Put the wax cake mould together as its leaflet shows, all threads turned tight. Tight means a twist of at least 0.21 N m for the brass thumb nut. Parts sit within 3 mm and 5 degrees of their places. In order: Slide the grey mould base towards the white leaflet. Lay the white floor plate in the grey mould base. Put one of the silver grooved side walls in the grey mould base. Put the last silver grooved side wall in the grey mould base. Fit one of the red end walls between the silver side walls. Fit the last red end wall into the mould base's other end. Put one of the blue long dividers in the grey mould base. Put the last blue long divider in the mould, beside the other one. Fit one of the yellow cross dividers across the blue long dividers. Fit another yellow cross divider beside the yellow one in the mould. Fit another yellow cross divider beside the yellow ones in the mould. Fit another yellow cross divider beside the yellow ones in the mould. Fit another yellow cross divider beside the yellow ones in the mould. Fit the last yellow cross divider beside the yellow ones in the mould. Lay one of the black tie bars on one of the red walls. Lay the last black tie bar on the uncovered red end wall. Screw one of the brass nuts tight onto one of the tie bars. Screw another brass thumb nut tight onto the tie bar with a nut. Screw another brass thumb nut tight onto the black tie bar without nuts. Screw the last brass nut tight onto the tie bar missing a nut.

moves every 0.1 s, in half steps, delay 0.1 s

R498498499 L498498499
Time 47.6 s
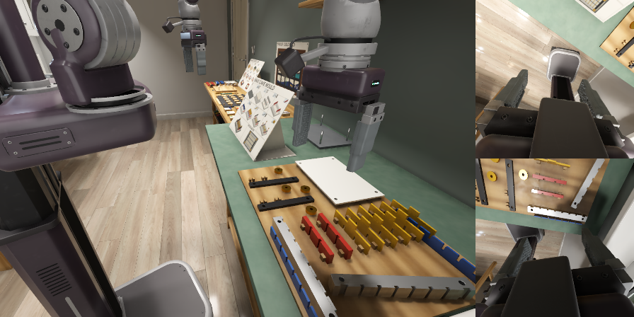C529 R535542327501600500557499418094e489433334 L460527458500600500556500417094e415423433

R498504499 L498504499
R498518499e500518500 L496518499e500518500
R496534501e498536499 L496534501e498536499
R496542501e498544501 L498544501e498546499
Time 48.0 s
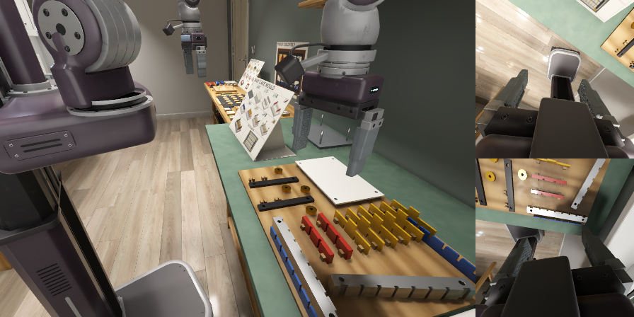C529 R535545327501600500557499418094e489434334 L460530458500600500556500417094e416425433

R498540501e498542499 L498542501e500544500
R498532499e498536501 L498532499e497536497
R498516499e498520501 L496516499e497520497
hold
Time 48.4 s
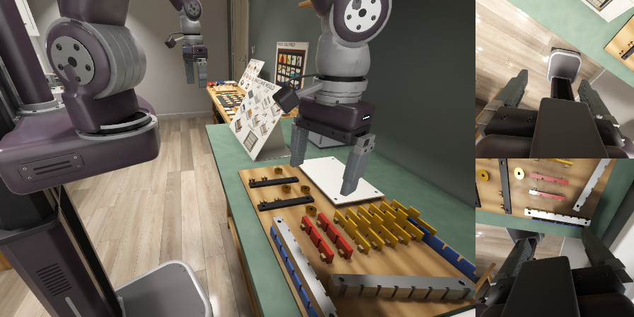C529 R535553327500600500557499418094e489443334 L460538458500600500556500417094e416434433

hold
hold
hold
hold
B503503497
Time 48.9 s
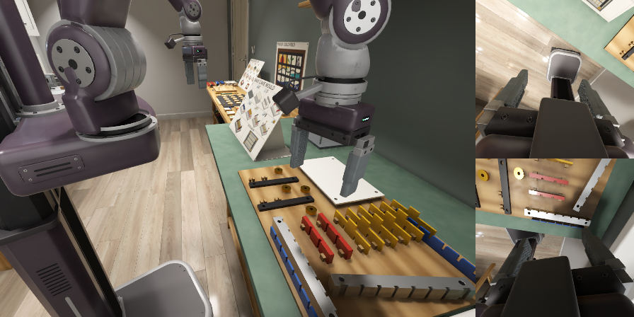C529 R535553327500600500557499418094e489444334 L460538458500600500556500417094e415434433

B510510491
B518518484
B525526477
B533533470
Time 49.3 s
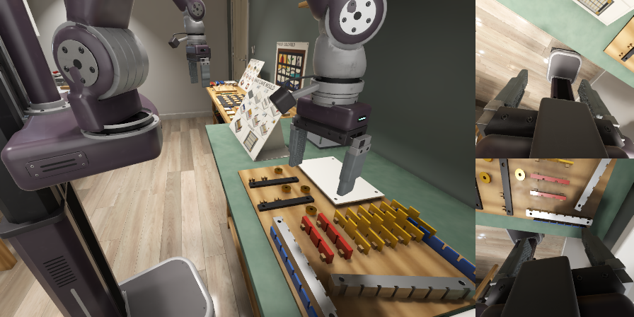C529 R534553328501600500555500416094e489444337 L463537461500600501554500416094e418434438

B539539464
B543543461
L502500500 B546545458
B548546457
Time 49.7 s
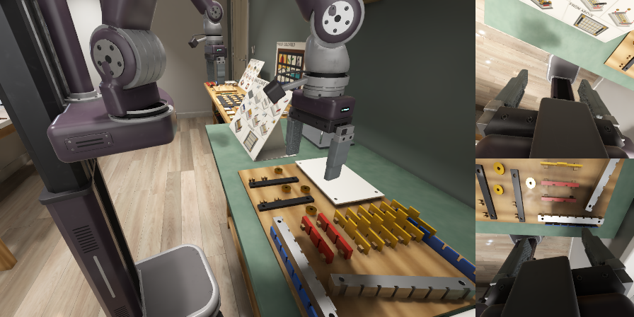C529 R534553340501600500545499410094e489444351 L479538480500600500544500410094e429434458

B548547457
B547546458
B544542461
B539538465
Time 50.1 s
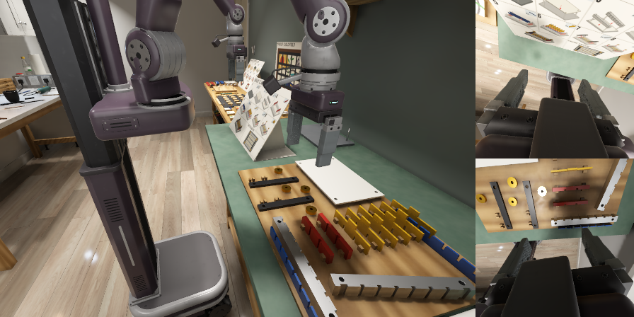C529 R536553352500600499533499406094e493444368 L498538498500600500532500405094e446434482

B532532470
B525525477
B517518484
B509509492
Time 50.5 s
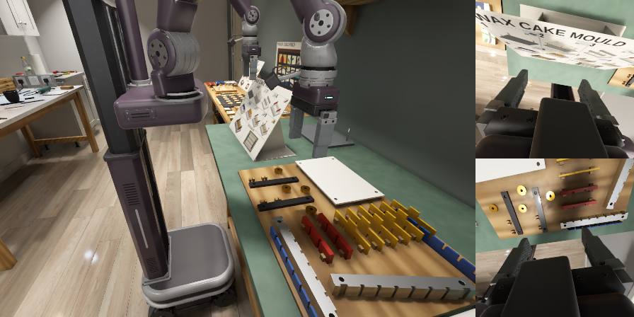C529 R537553358500600499526499403094e496444380 L511538507500600500525500403094e460434497

hold
hold
hold
hold
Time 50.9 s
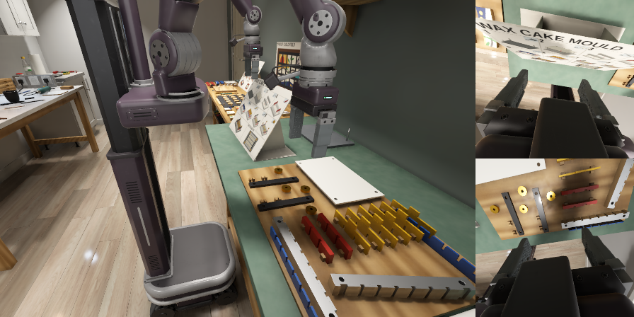C529 R537553359500600500524499403094e497444382 L513538508500600500523500403094e462434500

hold
hold
hold
hold
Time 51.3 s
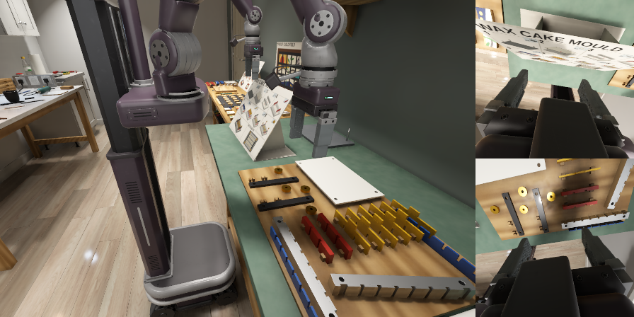C529 R538553359500600499524499403094e497444382 L514538508500600500524500403094e463434500

R505498510500500500460 L504498498500500500460
R518498522500498498460 L514498499500500500460
R536498543502496496460 L530500497500500498471
R552498563502496496489 L546500494500500496500
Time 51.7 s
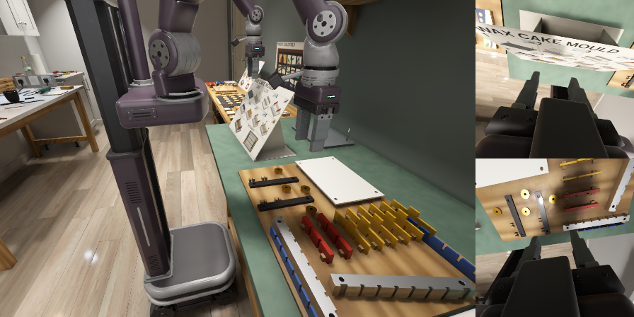C529 R540553362501600499525499403054e498444383 L516538508500600500524500403049e464435500

R566498580501494494500 L563500490502500496500
R575498591501494494500 L579500488502502496500
R576498597503494492500 L595508489501502494500
R572498600503492492500 L607520488
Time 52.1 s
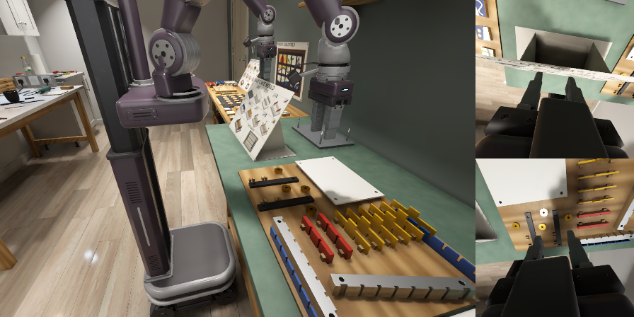C529 R553553377504600500528499404045e504446390 L528538505502600501523500403044e473439499

R568498602503492492500 L612542491501500492500
R567498606505494491500 L614564497501502490500
R563496608505494491500 L613580507
R559496611503492494500 L612590515501500492500
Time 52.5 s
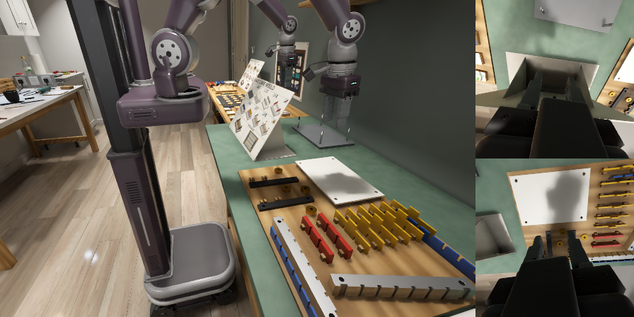C529 R568553398509600502533499406045e511450400 L552546503505600502522500403044e491452499

R555498611503492494500 L606594534501500490500
R551504614505494491500 L595594551501502490500
R545520616505494491500 L567592568501502490500
R541536617505492491500 L539590575
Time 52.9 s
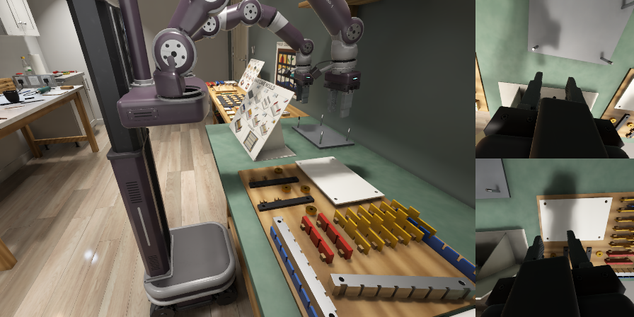C529 R582554425514599505538499408045e517456411 L577568511509600502522500402044e508477503

R536558619505492491500 L515578569501500492500
R532576620505492491500 L502562558
R526586620503492492500 L496536541
R522586618505494491500 L494516525502500496500
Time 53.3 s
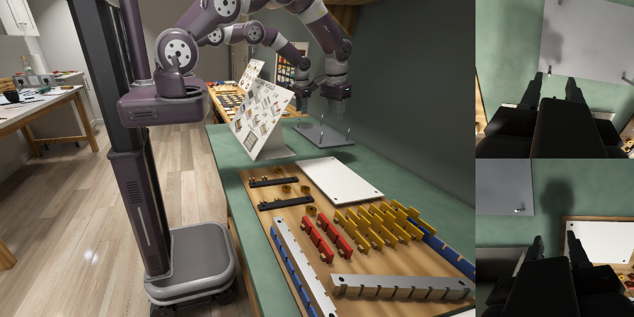C529 R590568450518598508543499410045e524470424 L580584524512599502521499402044e512494511

R515578611505494493500 L495504511
R509562594505494493500
R502540566503496494500
R500520542
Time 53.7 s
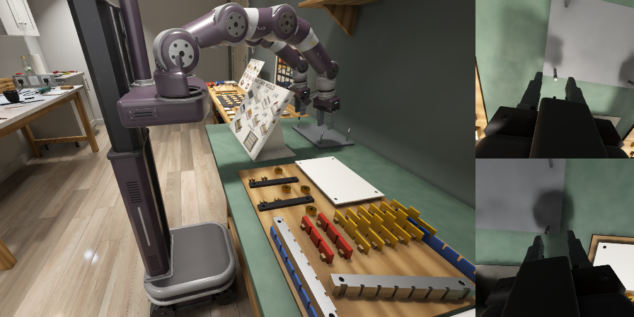C529 R593583472521597511547500412045e527490437 L580585526514599503521499402044e512495512

R500504520
R501500506502498498500
hold
hold
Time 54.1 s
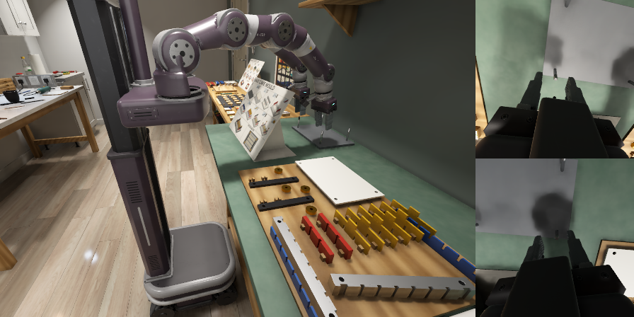C529 R593585476522597511547499412045e527495440 L580585526514599503521500402044e512495512

hold
hold
R496496496 L496496498
L494496497
R496496496
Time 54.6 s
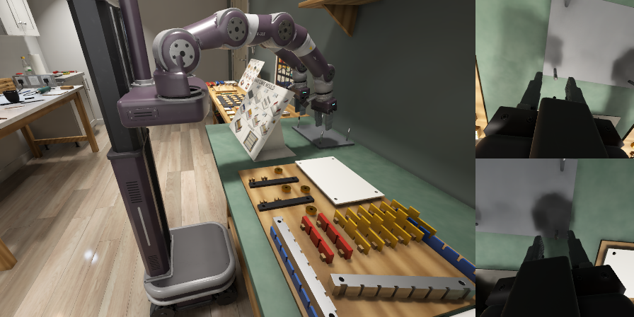C529 R593585476522597512548500412045e527494440 L580585526514599503521500402044e512495512

R498496498
hold
hold
R498502498 L500502498
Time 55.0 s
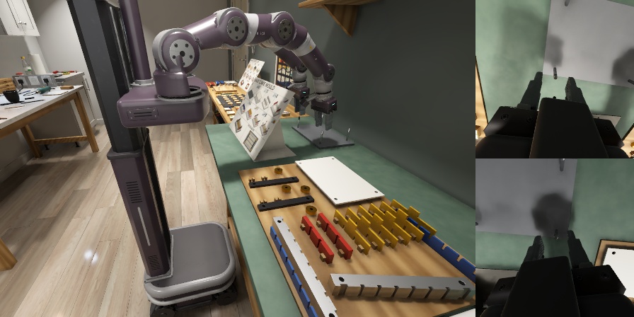C529 R593585476522597512548500412045e527494440 L580585526514599503521500402044e512494512

R498510498 L500510496
R500522498 L497520494
R500530498 L498530496
R498534498 L498536498
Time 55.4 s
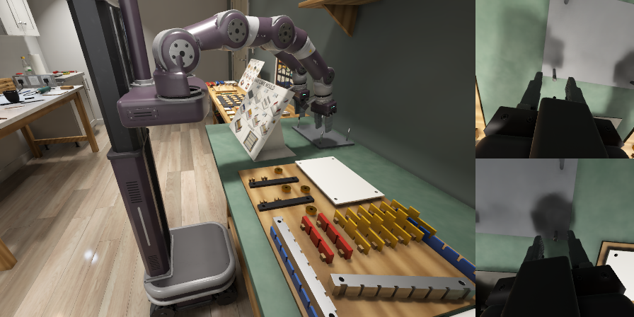C529 R593588476522597512548500412045e527496440 L580588525514599503521500402044e512497512

R496534500 L498536498
R496526498 L498526498
R498516498 L498518498
R498510498 L496510498
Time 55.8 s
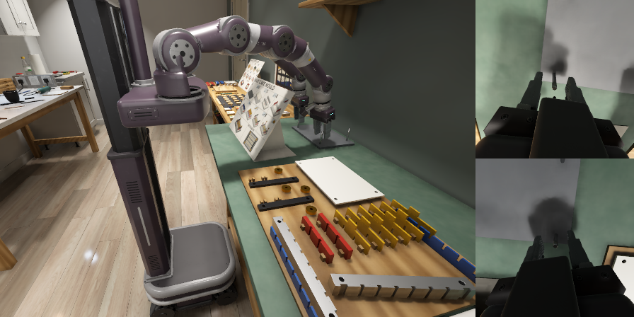C529 R593595476522597512548500412045e528502441 L580595525514599503521500402044e513503512

R498506498 L496504498
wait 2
L498498498
hold
R498496498500500500460 L498498498500500500460
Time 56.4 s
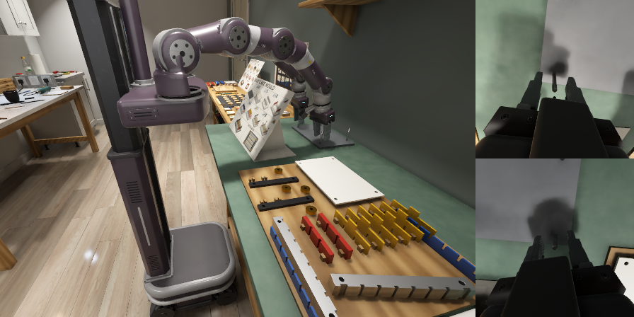C529 R593596476522597512548500412045e528504441 L580597525514599503521500402044e513505512

R498496498500500500460 L498498500500500500460
R498498500500500500464 L496498500500500500474
hold
hold
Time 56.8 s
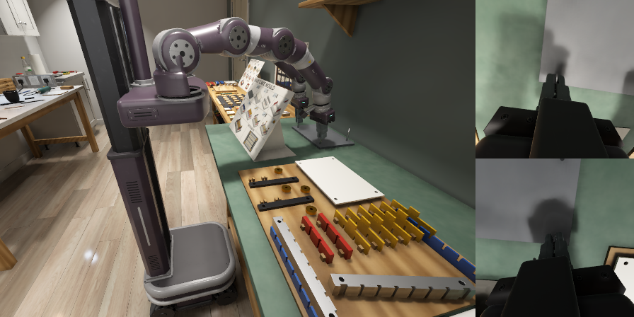C529 R593596476522597512548500412008e528504441 L580597525514599503521500402008e513505512

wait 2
R496498498 L496498498
R492498499500500502500 L492498497
R488498497498500504500 L488498497500500502500
R480498496497500506500 L481498494498500504500
R473498493497500508500 L473498493499500506500
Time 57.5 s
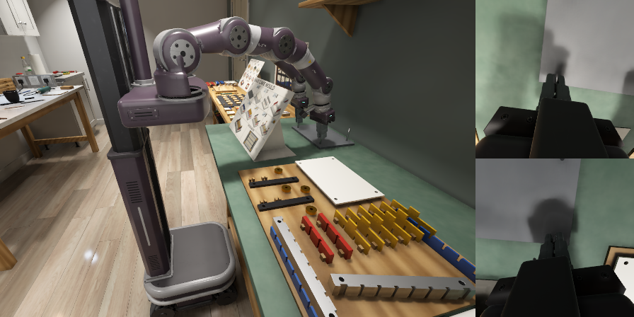C529 R593596476521597511547500412008e528503441 L580597525514599503521500402008e513504512

R467498491495500511500 L467498491499500508500
R465498489493500513500 L465498489499500508500
R463498490493500513500 L465498489499500508500
R465498491493500511500 L467498489499500506500
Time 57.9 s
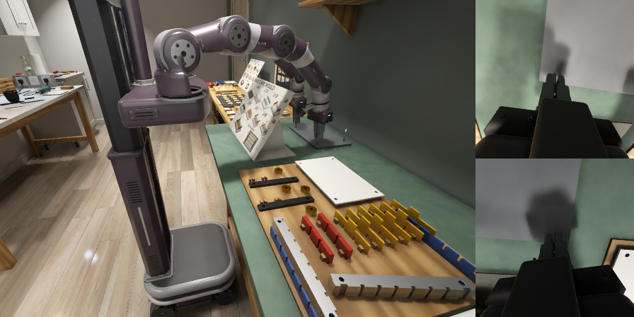C529 R589596475517598509547500412008e528502441 L576597525510599502522500402008e513501512

R467498491493500511500 L467498491499500506500
R471498493495500511500 L471498491499500506500
R475498492497500510500 L475498492499500506500
R479498494 L481498494498502504500
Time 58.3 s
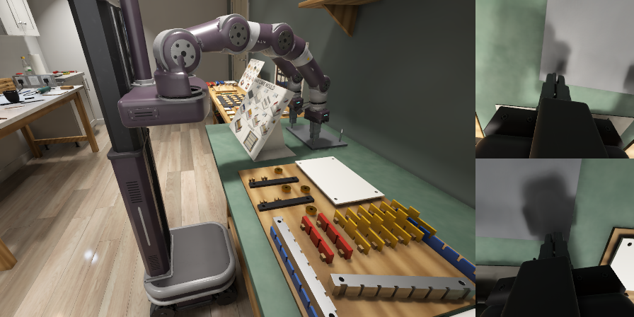C529 R584596473509599504547499412008e527501442 L571597523506600501522500402008e512497512

R483498496498500504500 L485498493498502504500
hold
hold
hold
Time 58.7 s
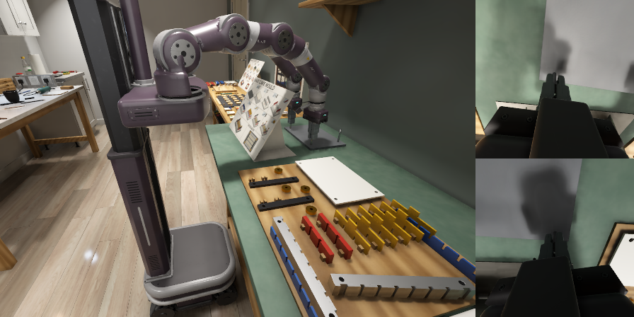C529 R582596473507600503547500412008e527500442 L569597523505600501521500402008e512496512

R498498498500500500500 L498498498500500500500
hold
hold
hold
R496498498500500500540 L496498498500500500540
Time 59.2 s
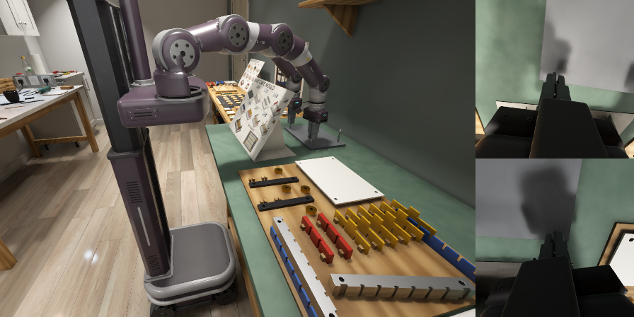C529 R582596473506600503547500412008e527501442 L569597523504600501521500402008e512497512

R496498498500500500540 L496498498500500500540
R496498498500500500540 L498496498500500500540
R500496498500500500540 L500496498500500500540
R500496498500500500540 L500498498500500500532
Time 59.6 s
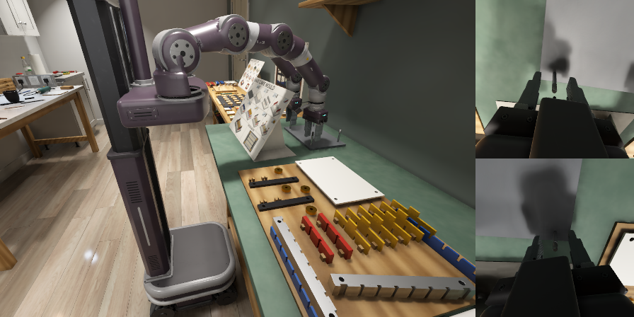C529 R581596473506600503547500412048e527501442 L568597523504600501521500402049e512497512

R498498498500500500529 L498498500
hold
hold
R498496498
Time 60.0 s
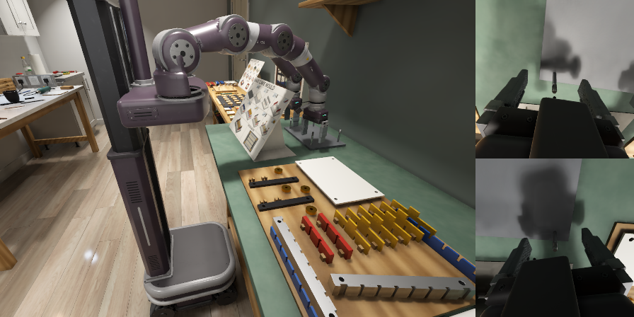C529 R582596473506600503547500412094e527501442 L569597523504600501521500402094e512497512

R496486498 L498490496
R496474498 L496478496
R498454496 L496456496
R497438492 L496434498
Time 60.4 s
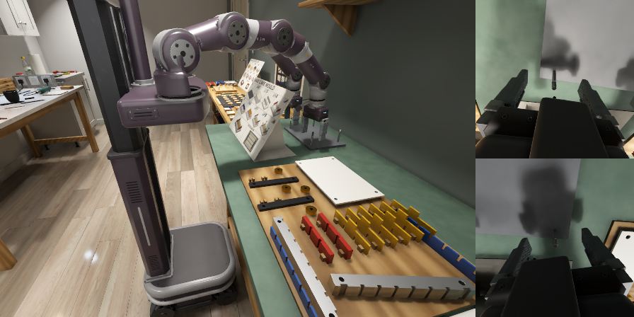C529 R581594473506600503547500412094e527498442 L568595523504600501521500402094e512495512

R506444477502502500500 L499412492
R514464456504504500500 L500400482
R523484429506508497500 L502402454498498498500
R529494409508510495500 L505414425497498494500
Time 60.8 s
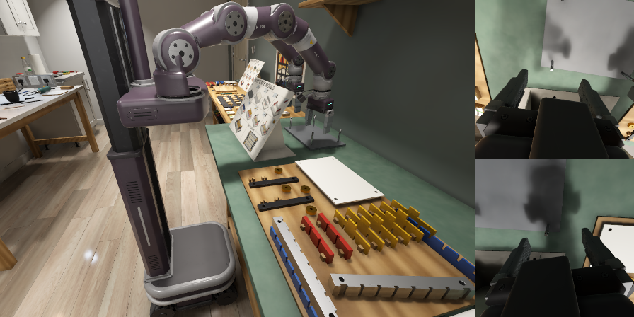C529 R583583466507600505546501411094e527489438 L568576520505600501521500402094e509482510

R530498395509510493500 L506432401497500492500
R525498389509510493500 L507448389497500490500
R521498385507510491500 L507466383497498490500
R517496384507510491500 L509482381497498488500
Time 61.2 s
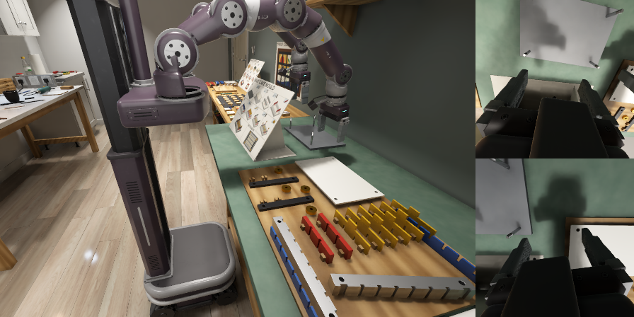C529 R590583444512599511539506408094e530484425 L570562499512599499522496403094e504470500

R511496384507510491500 L509494381497500488500
R505498385507510491500 L509498381497500488500
R499498386507510491500 L508498379497500488500
R495498386507512491500 L508500379497500488500
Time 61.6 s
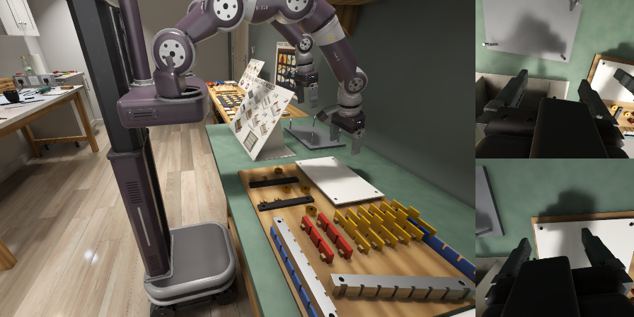C529 R592583422518597516534509406094e531480409 L571561477519598498522494403094e503467487

R485508387507512491500 L508500379495498488500
R481522389505510491500 L507502381495498488500
R476536400505508493500 L507502381497500486500
R476544414505508493500 L509504383497500486500
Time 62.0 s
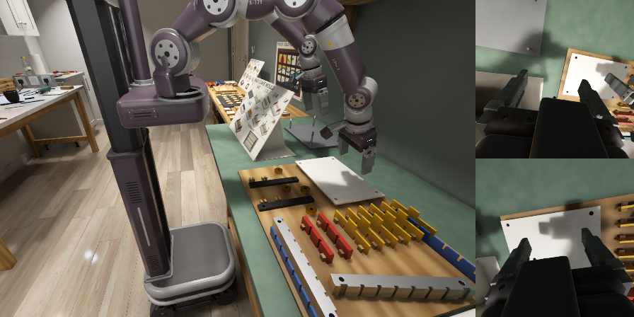C529 R590586395527594520526513404094e528480393 L573562448527596496523490403094e502471473

R480536438503506494500 L506530399497500488500
R486520463500504496500 L505564423497500492500
R490506485 L503590447497500494500
L501602464497500494500
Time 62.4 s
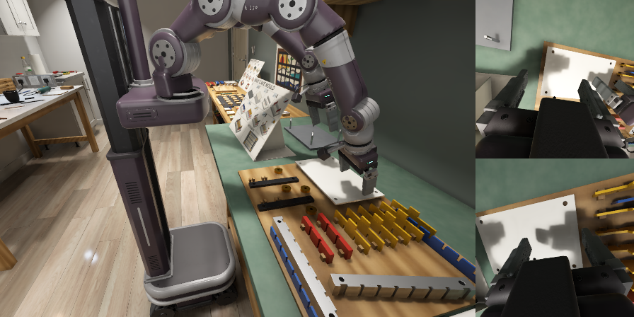C529 R587593383530593521523514404094e527485383 L575571428533594496523487403094e502481461

L499598474
L500582478498500496500
L498558484
L497536490
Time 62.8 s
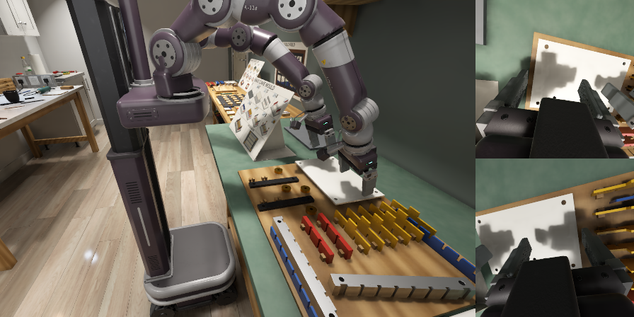C529 R587593383530593521523514404094e527485383 L575590422535593495523486404094e504498456

L498516498
hold
hold
R498498500
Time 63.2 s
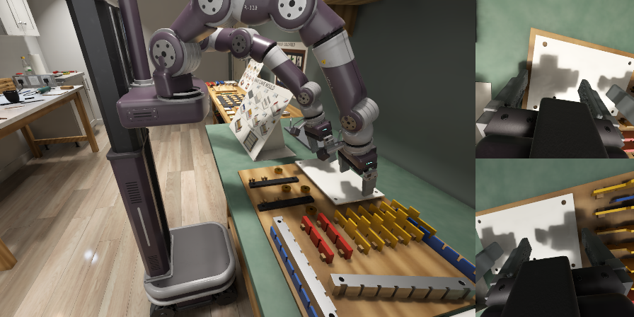C529 R587593383530593521523514404094e527485383 L575594422536593495523486404094e504503456

hold
L498498500
hold
R496496504
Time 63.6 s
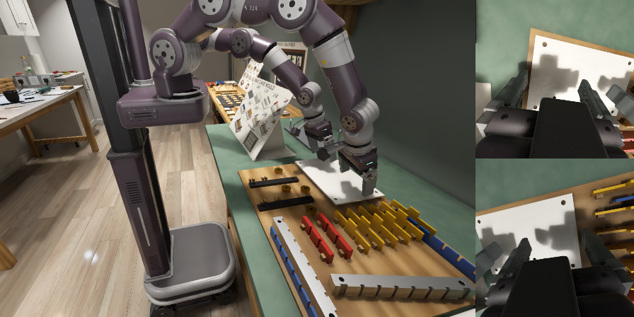C529 R587593382530593521523514404094e527486383 L575594422536593495523486404094e504503456

hold
hold
hold
R498502502502500500500 L496500502500500498500
R500506502 L496506502
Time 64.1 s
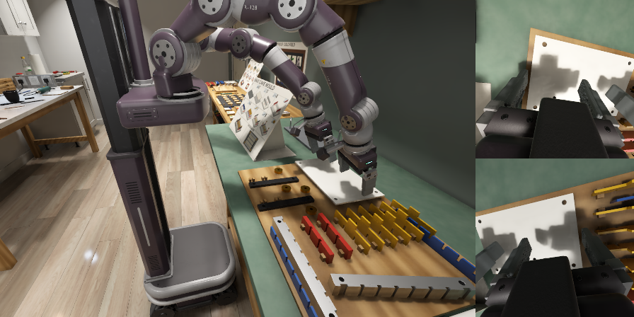C529 R586593383530593521523514404094e527485383 L575594422536593494523486404094e504503456

R500512500 L498514502
R498520500 L498520502
R496526502 L496524502
R498526502 L498524502
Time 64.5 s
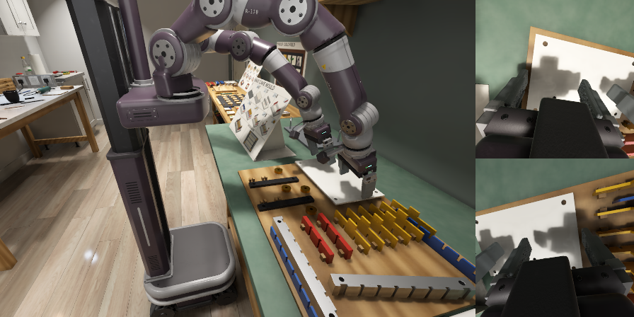C529 R587596383530593522523515404094e527488383 L575597422536593495523486404094e504506455

R498520502 L496520502
R498512500 L498512502
hold
hold
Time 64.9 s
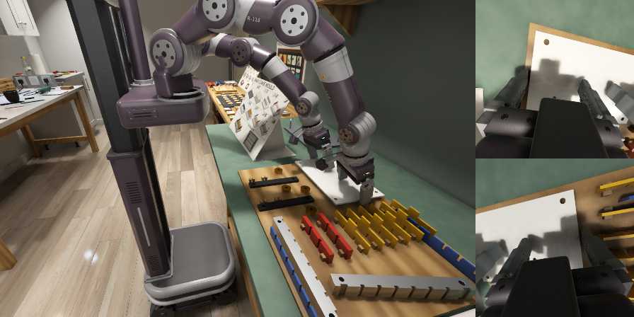C529 R587601383530593521523515404094e528493382 L575601422536593495522485404094e504510455

hold
R496498502
hold
L496498504
hold
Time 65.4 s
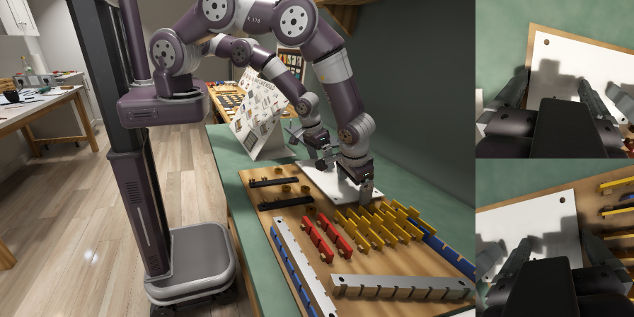C529 R587601383530593521523515404094e528493382 L575602422537593494522485404094e504510456

hold
hold
R497498506 L499498494
R495498513 L499498488
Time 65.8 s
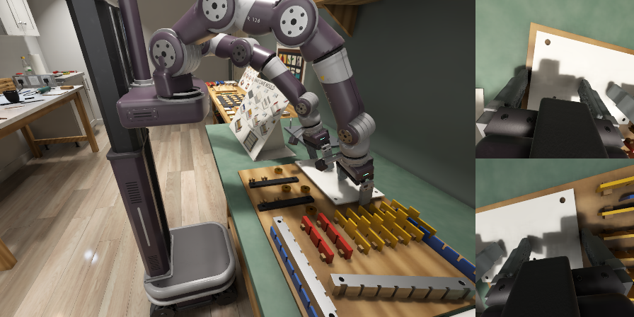C529 R587601383530593521523515404094e528493382 L575602422537593494523485404094e504510456

R495496513 L499498490
R495496511 L499496492
L501494492498502498500
R493498511502500500500
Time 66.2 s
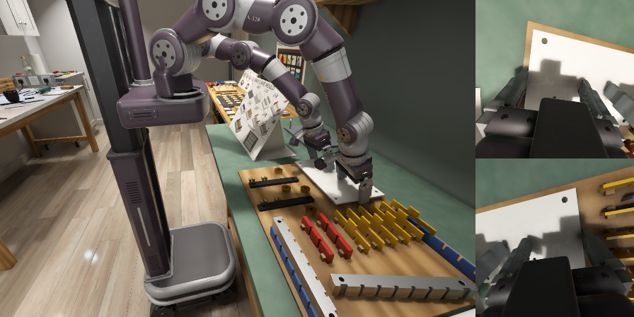C529 R587601384531593521523514404094e528492383 L575602421536593496523487404094e504512455

R495496511 L499492492
R495492511 L499488492
R495486511 L501482492
R493482511 L499478492
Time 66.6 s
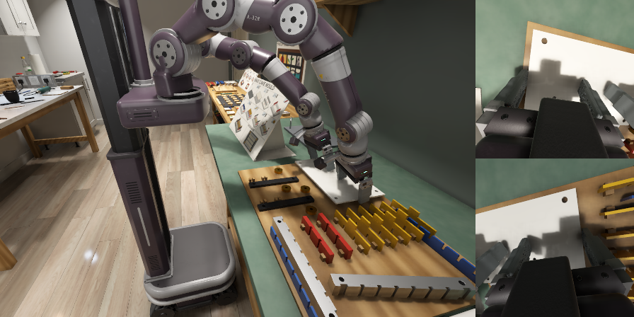C529 R587601384531593520523513404094e528492384 L575602421536593495523486404094e504512455

R493482511 L499476492
R493484511 L499478492
R495488511 L501482492
hold
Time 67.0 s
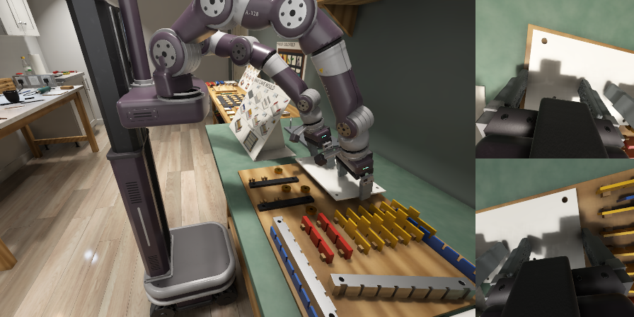C529 R587598384531593520523513404094e527489384 L575599421536593495522486403094e504509455

hold
hold
R495492511 L501486492
R497484512 L503480492
R501474512 L505470493
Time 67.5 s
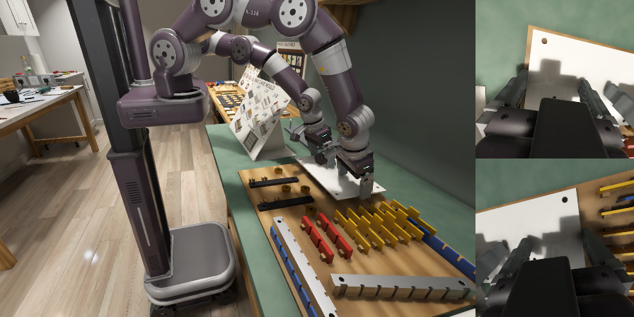C529 R587597384531593520523513404094e527488384 L576598421536593495522487403094e504508455

R506464516 L510460495
R510452517 L514444499
R512440523 L518434502
R517430529 L523424510
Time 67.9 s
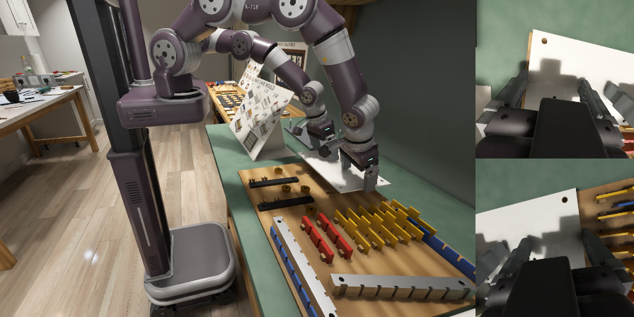C529 R588592385531593520523513403094e527484385 L577593421536593495522486403094e504504456

R521426534 L526420516498500498500
R522426542 L526420524
R523426550504498502500 L529422531
R524432558 L528426539
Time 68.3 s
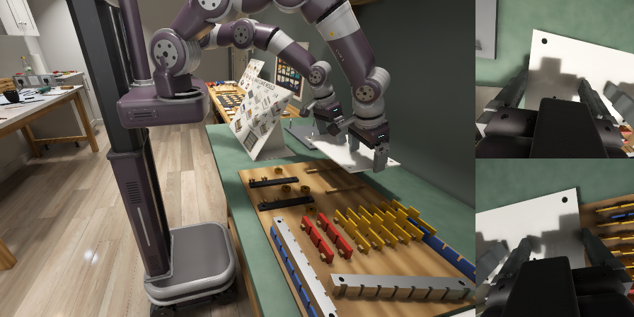C529 R594576390531593520523513403094e526475389 L583577427536593496522487403094e506495459

R524440566504500502500 L529432547498500498500
R523448576 L527442556
R520456582 L524454562
R519466589 L523462568
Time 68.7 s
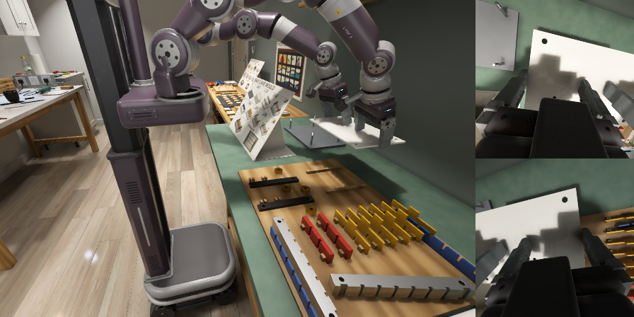C529 R600564401531593520522513403094e525469396 L589564438536593496522487403094e507489466

R515478591 L519472572
R513486593 L517482575498500498500
R509494596 L513490575
R507500596 L511498575
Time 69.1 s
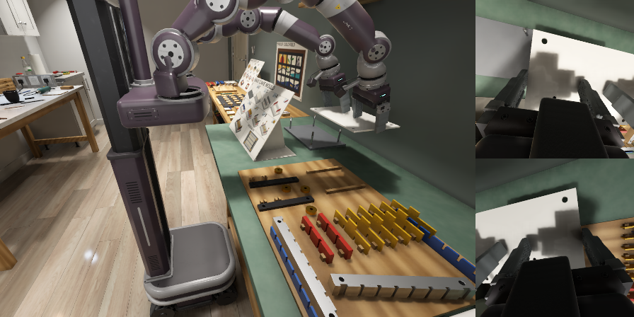C529 R604559418531593520522514403094e526470405 L593560454536593496522487403094e509484475

R505506596 L510502577
R503512596 L505510576
R499516595 L503514576
R497518593 L501518574
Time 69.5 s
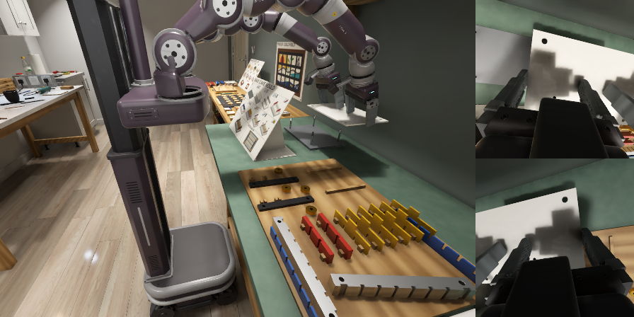C529 R606561436530593520522514403094e528474414 L596562472536593496522488403094e511484485

R495522593 L499520574
R493526591 L495524573
R489528590 L493528571
R486530588 L489532569
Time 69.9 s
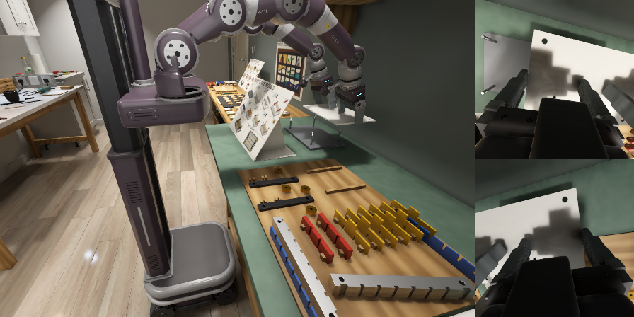C529 R606567453530593520522514403094e529481424 L596567489536593496522487403094e512485494

R484532586 L486534568
R482534584 L484534564
R478534581 L482534562
R475532573 L479534554
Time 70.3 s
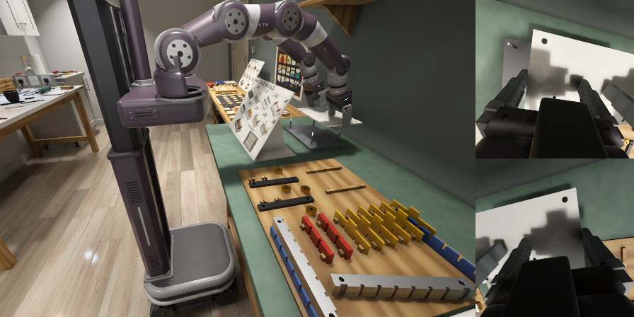C529 R604575469530593520522514404094e529489433 L594575505536593496522487403094e512489503

R476528563 L478532544
R477522550 L479524532
R480516540506498499500 L482518522
R485510530 L487510511
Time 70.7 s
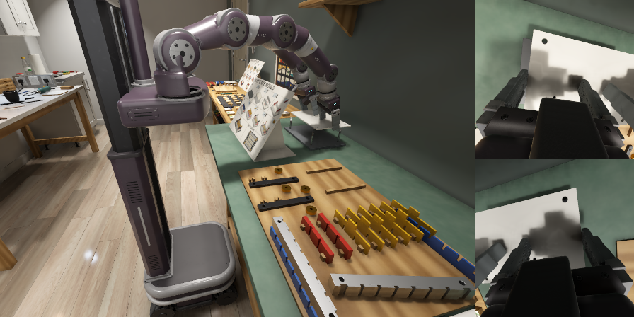C529 R599583481530593520522514404094e527496440 L590583517536593496522487403094e511491510

R490504521 L492506503
R493498515
hold
L499496490
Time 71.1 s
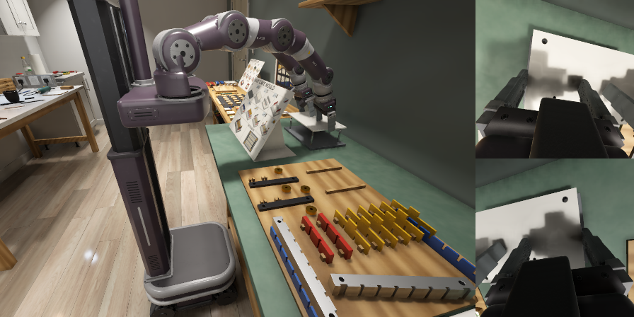C529 R598585484530593521523515404094e527498441 L588585520536593496522487403094e510492512

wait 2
R497494506502500500500 L499498488
L499500488496500500500
R497496506500498500500 L499502488
R499498508 L499502488496500498500
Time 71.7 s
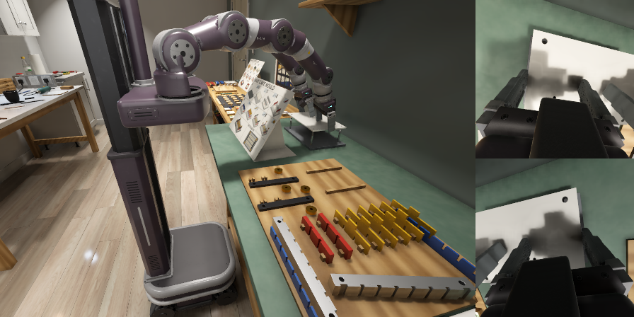C529 R598585484530593521523514404094e527498442 L588585520536593496523487403094e511492512

R497502508 L499504490496500498500
R497502508 L501504490
R497504506 L501506490
R497504506 L499506488
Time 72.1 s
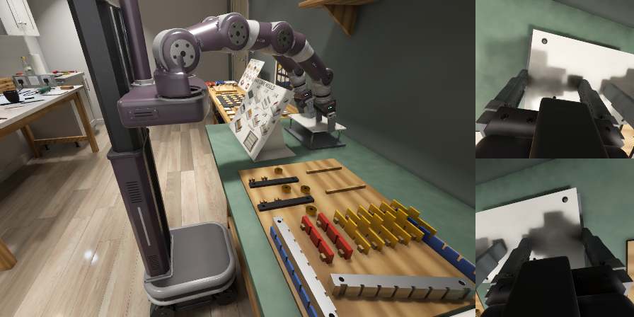C529 R598586484530593520523513404094e527500442 L588587520536593495523486404094e511494512

R495506507 L499506488
R495504509 L499506490
R497504508 L499506490
R497504508 L501506490
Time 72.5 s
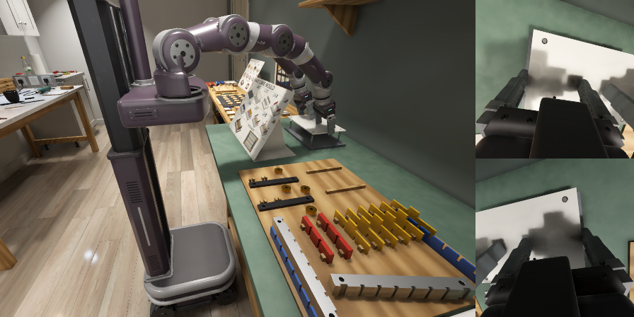C529 R598589484530593520523513404094e527502442 L588589520536593495523486404094e511496512

R497504508 L501506490
R497504508 L499506488
R497504508 L499506488
R495504507 L499508490
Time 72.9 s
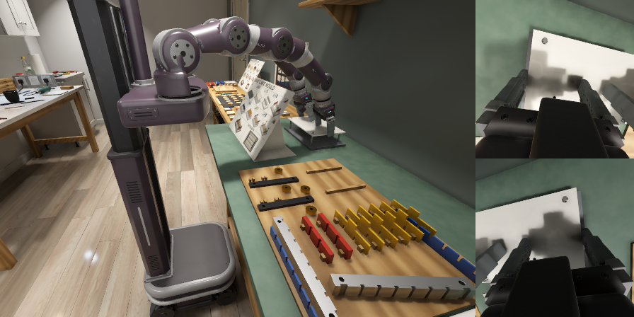C529 R598591484530593520523513404094e527504442 L588591520536593495523486404094e511497512

R495504509 L501508490
R497504508 L501506490
R497504508 L499504490
R497504508 L499506490
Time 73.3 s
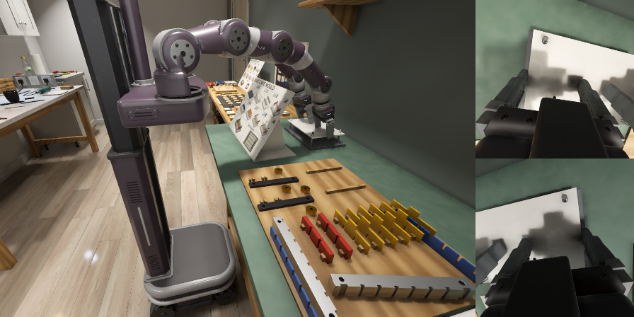C529 R598594484530593520523513404094e527506442 L588594520536593495523486404094e512500512

R497504508 L499506490
R497504508 L501506490
R497502508 L501506490
R497502508 L501506490
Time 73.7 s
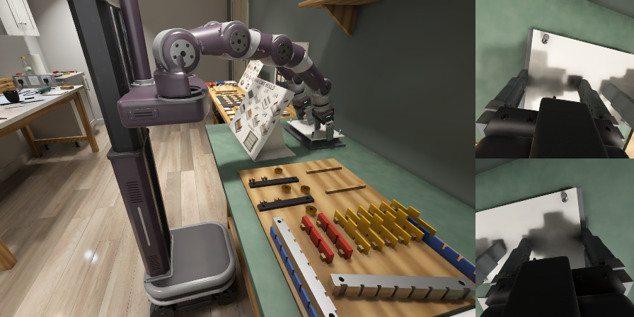C529 R598596484530593520523513404094e527508442 L588596520536593495523486404094e512502512

R497504508 L499506488
R497506506 L499504488
R497504508 L501504490
R497502508 L501506490
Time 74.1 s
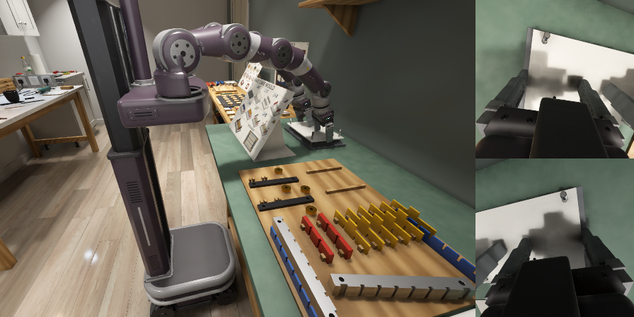C529 R598598484529593520523513404094e527511442 L588598520536593495523486404094e512503512

R495504509 L499508490
R495504509 L499506490
R497504508 L501504490
R497502508 L501504490
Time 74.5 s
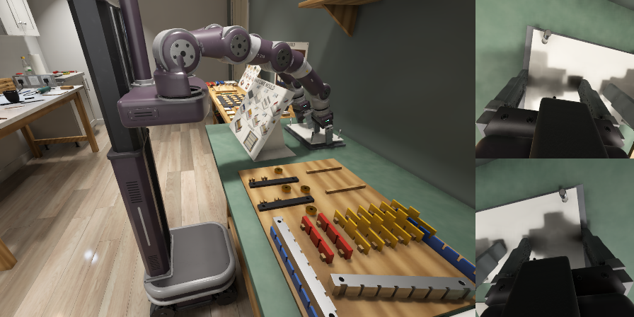C529 R598600484529593520523513404094e527513442 L588601520536593495523486404094e512506512

hold
R497496508 L499498490
hold
hold
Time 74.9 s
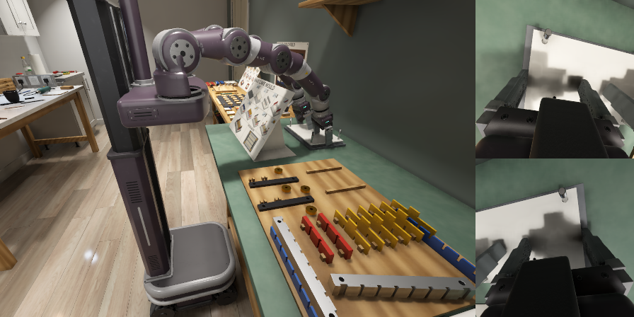C529 R598601484530593520523513404094e527514442 L588602520536593495523486404094e512507512

R498496500 L498498496
R499496494 L496498502
R499494492 L496496504
R499488494 L496492504
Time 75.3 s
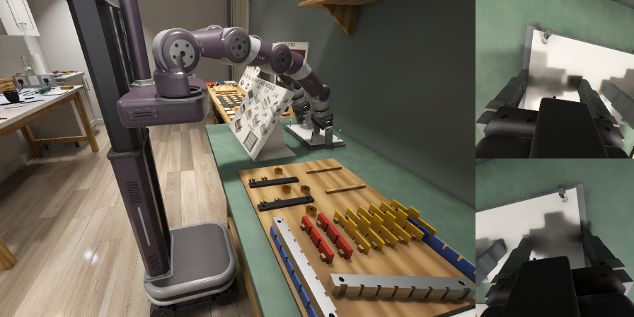C529 R598601483530593520524514404094e527514442 L588602520536593494523486404094e512507512

R498478496 L496478502
R498464498 L498464500
R498440498 L498440498
R495418494 L496422498500498502500
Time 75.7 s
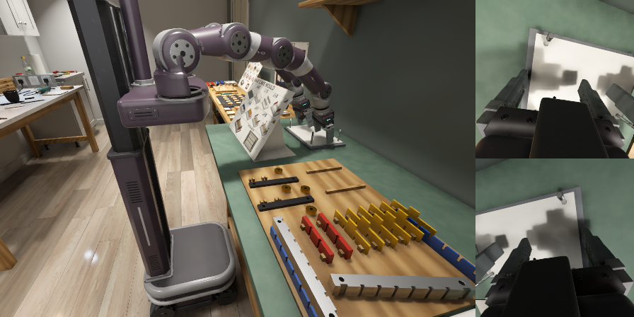C529 R598597483530593521524514404094e528509441 L588598521536593494523485404094e512503513

R490408481 L488410503500492504500
R482406464498500502500 L478410506501482510500
R468408437495500507500 L465420511500468518500
R454408416493500509500 L453436517498456524500
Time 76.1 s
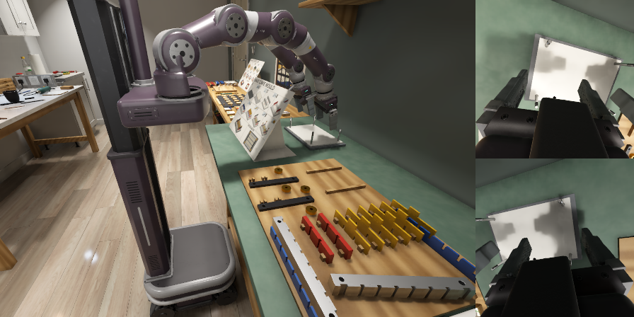C529 R597579479530593521524514404094e526490439 L586581522534594496529486405094e509488512

R440406401493500511500 L442462520497448528500
R428408396493500513500 L436484520495442531500
R420408399491500513500 L439496518493444531500
R412408404491500513500 L447500515492452525500
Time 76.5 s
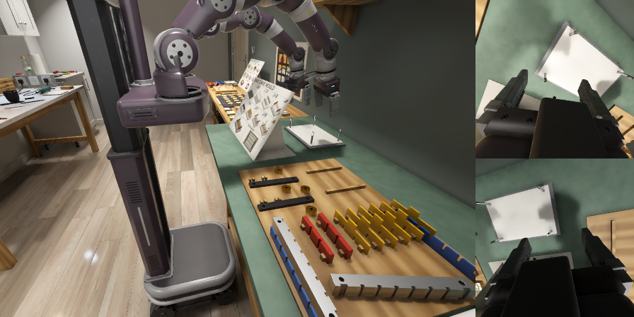C529 R585560460525595517523512403094e518465428 L575572526516599503563492423094e507480512

R407410411491502513500 L461500510494466517500
R401416415491502513500 L475500506495480511500
R396436422491500513500 L486498503497490506500
R392462426489500513500
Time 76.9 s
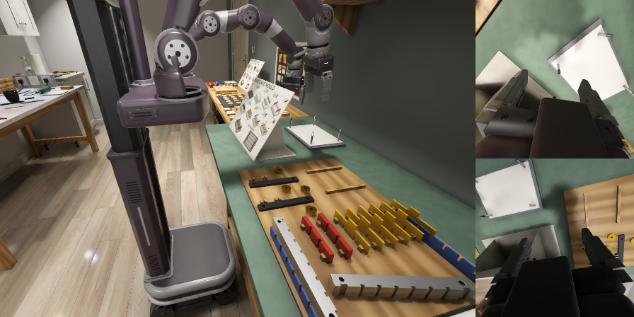C529 R566541441518598512521508403094e501445416 L567572529502600500581499442094e507481514

R391482430489500513500
R387494437491500513500e437464476 Le502506500
R384498441491500513500
R384500445491500513500
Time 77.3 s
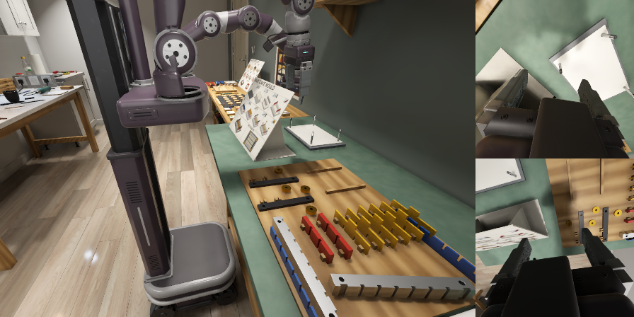C529 R546536428512599507521505402094e485436409 L567572529500600500582499443094e507482515

R391500452491500513500
R404498463493500511500
R431498475495500509500
R456500484
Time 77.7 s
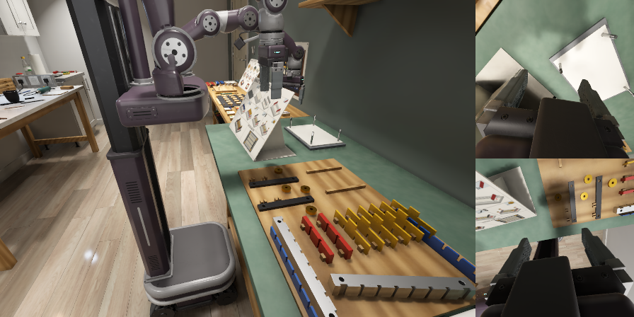C529 R523537417504600502521501402094e470431405 L566572529500600500582499443094e507482515

R479500492
R492498497498500502500
hold
L498498498
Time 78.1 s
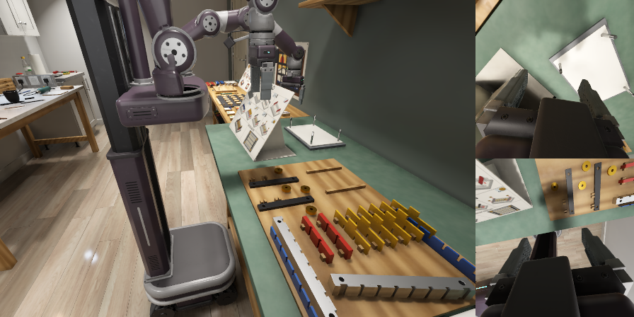C529 R516537414502600500521500402094e466431405 L567572529500600500582499443094e507482514

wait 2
L498498498
R500500498
L500498498
hold
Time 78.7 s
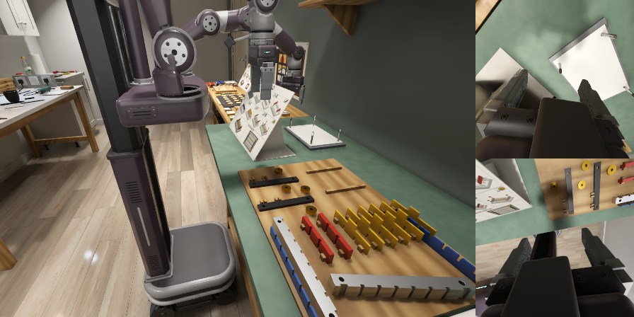C529 R516537414501600500521500402094e466431405 L567572528501600500582499443094e507482514

L498498498
hold
B500498496
B498491486
R498500498 B496481471
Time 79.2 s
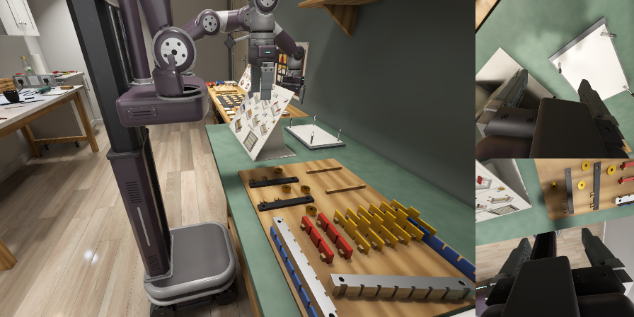C529 R516537414501600500521500402094e466431404 L567572528501600500582499443094e508482514

B494472456
B493464443
B491458434
B490455429
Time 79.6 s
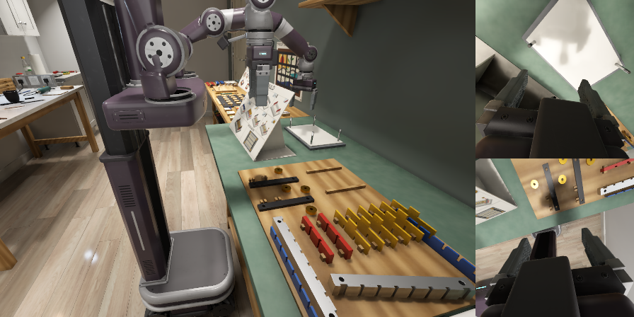C529 R513537398501600500511499401094e461431389 L575572506501600499576499435094e515481493

B490455427
B490457430
B491460436
B493466446
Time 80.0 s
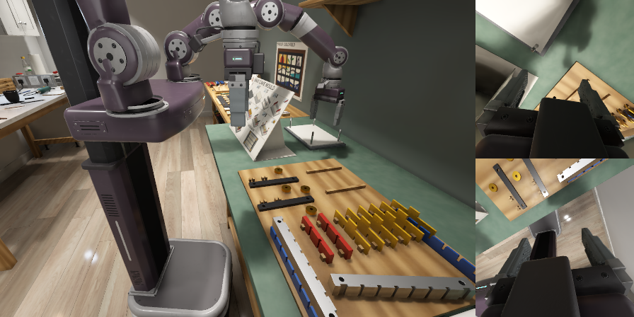C529 R501537362501600500490500400094e449431365 L584572455500600500561500421094e523482455

B495474459
B497484474
B499493488
B504495489
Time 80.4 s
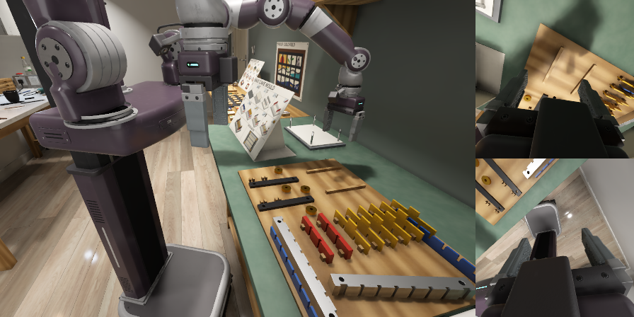C529 R487537338501600500475500403094e439431352 L583572417500600500549500413094e524482432

B510491478
B516484462
B521478449
B526473438
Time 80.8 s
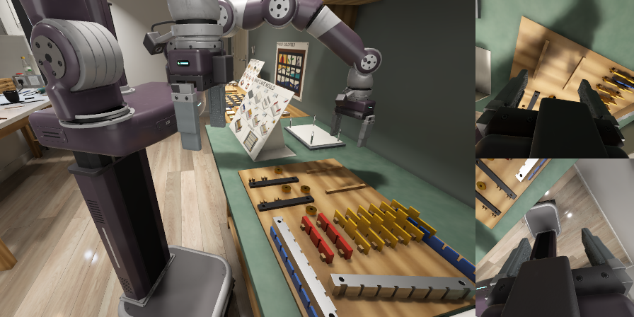C529 R485536332501600499469499405094e438431347 L587572404500600499543499410094e529482421

B528470431
B529468428
B528468429
L496496502 B526471434
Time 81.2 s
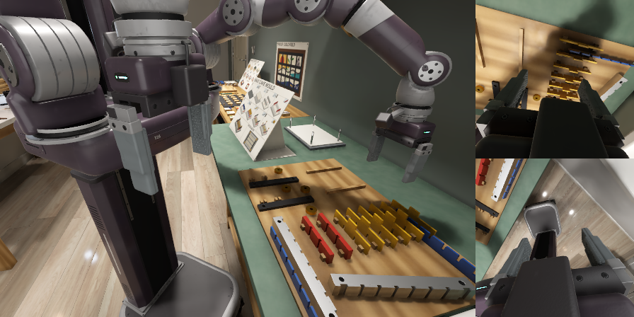C529 R478537305501600499451500413094e435431330 L592573357500600499524499403094e538482385

B524475442
B519480454
B513486468
B506494484
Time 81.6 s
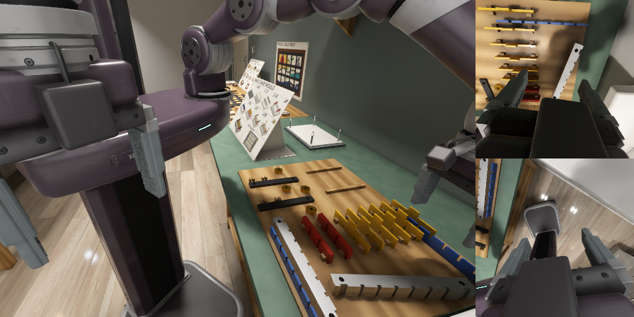C529 R467537284501600499437500423094e429431317 L588572315500600500507500400094e540482354

hold
hold
hold
hold
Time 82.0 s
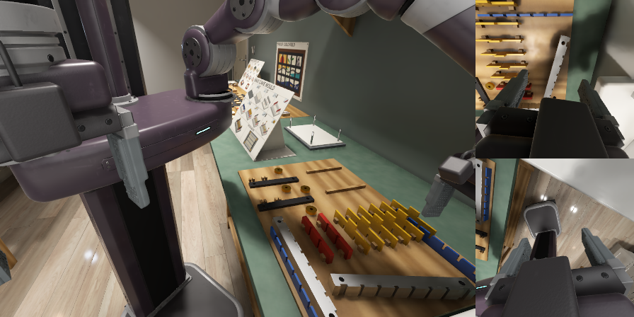C529 R465537282501600499434500424094e427431316 L587572310500600499504499400094e540481349

hold
hold
hold
hold
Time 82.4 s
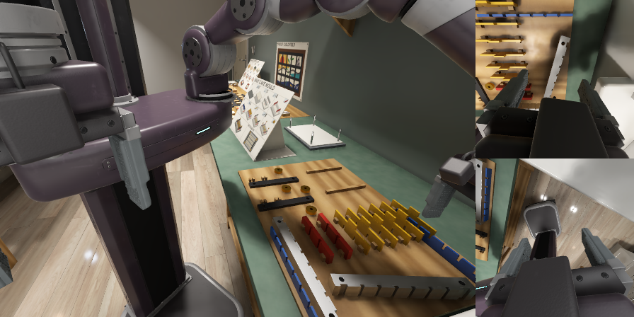C529 R465537282501600499435500424094e428431315 L587573309500600500504500400094e540482349

hold
hold
E503501
E518504
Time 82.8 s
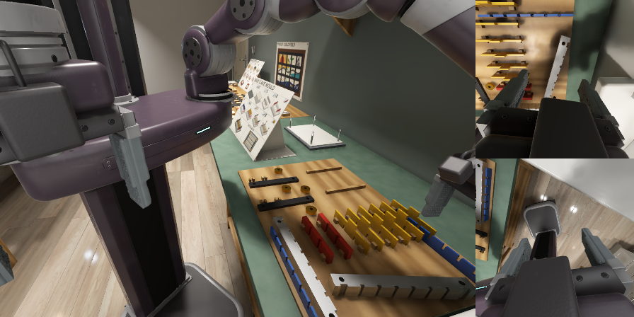C529 R465537282501600499435500424094e428431315 L587572310500600499504499400094e540482349

E543509
E575515
E606520
E632526
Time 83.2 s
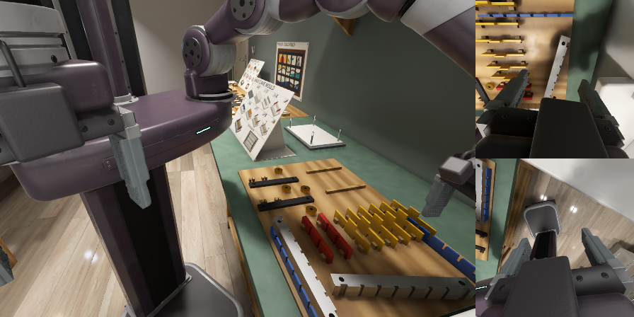C529 R465537282501600499435500424094e428431315 L587572310500600499504499400094e540482349

E651529
E661532
E662532
E653530
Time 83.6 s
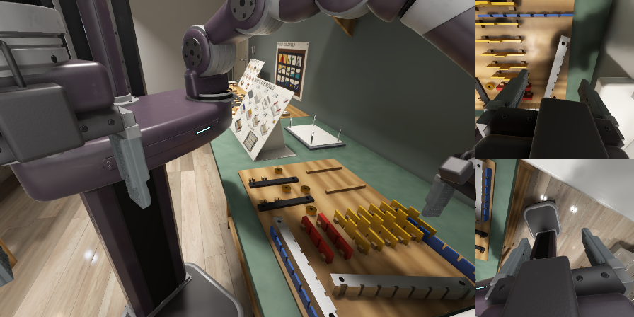C529 R465537282501600499435500424094e428431315 L587572310500600499504499400094e540482349

E636527
E611522
E580516
E547509
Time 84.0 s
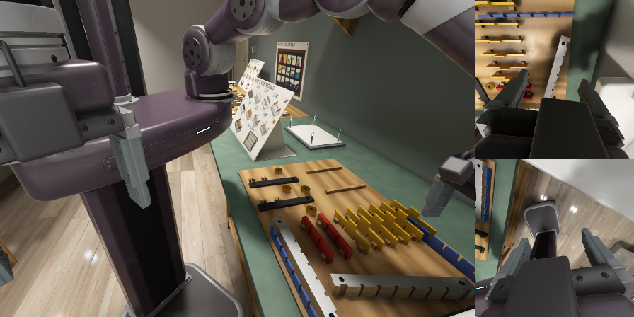C529 R465537282501600499435500424094e428431315 L587572310500600499504499400094e540482349

hold
hold
hold
hold
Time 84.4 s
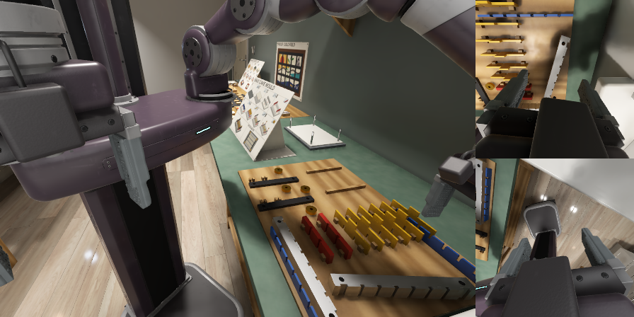C529 R465537282501600499435500424094e428431315 L587572310500600499504499400094e540482349

hold
hold
L488506500500502500460
L476518498500504500460
L455536494500506500460
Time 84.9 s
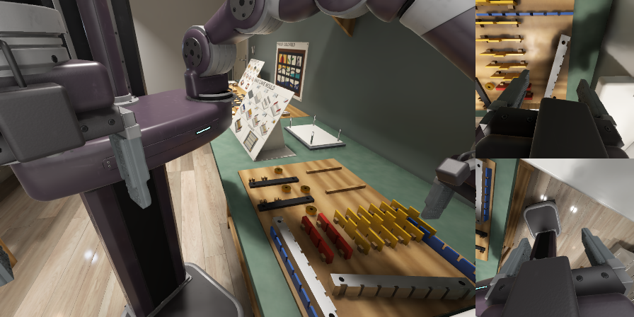C529 R465537282501600499435500424094e428431315 L586574310500600499503499400073e540482349

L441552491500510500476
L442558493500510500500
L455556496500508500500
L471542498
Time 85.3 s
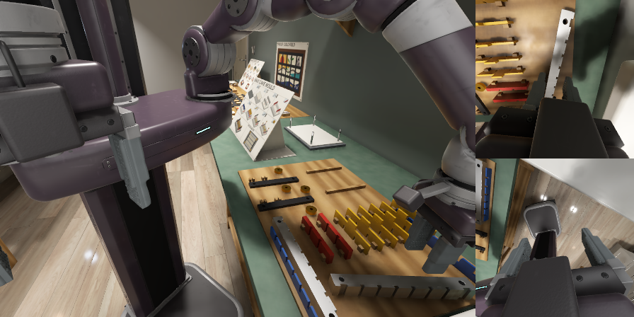C529 R465537282501600499435500424094e428431315 L576583308500600500498500400034e536483345

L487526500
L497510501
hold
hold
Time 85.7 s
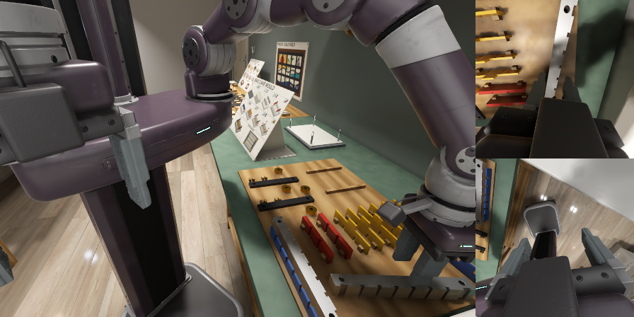C529 R465537282501600499435500424094e428431315 L572590308500600500496500400034e536486344

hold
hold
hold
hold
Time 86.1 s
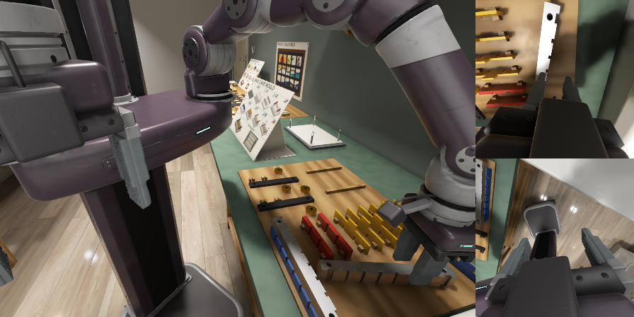C529 R465537282501600499435500424094e428431315 L573590308500600500496500400034e536486344

hold
L492498514500502500500
L487498527500504500500
L484498534500504500500
L485498533500504500500
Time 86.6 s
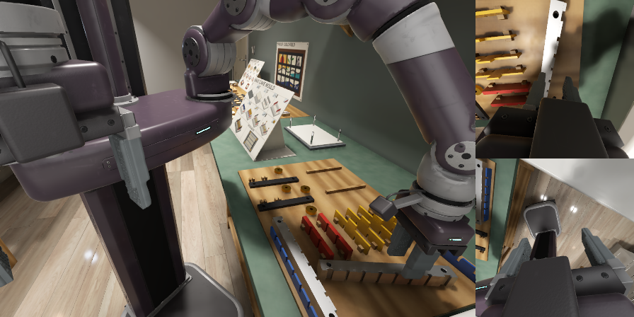C529 R465537282501600499435500424094e428431315 L571590310500600500495500400034e536484345

L488498521
hold
hold
hold
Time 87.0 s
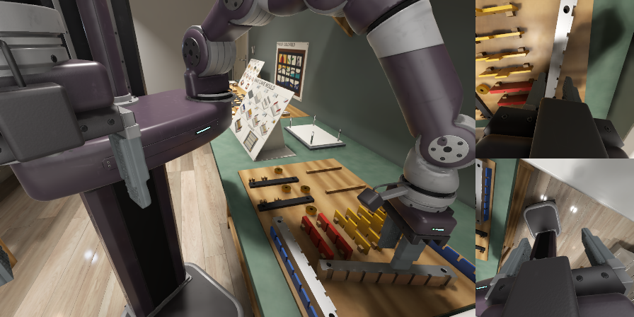C529 R465537282501600499435500424094e428431315 L569590315500600499493499400034e535481347

L499514502
L499530502
L499544502
L499548502
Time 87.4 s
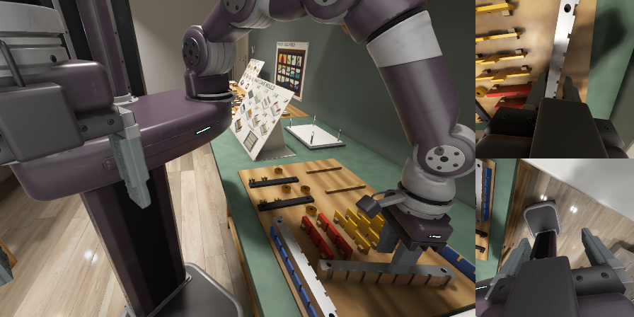C529 R465537282501600499435500424094e428431315 L570594315500600500493500400034e536484346

L499542502
L499530502
L497518501
L497508501
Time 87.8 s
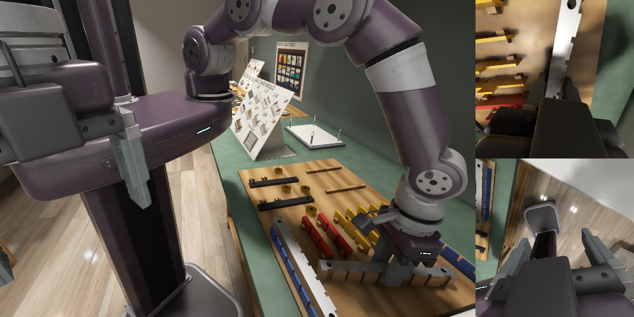C529 R465537282501600499435500424094e428431315 L570602315500600500493500400034e537492345

hold
hold
hold
L499498502501500498466
hold
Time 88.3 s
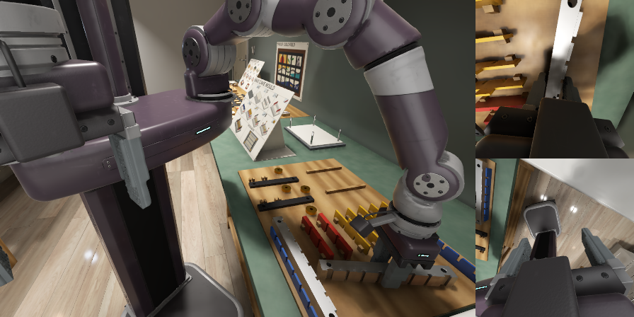C529 R465537282501600499435500424094e428431315 L569604315500600500493500400034e537492345

L499498502500500500500
hold
L499490502
L500478500
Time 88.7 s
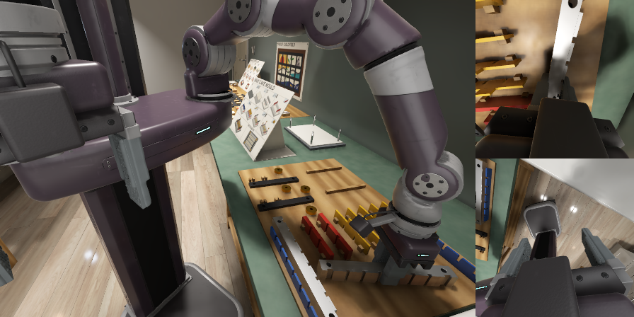C529 R465537282501600499435500424094e428431315 L570604315500600500493500400024e537492345

L500452500
L499426502
L503410511
L511412526500504500500
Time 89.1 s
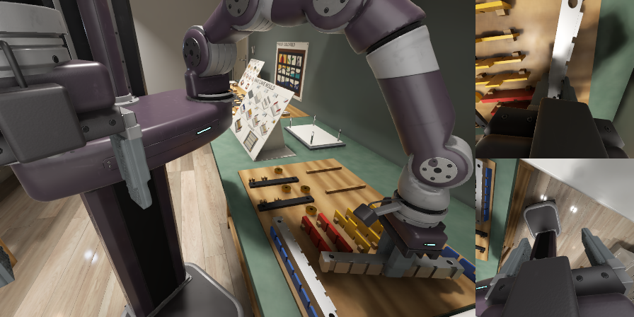C529 R465537282501600499435500424094e428431315 L570595315500600500493500400024e536485346

L521432550500508500500
L531458576500510500500
L539478599502512501500
L542490612502514501500
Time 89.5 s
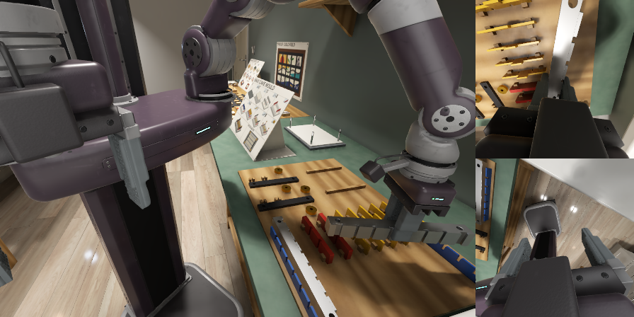C529 R465537282501600499435500424094e428431315 L573582322501600499489500401024e536474354

L539496617500514500500
L535494619501514498500
L530494621503514499500
L528494620503514499500
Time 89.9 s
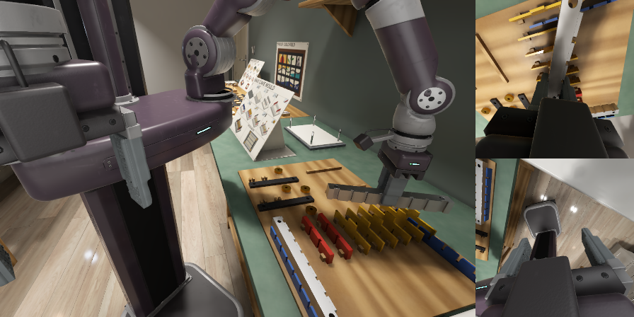C529 R465537282501600499435500424094e428431315 L583581349500600499477499403024e542471368

L522496622501514498500
L520496622501514498500
L517496623502514501500
L513494623502514501500
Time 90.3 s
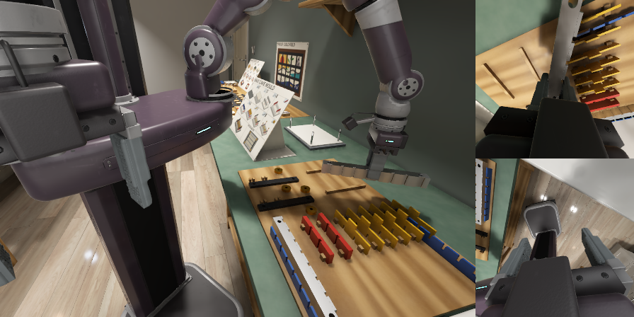C529 R465537282501600499435500424094e428431315 L589581374501600499467500406024e546470383

L507494625501514498500
L504494625501514498500
L500494625503516499500
L496494623503516499500
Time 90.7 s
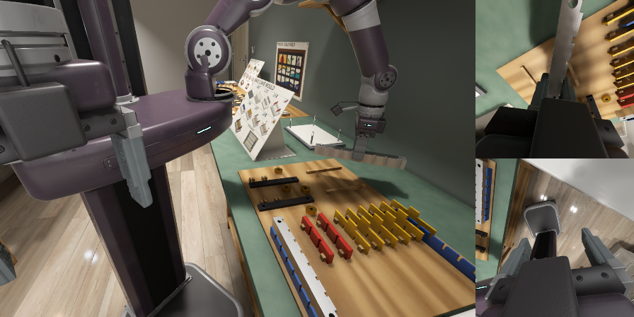C529 R466537282501600499435500424094e428431315 L591581400500600499457499410024e547470399

L492496623503514499500
L487494623501514498500
L483494623501514498500
L483494623503514499500
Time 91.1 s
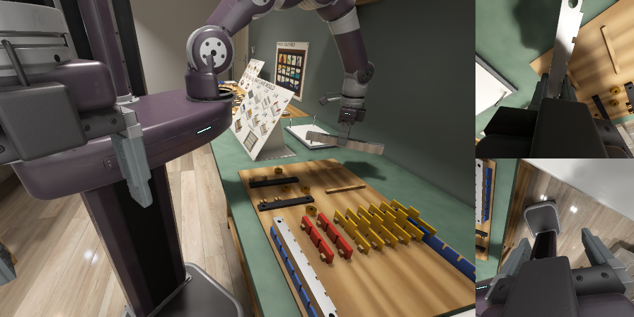C529 R466537282501600499435500424094e428431315 L590581426500600499447500416024e545472414

L477494622502514501500
L475494621503514499500
L471494621503514499500
L467494619503516499500
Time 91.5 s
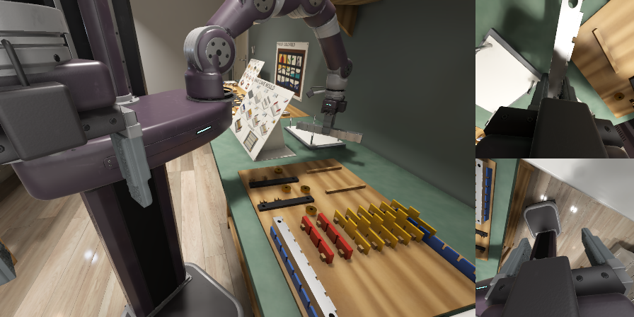C529 R465537282501600499435500424094e428431315 L587581452500600499438500422024e542476429

L465494618501516498500
L463496619501514498500
L462496611503512499500
L461496600503512499500
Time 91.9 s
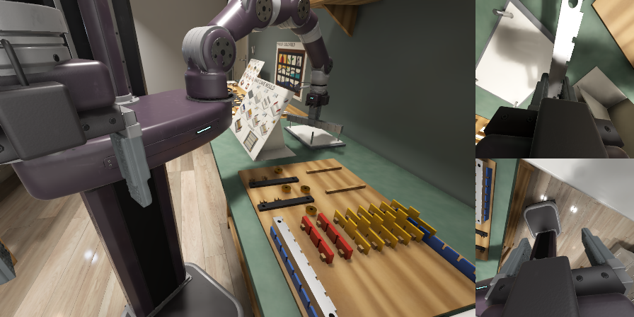C529 R465537282501600499435500424094e428431315 L580581477501600499429500429024e537482443

L469496577503510499500
L479500550502506501500
L487500527
L495498509503502499500
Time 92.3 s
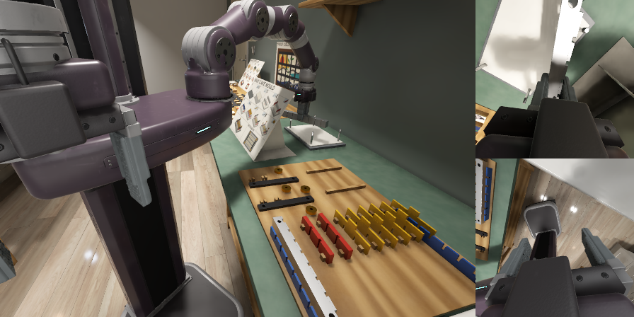C529 R465537282501600499435500424094e428431315 L574581493501600500424500434024e532489451

hold
hold
L498494499
hold
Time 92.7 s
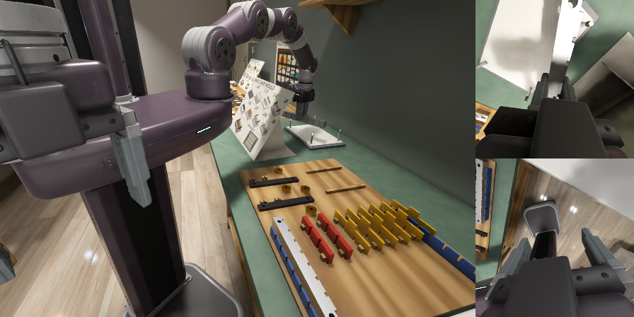C529 R465537282501600499435500424094e428431315 L574582496501600501424501435024e532490451

hold
B495502495
B487507486
B478512475
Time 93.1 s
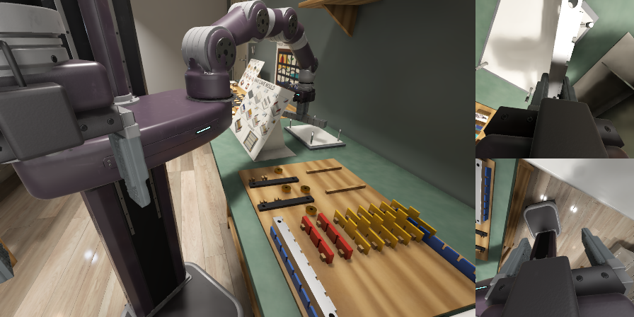C529 R464537283501600499434500425094e427431316 L575582495500600501423501436024e532490452

L495496506498500499500 B470517466
B462521457
B455526449
B449529443
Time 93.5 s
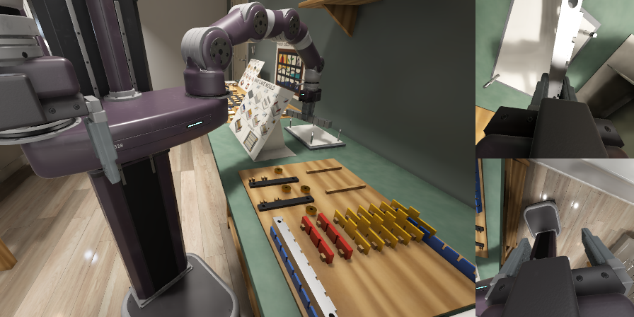C529 R452537293501600499427500431094e418431330 L581582495501600500418501443024e535490456

B445532438
B442534434
B440535432
B440535432
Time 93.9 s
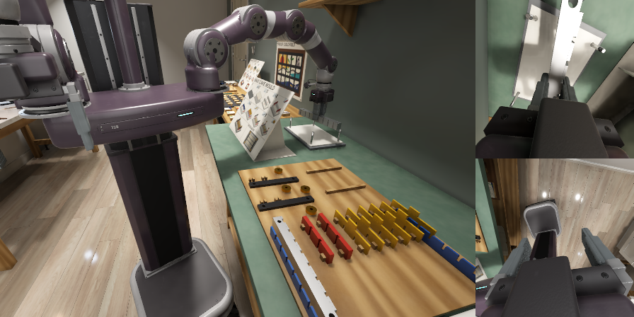C529 R430537318500600499416500446094e403431360 L593582493501600500409501459024e541491462

B441535433
B444533436
L500496496 B448531440
B453527446
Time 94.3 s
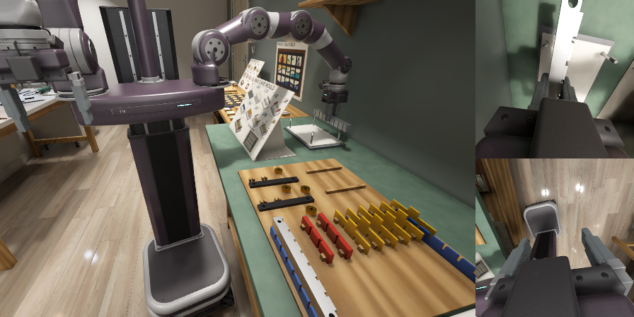C529 R409537352500600498406500465094e393431394 L607582487501600500402501480024e548490468

B459523454
B466519463
B474514472
B484509481
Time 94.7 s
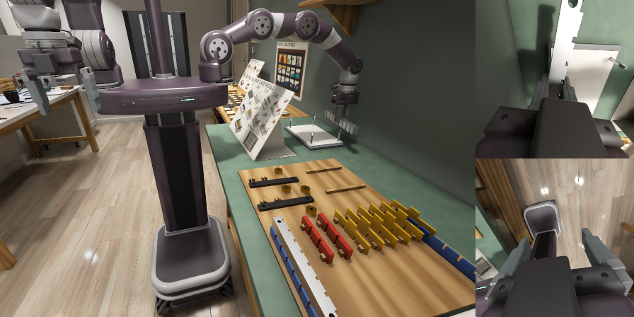C529 R401537374500600498403500478094e390431420 L615582483501600500400501493024e554490471

B493504492
hold
hold
hold
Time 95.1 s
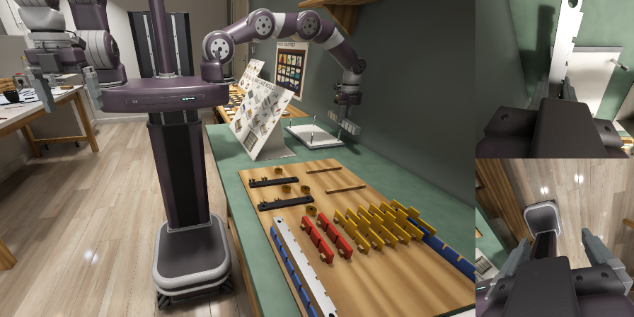C529 R400537377500600499402500480094e390431426 L616582481501600500400501495024e556490472

hold
hold
hold
hold
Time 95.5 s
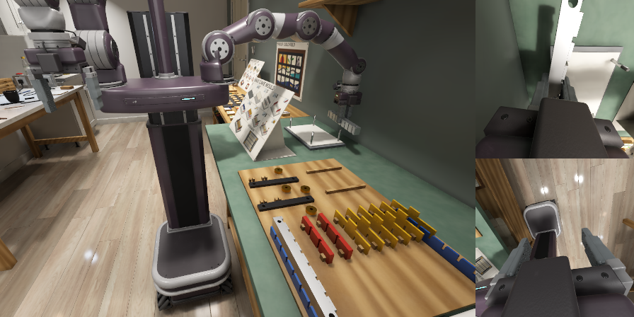C529 R400537378500600499402500480094e390431426 L616582481501600500400501495024e556490472

hold
L494490511500498500500
L488486526500494500500
L479486550500488500500
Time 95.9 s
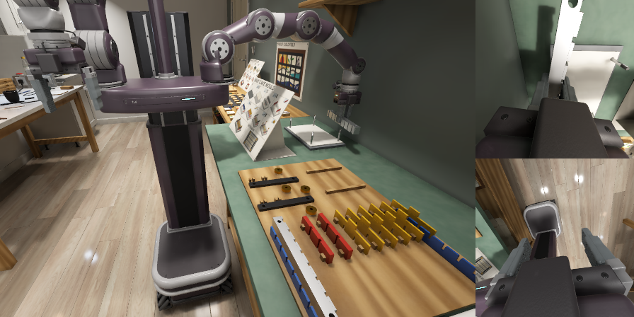C529 R400537377500600499402500480094e390431426 L615582483501600500400501494024e556490472

L474490569500484500500
L470496580502484500500
L469502578502484500500
L476506556500486500500
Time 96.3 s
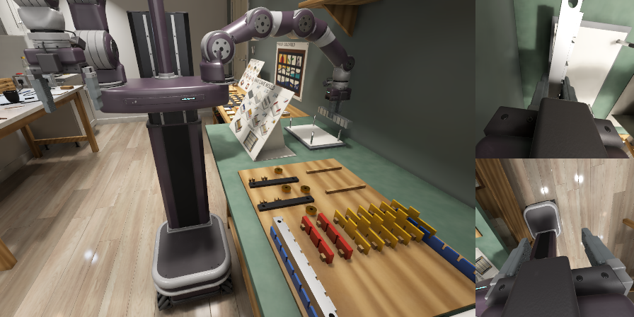C529 R400537378500600499402500480094e390431426 L610581498501600500401501483024e553488480

L485510535500492502500
L492506515
hold
L500494498502500498500
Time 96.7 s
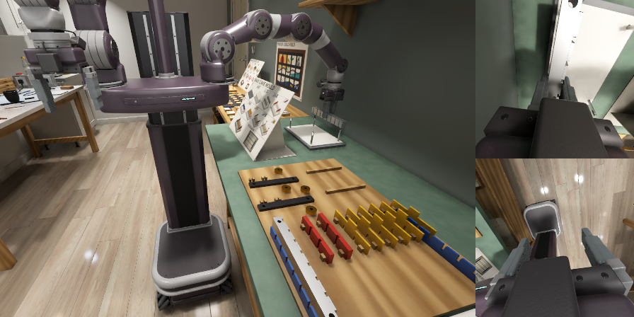C529 R400537378500600499402500480094e390431426 L608584505500600500402500478024e552490485

hold
hold
L498494498
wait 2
L498498500
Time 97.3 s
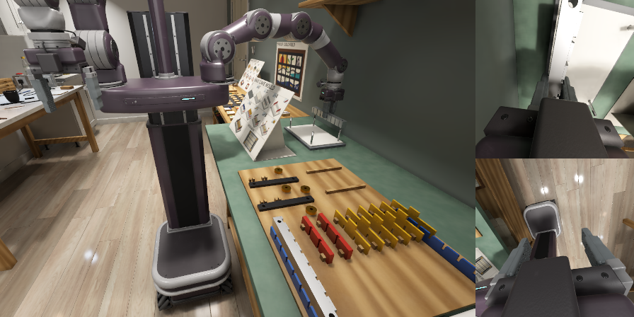C529 R400537378500600499402500480094e390431426 L608584504501600501403501478024e552490484

L498500500500498500500
L498502498
L498504498500500500500
L498506498
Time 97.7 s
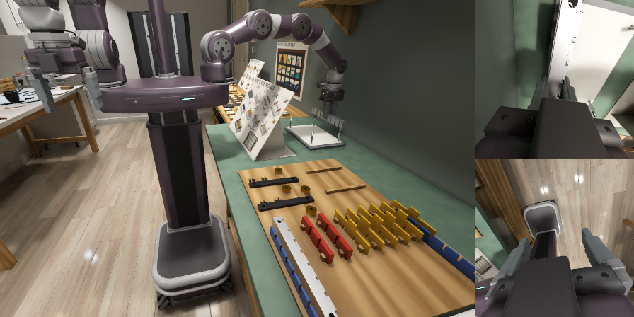C529 R400537378500600499402500480094e390431426 L608584505500600500403501477024e552491485

L498506498
L498506498
L498506498
L498506500
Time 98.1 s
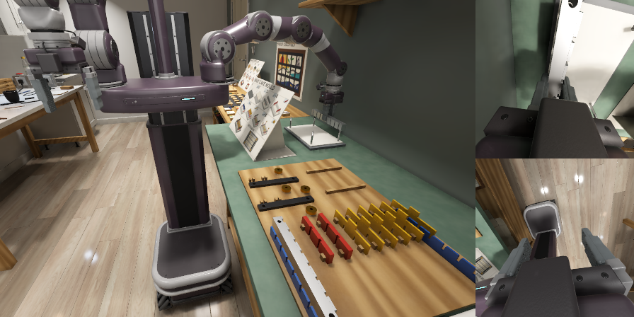C529 R400537378500600499402500480094e390431426 L608587504500600500403500477024e553493485

L498504500
L498504498
L498506498
L498506498
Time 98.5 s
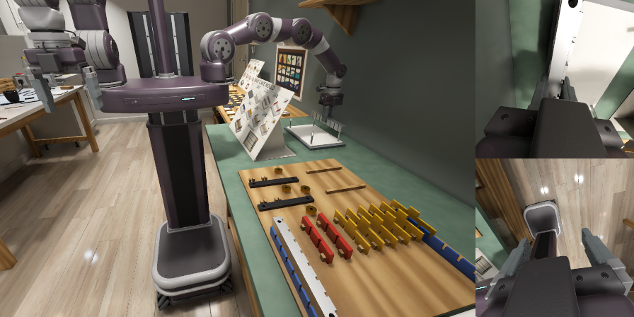C529 R400537378500600499402500480094e390431426 L608589505500600500403500477024e553495485

L498504498
L498504498
L496508501
L496510501
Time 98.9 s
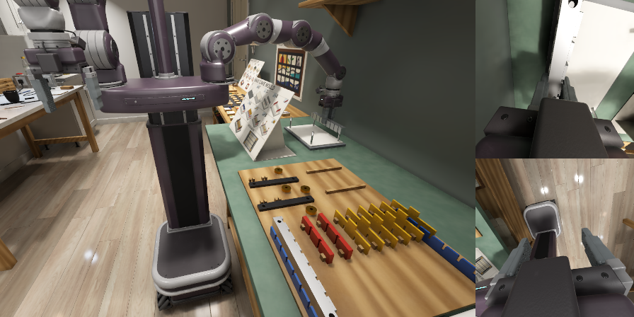C529 R400537378500600499402500480094e390431426 L608591504501600500403501477024e553496485

L498510500
L500506498
L498504498
L496504499
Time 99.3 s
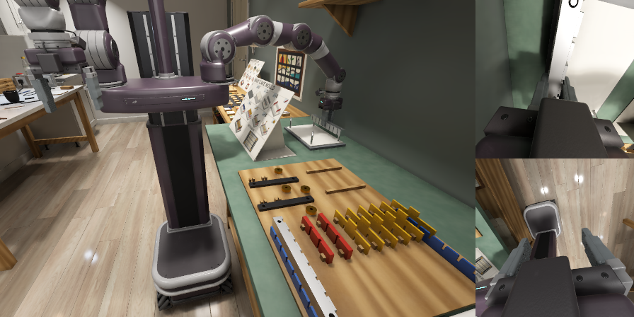C529 R400537378500600499402500480094e390431426 L608594504500600500403500477024e553499485

L498504498
L498506498
L498506500
L498504500
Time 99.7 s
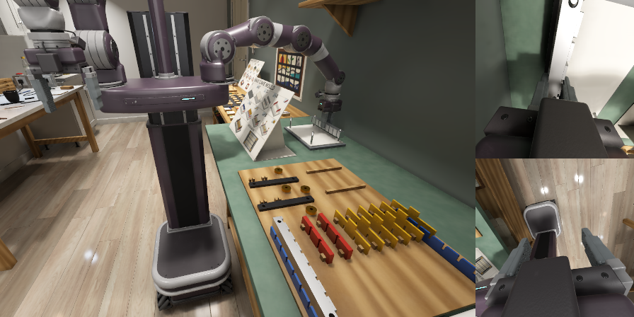C529 R400537378500600499402500480094e390431426 L608596504500600500403500477024e553500485

L498504498
L500504498
L498506498
L498506498
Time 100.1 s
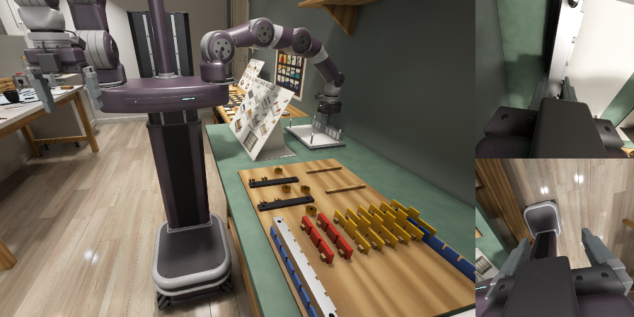C529 R400537378500600499402500480094e390431426 L608599504500600500403500477024e554502485

L498506498
L498504500
L498502500
hold
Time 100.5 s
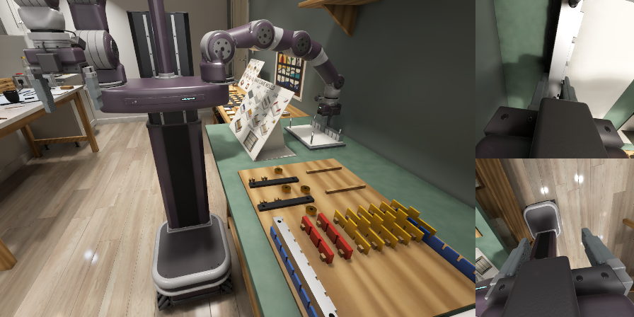C529 R400537378500600499402500480094e390431426 L608601505500600501403500477024e554504485

hold
L498500498498500500510
hold
L498498498
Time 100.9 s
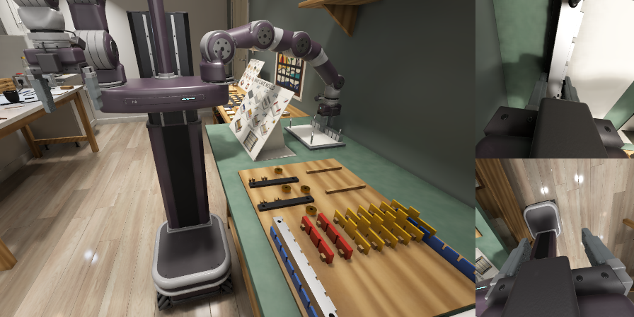C529 R400537378500600499402500480094e390431426 L608601505500600501403500477034e554505485

L498484498
L497466496
L494440489
L490422475
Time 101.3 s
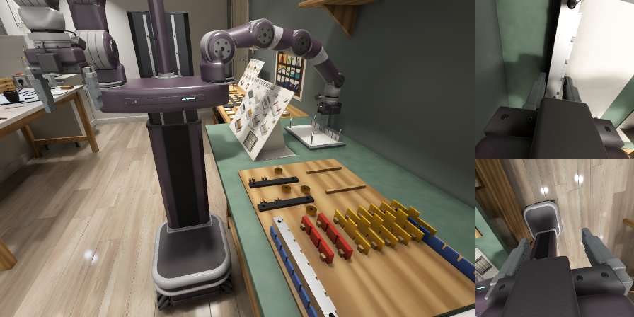C529 R400537378500600499402500480094e390431426 L608598504500600500403500477034e554502485

L480426448
L470446424
L460472401
L454490388
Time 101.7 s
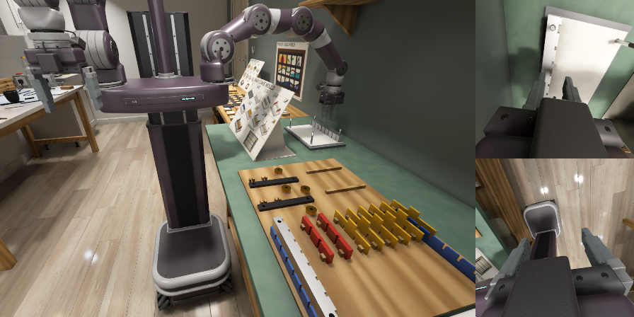C529 R400537378500600499402500480094e390431426 L605585495501600501403501477034e551485479

L451498380
L451498380
L449498380
L448498383
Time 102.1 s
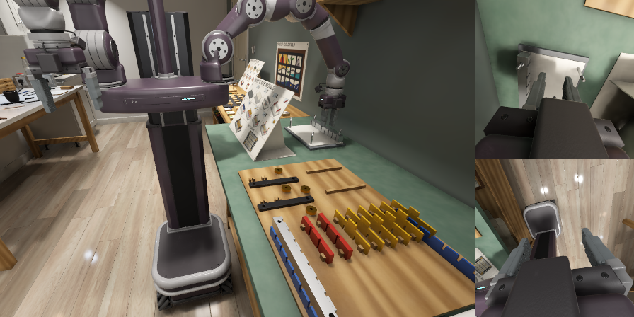C529 R400537377500600499402499480094e390431426 L596583474501600501403501477034e548474466

L448498383
L448498383
L446498383
L446498383
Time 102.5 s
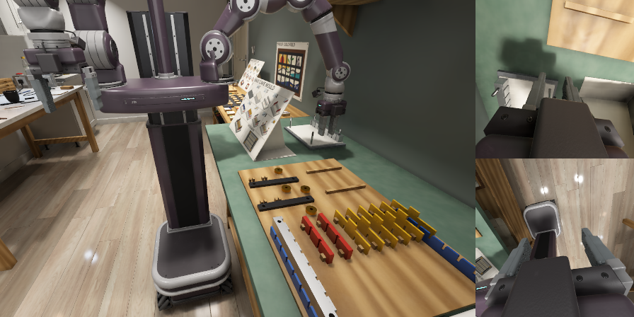C529 R400537377500600499402499480094e390431426 L585583449501600501403501477034e544469451

L444500383
L444500385
L442498386
L440498384
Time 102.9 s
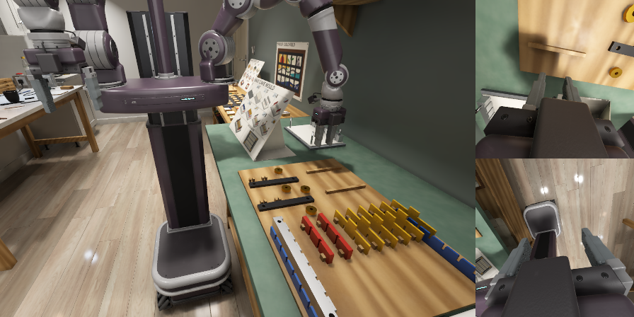C529 R400537377500600499402499480094e390431426 L573583422501600501403501477034e539467435

L440498386
L440498388
L438500386
L438500386
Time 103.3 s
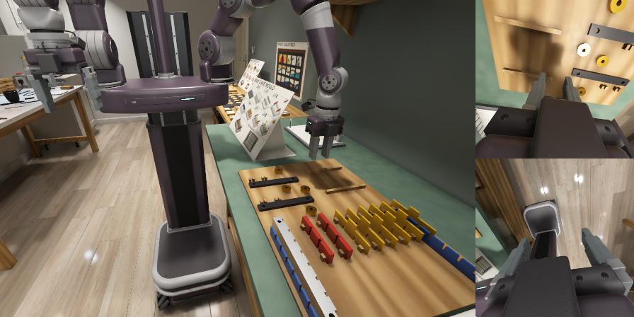C529 R400537377500600499402500480094e390431426 L562583401501600501403501477034e531467420

L438498386
L437498390
L435498391
L435500391
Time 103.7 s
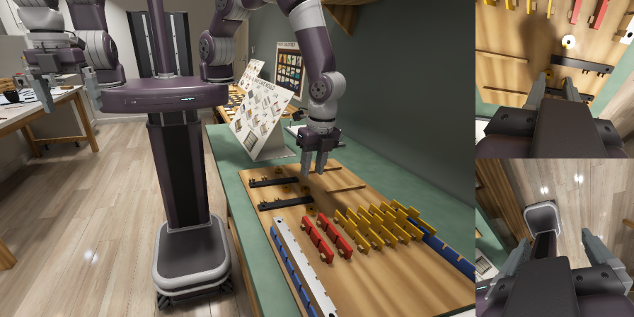C529 R400537377500600499402500480094e390431426 L547583374500600501403501477034e522470406

L434500389
L435504391
L438520400
L444532415
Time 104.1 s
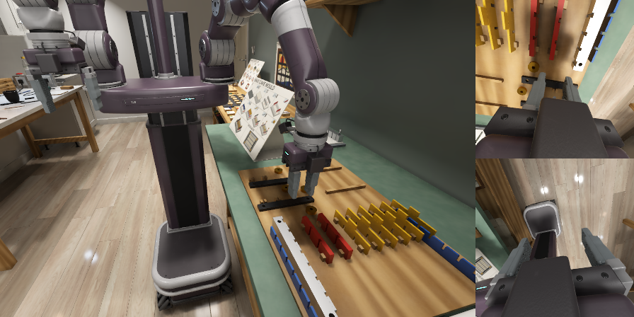C529 R400537377500600499402500480094e390431426 L535584354500600501403501477034e513477395

L460528439
L476518463
L487508484
hold
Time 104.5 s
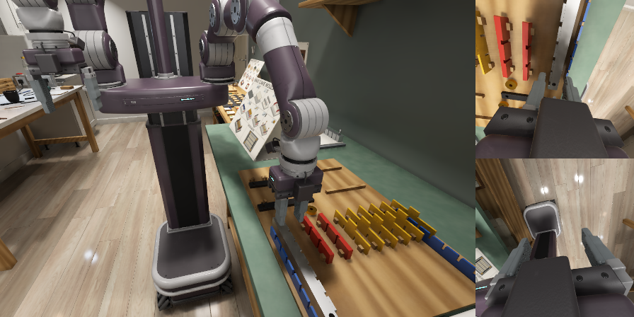C529 R400537377500600499402500480094e390431426 L525589338500600501403500477034e507487387

hold
L500498500498500500500
B501500500
L500498502 B509500500
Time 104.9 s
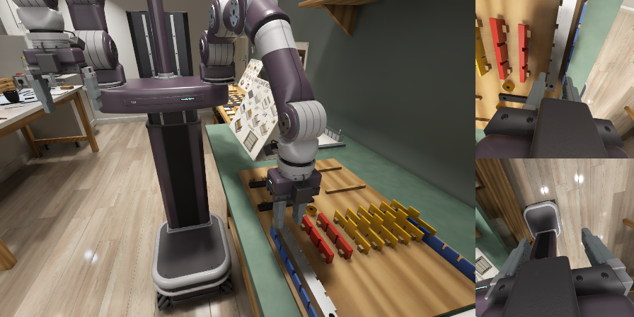C529 R400537377500600499402500480094e390431426 L524590337500600500403500477034e507488387

B523500500
B535500500
B539500500
B532500500
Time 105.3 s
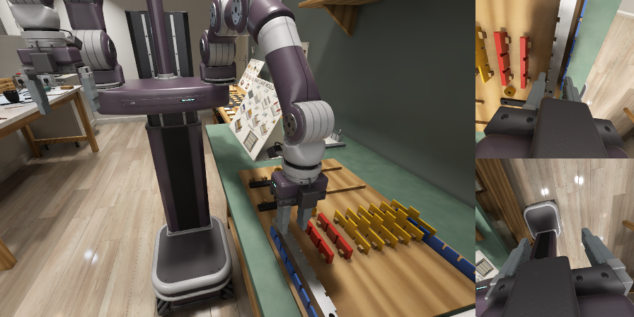C529 R401536373500600498402500480094e392431418 L525589332500600499403500477034e509488379

B518500500
hold
hold
hold
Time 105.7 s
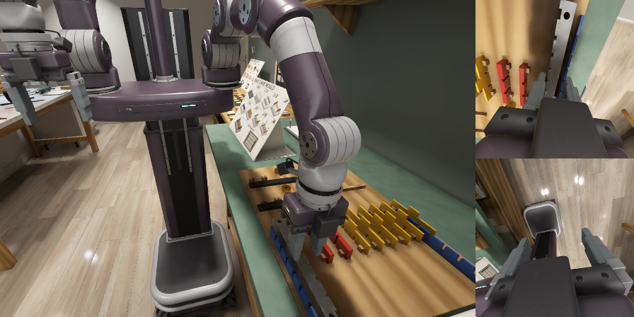C529 R404537359500600499402500480094e394431411 L529590319500600500403500477034e511487370

hold
hold
hold
hold
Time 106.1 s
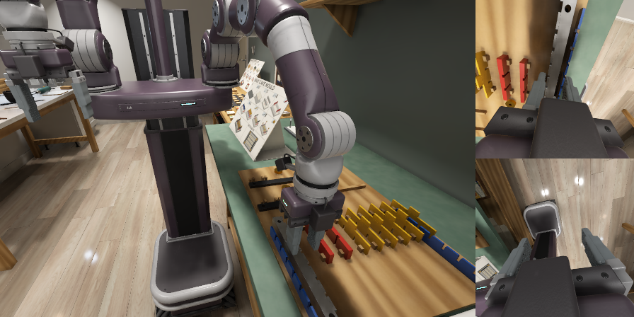C529 R404537360500600499402500480094e394431410 L528590320500600500403500477034e511488370

hold
hold
hold
L500506500500500500492
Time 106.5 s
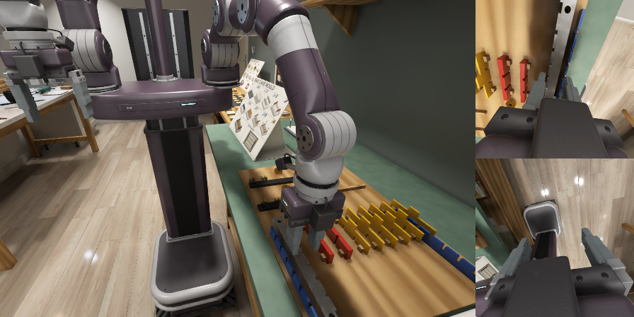C529 R404537361500600499402500480094e394431410 L528589321500600500403500477034e511488370

L500514500
L500524502
L498528502
L498524502
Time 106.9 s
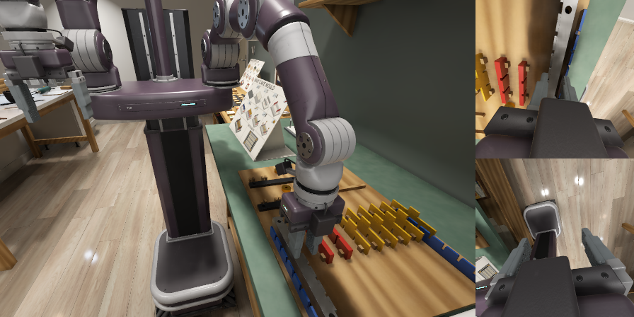C529 R404537360500600499402500480094e394431410 L528593320500600500403500477026e512490370

L500516500
L500506500
hold
hold
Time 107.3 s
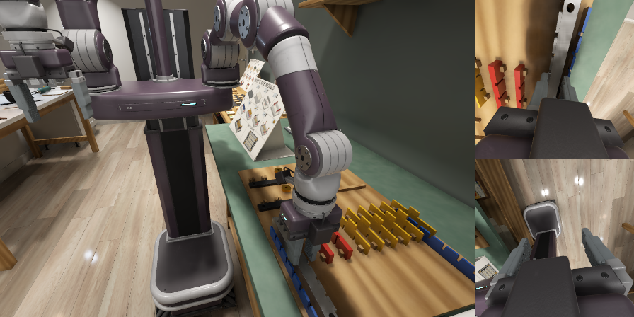C529 R404537361500600499402500480094e394431410 L528597320500600500403500477026e512494369

L499498504
L501500504
L501502504
L500504502
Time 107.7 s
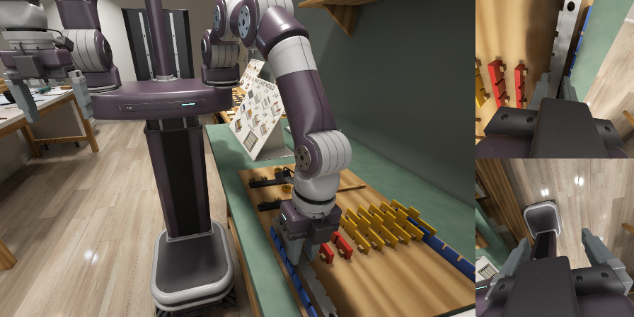C529 R404537361500600499402500480094e394431410 L529597320500600500403500477026e512493369

L498506502
L498508502
L498508502
L498498502
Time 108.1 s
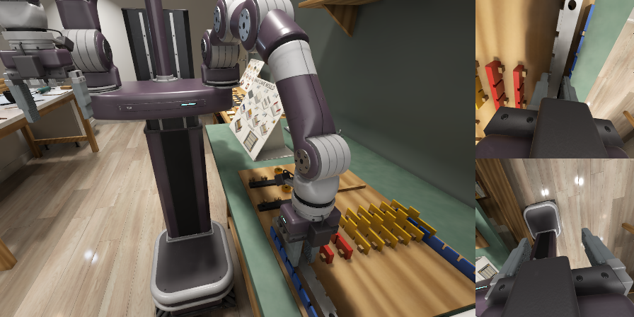C529 R404537361500600499402500480094e394431410 L529599320500600500403500477026e512495369

L500498502
hold
L500498500
hold
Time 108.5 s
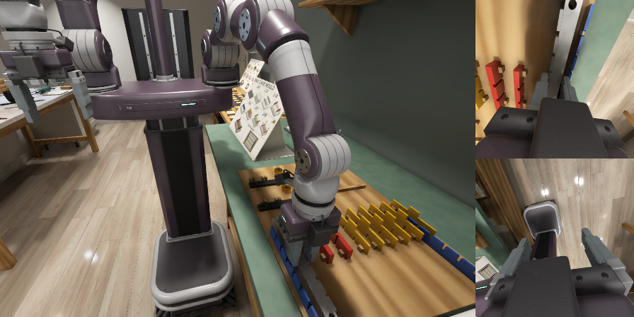C529 R404537361500600499402500480094e394431410 L529599321500600500403500477026e512495369

hold
L500494502
L500490502
L498490502
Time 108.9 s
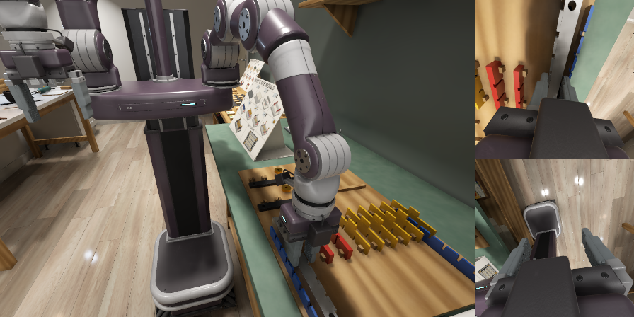C529 R404537361500600499402500480094e394431410 L529598320500600500403500477026e512494369

L498492502
L498494502
hold
hold
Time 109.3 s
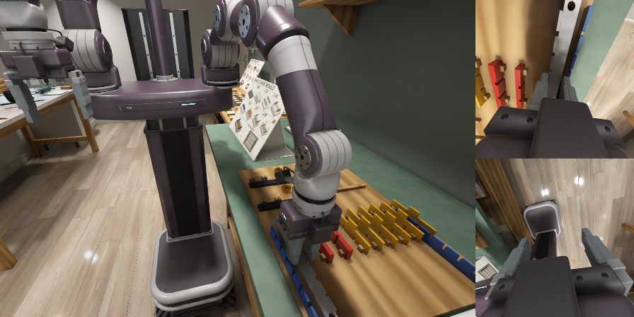C529 R404537361500600499402500480094e394431410 L528597321500600500403500477026e512493369

L500498500500502500500
hold
L500500502
L500502502
L500506502
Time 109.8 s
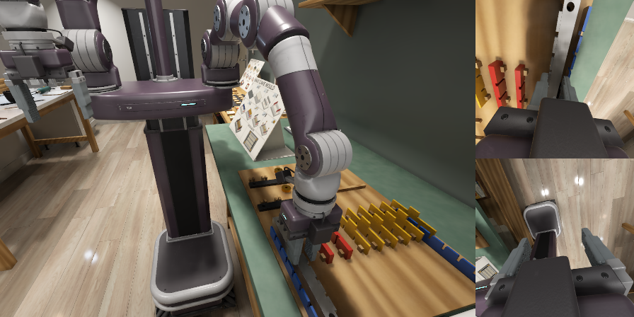C529 R404537361500600499402500480094e394431410 L529597320500600500402500478026e512493369

L498508502
L498508502
L498508500
L500508500
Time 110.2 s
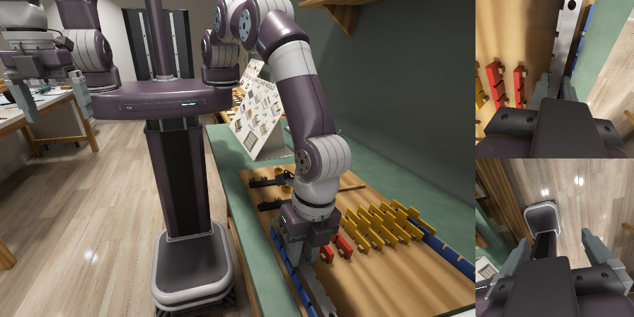C529 R404537361500600499402500480094e394431410 L529599320500600500402500478026e512495369

L500508502
L500508502
L498508502
L498508502
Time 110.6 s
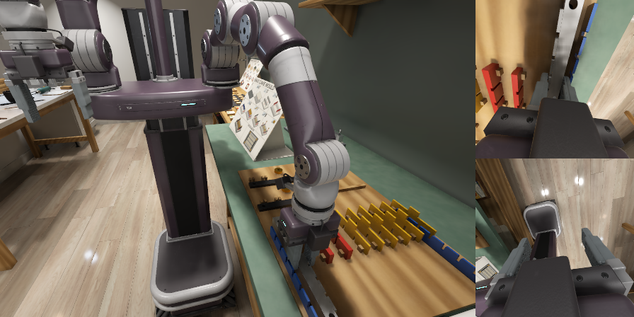C529 R404537361500600499402500480094e394431410 L529601320500600500402500478026e512497369

L498508502
L500508502
L500504500
hold
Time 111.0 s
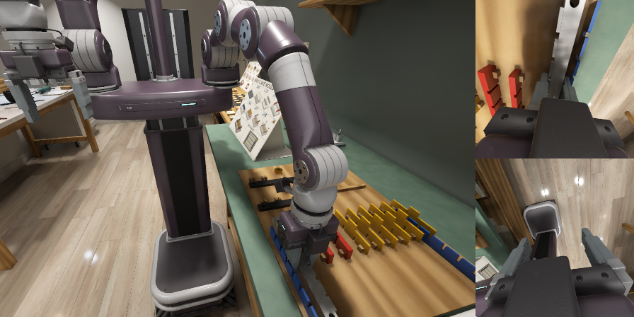C529 R404537361500600499402500480094e394431410 L529603320500600500402500478026e512499369

hold
L498498502
L498498502500500500474
hold
hold
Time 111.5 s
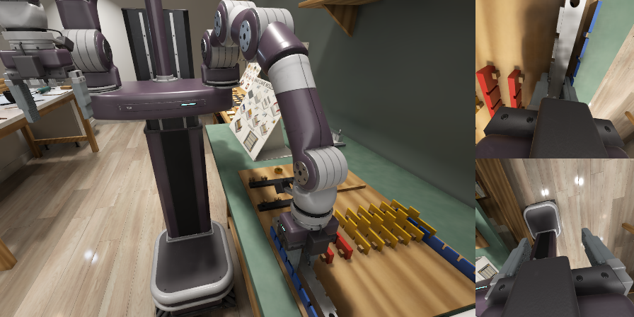C529 R404537361500600499402500480094e394431410 L529604320500600500402500478024e512499368

hold
L500496502
L500484502
L500464500
L500436500
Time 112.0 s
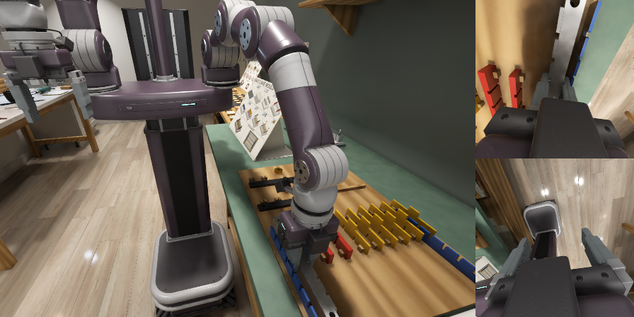C529 R404537360500600499402500480094e394431410 L529603321500600500402500478024e512498369

L501414506
L509410519
L522420537
L538446561
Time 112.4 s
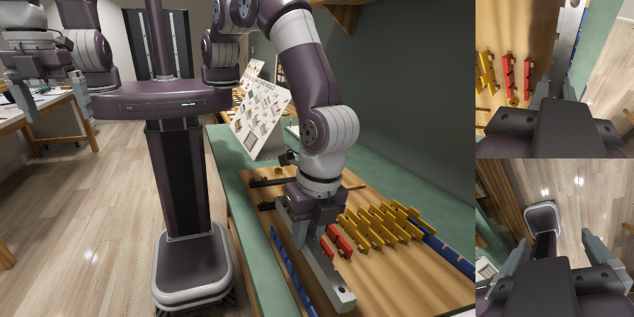C529 R404537361500600499402500480094e394431410 L530586323500600500402500478024e512485372

L553470583
L560488598
L561492608
L558494613
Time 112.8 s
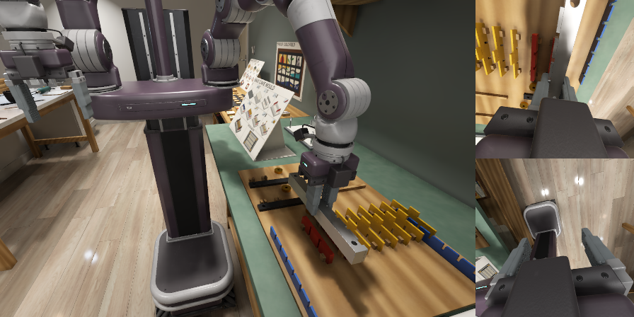C529 R404537361500600499402500480094e394431410 L542581340499600499402499478024e518474381

L556496613
L554496613
L552496615
L549496618
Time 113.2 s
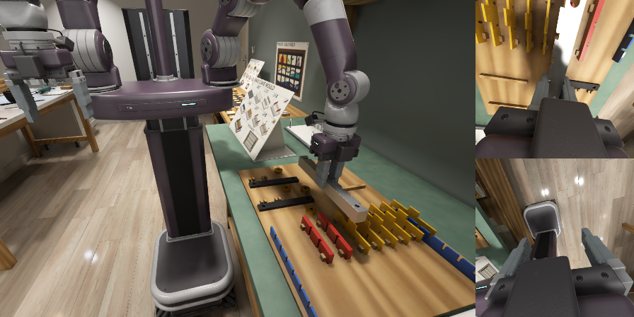C529 R404537361500600499402500480094e394431410 L554581363499600499402499478024e527468393

L545496619
L541494619
L539496620
L535496620502498498500
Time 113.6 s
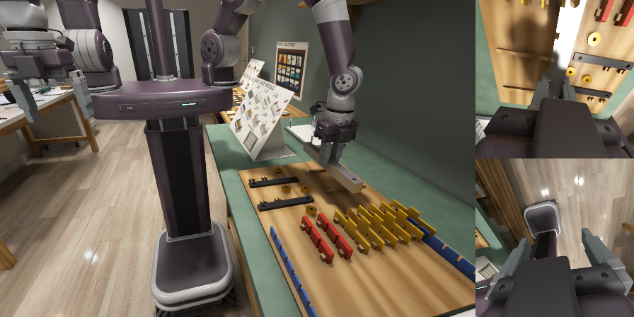C529 R404537361500600499402500480094e394431410 L564581388499600499402499478024e534464406

L531496621
L527494623
L523496624
L519496625
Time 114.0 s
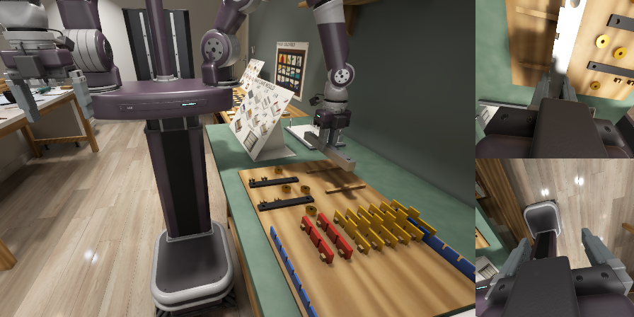C529 R404537361500600499402500480094e394431410 L571581409500600499403500478024e540463422

L517496625
L513494623
L509496626
L505496625
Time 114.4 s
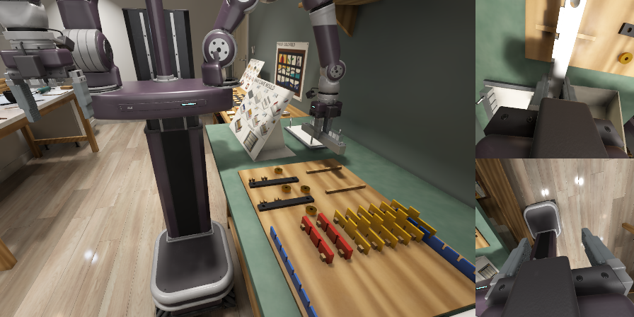C529 R404537361500600499402500480094e394431409 L576581439500600499403500478024e542462438

L503496625
L501496625
L497496624
L495494624
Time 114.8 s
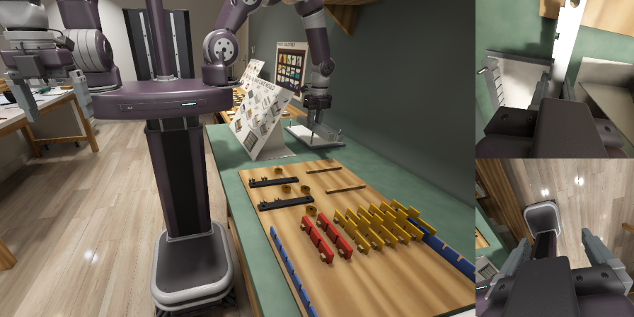C529 R404537361500600499402500480094e394431409 L577581465500600499403500478024e542464455

L493496623
L491500613
L491502597
L492506568
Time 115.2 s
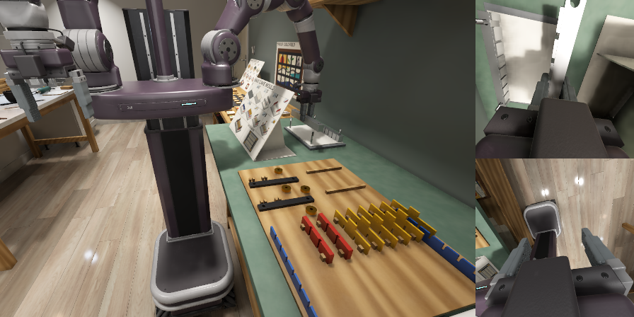C529 R404537361500600499402500480094e394431409 L576582489500600499403500478024e540467470

L494510541
L497506519
hold
L498496498502500500500
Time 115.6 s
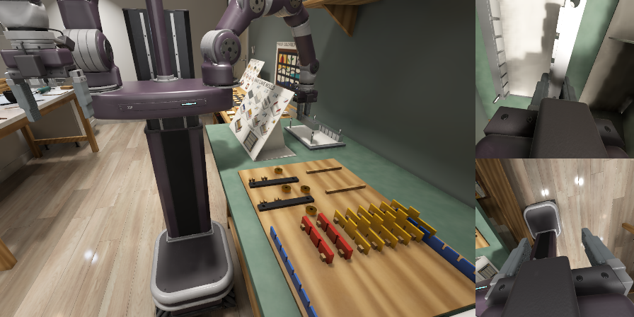C529 R404537361500600499402500480094e394431410 L575584497500600500403500477024e539471476

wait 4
L498494498
L497494496
hold
hold
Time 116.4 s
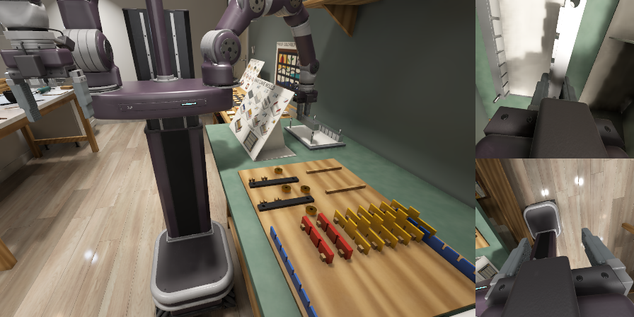C529 R404537361500600499402500480094e394431410 L575584497500600500403500477024e539471476

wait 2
L498498500
L498502500
L498504498
L498504498
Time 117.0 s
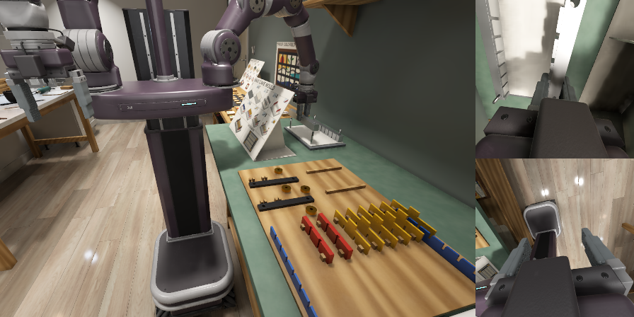C529 R404537361500600499402500480094e394431410 L575584497500600500403500478024e540471476

L498504498
L498506498
L500506498
L500506500
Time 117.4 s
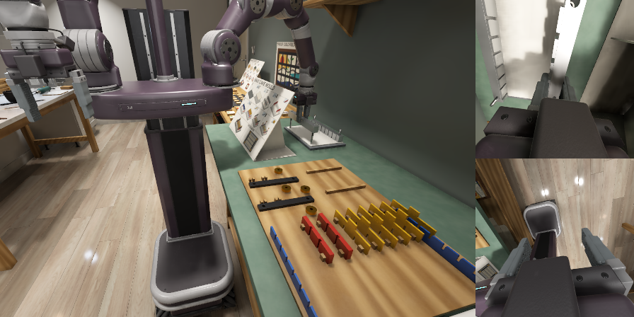C529 R404537361500600499402500480094e394431410 L575587497500600500403500477024e540473476

L498506500
L498506498
L498504498
L498504498
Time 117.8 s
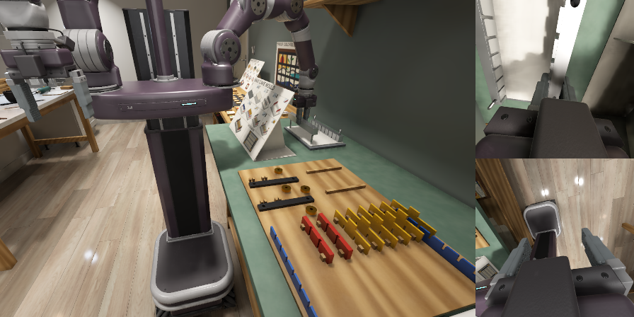C529 R404537361500600499402500480094e394431410 L575589497500600500403500477024e541475477

L498506498
L498506498
L498506498
L498506498
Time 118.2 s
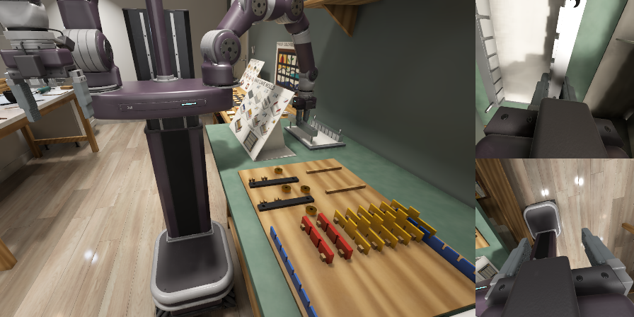C529 R404537361500600499402500480094e394431410 L575591497500600500403500477024e541476477

L498508498
L500512498
L500514498
L498512500
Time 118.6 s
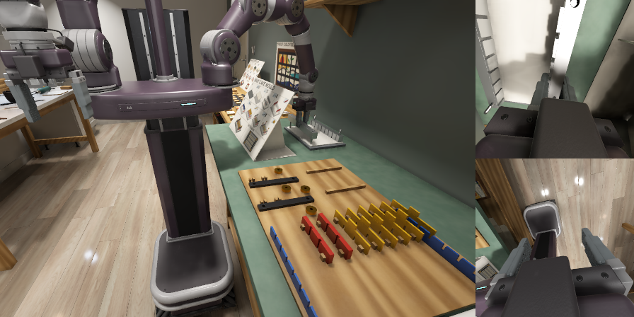C529 R404537361500600499402500480094e394431409 L575592497500600502403501477024e542478477

L498504500
L498504498
L498506498
L498506498
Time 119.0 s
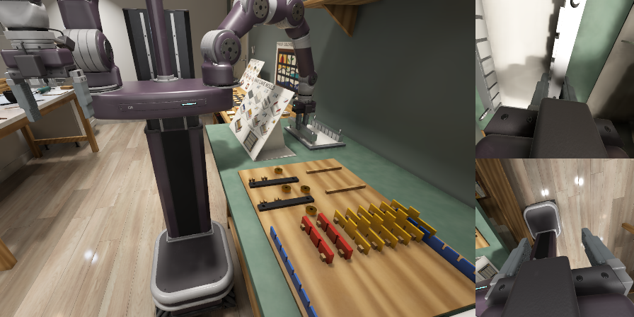C529 R404537361500600499402500480094e394431410 L575596497500600500403501477024e543480478

L498506500
L498506498
L498504498
L498504498
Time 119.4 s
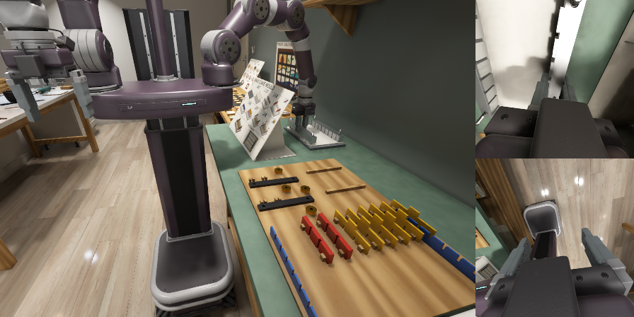C529 R404537361500600499402500480094e394431410 L575598497500600500403500478024e543482478

L498506498
L498506498
L498506498
L498504500
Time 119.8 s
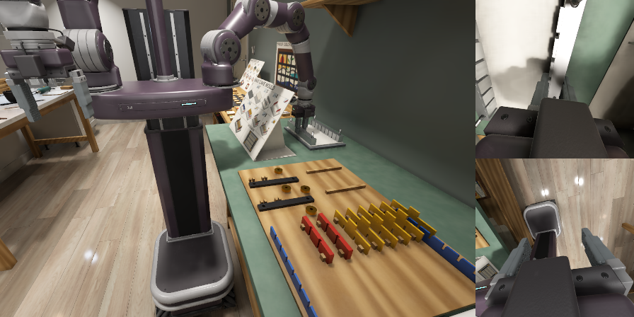C529 R404537361500600499402500480094e394431410 L575600497500600500403500477024e544484479

L498502500
hold
hold
L500496498500500500500
hold
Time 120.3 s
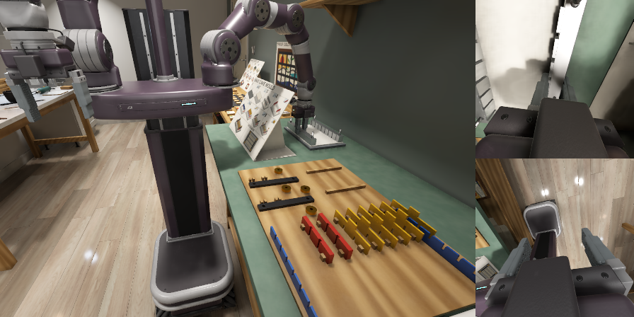C529 R404537361500600499402500480094e394431410 L575601497501600499403500477024e544485479

hold
hold
hold
L498498498500500500510
L498498498500500500509
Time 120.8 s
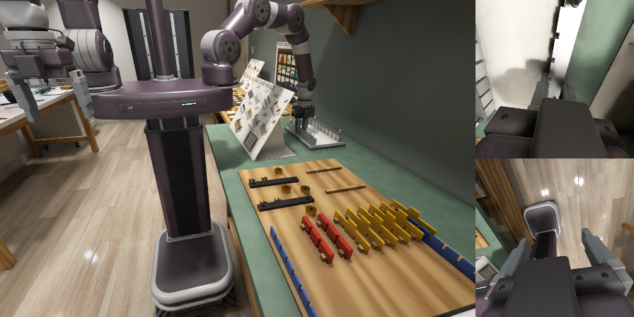C529 R404537361500600499402500480094e394431410 L575601497501600499403500477024e544485479

L498496498
L498484500504500499500
L498466498
L500438488
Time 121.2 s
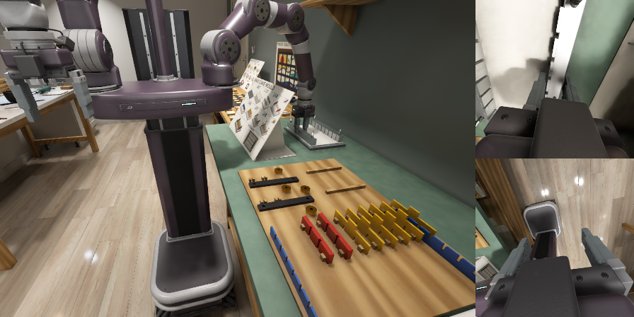C529 R404537361500600499402500480094e394431410 L575600497501600500403500477033e544483479

L499422470
L501430441
L503452415
L506476392
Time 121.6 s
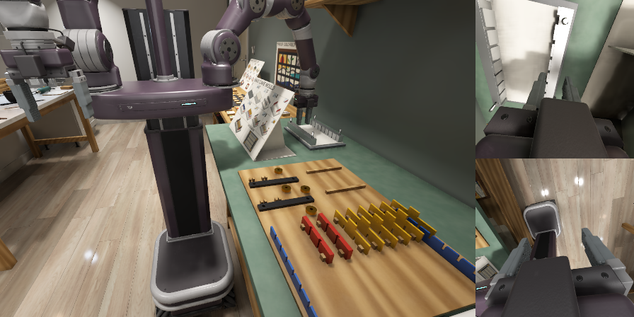C529 R404537361500600498402500480094e394431410 L575586491501600501403501477033e541471473

L503490376
L500498370
L500498370
L496498369
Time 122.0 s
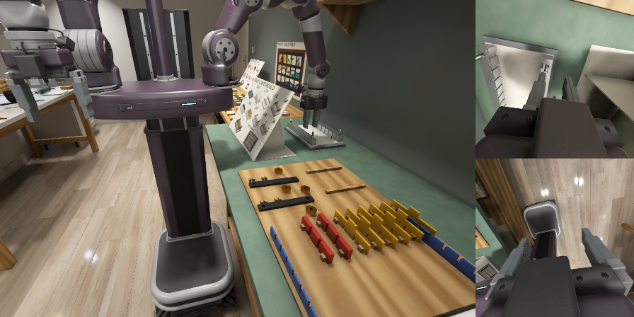C529 R404537361500600499402499480094e394431410 L576583467501600501403501477033e542466457

L494498369
L492500372
L490500372
L488500370
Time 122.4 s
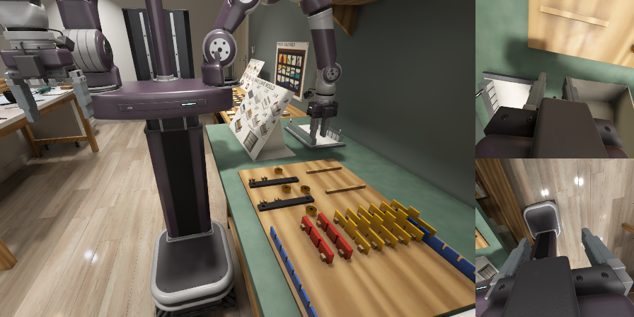C529 R404537361500600499402500480094e394431410 L575583440501600501403501477033e543464440

L486498371
L482498371
L480498372
L478500372
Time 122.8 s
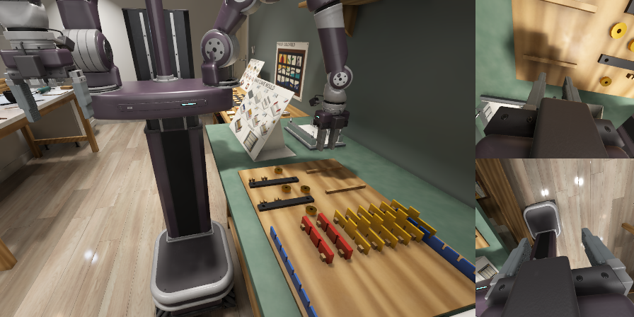C529 R404537361500600499402500480094e394431410 L572583413501600502403501477033e541465423

L476500372
L474498372
L471498375
L467498376
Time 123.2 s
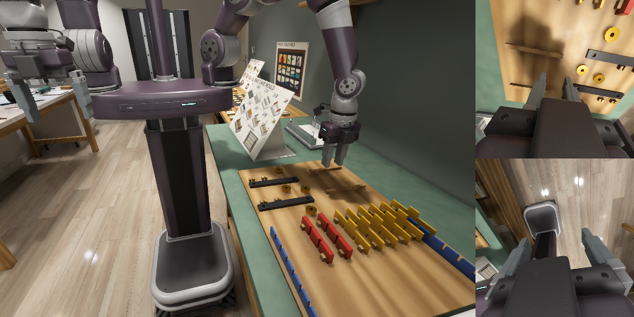C529 R404537361500600499402500480094e394431410 L568584386501600501403501477033e537467406

L465500376
L463502376
L461508379
L463528392
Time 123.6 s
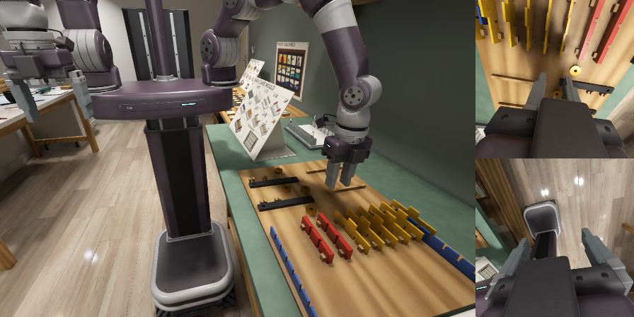C529 R404537361500600499402500480094e394431410 L561584360501600501403501477033e531473392

L468542410
L476540439
L485530466496500501500
L492516485
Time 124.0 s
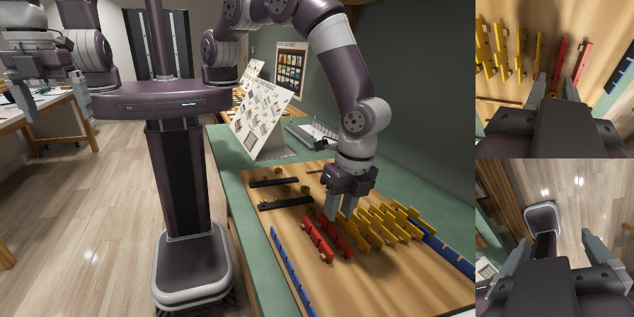C529 R404537360500600499402500480094e394431410 L554591341501600501403501477033e527484381

hold
hold
hold
hold
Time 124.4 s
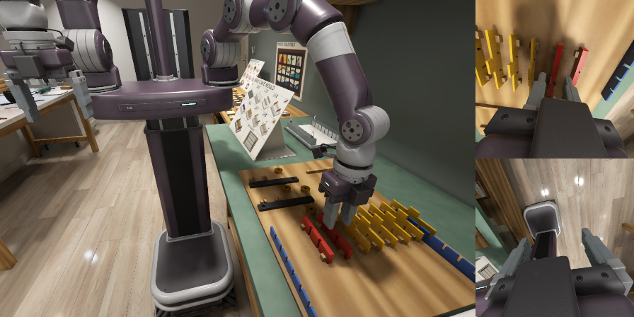C529 R404537361500600499402500480094e394431410 L553593339500600500403500477033e527486380

hold
hold
L499496504
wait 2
L500500500500500500487
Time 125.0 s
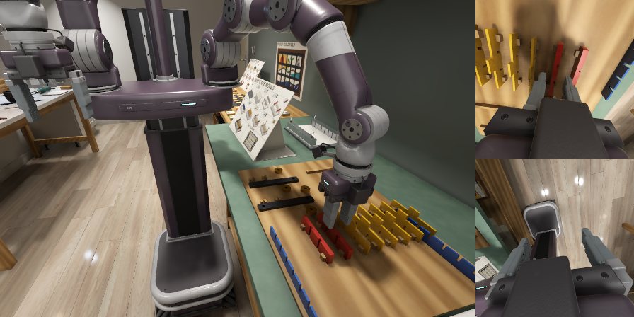C529 R404537361500600499402500480094e394431410 L553593339500600500403500477033e527486380

L500502500
L498504502
L498510502
L498518502
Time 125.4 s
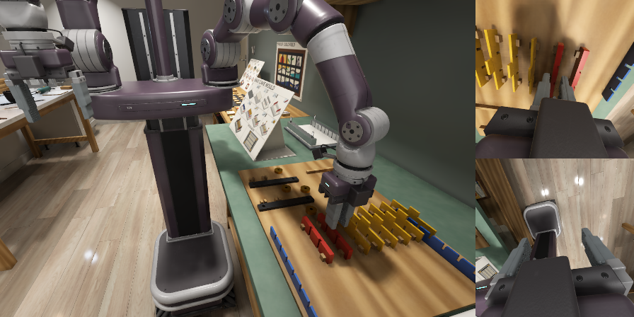C529 R404537361500600499402500480094e394431410 L553594339500600500403500477020e527487380

L498528500
L498536500
L500532502
L500522502
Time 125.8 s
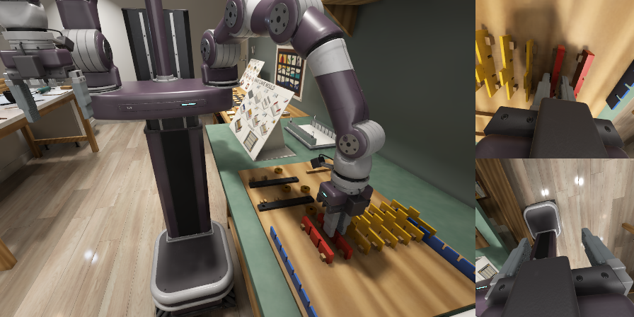C529 R404537361500600499402500480094e394431410 L553601339500600500403500477020e527492379

L498512502
L496506503
hold
hold
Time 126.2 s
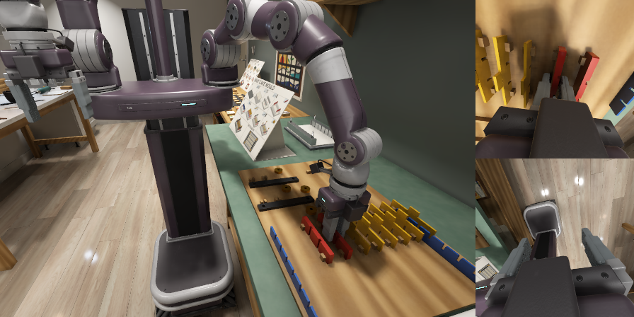C529 R404537361500600499402500480094e394431410 L553604339500600500403500477020e528495379

L500498500
hold
L498498502500500500480
hold
hold
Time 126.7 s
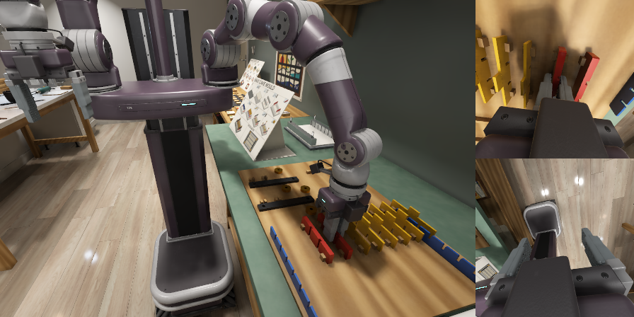C529 R404537361500600499402500480094e394431410 L553604339500600500403500477010e528495379

hold
L498494500
L498482500
L500466500
L500442502
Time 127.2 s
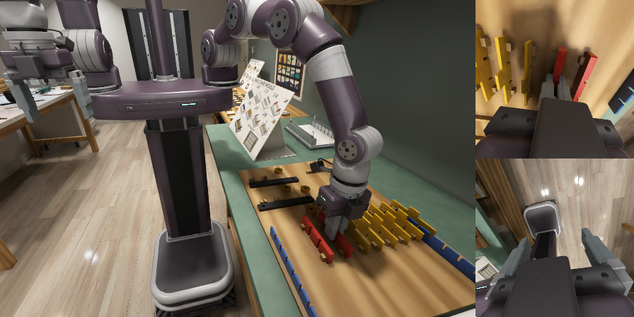C529 R404537361500600499402500480094e394431410 L553602339500600500403500477009e528494379

L501420506
L507414519500496500500
L516422536500490502500
L528446562502484502500
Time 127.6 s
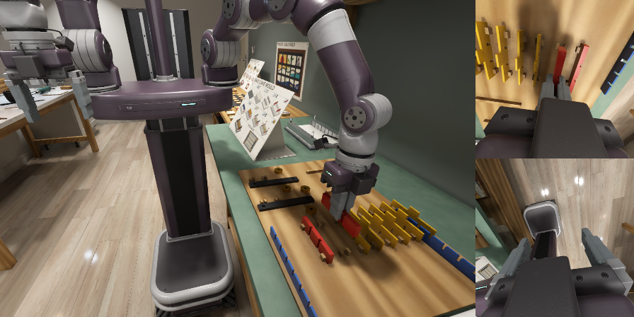C529 R404537361500600499402500480094e394431410 L555586342501600499403500475009e527482382

L539472585502478502500
L546490602502474500500
L550496612500472500500
L546498616500472500500
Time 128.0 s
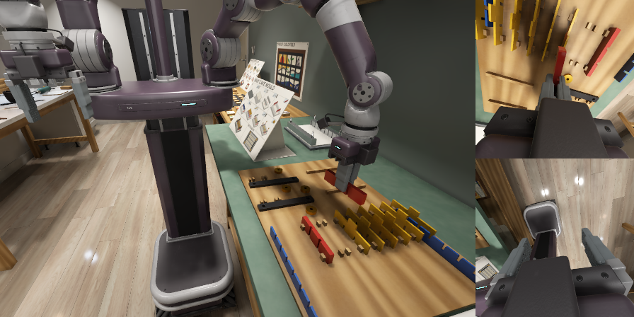C529 R404537361500600499402500480094e394431410 L563581360500600500408500460009e531472392

L543496619502472500500
L541496619502470500500
L541498619502470500500
L537498620502472500500
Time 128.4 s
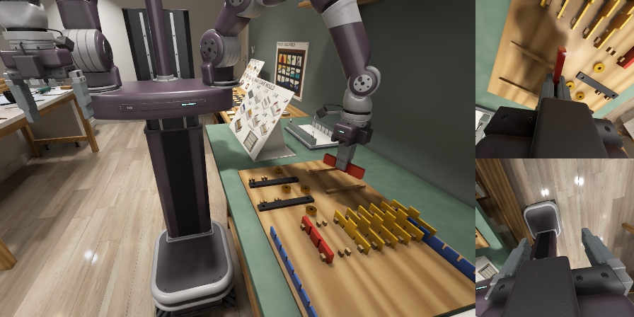C529 R404537361500600499402500480094e394431410 L572581381499600499417499444009e538468406

L533498622502472500500
L531498623502470500500
L529496623502470500500
L525496622502472500500
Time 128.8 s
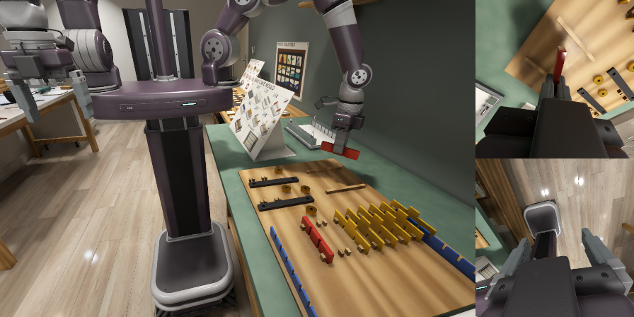C529 R404537361500600499402500480094e394431410 L581581409499600499433499426009e544467421

L523498624502472498500
L519498625504470497500
L517498623504470499500
L515498623502470500500
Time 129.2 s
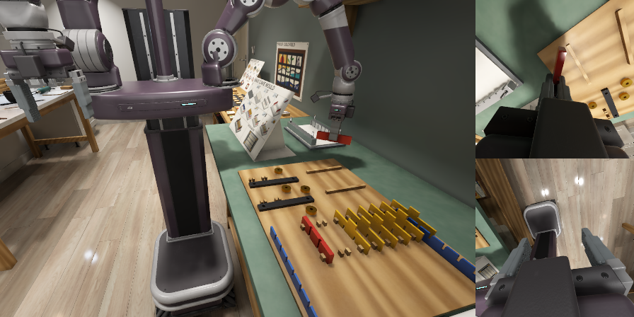C529 R404537361500600499402500480094e394431410 L586581435500600499450499413009e546467436

L513498625502470500500
L507498624502472500500
L505498625502472500500
L503498625502472500500
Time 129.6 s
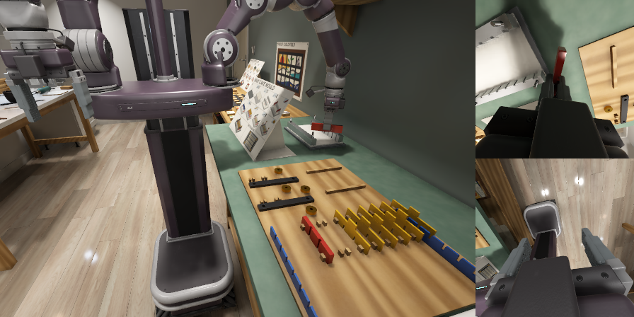C529 R404537361500600499402500480094e394431410 L589581458500600499467499406009e547469452

L499498626502470500500
L497498624502470500500
L495498624502470500500
L491498625502472500500
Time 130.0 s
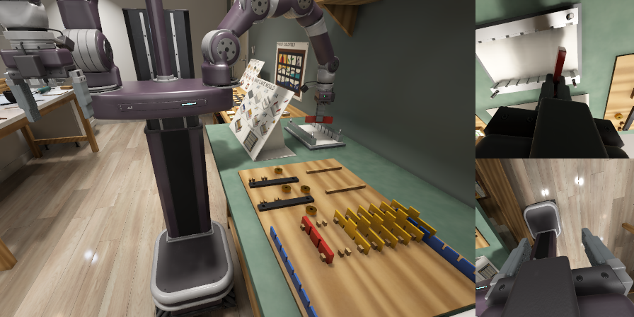C529 R404537361500600499402500480094e394431410 L590581484500600499487499401009e546473467

L489498623502472500500
L486498621502470500500
L484500618502472500500
L485504599502476500500
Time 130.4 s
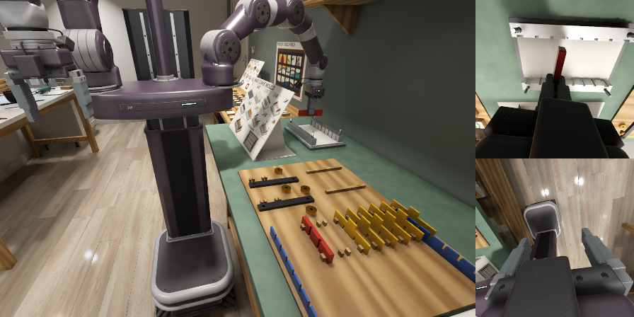C529 R404537361500600499402500480094e394431409 L588581513500600499511499401009e544480481

L485508575502482500500
L491526546502488500500
L495540523
L497540507
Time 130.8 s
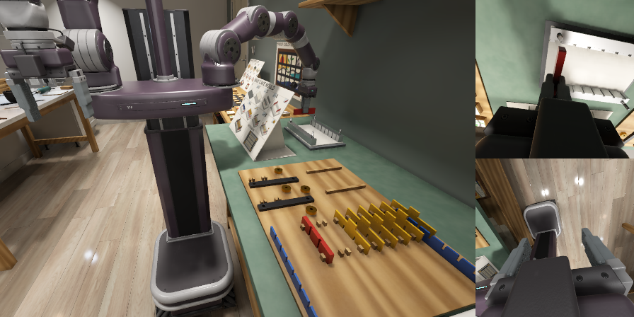C529 R404537361500600499402500480094e394431410 L586585527500600499522499403009e541489490

L498528500
L498512498
L500502498
hold
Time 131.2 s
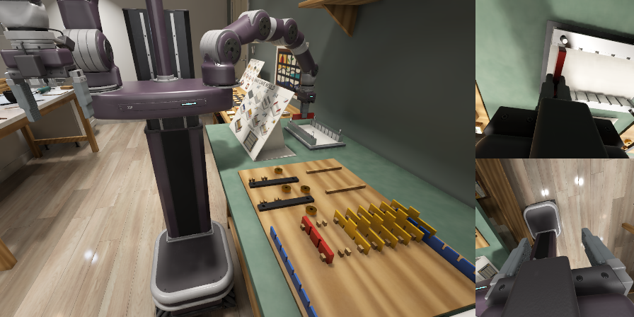C529 R404537361500600499402500480094e394431410 L586591528500600499522499403009e542494491

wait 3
L497496496
L497496494
hold
hold
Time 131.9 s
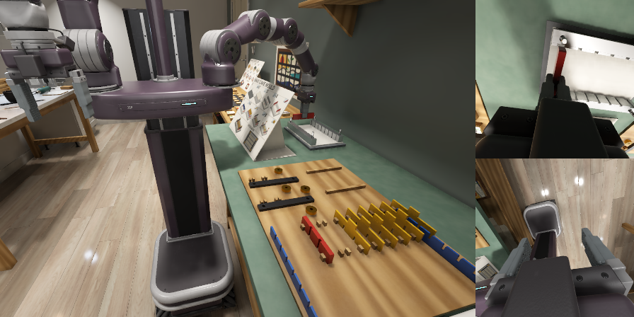C529 R404537361500600499402500480094e394431410 L586591527500600499522499403009e542494491

hold
L500498498
L500500498502498500500
L500502498
L498506498
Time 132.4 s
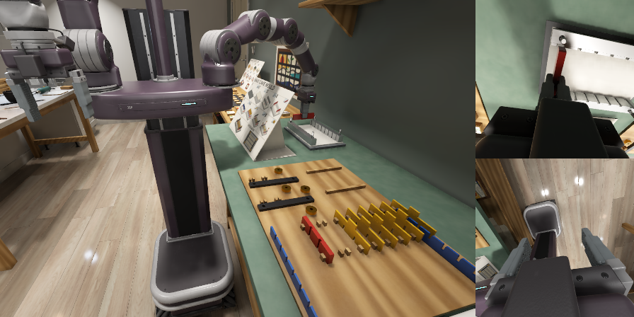C529 R404537361500600499402500480094e394431410 L586591527500600500523500403009e542494491

L498508498
L500508498
L500506498
L498508498
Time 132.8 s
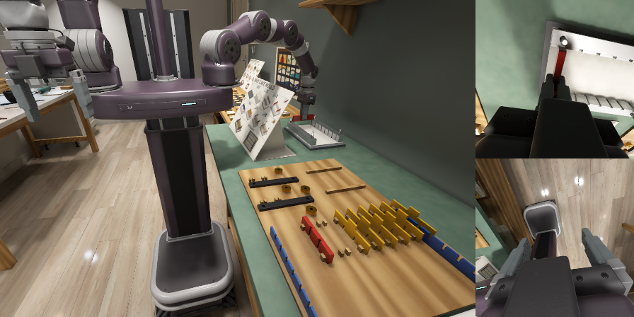C529 R404537361500600499402500480094e394431410 L586593527500600500523500403009e542496491

L498508498
L500508498
L500508498
L498508498
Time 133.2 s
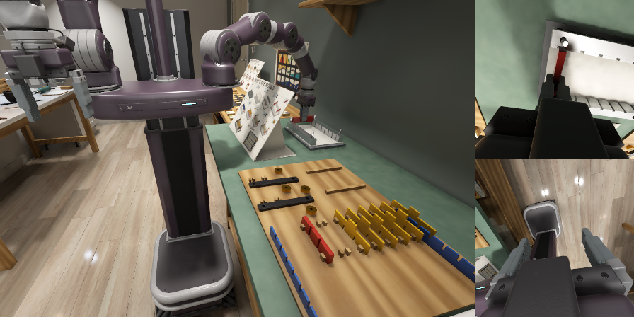C529 R404537361500600499402500480094e394431410 L586595527500600500523500403009e543498491

L498508498
L498508498
L500508498
L500506498
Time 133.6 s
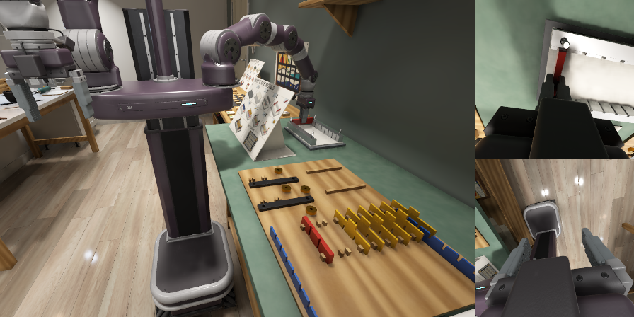C529 R404537361500600499402500480094e394431410 L586598527500600500523500403009e543500492

L500508498
L497508496
L497508496
L498508498
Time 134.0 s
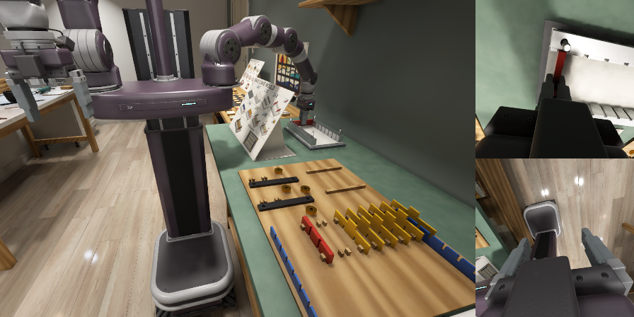C529 R404537361500600499402500480094e394431410 L586600527500600500523500403009e543502492

L498506498
hold
hold
L500502498500500500510
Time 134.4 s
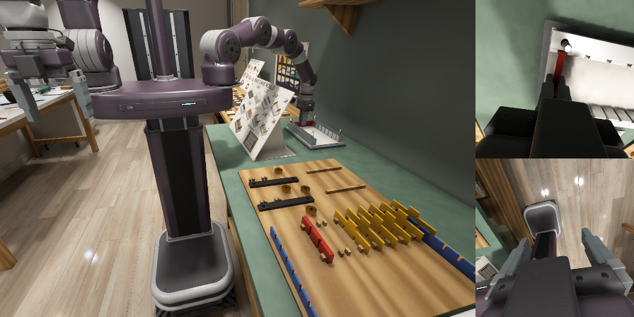C529 R404537361500600499402500480094e394431410 L586601527500600500523500403009e543503492

hold
hold
hold
L498494498
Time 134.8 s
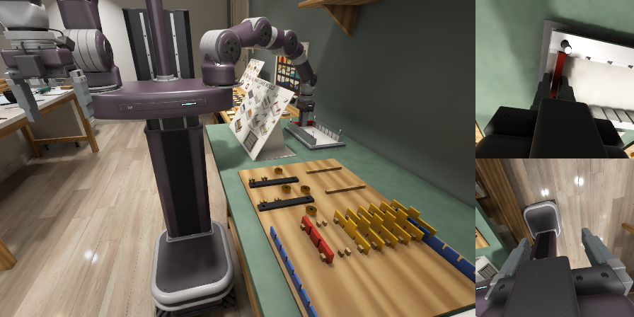C529 R404537361500600499402500480094e394431410 L586602527500600500523500403019e543503492

L498482498
L497464496
L500440488500498500500
L500422476500494500500
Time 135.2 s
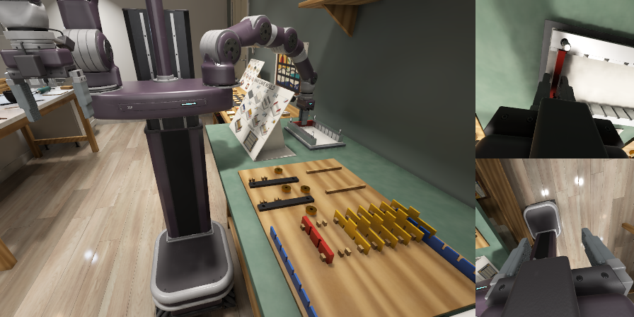C529 R404537361500600499402500480094e394431410 L586600527500600500523500403019e543500492

L502428449500490500500
L504446422500484502500
L506470398498478502500
L506488382498474500500
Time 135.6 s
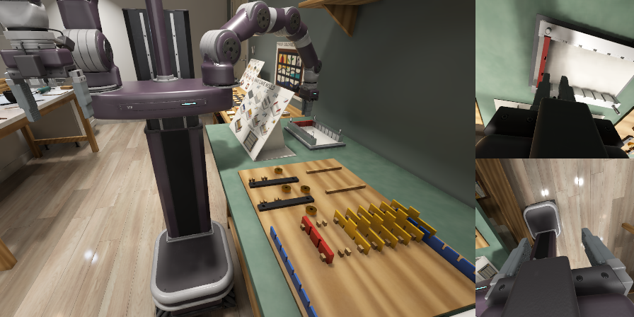C529 R404537361500600498402500480094e394431410 L587585518500600501531501405019e543484485

L503496374498472500500
L498498371498470500500
L496498371498470500500
L494498369498472500500
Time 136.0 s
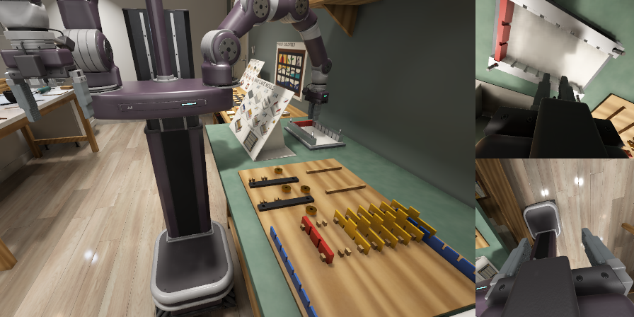C529 R404537361500600499402499480094e394431410 L587583496500600501547500412019e545475472

L492498372498472500500
L488500372498472500500
L486500373498472500500
L484498373498472500500
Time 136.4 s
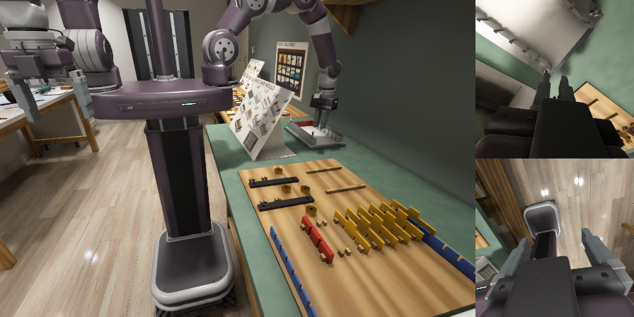C529 R404537361500600499402500480094e394431410 L586583469500600501564500423019e546469456

L481498373498472500500
L479498374498472500500
L475500374498470500500
L473500375498470500500
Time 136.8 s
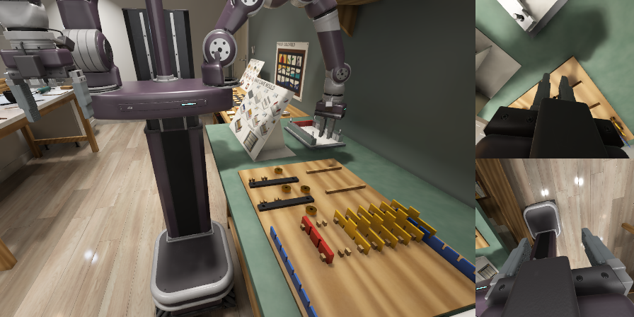C529 R404537361500600499402500480094e394431410 L582583443500600501579501438019e546467440

L469498375498472500500
L467498376498472500500
L465498376496472501500
L461498377496472501500
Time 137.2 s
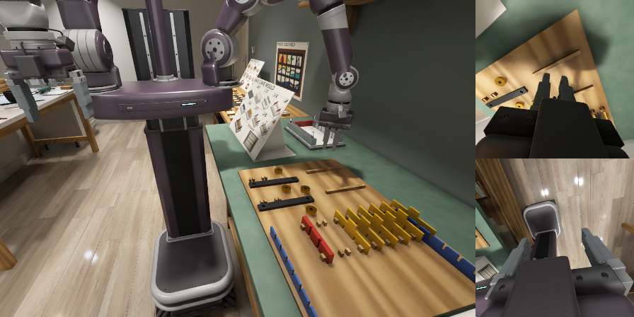C529 R404537361500600499402499480094e394431410 L577583416500600501590501456019e543466423

L459498379498472500500
L455498379498470500500
L453500382498470500500
L451498382498472500500
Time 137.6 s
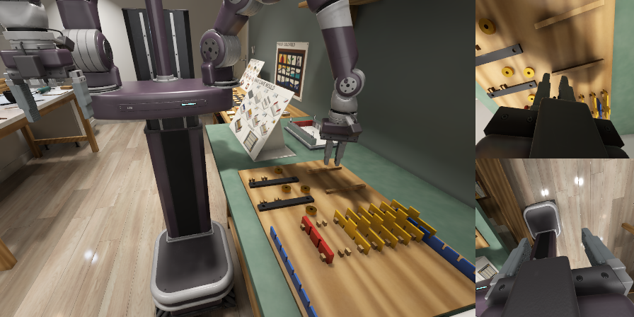C529 R404537361500600499402500480094e394431410 L567583388500600501598501479019e537467408

L449498382498472500500
L446500383498472500500
L444508385498472498500
L442518389498472500500
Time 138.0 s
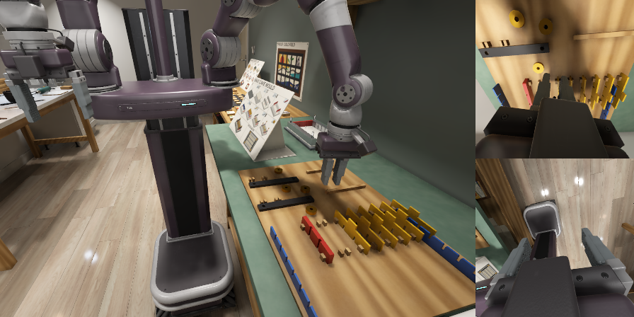C529 R404537361500600499402500480094e394431410 L556584363500600501600500499019e529470393

L446532397496474501500
L452544410496478501500
L464538437498484500500
L476522461498490500500
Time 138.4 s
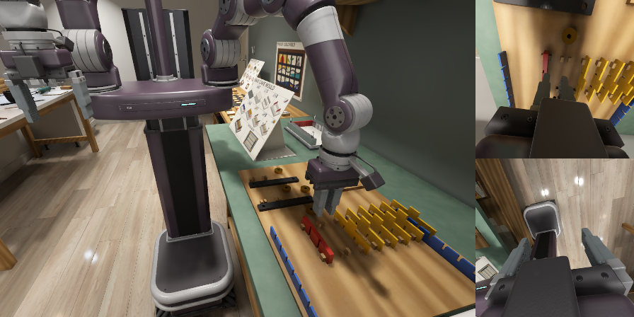C529 R404537360500600499402500480094e394431410 L545590342500600501598500518019e522480381

L487508484
L495500495
hold
hold
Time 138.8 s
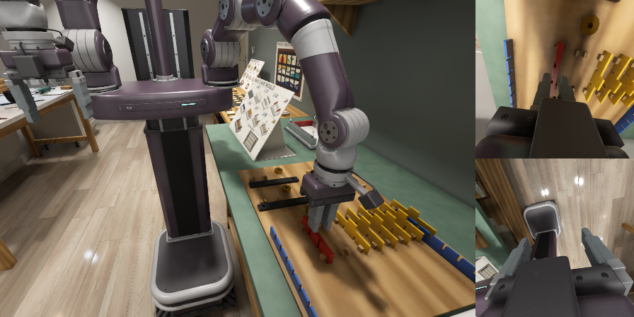C529 R404537361500600499402500480094e394431410 L542593337499600500598500522019e521484378

hold
hold
L499498504
hold
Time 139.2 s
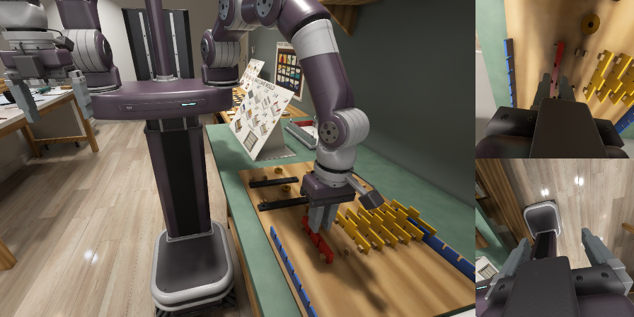C529 R404537361500600499402500480094e394431410 L542593336499600500598501522019e521484378

hold
hold
L500512502500498498500
L500524502
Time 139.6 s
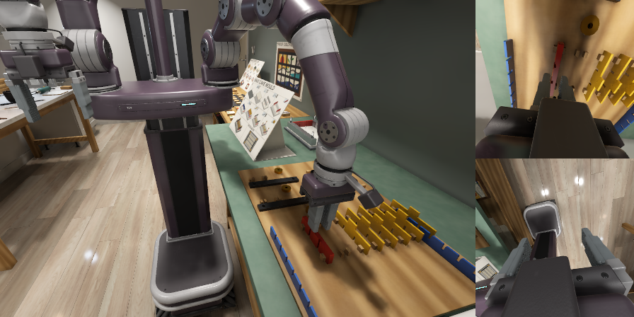C529 R404537361500600499402500480094e394431410 L542593337499600500598501522019e521484378

L498532502
L498534502
L498532502
L500522502
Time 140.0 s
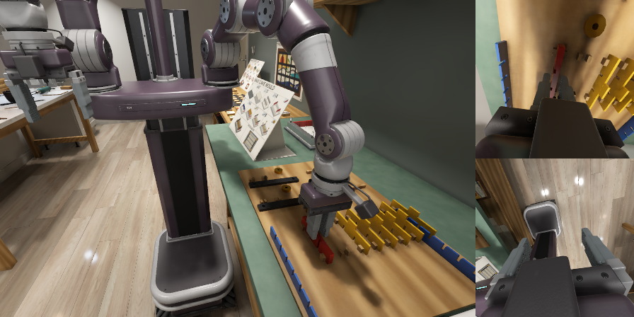C529 R404537361500600499402500480094e394431410 L542600337500600500597500523019e521489376

L500512502
L498506502
hold
hold
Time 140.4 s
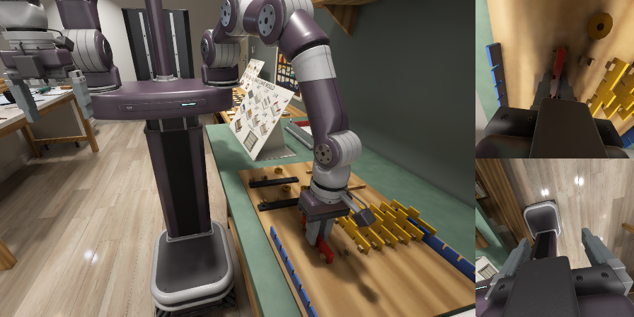C529 R404537361500600499402500480094e394431410 L542604337500600500597500523019e522493376

hold
L498498502500500500481
hold
hold
hold
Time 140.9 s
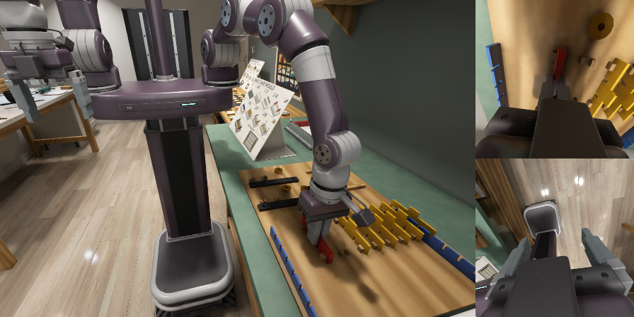C529 R404537361500600499402500480094e394431410 L542604337500600500597500523010e522493376

L498490502
L500476502
L500452500
L500426502
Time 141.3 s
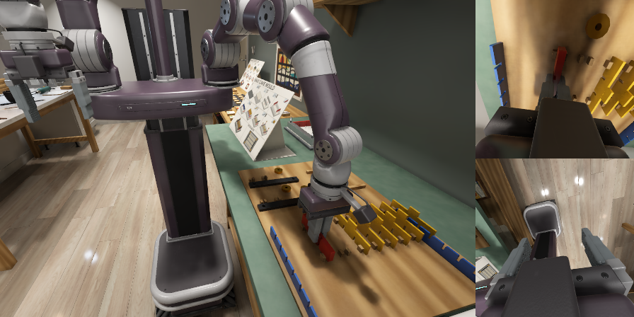C529 R404537361500600499402500480094e394431410 L542602337500600500597500523009e522491376

L502414514500504500500
L509416531500510500500
L521436557502518502500
L533462584502526502500
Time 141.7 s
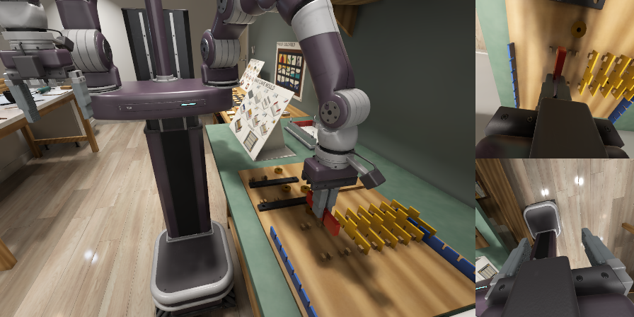C529 R404537361500600499402500480094e394431410 L543586340501600499598500520009e520477381

L540484603502532500500
L542494615500536500500
L543498621502538500500
L545498623502540500500
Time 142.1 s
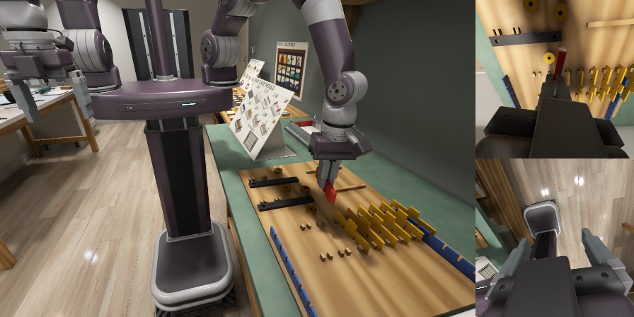C529 R404537361500600499402500480094e394431410 L553581363500600499600500494009e526468392

L545498623502540500500
L545498623502538500500
L545498623502538500500
L545498623502540498500
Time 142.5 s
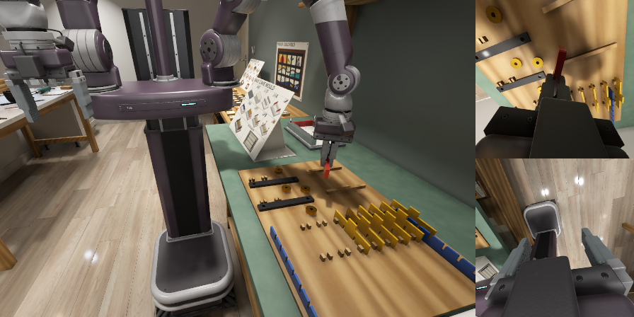C529 R404537361500600499402500480094e394431410 L563581388499600499594500466009e533464407

L545498621502540498500
L545498621502538500500
L543498621502538500500
L545498621502538498500
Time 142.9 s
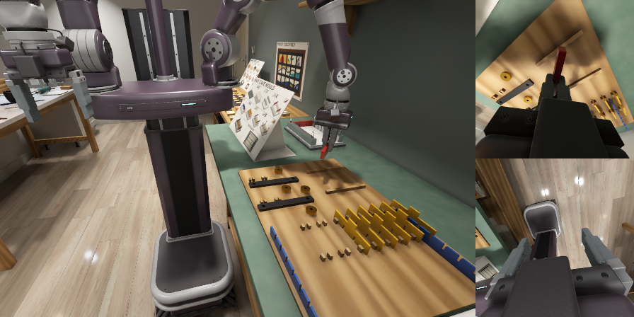C529 R404537361500600499402500480094e394431410 L573581413499600499581500441009e540463422

L545498623502538498500
L543498623504540499500
L545498621504540499500
L545498621502538500500
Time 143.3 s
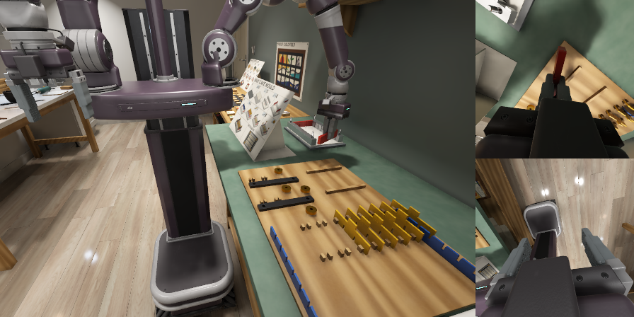C529 R404537361500600499402500480094e394431410 L583581438499600499561500420009e545465438

L545498621502538498500
L543498621502538498500
L539500609502536500500
L532502592504530499500
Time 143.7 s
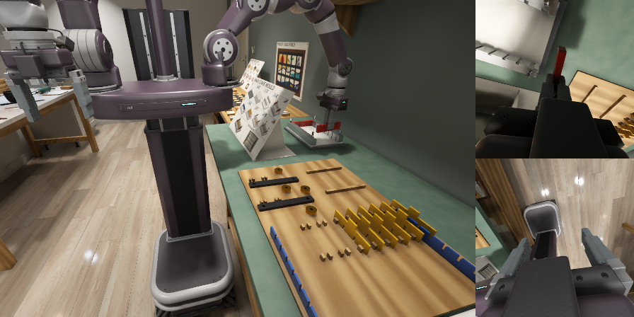C529 R404537361500600499402500480094e394431410 L593581463500600499537499407009e548470453

L524516565504520497500
L514534536502512498500
L505542517
L501536506
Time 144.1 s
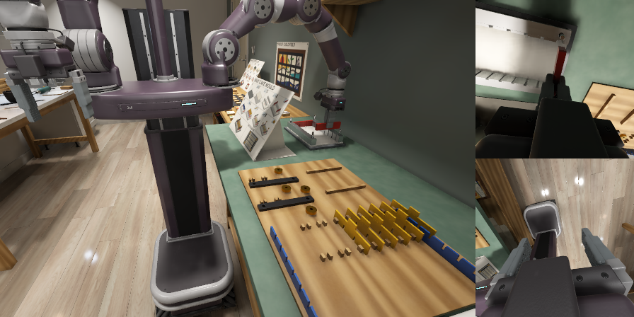C529 R404537361500600499402500480094e394431410 L598586474500600500524500403009e551478461

L498522500
L498508498
hold
hold
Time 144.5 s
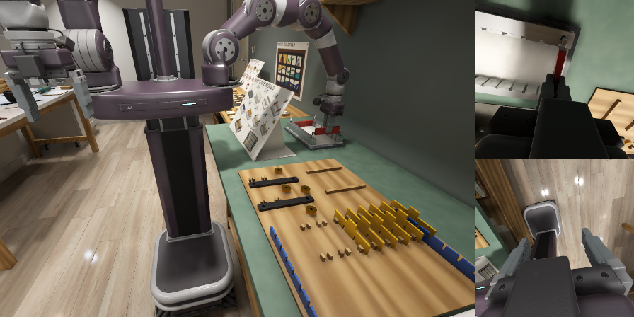C529 R404537361500600499402500480094e394431410 L598591475500600500524500403009e553482462

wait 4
L500498498
L499500496
L497502496
L498506498
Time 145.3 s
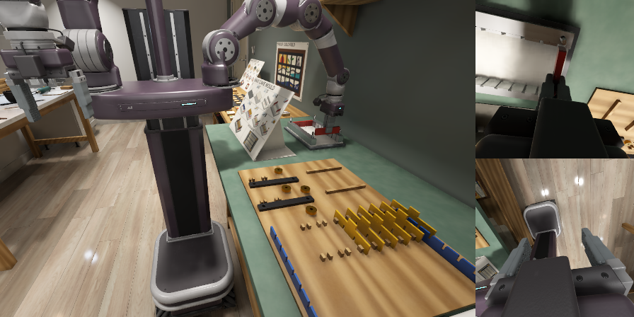C529 R404537361500600499402500480094e394431410 L598591475500600500524500403009e553482462

L498508500
L498508500
L498508500
L498508498
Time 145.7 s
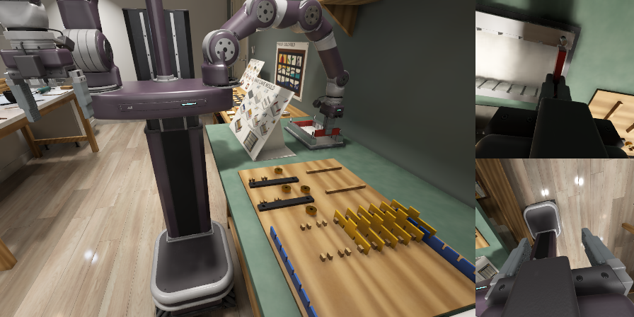C529 R404537361500600499402500480094e394431410 L598593475500600500524500403009e553484462

L498508498
L498508498
L498508500
L500508500
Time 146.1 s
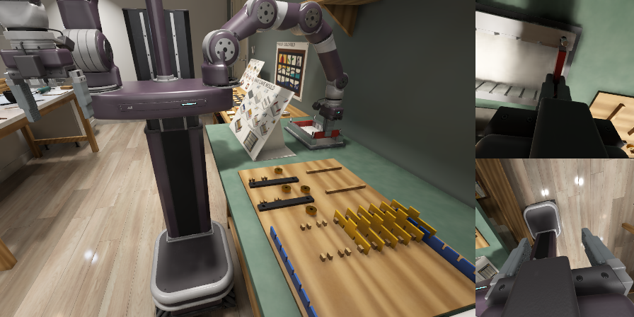C529 R404537361500600499402500480094e394431410 L598595474500600500524500403009e554486462

L500508500
L498508498
L498508498
L498508498
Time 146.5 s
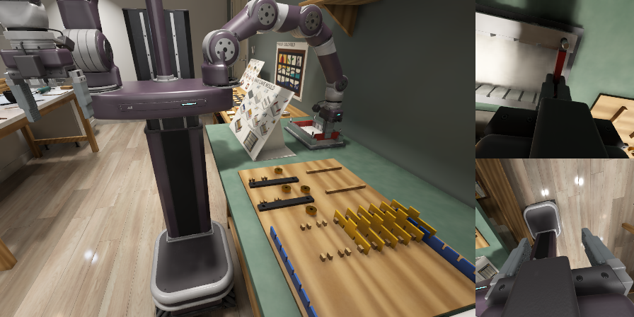C529 R404537361500600499402500480094e394431410 L598598475500600500524500403009e554488462

L498508500
L498508500
L498508498
L498508498
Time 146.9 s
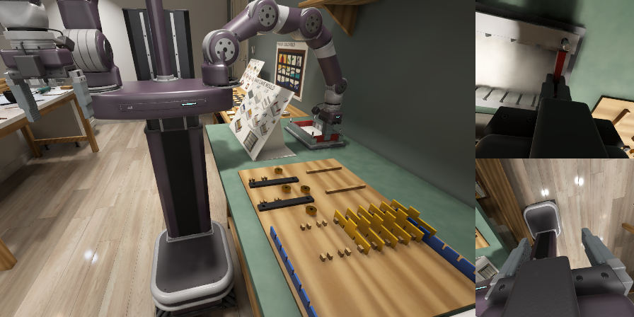C529 R404537361500600499402500480094e394431410 L598600475500600500524500403009e555490463

L500506498
hold
hold
hold
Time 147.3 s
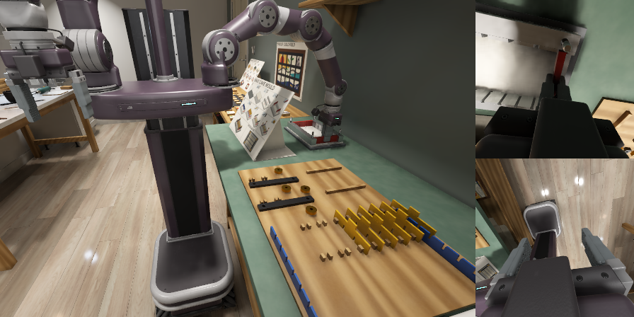C529 R404537361500600499402500480094e394431410 L598601474500600500524500403009e555491463

L500498500
hold
hold
L498498498
hold
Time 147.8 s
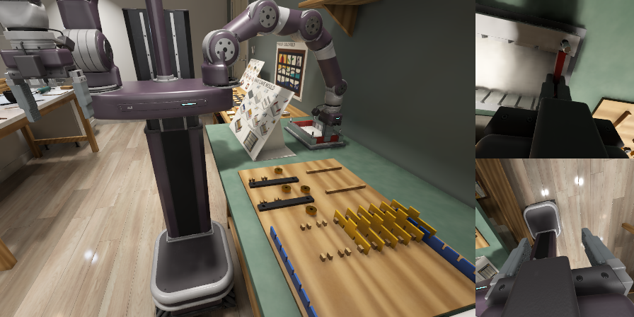C529 R404537361500600499402500480094e394431410 L598601475500600500524500403009e555491463

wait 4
L498498500500500500510
hold
hold
hold
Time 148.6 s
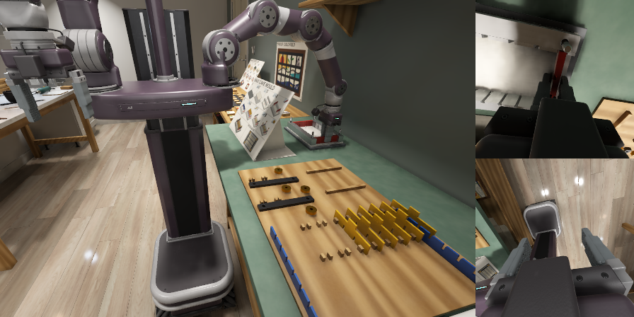C529 R404537361500600499402500480094e394431410 L598601475500600500524500403019e555491463

L498490498
L498476498
L499454494500504500500
L498430484500508500500
L498424462500518500500
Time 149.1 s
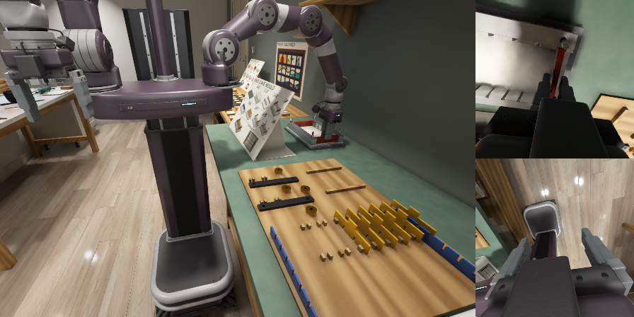C529 R404537361500600499402500480094e394431410 L598596474500600500523500403019e554486462

L498438434500530500500
L500462407500544502500
L500482385500554502500
L501494372500560500500
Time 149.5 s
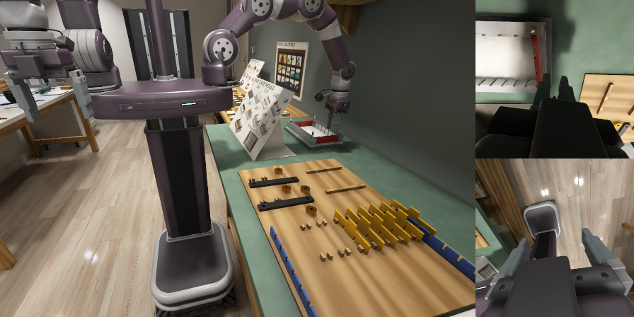C529 R404537361500600499402500480094e394431410 L598584464501600500507500400019e552475453

L498500369498562500500
L496500371498562500500
L498498371498562500500
L500498368498562500500
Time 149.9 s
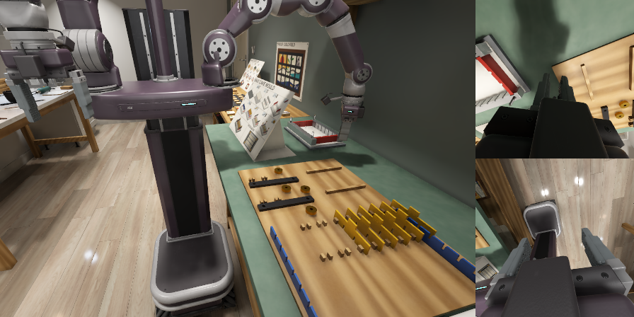C529 R404537361500600499402500480094e394431410 L598583435500600501459501409019e552474438

L498500371498562500500
L498500371498562500500
L498500371498562500500
L499512377498560500500
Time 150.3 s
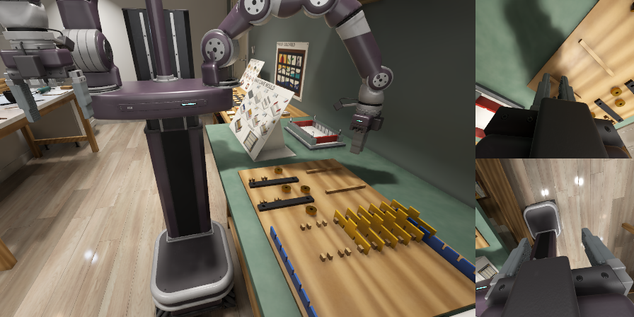C529 R404537361500600499402500480094e394431410 L597583407500600500423500436019e551476422

L499528387498554500500
L498534409498542498500
L499526439498528498500
L499514468498516498500
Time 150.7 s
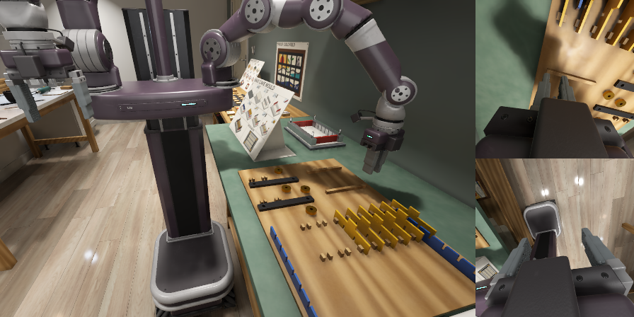C529 R404537361500600499402500480094e394431410 L597587386499600501406500467019e551486408

hold
hold
hold
L498498500
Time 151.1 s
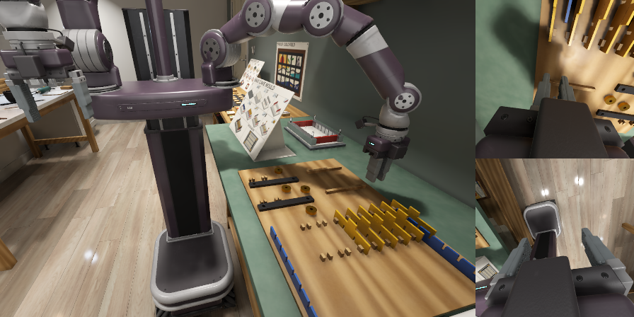C529 R404537361500600499402500480094e394431410 L597590380500600500403500476019e551488406

B503500500
B513500500
B527500500
B540500500
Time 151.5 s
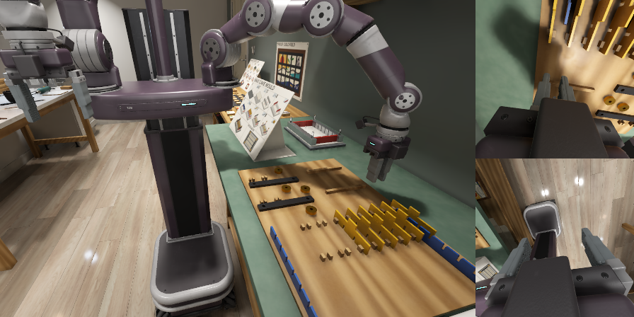C529 R404536360500600498402500480094e395431407 L598590378500600499403500476019e551488404

B550500499
B557500499
B560500499
B558500500
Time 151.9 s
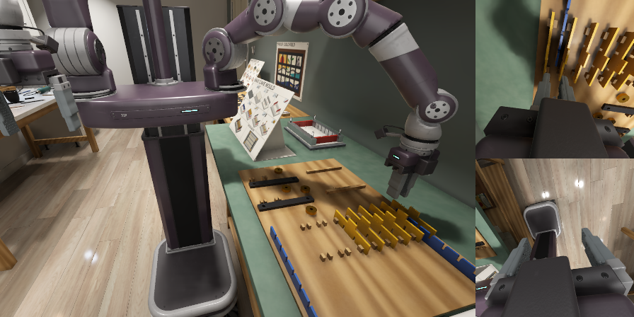C529 R409537339500600499402500480094e400431388 L602591357500600500403500477019e556489384

B552500500
L497496505500502500500 B544500500
B533500499
B519500499
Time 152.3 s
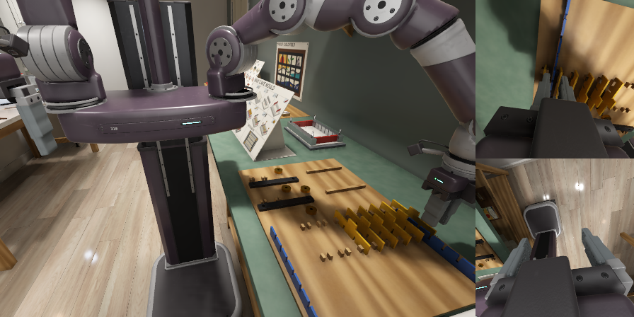C529 R414537317500600499402500480094e405431367 L608591335500600500403500477019e561488362

hold
hold
hold
L498498498
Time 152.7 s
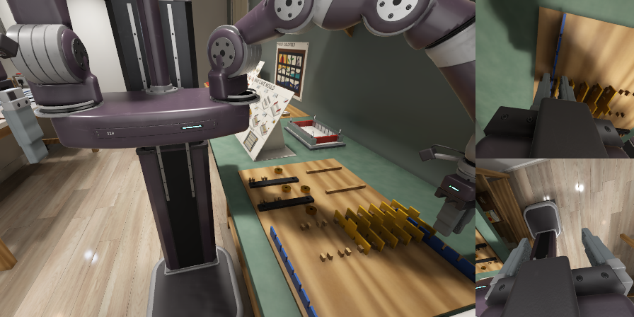C529 R415537313500600499402500480094e406431363 L608590331500600500403500478019e562488357

hold
hold
hold
hold
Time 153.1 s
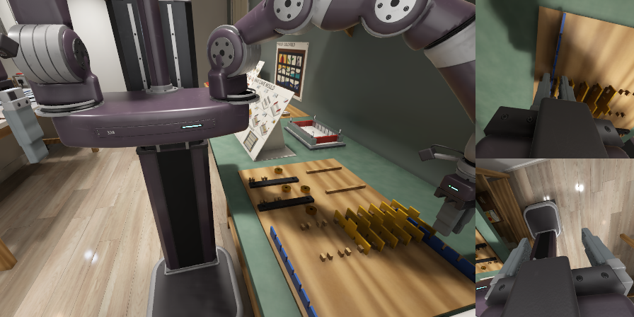C529 R415537313500600499402500480094e406431362 L608591330500600500403500478019e562489357

L499500506500500500495
L501506506
L501514504500498500500
L499524504
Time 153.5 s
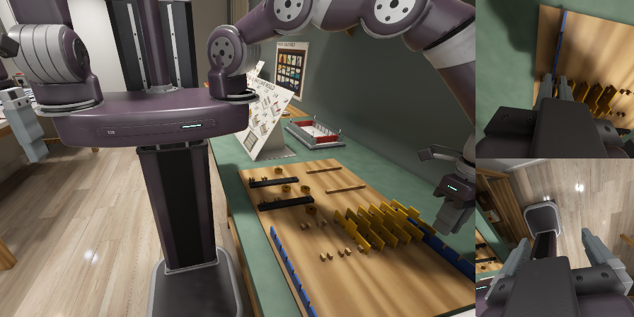C529 R415537313500600499402500480094e406431362 L609591331500600500403500478014e563489357

L499536504
L498542502
L498538500
L496528501
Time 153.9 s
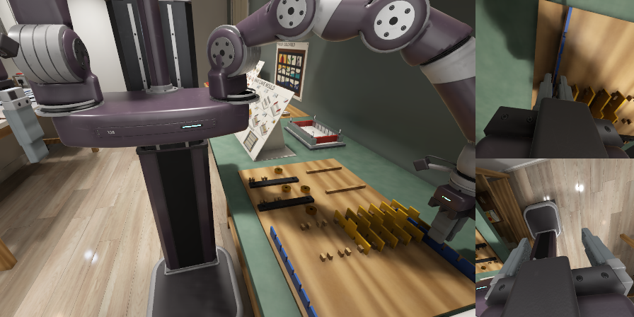C529 R415537313500600499402500480094e406431362 L609597332500600500403500477014e564495357

L496516501
L496508503
L498502502
hold
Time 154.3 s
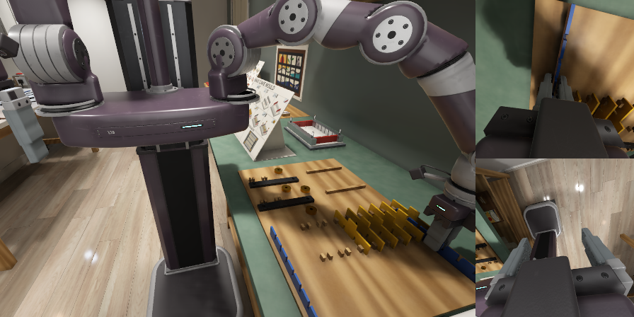C529 R415537313500600499402500480094e406431362 L609603332500600500403500477014e564499357

hold
hold
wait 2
L496496503
hold
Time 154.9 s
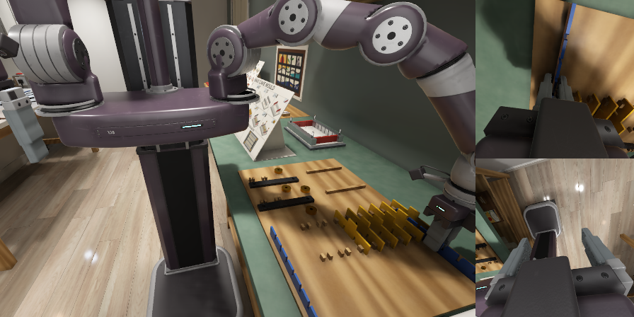C529 R415537313500600499402500480094e406431362 L609604332500600500403500477014e564499357

hold
hold
L498498500500500500486
hold
hold
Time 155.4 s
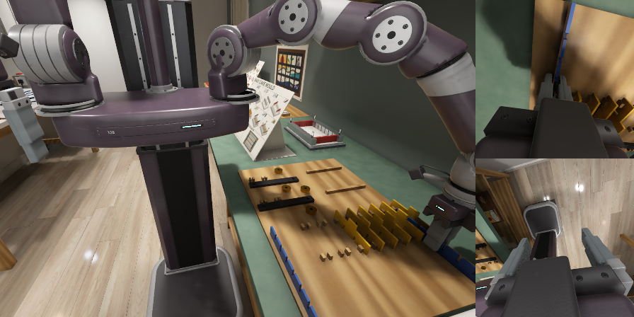C529 R415537313500600499402500480094e406431362 L609603332500600500403500477004e564499357

hold
L498488502
L498476502
L498454502
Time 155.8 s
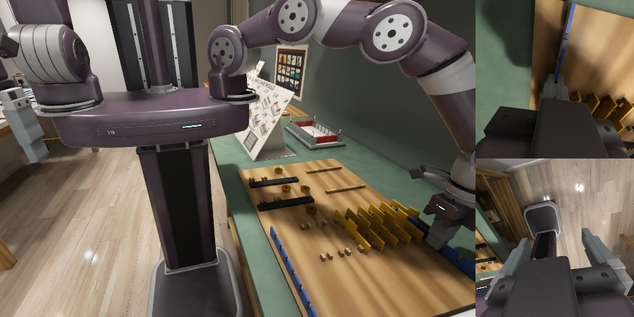C529 R415537313500600499402500480094e406431362 L609602332500600500403500477004e564499357

L498428502
L498414512
L497416531500500500500
L497434555
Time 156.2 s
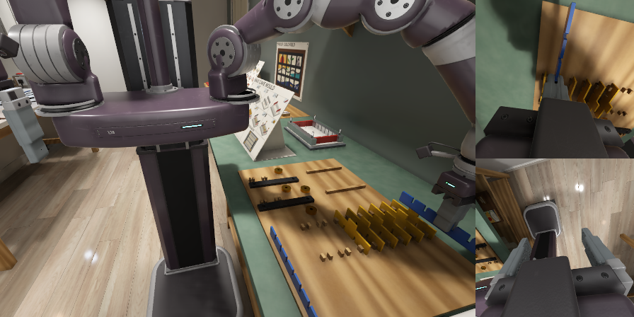C529 R415537313500600499402500480094e406431362 L609588334501600500403500477004e562487358

L495460584
L495480606
L493492621
L493496625
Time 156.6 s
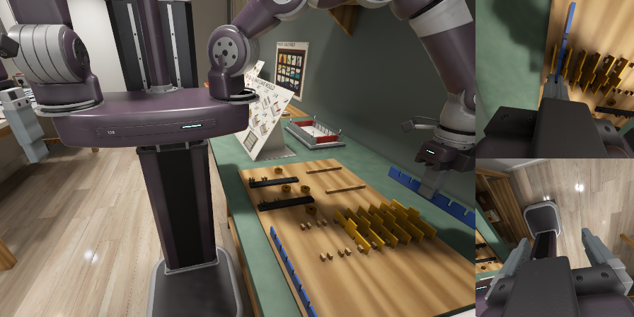C529 R415537313500600499402500480094e406431362 L608581352500600499403500477004e561476368

L494496627
L493496625
L493498625
L493498625
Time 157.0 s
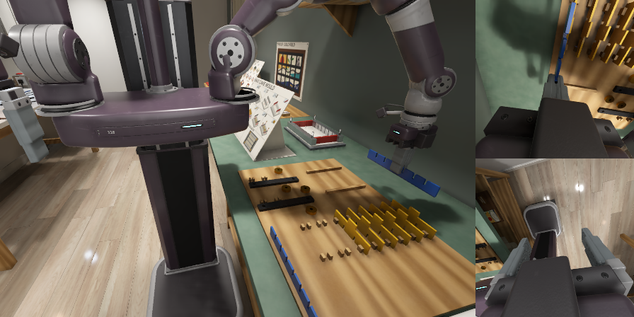C529 R415537313500600499402500480094e406431362 L608581378500600499403500477004e562472383

L494498627502502500500
L494496627
L493498625
L493498625
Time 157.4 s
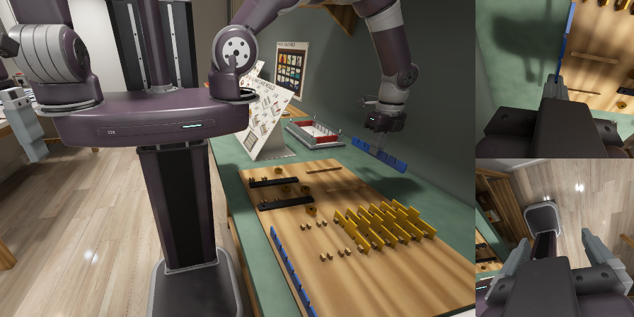C529 R415537313500600499402500480094e406431362 L607581401500600499403500478004e562471399

L493498625
L493498625
L496498626
L496498626
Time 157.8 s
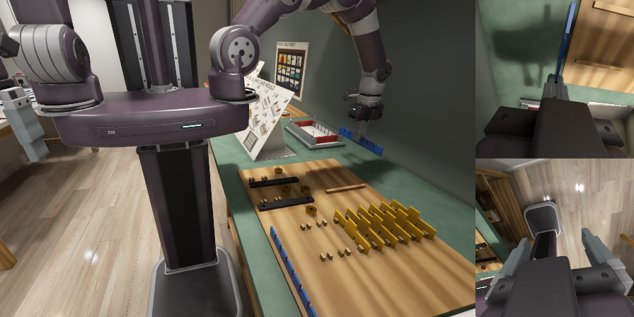C529 R415537313500600499402500480094e406431362 L607581430500600499403500478004e560473414

L493498625
L492498619
L495498606
L495500584
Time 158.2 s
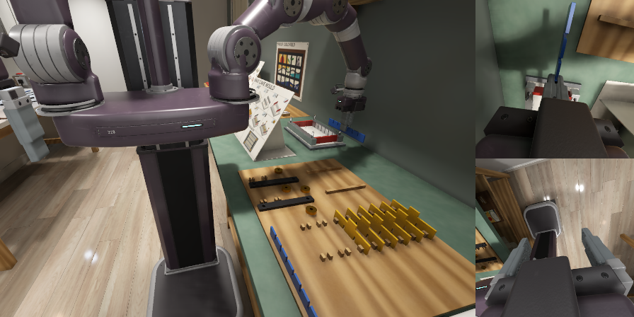C529 R415537313500600499402500480094e406431362 L606581453500600499403500478004e558480428

L497504555
L498504529
L498502511
L498498502
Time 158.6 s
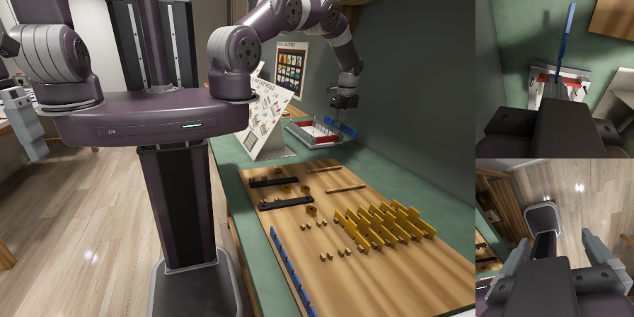C529 R415537313500600499402500480094e406431362 L606582466500600499403500478004e557485435

hold
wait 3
L501498496
hold
L499498496
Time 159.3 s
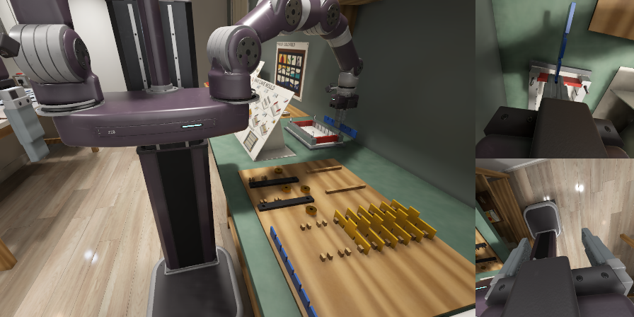C529 R415537313500600499402500480094e406431362 L606582466501600500403500478004e557486435

hold
hold
B499500500
B492500500
B478500500
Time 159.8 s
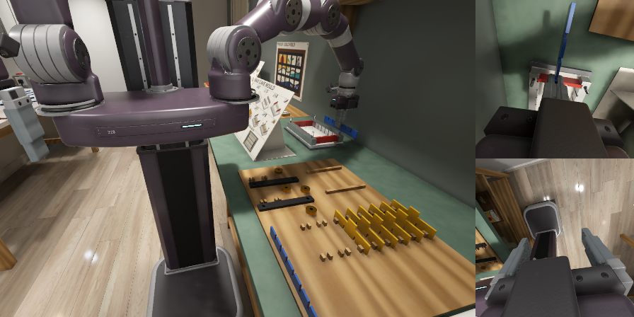C529 R415537313500600499402500480094e406431362 L606582466501600500403500478004e557486435

B464500501
B453499501
B446499501
B445499501
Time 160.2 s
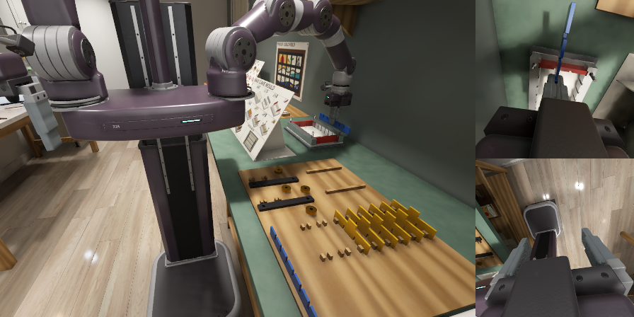C529 R413537323500600499402500480094e402431375 L604582476500600500403500478004e554486448

B450500501
B461500501
B474500500
hold
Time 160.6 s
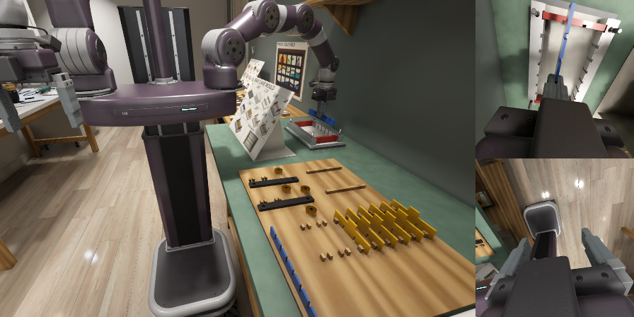C529 R407536348500600498402500480094e398431395 L597582501501600499403501477004e549486469

hold
hold
hold
hold
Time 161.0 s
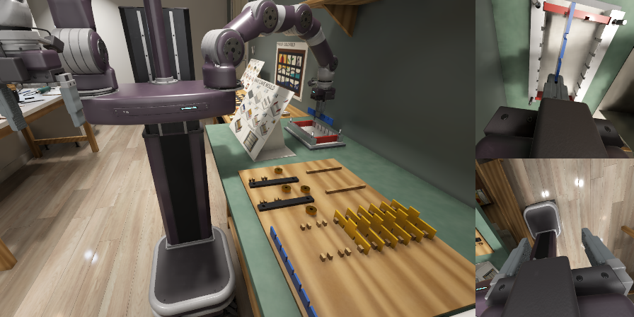C529 R407537348500600499402500480094e397431397 L597582502500600500403501477004e548486471

hold
hold
hold
L499498496
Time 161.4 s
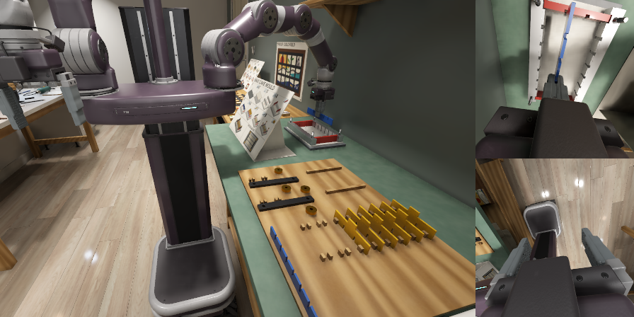C529 R406537350500600498402500480094e397431398 L597582503501600500403500477004e548486471

L499504496
L497514496
L497526496
L497534496
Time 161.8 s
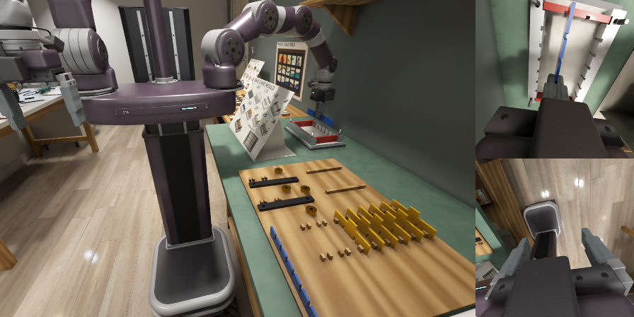C529 R407537349500600499402500480094e397431398 L597584502500600500403500477004e549487471

L498530498
L500518498
L498508498
hold
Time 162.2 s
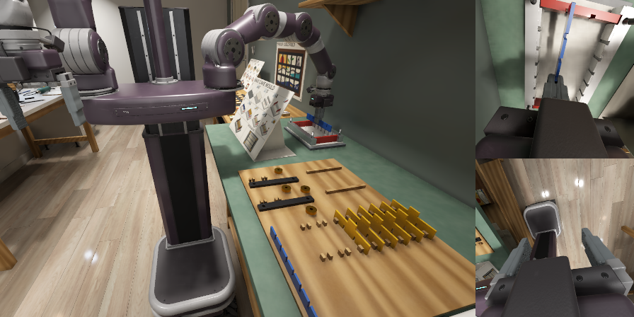C529 R407537349500600499402500480094e397431398 L597590502500600500403500477004e550492472

hold
hold
L500484498
L498470498
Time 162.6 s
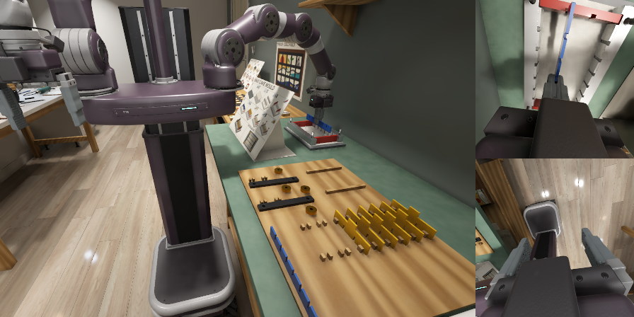C529 R406537349500600499402500480094e397431398 L597590502501600500403501477004e550492472

L493456493
L484452486
L472468476
L463494471
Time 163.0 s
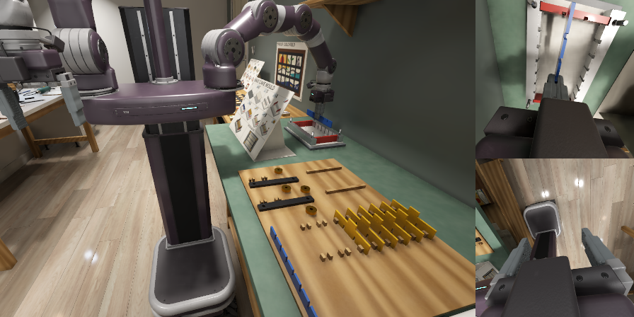C529 R407537349500600499402500480094e397431398 L595583501501600500403501477004e548484470

L470524476500500502500
L484540486
L493540493
L498526498
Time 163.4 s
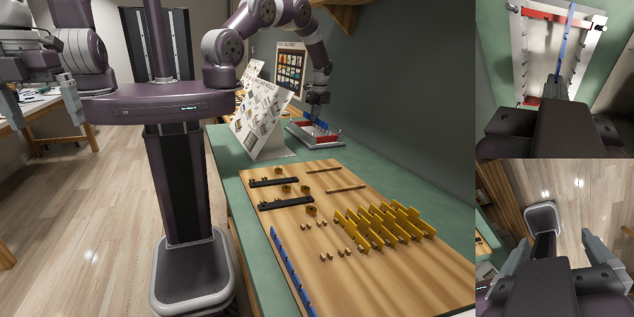C529 R406537349500600499402500480094e397431398 L590587497500600500403500477004e547482469

L498512498
hold
hold
hold
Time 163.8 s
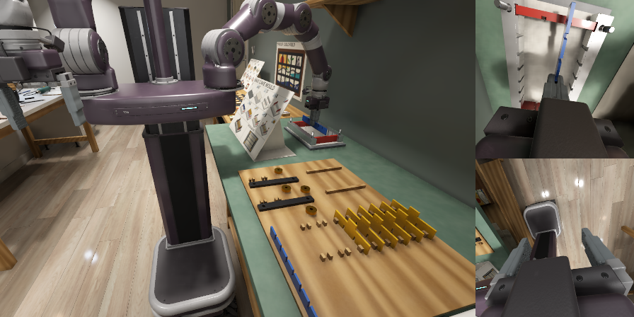C529 R407537349500600499402500480094e397431398 L590591497500600500403500477004e547485470

hold
L500498500
L500500500
L498504500
L498508498
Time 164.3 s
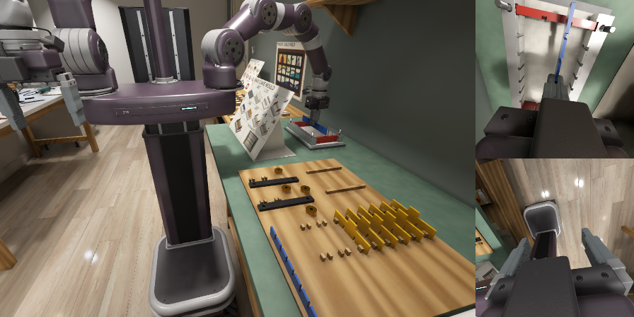C529 R407537349500600499402500480094e397431398 L590591497500600500403500477004e547485470

L498508498
L500508498
L500508498
L498508498
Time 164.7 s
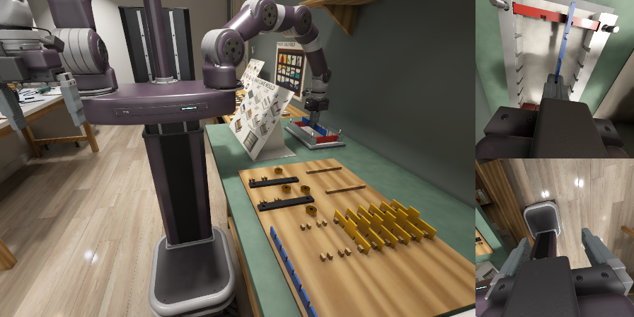C529 R407537349500600499402500480094e397431398 L590593497500600500403500477004e548487470

L498508498
L498512498
L498514498
L498516498
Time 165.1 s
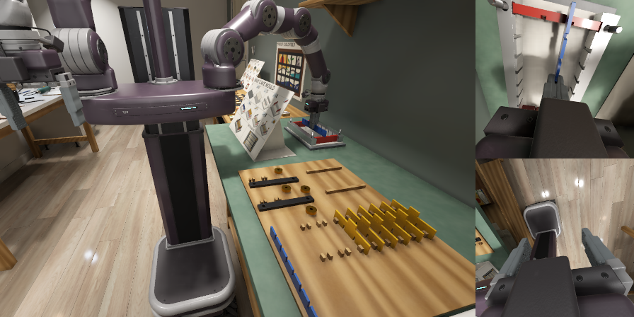C529 R406537349500600499402500480094e397431398 L590594497501600499403500477004e548489471

L498514498
L498514498
L497514496
L497514496
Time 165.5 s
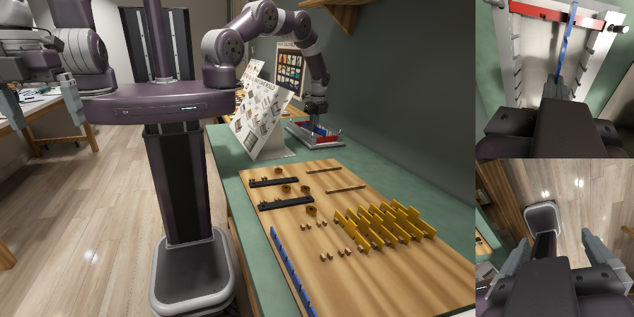C529 R406537349500600499402500480094e397431398 L590597497501600499403500477004e548491471

L498498498500500500500
hold
L500498498502500500500
hold
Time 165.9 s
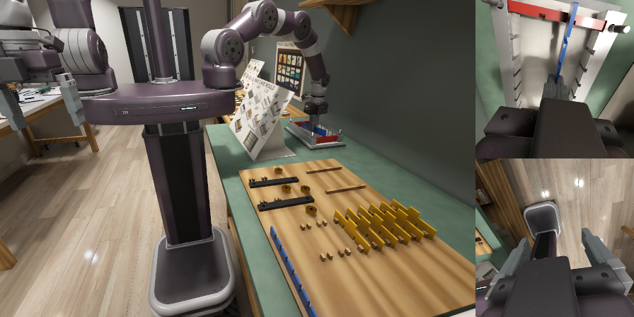C529 R406537349500600499402500480094e397431398 L590597497501600499403501477004e548491471

hold
hold
L498500498504500501500
L496500499513500504500
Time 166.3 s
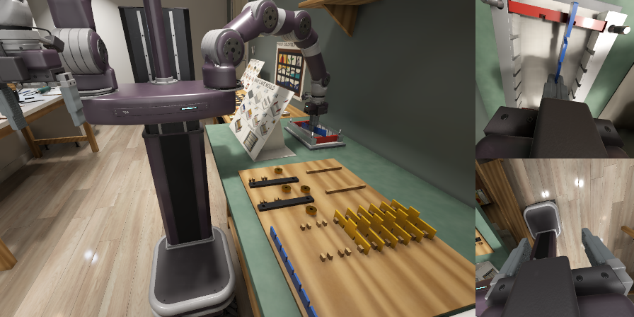C529 R406537349500600499402500480094e397431398 L590597497501600500403501477004e548490471

L496504499519500505500
L495510497517500503500
L497512496
L500498498500500500500
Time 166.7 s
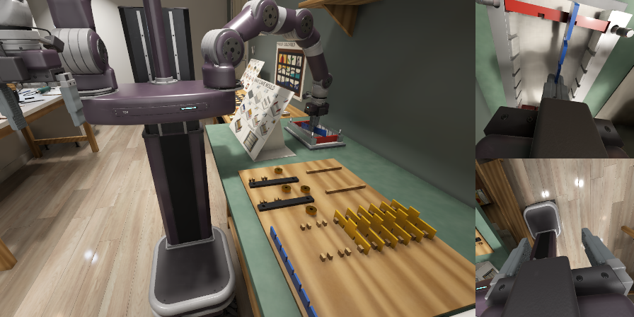C529 R406537349500600499402500480094e397431398 L590597497500600508403501477004e549489468

L498498498500500502500
hold
hold
hold
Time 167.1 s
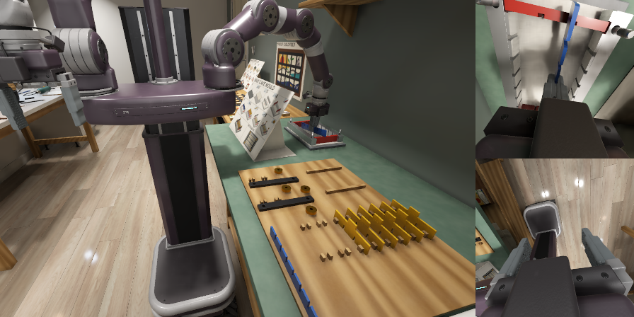C529 R407537349500600499402500480094e397431398 L590597497499600508403501477004e549489468

hold
L498498498
L498500498509502503500
L496502499515502504500
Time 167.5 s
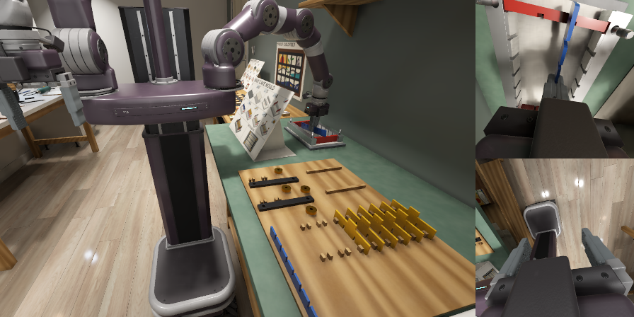C529 R406537349500600499402500480094e397431398 L590597497499600509403501477004e549489468

L496508499512502502500
L498512498
L500498498500500500500
L498498498500500502500
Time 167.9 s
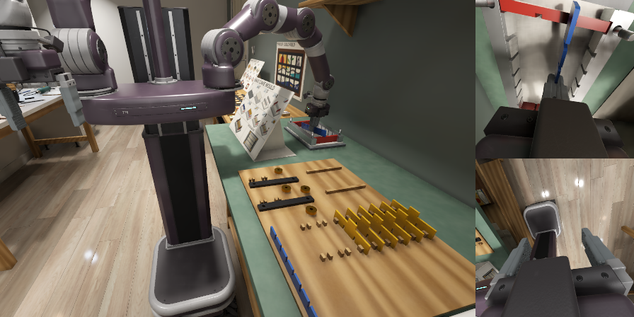C529 R406537349500600499402500480094e397431398 L589597497498599514403501478004e550489466

hold
L500498498502500500500
hold
hold
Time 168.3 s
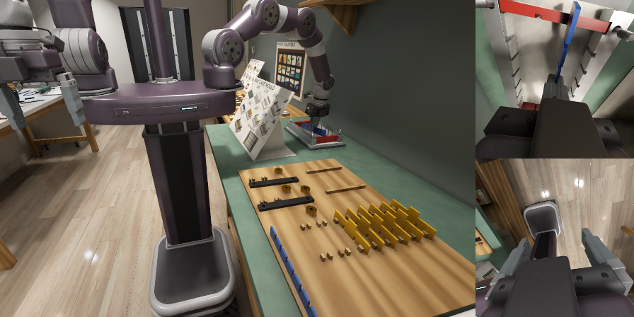C529 R407537349500600499402500480094e397431398 L589597497498599515403501478004e550489466

hold
L498496500504502501500
L498494500509502503500
L498496500510500502500
L498500500510500502500
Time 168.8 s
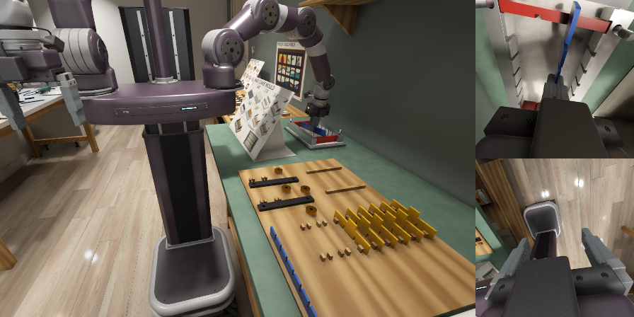C529 R407537349500600499402500480094e397431398 L589597497497599517402501478004e550488465

L496504501
L496510501
L496512501
L496512501504500501500
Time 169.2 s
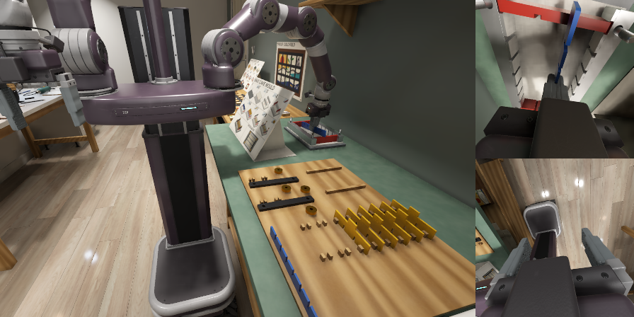C529 R406537349500600499402500480094e397431398 L589597497497598520402501478004e551489464

L498496500502500502500
hold
hold
L498498498502500500500
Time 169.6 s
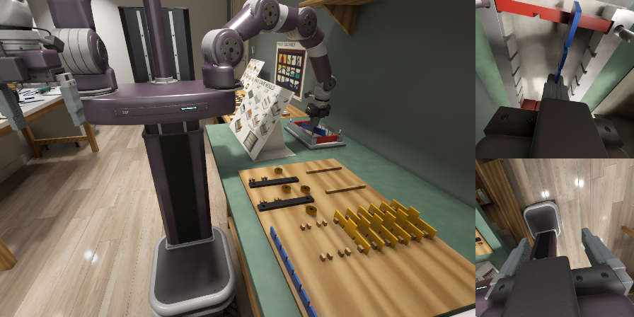C529 R406537349500600499402500480094e397431398 L589597497496598520402501478004e551489464

hold
hold
L498498498502500502500
L498494498506500501500
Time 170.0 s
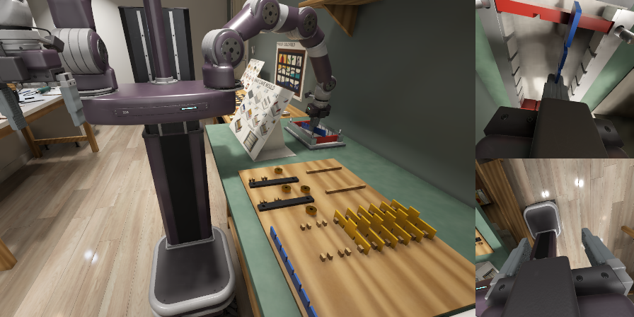C529 R406537349500600499402500480094e397431398 L589597497496598521402501478004e551489464

L498494498508500501500
L498496498509500503500
L500502498507500503500
L500508498
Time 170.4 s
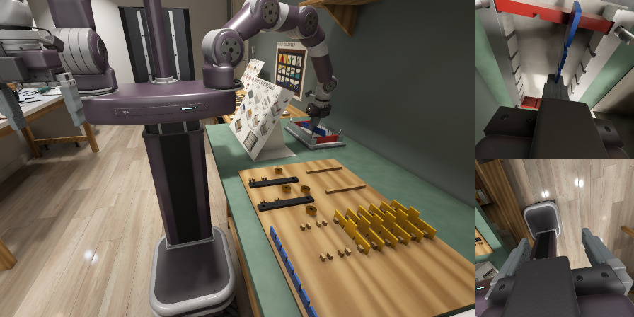C529 R406537349500600499402500480094e397431398 L589596497496597524402501478004e551488462

L500498498502500500500
hold
hold
hold
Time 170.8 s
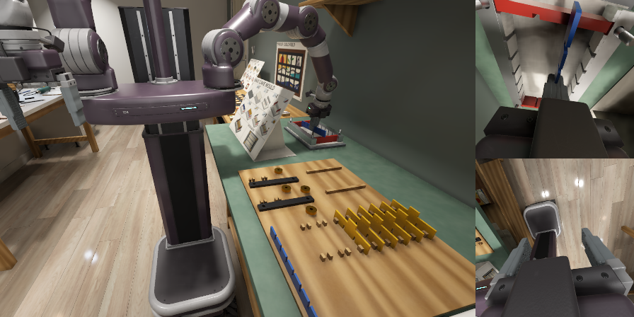C529 R407537349500600499402500480094e397431398 L589596497495597526402501478004e551488462

L498498500
hold
L498498500502500502500
L498496500
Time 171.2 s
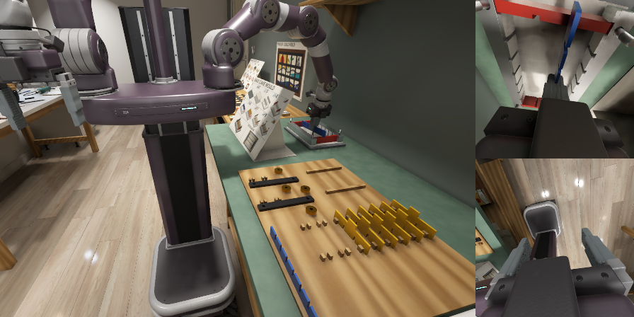C529 R406537349500600499402500480094e397431398 L589596497495596526402501478004e551488462

L500494500
L500496500502500500500
L500498500
L498502498
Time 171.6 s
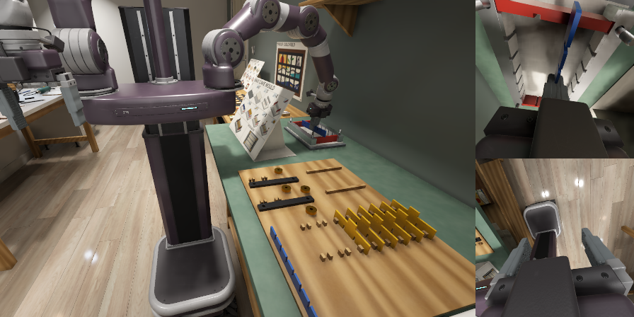C529 R407537349500600499402500480094e397431398 L589595497494596527402500478004e551488462

L498506498
L498510498
L498512500
L500496500
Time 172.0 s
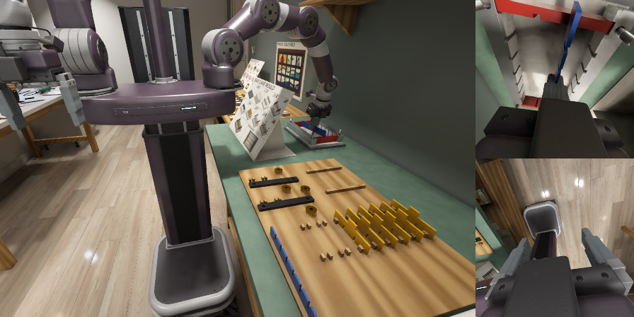C529 R406537349500600499402500480094e397431398 L589596497495597525402501478004e551488462

hold
L500496498
hold
hold
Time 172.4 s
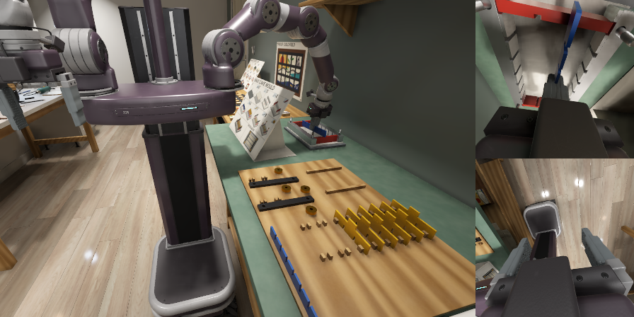C529 R407537349500600499402500480094e397431398 L590596497495596527402500478004e551488462

hold
hold
L496496499502500500500
hold
hold
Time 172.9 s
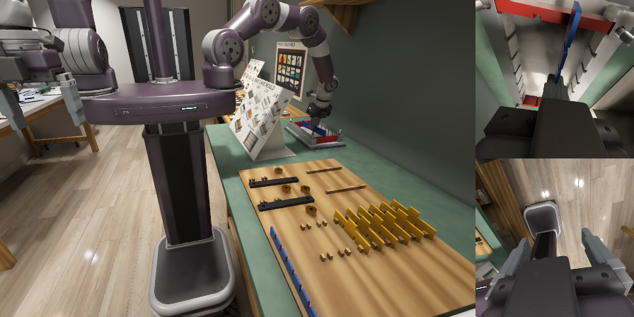C529 R407537349500600499402500480094e397431398 L589596497495596527402501478004e551488462

L496500499
L498504500
L498508500
L498510500
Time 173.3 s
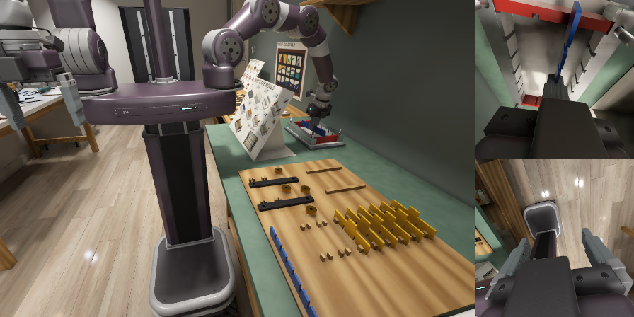C529 R407537349500600499402500480094e397431398 L589596497495596527402501478004e551488462

L500498498500500500500
L498496500504500501500
hold
L498498498
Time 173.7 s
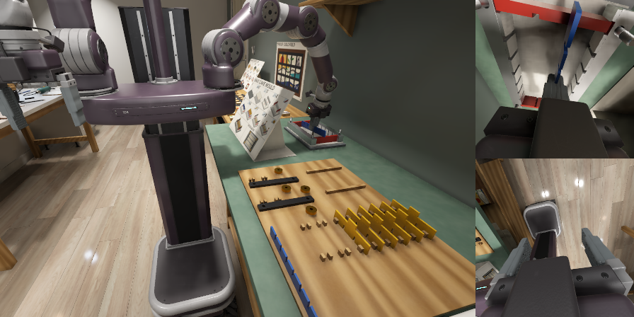C529 R406537349500600499402500480094e397431398 L589596497495597526402501478004e551488462

hold
hold
L498488500
L496478501502500502500
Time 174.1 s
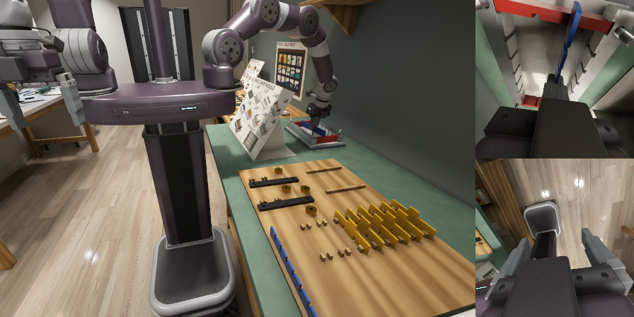C529 R406537349500600499402500480094e397431398 L589596497495596527402501478004e551488462

L495472505504500501500
L493474509508498501500
L490484516510498502500
L489492518511500504500
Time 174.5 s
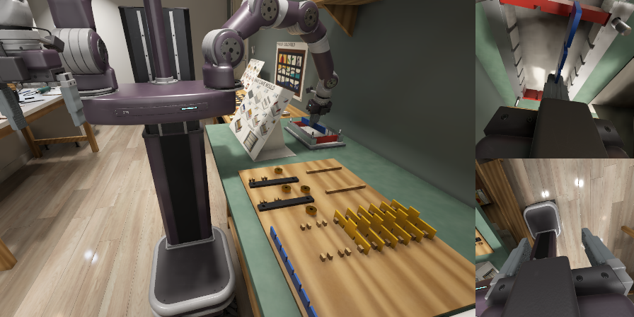C529 R407537349500600499402500480094e397431398 L588591498494595530403501478004e550485461

L492496513509500503500
L497498505
hold
hold
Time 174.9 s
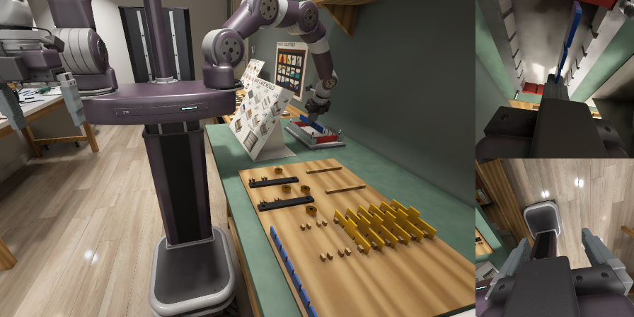C529 R407537349500600499402500480094e397431398 L587591501492593535403501478004e550485461

hold
L500500498
L500502498498498500500
L500504498
L500506498
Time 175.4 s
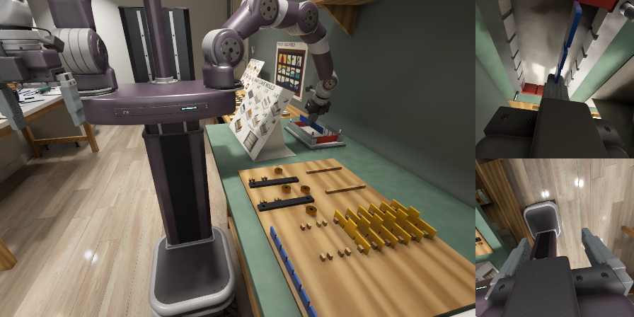C529 R406537349500600499402500480094e397431398 L587591501492593535403500477004e550486461

L498508498
L498508498
L498508498
L498508498
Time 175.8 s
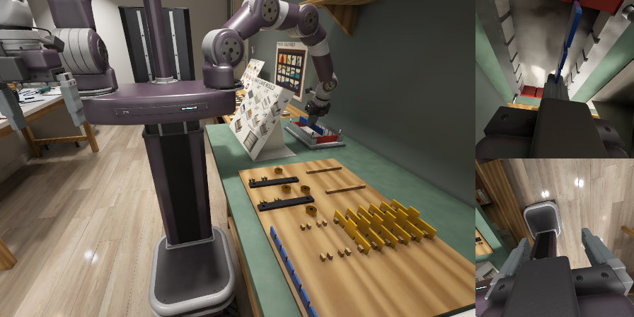C529 R407537349500600499402500480094e397431398 L587593501492594534403500477004e551487461

L500508500
L500508500
L498508498
L498508498
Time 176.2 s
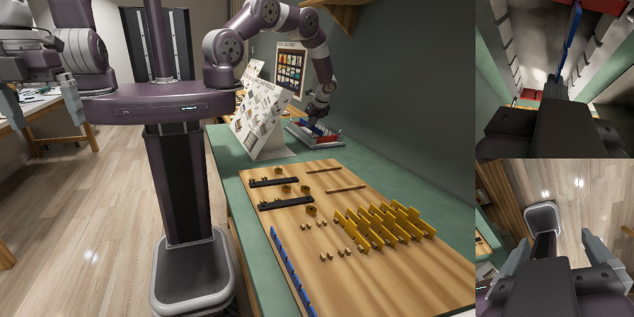C529 R407537349500600499402500480094e397431398 L587596501492594534403500477004e551489462

L498508498
L498508498
L498508498
L498508498
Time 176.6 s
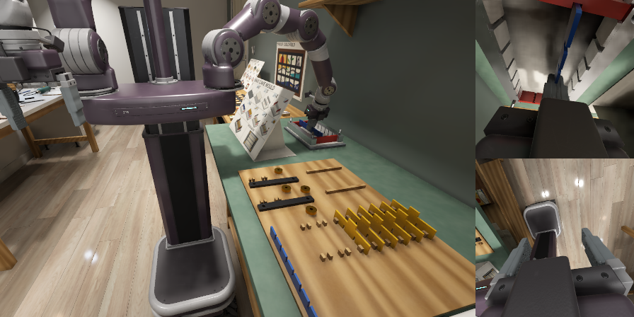C529 R407537349500600499402500480094e397431398 L587598501492594534403500477004e552491462

L498508498
L498508498
L498508498
L498506498
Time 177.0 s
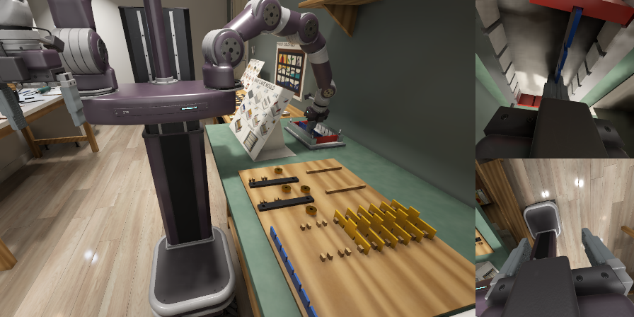C529 R407537349500600499402500480094e397431398 L587600501492594534403500477004e552493462

L500504498
hold
L498500498
hold
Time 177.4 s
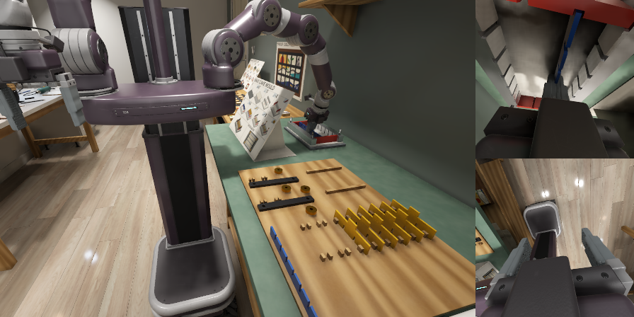C529 R406537349500600499402500480094e397431398 L587601501492593535403500477004e552494462

L498500500500500500510
hold
hold
L500498498
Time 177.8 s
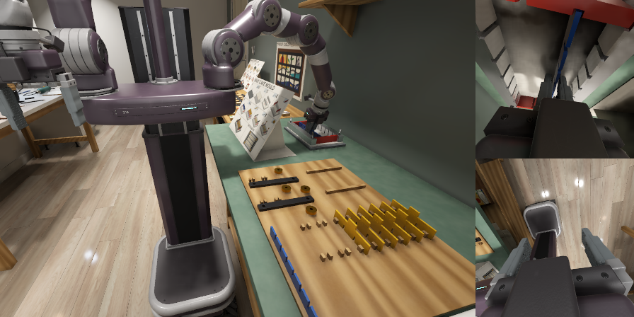C529 R407537349500600499402500480094e397431398 L587602501492593535403500477014e552494462

L500494498
L500482498
L498466498
L497444492
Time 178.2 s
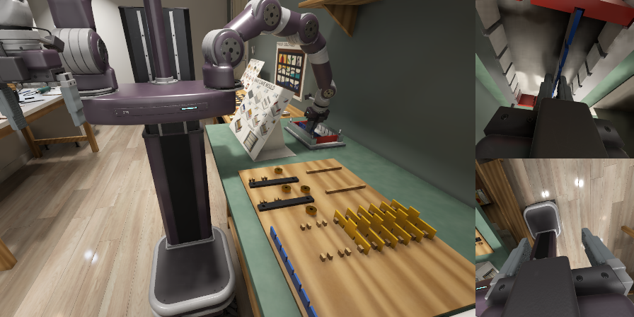C529 R407537349500600499402500480094e397431398 L587599501492593535403500477014e552493462

L495424483498500500500
L492428461496500501500
L488444437496500499500
L485468415494500499500
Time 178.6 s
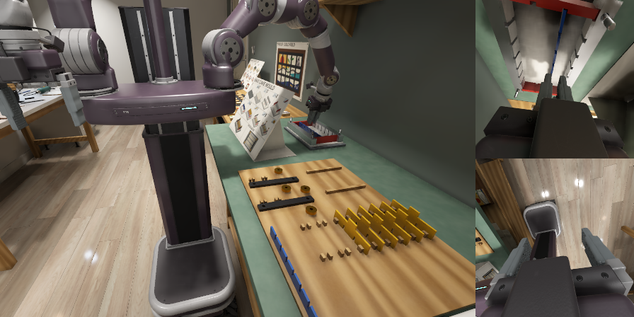C529 R406537349500600499402500480094e397431398 L586587497493594534403500477014e549481459

L482488400494500501500
L481498390494500501500
L480500384492500499500
L478500382492500499500
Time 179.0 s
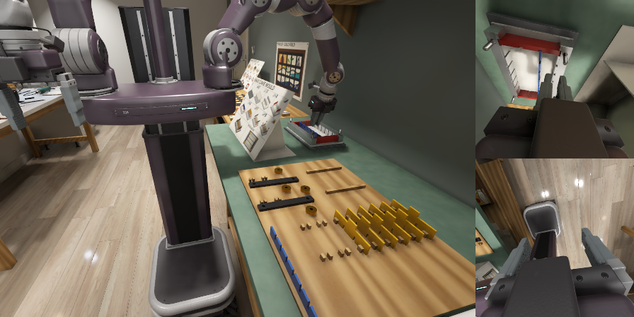C529 R407537349500600499402499480094e397431398 L583583474494595530403501477014e548472448

L475500378492500499500
L475500376492500499500
L474500372492498499500
L470500369490500500500
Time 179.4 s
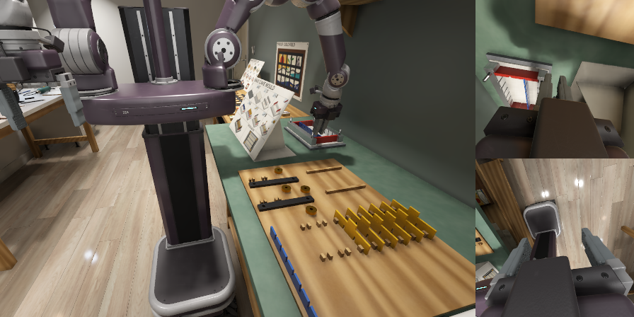C529 R407537349500600499402500480094e397431398 L578583449495596526403501477014e546468434

L467500367490500500500
L465500366492500499500
L463500364492500499500
L457500363490500500500
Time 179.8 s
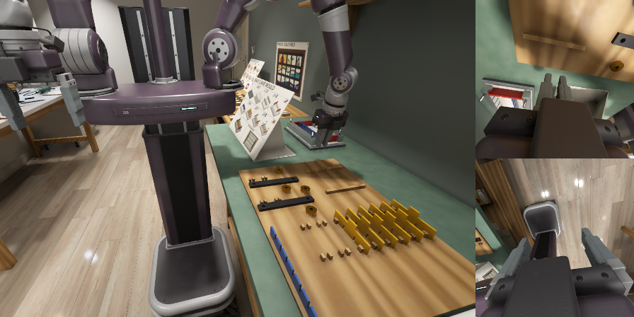C529 R407537349500600499402499480094e397431398 L571583421496598521403501477014e543466418

L453500364490500500500
L451500364490500500500
L449500364
L445500367492500499500
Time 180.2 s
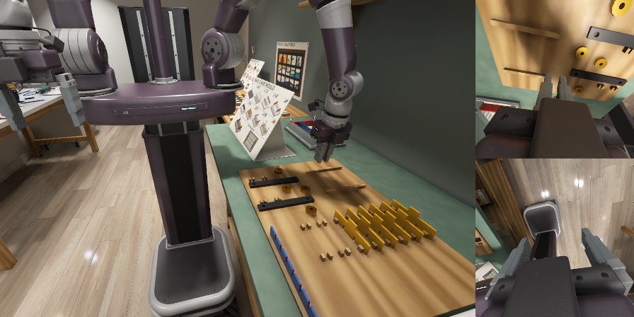C529 R407537349500600499402500480094e397431398 L561583393497599517403501477014e537465402

L442500371490500500500
L440500376490500502500
L441498380490500502500
L441500382490500500500
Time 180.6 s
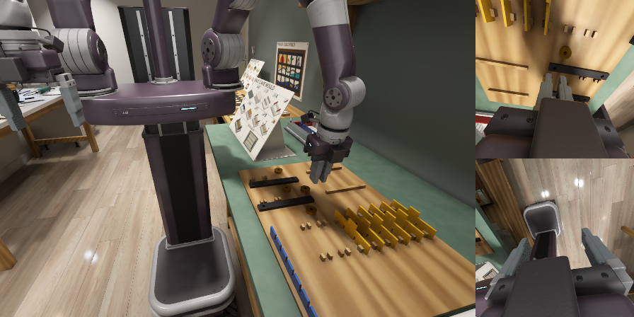C529 R406537349500600499402500480094e397431398 L551583369498599513403501478014e528467387

L440500386490500500500
L441498392490500500500
L441500396492500499500
L444504399492500501500
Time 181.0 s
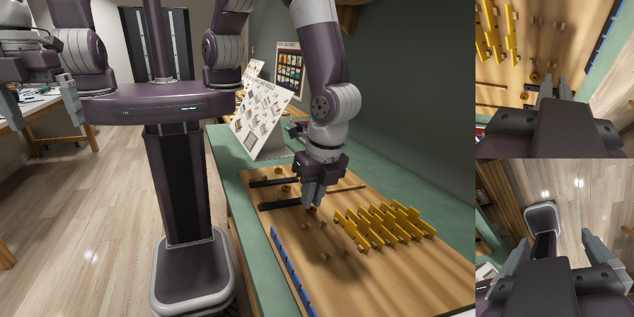C529 R406537349500600499402500480094e397431398 L537583342499600507403501478014e519470376

L446510401490500500500
L450526413
L458538427492500499500
L470532450
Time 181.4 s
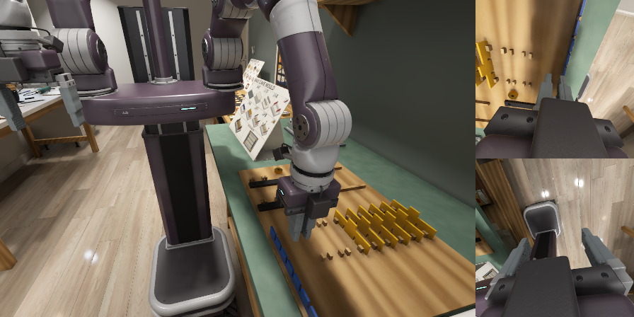C529 R406537349500600499402500480094e397431398 L526587323500600503403501477014e512477366

L481518471
L490506485
hold
hold
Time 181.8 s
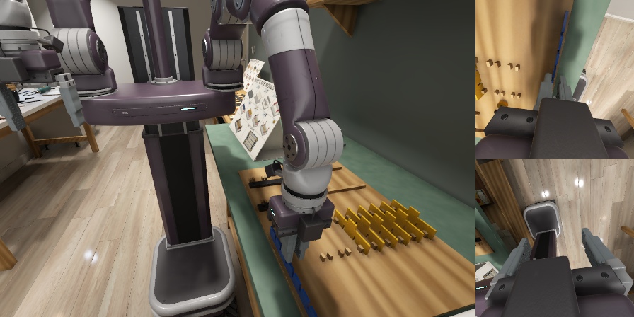C529 R406537349500600499402500480094e397431398 L523591317500600501403500477014e509483362

hold
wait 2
L501498506
hold
hold
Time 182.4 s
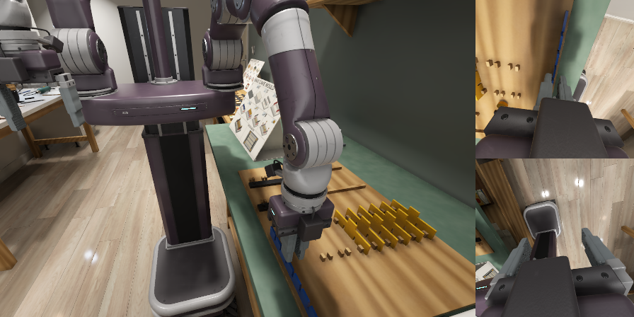C529 R406537349500600499402500480094e397431398 L523591317500600500403500478014e509483362

hold
L498514500
L500528500
L500540500498500500500
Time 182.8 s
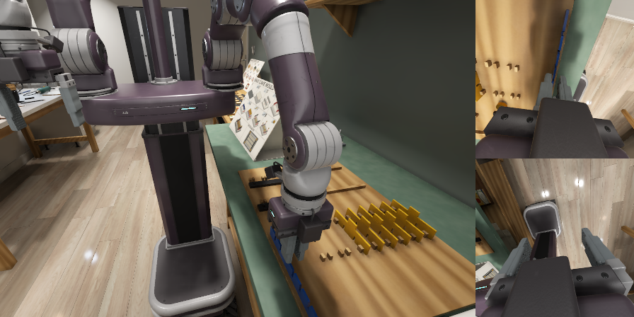C529 R406537349500600499402500480094e397431398 L523593318500600501403500478014e510484362

L500542502
L498538502
L498528502
L498516502
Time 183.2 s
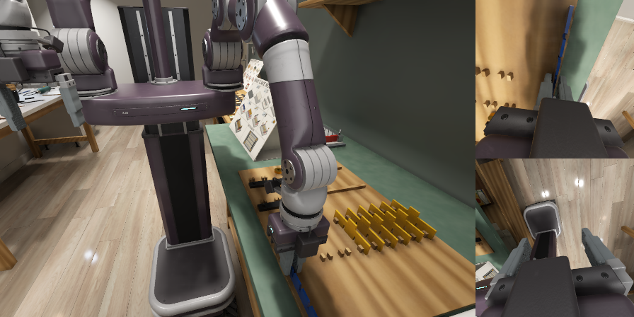C529 R406537349500600499402500480094e397431398 L523601317499600500403499478014e510490360

L500506502
L500502502
hold
hold
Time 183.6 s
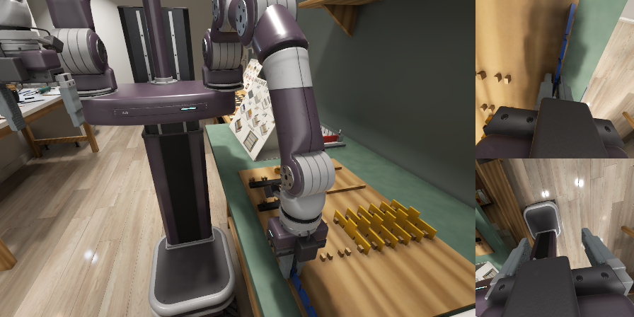C529 R406537349500600499402500480094e397431398 L523604317500600500403500478014e511493360

hold
L498498502500500500487
hold
hold
hold
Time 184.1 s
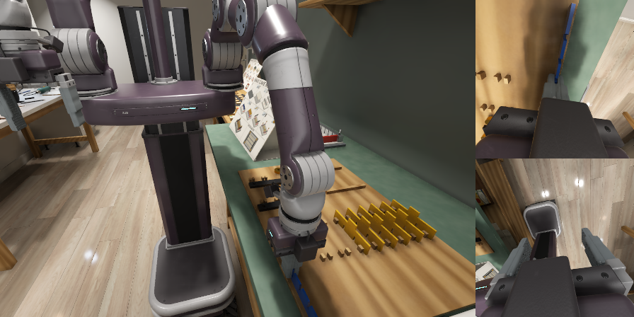C529 R406537349500600499402500480094e397431398 L523604317500600500403500478004e510493360

L500490500
L500474500
L503450508
L509426521
L520416539
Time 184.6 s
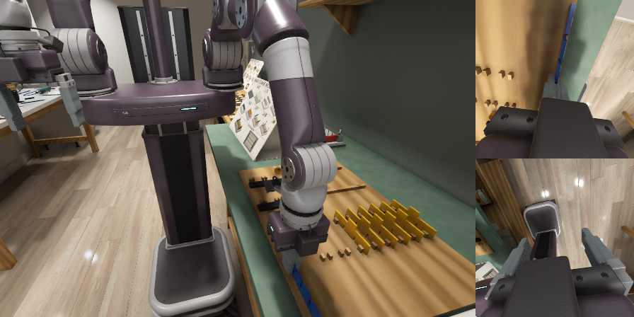C529 R406537349500600499402500480094e397431398 L523599318500600500403500478004e510488361

L532418562
L543436582
L550464600
L555486607
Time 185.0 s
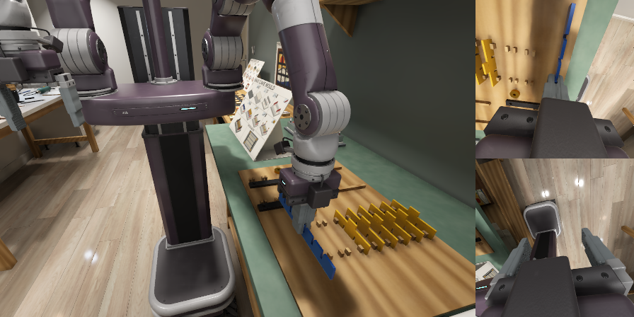C529 R406537349500600499402500480094e397431398 L530583329500600499403499478004e513471370

L558494611
L558498612
L556498617
L557498619
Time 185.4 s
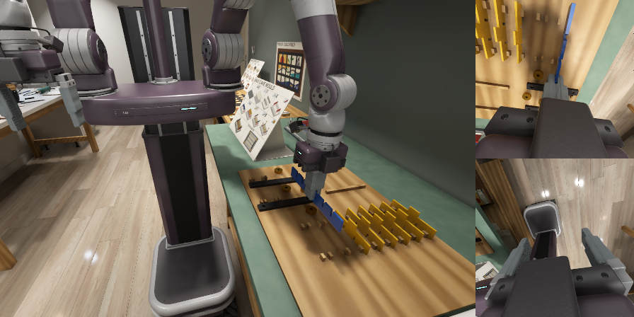C529 R406537349500600499402500480094e397431398 L542581352499600499403499478004e522465383

L557498623
L558500627
L556498627
L554498629
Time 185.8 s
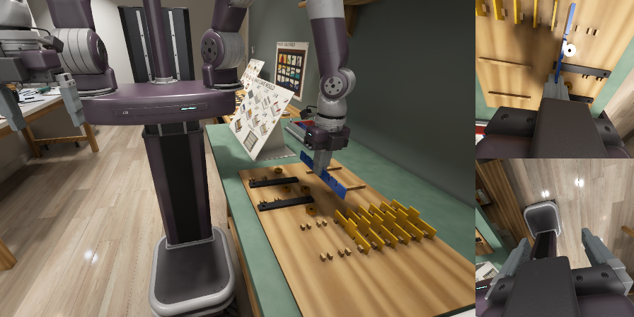C529 R406537349500600499402500480094e397431398 L555581377499600499403499478004e530462397

L553498631
L549500634
L547500634
L545498635
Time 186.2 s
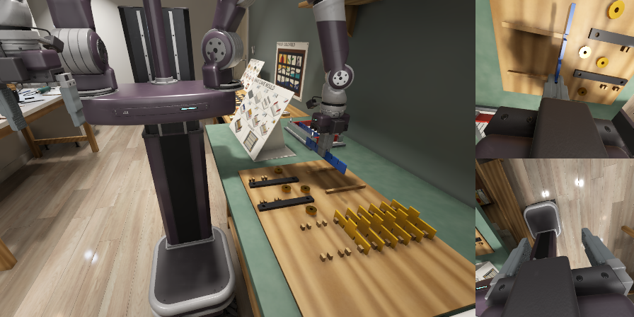C529 R407537349500600499402500480094e397431398 L567581404499600498403499478004e538461414

L543498633
L541498633
L537498632
L536498630
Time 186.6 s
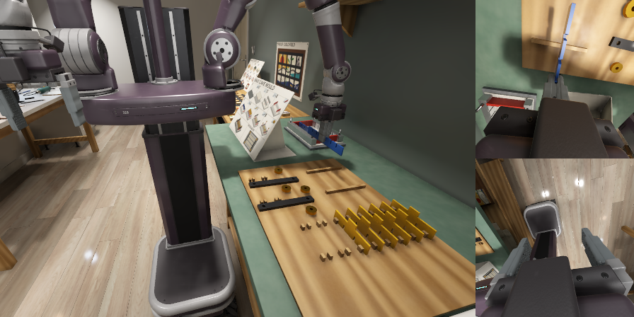C529 R407537349500600499402500480094e397431398 L576581431499600498403499478004e543463432

L536498626
L533498624
L531500623
L529500621
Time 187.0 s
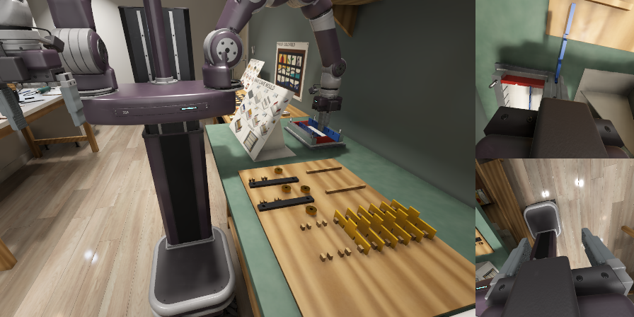C529 R407537349500600499402500480094e397431398 L585581458499600499403499477004e545468447

L528498617
L530498615
L530498613
L526500601
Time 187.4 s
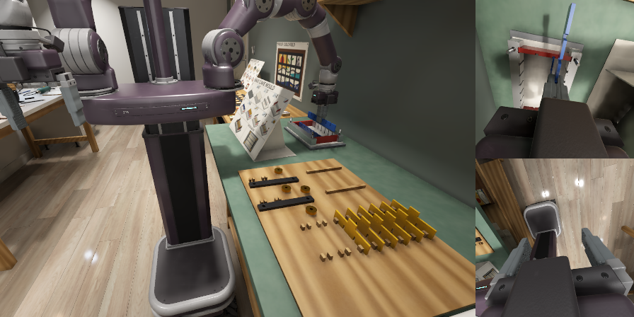C529 R407537349500600499402500480094e397431398 L591581483499600499403499478004e547476461

L519504584
L513516559
L507536533502498498500
L504544514
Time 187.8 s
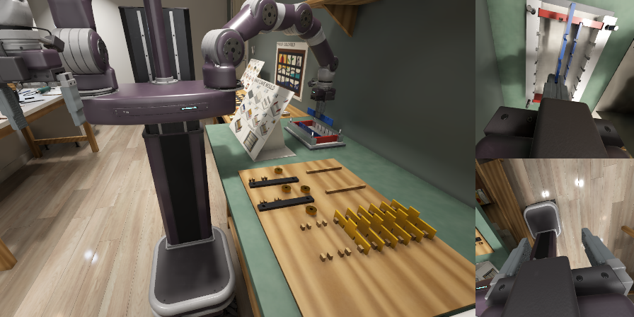C529 R407537349500600499402500480094e397431398 L596583500499600499403499477004e548486470

L501538504
L500522500
hold
L498498498
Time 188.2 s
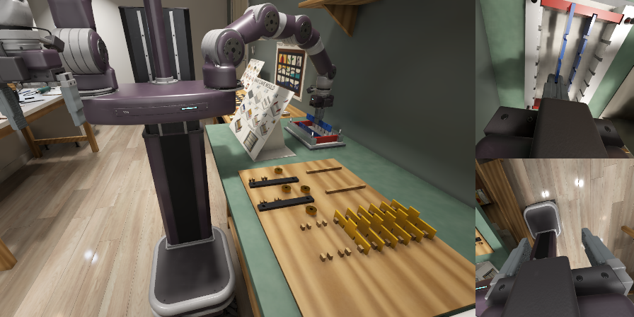C529 R407537349500600499402500480094e397431398 L597591502500600499403500477004e549494472

hold
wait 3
L497498496
hold
L497496496
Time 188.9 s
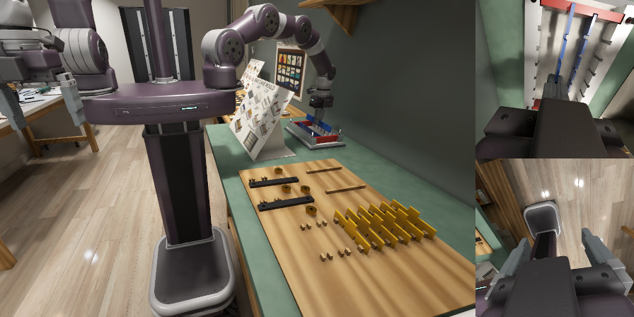C529 R407537349500600499402500480094e397431398 L597591502500600500403500477004e549493472

hold
hold
hold
L500500498
L500502498502502500500
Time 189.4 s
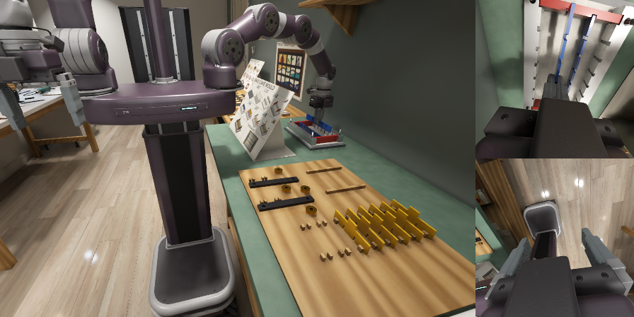C529 R407537349500600499402500480094e397431398 L597591502500600500403500477004e549493472

L500504498
L498506498
L498508498
L498508500
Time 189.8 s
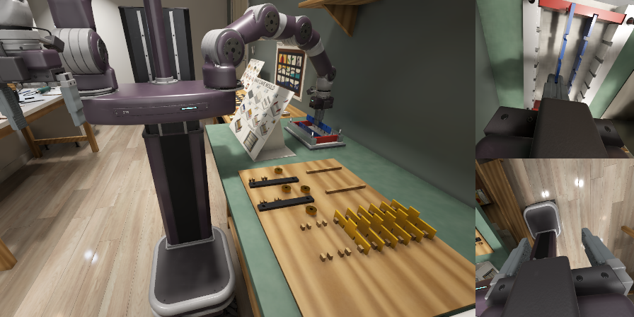C529 R407537349500600499402500480094e397431398 L597592502500600500403500478004e549494471

L498508498
L498508498
L500508498
L500508498
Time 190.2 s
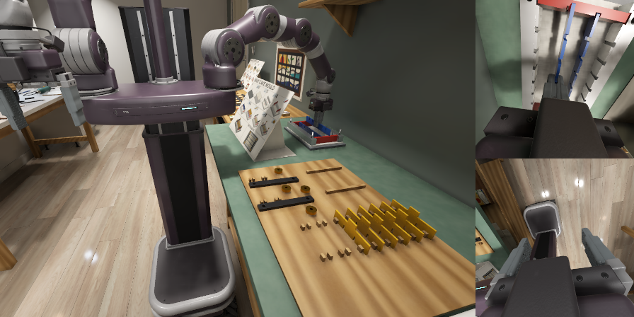C529 R407537349500600499402500480094e397431398 L597595502500600500403500478004e550496472

L498508498
L498508498
L498508498
L500508498
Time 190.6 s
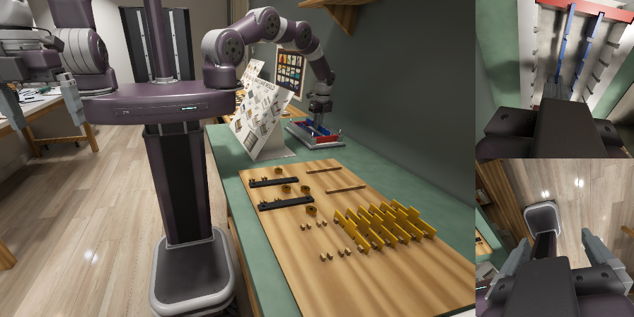C529 R407537349500600499402500480094e397431398 L597597502500600500403500478004e550498472

L500508498
L498508498
L498508498
L498508500
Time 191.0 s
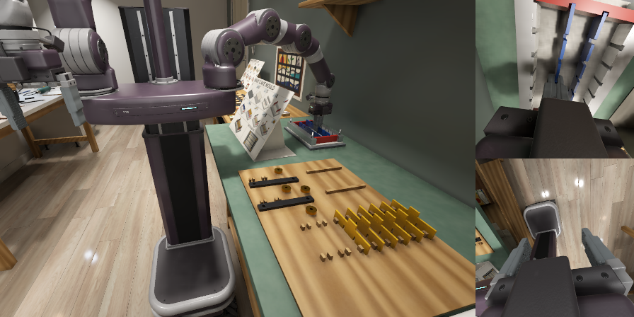C529 R407537349500600499402500480094e397431398 L597599502500600500403500478004e550500472

L500508500
L498508498
hold
hold
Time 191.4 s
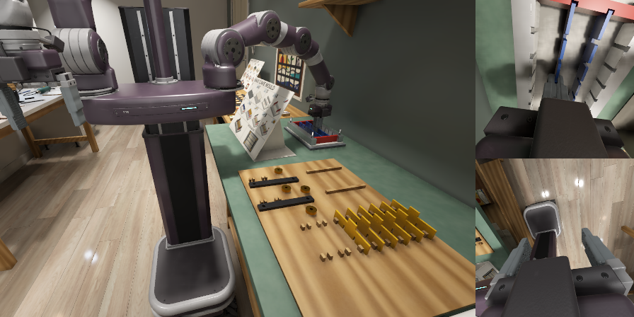C529 R407537349500600499402500480094e397431398 L597601502500600500403500478004e550502472

L498502498500500500500
hold
L500498498
hold
hold
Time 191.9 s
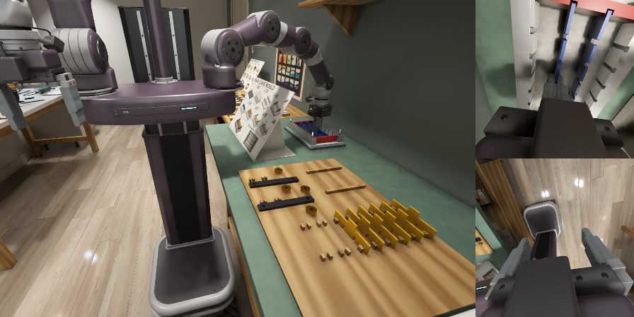C529 R406537349500600499402500480094e397431398 L597601502500600500403500478004e550502472

L498498498
hold
L498498498500500500510
hold
hold
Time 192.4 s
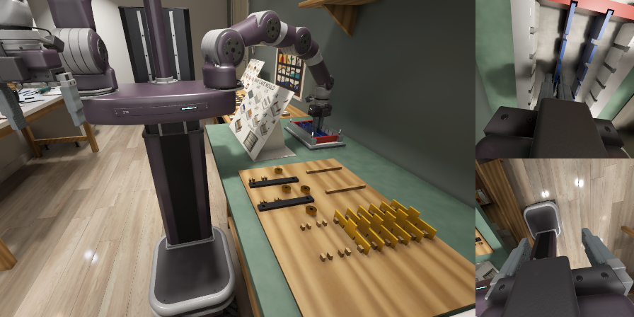C529 R406537349500600499402500480094e397431398 L597601502500600500403500478012e550502472

hold
L498494498
L498480498
L499462494
L502436486
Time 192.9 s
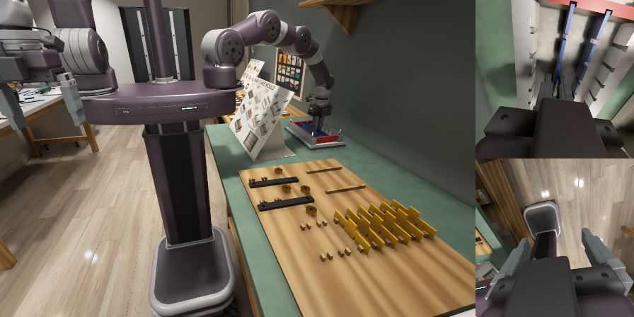C529 R407537349500600499402500480094e397431398 L597600502500600500403500478014e550501472

L501422467
L503430439
L506452410498500498500
L509476385
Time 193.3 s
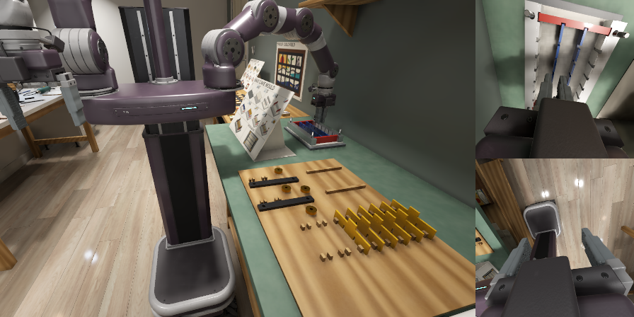C529 R406537349500600498402500480094e397431398 L597586496501600500403501478014e549487467

L511490373498500498500
L510498369
L510498369498500498500
L510498369496500499500
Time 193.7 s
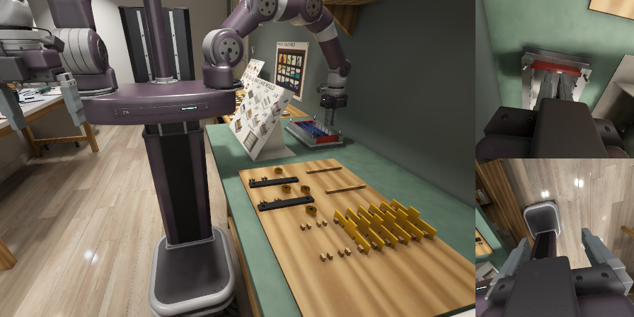C529 R407537349500600499402499480094e397431398 L599583471503600500403502477014e551478454

L510498369
L508500367496500499500
L510498369
L510498369498500498500
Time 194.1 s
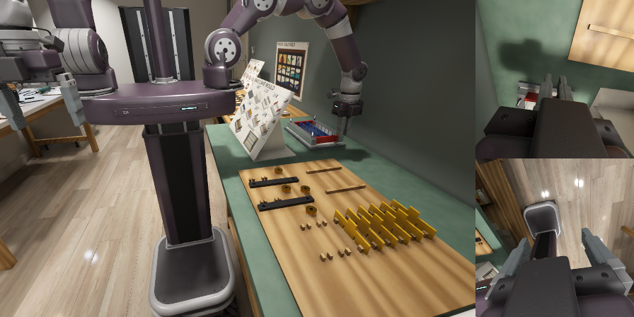C529 R407537349500600499402500480094e397431398 L601583443504600498403503477014e553475439

L510498369497502496500
L510500369
L510500369496500499500
L510498369496500499500
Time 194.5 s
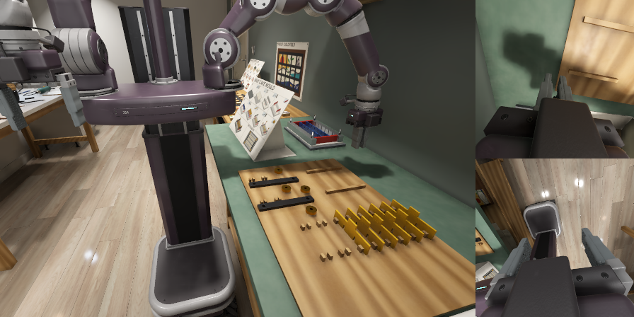C529 R407537349500600499402500480094e397431398 L603583419505600498403505478014e554475423

L510498369497500496500
L508498369497500496500
L508500369
L510502369496500499500
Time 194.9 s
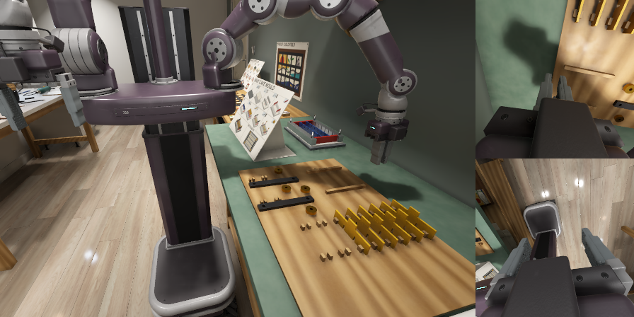C529 R407537349500600499402500480094e397431398 L605583392506600497403506477014e554479407

L509510373495500497500
L509526385
L507534402
L503528431
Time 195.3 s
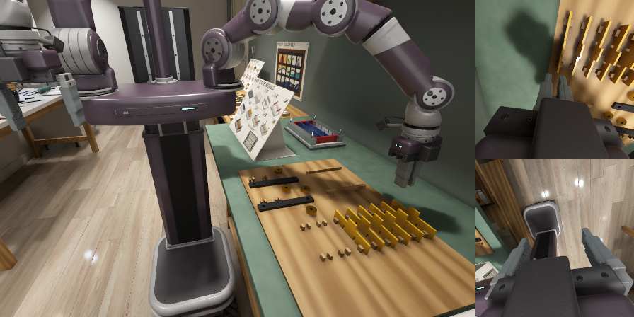C529 R407537349500600499402500480094e397431398 L608586362508600496403507477014e553490393

L500516458
L499504482497500496500
hold
hold
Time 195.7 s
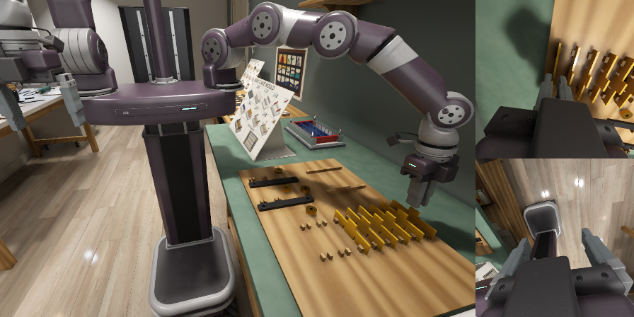C529 R407537349500600499402500480094e397431398 L608591352508600495403507477014e553499388

hold
L498500500
hold
L498504500
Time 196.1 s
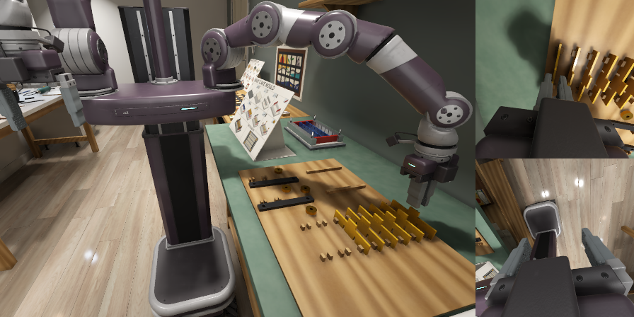C529 R407537349500600499402500480094e397431398 L608591352509599495403507477014e553499388

L498514502
L500526502498502500500
L502532500
L502530500
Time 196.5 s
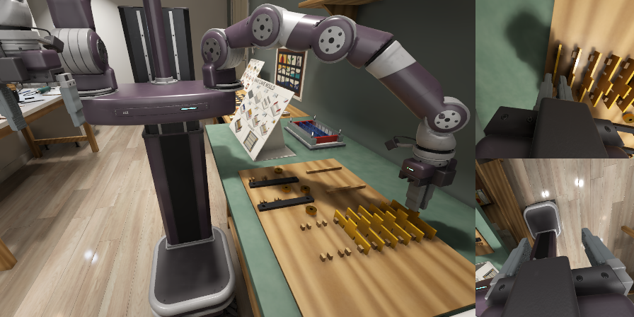C529 R407537349500600499402500480094e397431398 L609594352509599494403507478014e554502388

L500522500
L498512500
L498506500
hold
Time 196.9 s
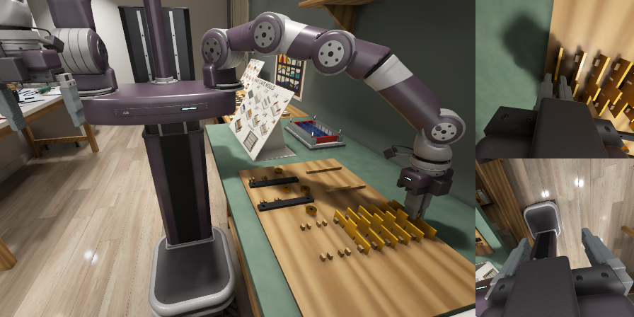C529 R407537349500600499402500480094e397431398 L609600352508599494403507478014e554507388

hold
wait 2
L496498503
L497496505
hold
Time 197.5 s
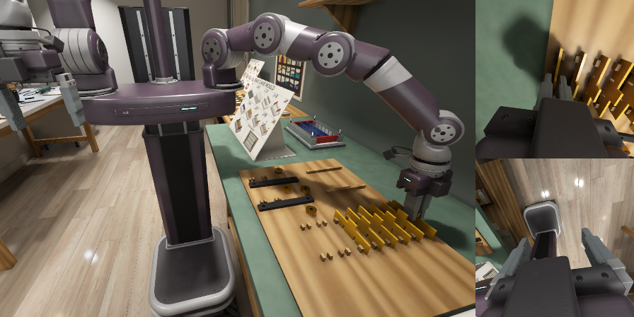C529 R407537349500600499402500480094e397431398 L609600352509599494403507478014e554508388

hold
L496498501
hold
L498498500500500500497
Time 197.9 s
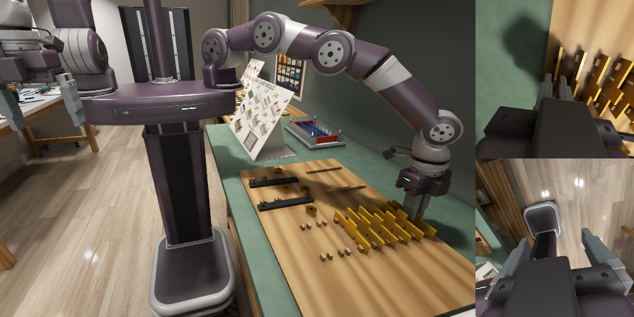C529 R407537349500600499402500480094e397431398 L609600352509599494403507478014e554507388

L498498502500500500496
hold
L498496502500500500497
hold
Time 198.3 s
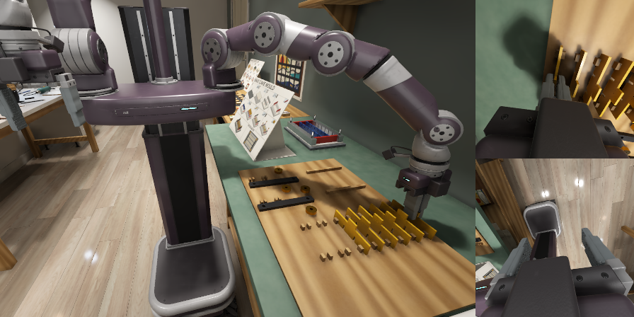C529 R407537349500600499402500480094e397431398 L609600352508599494403507478004e554508388

hold
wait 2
L500494500
L498488500
L498480502
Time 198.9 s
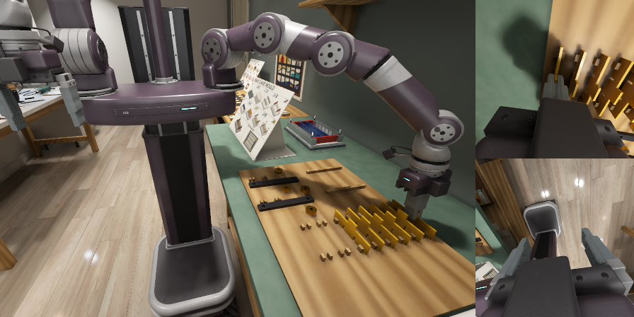C529 R407537349500600499402500480094e397431398 L609600352508600494403506478004e554508388

L498476502
L498478502
L496486503
hold
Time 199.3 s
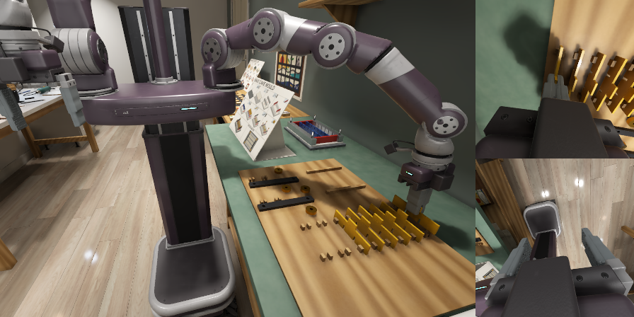C529 R407537349500600499402500480094e397431398 L609596352508599494403507478004e554504388

hold
hold
L498482500
L498462502
L497436509500498500500
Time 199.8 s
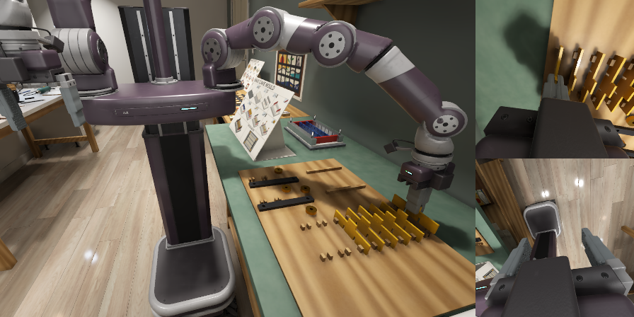C529 R407537349500600499402500480094e397431398 L609595352508599494403507478004e554502388

L497420519500494500500
L492426542500488500500
L488446569500482502500
L485470597500474502500
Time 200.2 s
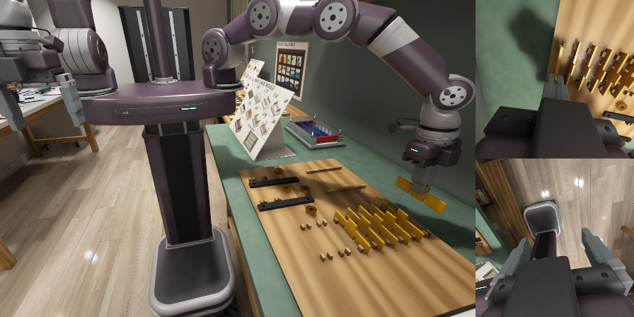C529 R407537349500600499402500480094e397431398 L609583355509599494403507475004e552488391

L482488618500468502500
L479496629500466502500
L479496629500466502500
L477498629501466504500
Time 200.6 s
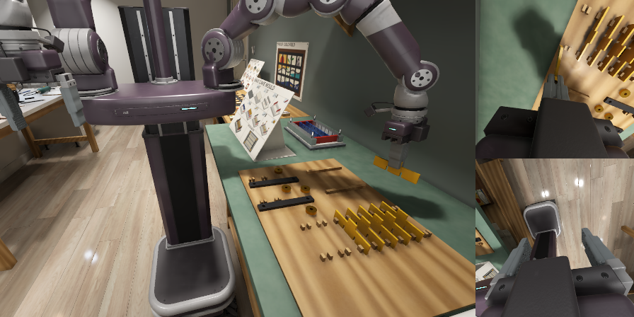C529 R407537349500600499402500480094e397431398 L606578379510599495412506454004e551476403

L479498629501464504500
L480498631500464502500
L480498631500464502500
L479498629500466502500
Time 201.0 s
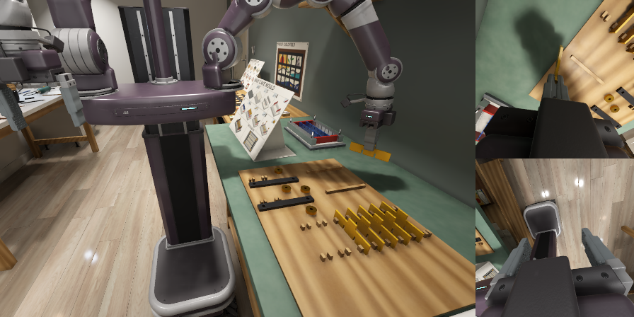C529 R407537349500600499402500480094e397431398 L603577402509600497424505435004e550470417

L479498629502466502500
L479498629502464502500
L479500629500464502500
L479500629500466500500
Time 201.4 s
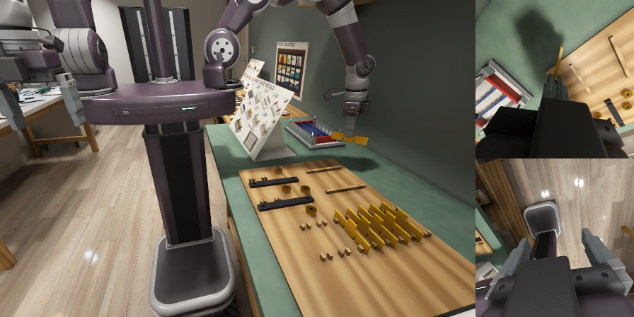C529 R407537349500600499402500480094e397431398 L598577433508600499445503416004e549467432

L479498629500466500500
L479498629500464502500
L481498628500464502500
L481500628500466500500
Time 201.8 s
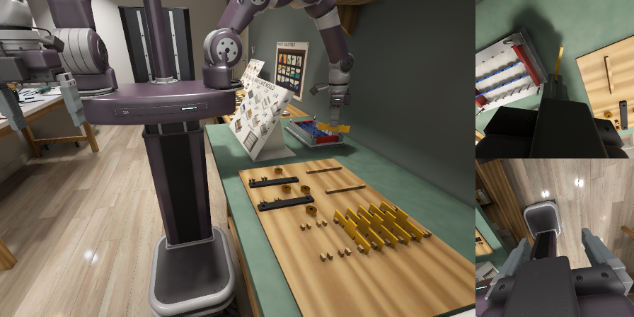C529 R407537349500600499402500480094e397431398 L595577457508600499465502406004e547468448

L479500629500466500500
L479498629502464500500
L479498629502464500500
L481498626500464500500
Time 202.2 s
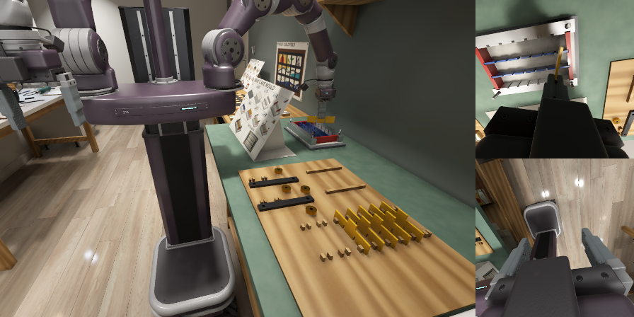C529 R407537349500600499402500480094e397431398 L592577487508600500492500400004e544472462

L480500622500466500500
L484502606502470500500
L487508583502476500500
L490526552502486500500
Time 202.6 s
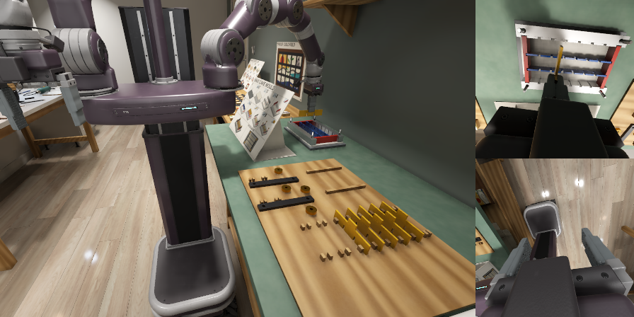C529 R407537349500600499402500480094e397431398 L588578512507600501516499401004e541480476

L494542527502492500500
L498540510
L498530502
L498516498
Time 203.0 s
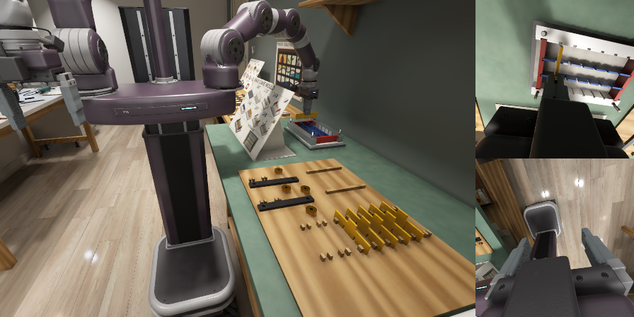C529 R407537349500600499402500480094e397431398 L587585520507600501524500403004e541489480

hold
hold
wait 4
L499498496
hold
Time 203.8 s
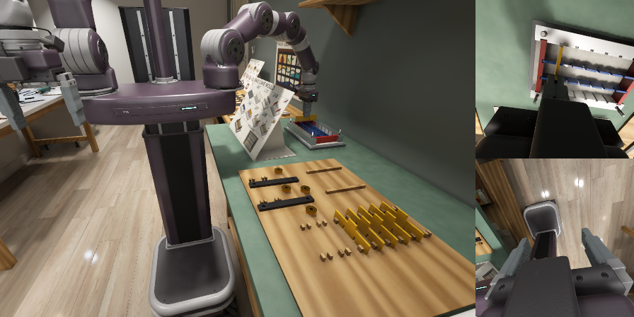C529 R407537349500600499402500480094e397431398 L587587520507600502524500403004e541490480

hold
L500496498
hold
L500498498
L500500498
L502504498
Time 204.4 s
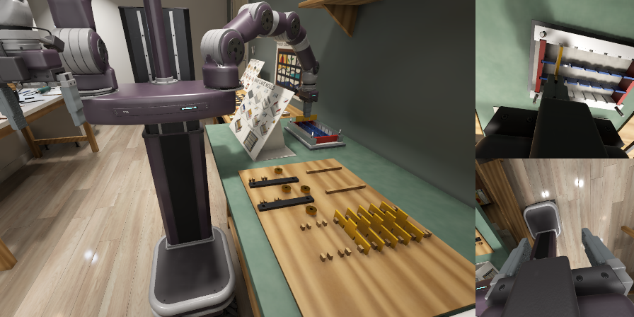C529 R406537349500600499402500480094e397431398 L588587519507600502524500403004e541490480

L500506498
L498508498
L497508496
L499508496
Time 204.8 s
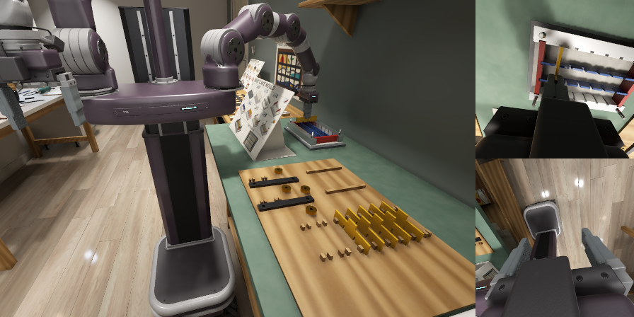C529 R407537349500600499402500480094e397431398 L588589519507600502524500403004e542492481

L500508498
L498508498
L498508498
L498508498
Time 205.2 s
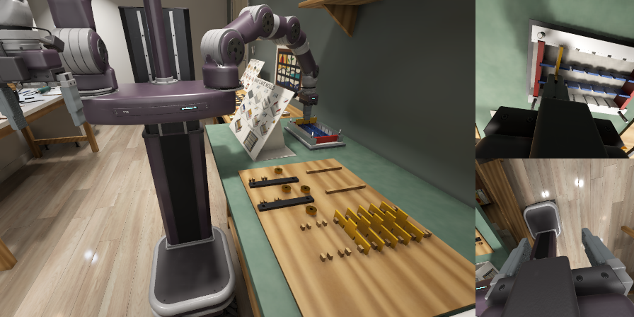C529 R407537349500600499402500480094e397431398 L588591519507600502524500403004e542493481

L500506498
L500506498
L498508498
L498508498
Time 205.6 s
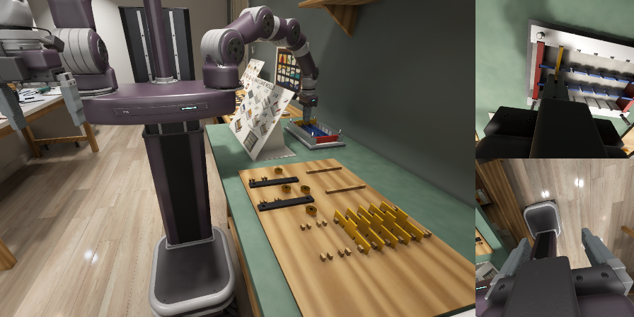C529 R406537349500600499402500480094e397431398 L588593519507600502524500403004e542495481

L498508498
L499508496
L497508496
L498508498
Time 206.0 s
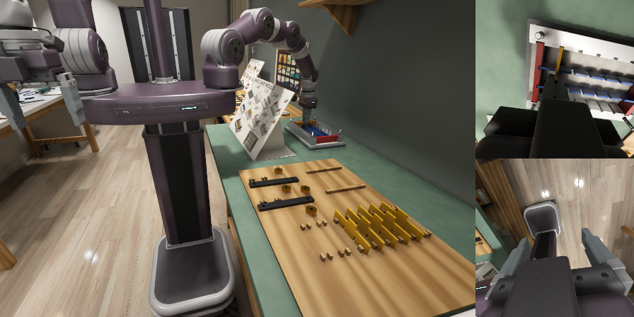C529 R406537349500600499402500480094e397431398 L588596519507600502524500403004e542497481

L500508498
L500506498
hold
hold
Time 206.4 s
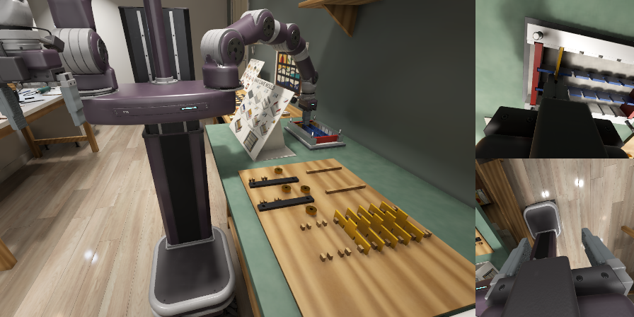C529 R406537349500600499402500480094e397431398 L588598519507600502524500403004e543499481

L498500498500500500509
hold
hold
hold
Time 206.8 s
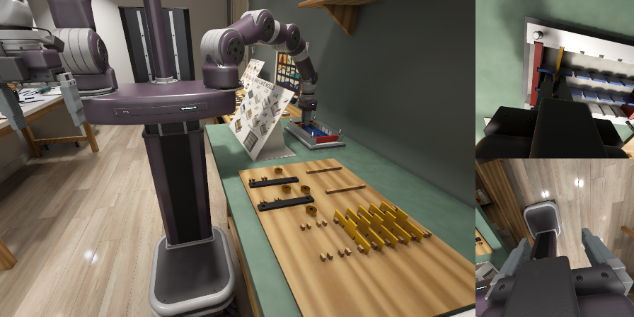C529 R407537349500600499402500480094e397431398 L588598519507600502524500403013e543499481

L500488498
L500474498
L499454492500502500500
L500434484500504500500
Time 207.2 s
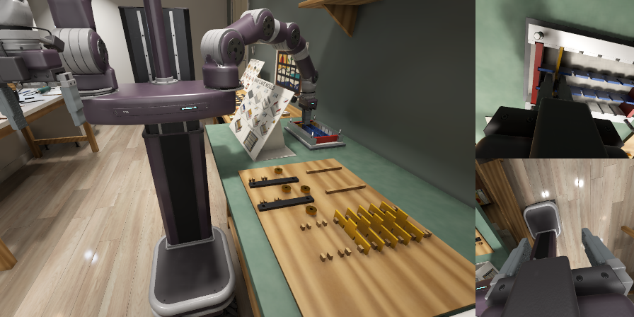C529 R407537349500600499402500480094e397431398 L588596519507600502524500403013e542497481

L501434465500510500500
L505452439500516500500
L508476410498522502500
L509490387498528502500
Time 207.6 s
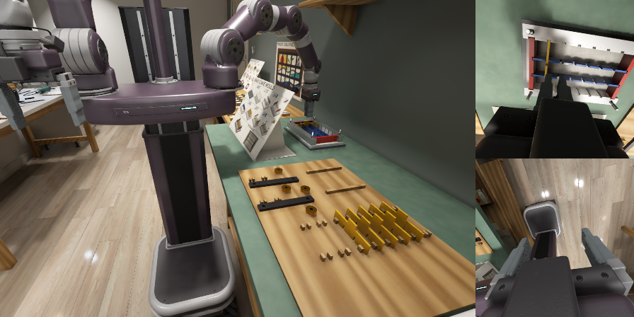C529 R406537349500600498402500480094e397431398 L588584512508600502517500401013e542484476

L509496375498532502500
L508496371498534502500
L508498371498534502500
L508498371498534502500
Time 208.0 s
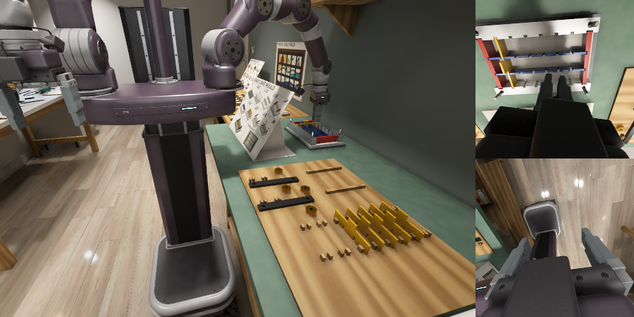C529 R407537349500600499402499480094e397431398 L590583488507600500495500400013e545476464

L509498373500534502500
L511498373500534502500
L509500373498534502500
L509498373498534502500
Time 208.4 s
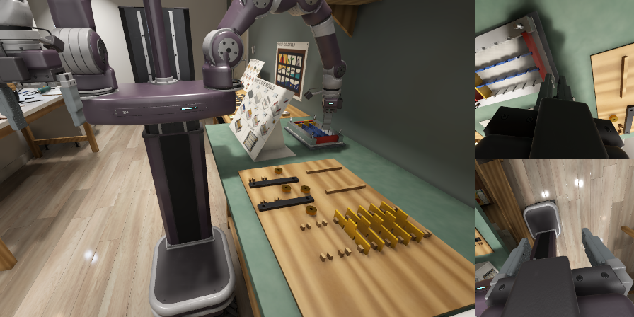C529 R407537349500600499402500480094e397431398 L592583462505600500471501404013e548472449

L509498373498534500500
L511498373498534500500
L509500373498534502500
L509498373498534502500
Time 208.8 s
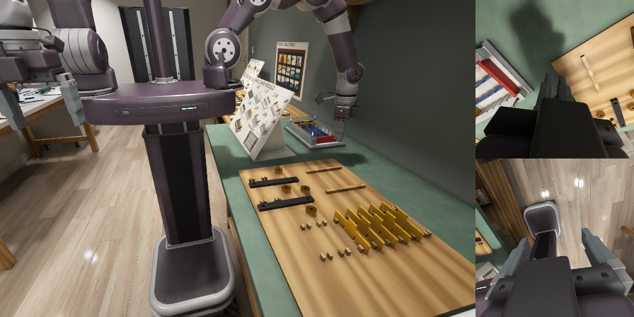C529 R407537349500600499402500480094e397431398 L594583435504600499448501415013e550470434

L509498373498534500500
L509498373498534500500
L509500373500534500500
L509498375500534500500
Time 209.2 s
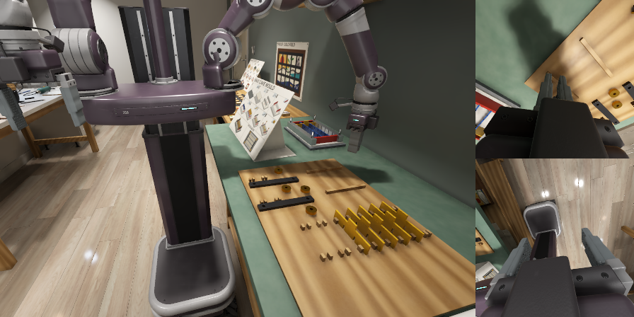C529 R407537349500600499402500480094e397431398 L596583409502600498429500430013e552472418

L509498375498534500500
L509498373498534502500
L509500373500534502500
L509504375500532500500
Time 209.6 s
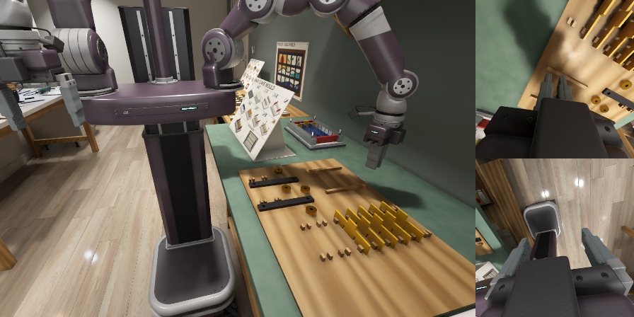C529 R407537349500600499402500480094e397431398 L598583382500600499414500450013e552478403

L508514381498530500500
L508530392498528498500
L505534416498524498500
L503524443498516498500
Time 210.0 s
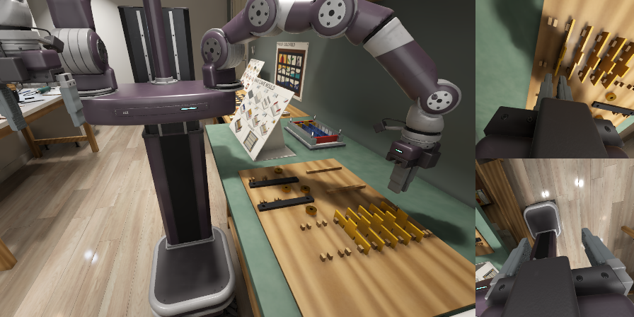C529 R407537349500600499402500480094e397431398 L600587358500600500405500470013e552491389

L501510469498508498500
L498502488
hold
hold
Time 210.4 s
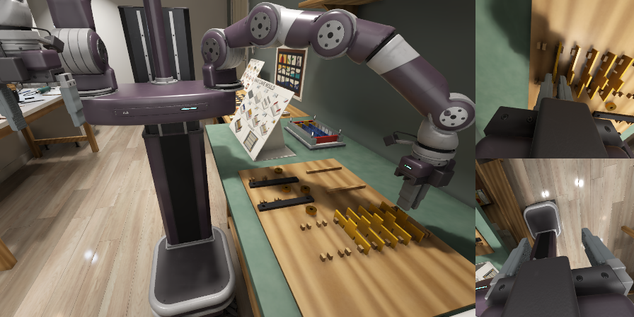C529 R407537349500600499402500480094e397431398 L600591350500600500403500477013e552499385

L498498500500500500500
hold
hold
L498508502
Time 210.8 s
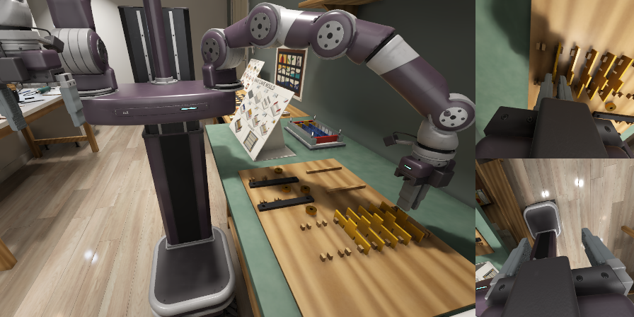C529 R407537349500600499402500480094e397431398 L600591349500600500403500477013e552499385

L498520502
L498530502
L498532502
L498528502
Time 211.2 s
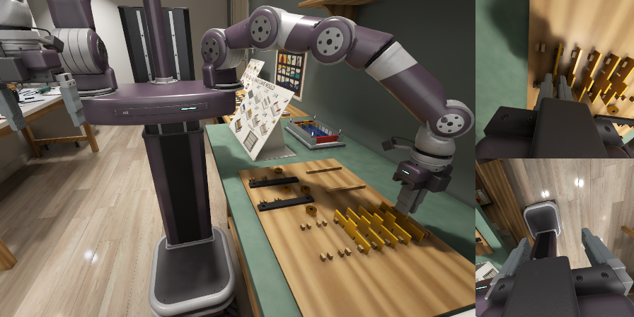C529 R407537349500600499402500480094e397431398 L600595350500600500403500477013e552502385

L498520502
L498510500
L498504500
hold
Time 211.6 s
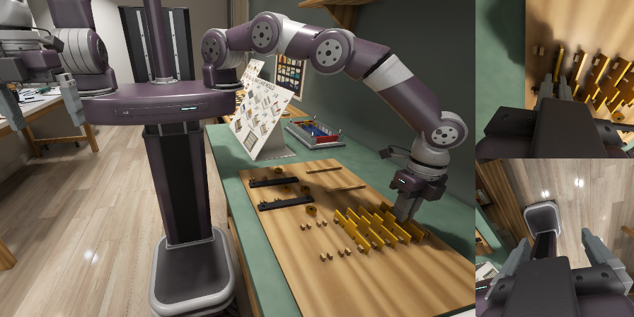C529 R407537349500600499402500480094e397431398 L600600350500600500403500477013e552507385

L498498502
hold
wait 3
L496496503
hold
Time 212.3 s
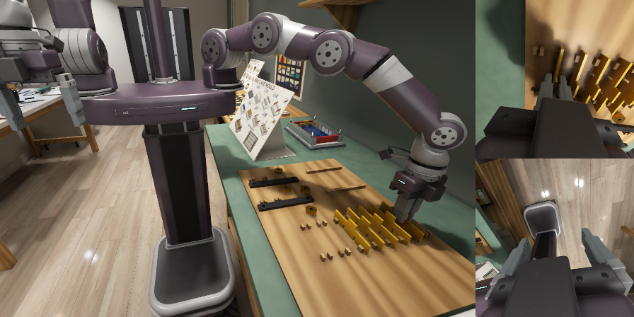C529 R407537349500600499402500480094e397431398 L600600350500600500403500477013e552507385

L496496503
L496498503
hold
hold
L498498502500500500487
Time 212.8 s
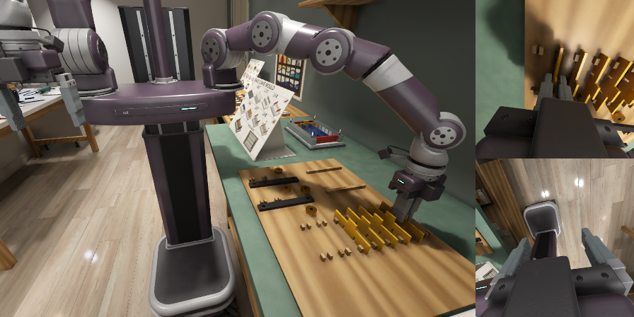C529 R407537349500600499402500480094e397431398 L600600350500600500403500477013e552507385

hold
hold
hold
L498488500
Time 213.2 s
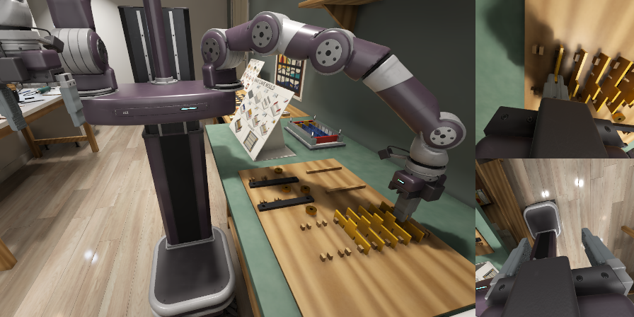C529 R407537349500600499402500480094e397431398 L600600350500600500403500477003e552507385

L498476500
L498452502
L498428502
L496414513500498500500
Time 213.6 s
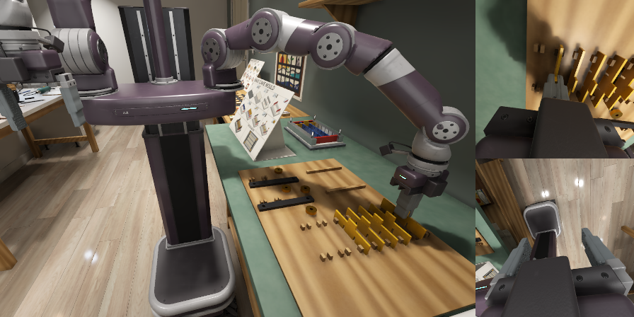C529 R407537349500600499402500480094e397431398 L600596350500600500403500477003e552502385

L494416529500494500500
L494432554500486500500
L490458582502476502500
L490480605502470502500
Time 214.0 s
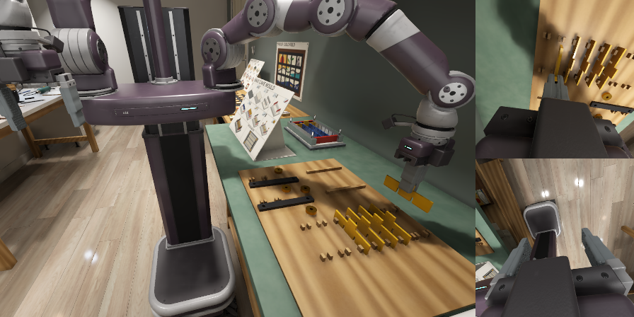C529 R407537349500600499402500480094e397431398 L600580356501600499404501473003e550486389

L490492617500468502500
L489496625500466502500
L487496625502466500500
L487496625502466500500
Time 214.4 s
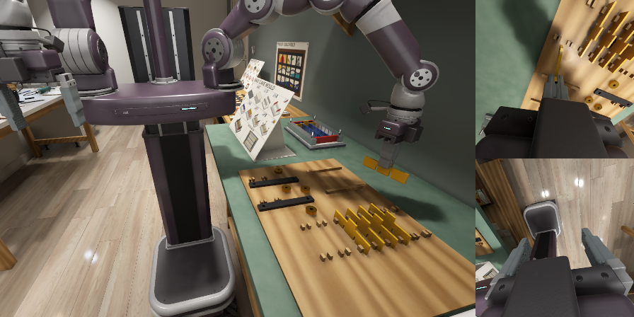C529 R407537349500600499402500480094e397431398 L598577379500600499413499451003e550475402

L487496625502464500500
L487498625502464502500
L487498625502466502500
L489498625502466500500
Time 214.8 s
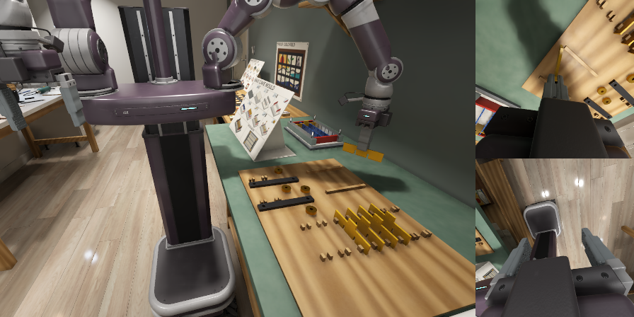C529 R407537349500600499402500480094e397431398 L596577405500600499428500431003e550469416

L489498627502464500500
L487498625502464500500
L489498625502466500500
L489498625502466500500
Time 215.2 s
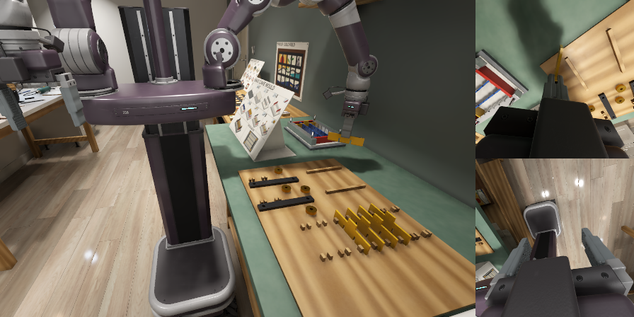C529 R407537349500600499402500480094e397431398 L595577428500600499445499417003e549467431

L489498625502464500500
L489498623502464500500
L487498625502466500500
L487498625502466500500
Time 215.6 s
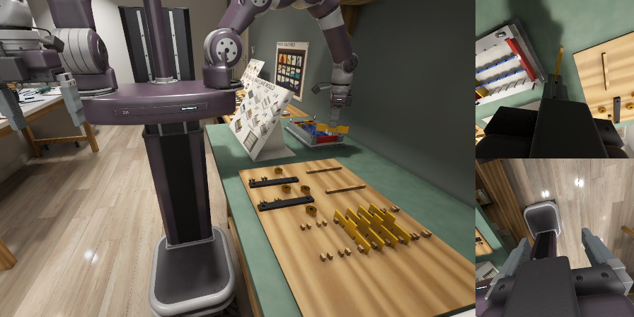C529 R407537349500600499402500480094e397431398 L593577458500600499471499404003e548468446

L489498625502464502500
L489498625502464500500
L489498625502466500500
L488500619502466500500
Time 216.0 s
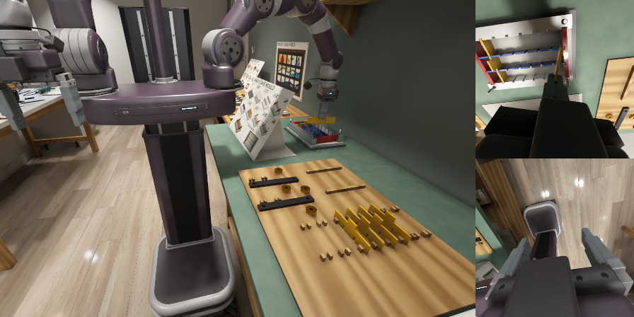C529 R407537349500600499402500480094e397431398 L591577484500600499496499400003e546473461

L489504613502468500500
L492518592502474500500
L492536566502480500500
L494542539504488499500
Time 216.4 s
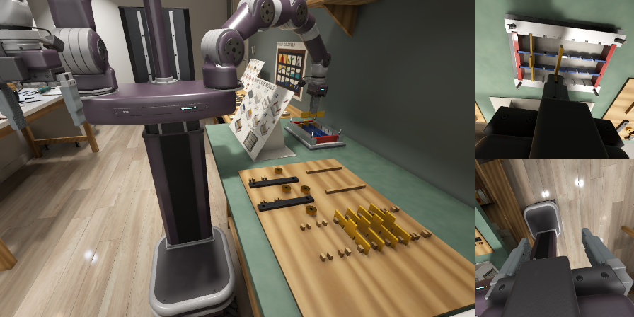C529 R406537349500600499402500480094e397431398 L590578505500600499516499401003e544482474

L498534516
L499520504
L498508498
hold
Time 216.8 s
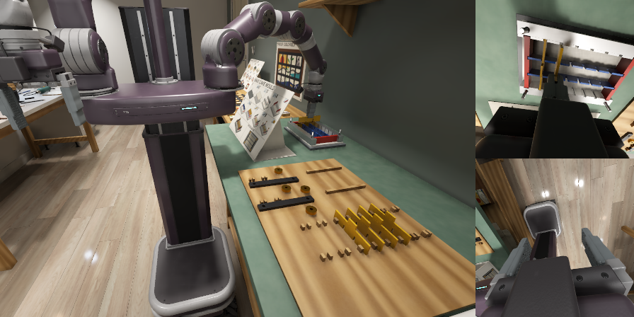C529 R407537349500600499402500480094e397431398 L590586512500600500523500403003e545490477

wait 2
L500498498
L499498496
L499498496
hold
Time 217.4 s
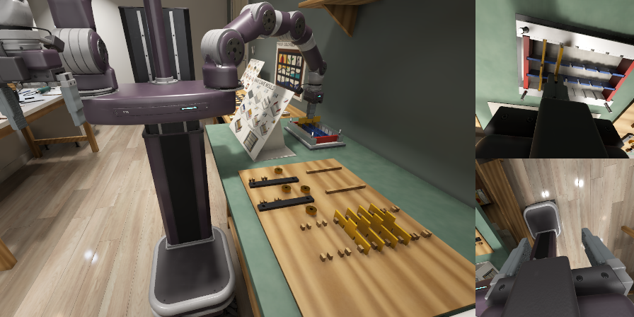C529 R407537349500600499402500480094e397431398 L590587512500600500523500403003e545490477

hold
L500498498
L499500496
L499502496
L498506498
L498508498
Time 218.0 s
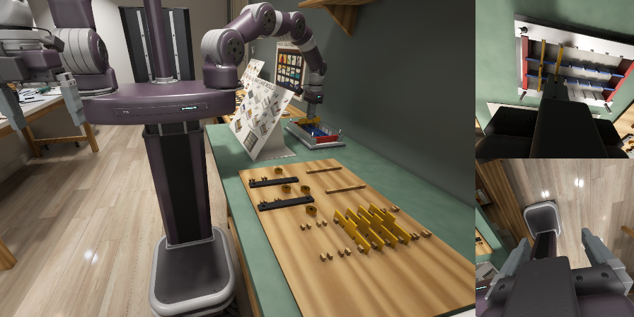C529 R407537349500600499402500480094e397431398 L590588512500600500523500403003e545490477

L498508498
L500508498
L500508498
L498508498
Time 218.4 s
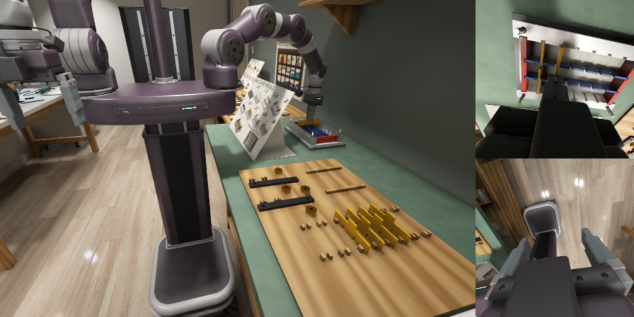C529 R406537349500600499402500480094e397431398 L590590512500600500523500403003e545492477

L498508498500498498500
L498508498
L498508498500500500500
L498508498
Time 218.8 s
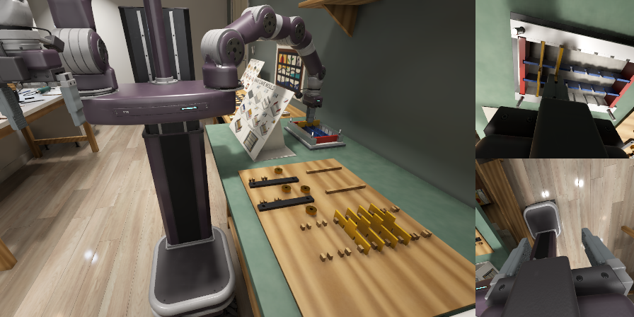C529 R406537349500600499402500480094e397431398 L590592512501600500524500403003e545494477

L500508498
L500508498
L500508498
L497508496
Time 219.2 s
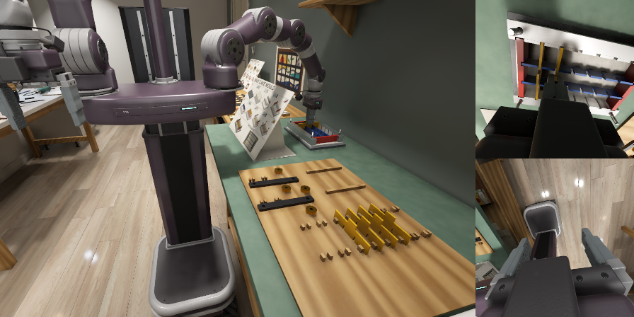C529 R407537349500600499402500480094e397431398 L590595512500600500523500403003e546496478

L498508498
L498508498
L500508498
L500506498
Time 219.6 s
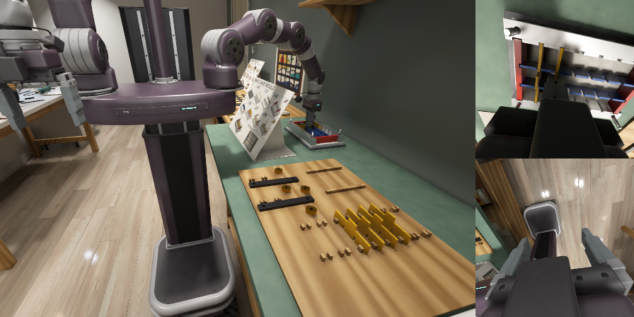C529 R407537349500600499402500480094e397431398 L590597512500600500523500403003e546498478

hold
L498500498
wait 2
L498500498500500500510
hold
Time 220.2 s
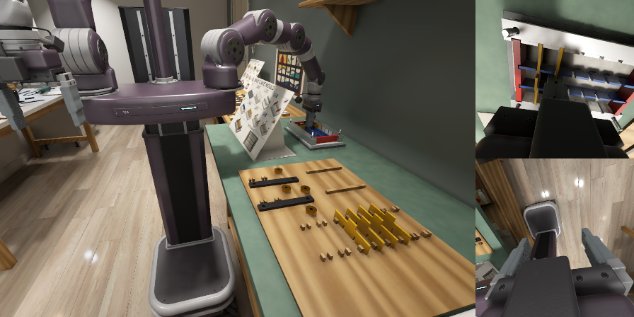C529 R406537349500600499402500480094e397431398 L590598512500600500523500403003e546499478

hold
hold
L500490498
L500476498
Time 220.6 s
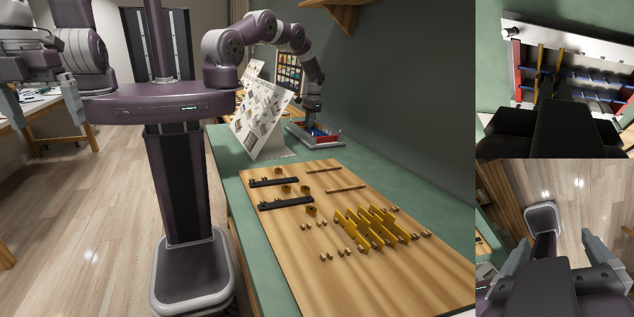C529 R407537349500600499402500480094e397431398 L590598512500600500523500403013e546499478

L499456494500502500500
L498436486500504500500
L499436466500508500500
L499452439500516500500
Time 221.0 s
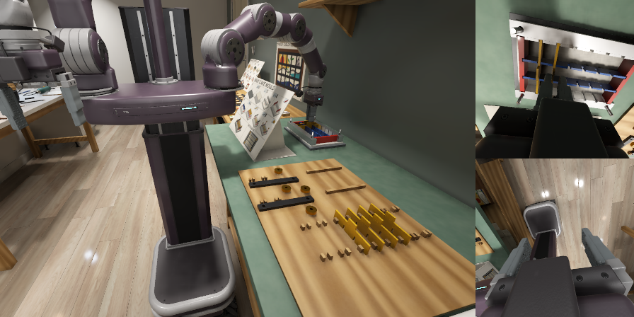C529 R407537349500600499402500480094e397431398 L590590511501600500522500402013e545491477

L501474415500522500500
L502488394498528500500
L502496380498532502500
L501498376498534502500
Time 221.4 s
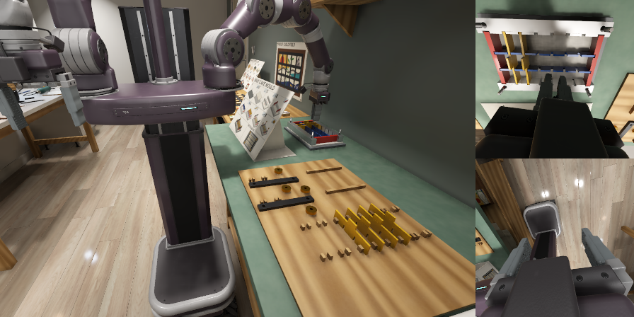C529 R407537349500600499402500480094e397431398 L590583492501600500504500400013e546479467

L501498376498534500500
L501498376498534500500
L501498376500534500500
L501500376500534500500
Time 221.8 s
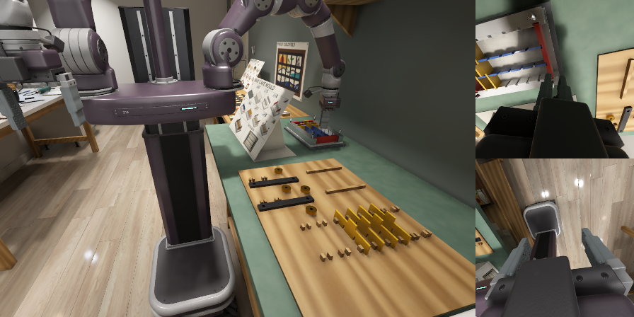C529 R407537349500600499402500480094e397431398 L590583466500600500480500402013e548473453

L501500376498534500500
L501500376498534500500
L501498376498534500500
L499498377498534500500
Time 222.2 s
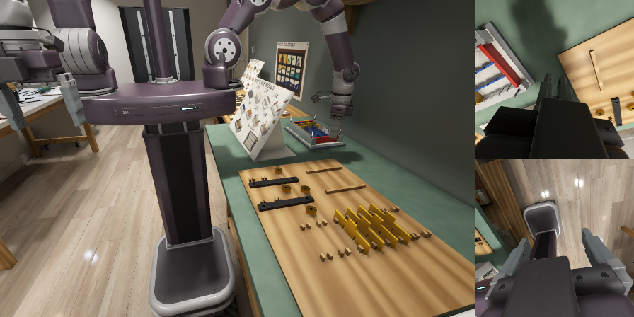C529 R407537349500600499402500480094e397431398 L591583440501600501456501410013e550470438

L499498377498534500500
L501500376498534500500
L501500378498534500500
L501500378498534500500
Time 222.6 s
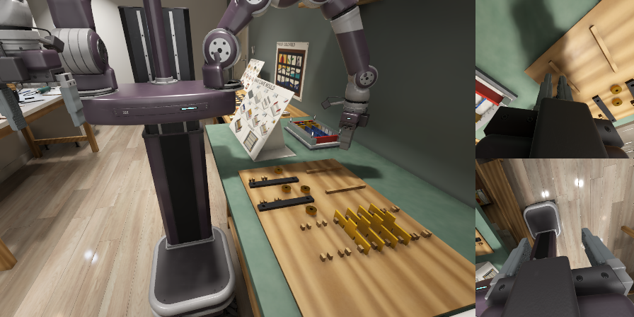C529 R407537349500600499402500480094e397431398 L591583414500600501436501423013e550470422

L501498376498534500500
L501498376498534500500
L501498378498534500500
L501498378498534500500
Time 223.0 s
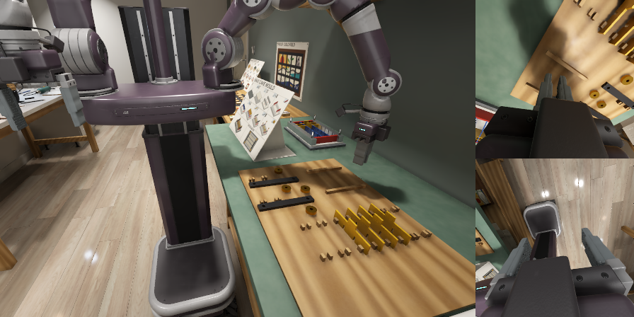C529 R407537349500600499402500480094e397431398 L591583392500600501421501439013e549473407

L501502378498534500500
L499504379498534500500
L500514385498532500500
L500530397498530498500
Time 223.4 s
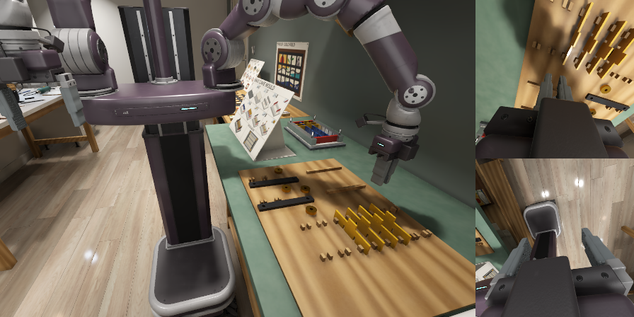C529 R407537349500600499402500480094e397431398 L591584366499600501408500460013e548480393

L500534419498522498500
L498524448496514499500
L498512472496508499500
hold
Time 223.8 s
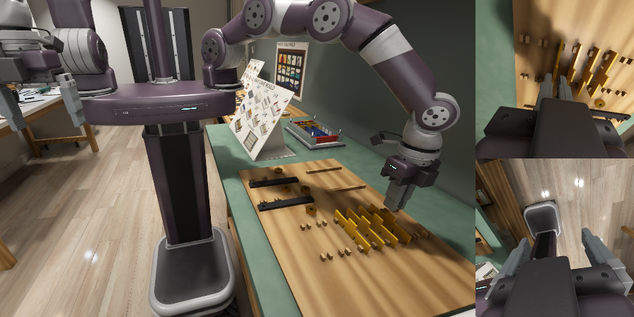C529 R407537349500600499402500480094e397431398 L591590348500600500403500476013e548491383

hold
L500498500500500500500
hold
hold
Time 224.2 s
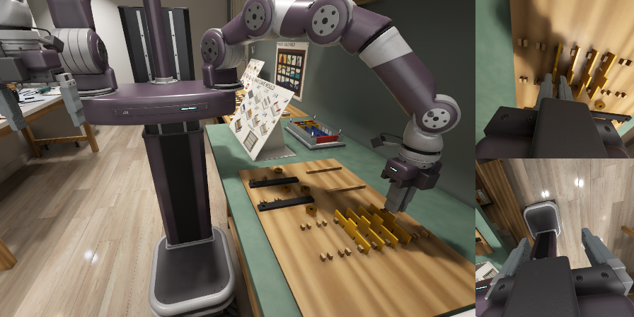C529 R407537349500600499402500480094e397431398 L591591348500600500403500477013e548492383

hold
hold
L496496503
L497496505
hold
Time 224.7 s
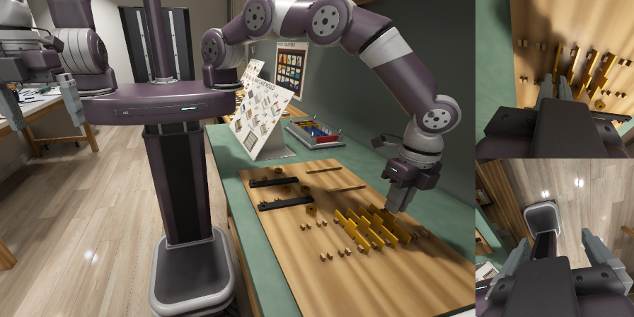C529 R407537349500600499402500480094e397431398 L591591348500600500403500477013e548493383

hold
hold
L498510500
L498524500
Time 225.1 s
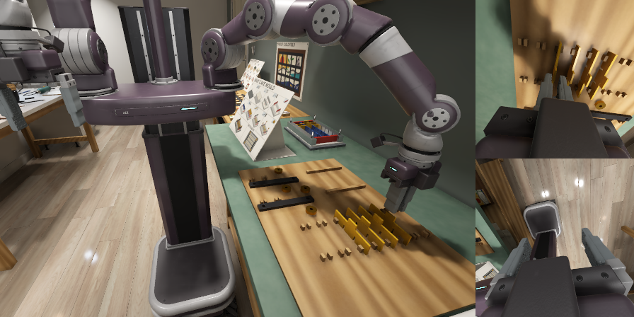C529 R407537349500600499402500480094e397431398 L591591348500600500403500477013e548492383

L496536503
L496538503
L498526502
L498514500
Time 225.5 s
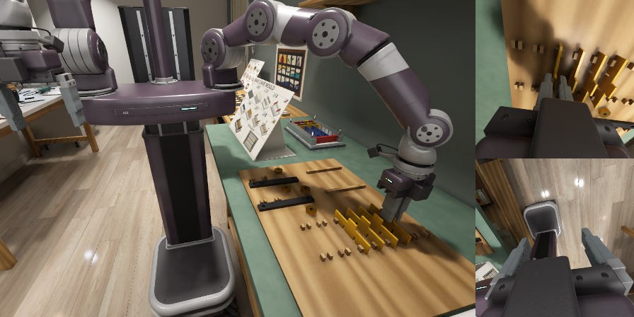C529 R407537349500600499402500480094e397431398 L591598348499600500403499477013e549498382

hold
L498500500
hold
hold
L498496502500500500487
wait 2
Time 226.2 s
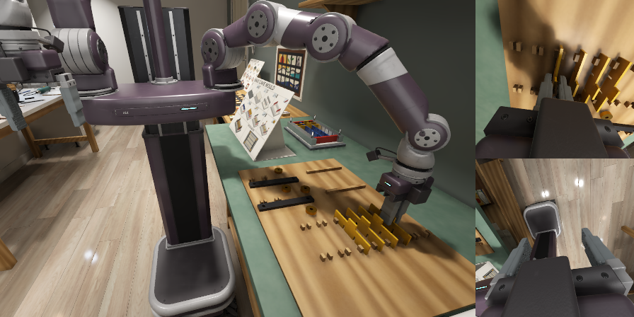C529 R407537349500600499402500480094e397431398 L591600348500600500403500477013e549500382

hold
hold
hold
L498496500
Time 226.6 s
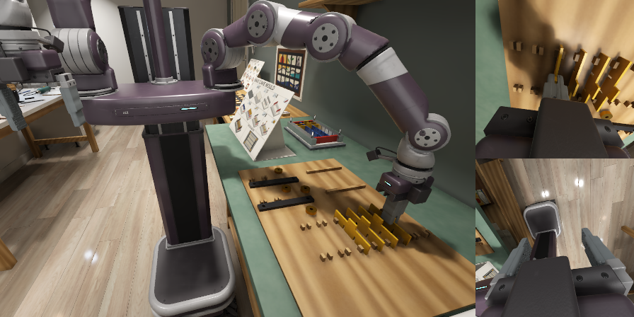C529 R407537349500600499402500480094e397431398 L591600348500600500403500477004e549500382

L498482500
L498464500
L498436502
L497418509
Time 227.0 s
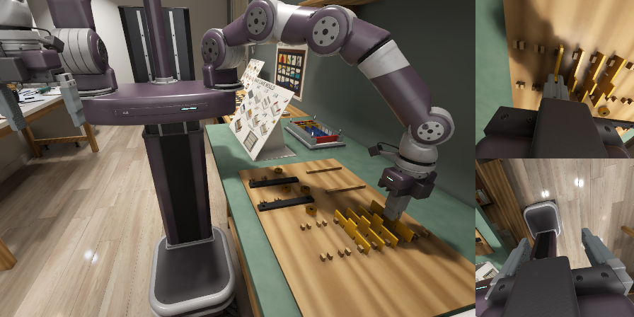C529 R407537349500600499402500480094e397431398 L591595348500600500403500477003e548497382

L498414525500494500500
L497424547500486500500
L496448578500478502500
L496474604502472502500
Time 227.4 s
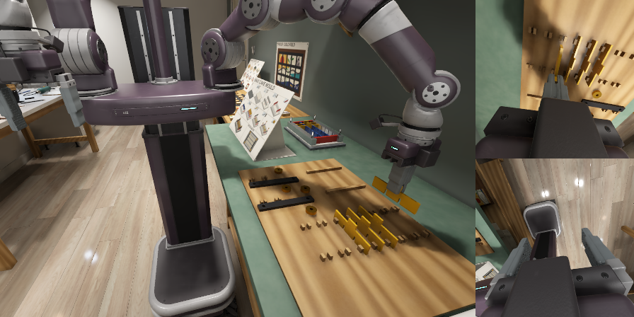C529 R407537349500600499402500480094e397431398 L591579354501600499404500471003e546482387

L497490622502466502500
L496496628502464502500
L496498630502462500500
L496498630502462500500
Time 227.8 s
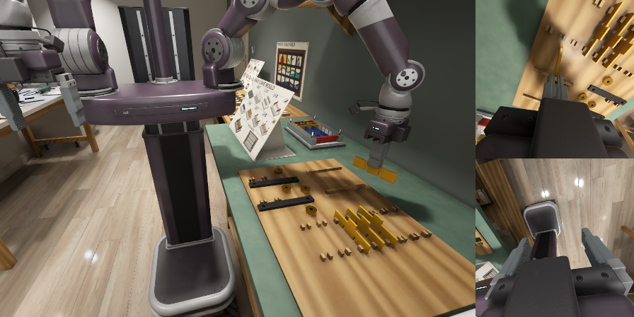C529 R407537349500600499402500480094e397431398 L591577379500600499414500448003e547472400

L494498630502462500500
L494498630502462502500
L496498632502462502500
L496498632502464500500
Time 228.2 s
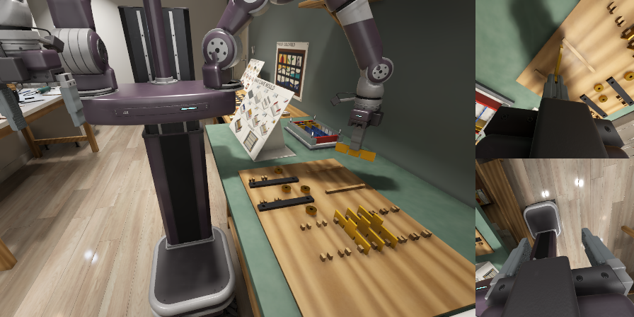C529 R407537349500600499402500480094e397431398 L591577407500600499432499427003e548467415

L494498630502464500500
L496498630502462500500
L496498628502462500500
L496498630502462500500
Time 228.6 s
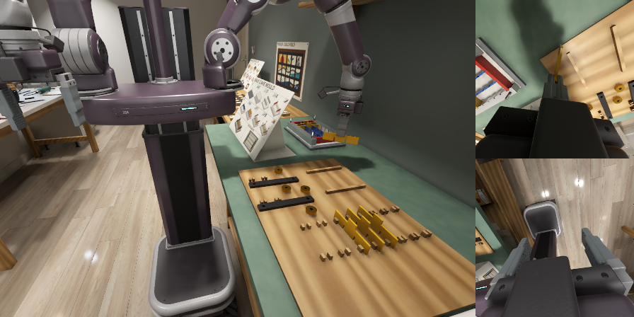C529 R407537349500600499402500480094e397431398 L591577431500600499451499413003e548466431

L496498630502464502500
L496500630502464502500
L496500630502462500500
L496498630502462500500
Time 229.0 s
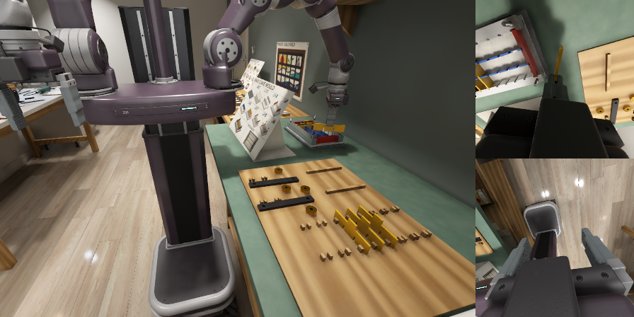C529 R407537349500600499402500480094e397431398 L591577461500600499479499402003e547468446

L496498630502462500500
L496500628502464500500
L497502622504464499500
L497508612504468499500
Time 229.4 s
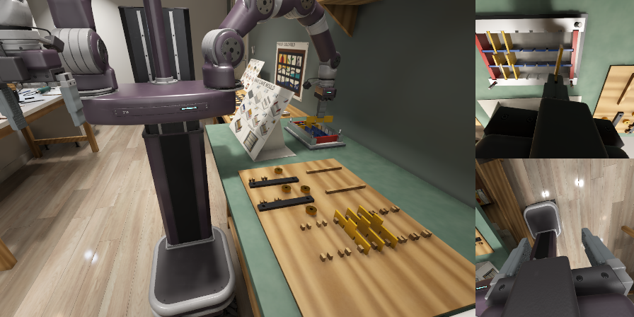C529 R407537349500600499402500480094e397431398 L591577488500600499506499400003e546473462

L497526587502474500500
L497542559502482500500
L496542529
L497530509
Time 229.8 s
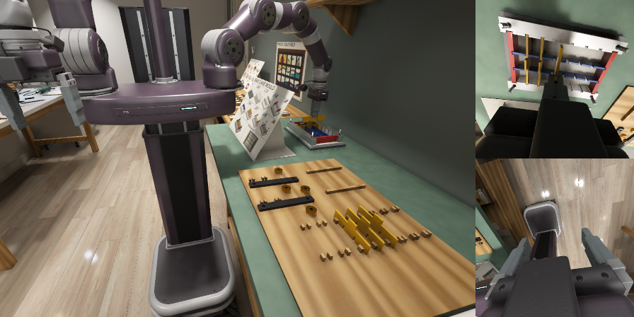C529 R407537349500600499402500480094e397431398 L591584505500600500523500403003e546484472

L498514500
hold
hold
hold
hold
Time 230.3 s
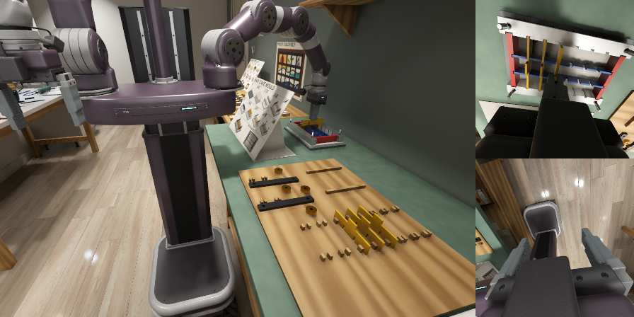C529 R406537349500600499402500480094e397431398 L591587505500600500523500403003e546487473

L499498496
hold
L499498496
hold
hold
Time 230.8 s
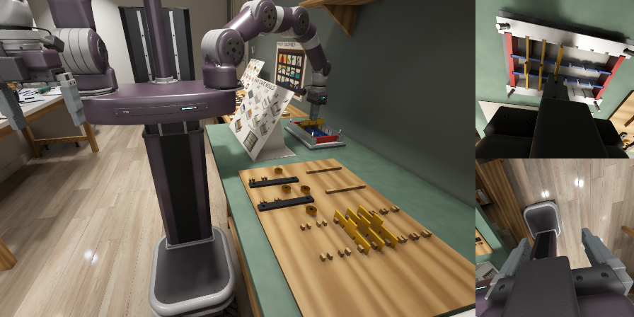C529 R407537349500600499402500480094e397431398 L591587505500600500523500403003e546487473

hold
L498500498
L498502498500498500500
L498504498
L500506498
L500508498
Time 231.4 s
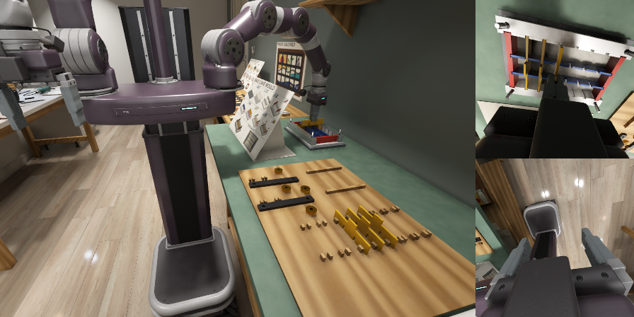C529 R407537349500600499402500480094e397431398 L591588505500600500524500403003e547488473

L498508498
L498506498
L498508498
L500508498
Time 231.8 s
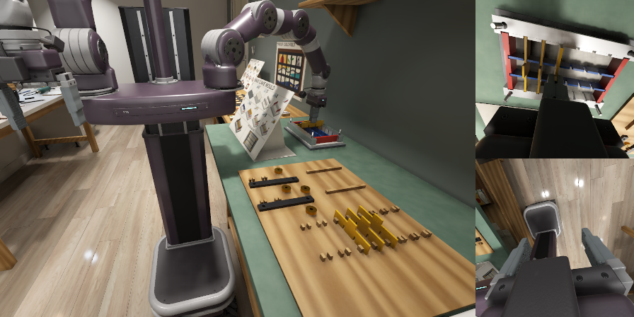C529 R407537349500600499402500480094e397431398 L591590505500600500524500403003e547489473

L500508498
L498508498
L498508498
L498508498
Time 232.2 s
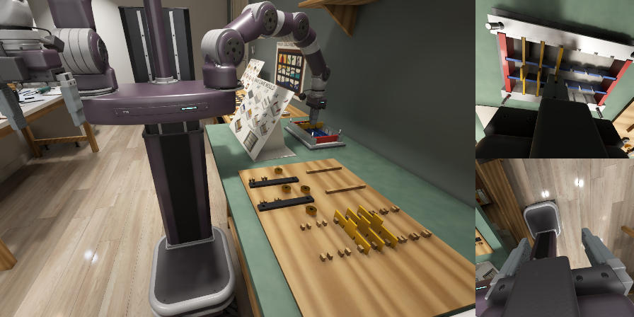C529 R407537349500600499402500480094e397431398 L591592505500600500524500403003e547491474

L500508498
L500508498
L498508498
L498508498
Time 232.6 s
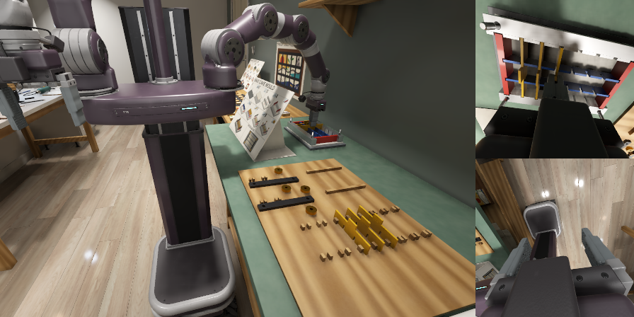C529 R407537349500600499402500480094e397431398 L591595505500600500524500403003e548493474

L498508498
L500508498
L500508498
L498506498
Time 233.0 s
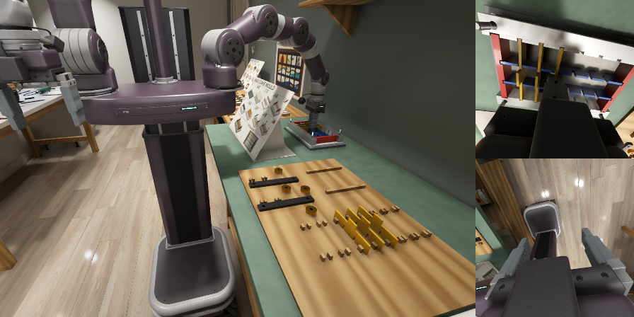C529 R407537349500600499402500480094e397431398 L591597505500600500524500403003e548495474

L498498498
hold
hold
hold
hold
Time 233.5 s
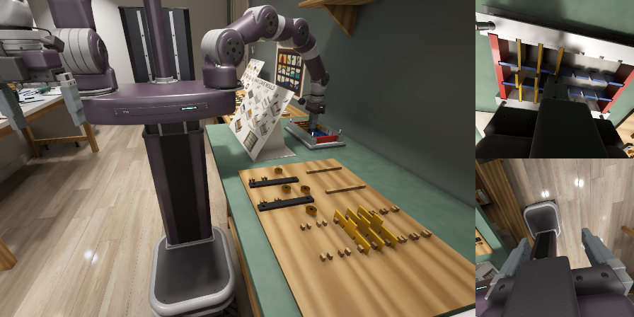C529 R407537349500600499402500480094e397431398 L591597505500600500524500403003e548495474

hold
L498498498500500500510
hold
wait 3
L500486498
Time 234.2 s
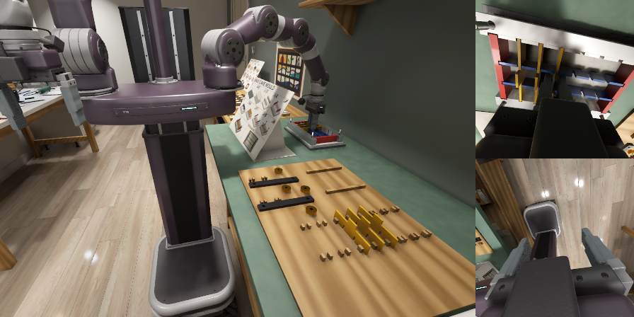C529 R407537349500600499402500480094e397431398 L591598505500600500524500403013e548495474

L500472498
L498450490500502500500
L497432480500506500500
L497440456500512500500
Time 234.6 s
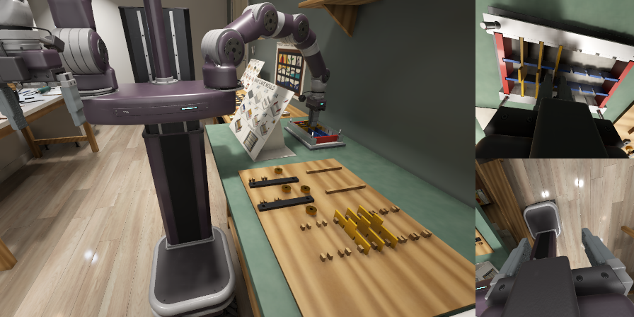C529 R407537349500600499402500480094e397431398 L591592504500600500523500403013e547491473

L495462428500520500500
L495482400500528500500
L494492384498534500500
L495498373498536500500
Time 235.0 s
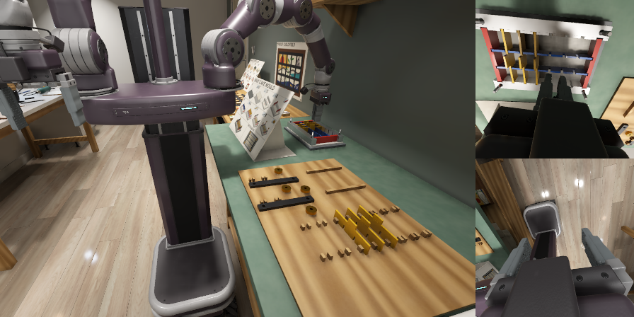C529 R406537349500600498402500480094e397431398 L590584490501600501509501400013e547478465

L494498371498536500500
L492498372498536502500
L492498372498536502500
L492498372498536500500
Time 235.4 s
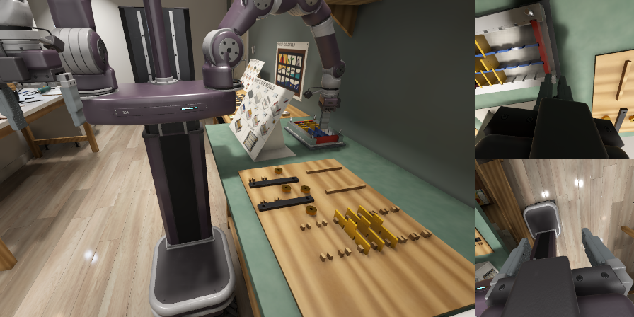C529 R407537349500600499402499480094e397431398 L589583467501600500487500401013e548472450

L493498374498536500500
L493498374498536500500
L493500374498536500500
L492500372498536500500
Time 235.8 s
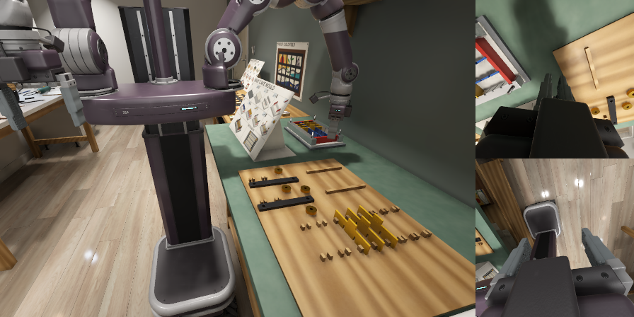C529 R407537349500600499402500480094e397431398 L588583438500600501458501409013e549468435

L494498371498536500500
L493498374498536500500
L493498374498536500500
L493498374498536498500
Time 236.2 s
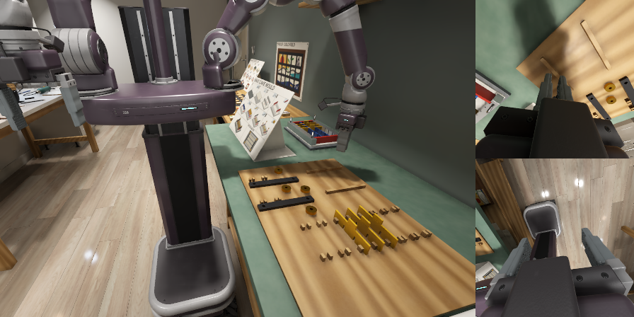C529 R407537349500600499402500480094e397431398 L586583414500600501439501421013e548468418

L494500371498536498500
L494498371498536500500
L493498374498536500500
L493502374496536501500
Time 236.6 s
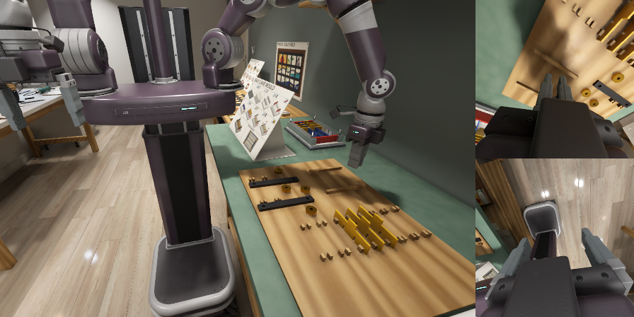C529 R407537349500600499402500480094e397431398 L585583388500600501420501440013e546471402

L493504374496536501500
L492516382498534500500
L494532394498530498500
L496534420498524498500
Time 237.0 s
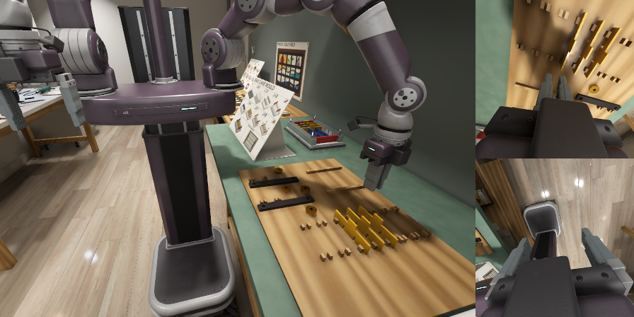C529 R407537349500600499402500480094e397431398 L584584361500600500407500462013e544479388

L496522448498516500500
L496510474498508500500
hold
hold
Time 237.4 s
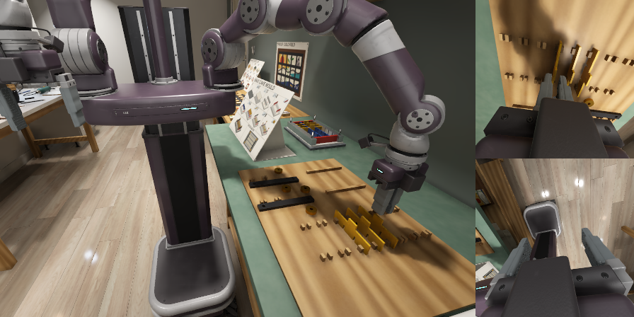C529 R407537349500600499402500480094e397431398 L583591346499600501403500477013e544488381

L498496500498500498500
hold
hold
hold
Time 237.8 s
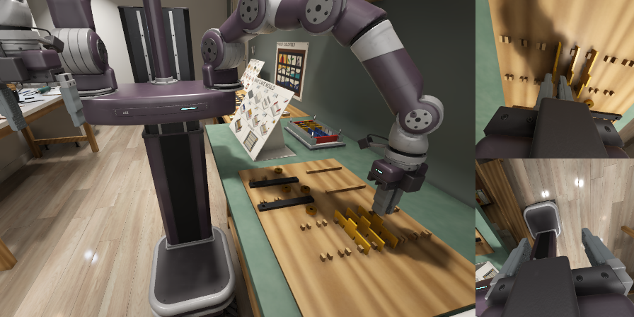C529 R407537349500600499402500480094e397431398 L582590345500600500403500477013e544487381

hold
L498498502
L499498504
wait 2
L496508503
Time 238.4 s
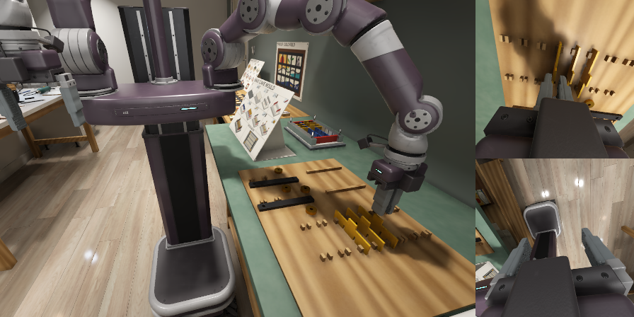C529 R407537349500600499402500480094e397431398 L583591346500600499403500477013e544487381

L496520503
L498530502
L498532500500500500500
L498528500
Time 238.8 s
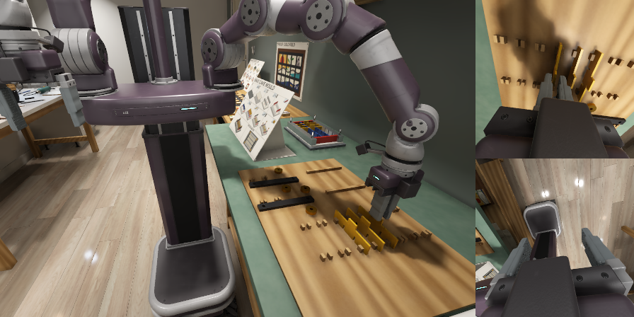C529 R407537349500600499402500480094e397431398 L582596346500600500403500477013e544491380

L498520500
L498510502
L498504502
hold
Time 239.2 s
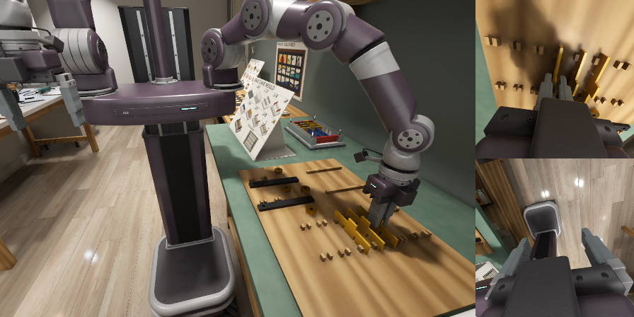C529 R407537349500600499402500480094e397431398 L582600346500600500403500477013e545495380

hold
hold
L498496500500500500487
hold
hold
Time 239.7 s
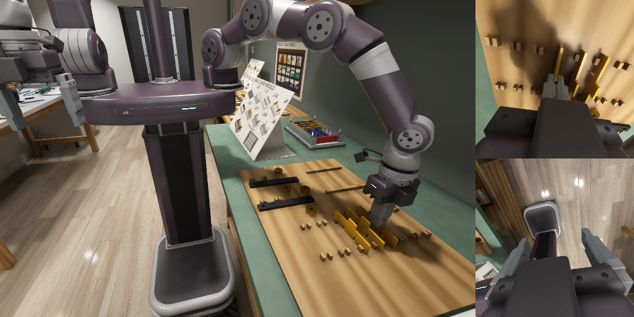C529 R407537349500600499402500480094e397431398 L583600346500600500403500477004e545495380

hold
L498490502
L498476502
L498452502
L496428503
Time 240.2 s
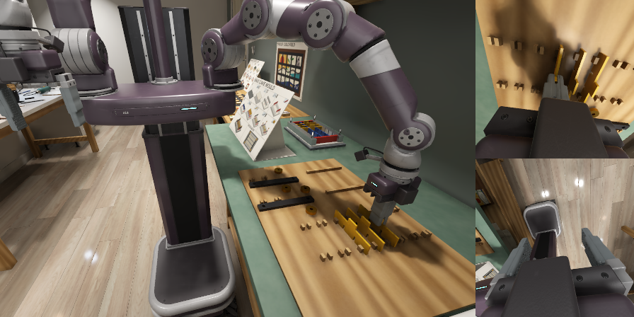C529 R407537349500600499402500480094e397431398 L583598346500600500403500477003e545493380

L498416512500496500500
L499416531500492500500
L501434557502484502500
L503462585502474502500
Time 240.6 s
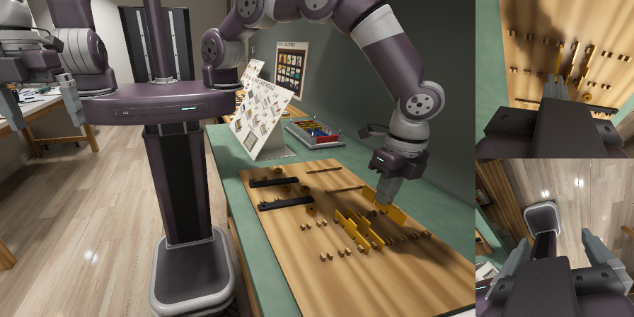C529 R407537349500600499402500480094e397431398 L583584348500600499403500476003e542480384

L504484607500468502500
L504492621500464500500
L505496627502464500500
L503498627502464500500
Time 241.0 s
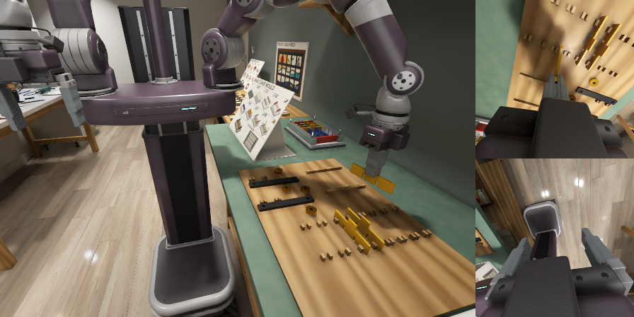C529 R407537349500600499402500480094e397431398 L584577369500600499411499454003e543470396

L503498627502462502500
L504498629502462502500
L506498629502462500500
L505498627502462500500
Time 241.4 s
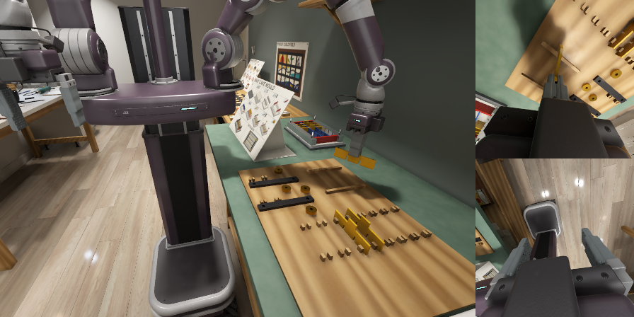C529 R407537349500600499402500480094e397431398 L586577396500600499427499432003e545465410

L503498627502462500500
L503498627502462500500
L505498627502462500500
L505498627502462502500
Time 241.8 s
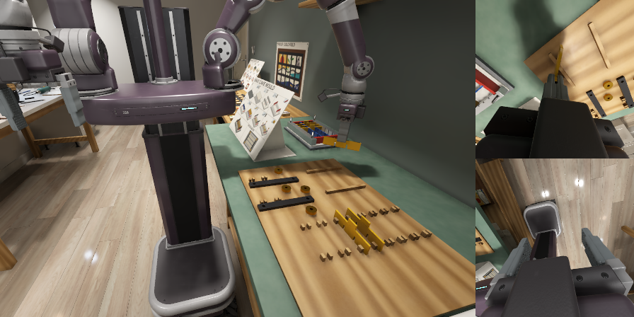C529 R407537349500600499402500480094e397431398 L588577422500600499448499415003e547464426

L505498627504462501500
L503498627504462499500
L503500627502462500500
L503500627502462500500
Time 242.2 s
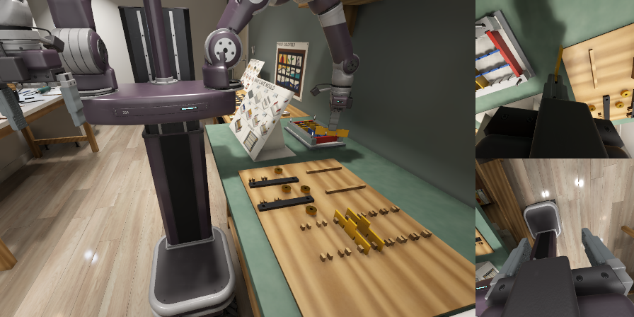C529 R407537349500600499402500480094e397431398 L589577449500600499473499404003e547466441

L505498627502464500500
L505498627502462500500
L505500623502464500500
L504504615504466499500
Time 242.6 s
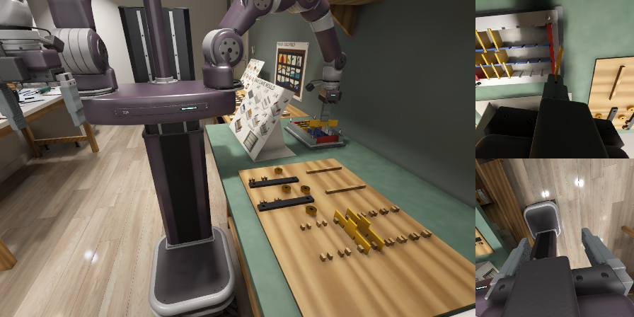C529 R407537349500600499402500480094e397431398 L591577475500600499500499400003e547471456

L503518597504472499500
L502536568502478500500
L500542540502486500500
L498536516
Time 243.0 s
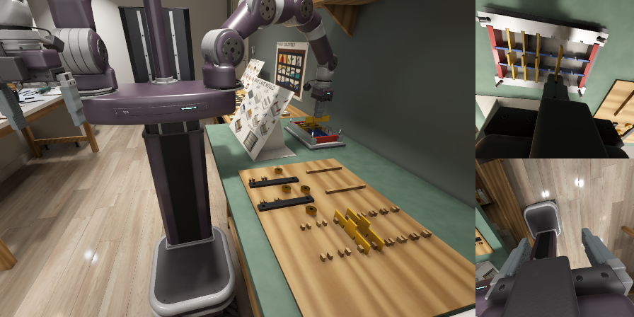C529 R406537349500600499402500480094e397431398 L592581495500600499521499402003e547480468

L498522502
L498508498
L498500498
hold
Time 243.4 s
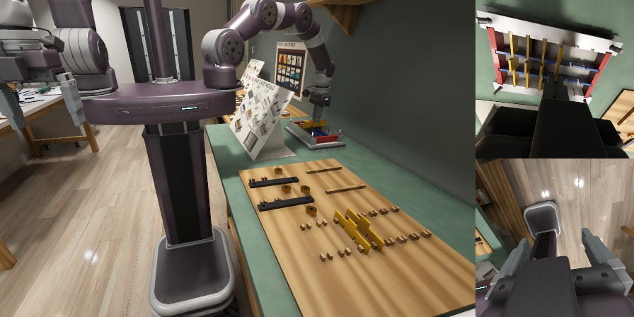C529 R407537349500600499402500480094e397431398 L593587498500600500523500403003e548485469

hold
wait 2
L499498496
hold
hold
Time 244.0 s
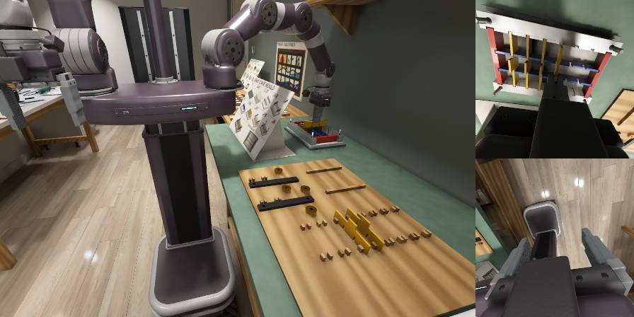C529 R407537349500600499402500480094e397431398 L593587497500600500523500403003e548485469

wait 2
L500500498500500498500
L500504498
L500508498
L500508498
L500508498
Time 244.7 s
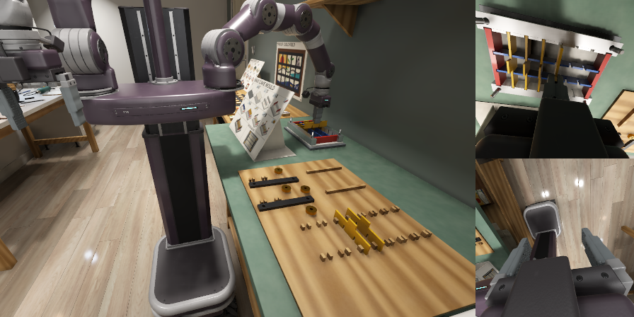C529 R406537349500600499402500480094e397431398 L593588497500600500523500403003e548486469

L498508498
L498508498
L498508498
L498508498
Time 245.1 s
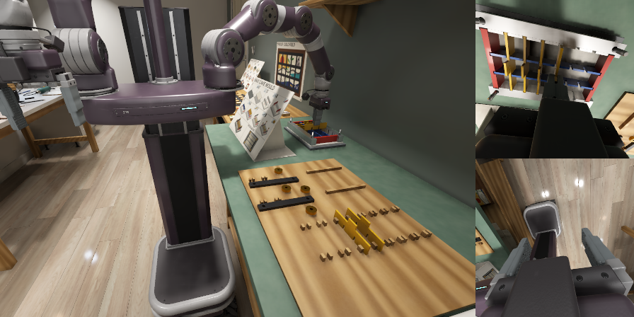C529 R407537349500600499402500480094e397431398 L593590497501600500523500403003e548487470

L498508498
L500508498
L500508498
L498508498
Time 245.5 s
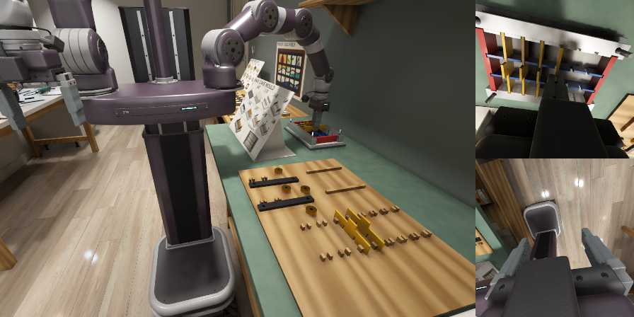C529 R407537349500600499402500480094e397431398 L593593497501600500523500403003e549489470

L498508498
L498508498
L500508498
L500508498
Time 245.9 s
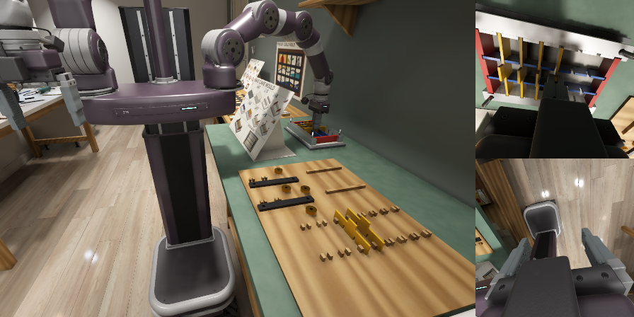C529 R407537349500600499402500480094e397431398 L593595497500600500523500403003e549491470

L498508498
L498508498
L498506498
hold
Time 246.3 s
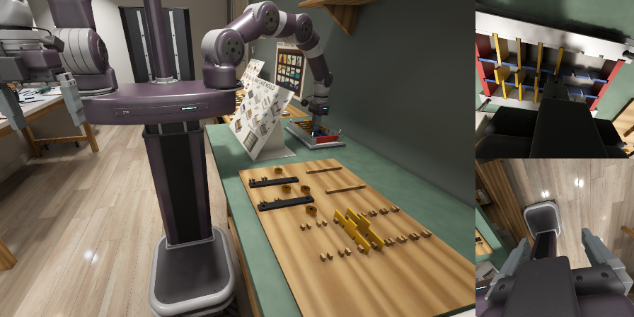C529 R407537349500600499402500480094e397431398 L593598497501600500523500403003e549493470

hold
L498502498500500500510
hold
hold
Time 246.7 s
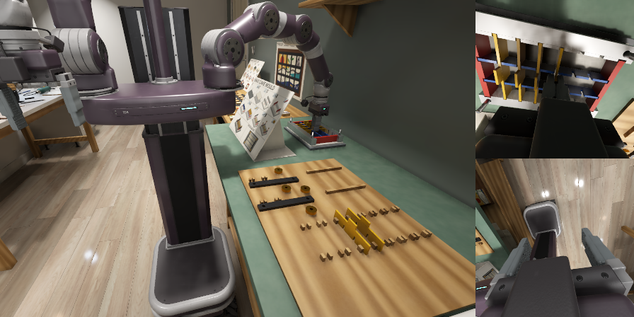C529 R406537349500600499402500480094e397431398 L593598497500600500523500403013e550493470

L500498500
L500488498
L498474498
L497456494
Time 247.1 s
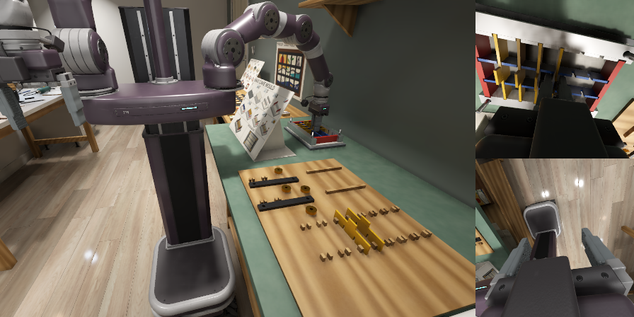C529 R407537349500600499402500480094e397431398 L593597497500600500523500403013e550493470

L498436486500504500500
L497434466500510500500
L493454440500518500500
L489476413500526500500
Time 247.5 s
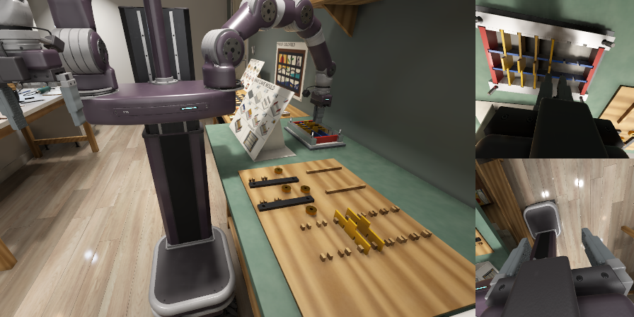C529 R406537349500600499402500480094e397431398 L593586494501600500520500402013e548483467

L487490391500532502500
L486496381498534502500
L485498377498536500500
L483498375498536500500
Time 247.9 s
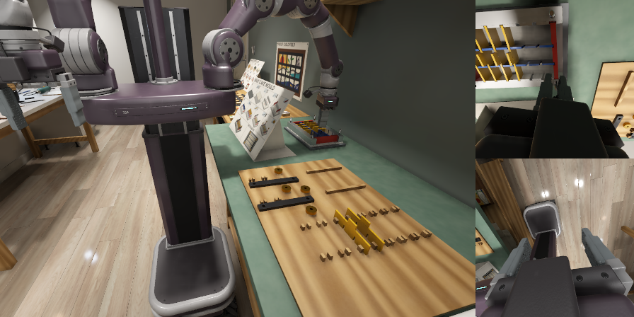C529 R407537349500600499402500480094e397431398 L590583473501600501499501400013e548473456

L483498375498536500500
L485498375498536500500
L485498377498538500500
L485500375498538502500
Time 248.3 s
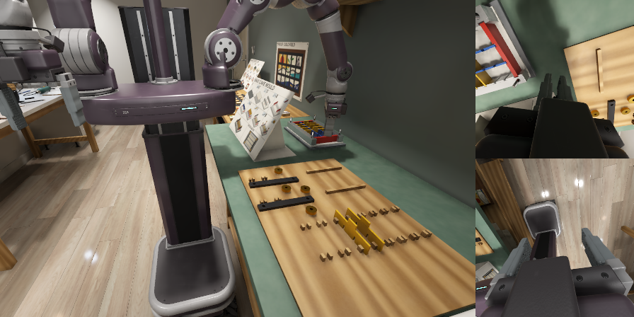C529 R407537349500600499402500480094e397431398 L586583444501600500470501405013e548468441

L485500375498536502500
L483500375498536500500
L483498377498538500500
L485498377498538500500
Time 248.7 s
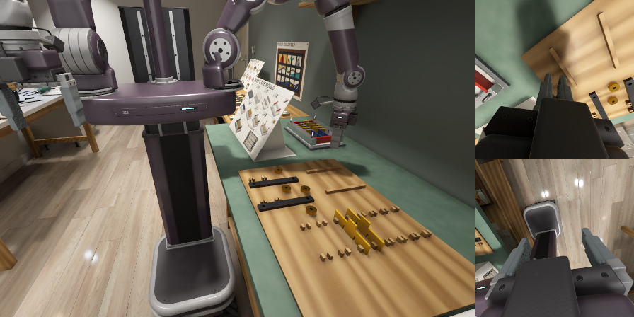C529 R407537349500600499402500480094e397431398 L583584421500600501448501414013e547467424

L485498377498536500500
L485498375498536500500
L485498377498536500500
L485500377498536500500
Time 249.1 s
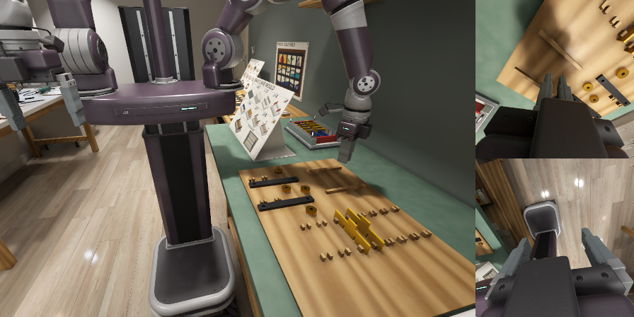C529 R407537349500600499402500480094e397431398 L580583392500600501425501434013e545468408

L485500375498538500500
L485500375496538501500
L485502377496536501500
L486514383498534500500
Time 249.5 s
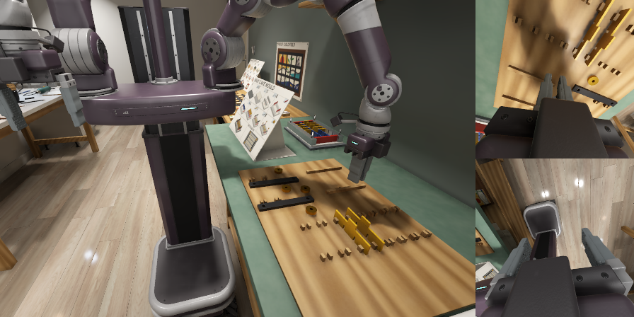C529 R407537349500600499402500480094e397431398 L577584366500600500410500456013e542472393

L486530395498532498500
L487534419498526498500
L491524445498516500500
L495512470498508500500
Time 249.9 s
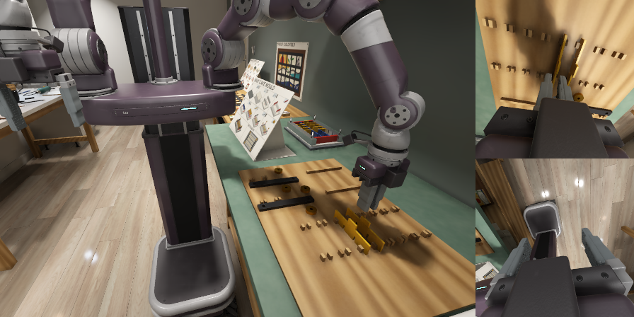C529 R407537349500600499402500480094e397431398 L574590346500600501403500475013e540481381

L496504490
L500498498498502498500
hold
L498498500
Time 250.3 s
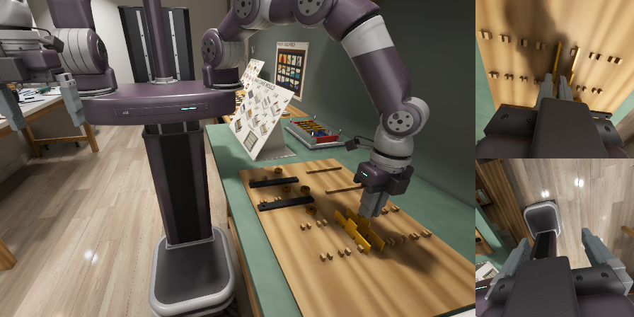C529 R407537349500600499402500480094e397431398 L574591344500600500403500478013e539484378

hold
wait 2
L499496504
hold
L498498502
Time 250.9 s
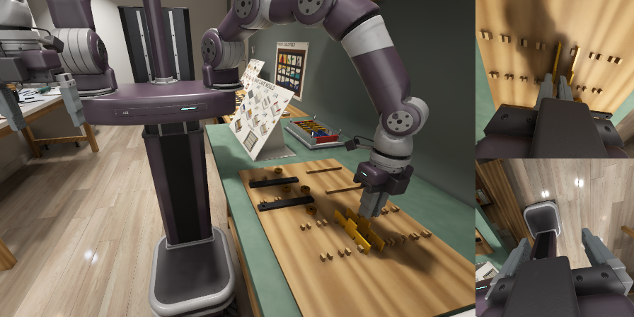C529 R407537349500600499402500480094e397431398 L574591344500600500403500478013e539484379

hold
L498500500
L498508500
L498518502
L498528502
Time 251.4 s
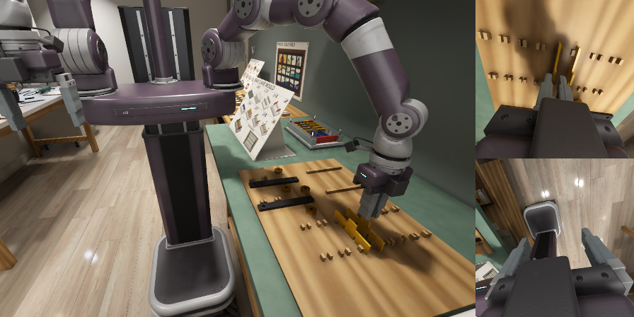C529 R407537349500600499402500480094e397431398 L574592344500600500403500478013e540485378

L498532502
L498528500
L498520500
L498512502
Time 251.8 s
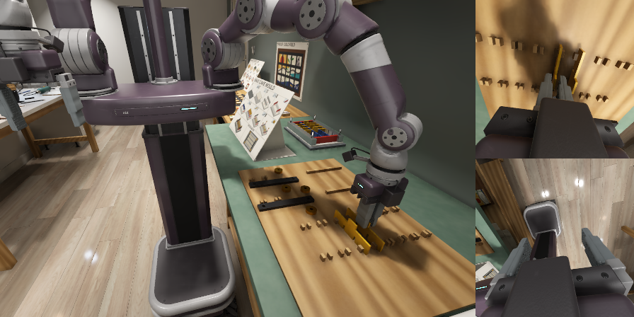C529 R407537349500600499402500480094e397431398 L574599344500600500403500478013e541490378

L498504502
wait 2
L498498500
hold
L498498500500500500487
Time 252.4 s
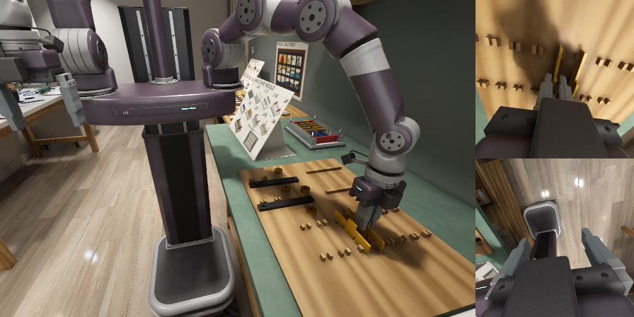C529 R407537349500600499402500480094e397431398 L574600344500600500403500478013e541491377

hold
hold
hold
L498496502
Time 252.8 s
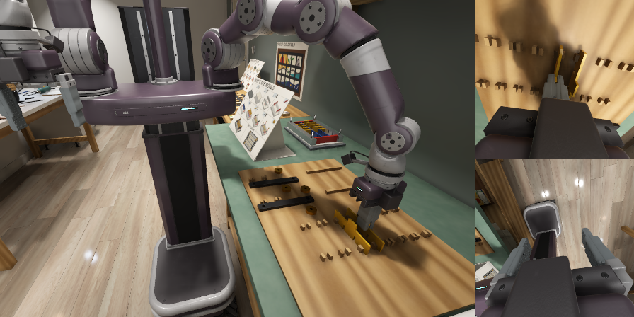C529 R407537349500600499402500480094e397431398 L574600344500600500403500477003e541492377

L498484502
L498466500
L498440500
L497422507500498500500
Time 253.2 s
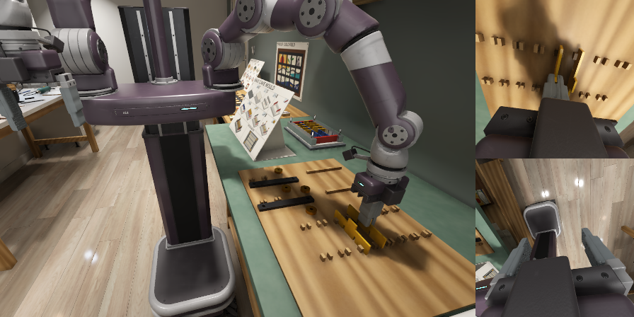C529 R407537349500600499402500480094e397431398 L574596344500600500403500478003e540489378

L501416520500494500500
L504422538500488502500
L506446568500480502500
L510472592500472500500
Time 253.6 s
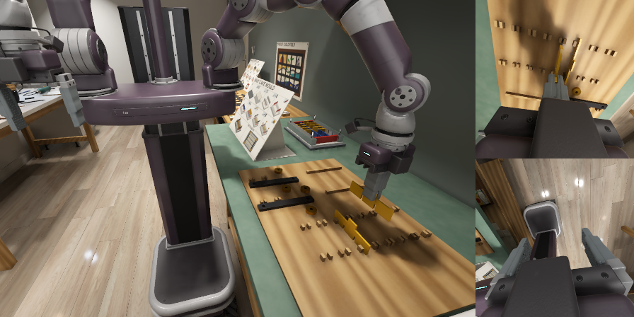C529 R406537349500600499402500480094e397431398 L574581348500600499404500473003e538475383

L513488609502466500500
L514494619502464502500
L513498623502464502500
L513498625502462500500
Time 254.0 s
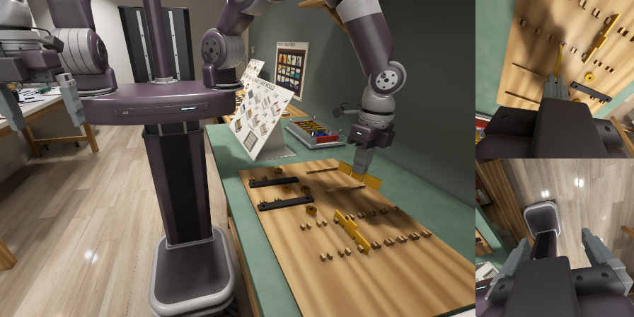C529 R407537349500600499402500480094e397431398 L578577372500600499414499449003e540467395

L513498625502462500500
L513498625502462500500
L515498625502462500500
L513498625502462500500
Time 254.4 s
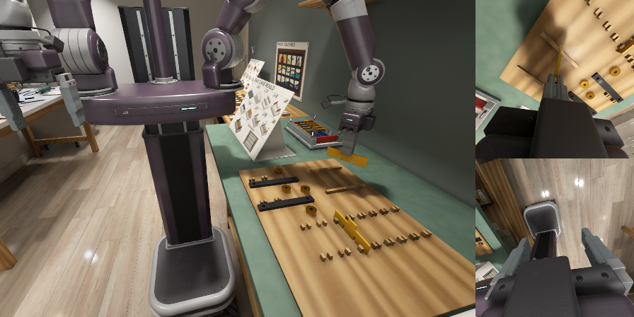C529 R407537349500600499402500480094e397431398 L581578398500600499431499428003e543464410

L515498623502462500500
L513498623502462500500
L513498623502462500500
L513498623502462500500
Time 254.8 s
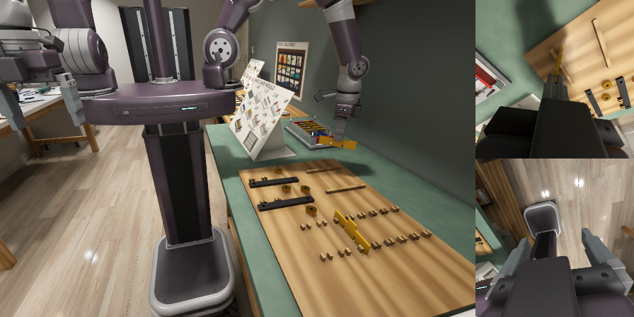C529 R407537349500600499402500480094e397431398 L585577421500600498450499413003e545463425

L513500623502460500500
L515498623504460499500
L515498623504462499500
L513498623502462500500
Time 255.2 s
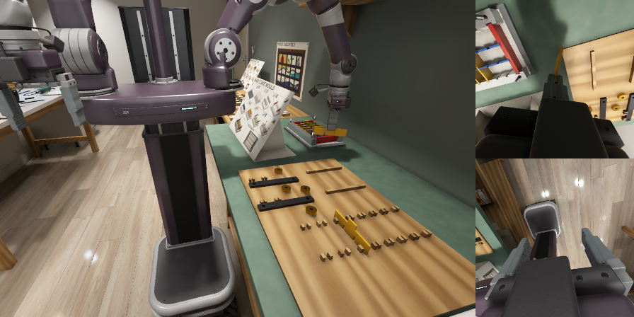C529 R407537349500600499402500480094e397431398 L588577446500600499477499403003e547465440

L513498625502462500500
L513500623502462500500
L514504615502466500500
L512510601502468500500
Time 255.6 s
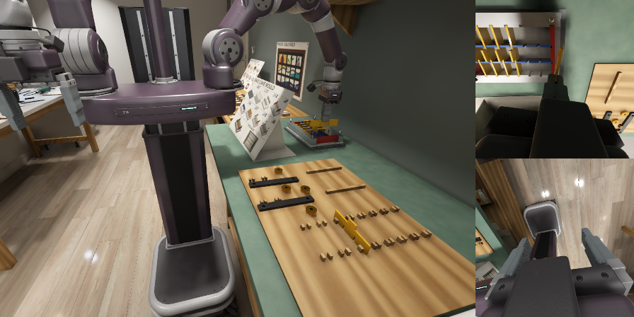C529 R407537349500600499402500480094e397431398 L592578475500600499507499400003e547470455

L508526578504476499500
L504540552504484499500
L502540526502492498500
L502530510
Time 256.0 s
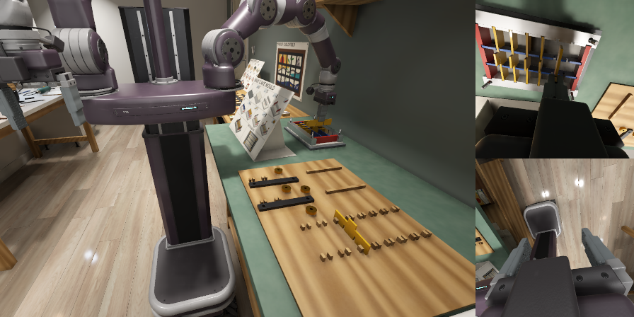C529 R407537349500600499402500480094e397431398 L594584490500600500523500403003e549480464

hold
L498502498
L498498498
hold
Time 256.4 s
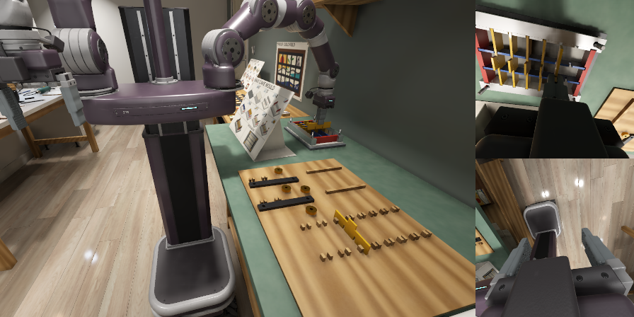C529 R406537349500600499402500480094e397431398 L594587490501600500523500403003e549483465

hold
L500498498500498500500
hold
L500500498
L500504498
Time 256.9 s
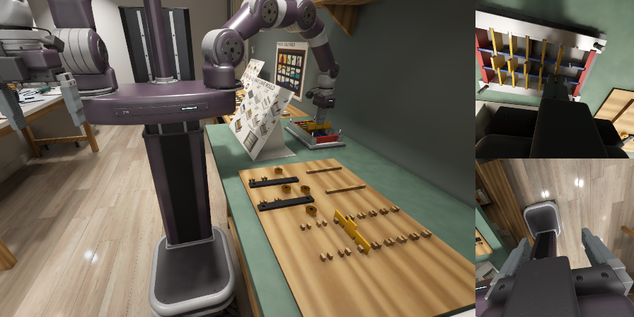C529 R407537349500600499402500480094e397431398 L595587490501600500524500403003e549483465

L500508498
L498508500502500500500
L498508500
L498508498
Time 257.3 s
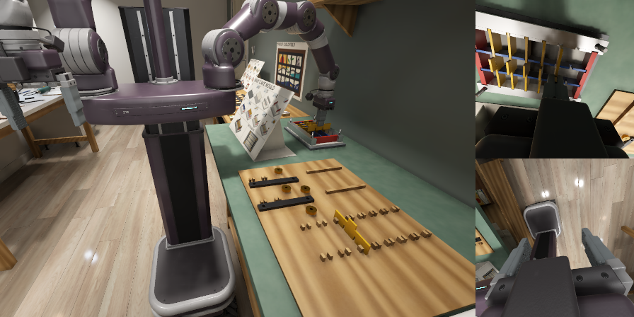C529 R407537349500600499402500480094e397431398 L595589490501600500524500403003e550485466

L498508498
L498508498
L498508498
L500508498
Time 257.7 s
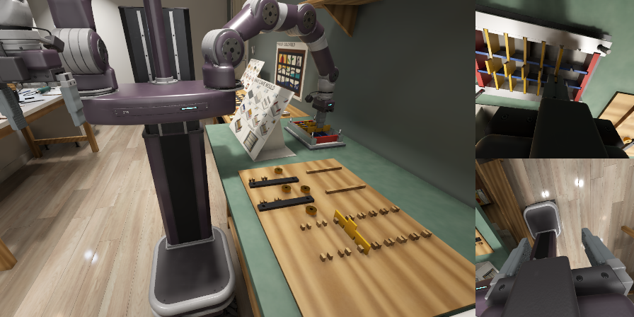C529 R407537349500600499402500480094e397431398 L595591490501600500524500403003e550486466

L500508498
L500508498
L498508498
L498510498
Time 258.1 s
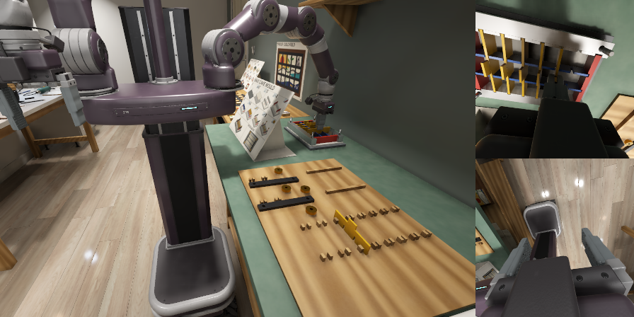C529 R407537349500600499402500480094e397431398 L595594490500600500524500403003e551488466

L498510498
L498508500
L498506500
L498508498
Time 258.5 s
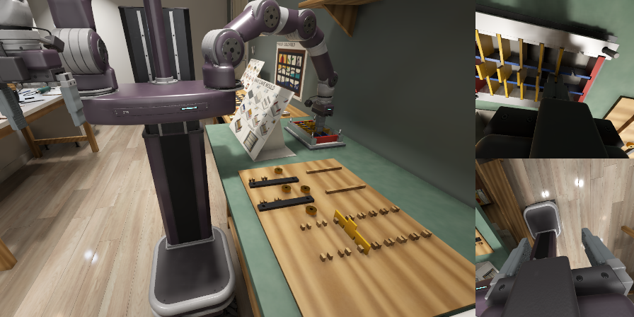C529 R407537349500600499402500480094e397431398 L595596490501600500524500403003e551490466

L498510498
L500506498
hold
hold
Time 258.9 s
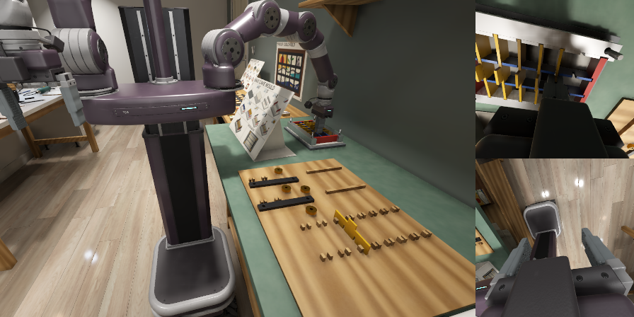C529 R406537349500600499402500480094e397431398 L595598490500600500524500403003e551491466

L500502498500500500510
hold
hold
hold
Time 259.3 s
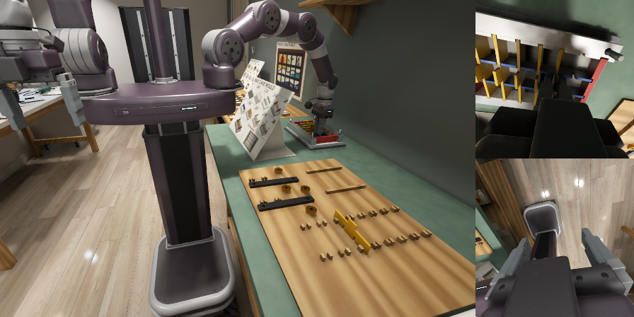C529 R407537349500600499402500480094e397431398 L595598490500600500524500403013e552492466

L498494500
L498482500
L498468498
L496446490500502500500
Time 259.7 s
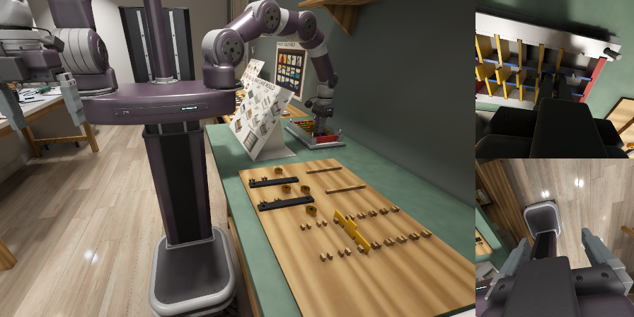C529 R407537349500600499402500480094e397431398 L595596490500600500524500403013e551491466

L495432479500506500500
L491442457500514500500
L485464431500520500500
L481482406500528500500
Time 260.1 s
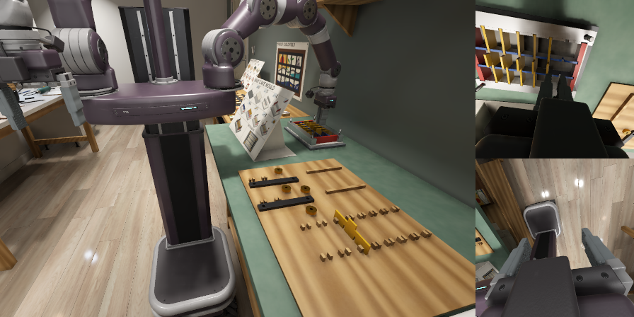C529 R406537349500600499402500480094e397431398 L593585484501600501517501401013e549480463

L479494388498534502500
L477498380498536502500
L475498380498536500500
L475498380498536500500
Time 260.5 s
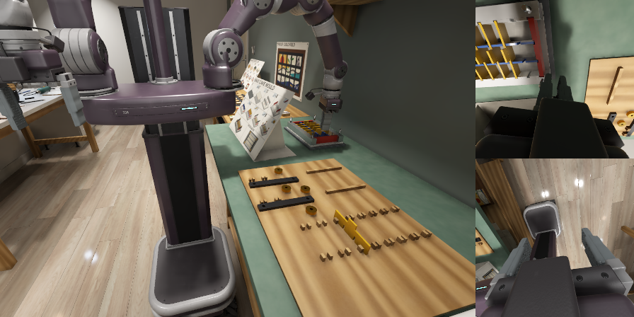C529 R407537349500600499402499480094e397431398 L590584464500600501496501400013e549472450

L475498380498536500500
L475498378498538500500
L475500378498538502500
L475500380498536502500
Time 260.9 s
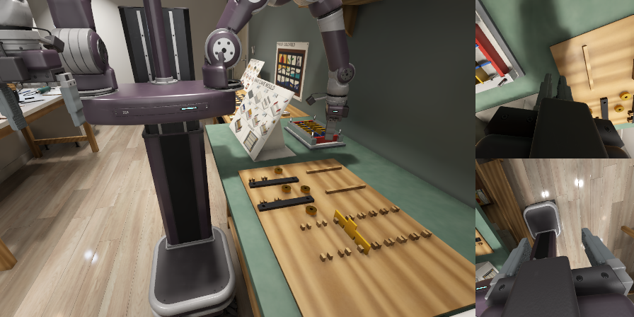C529 R407537349500600499402500480094e397431398 L584583436501600501467501406013e548467435

L475498380498536500500
L475498378498536500500
L475498378498538500500
L475500380498538500500
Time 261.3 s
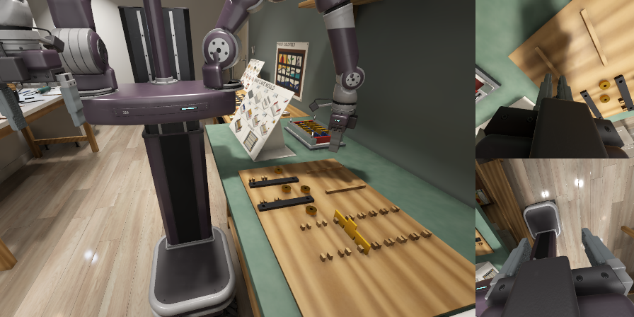C529 R407537349500600499402500480094e397431398 L579583411500600501443501418013e546466419

L475498380498536500500
L475498378498536500500
L475498378498536500500
L475500380498536500500
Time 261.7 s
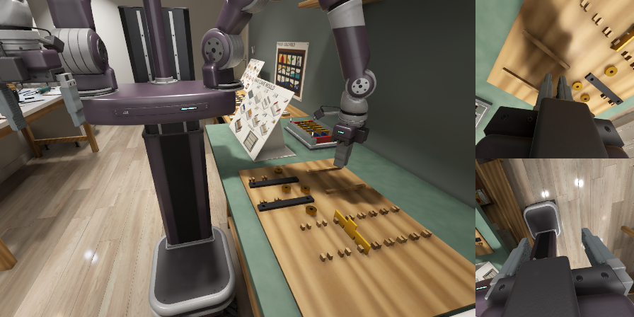C529 R407537349500600499402500480094e397431398 L574583385501600501423501436013e542466404

L477500380496538501500
L477502380496538501500
L476508382498536500500
L478522394498532500500
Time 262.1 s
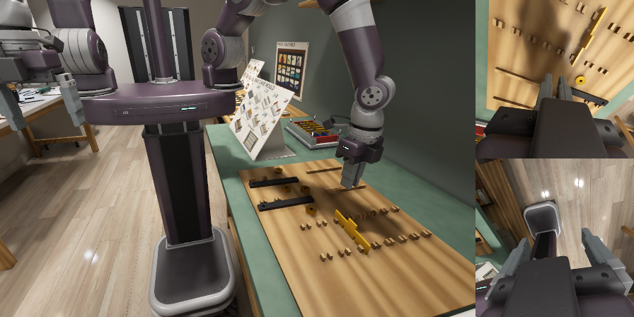C529 R407537349500600499402500480094e397431398 L570584363500600501410501456013e538470389

L480534408498528500500
L486530435498520500500
L492518461498512500500
L495506483498506500500
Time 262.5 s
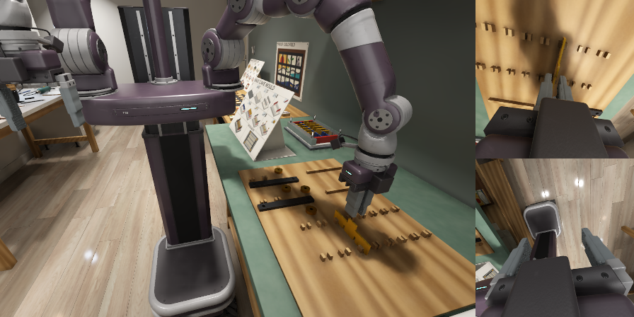C529 R407537348500600499402500480094e397431398 L565590343500600501403500475013e535480378

hold
hold
hold
L498512500498500500500
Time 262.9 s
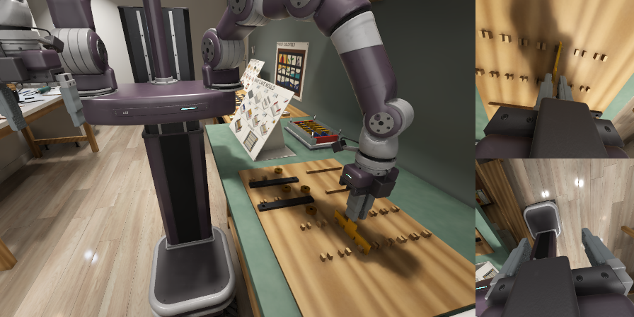C529 R406537349500600499402500480094e397431398 L565591342500600500403500477013e535481376

L498526500
L498536502
L500536502
L498528502
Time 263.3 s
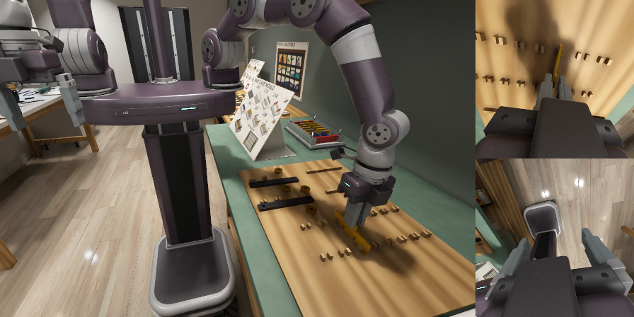C529 R407537349500600499402500480094e397431398 L565597342499600500403499477013e536485376

L498514500
L498504500
hold
hold
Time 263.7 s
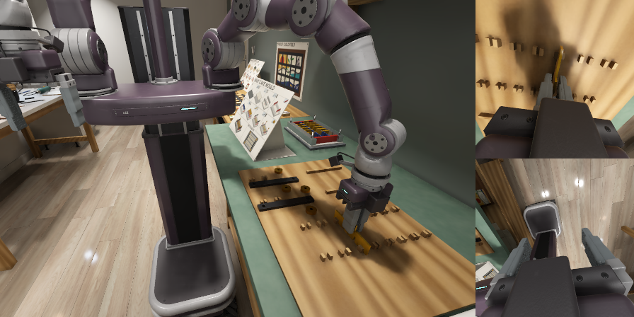C529 R407537349500600499402500480094e397431398 L565600342500600500403500477013e537489375

L498498502500500498487
hold
hold
hold
L498496500
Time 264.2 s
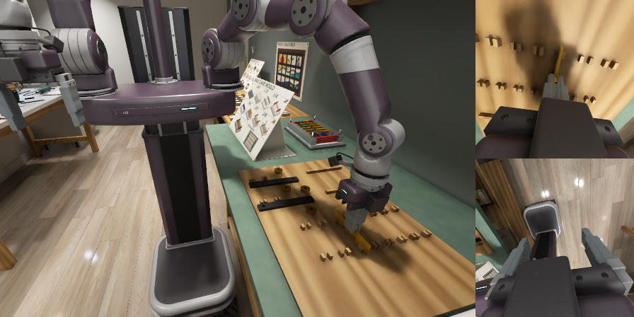C529 R407537349500600499402500480094e397431398 L565600342500600500403500477003e537489375

L498482500
L499464504
L502438514500496500500
L505418532500490502500
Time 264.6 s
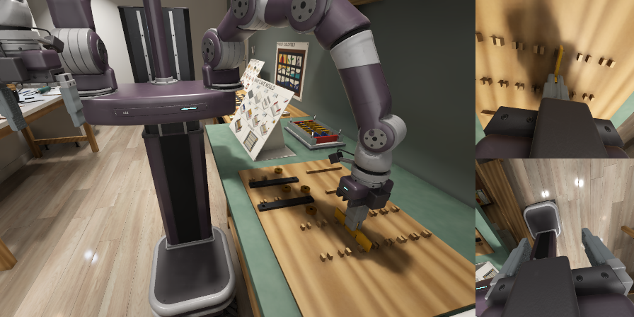C529 R407537349500600499402500480094e397431398 L565597342501600499403500477003e536486376

L511414559500482502500
L515424587500474500500
L521450608502466500500
L523474622502462502500
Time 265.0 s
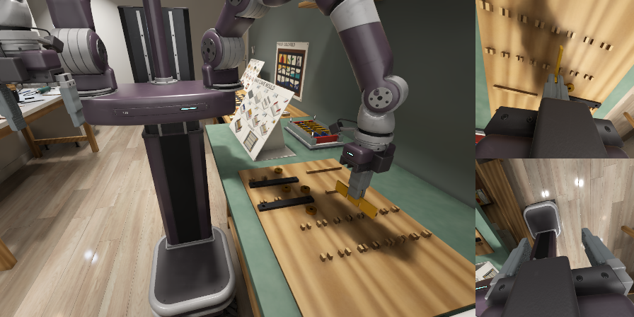C529 R406537349500600499402500480094e397431398 L568581353501600498406500465003e535470385

L525492626502460502500
L526496628502460500500
L524498628502460500500
L524498628502460500500
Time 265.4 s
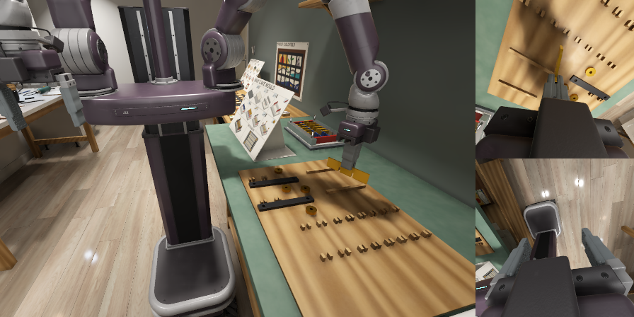C529 R407537349500600499402500480094e397431398 L573578379500600498420499440003e539463400

L524498628502460500500
L523498626502460500500
L523498626504458501500
L524500628504458501500
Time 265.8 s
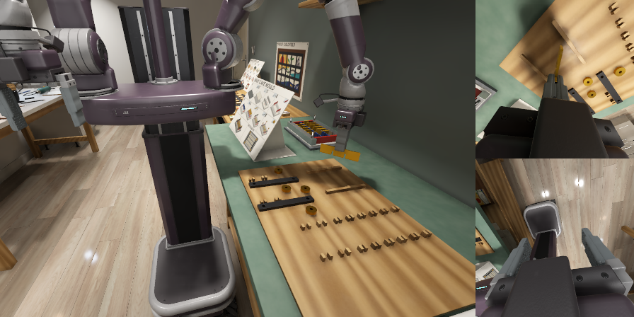C529 R407537349500600499402500480094e397431398 L579577405501600498440499420003e543462416

L524500628502460500500
L524498628502460498500
L524498628502460500500
L523498626502460500500
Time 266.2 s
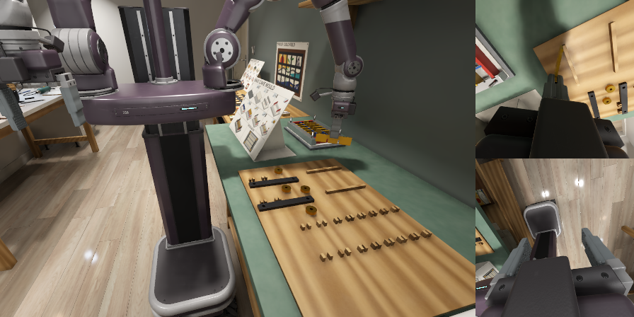C529 R407537349500600499402500480094e397431398 L585578431500600499466499406003e546463431

L525498626504460499500
L525498626504460499500
L523498626502460500500
L523500622502460500500
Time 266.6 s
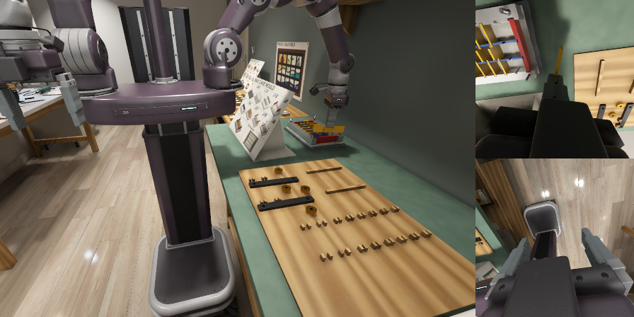C529 R407537349500600499402500480094e397431398 L591577458500600499495499400003e547467446

L520502606502466500500
L515508583502474500500
L508526551502484498500
L504540526502490498500
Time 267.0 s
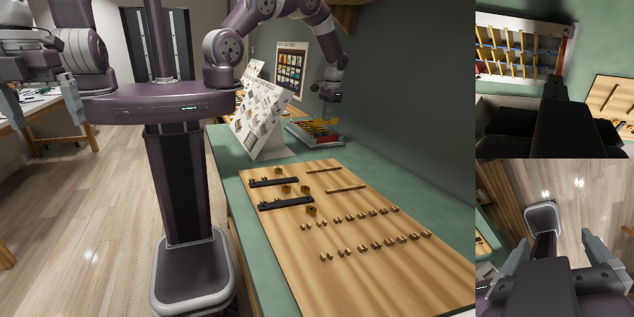C529 R407537349500600499402500480094e397431398 L595578478500600499517499402003e549475459

L499540508
L498530502
L498516500
hold
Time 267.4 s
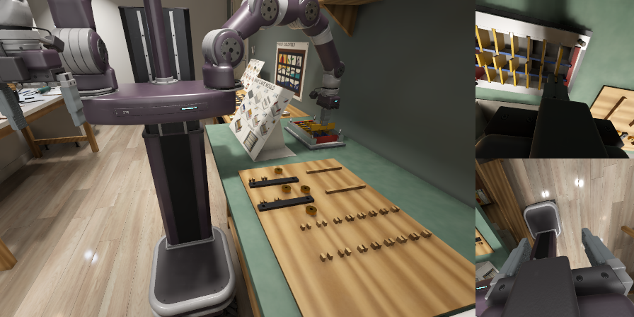C529 R407537349500600499402500480094e397431398 L596586483500600500523500403003e551481461

hold
hold
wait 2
L499498496
hold
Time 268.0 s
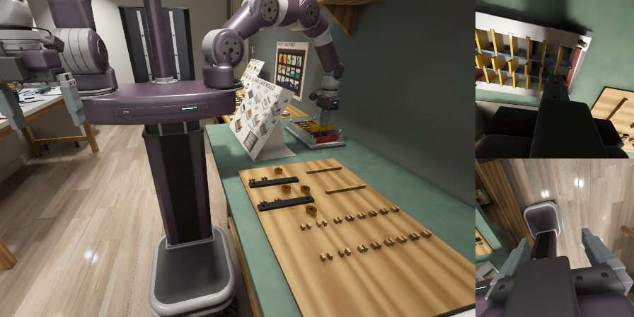C529 R407537349500600499402500480094e397431398 L596587483501600500523500403003e551482461

hold
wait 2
L498500498502500500500
L498504498
L498506498
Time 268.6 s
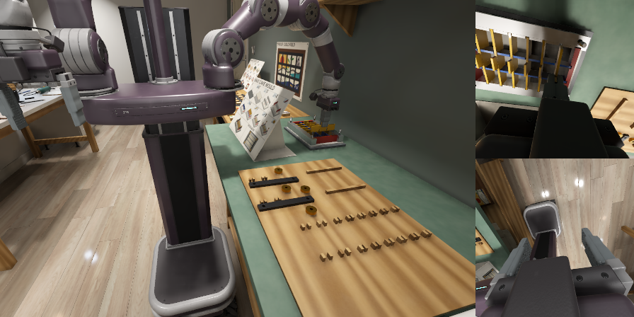C529 R407537349500600499402500480094e397431398 L596587483501600500523500403003e551482461

L500508500
L500508500
L498508498
L498508498
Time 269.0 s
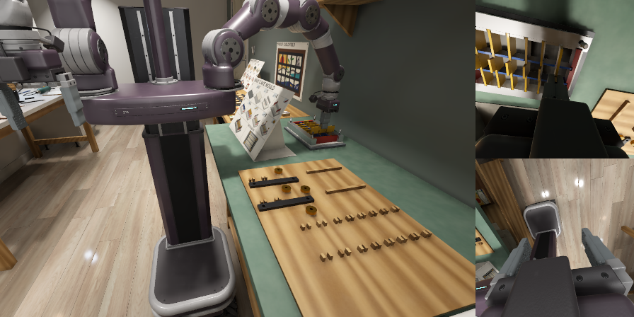C529 R407537349500600499402500480094e397431398 L597589483501600501523500403003e551484461

L498508498
L498508498
L498508498
L498508500
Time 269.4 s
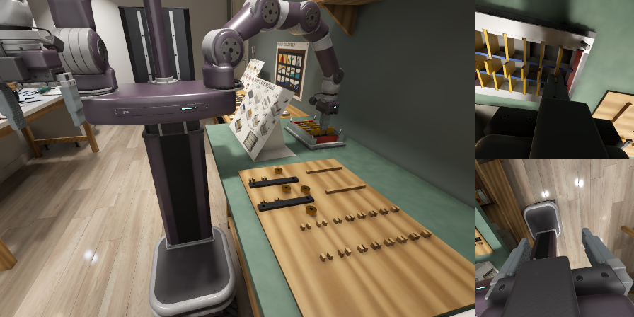C529 R407537349500600499402500480094e397431398 L596592483501600501523501403003e552485461

L500508500
L500508498
L498508498
L498508498
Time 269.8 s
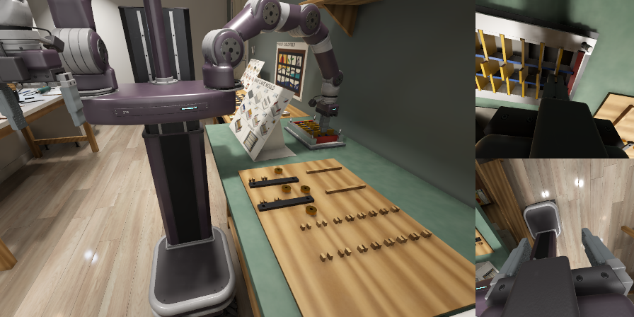C529 R407537349500600499402500480094e397431398 L597594483501600501523500403003e552487462

L498508500
L500508500
L498510498
L498510498
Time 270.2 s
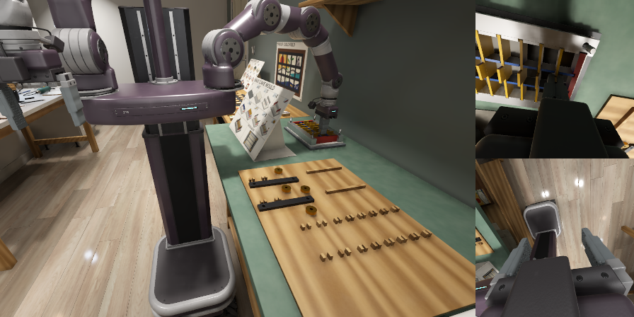C529 R407537349500600499402500480094e397431398 L597596483501600501523500403003e553489462

L498506498
hold
hold
L498500498500500500510
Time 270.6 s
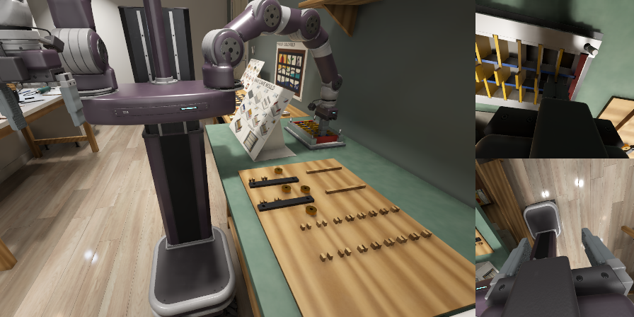C529 R406537349500600499402500480094e397431398 L596598483500600501523501403003e553490462

hold
hold
L500498500
L500490500
L498476498
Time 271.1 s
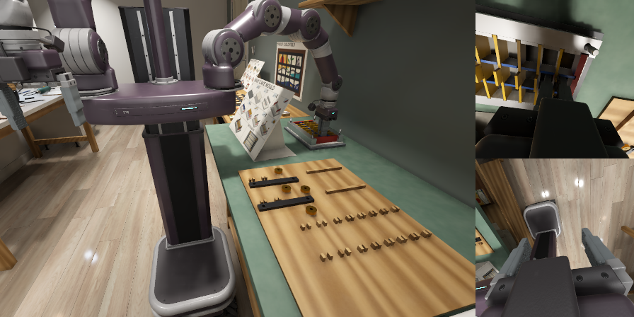C529 R407537349500600499402500480094e397431398 L596598483500600501523500403013e553490462

L497456492
L496436484
L495434466
L491454439
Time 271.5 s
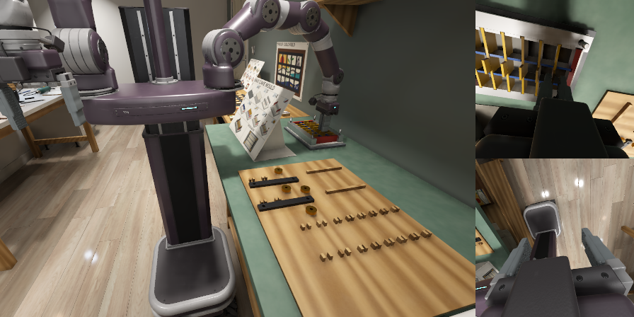C529 R407537349500600499402500480094e397431398 L596590482501600501524501403013e551483461

L485476413
L481490392
L477496380498502500500
L473498379
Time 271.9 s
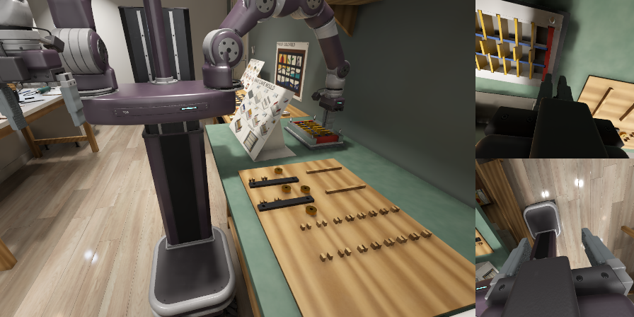C529 R407537349500600499402500480094e397431398 L593583465501600501524501403013e550473451

L471498379
L469498379
L467500378
L465500378498502502500
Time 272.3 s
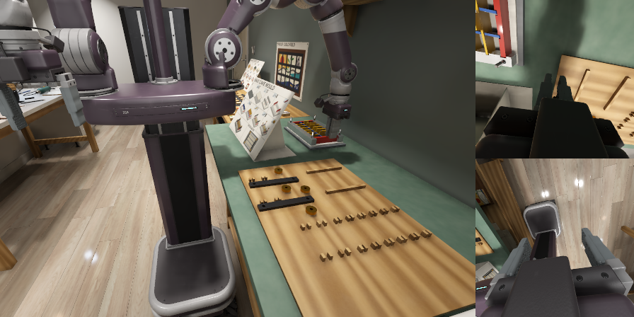C529 R407537349500600499402499480094e397431398 L588583440501600501523501403013e549468436

L463498380
L459498381
L455498381
L456498383
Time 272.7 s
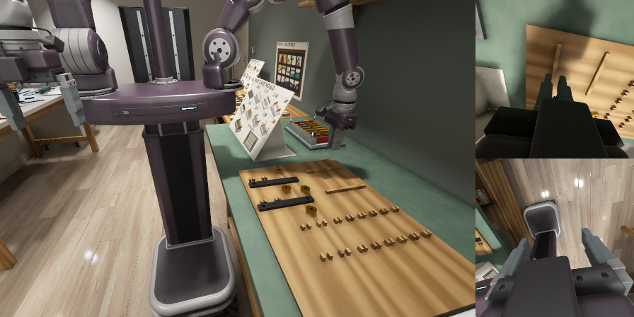C529 R407537349500600499402499480094e397431398 L580583415500600501522501402013e546466420

L454500384498502500500
L450500384
L448500387
L446498387
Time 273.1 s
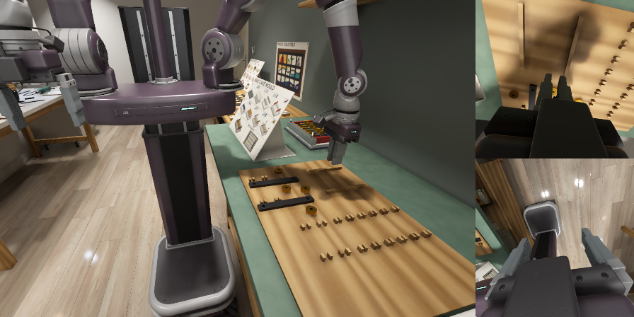C529 R407537349500600499402500480094e397431398 L570583390501600502521501402013e541465404

L442500388
L440504388
L440516390496502501500
L439534392
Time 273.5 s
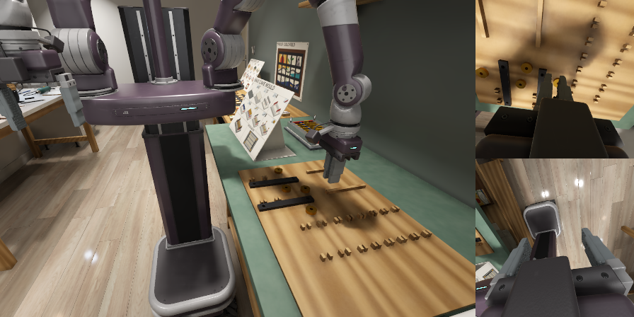C529 R407537349500600499402500480094e397431398 L558584367501600502521501402013e533466389

L440548400
L444556410
L453548428
L467530455
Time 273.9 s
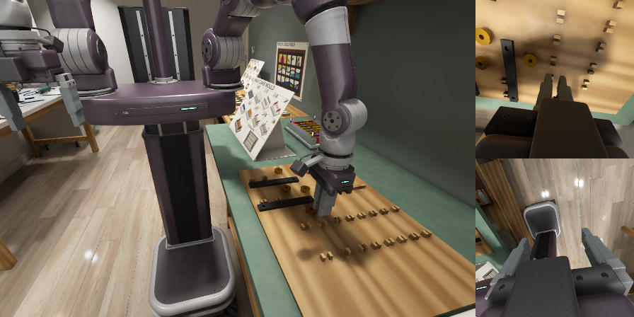C529 R406537349500600499402500480094e397431398 L546593346500600501520501402013e526476375

L482512476
L493504491
hold
hold
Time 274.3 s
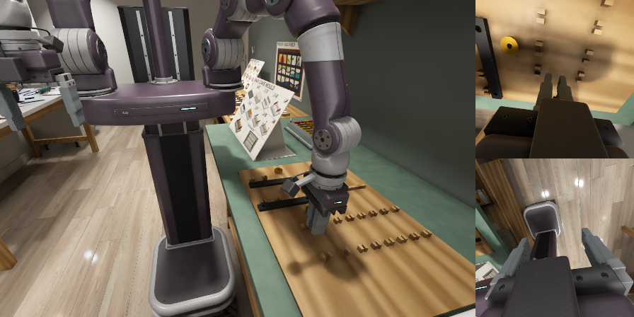C529 R406537349500600499402500480094e397431398 L542598339500600500521500402013e524481370

hold
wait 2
L498498502
L499498504
hold
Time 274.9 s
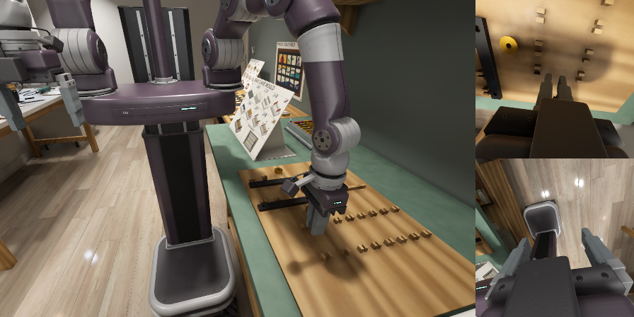C529 R406537349500600499402500480094e397431398 L542598339500600500520500402013e524481370

hold
hold
B497500500
B488500500
L498496502 B474500500
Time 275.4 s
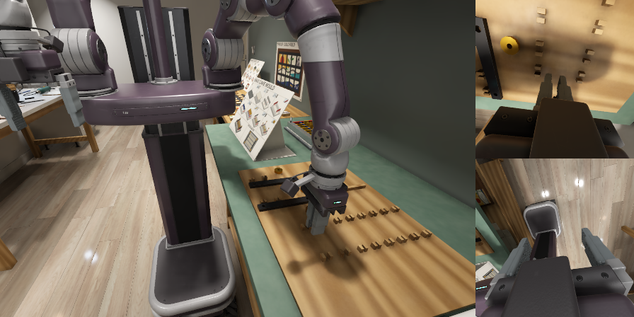C529 R406537349500600499402500480094e397431398 L542598339500600500520500402013e524481371

B461500500
B451500501
B443500501
B438500500
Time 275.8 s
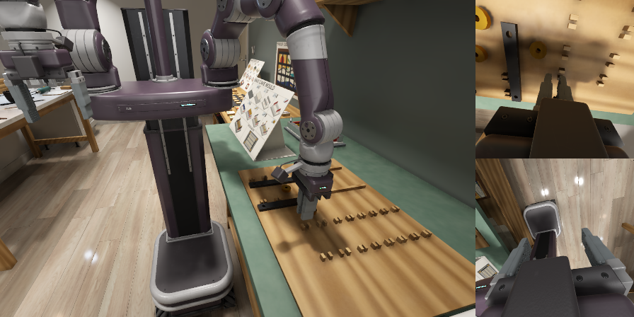C529 R403537364500600499402500480094e393431414 L538597354500600500520500402013e520480386

B436500500
B438500501
B443500501
B451500500
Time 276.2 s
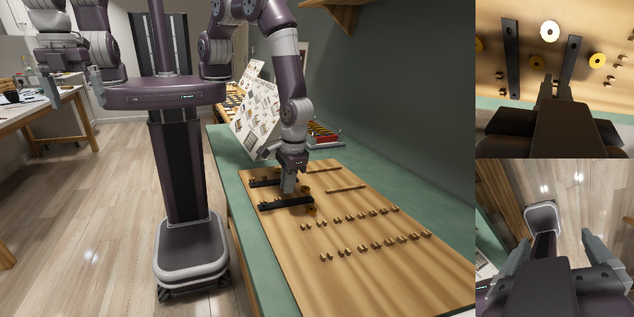C529 R397537390500600499402500479094e387431438 L532598380500600500521500402013e514481411

B461500500
B473500500
B487500500
hold
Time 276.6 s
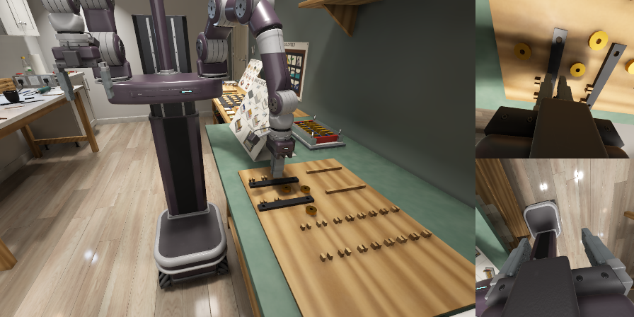C529 R393537407500600498402500479094e383431455 L528597398500600500521499402013e510481428

hold
hold
hold
hold
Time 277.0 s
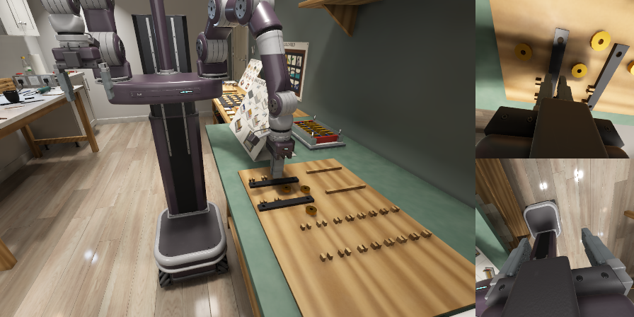C529 R393537406500600499402500479094e383431456 L528598397500600500521500402013e510481429

hold
hold
hold
L498498500500500500519
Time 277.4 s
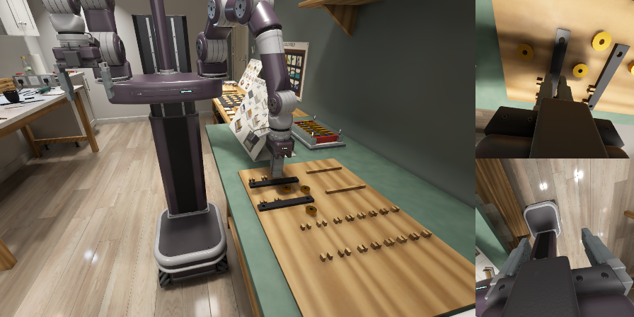C529 R393537407500600499402500479094e383431456 L528598398500600500521500402013e510481429

hold
hold
hold
L500504502
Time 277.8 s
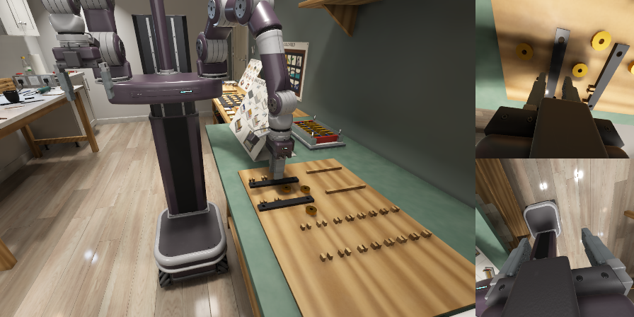C529 R393537407500600499402500479094e383431456 L528597398500600500521500402032e510481429

L500514502
L498524502500502500500
L498530502
L498530502
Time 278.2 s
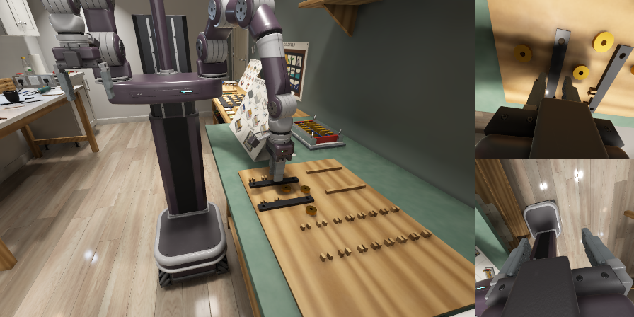C529 R393537407500600499402500479094e383431456 L528601398500600500520500402032e510483428

L498522502
L498510502
hold
hold
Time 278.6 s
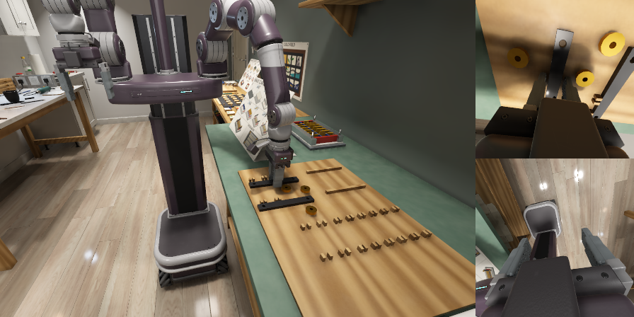C529 R393537407500600499402500479094e383431456 L528606398500600500520500402032e511488427

L500498500
hold
L498498500500500500468
L498498502
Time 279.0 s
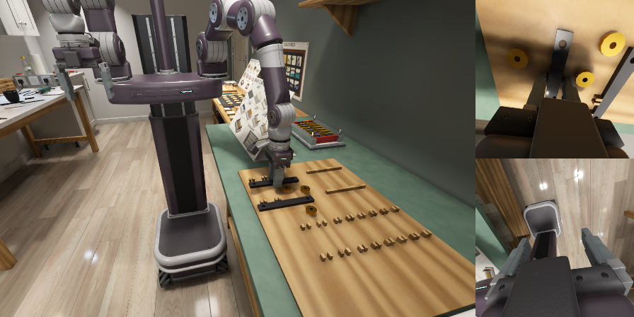C529 R393537407500600499402500479094e383431456 L528606398500600500520500402032e511488427

hold
hold
L498492502
L498478500
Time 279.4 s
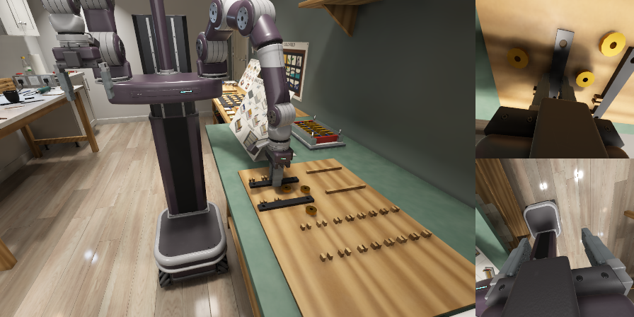C529 R393537407500600499402500479094e383431456 L528606398500600500520500402021e511488427

L504458501
L517432507
L537416517
L565416527
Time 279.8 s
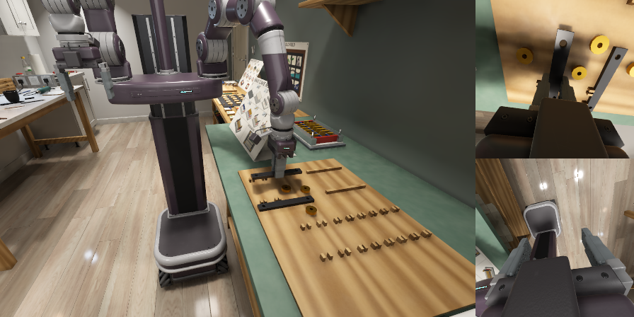C529 R393537407500600499402500479094e383431456 L530595398500600500520500402021e511481429

L589430539
L605458551502498500500
L610480558
L609494566
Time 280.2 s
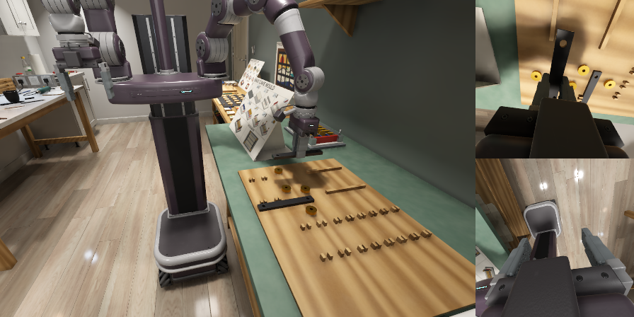C529 R393537407500600499402500479094e383431456 L549583407499600500520500402021e518472438

L604498575
L598498584
L589496592500498498500
L582496599
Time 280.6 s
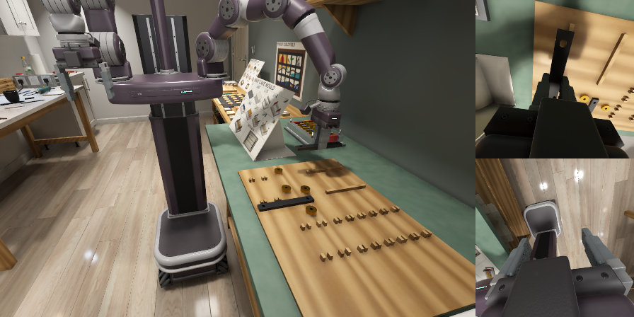C529 R393537407500600499402500479094e383431456 L571583422499600500521500402021e530476448

L575498606
L563498612
L552498616
L540498619
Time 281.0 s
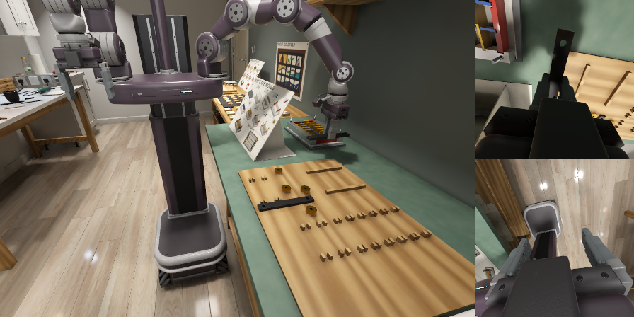C529 R393537407500600499402500479094e383431456 L587583444500600499521500402021e539478461

L531498625
L521496626
L513496627502498500500
L503498629
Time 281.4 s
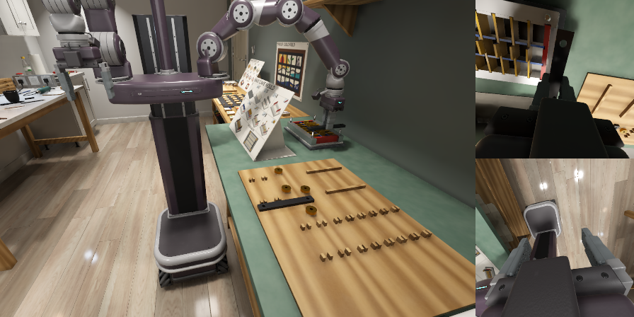C529 R393537407500600499402500479094e383431456 L593583470500600499521499402021e543479476

L495498628
L489498627
L483498628
L477498627
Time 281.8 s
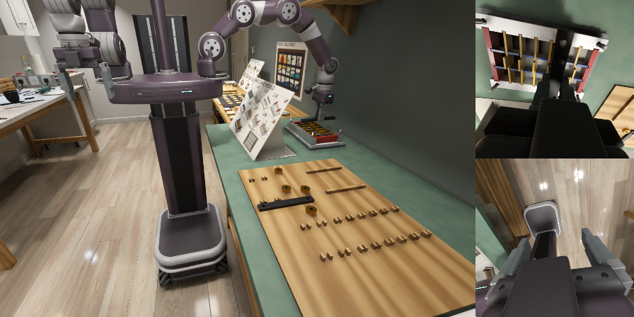C529 R393537407500600499402500479094e383431456 L593583493500600500522499402021e543478492

L474500619502498500500
L472502607
L475506589
L481510562
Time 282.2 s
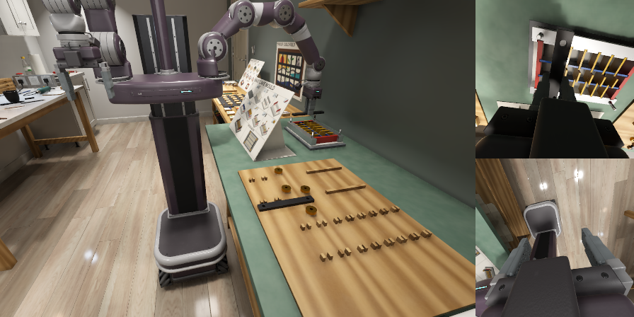C529 R393537407500600499402500479094e383431456 L588584521500600500523500403021e540478506

L487510534
L494506515
hold
hold
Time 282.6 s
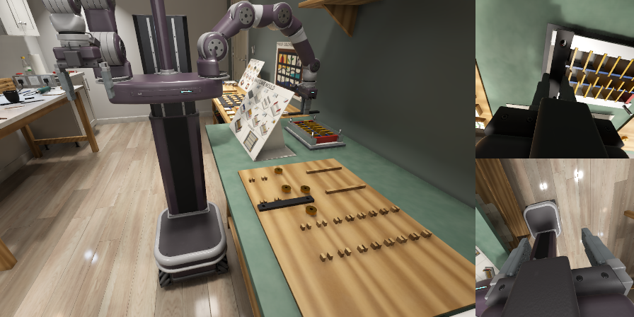C529 R393537407500600499402500479094e383431456 L586586527500600500523500403021e539480511

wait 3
L498496498
hold
hold
L498498498
L498500498
L498502498
L498504498
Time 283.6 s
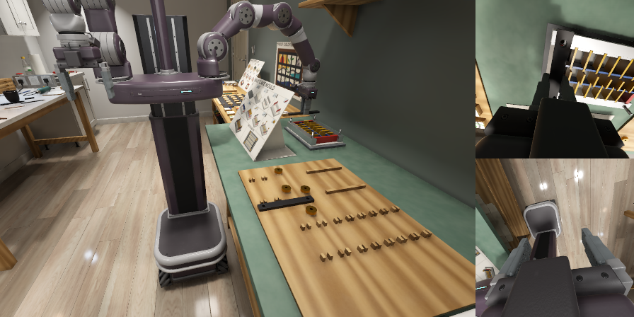C529 R393537407500600499402500479094e383431456 L586586527500600500523500403021e539480511

L498506498
L498508500
L498508500
L498506500
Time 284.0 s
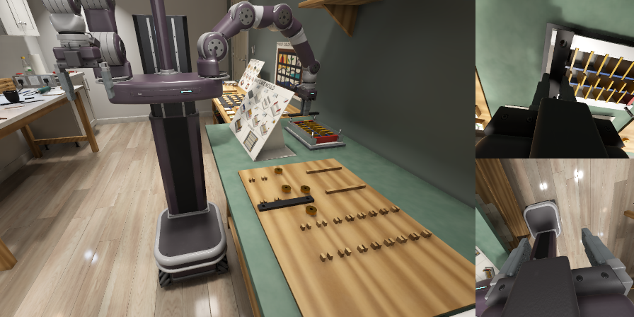C529 R393537407500600499402500479094e383431456 L586588527500600500523500403021e540481511

L498506498
L498508498
L498508498
L500508500
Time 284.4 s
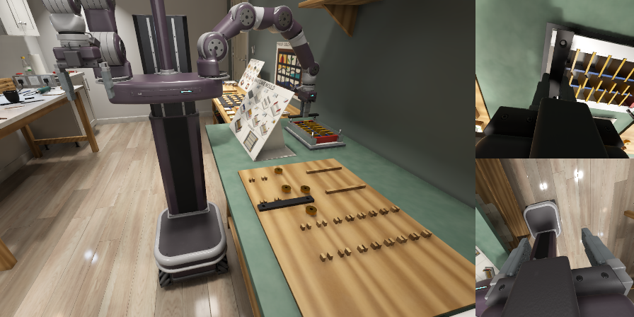C529 R393537407500600499402500479094e383431456 L586590527500600500523500403021e540483512

L500508500
L498506498
L498506498
L498508498
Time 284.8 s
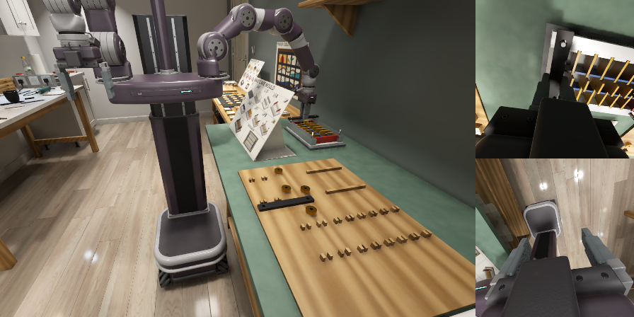C529 R393537407500600499402500479094e383431456 L586592527500600500523500403021e541484512

L498508500
L498508500
L498510500
L498514498
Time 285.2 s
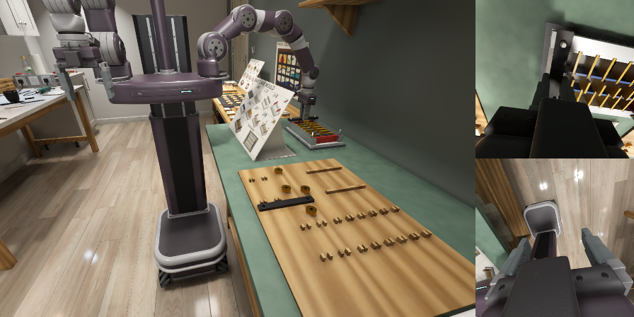C529 R393537407500600499402500479094e383431456 L586594527499600500523500403022e541486512

L498514498
L498512498
L498498500500500500500
hold
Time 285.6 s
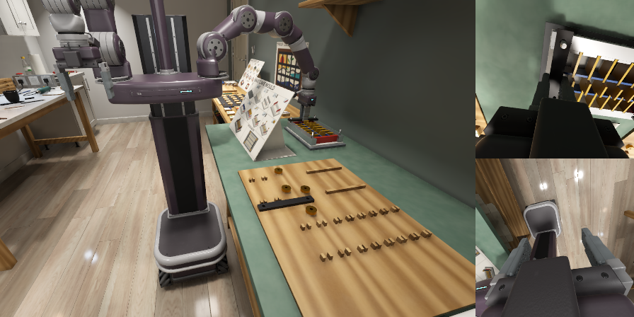C529 R392537407500600499402500479094e383431456 L586595527500600500523500403022e542487512

hold
hold
L498496498500500498500
hold
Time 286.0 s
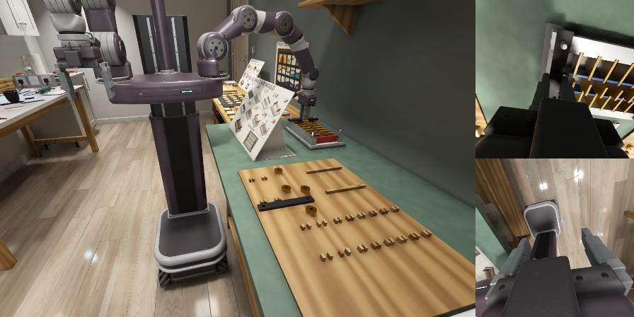C529 R393537407500600499402500479094e383431456 L586595527499600500523500403021e541487512

L498498498499500496500
L498500498501500492500
L498502500503500491500
L498504500
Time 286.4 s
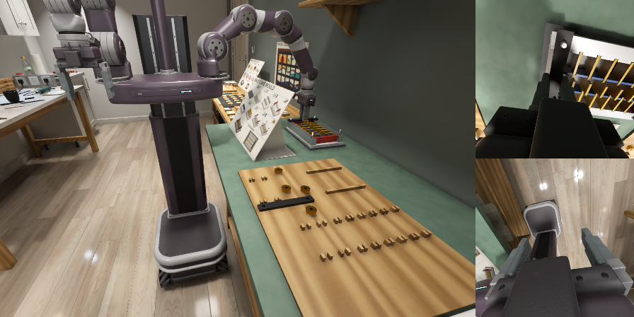C529 R393537407500600499402500479094e383431456 L586595527503600500523499403021e541486512

L498504498
hold
hold
L500500498500500500510
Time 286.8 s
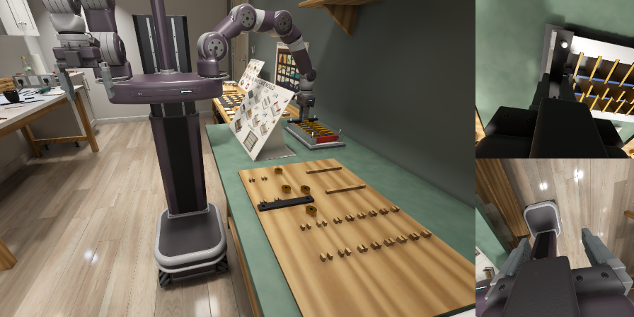C529 R393537407500600499402500479094e383431456 L586596527504600501523500403021e541486512

hold
hold
L498498500
L498490500
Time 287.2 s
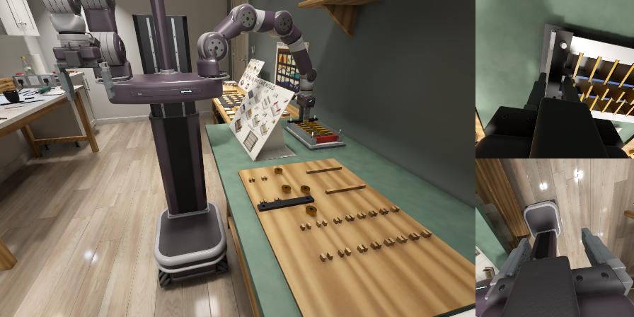C529 R393537407500600499402500479094e383431456 L586596527504600501523500403031e541486512

L498476500
L499458492
L505440477
L509442452
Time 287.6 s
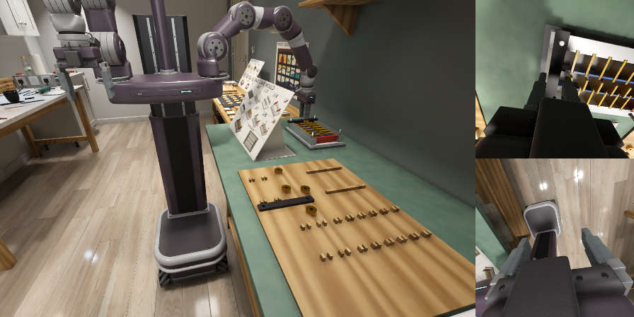C529 R393537407500600499402500479094e383431456 L586592527504600501523500403031e540483511

L515462425
L519484400
L521494384
L520498376
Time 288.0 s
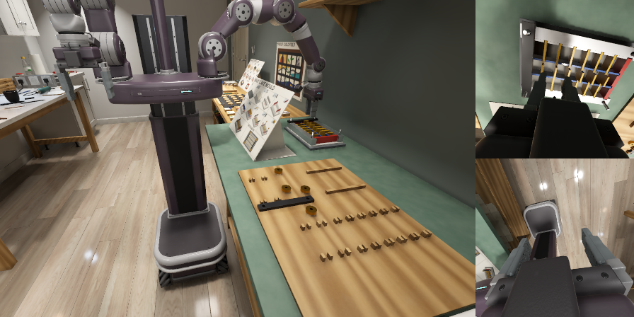C529 R393537407500600499402500479094e383431456 L589584512504600501523500403031e540476502

L515498372498502500500
L511498371
L507498372498500500500
L501498372
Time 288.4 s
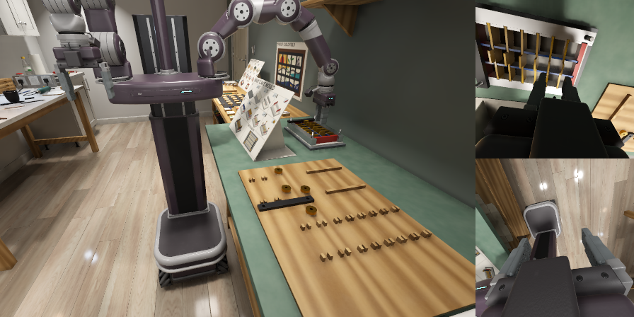C529 R393537407500600499402500479094e383431456 L592583486504600501522500403031e542476487

L497498371
L491498372496500501500
L485498373
L477500374498500502500
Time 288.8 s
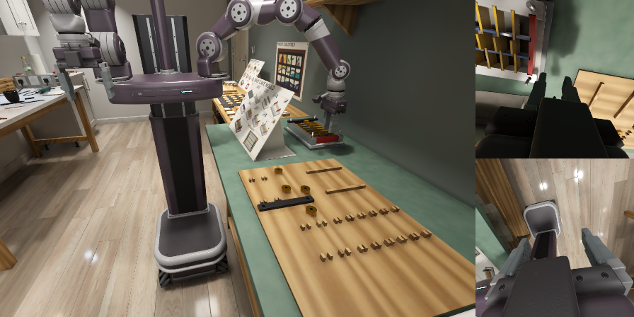C529 R393537407500600499402500479094e383431456 L591583455503600501523500403031e541478471

L471500375
L465498376
L459496377
L448498382
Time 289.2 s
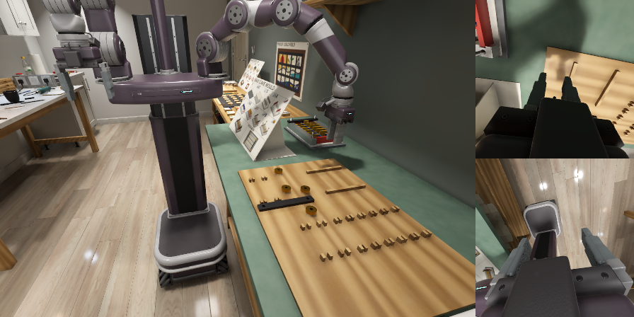C529 R393537407500600499402500479094e383431456 L585583429502600501523501403031e538481456

L442498385
L435498391
L427498394
L420500399496500503500
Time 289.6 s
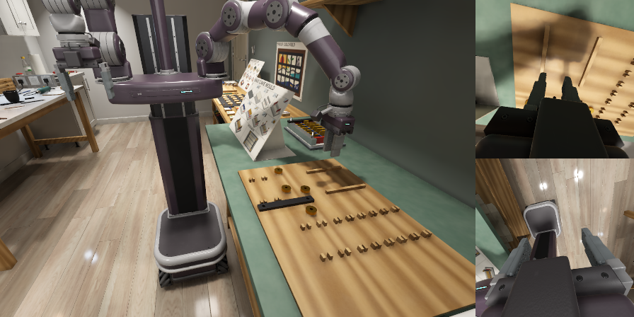C529 R393537407500600499402500479094e383431456 L574583408502600501523501403031e531483442

L413500404
L407510409
L402528414
L403546422
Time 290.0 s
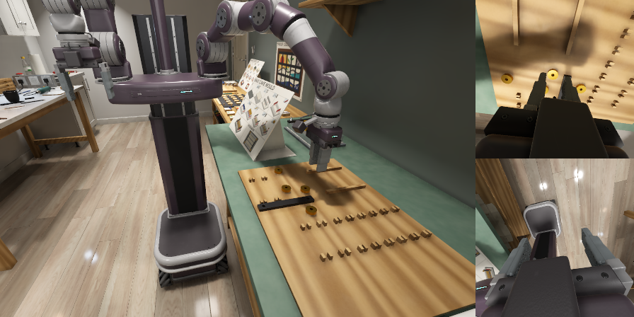C529 R393537407500600499402500479094e383431456 L554585385501600500523500403031e521485430

L409556433
L422554449498500502500
L445534468
L469516482
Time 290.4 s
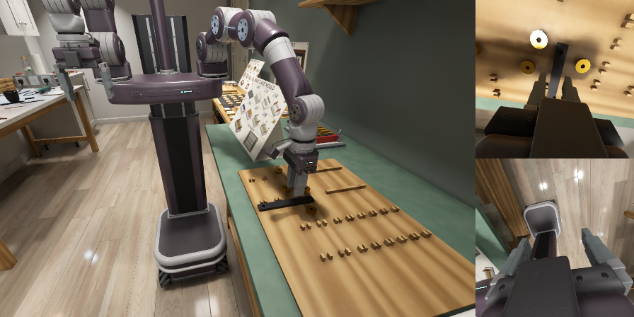C529 R393537406500600499402500479094e383431456 L536596372501600501523500403031e511494421

hold
L496500501
hold
hold
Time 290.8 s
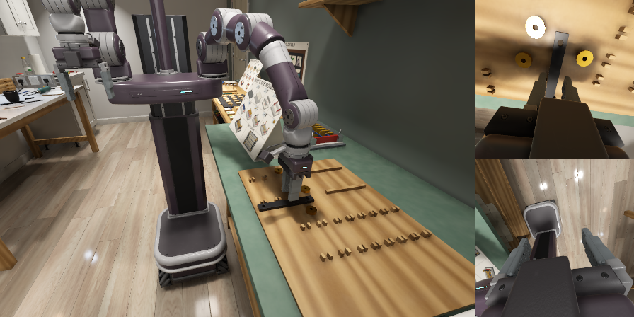C529 R393537407500600499402500479094e383431456 L533597371500600500523500403031e509496419

hold
hold
L500498502
hold
hold
L498498502
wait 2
L500508502
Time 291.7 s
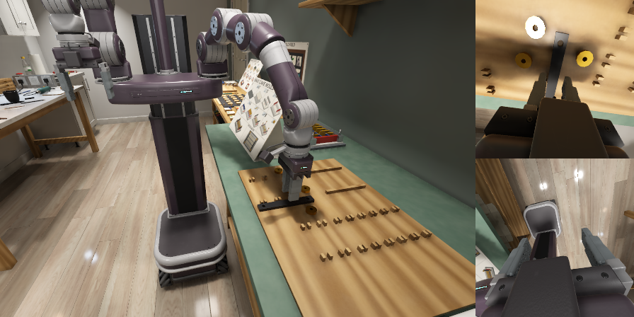C529 R393537407500600499402500479094e383431456 L534598371500600500523500403031e509496419

L501520504
L501528504
L500530502
L500524502
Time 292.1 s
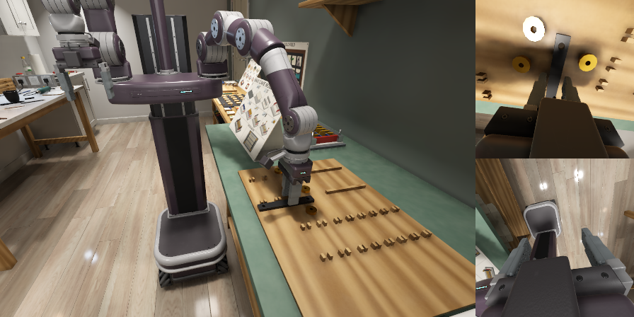C529 R393537407500600499402500479094e383431456 L534601371500600500523500403031e510500419

L498514502
L498504502
L498500502
hold
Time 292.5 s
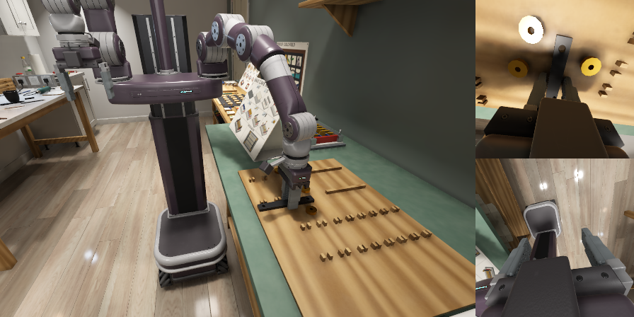C529 R393537407500600499402500479094e383431456 L534605371500600500523500403031e510503419

hold
L498498500500500500469
hold
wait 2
L500490502
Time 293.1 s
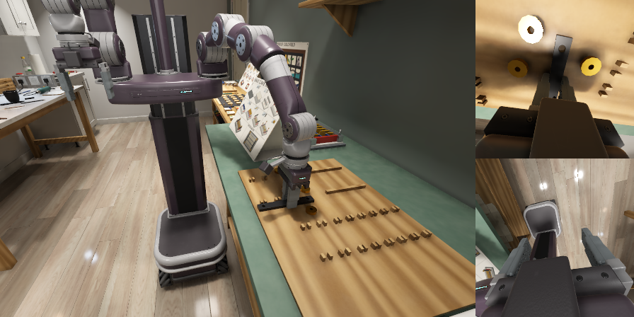C529 R393537407500600499402500479094e383431456 L534605371500600500523500403022e510503419

L500476502
L505454505
L515426516
L531412534
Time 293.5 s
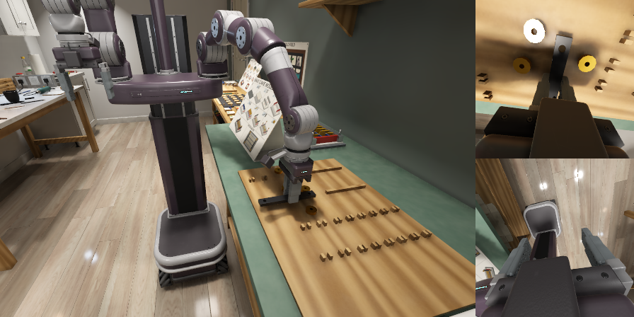C529 R393537407500600499402500479094e383431456 L535599372501600499523499403021e510499419

L553414555
L570434574
L580462589
L583484597
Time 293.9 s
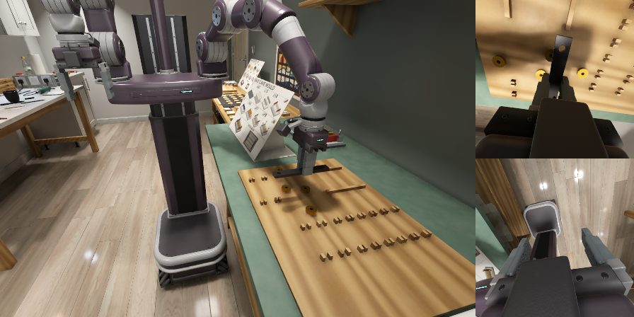C529 R393537407500600499402500479094e383431456 L547584384500600499523499403021e515483427

L582494601
L580496603
L577496606
L573496608
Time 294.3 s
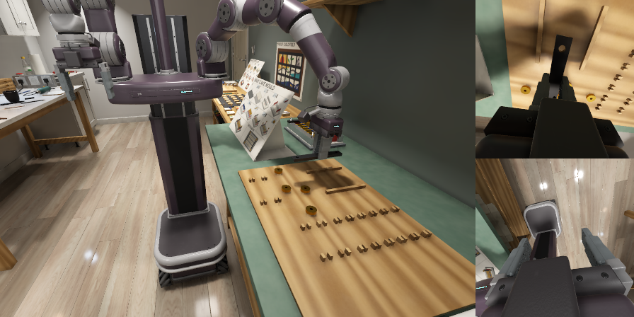C529 R393537407500600499402500479094e383431456 L565583404500600499523499403021e526480438

L568498613
L564498614
L562498614
L558498617
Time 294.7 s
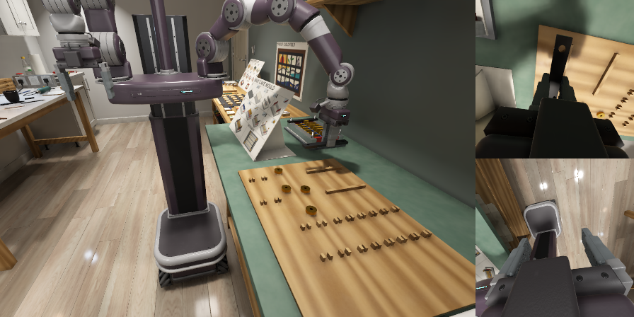C529 R393537407500600499402500479094e383431456 L578583424500600499523499403021e534479452

L554496619
L551496620
L547498622
L542500619
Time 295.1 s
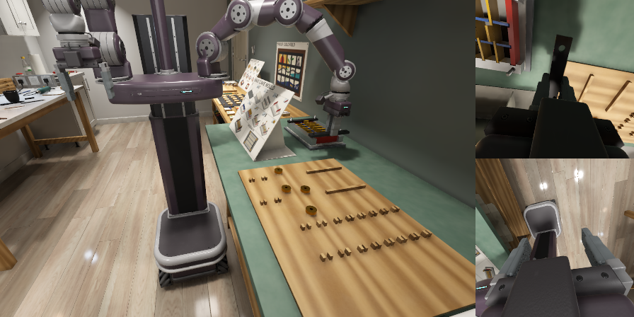C529 R393537407500600499402500479094e383431456 L592583452500600499523499403021e541479466

L537502608
L526508589
L516508562
L507508535
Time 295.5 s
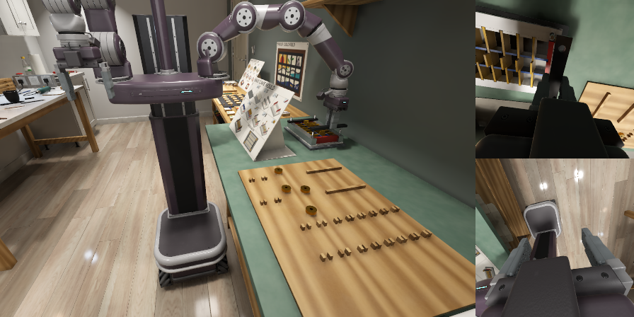C529 R393537407500600499402500479094e383431456 L599584472500600499523499403021e545483478

L502502514
L499500504
hold
hold
hold
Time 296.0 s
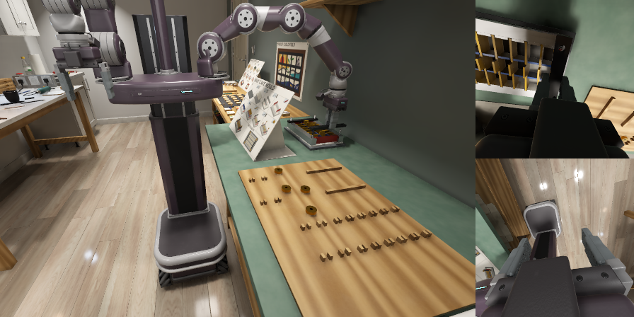C529 R393537407500600499402500479094e383431456 L600585475500600500523500403021e546484481

hold
hold
L498496498
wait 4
L496500501
L496502503
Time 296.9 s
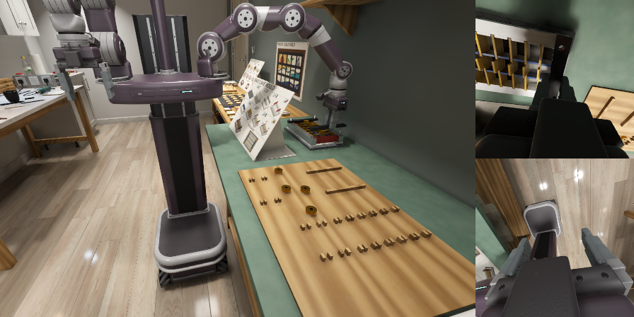C529 R393537407500600499402500479094e383431456 L600585475500600500523500403021e546484481

L498506502
L498506500
L498508500
L498508500
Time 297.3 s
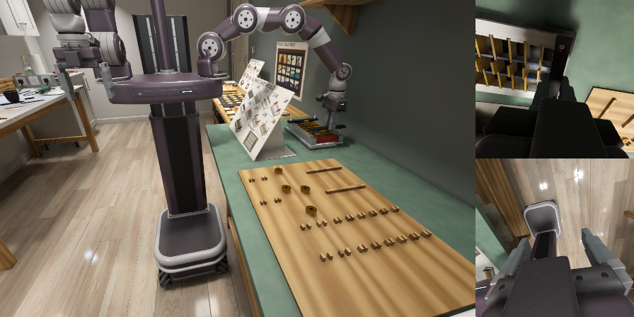C529 R393537407500600499402500479094e383431456 L600587475500600500523500403021e546485481

L498506500
L498506500
L498508500
L498508500
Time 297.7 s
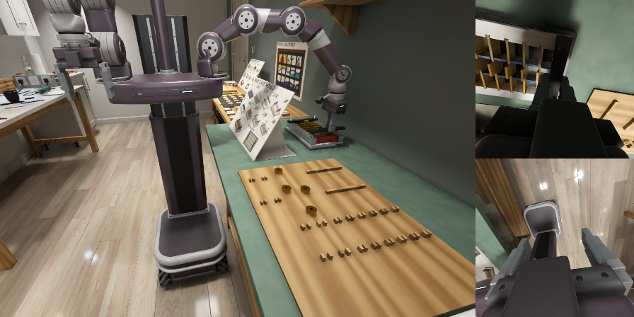C529 R393537407500600499402500479094e383431456 L600589475500600500523500403021e547487481

L498506500
L498506500
L498508500
L498508500
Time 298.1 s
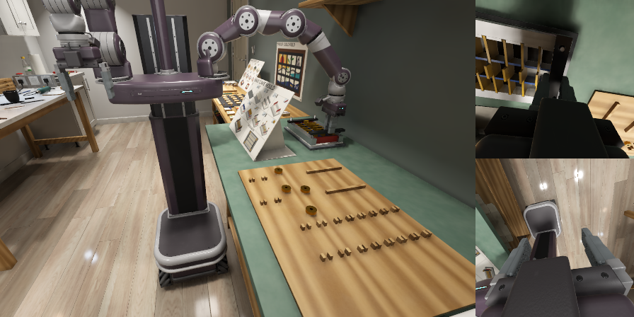C529 R393537407500600499402500479094e383431456 L600591475500600500523500403021e547488481

L498508500
L498506500
L498506500
L498506500
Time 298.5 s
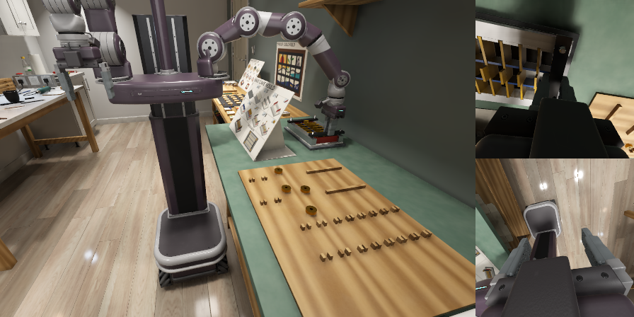C529 R393537407500600499402500479094e383431456 L600594475500600500523500403021e548490481

L498508500
L498506500
hold
hold
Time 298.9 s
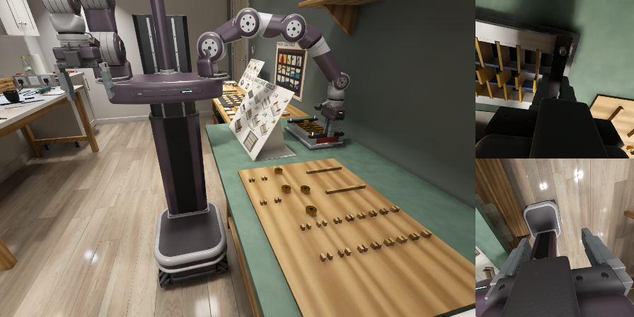C529 R393537407500600499402500479094e383431456 L600595475500600500523500403021e548492481

L498500500500502500510
hold
hold
hold
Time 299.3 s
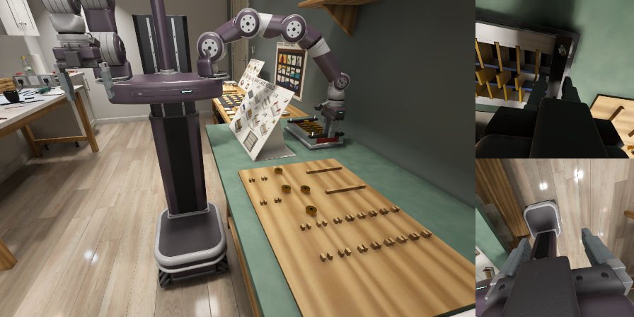C529 R393537407500600499402500479094e383431456 L600596475500600500522500402031e548492481

L496490501
L496476501
L498458498500498498500
L495442493500496500500
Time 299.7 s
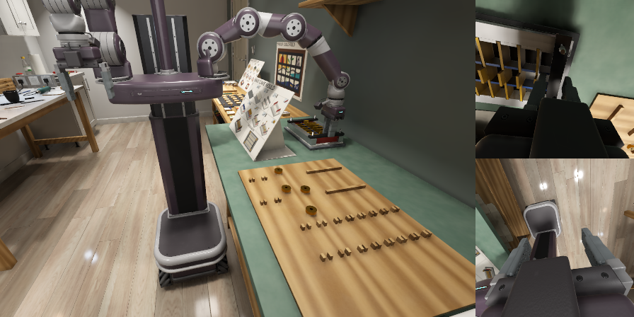C529 R393537407500600499402500479094e383431456 L600594475500600500522500402031e548490481

L487442478500490500500
L475464453500482500500
L461484429500472500500
L446496409500462502500
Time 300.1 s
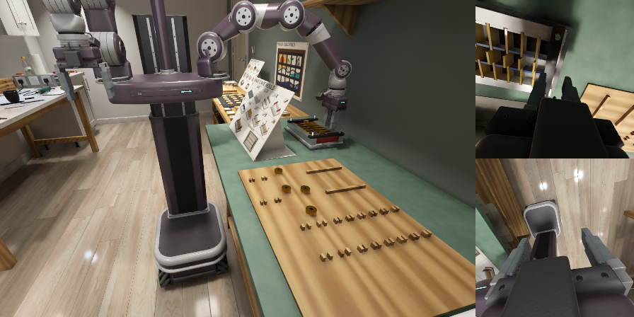C529 R393537407500600499402500479094e383431456 L597584470501600500530499404031e544481478

L432498399500456502500
L422498399500456502500
L415496404498456500500
L409498409498454500500
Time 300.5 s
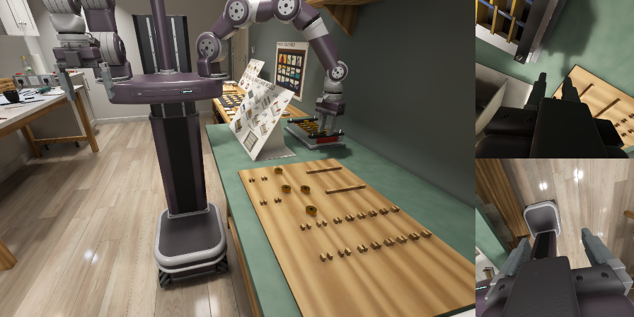C529 R393537407500600499402499479094e383431456 L583584450501600501557500418031e538476465

L404498413498454500500
L399500420498454502500
L396508425498454502500
L392526429498454500500
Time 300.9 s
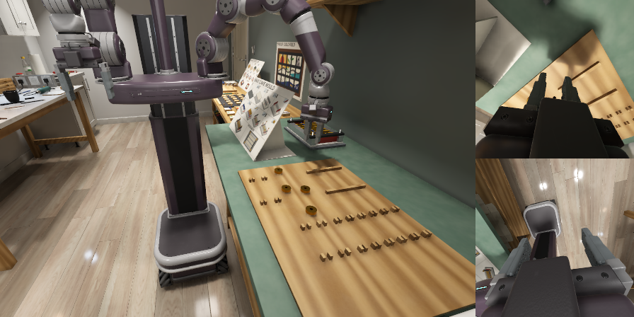C529 R393537407500600499402499479094e383431456 L566584433501600501578500438031e528471453

L391542436498456500500
L399556445498460502500
L417554458498468502500
L442536474498478500500
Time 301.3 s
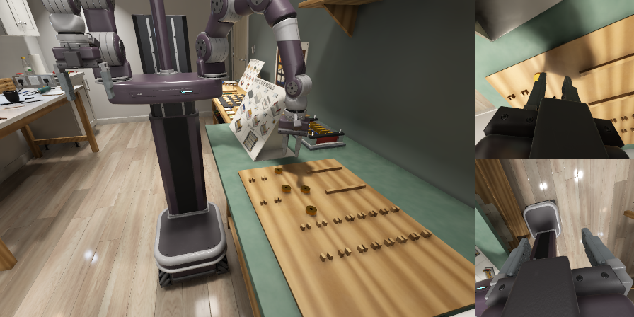C529 R393537407500600499402500479094e383431456 L542592418500600501595500470031e519474441

L466518487498488500500
hold
hold
L500498500
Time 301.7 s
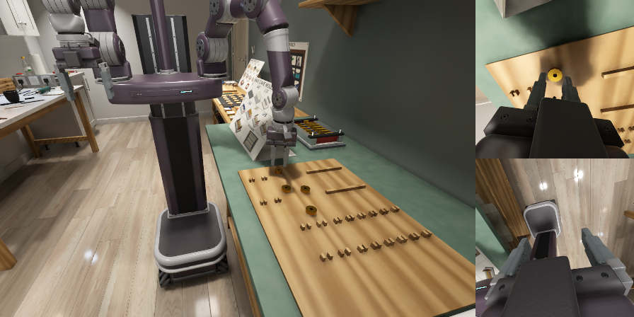C529 R393537407500600499402500479094e383431456 L533597414500600501598500480031e515477437

hold
hold
L498500502500498500508
L498502502
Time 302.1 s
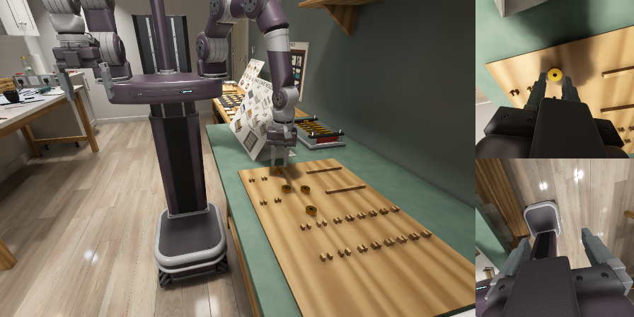C529 R393537407500600499402500479094e383431456 L533597414500600500598500480031e516477437

L500510502
L500520502
L498526502
L498528500
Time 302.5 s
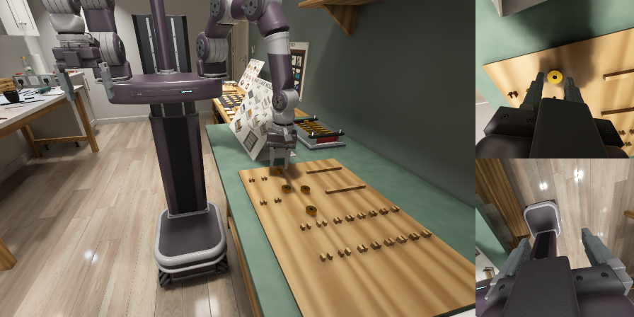C529 R393537407500600499402500479094e383431456 L533600414500600500598500481039e516479436

L498522500
L498514502
hold
hold
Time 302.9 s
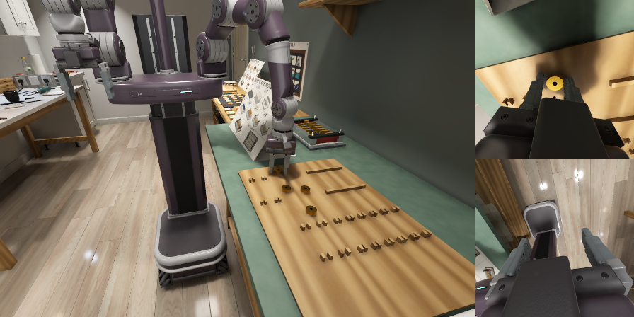C529 R393537407500600499402500479094e383431456 L533605414500600500598500481039e517484435

hold
hold
L498498500498500500461
hold
hold
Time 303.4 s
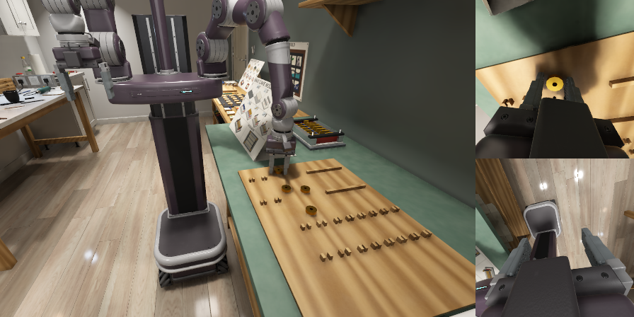C529 R393537407500600499402500479094e383431456 L533605414500600500598500481039e517484435

hold
L500496502
L500484502
L500466502
L509440507500498500500
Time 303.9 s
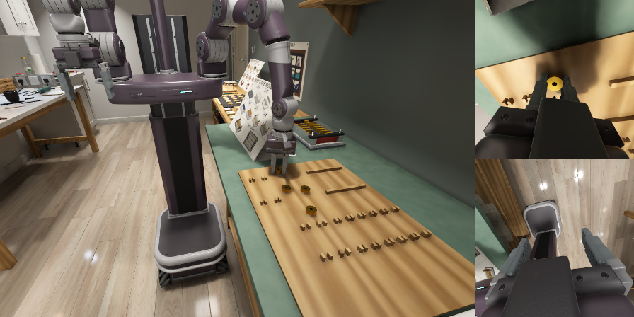C529 R393537407500600499402500479094e383431456 L534604414500600499598500481028e517483435

L526420514502492500500
L551416529502484500500
L573424544502478500500
L591450555500474500500
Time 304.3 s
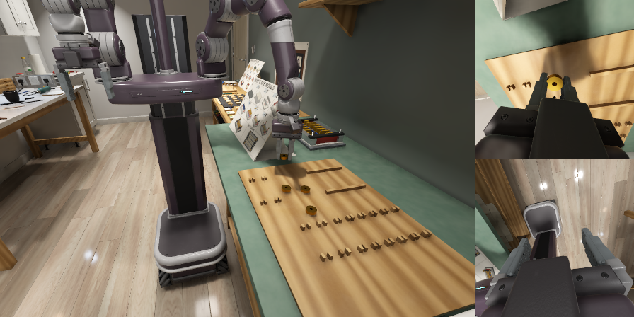C529 R393537407500600499402500479094e383431456 L539590417500600499599500487028e517471442

L601474566502470500500
L604490573502468500500
L599496580502468500500
L592498585502468498500
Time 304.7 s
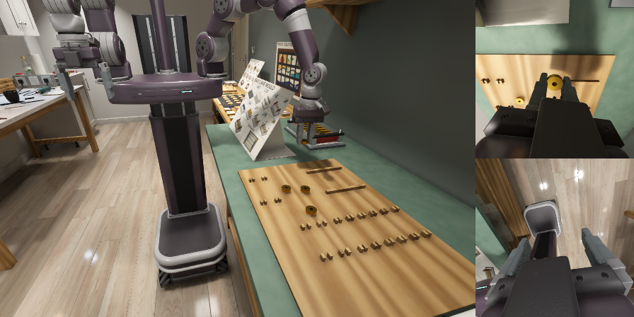C529 R393537407500600499402500479094e383431456 L560583429499600499600501508028e527469453

L586498590502468498500
L581498597500468498500
L576498602500468498500
L570498605502468498500
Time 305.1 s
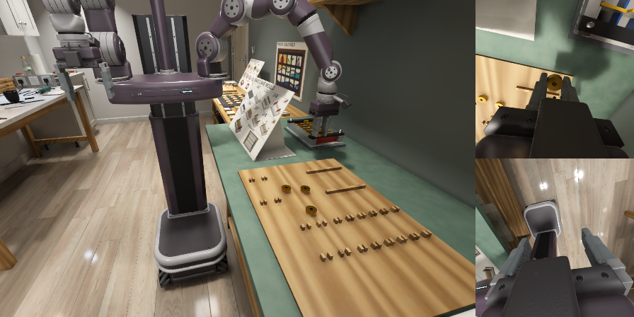C529 R393537407500600499402500479094e383431456 L579583448499600499595501531028e537474465

L561498610502466498500
L554498613502468498500
L546498616502468498500
L539498622502468500500
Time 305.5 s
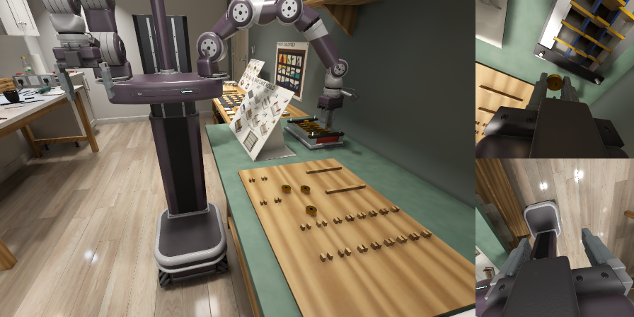C529 R393537407500600499402500479094e383431456 L593583470500600499585501552028e543478478

L531498623502468500500
L523498622502468500500
L517498625502466498500
L511498626502468498500
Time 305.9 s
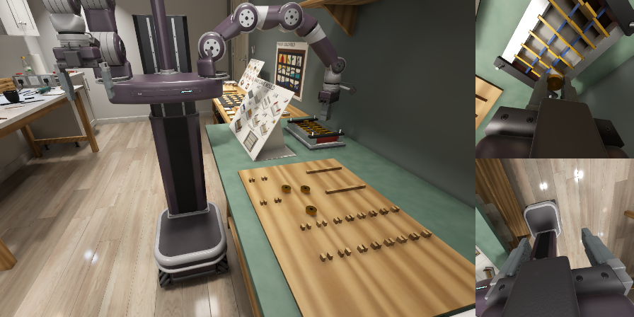C529 R393537407500600499402500479094e383431456 L600583492500600499573501568028e546483493

L504498623502468500500
L499502613502470500500
L497508598500474500500
L494510570500482500500
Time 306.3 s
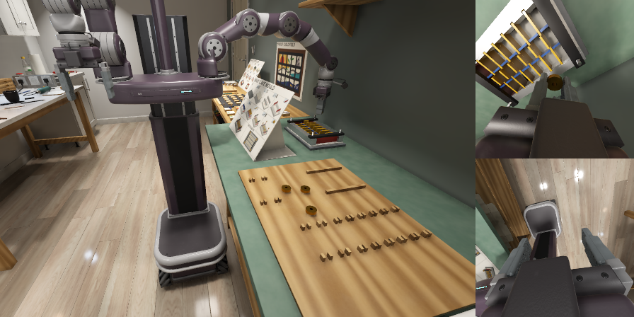C529 R393537407500600499402500479094e383431456 L603583520500600499553500585028e546488507

L494510543502488500500
L497506521
hold
hold
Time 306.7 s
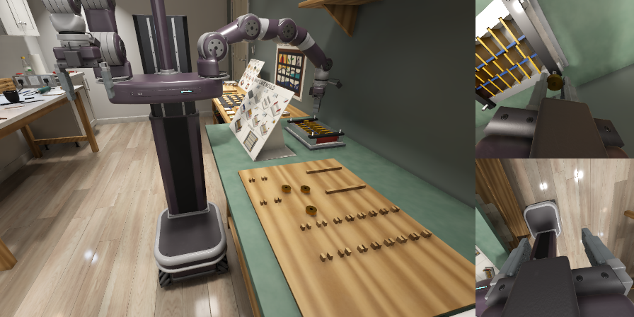C529 R393537407500600499402500479094e383431456 L602585531500600500545500589028e545493513

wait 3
L498498498
L498500498
L498504498
L498506498
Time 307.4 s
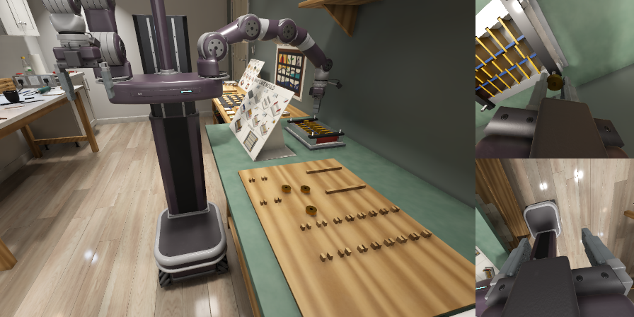C529 R393537407500600499402500479094e383431456 L602586531500600500545500589028e545493513

L500506498
L500508498
L498508498
L498508500500500498500
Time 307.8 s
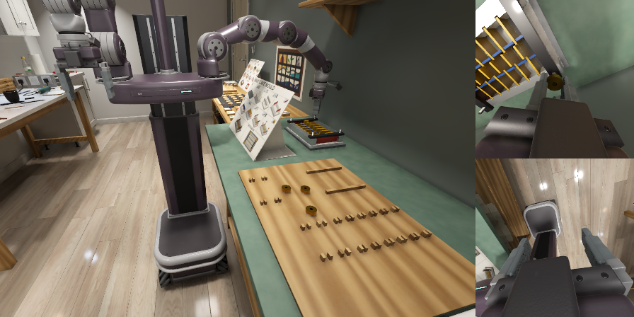C529 R393537407500600499402500479094e383431456 L602588531500600500545500589028e546495513

L498506500
L498508500
L498508498
L498508498
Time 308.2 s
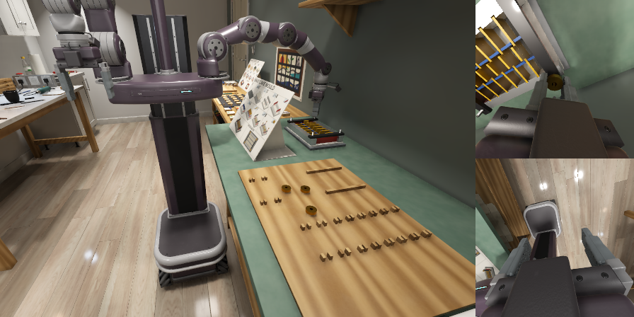C529 R393537407500600499402500479094e383431456 L602590531501600500545500589028e546496513

L498508498
L498506500
L498506500
L498508500
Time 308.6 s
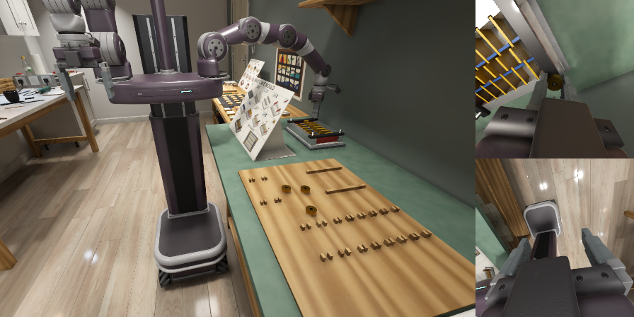C529 R393537407500600499402500479094e383431456 L602592531501600500545500589027e546497513

L498510500
L500498500
hold
hold
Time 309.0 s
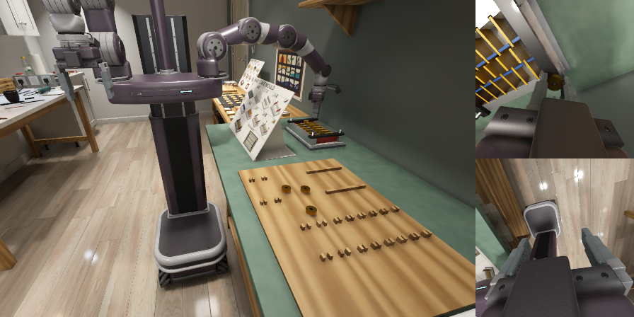C529 R393537407500600499402500479094e383431456 L602592531500600500545500589027e546498513

hold
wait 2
L498500500500548500500
L498500500502596500500
L498500500502616500500
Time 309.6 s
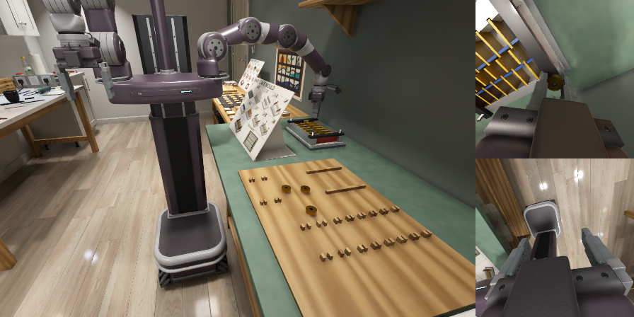C529 R393537407500600499402500479094e383431456 L602592531501600500556500583027e546498513

L498500500500616500500
L498500500500616500500
L498500500502616500500
L498500500502616500500
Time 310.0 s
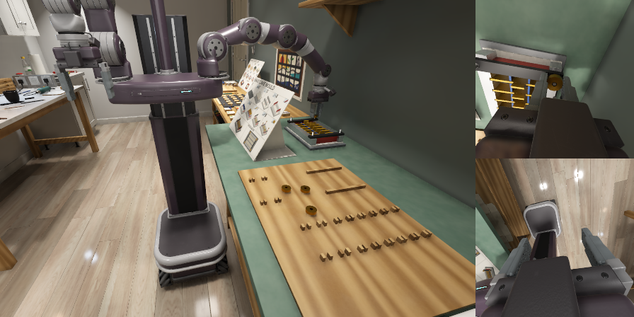C529 R393537407500600499402500479094e383431456 L602592531500600499599500513027e546498513

L500500500500616500500
L500500500500614500500
L500500500500616498500
L500500500500616498500
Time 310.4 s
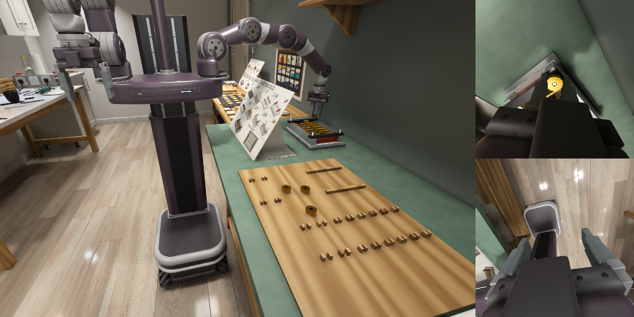C529 R393537407500600499402500479094e383431456 L602592531500600500575500434027e546498513

L500500500500616498500
L500500500500616498500
L500500500500616498500
L500500500500614500500
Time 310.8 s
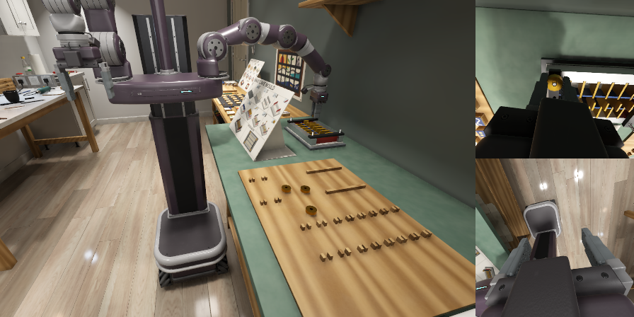C529 R393537407500600499402500479094e383431456 L602592531500600499499499400027e546498513

L500500500500614500500
L500500500500616498500
L500500500500616498500
L500500500500616500500
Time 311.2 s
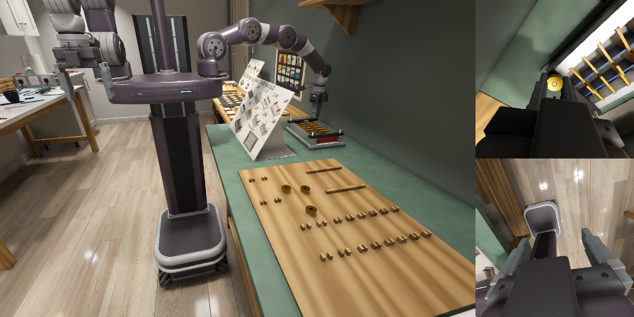C529 R393537407500600499402500479094e383431456 L602592531500600499424500435027e546498513

L500500500500616500500
L500500500500614498500
L498500498500606498500
L498500498500568500500
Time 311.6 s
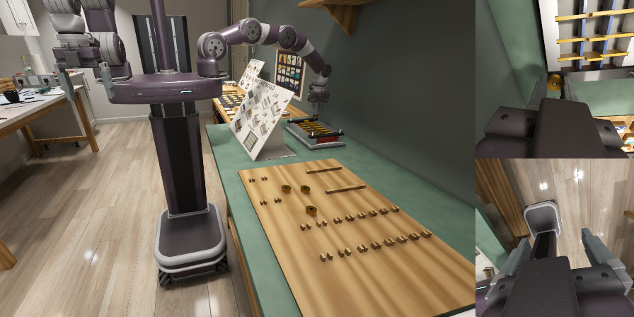C529 R393537407500600499402500479094e383431456 L602592531500600500401500514027e546498513

L498500498500526500500
hold
hold
L498500500500452500513
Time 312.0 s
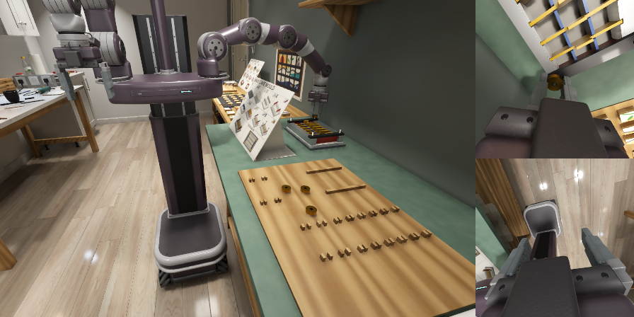C529 R393537407500600499402500479094e383431456 L602592531500600500410500544027e546498513

L498500500500404500500
L500498498500384500500
L498496498500384500500
L498496498500384500500
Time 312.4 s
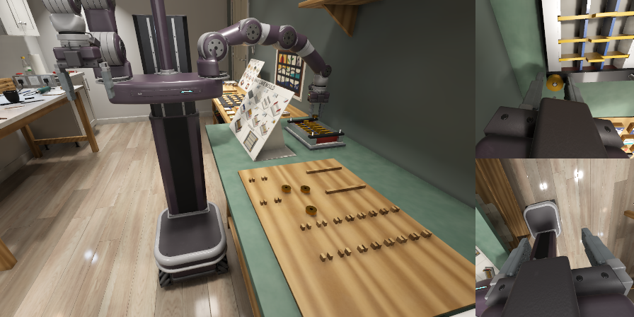C529 R393537407500600499402500479094e383431456 L602592531500600500401500490040e546498513

L498498498500384500500
L498498498500384500500
L498498500500384500500
L498496500500384500500
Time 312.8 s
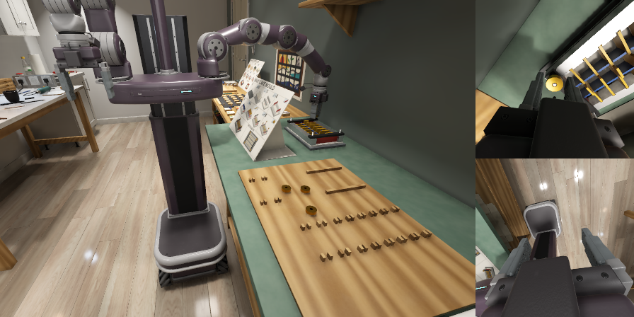C529 R393537407500600499402500479094e383431456 L602592531500600499442499418040e546498513

L500496498500384500500
L500498498500384500500
L498498500500384500500
L498498500500384500500
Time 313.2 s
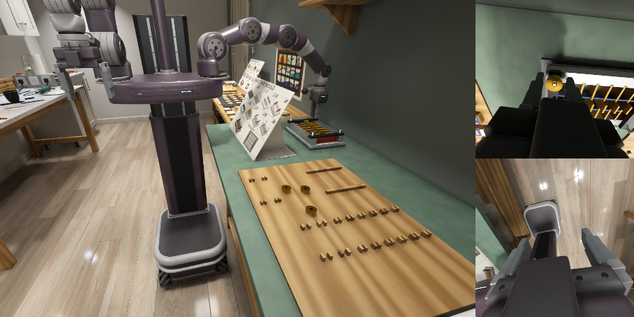C529 R393537407500600499402500479094e383431456 L602592531500600500524500403040e546498513

L498498498500384500500
L498498498500384500500
L498498498500384500500
L500498500500384498500
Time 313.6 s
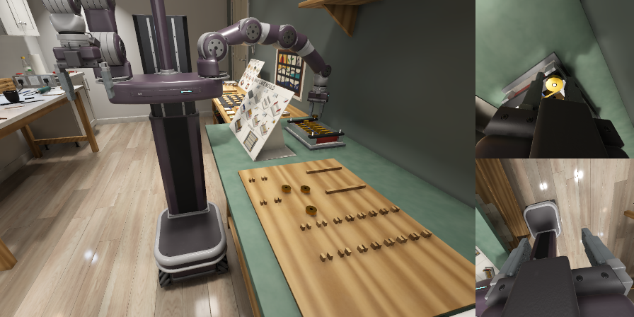C529 R393537407500600499402500479094e383431456 L602592531500600500589500455040e546498513

L500498500500384498500
L498496498500384500500
L498496498500384500500
L498498498500386500500
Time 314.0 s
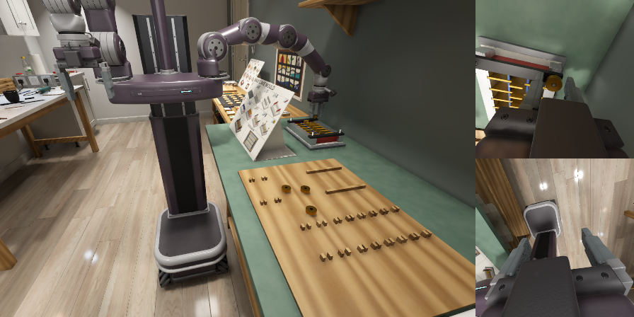C529 R393537407500600499402500479094e383431456 L602592531500600500592500538040e546498513

L498498500500392500500
L498498500500432500500
L498498498500474500500
L498498498
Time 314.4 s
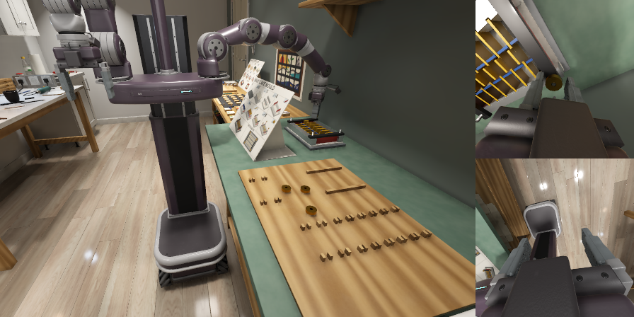C529 R393537407500600499402500479094e383431456 L602592531500600500545500589040e546498513

hold
L498498500500510500479
L498498498500548500500
L500498498500590498500
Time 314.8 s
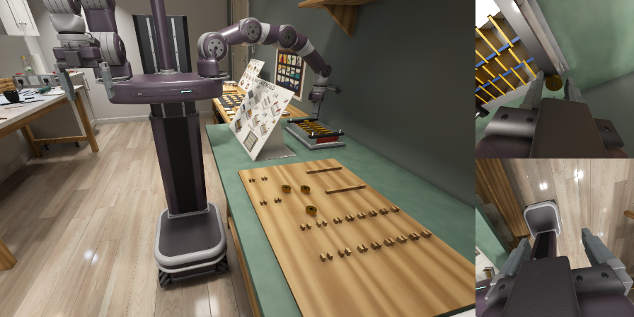C529 R393537407500600499402500479094e383431456 L602592531500600500544500590040e546498513

L500498500500612498500
L500498500500616498500
L500498500502616498500
L500498500502616498500
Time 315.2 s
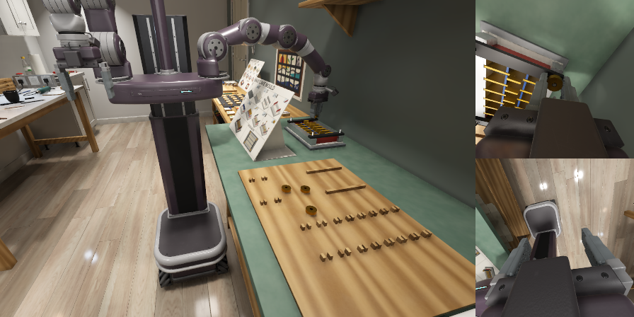C529 R393537407500600499402500479094e383431456 L602592531500600499594500535027e546498513

L500498500500616498500
L500498500500616500500
L498498500500616500500
L498498500500616498500
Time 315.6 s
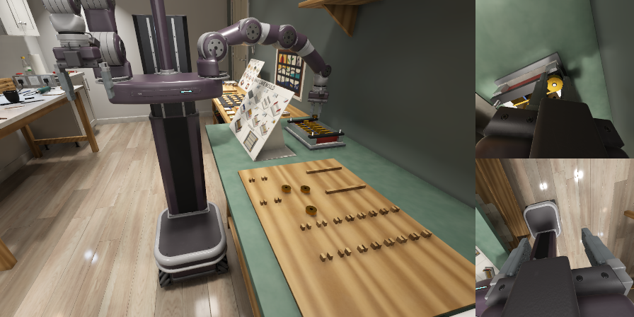C529 R393537407500600499402500479094e383431456 L602592531500600500588500452027e546498513

L498498500500616500500
L498498500500616500500
L498498500500616500500
L498498500500616500500
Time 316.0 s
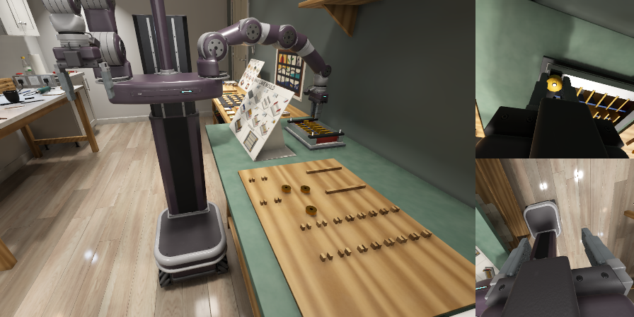C529 R393537407500600499402500479094e383431456 L602592531500600500532500405027e546498513

L498498500500616500500
L498498500500616500500
L498498500500616500500
L498498500500616500500
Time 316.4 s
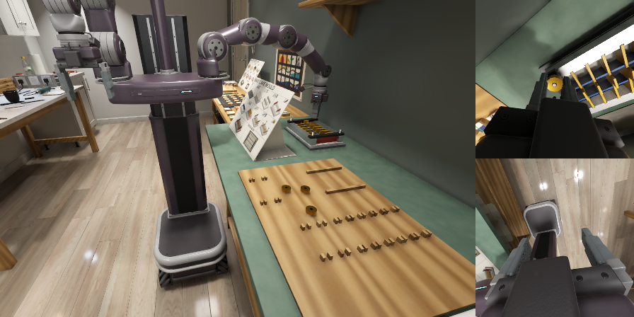C529 R393537407500600499402500479094e383431456 L602592531500600500440500420027e546498513

L498498500500616500500
L498498500500616500500
L498498500500616500500
L498498500500608500500
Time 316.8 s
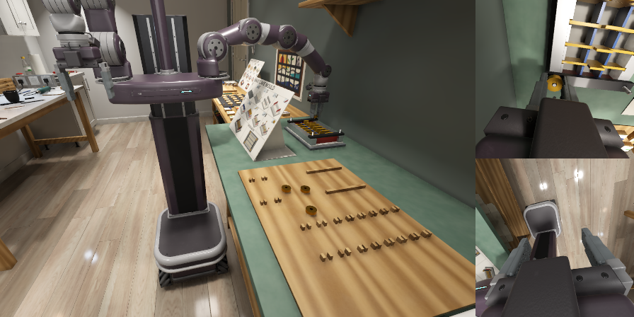C529 R393537407500600499402500479094e383431456 L602592531500600500400500493027e546498513

L498498500500568500500
L498498500500526500500
hold
hold
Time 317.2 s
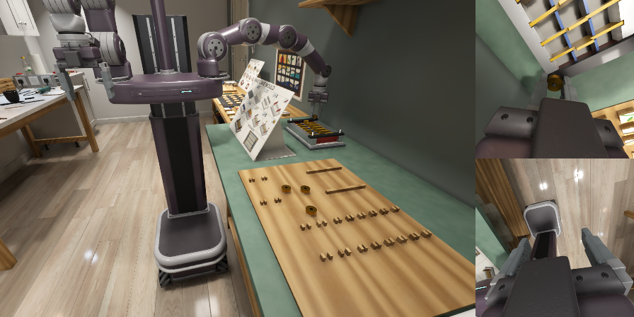C529 R393537407500600499402500479094e383431456 L602592531500600500410500543027e546498513

L498498500500452500513
L498498500500404500500
L498498500500384500500
L498498498500382500500
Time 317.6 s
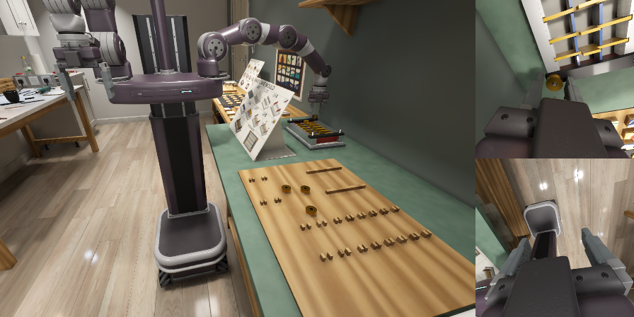C529 R393537407500600499402500479094e383431456 L602592531500600500401500512040e546498513

L498498498500384500500
L498498498500384500500
L498498498500384500500
L500496498500384500500
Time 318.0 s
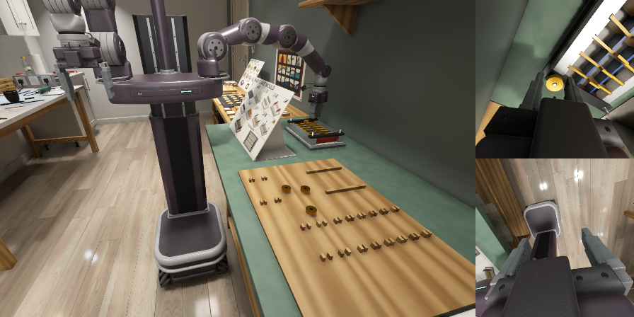C529 R393537407500600499402500479094e383431456 L602592531500600500426500432040e546498513

L500496500500384500500
L498498500500384500500
L498498498498384500500
L498498498498384500500
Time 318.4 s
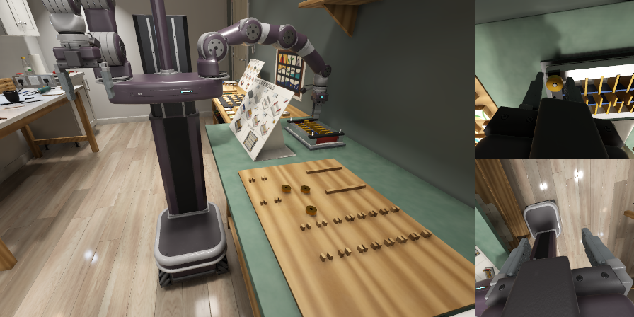C529 R393537407500600499402500479094e383431456 L602592531500600500492500400040e546498513

L498498500500384500500
L498498500500384500500
L498498498500384500500
L498498498500384500500
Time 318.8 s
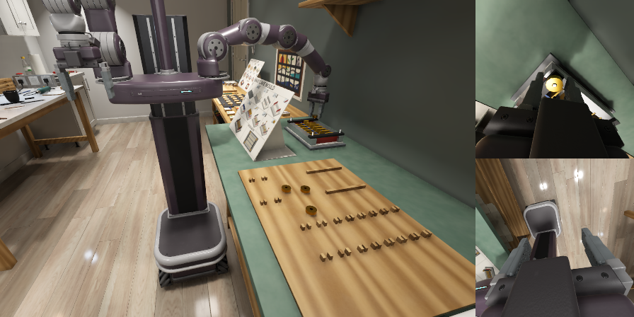C529 R393537407500600499402500479094e383431456 L602592531500600500578500437040e546498513

L498498498500386500500
L498498498500384500500
L498498498500384500500
L500498500500384500500
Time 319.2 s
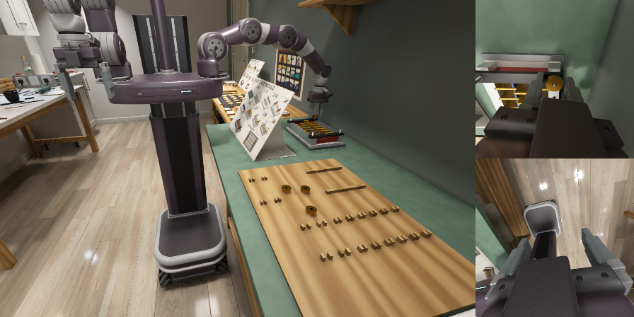C529 R393537407500600499402500479094e383431456 L602592531500600500598500517040e546498513

L500496500500384500500
L498498498500392500500
L496498499502432500500
hold
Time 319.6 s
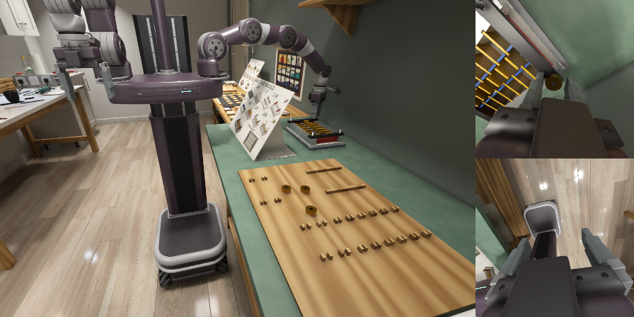C529 R393537407500600499402500479094e383431456 L602592531500600499553500585040e546498513

hold
L500498498500500498500
hold
hold
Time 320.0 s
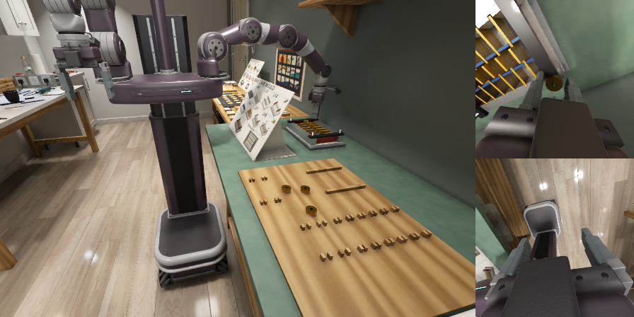C529 R393537407500600499402500479094e383431456 L602592531500600500543500590040e546498513

L498496500500548500479
L498498500500596500500
L498498500500616500500
L498498500500616500500
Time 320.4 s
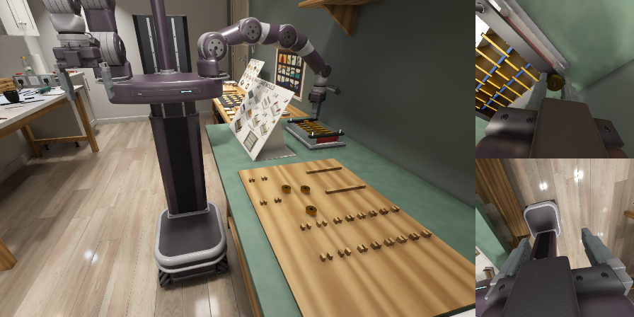C529 R393537407500600499402500479094e383431456 L602592531501600500563500578029e546498513

L498498500500616500500
L498498500500616500500
L498498500502616500500
L498498500502616500500
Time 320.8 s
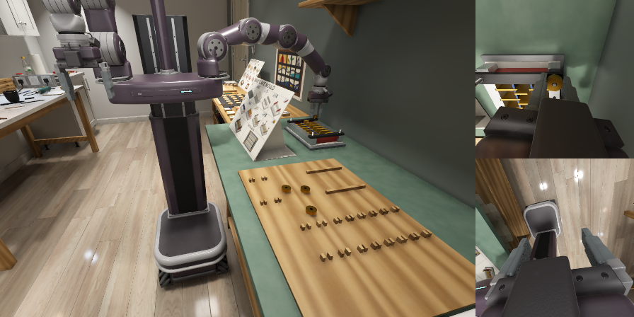C529 R393537407500600499402500479094e383431456 L602592531500600499600500493029e546498513

L500498500500616500500
L500498500500616500500
L500498500500616500500
L500498500500616500500
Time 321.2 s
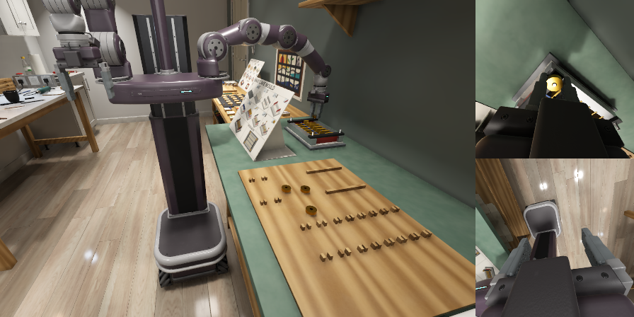C529 R393537407500600499402500479094e383431456 L602592531500600499560499420029e546498513

L500498500500616498500
L500498500500616498500
L500498500500616498500
L500498500500616500500
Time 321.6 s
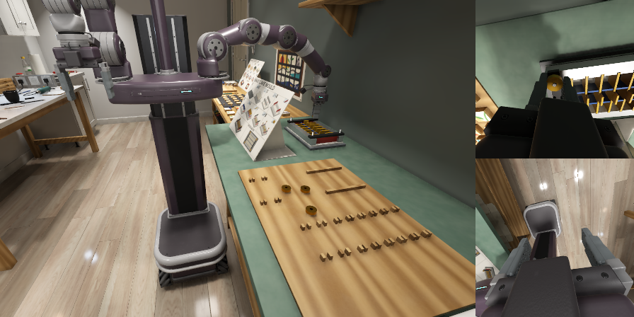C529 R393537407500600499402500479094e383431456 L602592531500600499479499402029e546498513

L500498500500616500500
L500498500500616498500
L500498500500616498500
L498498500502616500500
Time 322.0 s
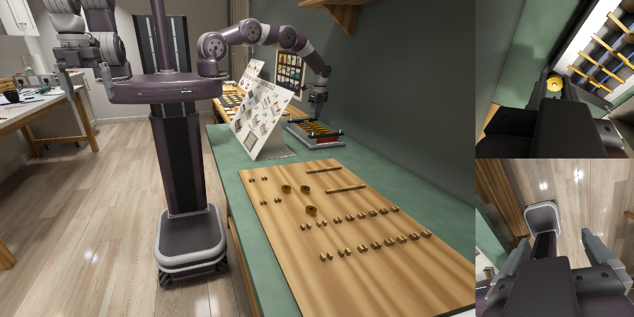C529 R393537407500600499402500479094e383431456 L602592531500600499412499452029e546499513

L498498500502616498500
L498498500500608498500
L498498500500568500500
L498498500500526500500
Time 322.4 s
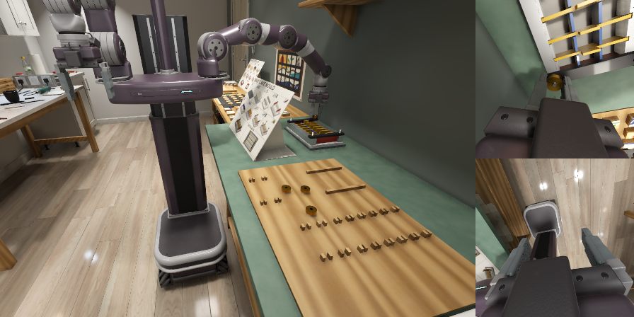C529 R393537407500600499402500479094e383431456 L602592531500600500406500533029e546498513

hold
hold
L498498500500452500512
L498498500500404500500
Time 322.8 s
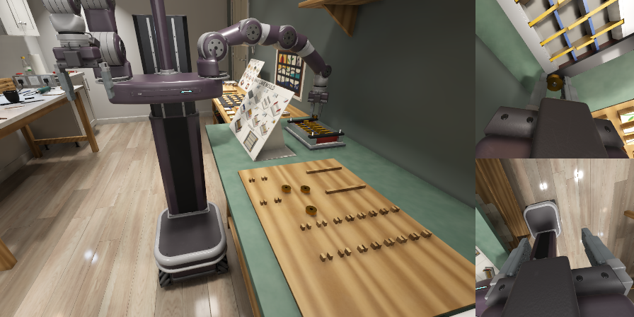C529 R393537407500600499402500479094e383431456 L602592531500600500410500544029e546499513

L498498500500384500500
L498498500500384500500
L498498500500384500500
L498498498500384500500
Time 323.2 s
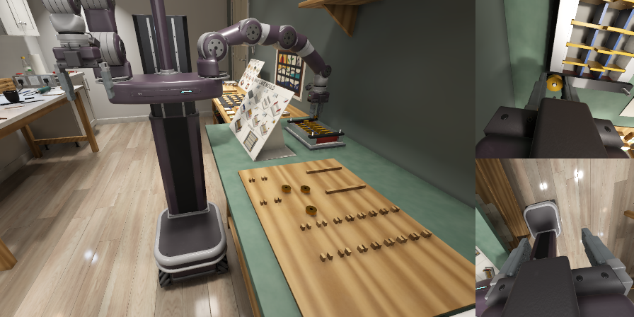C529 R393537407500600499402500479094e383431456 L602592531500600500405500469041e546498513

L498498498500384500500
L500496498500384500500
L500496498500384500500
L498498498500384500500
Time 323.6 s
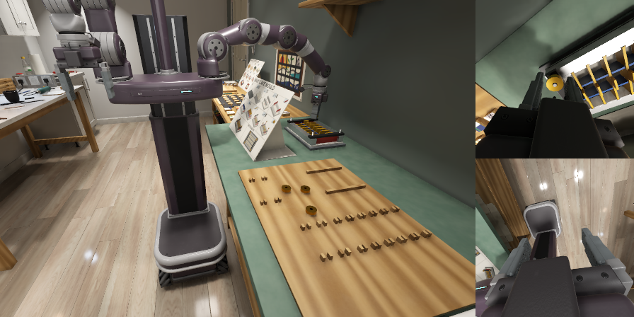C529 R393537407500600499402500479094e383431456 L602592531500600499461500408041e546498513

L498498498500384500500
L498498498500384500500
L498498498500384500500
L498498500500384500500
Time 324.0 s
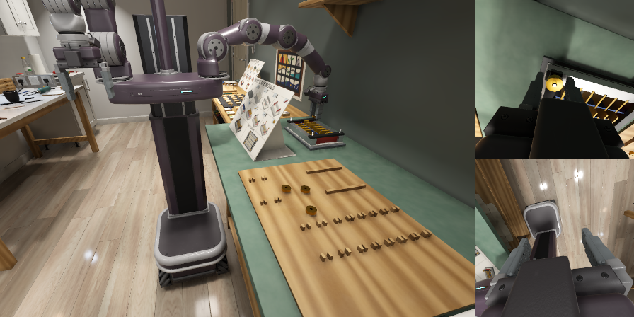C529 R393537407500600499402500479094e383431456 L602592531500600500544500410041e546498513

L500498500500384500500
L498498500500384500500
L498498498500384498500
L498496498500384498500
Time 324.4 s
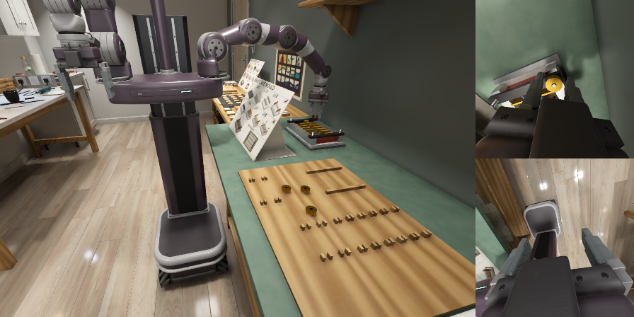C529 R393537407500600499402500479094e383431456 L602592531500600500597500475041e546498513

L498496498500384500500
L498498498500384500500
L500498498500384500500
L498498500500392500500
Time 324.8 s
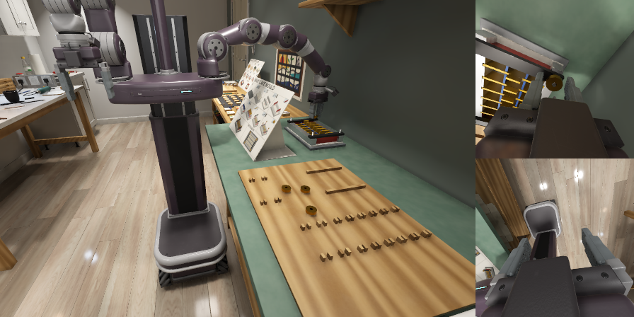C529 R393537407500600499402500479094e383431456 L602592531500600500582500557041e546498513

L498498500500432500500
hold
hold
hold
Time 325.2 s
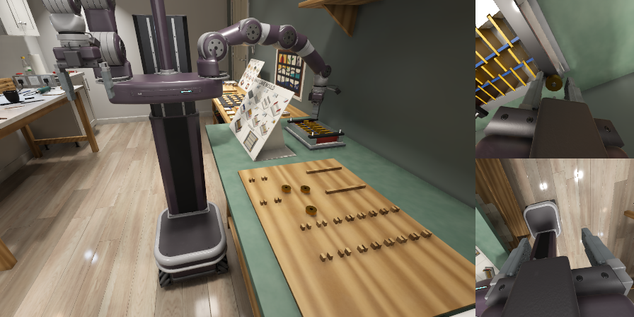C529 R393537407500600499402500479094e383431456 L602592531500600500543500590041e546498513

L498498498500548500479
L498498498500594500500
L500498500500616498500
L500498500500616498500
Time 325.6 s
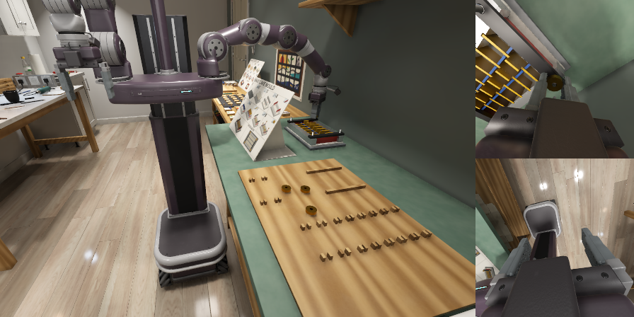C529 R393537407500600499402500479094e383431456 L602592531500600500571500571029e546498513

L500498500500616498500
L500498500502616498500
L500498500500616498500
L498498500500616500500
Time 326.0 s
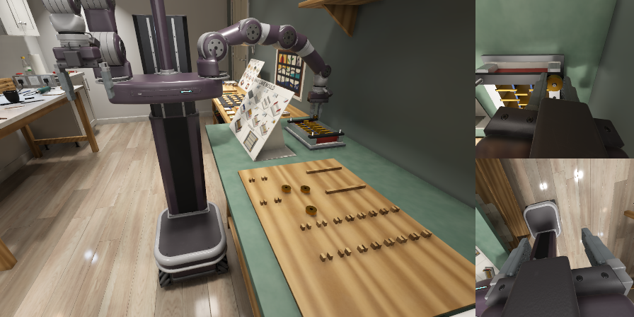C529 R393537407500600499402500479094e383431456 L602592531500600500600500493029e546498513

L498498500500616500500
L498498500500616498500
L498498500500616498500
L498498500500616500500
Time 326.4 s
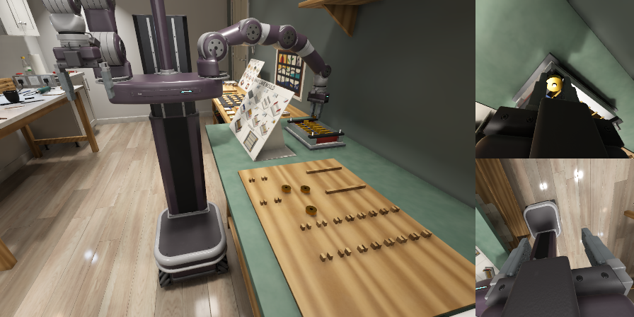C529 R393537407500600499402500479094e383431456 L602592531500600499560499420029e546498513

L498498500500616500500
L498498500500616500500
L498498500500616500500
L498498500500616500500
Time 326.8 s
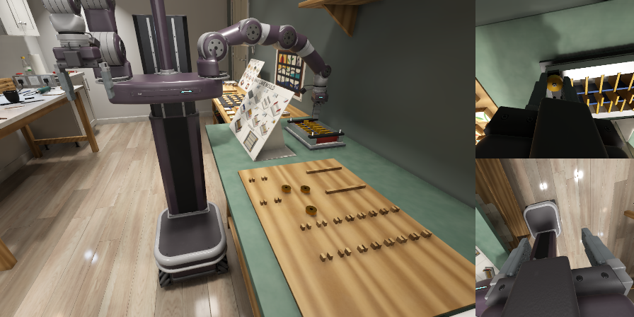C529 R393537407500600499402500479094e383431456 L602592531500600499478499402029e546498513

L498498500500616498500
L498498500500616498500
L498498500502616500500
L498498500502616500500
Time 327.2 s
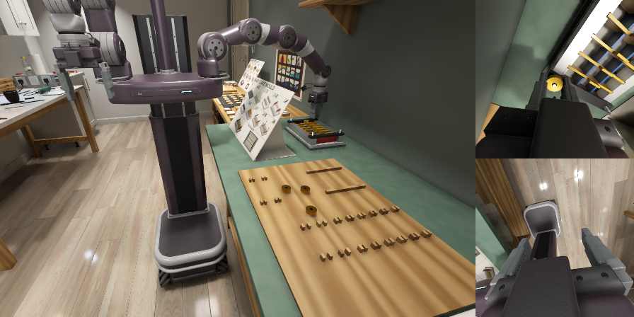C529 R393537407500600499402500479094e383431456 L602593531500600499412499452029e546499513

L498498500502616498500
L498498500500608498500
L498498500500570500500
hold
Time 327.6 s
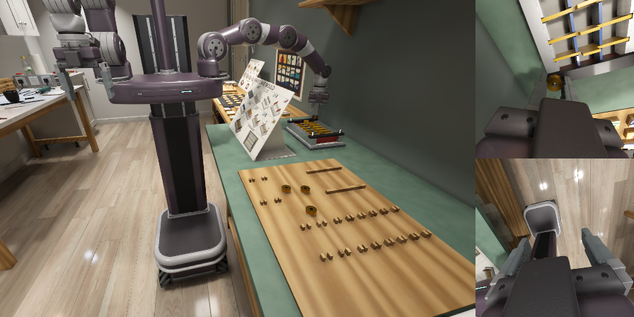C529 R393537407500600499402500479094e383431456 L602593531500600500406500533029e546498513

hold
hold
L498498500500452500512
L498498500500404500500
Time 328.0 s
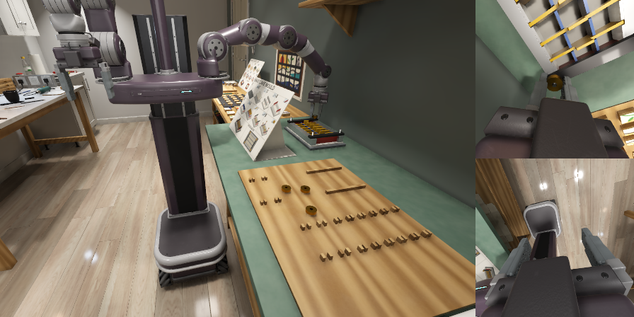C529 R393537407500600499402500479094e383431456 L602593531500600500410500543029e546498513

L498498500500386500500
L498498498500386500500
L498498498500384500500
L500496498500384500500
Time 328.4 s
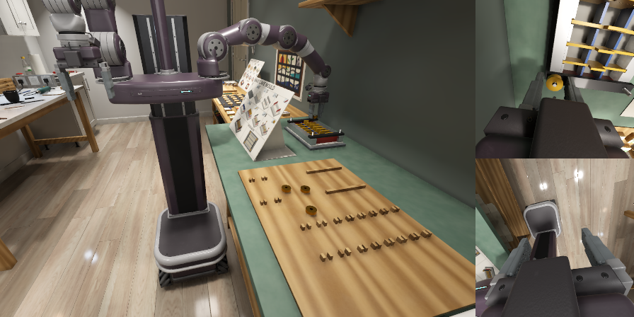C529 R393537407500600499402500479094e383431456 L602593531500600499402500480041e546498513

L500496498500382500500
L498498498500384500500
L498498498500384500500
L498498500500384500500
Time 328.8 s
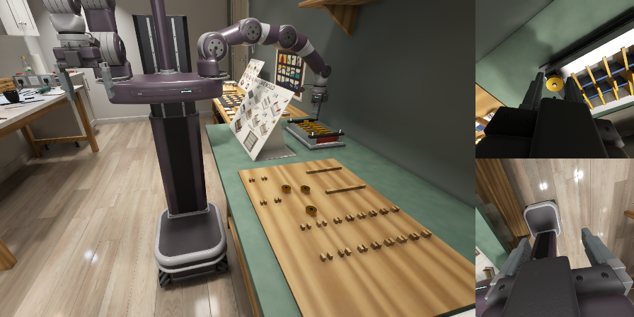C529 R393537407500600499402500479094e383431456 L602593531500600500461500408041e546498513

L498498500498384500500
L498498498498384500500
L498498498500384500500
L498498498500384500500
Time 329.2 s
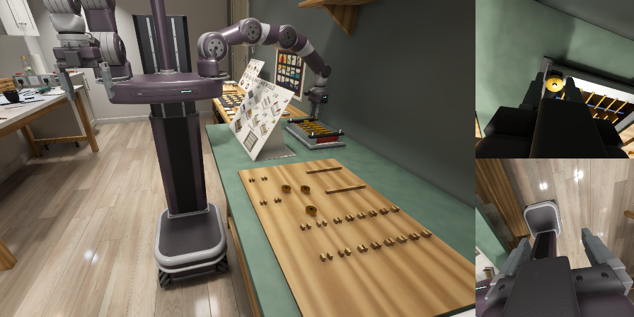C529 R393537407500600499402500479094e383431456 L602593531500600499544499410041e546498513

L498498498500384500500
L498496500500384500500
L498498500500384500500
L498498500500386500500
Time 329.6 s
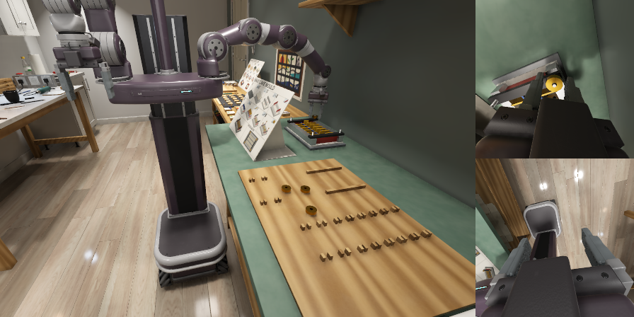C529 R393537407500600499402500479094e383431456 L602593531500600500597500475041e546498513

L498498498500386500500
L500498498500384500500
L500498498500384498500
L498498498500392498500
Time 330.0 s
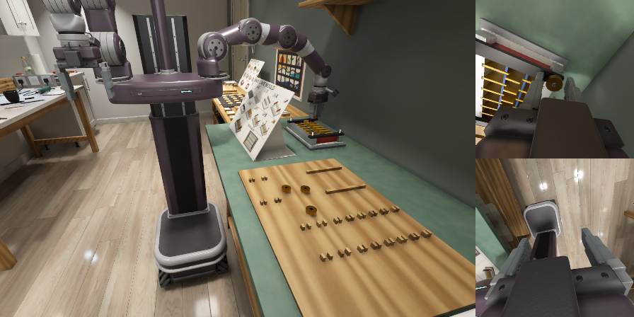C529 R393537407500600499402500479094e383431456 L602593531500600500582500557041e546498513

L498496500500432500500
L498496500500474500500
hold
hold
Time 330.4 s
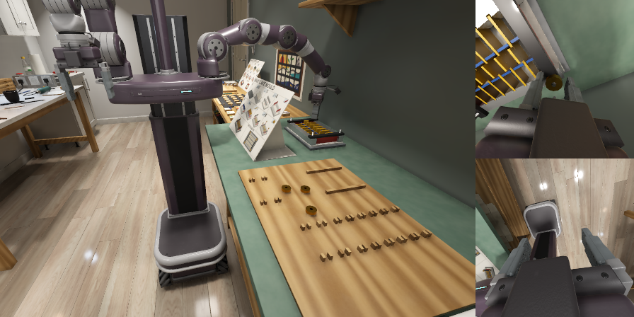C529 R393537407500600499402500479094e383431456 L602592531500600500543500590041e546498513

L498498498
hold
hold
L497498496
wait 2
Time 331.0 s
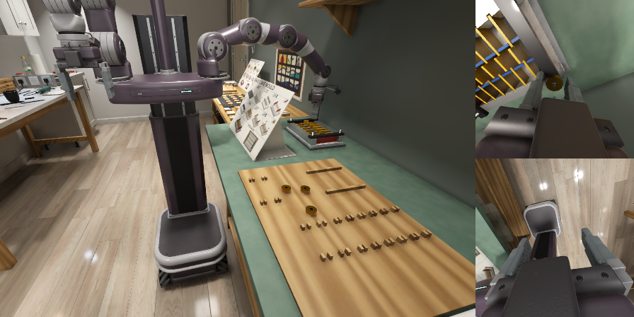C529 R393537407500600499402500479094e383431456 L602593531501600500543500590041e546498513

hold
L500498500500548500479
L500498500500596500500
L498498498502614500500
L498498498502616500500
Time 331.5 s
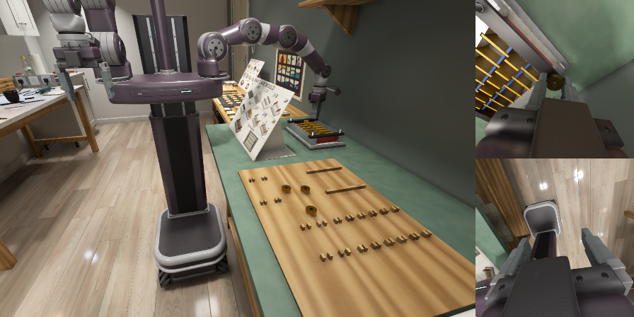C529 R393537407500600499402500479094e383431456 L602593531500600500571500570029e546498513

L498498498500616500500
L498498498500616500500
L500498500500616500500
L500498500500616500500
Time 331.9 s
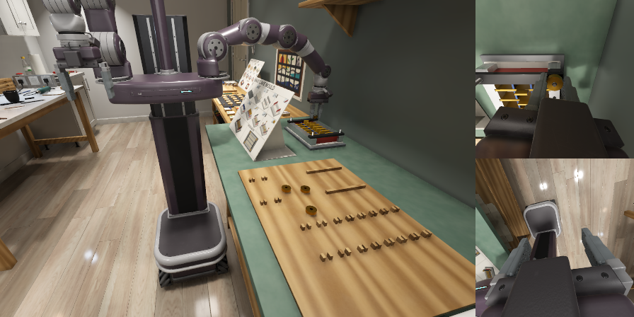C529 R393537407500600499402500479094e383431456 L602593531500600500600499493029e546498513

L500498500500616500500
L500498500500616500500
L500498498500616500500
L500498498500616498500
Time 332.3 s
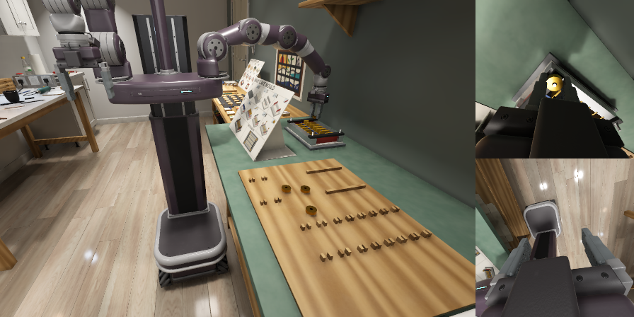C529 R393537407500600499402500479094e383431456 L602593531500600499560499420029e546498513

L500498498500616498500
L500498498500616500500
L500498498500616500500
L500498498500616498500
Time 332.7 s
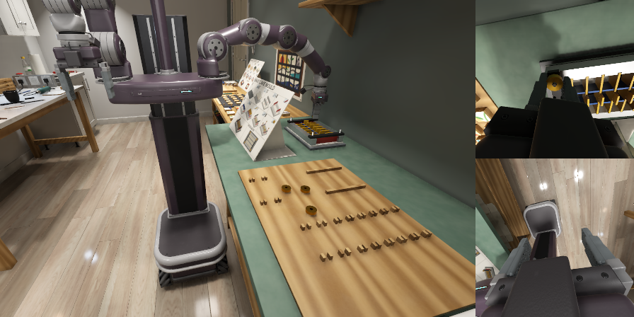C529 R393537407500600499402500479094e383431456 L602593531500600500479499402029e546498513

L500498498500616498500
L500498498500616500500
L499498496500616500500
L499498496500616500500
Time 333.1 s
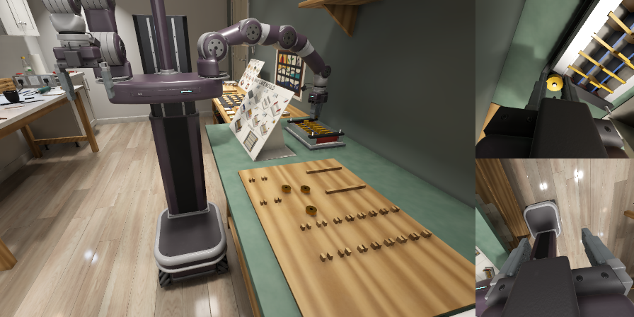C529 R393537407500600499402500479094e383431456 L602593531500600500412500452029e546499513

L499498496500616500500
L499498496500608498500
L499498496500568498500
L499498496500526500500
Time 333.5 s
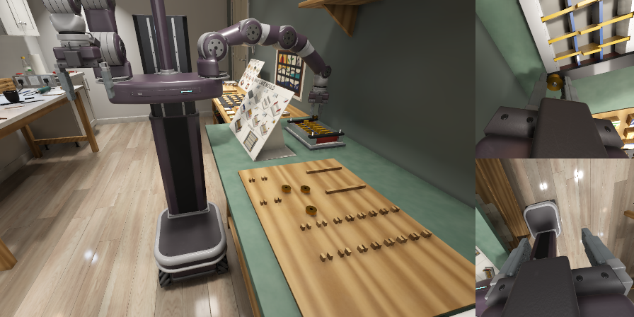C529 R393537407500600499402500479094e383431456 L602593531500600500403500524029e546499513

hold
hold
L498498498500500500500
hold
hold
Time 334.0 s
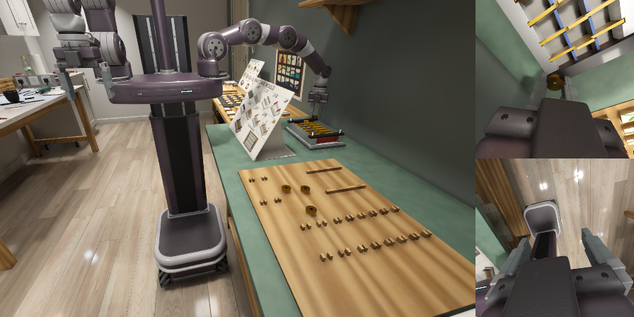C529 R393537407500600499402500479094e383431456 L602593531500600500410500544029e547499513

hold
L498498498500500500500
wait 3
L498498498500492500511
L498498498500450500500
L499498496500408500500
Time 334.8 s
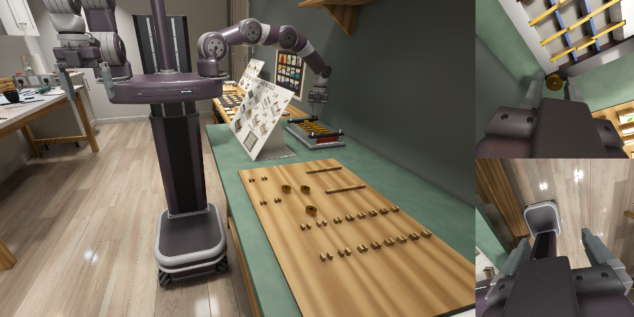C529 R393537407500600499402500479094e383431456 L602593531500600500408500538040e546499513

L500498498500388500500
L498498498500384500500
L498496498500384500500
L498496498500384500500
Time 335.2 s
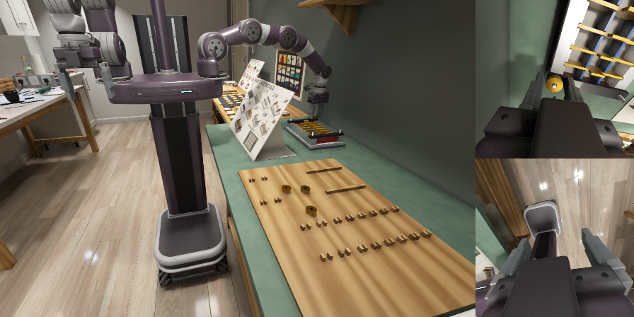C529 R393537407500600499402500479094e383431456 L602593531500600500409500459040e547499513

L498498498500384500500
L498498500500384500500
L498498500500384500500
L498498498500384500500
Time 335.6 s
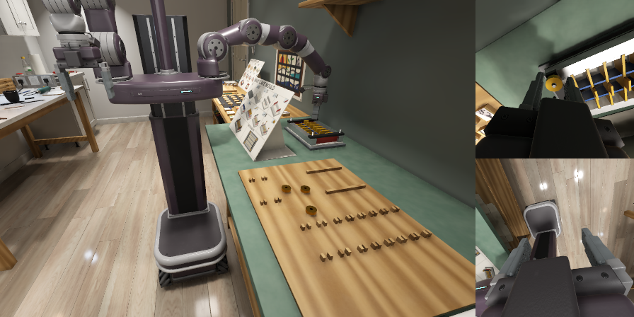C529 R393537407500600499402500479094e383431456 L602593531500600499461500408040e546499513

L498498498500384500500
L498498498500386500500
L498498500500386500500
L500498500500384500500
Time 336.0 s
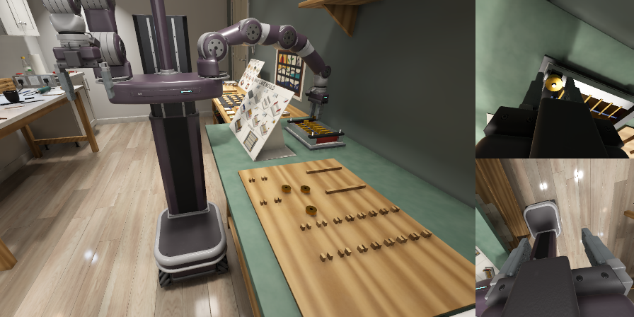C529 R393537407500600499402500479094e383431456 L602593531500600500553500415040e546498513

L500498498500384500500
L498498498500384500500
L498496498500384498500
L498496500500384498500
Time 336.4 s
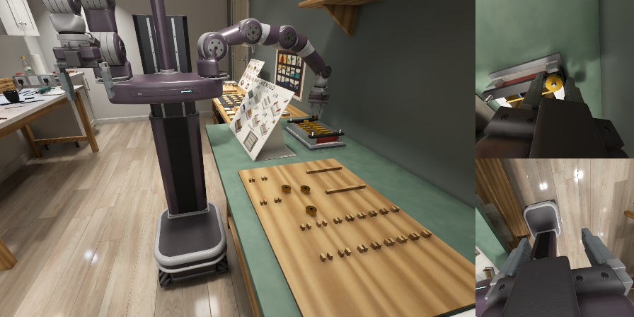C529 R393537407500600499402500479094e383431456 L602593531500600500599500485040e547499513

L498498500500384500500
L498498498500384500500
L498498498500384500500
L498498498500392500500
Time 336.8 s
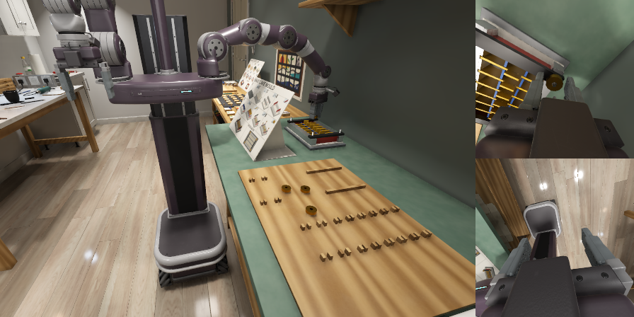C529 R393537407500600499402500479094e383431456 L602593531500600500576500565040e546498513

L498498500500432500500
hold
hold
hold
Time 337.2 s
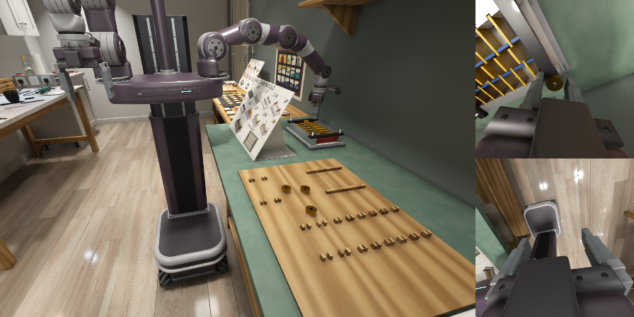C529 R393537407500600499402500479094e383431456 L602593531500600500544500590040e546498513

L498498498500548500479
L498498498500594500500
L498498498500614500500
L500498498500616500500
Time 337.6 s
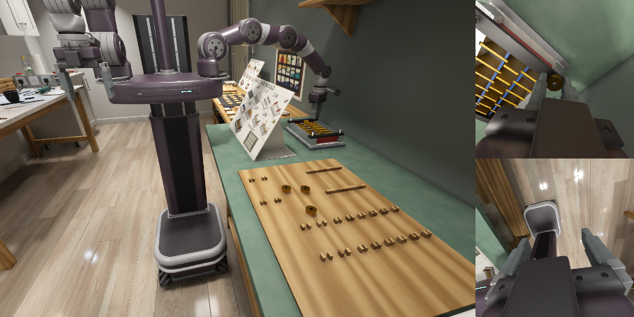C529 R393537407500600499402500479094e383431456 L602593531500600500578500563029e546498513

L500498498500616498500
L500498498500616498500
L500498498500618500500
L500498498500618500500
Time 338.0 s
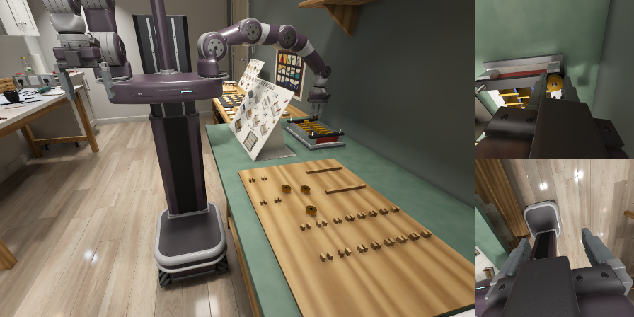C529 R393537407500600499402500479094e383431456 L602593531500600500598500482029e546498513

L500498498500616498500
L500498498500614498500
L500498498500616498500
L500498498500616498500
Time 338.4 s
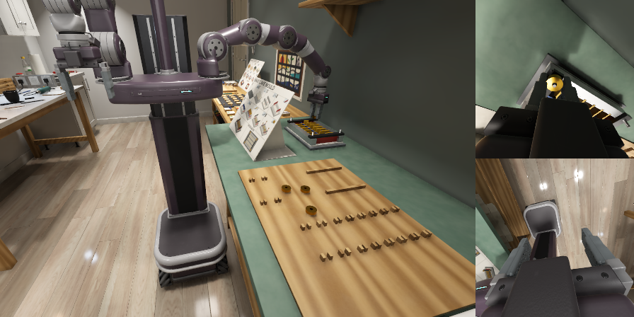C529 R393537407500600499402500479094e383431456 L602593531500600500551500414029e546499513

L500498498500616498500
L500498498500616500500
L500498498500616500500
L500498498500616500500
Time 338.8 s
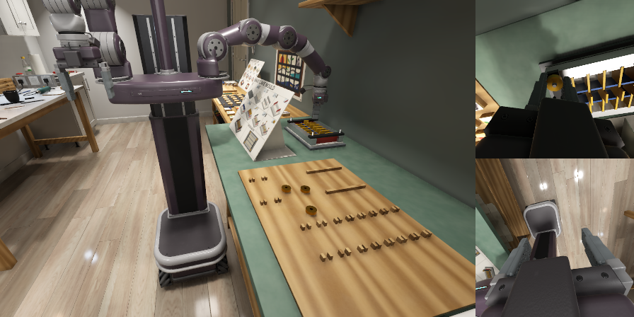C529 R393537407500600499402500479094e383431456 L602593531500600500468500405029e546499513

L500498498500616498500
L498498498500612500500
L498498498500586500500
L498498500500474500500
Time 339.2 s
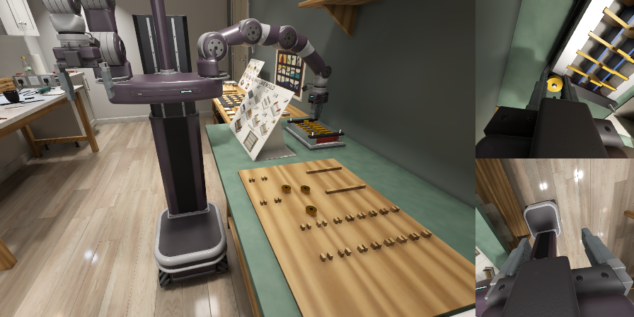C529 R393537407500600499402500479094e383431456 L602593531500600500414500450028e547499513

hold
hold
hold
hold
L498498498500512500500
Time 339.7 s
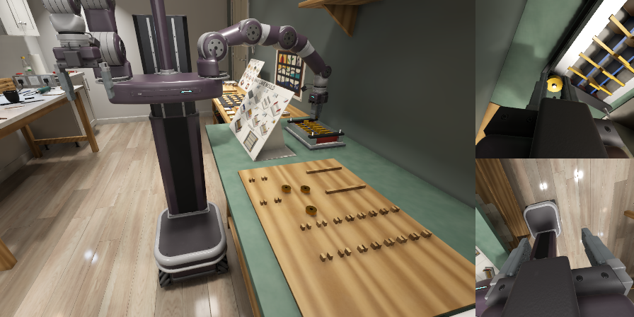C529 R393537407500600499402500479094e383431456 L602593531500600500419500441027e547499513

L498498498500522500500
L498498500500520500500
hold
hold
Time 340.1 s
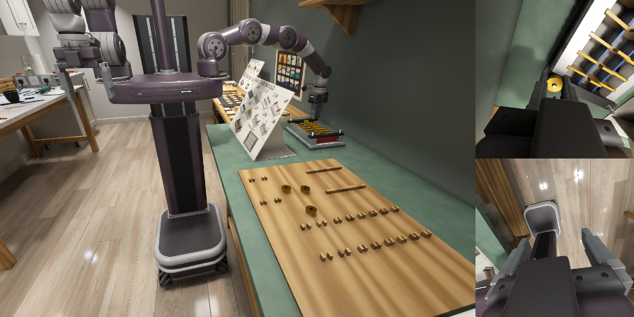C529 R393537407500600499402500479094e383431456 L602593531500600500415500448028e547499513

L498498500500504500513
hold
hold
hold
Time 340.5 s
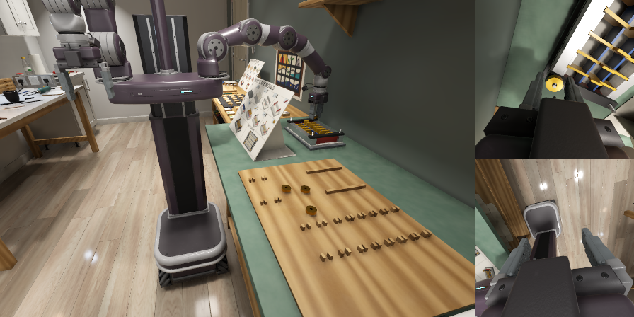C529 R393537407500600499402500479094e383431456 L602593531500600500414499450040e547499513

L498494498
L498482498
L499466496
L502454486500498500500
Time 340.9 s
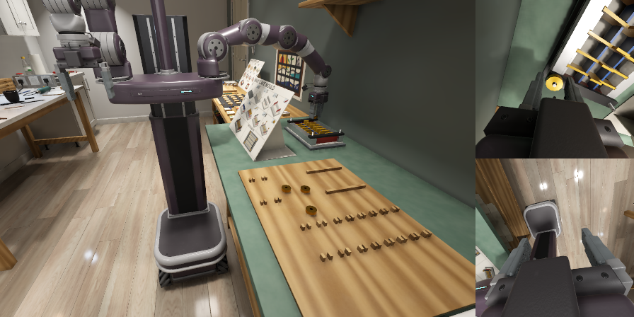C529 R393537407500600499402500479094e383431456 L602592531500600500413500450040e546498513

L505454469500494500500
L511470442500488500500
L517488414500480500500
L520496390500476500500
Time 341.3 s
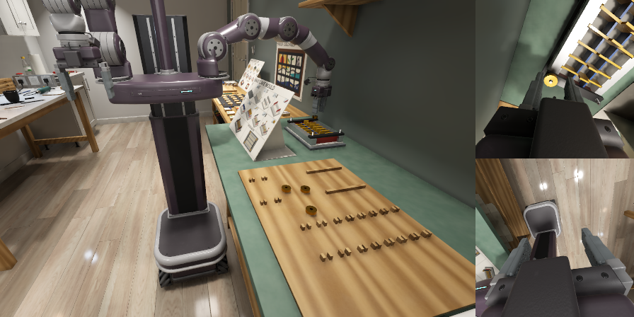C529 R393537407500600499402500479094e383431456 L604584524500600500416500446040e546491509

L516498378500474500500
L511498373500474500500
L505498374498472500500
L497498373498472500500
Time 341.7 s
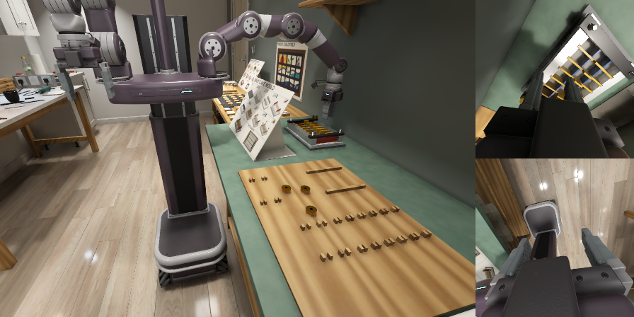C529 R393537407500600499402500479094e383431456 L607584500500600500427500431040e549489495

L491498374498474500500
L481498373500474498500
L471498377500472498500
L462496380498472500500
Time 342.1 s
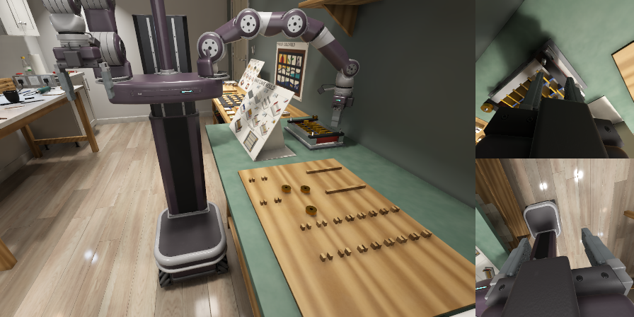C529 R393537407500600499402500479094e383431456 L605584473500600500443500418040e548488479

L450498384498474500500
L440498388498474500500
L429498393498472500500
L418496401498472500500
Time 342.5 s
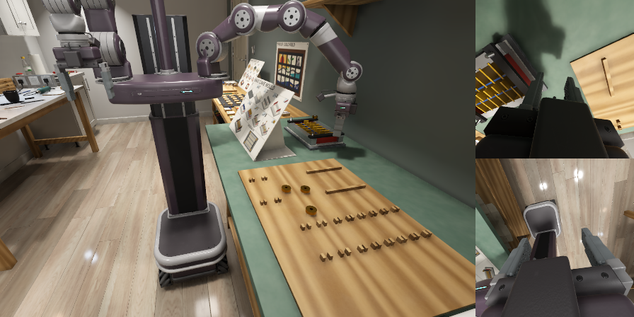C529 R393537407500600499402500479094e383431456 L595584448501600500460501408040e543483465

L409496409498474502500
L403498418498474502500
L396502425498472500500
L391518432498472500500
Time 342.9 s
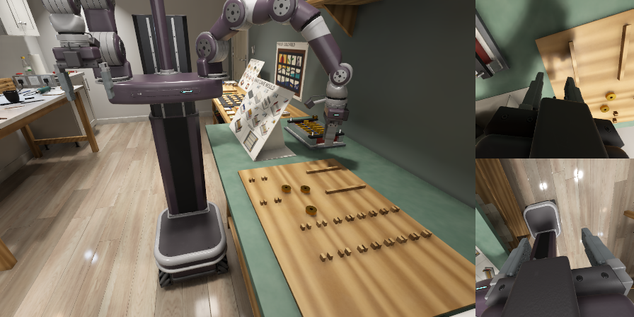C529 R393537407500600499402500479094e383431456 L577584428500600500480500402040e534477453

L388536440500474502500
L392552452500476502500
L403558462498478502500
L429544474498484500500
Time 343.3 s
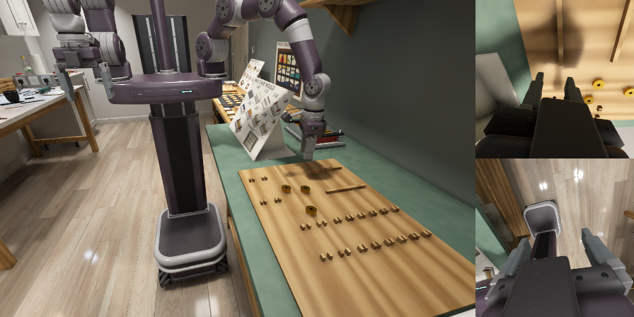C529 R393537407500600499402500479094e383431456 L554591415501600501499501400040e524477442

L455524487498492500500
L479508495498496500500
L492500501
hold
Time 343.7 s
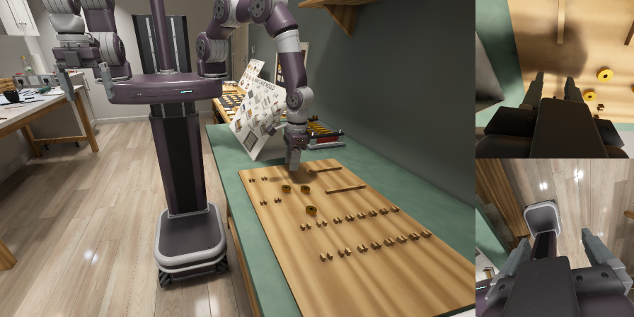C529 R393537407500600499402500479094e383431456 L544597411501600500507500400040e520480437

hold
hold
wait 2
L499498504
hold
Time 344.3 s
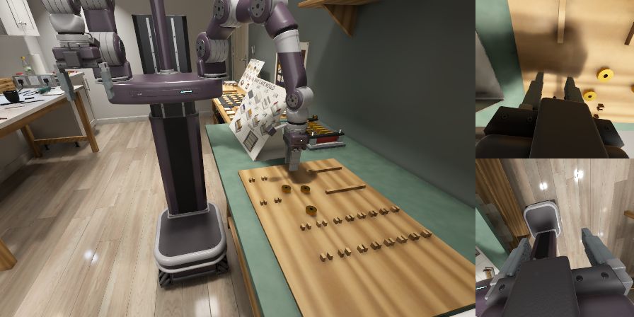C529 R393537407500600499402500479094e383431456 L543597411500600500508500400040e520480437

hold
hold
B504500500
B516500500
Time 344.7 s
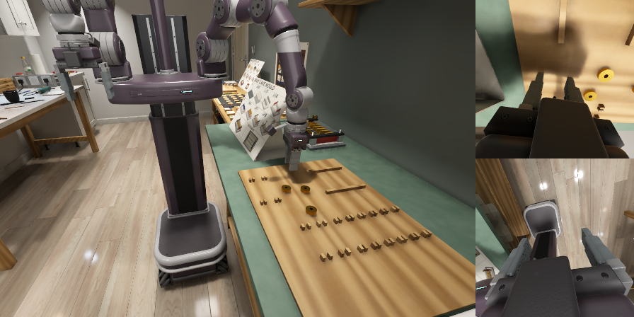C529 R393537407500600499402500479094e383431456 L543597411500600500508500400040e520480437

B531501500
B543501500
B548501500
B545500501
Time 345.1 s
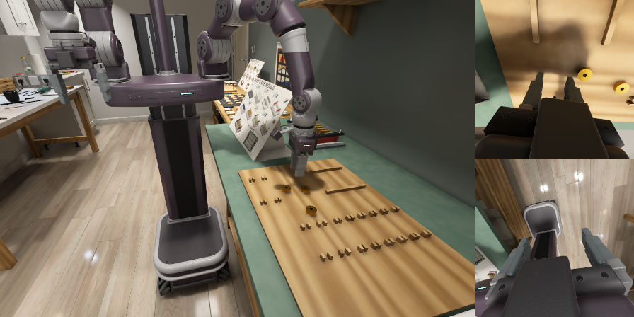C529 R396537393500600498402500479094e386431444 L547597398500600500508500400040e523480426

B535500501
B520500500
L496492513498500500500
hold
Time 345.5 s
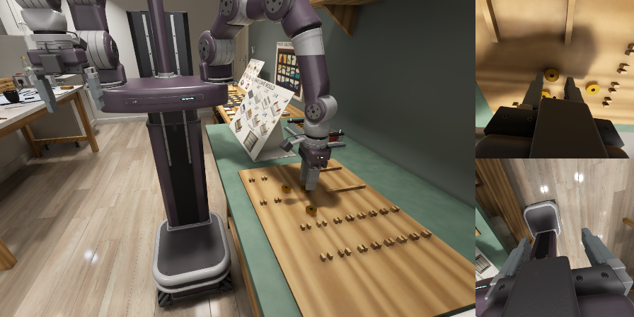C529 R400537380500600499402500479094e389431431 L550598385500600501508501400040e527479412

hold
hold
hold
hold
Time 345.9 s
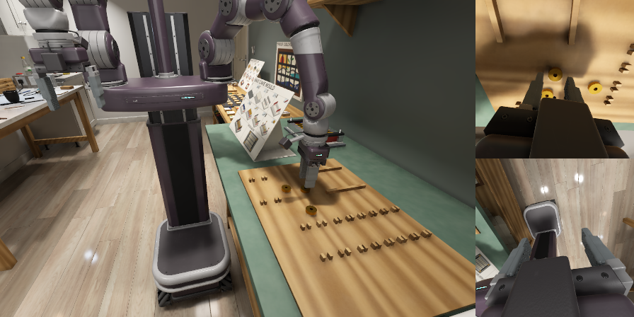C529 R399537381500600499402500479094e390431430 L550597386500600500508500400040e527480412

hold
hold
L498496502500490500500
L498498500500478500500
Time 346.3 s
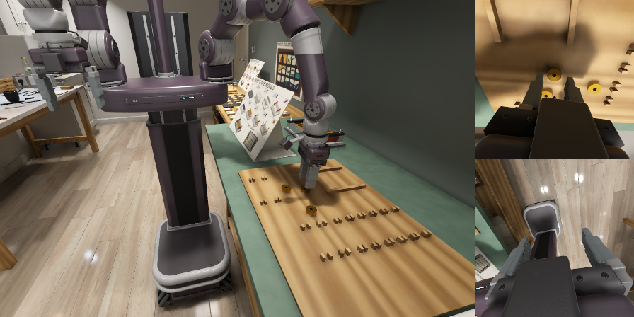C529 R399537381500600499402500479094e390431430 L550597386500600500509500400040e527480412

L498498500500458500500
L498498502500438500500
L499498504500422500500
L497498505500414500500
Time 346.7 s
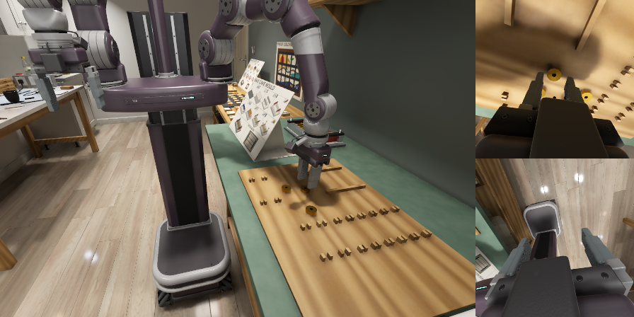C529 R399537381500600499402500479094e390431430 L550597386500600500537500407040e527480412

L497498505500416498500
L498498502500428498500
L498498502500448500500
L498498502500468500500
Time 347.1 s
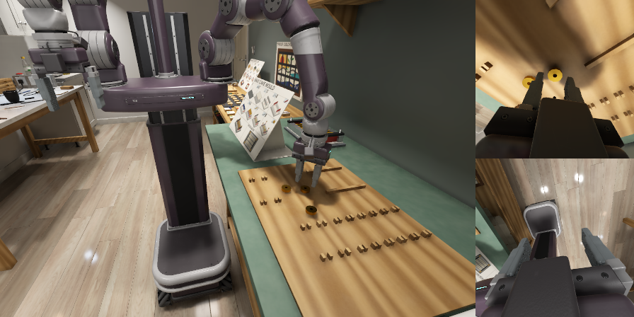C529 R399537381500600499402500479094e390431430 L550597386500600500585500448040e527480412

L498498502500486500500
hold
hold
L498508502
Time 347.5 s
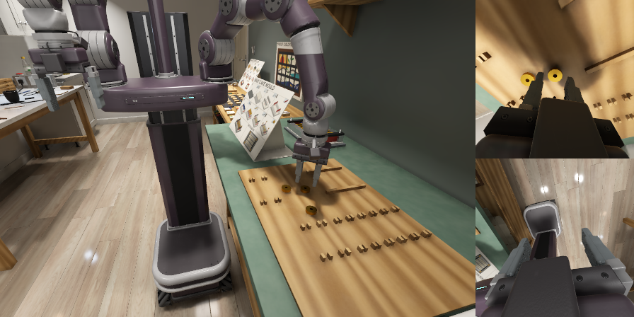C529 R399537381500600499402500479094e390431430 L550597386500600500590500456040e527480412

L500522500
L500530500
L500530500498500498500
L498522502
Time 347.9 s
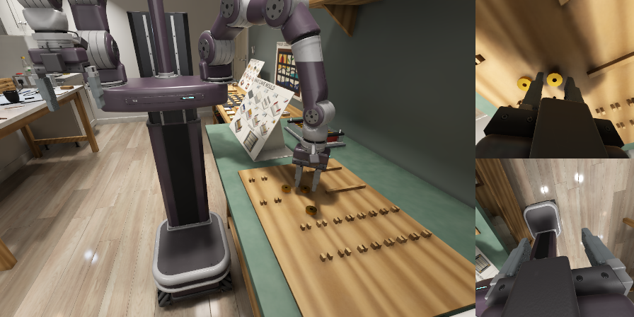C529 R399537381500600499402500479094e390431430 L550603386500600500590500456040e528483411

L498512502
hold
L498500500500500500500
hold
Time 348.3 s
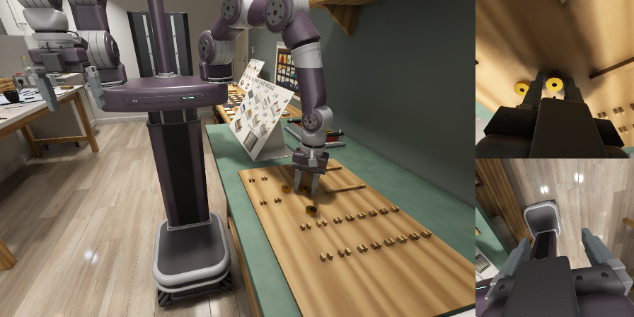C529 R399537381500600499402500479094e390431430 L550605386500600500590500456040e529486410

hold
L498498502500500500460
hold
hold
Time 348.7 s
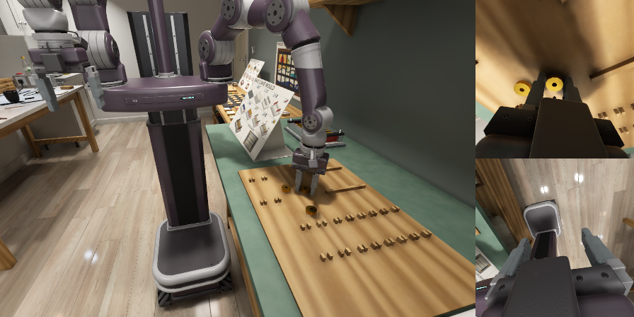C529 R399537381500600499402500479094e390431430 L550605386500600500590500456029e529486410

hold
L498494502
L498482502
L500466502
L505440509500494500500
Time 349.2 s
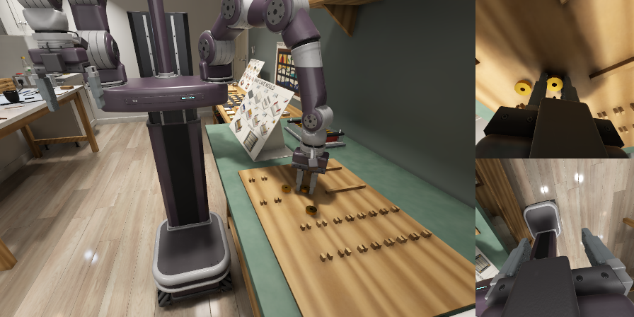C529 R399537381500600499402500479094e390431430 L550604386500600500590500456029e528485411

L515420522500486500500
L531416546500474500500
L547424568500462500500
L556448589502452502500
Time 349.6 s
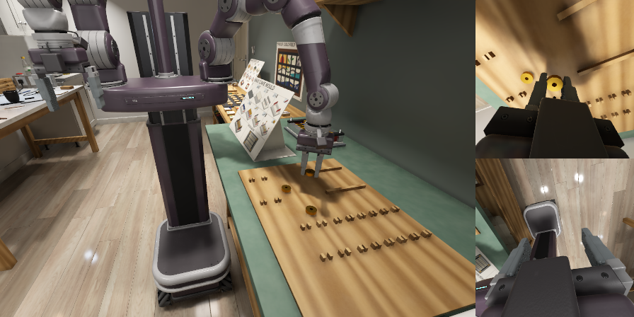C529 R399537381500600499402500479094e390431430 L554590391501600499594499465029e528473417

L558474605502444502500
L555490613502442500500
L548496618502442500500
L540498619502440500500
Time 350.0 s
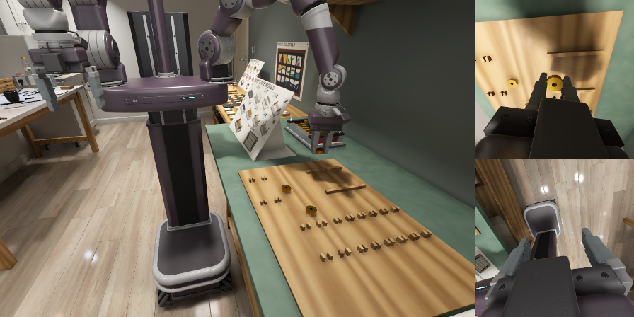C529 R399537381500600499402500479094e390431430 L565583408500600499600500498029e534467431

L535498622502440500500
L527498623502442500500
L521498624502442500500
L515498625504440499500
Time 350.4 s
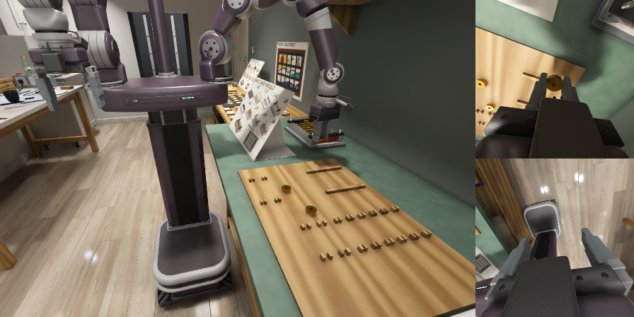C529 R399537381500600499402500479094e390431430 L574583433500600499592501540029e539466447

L511498626504440499500
L503498625502440500500
L499498626502442500500
L493498626502442500500
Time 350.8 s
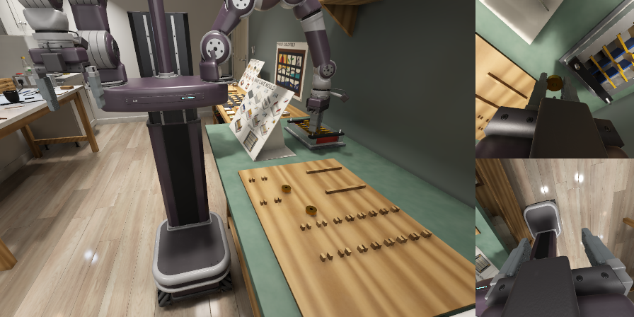C529 R399537381500600499402500479094e390431430 L577583462500600499562501578029e541466463

L489498625502440500500
L484498624502440500500
L480498624502442502500
L476500623502442502500
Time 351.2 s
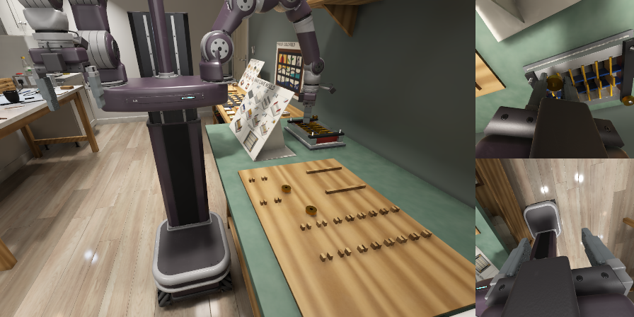C529 R399537381500600499402500479094e390431430 L576583485500600499529501596029e539467479

L473500619504442499500
L472502609504446499500
L474506595502454500500
L480510568502466502500
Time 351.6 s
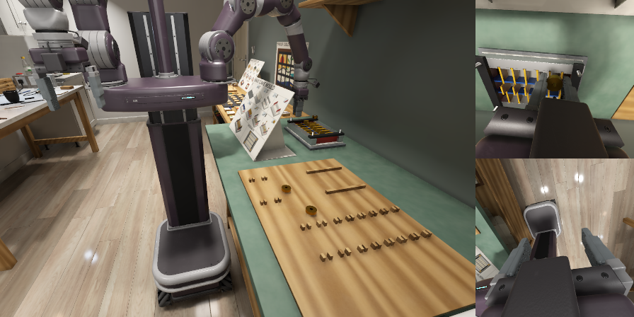C529 R399537382500600499402500479094e390431430 L571583513501600499483501599029e535470494

L488510540502480502500
L492506517502490500500
hold
hold
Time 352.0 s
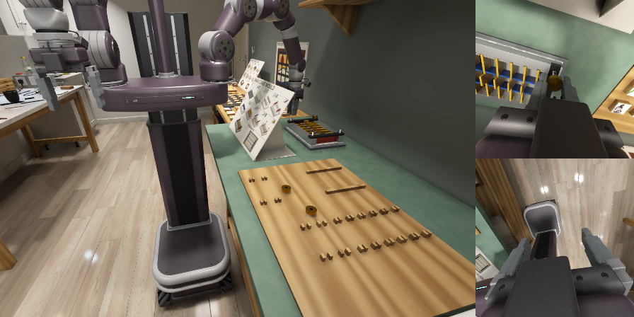C529 R399537382500600499402500479094e390431430 L569585524500600500467500594029e533473500

hold
hold
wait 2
L499498496
hold
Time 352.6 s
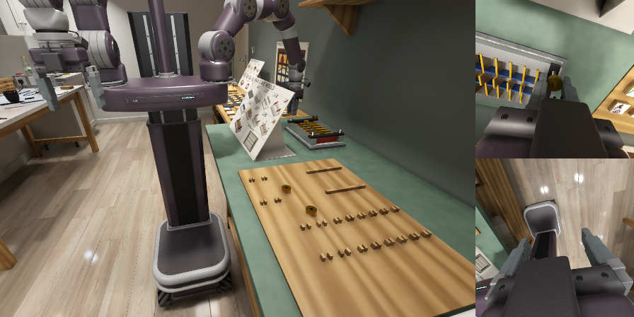C529 R399537382500600499402500479094e390431430 L569585524500600500466500594029e533473500

hold
hold
L498500498
hold
L500504498500502500500
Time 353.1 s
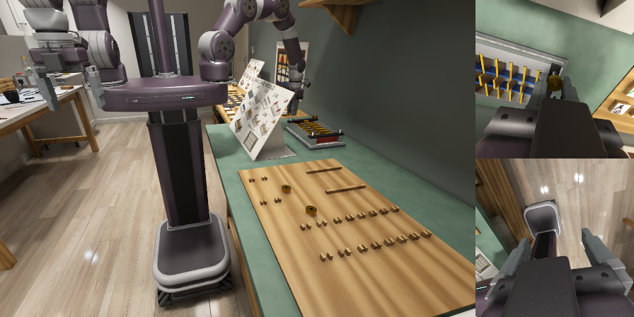C529 R399537382500600499402500479094e390431430 L569585523500600500466500594029e533473500

L500506498
L500508498
L498506498
L498508498
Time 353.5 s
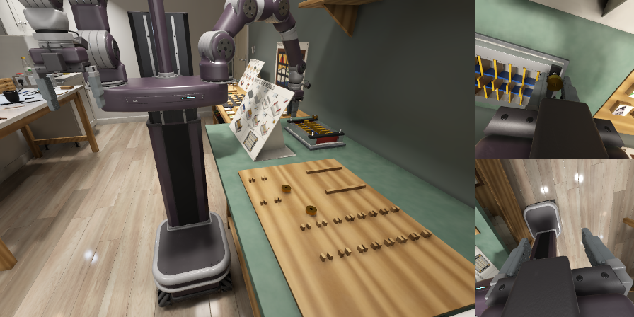C529 R399537382500600499402500479094e390431430 L569587523500600500467500594029e534474500

L498508498
L500508500
L498508498
L498508498
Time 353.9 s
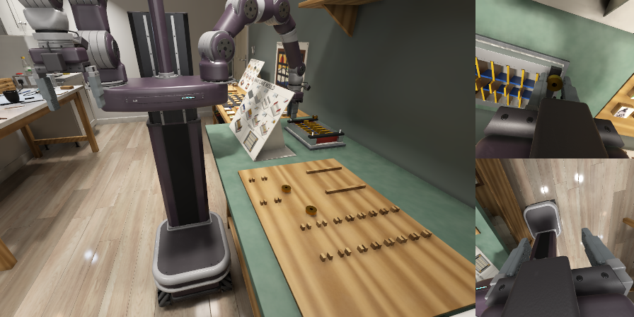C529 R399537382500600499402500479094e390431430 L569589524500600500467500594029e535476501

L498506498
L500506498
L500508498
L498508498
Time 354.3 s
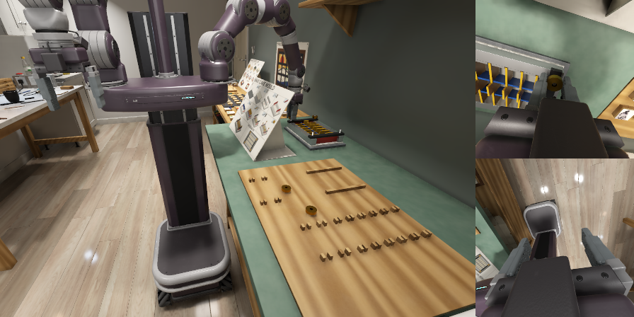C529 R399537382500600499402500479094e390431430 L569592523500600500467500594029e535477501

L498498498
hold
hold
hold
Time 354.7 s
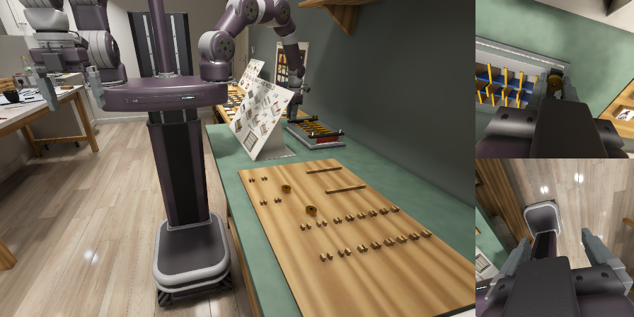C529 R399537382500600499402500479094e390431430 L569592523500600500467500594029e535478501

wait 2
L500498498500548500500
L500498500500598500500
L500498500500618500500
L500498500500620500500
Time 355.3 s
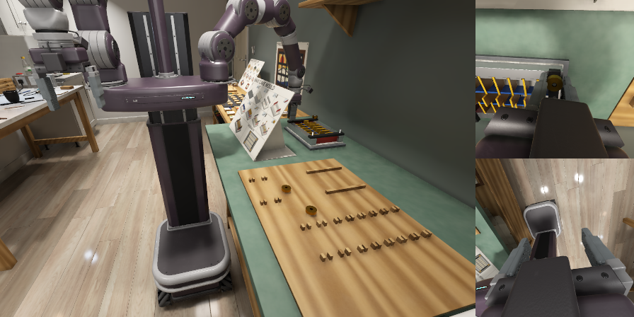C529 R399537382500600499402500479094e390431430 L569592523500600500501500600029e535478501

L500498498500620500500
L500500498502620500500
L500500498500620500500
L500500498500620500500
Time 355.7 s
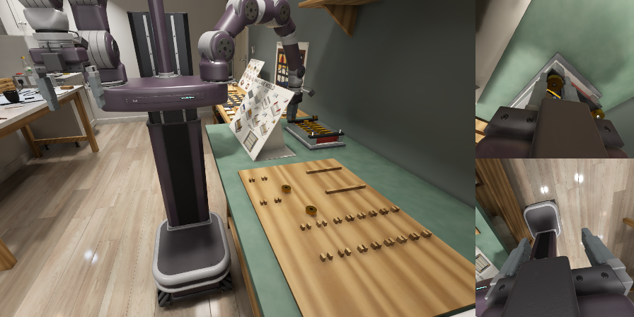C529 R399537382500600499402500479094e390431430 L569592524500600500578500563029e535478501

L500500498500618500500
L500500498500618500500
L500500498500620500500
L500500498500620500500
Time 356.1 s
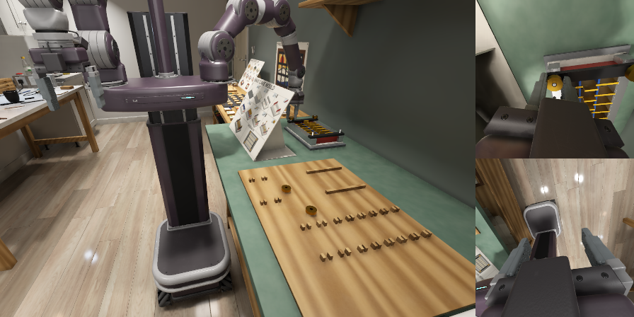C529 R399537382500600499402500479094e390431430 L569592524500600500598500480029e535478501

L500500498500620500500
L500500498500620500500
L498500498500620500500
L498498498500620500500
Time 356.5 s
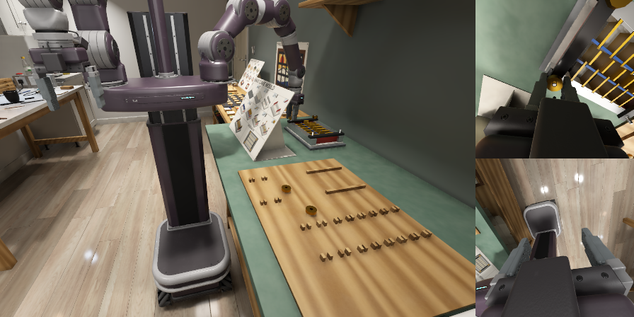C529 R399537382500600499402500479094e390431430 L569592523500600500546500411029e535478501

L498498498500618500500
L498498498500620500500
L498498498500620500500
L498498498500620500500
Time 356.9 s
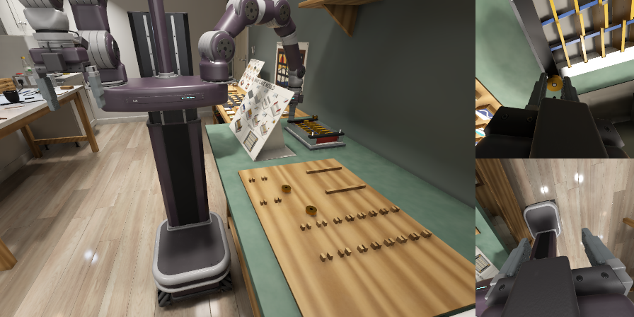C529 R399537382500600499402500479094e390431430 L569592523500600500461500408029e535478501

L498498498500620500500
L498500500500620500500
L498500500500620500500
L500500500500620500500
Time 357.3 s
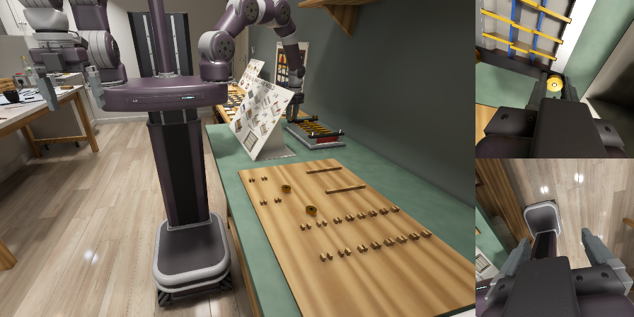C529 R399537382500600499402500479094e390431430 L569592523500600500404500472029e535478501

L500500500500620500500
L500500500500610500500
L500498500500570500500
hold
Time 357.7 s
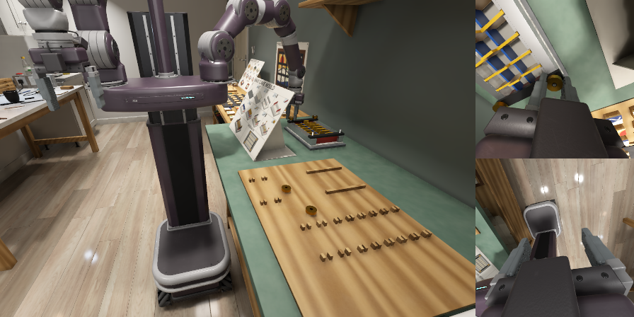C529 R399537382500600499402500479094e390431430 L569592523500600500416500554029e536478501

hold
hold
L500498500500452500511
L500498500500402500500
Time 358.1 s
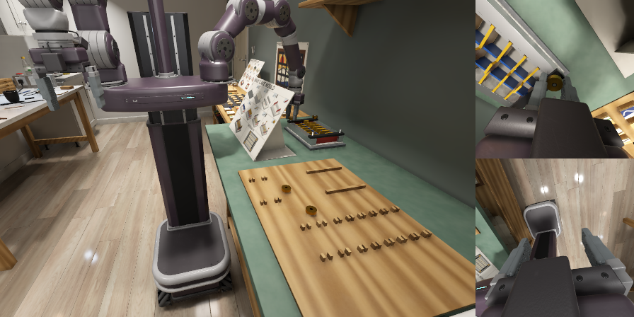C529 R399537382500600499402500479094e390431430 L569592523500600500423500564029e535478501

L498498498500380500500
L498498498502380500500
L498496498502380500500
L500498498500380500500
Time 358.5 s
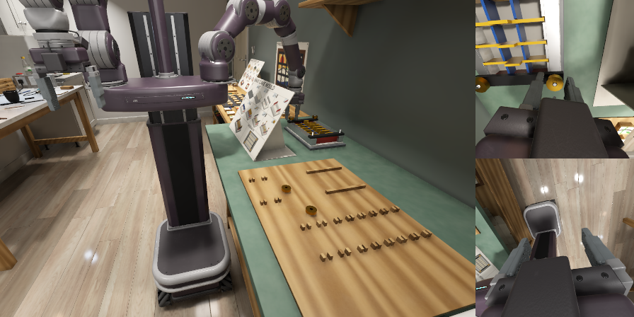C529 R399537382500600499402500479094e390431430 L569592524500600500400500490040e535478501

L500498498500380500500
L498498498500380500500
L498498498500380500500
L498498498500380500500
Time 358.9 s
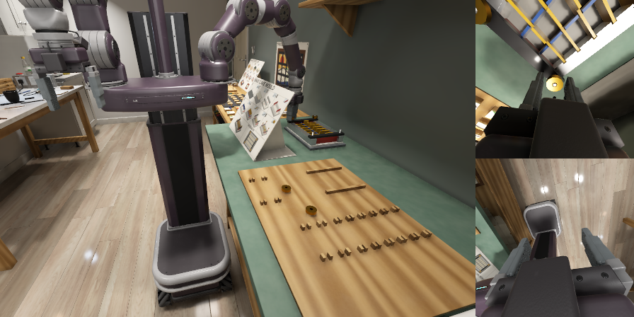C529 R399537382500600499402500479094e390431430 L569592523500600500436500423040e535478501

L500498498500380500500
L500498498500380500500
L500498498500380500500
L498498498500380498500
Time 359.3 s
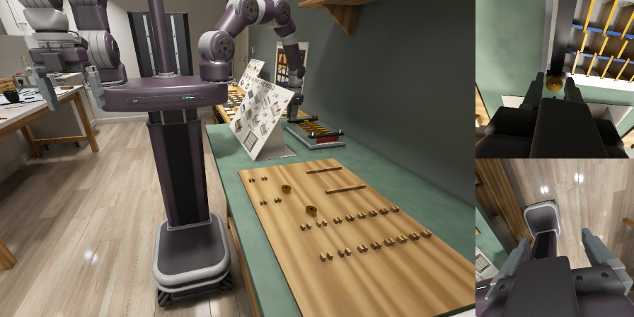C529 R399537382500600499402500479094e390431430 L569592523500600500530500405040e535478501

L498498500500380498500
L498498500500380500500
L500498498500380500500
L500498498500382500500
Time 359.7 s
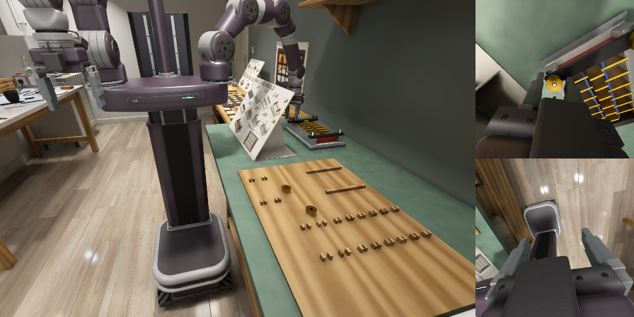C529 R399537382500600499402500479094e390431430 L569592524501600500588500453040e535478501

L498498498500382500500
L498498498500380500500
L498498498500380500500
L498498498500380500500
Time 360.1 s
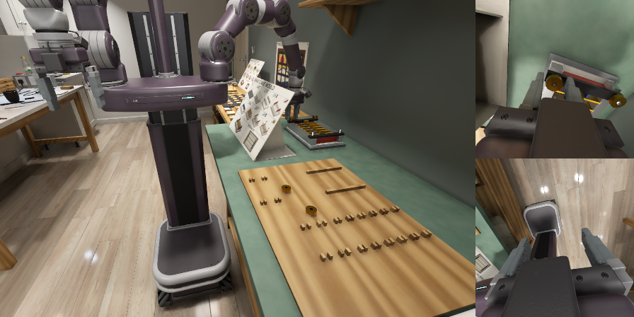C529 R399537382500600499402500479094e390431430 L569592523500600500592500538040e535478501

L498498498500380500500
L500498498502380500500
L500498498502380500500
L498496498500388500500
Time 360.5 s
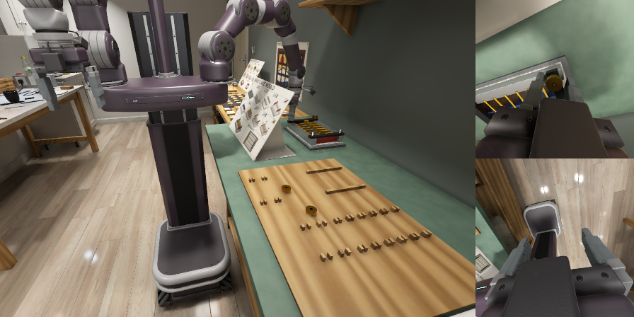C529 R399537382500600499402500479094e390431430 L569592523500600500518500598040e536478501

L498496498500430500500
L500498500500474500500
hold
L498498498
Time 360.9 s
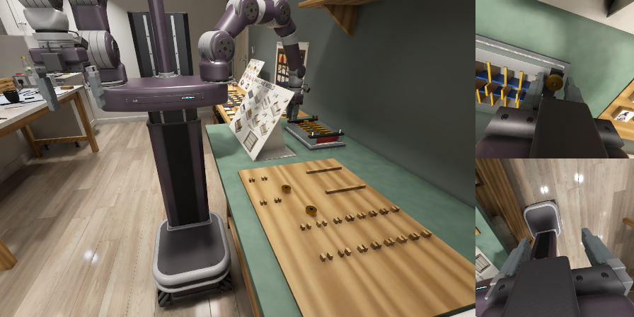C529 R399537382500600499402500479094e390431430 L569592523500600500465500594040e535478501

L498498498502510500479
L498498498502550498500
L498498498500594498500
L498498498500616500500
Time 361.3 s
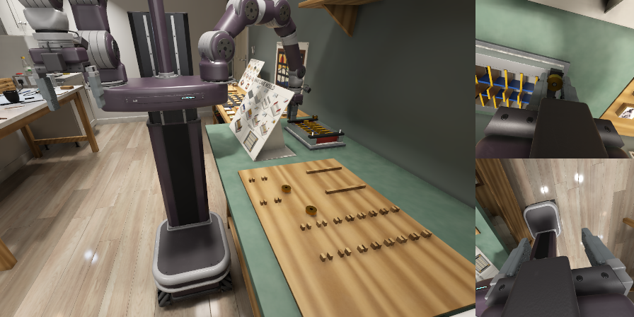C529 R399537382500600499402500479094e390431430 L569592523500600500479500598027e535478501

L498498498500620500500
L498498498500620500500
L498498500500620500500
L498498500500620500500
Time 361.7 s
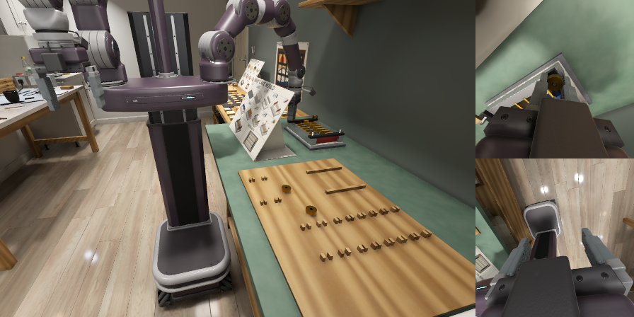C529 R399537382500600499402500479094e390431430 L569592523500600500552500586027e535478501

L500498500500620500500
L500498500500620500500
L500498500500620500500
L500498500500620500500
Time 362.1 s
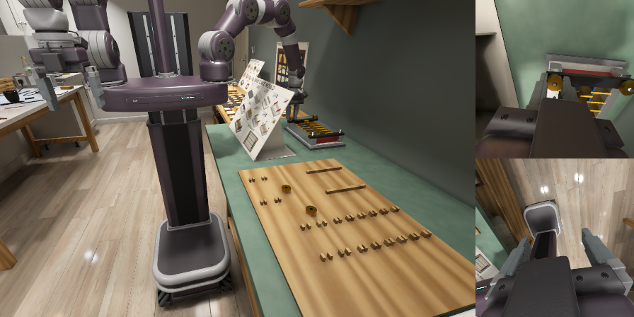C529 R399537381500600499402500479094e390431430 L569592523500600500599500514027e535478501

L500498500500618500500
L500498500500620500500
L500498500500622498500
L500498500500620498500
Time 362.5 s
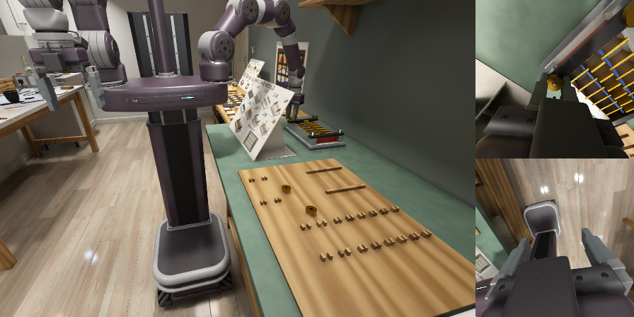C529 R399537382500600499402500479094e390431430 L569592523500600500566500425027e535478501

L500498500500620500500
L500498498500620500500
L500498498500620498500
L500498498500620500500
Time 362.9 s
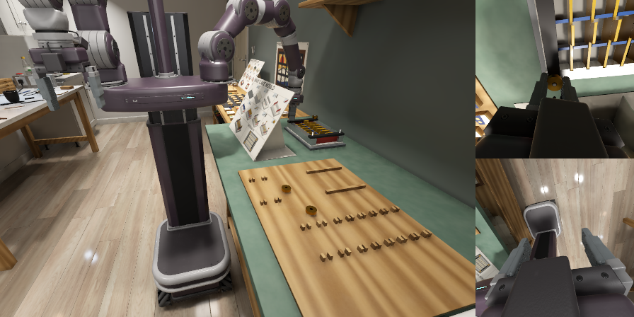C529 R399537382500600499402500479094e390431430 L569592523500600500483500401027e535478501

L500498498500620500500
L500498498500620500500
L500498498500620500500
L500498498500620500500
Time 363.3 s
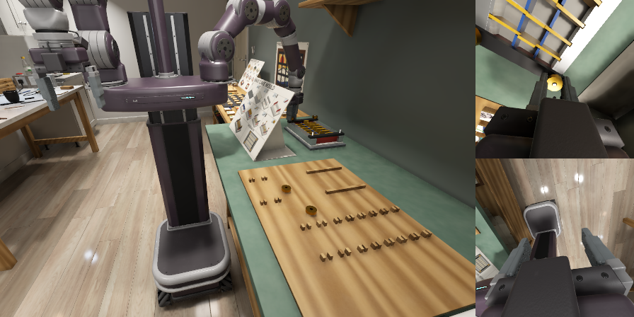C529 R399537382500600499402500479094e390431430 L569592524500600500413500451027e535478501

L500498498500620500500
L500498498500620500500
L500498498500612500500
L500498498500570500500
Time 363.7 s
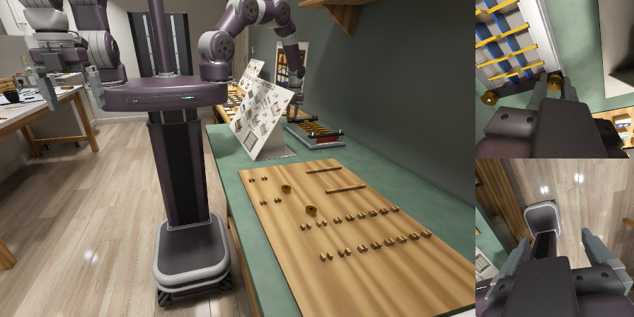C529 R399537382500600499402500479094e390431430 L569592524500600500407500537027e536478501

L500498498500526500500
hold
hold
L498498498500450500513
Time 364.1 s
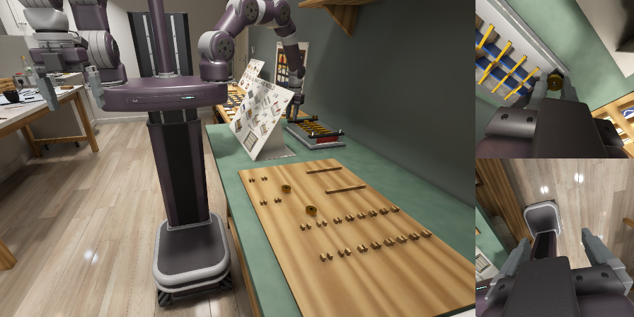C529 R399537382500600499402500479094e390431430 L569592523500600500423500564027e536478501

L500498498500402500500
L498498498500382500500
L498498498500380500500
L498498498500378500500
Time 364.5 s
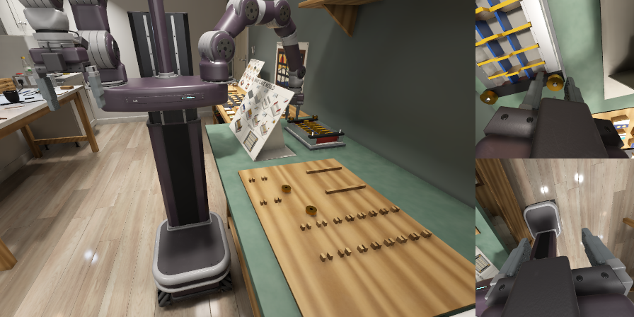C529 R399537382500600499402500479094e390431430 L569592523500600500401500513040e535478501

L498498498500380500500
L498498498500380500500
L500498498500380500500
L500498498500380500500
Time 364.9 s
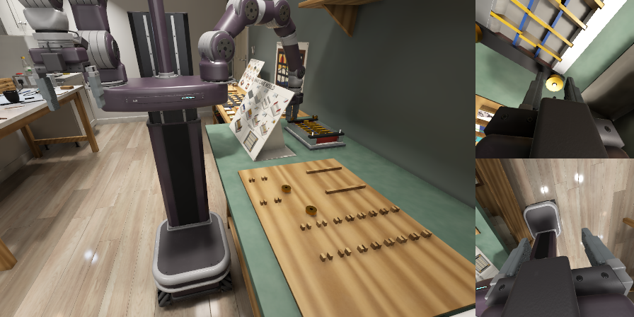C529 R399537382500600499402500479094e390431430 L569592523500600500428500431040e535478501

L498498498500380500500
L498498498500380500500
L498498498500380500500
L500498498500380500500
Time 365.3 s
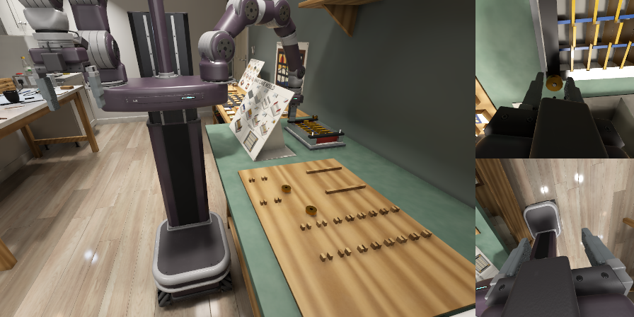C529 R399537382500600499402500479094e390431430 L569592523500600500508500400040e535478501

L500498498500380500500
L500498500500380500500
L498498500500382500500
L498498498500380498500
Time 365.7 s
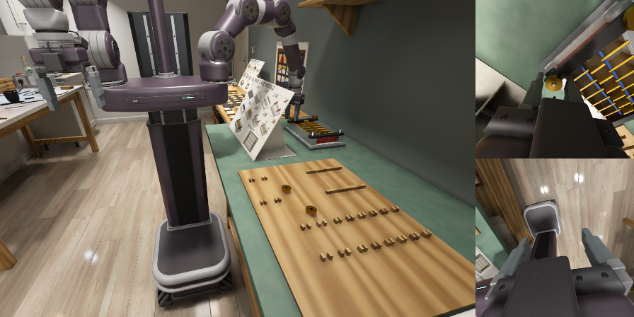C529 R399537382500600499402500479094e390431430 L569592523500600500576500435040e536478501

L498496498500380498500
L498496498500380500500
L498498498500380500500
L500500498500380500500
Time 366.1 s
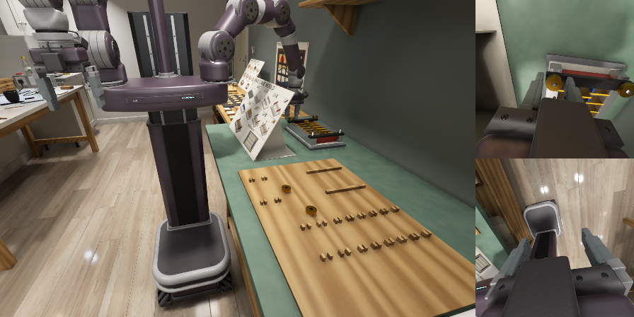C529 R399537382500600499402500479094e390431430 L569592524500600500596500528040e535478501

L500498498500380500500
L500498498500380500500
L498498498500382500500
L498498498500382500500
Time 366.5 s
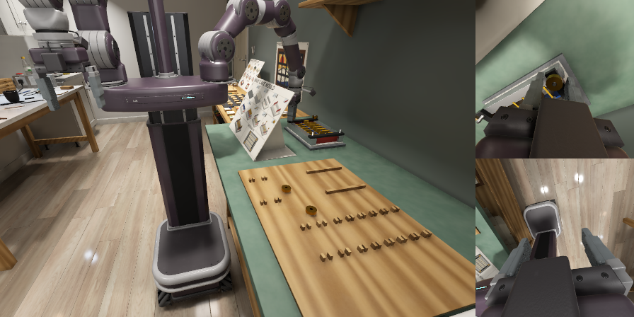C529 R399537382500600499402500479094e390431430 L569592523500600500539500592040e535478501

L498498498500388500500
L498498498502430500500
L498498498502474500500
hold
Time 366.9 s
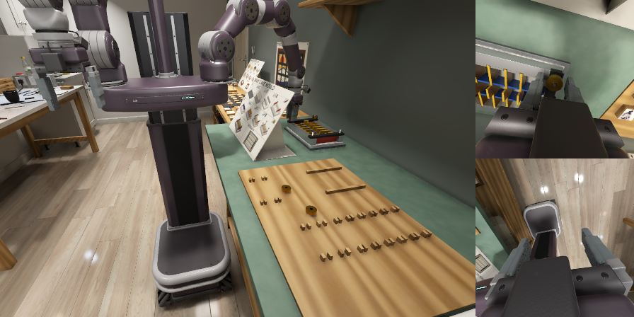C529 R399537382500600499402500479094e390431430 L569592523500600500467500594040e535478501

hold
L500498500500550500479
L500498500500598500500
L500498498500620500500
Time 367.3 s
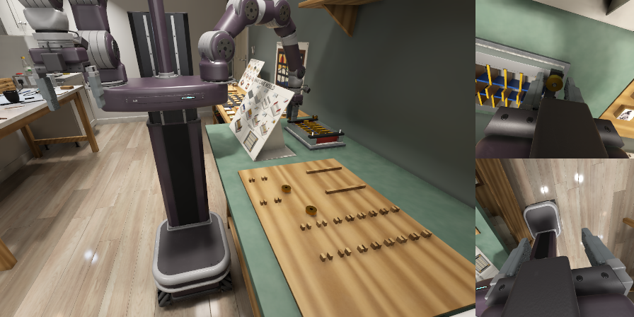C529 R399537382500600499402500479094e390431430 L569592523500600500478500597038e535478501

L498498498500620500500
L498498498500620500500
L498498500500620500500
L498498500500620500500
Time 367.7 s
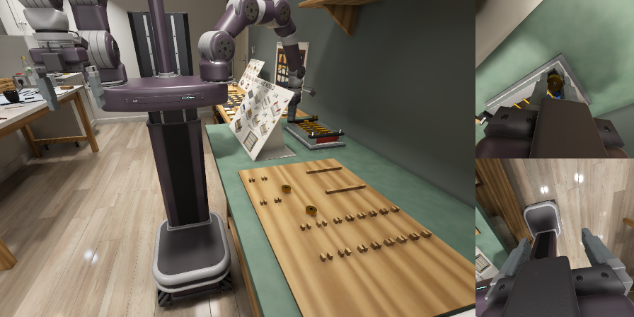C529 R399537382500600499402500479094e390431430 L569592523500600500561500579027e535478501

L498498500500620500500
L500498500500620500500
L500498500500620500500
L500498500500620500500
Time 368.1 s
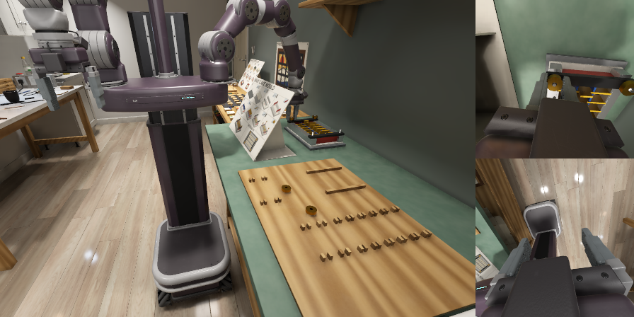C529 R399537381500600499402500479094e390431430 L569592523500600500599500514027e535478501

L500498500500620500500
L500498500500620500500
L500498500500620500500
L500498500500620500500
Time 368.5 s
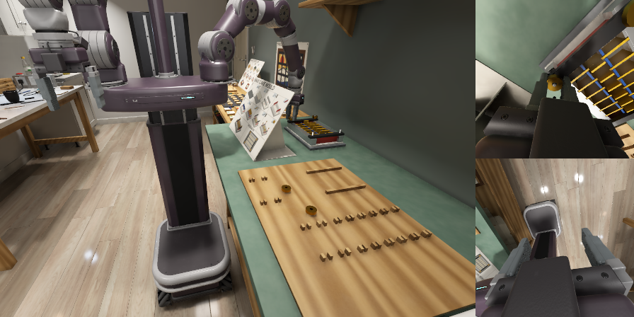C529 R399537382500600499402500479094e390431430 L569592523500600500573500432027e535478501

L500498500500620500500
L500498498500620500500
L500498498500620500500
L500498498500620500500
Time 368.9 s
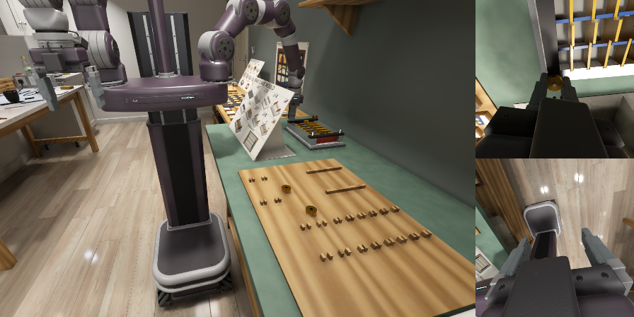C529 R399537382500600499402500479094e390431430 L569592523500600500483500401027e535478501

L500498498500620500500
L500498498500620500500
L500498498500620500500
L500498498500620500500
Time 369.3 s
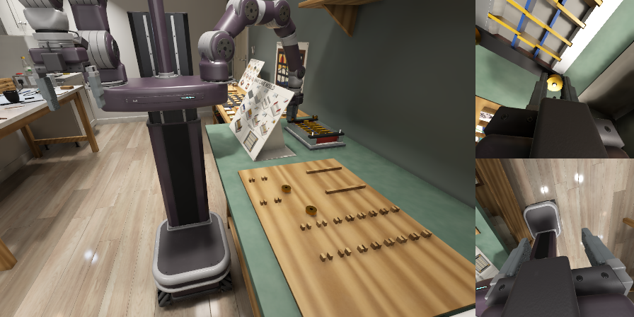C529 R399537382500600499402500479094e390431430 L569593524500600500413500451027e536479501

L500498498500620500500
L500498498500620500500
L500498498500612500500
L500498498500570500500
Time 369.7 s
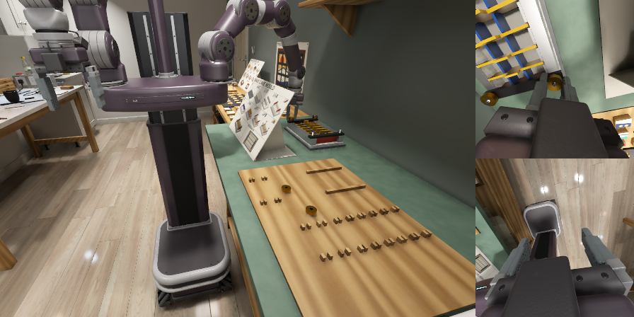C529 R399537382500600499402500479094e390431430 L569593524500600500407500537027e536479501

L498498498500526500500
hold
hold
hold
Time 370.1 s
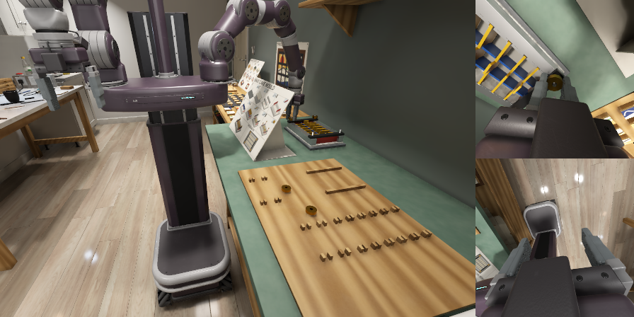C529 R399537382500600499402500479094e390431430 L569593524500600500423500564027e536479501

hold
hold
L498496498
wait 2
L498496498500452500513
L498496498500402500500
L498496498500380500500
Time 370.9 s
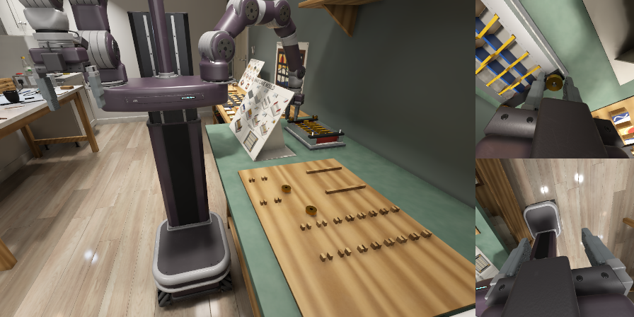C529 R399537382500600499402500479094e390431430 L569592524500600500410500544040e535478501

L498498498500380500500
L500500498500380500500
L500498498500380500500
L498498498500380500500
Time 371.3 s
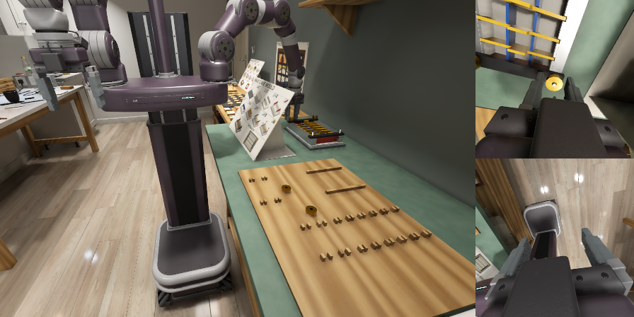C529 R399537382500600499402500479094e390431430 L569592523500600500405500468040e535478501

L498498498500380500500
L498498498500380500500
L500498498500380500500
L500498498500380500500
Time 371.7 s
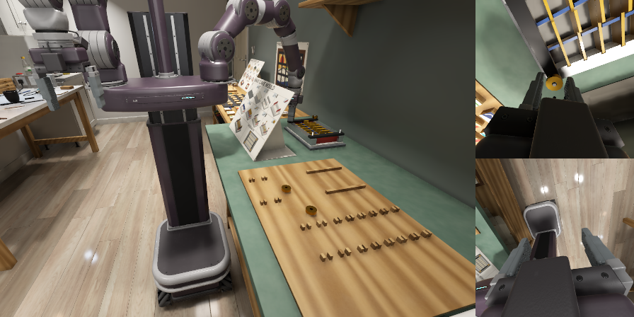C529 R399537382500600499402500479094e390431430 L569592523500600500475500403040e535478501

L500498498500380500500
L498498500500380500500
L498498500500380500500
L498498498500382498500
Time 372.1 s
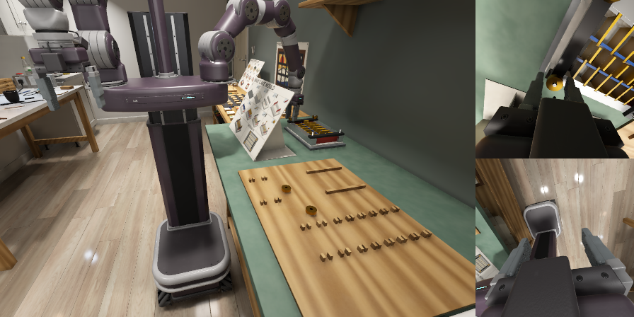C529 R399537382500600499402500479094e390431430 L569592523500600500550500414040e535478501

L498498498500382498500
L498498498500380500500
L500498498500380500500
L500498498500380500500
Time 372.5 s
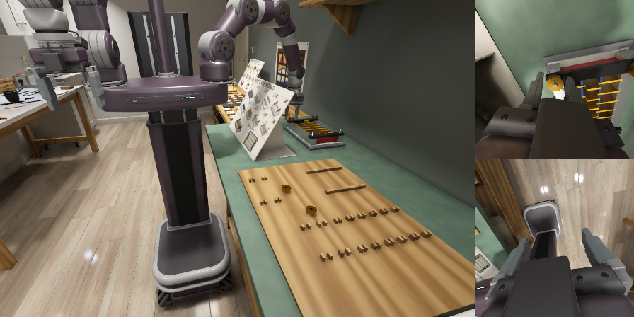C529 R399537382500600499402500479094e390431430 L569592524500600500600500495040e535478501

L500498498500380500500
L498498498500380500500
L498498498500382500500
L498496498500380500500
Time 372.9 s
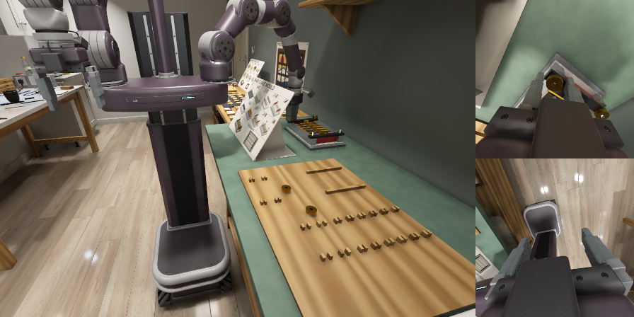C529 R399537382500600499402500479094e390431430 L569593523500600500567500574040e535478501

L500496498500380500500
L500498498502380500500
L498498498502388500500
L498498498500428500500
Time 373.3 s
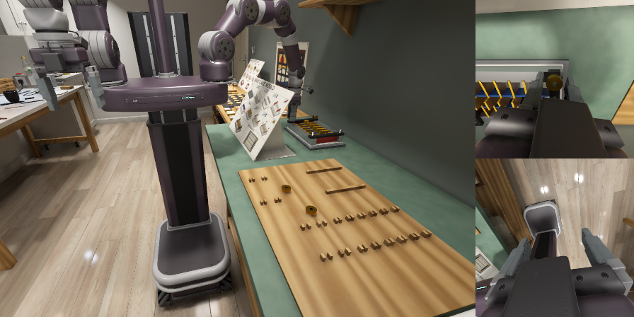C529 R399537382500600499402500479094e390431430 L569592523500600500496500600040e535478501

hold
hold
hold
L498498498500550500479
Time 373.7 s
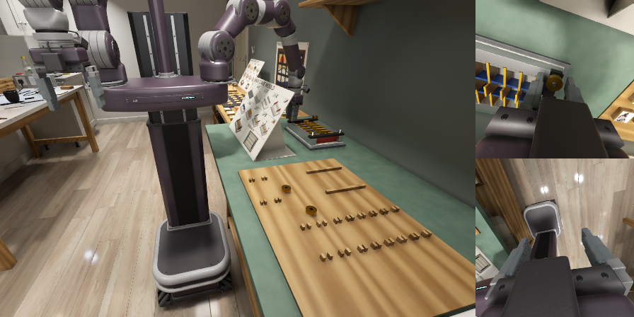C529 R399537382500600499402500479094e390431430 L569592523500600500465500594040e535478501

L498498498500598500500
L498498500500618500500
L498498500500620498500
L498498498500620498500
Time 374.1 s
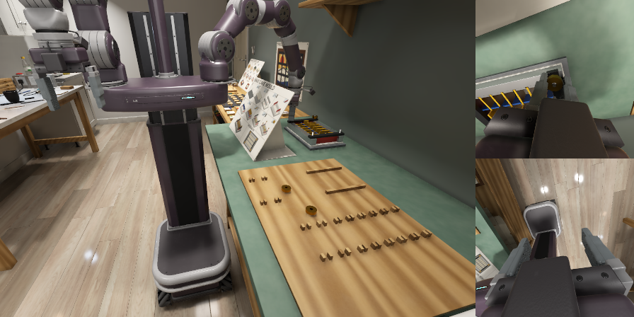C529 R399537382500600499402500479094e390431430 L569592523500600500532500595027e535478501

L498498498500620500500
L498498498502620500500
L498498498500620500500
L498498498500620500500
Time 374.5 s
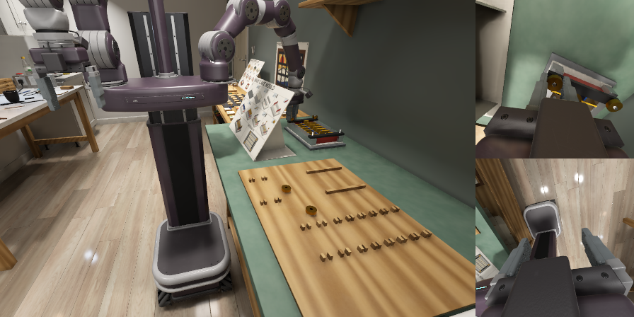C529 R399537382500600499402500479094e390431430 L569592524500600500593500536027e535478501

L498498498500620500500
L498498498500620500490
L498498498500620500500
L498498498500622500500
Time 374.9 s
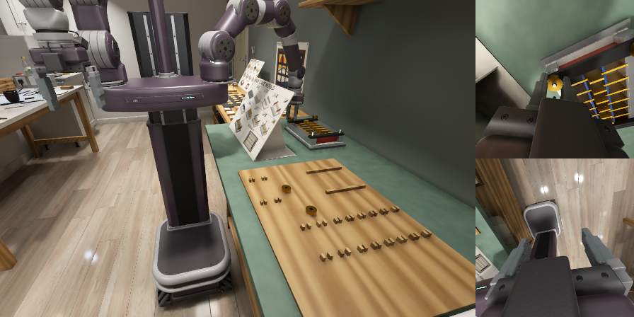C529 R399537382500600499402500479094e390431430 L569593524500600500587500450027e535478501

L498498498500622500500
L498498498500620500500
L498498498500620500500
L496498499500620500500
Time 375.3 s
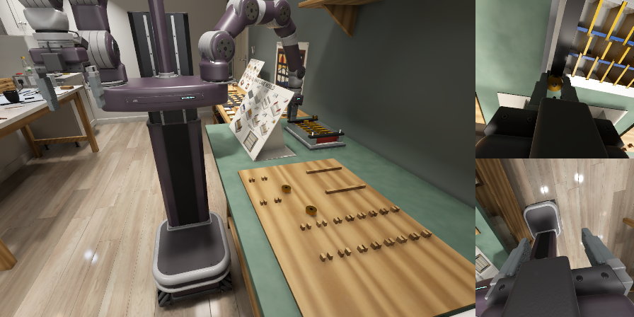C529 R399537382500600499402500479094e390431430 L569593523500600500516500401027e535478501

L496498499500620500500
L496498499500620500500
L496498499500620500500
L496498499500620500500
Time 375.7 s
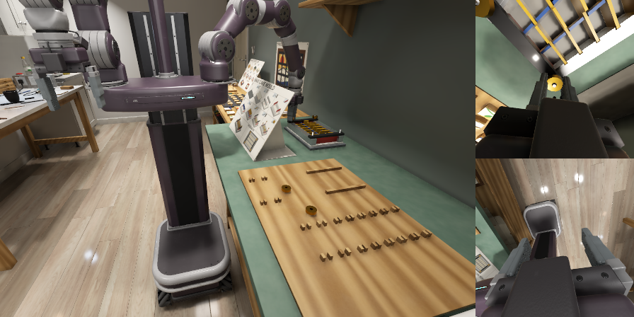C529 R399537382500600499402500479094e390431430 L569593523500600500442500418027e535478501

L496498501500620500500
L498498500500620500500
L498498500500620500500
L498498500500620500500
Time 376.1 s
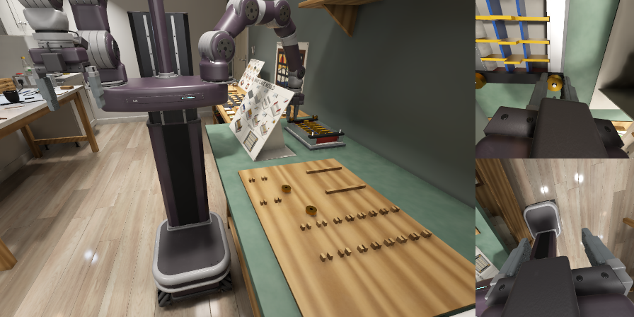C529 R399537381500600499402500479094e390431430 L569593523500600500400500504027e535478501

L498498500500612500500
L498498500500570500500
L498498500500526500500
hold
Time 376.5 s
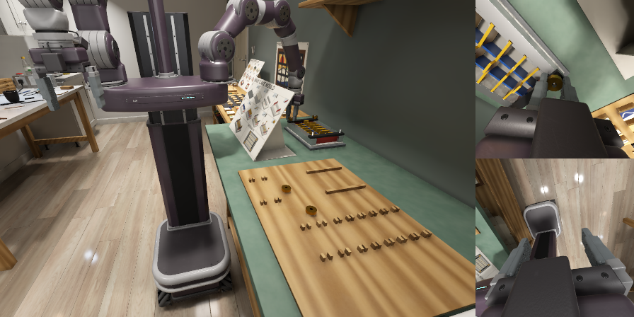C529 R399537381500600499402500479094e390431430 L569593523500600500422500563027e535479501

hold
L498498500500450500513
L498498500500402500500
L498498498500380500500
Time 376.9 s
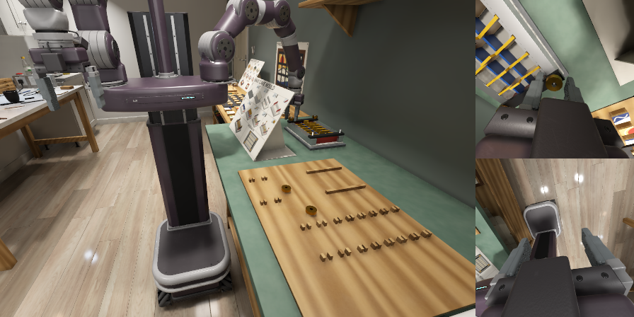C529 R399537382500600499402500479094e390431430 L569593523500600500410500544040e535479501

L500498498500380500500
L500498498500380500500
L500498498500380500500
L498498498500380500500
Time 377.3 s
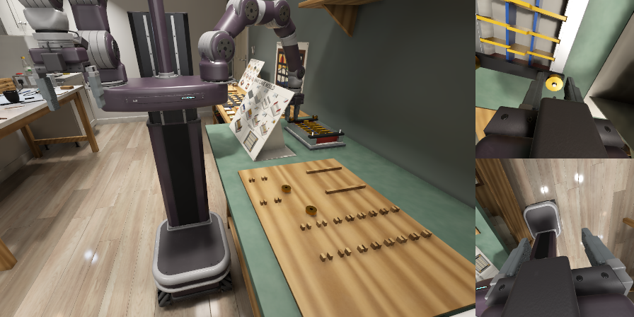C529 R399537382500600499402500479094e390431430 L569593523500600500409500458040e535479501

L498498498500380500500
L498498498500380500500
L500498498500380500500
L500498498500380500500
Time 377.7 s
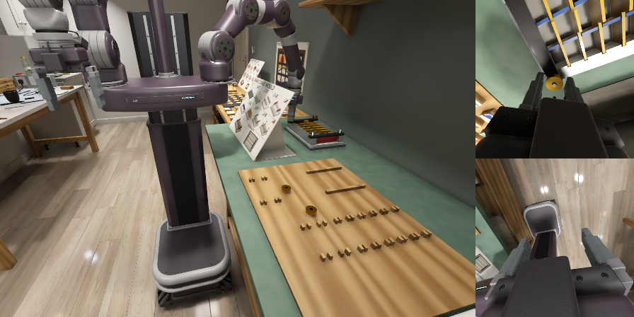C529 R399537382500600499402500479094e390431430 L569593523500600500475500403040e535478501

L500498500498382500500
L498496500498380500500
L498496498500380500500
L498498498500380500500
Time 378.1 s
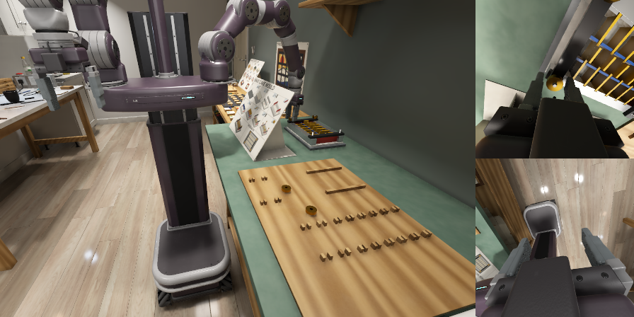C529 R399537382500600499402500479094e390431430 L569593524500600500559500420040e535479502

L500498498500380500500
L500498498500380500500
L498498498500380500500
L498498498500380500500
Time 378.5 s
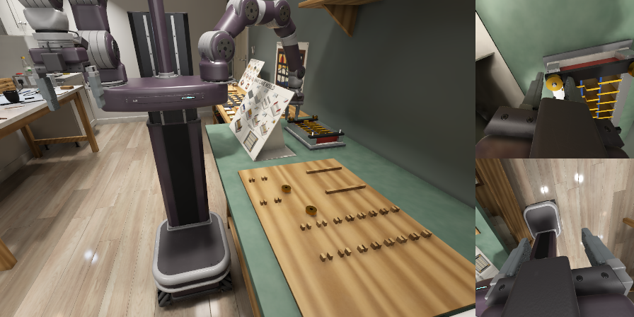C529 R399537382500600499402500479094e390431430 L569593523500600500600500495040e535478501

L498498498500380500500
L500498498502380500500
L498498498502380500500
L498498498500380500500
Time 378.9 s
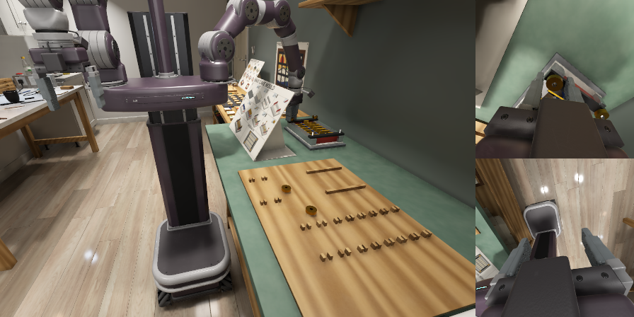C529 R399537382500600499402500479094e390431430 L569593523500600500567500574040e536478501

L498498500500380500500
L500498500500380500500
L500498498500388500500
L498498498502430500500
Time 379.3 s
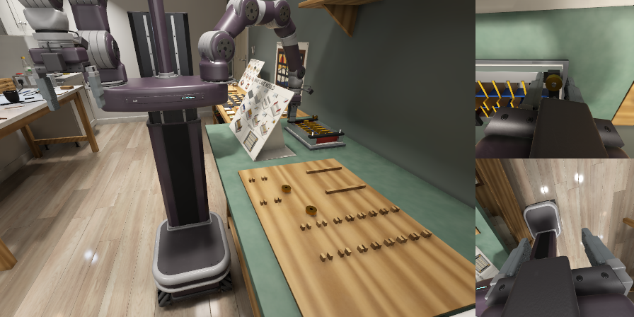C529 R399537382500600499402500479094e390431430 L569593524500600500496500600040e536479501

L498498498502474500500
hold
hold
L500498498500552500479
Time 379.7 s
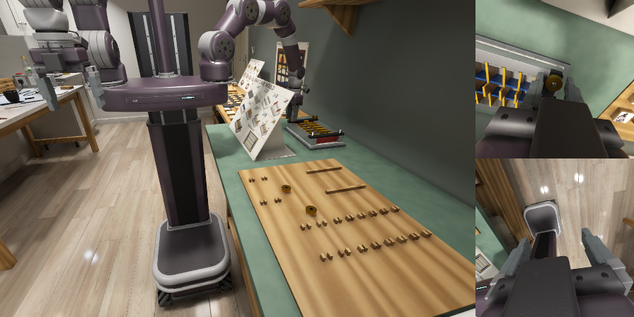C529 R399537382500600499402500479094e390431430 L569593524500600500464500593040e536479501

L500498498500600500500
L498498498500620500500
L498498498500620500500
L498498498500620500500
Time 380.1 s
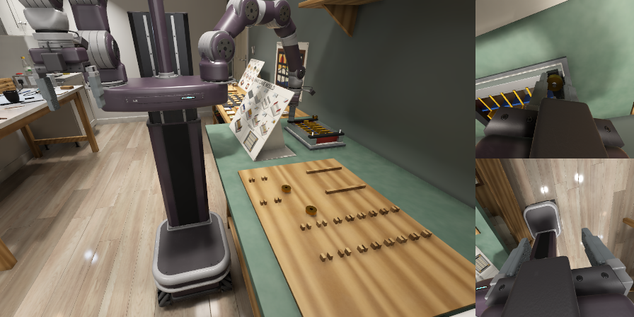C529 R399537382500600499402500479094e390431430 L569593523500600500532500595027e536479501

L498498498500620500500
L498498498500620500500
L498498498500620500500
L498498498500620500500
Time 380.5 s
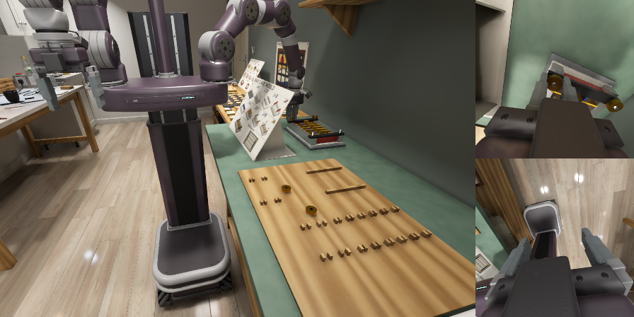C529 R399537382500600499402500479094e390431430 L569593523500600500589500545027e536478501

L498498498500620500500
L498498498500620500500
L498498498500620500500
L498498498500620500500
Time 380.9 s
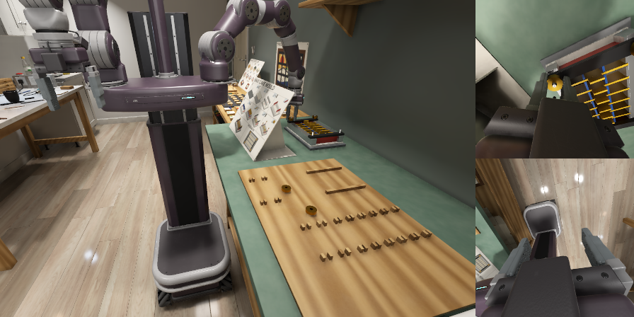C529 R399537382500600499402500479094e390431430 L569593523500600500586500450027e535478501

L498498498500620500500
L498498498500620500500
L498498498500620500500
L498498498500620500500
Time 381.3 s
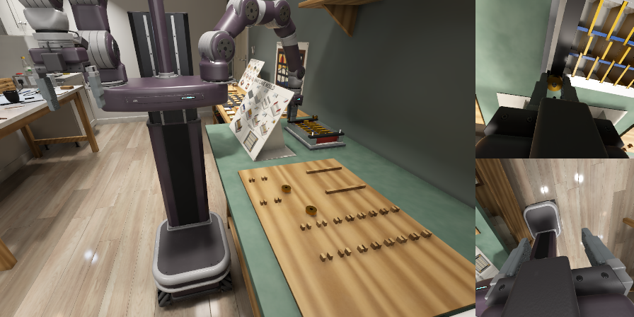C529 R399537382500600499402500479094e390431430 L569593523500600500517500401027e535479501

L498498498500500500500
hold
hold
hold
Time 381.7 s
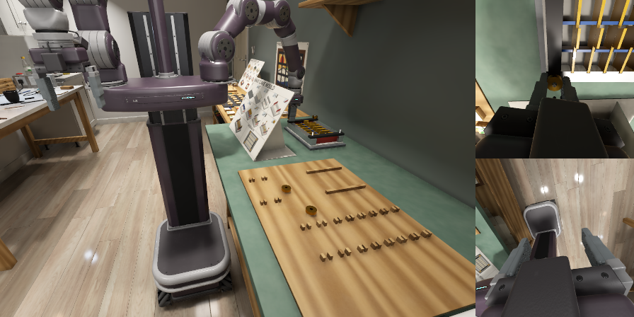C529 R399537382500600499402500479094e390431430 L569593523500600500504500400027e535479501

hold
L498498498500500500500
L498498498500512500500
L498498498500522500500
L500498498500520500500
hold
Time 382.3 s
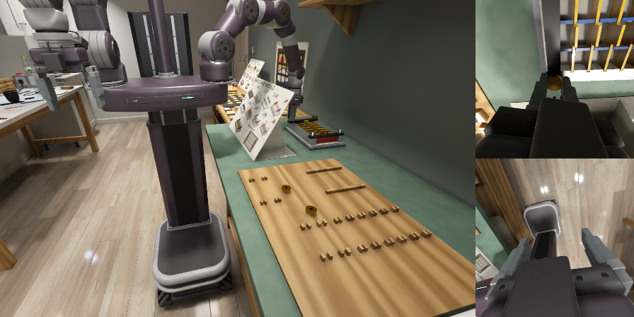C529 R399537382500600499402500479094e390431430 L569593523500600500498500400027e535479501

hold
hold
hold
L500498498500504500513
hold
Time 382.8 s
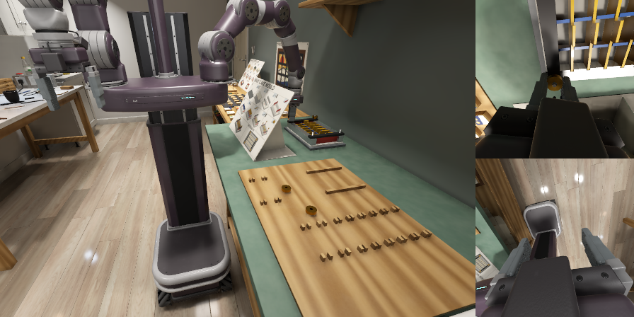C529 R399537382500600499402500479094e390431430 L569593523500600500495500400027e536479501

hold
hold
L498490498
L498474498
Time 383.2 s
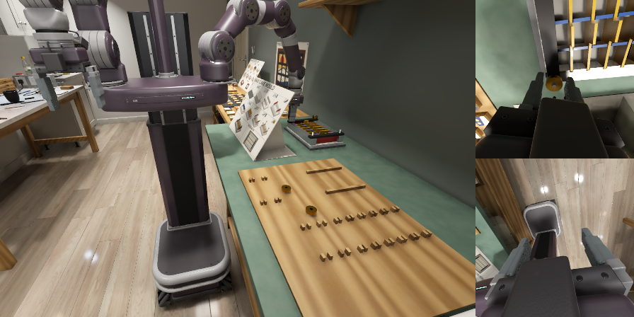C529 R399537382500600499402500479094e390431430 L569593523500600500494500400040e536479501

L503460493
L510454484500496500500
L525462464500490500500
L539480439500484500500
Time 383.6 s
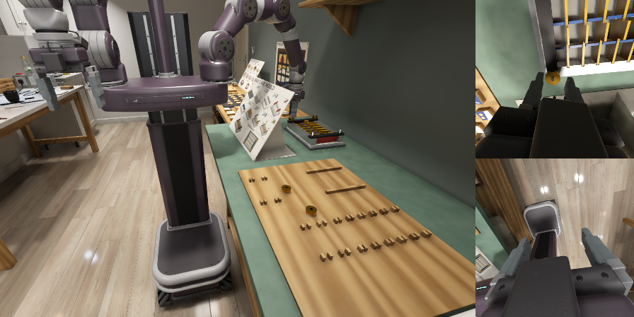C529 R399537382500600499402500479094e390431430 L570586522500600500494500400040e534473499

L550494418500480500500
L556498401500476500500
L552498389500474500500
L545498382500474498500
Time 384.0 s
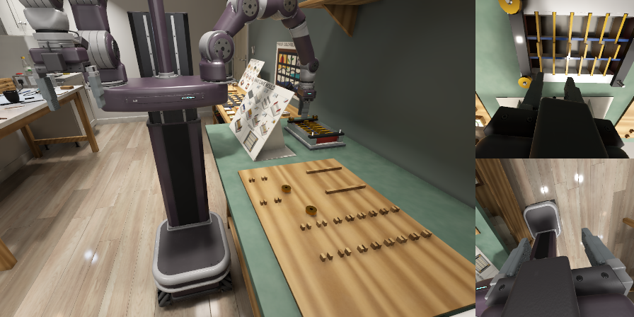C529 R399537382500600499402500479094e390431430 L580584506500600500509500400040e540472489

L534498380498474498500
L524498377498474498500
L515498374498474500500
L505500374498474500500
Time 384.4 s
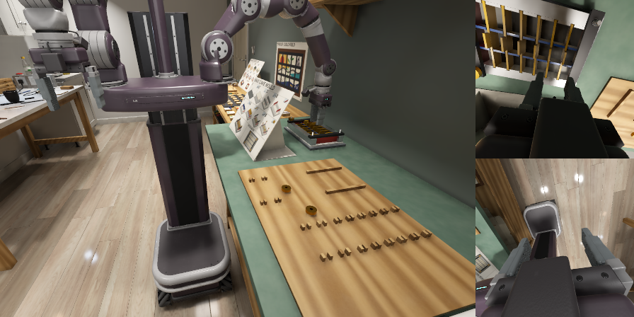C529 R399537381500600499402500479094e390431430 L587583484500600501526501403040e545472473

L495500373498472498500
L485498375498472498500
L473498377498474500500
L464498380498474500500
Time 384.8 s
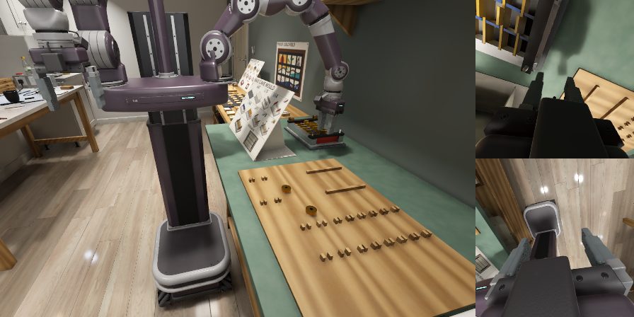C529 R399537381500600499402500479094e390431430 L587584454500600501547500412040e545471457

L454498384498474500500
L447498387498474500500
L437498388498474500500
L429498393498474500500
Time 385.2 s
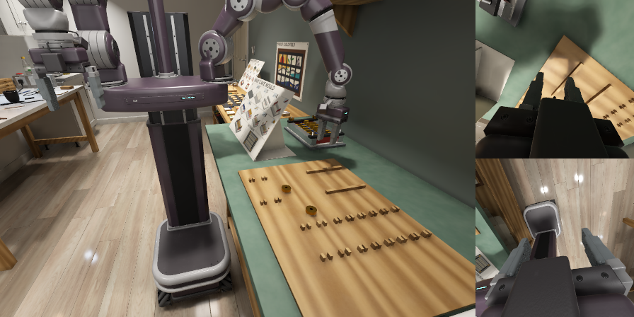C529 R399537381500600499402500479094e390431430 L580584432500600501561501421040e540469442

L422498400498474500500
L413502406498472500500
L408512411498472500500
L404528415498474500500
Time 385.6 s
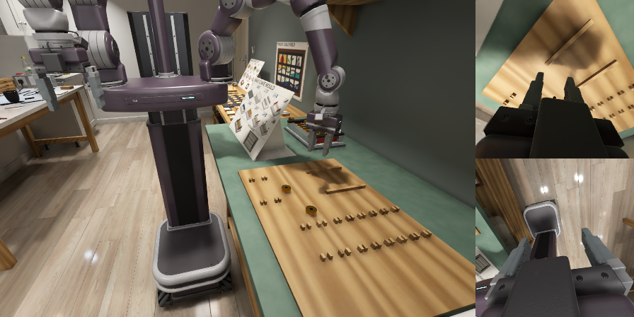C529 R399537381500600499402499479094e390431430 L562584407501600501577500436040e532467428

L404546425498476502500
L410558437496478503500
L426552452496482501500
L449532469498488500500
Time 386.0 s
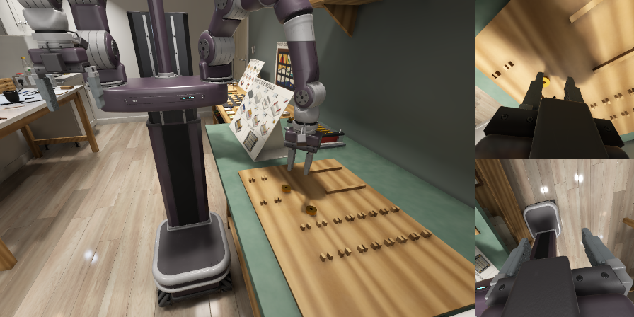C529 R399537381500600499402500479094e390431430 L542593391500600501587500451040e523473414

L471512484498492500500
L487504496
hold
hold
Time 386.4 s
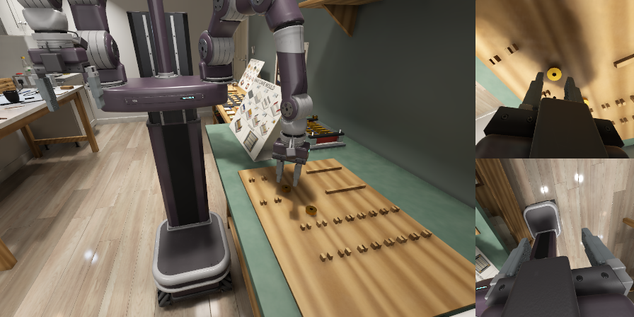C529 R399537381500600499402500479094e390431430 L535597387500600500590500457040e519476409

hold
hold
hold
L501498504
hold
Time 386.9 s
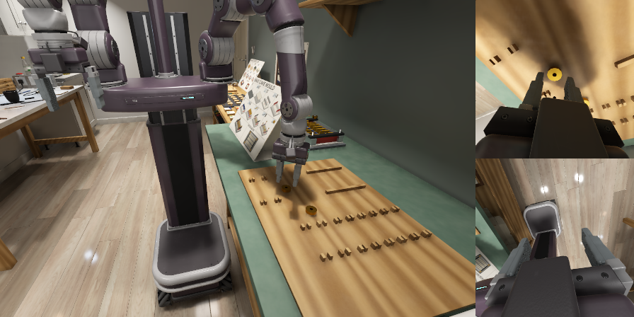C529 R399537381500600499402500479094e390431430 L535598387500600500590500457040e520476409

hold
L498498502
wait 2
L498508502500502500500
L498522502
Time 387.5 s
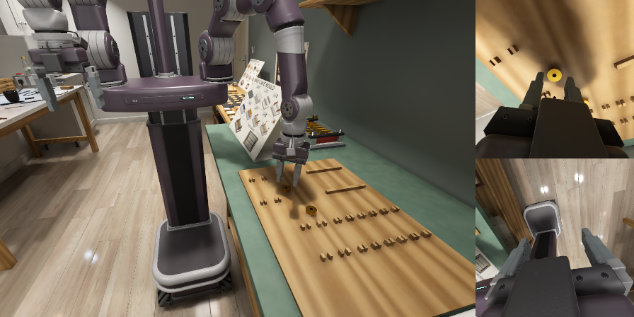C529 R399537381500600499402500479094e390431430 L535598387500600500590500457040e520476409

L498530502
L500530500
L498522500
L498512502
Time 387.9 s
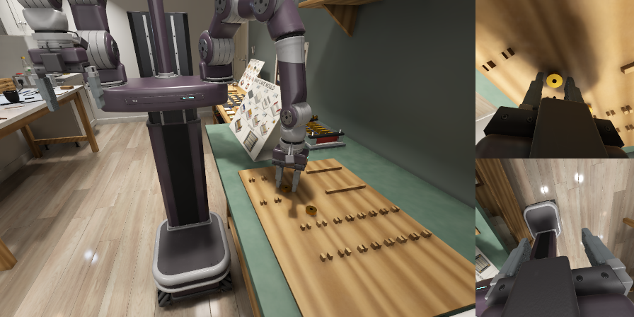C529 R399537381500600499402500479094e390431430 L535603387500600500590500456040e521481408

L498504502
hold
hold
hold
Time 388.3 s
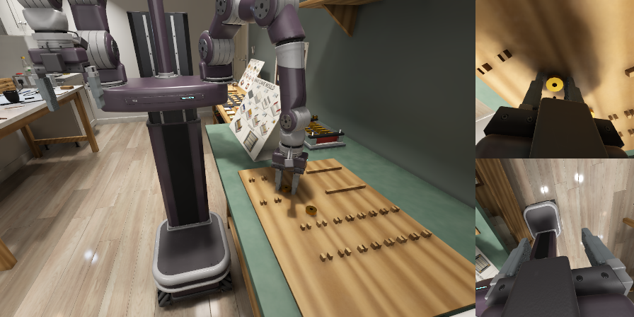C529 R399537381500600499402500479094e390431430 L535605387500600500590500456040e521483407

L498498500500500500460
hold
L498498502
hold
L500490502
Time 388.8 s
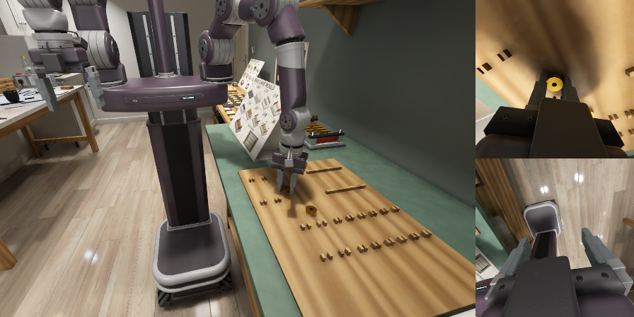C529 R399537381500600499402500479094e390431430 L535605387500600500590500456029e521483407

L500476502
L503452508500498500500
L511426517500492500500
L527416534500482500500
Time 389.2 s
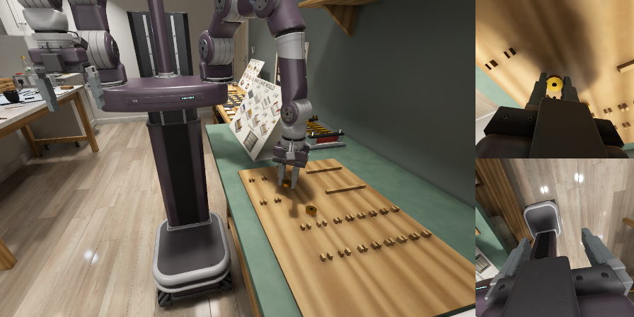C529 R399537381500600499402500479094e390431430 L536599388500600500590500457029e521479409

L547418556500472500500
L562436576502462502500
L574462590502456502500
L579484597502452500500
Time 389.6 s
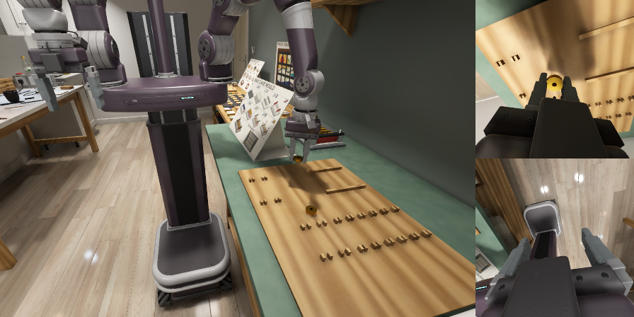C529 R399537381500600499402500479094e390431430 L547584400499600499598500478029e523465421

L580496599502452498500
L580498599502452498500
L580498599502450500500
L582498599502450500500
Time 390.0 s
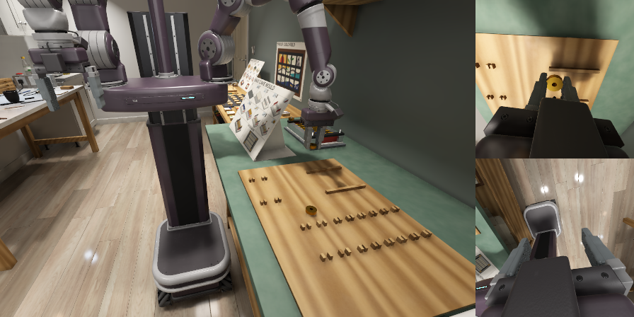C529 R399537381500600499402500479094e390431430 L564583420499600499599501513029e533465435

L582498599502452498500
L579498597502452498500
L579498597502450498500
L582498599502450498500
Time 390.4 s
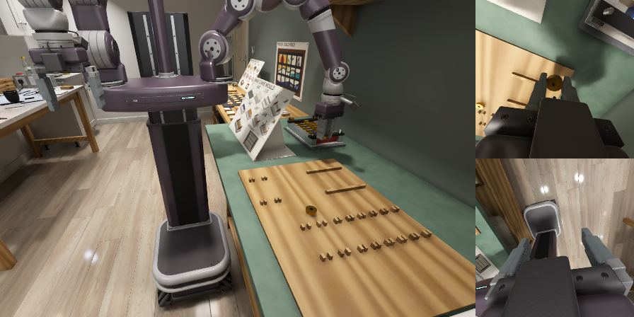C529 R399537381500600499402500479094e390431430 L582583440499600499588501547029e541468448

L582498599502450500500
L579498597502452500500
L580500599502452498500
L575502594504454497500
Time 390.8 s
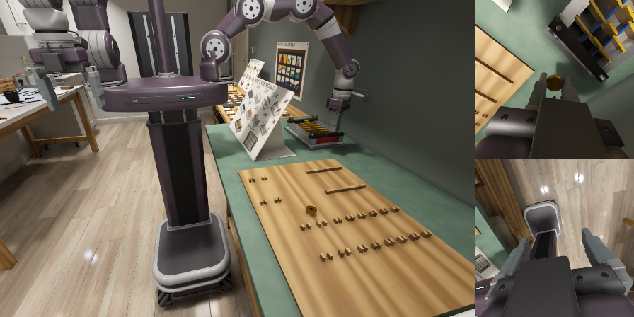C529 R399537381500600499402500479094e390431430 L599583461499600499566502575029e549476461

L569504585502458498500
L555508567502466498500
L535510545502476498500
L518508526502488498500
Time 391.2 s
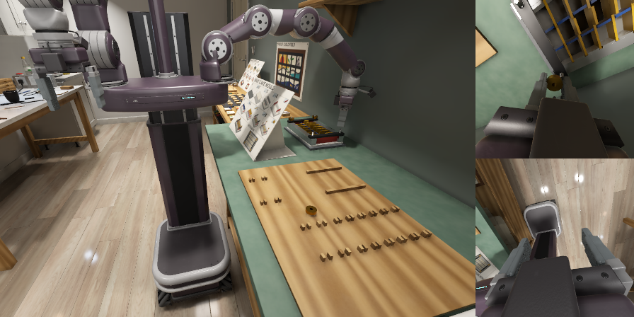C529 R399537381500600499402500479094e390431430 L612584475499600499545501589029e555488470

L508502511
L500500502
hold
hold
hold
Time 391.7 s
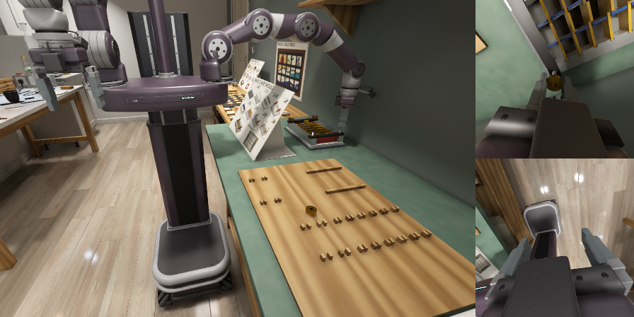C529 R399537381500600499402500479094e390431430 L614585478500600500540500592029e556492472

L498498500500498500500
L498496498
hold
hold
hold
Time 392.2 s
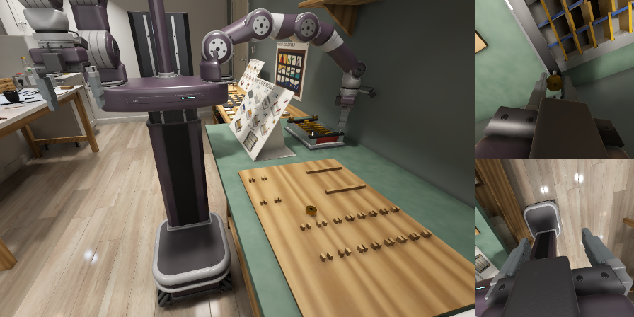C529 R399537381500600499402500479094e390431430 L614585478500600500539500592029e556492472

L498500500
L498500500500502500500
L498502500
L498506498
L498508498
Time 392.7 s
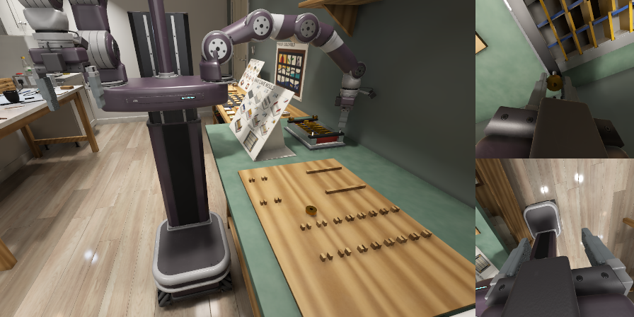C529 R399537381500600499402500479094e390431430 L614586478500600500540500592029e556492472

L498508500
L498508500
L498508500
L498506500
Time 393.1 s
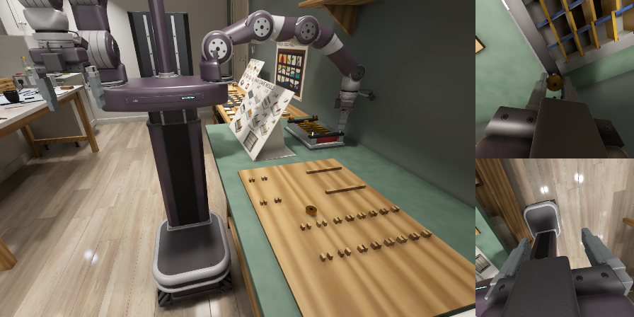C529 R399537381500600499402500479094e390431430 L614588478500600499540501592029e556494472

L498506500
L498508498
L498508498
L498508500
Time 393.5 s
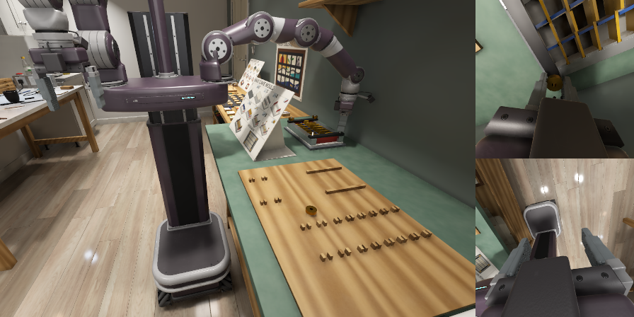C529 R399537381500600499402500479094e390431430 L614590478500600499540501592029e556496472

L498506500
L498506500
L498508500
L498510500
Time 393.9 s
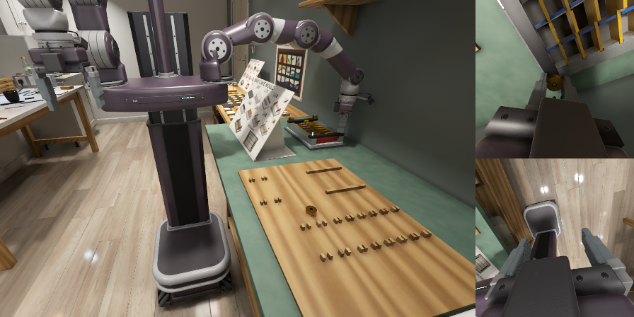C529 R399537381500600499402500479094e390431430 L614592478500600500540500592029e556497472

L500498500
hold
hold
hold
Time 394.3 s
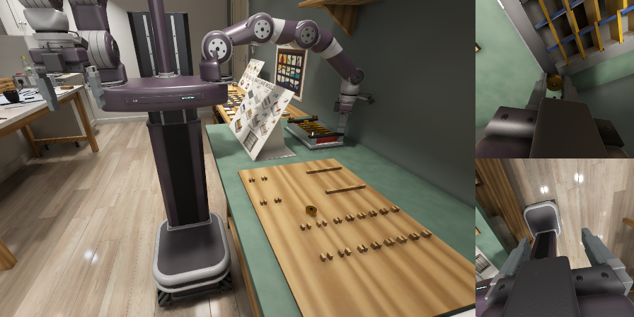C529 R399537381500600499402500479094e390431430 L614592478500600500540500592029e556497472

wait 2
L500498498500546498500
L500500498500592498500
L500500498500610498500
L500500498500612498500
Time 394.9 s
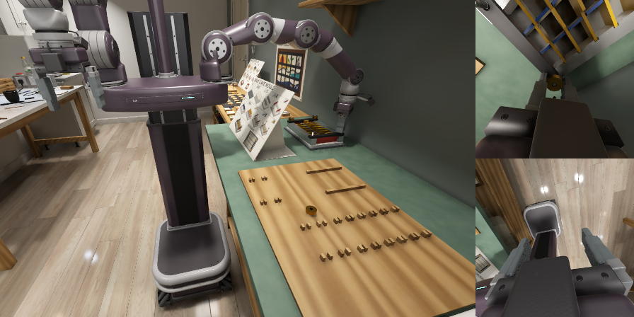C529 R399537381500600499402500479094e390431430 L614592478500600500567500574029e556497472

L500500498500614498500
L500500498500612498500
L500500498500612498500
L500500498500612498500
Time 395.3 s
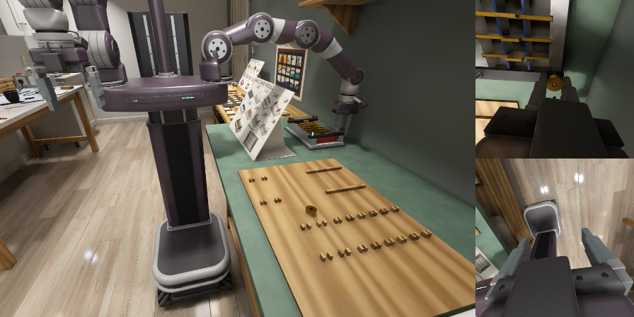C529 R399537381500600499402500479094e390431430 L614592478500600499600500501029e556497472

L500500498500610498500
L500500498500612498500
L500500498500612498500
L500500498500612498500
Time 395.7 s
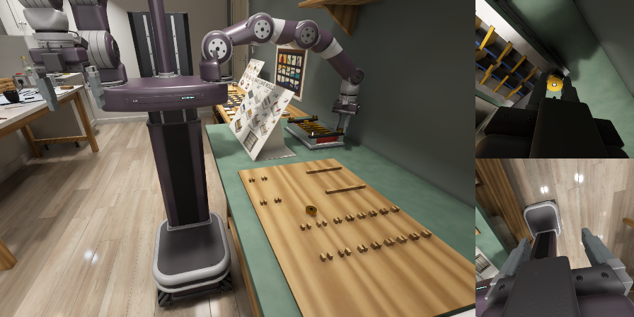C529 R399537381500600499402500479094e390431430 L614592478500600500576500435029e557497472

L500500498500612498500
L500500498500612500500
L500500498500612500500
L500500498500612500500
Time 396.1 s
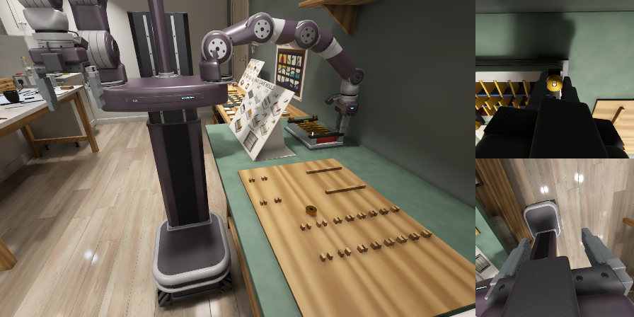C529 R399537381500600499402500479094e390431430 L614592478500600500493500400029e557497472

L500500498500612500500
L500500498500612500500
L500500498500612500500
L500500498500612500500
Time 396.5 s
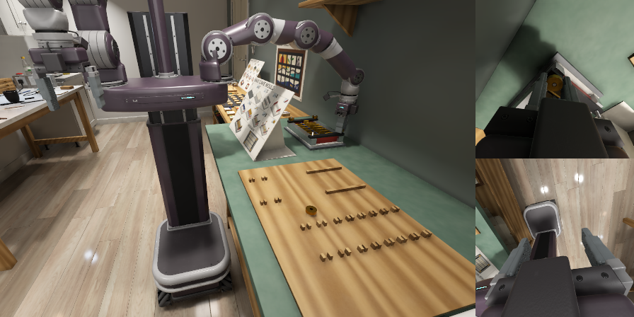C529 R399537381500600499402500479094e390431430 L614592478500600500422500438029e557497472

L500500500500610500500
L500500500500612500500
L500500500500612500500
L500500500500604500500
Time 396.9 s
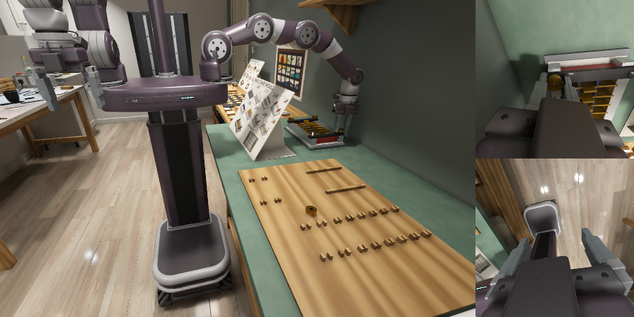C529 R399537381500600499402500479094e390431430 L614592478500600500401500515029e557497472

L500500500500566500500
hold
L500498498500504500500
hold
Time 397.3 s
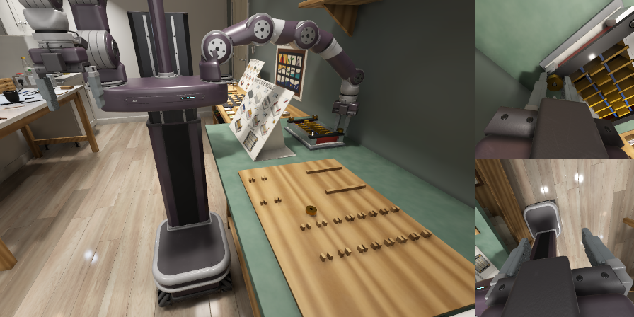C529 R399537381500600499402500479094e390431430 L614592478500600500420500561029e557497472

hold
L498498500500500500500
hold
hold
hold
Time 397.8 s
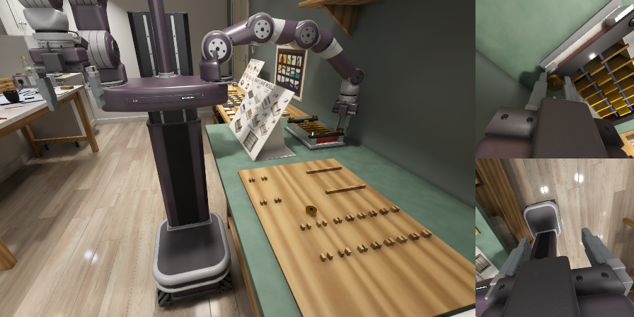C529 R399537381500600499402500479094e390431430 L614592478500600500421500561029e557497472

L500498498500452500511
L500498498500406500500
L500498500500388500500
L498498500500388500500
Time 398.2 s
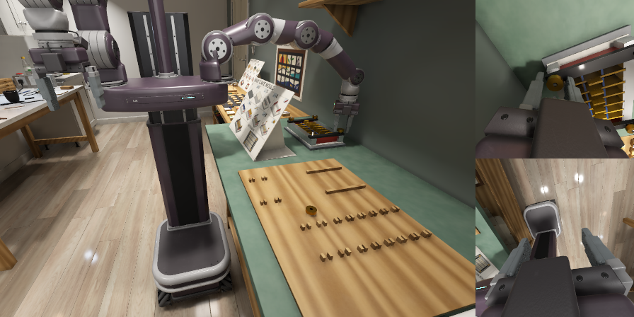C529 R399537381500600499402500479094e390431430 L615592478500600500402500522040e557497472

L498496500500388500500
L496496499500388500500
L496498499500388500500
L498498498500388500500
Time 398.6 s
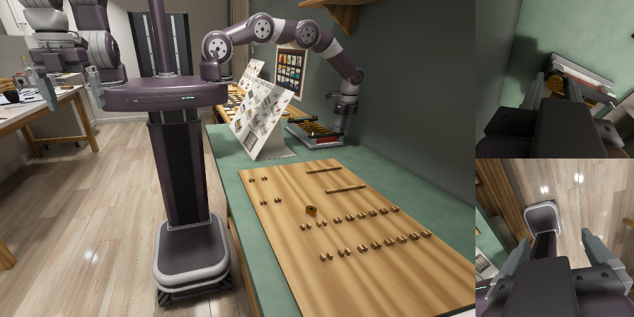C529 R399537381500600499402500479094e390431430 L614592478500600500418500443040e556497472

L500498500498388500500
L498498500498388500500
L498498500500388500500
L498498500500388500500
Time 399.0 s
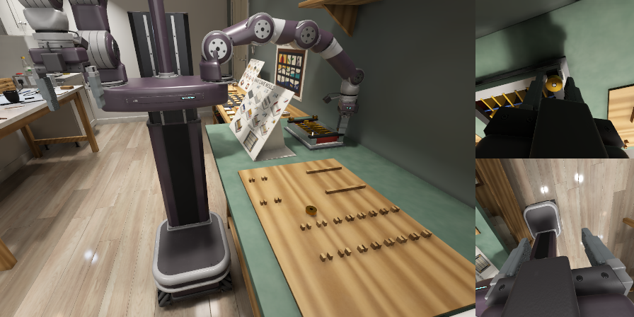C529 R399537381500600499402500479094e390431430 L615592478500600499486499401040e556497472

L498498498500388500500
L498498500500388500500
L498498500500388500500
L498498500498388500500
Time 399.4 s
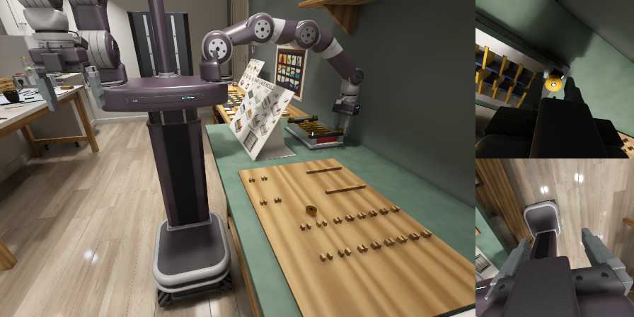C529 R399537381500600499402500479094e390431430 L615592478500600500564500423040e556497472

L498498498498388500500
L498498500500388500500
L498498500500388500500
L498498500500388500500
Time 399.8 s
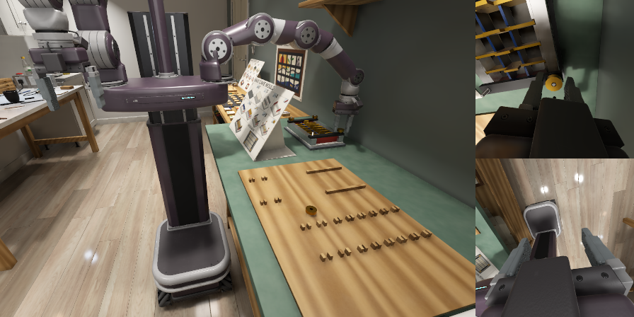C529 R399537381500600499402500479094e390431430 L615592478500600500600500495040e557497472

L498496500500388500500
L498496498502388500500
L498498498502388500500
L498498500500396500500
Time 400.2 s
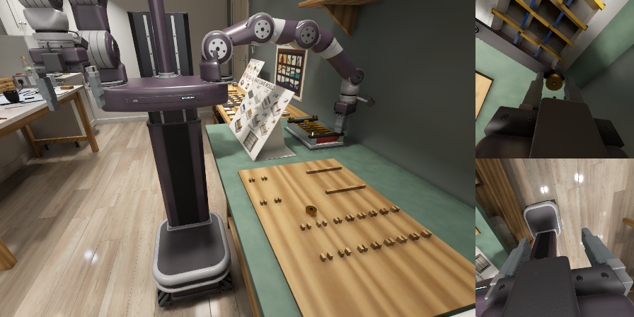C529 R399537381500600499402500479094e390431430 L615592478500600500571500570040e557497472

L498498500500434498500
L498498500500474498500
L498498498500496500500
hold
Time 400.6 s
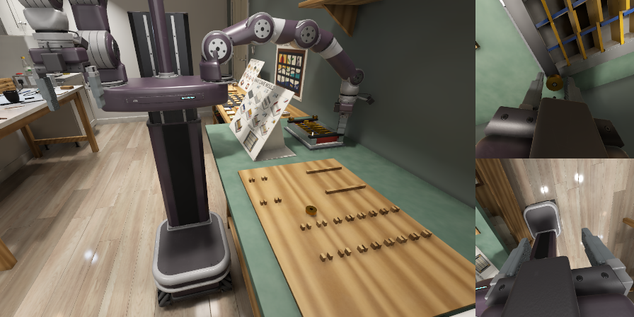C529 R399537381500600499402500479094e390431430 L614592478501600500537500593040e556497472

hold
L498498500500546500479
L498498500500592500500
L498498500500612500500
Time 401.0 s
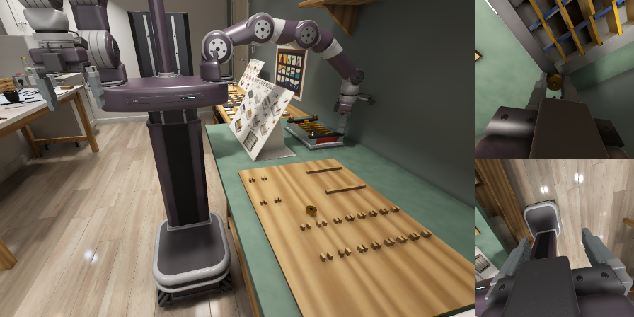C529 R399537381500600499402500479094e390431430 L615592478500600500557500582029e557497472

L498498500500612500500
L498498500500612500500
L498498500500612498500
L498498500500612498500
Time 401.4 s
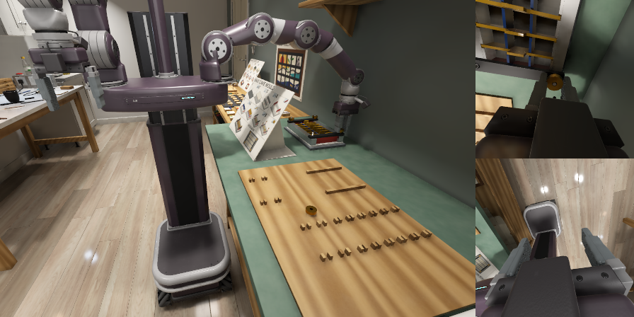C529 R399537381500600499402500479094e390431430 L614592478500600500599500513029e557497472

L500498502500612500500
L500498502500612500500
L500498502500614498500
L500498500500612498500
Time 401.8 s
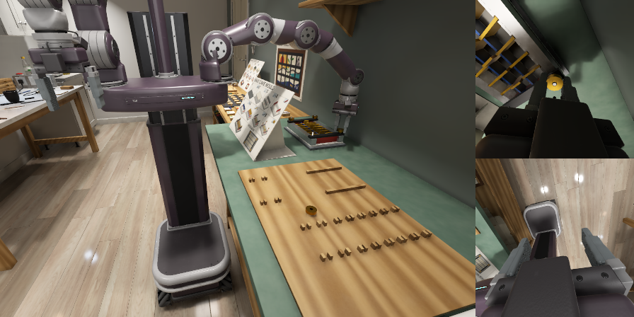C529 R399537381500600499402500479094e390431430 L614592478500600499576500436029e557497472

L502498500500612498500
L502498500500612498500
L502498500500612498500
L502498500500612498500
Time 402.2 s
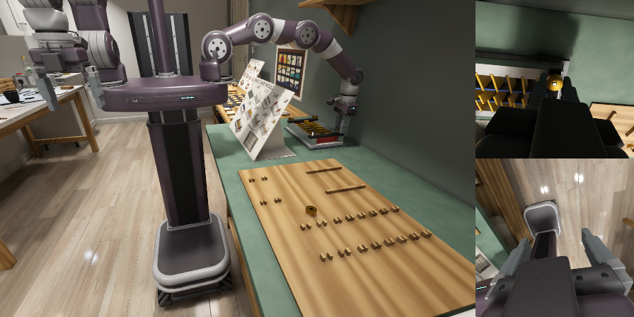C529 R399537381500600499402500479094e390431430 L614592478500600500504500400029e557497472

L502498500500612498500
L502498498500612498500
L502498498500612500500
L502498498500612500500
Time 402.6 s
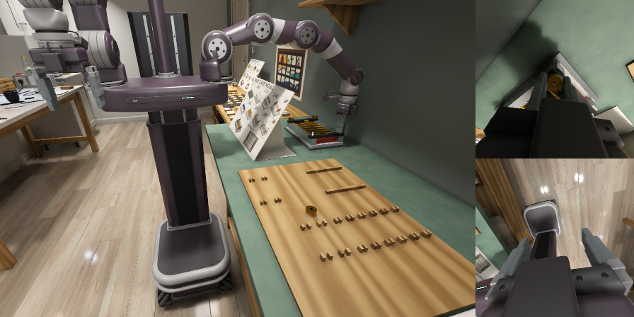C529 R399537382500600499402500479094e390431430 L614592478500600500429500429029e557497472

L502498498500612498500
L500498498498612500500
L500498498500612500500
L499498496500612498500
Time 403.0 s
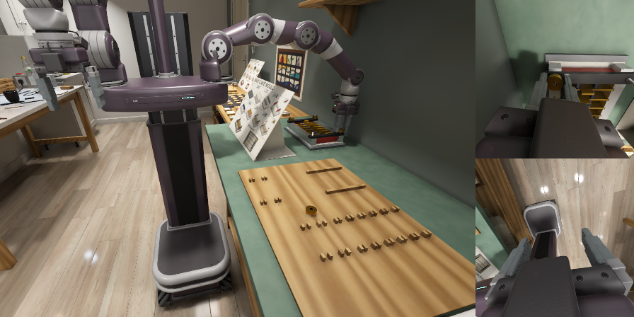C529 R399537382500600499402500479094e390431430 L614592479499600500400499504029e557498472

L499498496500606500500
L499498496500568500500
hold
hold
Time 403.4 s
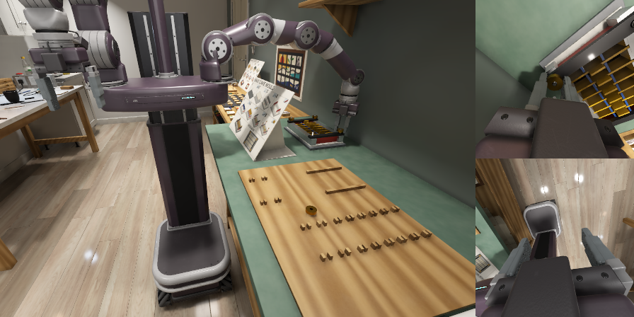C529 R399537382500600499402500479094e390431430 L615592479500600500420500561029e557497472

hold
L498498498500500500500
hold
hold
hold
L498498498500500500500
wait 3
L498498498500452500511
L498498498500406500500
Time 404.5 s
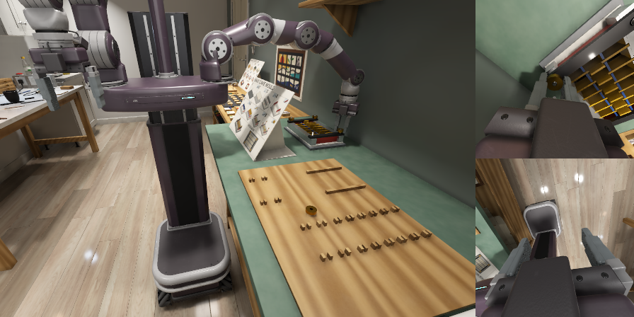C529 R399537381500600499402500479094e390431430 L615592479500600500419499558029e557497472

L497498496500388500500
L498498498500388500500
L498498500500388500500
L498496500500388500500
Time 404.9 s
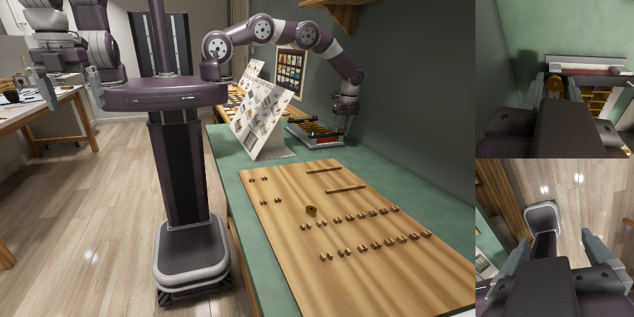C529 R399537381500600499402500479094e390431430 L614592478499600500402499481040e557498472

L498496500500388500500
L498498500500388500500
L498498500500388500500
L498498498500388500500
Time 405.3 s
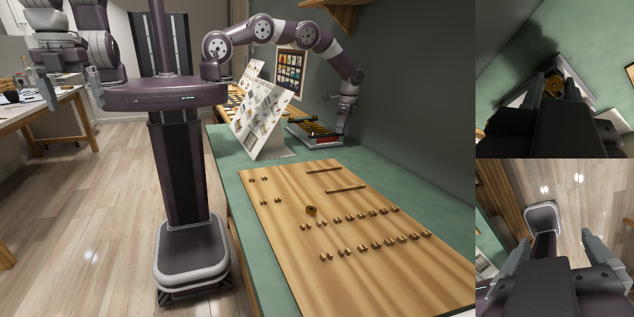C529 R399537381500600499402500479094e390431430 L614592478500600500448499415040e557497472

L498498498500388500500
L498498498500388500500
L498498500500388500500
L498498500500388500500
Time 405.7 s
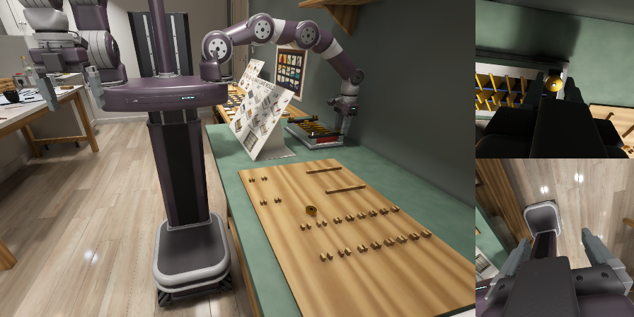C529 R399537381500600499402500479094e390431430 L615592478500600500527500404040e557497472

L498498500500388500500
L498496500500388500500
L498498500500388498500
L498498500500388498500
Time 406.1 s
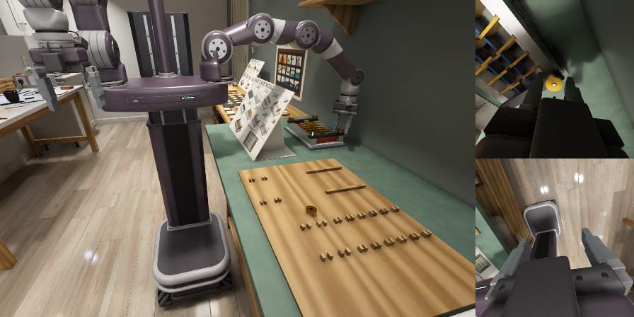C529 R399537381500600499402500479094e390431430 L615592478500600500589500455040e557497472

L498498498500388500500
L500496498500388500500
L498498500500388500500
L498498500500386500500
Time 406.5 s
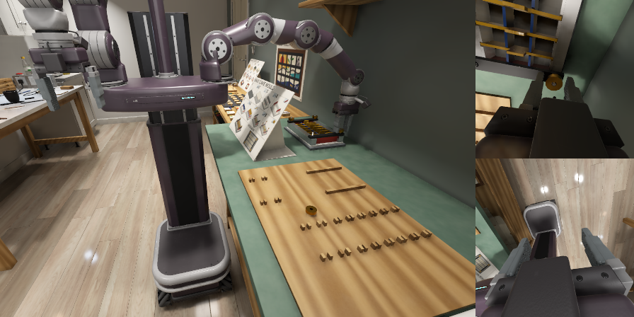C529 R399537381500600499402500479094e390431430 L615592478500600500593500536040e557497472

L498498500500388500500
L498498500500396500500
L498498500500434500500
hold
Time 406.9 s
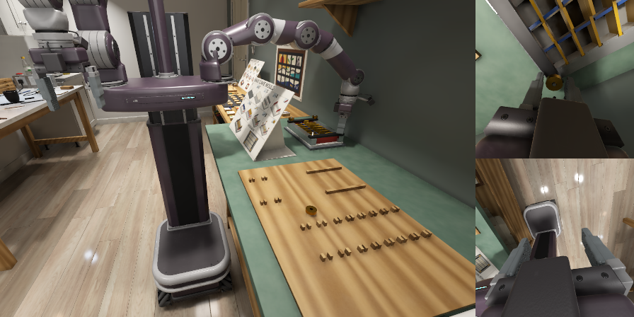C529 R399537381500600499402500479094e390431430 L615592478500600500542500591040e557497472

hold
hold
L498498498500546500479
L498498498500592500500
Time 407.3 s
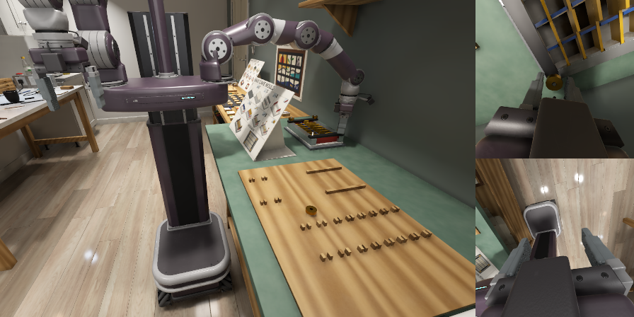C529 R399537381500600499402500479094e390431430 L615592478500600500541500591037e557497472

L498498500500612498500
L498498500500612498500
L498498500500612500500
L498498500500612500500
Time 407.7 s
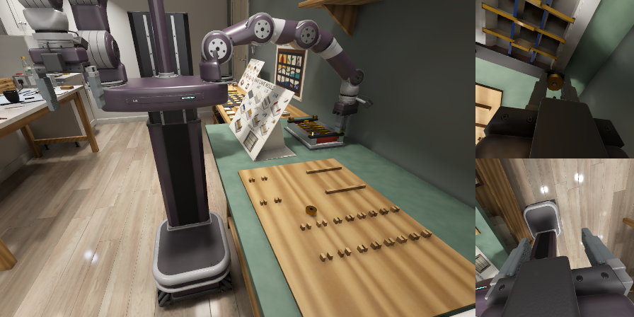C529 R399537381500600499402500479094e390431430 L614592478500600500591500542028e557497472

L500498500500612498500
L500498500500612500500
L500498500500612500500
L500498500500612498500
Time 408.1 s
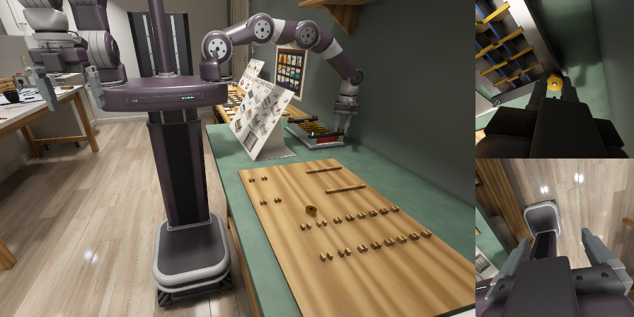C529 R399537381500600499402500479094e390431430 L614592478500600499588500453028e557497472

L500498500500612498500
L500498500500612498500
L500498500500612498500
L502498500500612500500
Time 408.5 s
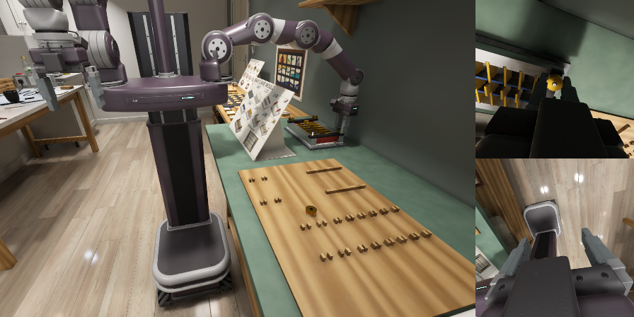C529 R399537381500600499402500479094e390431430 L614592478500600499525500403028e557497472

L502498500500612500500
L502498500500612498500
L502498498500612498500
L502498498500612498500
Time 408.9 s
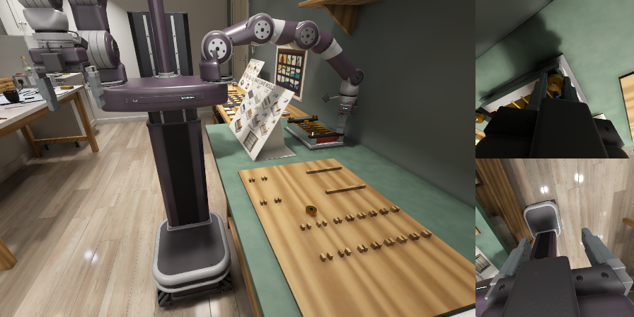C529 R399537381500600499402500479094e390431430 L614592478500600500445499416028e557498472

L500498498500612500500
L500498498500612500500
L500498498500612500500
L500498498500614500500
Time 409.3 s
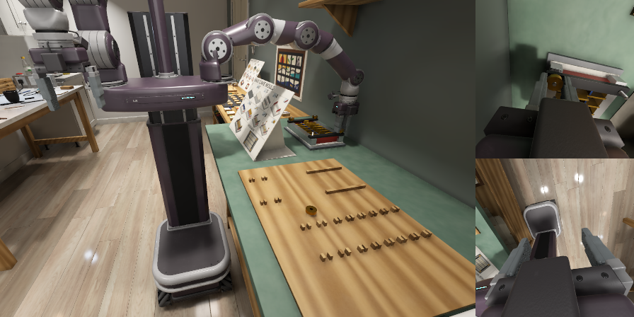C529 R399537382500600499402500479094e390431430 L614592479500600500401500484028e557498472

L500498498500612500500
L500498498500604500500
L500498498500566500500
L498498498500526500500
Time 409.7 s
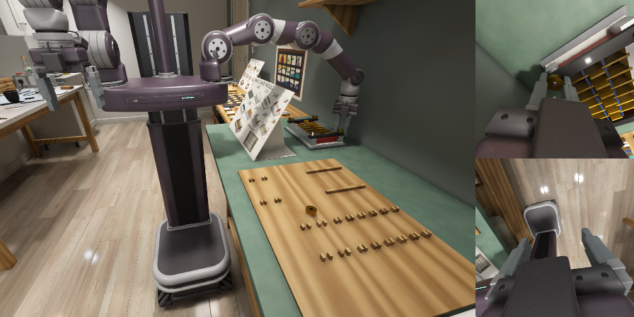C529 R399537381500600499402500479094e390431430 L614592478500600500418500557028e557498472

hold
hold
L498498498500454500512
L498498498500408500500
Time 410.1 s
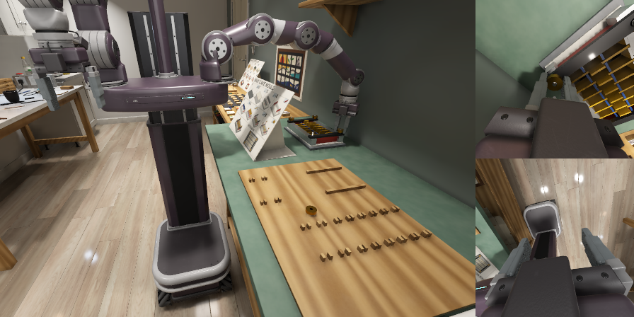C529 R399537381500600499402500479094e390431430 L614592478500600500419500558029e557498472

L498498498500388500500
L498498498500386500500
L498496500500388500500
L498496500500388500500
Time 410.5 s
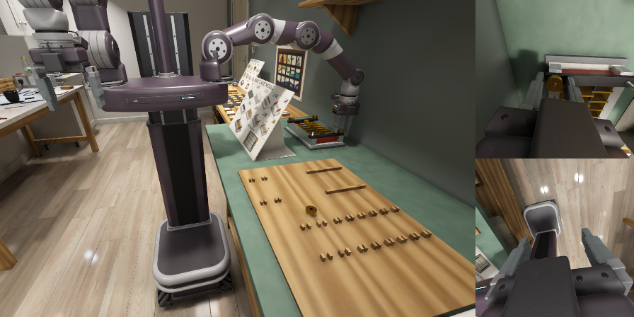C529 R399537381500600499402500479094e390431430 L614592478500600500402499481040e557498472

L498498500500388500500
L498498498500388500500
L498498500500388500500
L498498500500388500500
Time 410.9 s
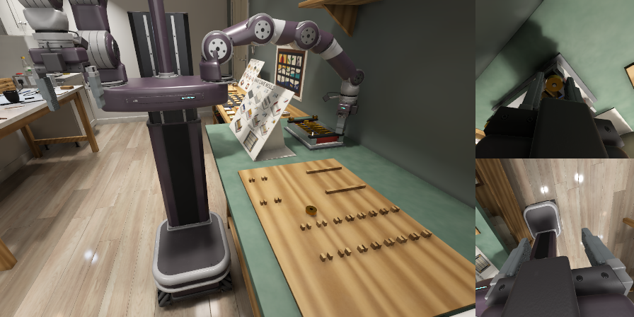C529 R399537381500600499402500479094e390431430 L615592478500600500448500415040e557498472

L498498500500388500500
L498498498500388500500
L498498498500388500500
L498498500500388500500
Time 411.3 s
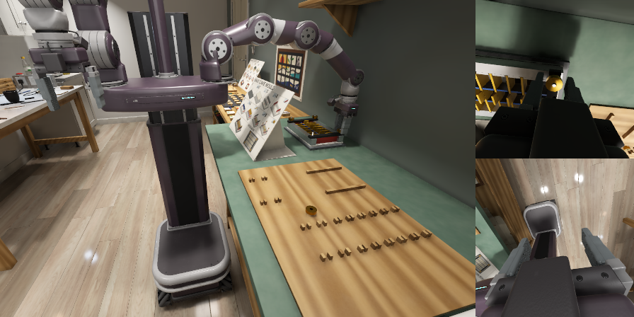C529 R399537381500600499402500479094e390431430 L615592478500600500528500404040e557497472

L498498500500388500500
L498498500500388500500
L498496498500388498500
L498496500500388498500
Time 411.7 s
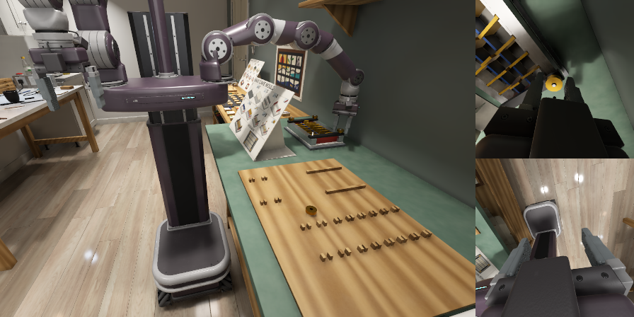C529 R399537381500600499402500479094e390431430 L615592478500600500590500455040e557498472

L498498500500388500500
L500498500500388500500
L498498498500388500500
L498498500500388500500
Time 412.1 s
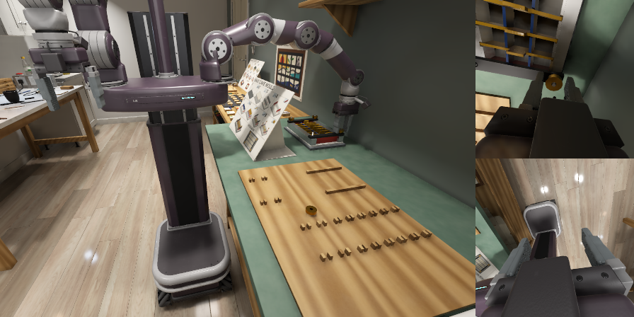C529 R399537381500600499402500479094e390431430 L615592478500600500593500536040e557497472

L498498500500388500500
L498498500500396500500
L498498498500434500500
hold
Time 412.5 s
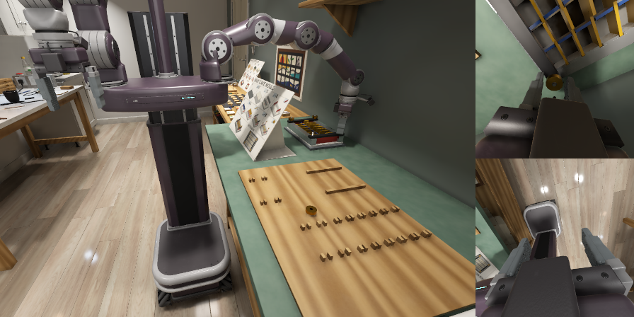C529 R399537381500600499402500479094e390431430 L615592478500600500542500591040e557498472

hold
hold
L498496500500546498479
L498498500500592498500
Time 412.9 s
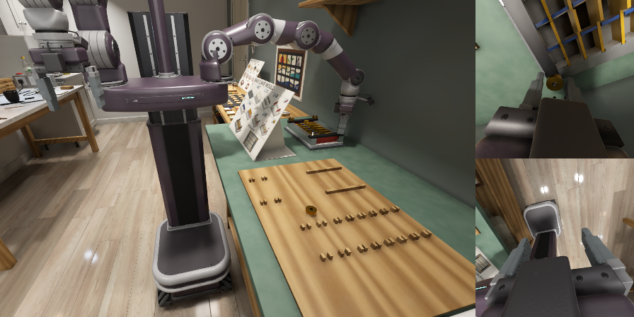C529 R399537381500600499402500479094e390431430 L615592478500600500538500592040e557498472

L498498500500610500500
L498498500500612500500
L498498500500612500500
L498498500500614500500
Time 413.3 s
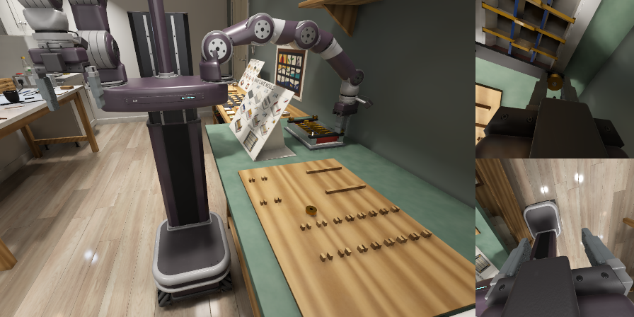C529 R399537381500600499402500479094e390431430 L614592478500600500590500543027e557497472

L498498500500612500500
L500498500500612500500
L500498500500612500500
L500498500500612498500
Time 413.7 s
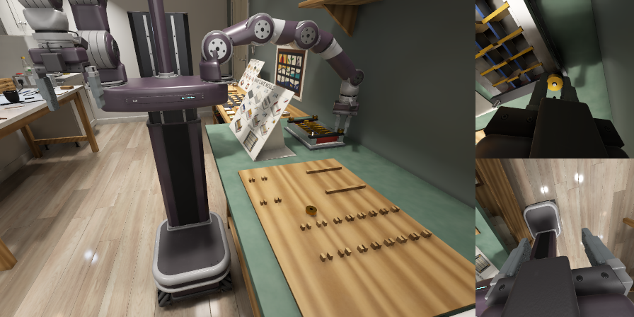C529 R399537381500600499402500479094e390431430 L614592478500600499592500462027e557497472

L500498500500612498500
L500498500500612498500
L500498500500612498500
L502498500500612498500
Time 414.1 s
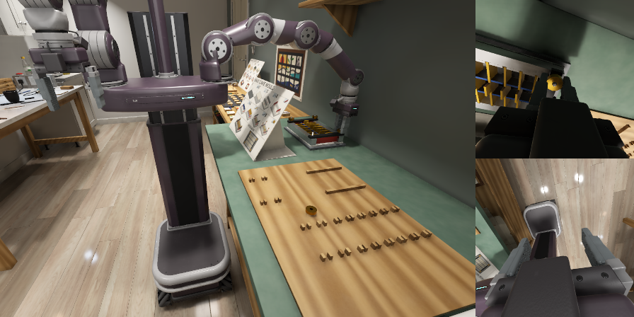C529 R399537381500600499402500479094e390431430 L614592478500600500535500406027e557497472

L502498500500612500500
L502498500500614500500
L502498498500612498500
L502498498500612498500
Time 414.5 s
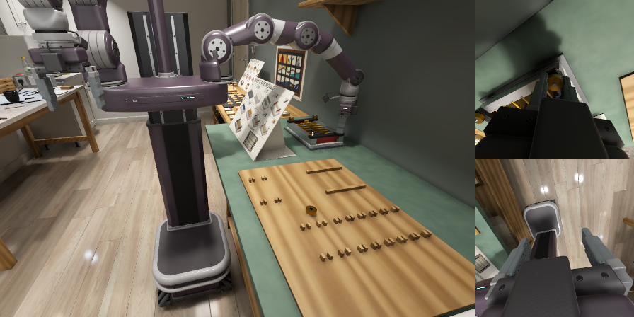C529 R399537381500600499402500479094e390431430 L614592478500600500445500416027e557498472

L500498498500612500500
L500498498500612500500
L500498498500612500500
L500498498500614500500
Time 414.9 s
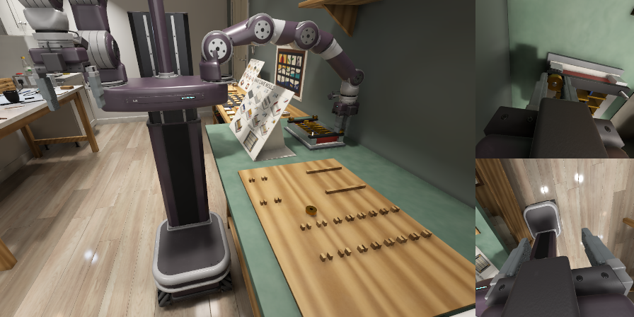C529 R399537382500600499402500479094e390431430 L614592479500600500404500473027e557498472

L500498498500614500500
L500498498500604500500
L500498498500566500500
hold
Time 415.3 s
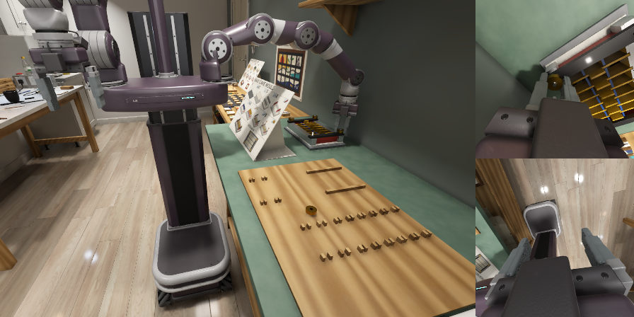C529 R399537381500600499402500479094e390431430 L614593478500600500414500552027e557498472

L498498498500504500500
hold
hold
L498498498500452500513
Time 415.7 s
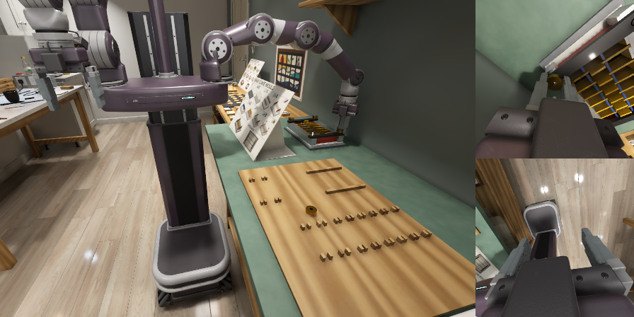C529 R399537381500600499402500479094e390431430 L615593478500600500421500561027e557498472

L498498498500406500500
L498498498500388500500
L498498498500388500500
L498498500500388500500
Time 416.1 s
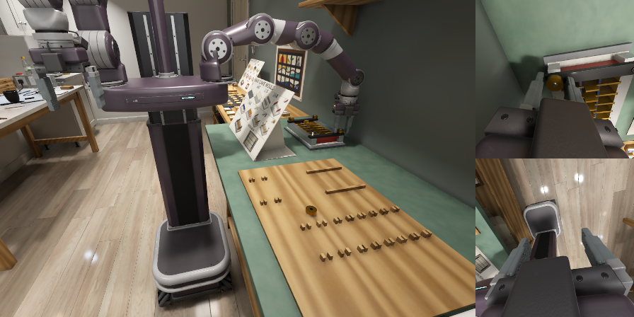C529 R399537381500600499402500479094e390431430 L615593478500600500400500501040e557498472

L498498500500388500500
L498496500500388500500
L498496498500388500500
L498498498500388500500
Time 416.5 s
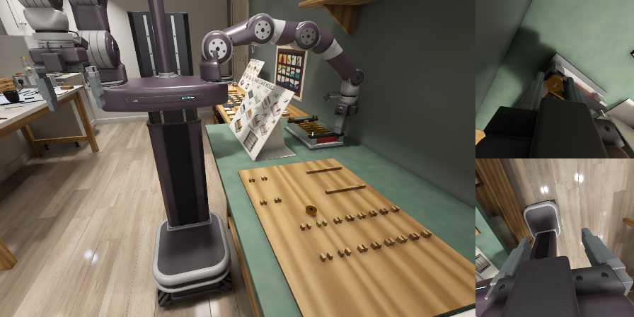C529 R399537381500600499402500479094e390431430 L615592478500600500431500427040e557498472

L498498500500388500500
L498498500500388500500
L498498500500388498500
L498498498500388498500
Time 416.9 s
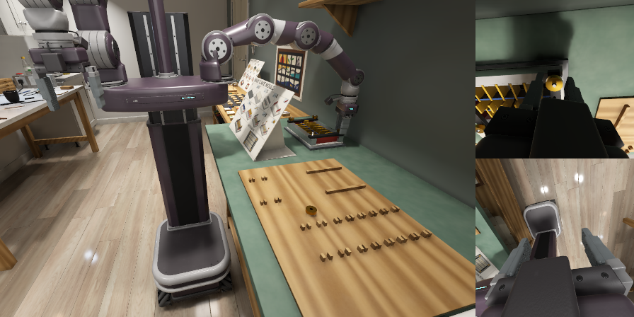C529 R399537381500600499402500479094e390431430 L615593478500600500507500400040e557498472

L498498500498388500500
L498498500498388500500
L498498500500388500500
L498496498500388500500
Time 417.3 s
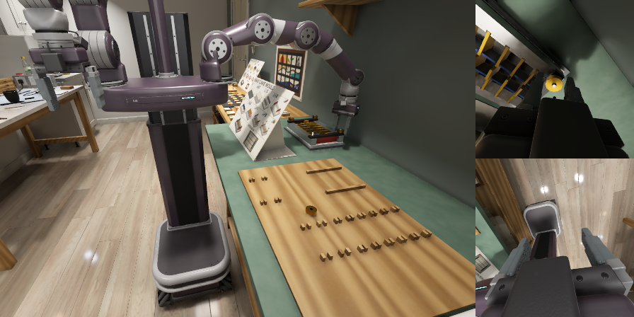C529 R399537381500600499402500479094e390431430 L615593478500600499572499430040e557498472

L498498498500388500500
L498498500500388500500
L498498500500388500500
L498498500500388500500
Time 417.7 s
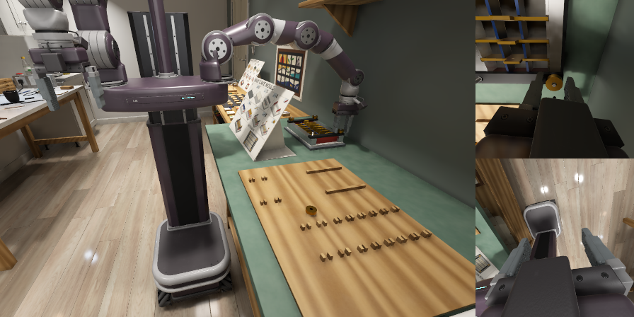C529 R399537381500600499402500479094e390431430 L615593478500600500599500516040e557498472

L498498500500388500500
L498496500500388500500
L498496498500396500500
L498498498502434500500
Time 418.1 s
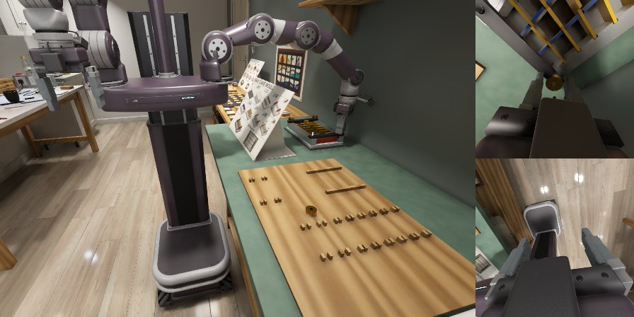C529 R399537381500600499402500479094e390431430 L615592478500600500555500583040e557498472

hold
hold
hold
L498498500500546498479
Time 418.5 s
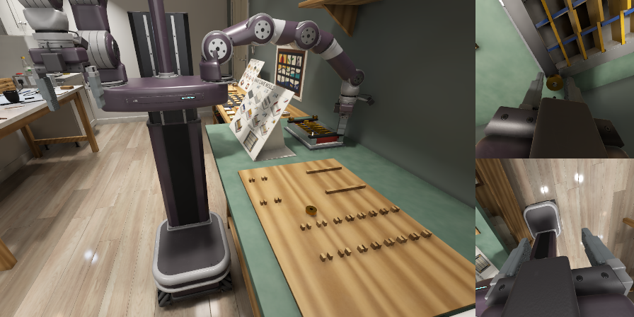C529 R399537381500600499402500479094e390431430 L614593478500600500538500593040e557498472

L498498500500592498500
L498498500500610500500
L498498500500612500500
L498496500500614500500
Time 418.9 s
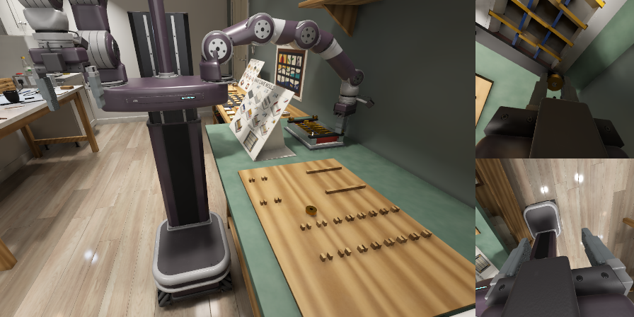C529 R399537381500600499402500479094e390431430 L614593478501600500585499552027e557497472

L498496500500614500500
L500496500500612500490
L500496500500612500500
L500496500500612500500
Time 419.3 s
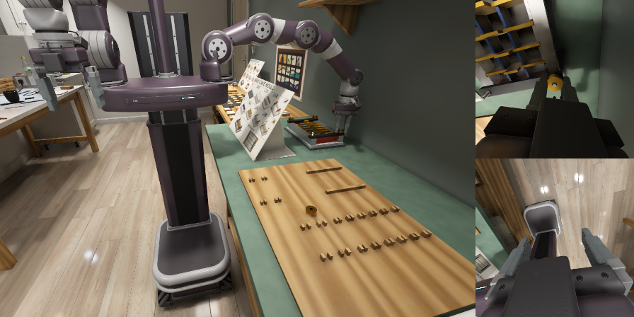C529 R399537381500600499402500479094e390431430 L614593478501600500596499472027e556497472

L500496500500612500500
L500496500500612500500
L500496500500612500500
L500496500500612500500
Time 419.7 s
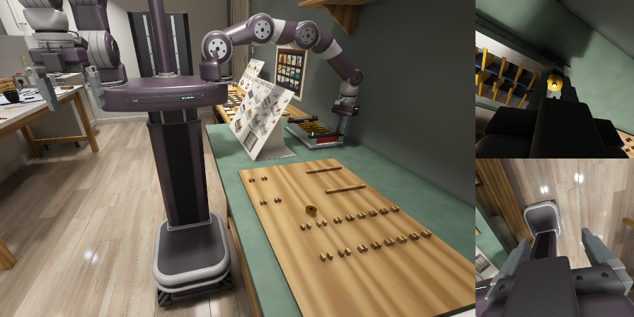C529 R399537381500600499402500479094e390431430 L614593478500600499544499410027e557498472

L500498500500614500500
L500498500500612500500
L500498500500612500500
L500496498500612498500
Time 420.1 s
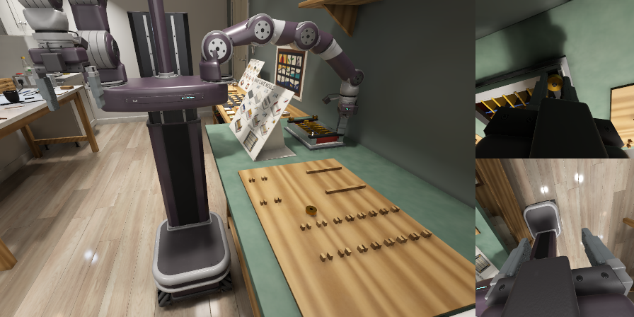C529 R399537381500600499402500479094e390431430 L614593478500600499464499407027e557498472

L500496498500612498500
L500496498500612500500
L500496498500612500500
L500496498500612498500
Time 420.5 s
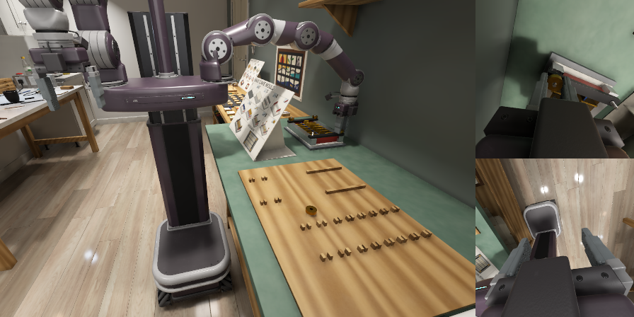C529 R399537382500600499402500479094e390431430 L614593478499600500407499464027e557498472

L500496498500614498500
L500496498500612500500
L500496498500604500500
L500496498500566500500
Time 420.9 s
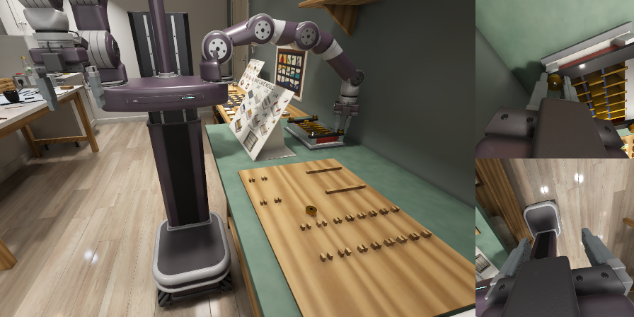C529 R399537382500600499402500479094e390431430 L614593478500600500410500544027e557498472

L498496498500526500500
hold
hold
L498496498500452500513
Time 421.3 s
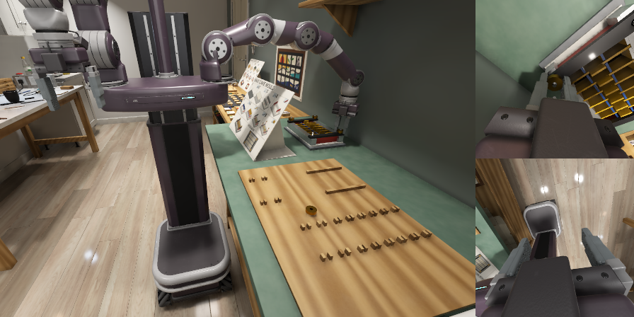C529 R399537381500600499402500479094e390431430 L614593478500600500421500561027e557498472

L498496498500406500500
L498498498500388500500
L498498500500388500500
L498498500500388500500
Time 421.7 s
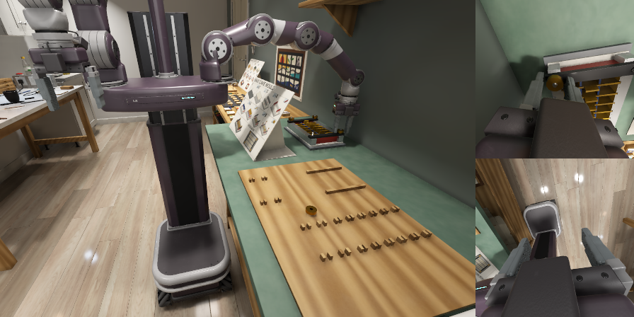C529 R399537381500600499402500479094e390431430 L615593478500600500400500502040e557498472

L498498500500388500500
L498498500500388500500
L498498500500388500500
L498498498500388500500
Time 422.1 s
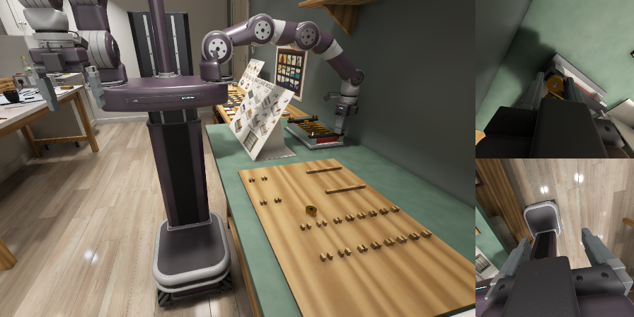C529 R399537381500600499402500479094e390431430 L615593478500600500431500427040e557498472

L498498498500388500500
L498498498500388500500
L498498500500388500500
L498498500500388500500
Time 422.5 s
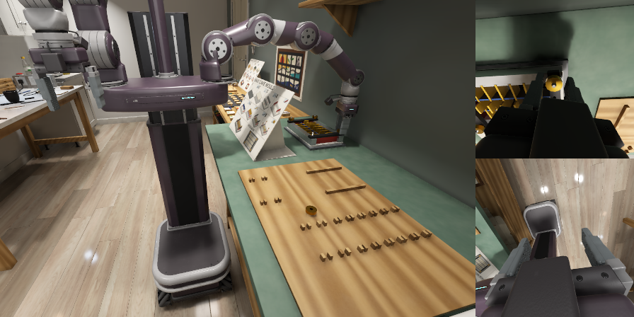C529 R399537381500600499402500479094e390431430 L615593478500600500497500400040e557498472

L498498500500388498500
L498498500500388498500
L498496500500388500500
L498496500500388500500
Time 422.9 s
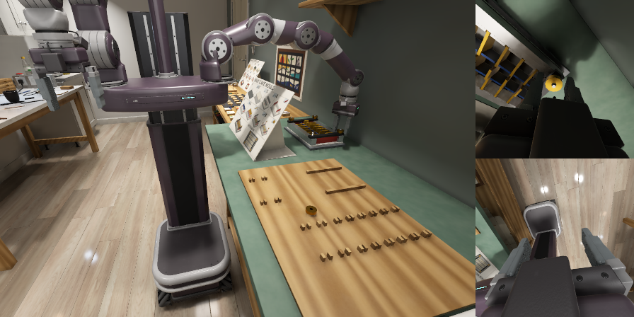C529 R399537381500600499402500479094e390431430 L615593478500600500578499438040e557498472

L498498498500388500500
L498498498500388500500
L498498500500388500500
L498498500500388498500
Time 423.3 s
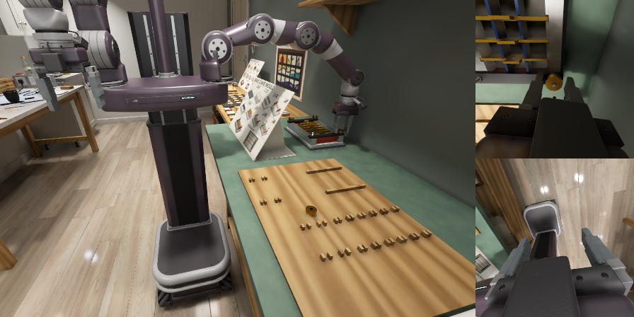C529 R399537381500600499402500479094e390431430 L615593478500600500600500506040e557498472

L498498500500388498500
L498498500500388500500
L498498500500396500500
L498498498500434500500
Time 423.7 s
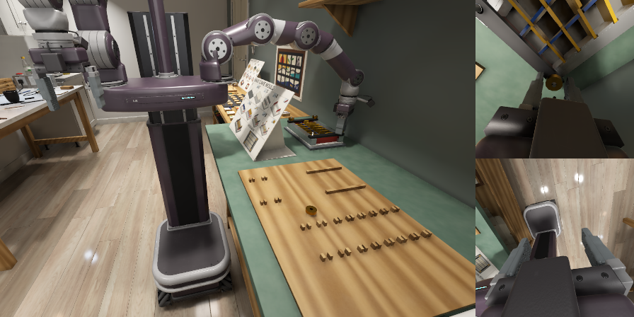C529 R399537381500600499402500479094e390431430 L615593478500600500563500577040e557498472

hold
hold
hold
L498496500500546500479
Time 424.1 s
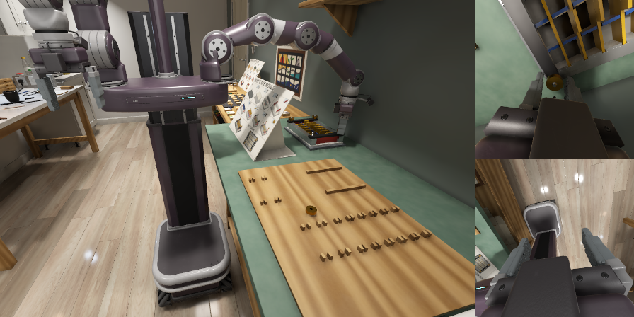C529 R399537381500600499402500479094e390431430 L615593478500600500538500592040e557498472

L498496500500592500500
L498498500500610500500
L498498500500612498500
L498498500500612498500
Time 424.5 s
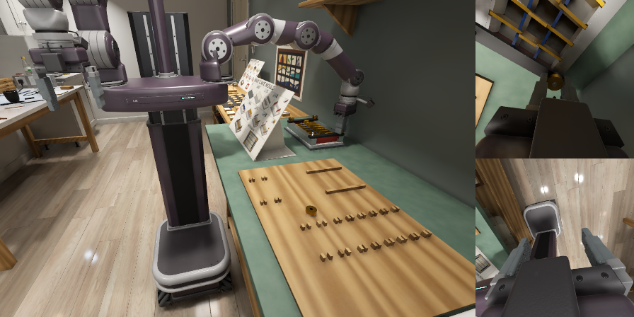C529 R399537381500600499402500479094e390431430 L614593478500600500585500552027e557498472

L498498500500612500500
L498498500500614500500
L500498500500612500500
L500498500500612500500
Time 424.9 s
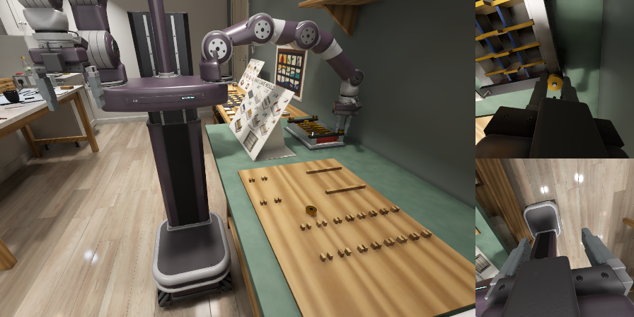C529 R399537381500600499402500479094e390431430 L614593478500600499596500472027e557498472

L500498500500608500500
L498498500500500500500
hold
hold
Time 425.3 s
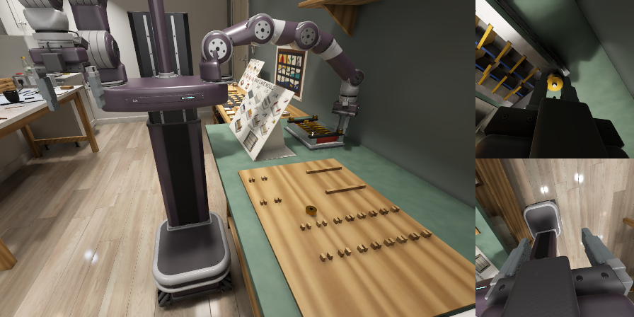C529 R399537381500600499402500479094e390431430 L614593478500600499582500443028e557498472

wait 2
L498498498500500500500
L498498498500512500500
L498498498500524500500
L498498498500520500500
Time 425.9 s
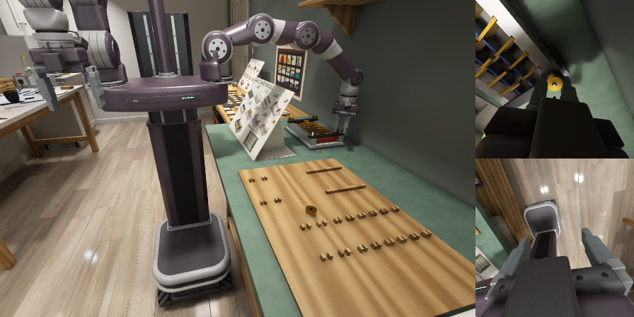C529 R399537381500600499402500479094e390431430 L614593478500600499582500442027e557498472

L498498500500510500500
hold
hold
L498498500500504500513
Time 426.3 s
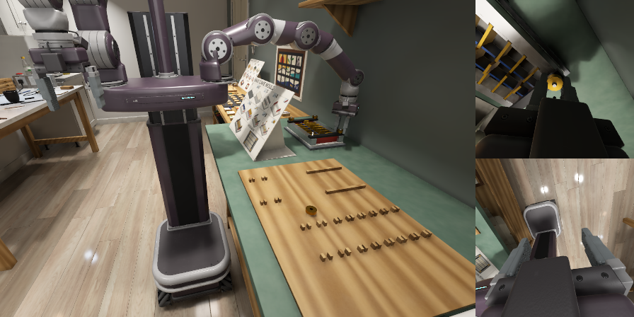C529 R399537381500600499402500479094e390431430 L614593478500600499577500436027e557498472

hold
hold
hold
L498496498
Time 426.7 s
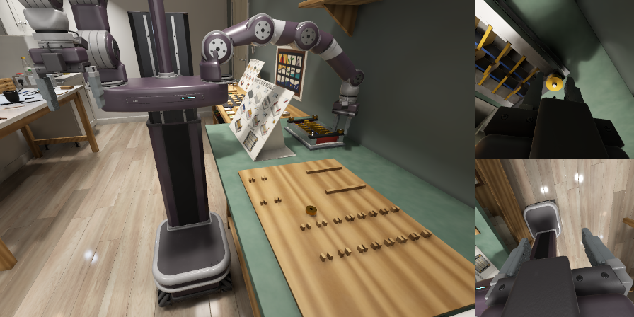C529 R399537381500600499402500479094e390431430 L614593478499600499576500435040e557498472

L498482498
L498468498
L492456489500498500500
L484454474500494500500
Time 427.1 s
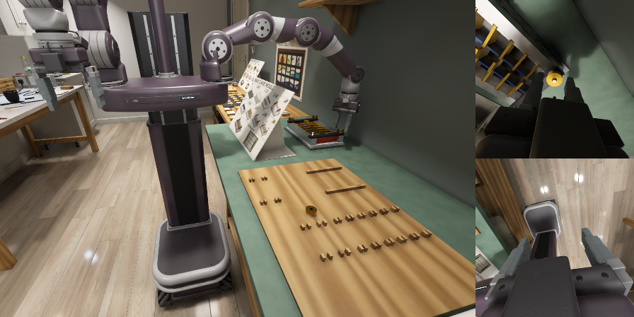C529 R399537381500600499402500479094e390431430 L614589478500600499576500435040e556495472

L470468448500490500500
L456486424500486500500
L446496407500482500500
L440498396500480500500
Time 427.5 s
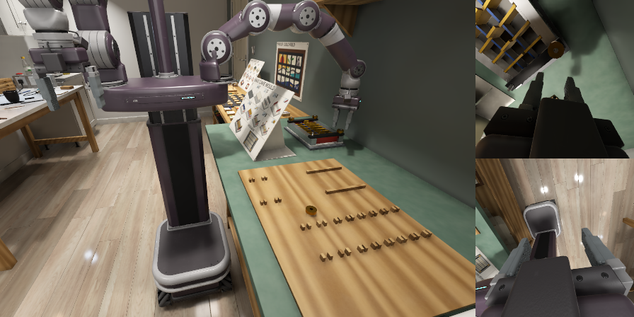C529 R399537381500600499402500479094e390431430 L607584466500600500581499442040e553484466

L437498390500480502500
L437498390498480502500
L437498390498478500500
L437498390498478500500
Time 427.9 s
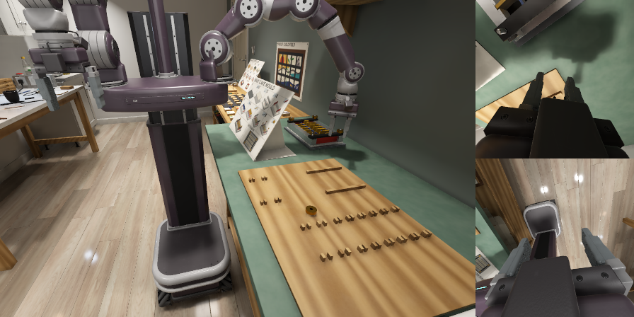C529 R399537381500600499402500479094e390431430 L594584443500600500589500455040e548476453

L437498390498480500500
L437498390498480502500
L437498390498478502500
L437498390500478500500
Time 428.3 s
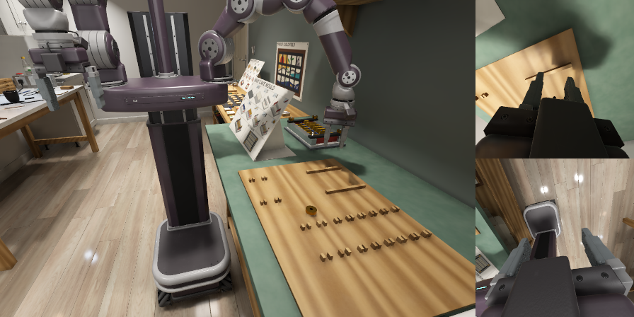C529 R399537381500600499402500479094e390431430 L582584422500600500594500467040e542472439

L437498390500480500500
L437498390498480500500
L437500390498480500500
L437504390498480502500
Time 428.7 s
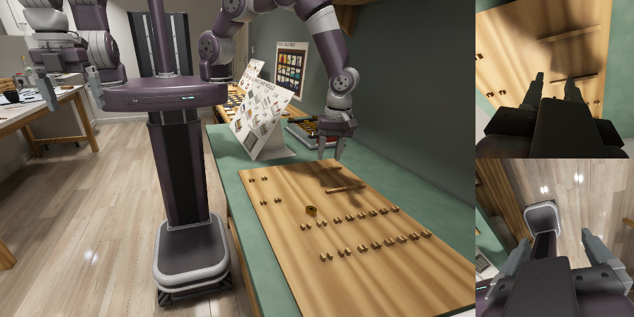C529 R399537381500600499402500479094e390431430 L569584399501600501598499482040e534471424

L437520390498478502500
L437538390498478500500
L442554399498482500500
L450558412498484500500
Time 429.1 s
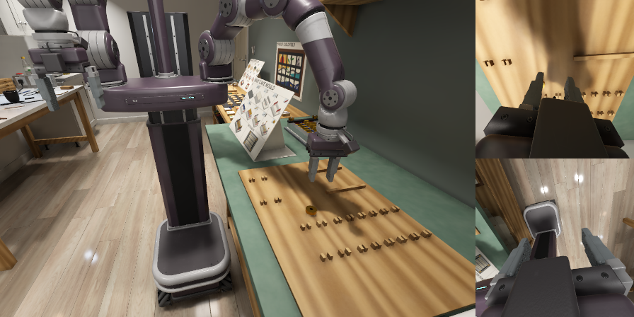C529 R399537381500600499402500479094e390431430 L554589374500600501600500500040e526478410

L464542439498488500500
L478522463496492499500
L487508484
L495502495498500500500
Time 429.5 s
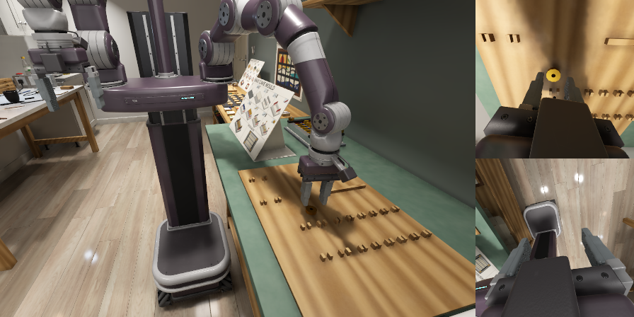C529 R399537381500600499402500479094e390431430 L547597362500600500600500507040e522488401

hold
L500498500
L500500500
L498510502
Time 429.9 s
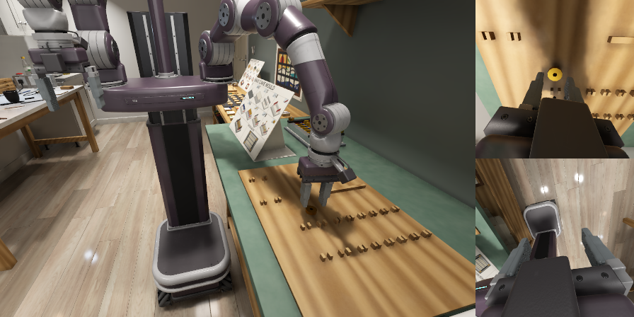C529 R399537381500600499402500479094e390431430 L547597362500600500600500507040e522489401

L498520502
L498528502
L500530502
L500522502
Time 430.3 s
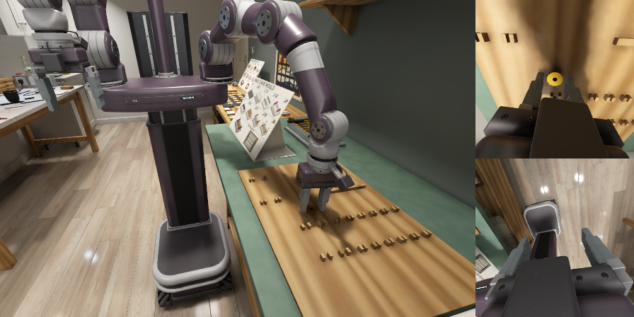C529 R399537381500600499402500479094e390431430 L547603362500600500600500507040e522492400

L498512502
L498504500
hold
hold
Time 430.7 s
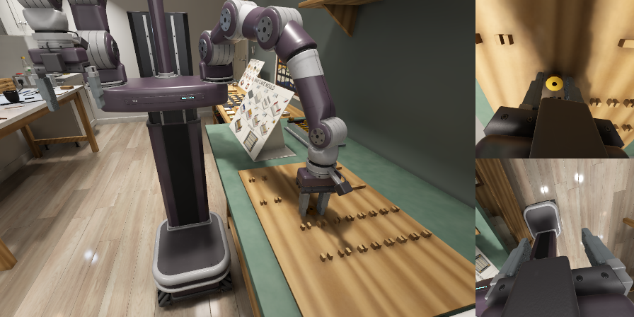C529 R399537381500600499402500479094e390431430 L547605362500600500600500507040e523495400

hold
hold
hold
L499498504
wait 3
L498496500500500500460
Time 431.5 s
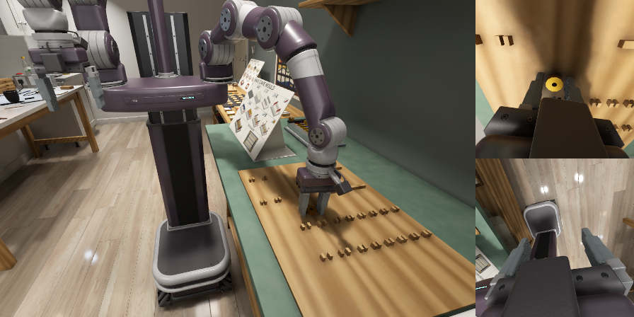C529 R399537381500600499402500479094e390431430 L547605362500600500600500507040e523495400

hold
hold
hold
L500490502
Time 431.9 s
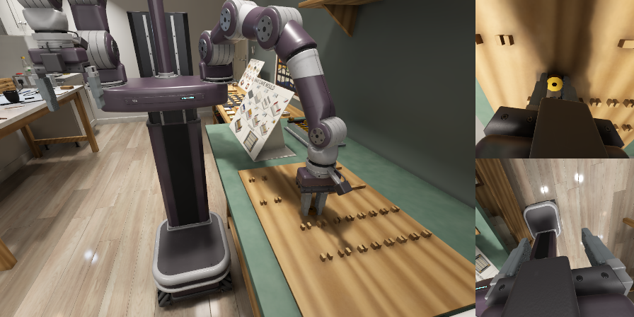C529 R399537381500600499402500479094e390431430 L547605362500600500600500507027e523495400

L500478502
L501456508500498500500
L503432518500494500500
L508418537500488500500
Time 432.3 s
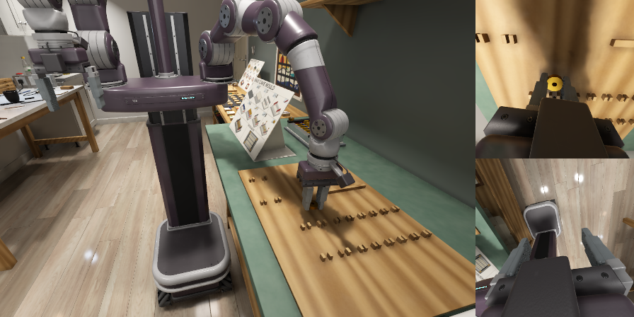C529 R399537381500600499402500479094e390431430 L548599363500600500600500508027e523491401

L515416562500480500500
L523434588502470500500
L530458605502464502500
L531480615502460502500
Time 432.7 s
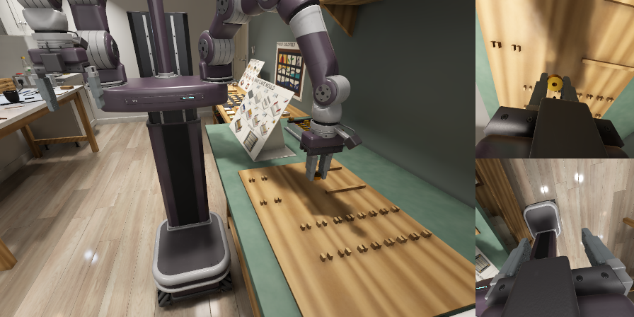C529 R399537381500600499402500479094e390431430 L552584377500600499597500525027e523474410

L532492619502460500500
L532496619502460500500
L532498619502460500500
L532498619502460500500
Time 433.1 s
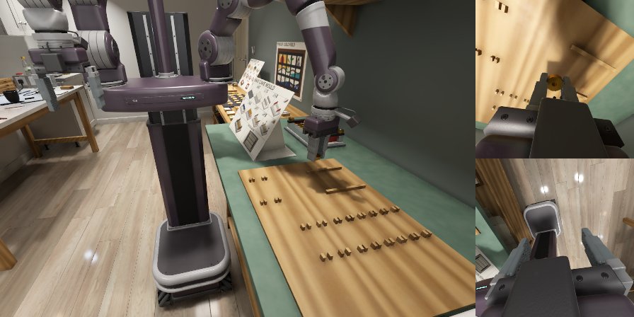C529 R399537381500600499402500479094e390431430 L559583401500600499585501552027e529467423

L532498619502458500500
L532498619502458500500
L532498619504460499500
L532498619504460499500
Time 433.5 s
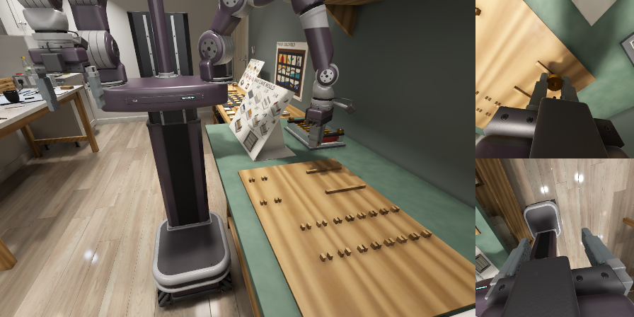C529 R399537381500600499402500479094e390431430 L567583426500600499566501575027e535465438

L532498617502460500500
L532498617502460500500
L532500619502460500500
L529500613502462500500
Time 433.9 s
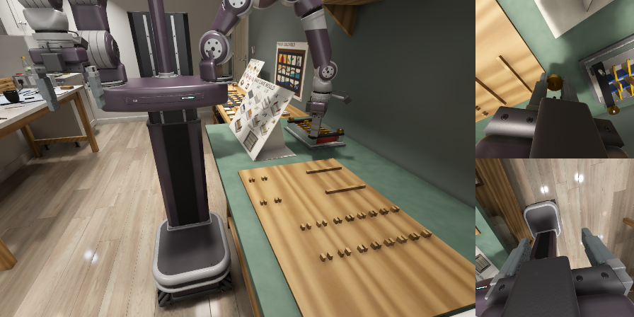C529 R399537381500600499402500479094e390431430 L574583450500600499542501591027e539465453

L525502599502466500500
L520506576504472499500
L514512551504482497500
L506512527502490498500
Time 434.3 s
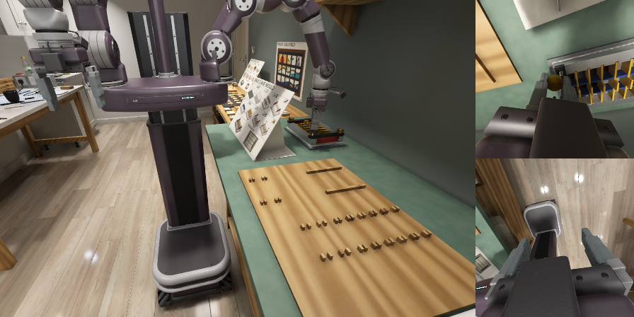C529 R399537382500600499402500479094e390431430 L580584469500600500520500598027e542468466

L501506510
hold
hold
L498496500
hold
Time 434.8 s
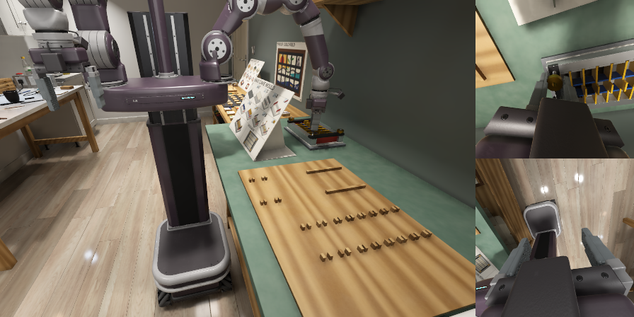C529 R399537381500600499402500479094e390431430 L581585471501600500517500599027e543470468

hold
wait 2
L500498498
L500500498
L498504498500502500500
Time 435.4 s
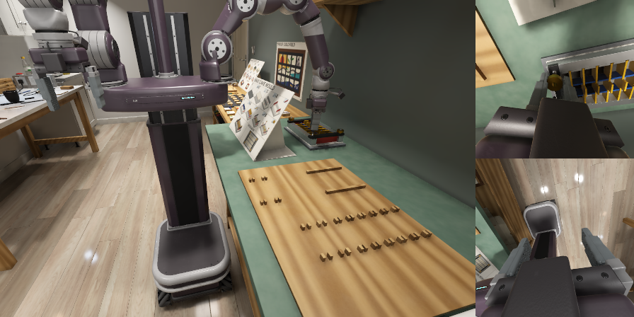C529 R399537381500600499402500479094e390431430 L581585471500600500517500599027e543470468

L498506500
L498506500
L498508500
L498508500
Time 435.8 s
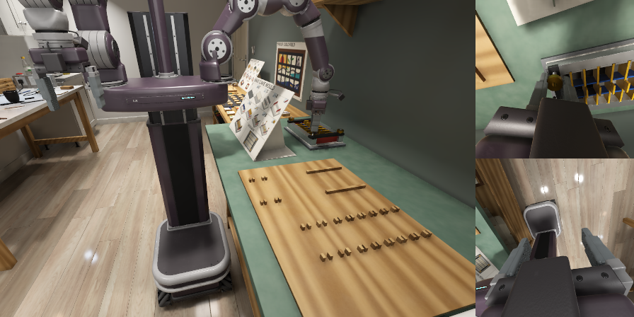C529 R399537381500600499402500479094e390431430 L581587471500600500518500598027e544471468

L498508500
L498508498
L500508498
L500508500
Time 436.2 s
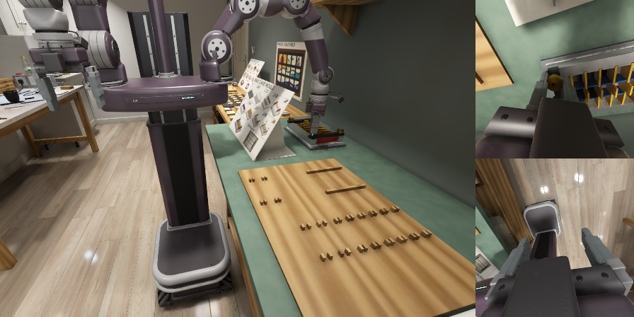C529 R399537381500600499402500479094e390431430 L581589471500600500518500598027e544473468

L498508500
L498508500
L498506500
L498506500
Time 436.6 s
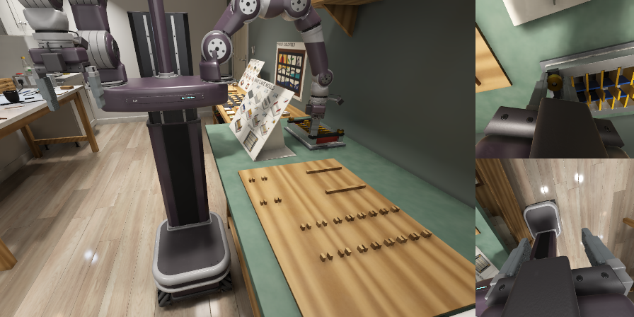C529 R399537381500600499402500479094e390431430 L581592471500600500518500598027e545474468

L498508500
L500498500
hold
hold
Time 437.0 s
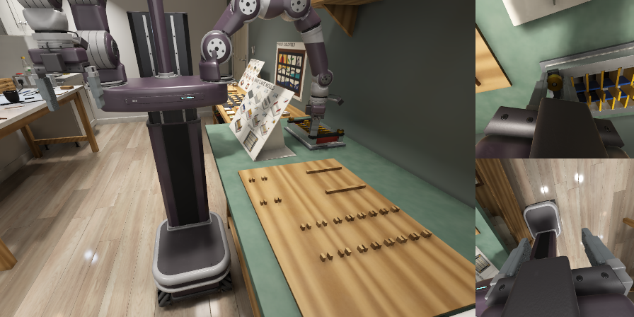C529 R399537381500600499402500479094e390431430 L581592471500600500518500598027e545475468

hold
hold
hold
L498498500500508500500
L500498500500548500500
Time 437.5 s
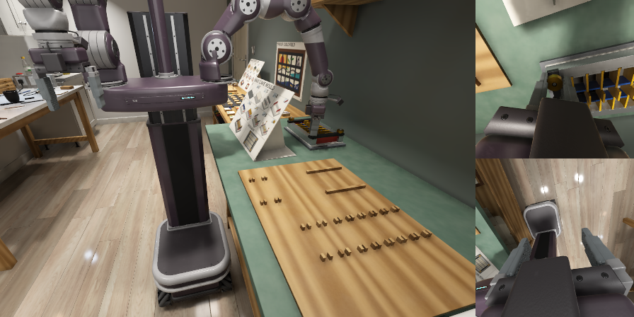C529 R399537381500600499402500479094e390431430 L581592471500600500518500598027e545475468

L500498500502592500500
L500498500502616500500
L500498500500620500500
L500498500500620500500
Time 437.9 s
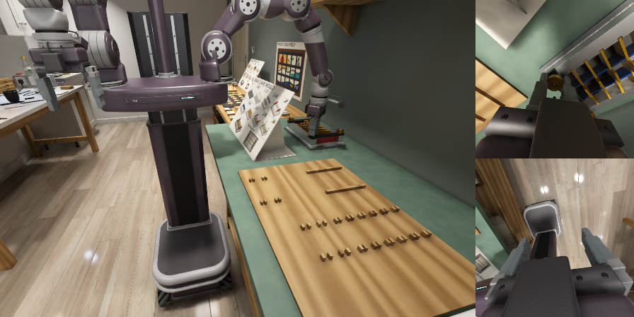C529 R399537381500600499402500479094e390431430 L581592471500600500559500581027e545475468

L500498500500620498500
L500498500500620498500
L500498500502620500500
L500498500502620498500
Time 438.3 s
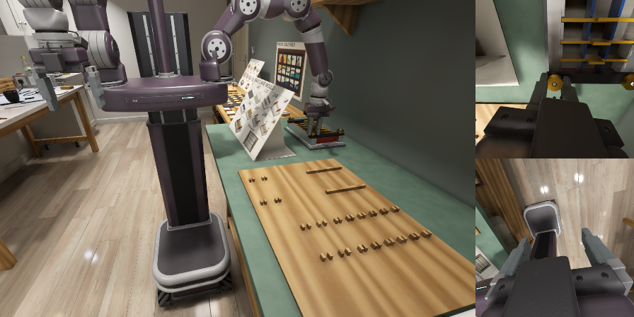C529 R399537381500600499402500479094e390431430 L581592471500600500600500505027e545475468

L500498500500618498500
L500498500500618500500
L500498500500620498500
L500498500500620498500
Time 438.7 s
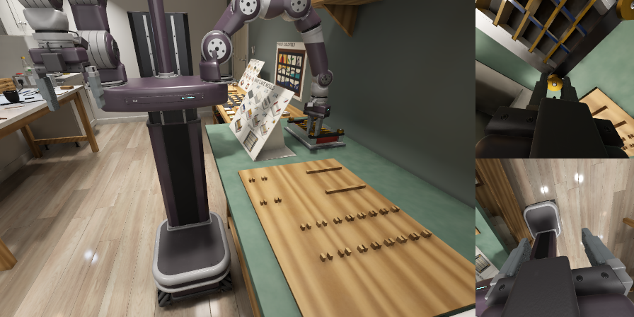C529 R399537381500600499402500479094e390431430 L581592471500600500559500419027e545475468

L500498500500620500500
L500498500500620500500
L500498498500620498500
L500498498500620500500
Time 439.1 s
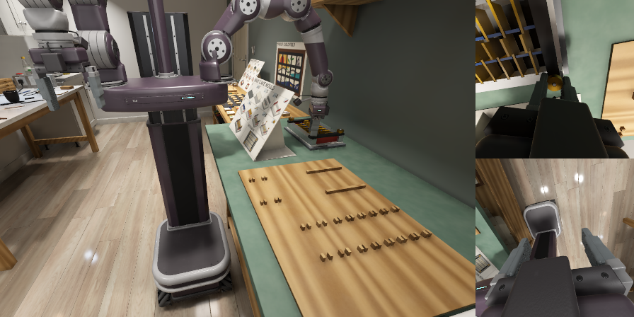C529 R399537381500600499402500479094e390431430 L581592471500600500475500403027e545475468

L500498498500620500500
L500498498500618498500
L500498498500620500500
L500498498500620500500
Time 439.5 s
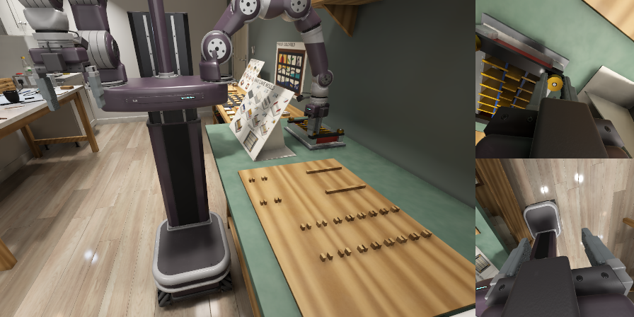C529 R399537382500600499402500479094e390431430 L581592471500600500409500458027e545475468

L500498498500620500500
L500498498500620500500
L500498498500620500500
L500498498500620500500
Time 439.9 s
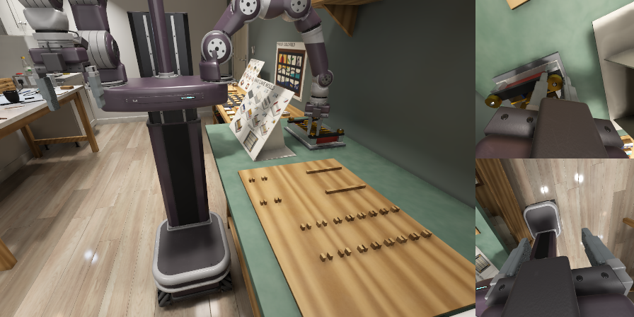C529 R399537382500600499402500479094e390431430 L581592471500600500410500543027e546475468

L500498498500612500500
L500498500500570500500
L500498500500526500500
hold
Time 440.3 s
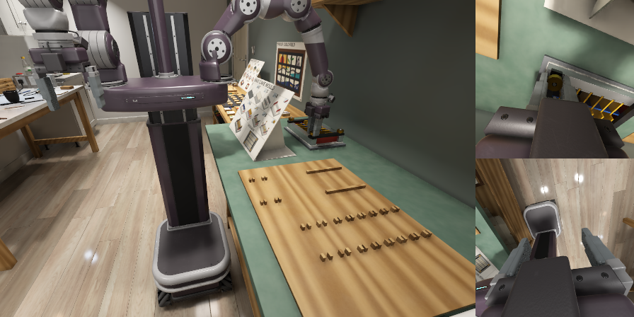C529 R399537382500600499402500479094e390431430 L581592471500600500462500593027e546475468

hold
L500498498500450500513
L500498498500400500500
L498498498500380500500
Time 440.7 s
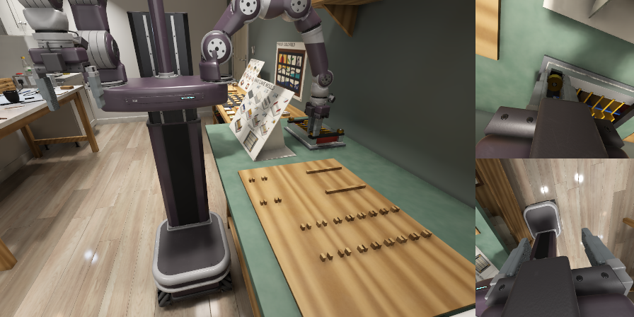C529 R399537381500600499402500479094e390431430 L581592471500600500453500588033e546475468

L496498501500378500500
L496498501500380500500
L498498500500380500500
L498498500500380500500
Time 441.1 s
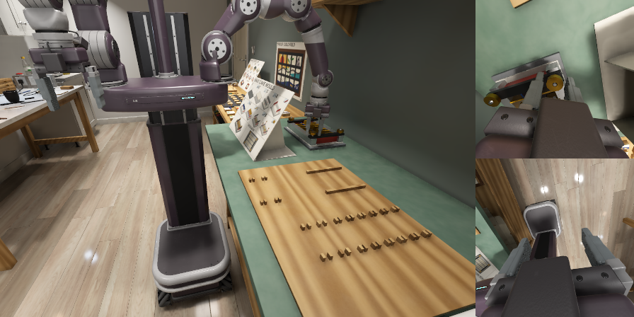C529 R399537381500600499402500479094e390431430 L581592471500600500402500519040e545475468

L500498498500380500500
L498498498500380500500
L498498500500380500500
L498498500500380500500
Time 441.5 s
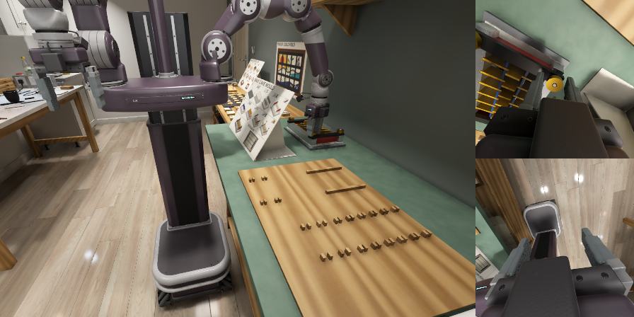C529 R399537381500600499402500479094e390431430 L581592471500600500423500436040e545475468

L498498500500382500500
L498498500500380500500
L498498500500380500500
L500498500500380498500
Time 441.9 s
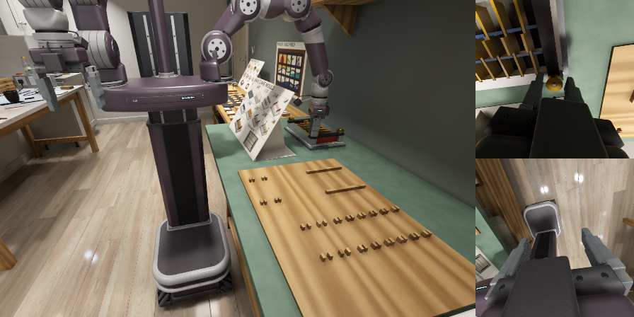C529 R399537381500600499402500479094e390431430 L581592471500600500501500400040e545475468

L500498498500380498500
L498498498498380500500
L498498500498380500500
L498498500500380500500
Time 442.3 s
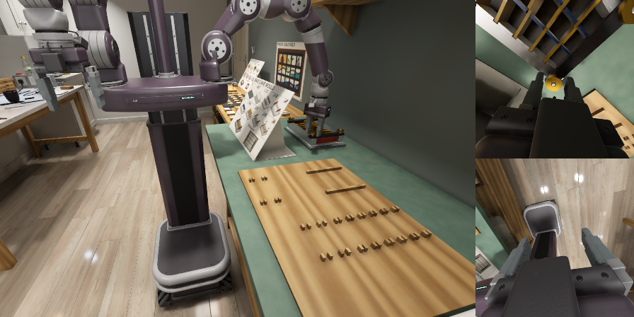C529 R399537381500600499402500479094e390431430 L581592471500600500578500437040e545475468

L498498500500380500500
L498498500500380500500
L498498500500380500500
L498498498500380500500
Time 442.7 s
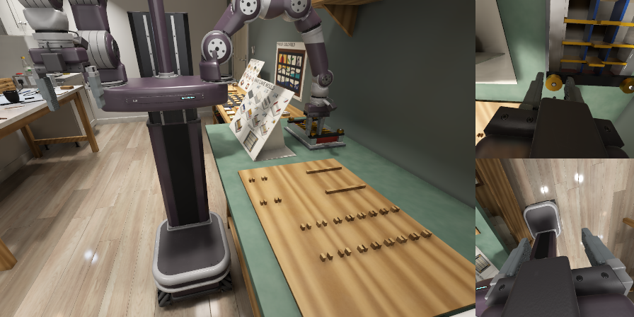C529 R399537381500600499402500479094e390431430 L581592471500600500598500521040e545475468

L498498498502380500500
L498498500502380500500
L498498500500390500500
L498498500500430498500
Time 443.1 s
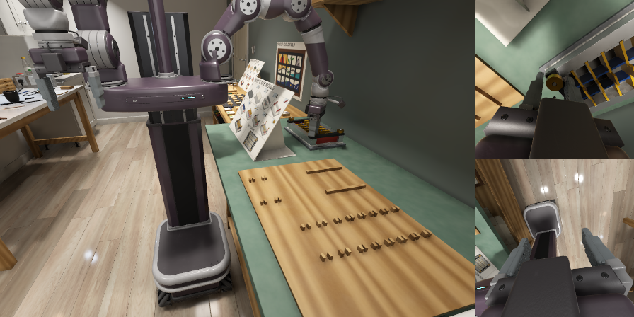C529 R399537381500600499402500479094e390431430 L581592471500600500545500589040e546475468

hold
L498498500500496500500
hold
hold
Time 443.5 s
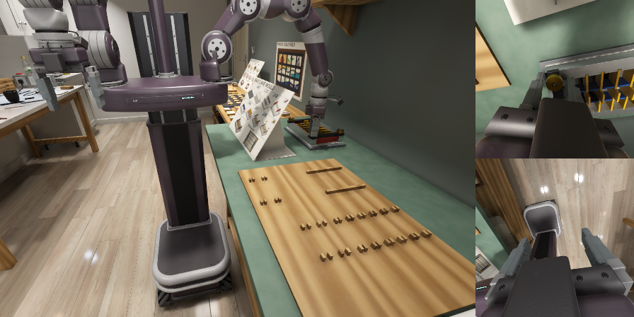C529 R399537381500600499402500479094e390431430 L581592471500600500515500599040e545475468

hold
hold
L498498498
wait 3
L498498500500550500479
L498498500500598500500
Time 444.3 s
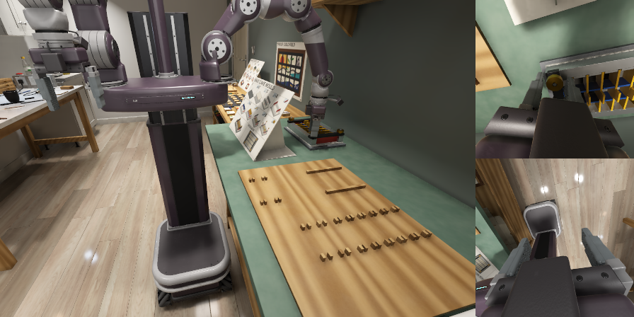C529 R399537381500600499402500479094e390431430 L581592471500600500516500599040e545475468

L500500498500618500500
L500500498500620500500
L500500498500620500500
L500500498500620500500
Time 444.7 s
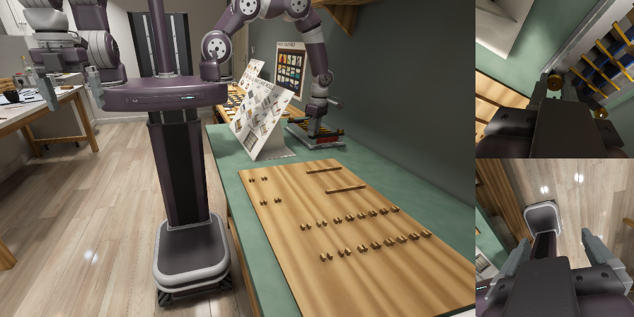C529 R399537381500600499402500479094e390431430 L581592471500600500581500558027e546475468

L500500498500620500500
L500500498500620500500
L500500498500620500500
L500500498500620500500
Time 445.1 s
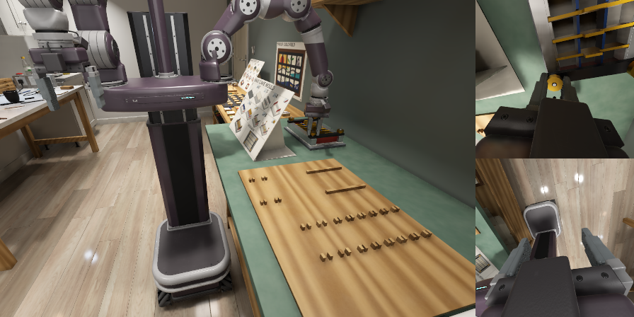C529 R399537382500600499402500479094e390431430 L581592471500600500597500474027e546475468

L500500498500620500500
L500500498500620500500
L500500498500620500500
L500500498500620500500
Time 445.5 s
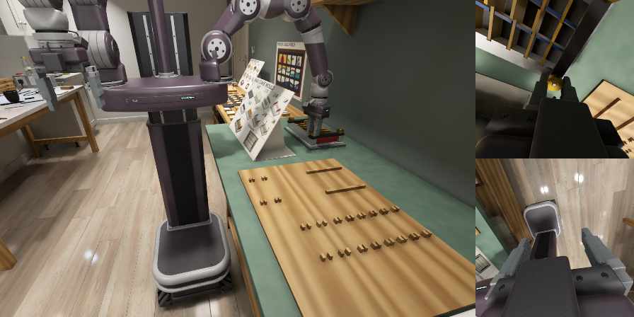C529 R399537382500600499402500479094e390431430 L581592471500600500551500414027e546475468

L500500498500620500500
L500500498500620500500
L500500498500620500500
L500500498500620500500
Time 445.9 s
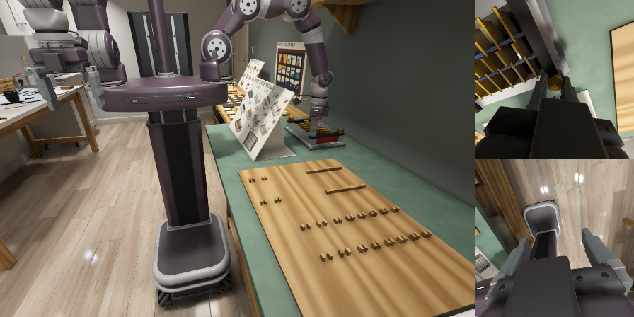C529 R399537382500600499402500479094e390431430 L581592471500600500455500410027e546475468

L500500498500620500500
L500500498500620500500
L500500498500620500500
L500500498500620500500
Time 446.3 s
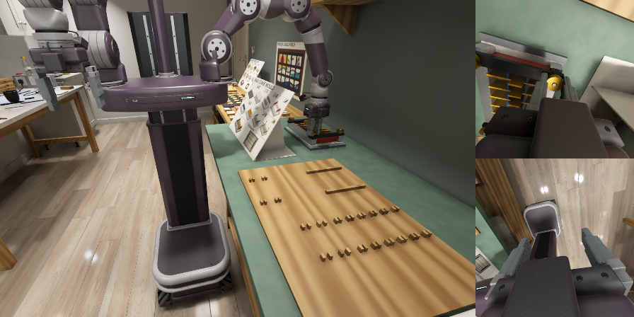C529 R399537382500600499402500479094e390431430 L581592471500600500402500478027e546475468

L500500498500620500500
L500500498500620500500
L500500498500620500500
L500498498500612500500
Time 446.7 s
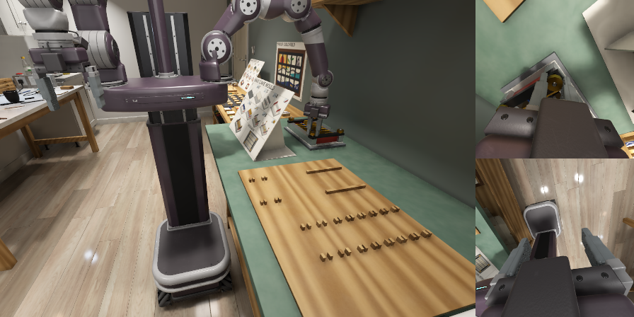C529 R399537382500600499402500479094e390431430 L581592471500600500421500562027e546475468

L500498498500572500500
hold
L500498498500504500500
hold
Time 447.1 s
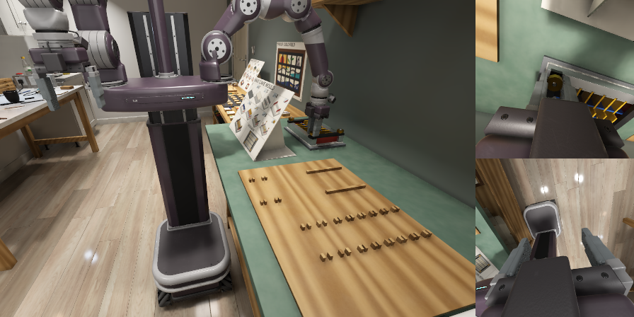C529 R399537382500600499402500479094e390431430 L581592471500600500464500593027e546475468

hold
L500498498500450500513
L500498498500400500500
L498500498500380500500
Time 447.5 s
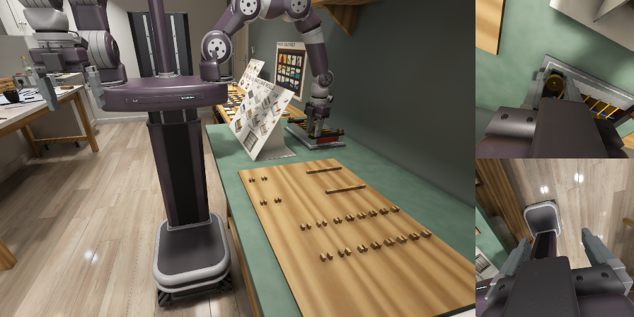C529 R399537381500600499402500479094e390431430 L581592471500600500444500583040e546475468

L496498501500380500500
L496498501500380500500
L498498500500380500500
L498498498500380500500
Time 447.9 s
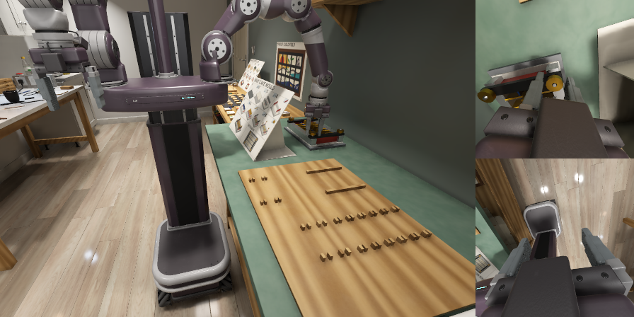C529 R399537381500600499402500479094e390431430 L581592471500600500400500508040e546475468

L500498498500380500500
L500498500500380500500
L498498500500380500500
L498498500500380500500
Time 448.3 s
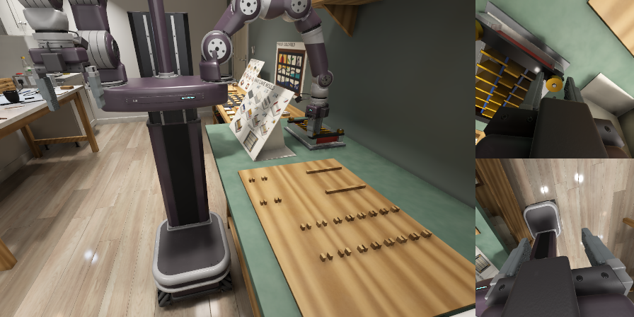C529 R399537381500600499402500479094e390431430 L581592471500600500431500428040e546475468

L498498500500380500500
L498498500498380500500
L498498498498380500500
L498498500500380500500
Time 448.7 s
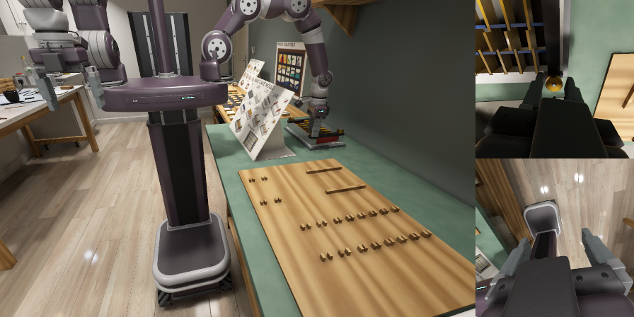C529 R399537381500600499402500479094e390431430 L581592471500600499512499401040e546475468

L498498500500380500500
L498498500500380500500
L498498500500380500500
L498498498500380500500
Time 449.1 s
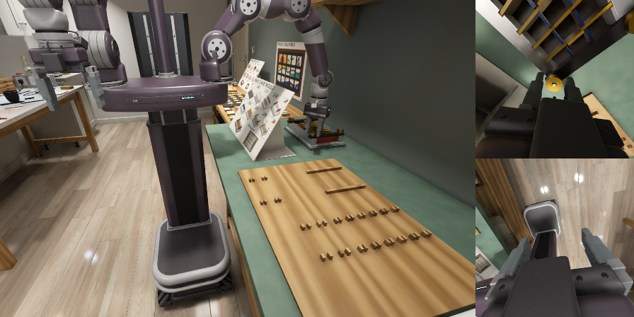C529 R399537381500600499402500479094e390431430 L581592471500600500585500447040e546475468

L498498498500380500500
L498498500500380500500
L498498500500380498500
L498498500500380498500
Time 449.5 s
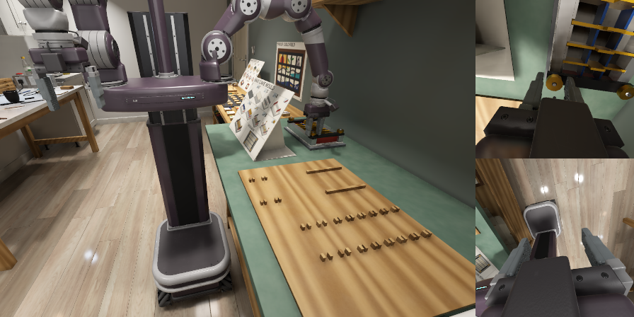C529 R399537381500600499402500479094e390431430 L581592471500600500598500521040e546475468

L498498500500382500500
L500498500500380500500
L500498498500388500500
L498498498500430500500
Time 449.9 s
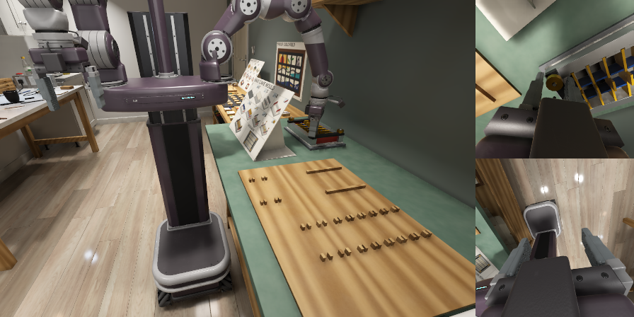C529 R399537381500600499402500479094e390431430 L581592471500600500546500589040e546475468

L498498500500474500500
hold
hold
L498498500500550500479
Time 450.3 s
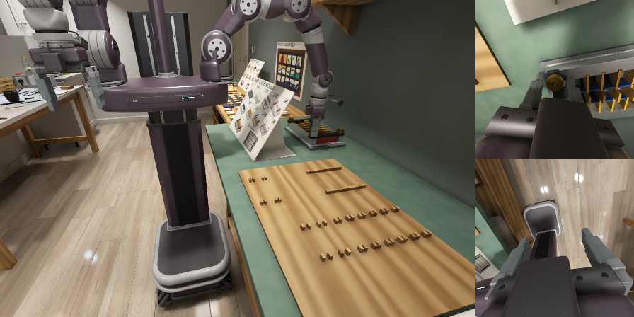C529 R399537381500600499402500479094e390431430 L581592471500600500515500599040e546475468

L498498498500598500500
L498498498500620500500
L498498498500620500500
L498498500500620500500
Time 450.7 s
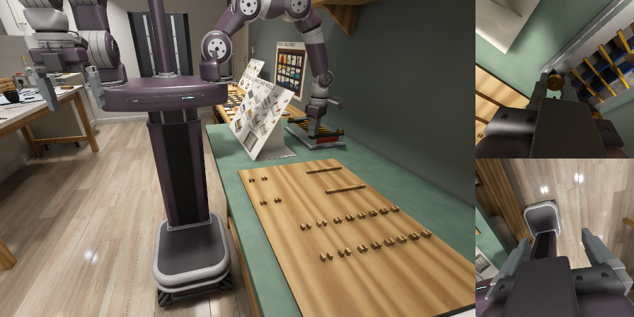C529 R399537381500600499402500479094e390431430 L581592471500600500574500567027e546475468

L498498500500620498500
L498498500500622498500
L500498500500620500500
L500498500500620500500
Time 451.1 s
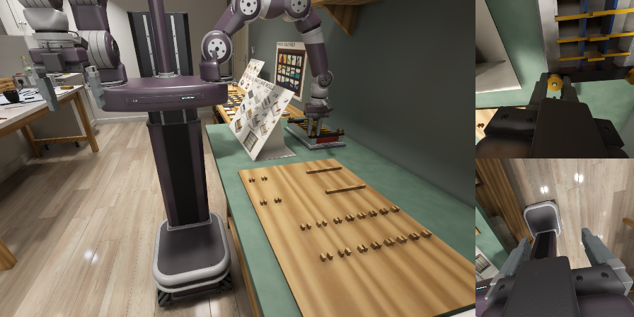C529 R399537381500600499402500479094e390431430 L581592471500600500599500484027e546475468

L500498500500620498500
L500498500500620498500
L500498500500620498500
L500498500500620500500
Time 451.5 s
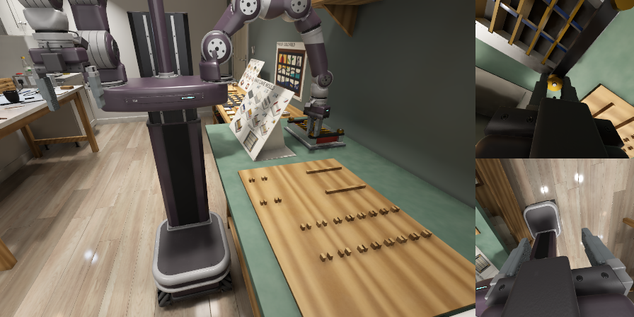C529 R399537381500600499402500479094e390431430 L581592471500600500551500414027e546475468

L500498498500620500500
L500498498500620498500
L500498498500620498500
L500498498500620500500
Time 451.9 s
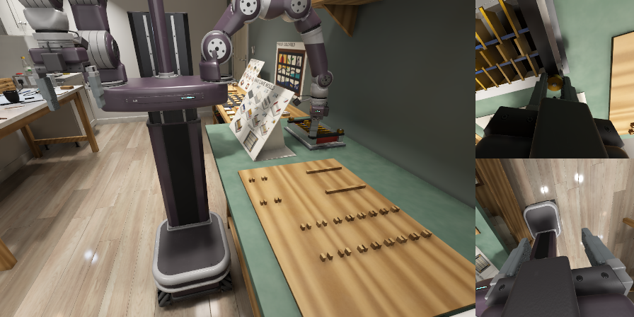C529 R399537382500600499402500479094e390431430 L581592471500600500476500403027e546475468

L500498498500620500500
L500498498500620500500
L500498498500620500500
L500498498500620500500
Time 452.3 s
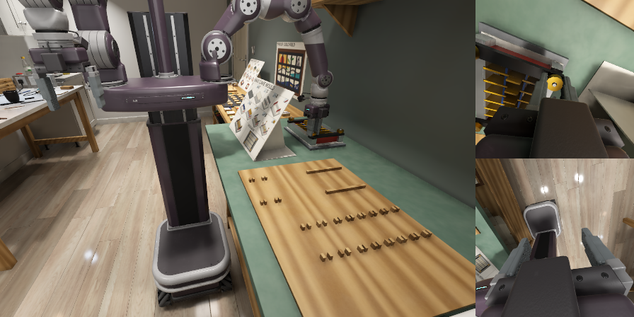C529 R399537382500600499402500479094e390431430 L581593471500600500405500468027e546475468

L500498498500620500500
L500498498500620500500
L500498498500620500500
L498498498500620500500
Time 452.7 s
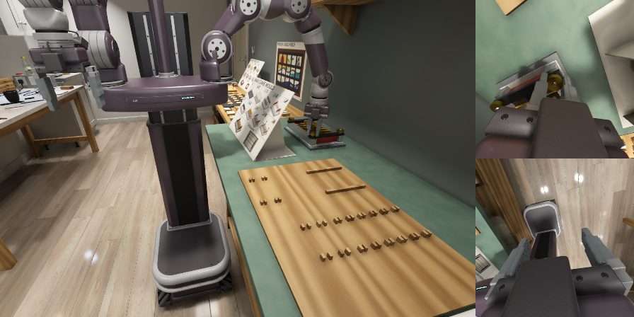C529 R399537382500600499402500479094e390431430 L581593471500600500415500553027e546475468

L498498498500612500500
L498498498500572500500
hold
hold
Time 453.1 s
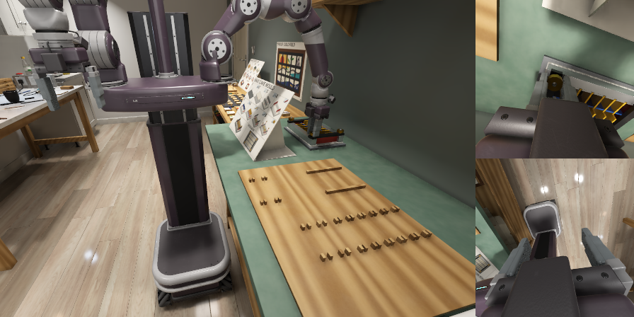C529 R399537381500600499402500479094e390431430 L581593471500600500464500593027e546475468

L498498498500500500500
hold
L498498498500492500513
L498498498500450500500
L498498498500406500500
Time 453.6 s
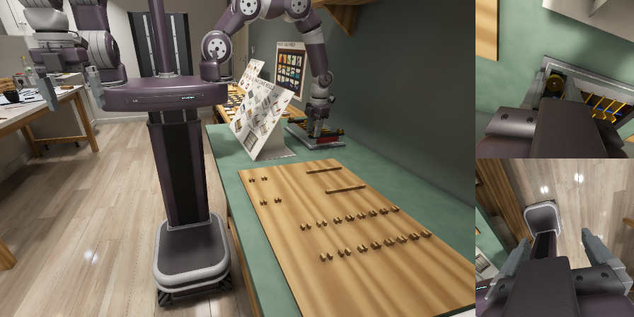C529 R399537381500600499402500479094e390431430 L581593471500600500462500593040e546475468

L498498500500384500500
L498498500500382500500
L500498500500380500500
L500498498500380500500
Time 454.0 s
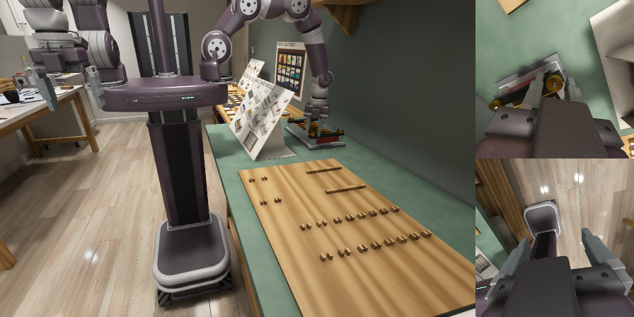C529 R399537381500600499402500479094e390431430 L581593471500600500405500530040e546475468

L498498498500380500500
L498498500500380500500
L498498500500380500500
L498498500500378500500
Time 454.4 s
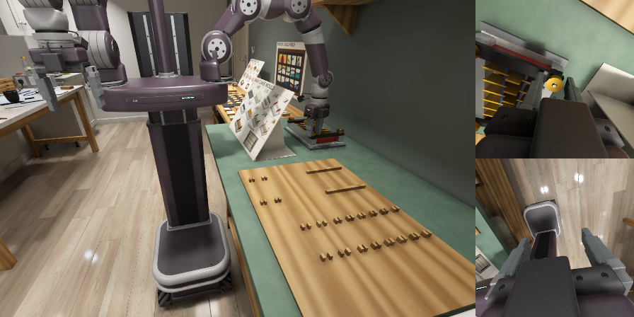C529 R399537381500600499402500479094e390431430 L581593471500600500416500445040e546475468

L498498500500378500500
L498498500500380500500
L498498500500380500500
L498498498500380500500
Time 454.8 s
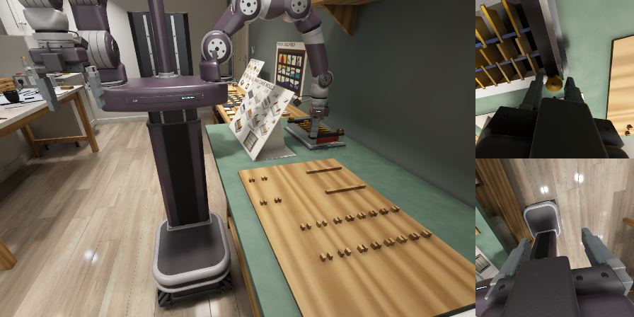C529 R399537381500600499402500479094e390431430 L581593471500600500490500400040e546475468

L498498498500380498500
L498498500500382498500
L500498500500380500500
L500498500498380500500
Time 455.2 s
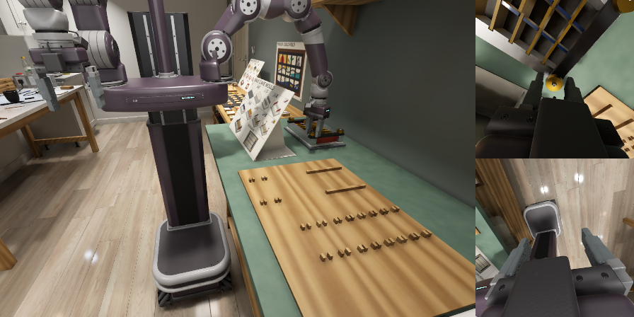C529 R399537381500600499402500479094e390431430 L581593471501600500562500422040e546475468

L498498500500380500500
L498498500500380500500
L498498498500380500500
L498498500500380498500
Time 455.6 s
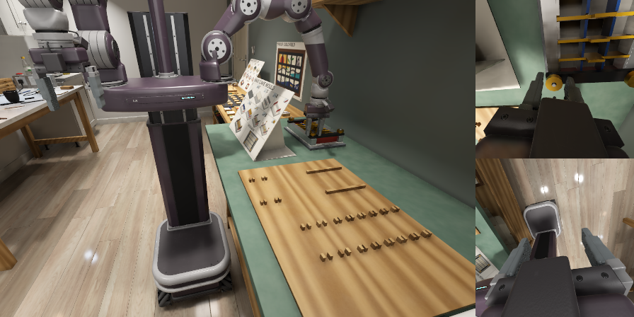C529 R399537381500600499402500479094e390431430 L581593471500600500599500510040e546475468

L498498500500380500500
L498498500500380500500
L498498500500382500500
L498498498500390500500
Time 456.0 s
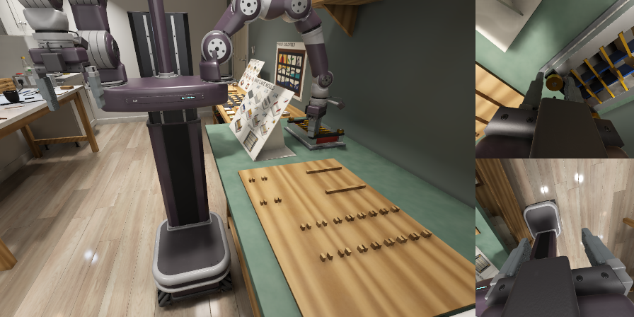C529 R399537381500600499402500479094e390431430 L581593471500600500555500583040e546475468

L498498498500428500500
hold
L498498500
hold
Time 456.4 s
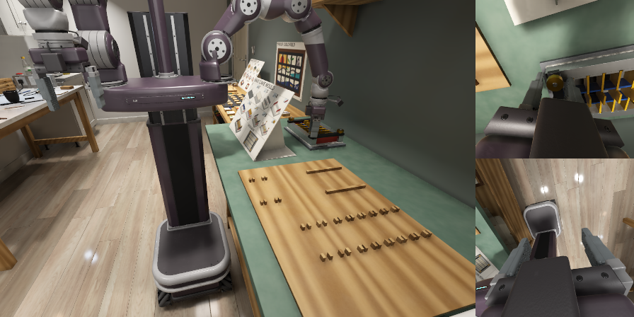C529 R399537381500600499402500479094e390431430 L581593470500600500516500599040e546475468

L498498500502508500479
L498498500502548500500
L498498500500594500500
L500498498500616500500
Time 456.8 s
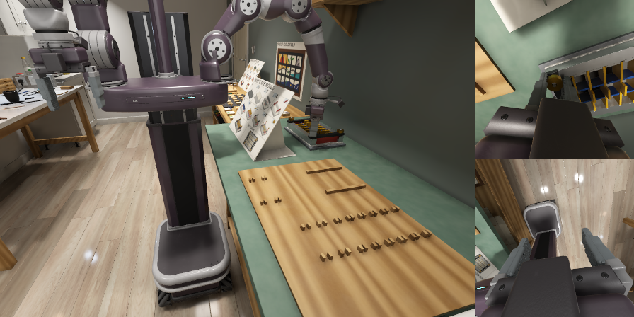C529 R399537381500600499402500479094e390431430 L581593471500600500539500592029e546475468

L500498498500620500500
L500498498500620500500
L500498498500622500500
L500498498500620500500
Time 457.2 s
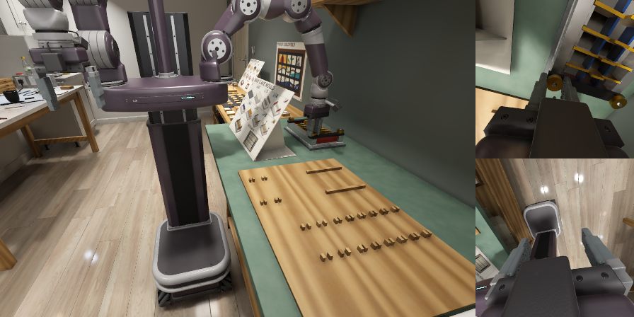C529 R399537382500600499402500479094e390431430 L581593471500600501596500529029e546475468

L500498498500620500500
L500498498500620500500
L500498498500620500500
L500498498500620500500
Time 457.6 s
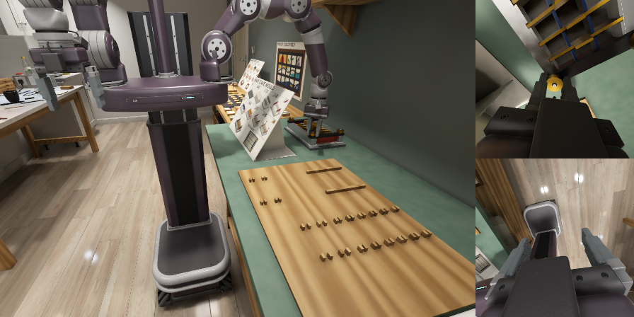C529 R399537382500600499402500479094e390431430 L581593471501600500588499453029e546475468

L500498498500620500500
L500498498500620500500
L500498498500618500500
L500498498500620500500
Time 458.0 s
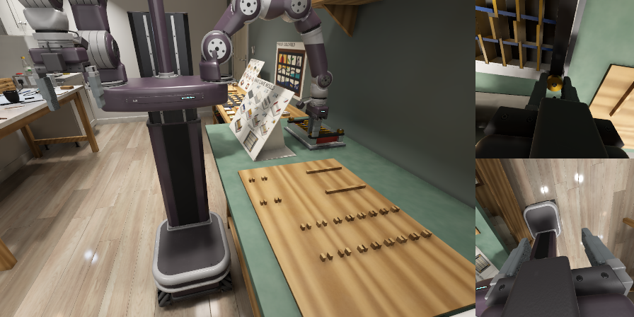C529 R399537382500600499402500479094e390431430 L581593471501600500509499400029e546475468

L500498498500620500500
L500498498500620500500
L500498498500620500500
L500498498500620500500
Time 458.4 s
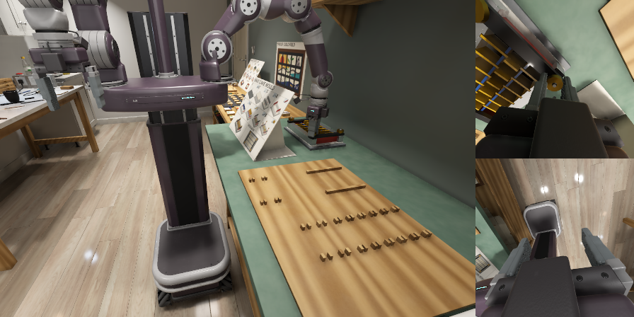C529 R399537382500600499402500479094e390431430 L581593471500600499428499430029e546476468

L500498498500620500500
L500498498500620500500
L500498498500620500500
L500498498500620498500
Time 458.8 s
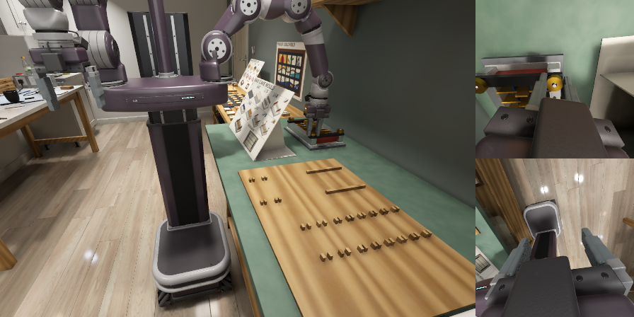C529 R399537382500600499402500479094e390431430 L581593471499600500401500512029e546476468

L500498498500620498500
L500498498500620500500
L500498498500610500500
L500498498500570500500
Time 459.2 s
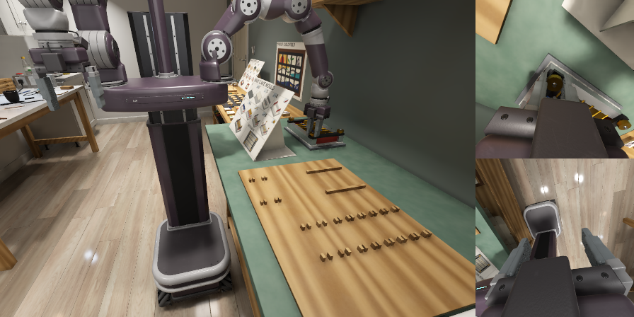C529 R399537381500600499402500479094e390431430 L581593471499600500437500578029e546476468

hold
L500498498500504500500
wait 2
L498498498500500500500
hold
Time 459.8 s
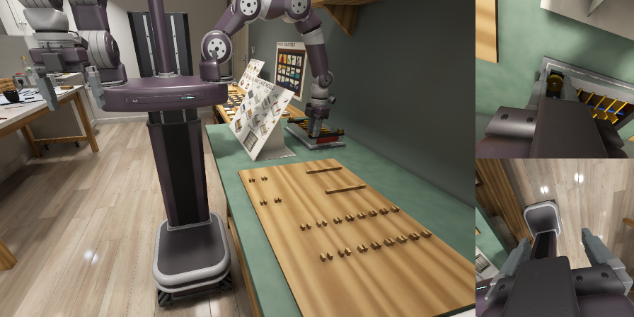C529 R399537382500600499402500479094e390431430 L581593471499600500465500594029e546476468

hold
hold
L498498498500500500500
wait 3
L498498498500490500511
L498498498500448500500
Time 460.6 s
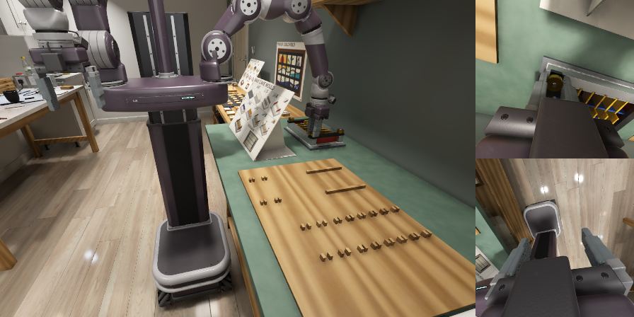C529 R399537381500600499402500479094e390431430 L581593471499600500465500594029e546476468

L500498498500404498500
L500498500500382498500
L498498500500380500500
L498498500500380500500
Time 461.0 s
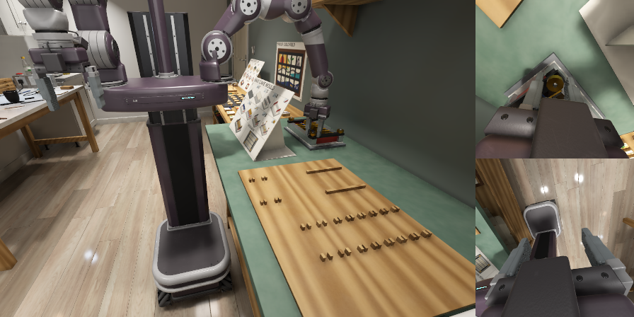C529 R399537381500600499402500479094e390431430 L581593470500600500420500559040e546476468

L498498500500380500500
L498498500500380500500
L498498498500380500500
L498498498500380500500
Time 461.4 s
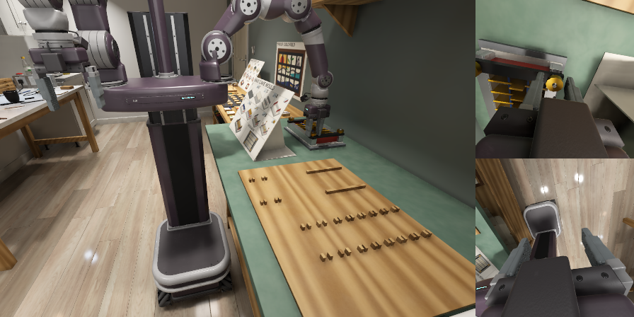C529 R399537381500600499402500479094e390431430 L581593471500600500403500475040e546476468

L498498500498380500500
L498498500498380500500
L498498500500380500500
L498498500500380500500
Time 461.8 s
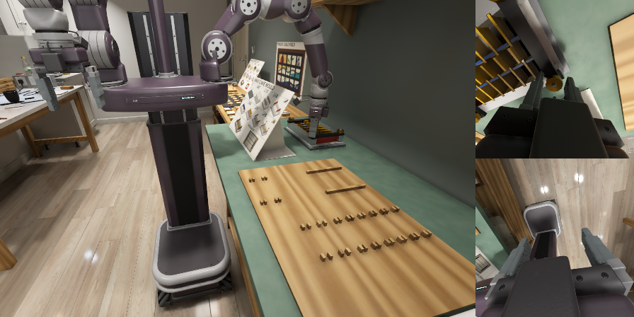C529 R399537381500600499402500479094e390431430 L581593471500600499468499405040e546476468

L500498500500380500500
L500498500500380500500
L498498498500380500500
L498498498500380500500
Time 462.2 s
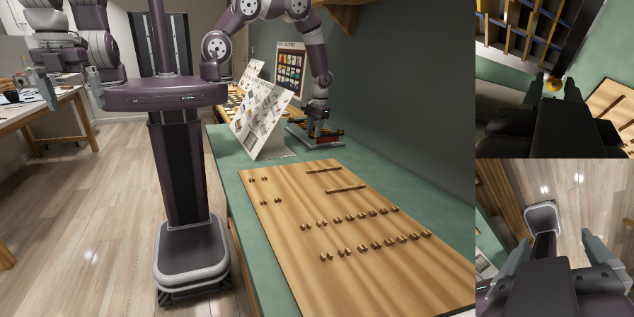C529 R399537381500600499402500479094e390431430 L581593471500600500553500415040e546476468

L498498500500380500500
L498498500500380500500
L498498500500380498500
L498498500500382498500
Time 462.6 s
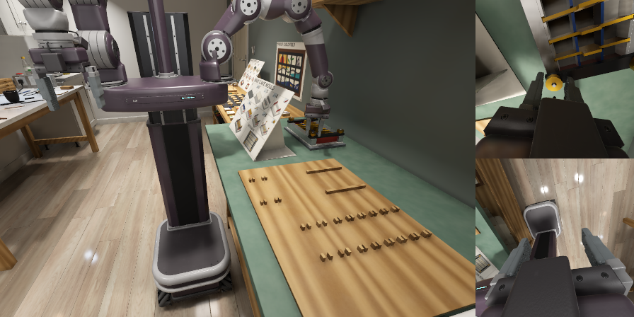C529 R399537381500600499402500479094e390431430 L581593471500600500599500488040e546476468

L498498500500380500500
L498498500500380500500
L498498498500380500500
L498498498500380500500
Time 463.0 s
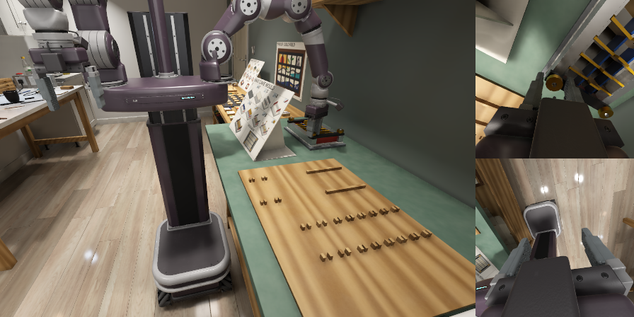C529 R399537381500600499402500479094e390431430 L581593471500600500572500569040e546476468

L500498500500390500500
L498498500500430500500
hold
hold
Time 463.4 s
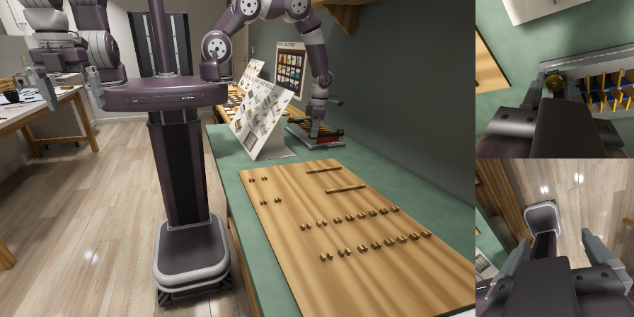C529 R399537381500600499402500479094e390431430 L581593471500600500516500599040e546476468

hold
L500498500500550500479
L500498500500598500500
L498498500500618498500
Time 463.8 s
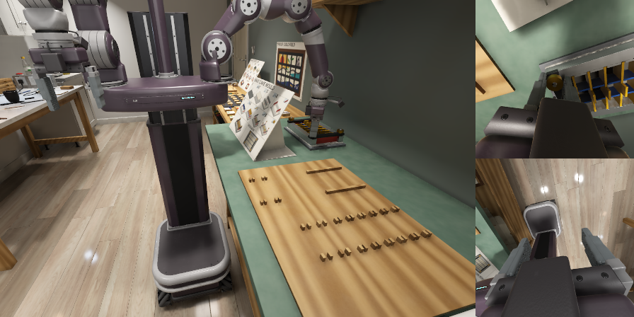C529 R399537381500600499402500479094e390431430 L581593471500600500529500596031e546476468

L498498500500620498500
L498498500500620500500
L498498500500620500500
L498498500500620500500
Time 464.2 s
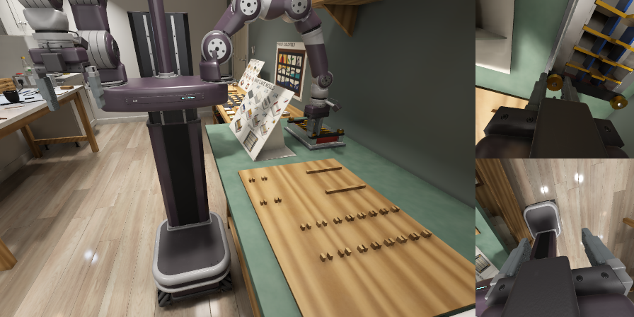C529 R399537381500600499402500479094e390431430 L581593471500600500592500539029e546476468

L500498500500620500500
L500498500500620498500
L500498500500620498500
L500498500500620498500
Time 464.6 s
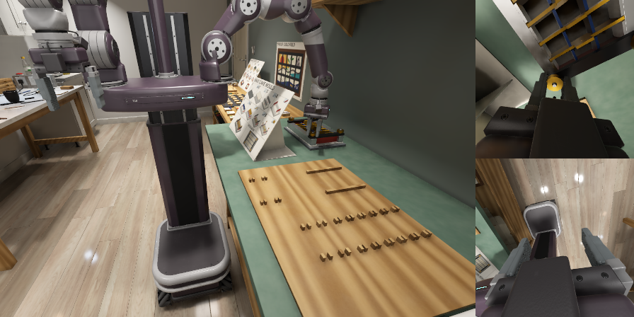C529 R399537381500600499402500479094e390431430 L581593471500600500588500453029e546476468

L500498500500620498500
L500498500500620498500
L500498500500620498500
L500498498500620498500
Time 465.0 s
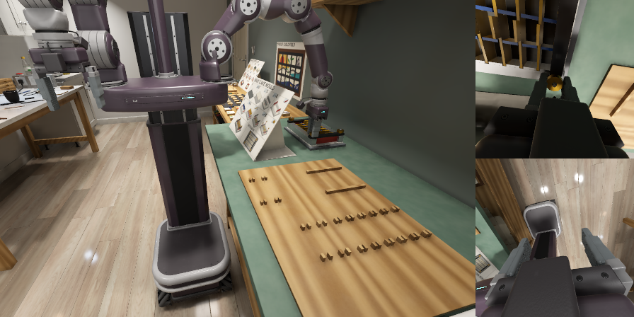C529 R399537381500600499402500479094e390431430 L580593471500600500509500400029e546476468

L500498498500620500500
L500498498500620500500
L498498498500616500500
L498498500500590500500
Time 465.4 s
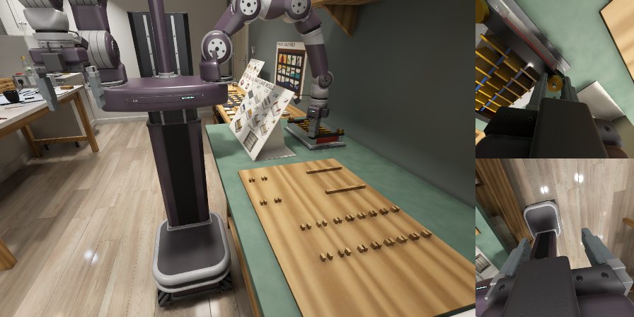C529 R399537381500600499402500479094e390431430 L581593471500600500437500422028e546476468

L498498500500482500500
hold
hold
hold
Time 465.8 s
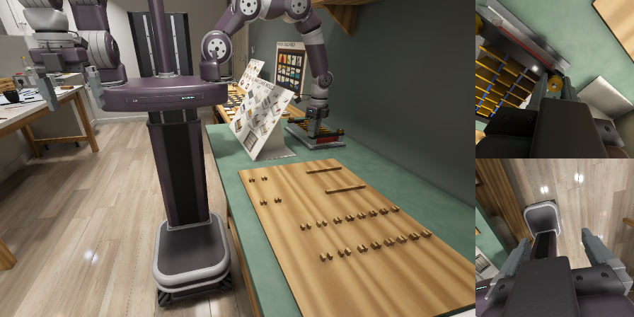C529 R399537381500600499402500479094e390431430 L581593471500600500427500432027e546476468

hold
L498498500500510500500
L498498500500522500500
L498498500500522500500
hold
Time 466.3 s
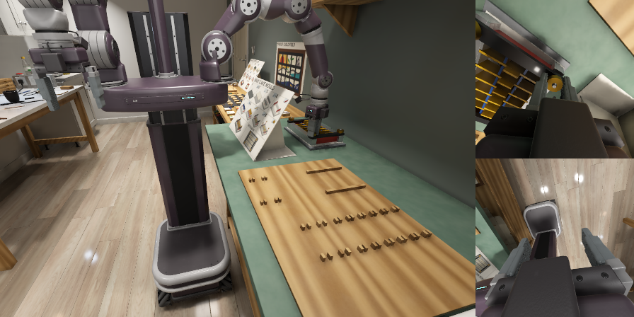C529 R399537381500600499402500479094e390431430 L581593471500600500423500436028e546476468

hold
L498498500500504500513
hold
hold
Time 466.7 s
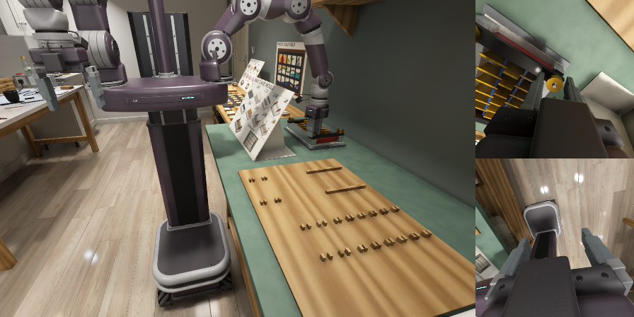C529 R399537381500600499402500479094e390431430 L581593471500600500421500439040e546476468

hold
L498496498
L498482498
L497464496
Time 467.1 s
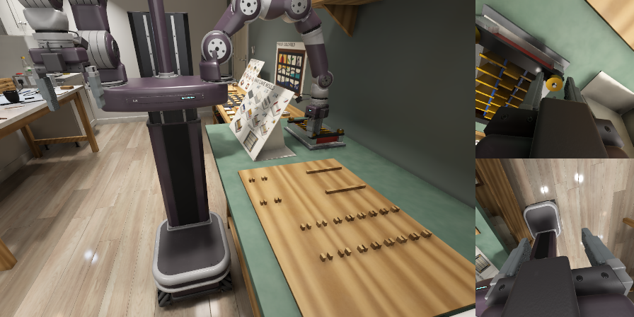C529 R399537381500600499402500479094e390431430 L581593470500600500420500440040e546476468

L498438486500502498500
L493418469500506500500
L485406440500510500500
L475406415500514500500
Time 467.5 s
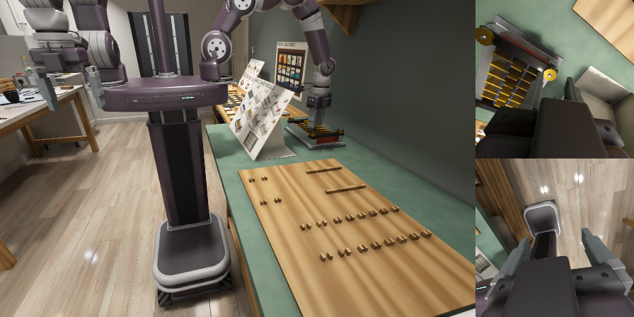C529 R399537381500600499402500479094e390431430 L580581467500600500419500441040e541466466

L460414397500518502500
L448428386500520502500
L439454388498520502500
L429478393498520502500
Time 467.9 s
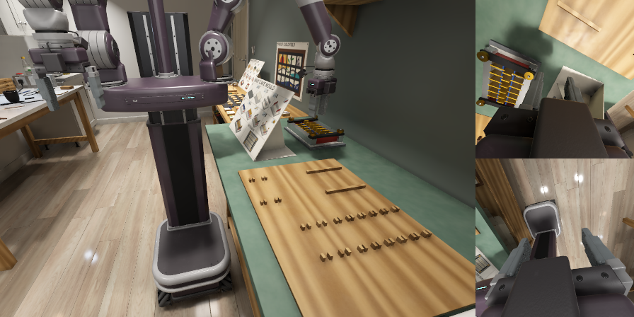C529 R399537381500600499402499479094e390431430 L571562444501600501412501453040e529452454

L427492408498520502500
L430498424498518502500
L446498448498512502500
L465498469498508500500
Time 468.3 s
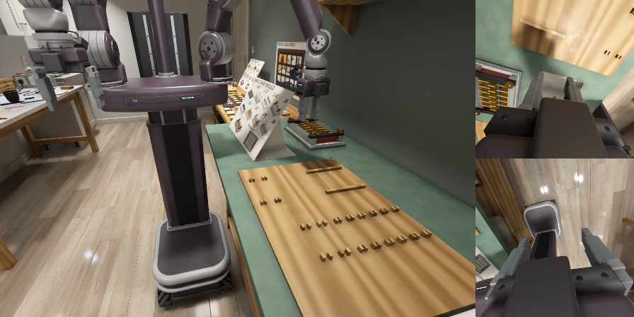C529 R399537381500600499402500479094e390431430 L556561426501600501406501465040e520448444

L482500487
hold
hold
hold
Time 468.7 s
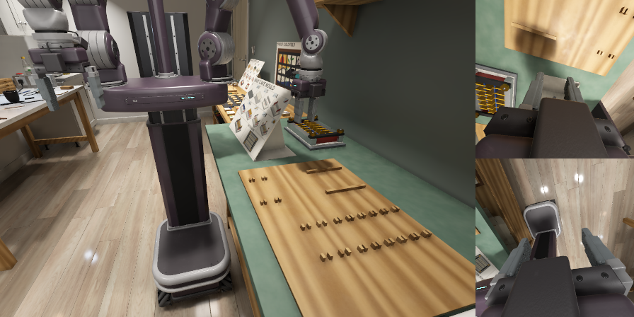C529 R399537381500600499402500479094e390431430 L553561424501600500405501467040e518447442

L498498500
hold
hold
hold
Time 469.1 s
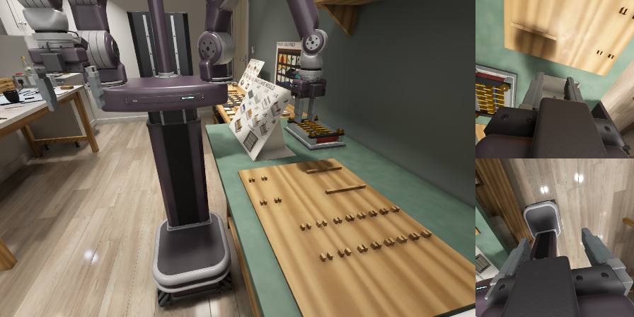C529 R399537381500600499402500479094e390431430 L553561424500600500405500467040e518447442

hold
hold
hold
hold
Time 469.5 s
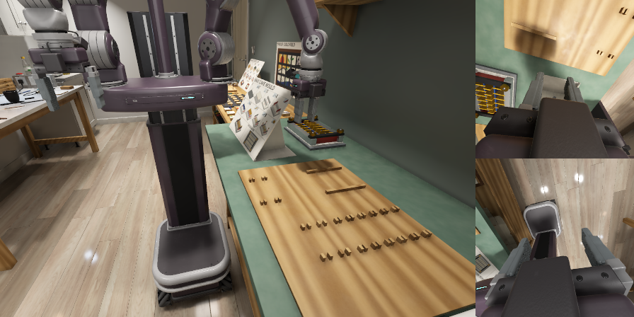C529 R399537381500600499402500479094e390431430 L553561424500600500405500467040e518447442

done
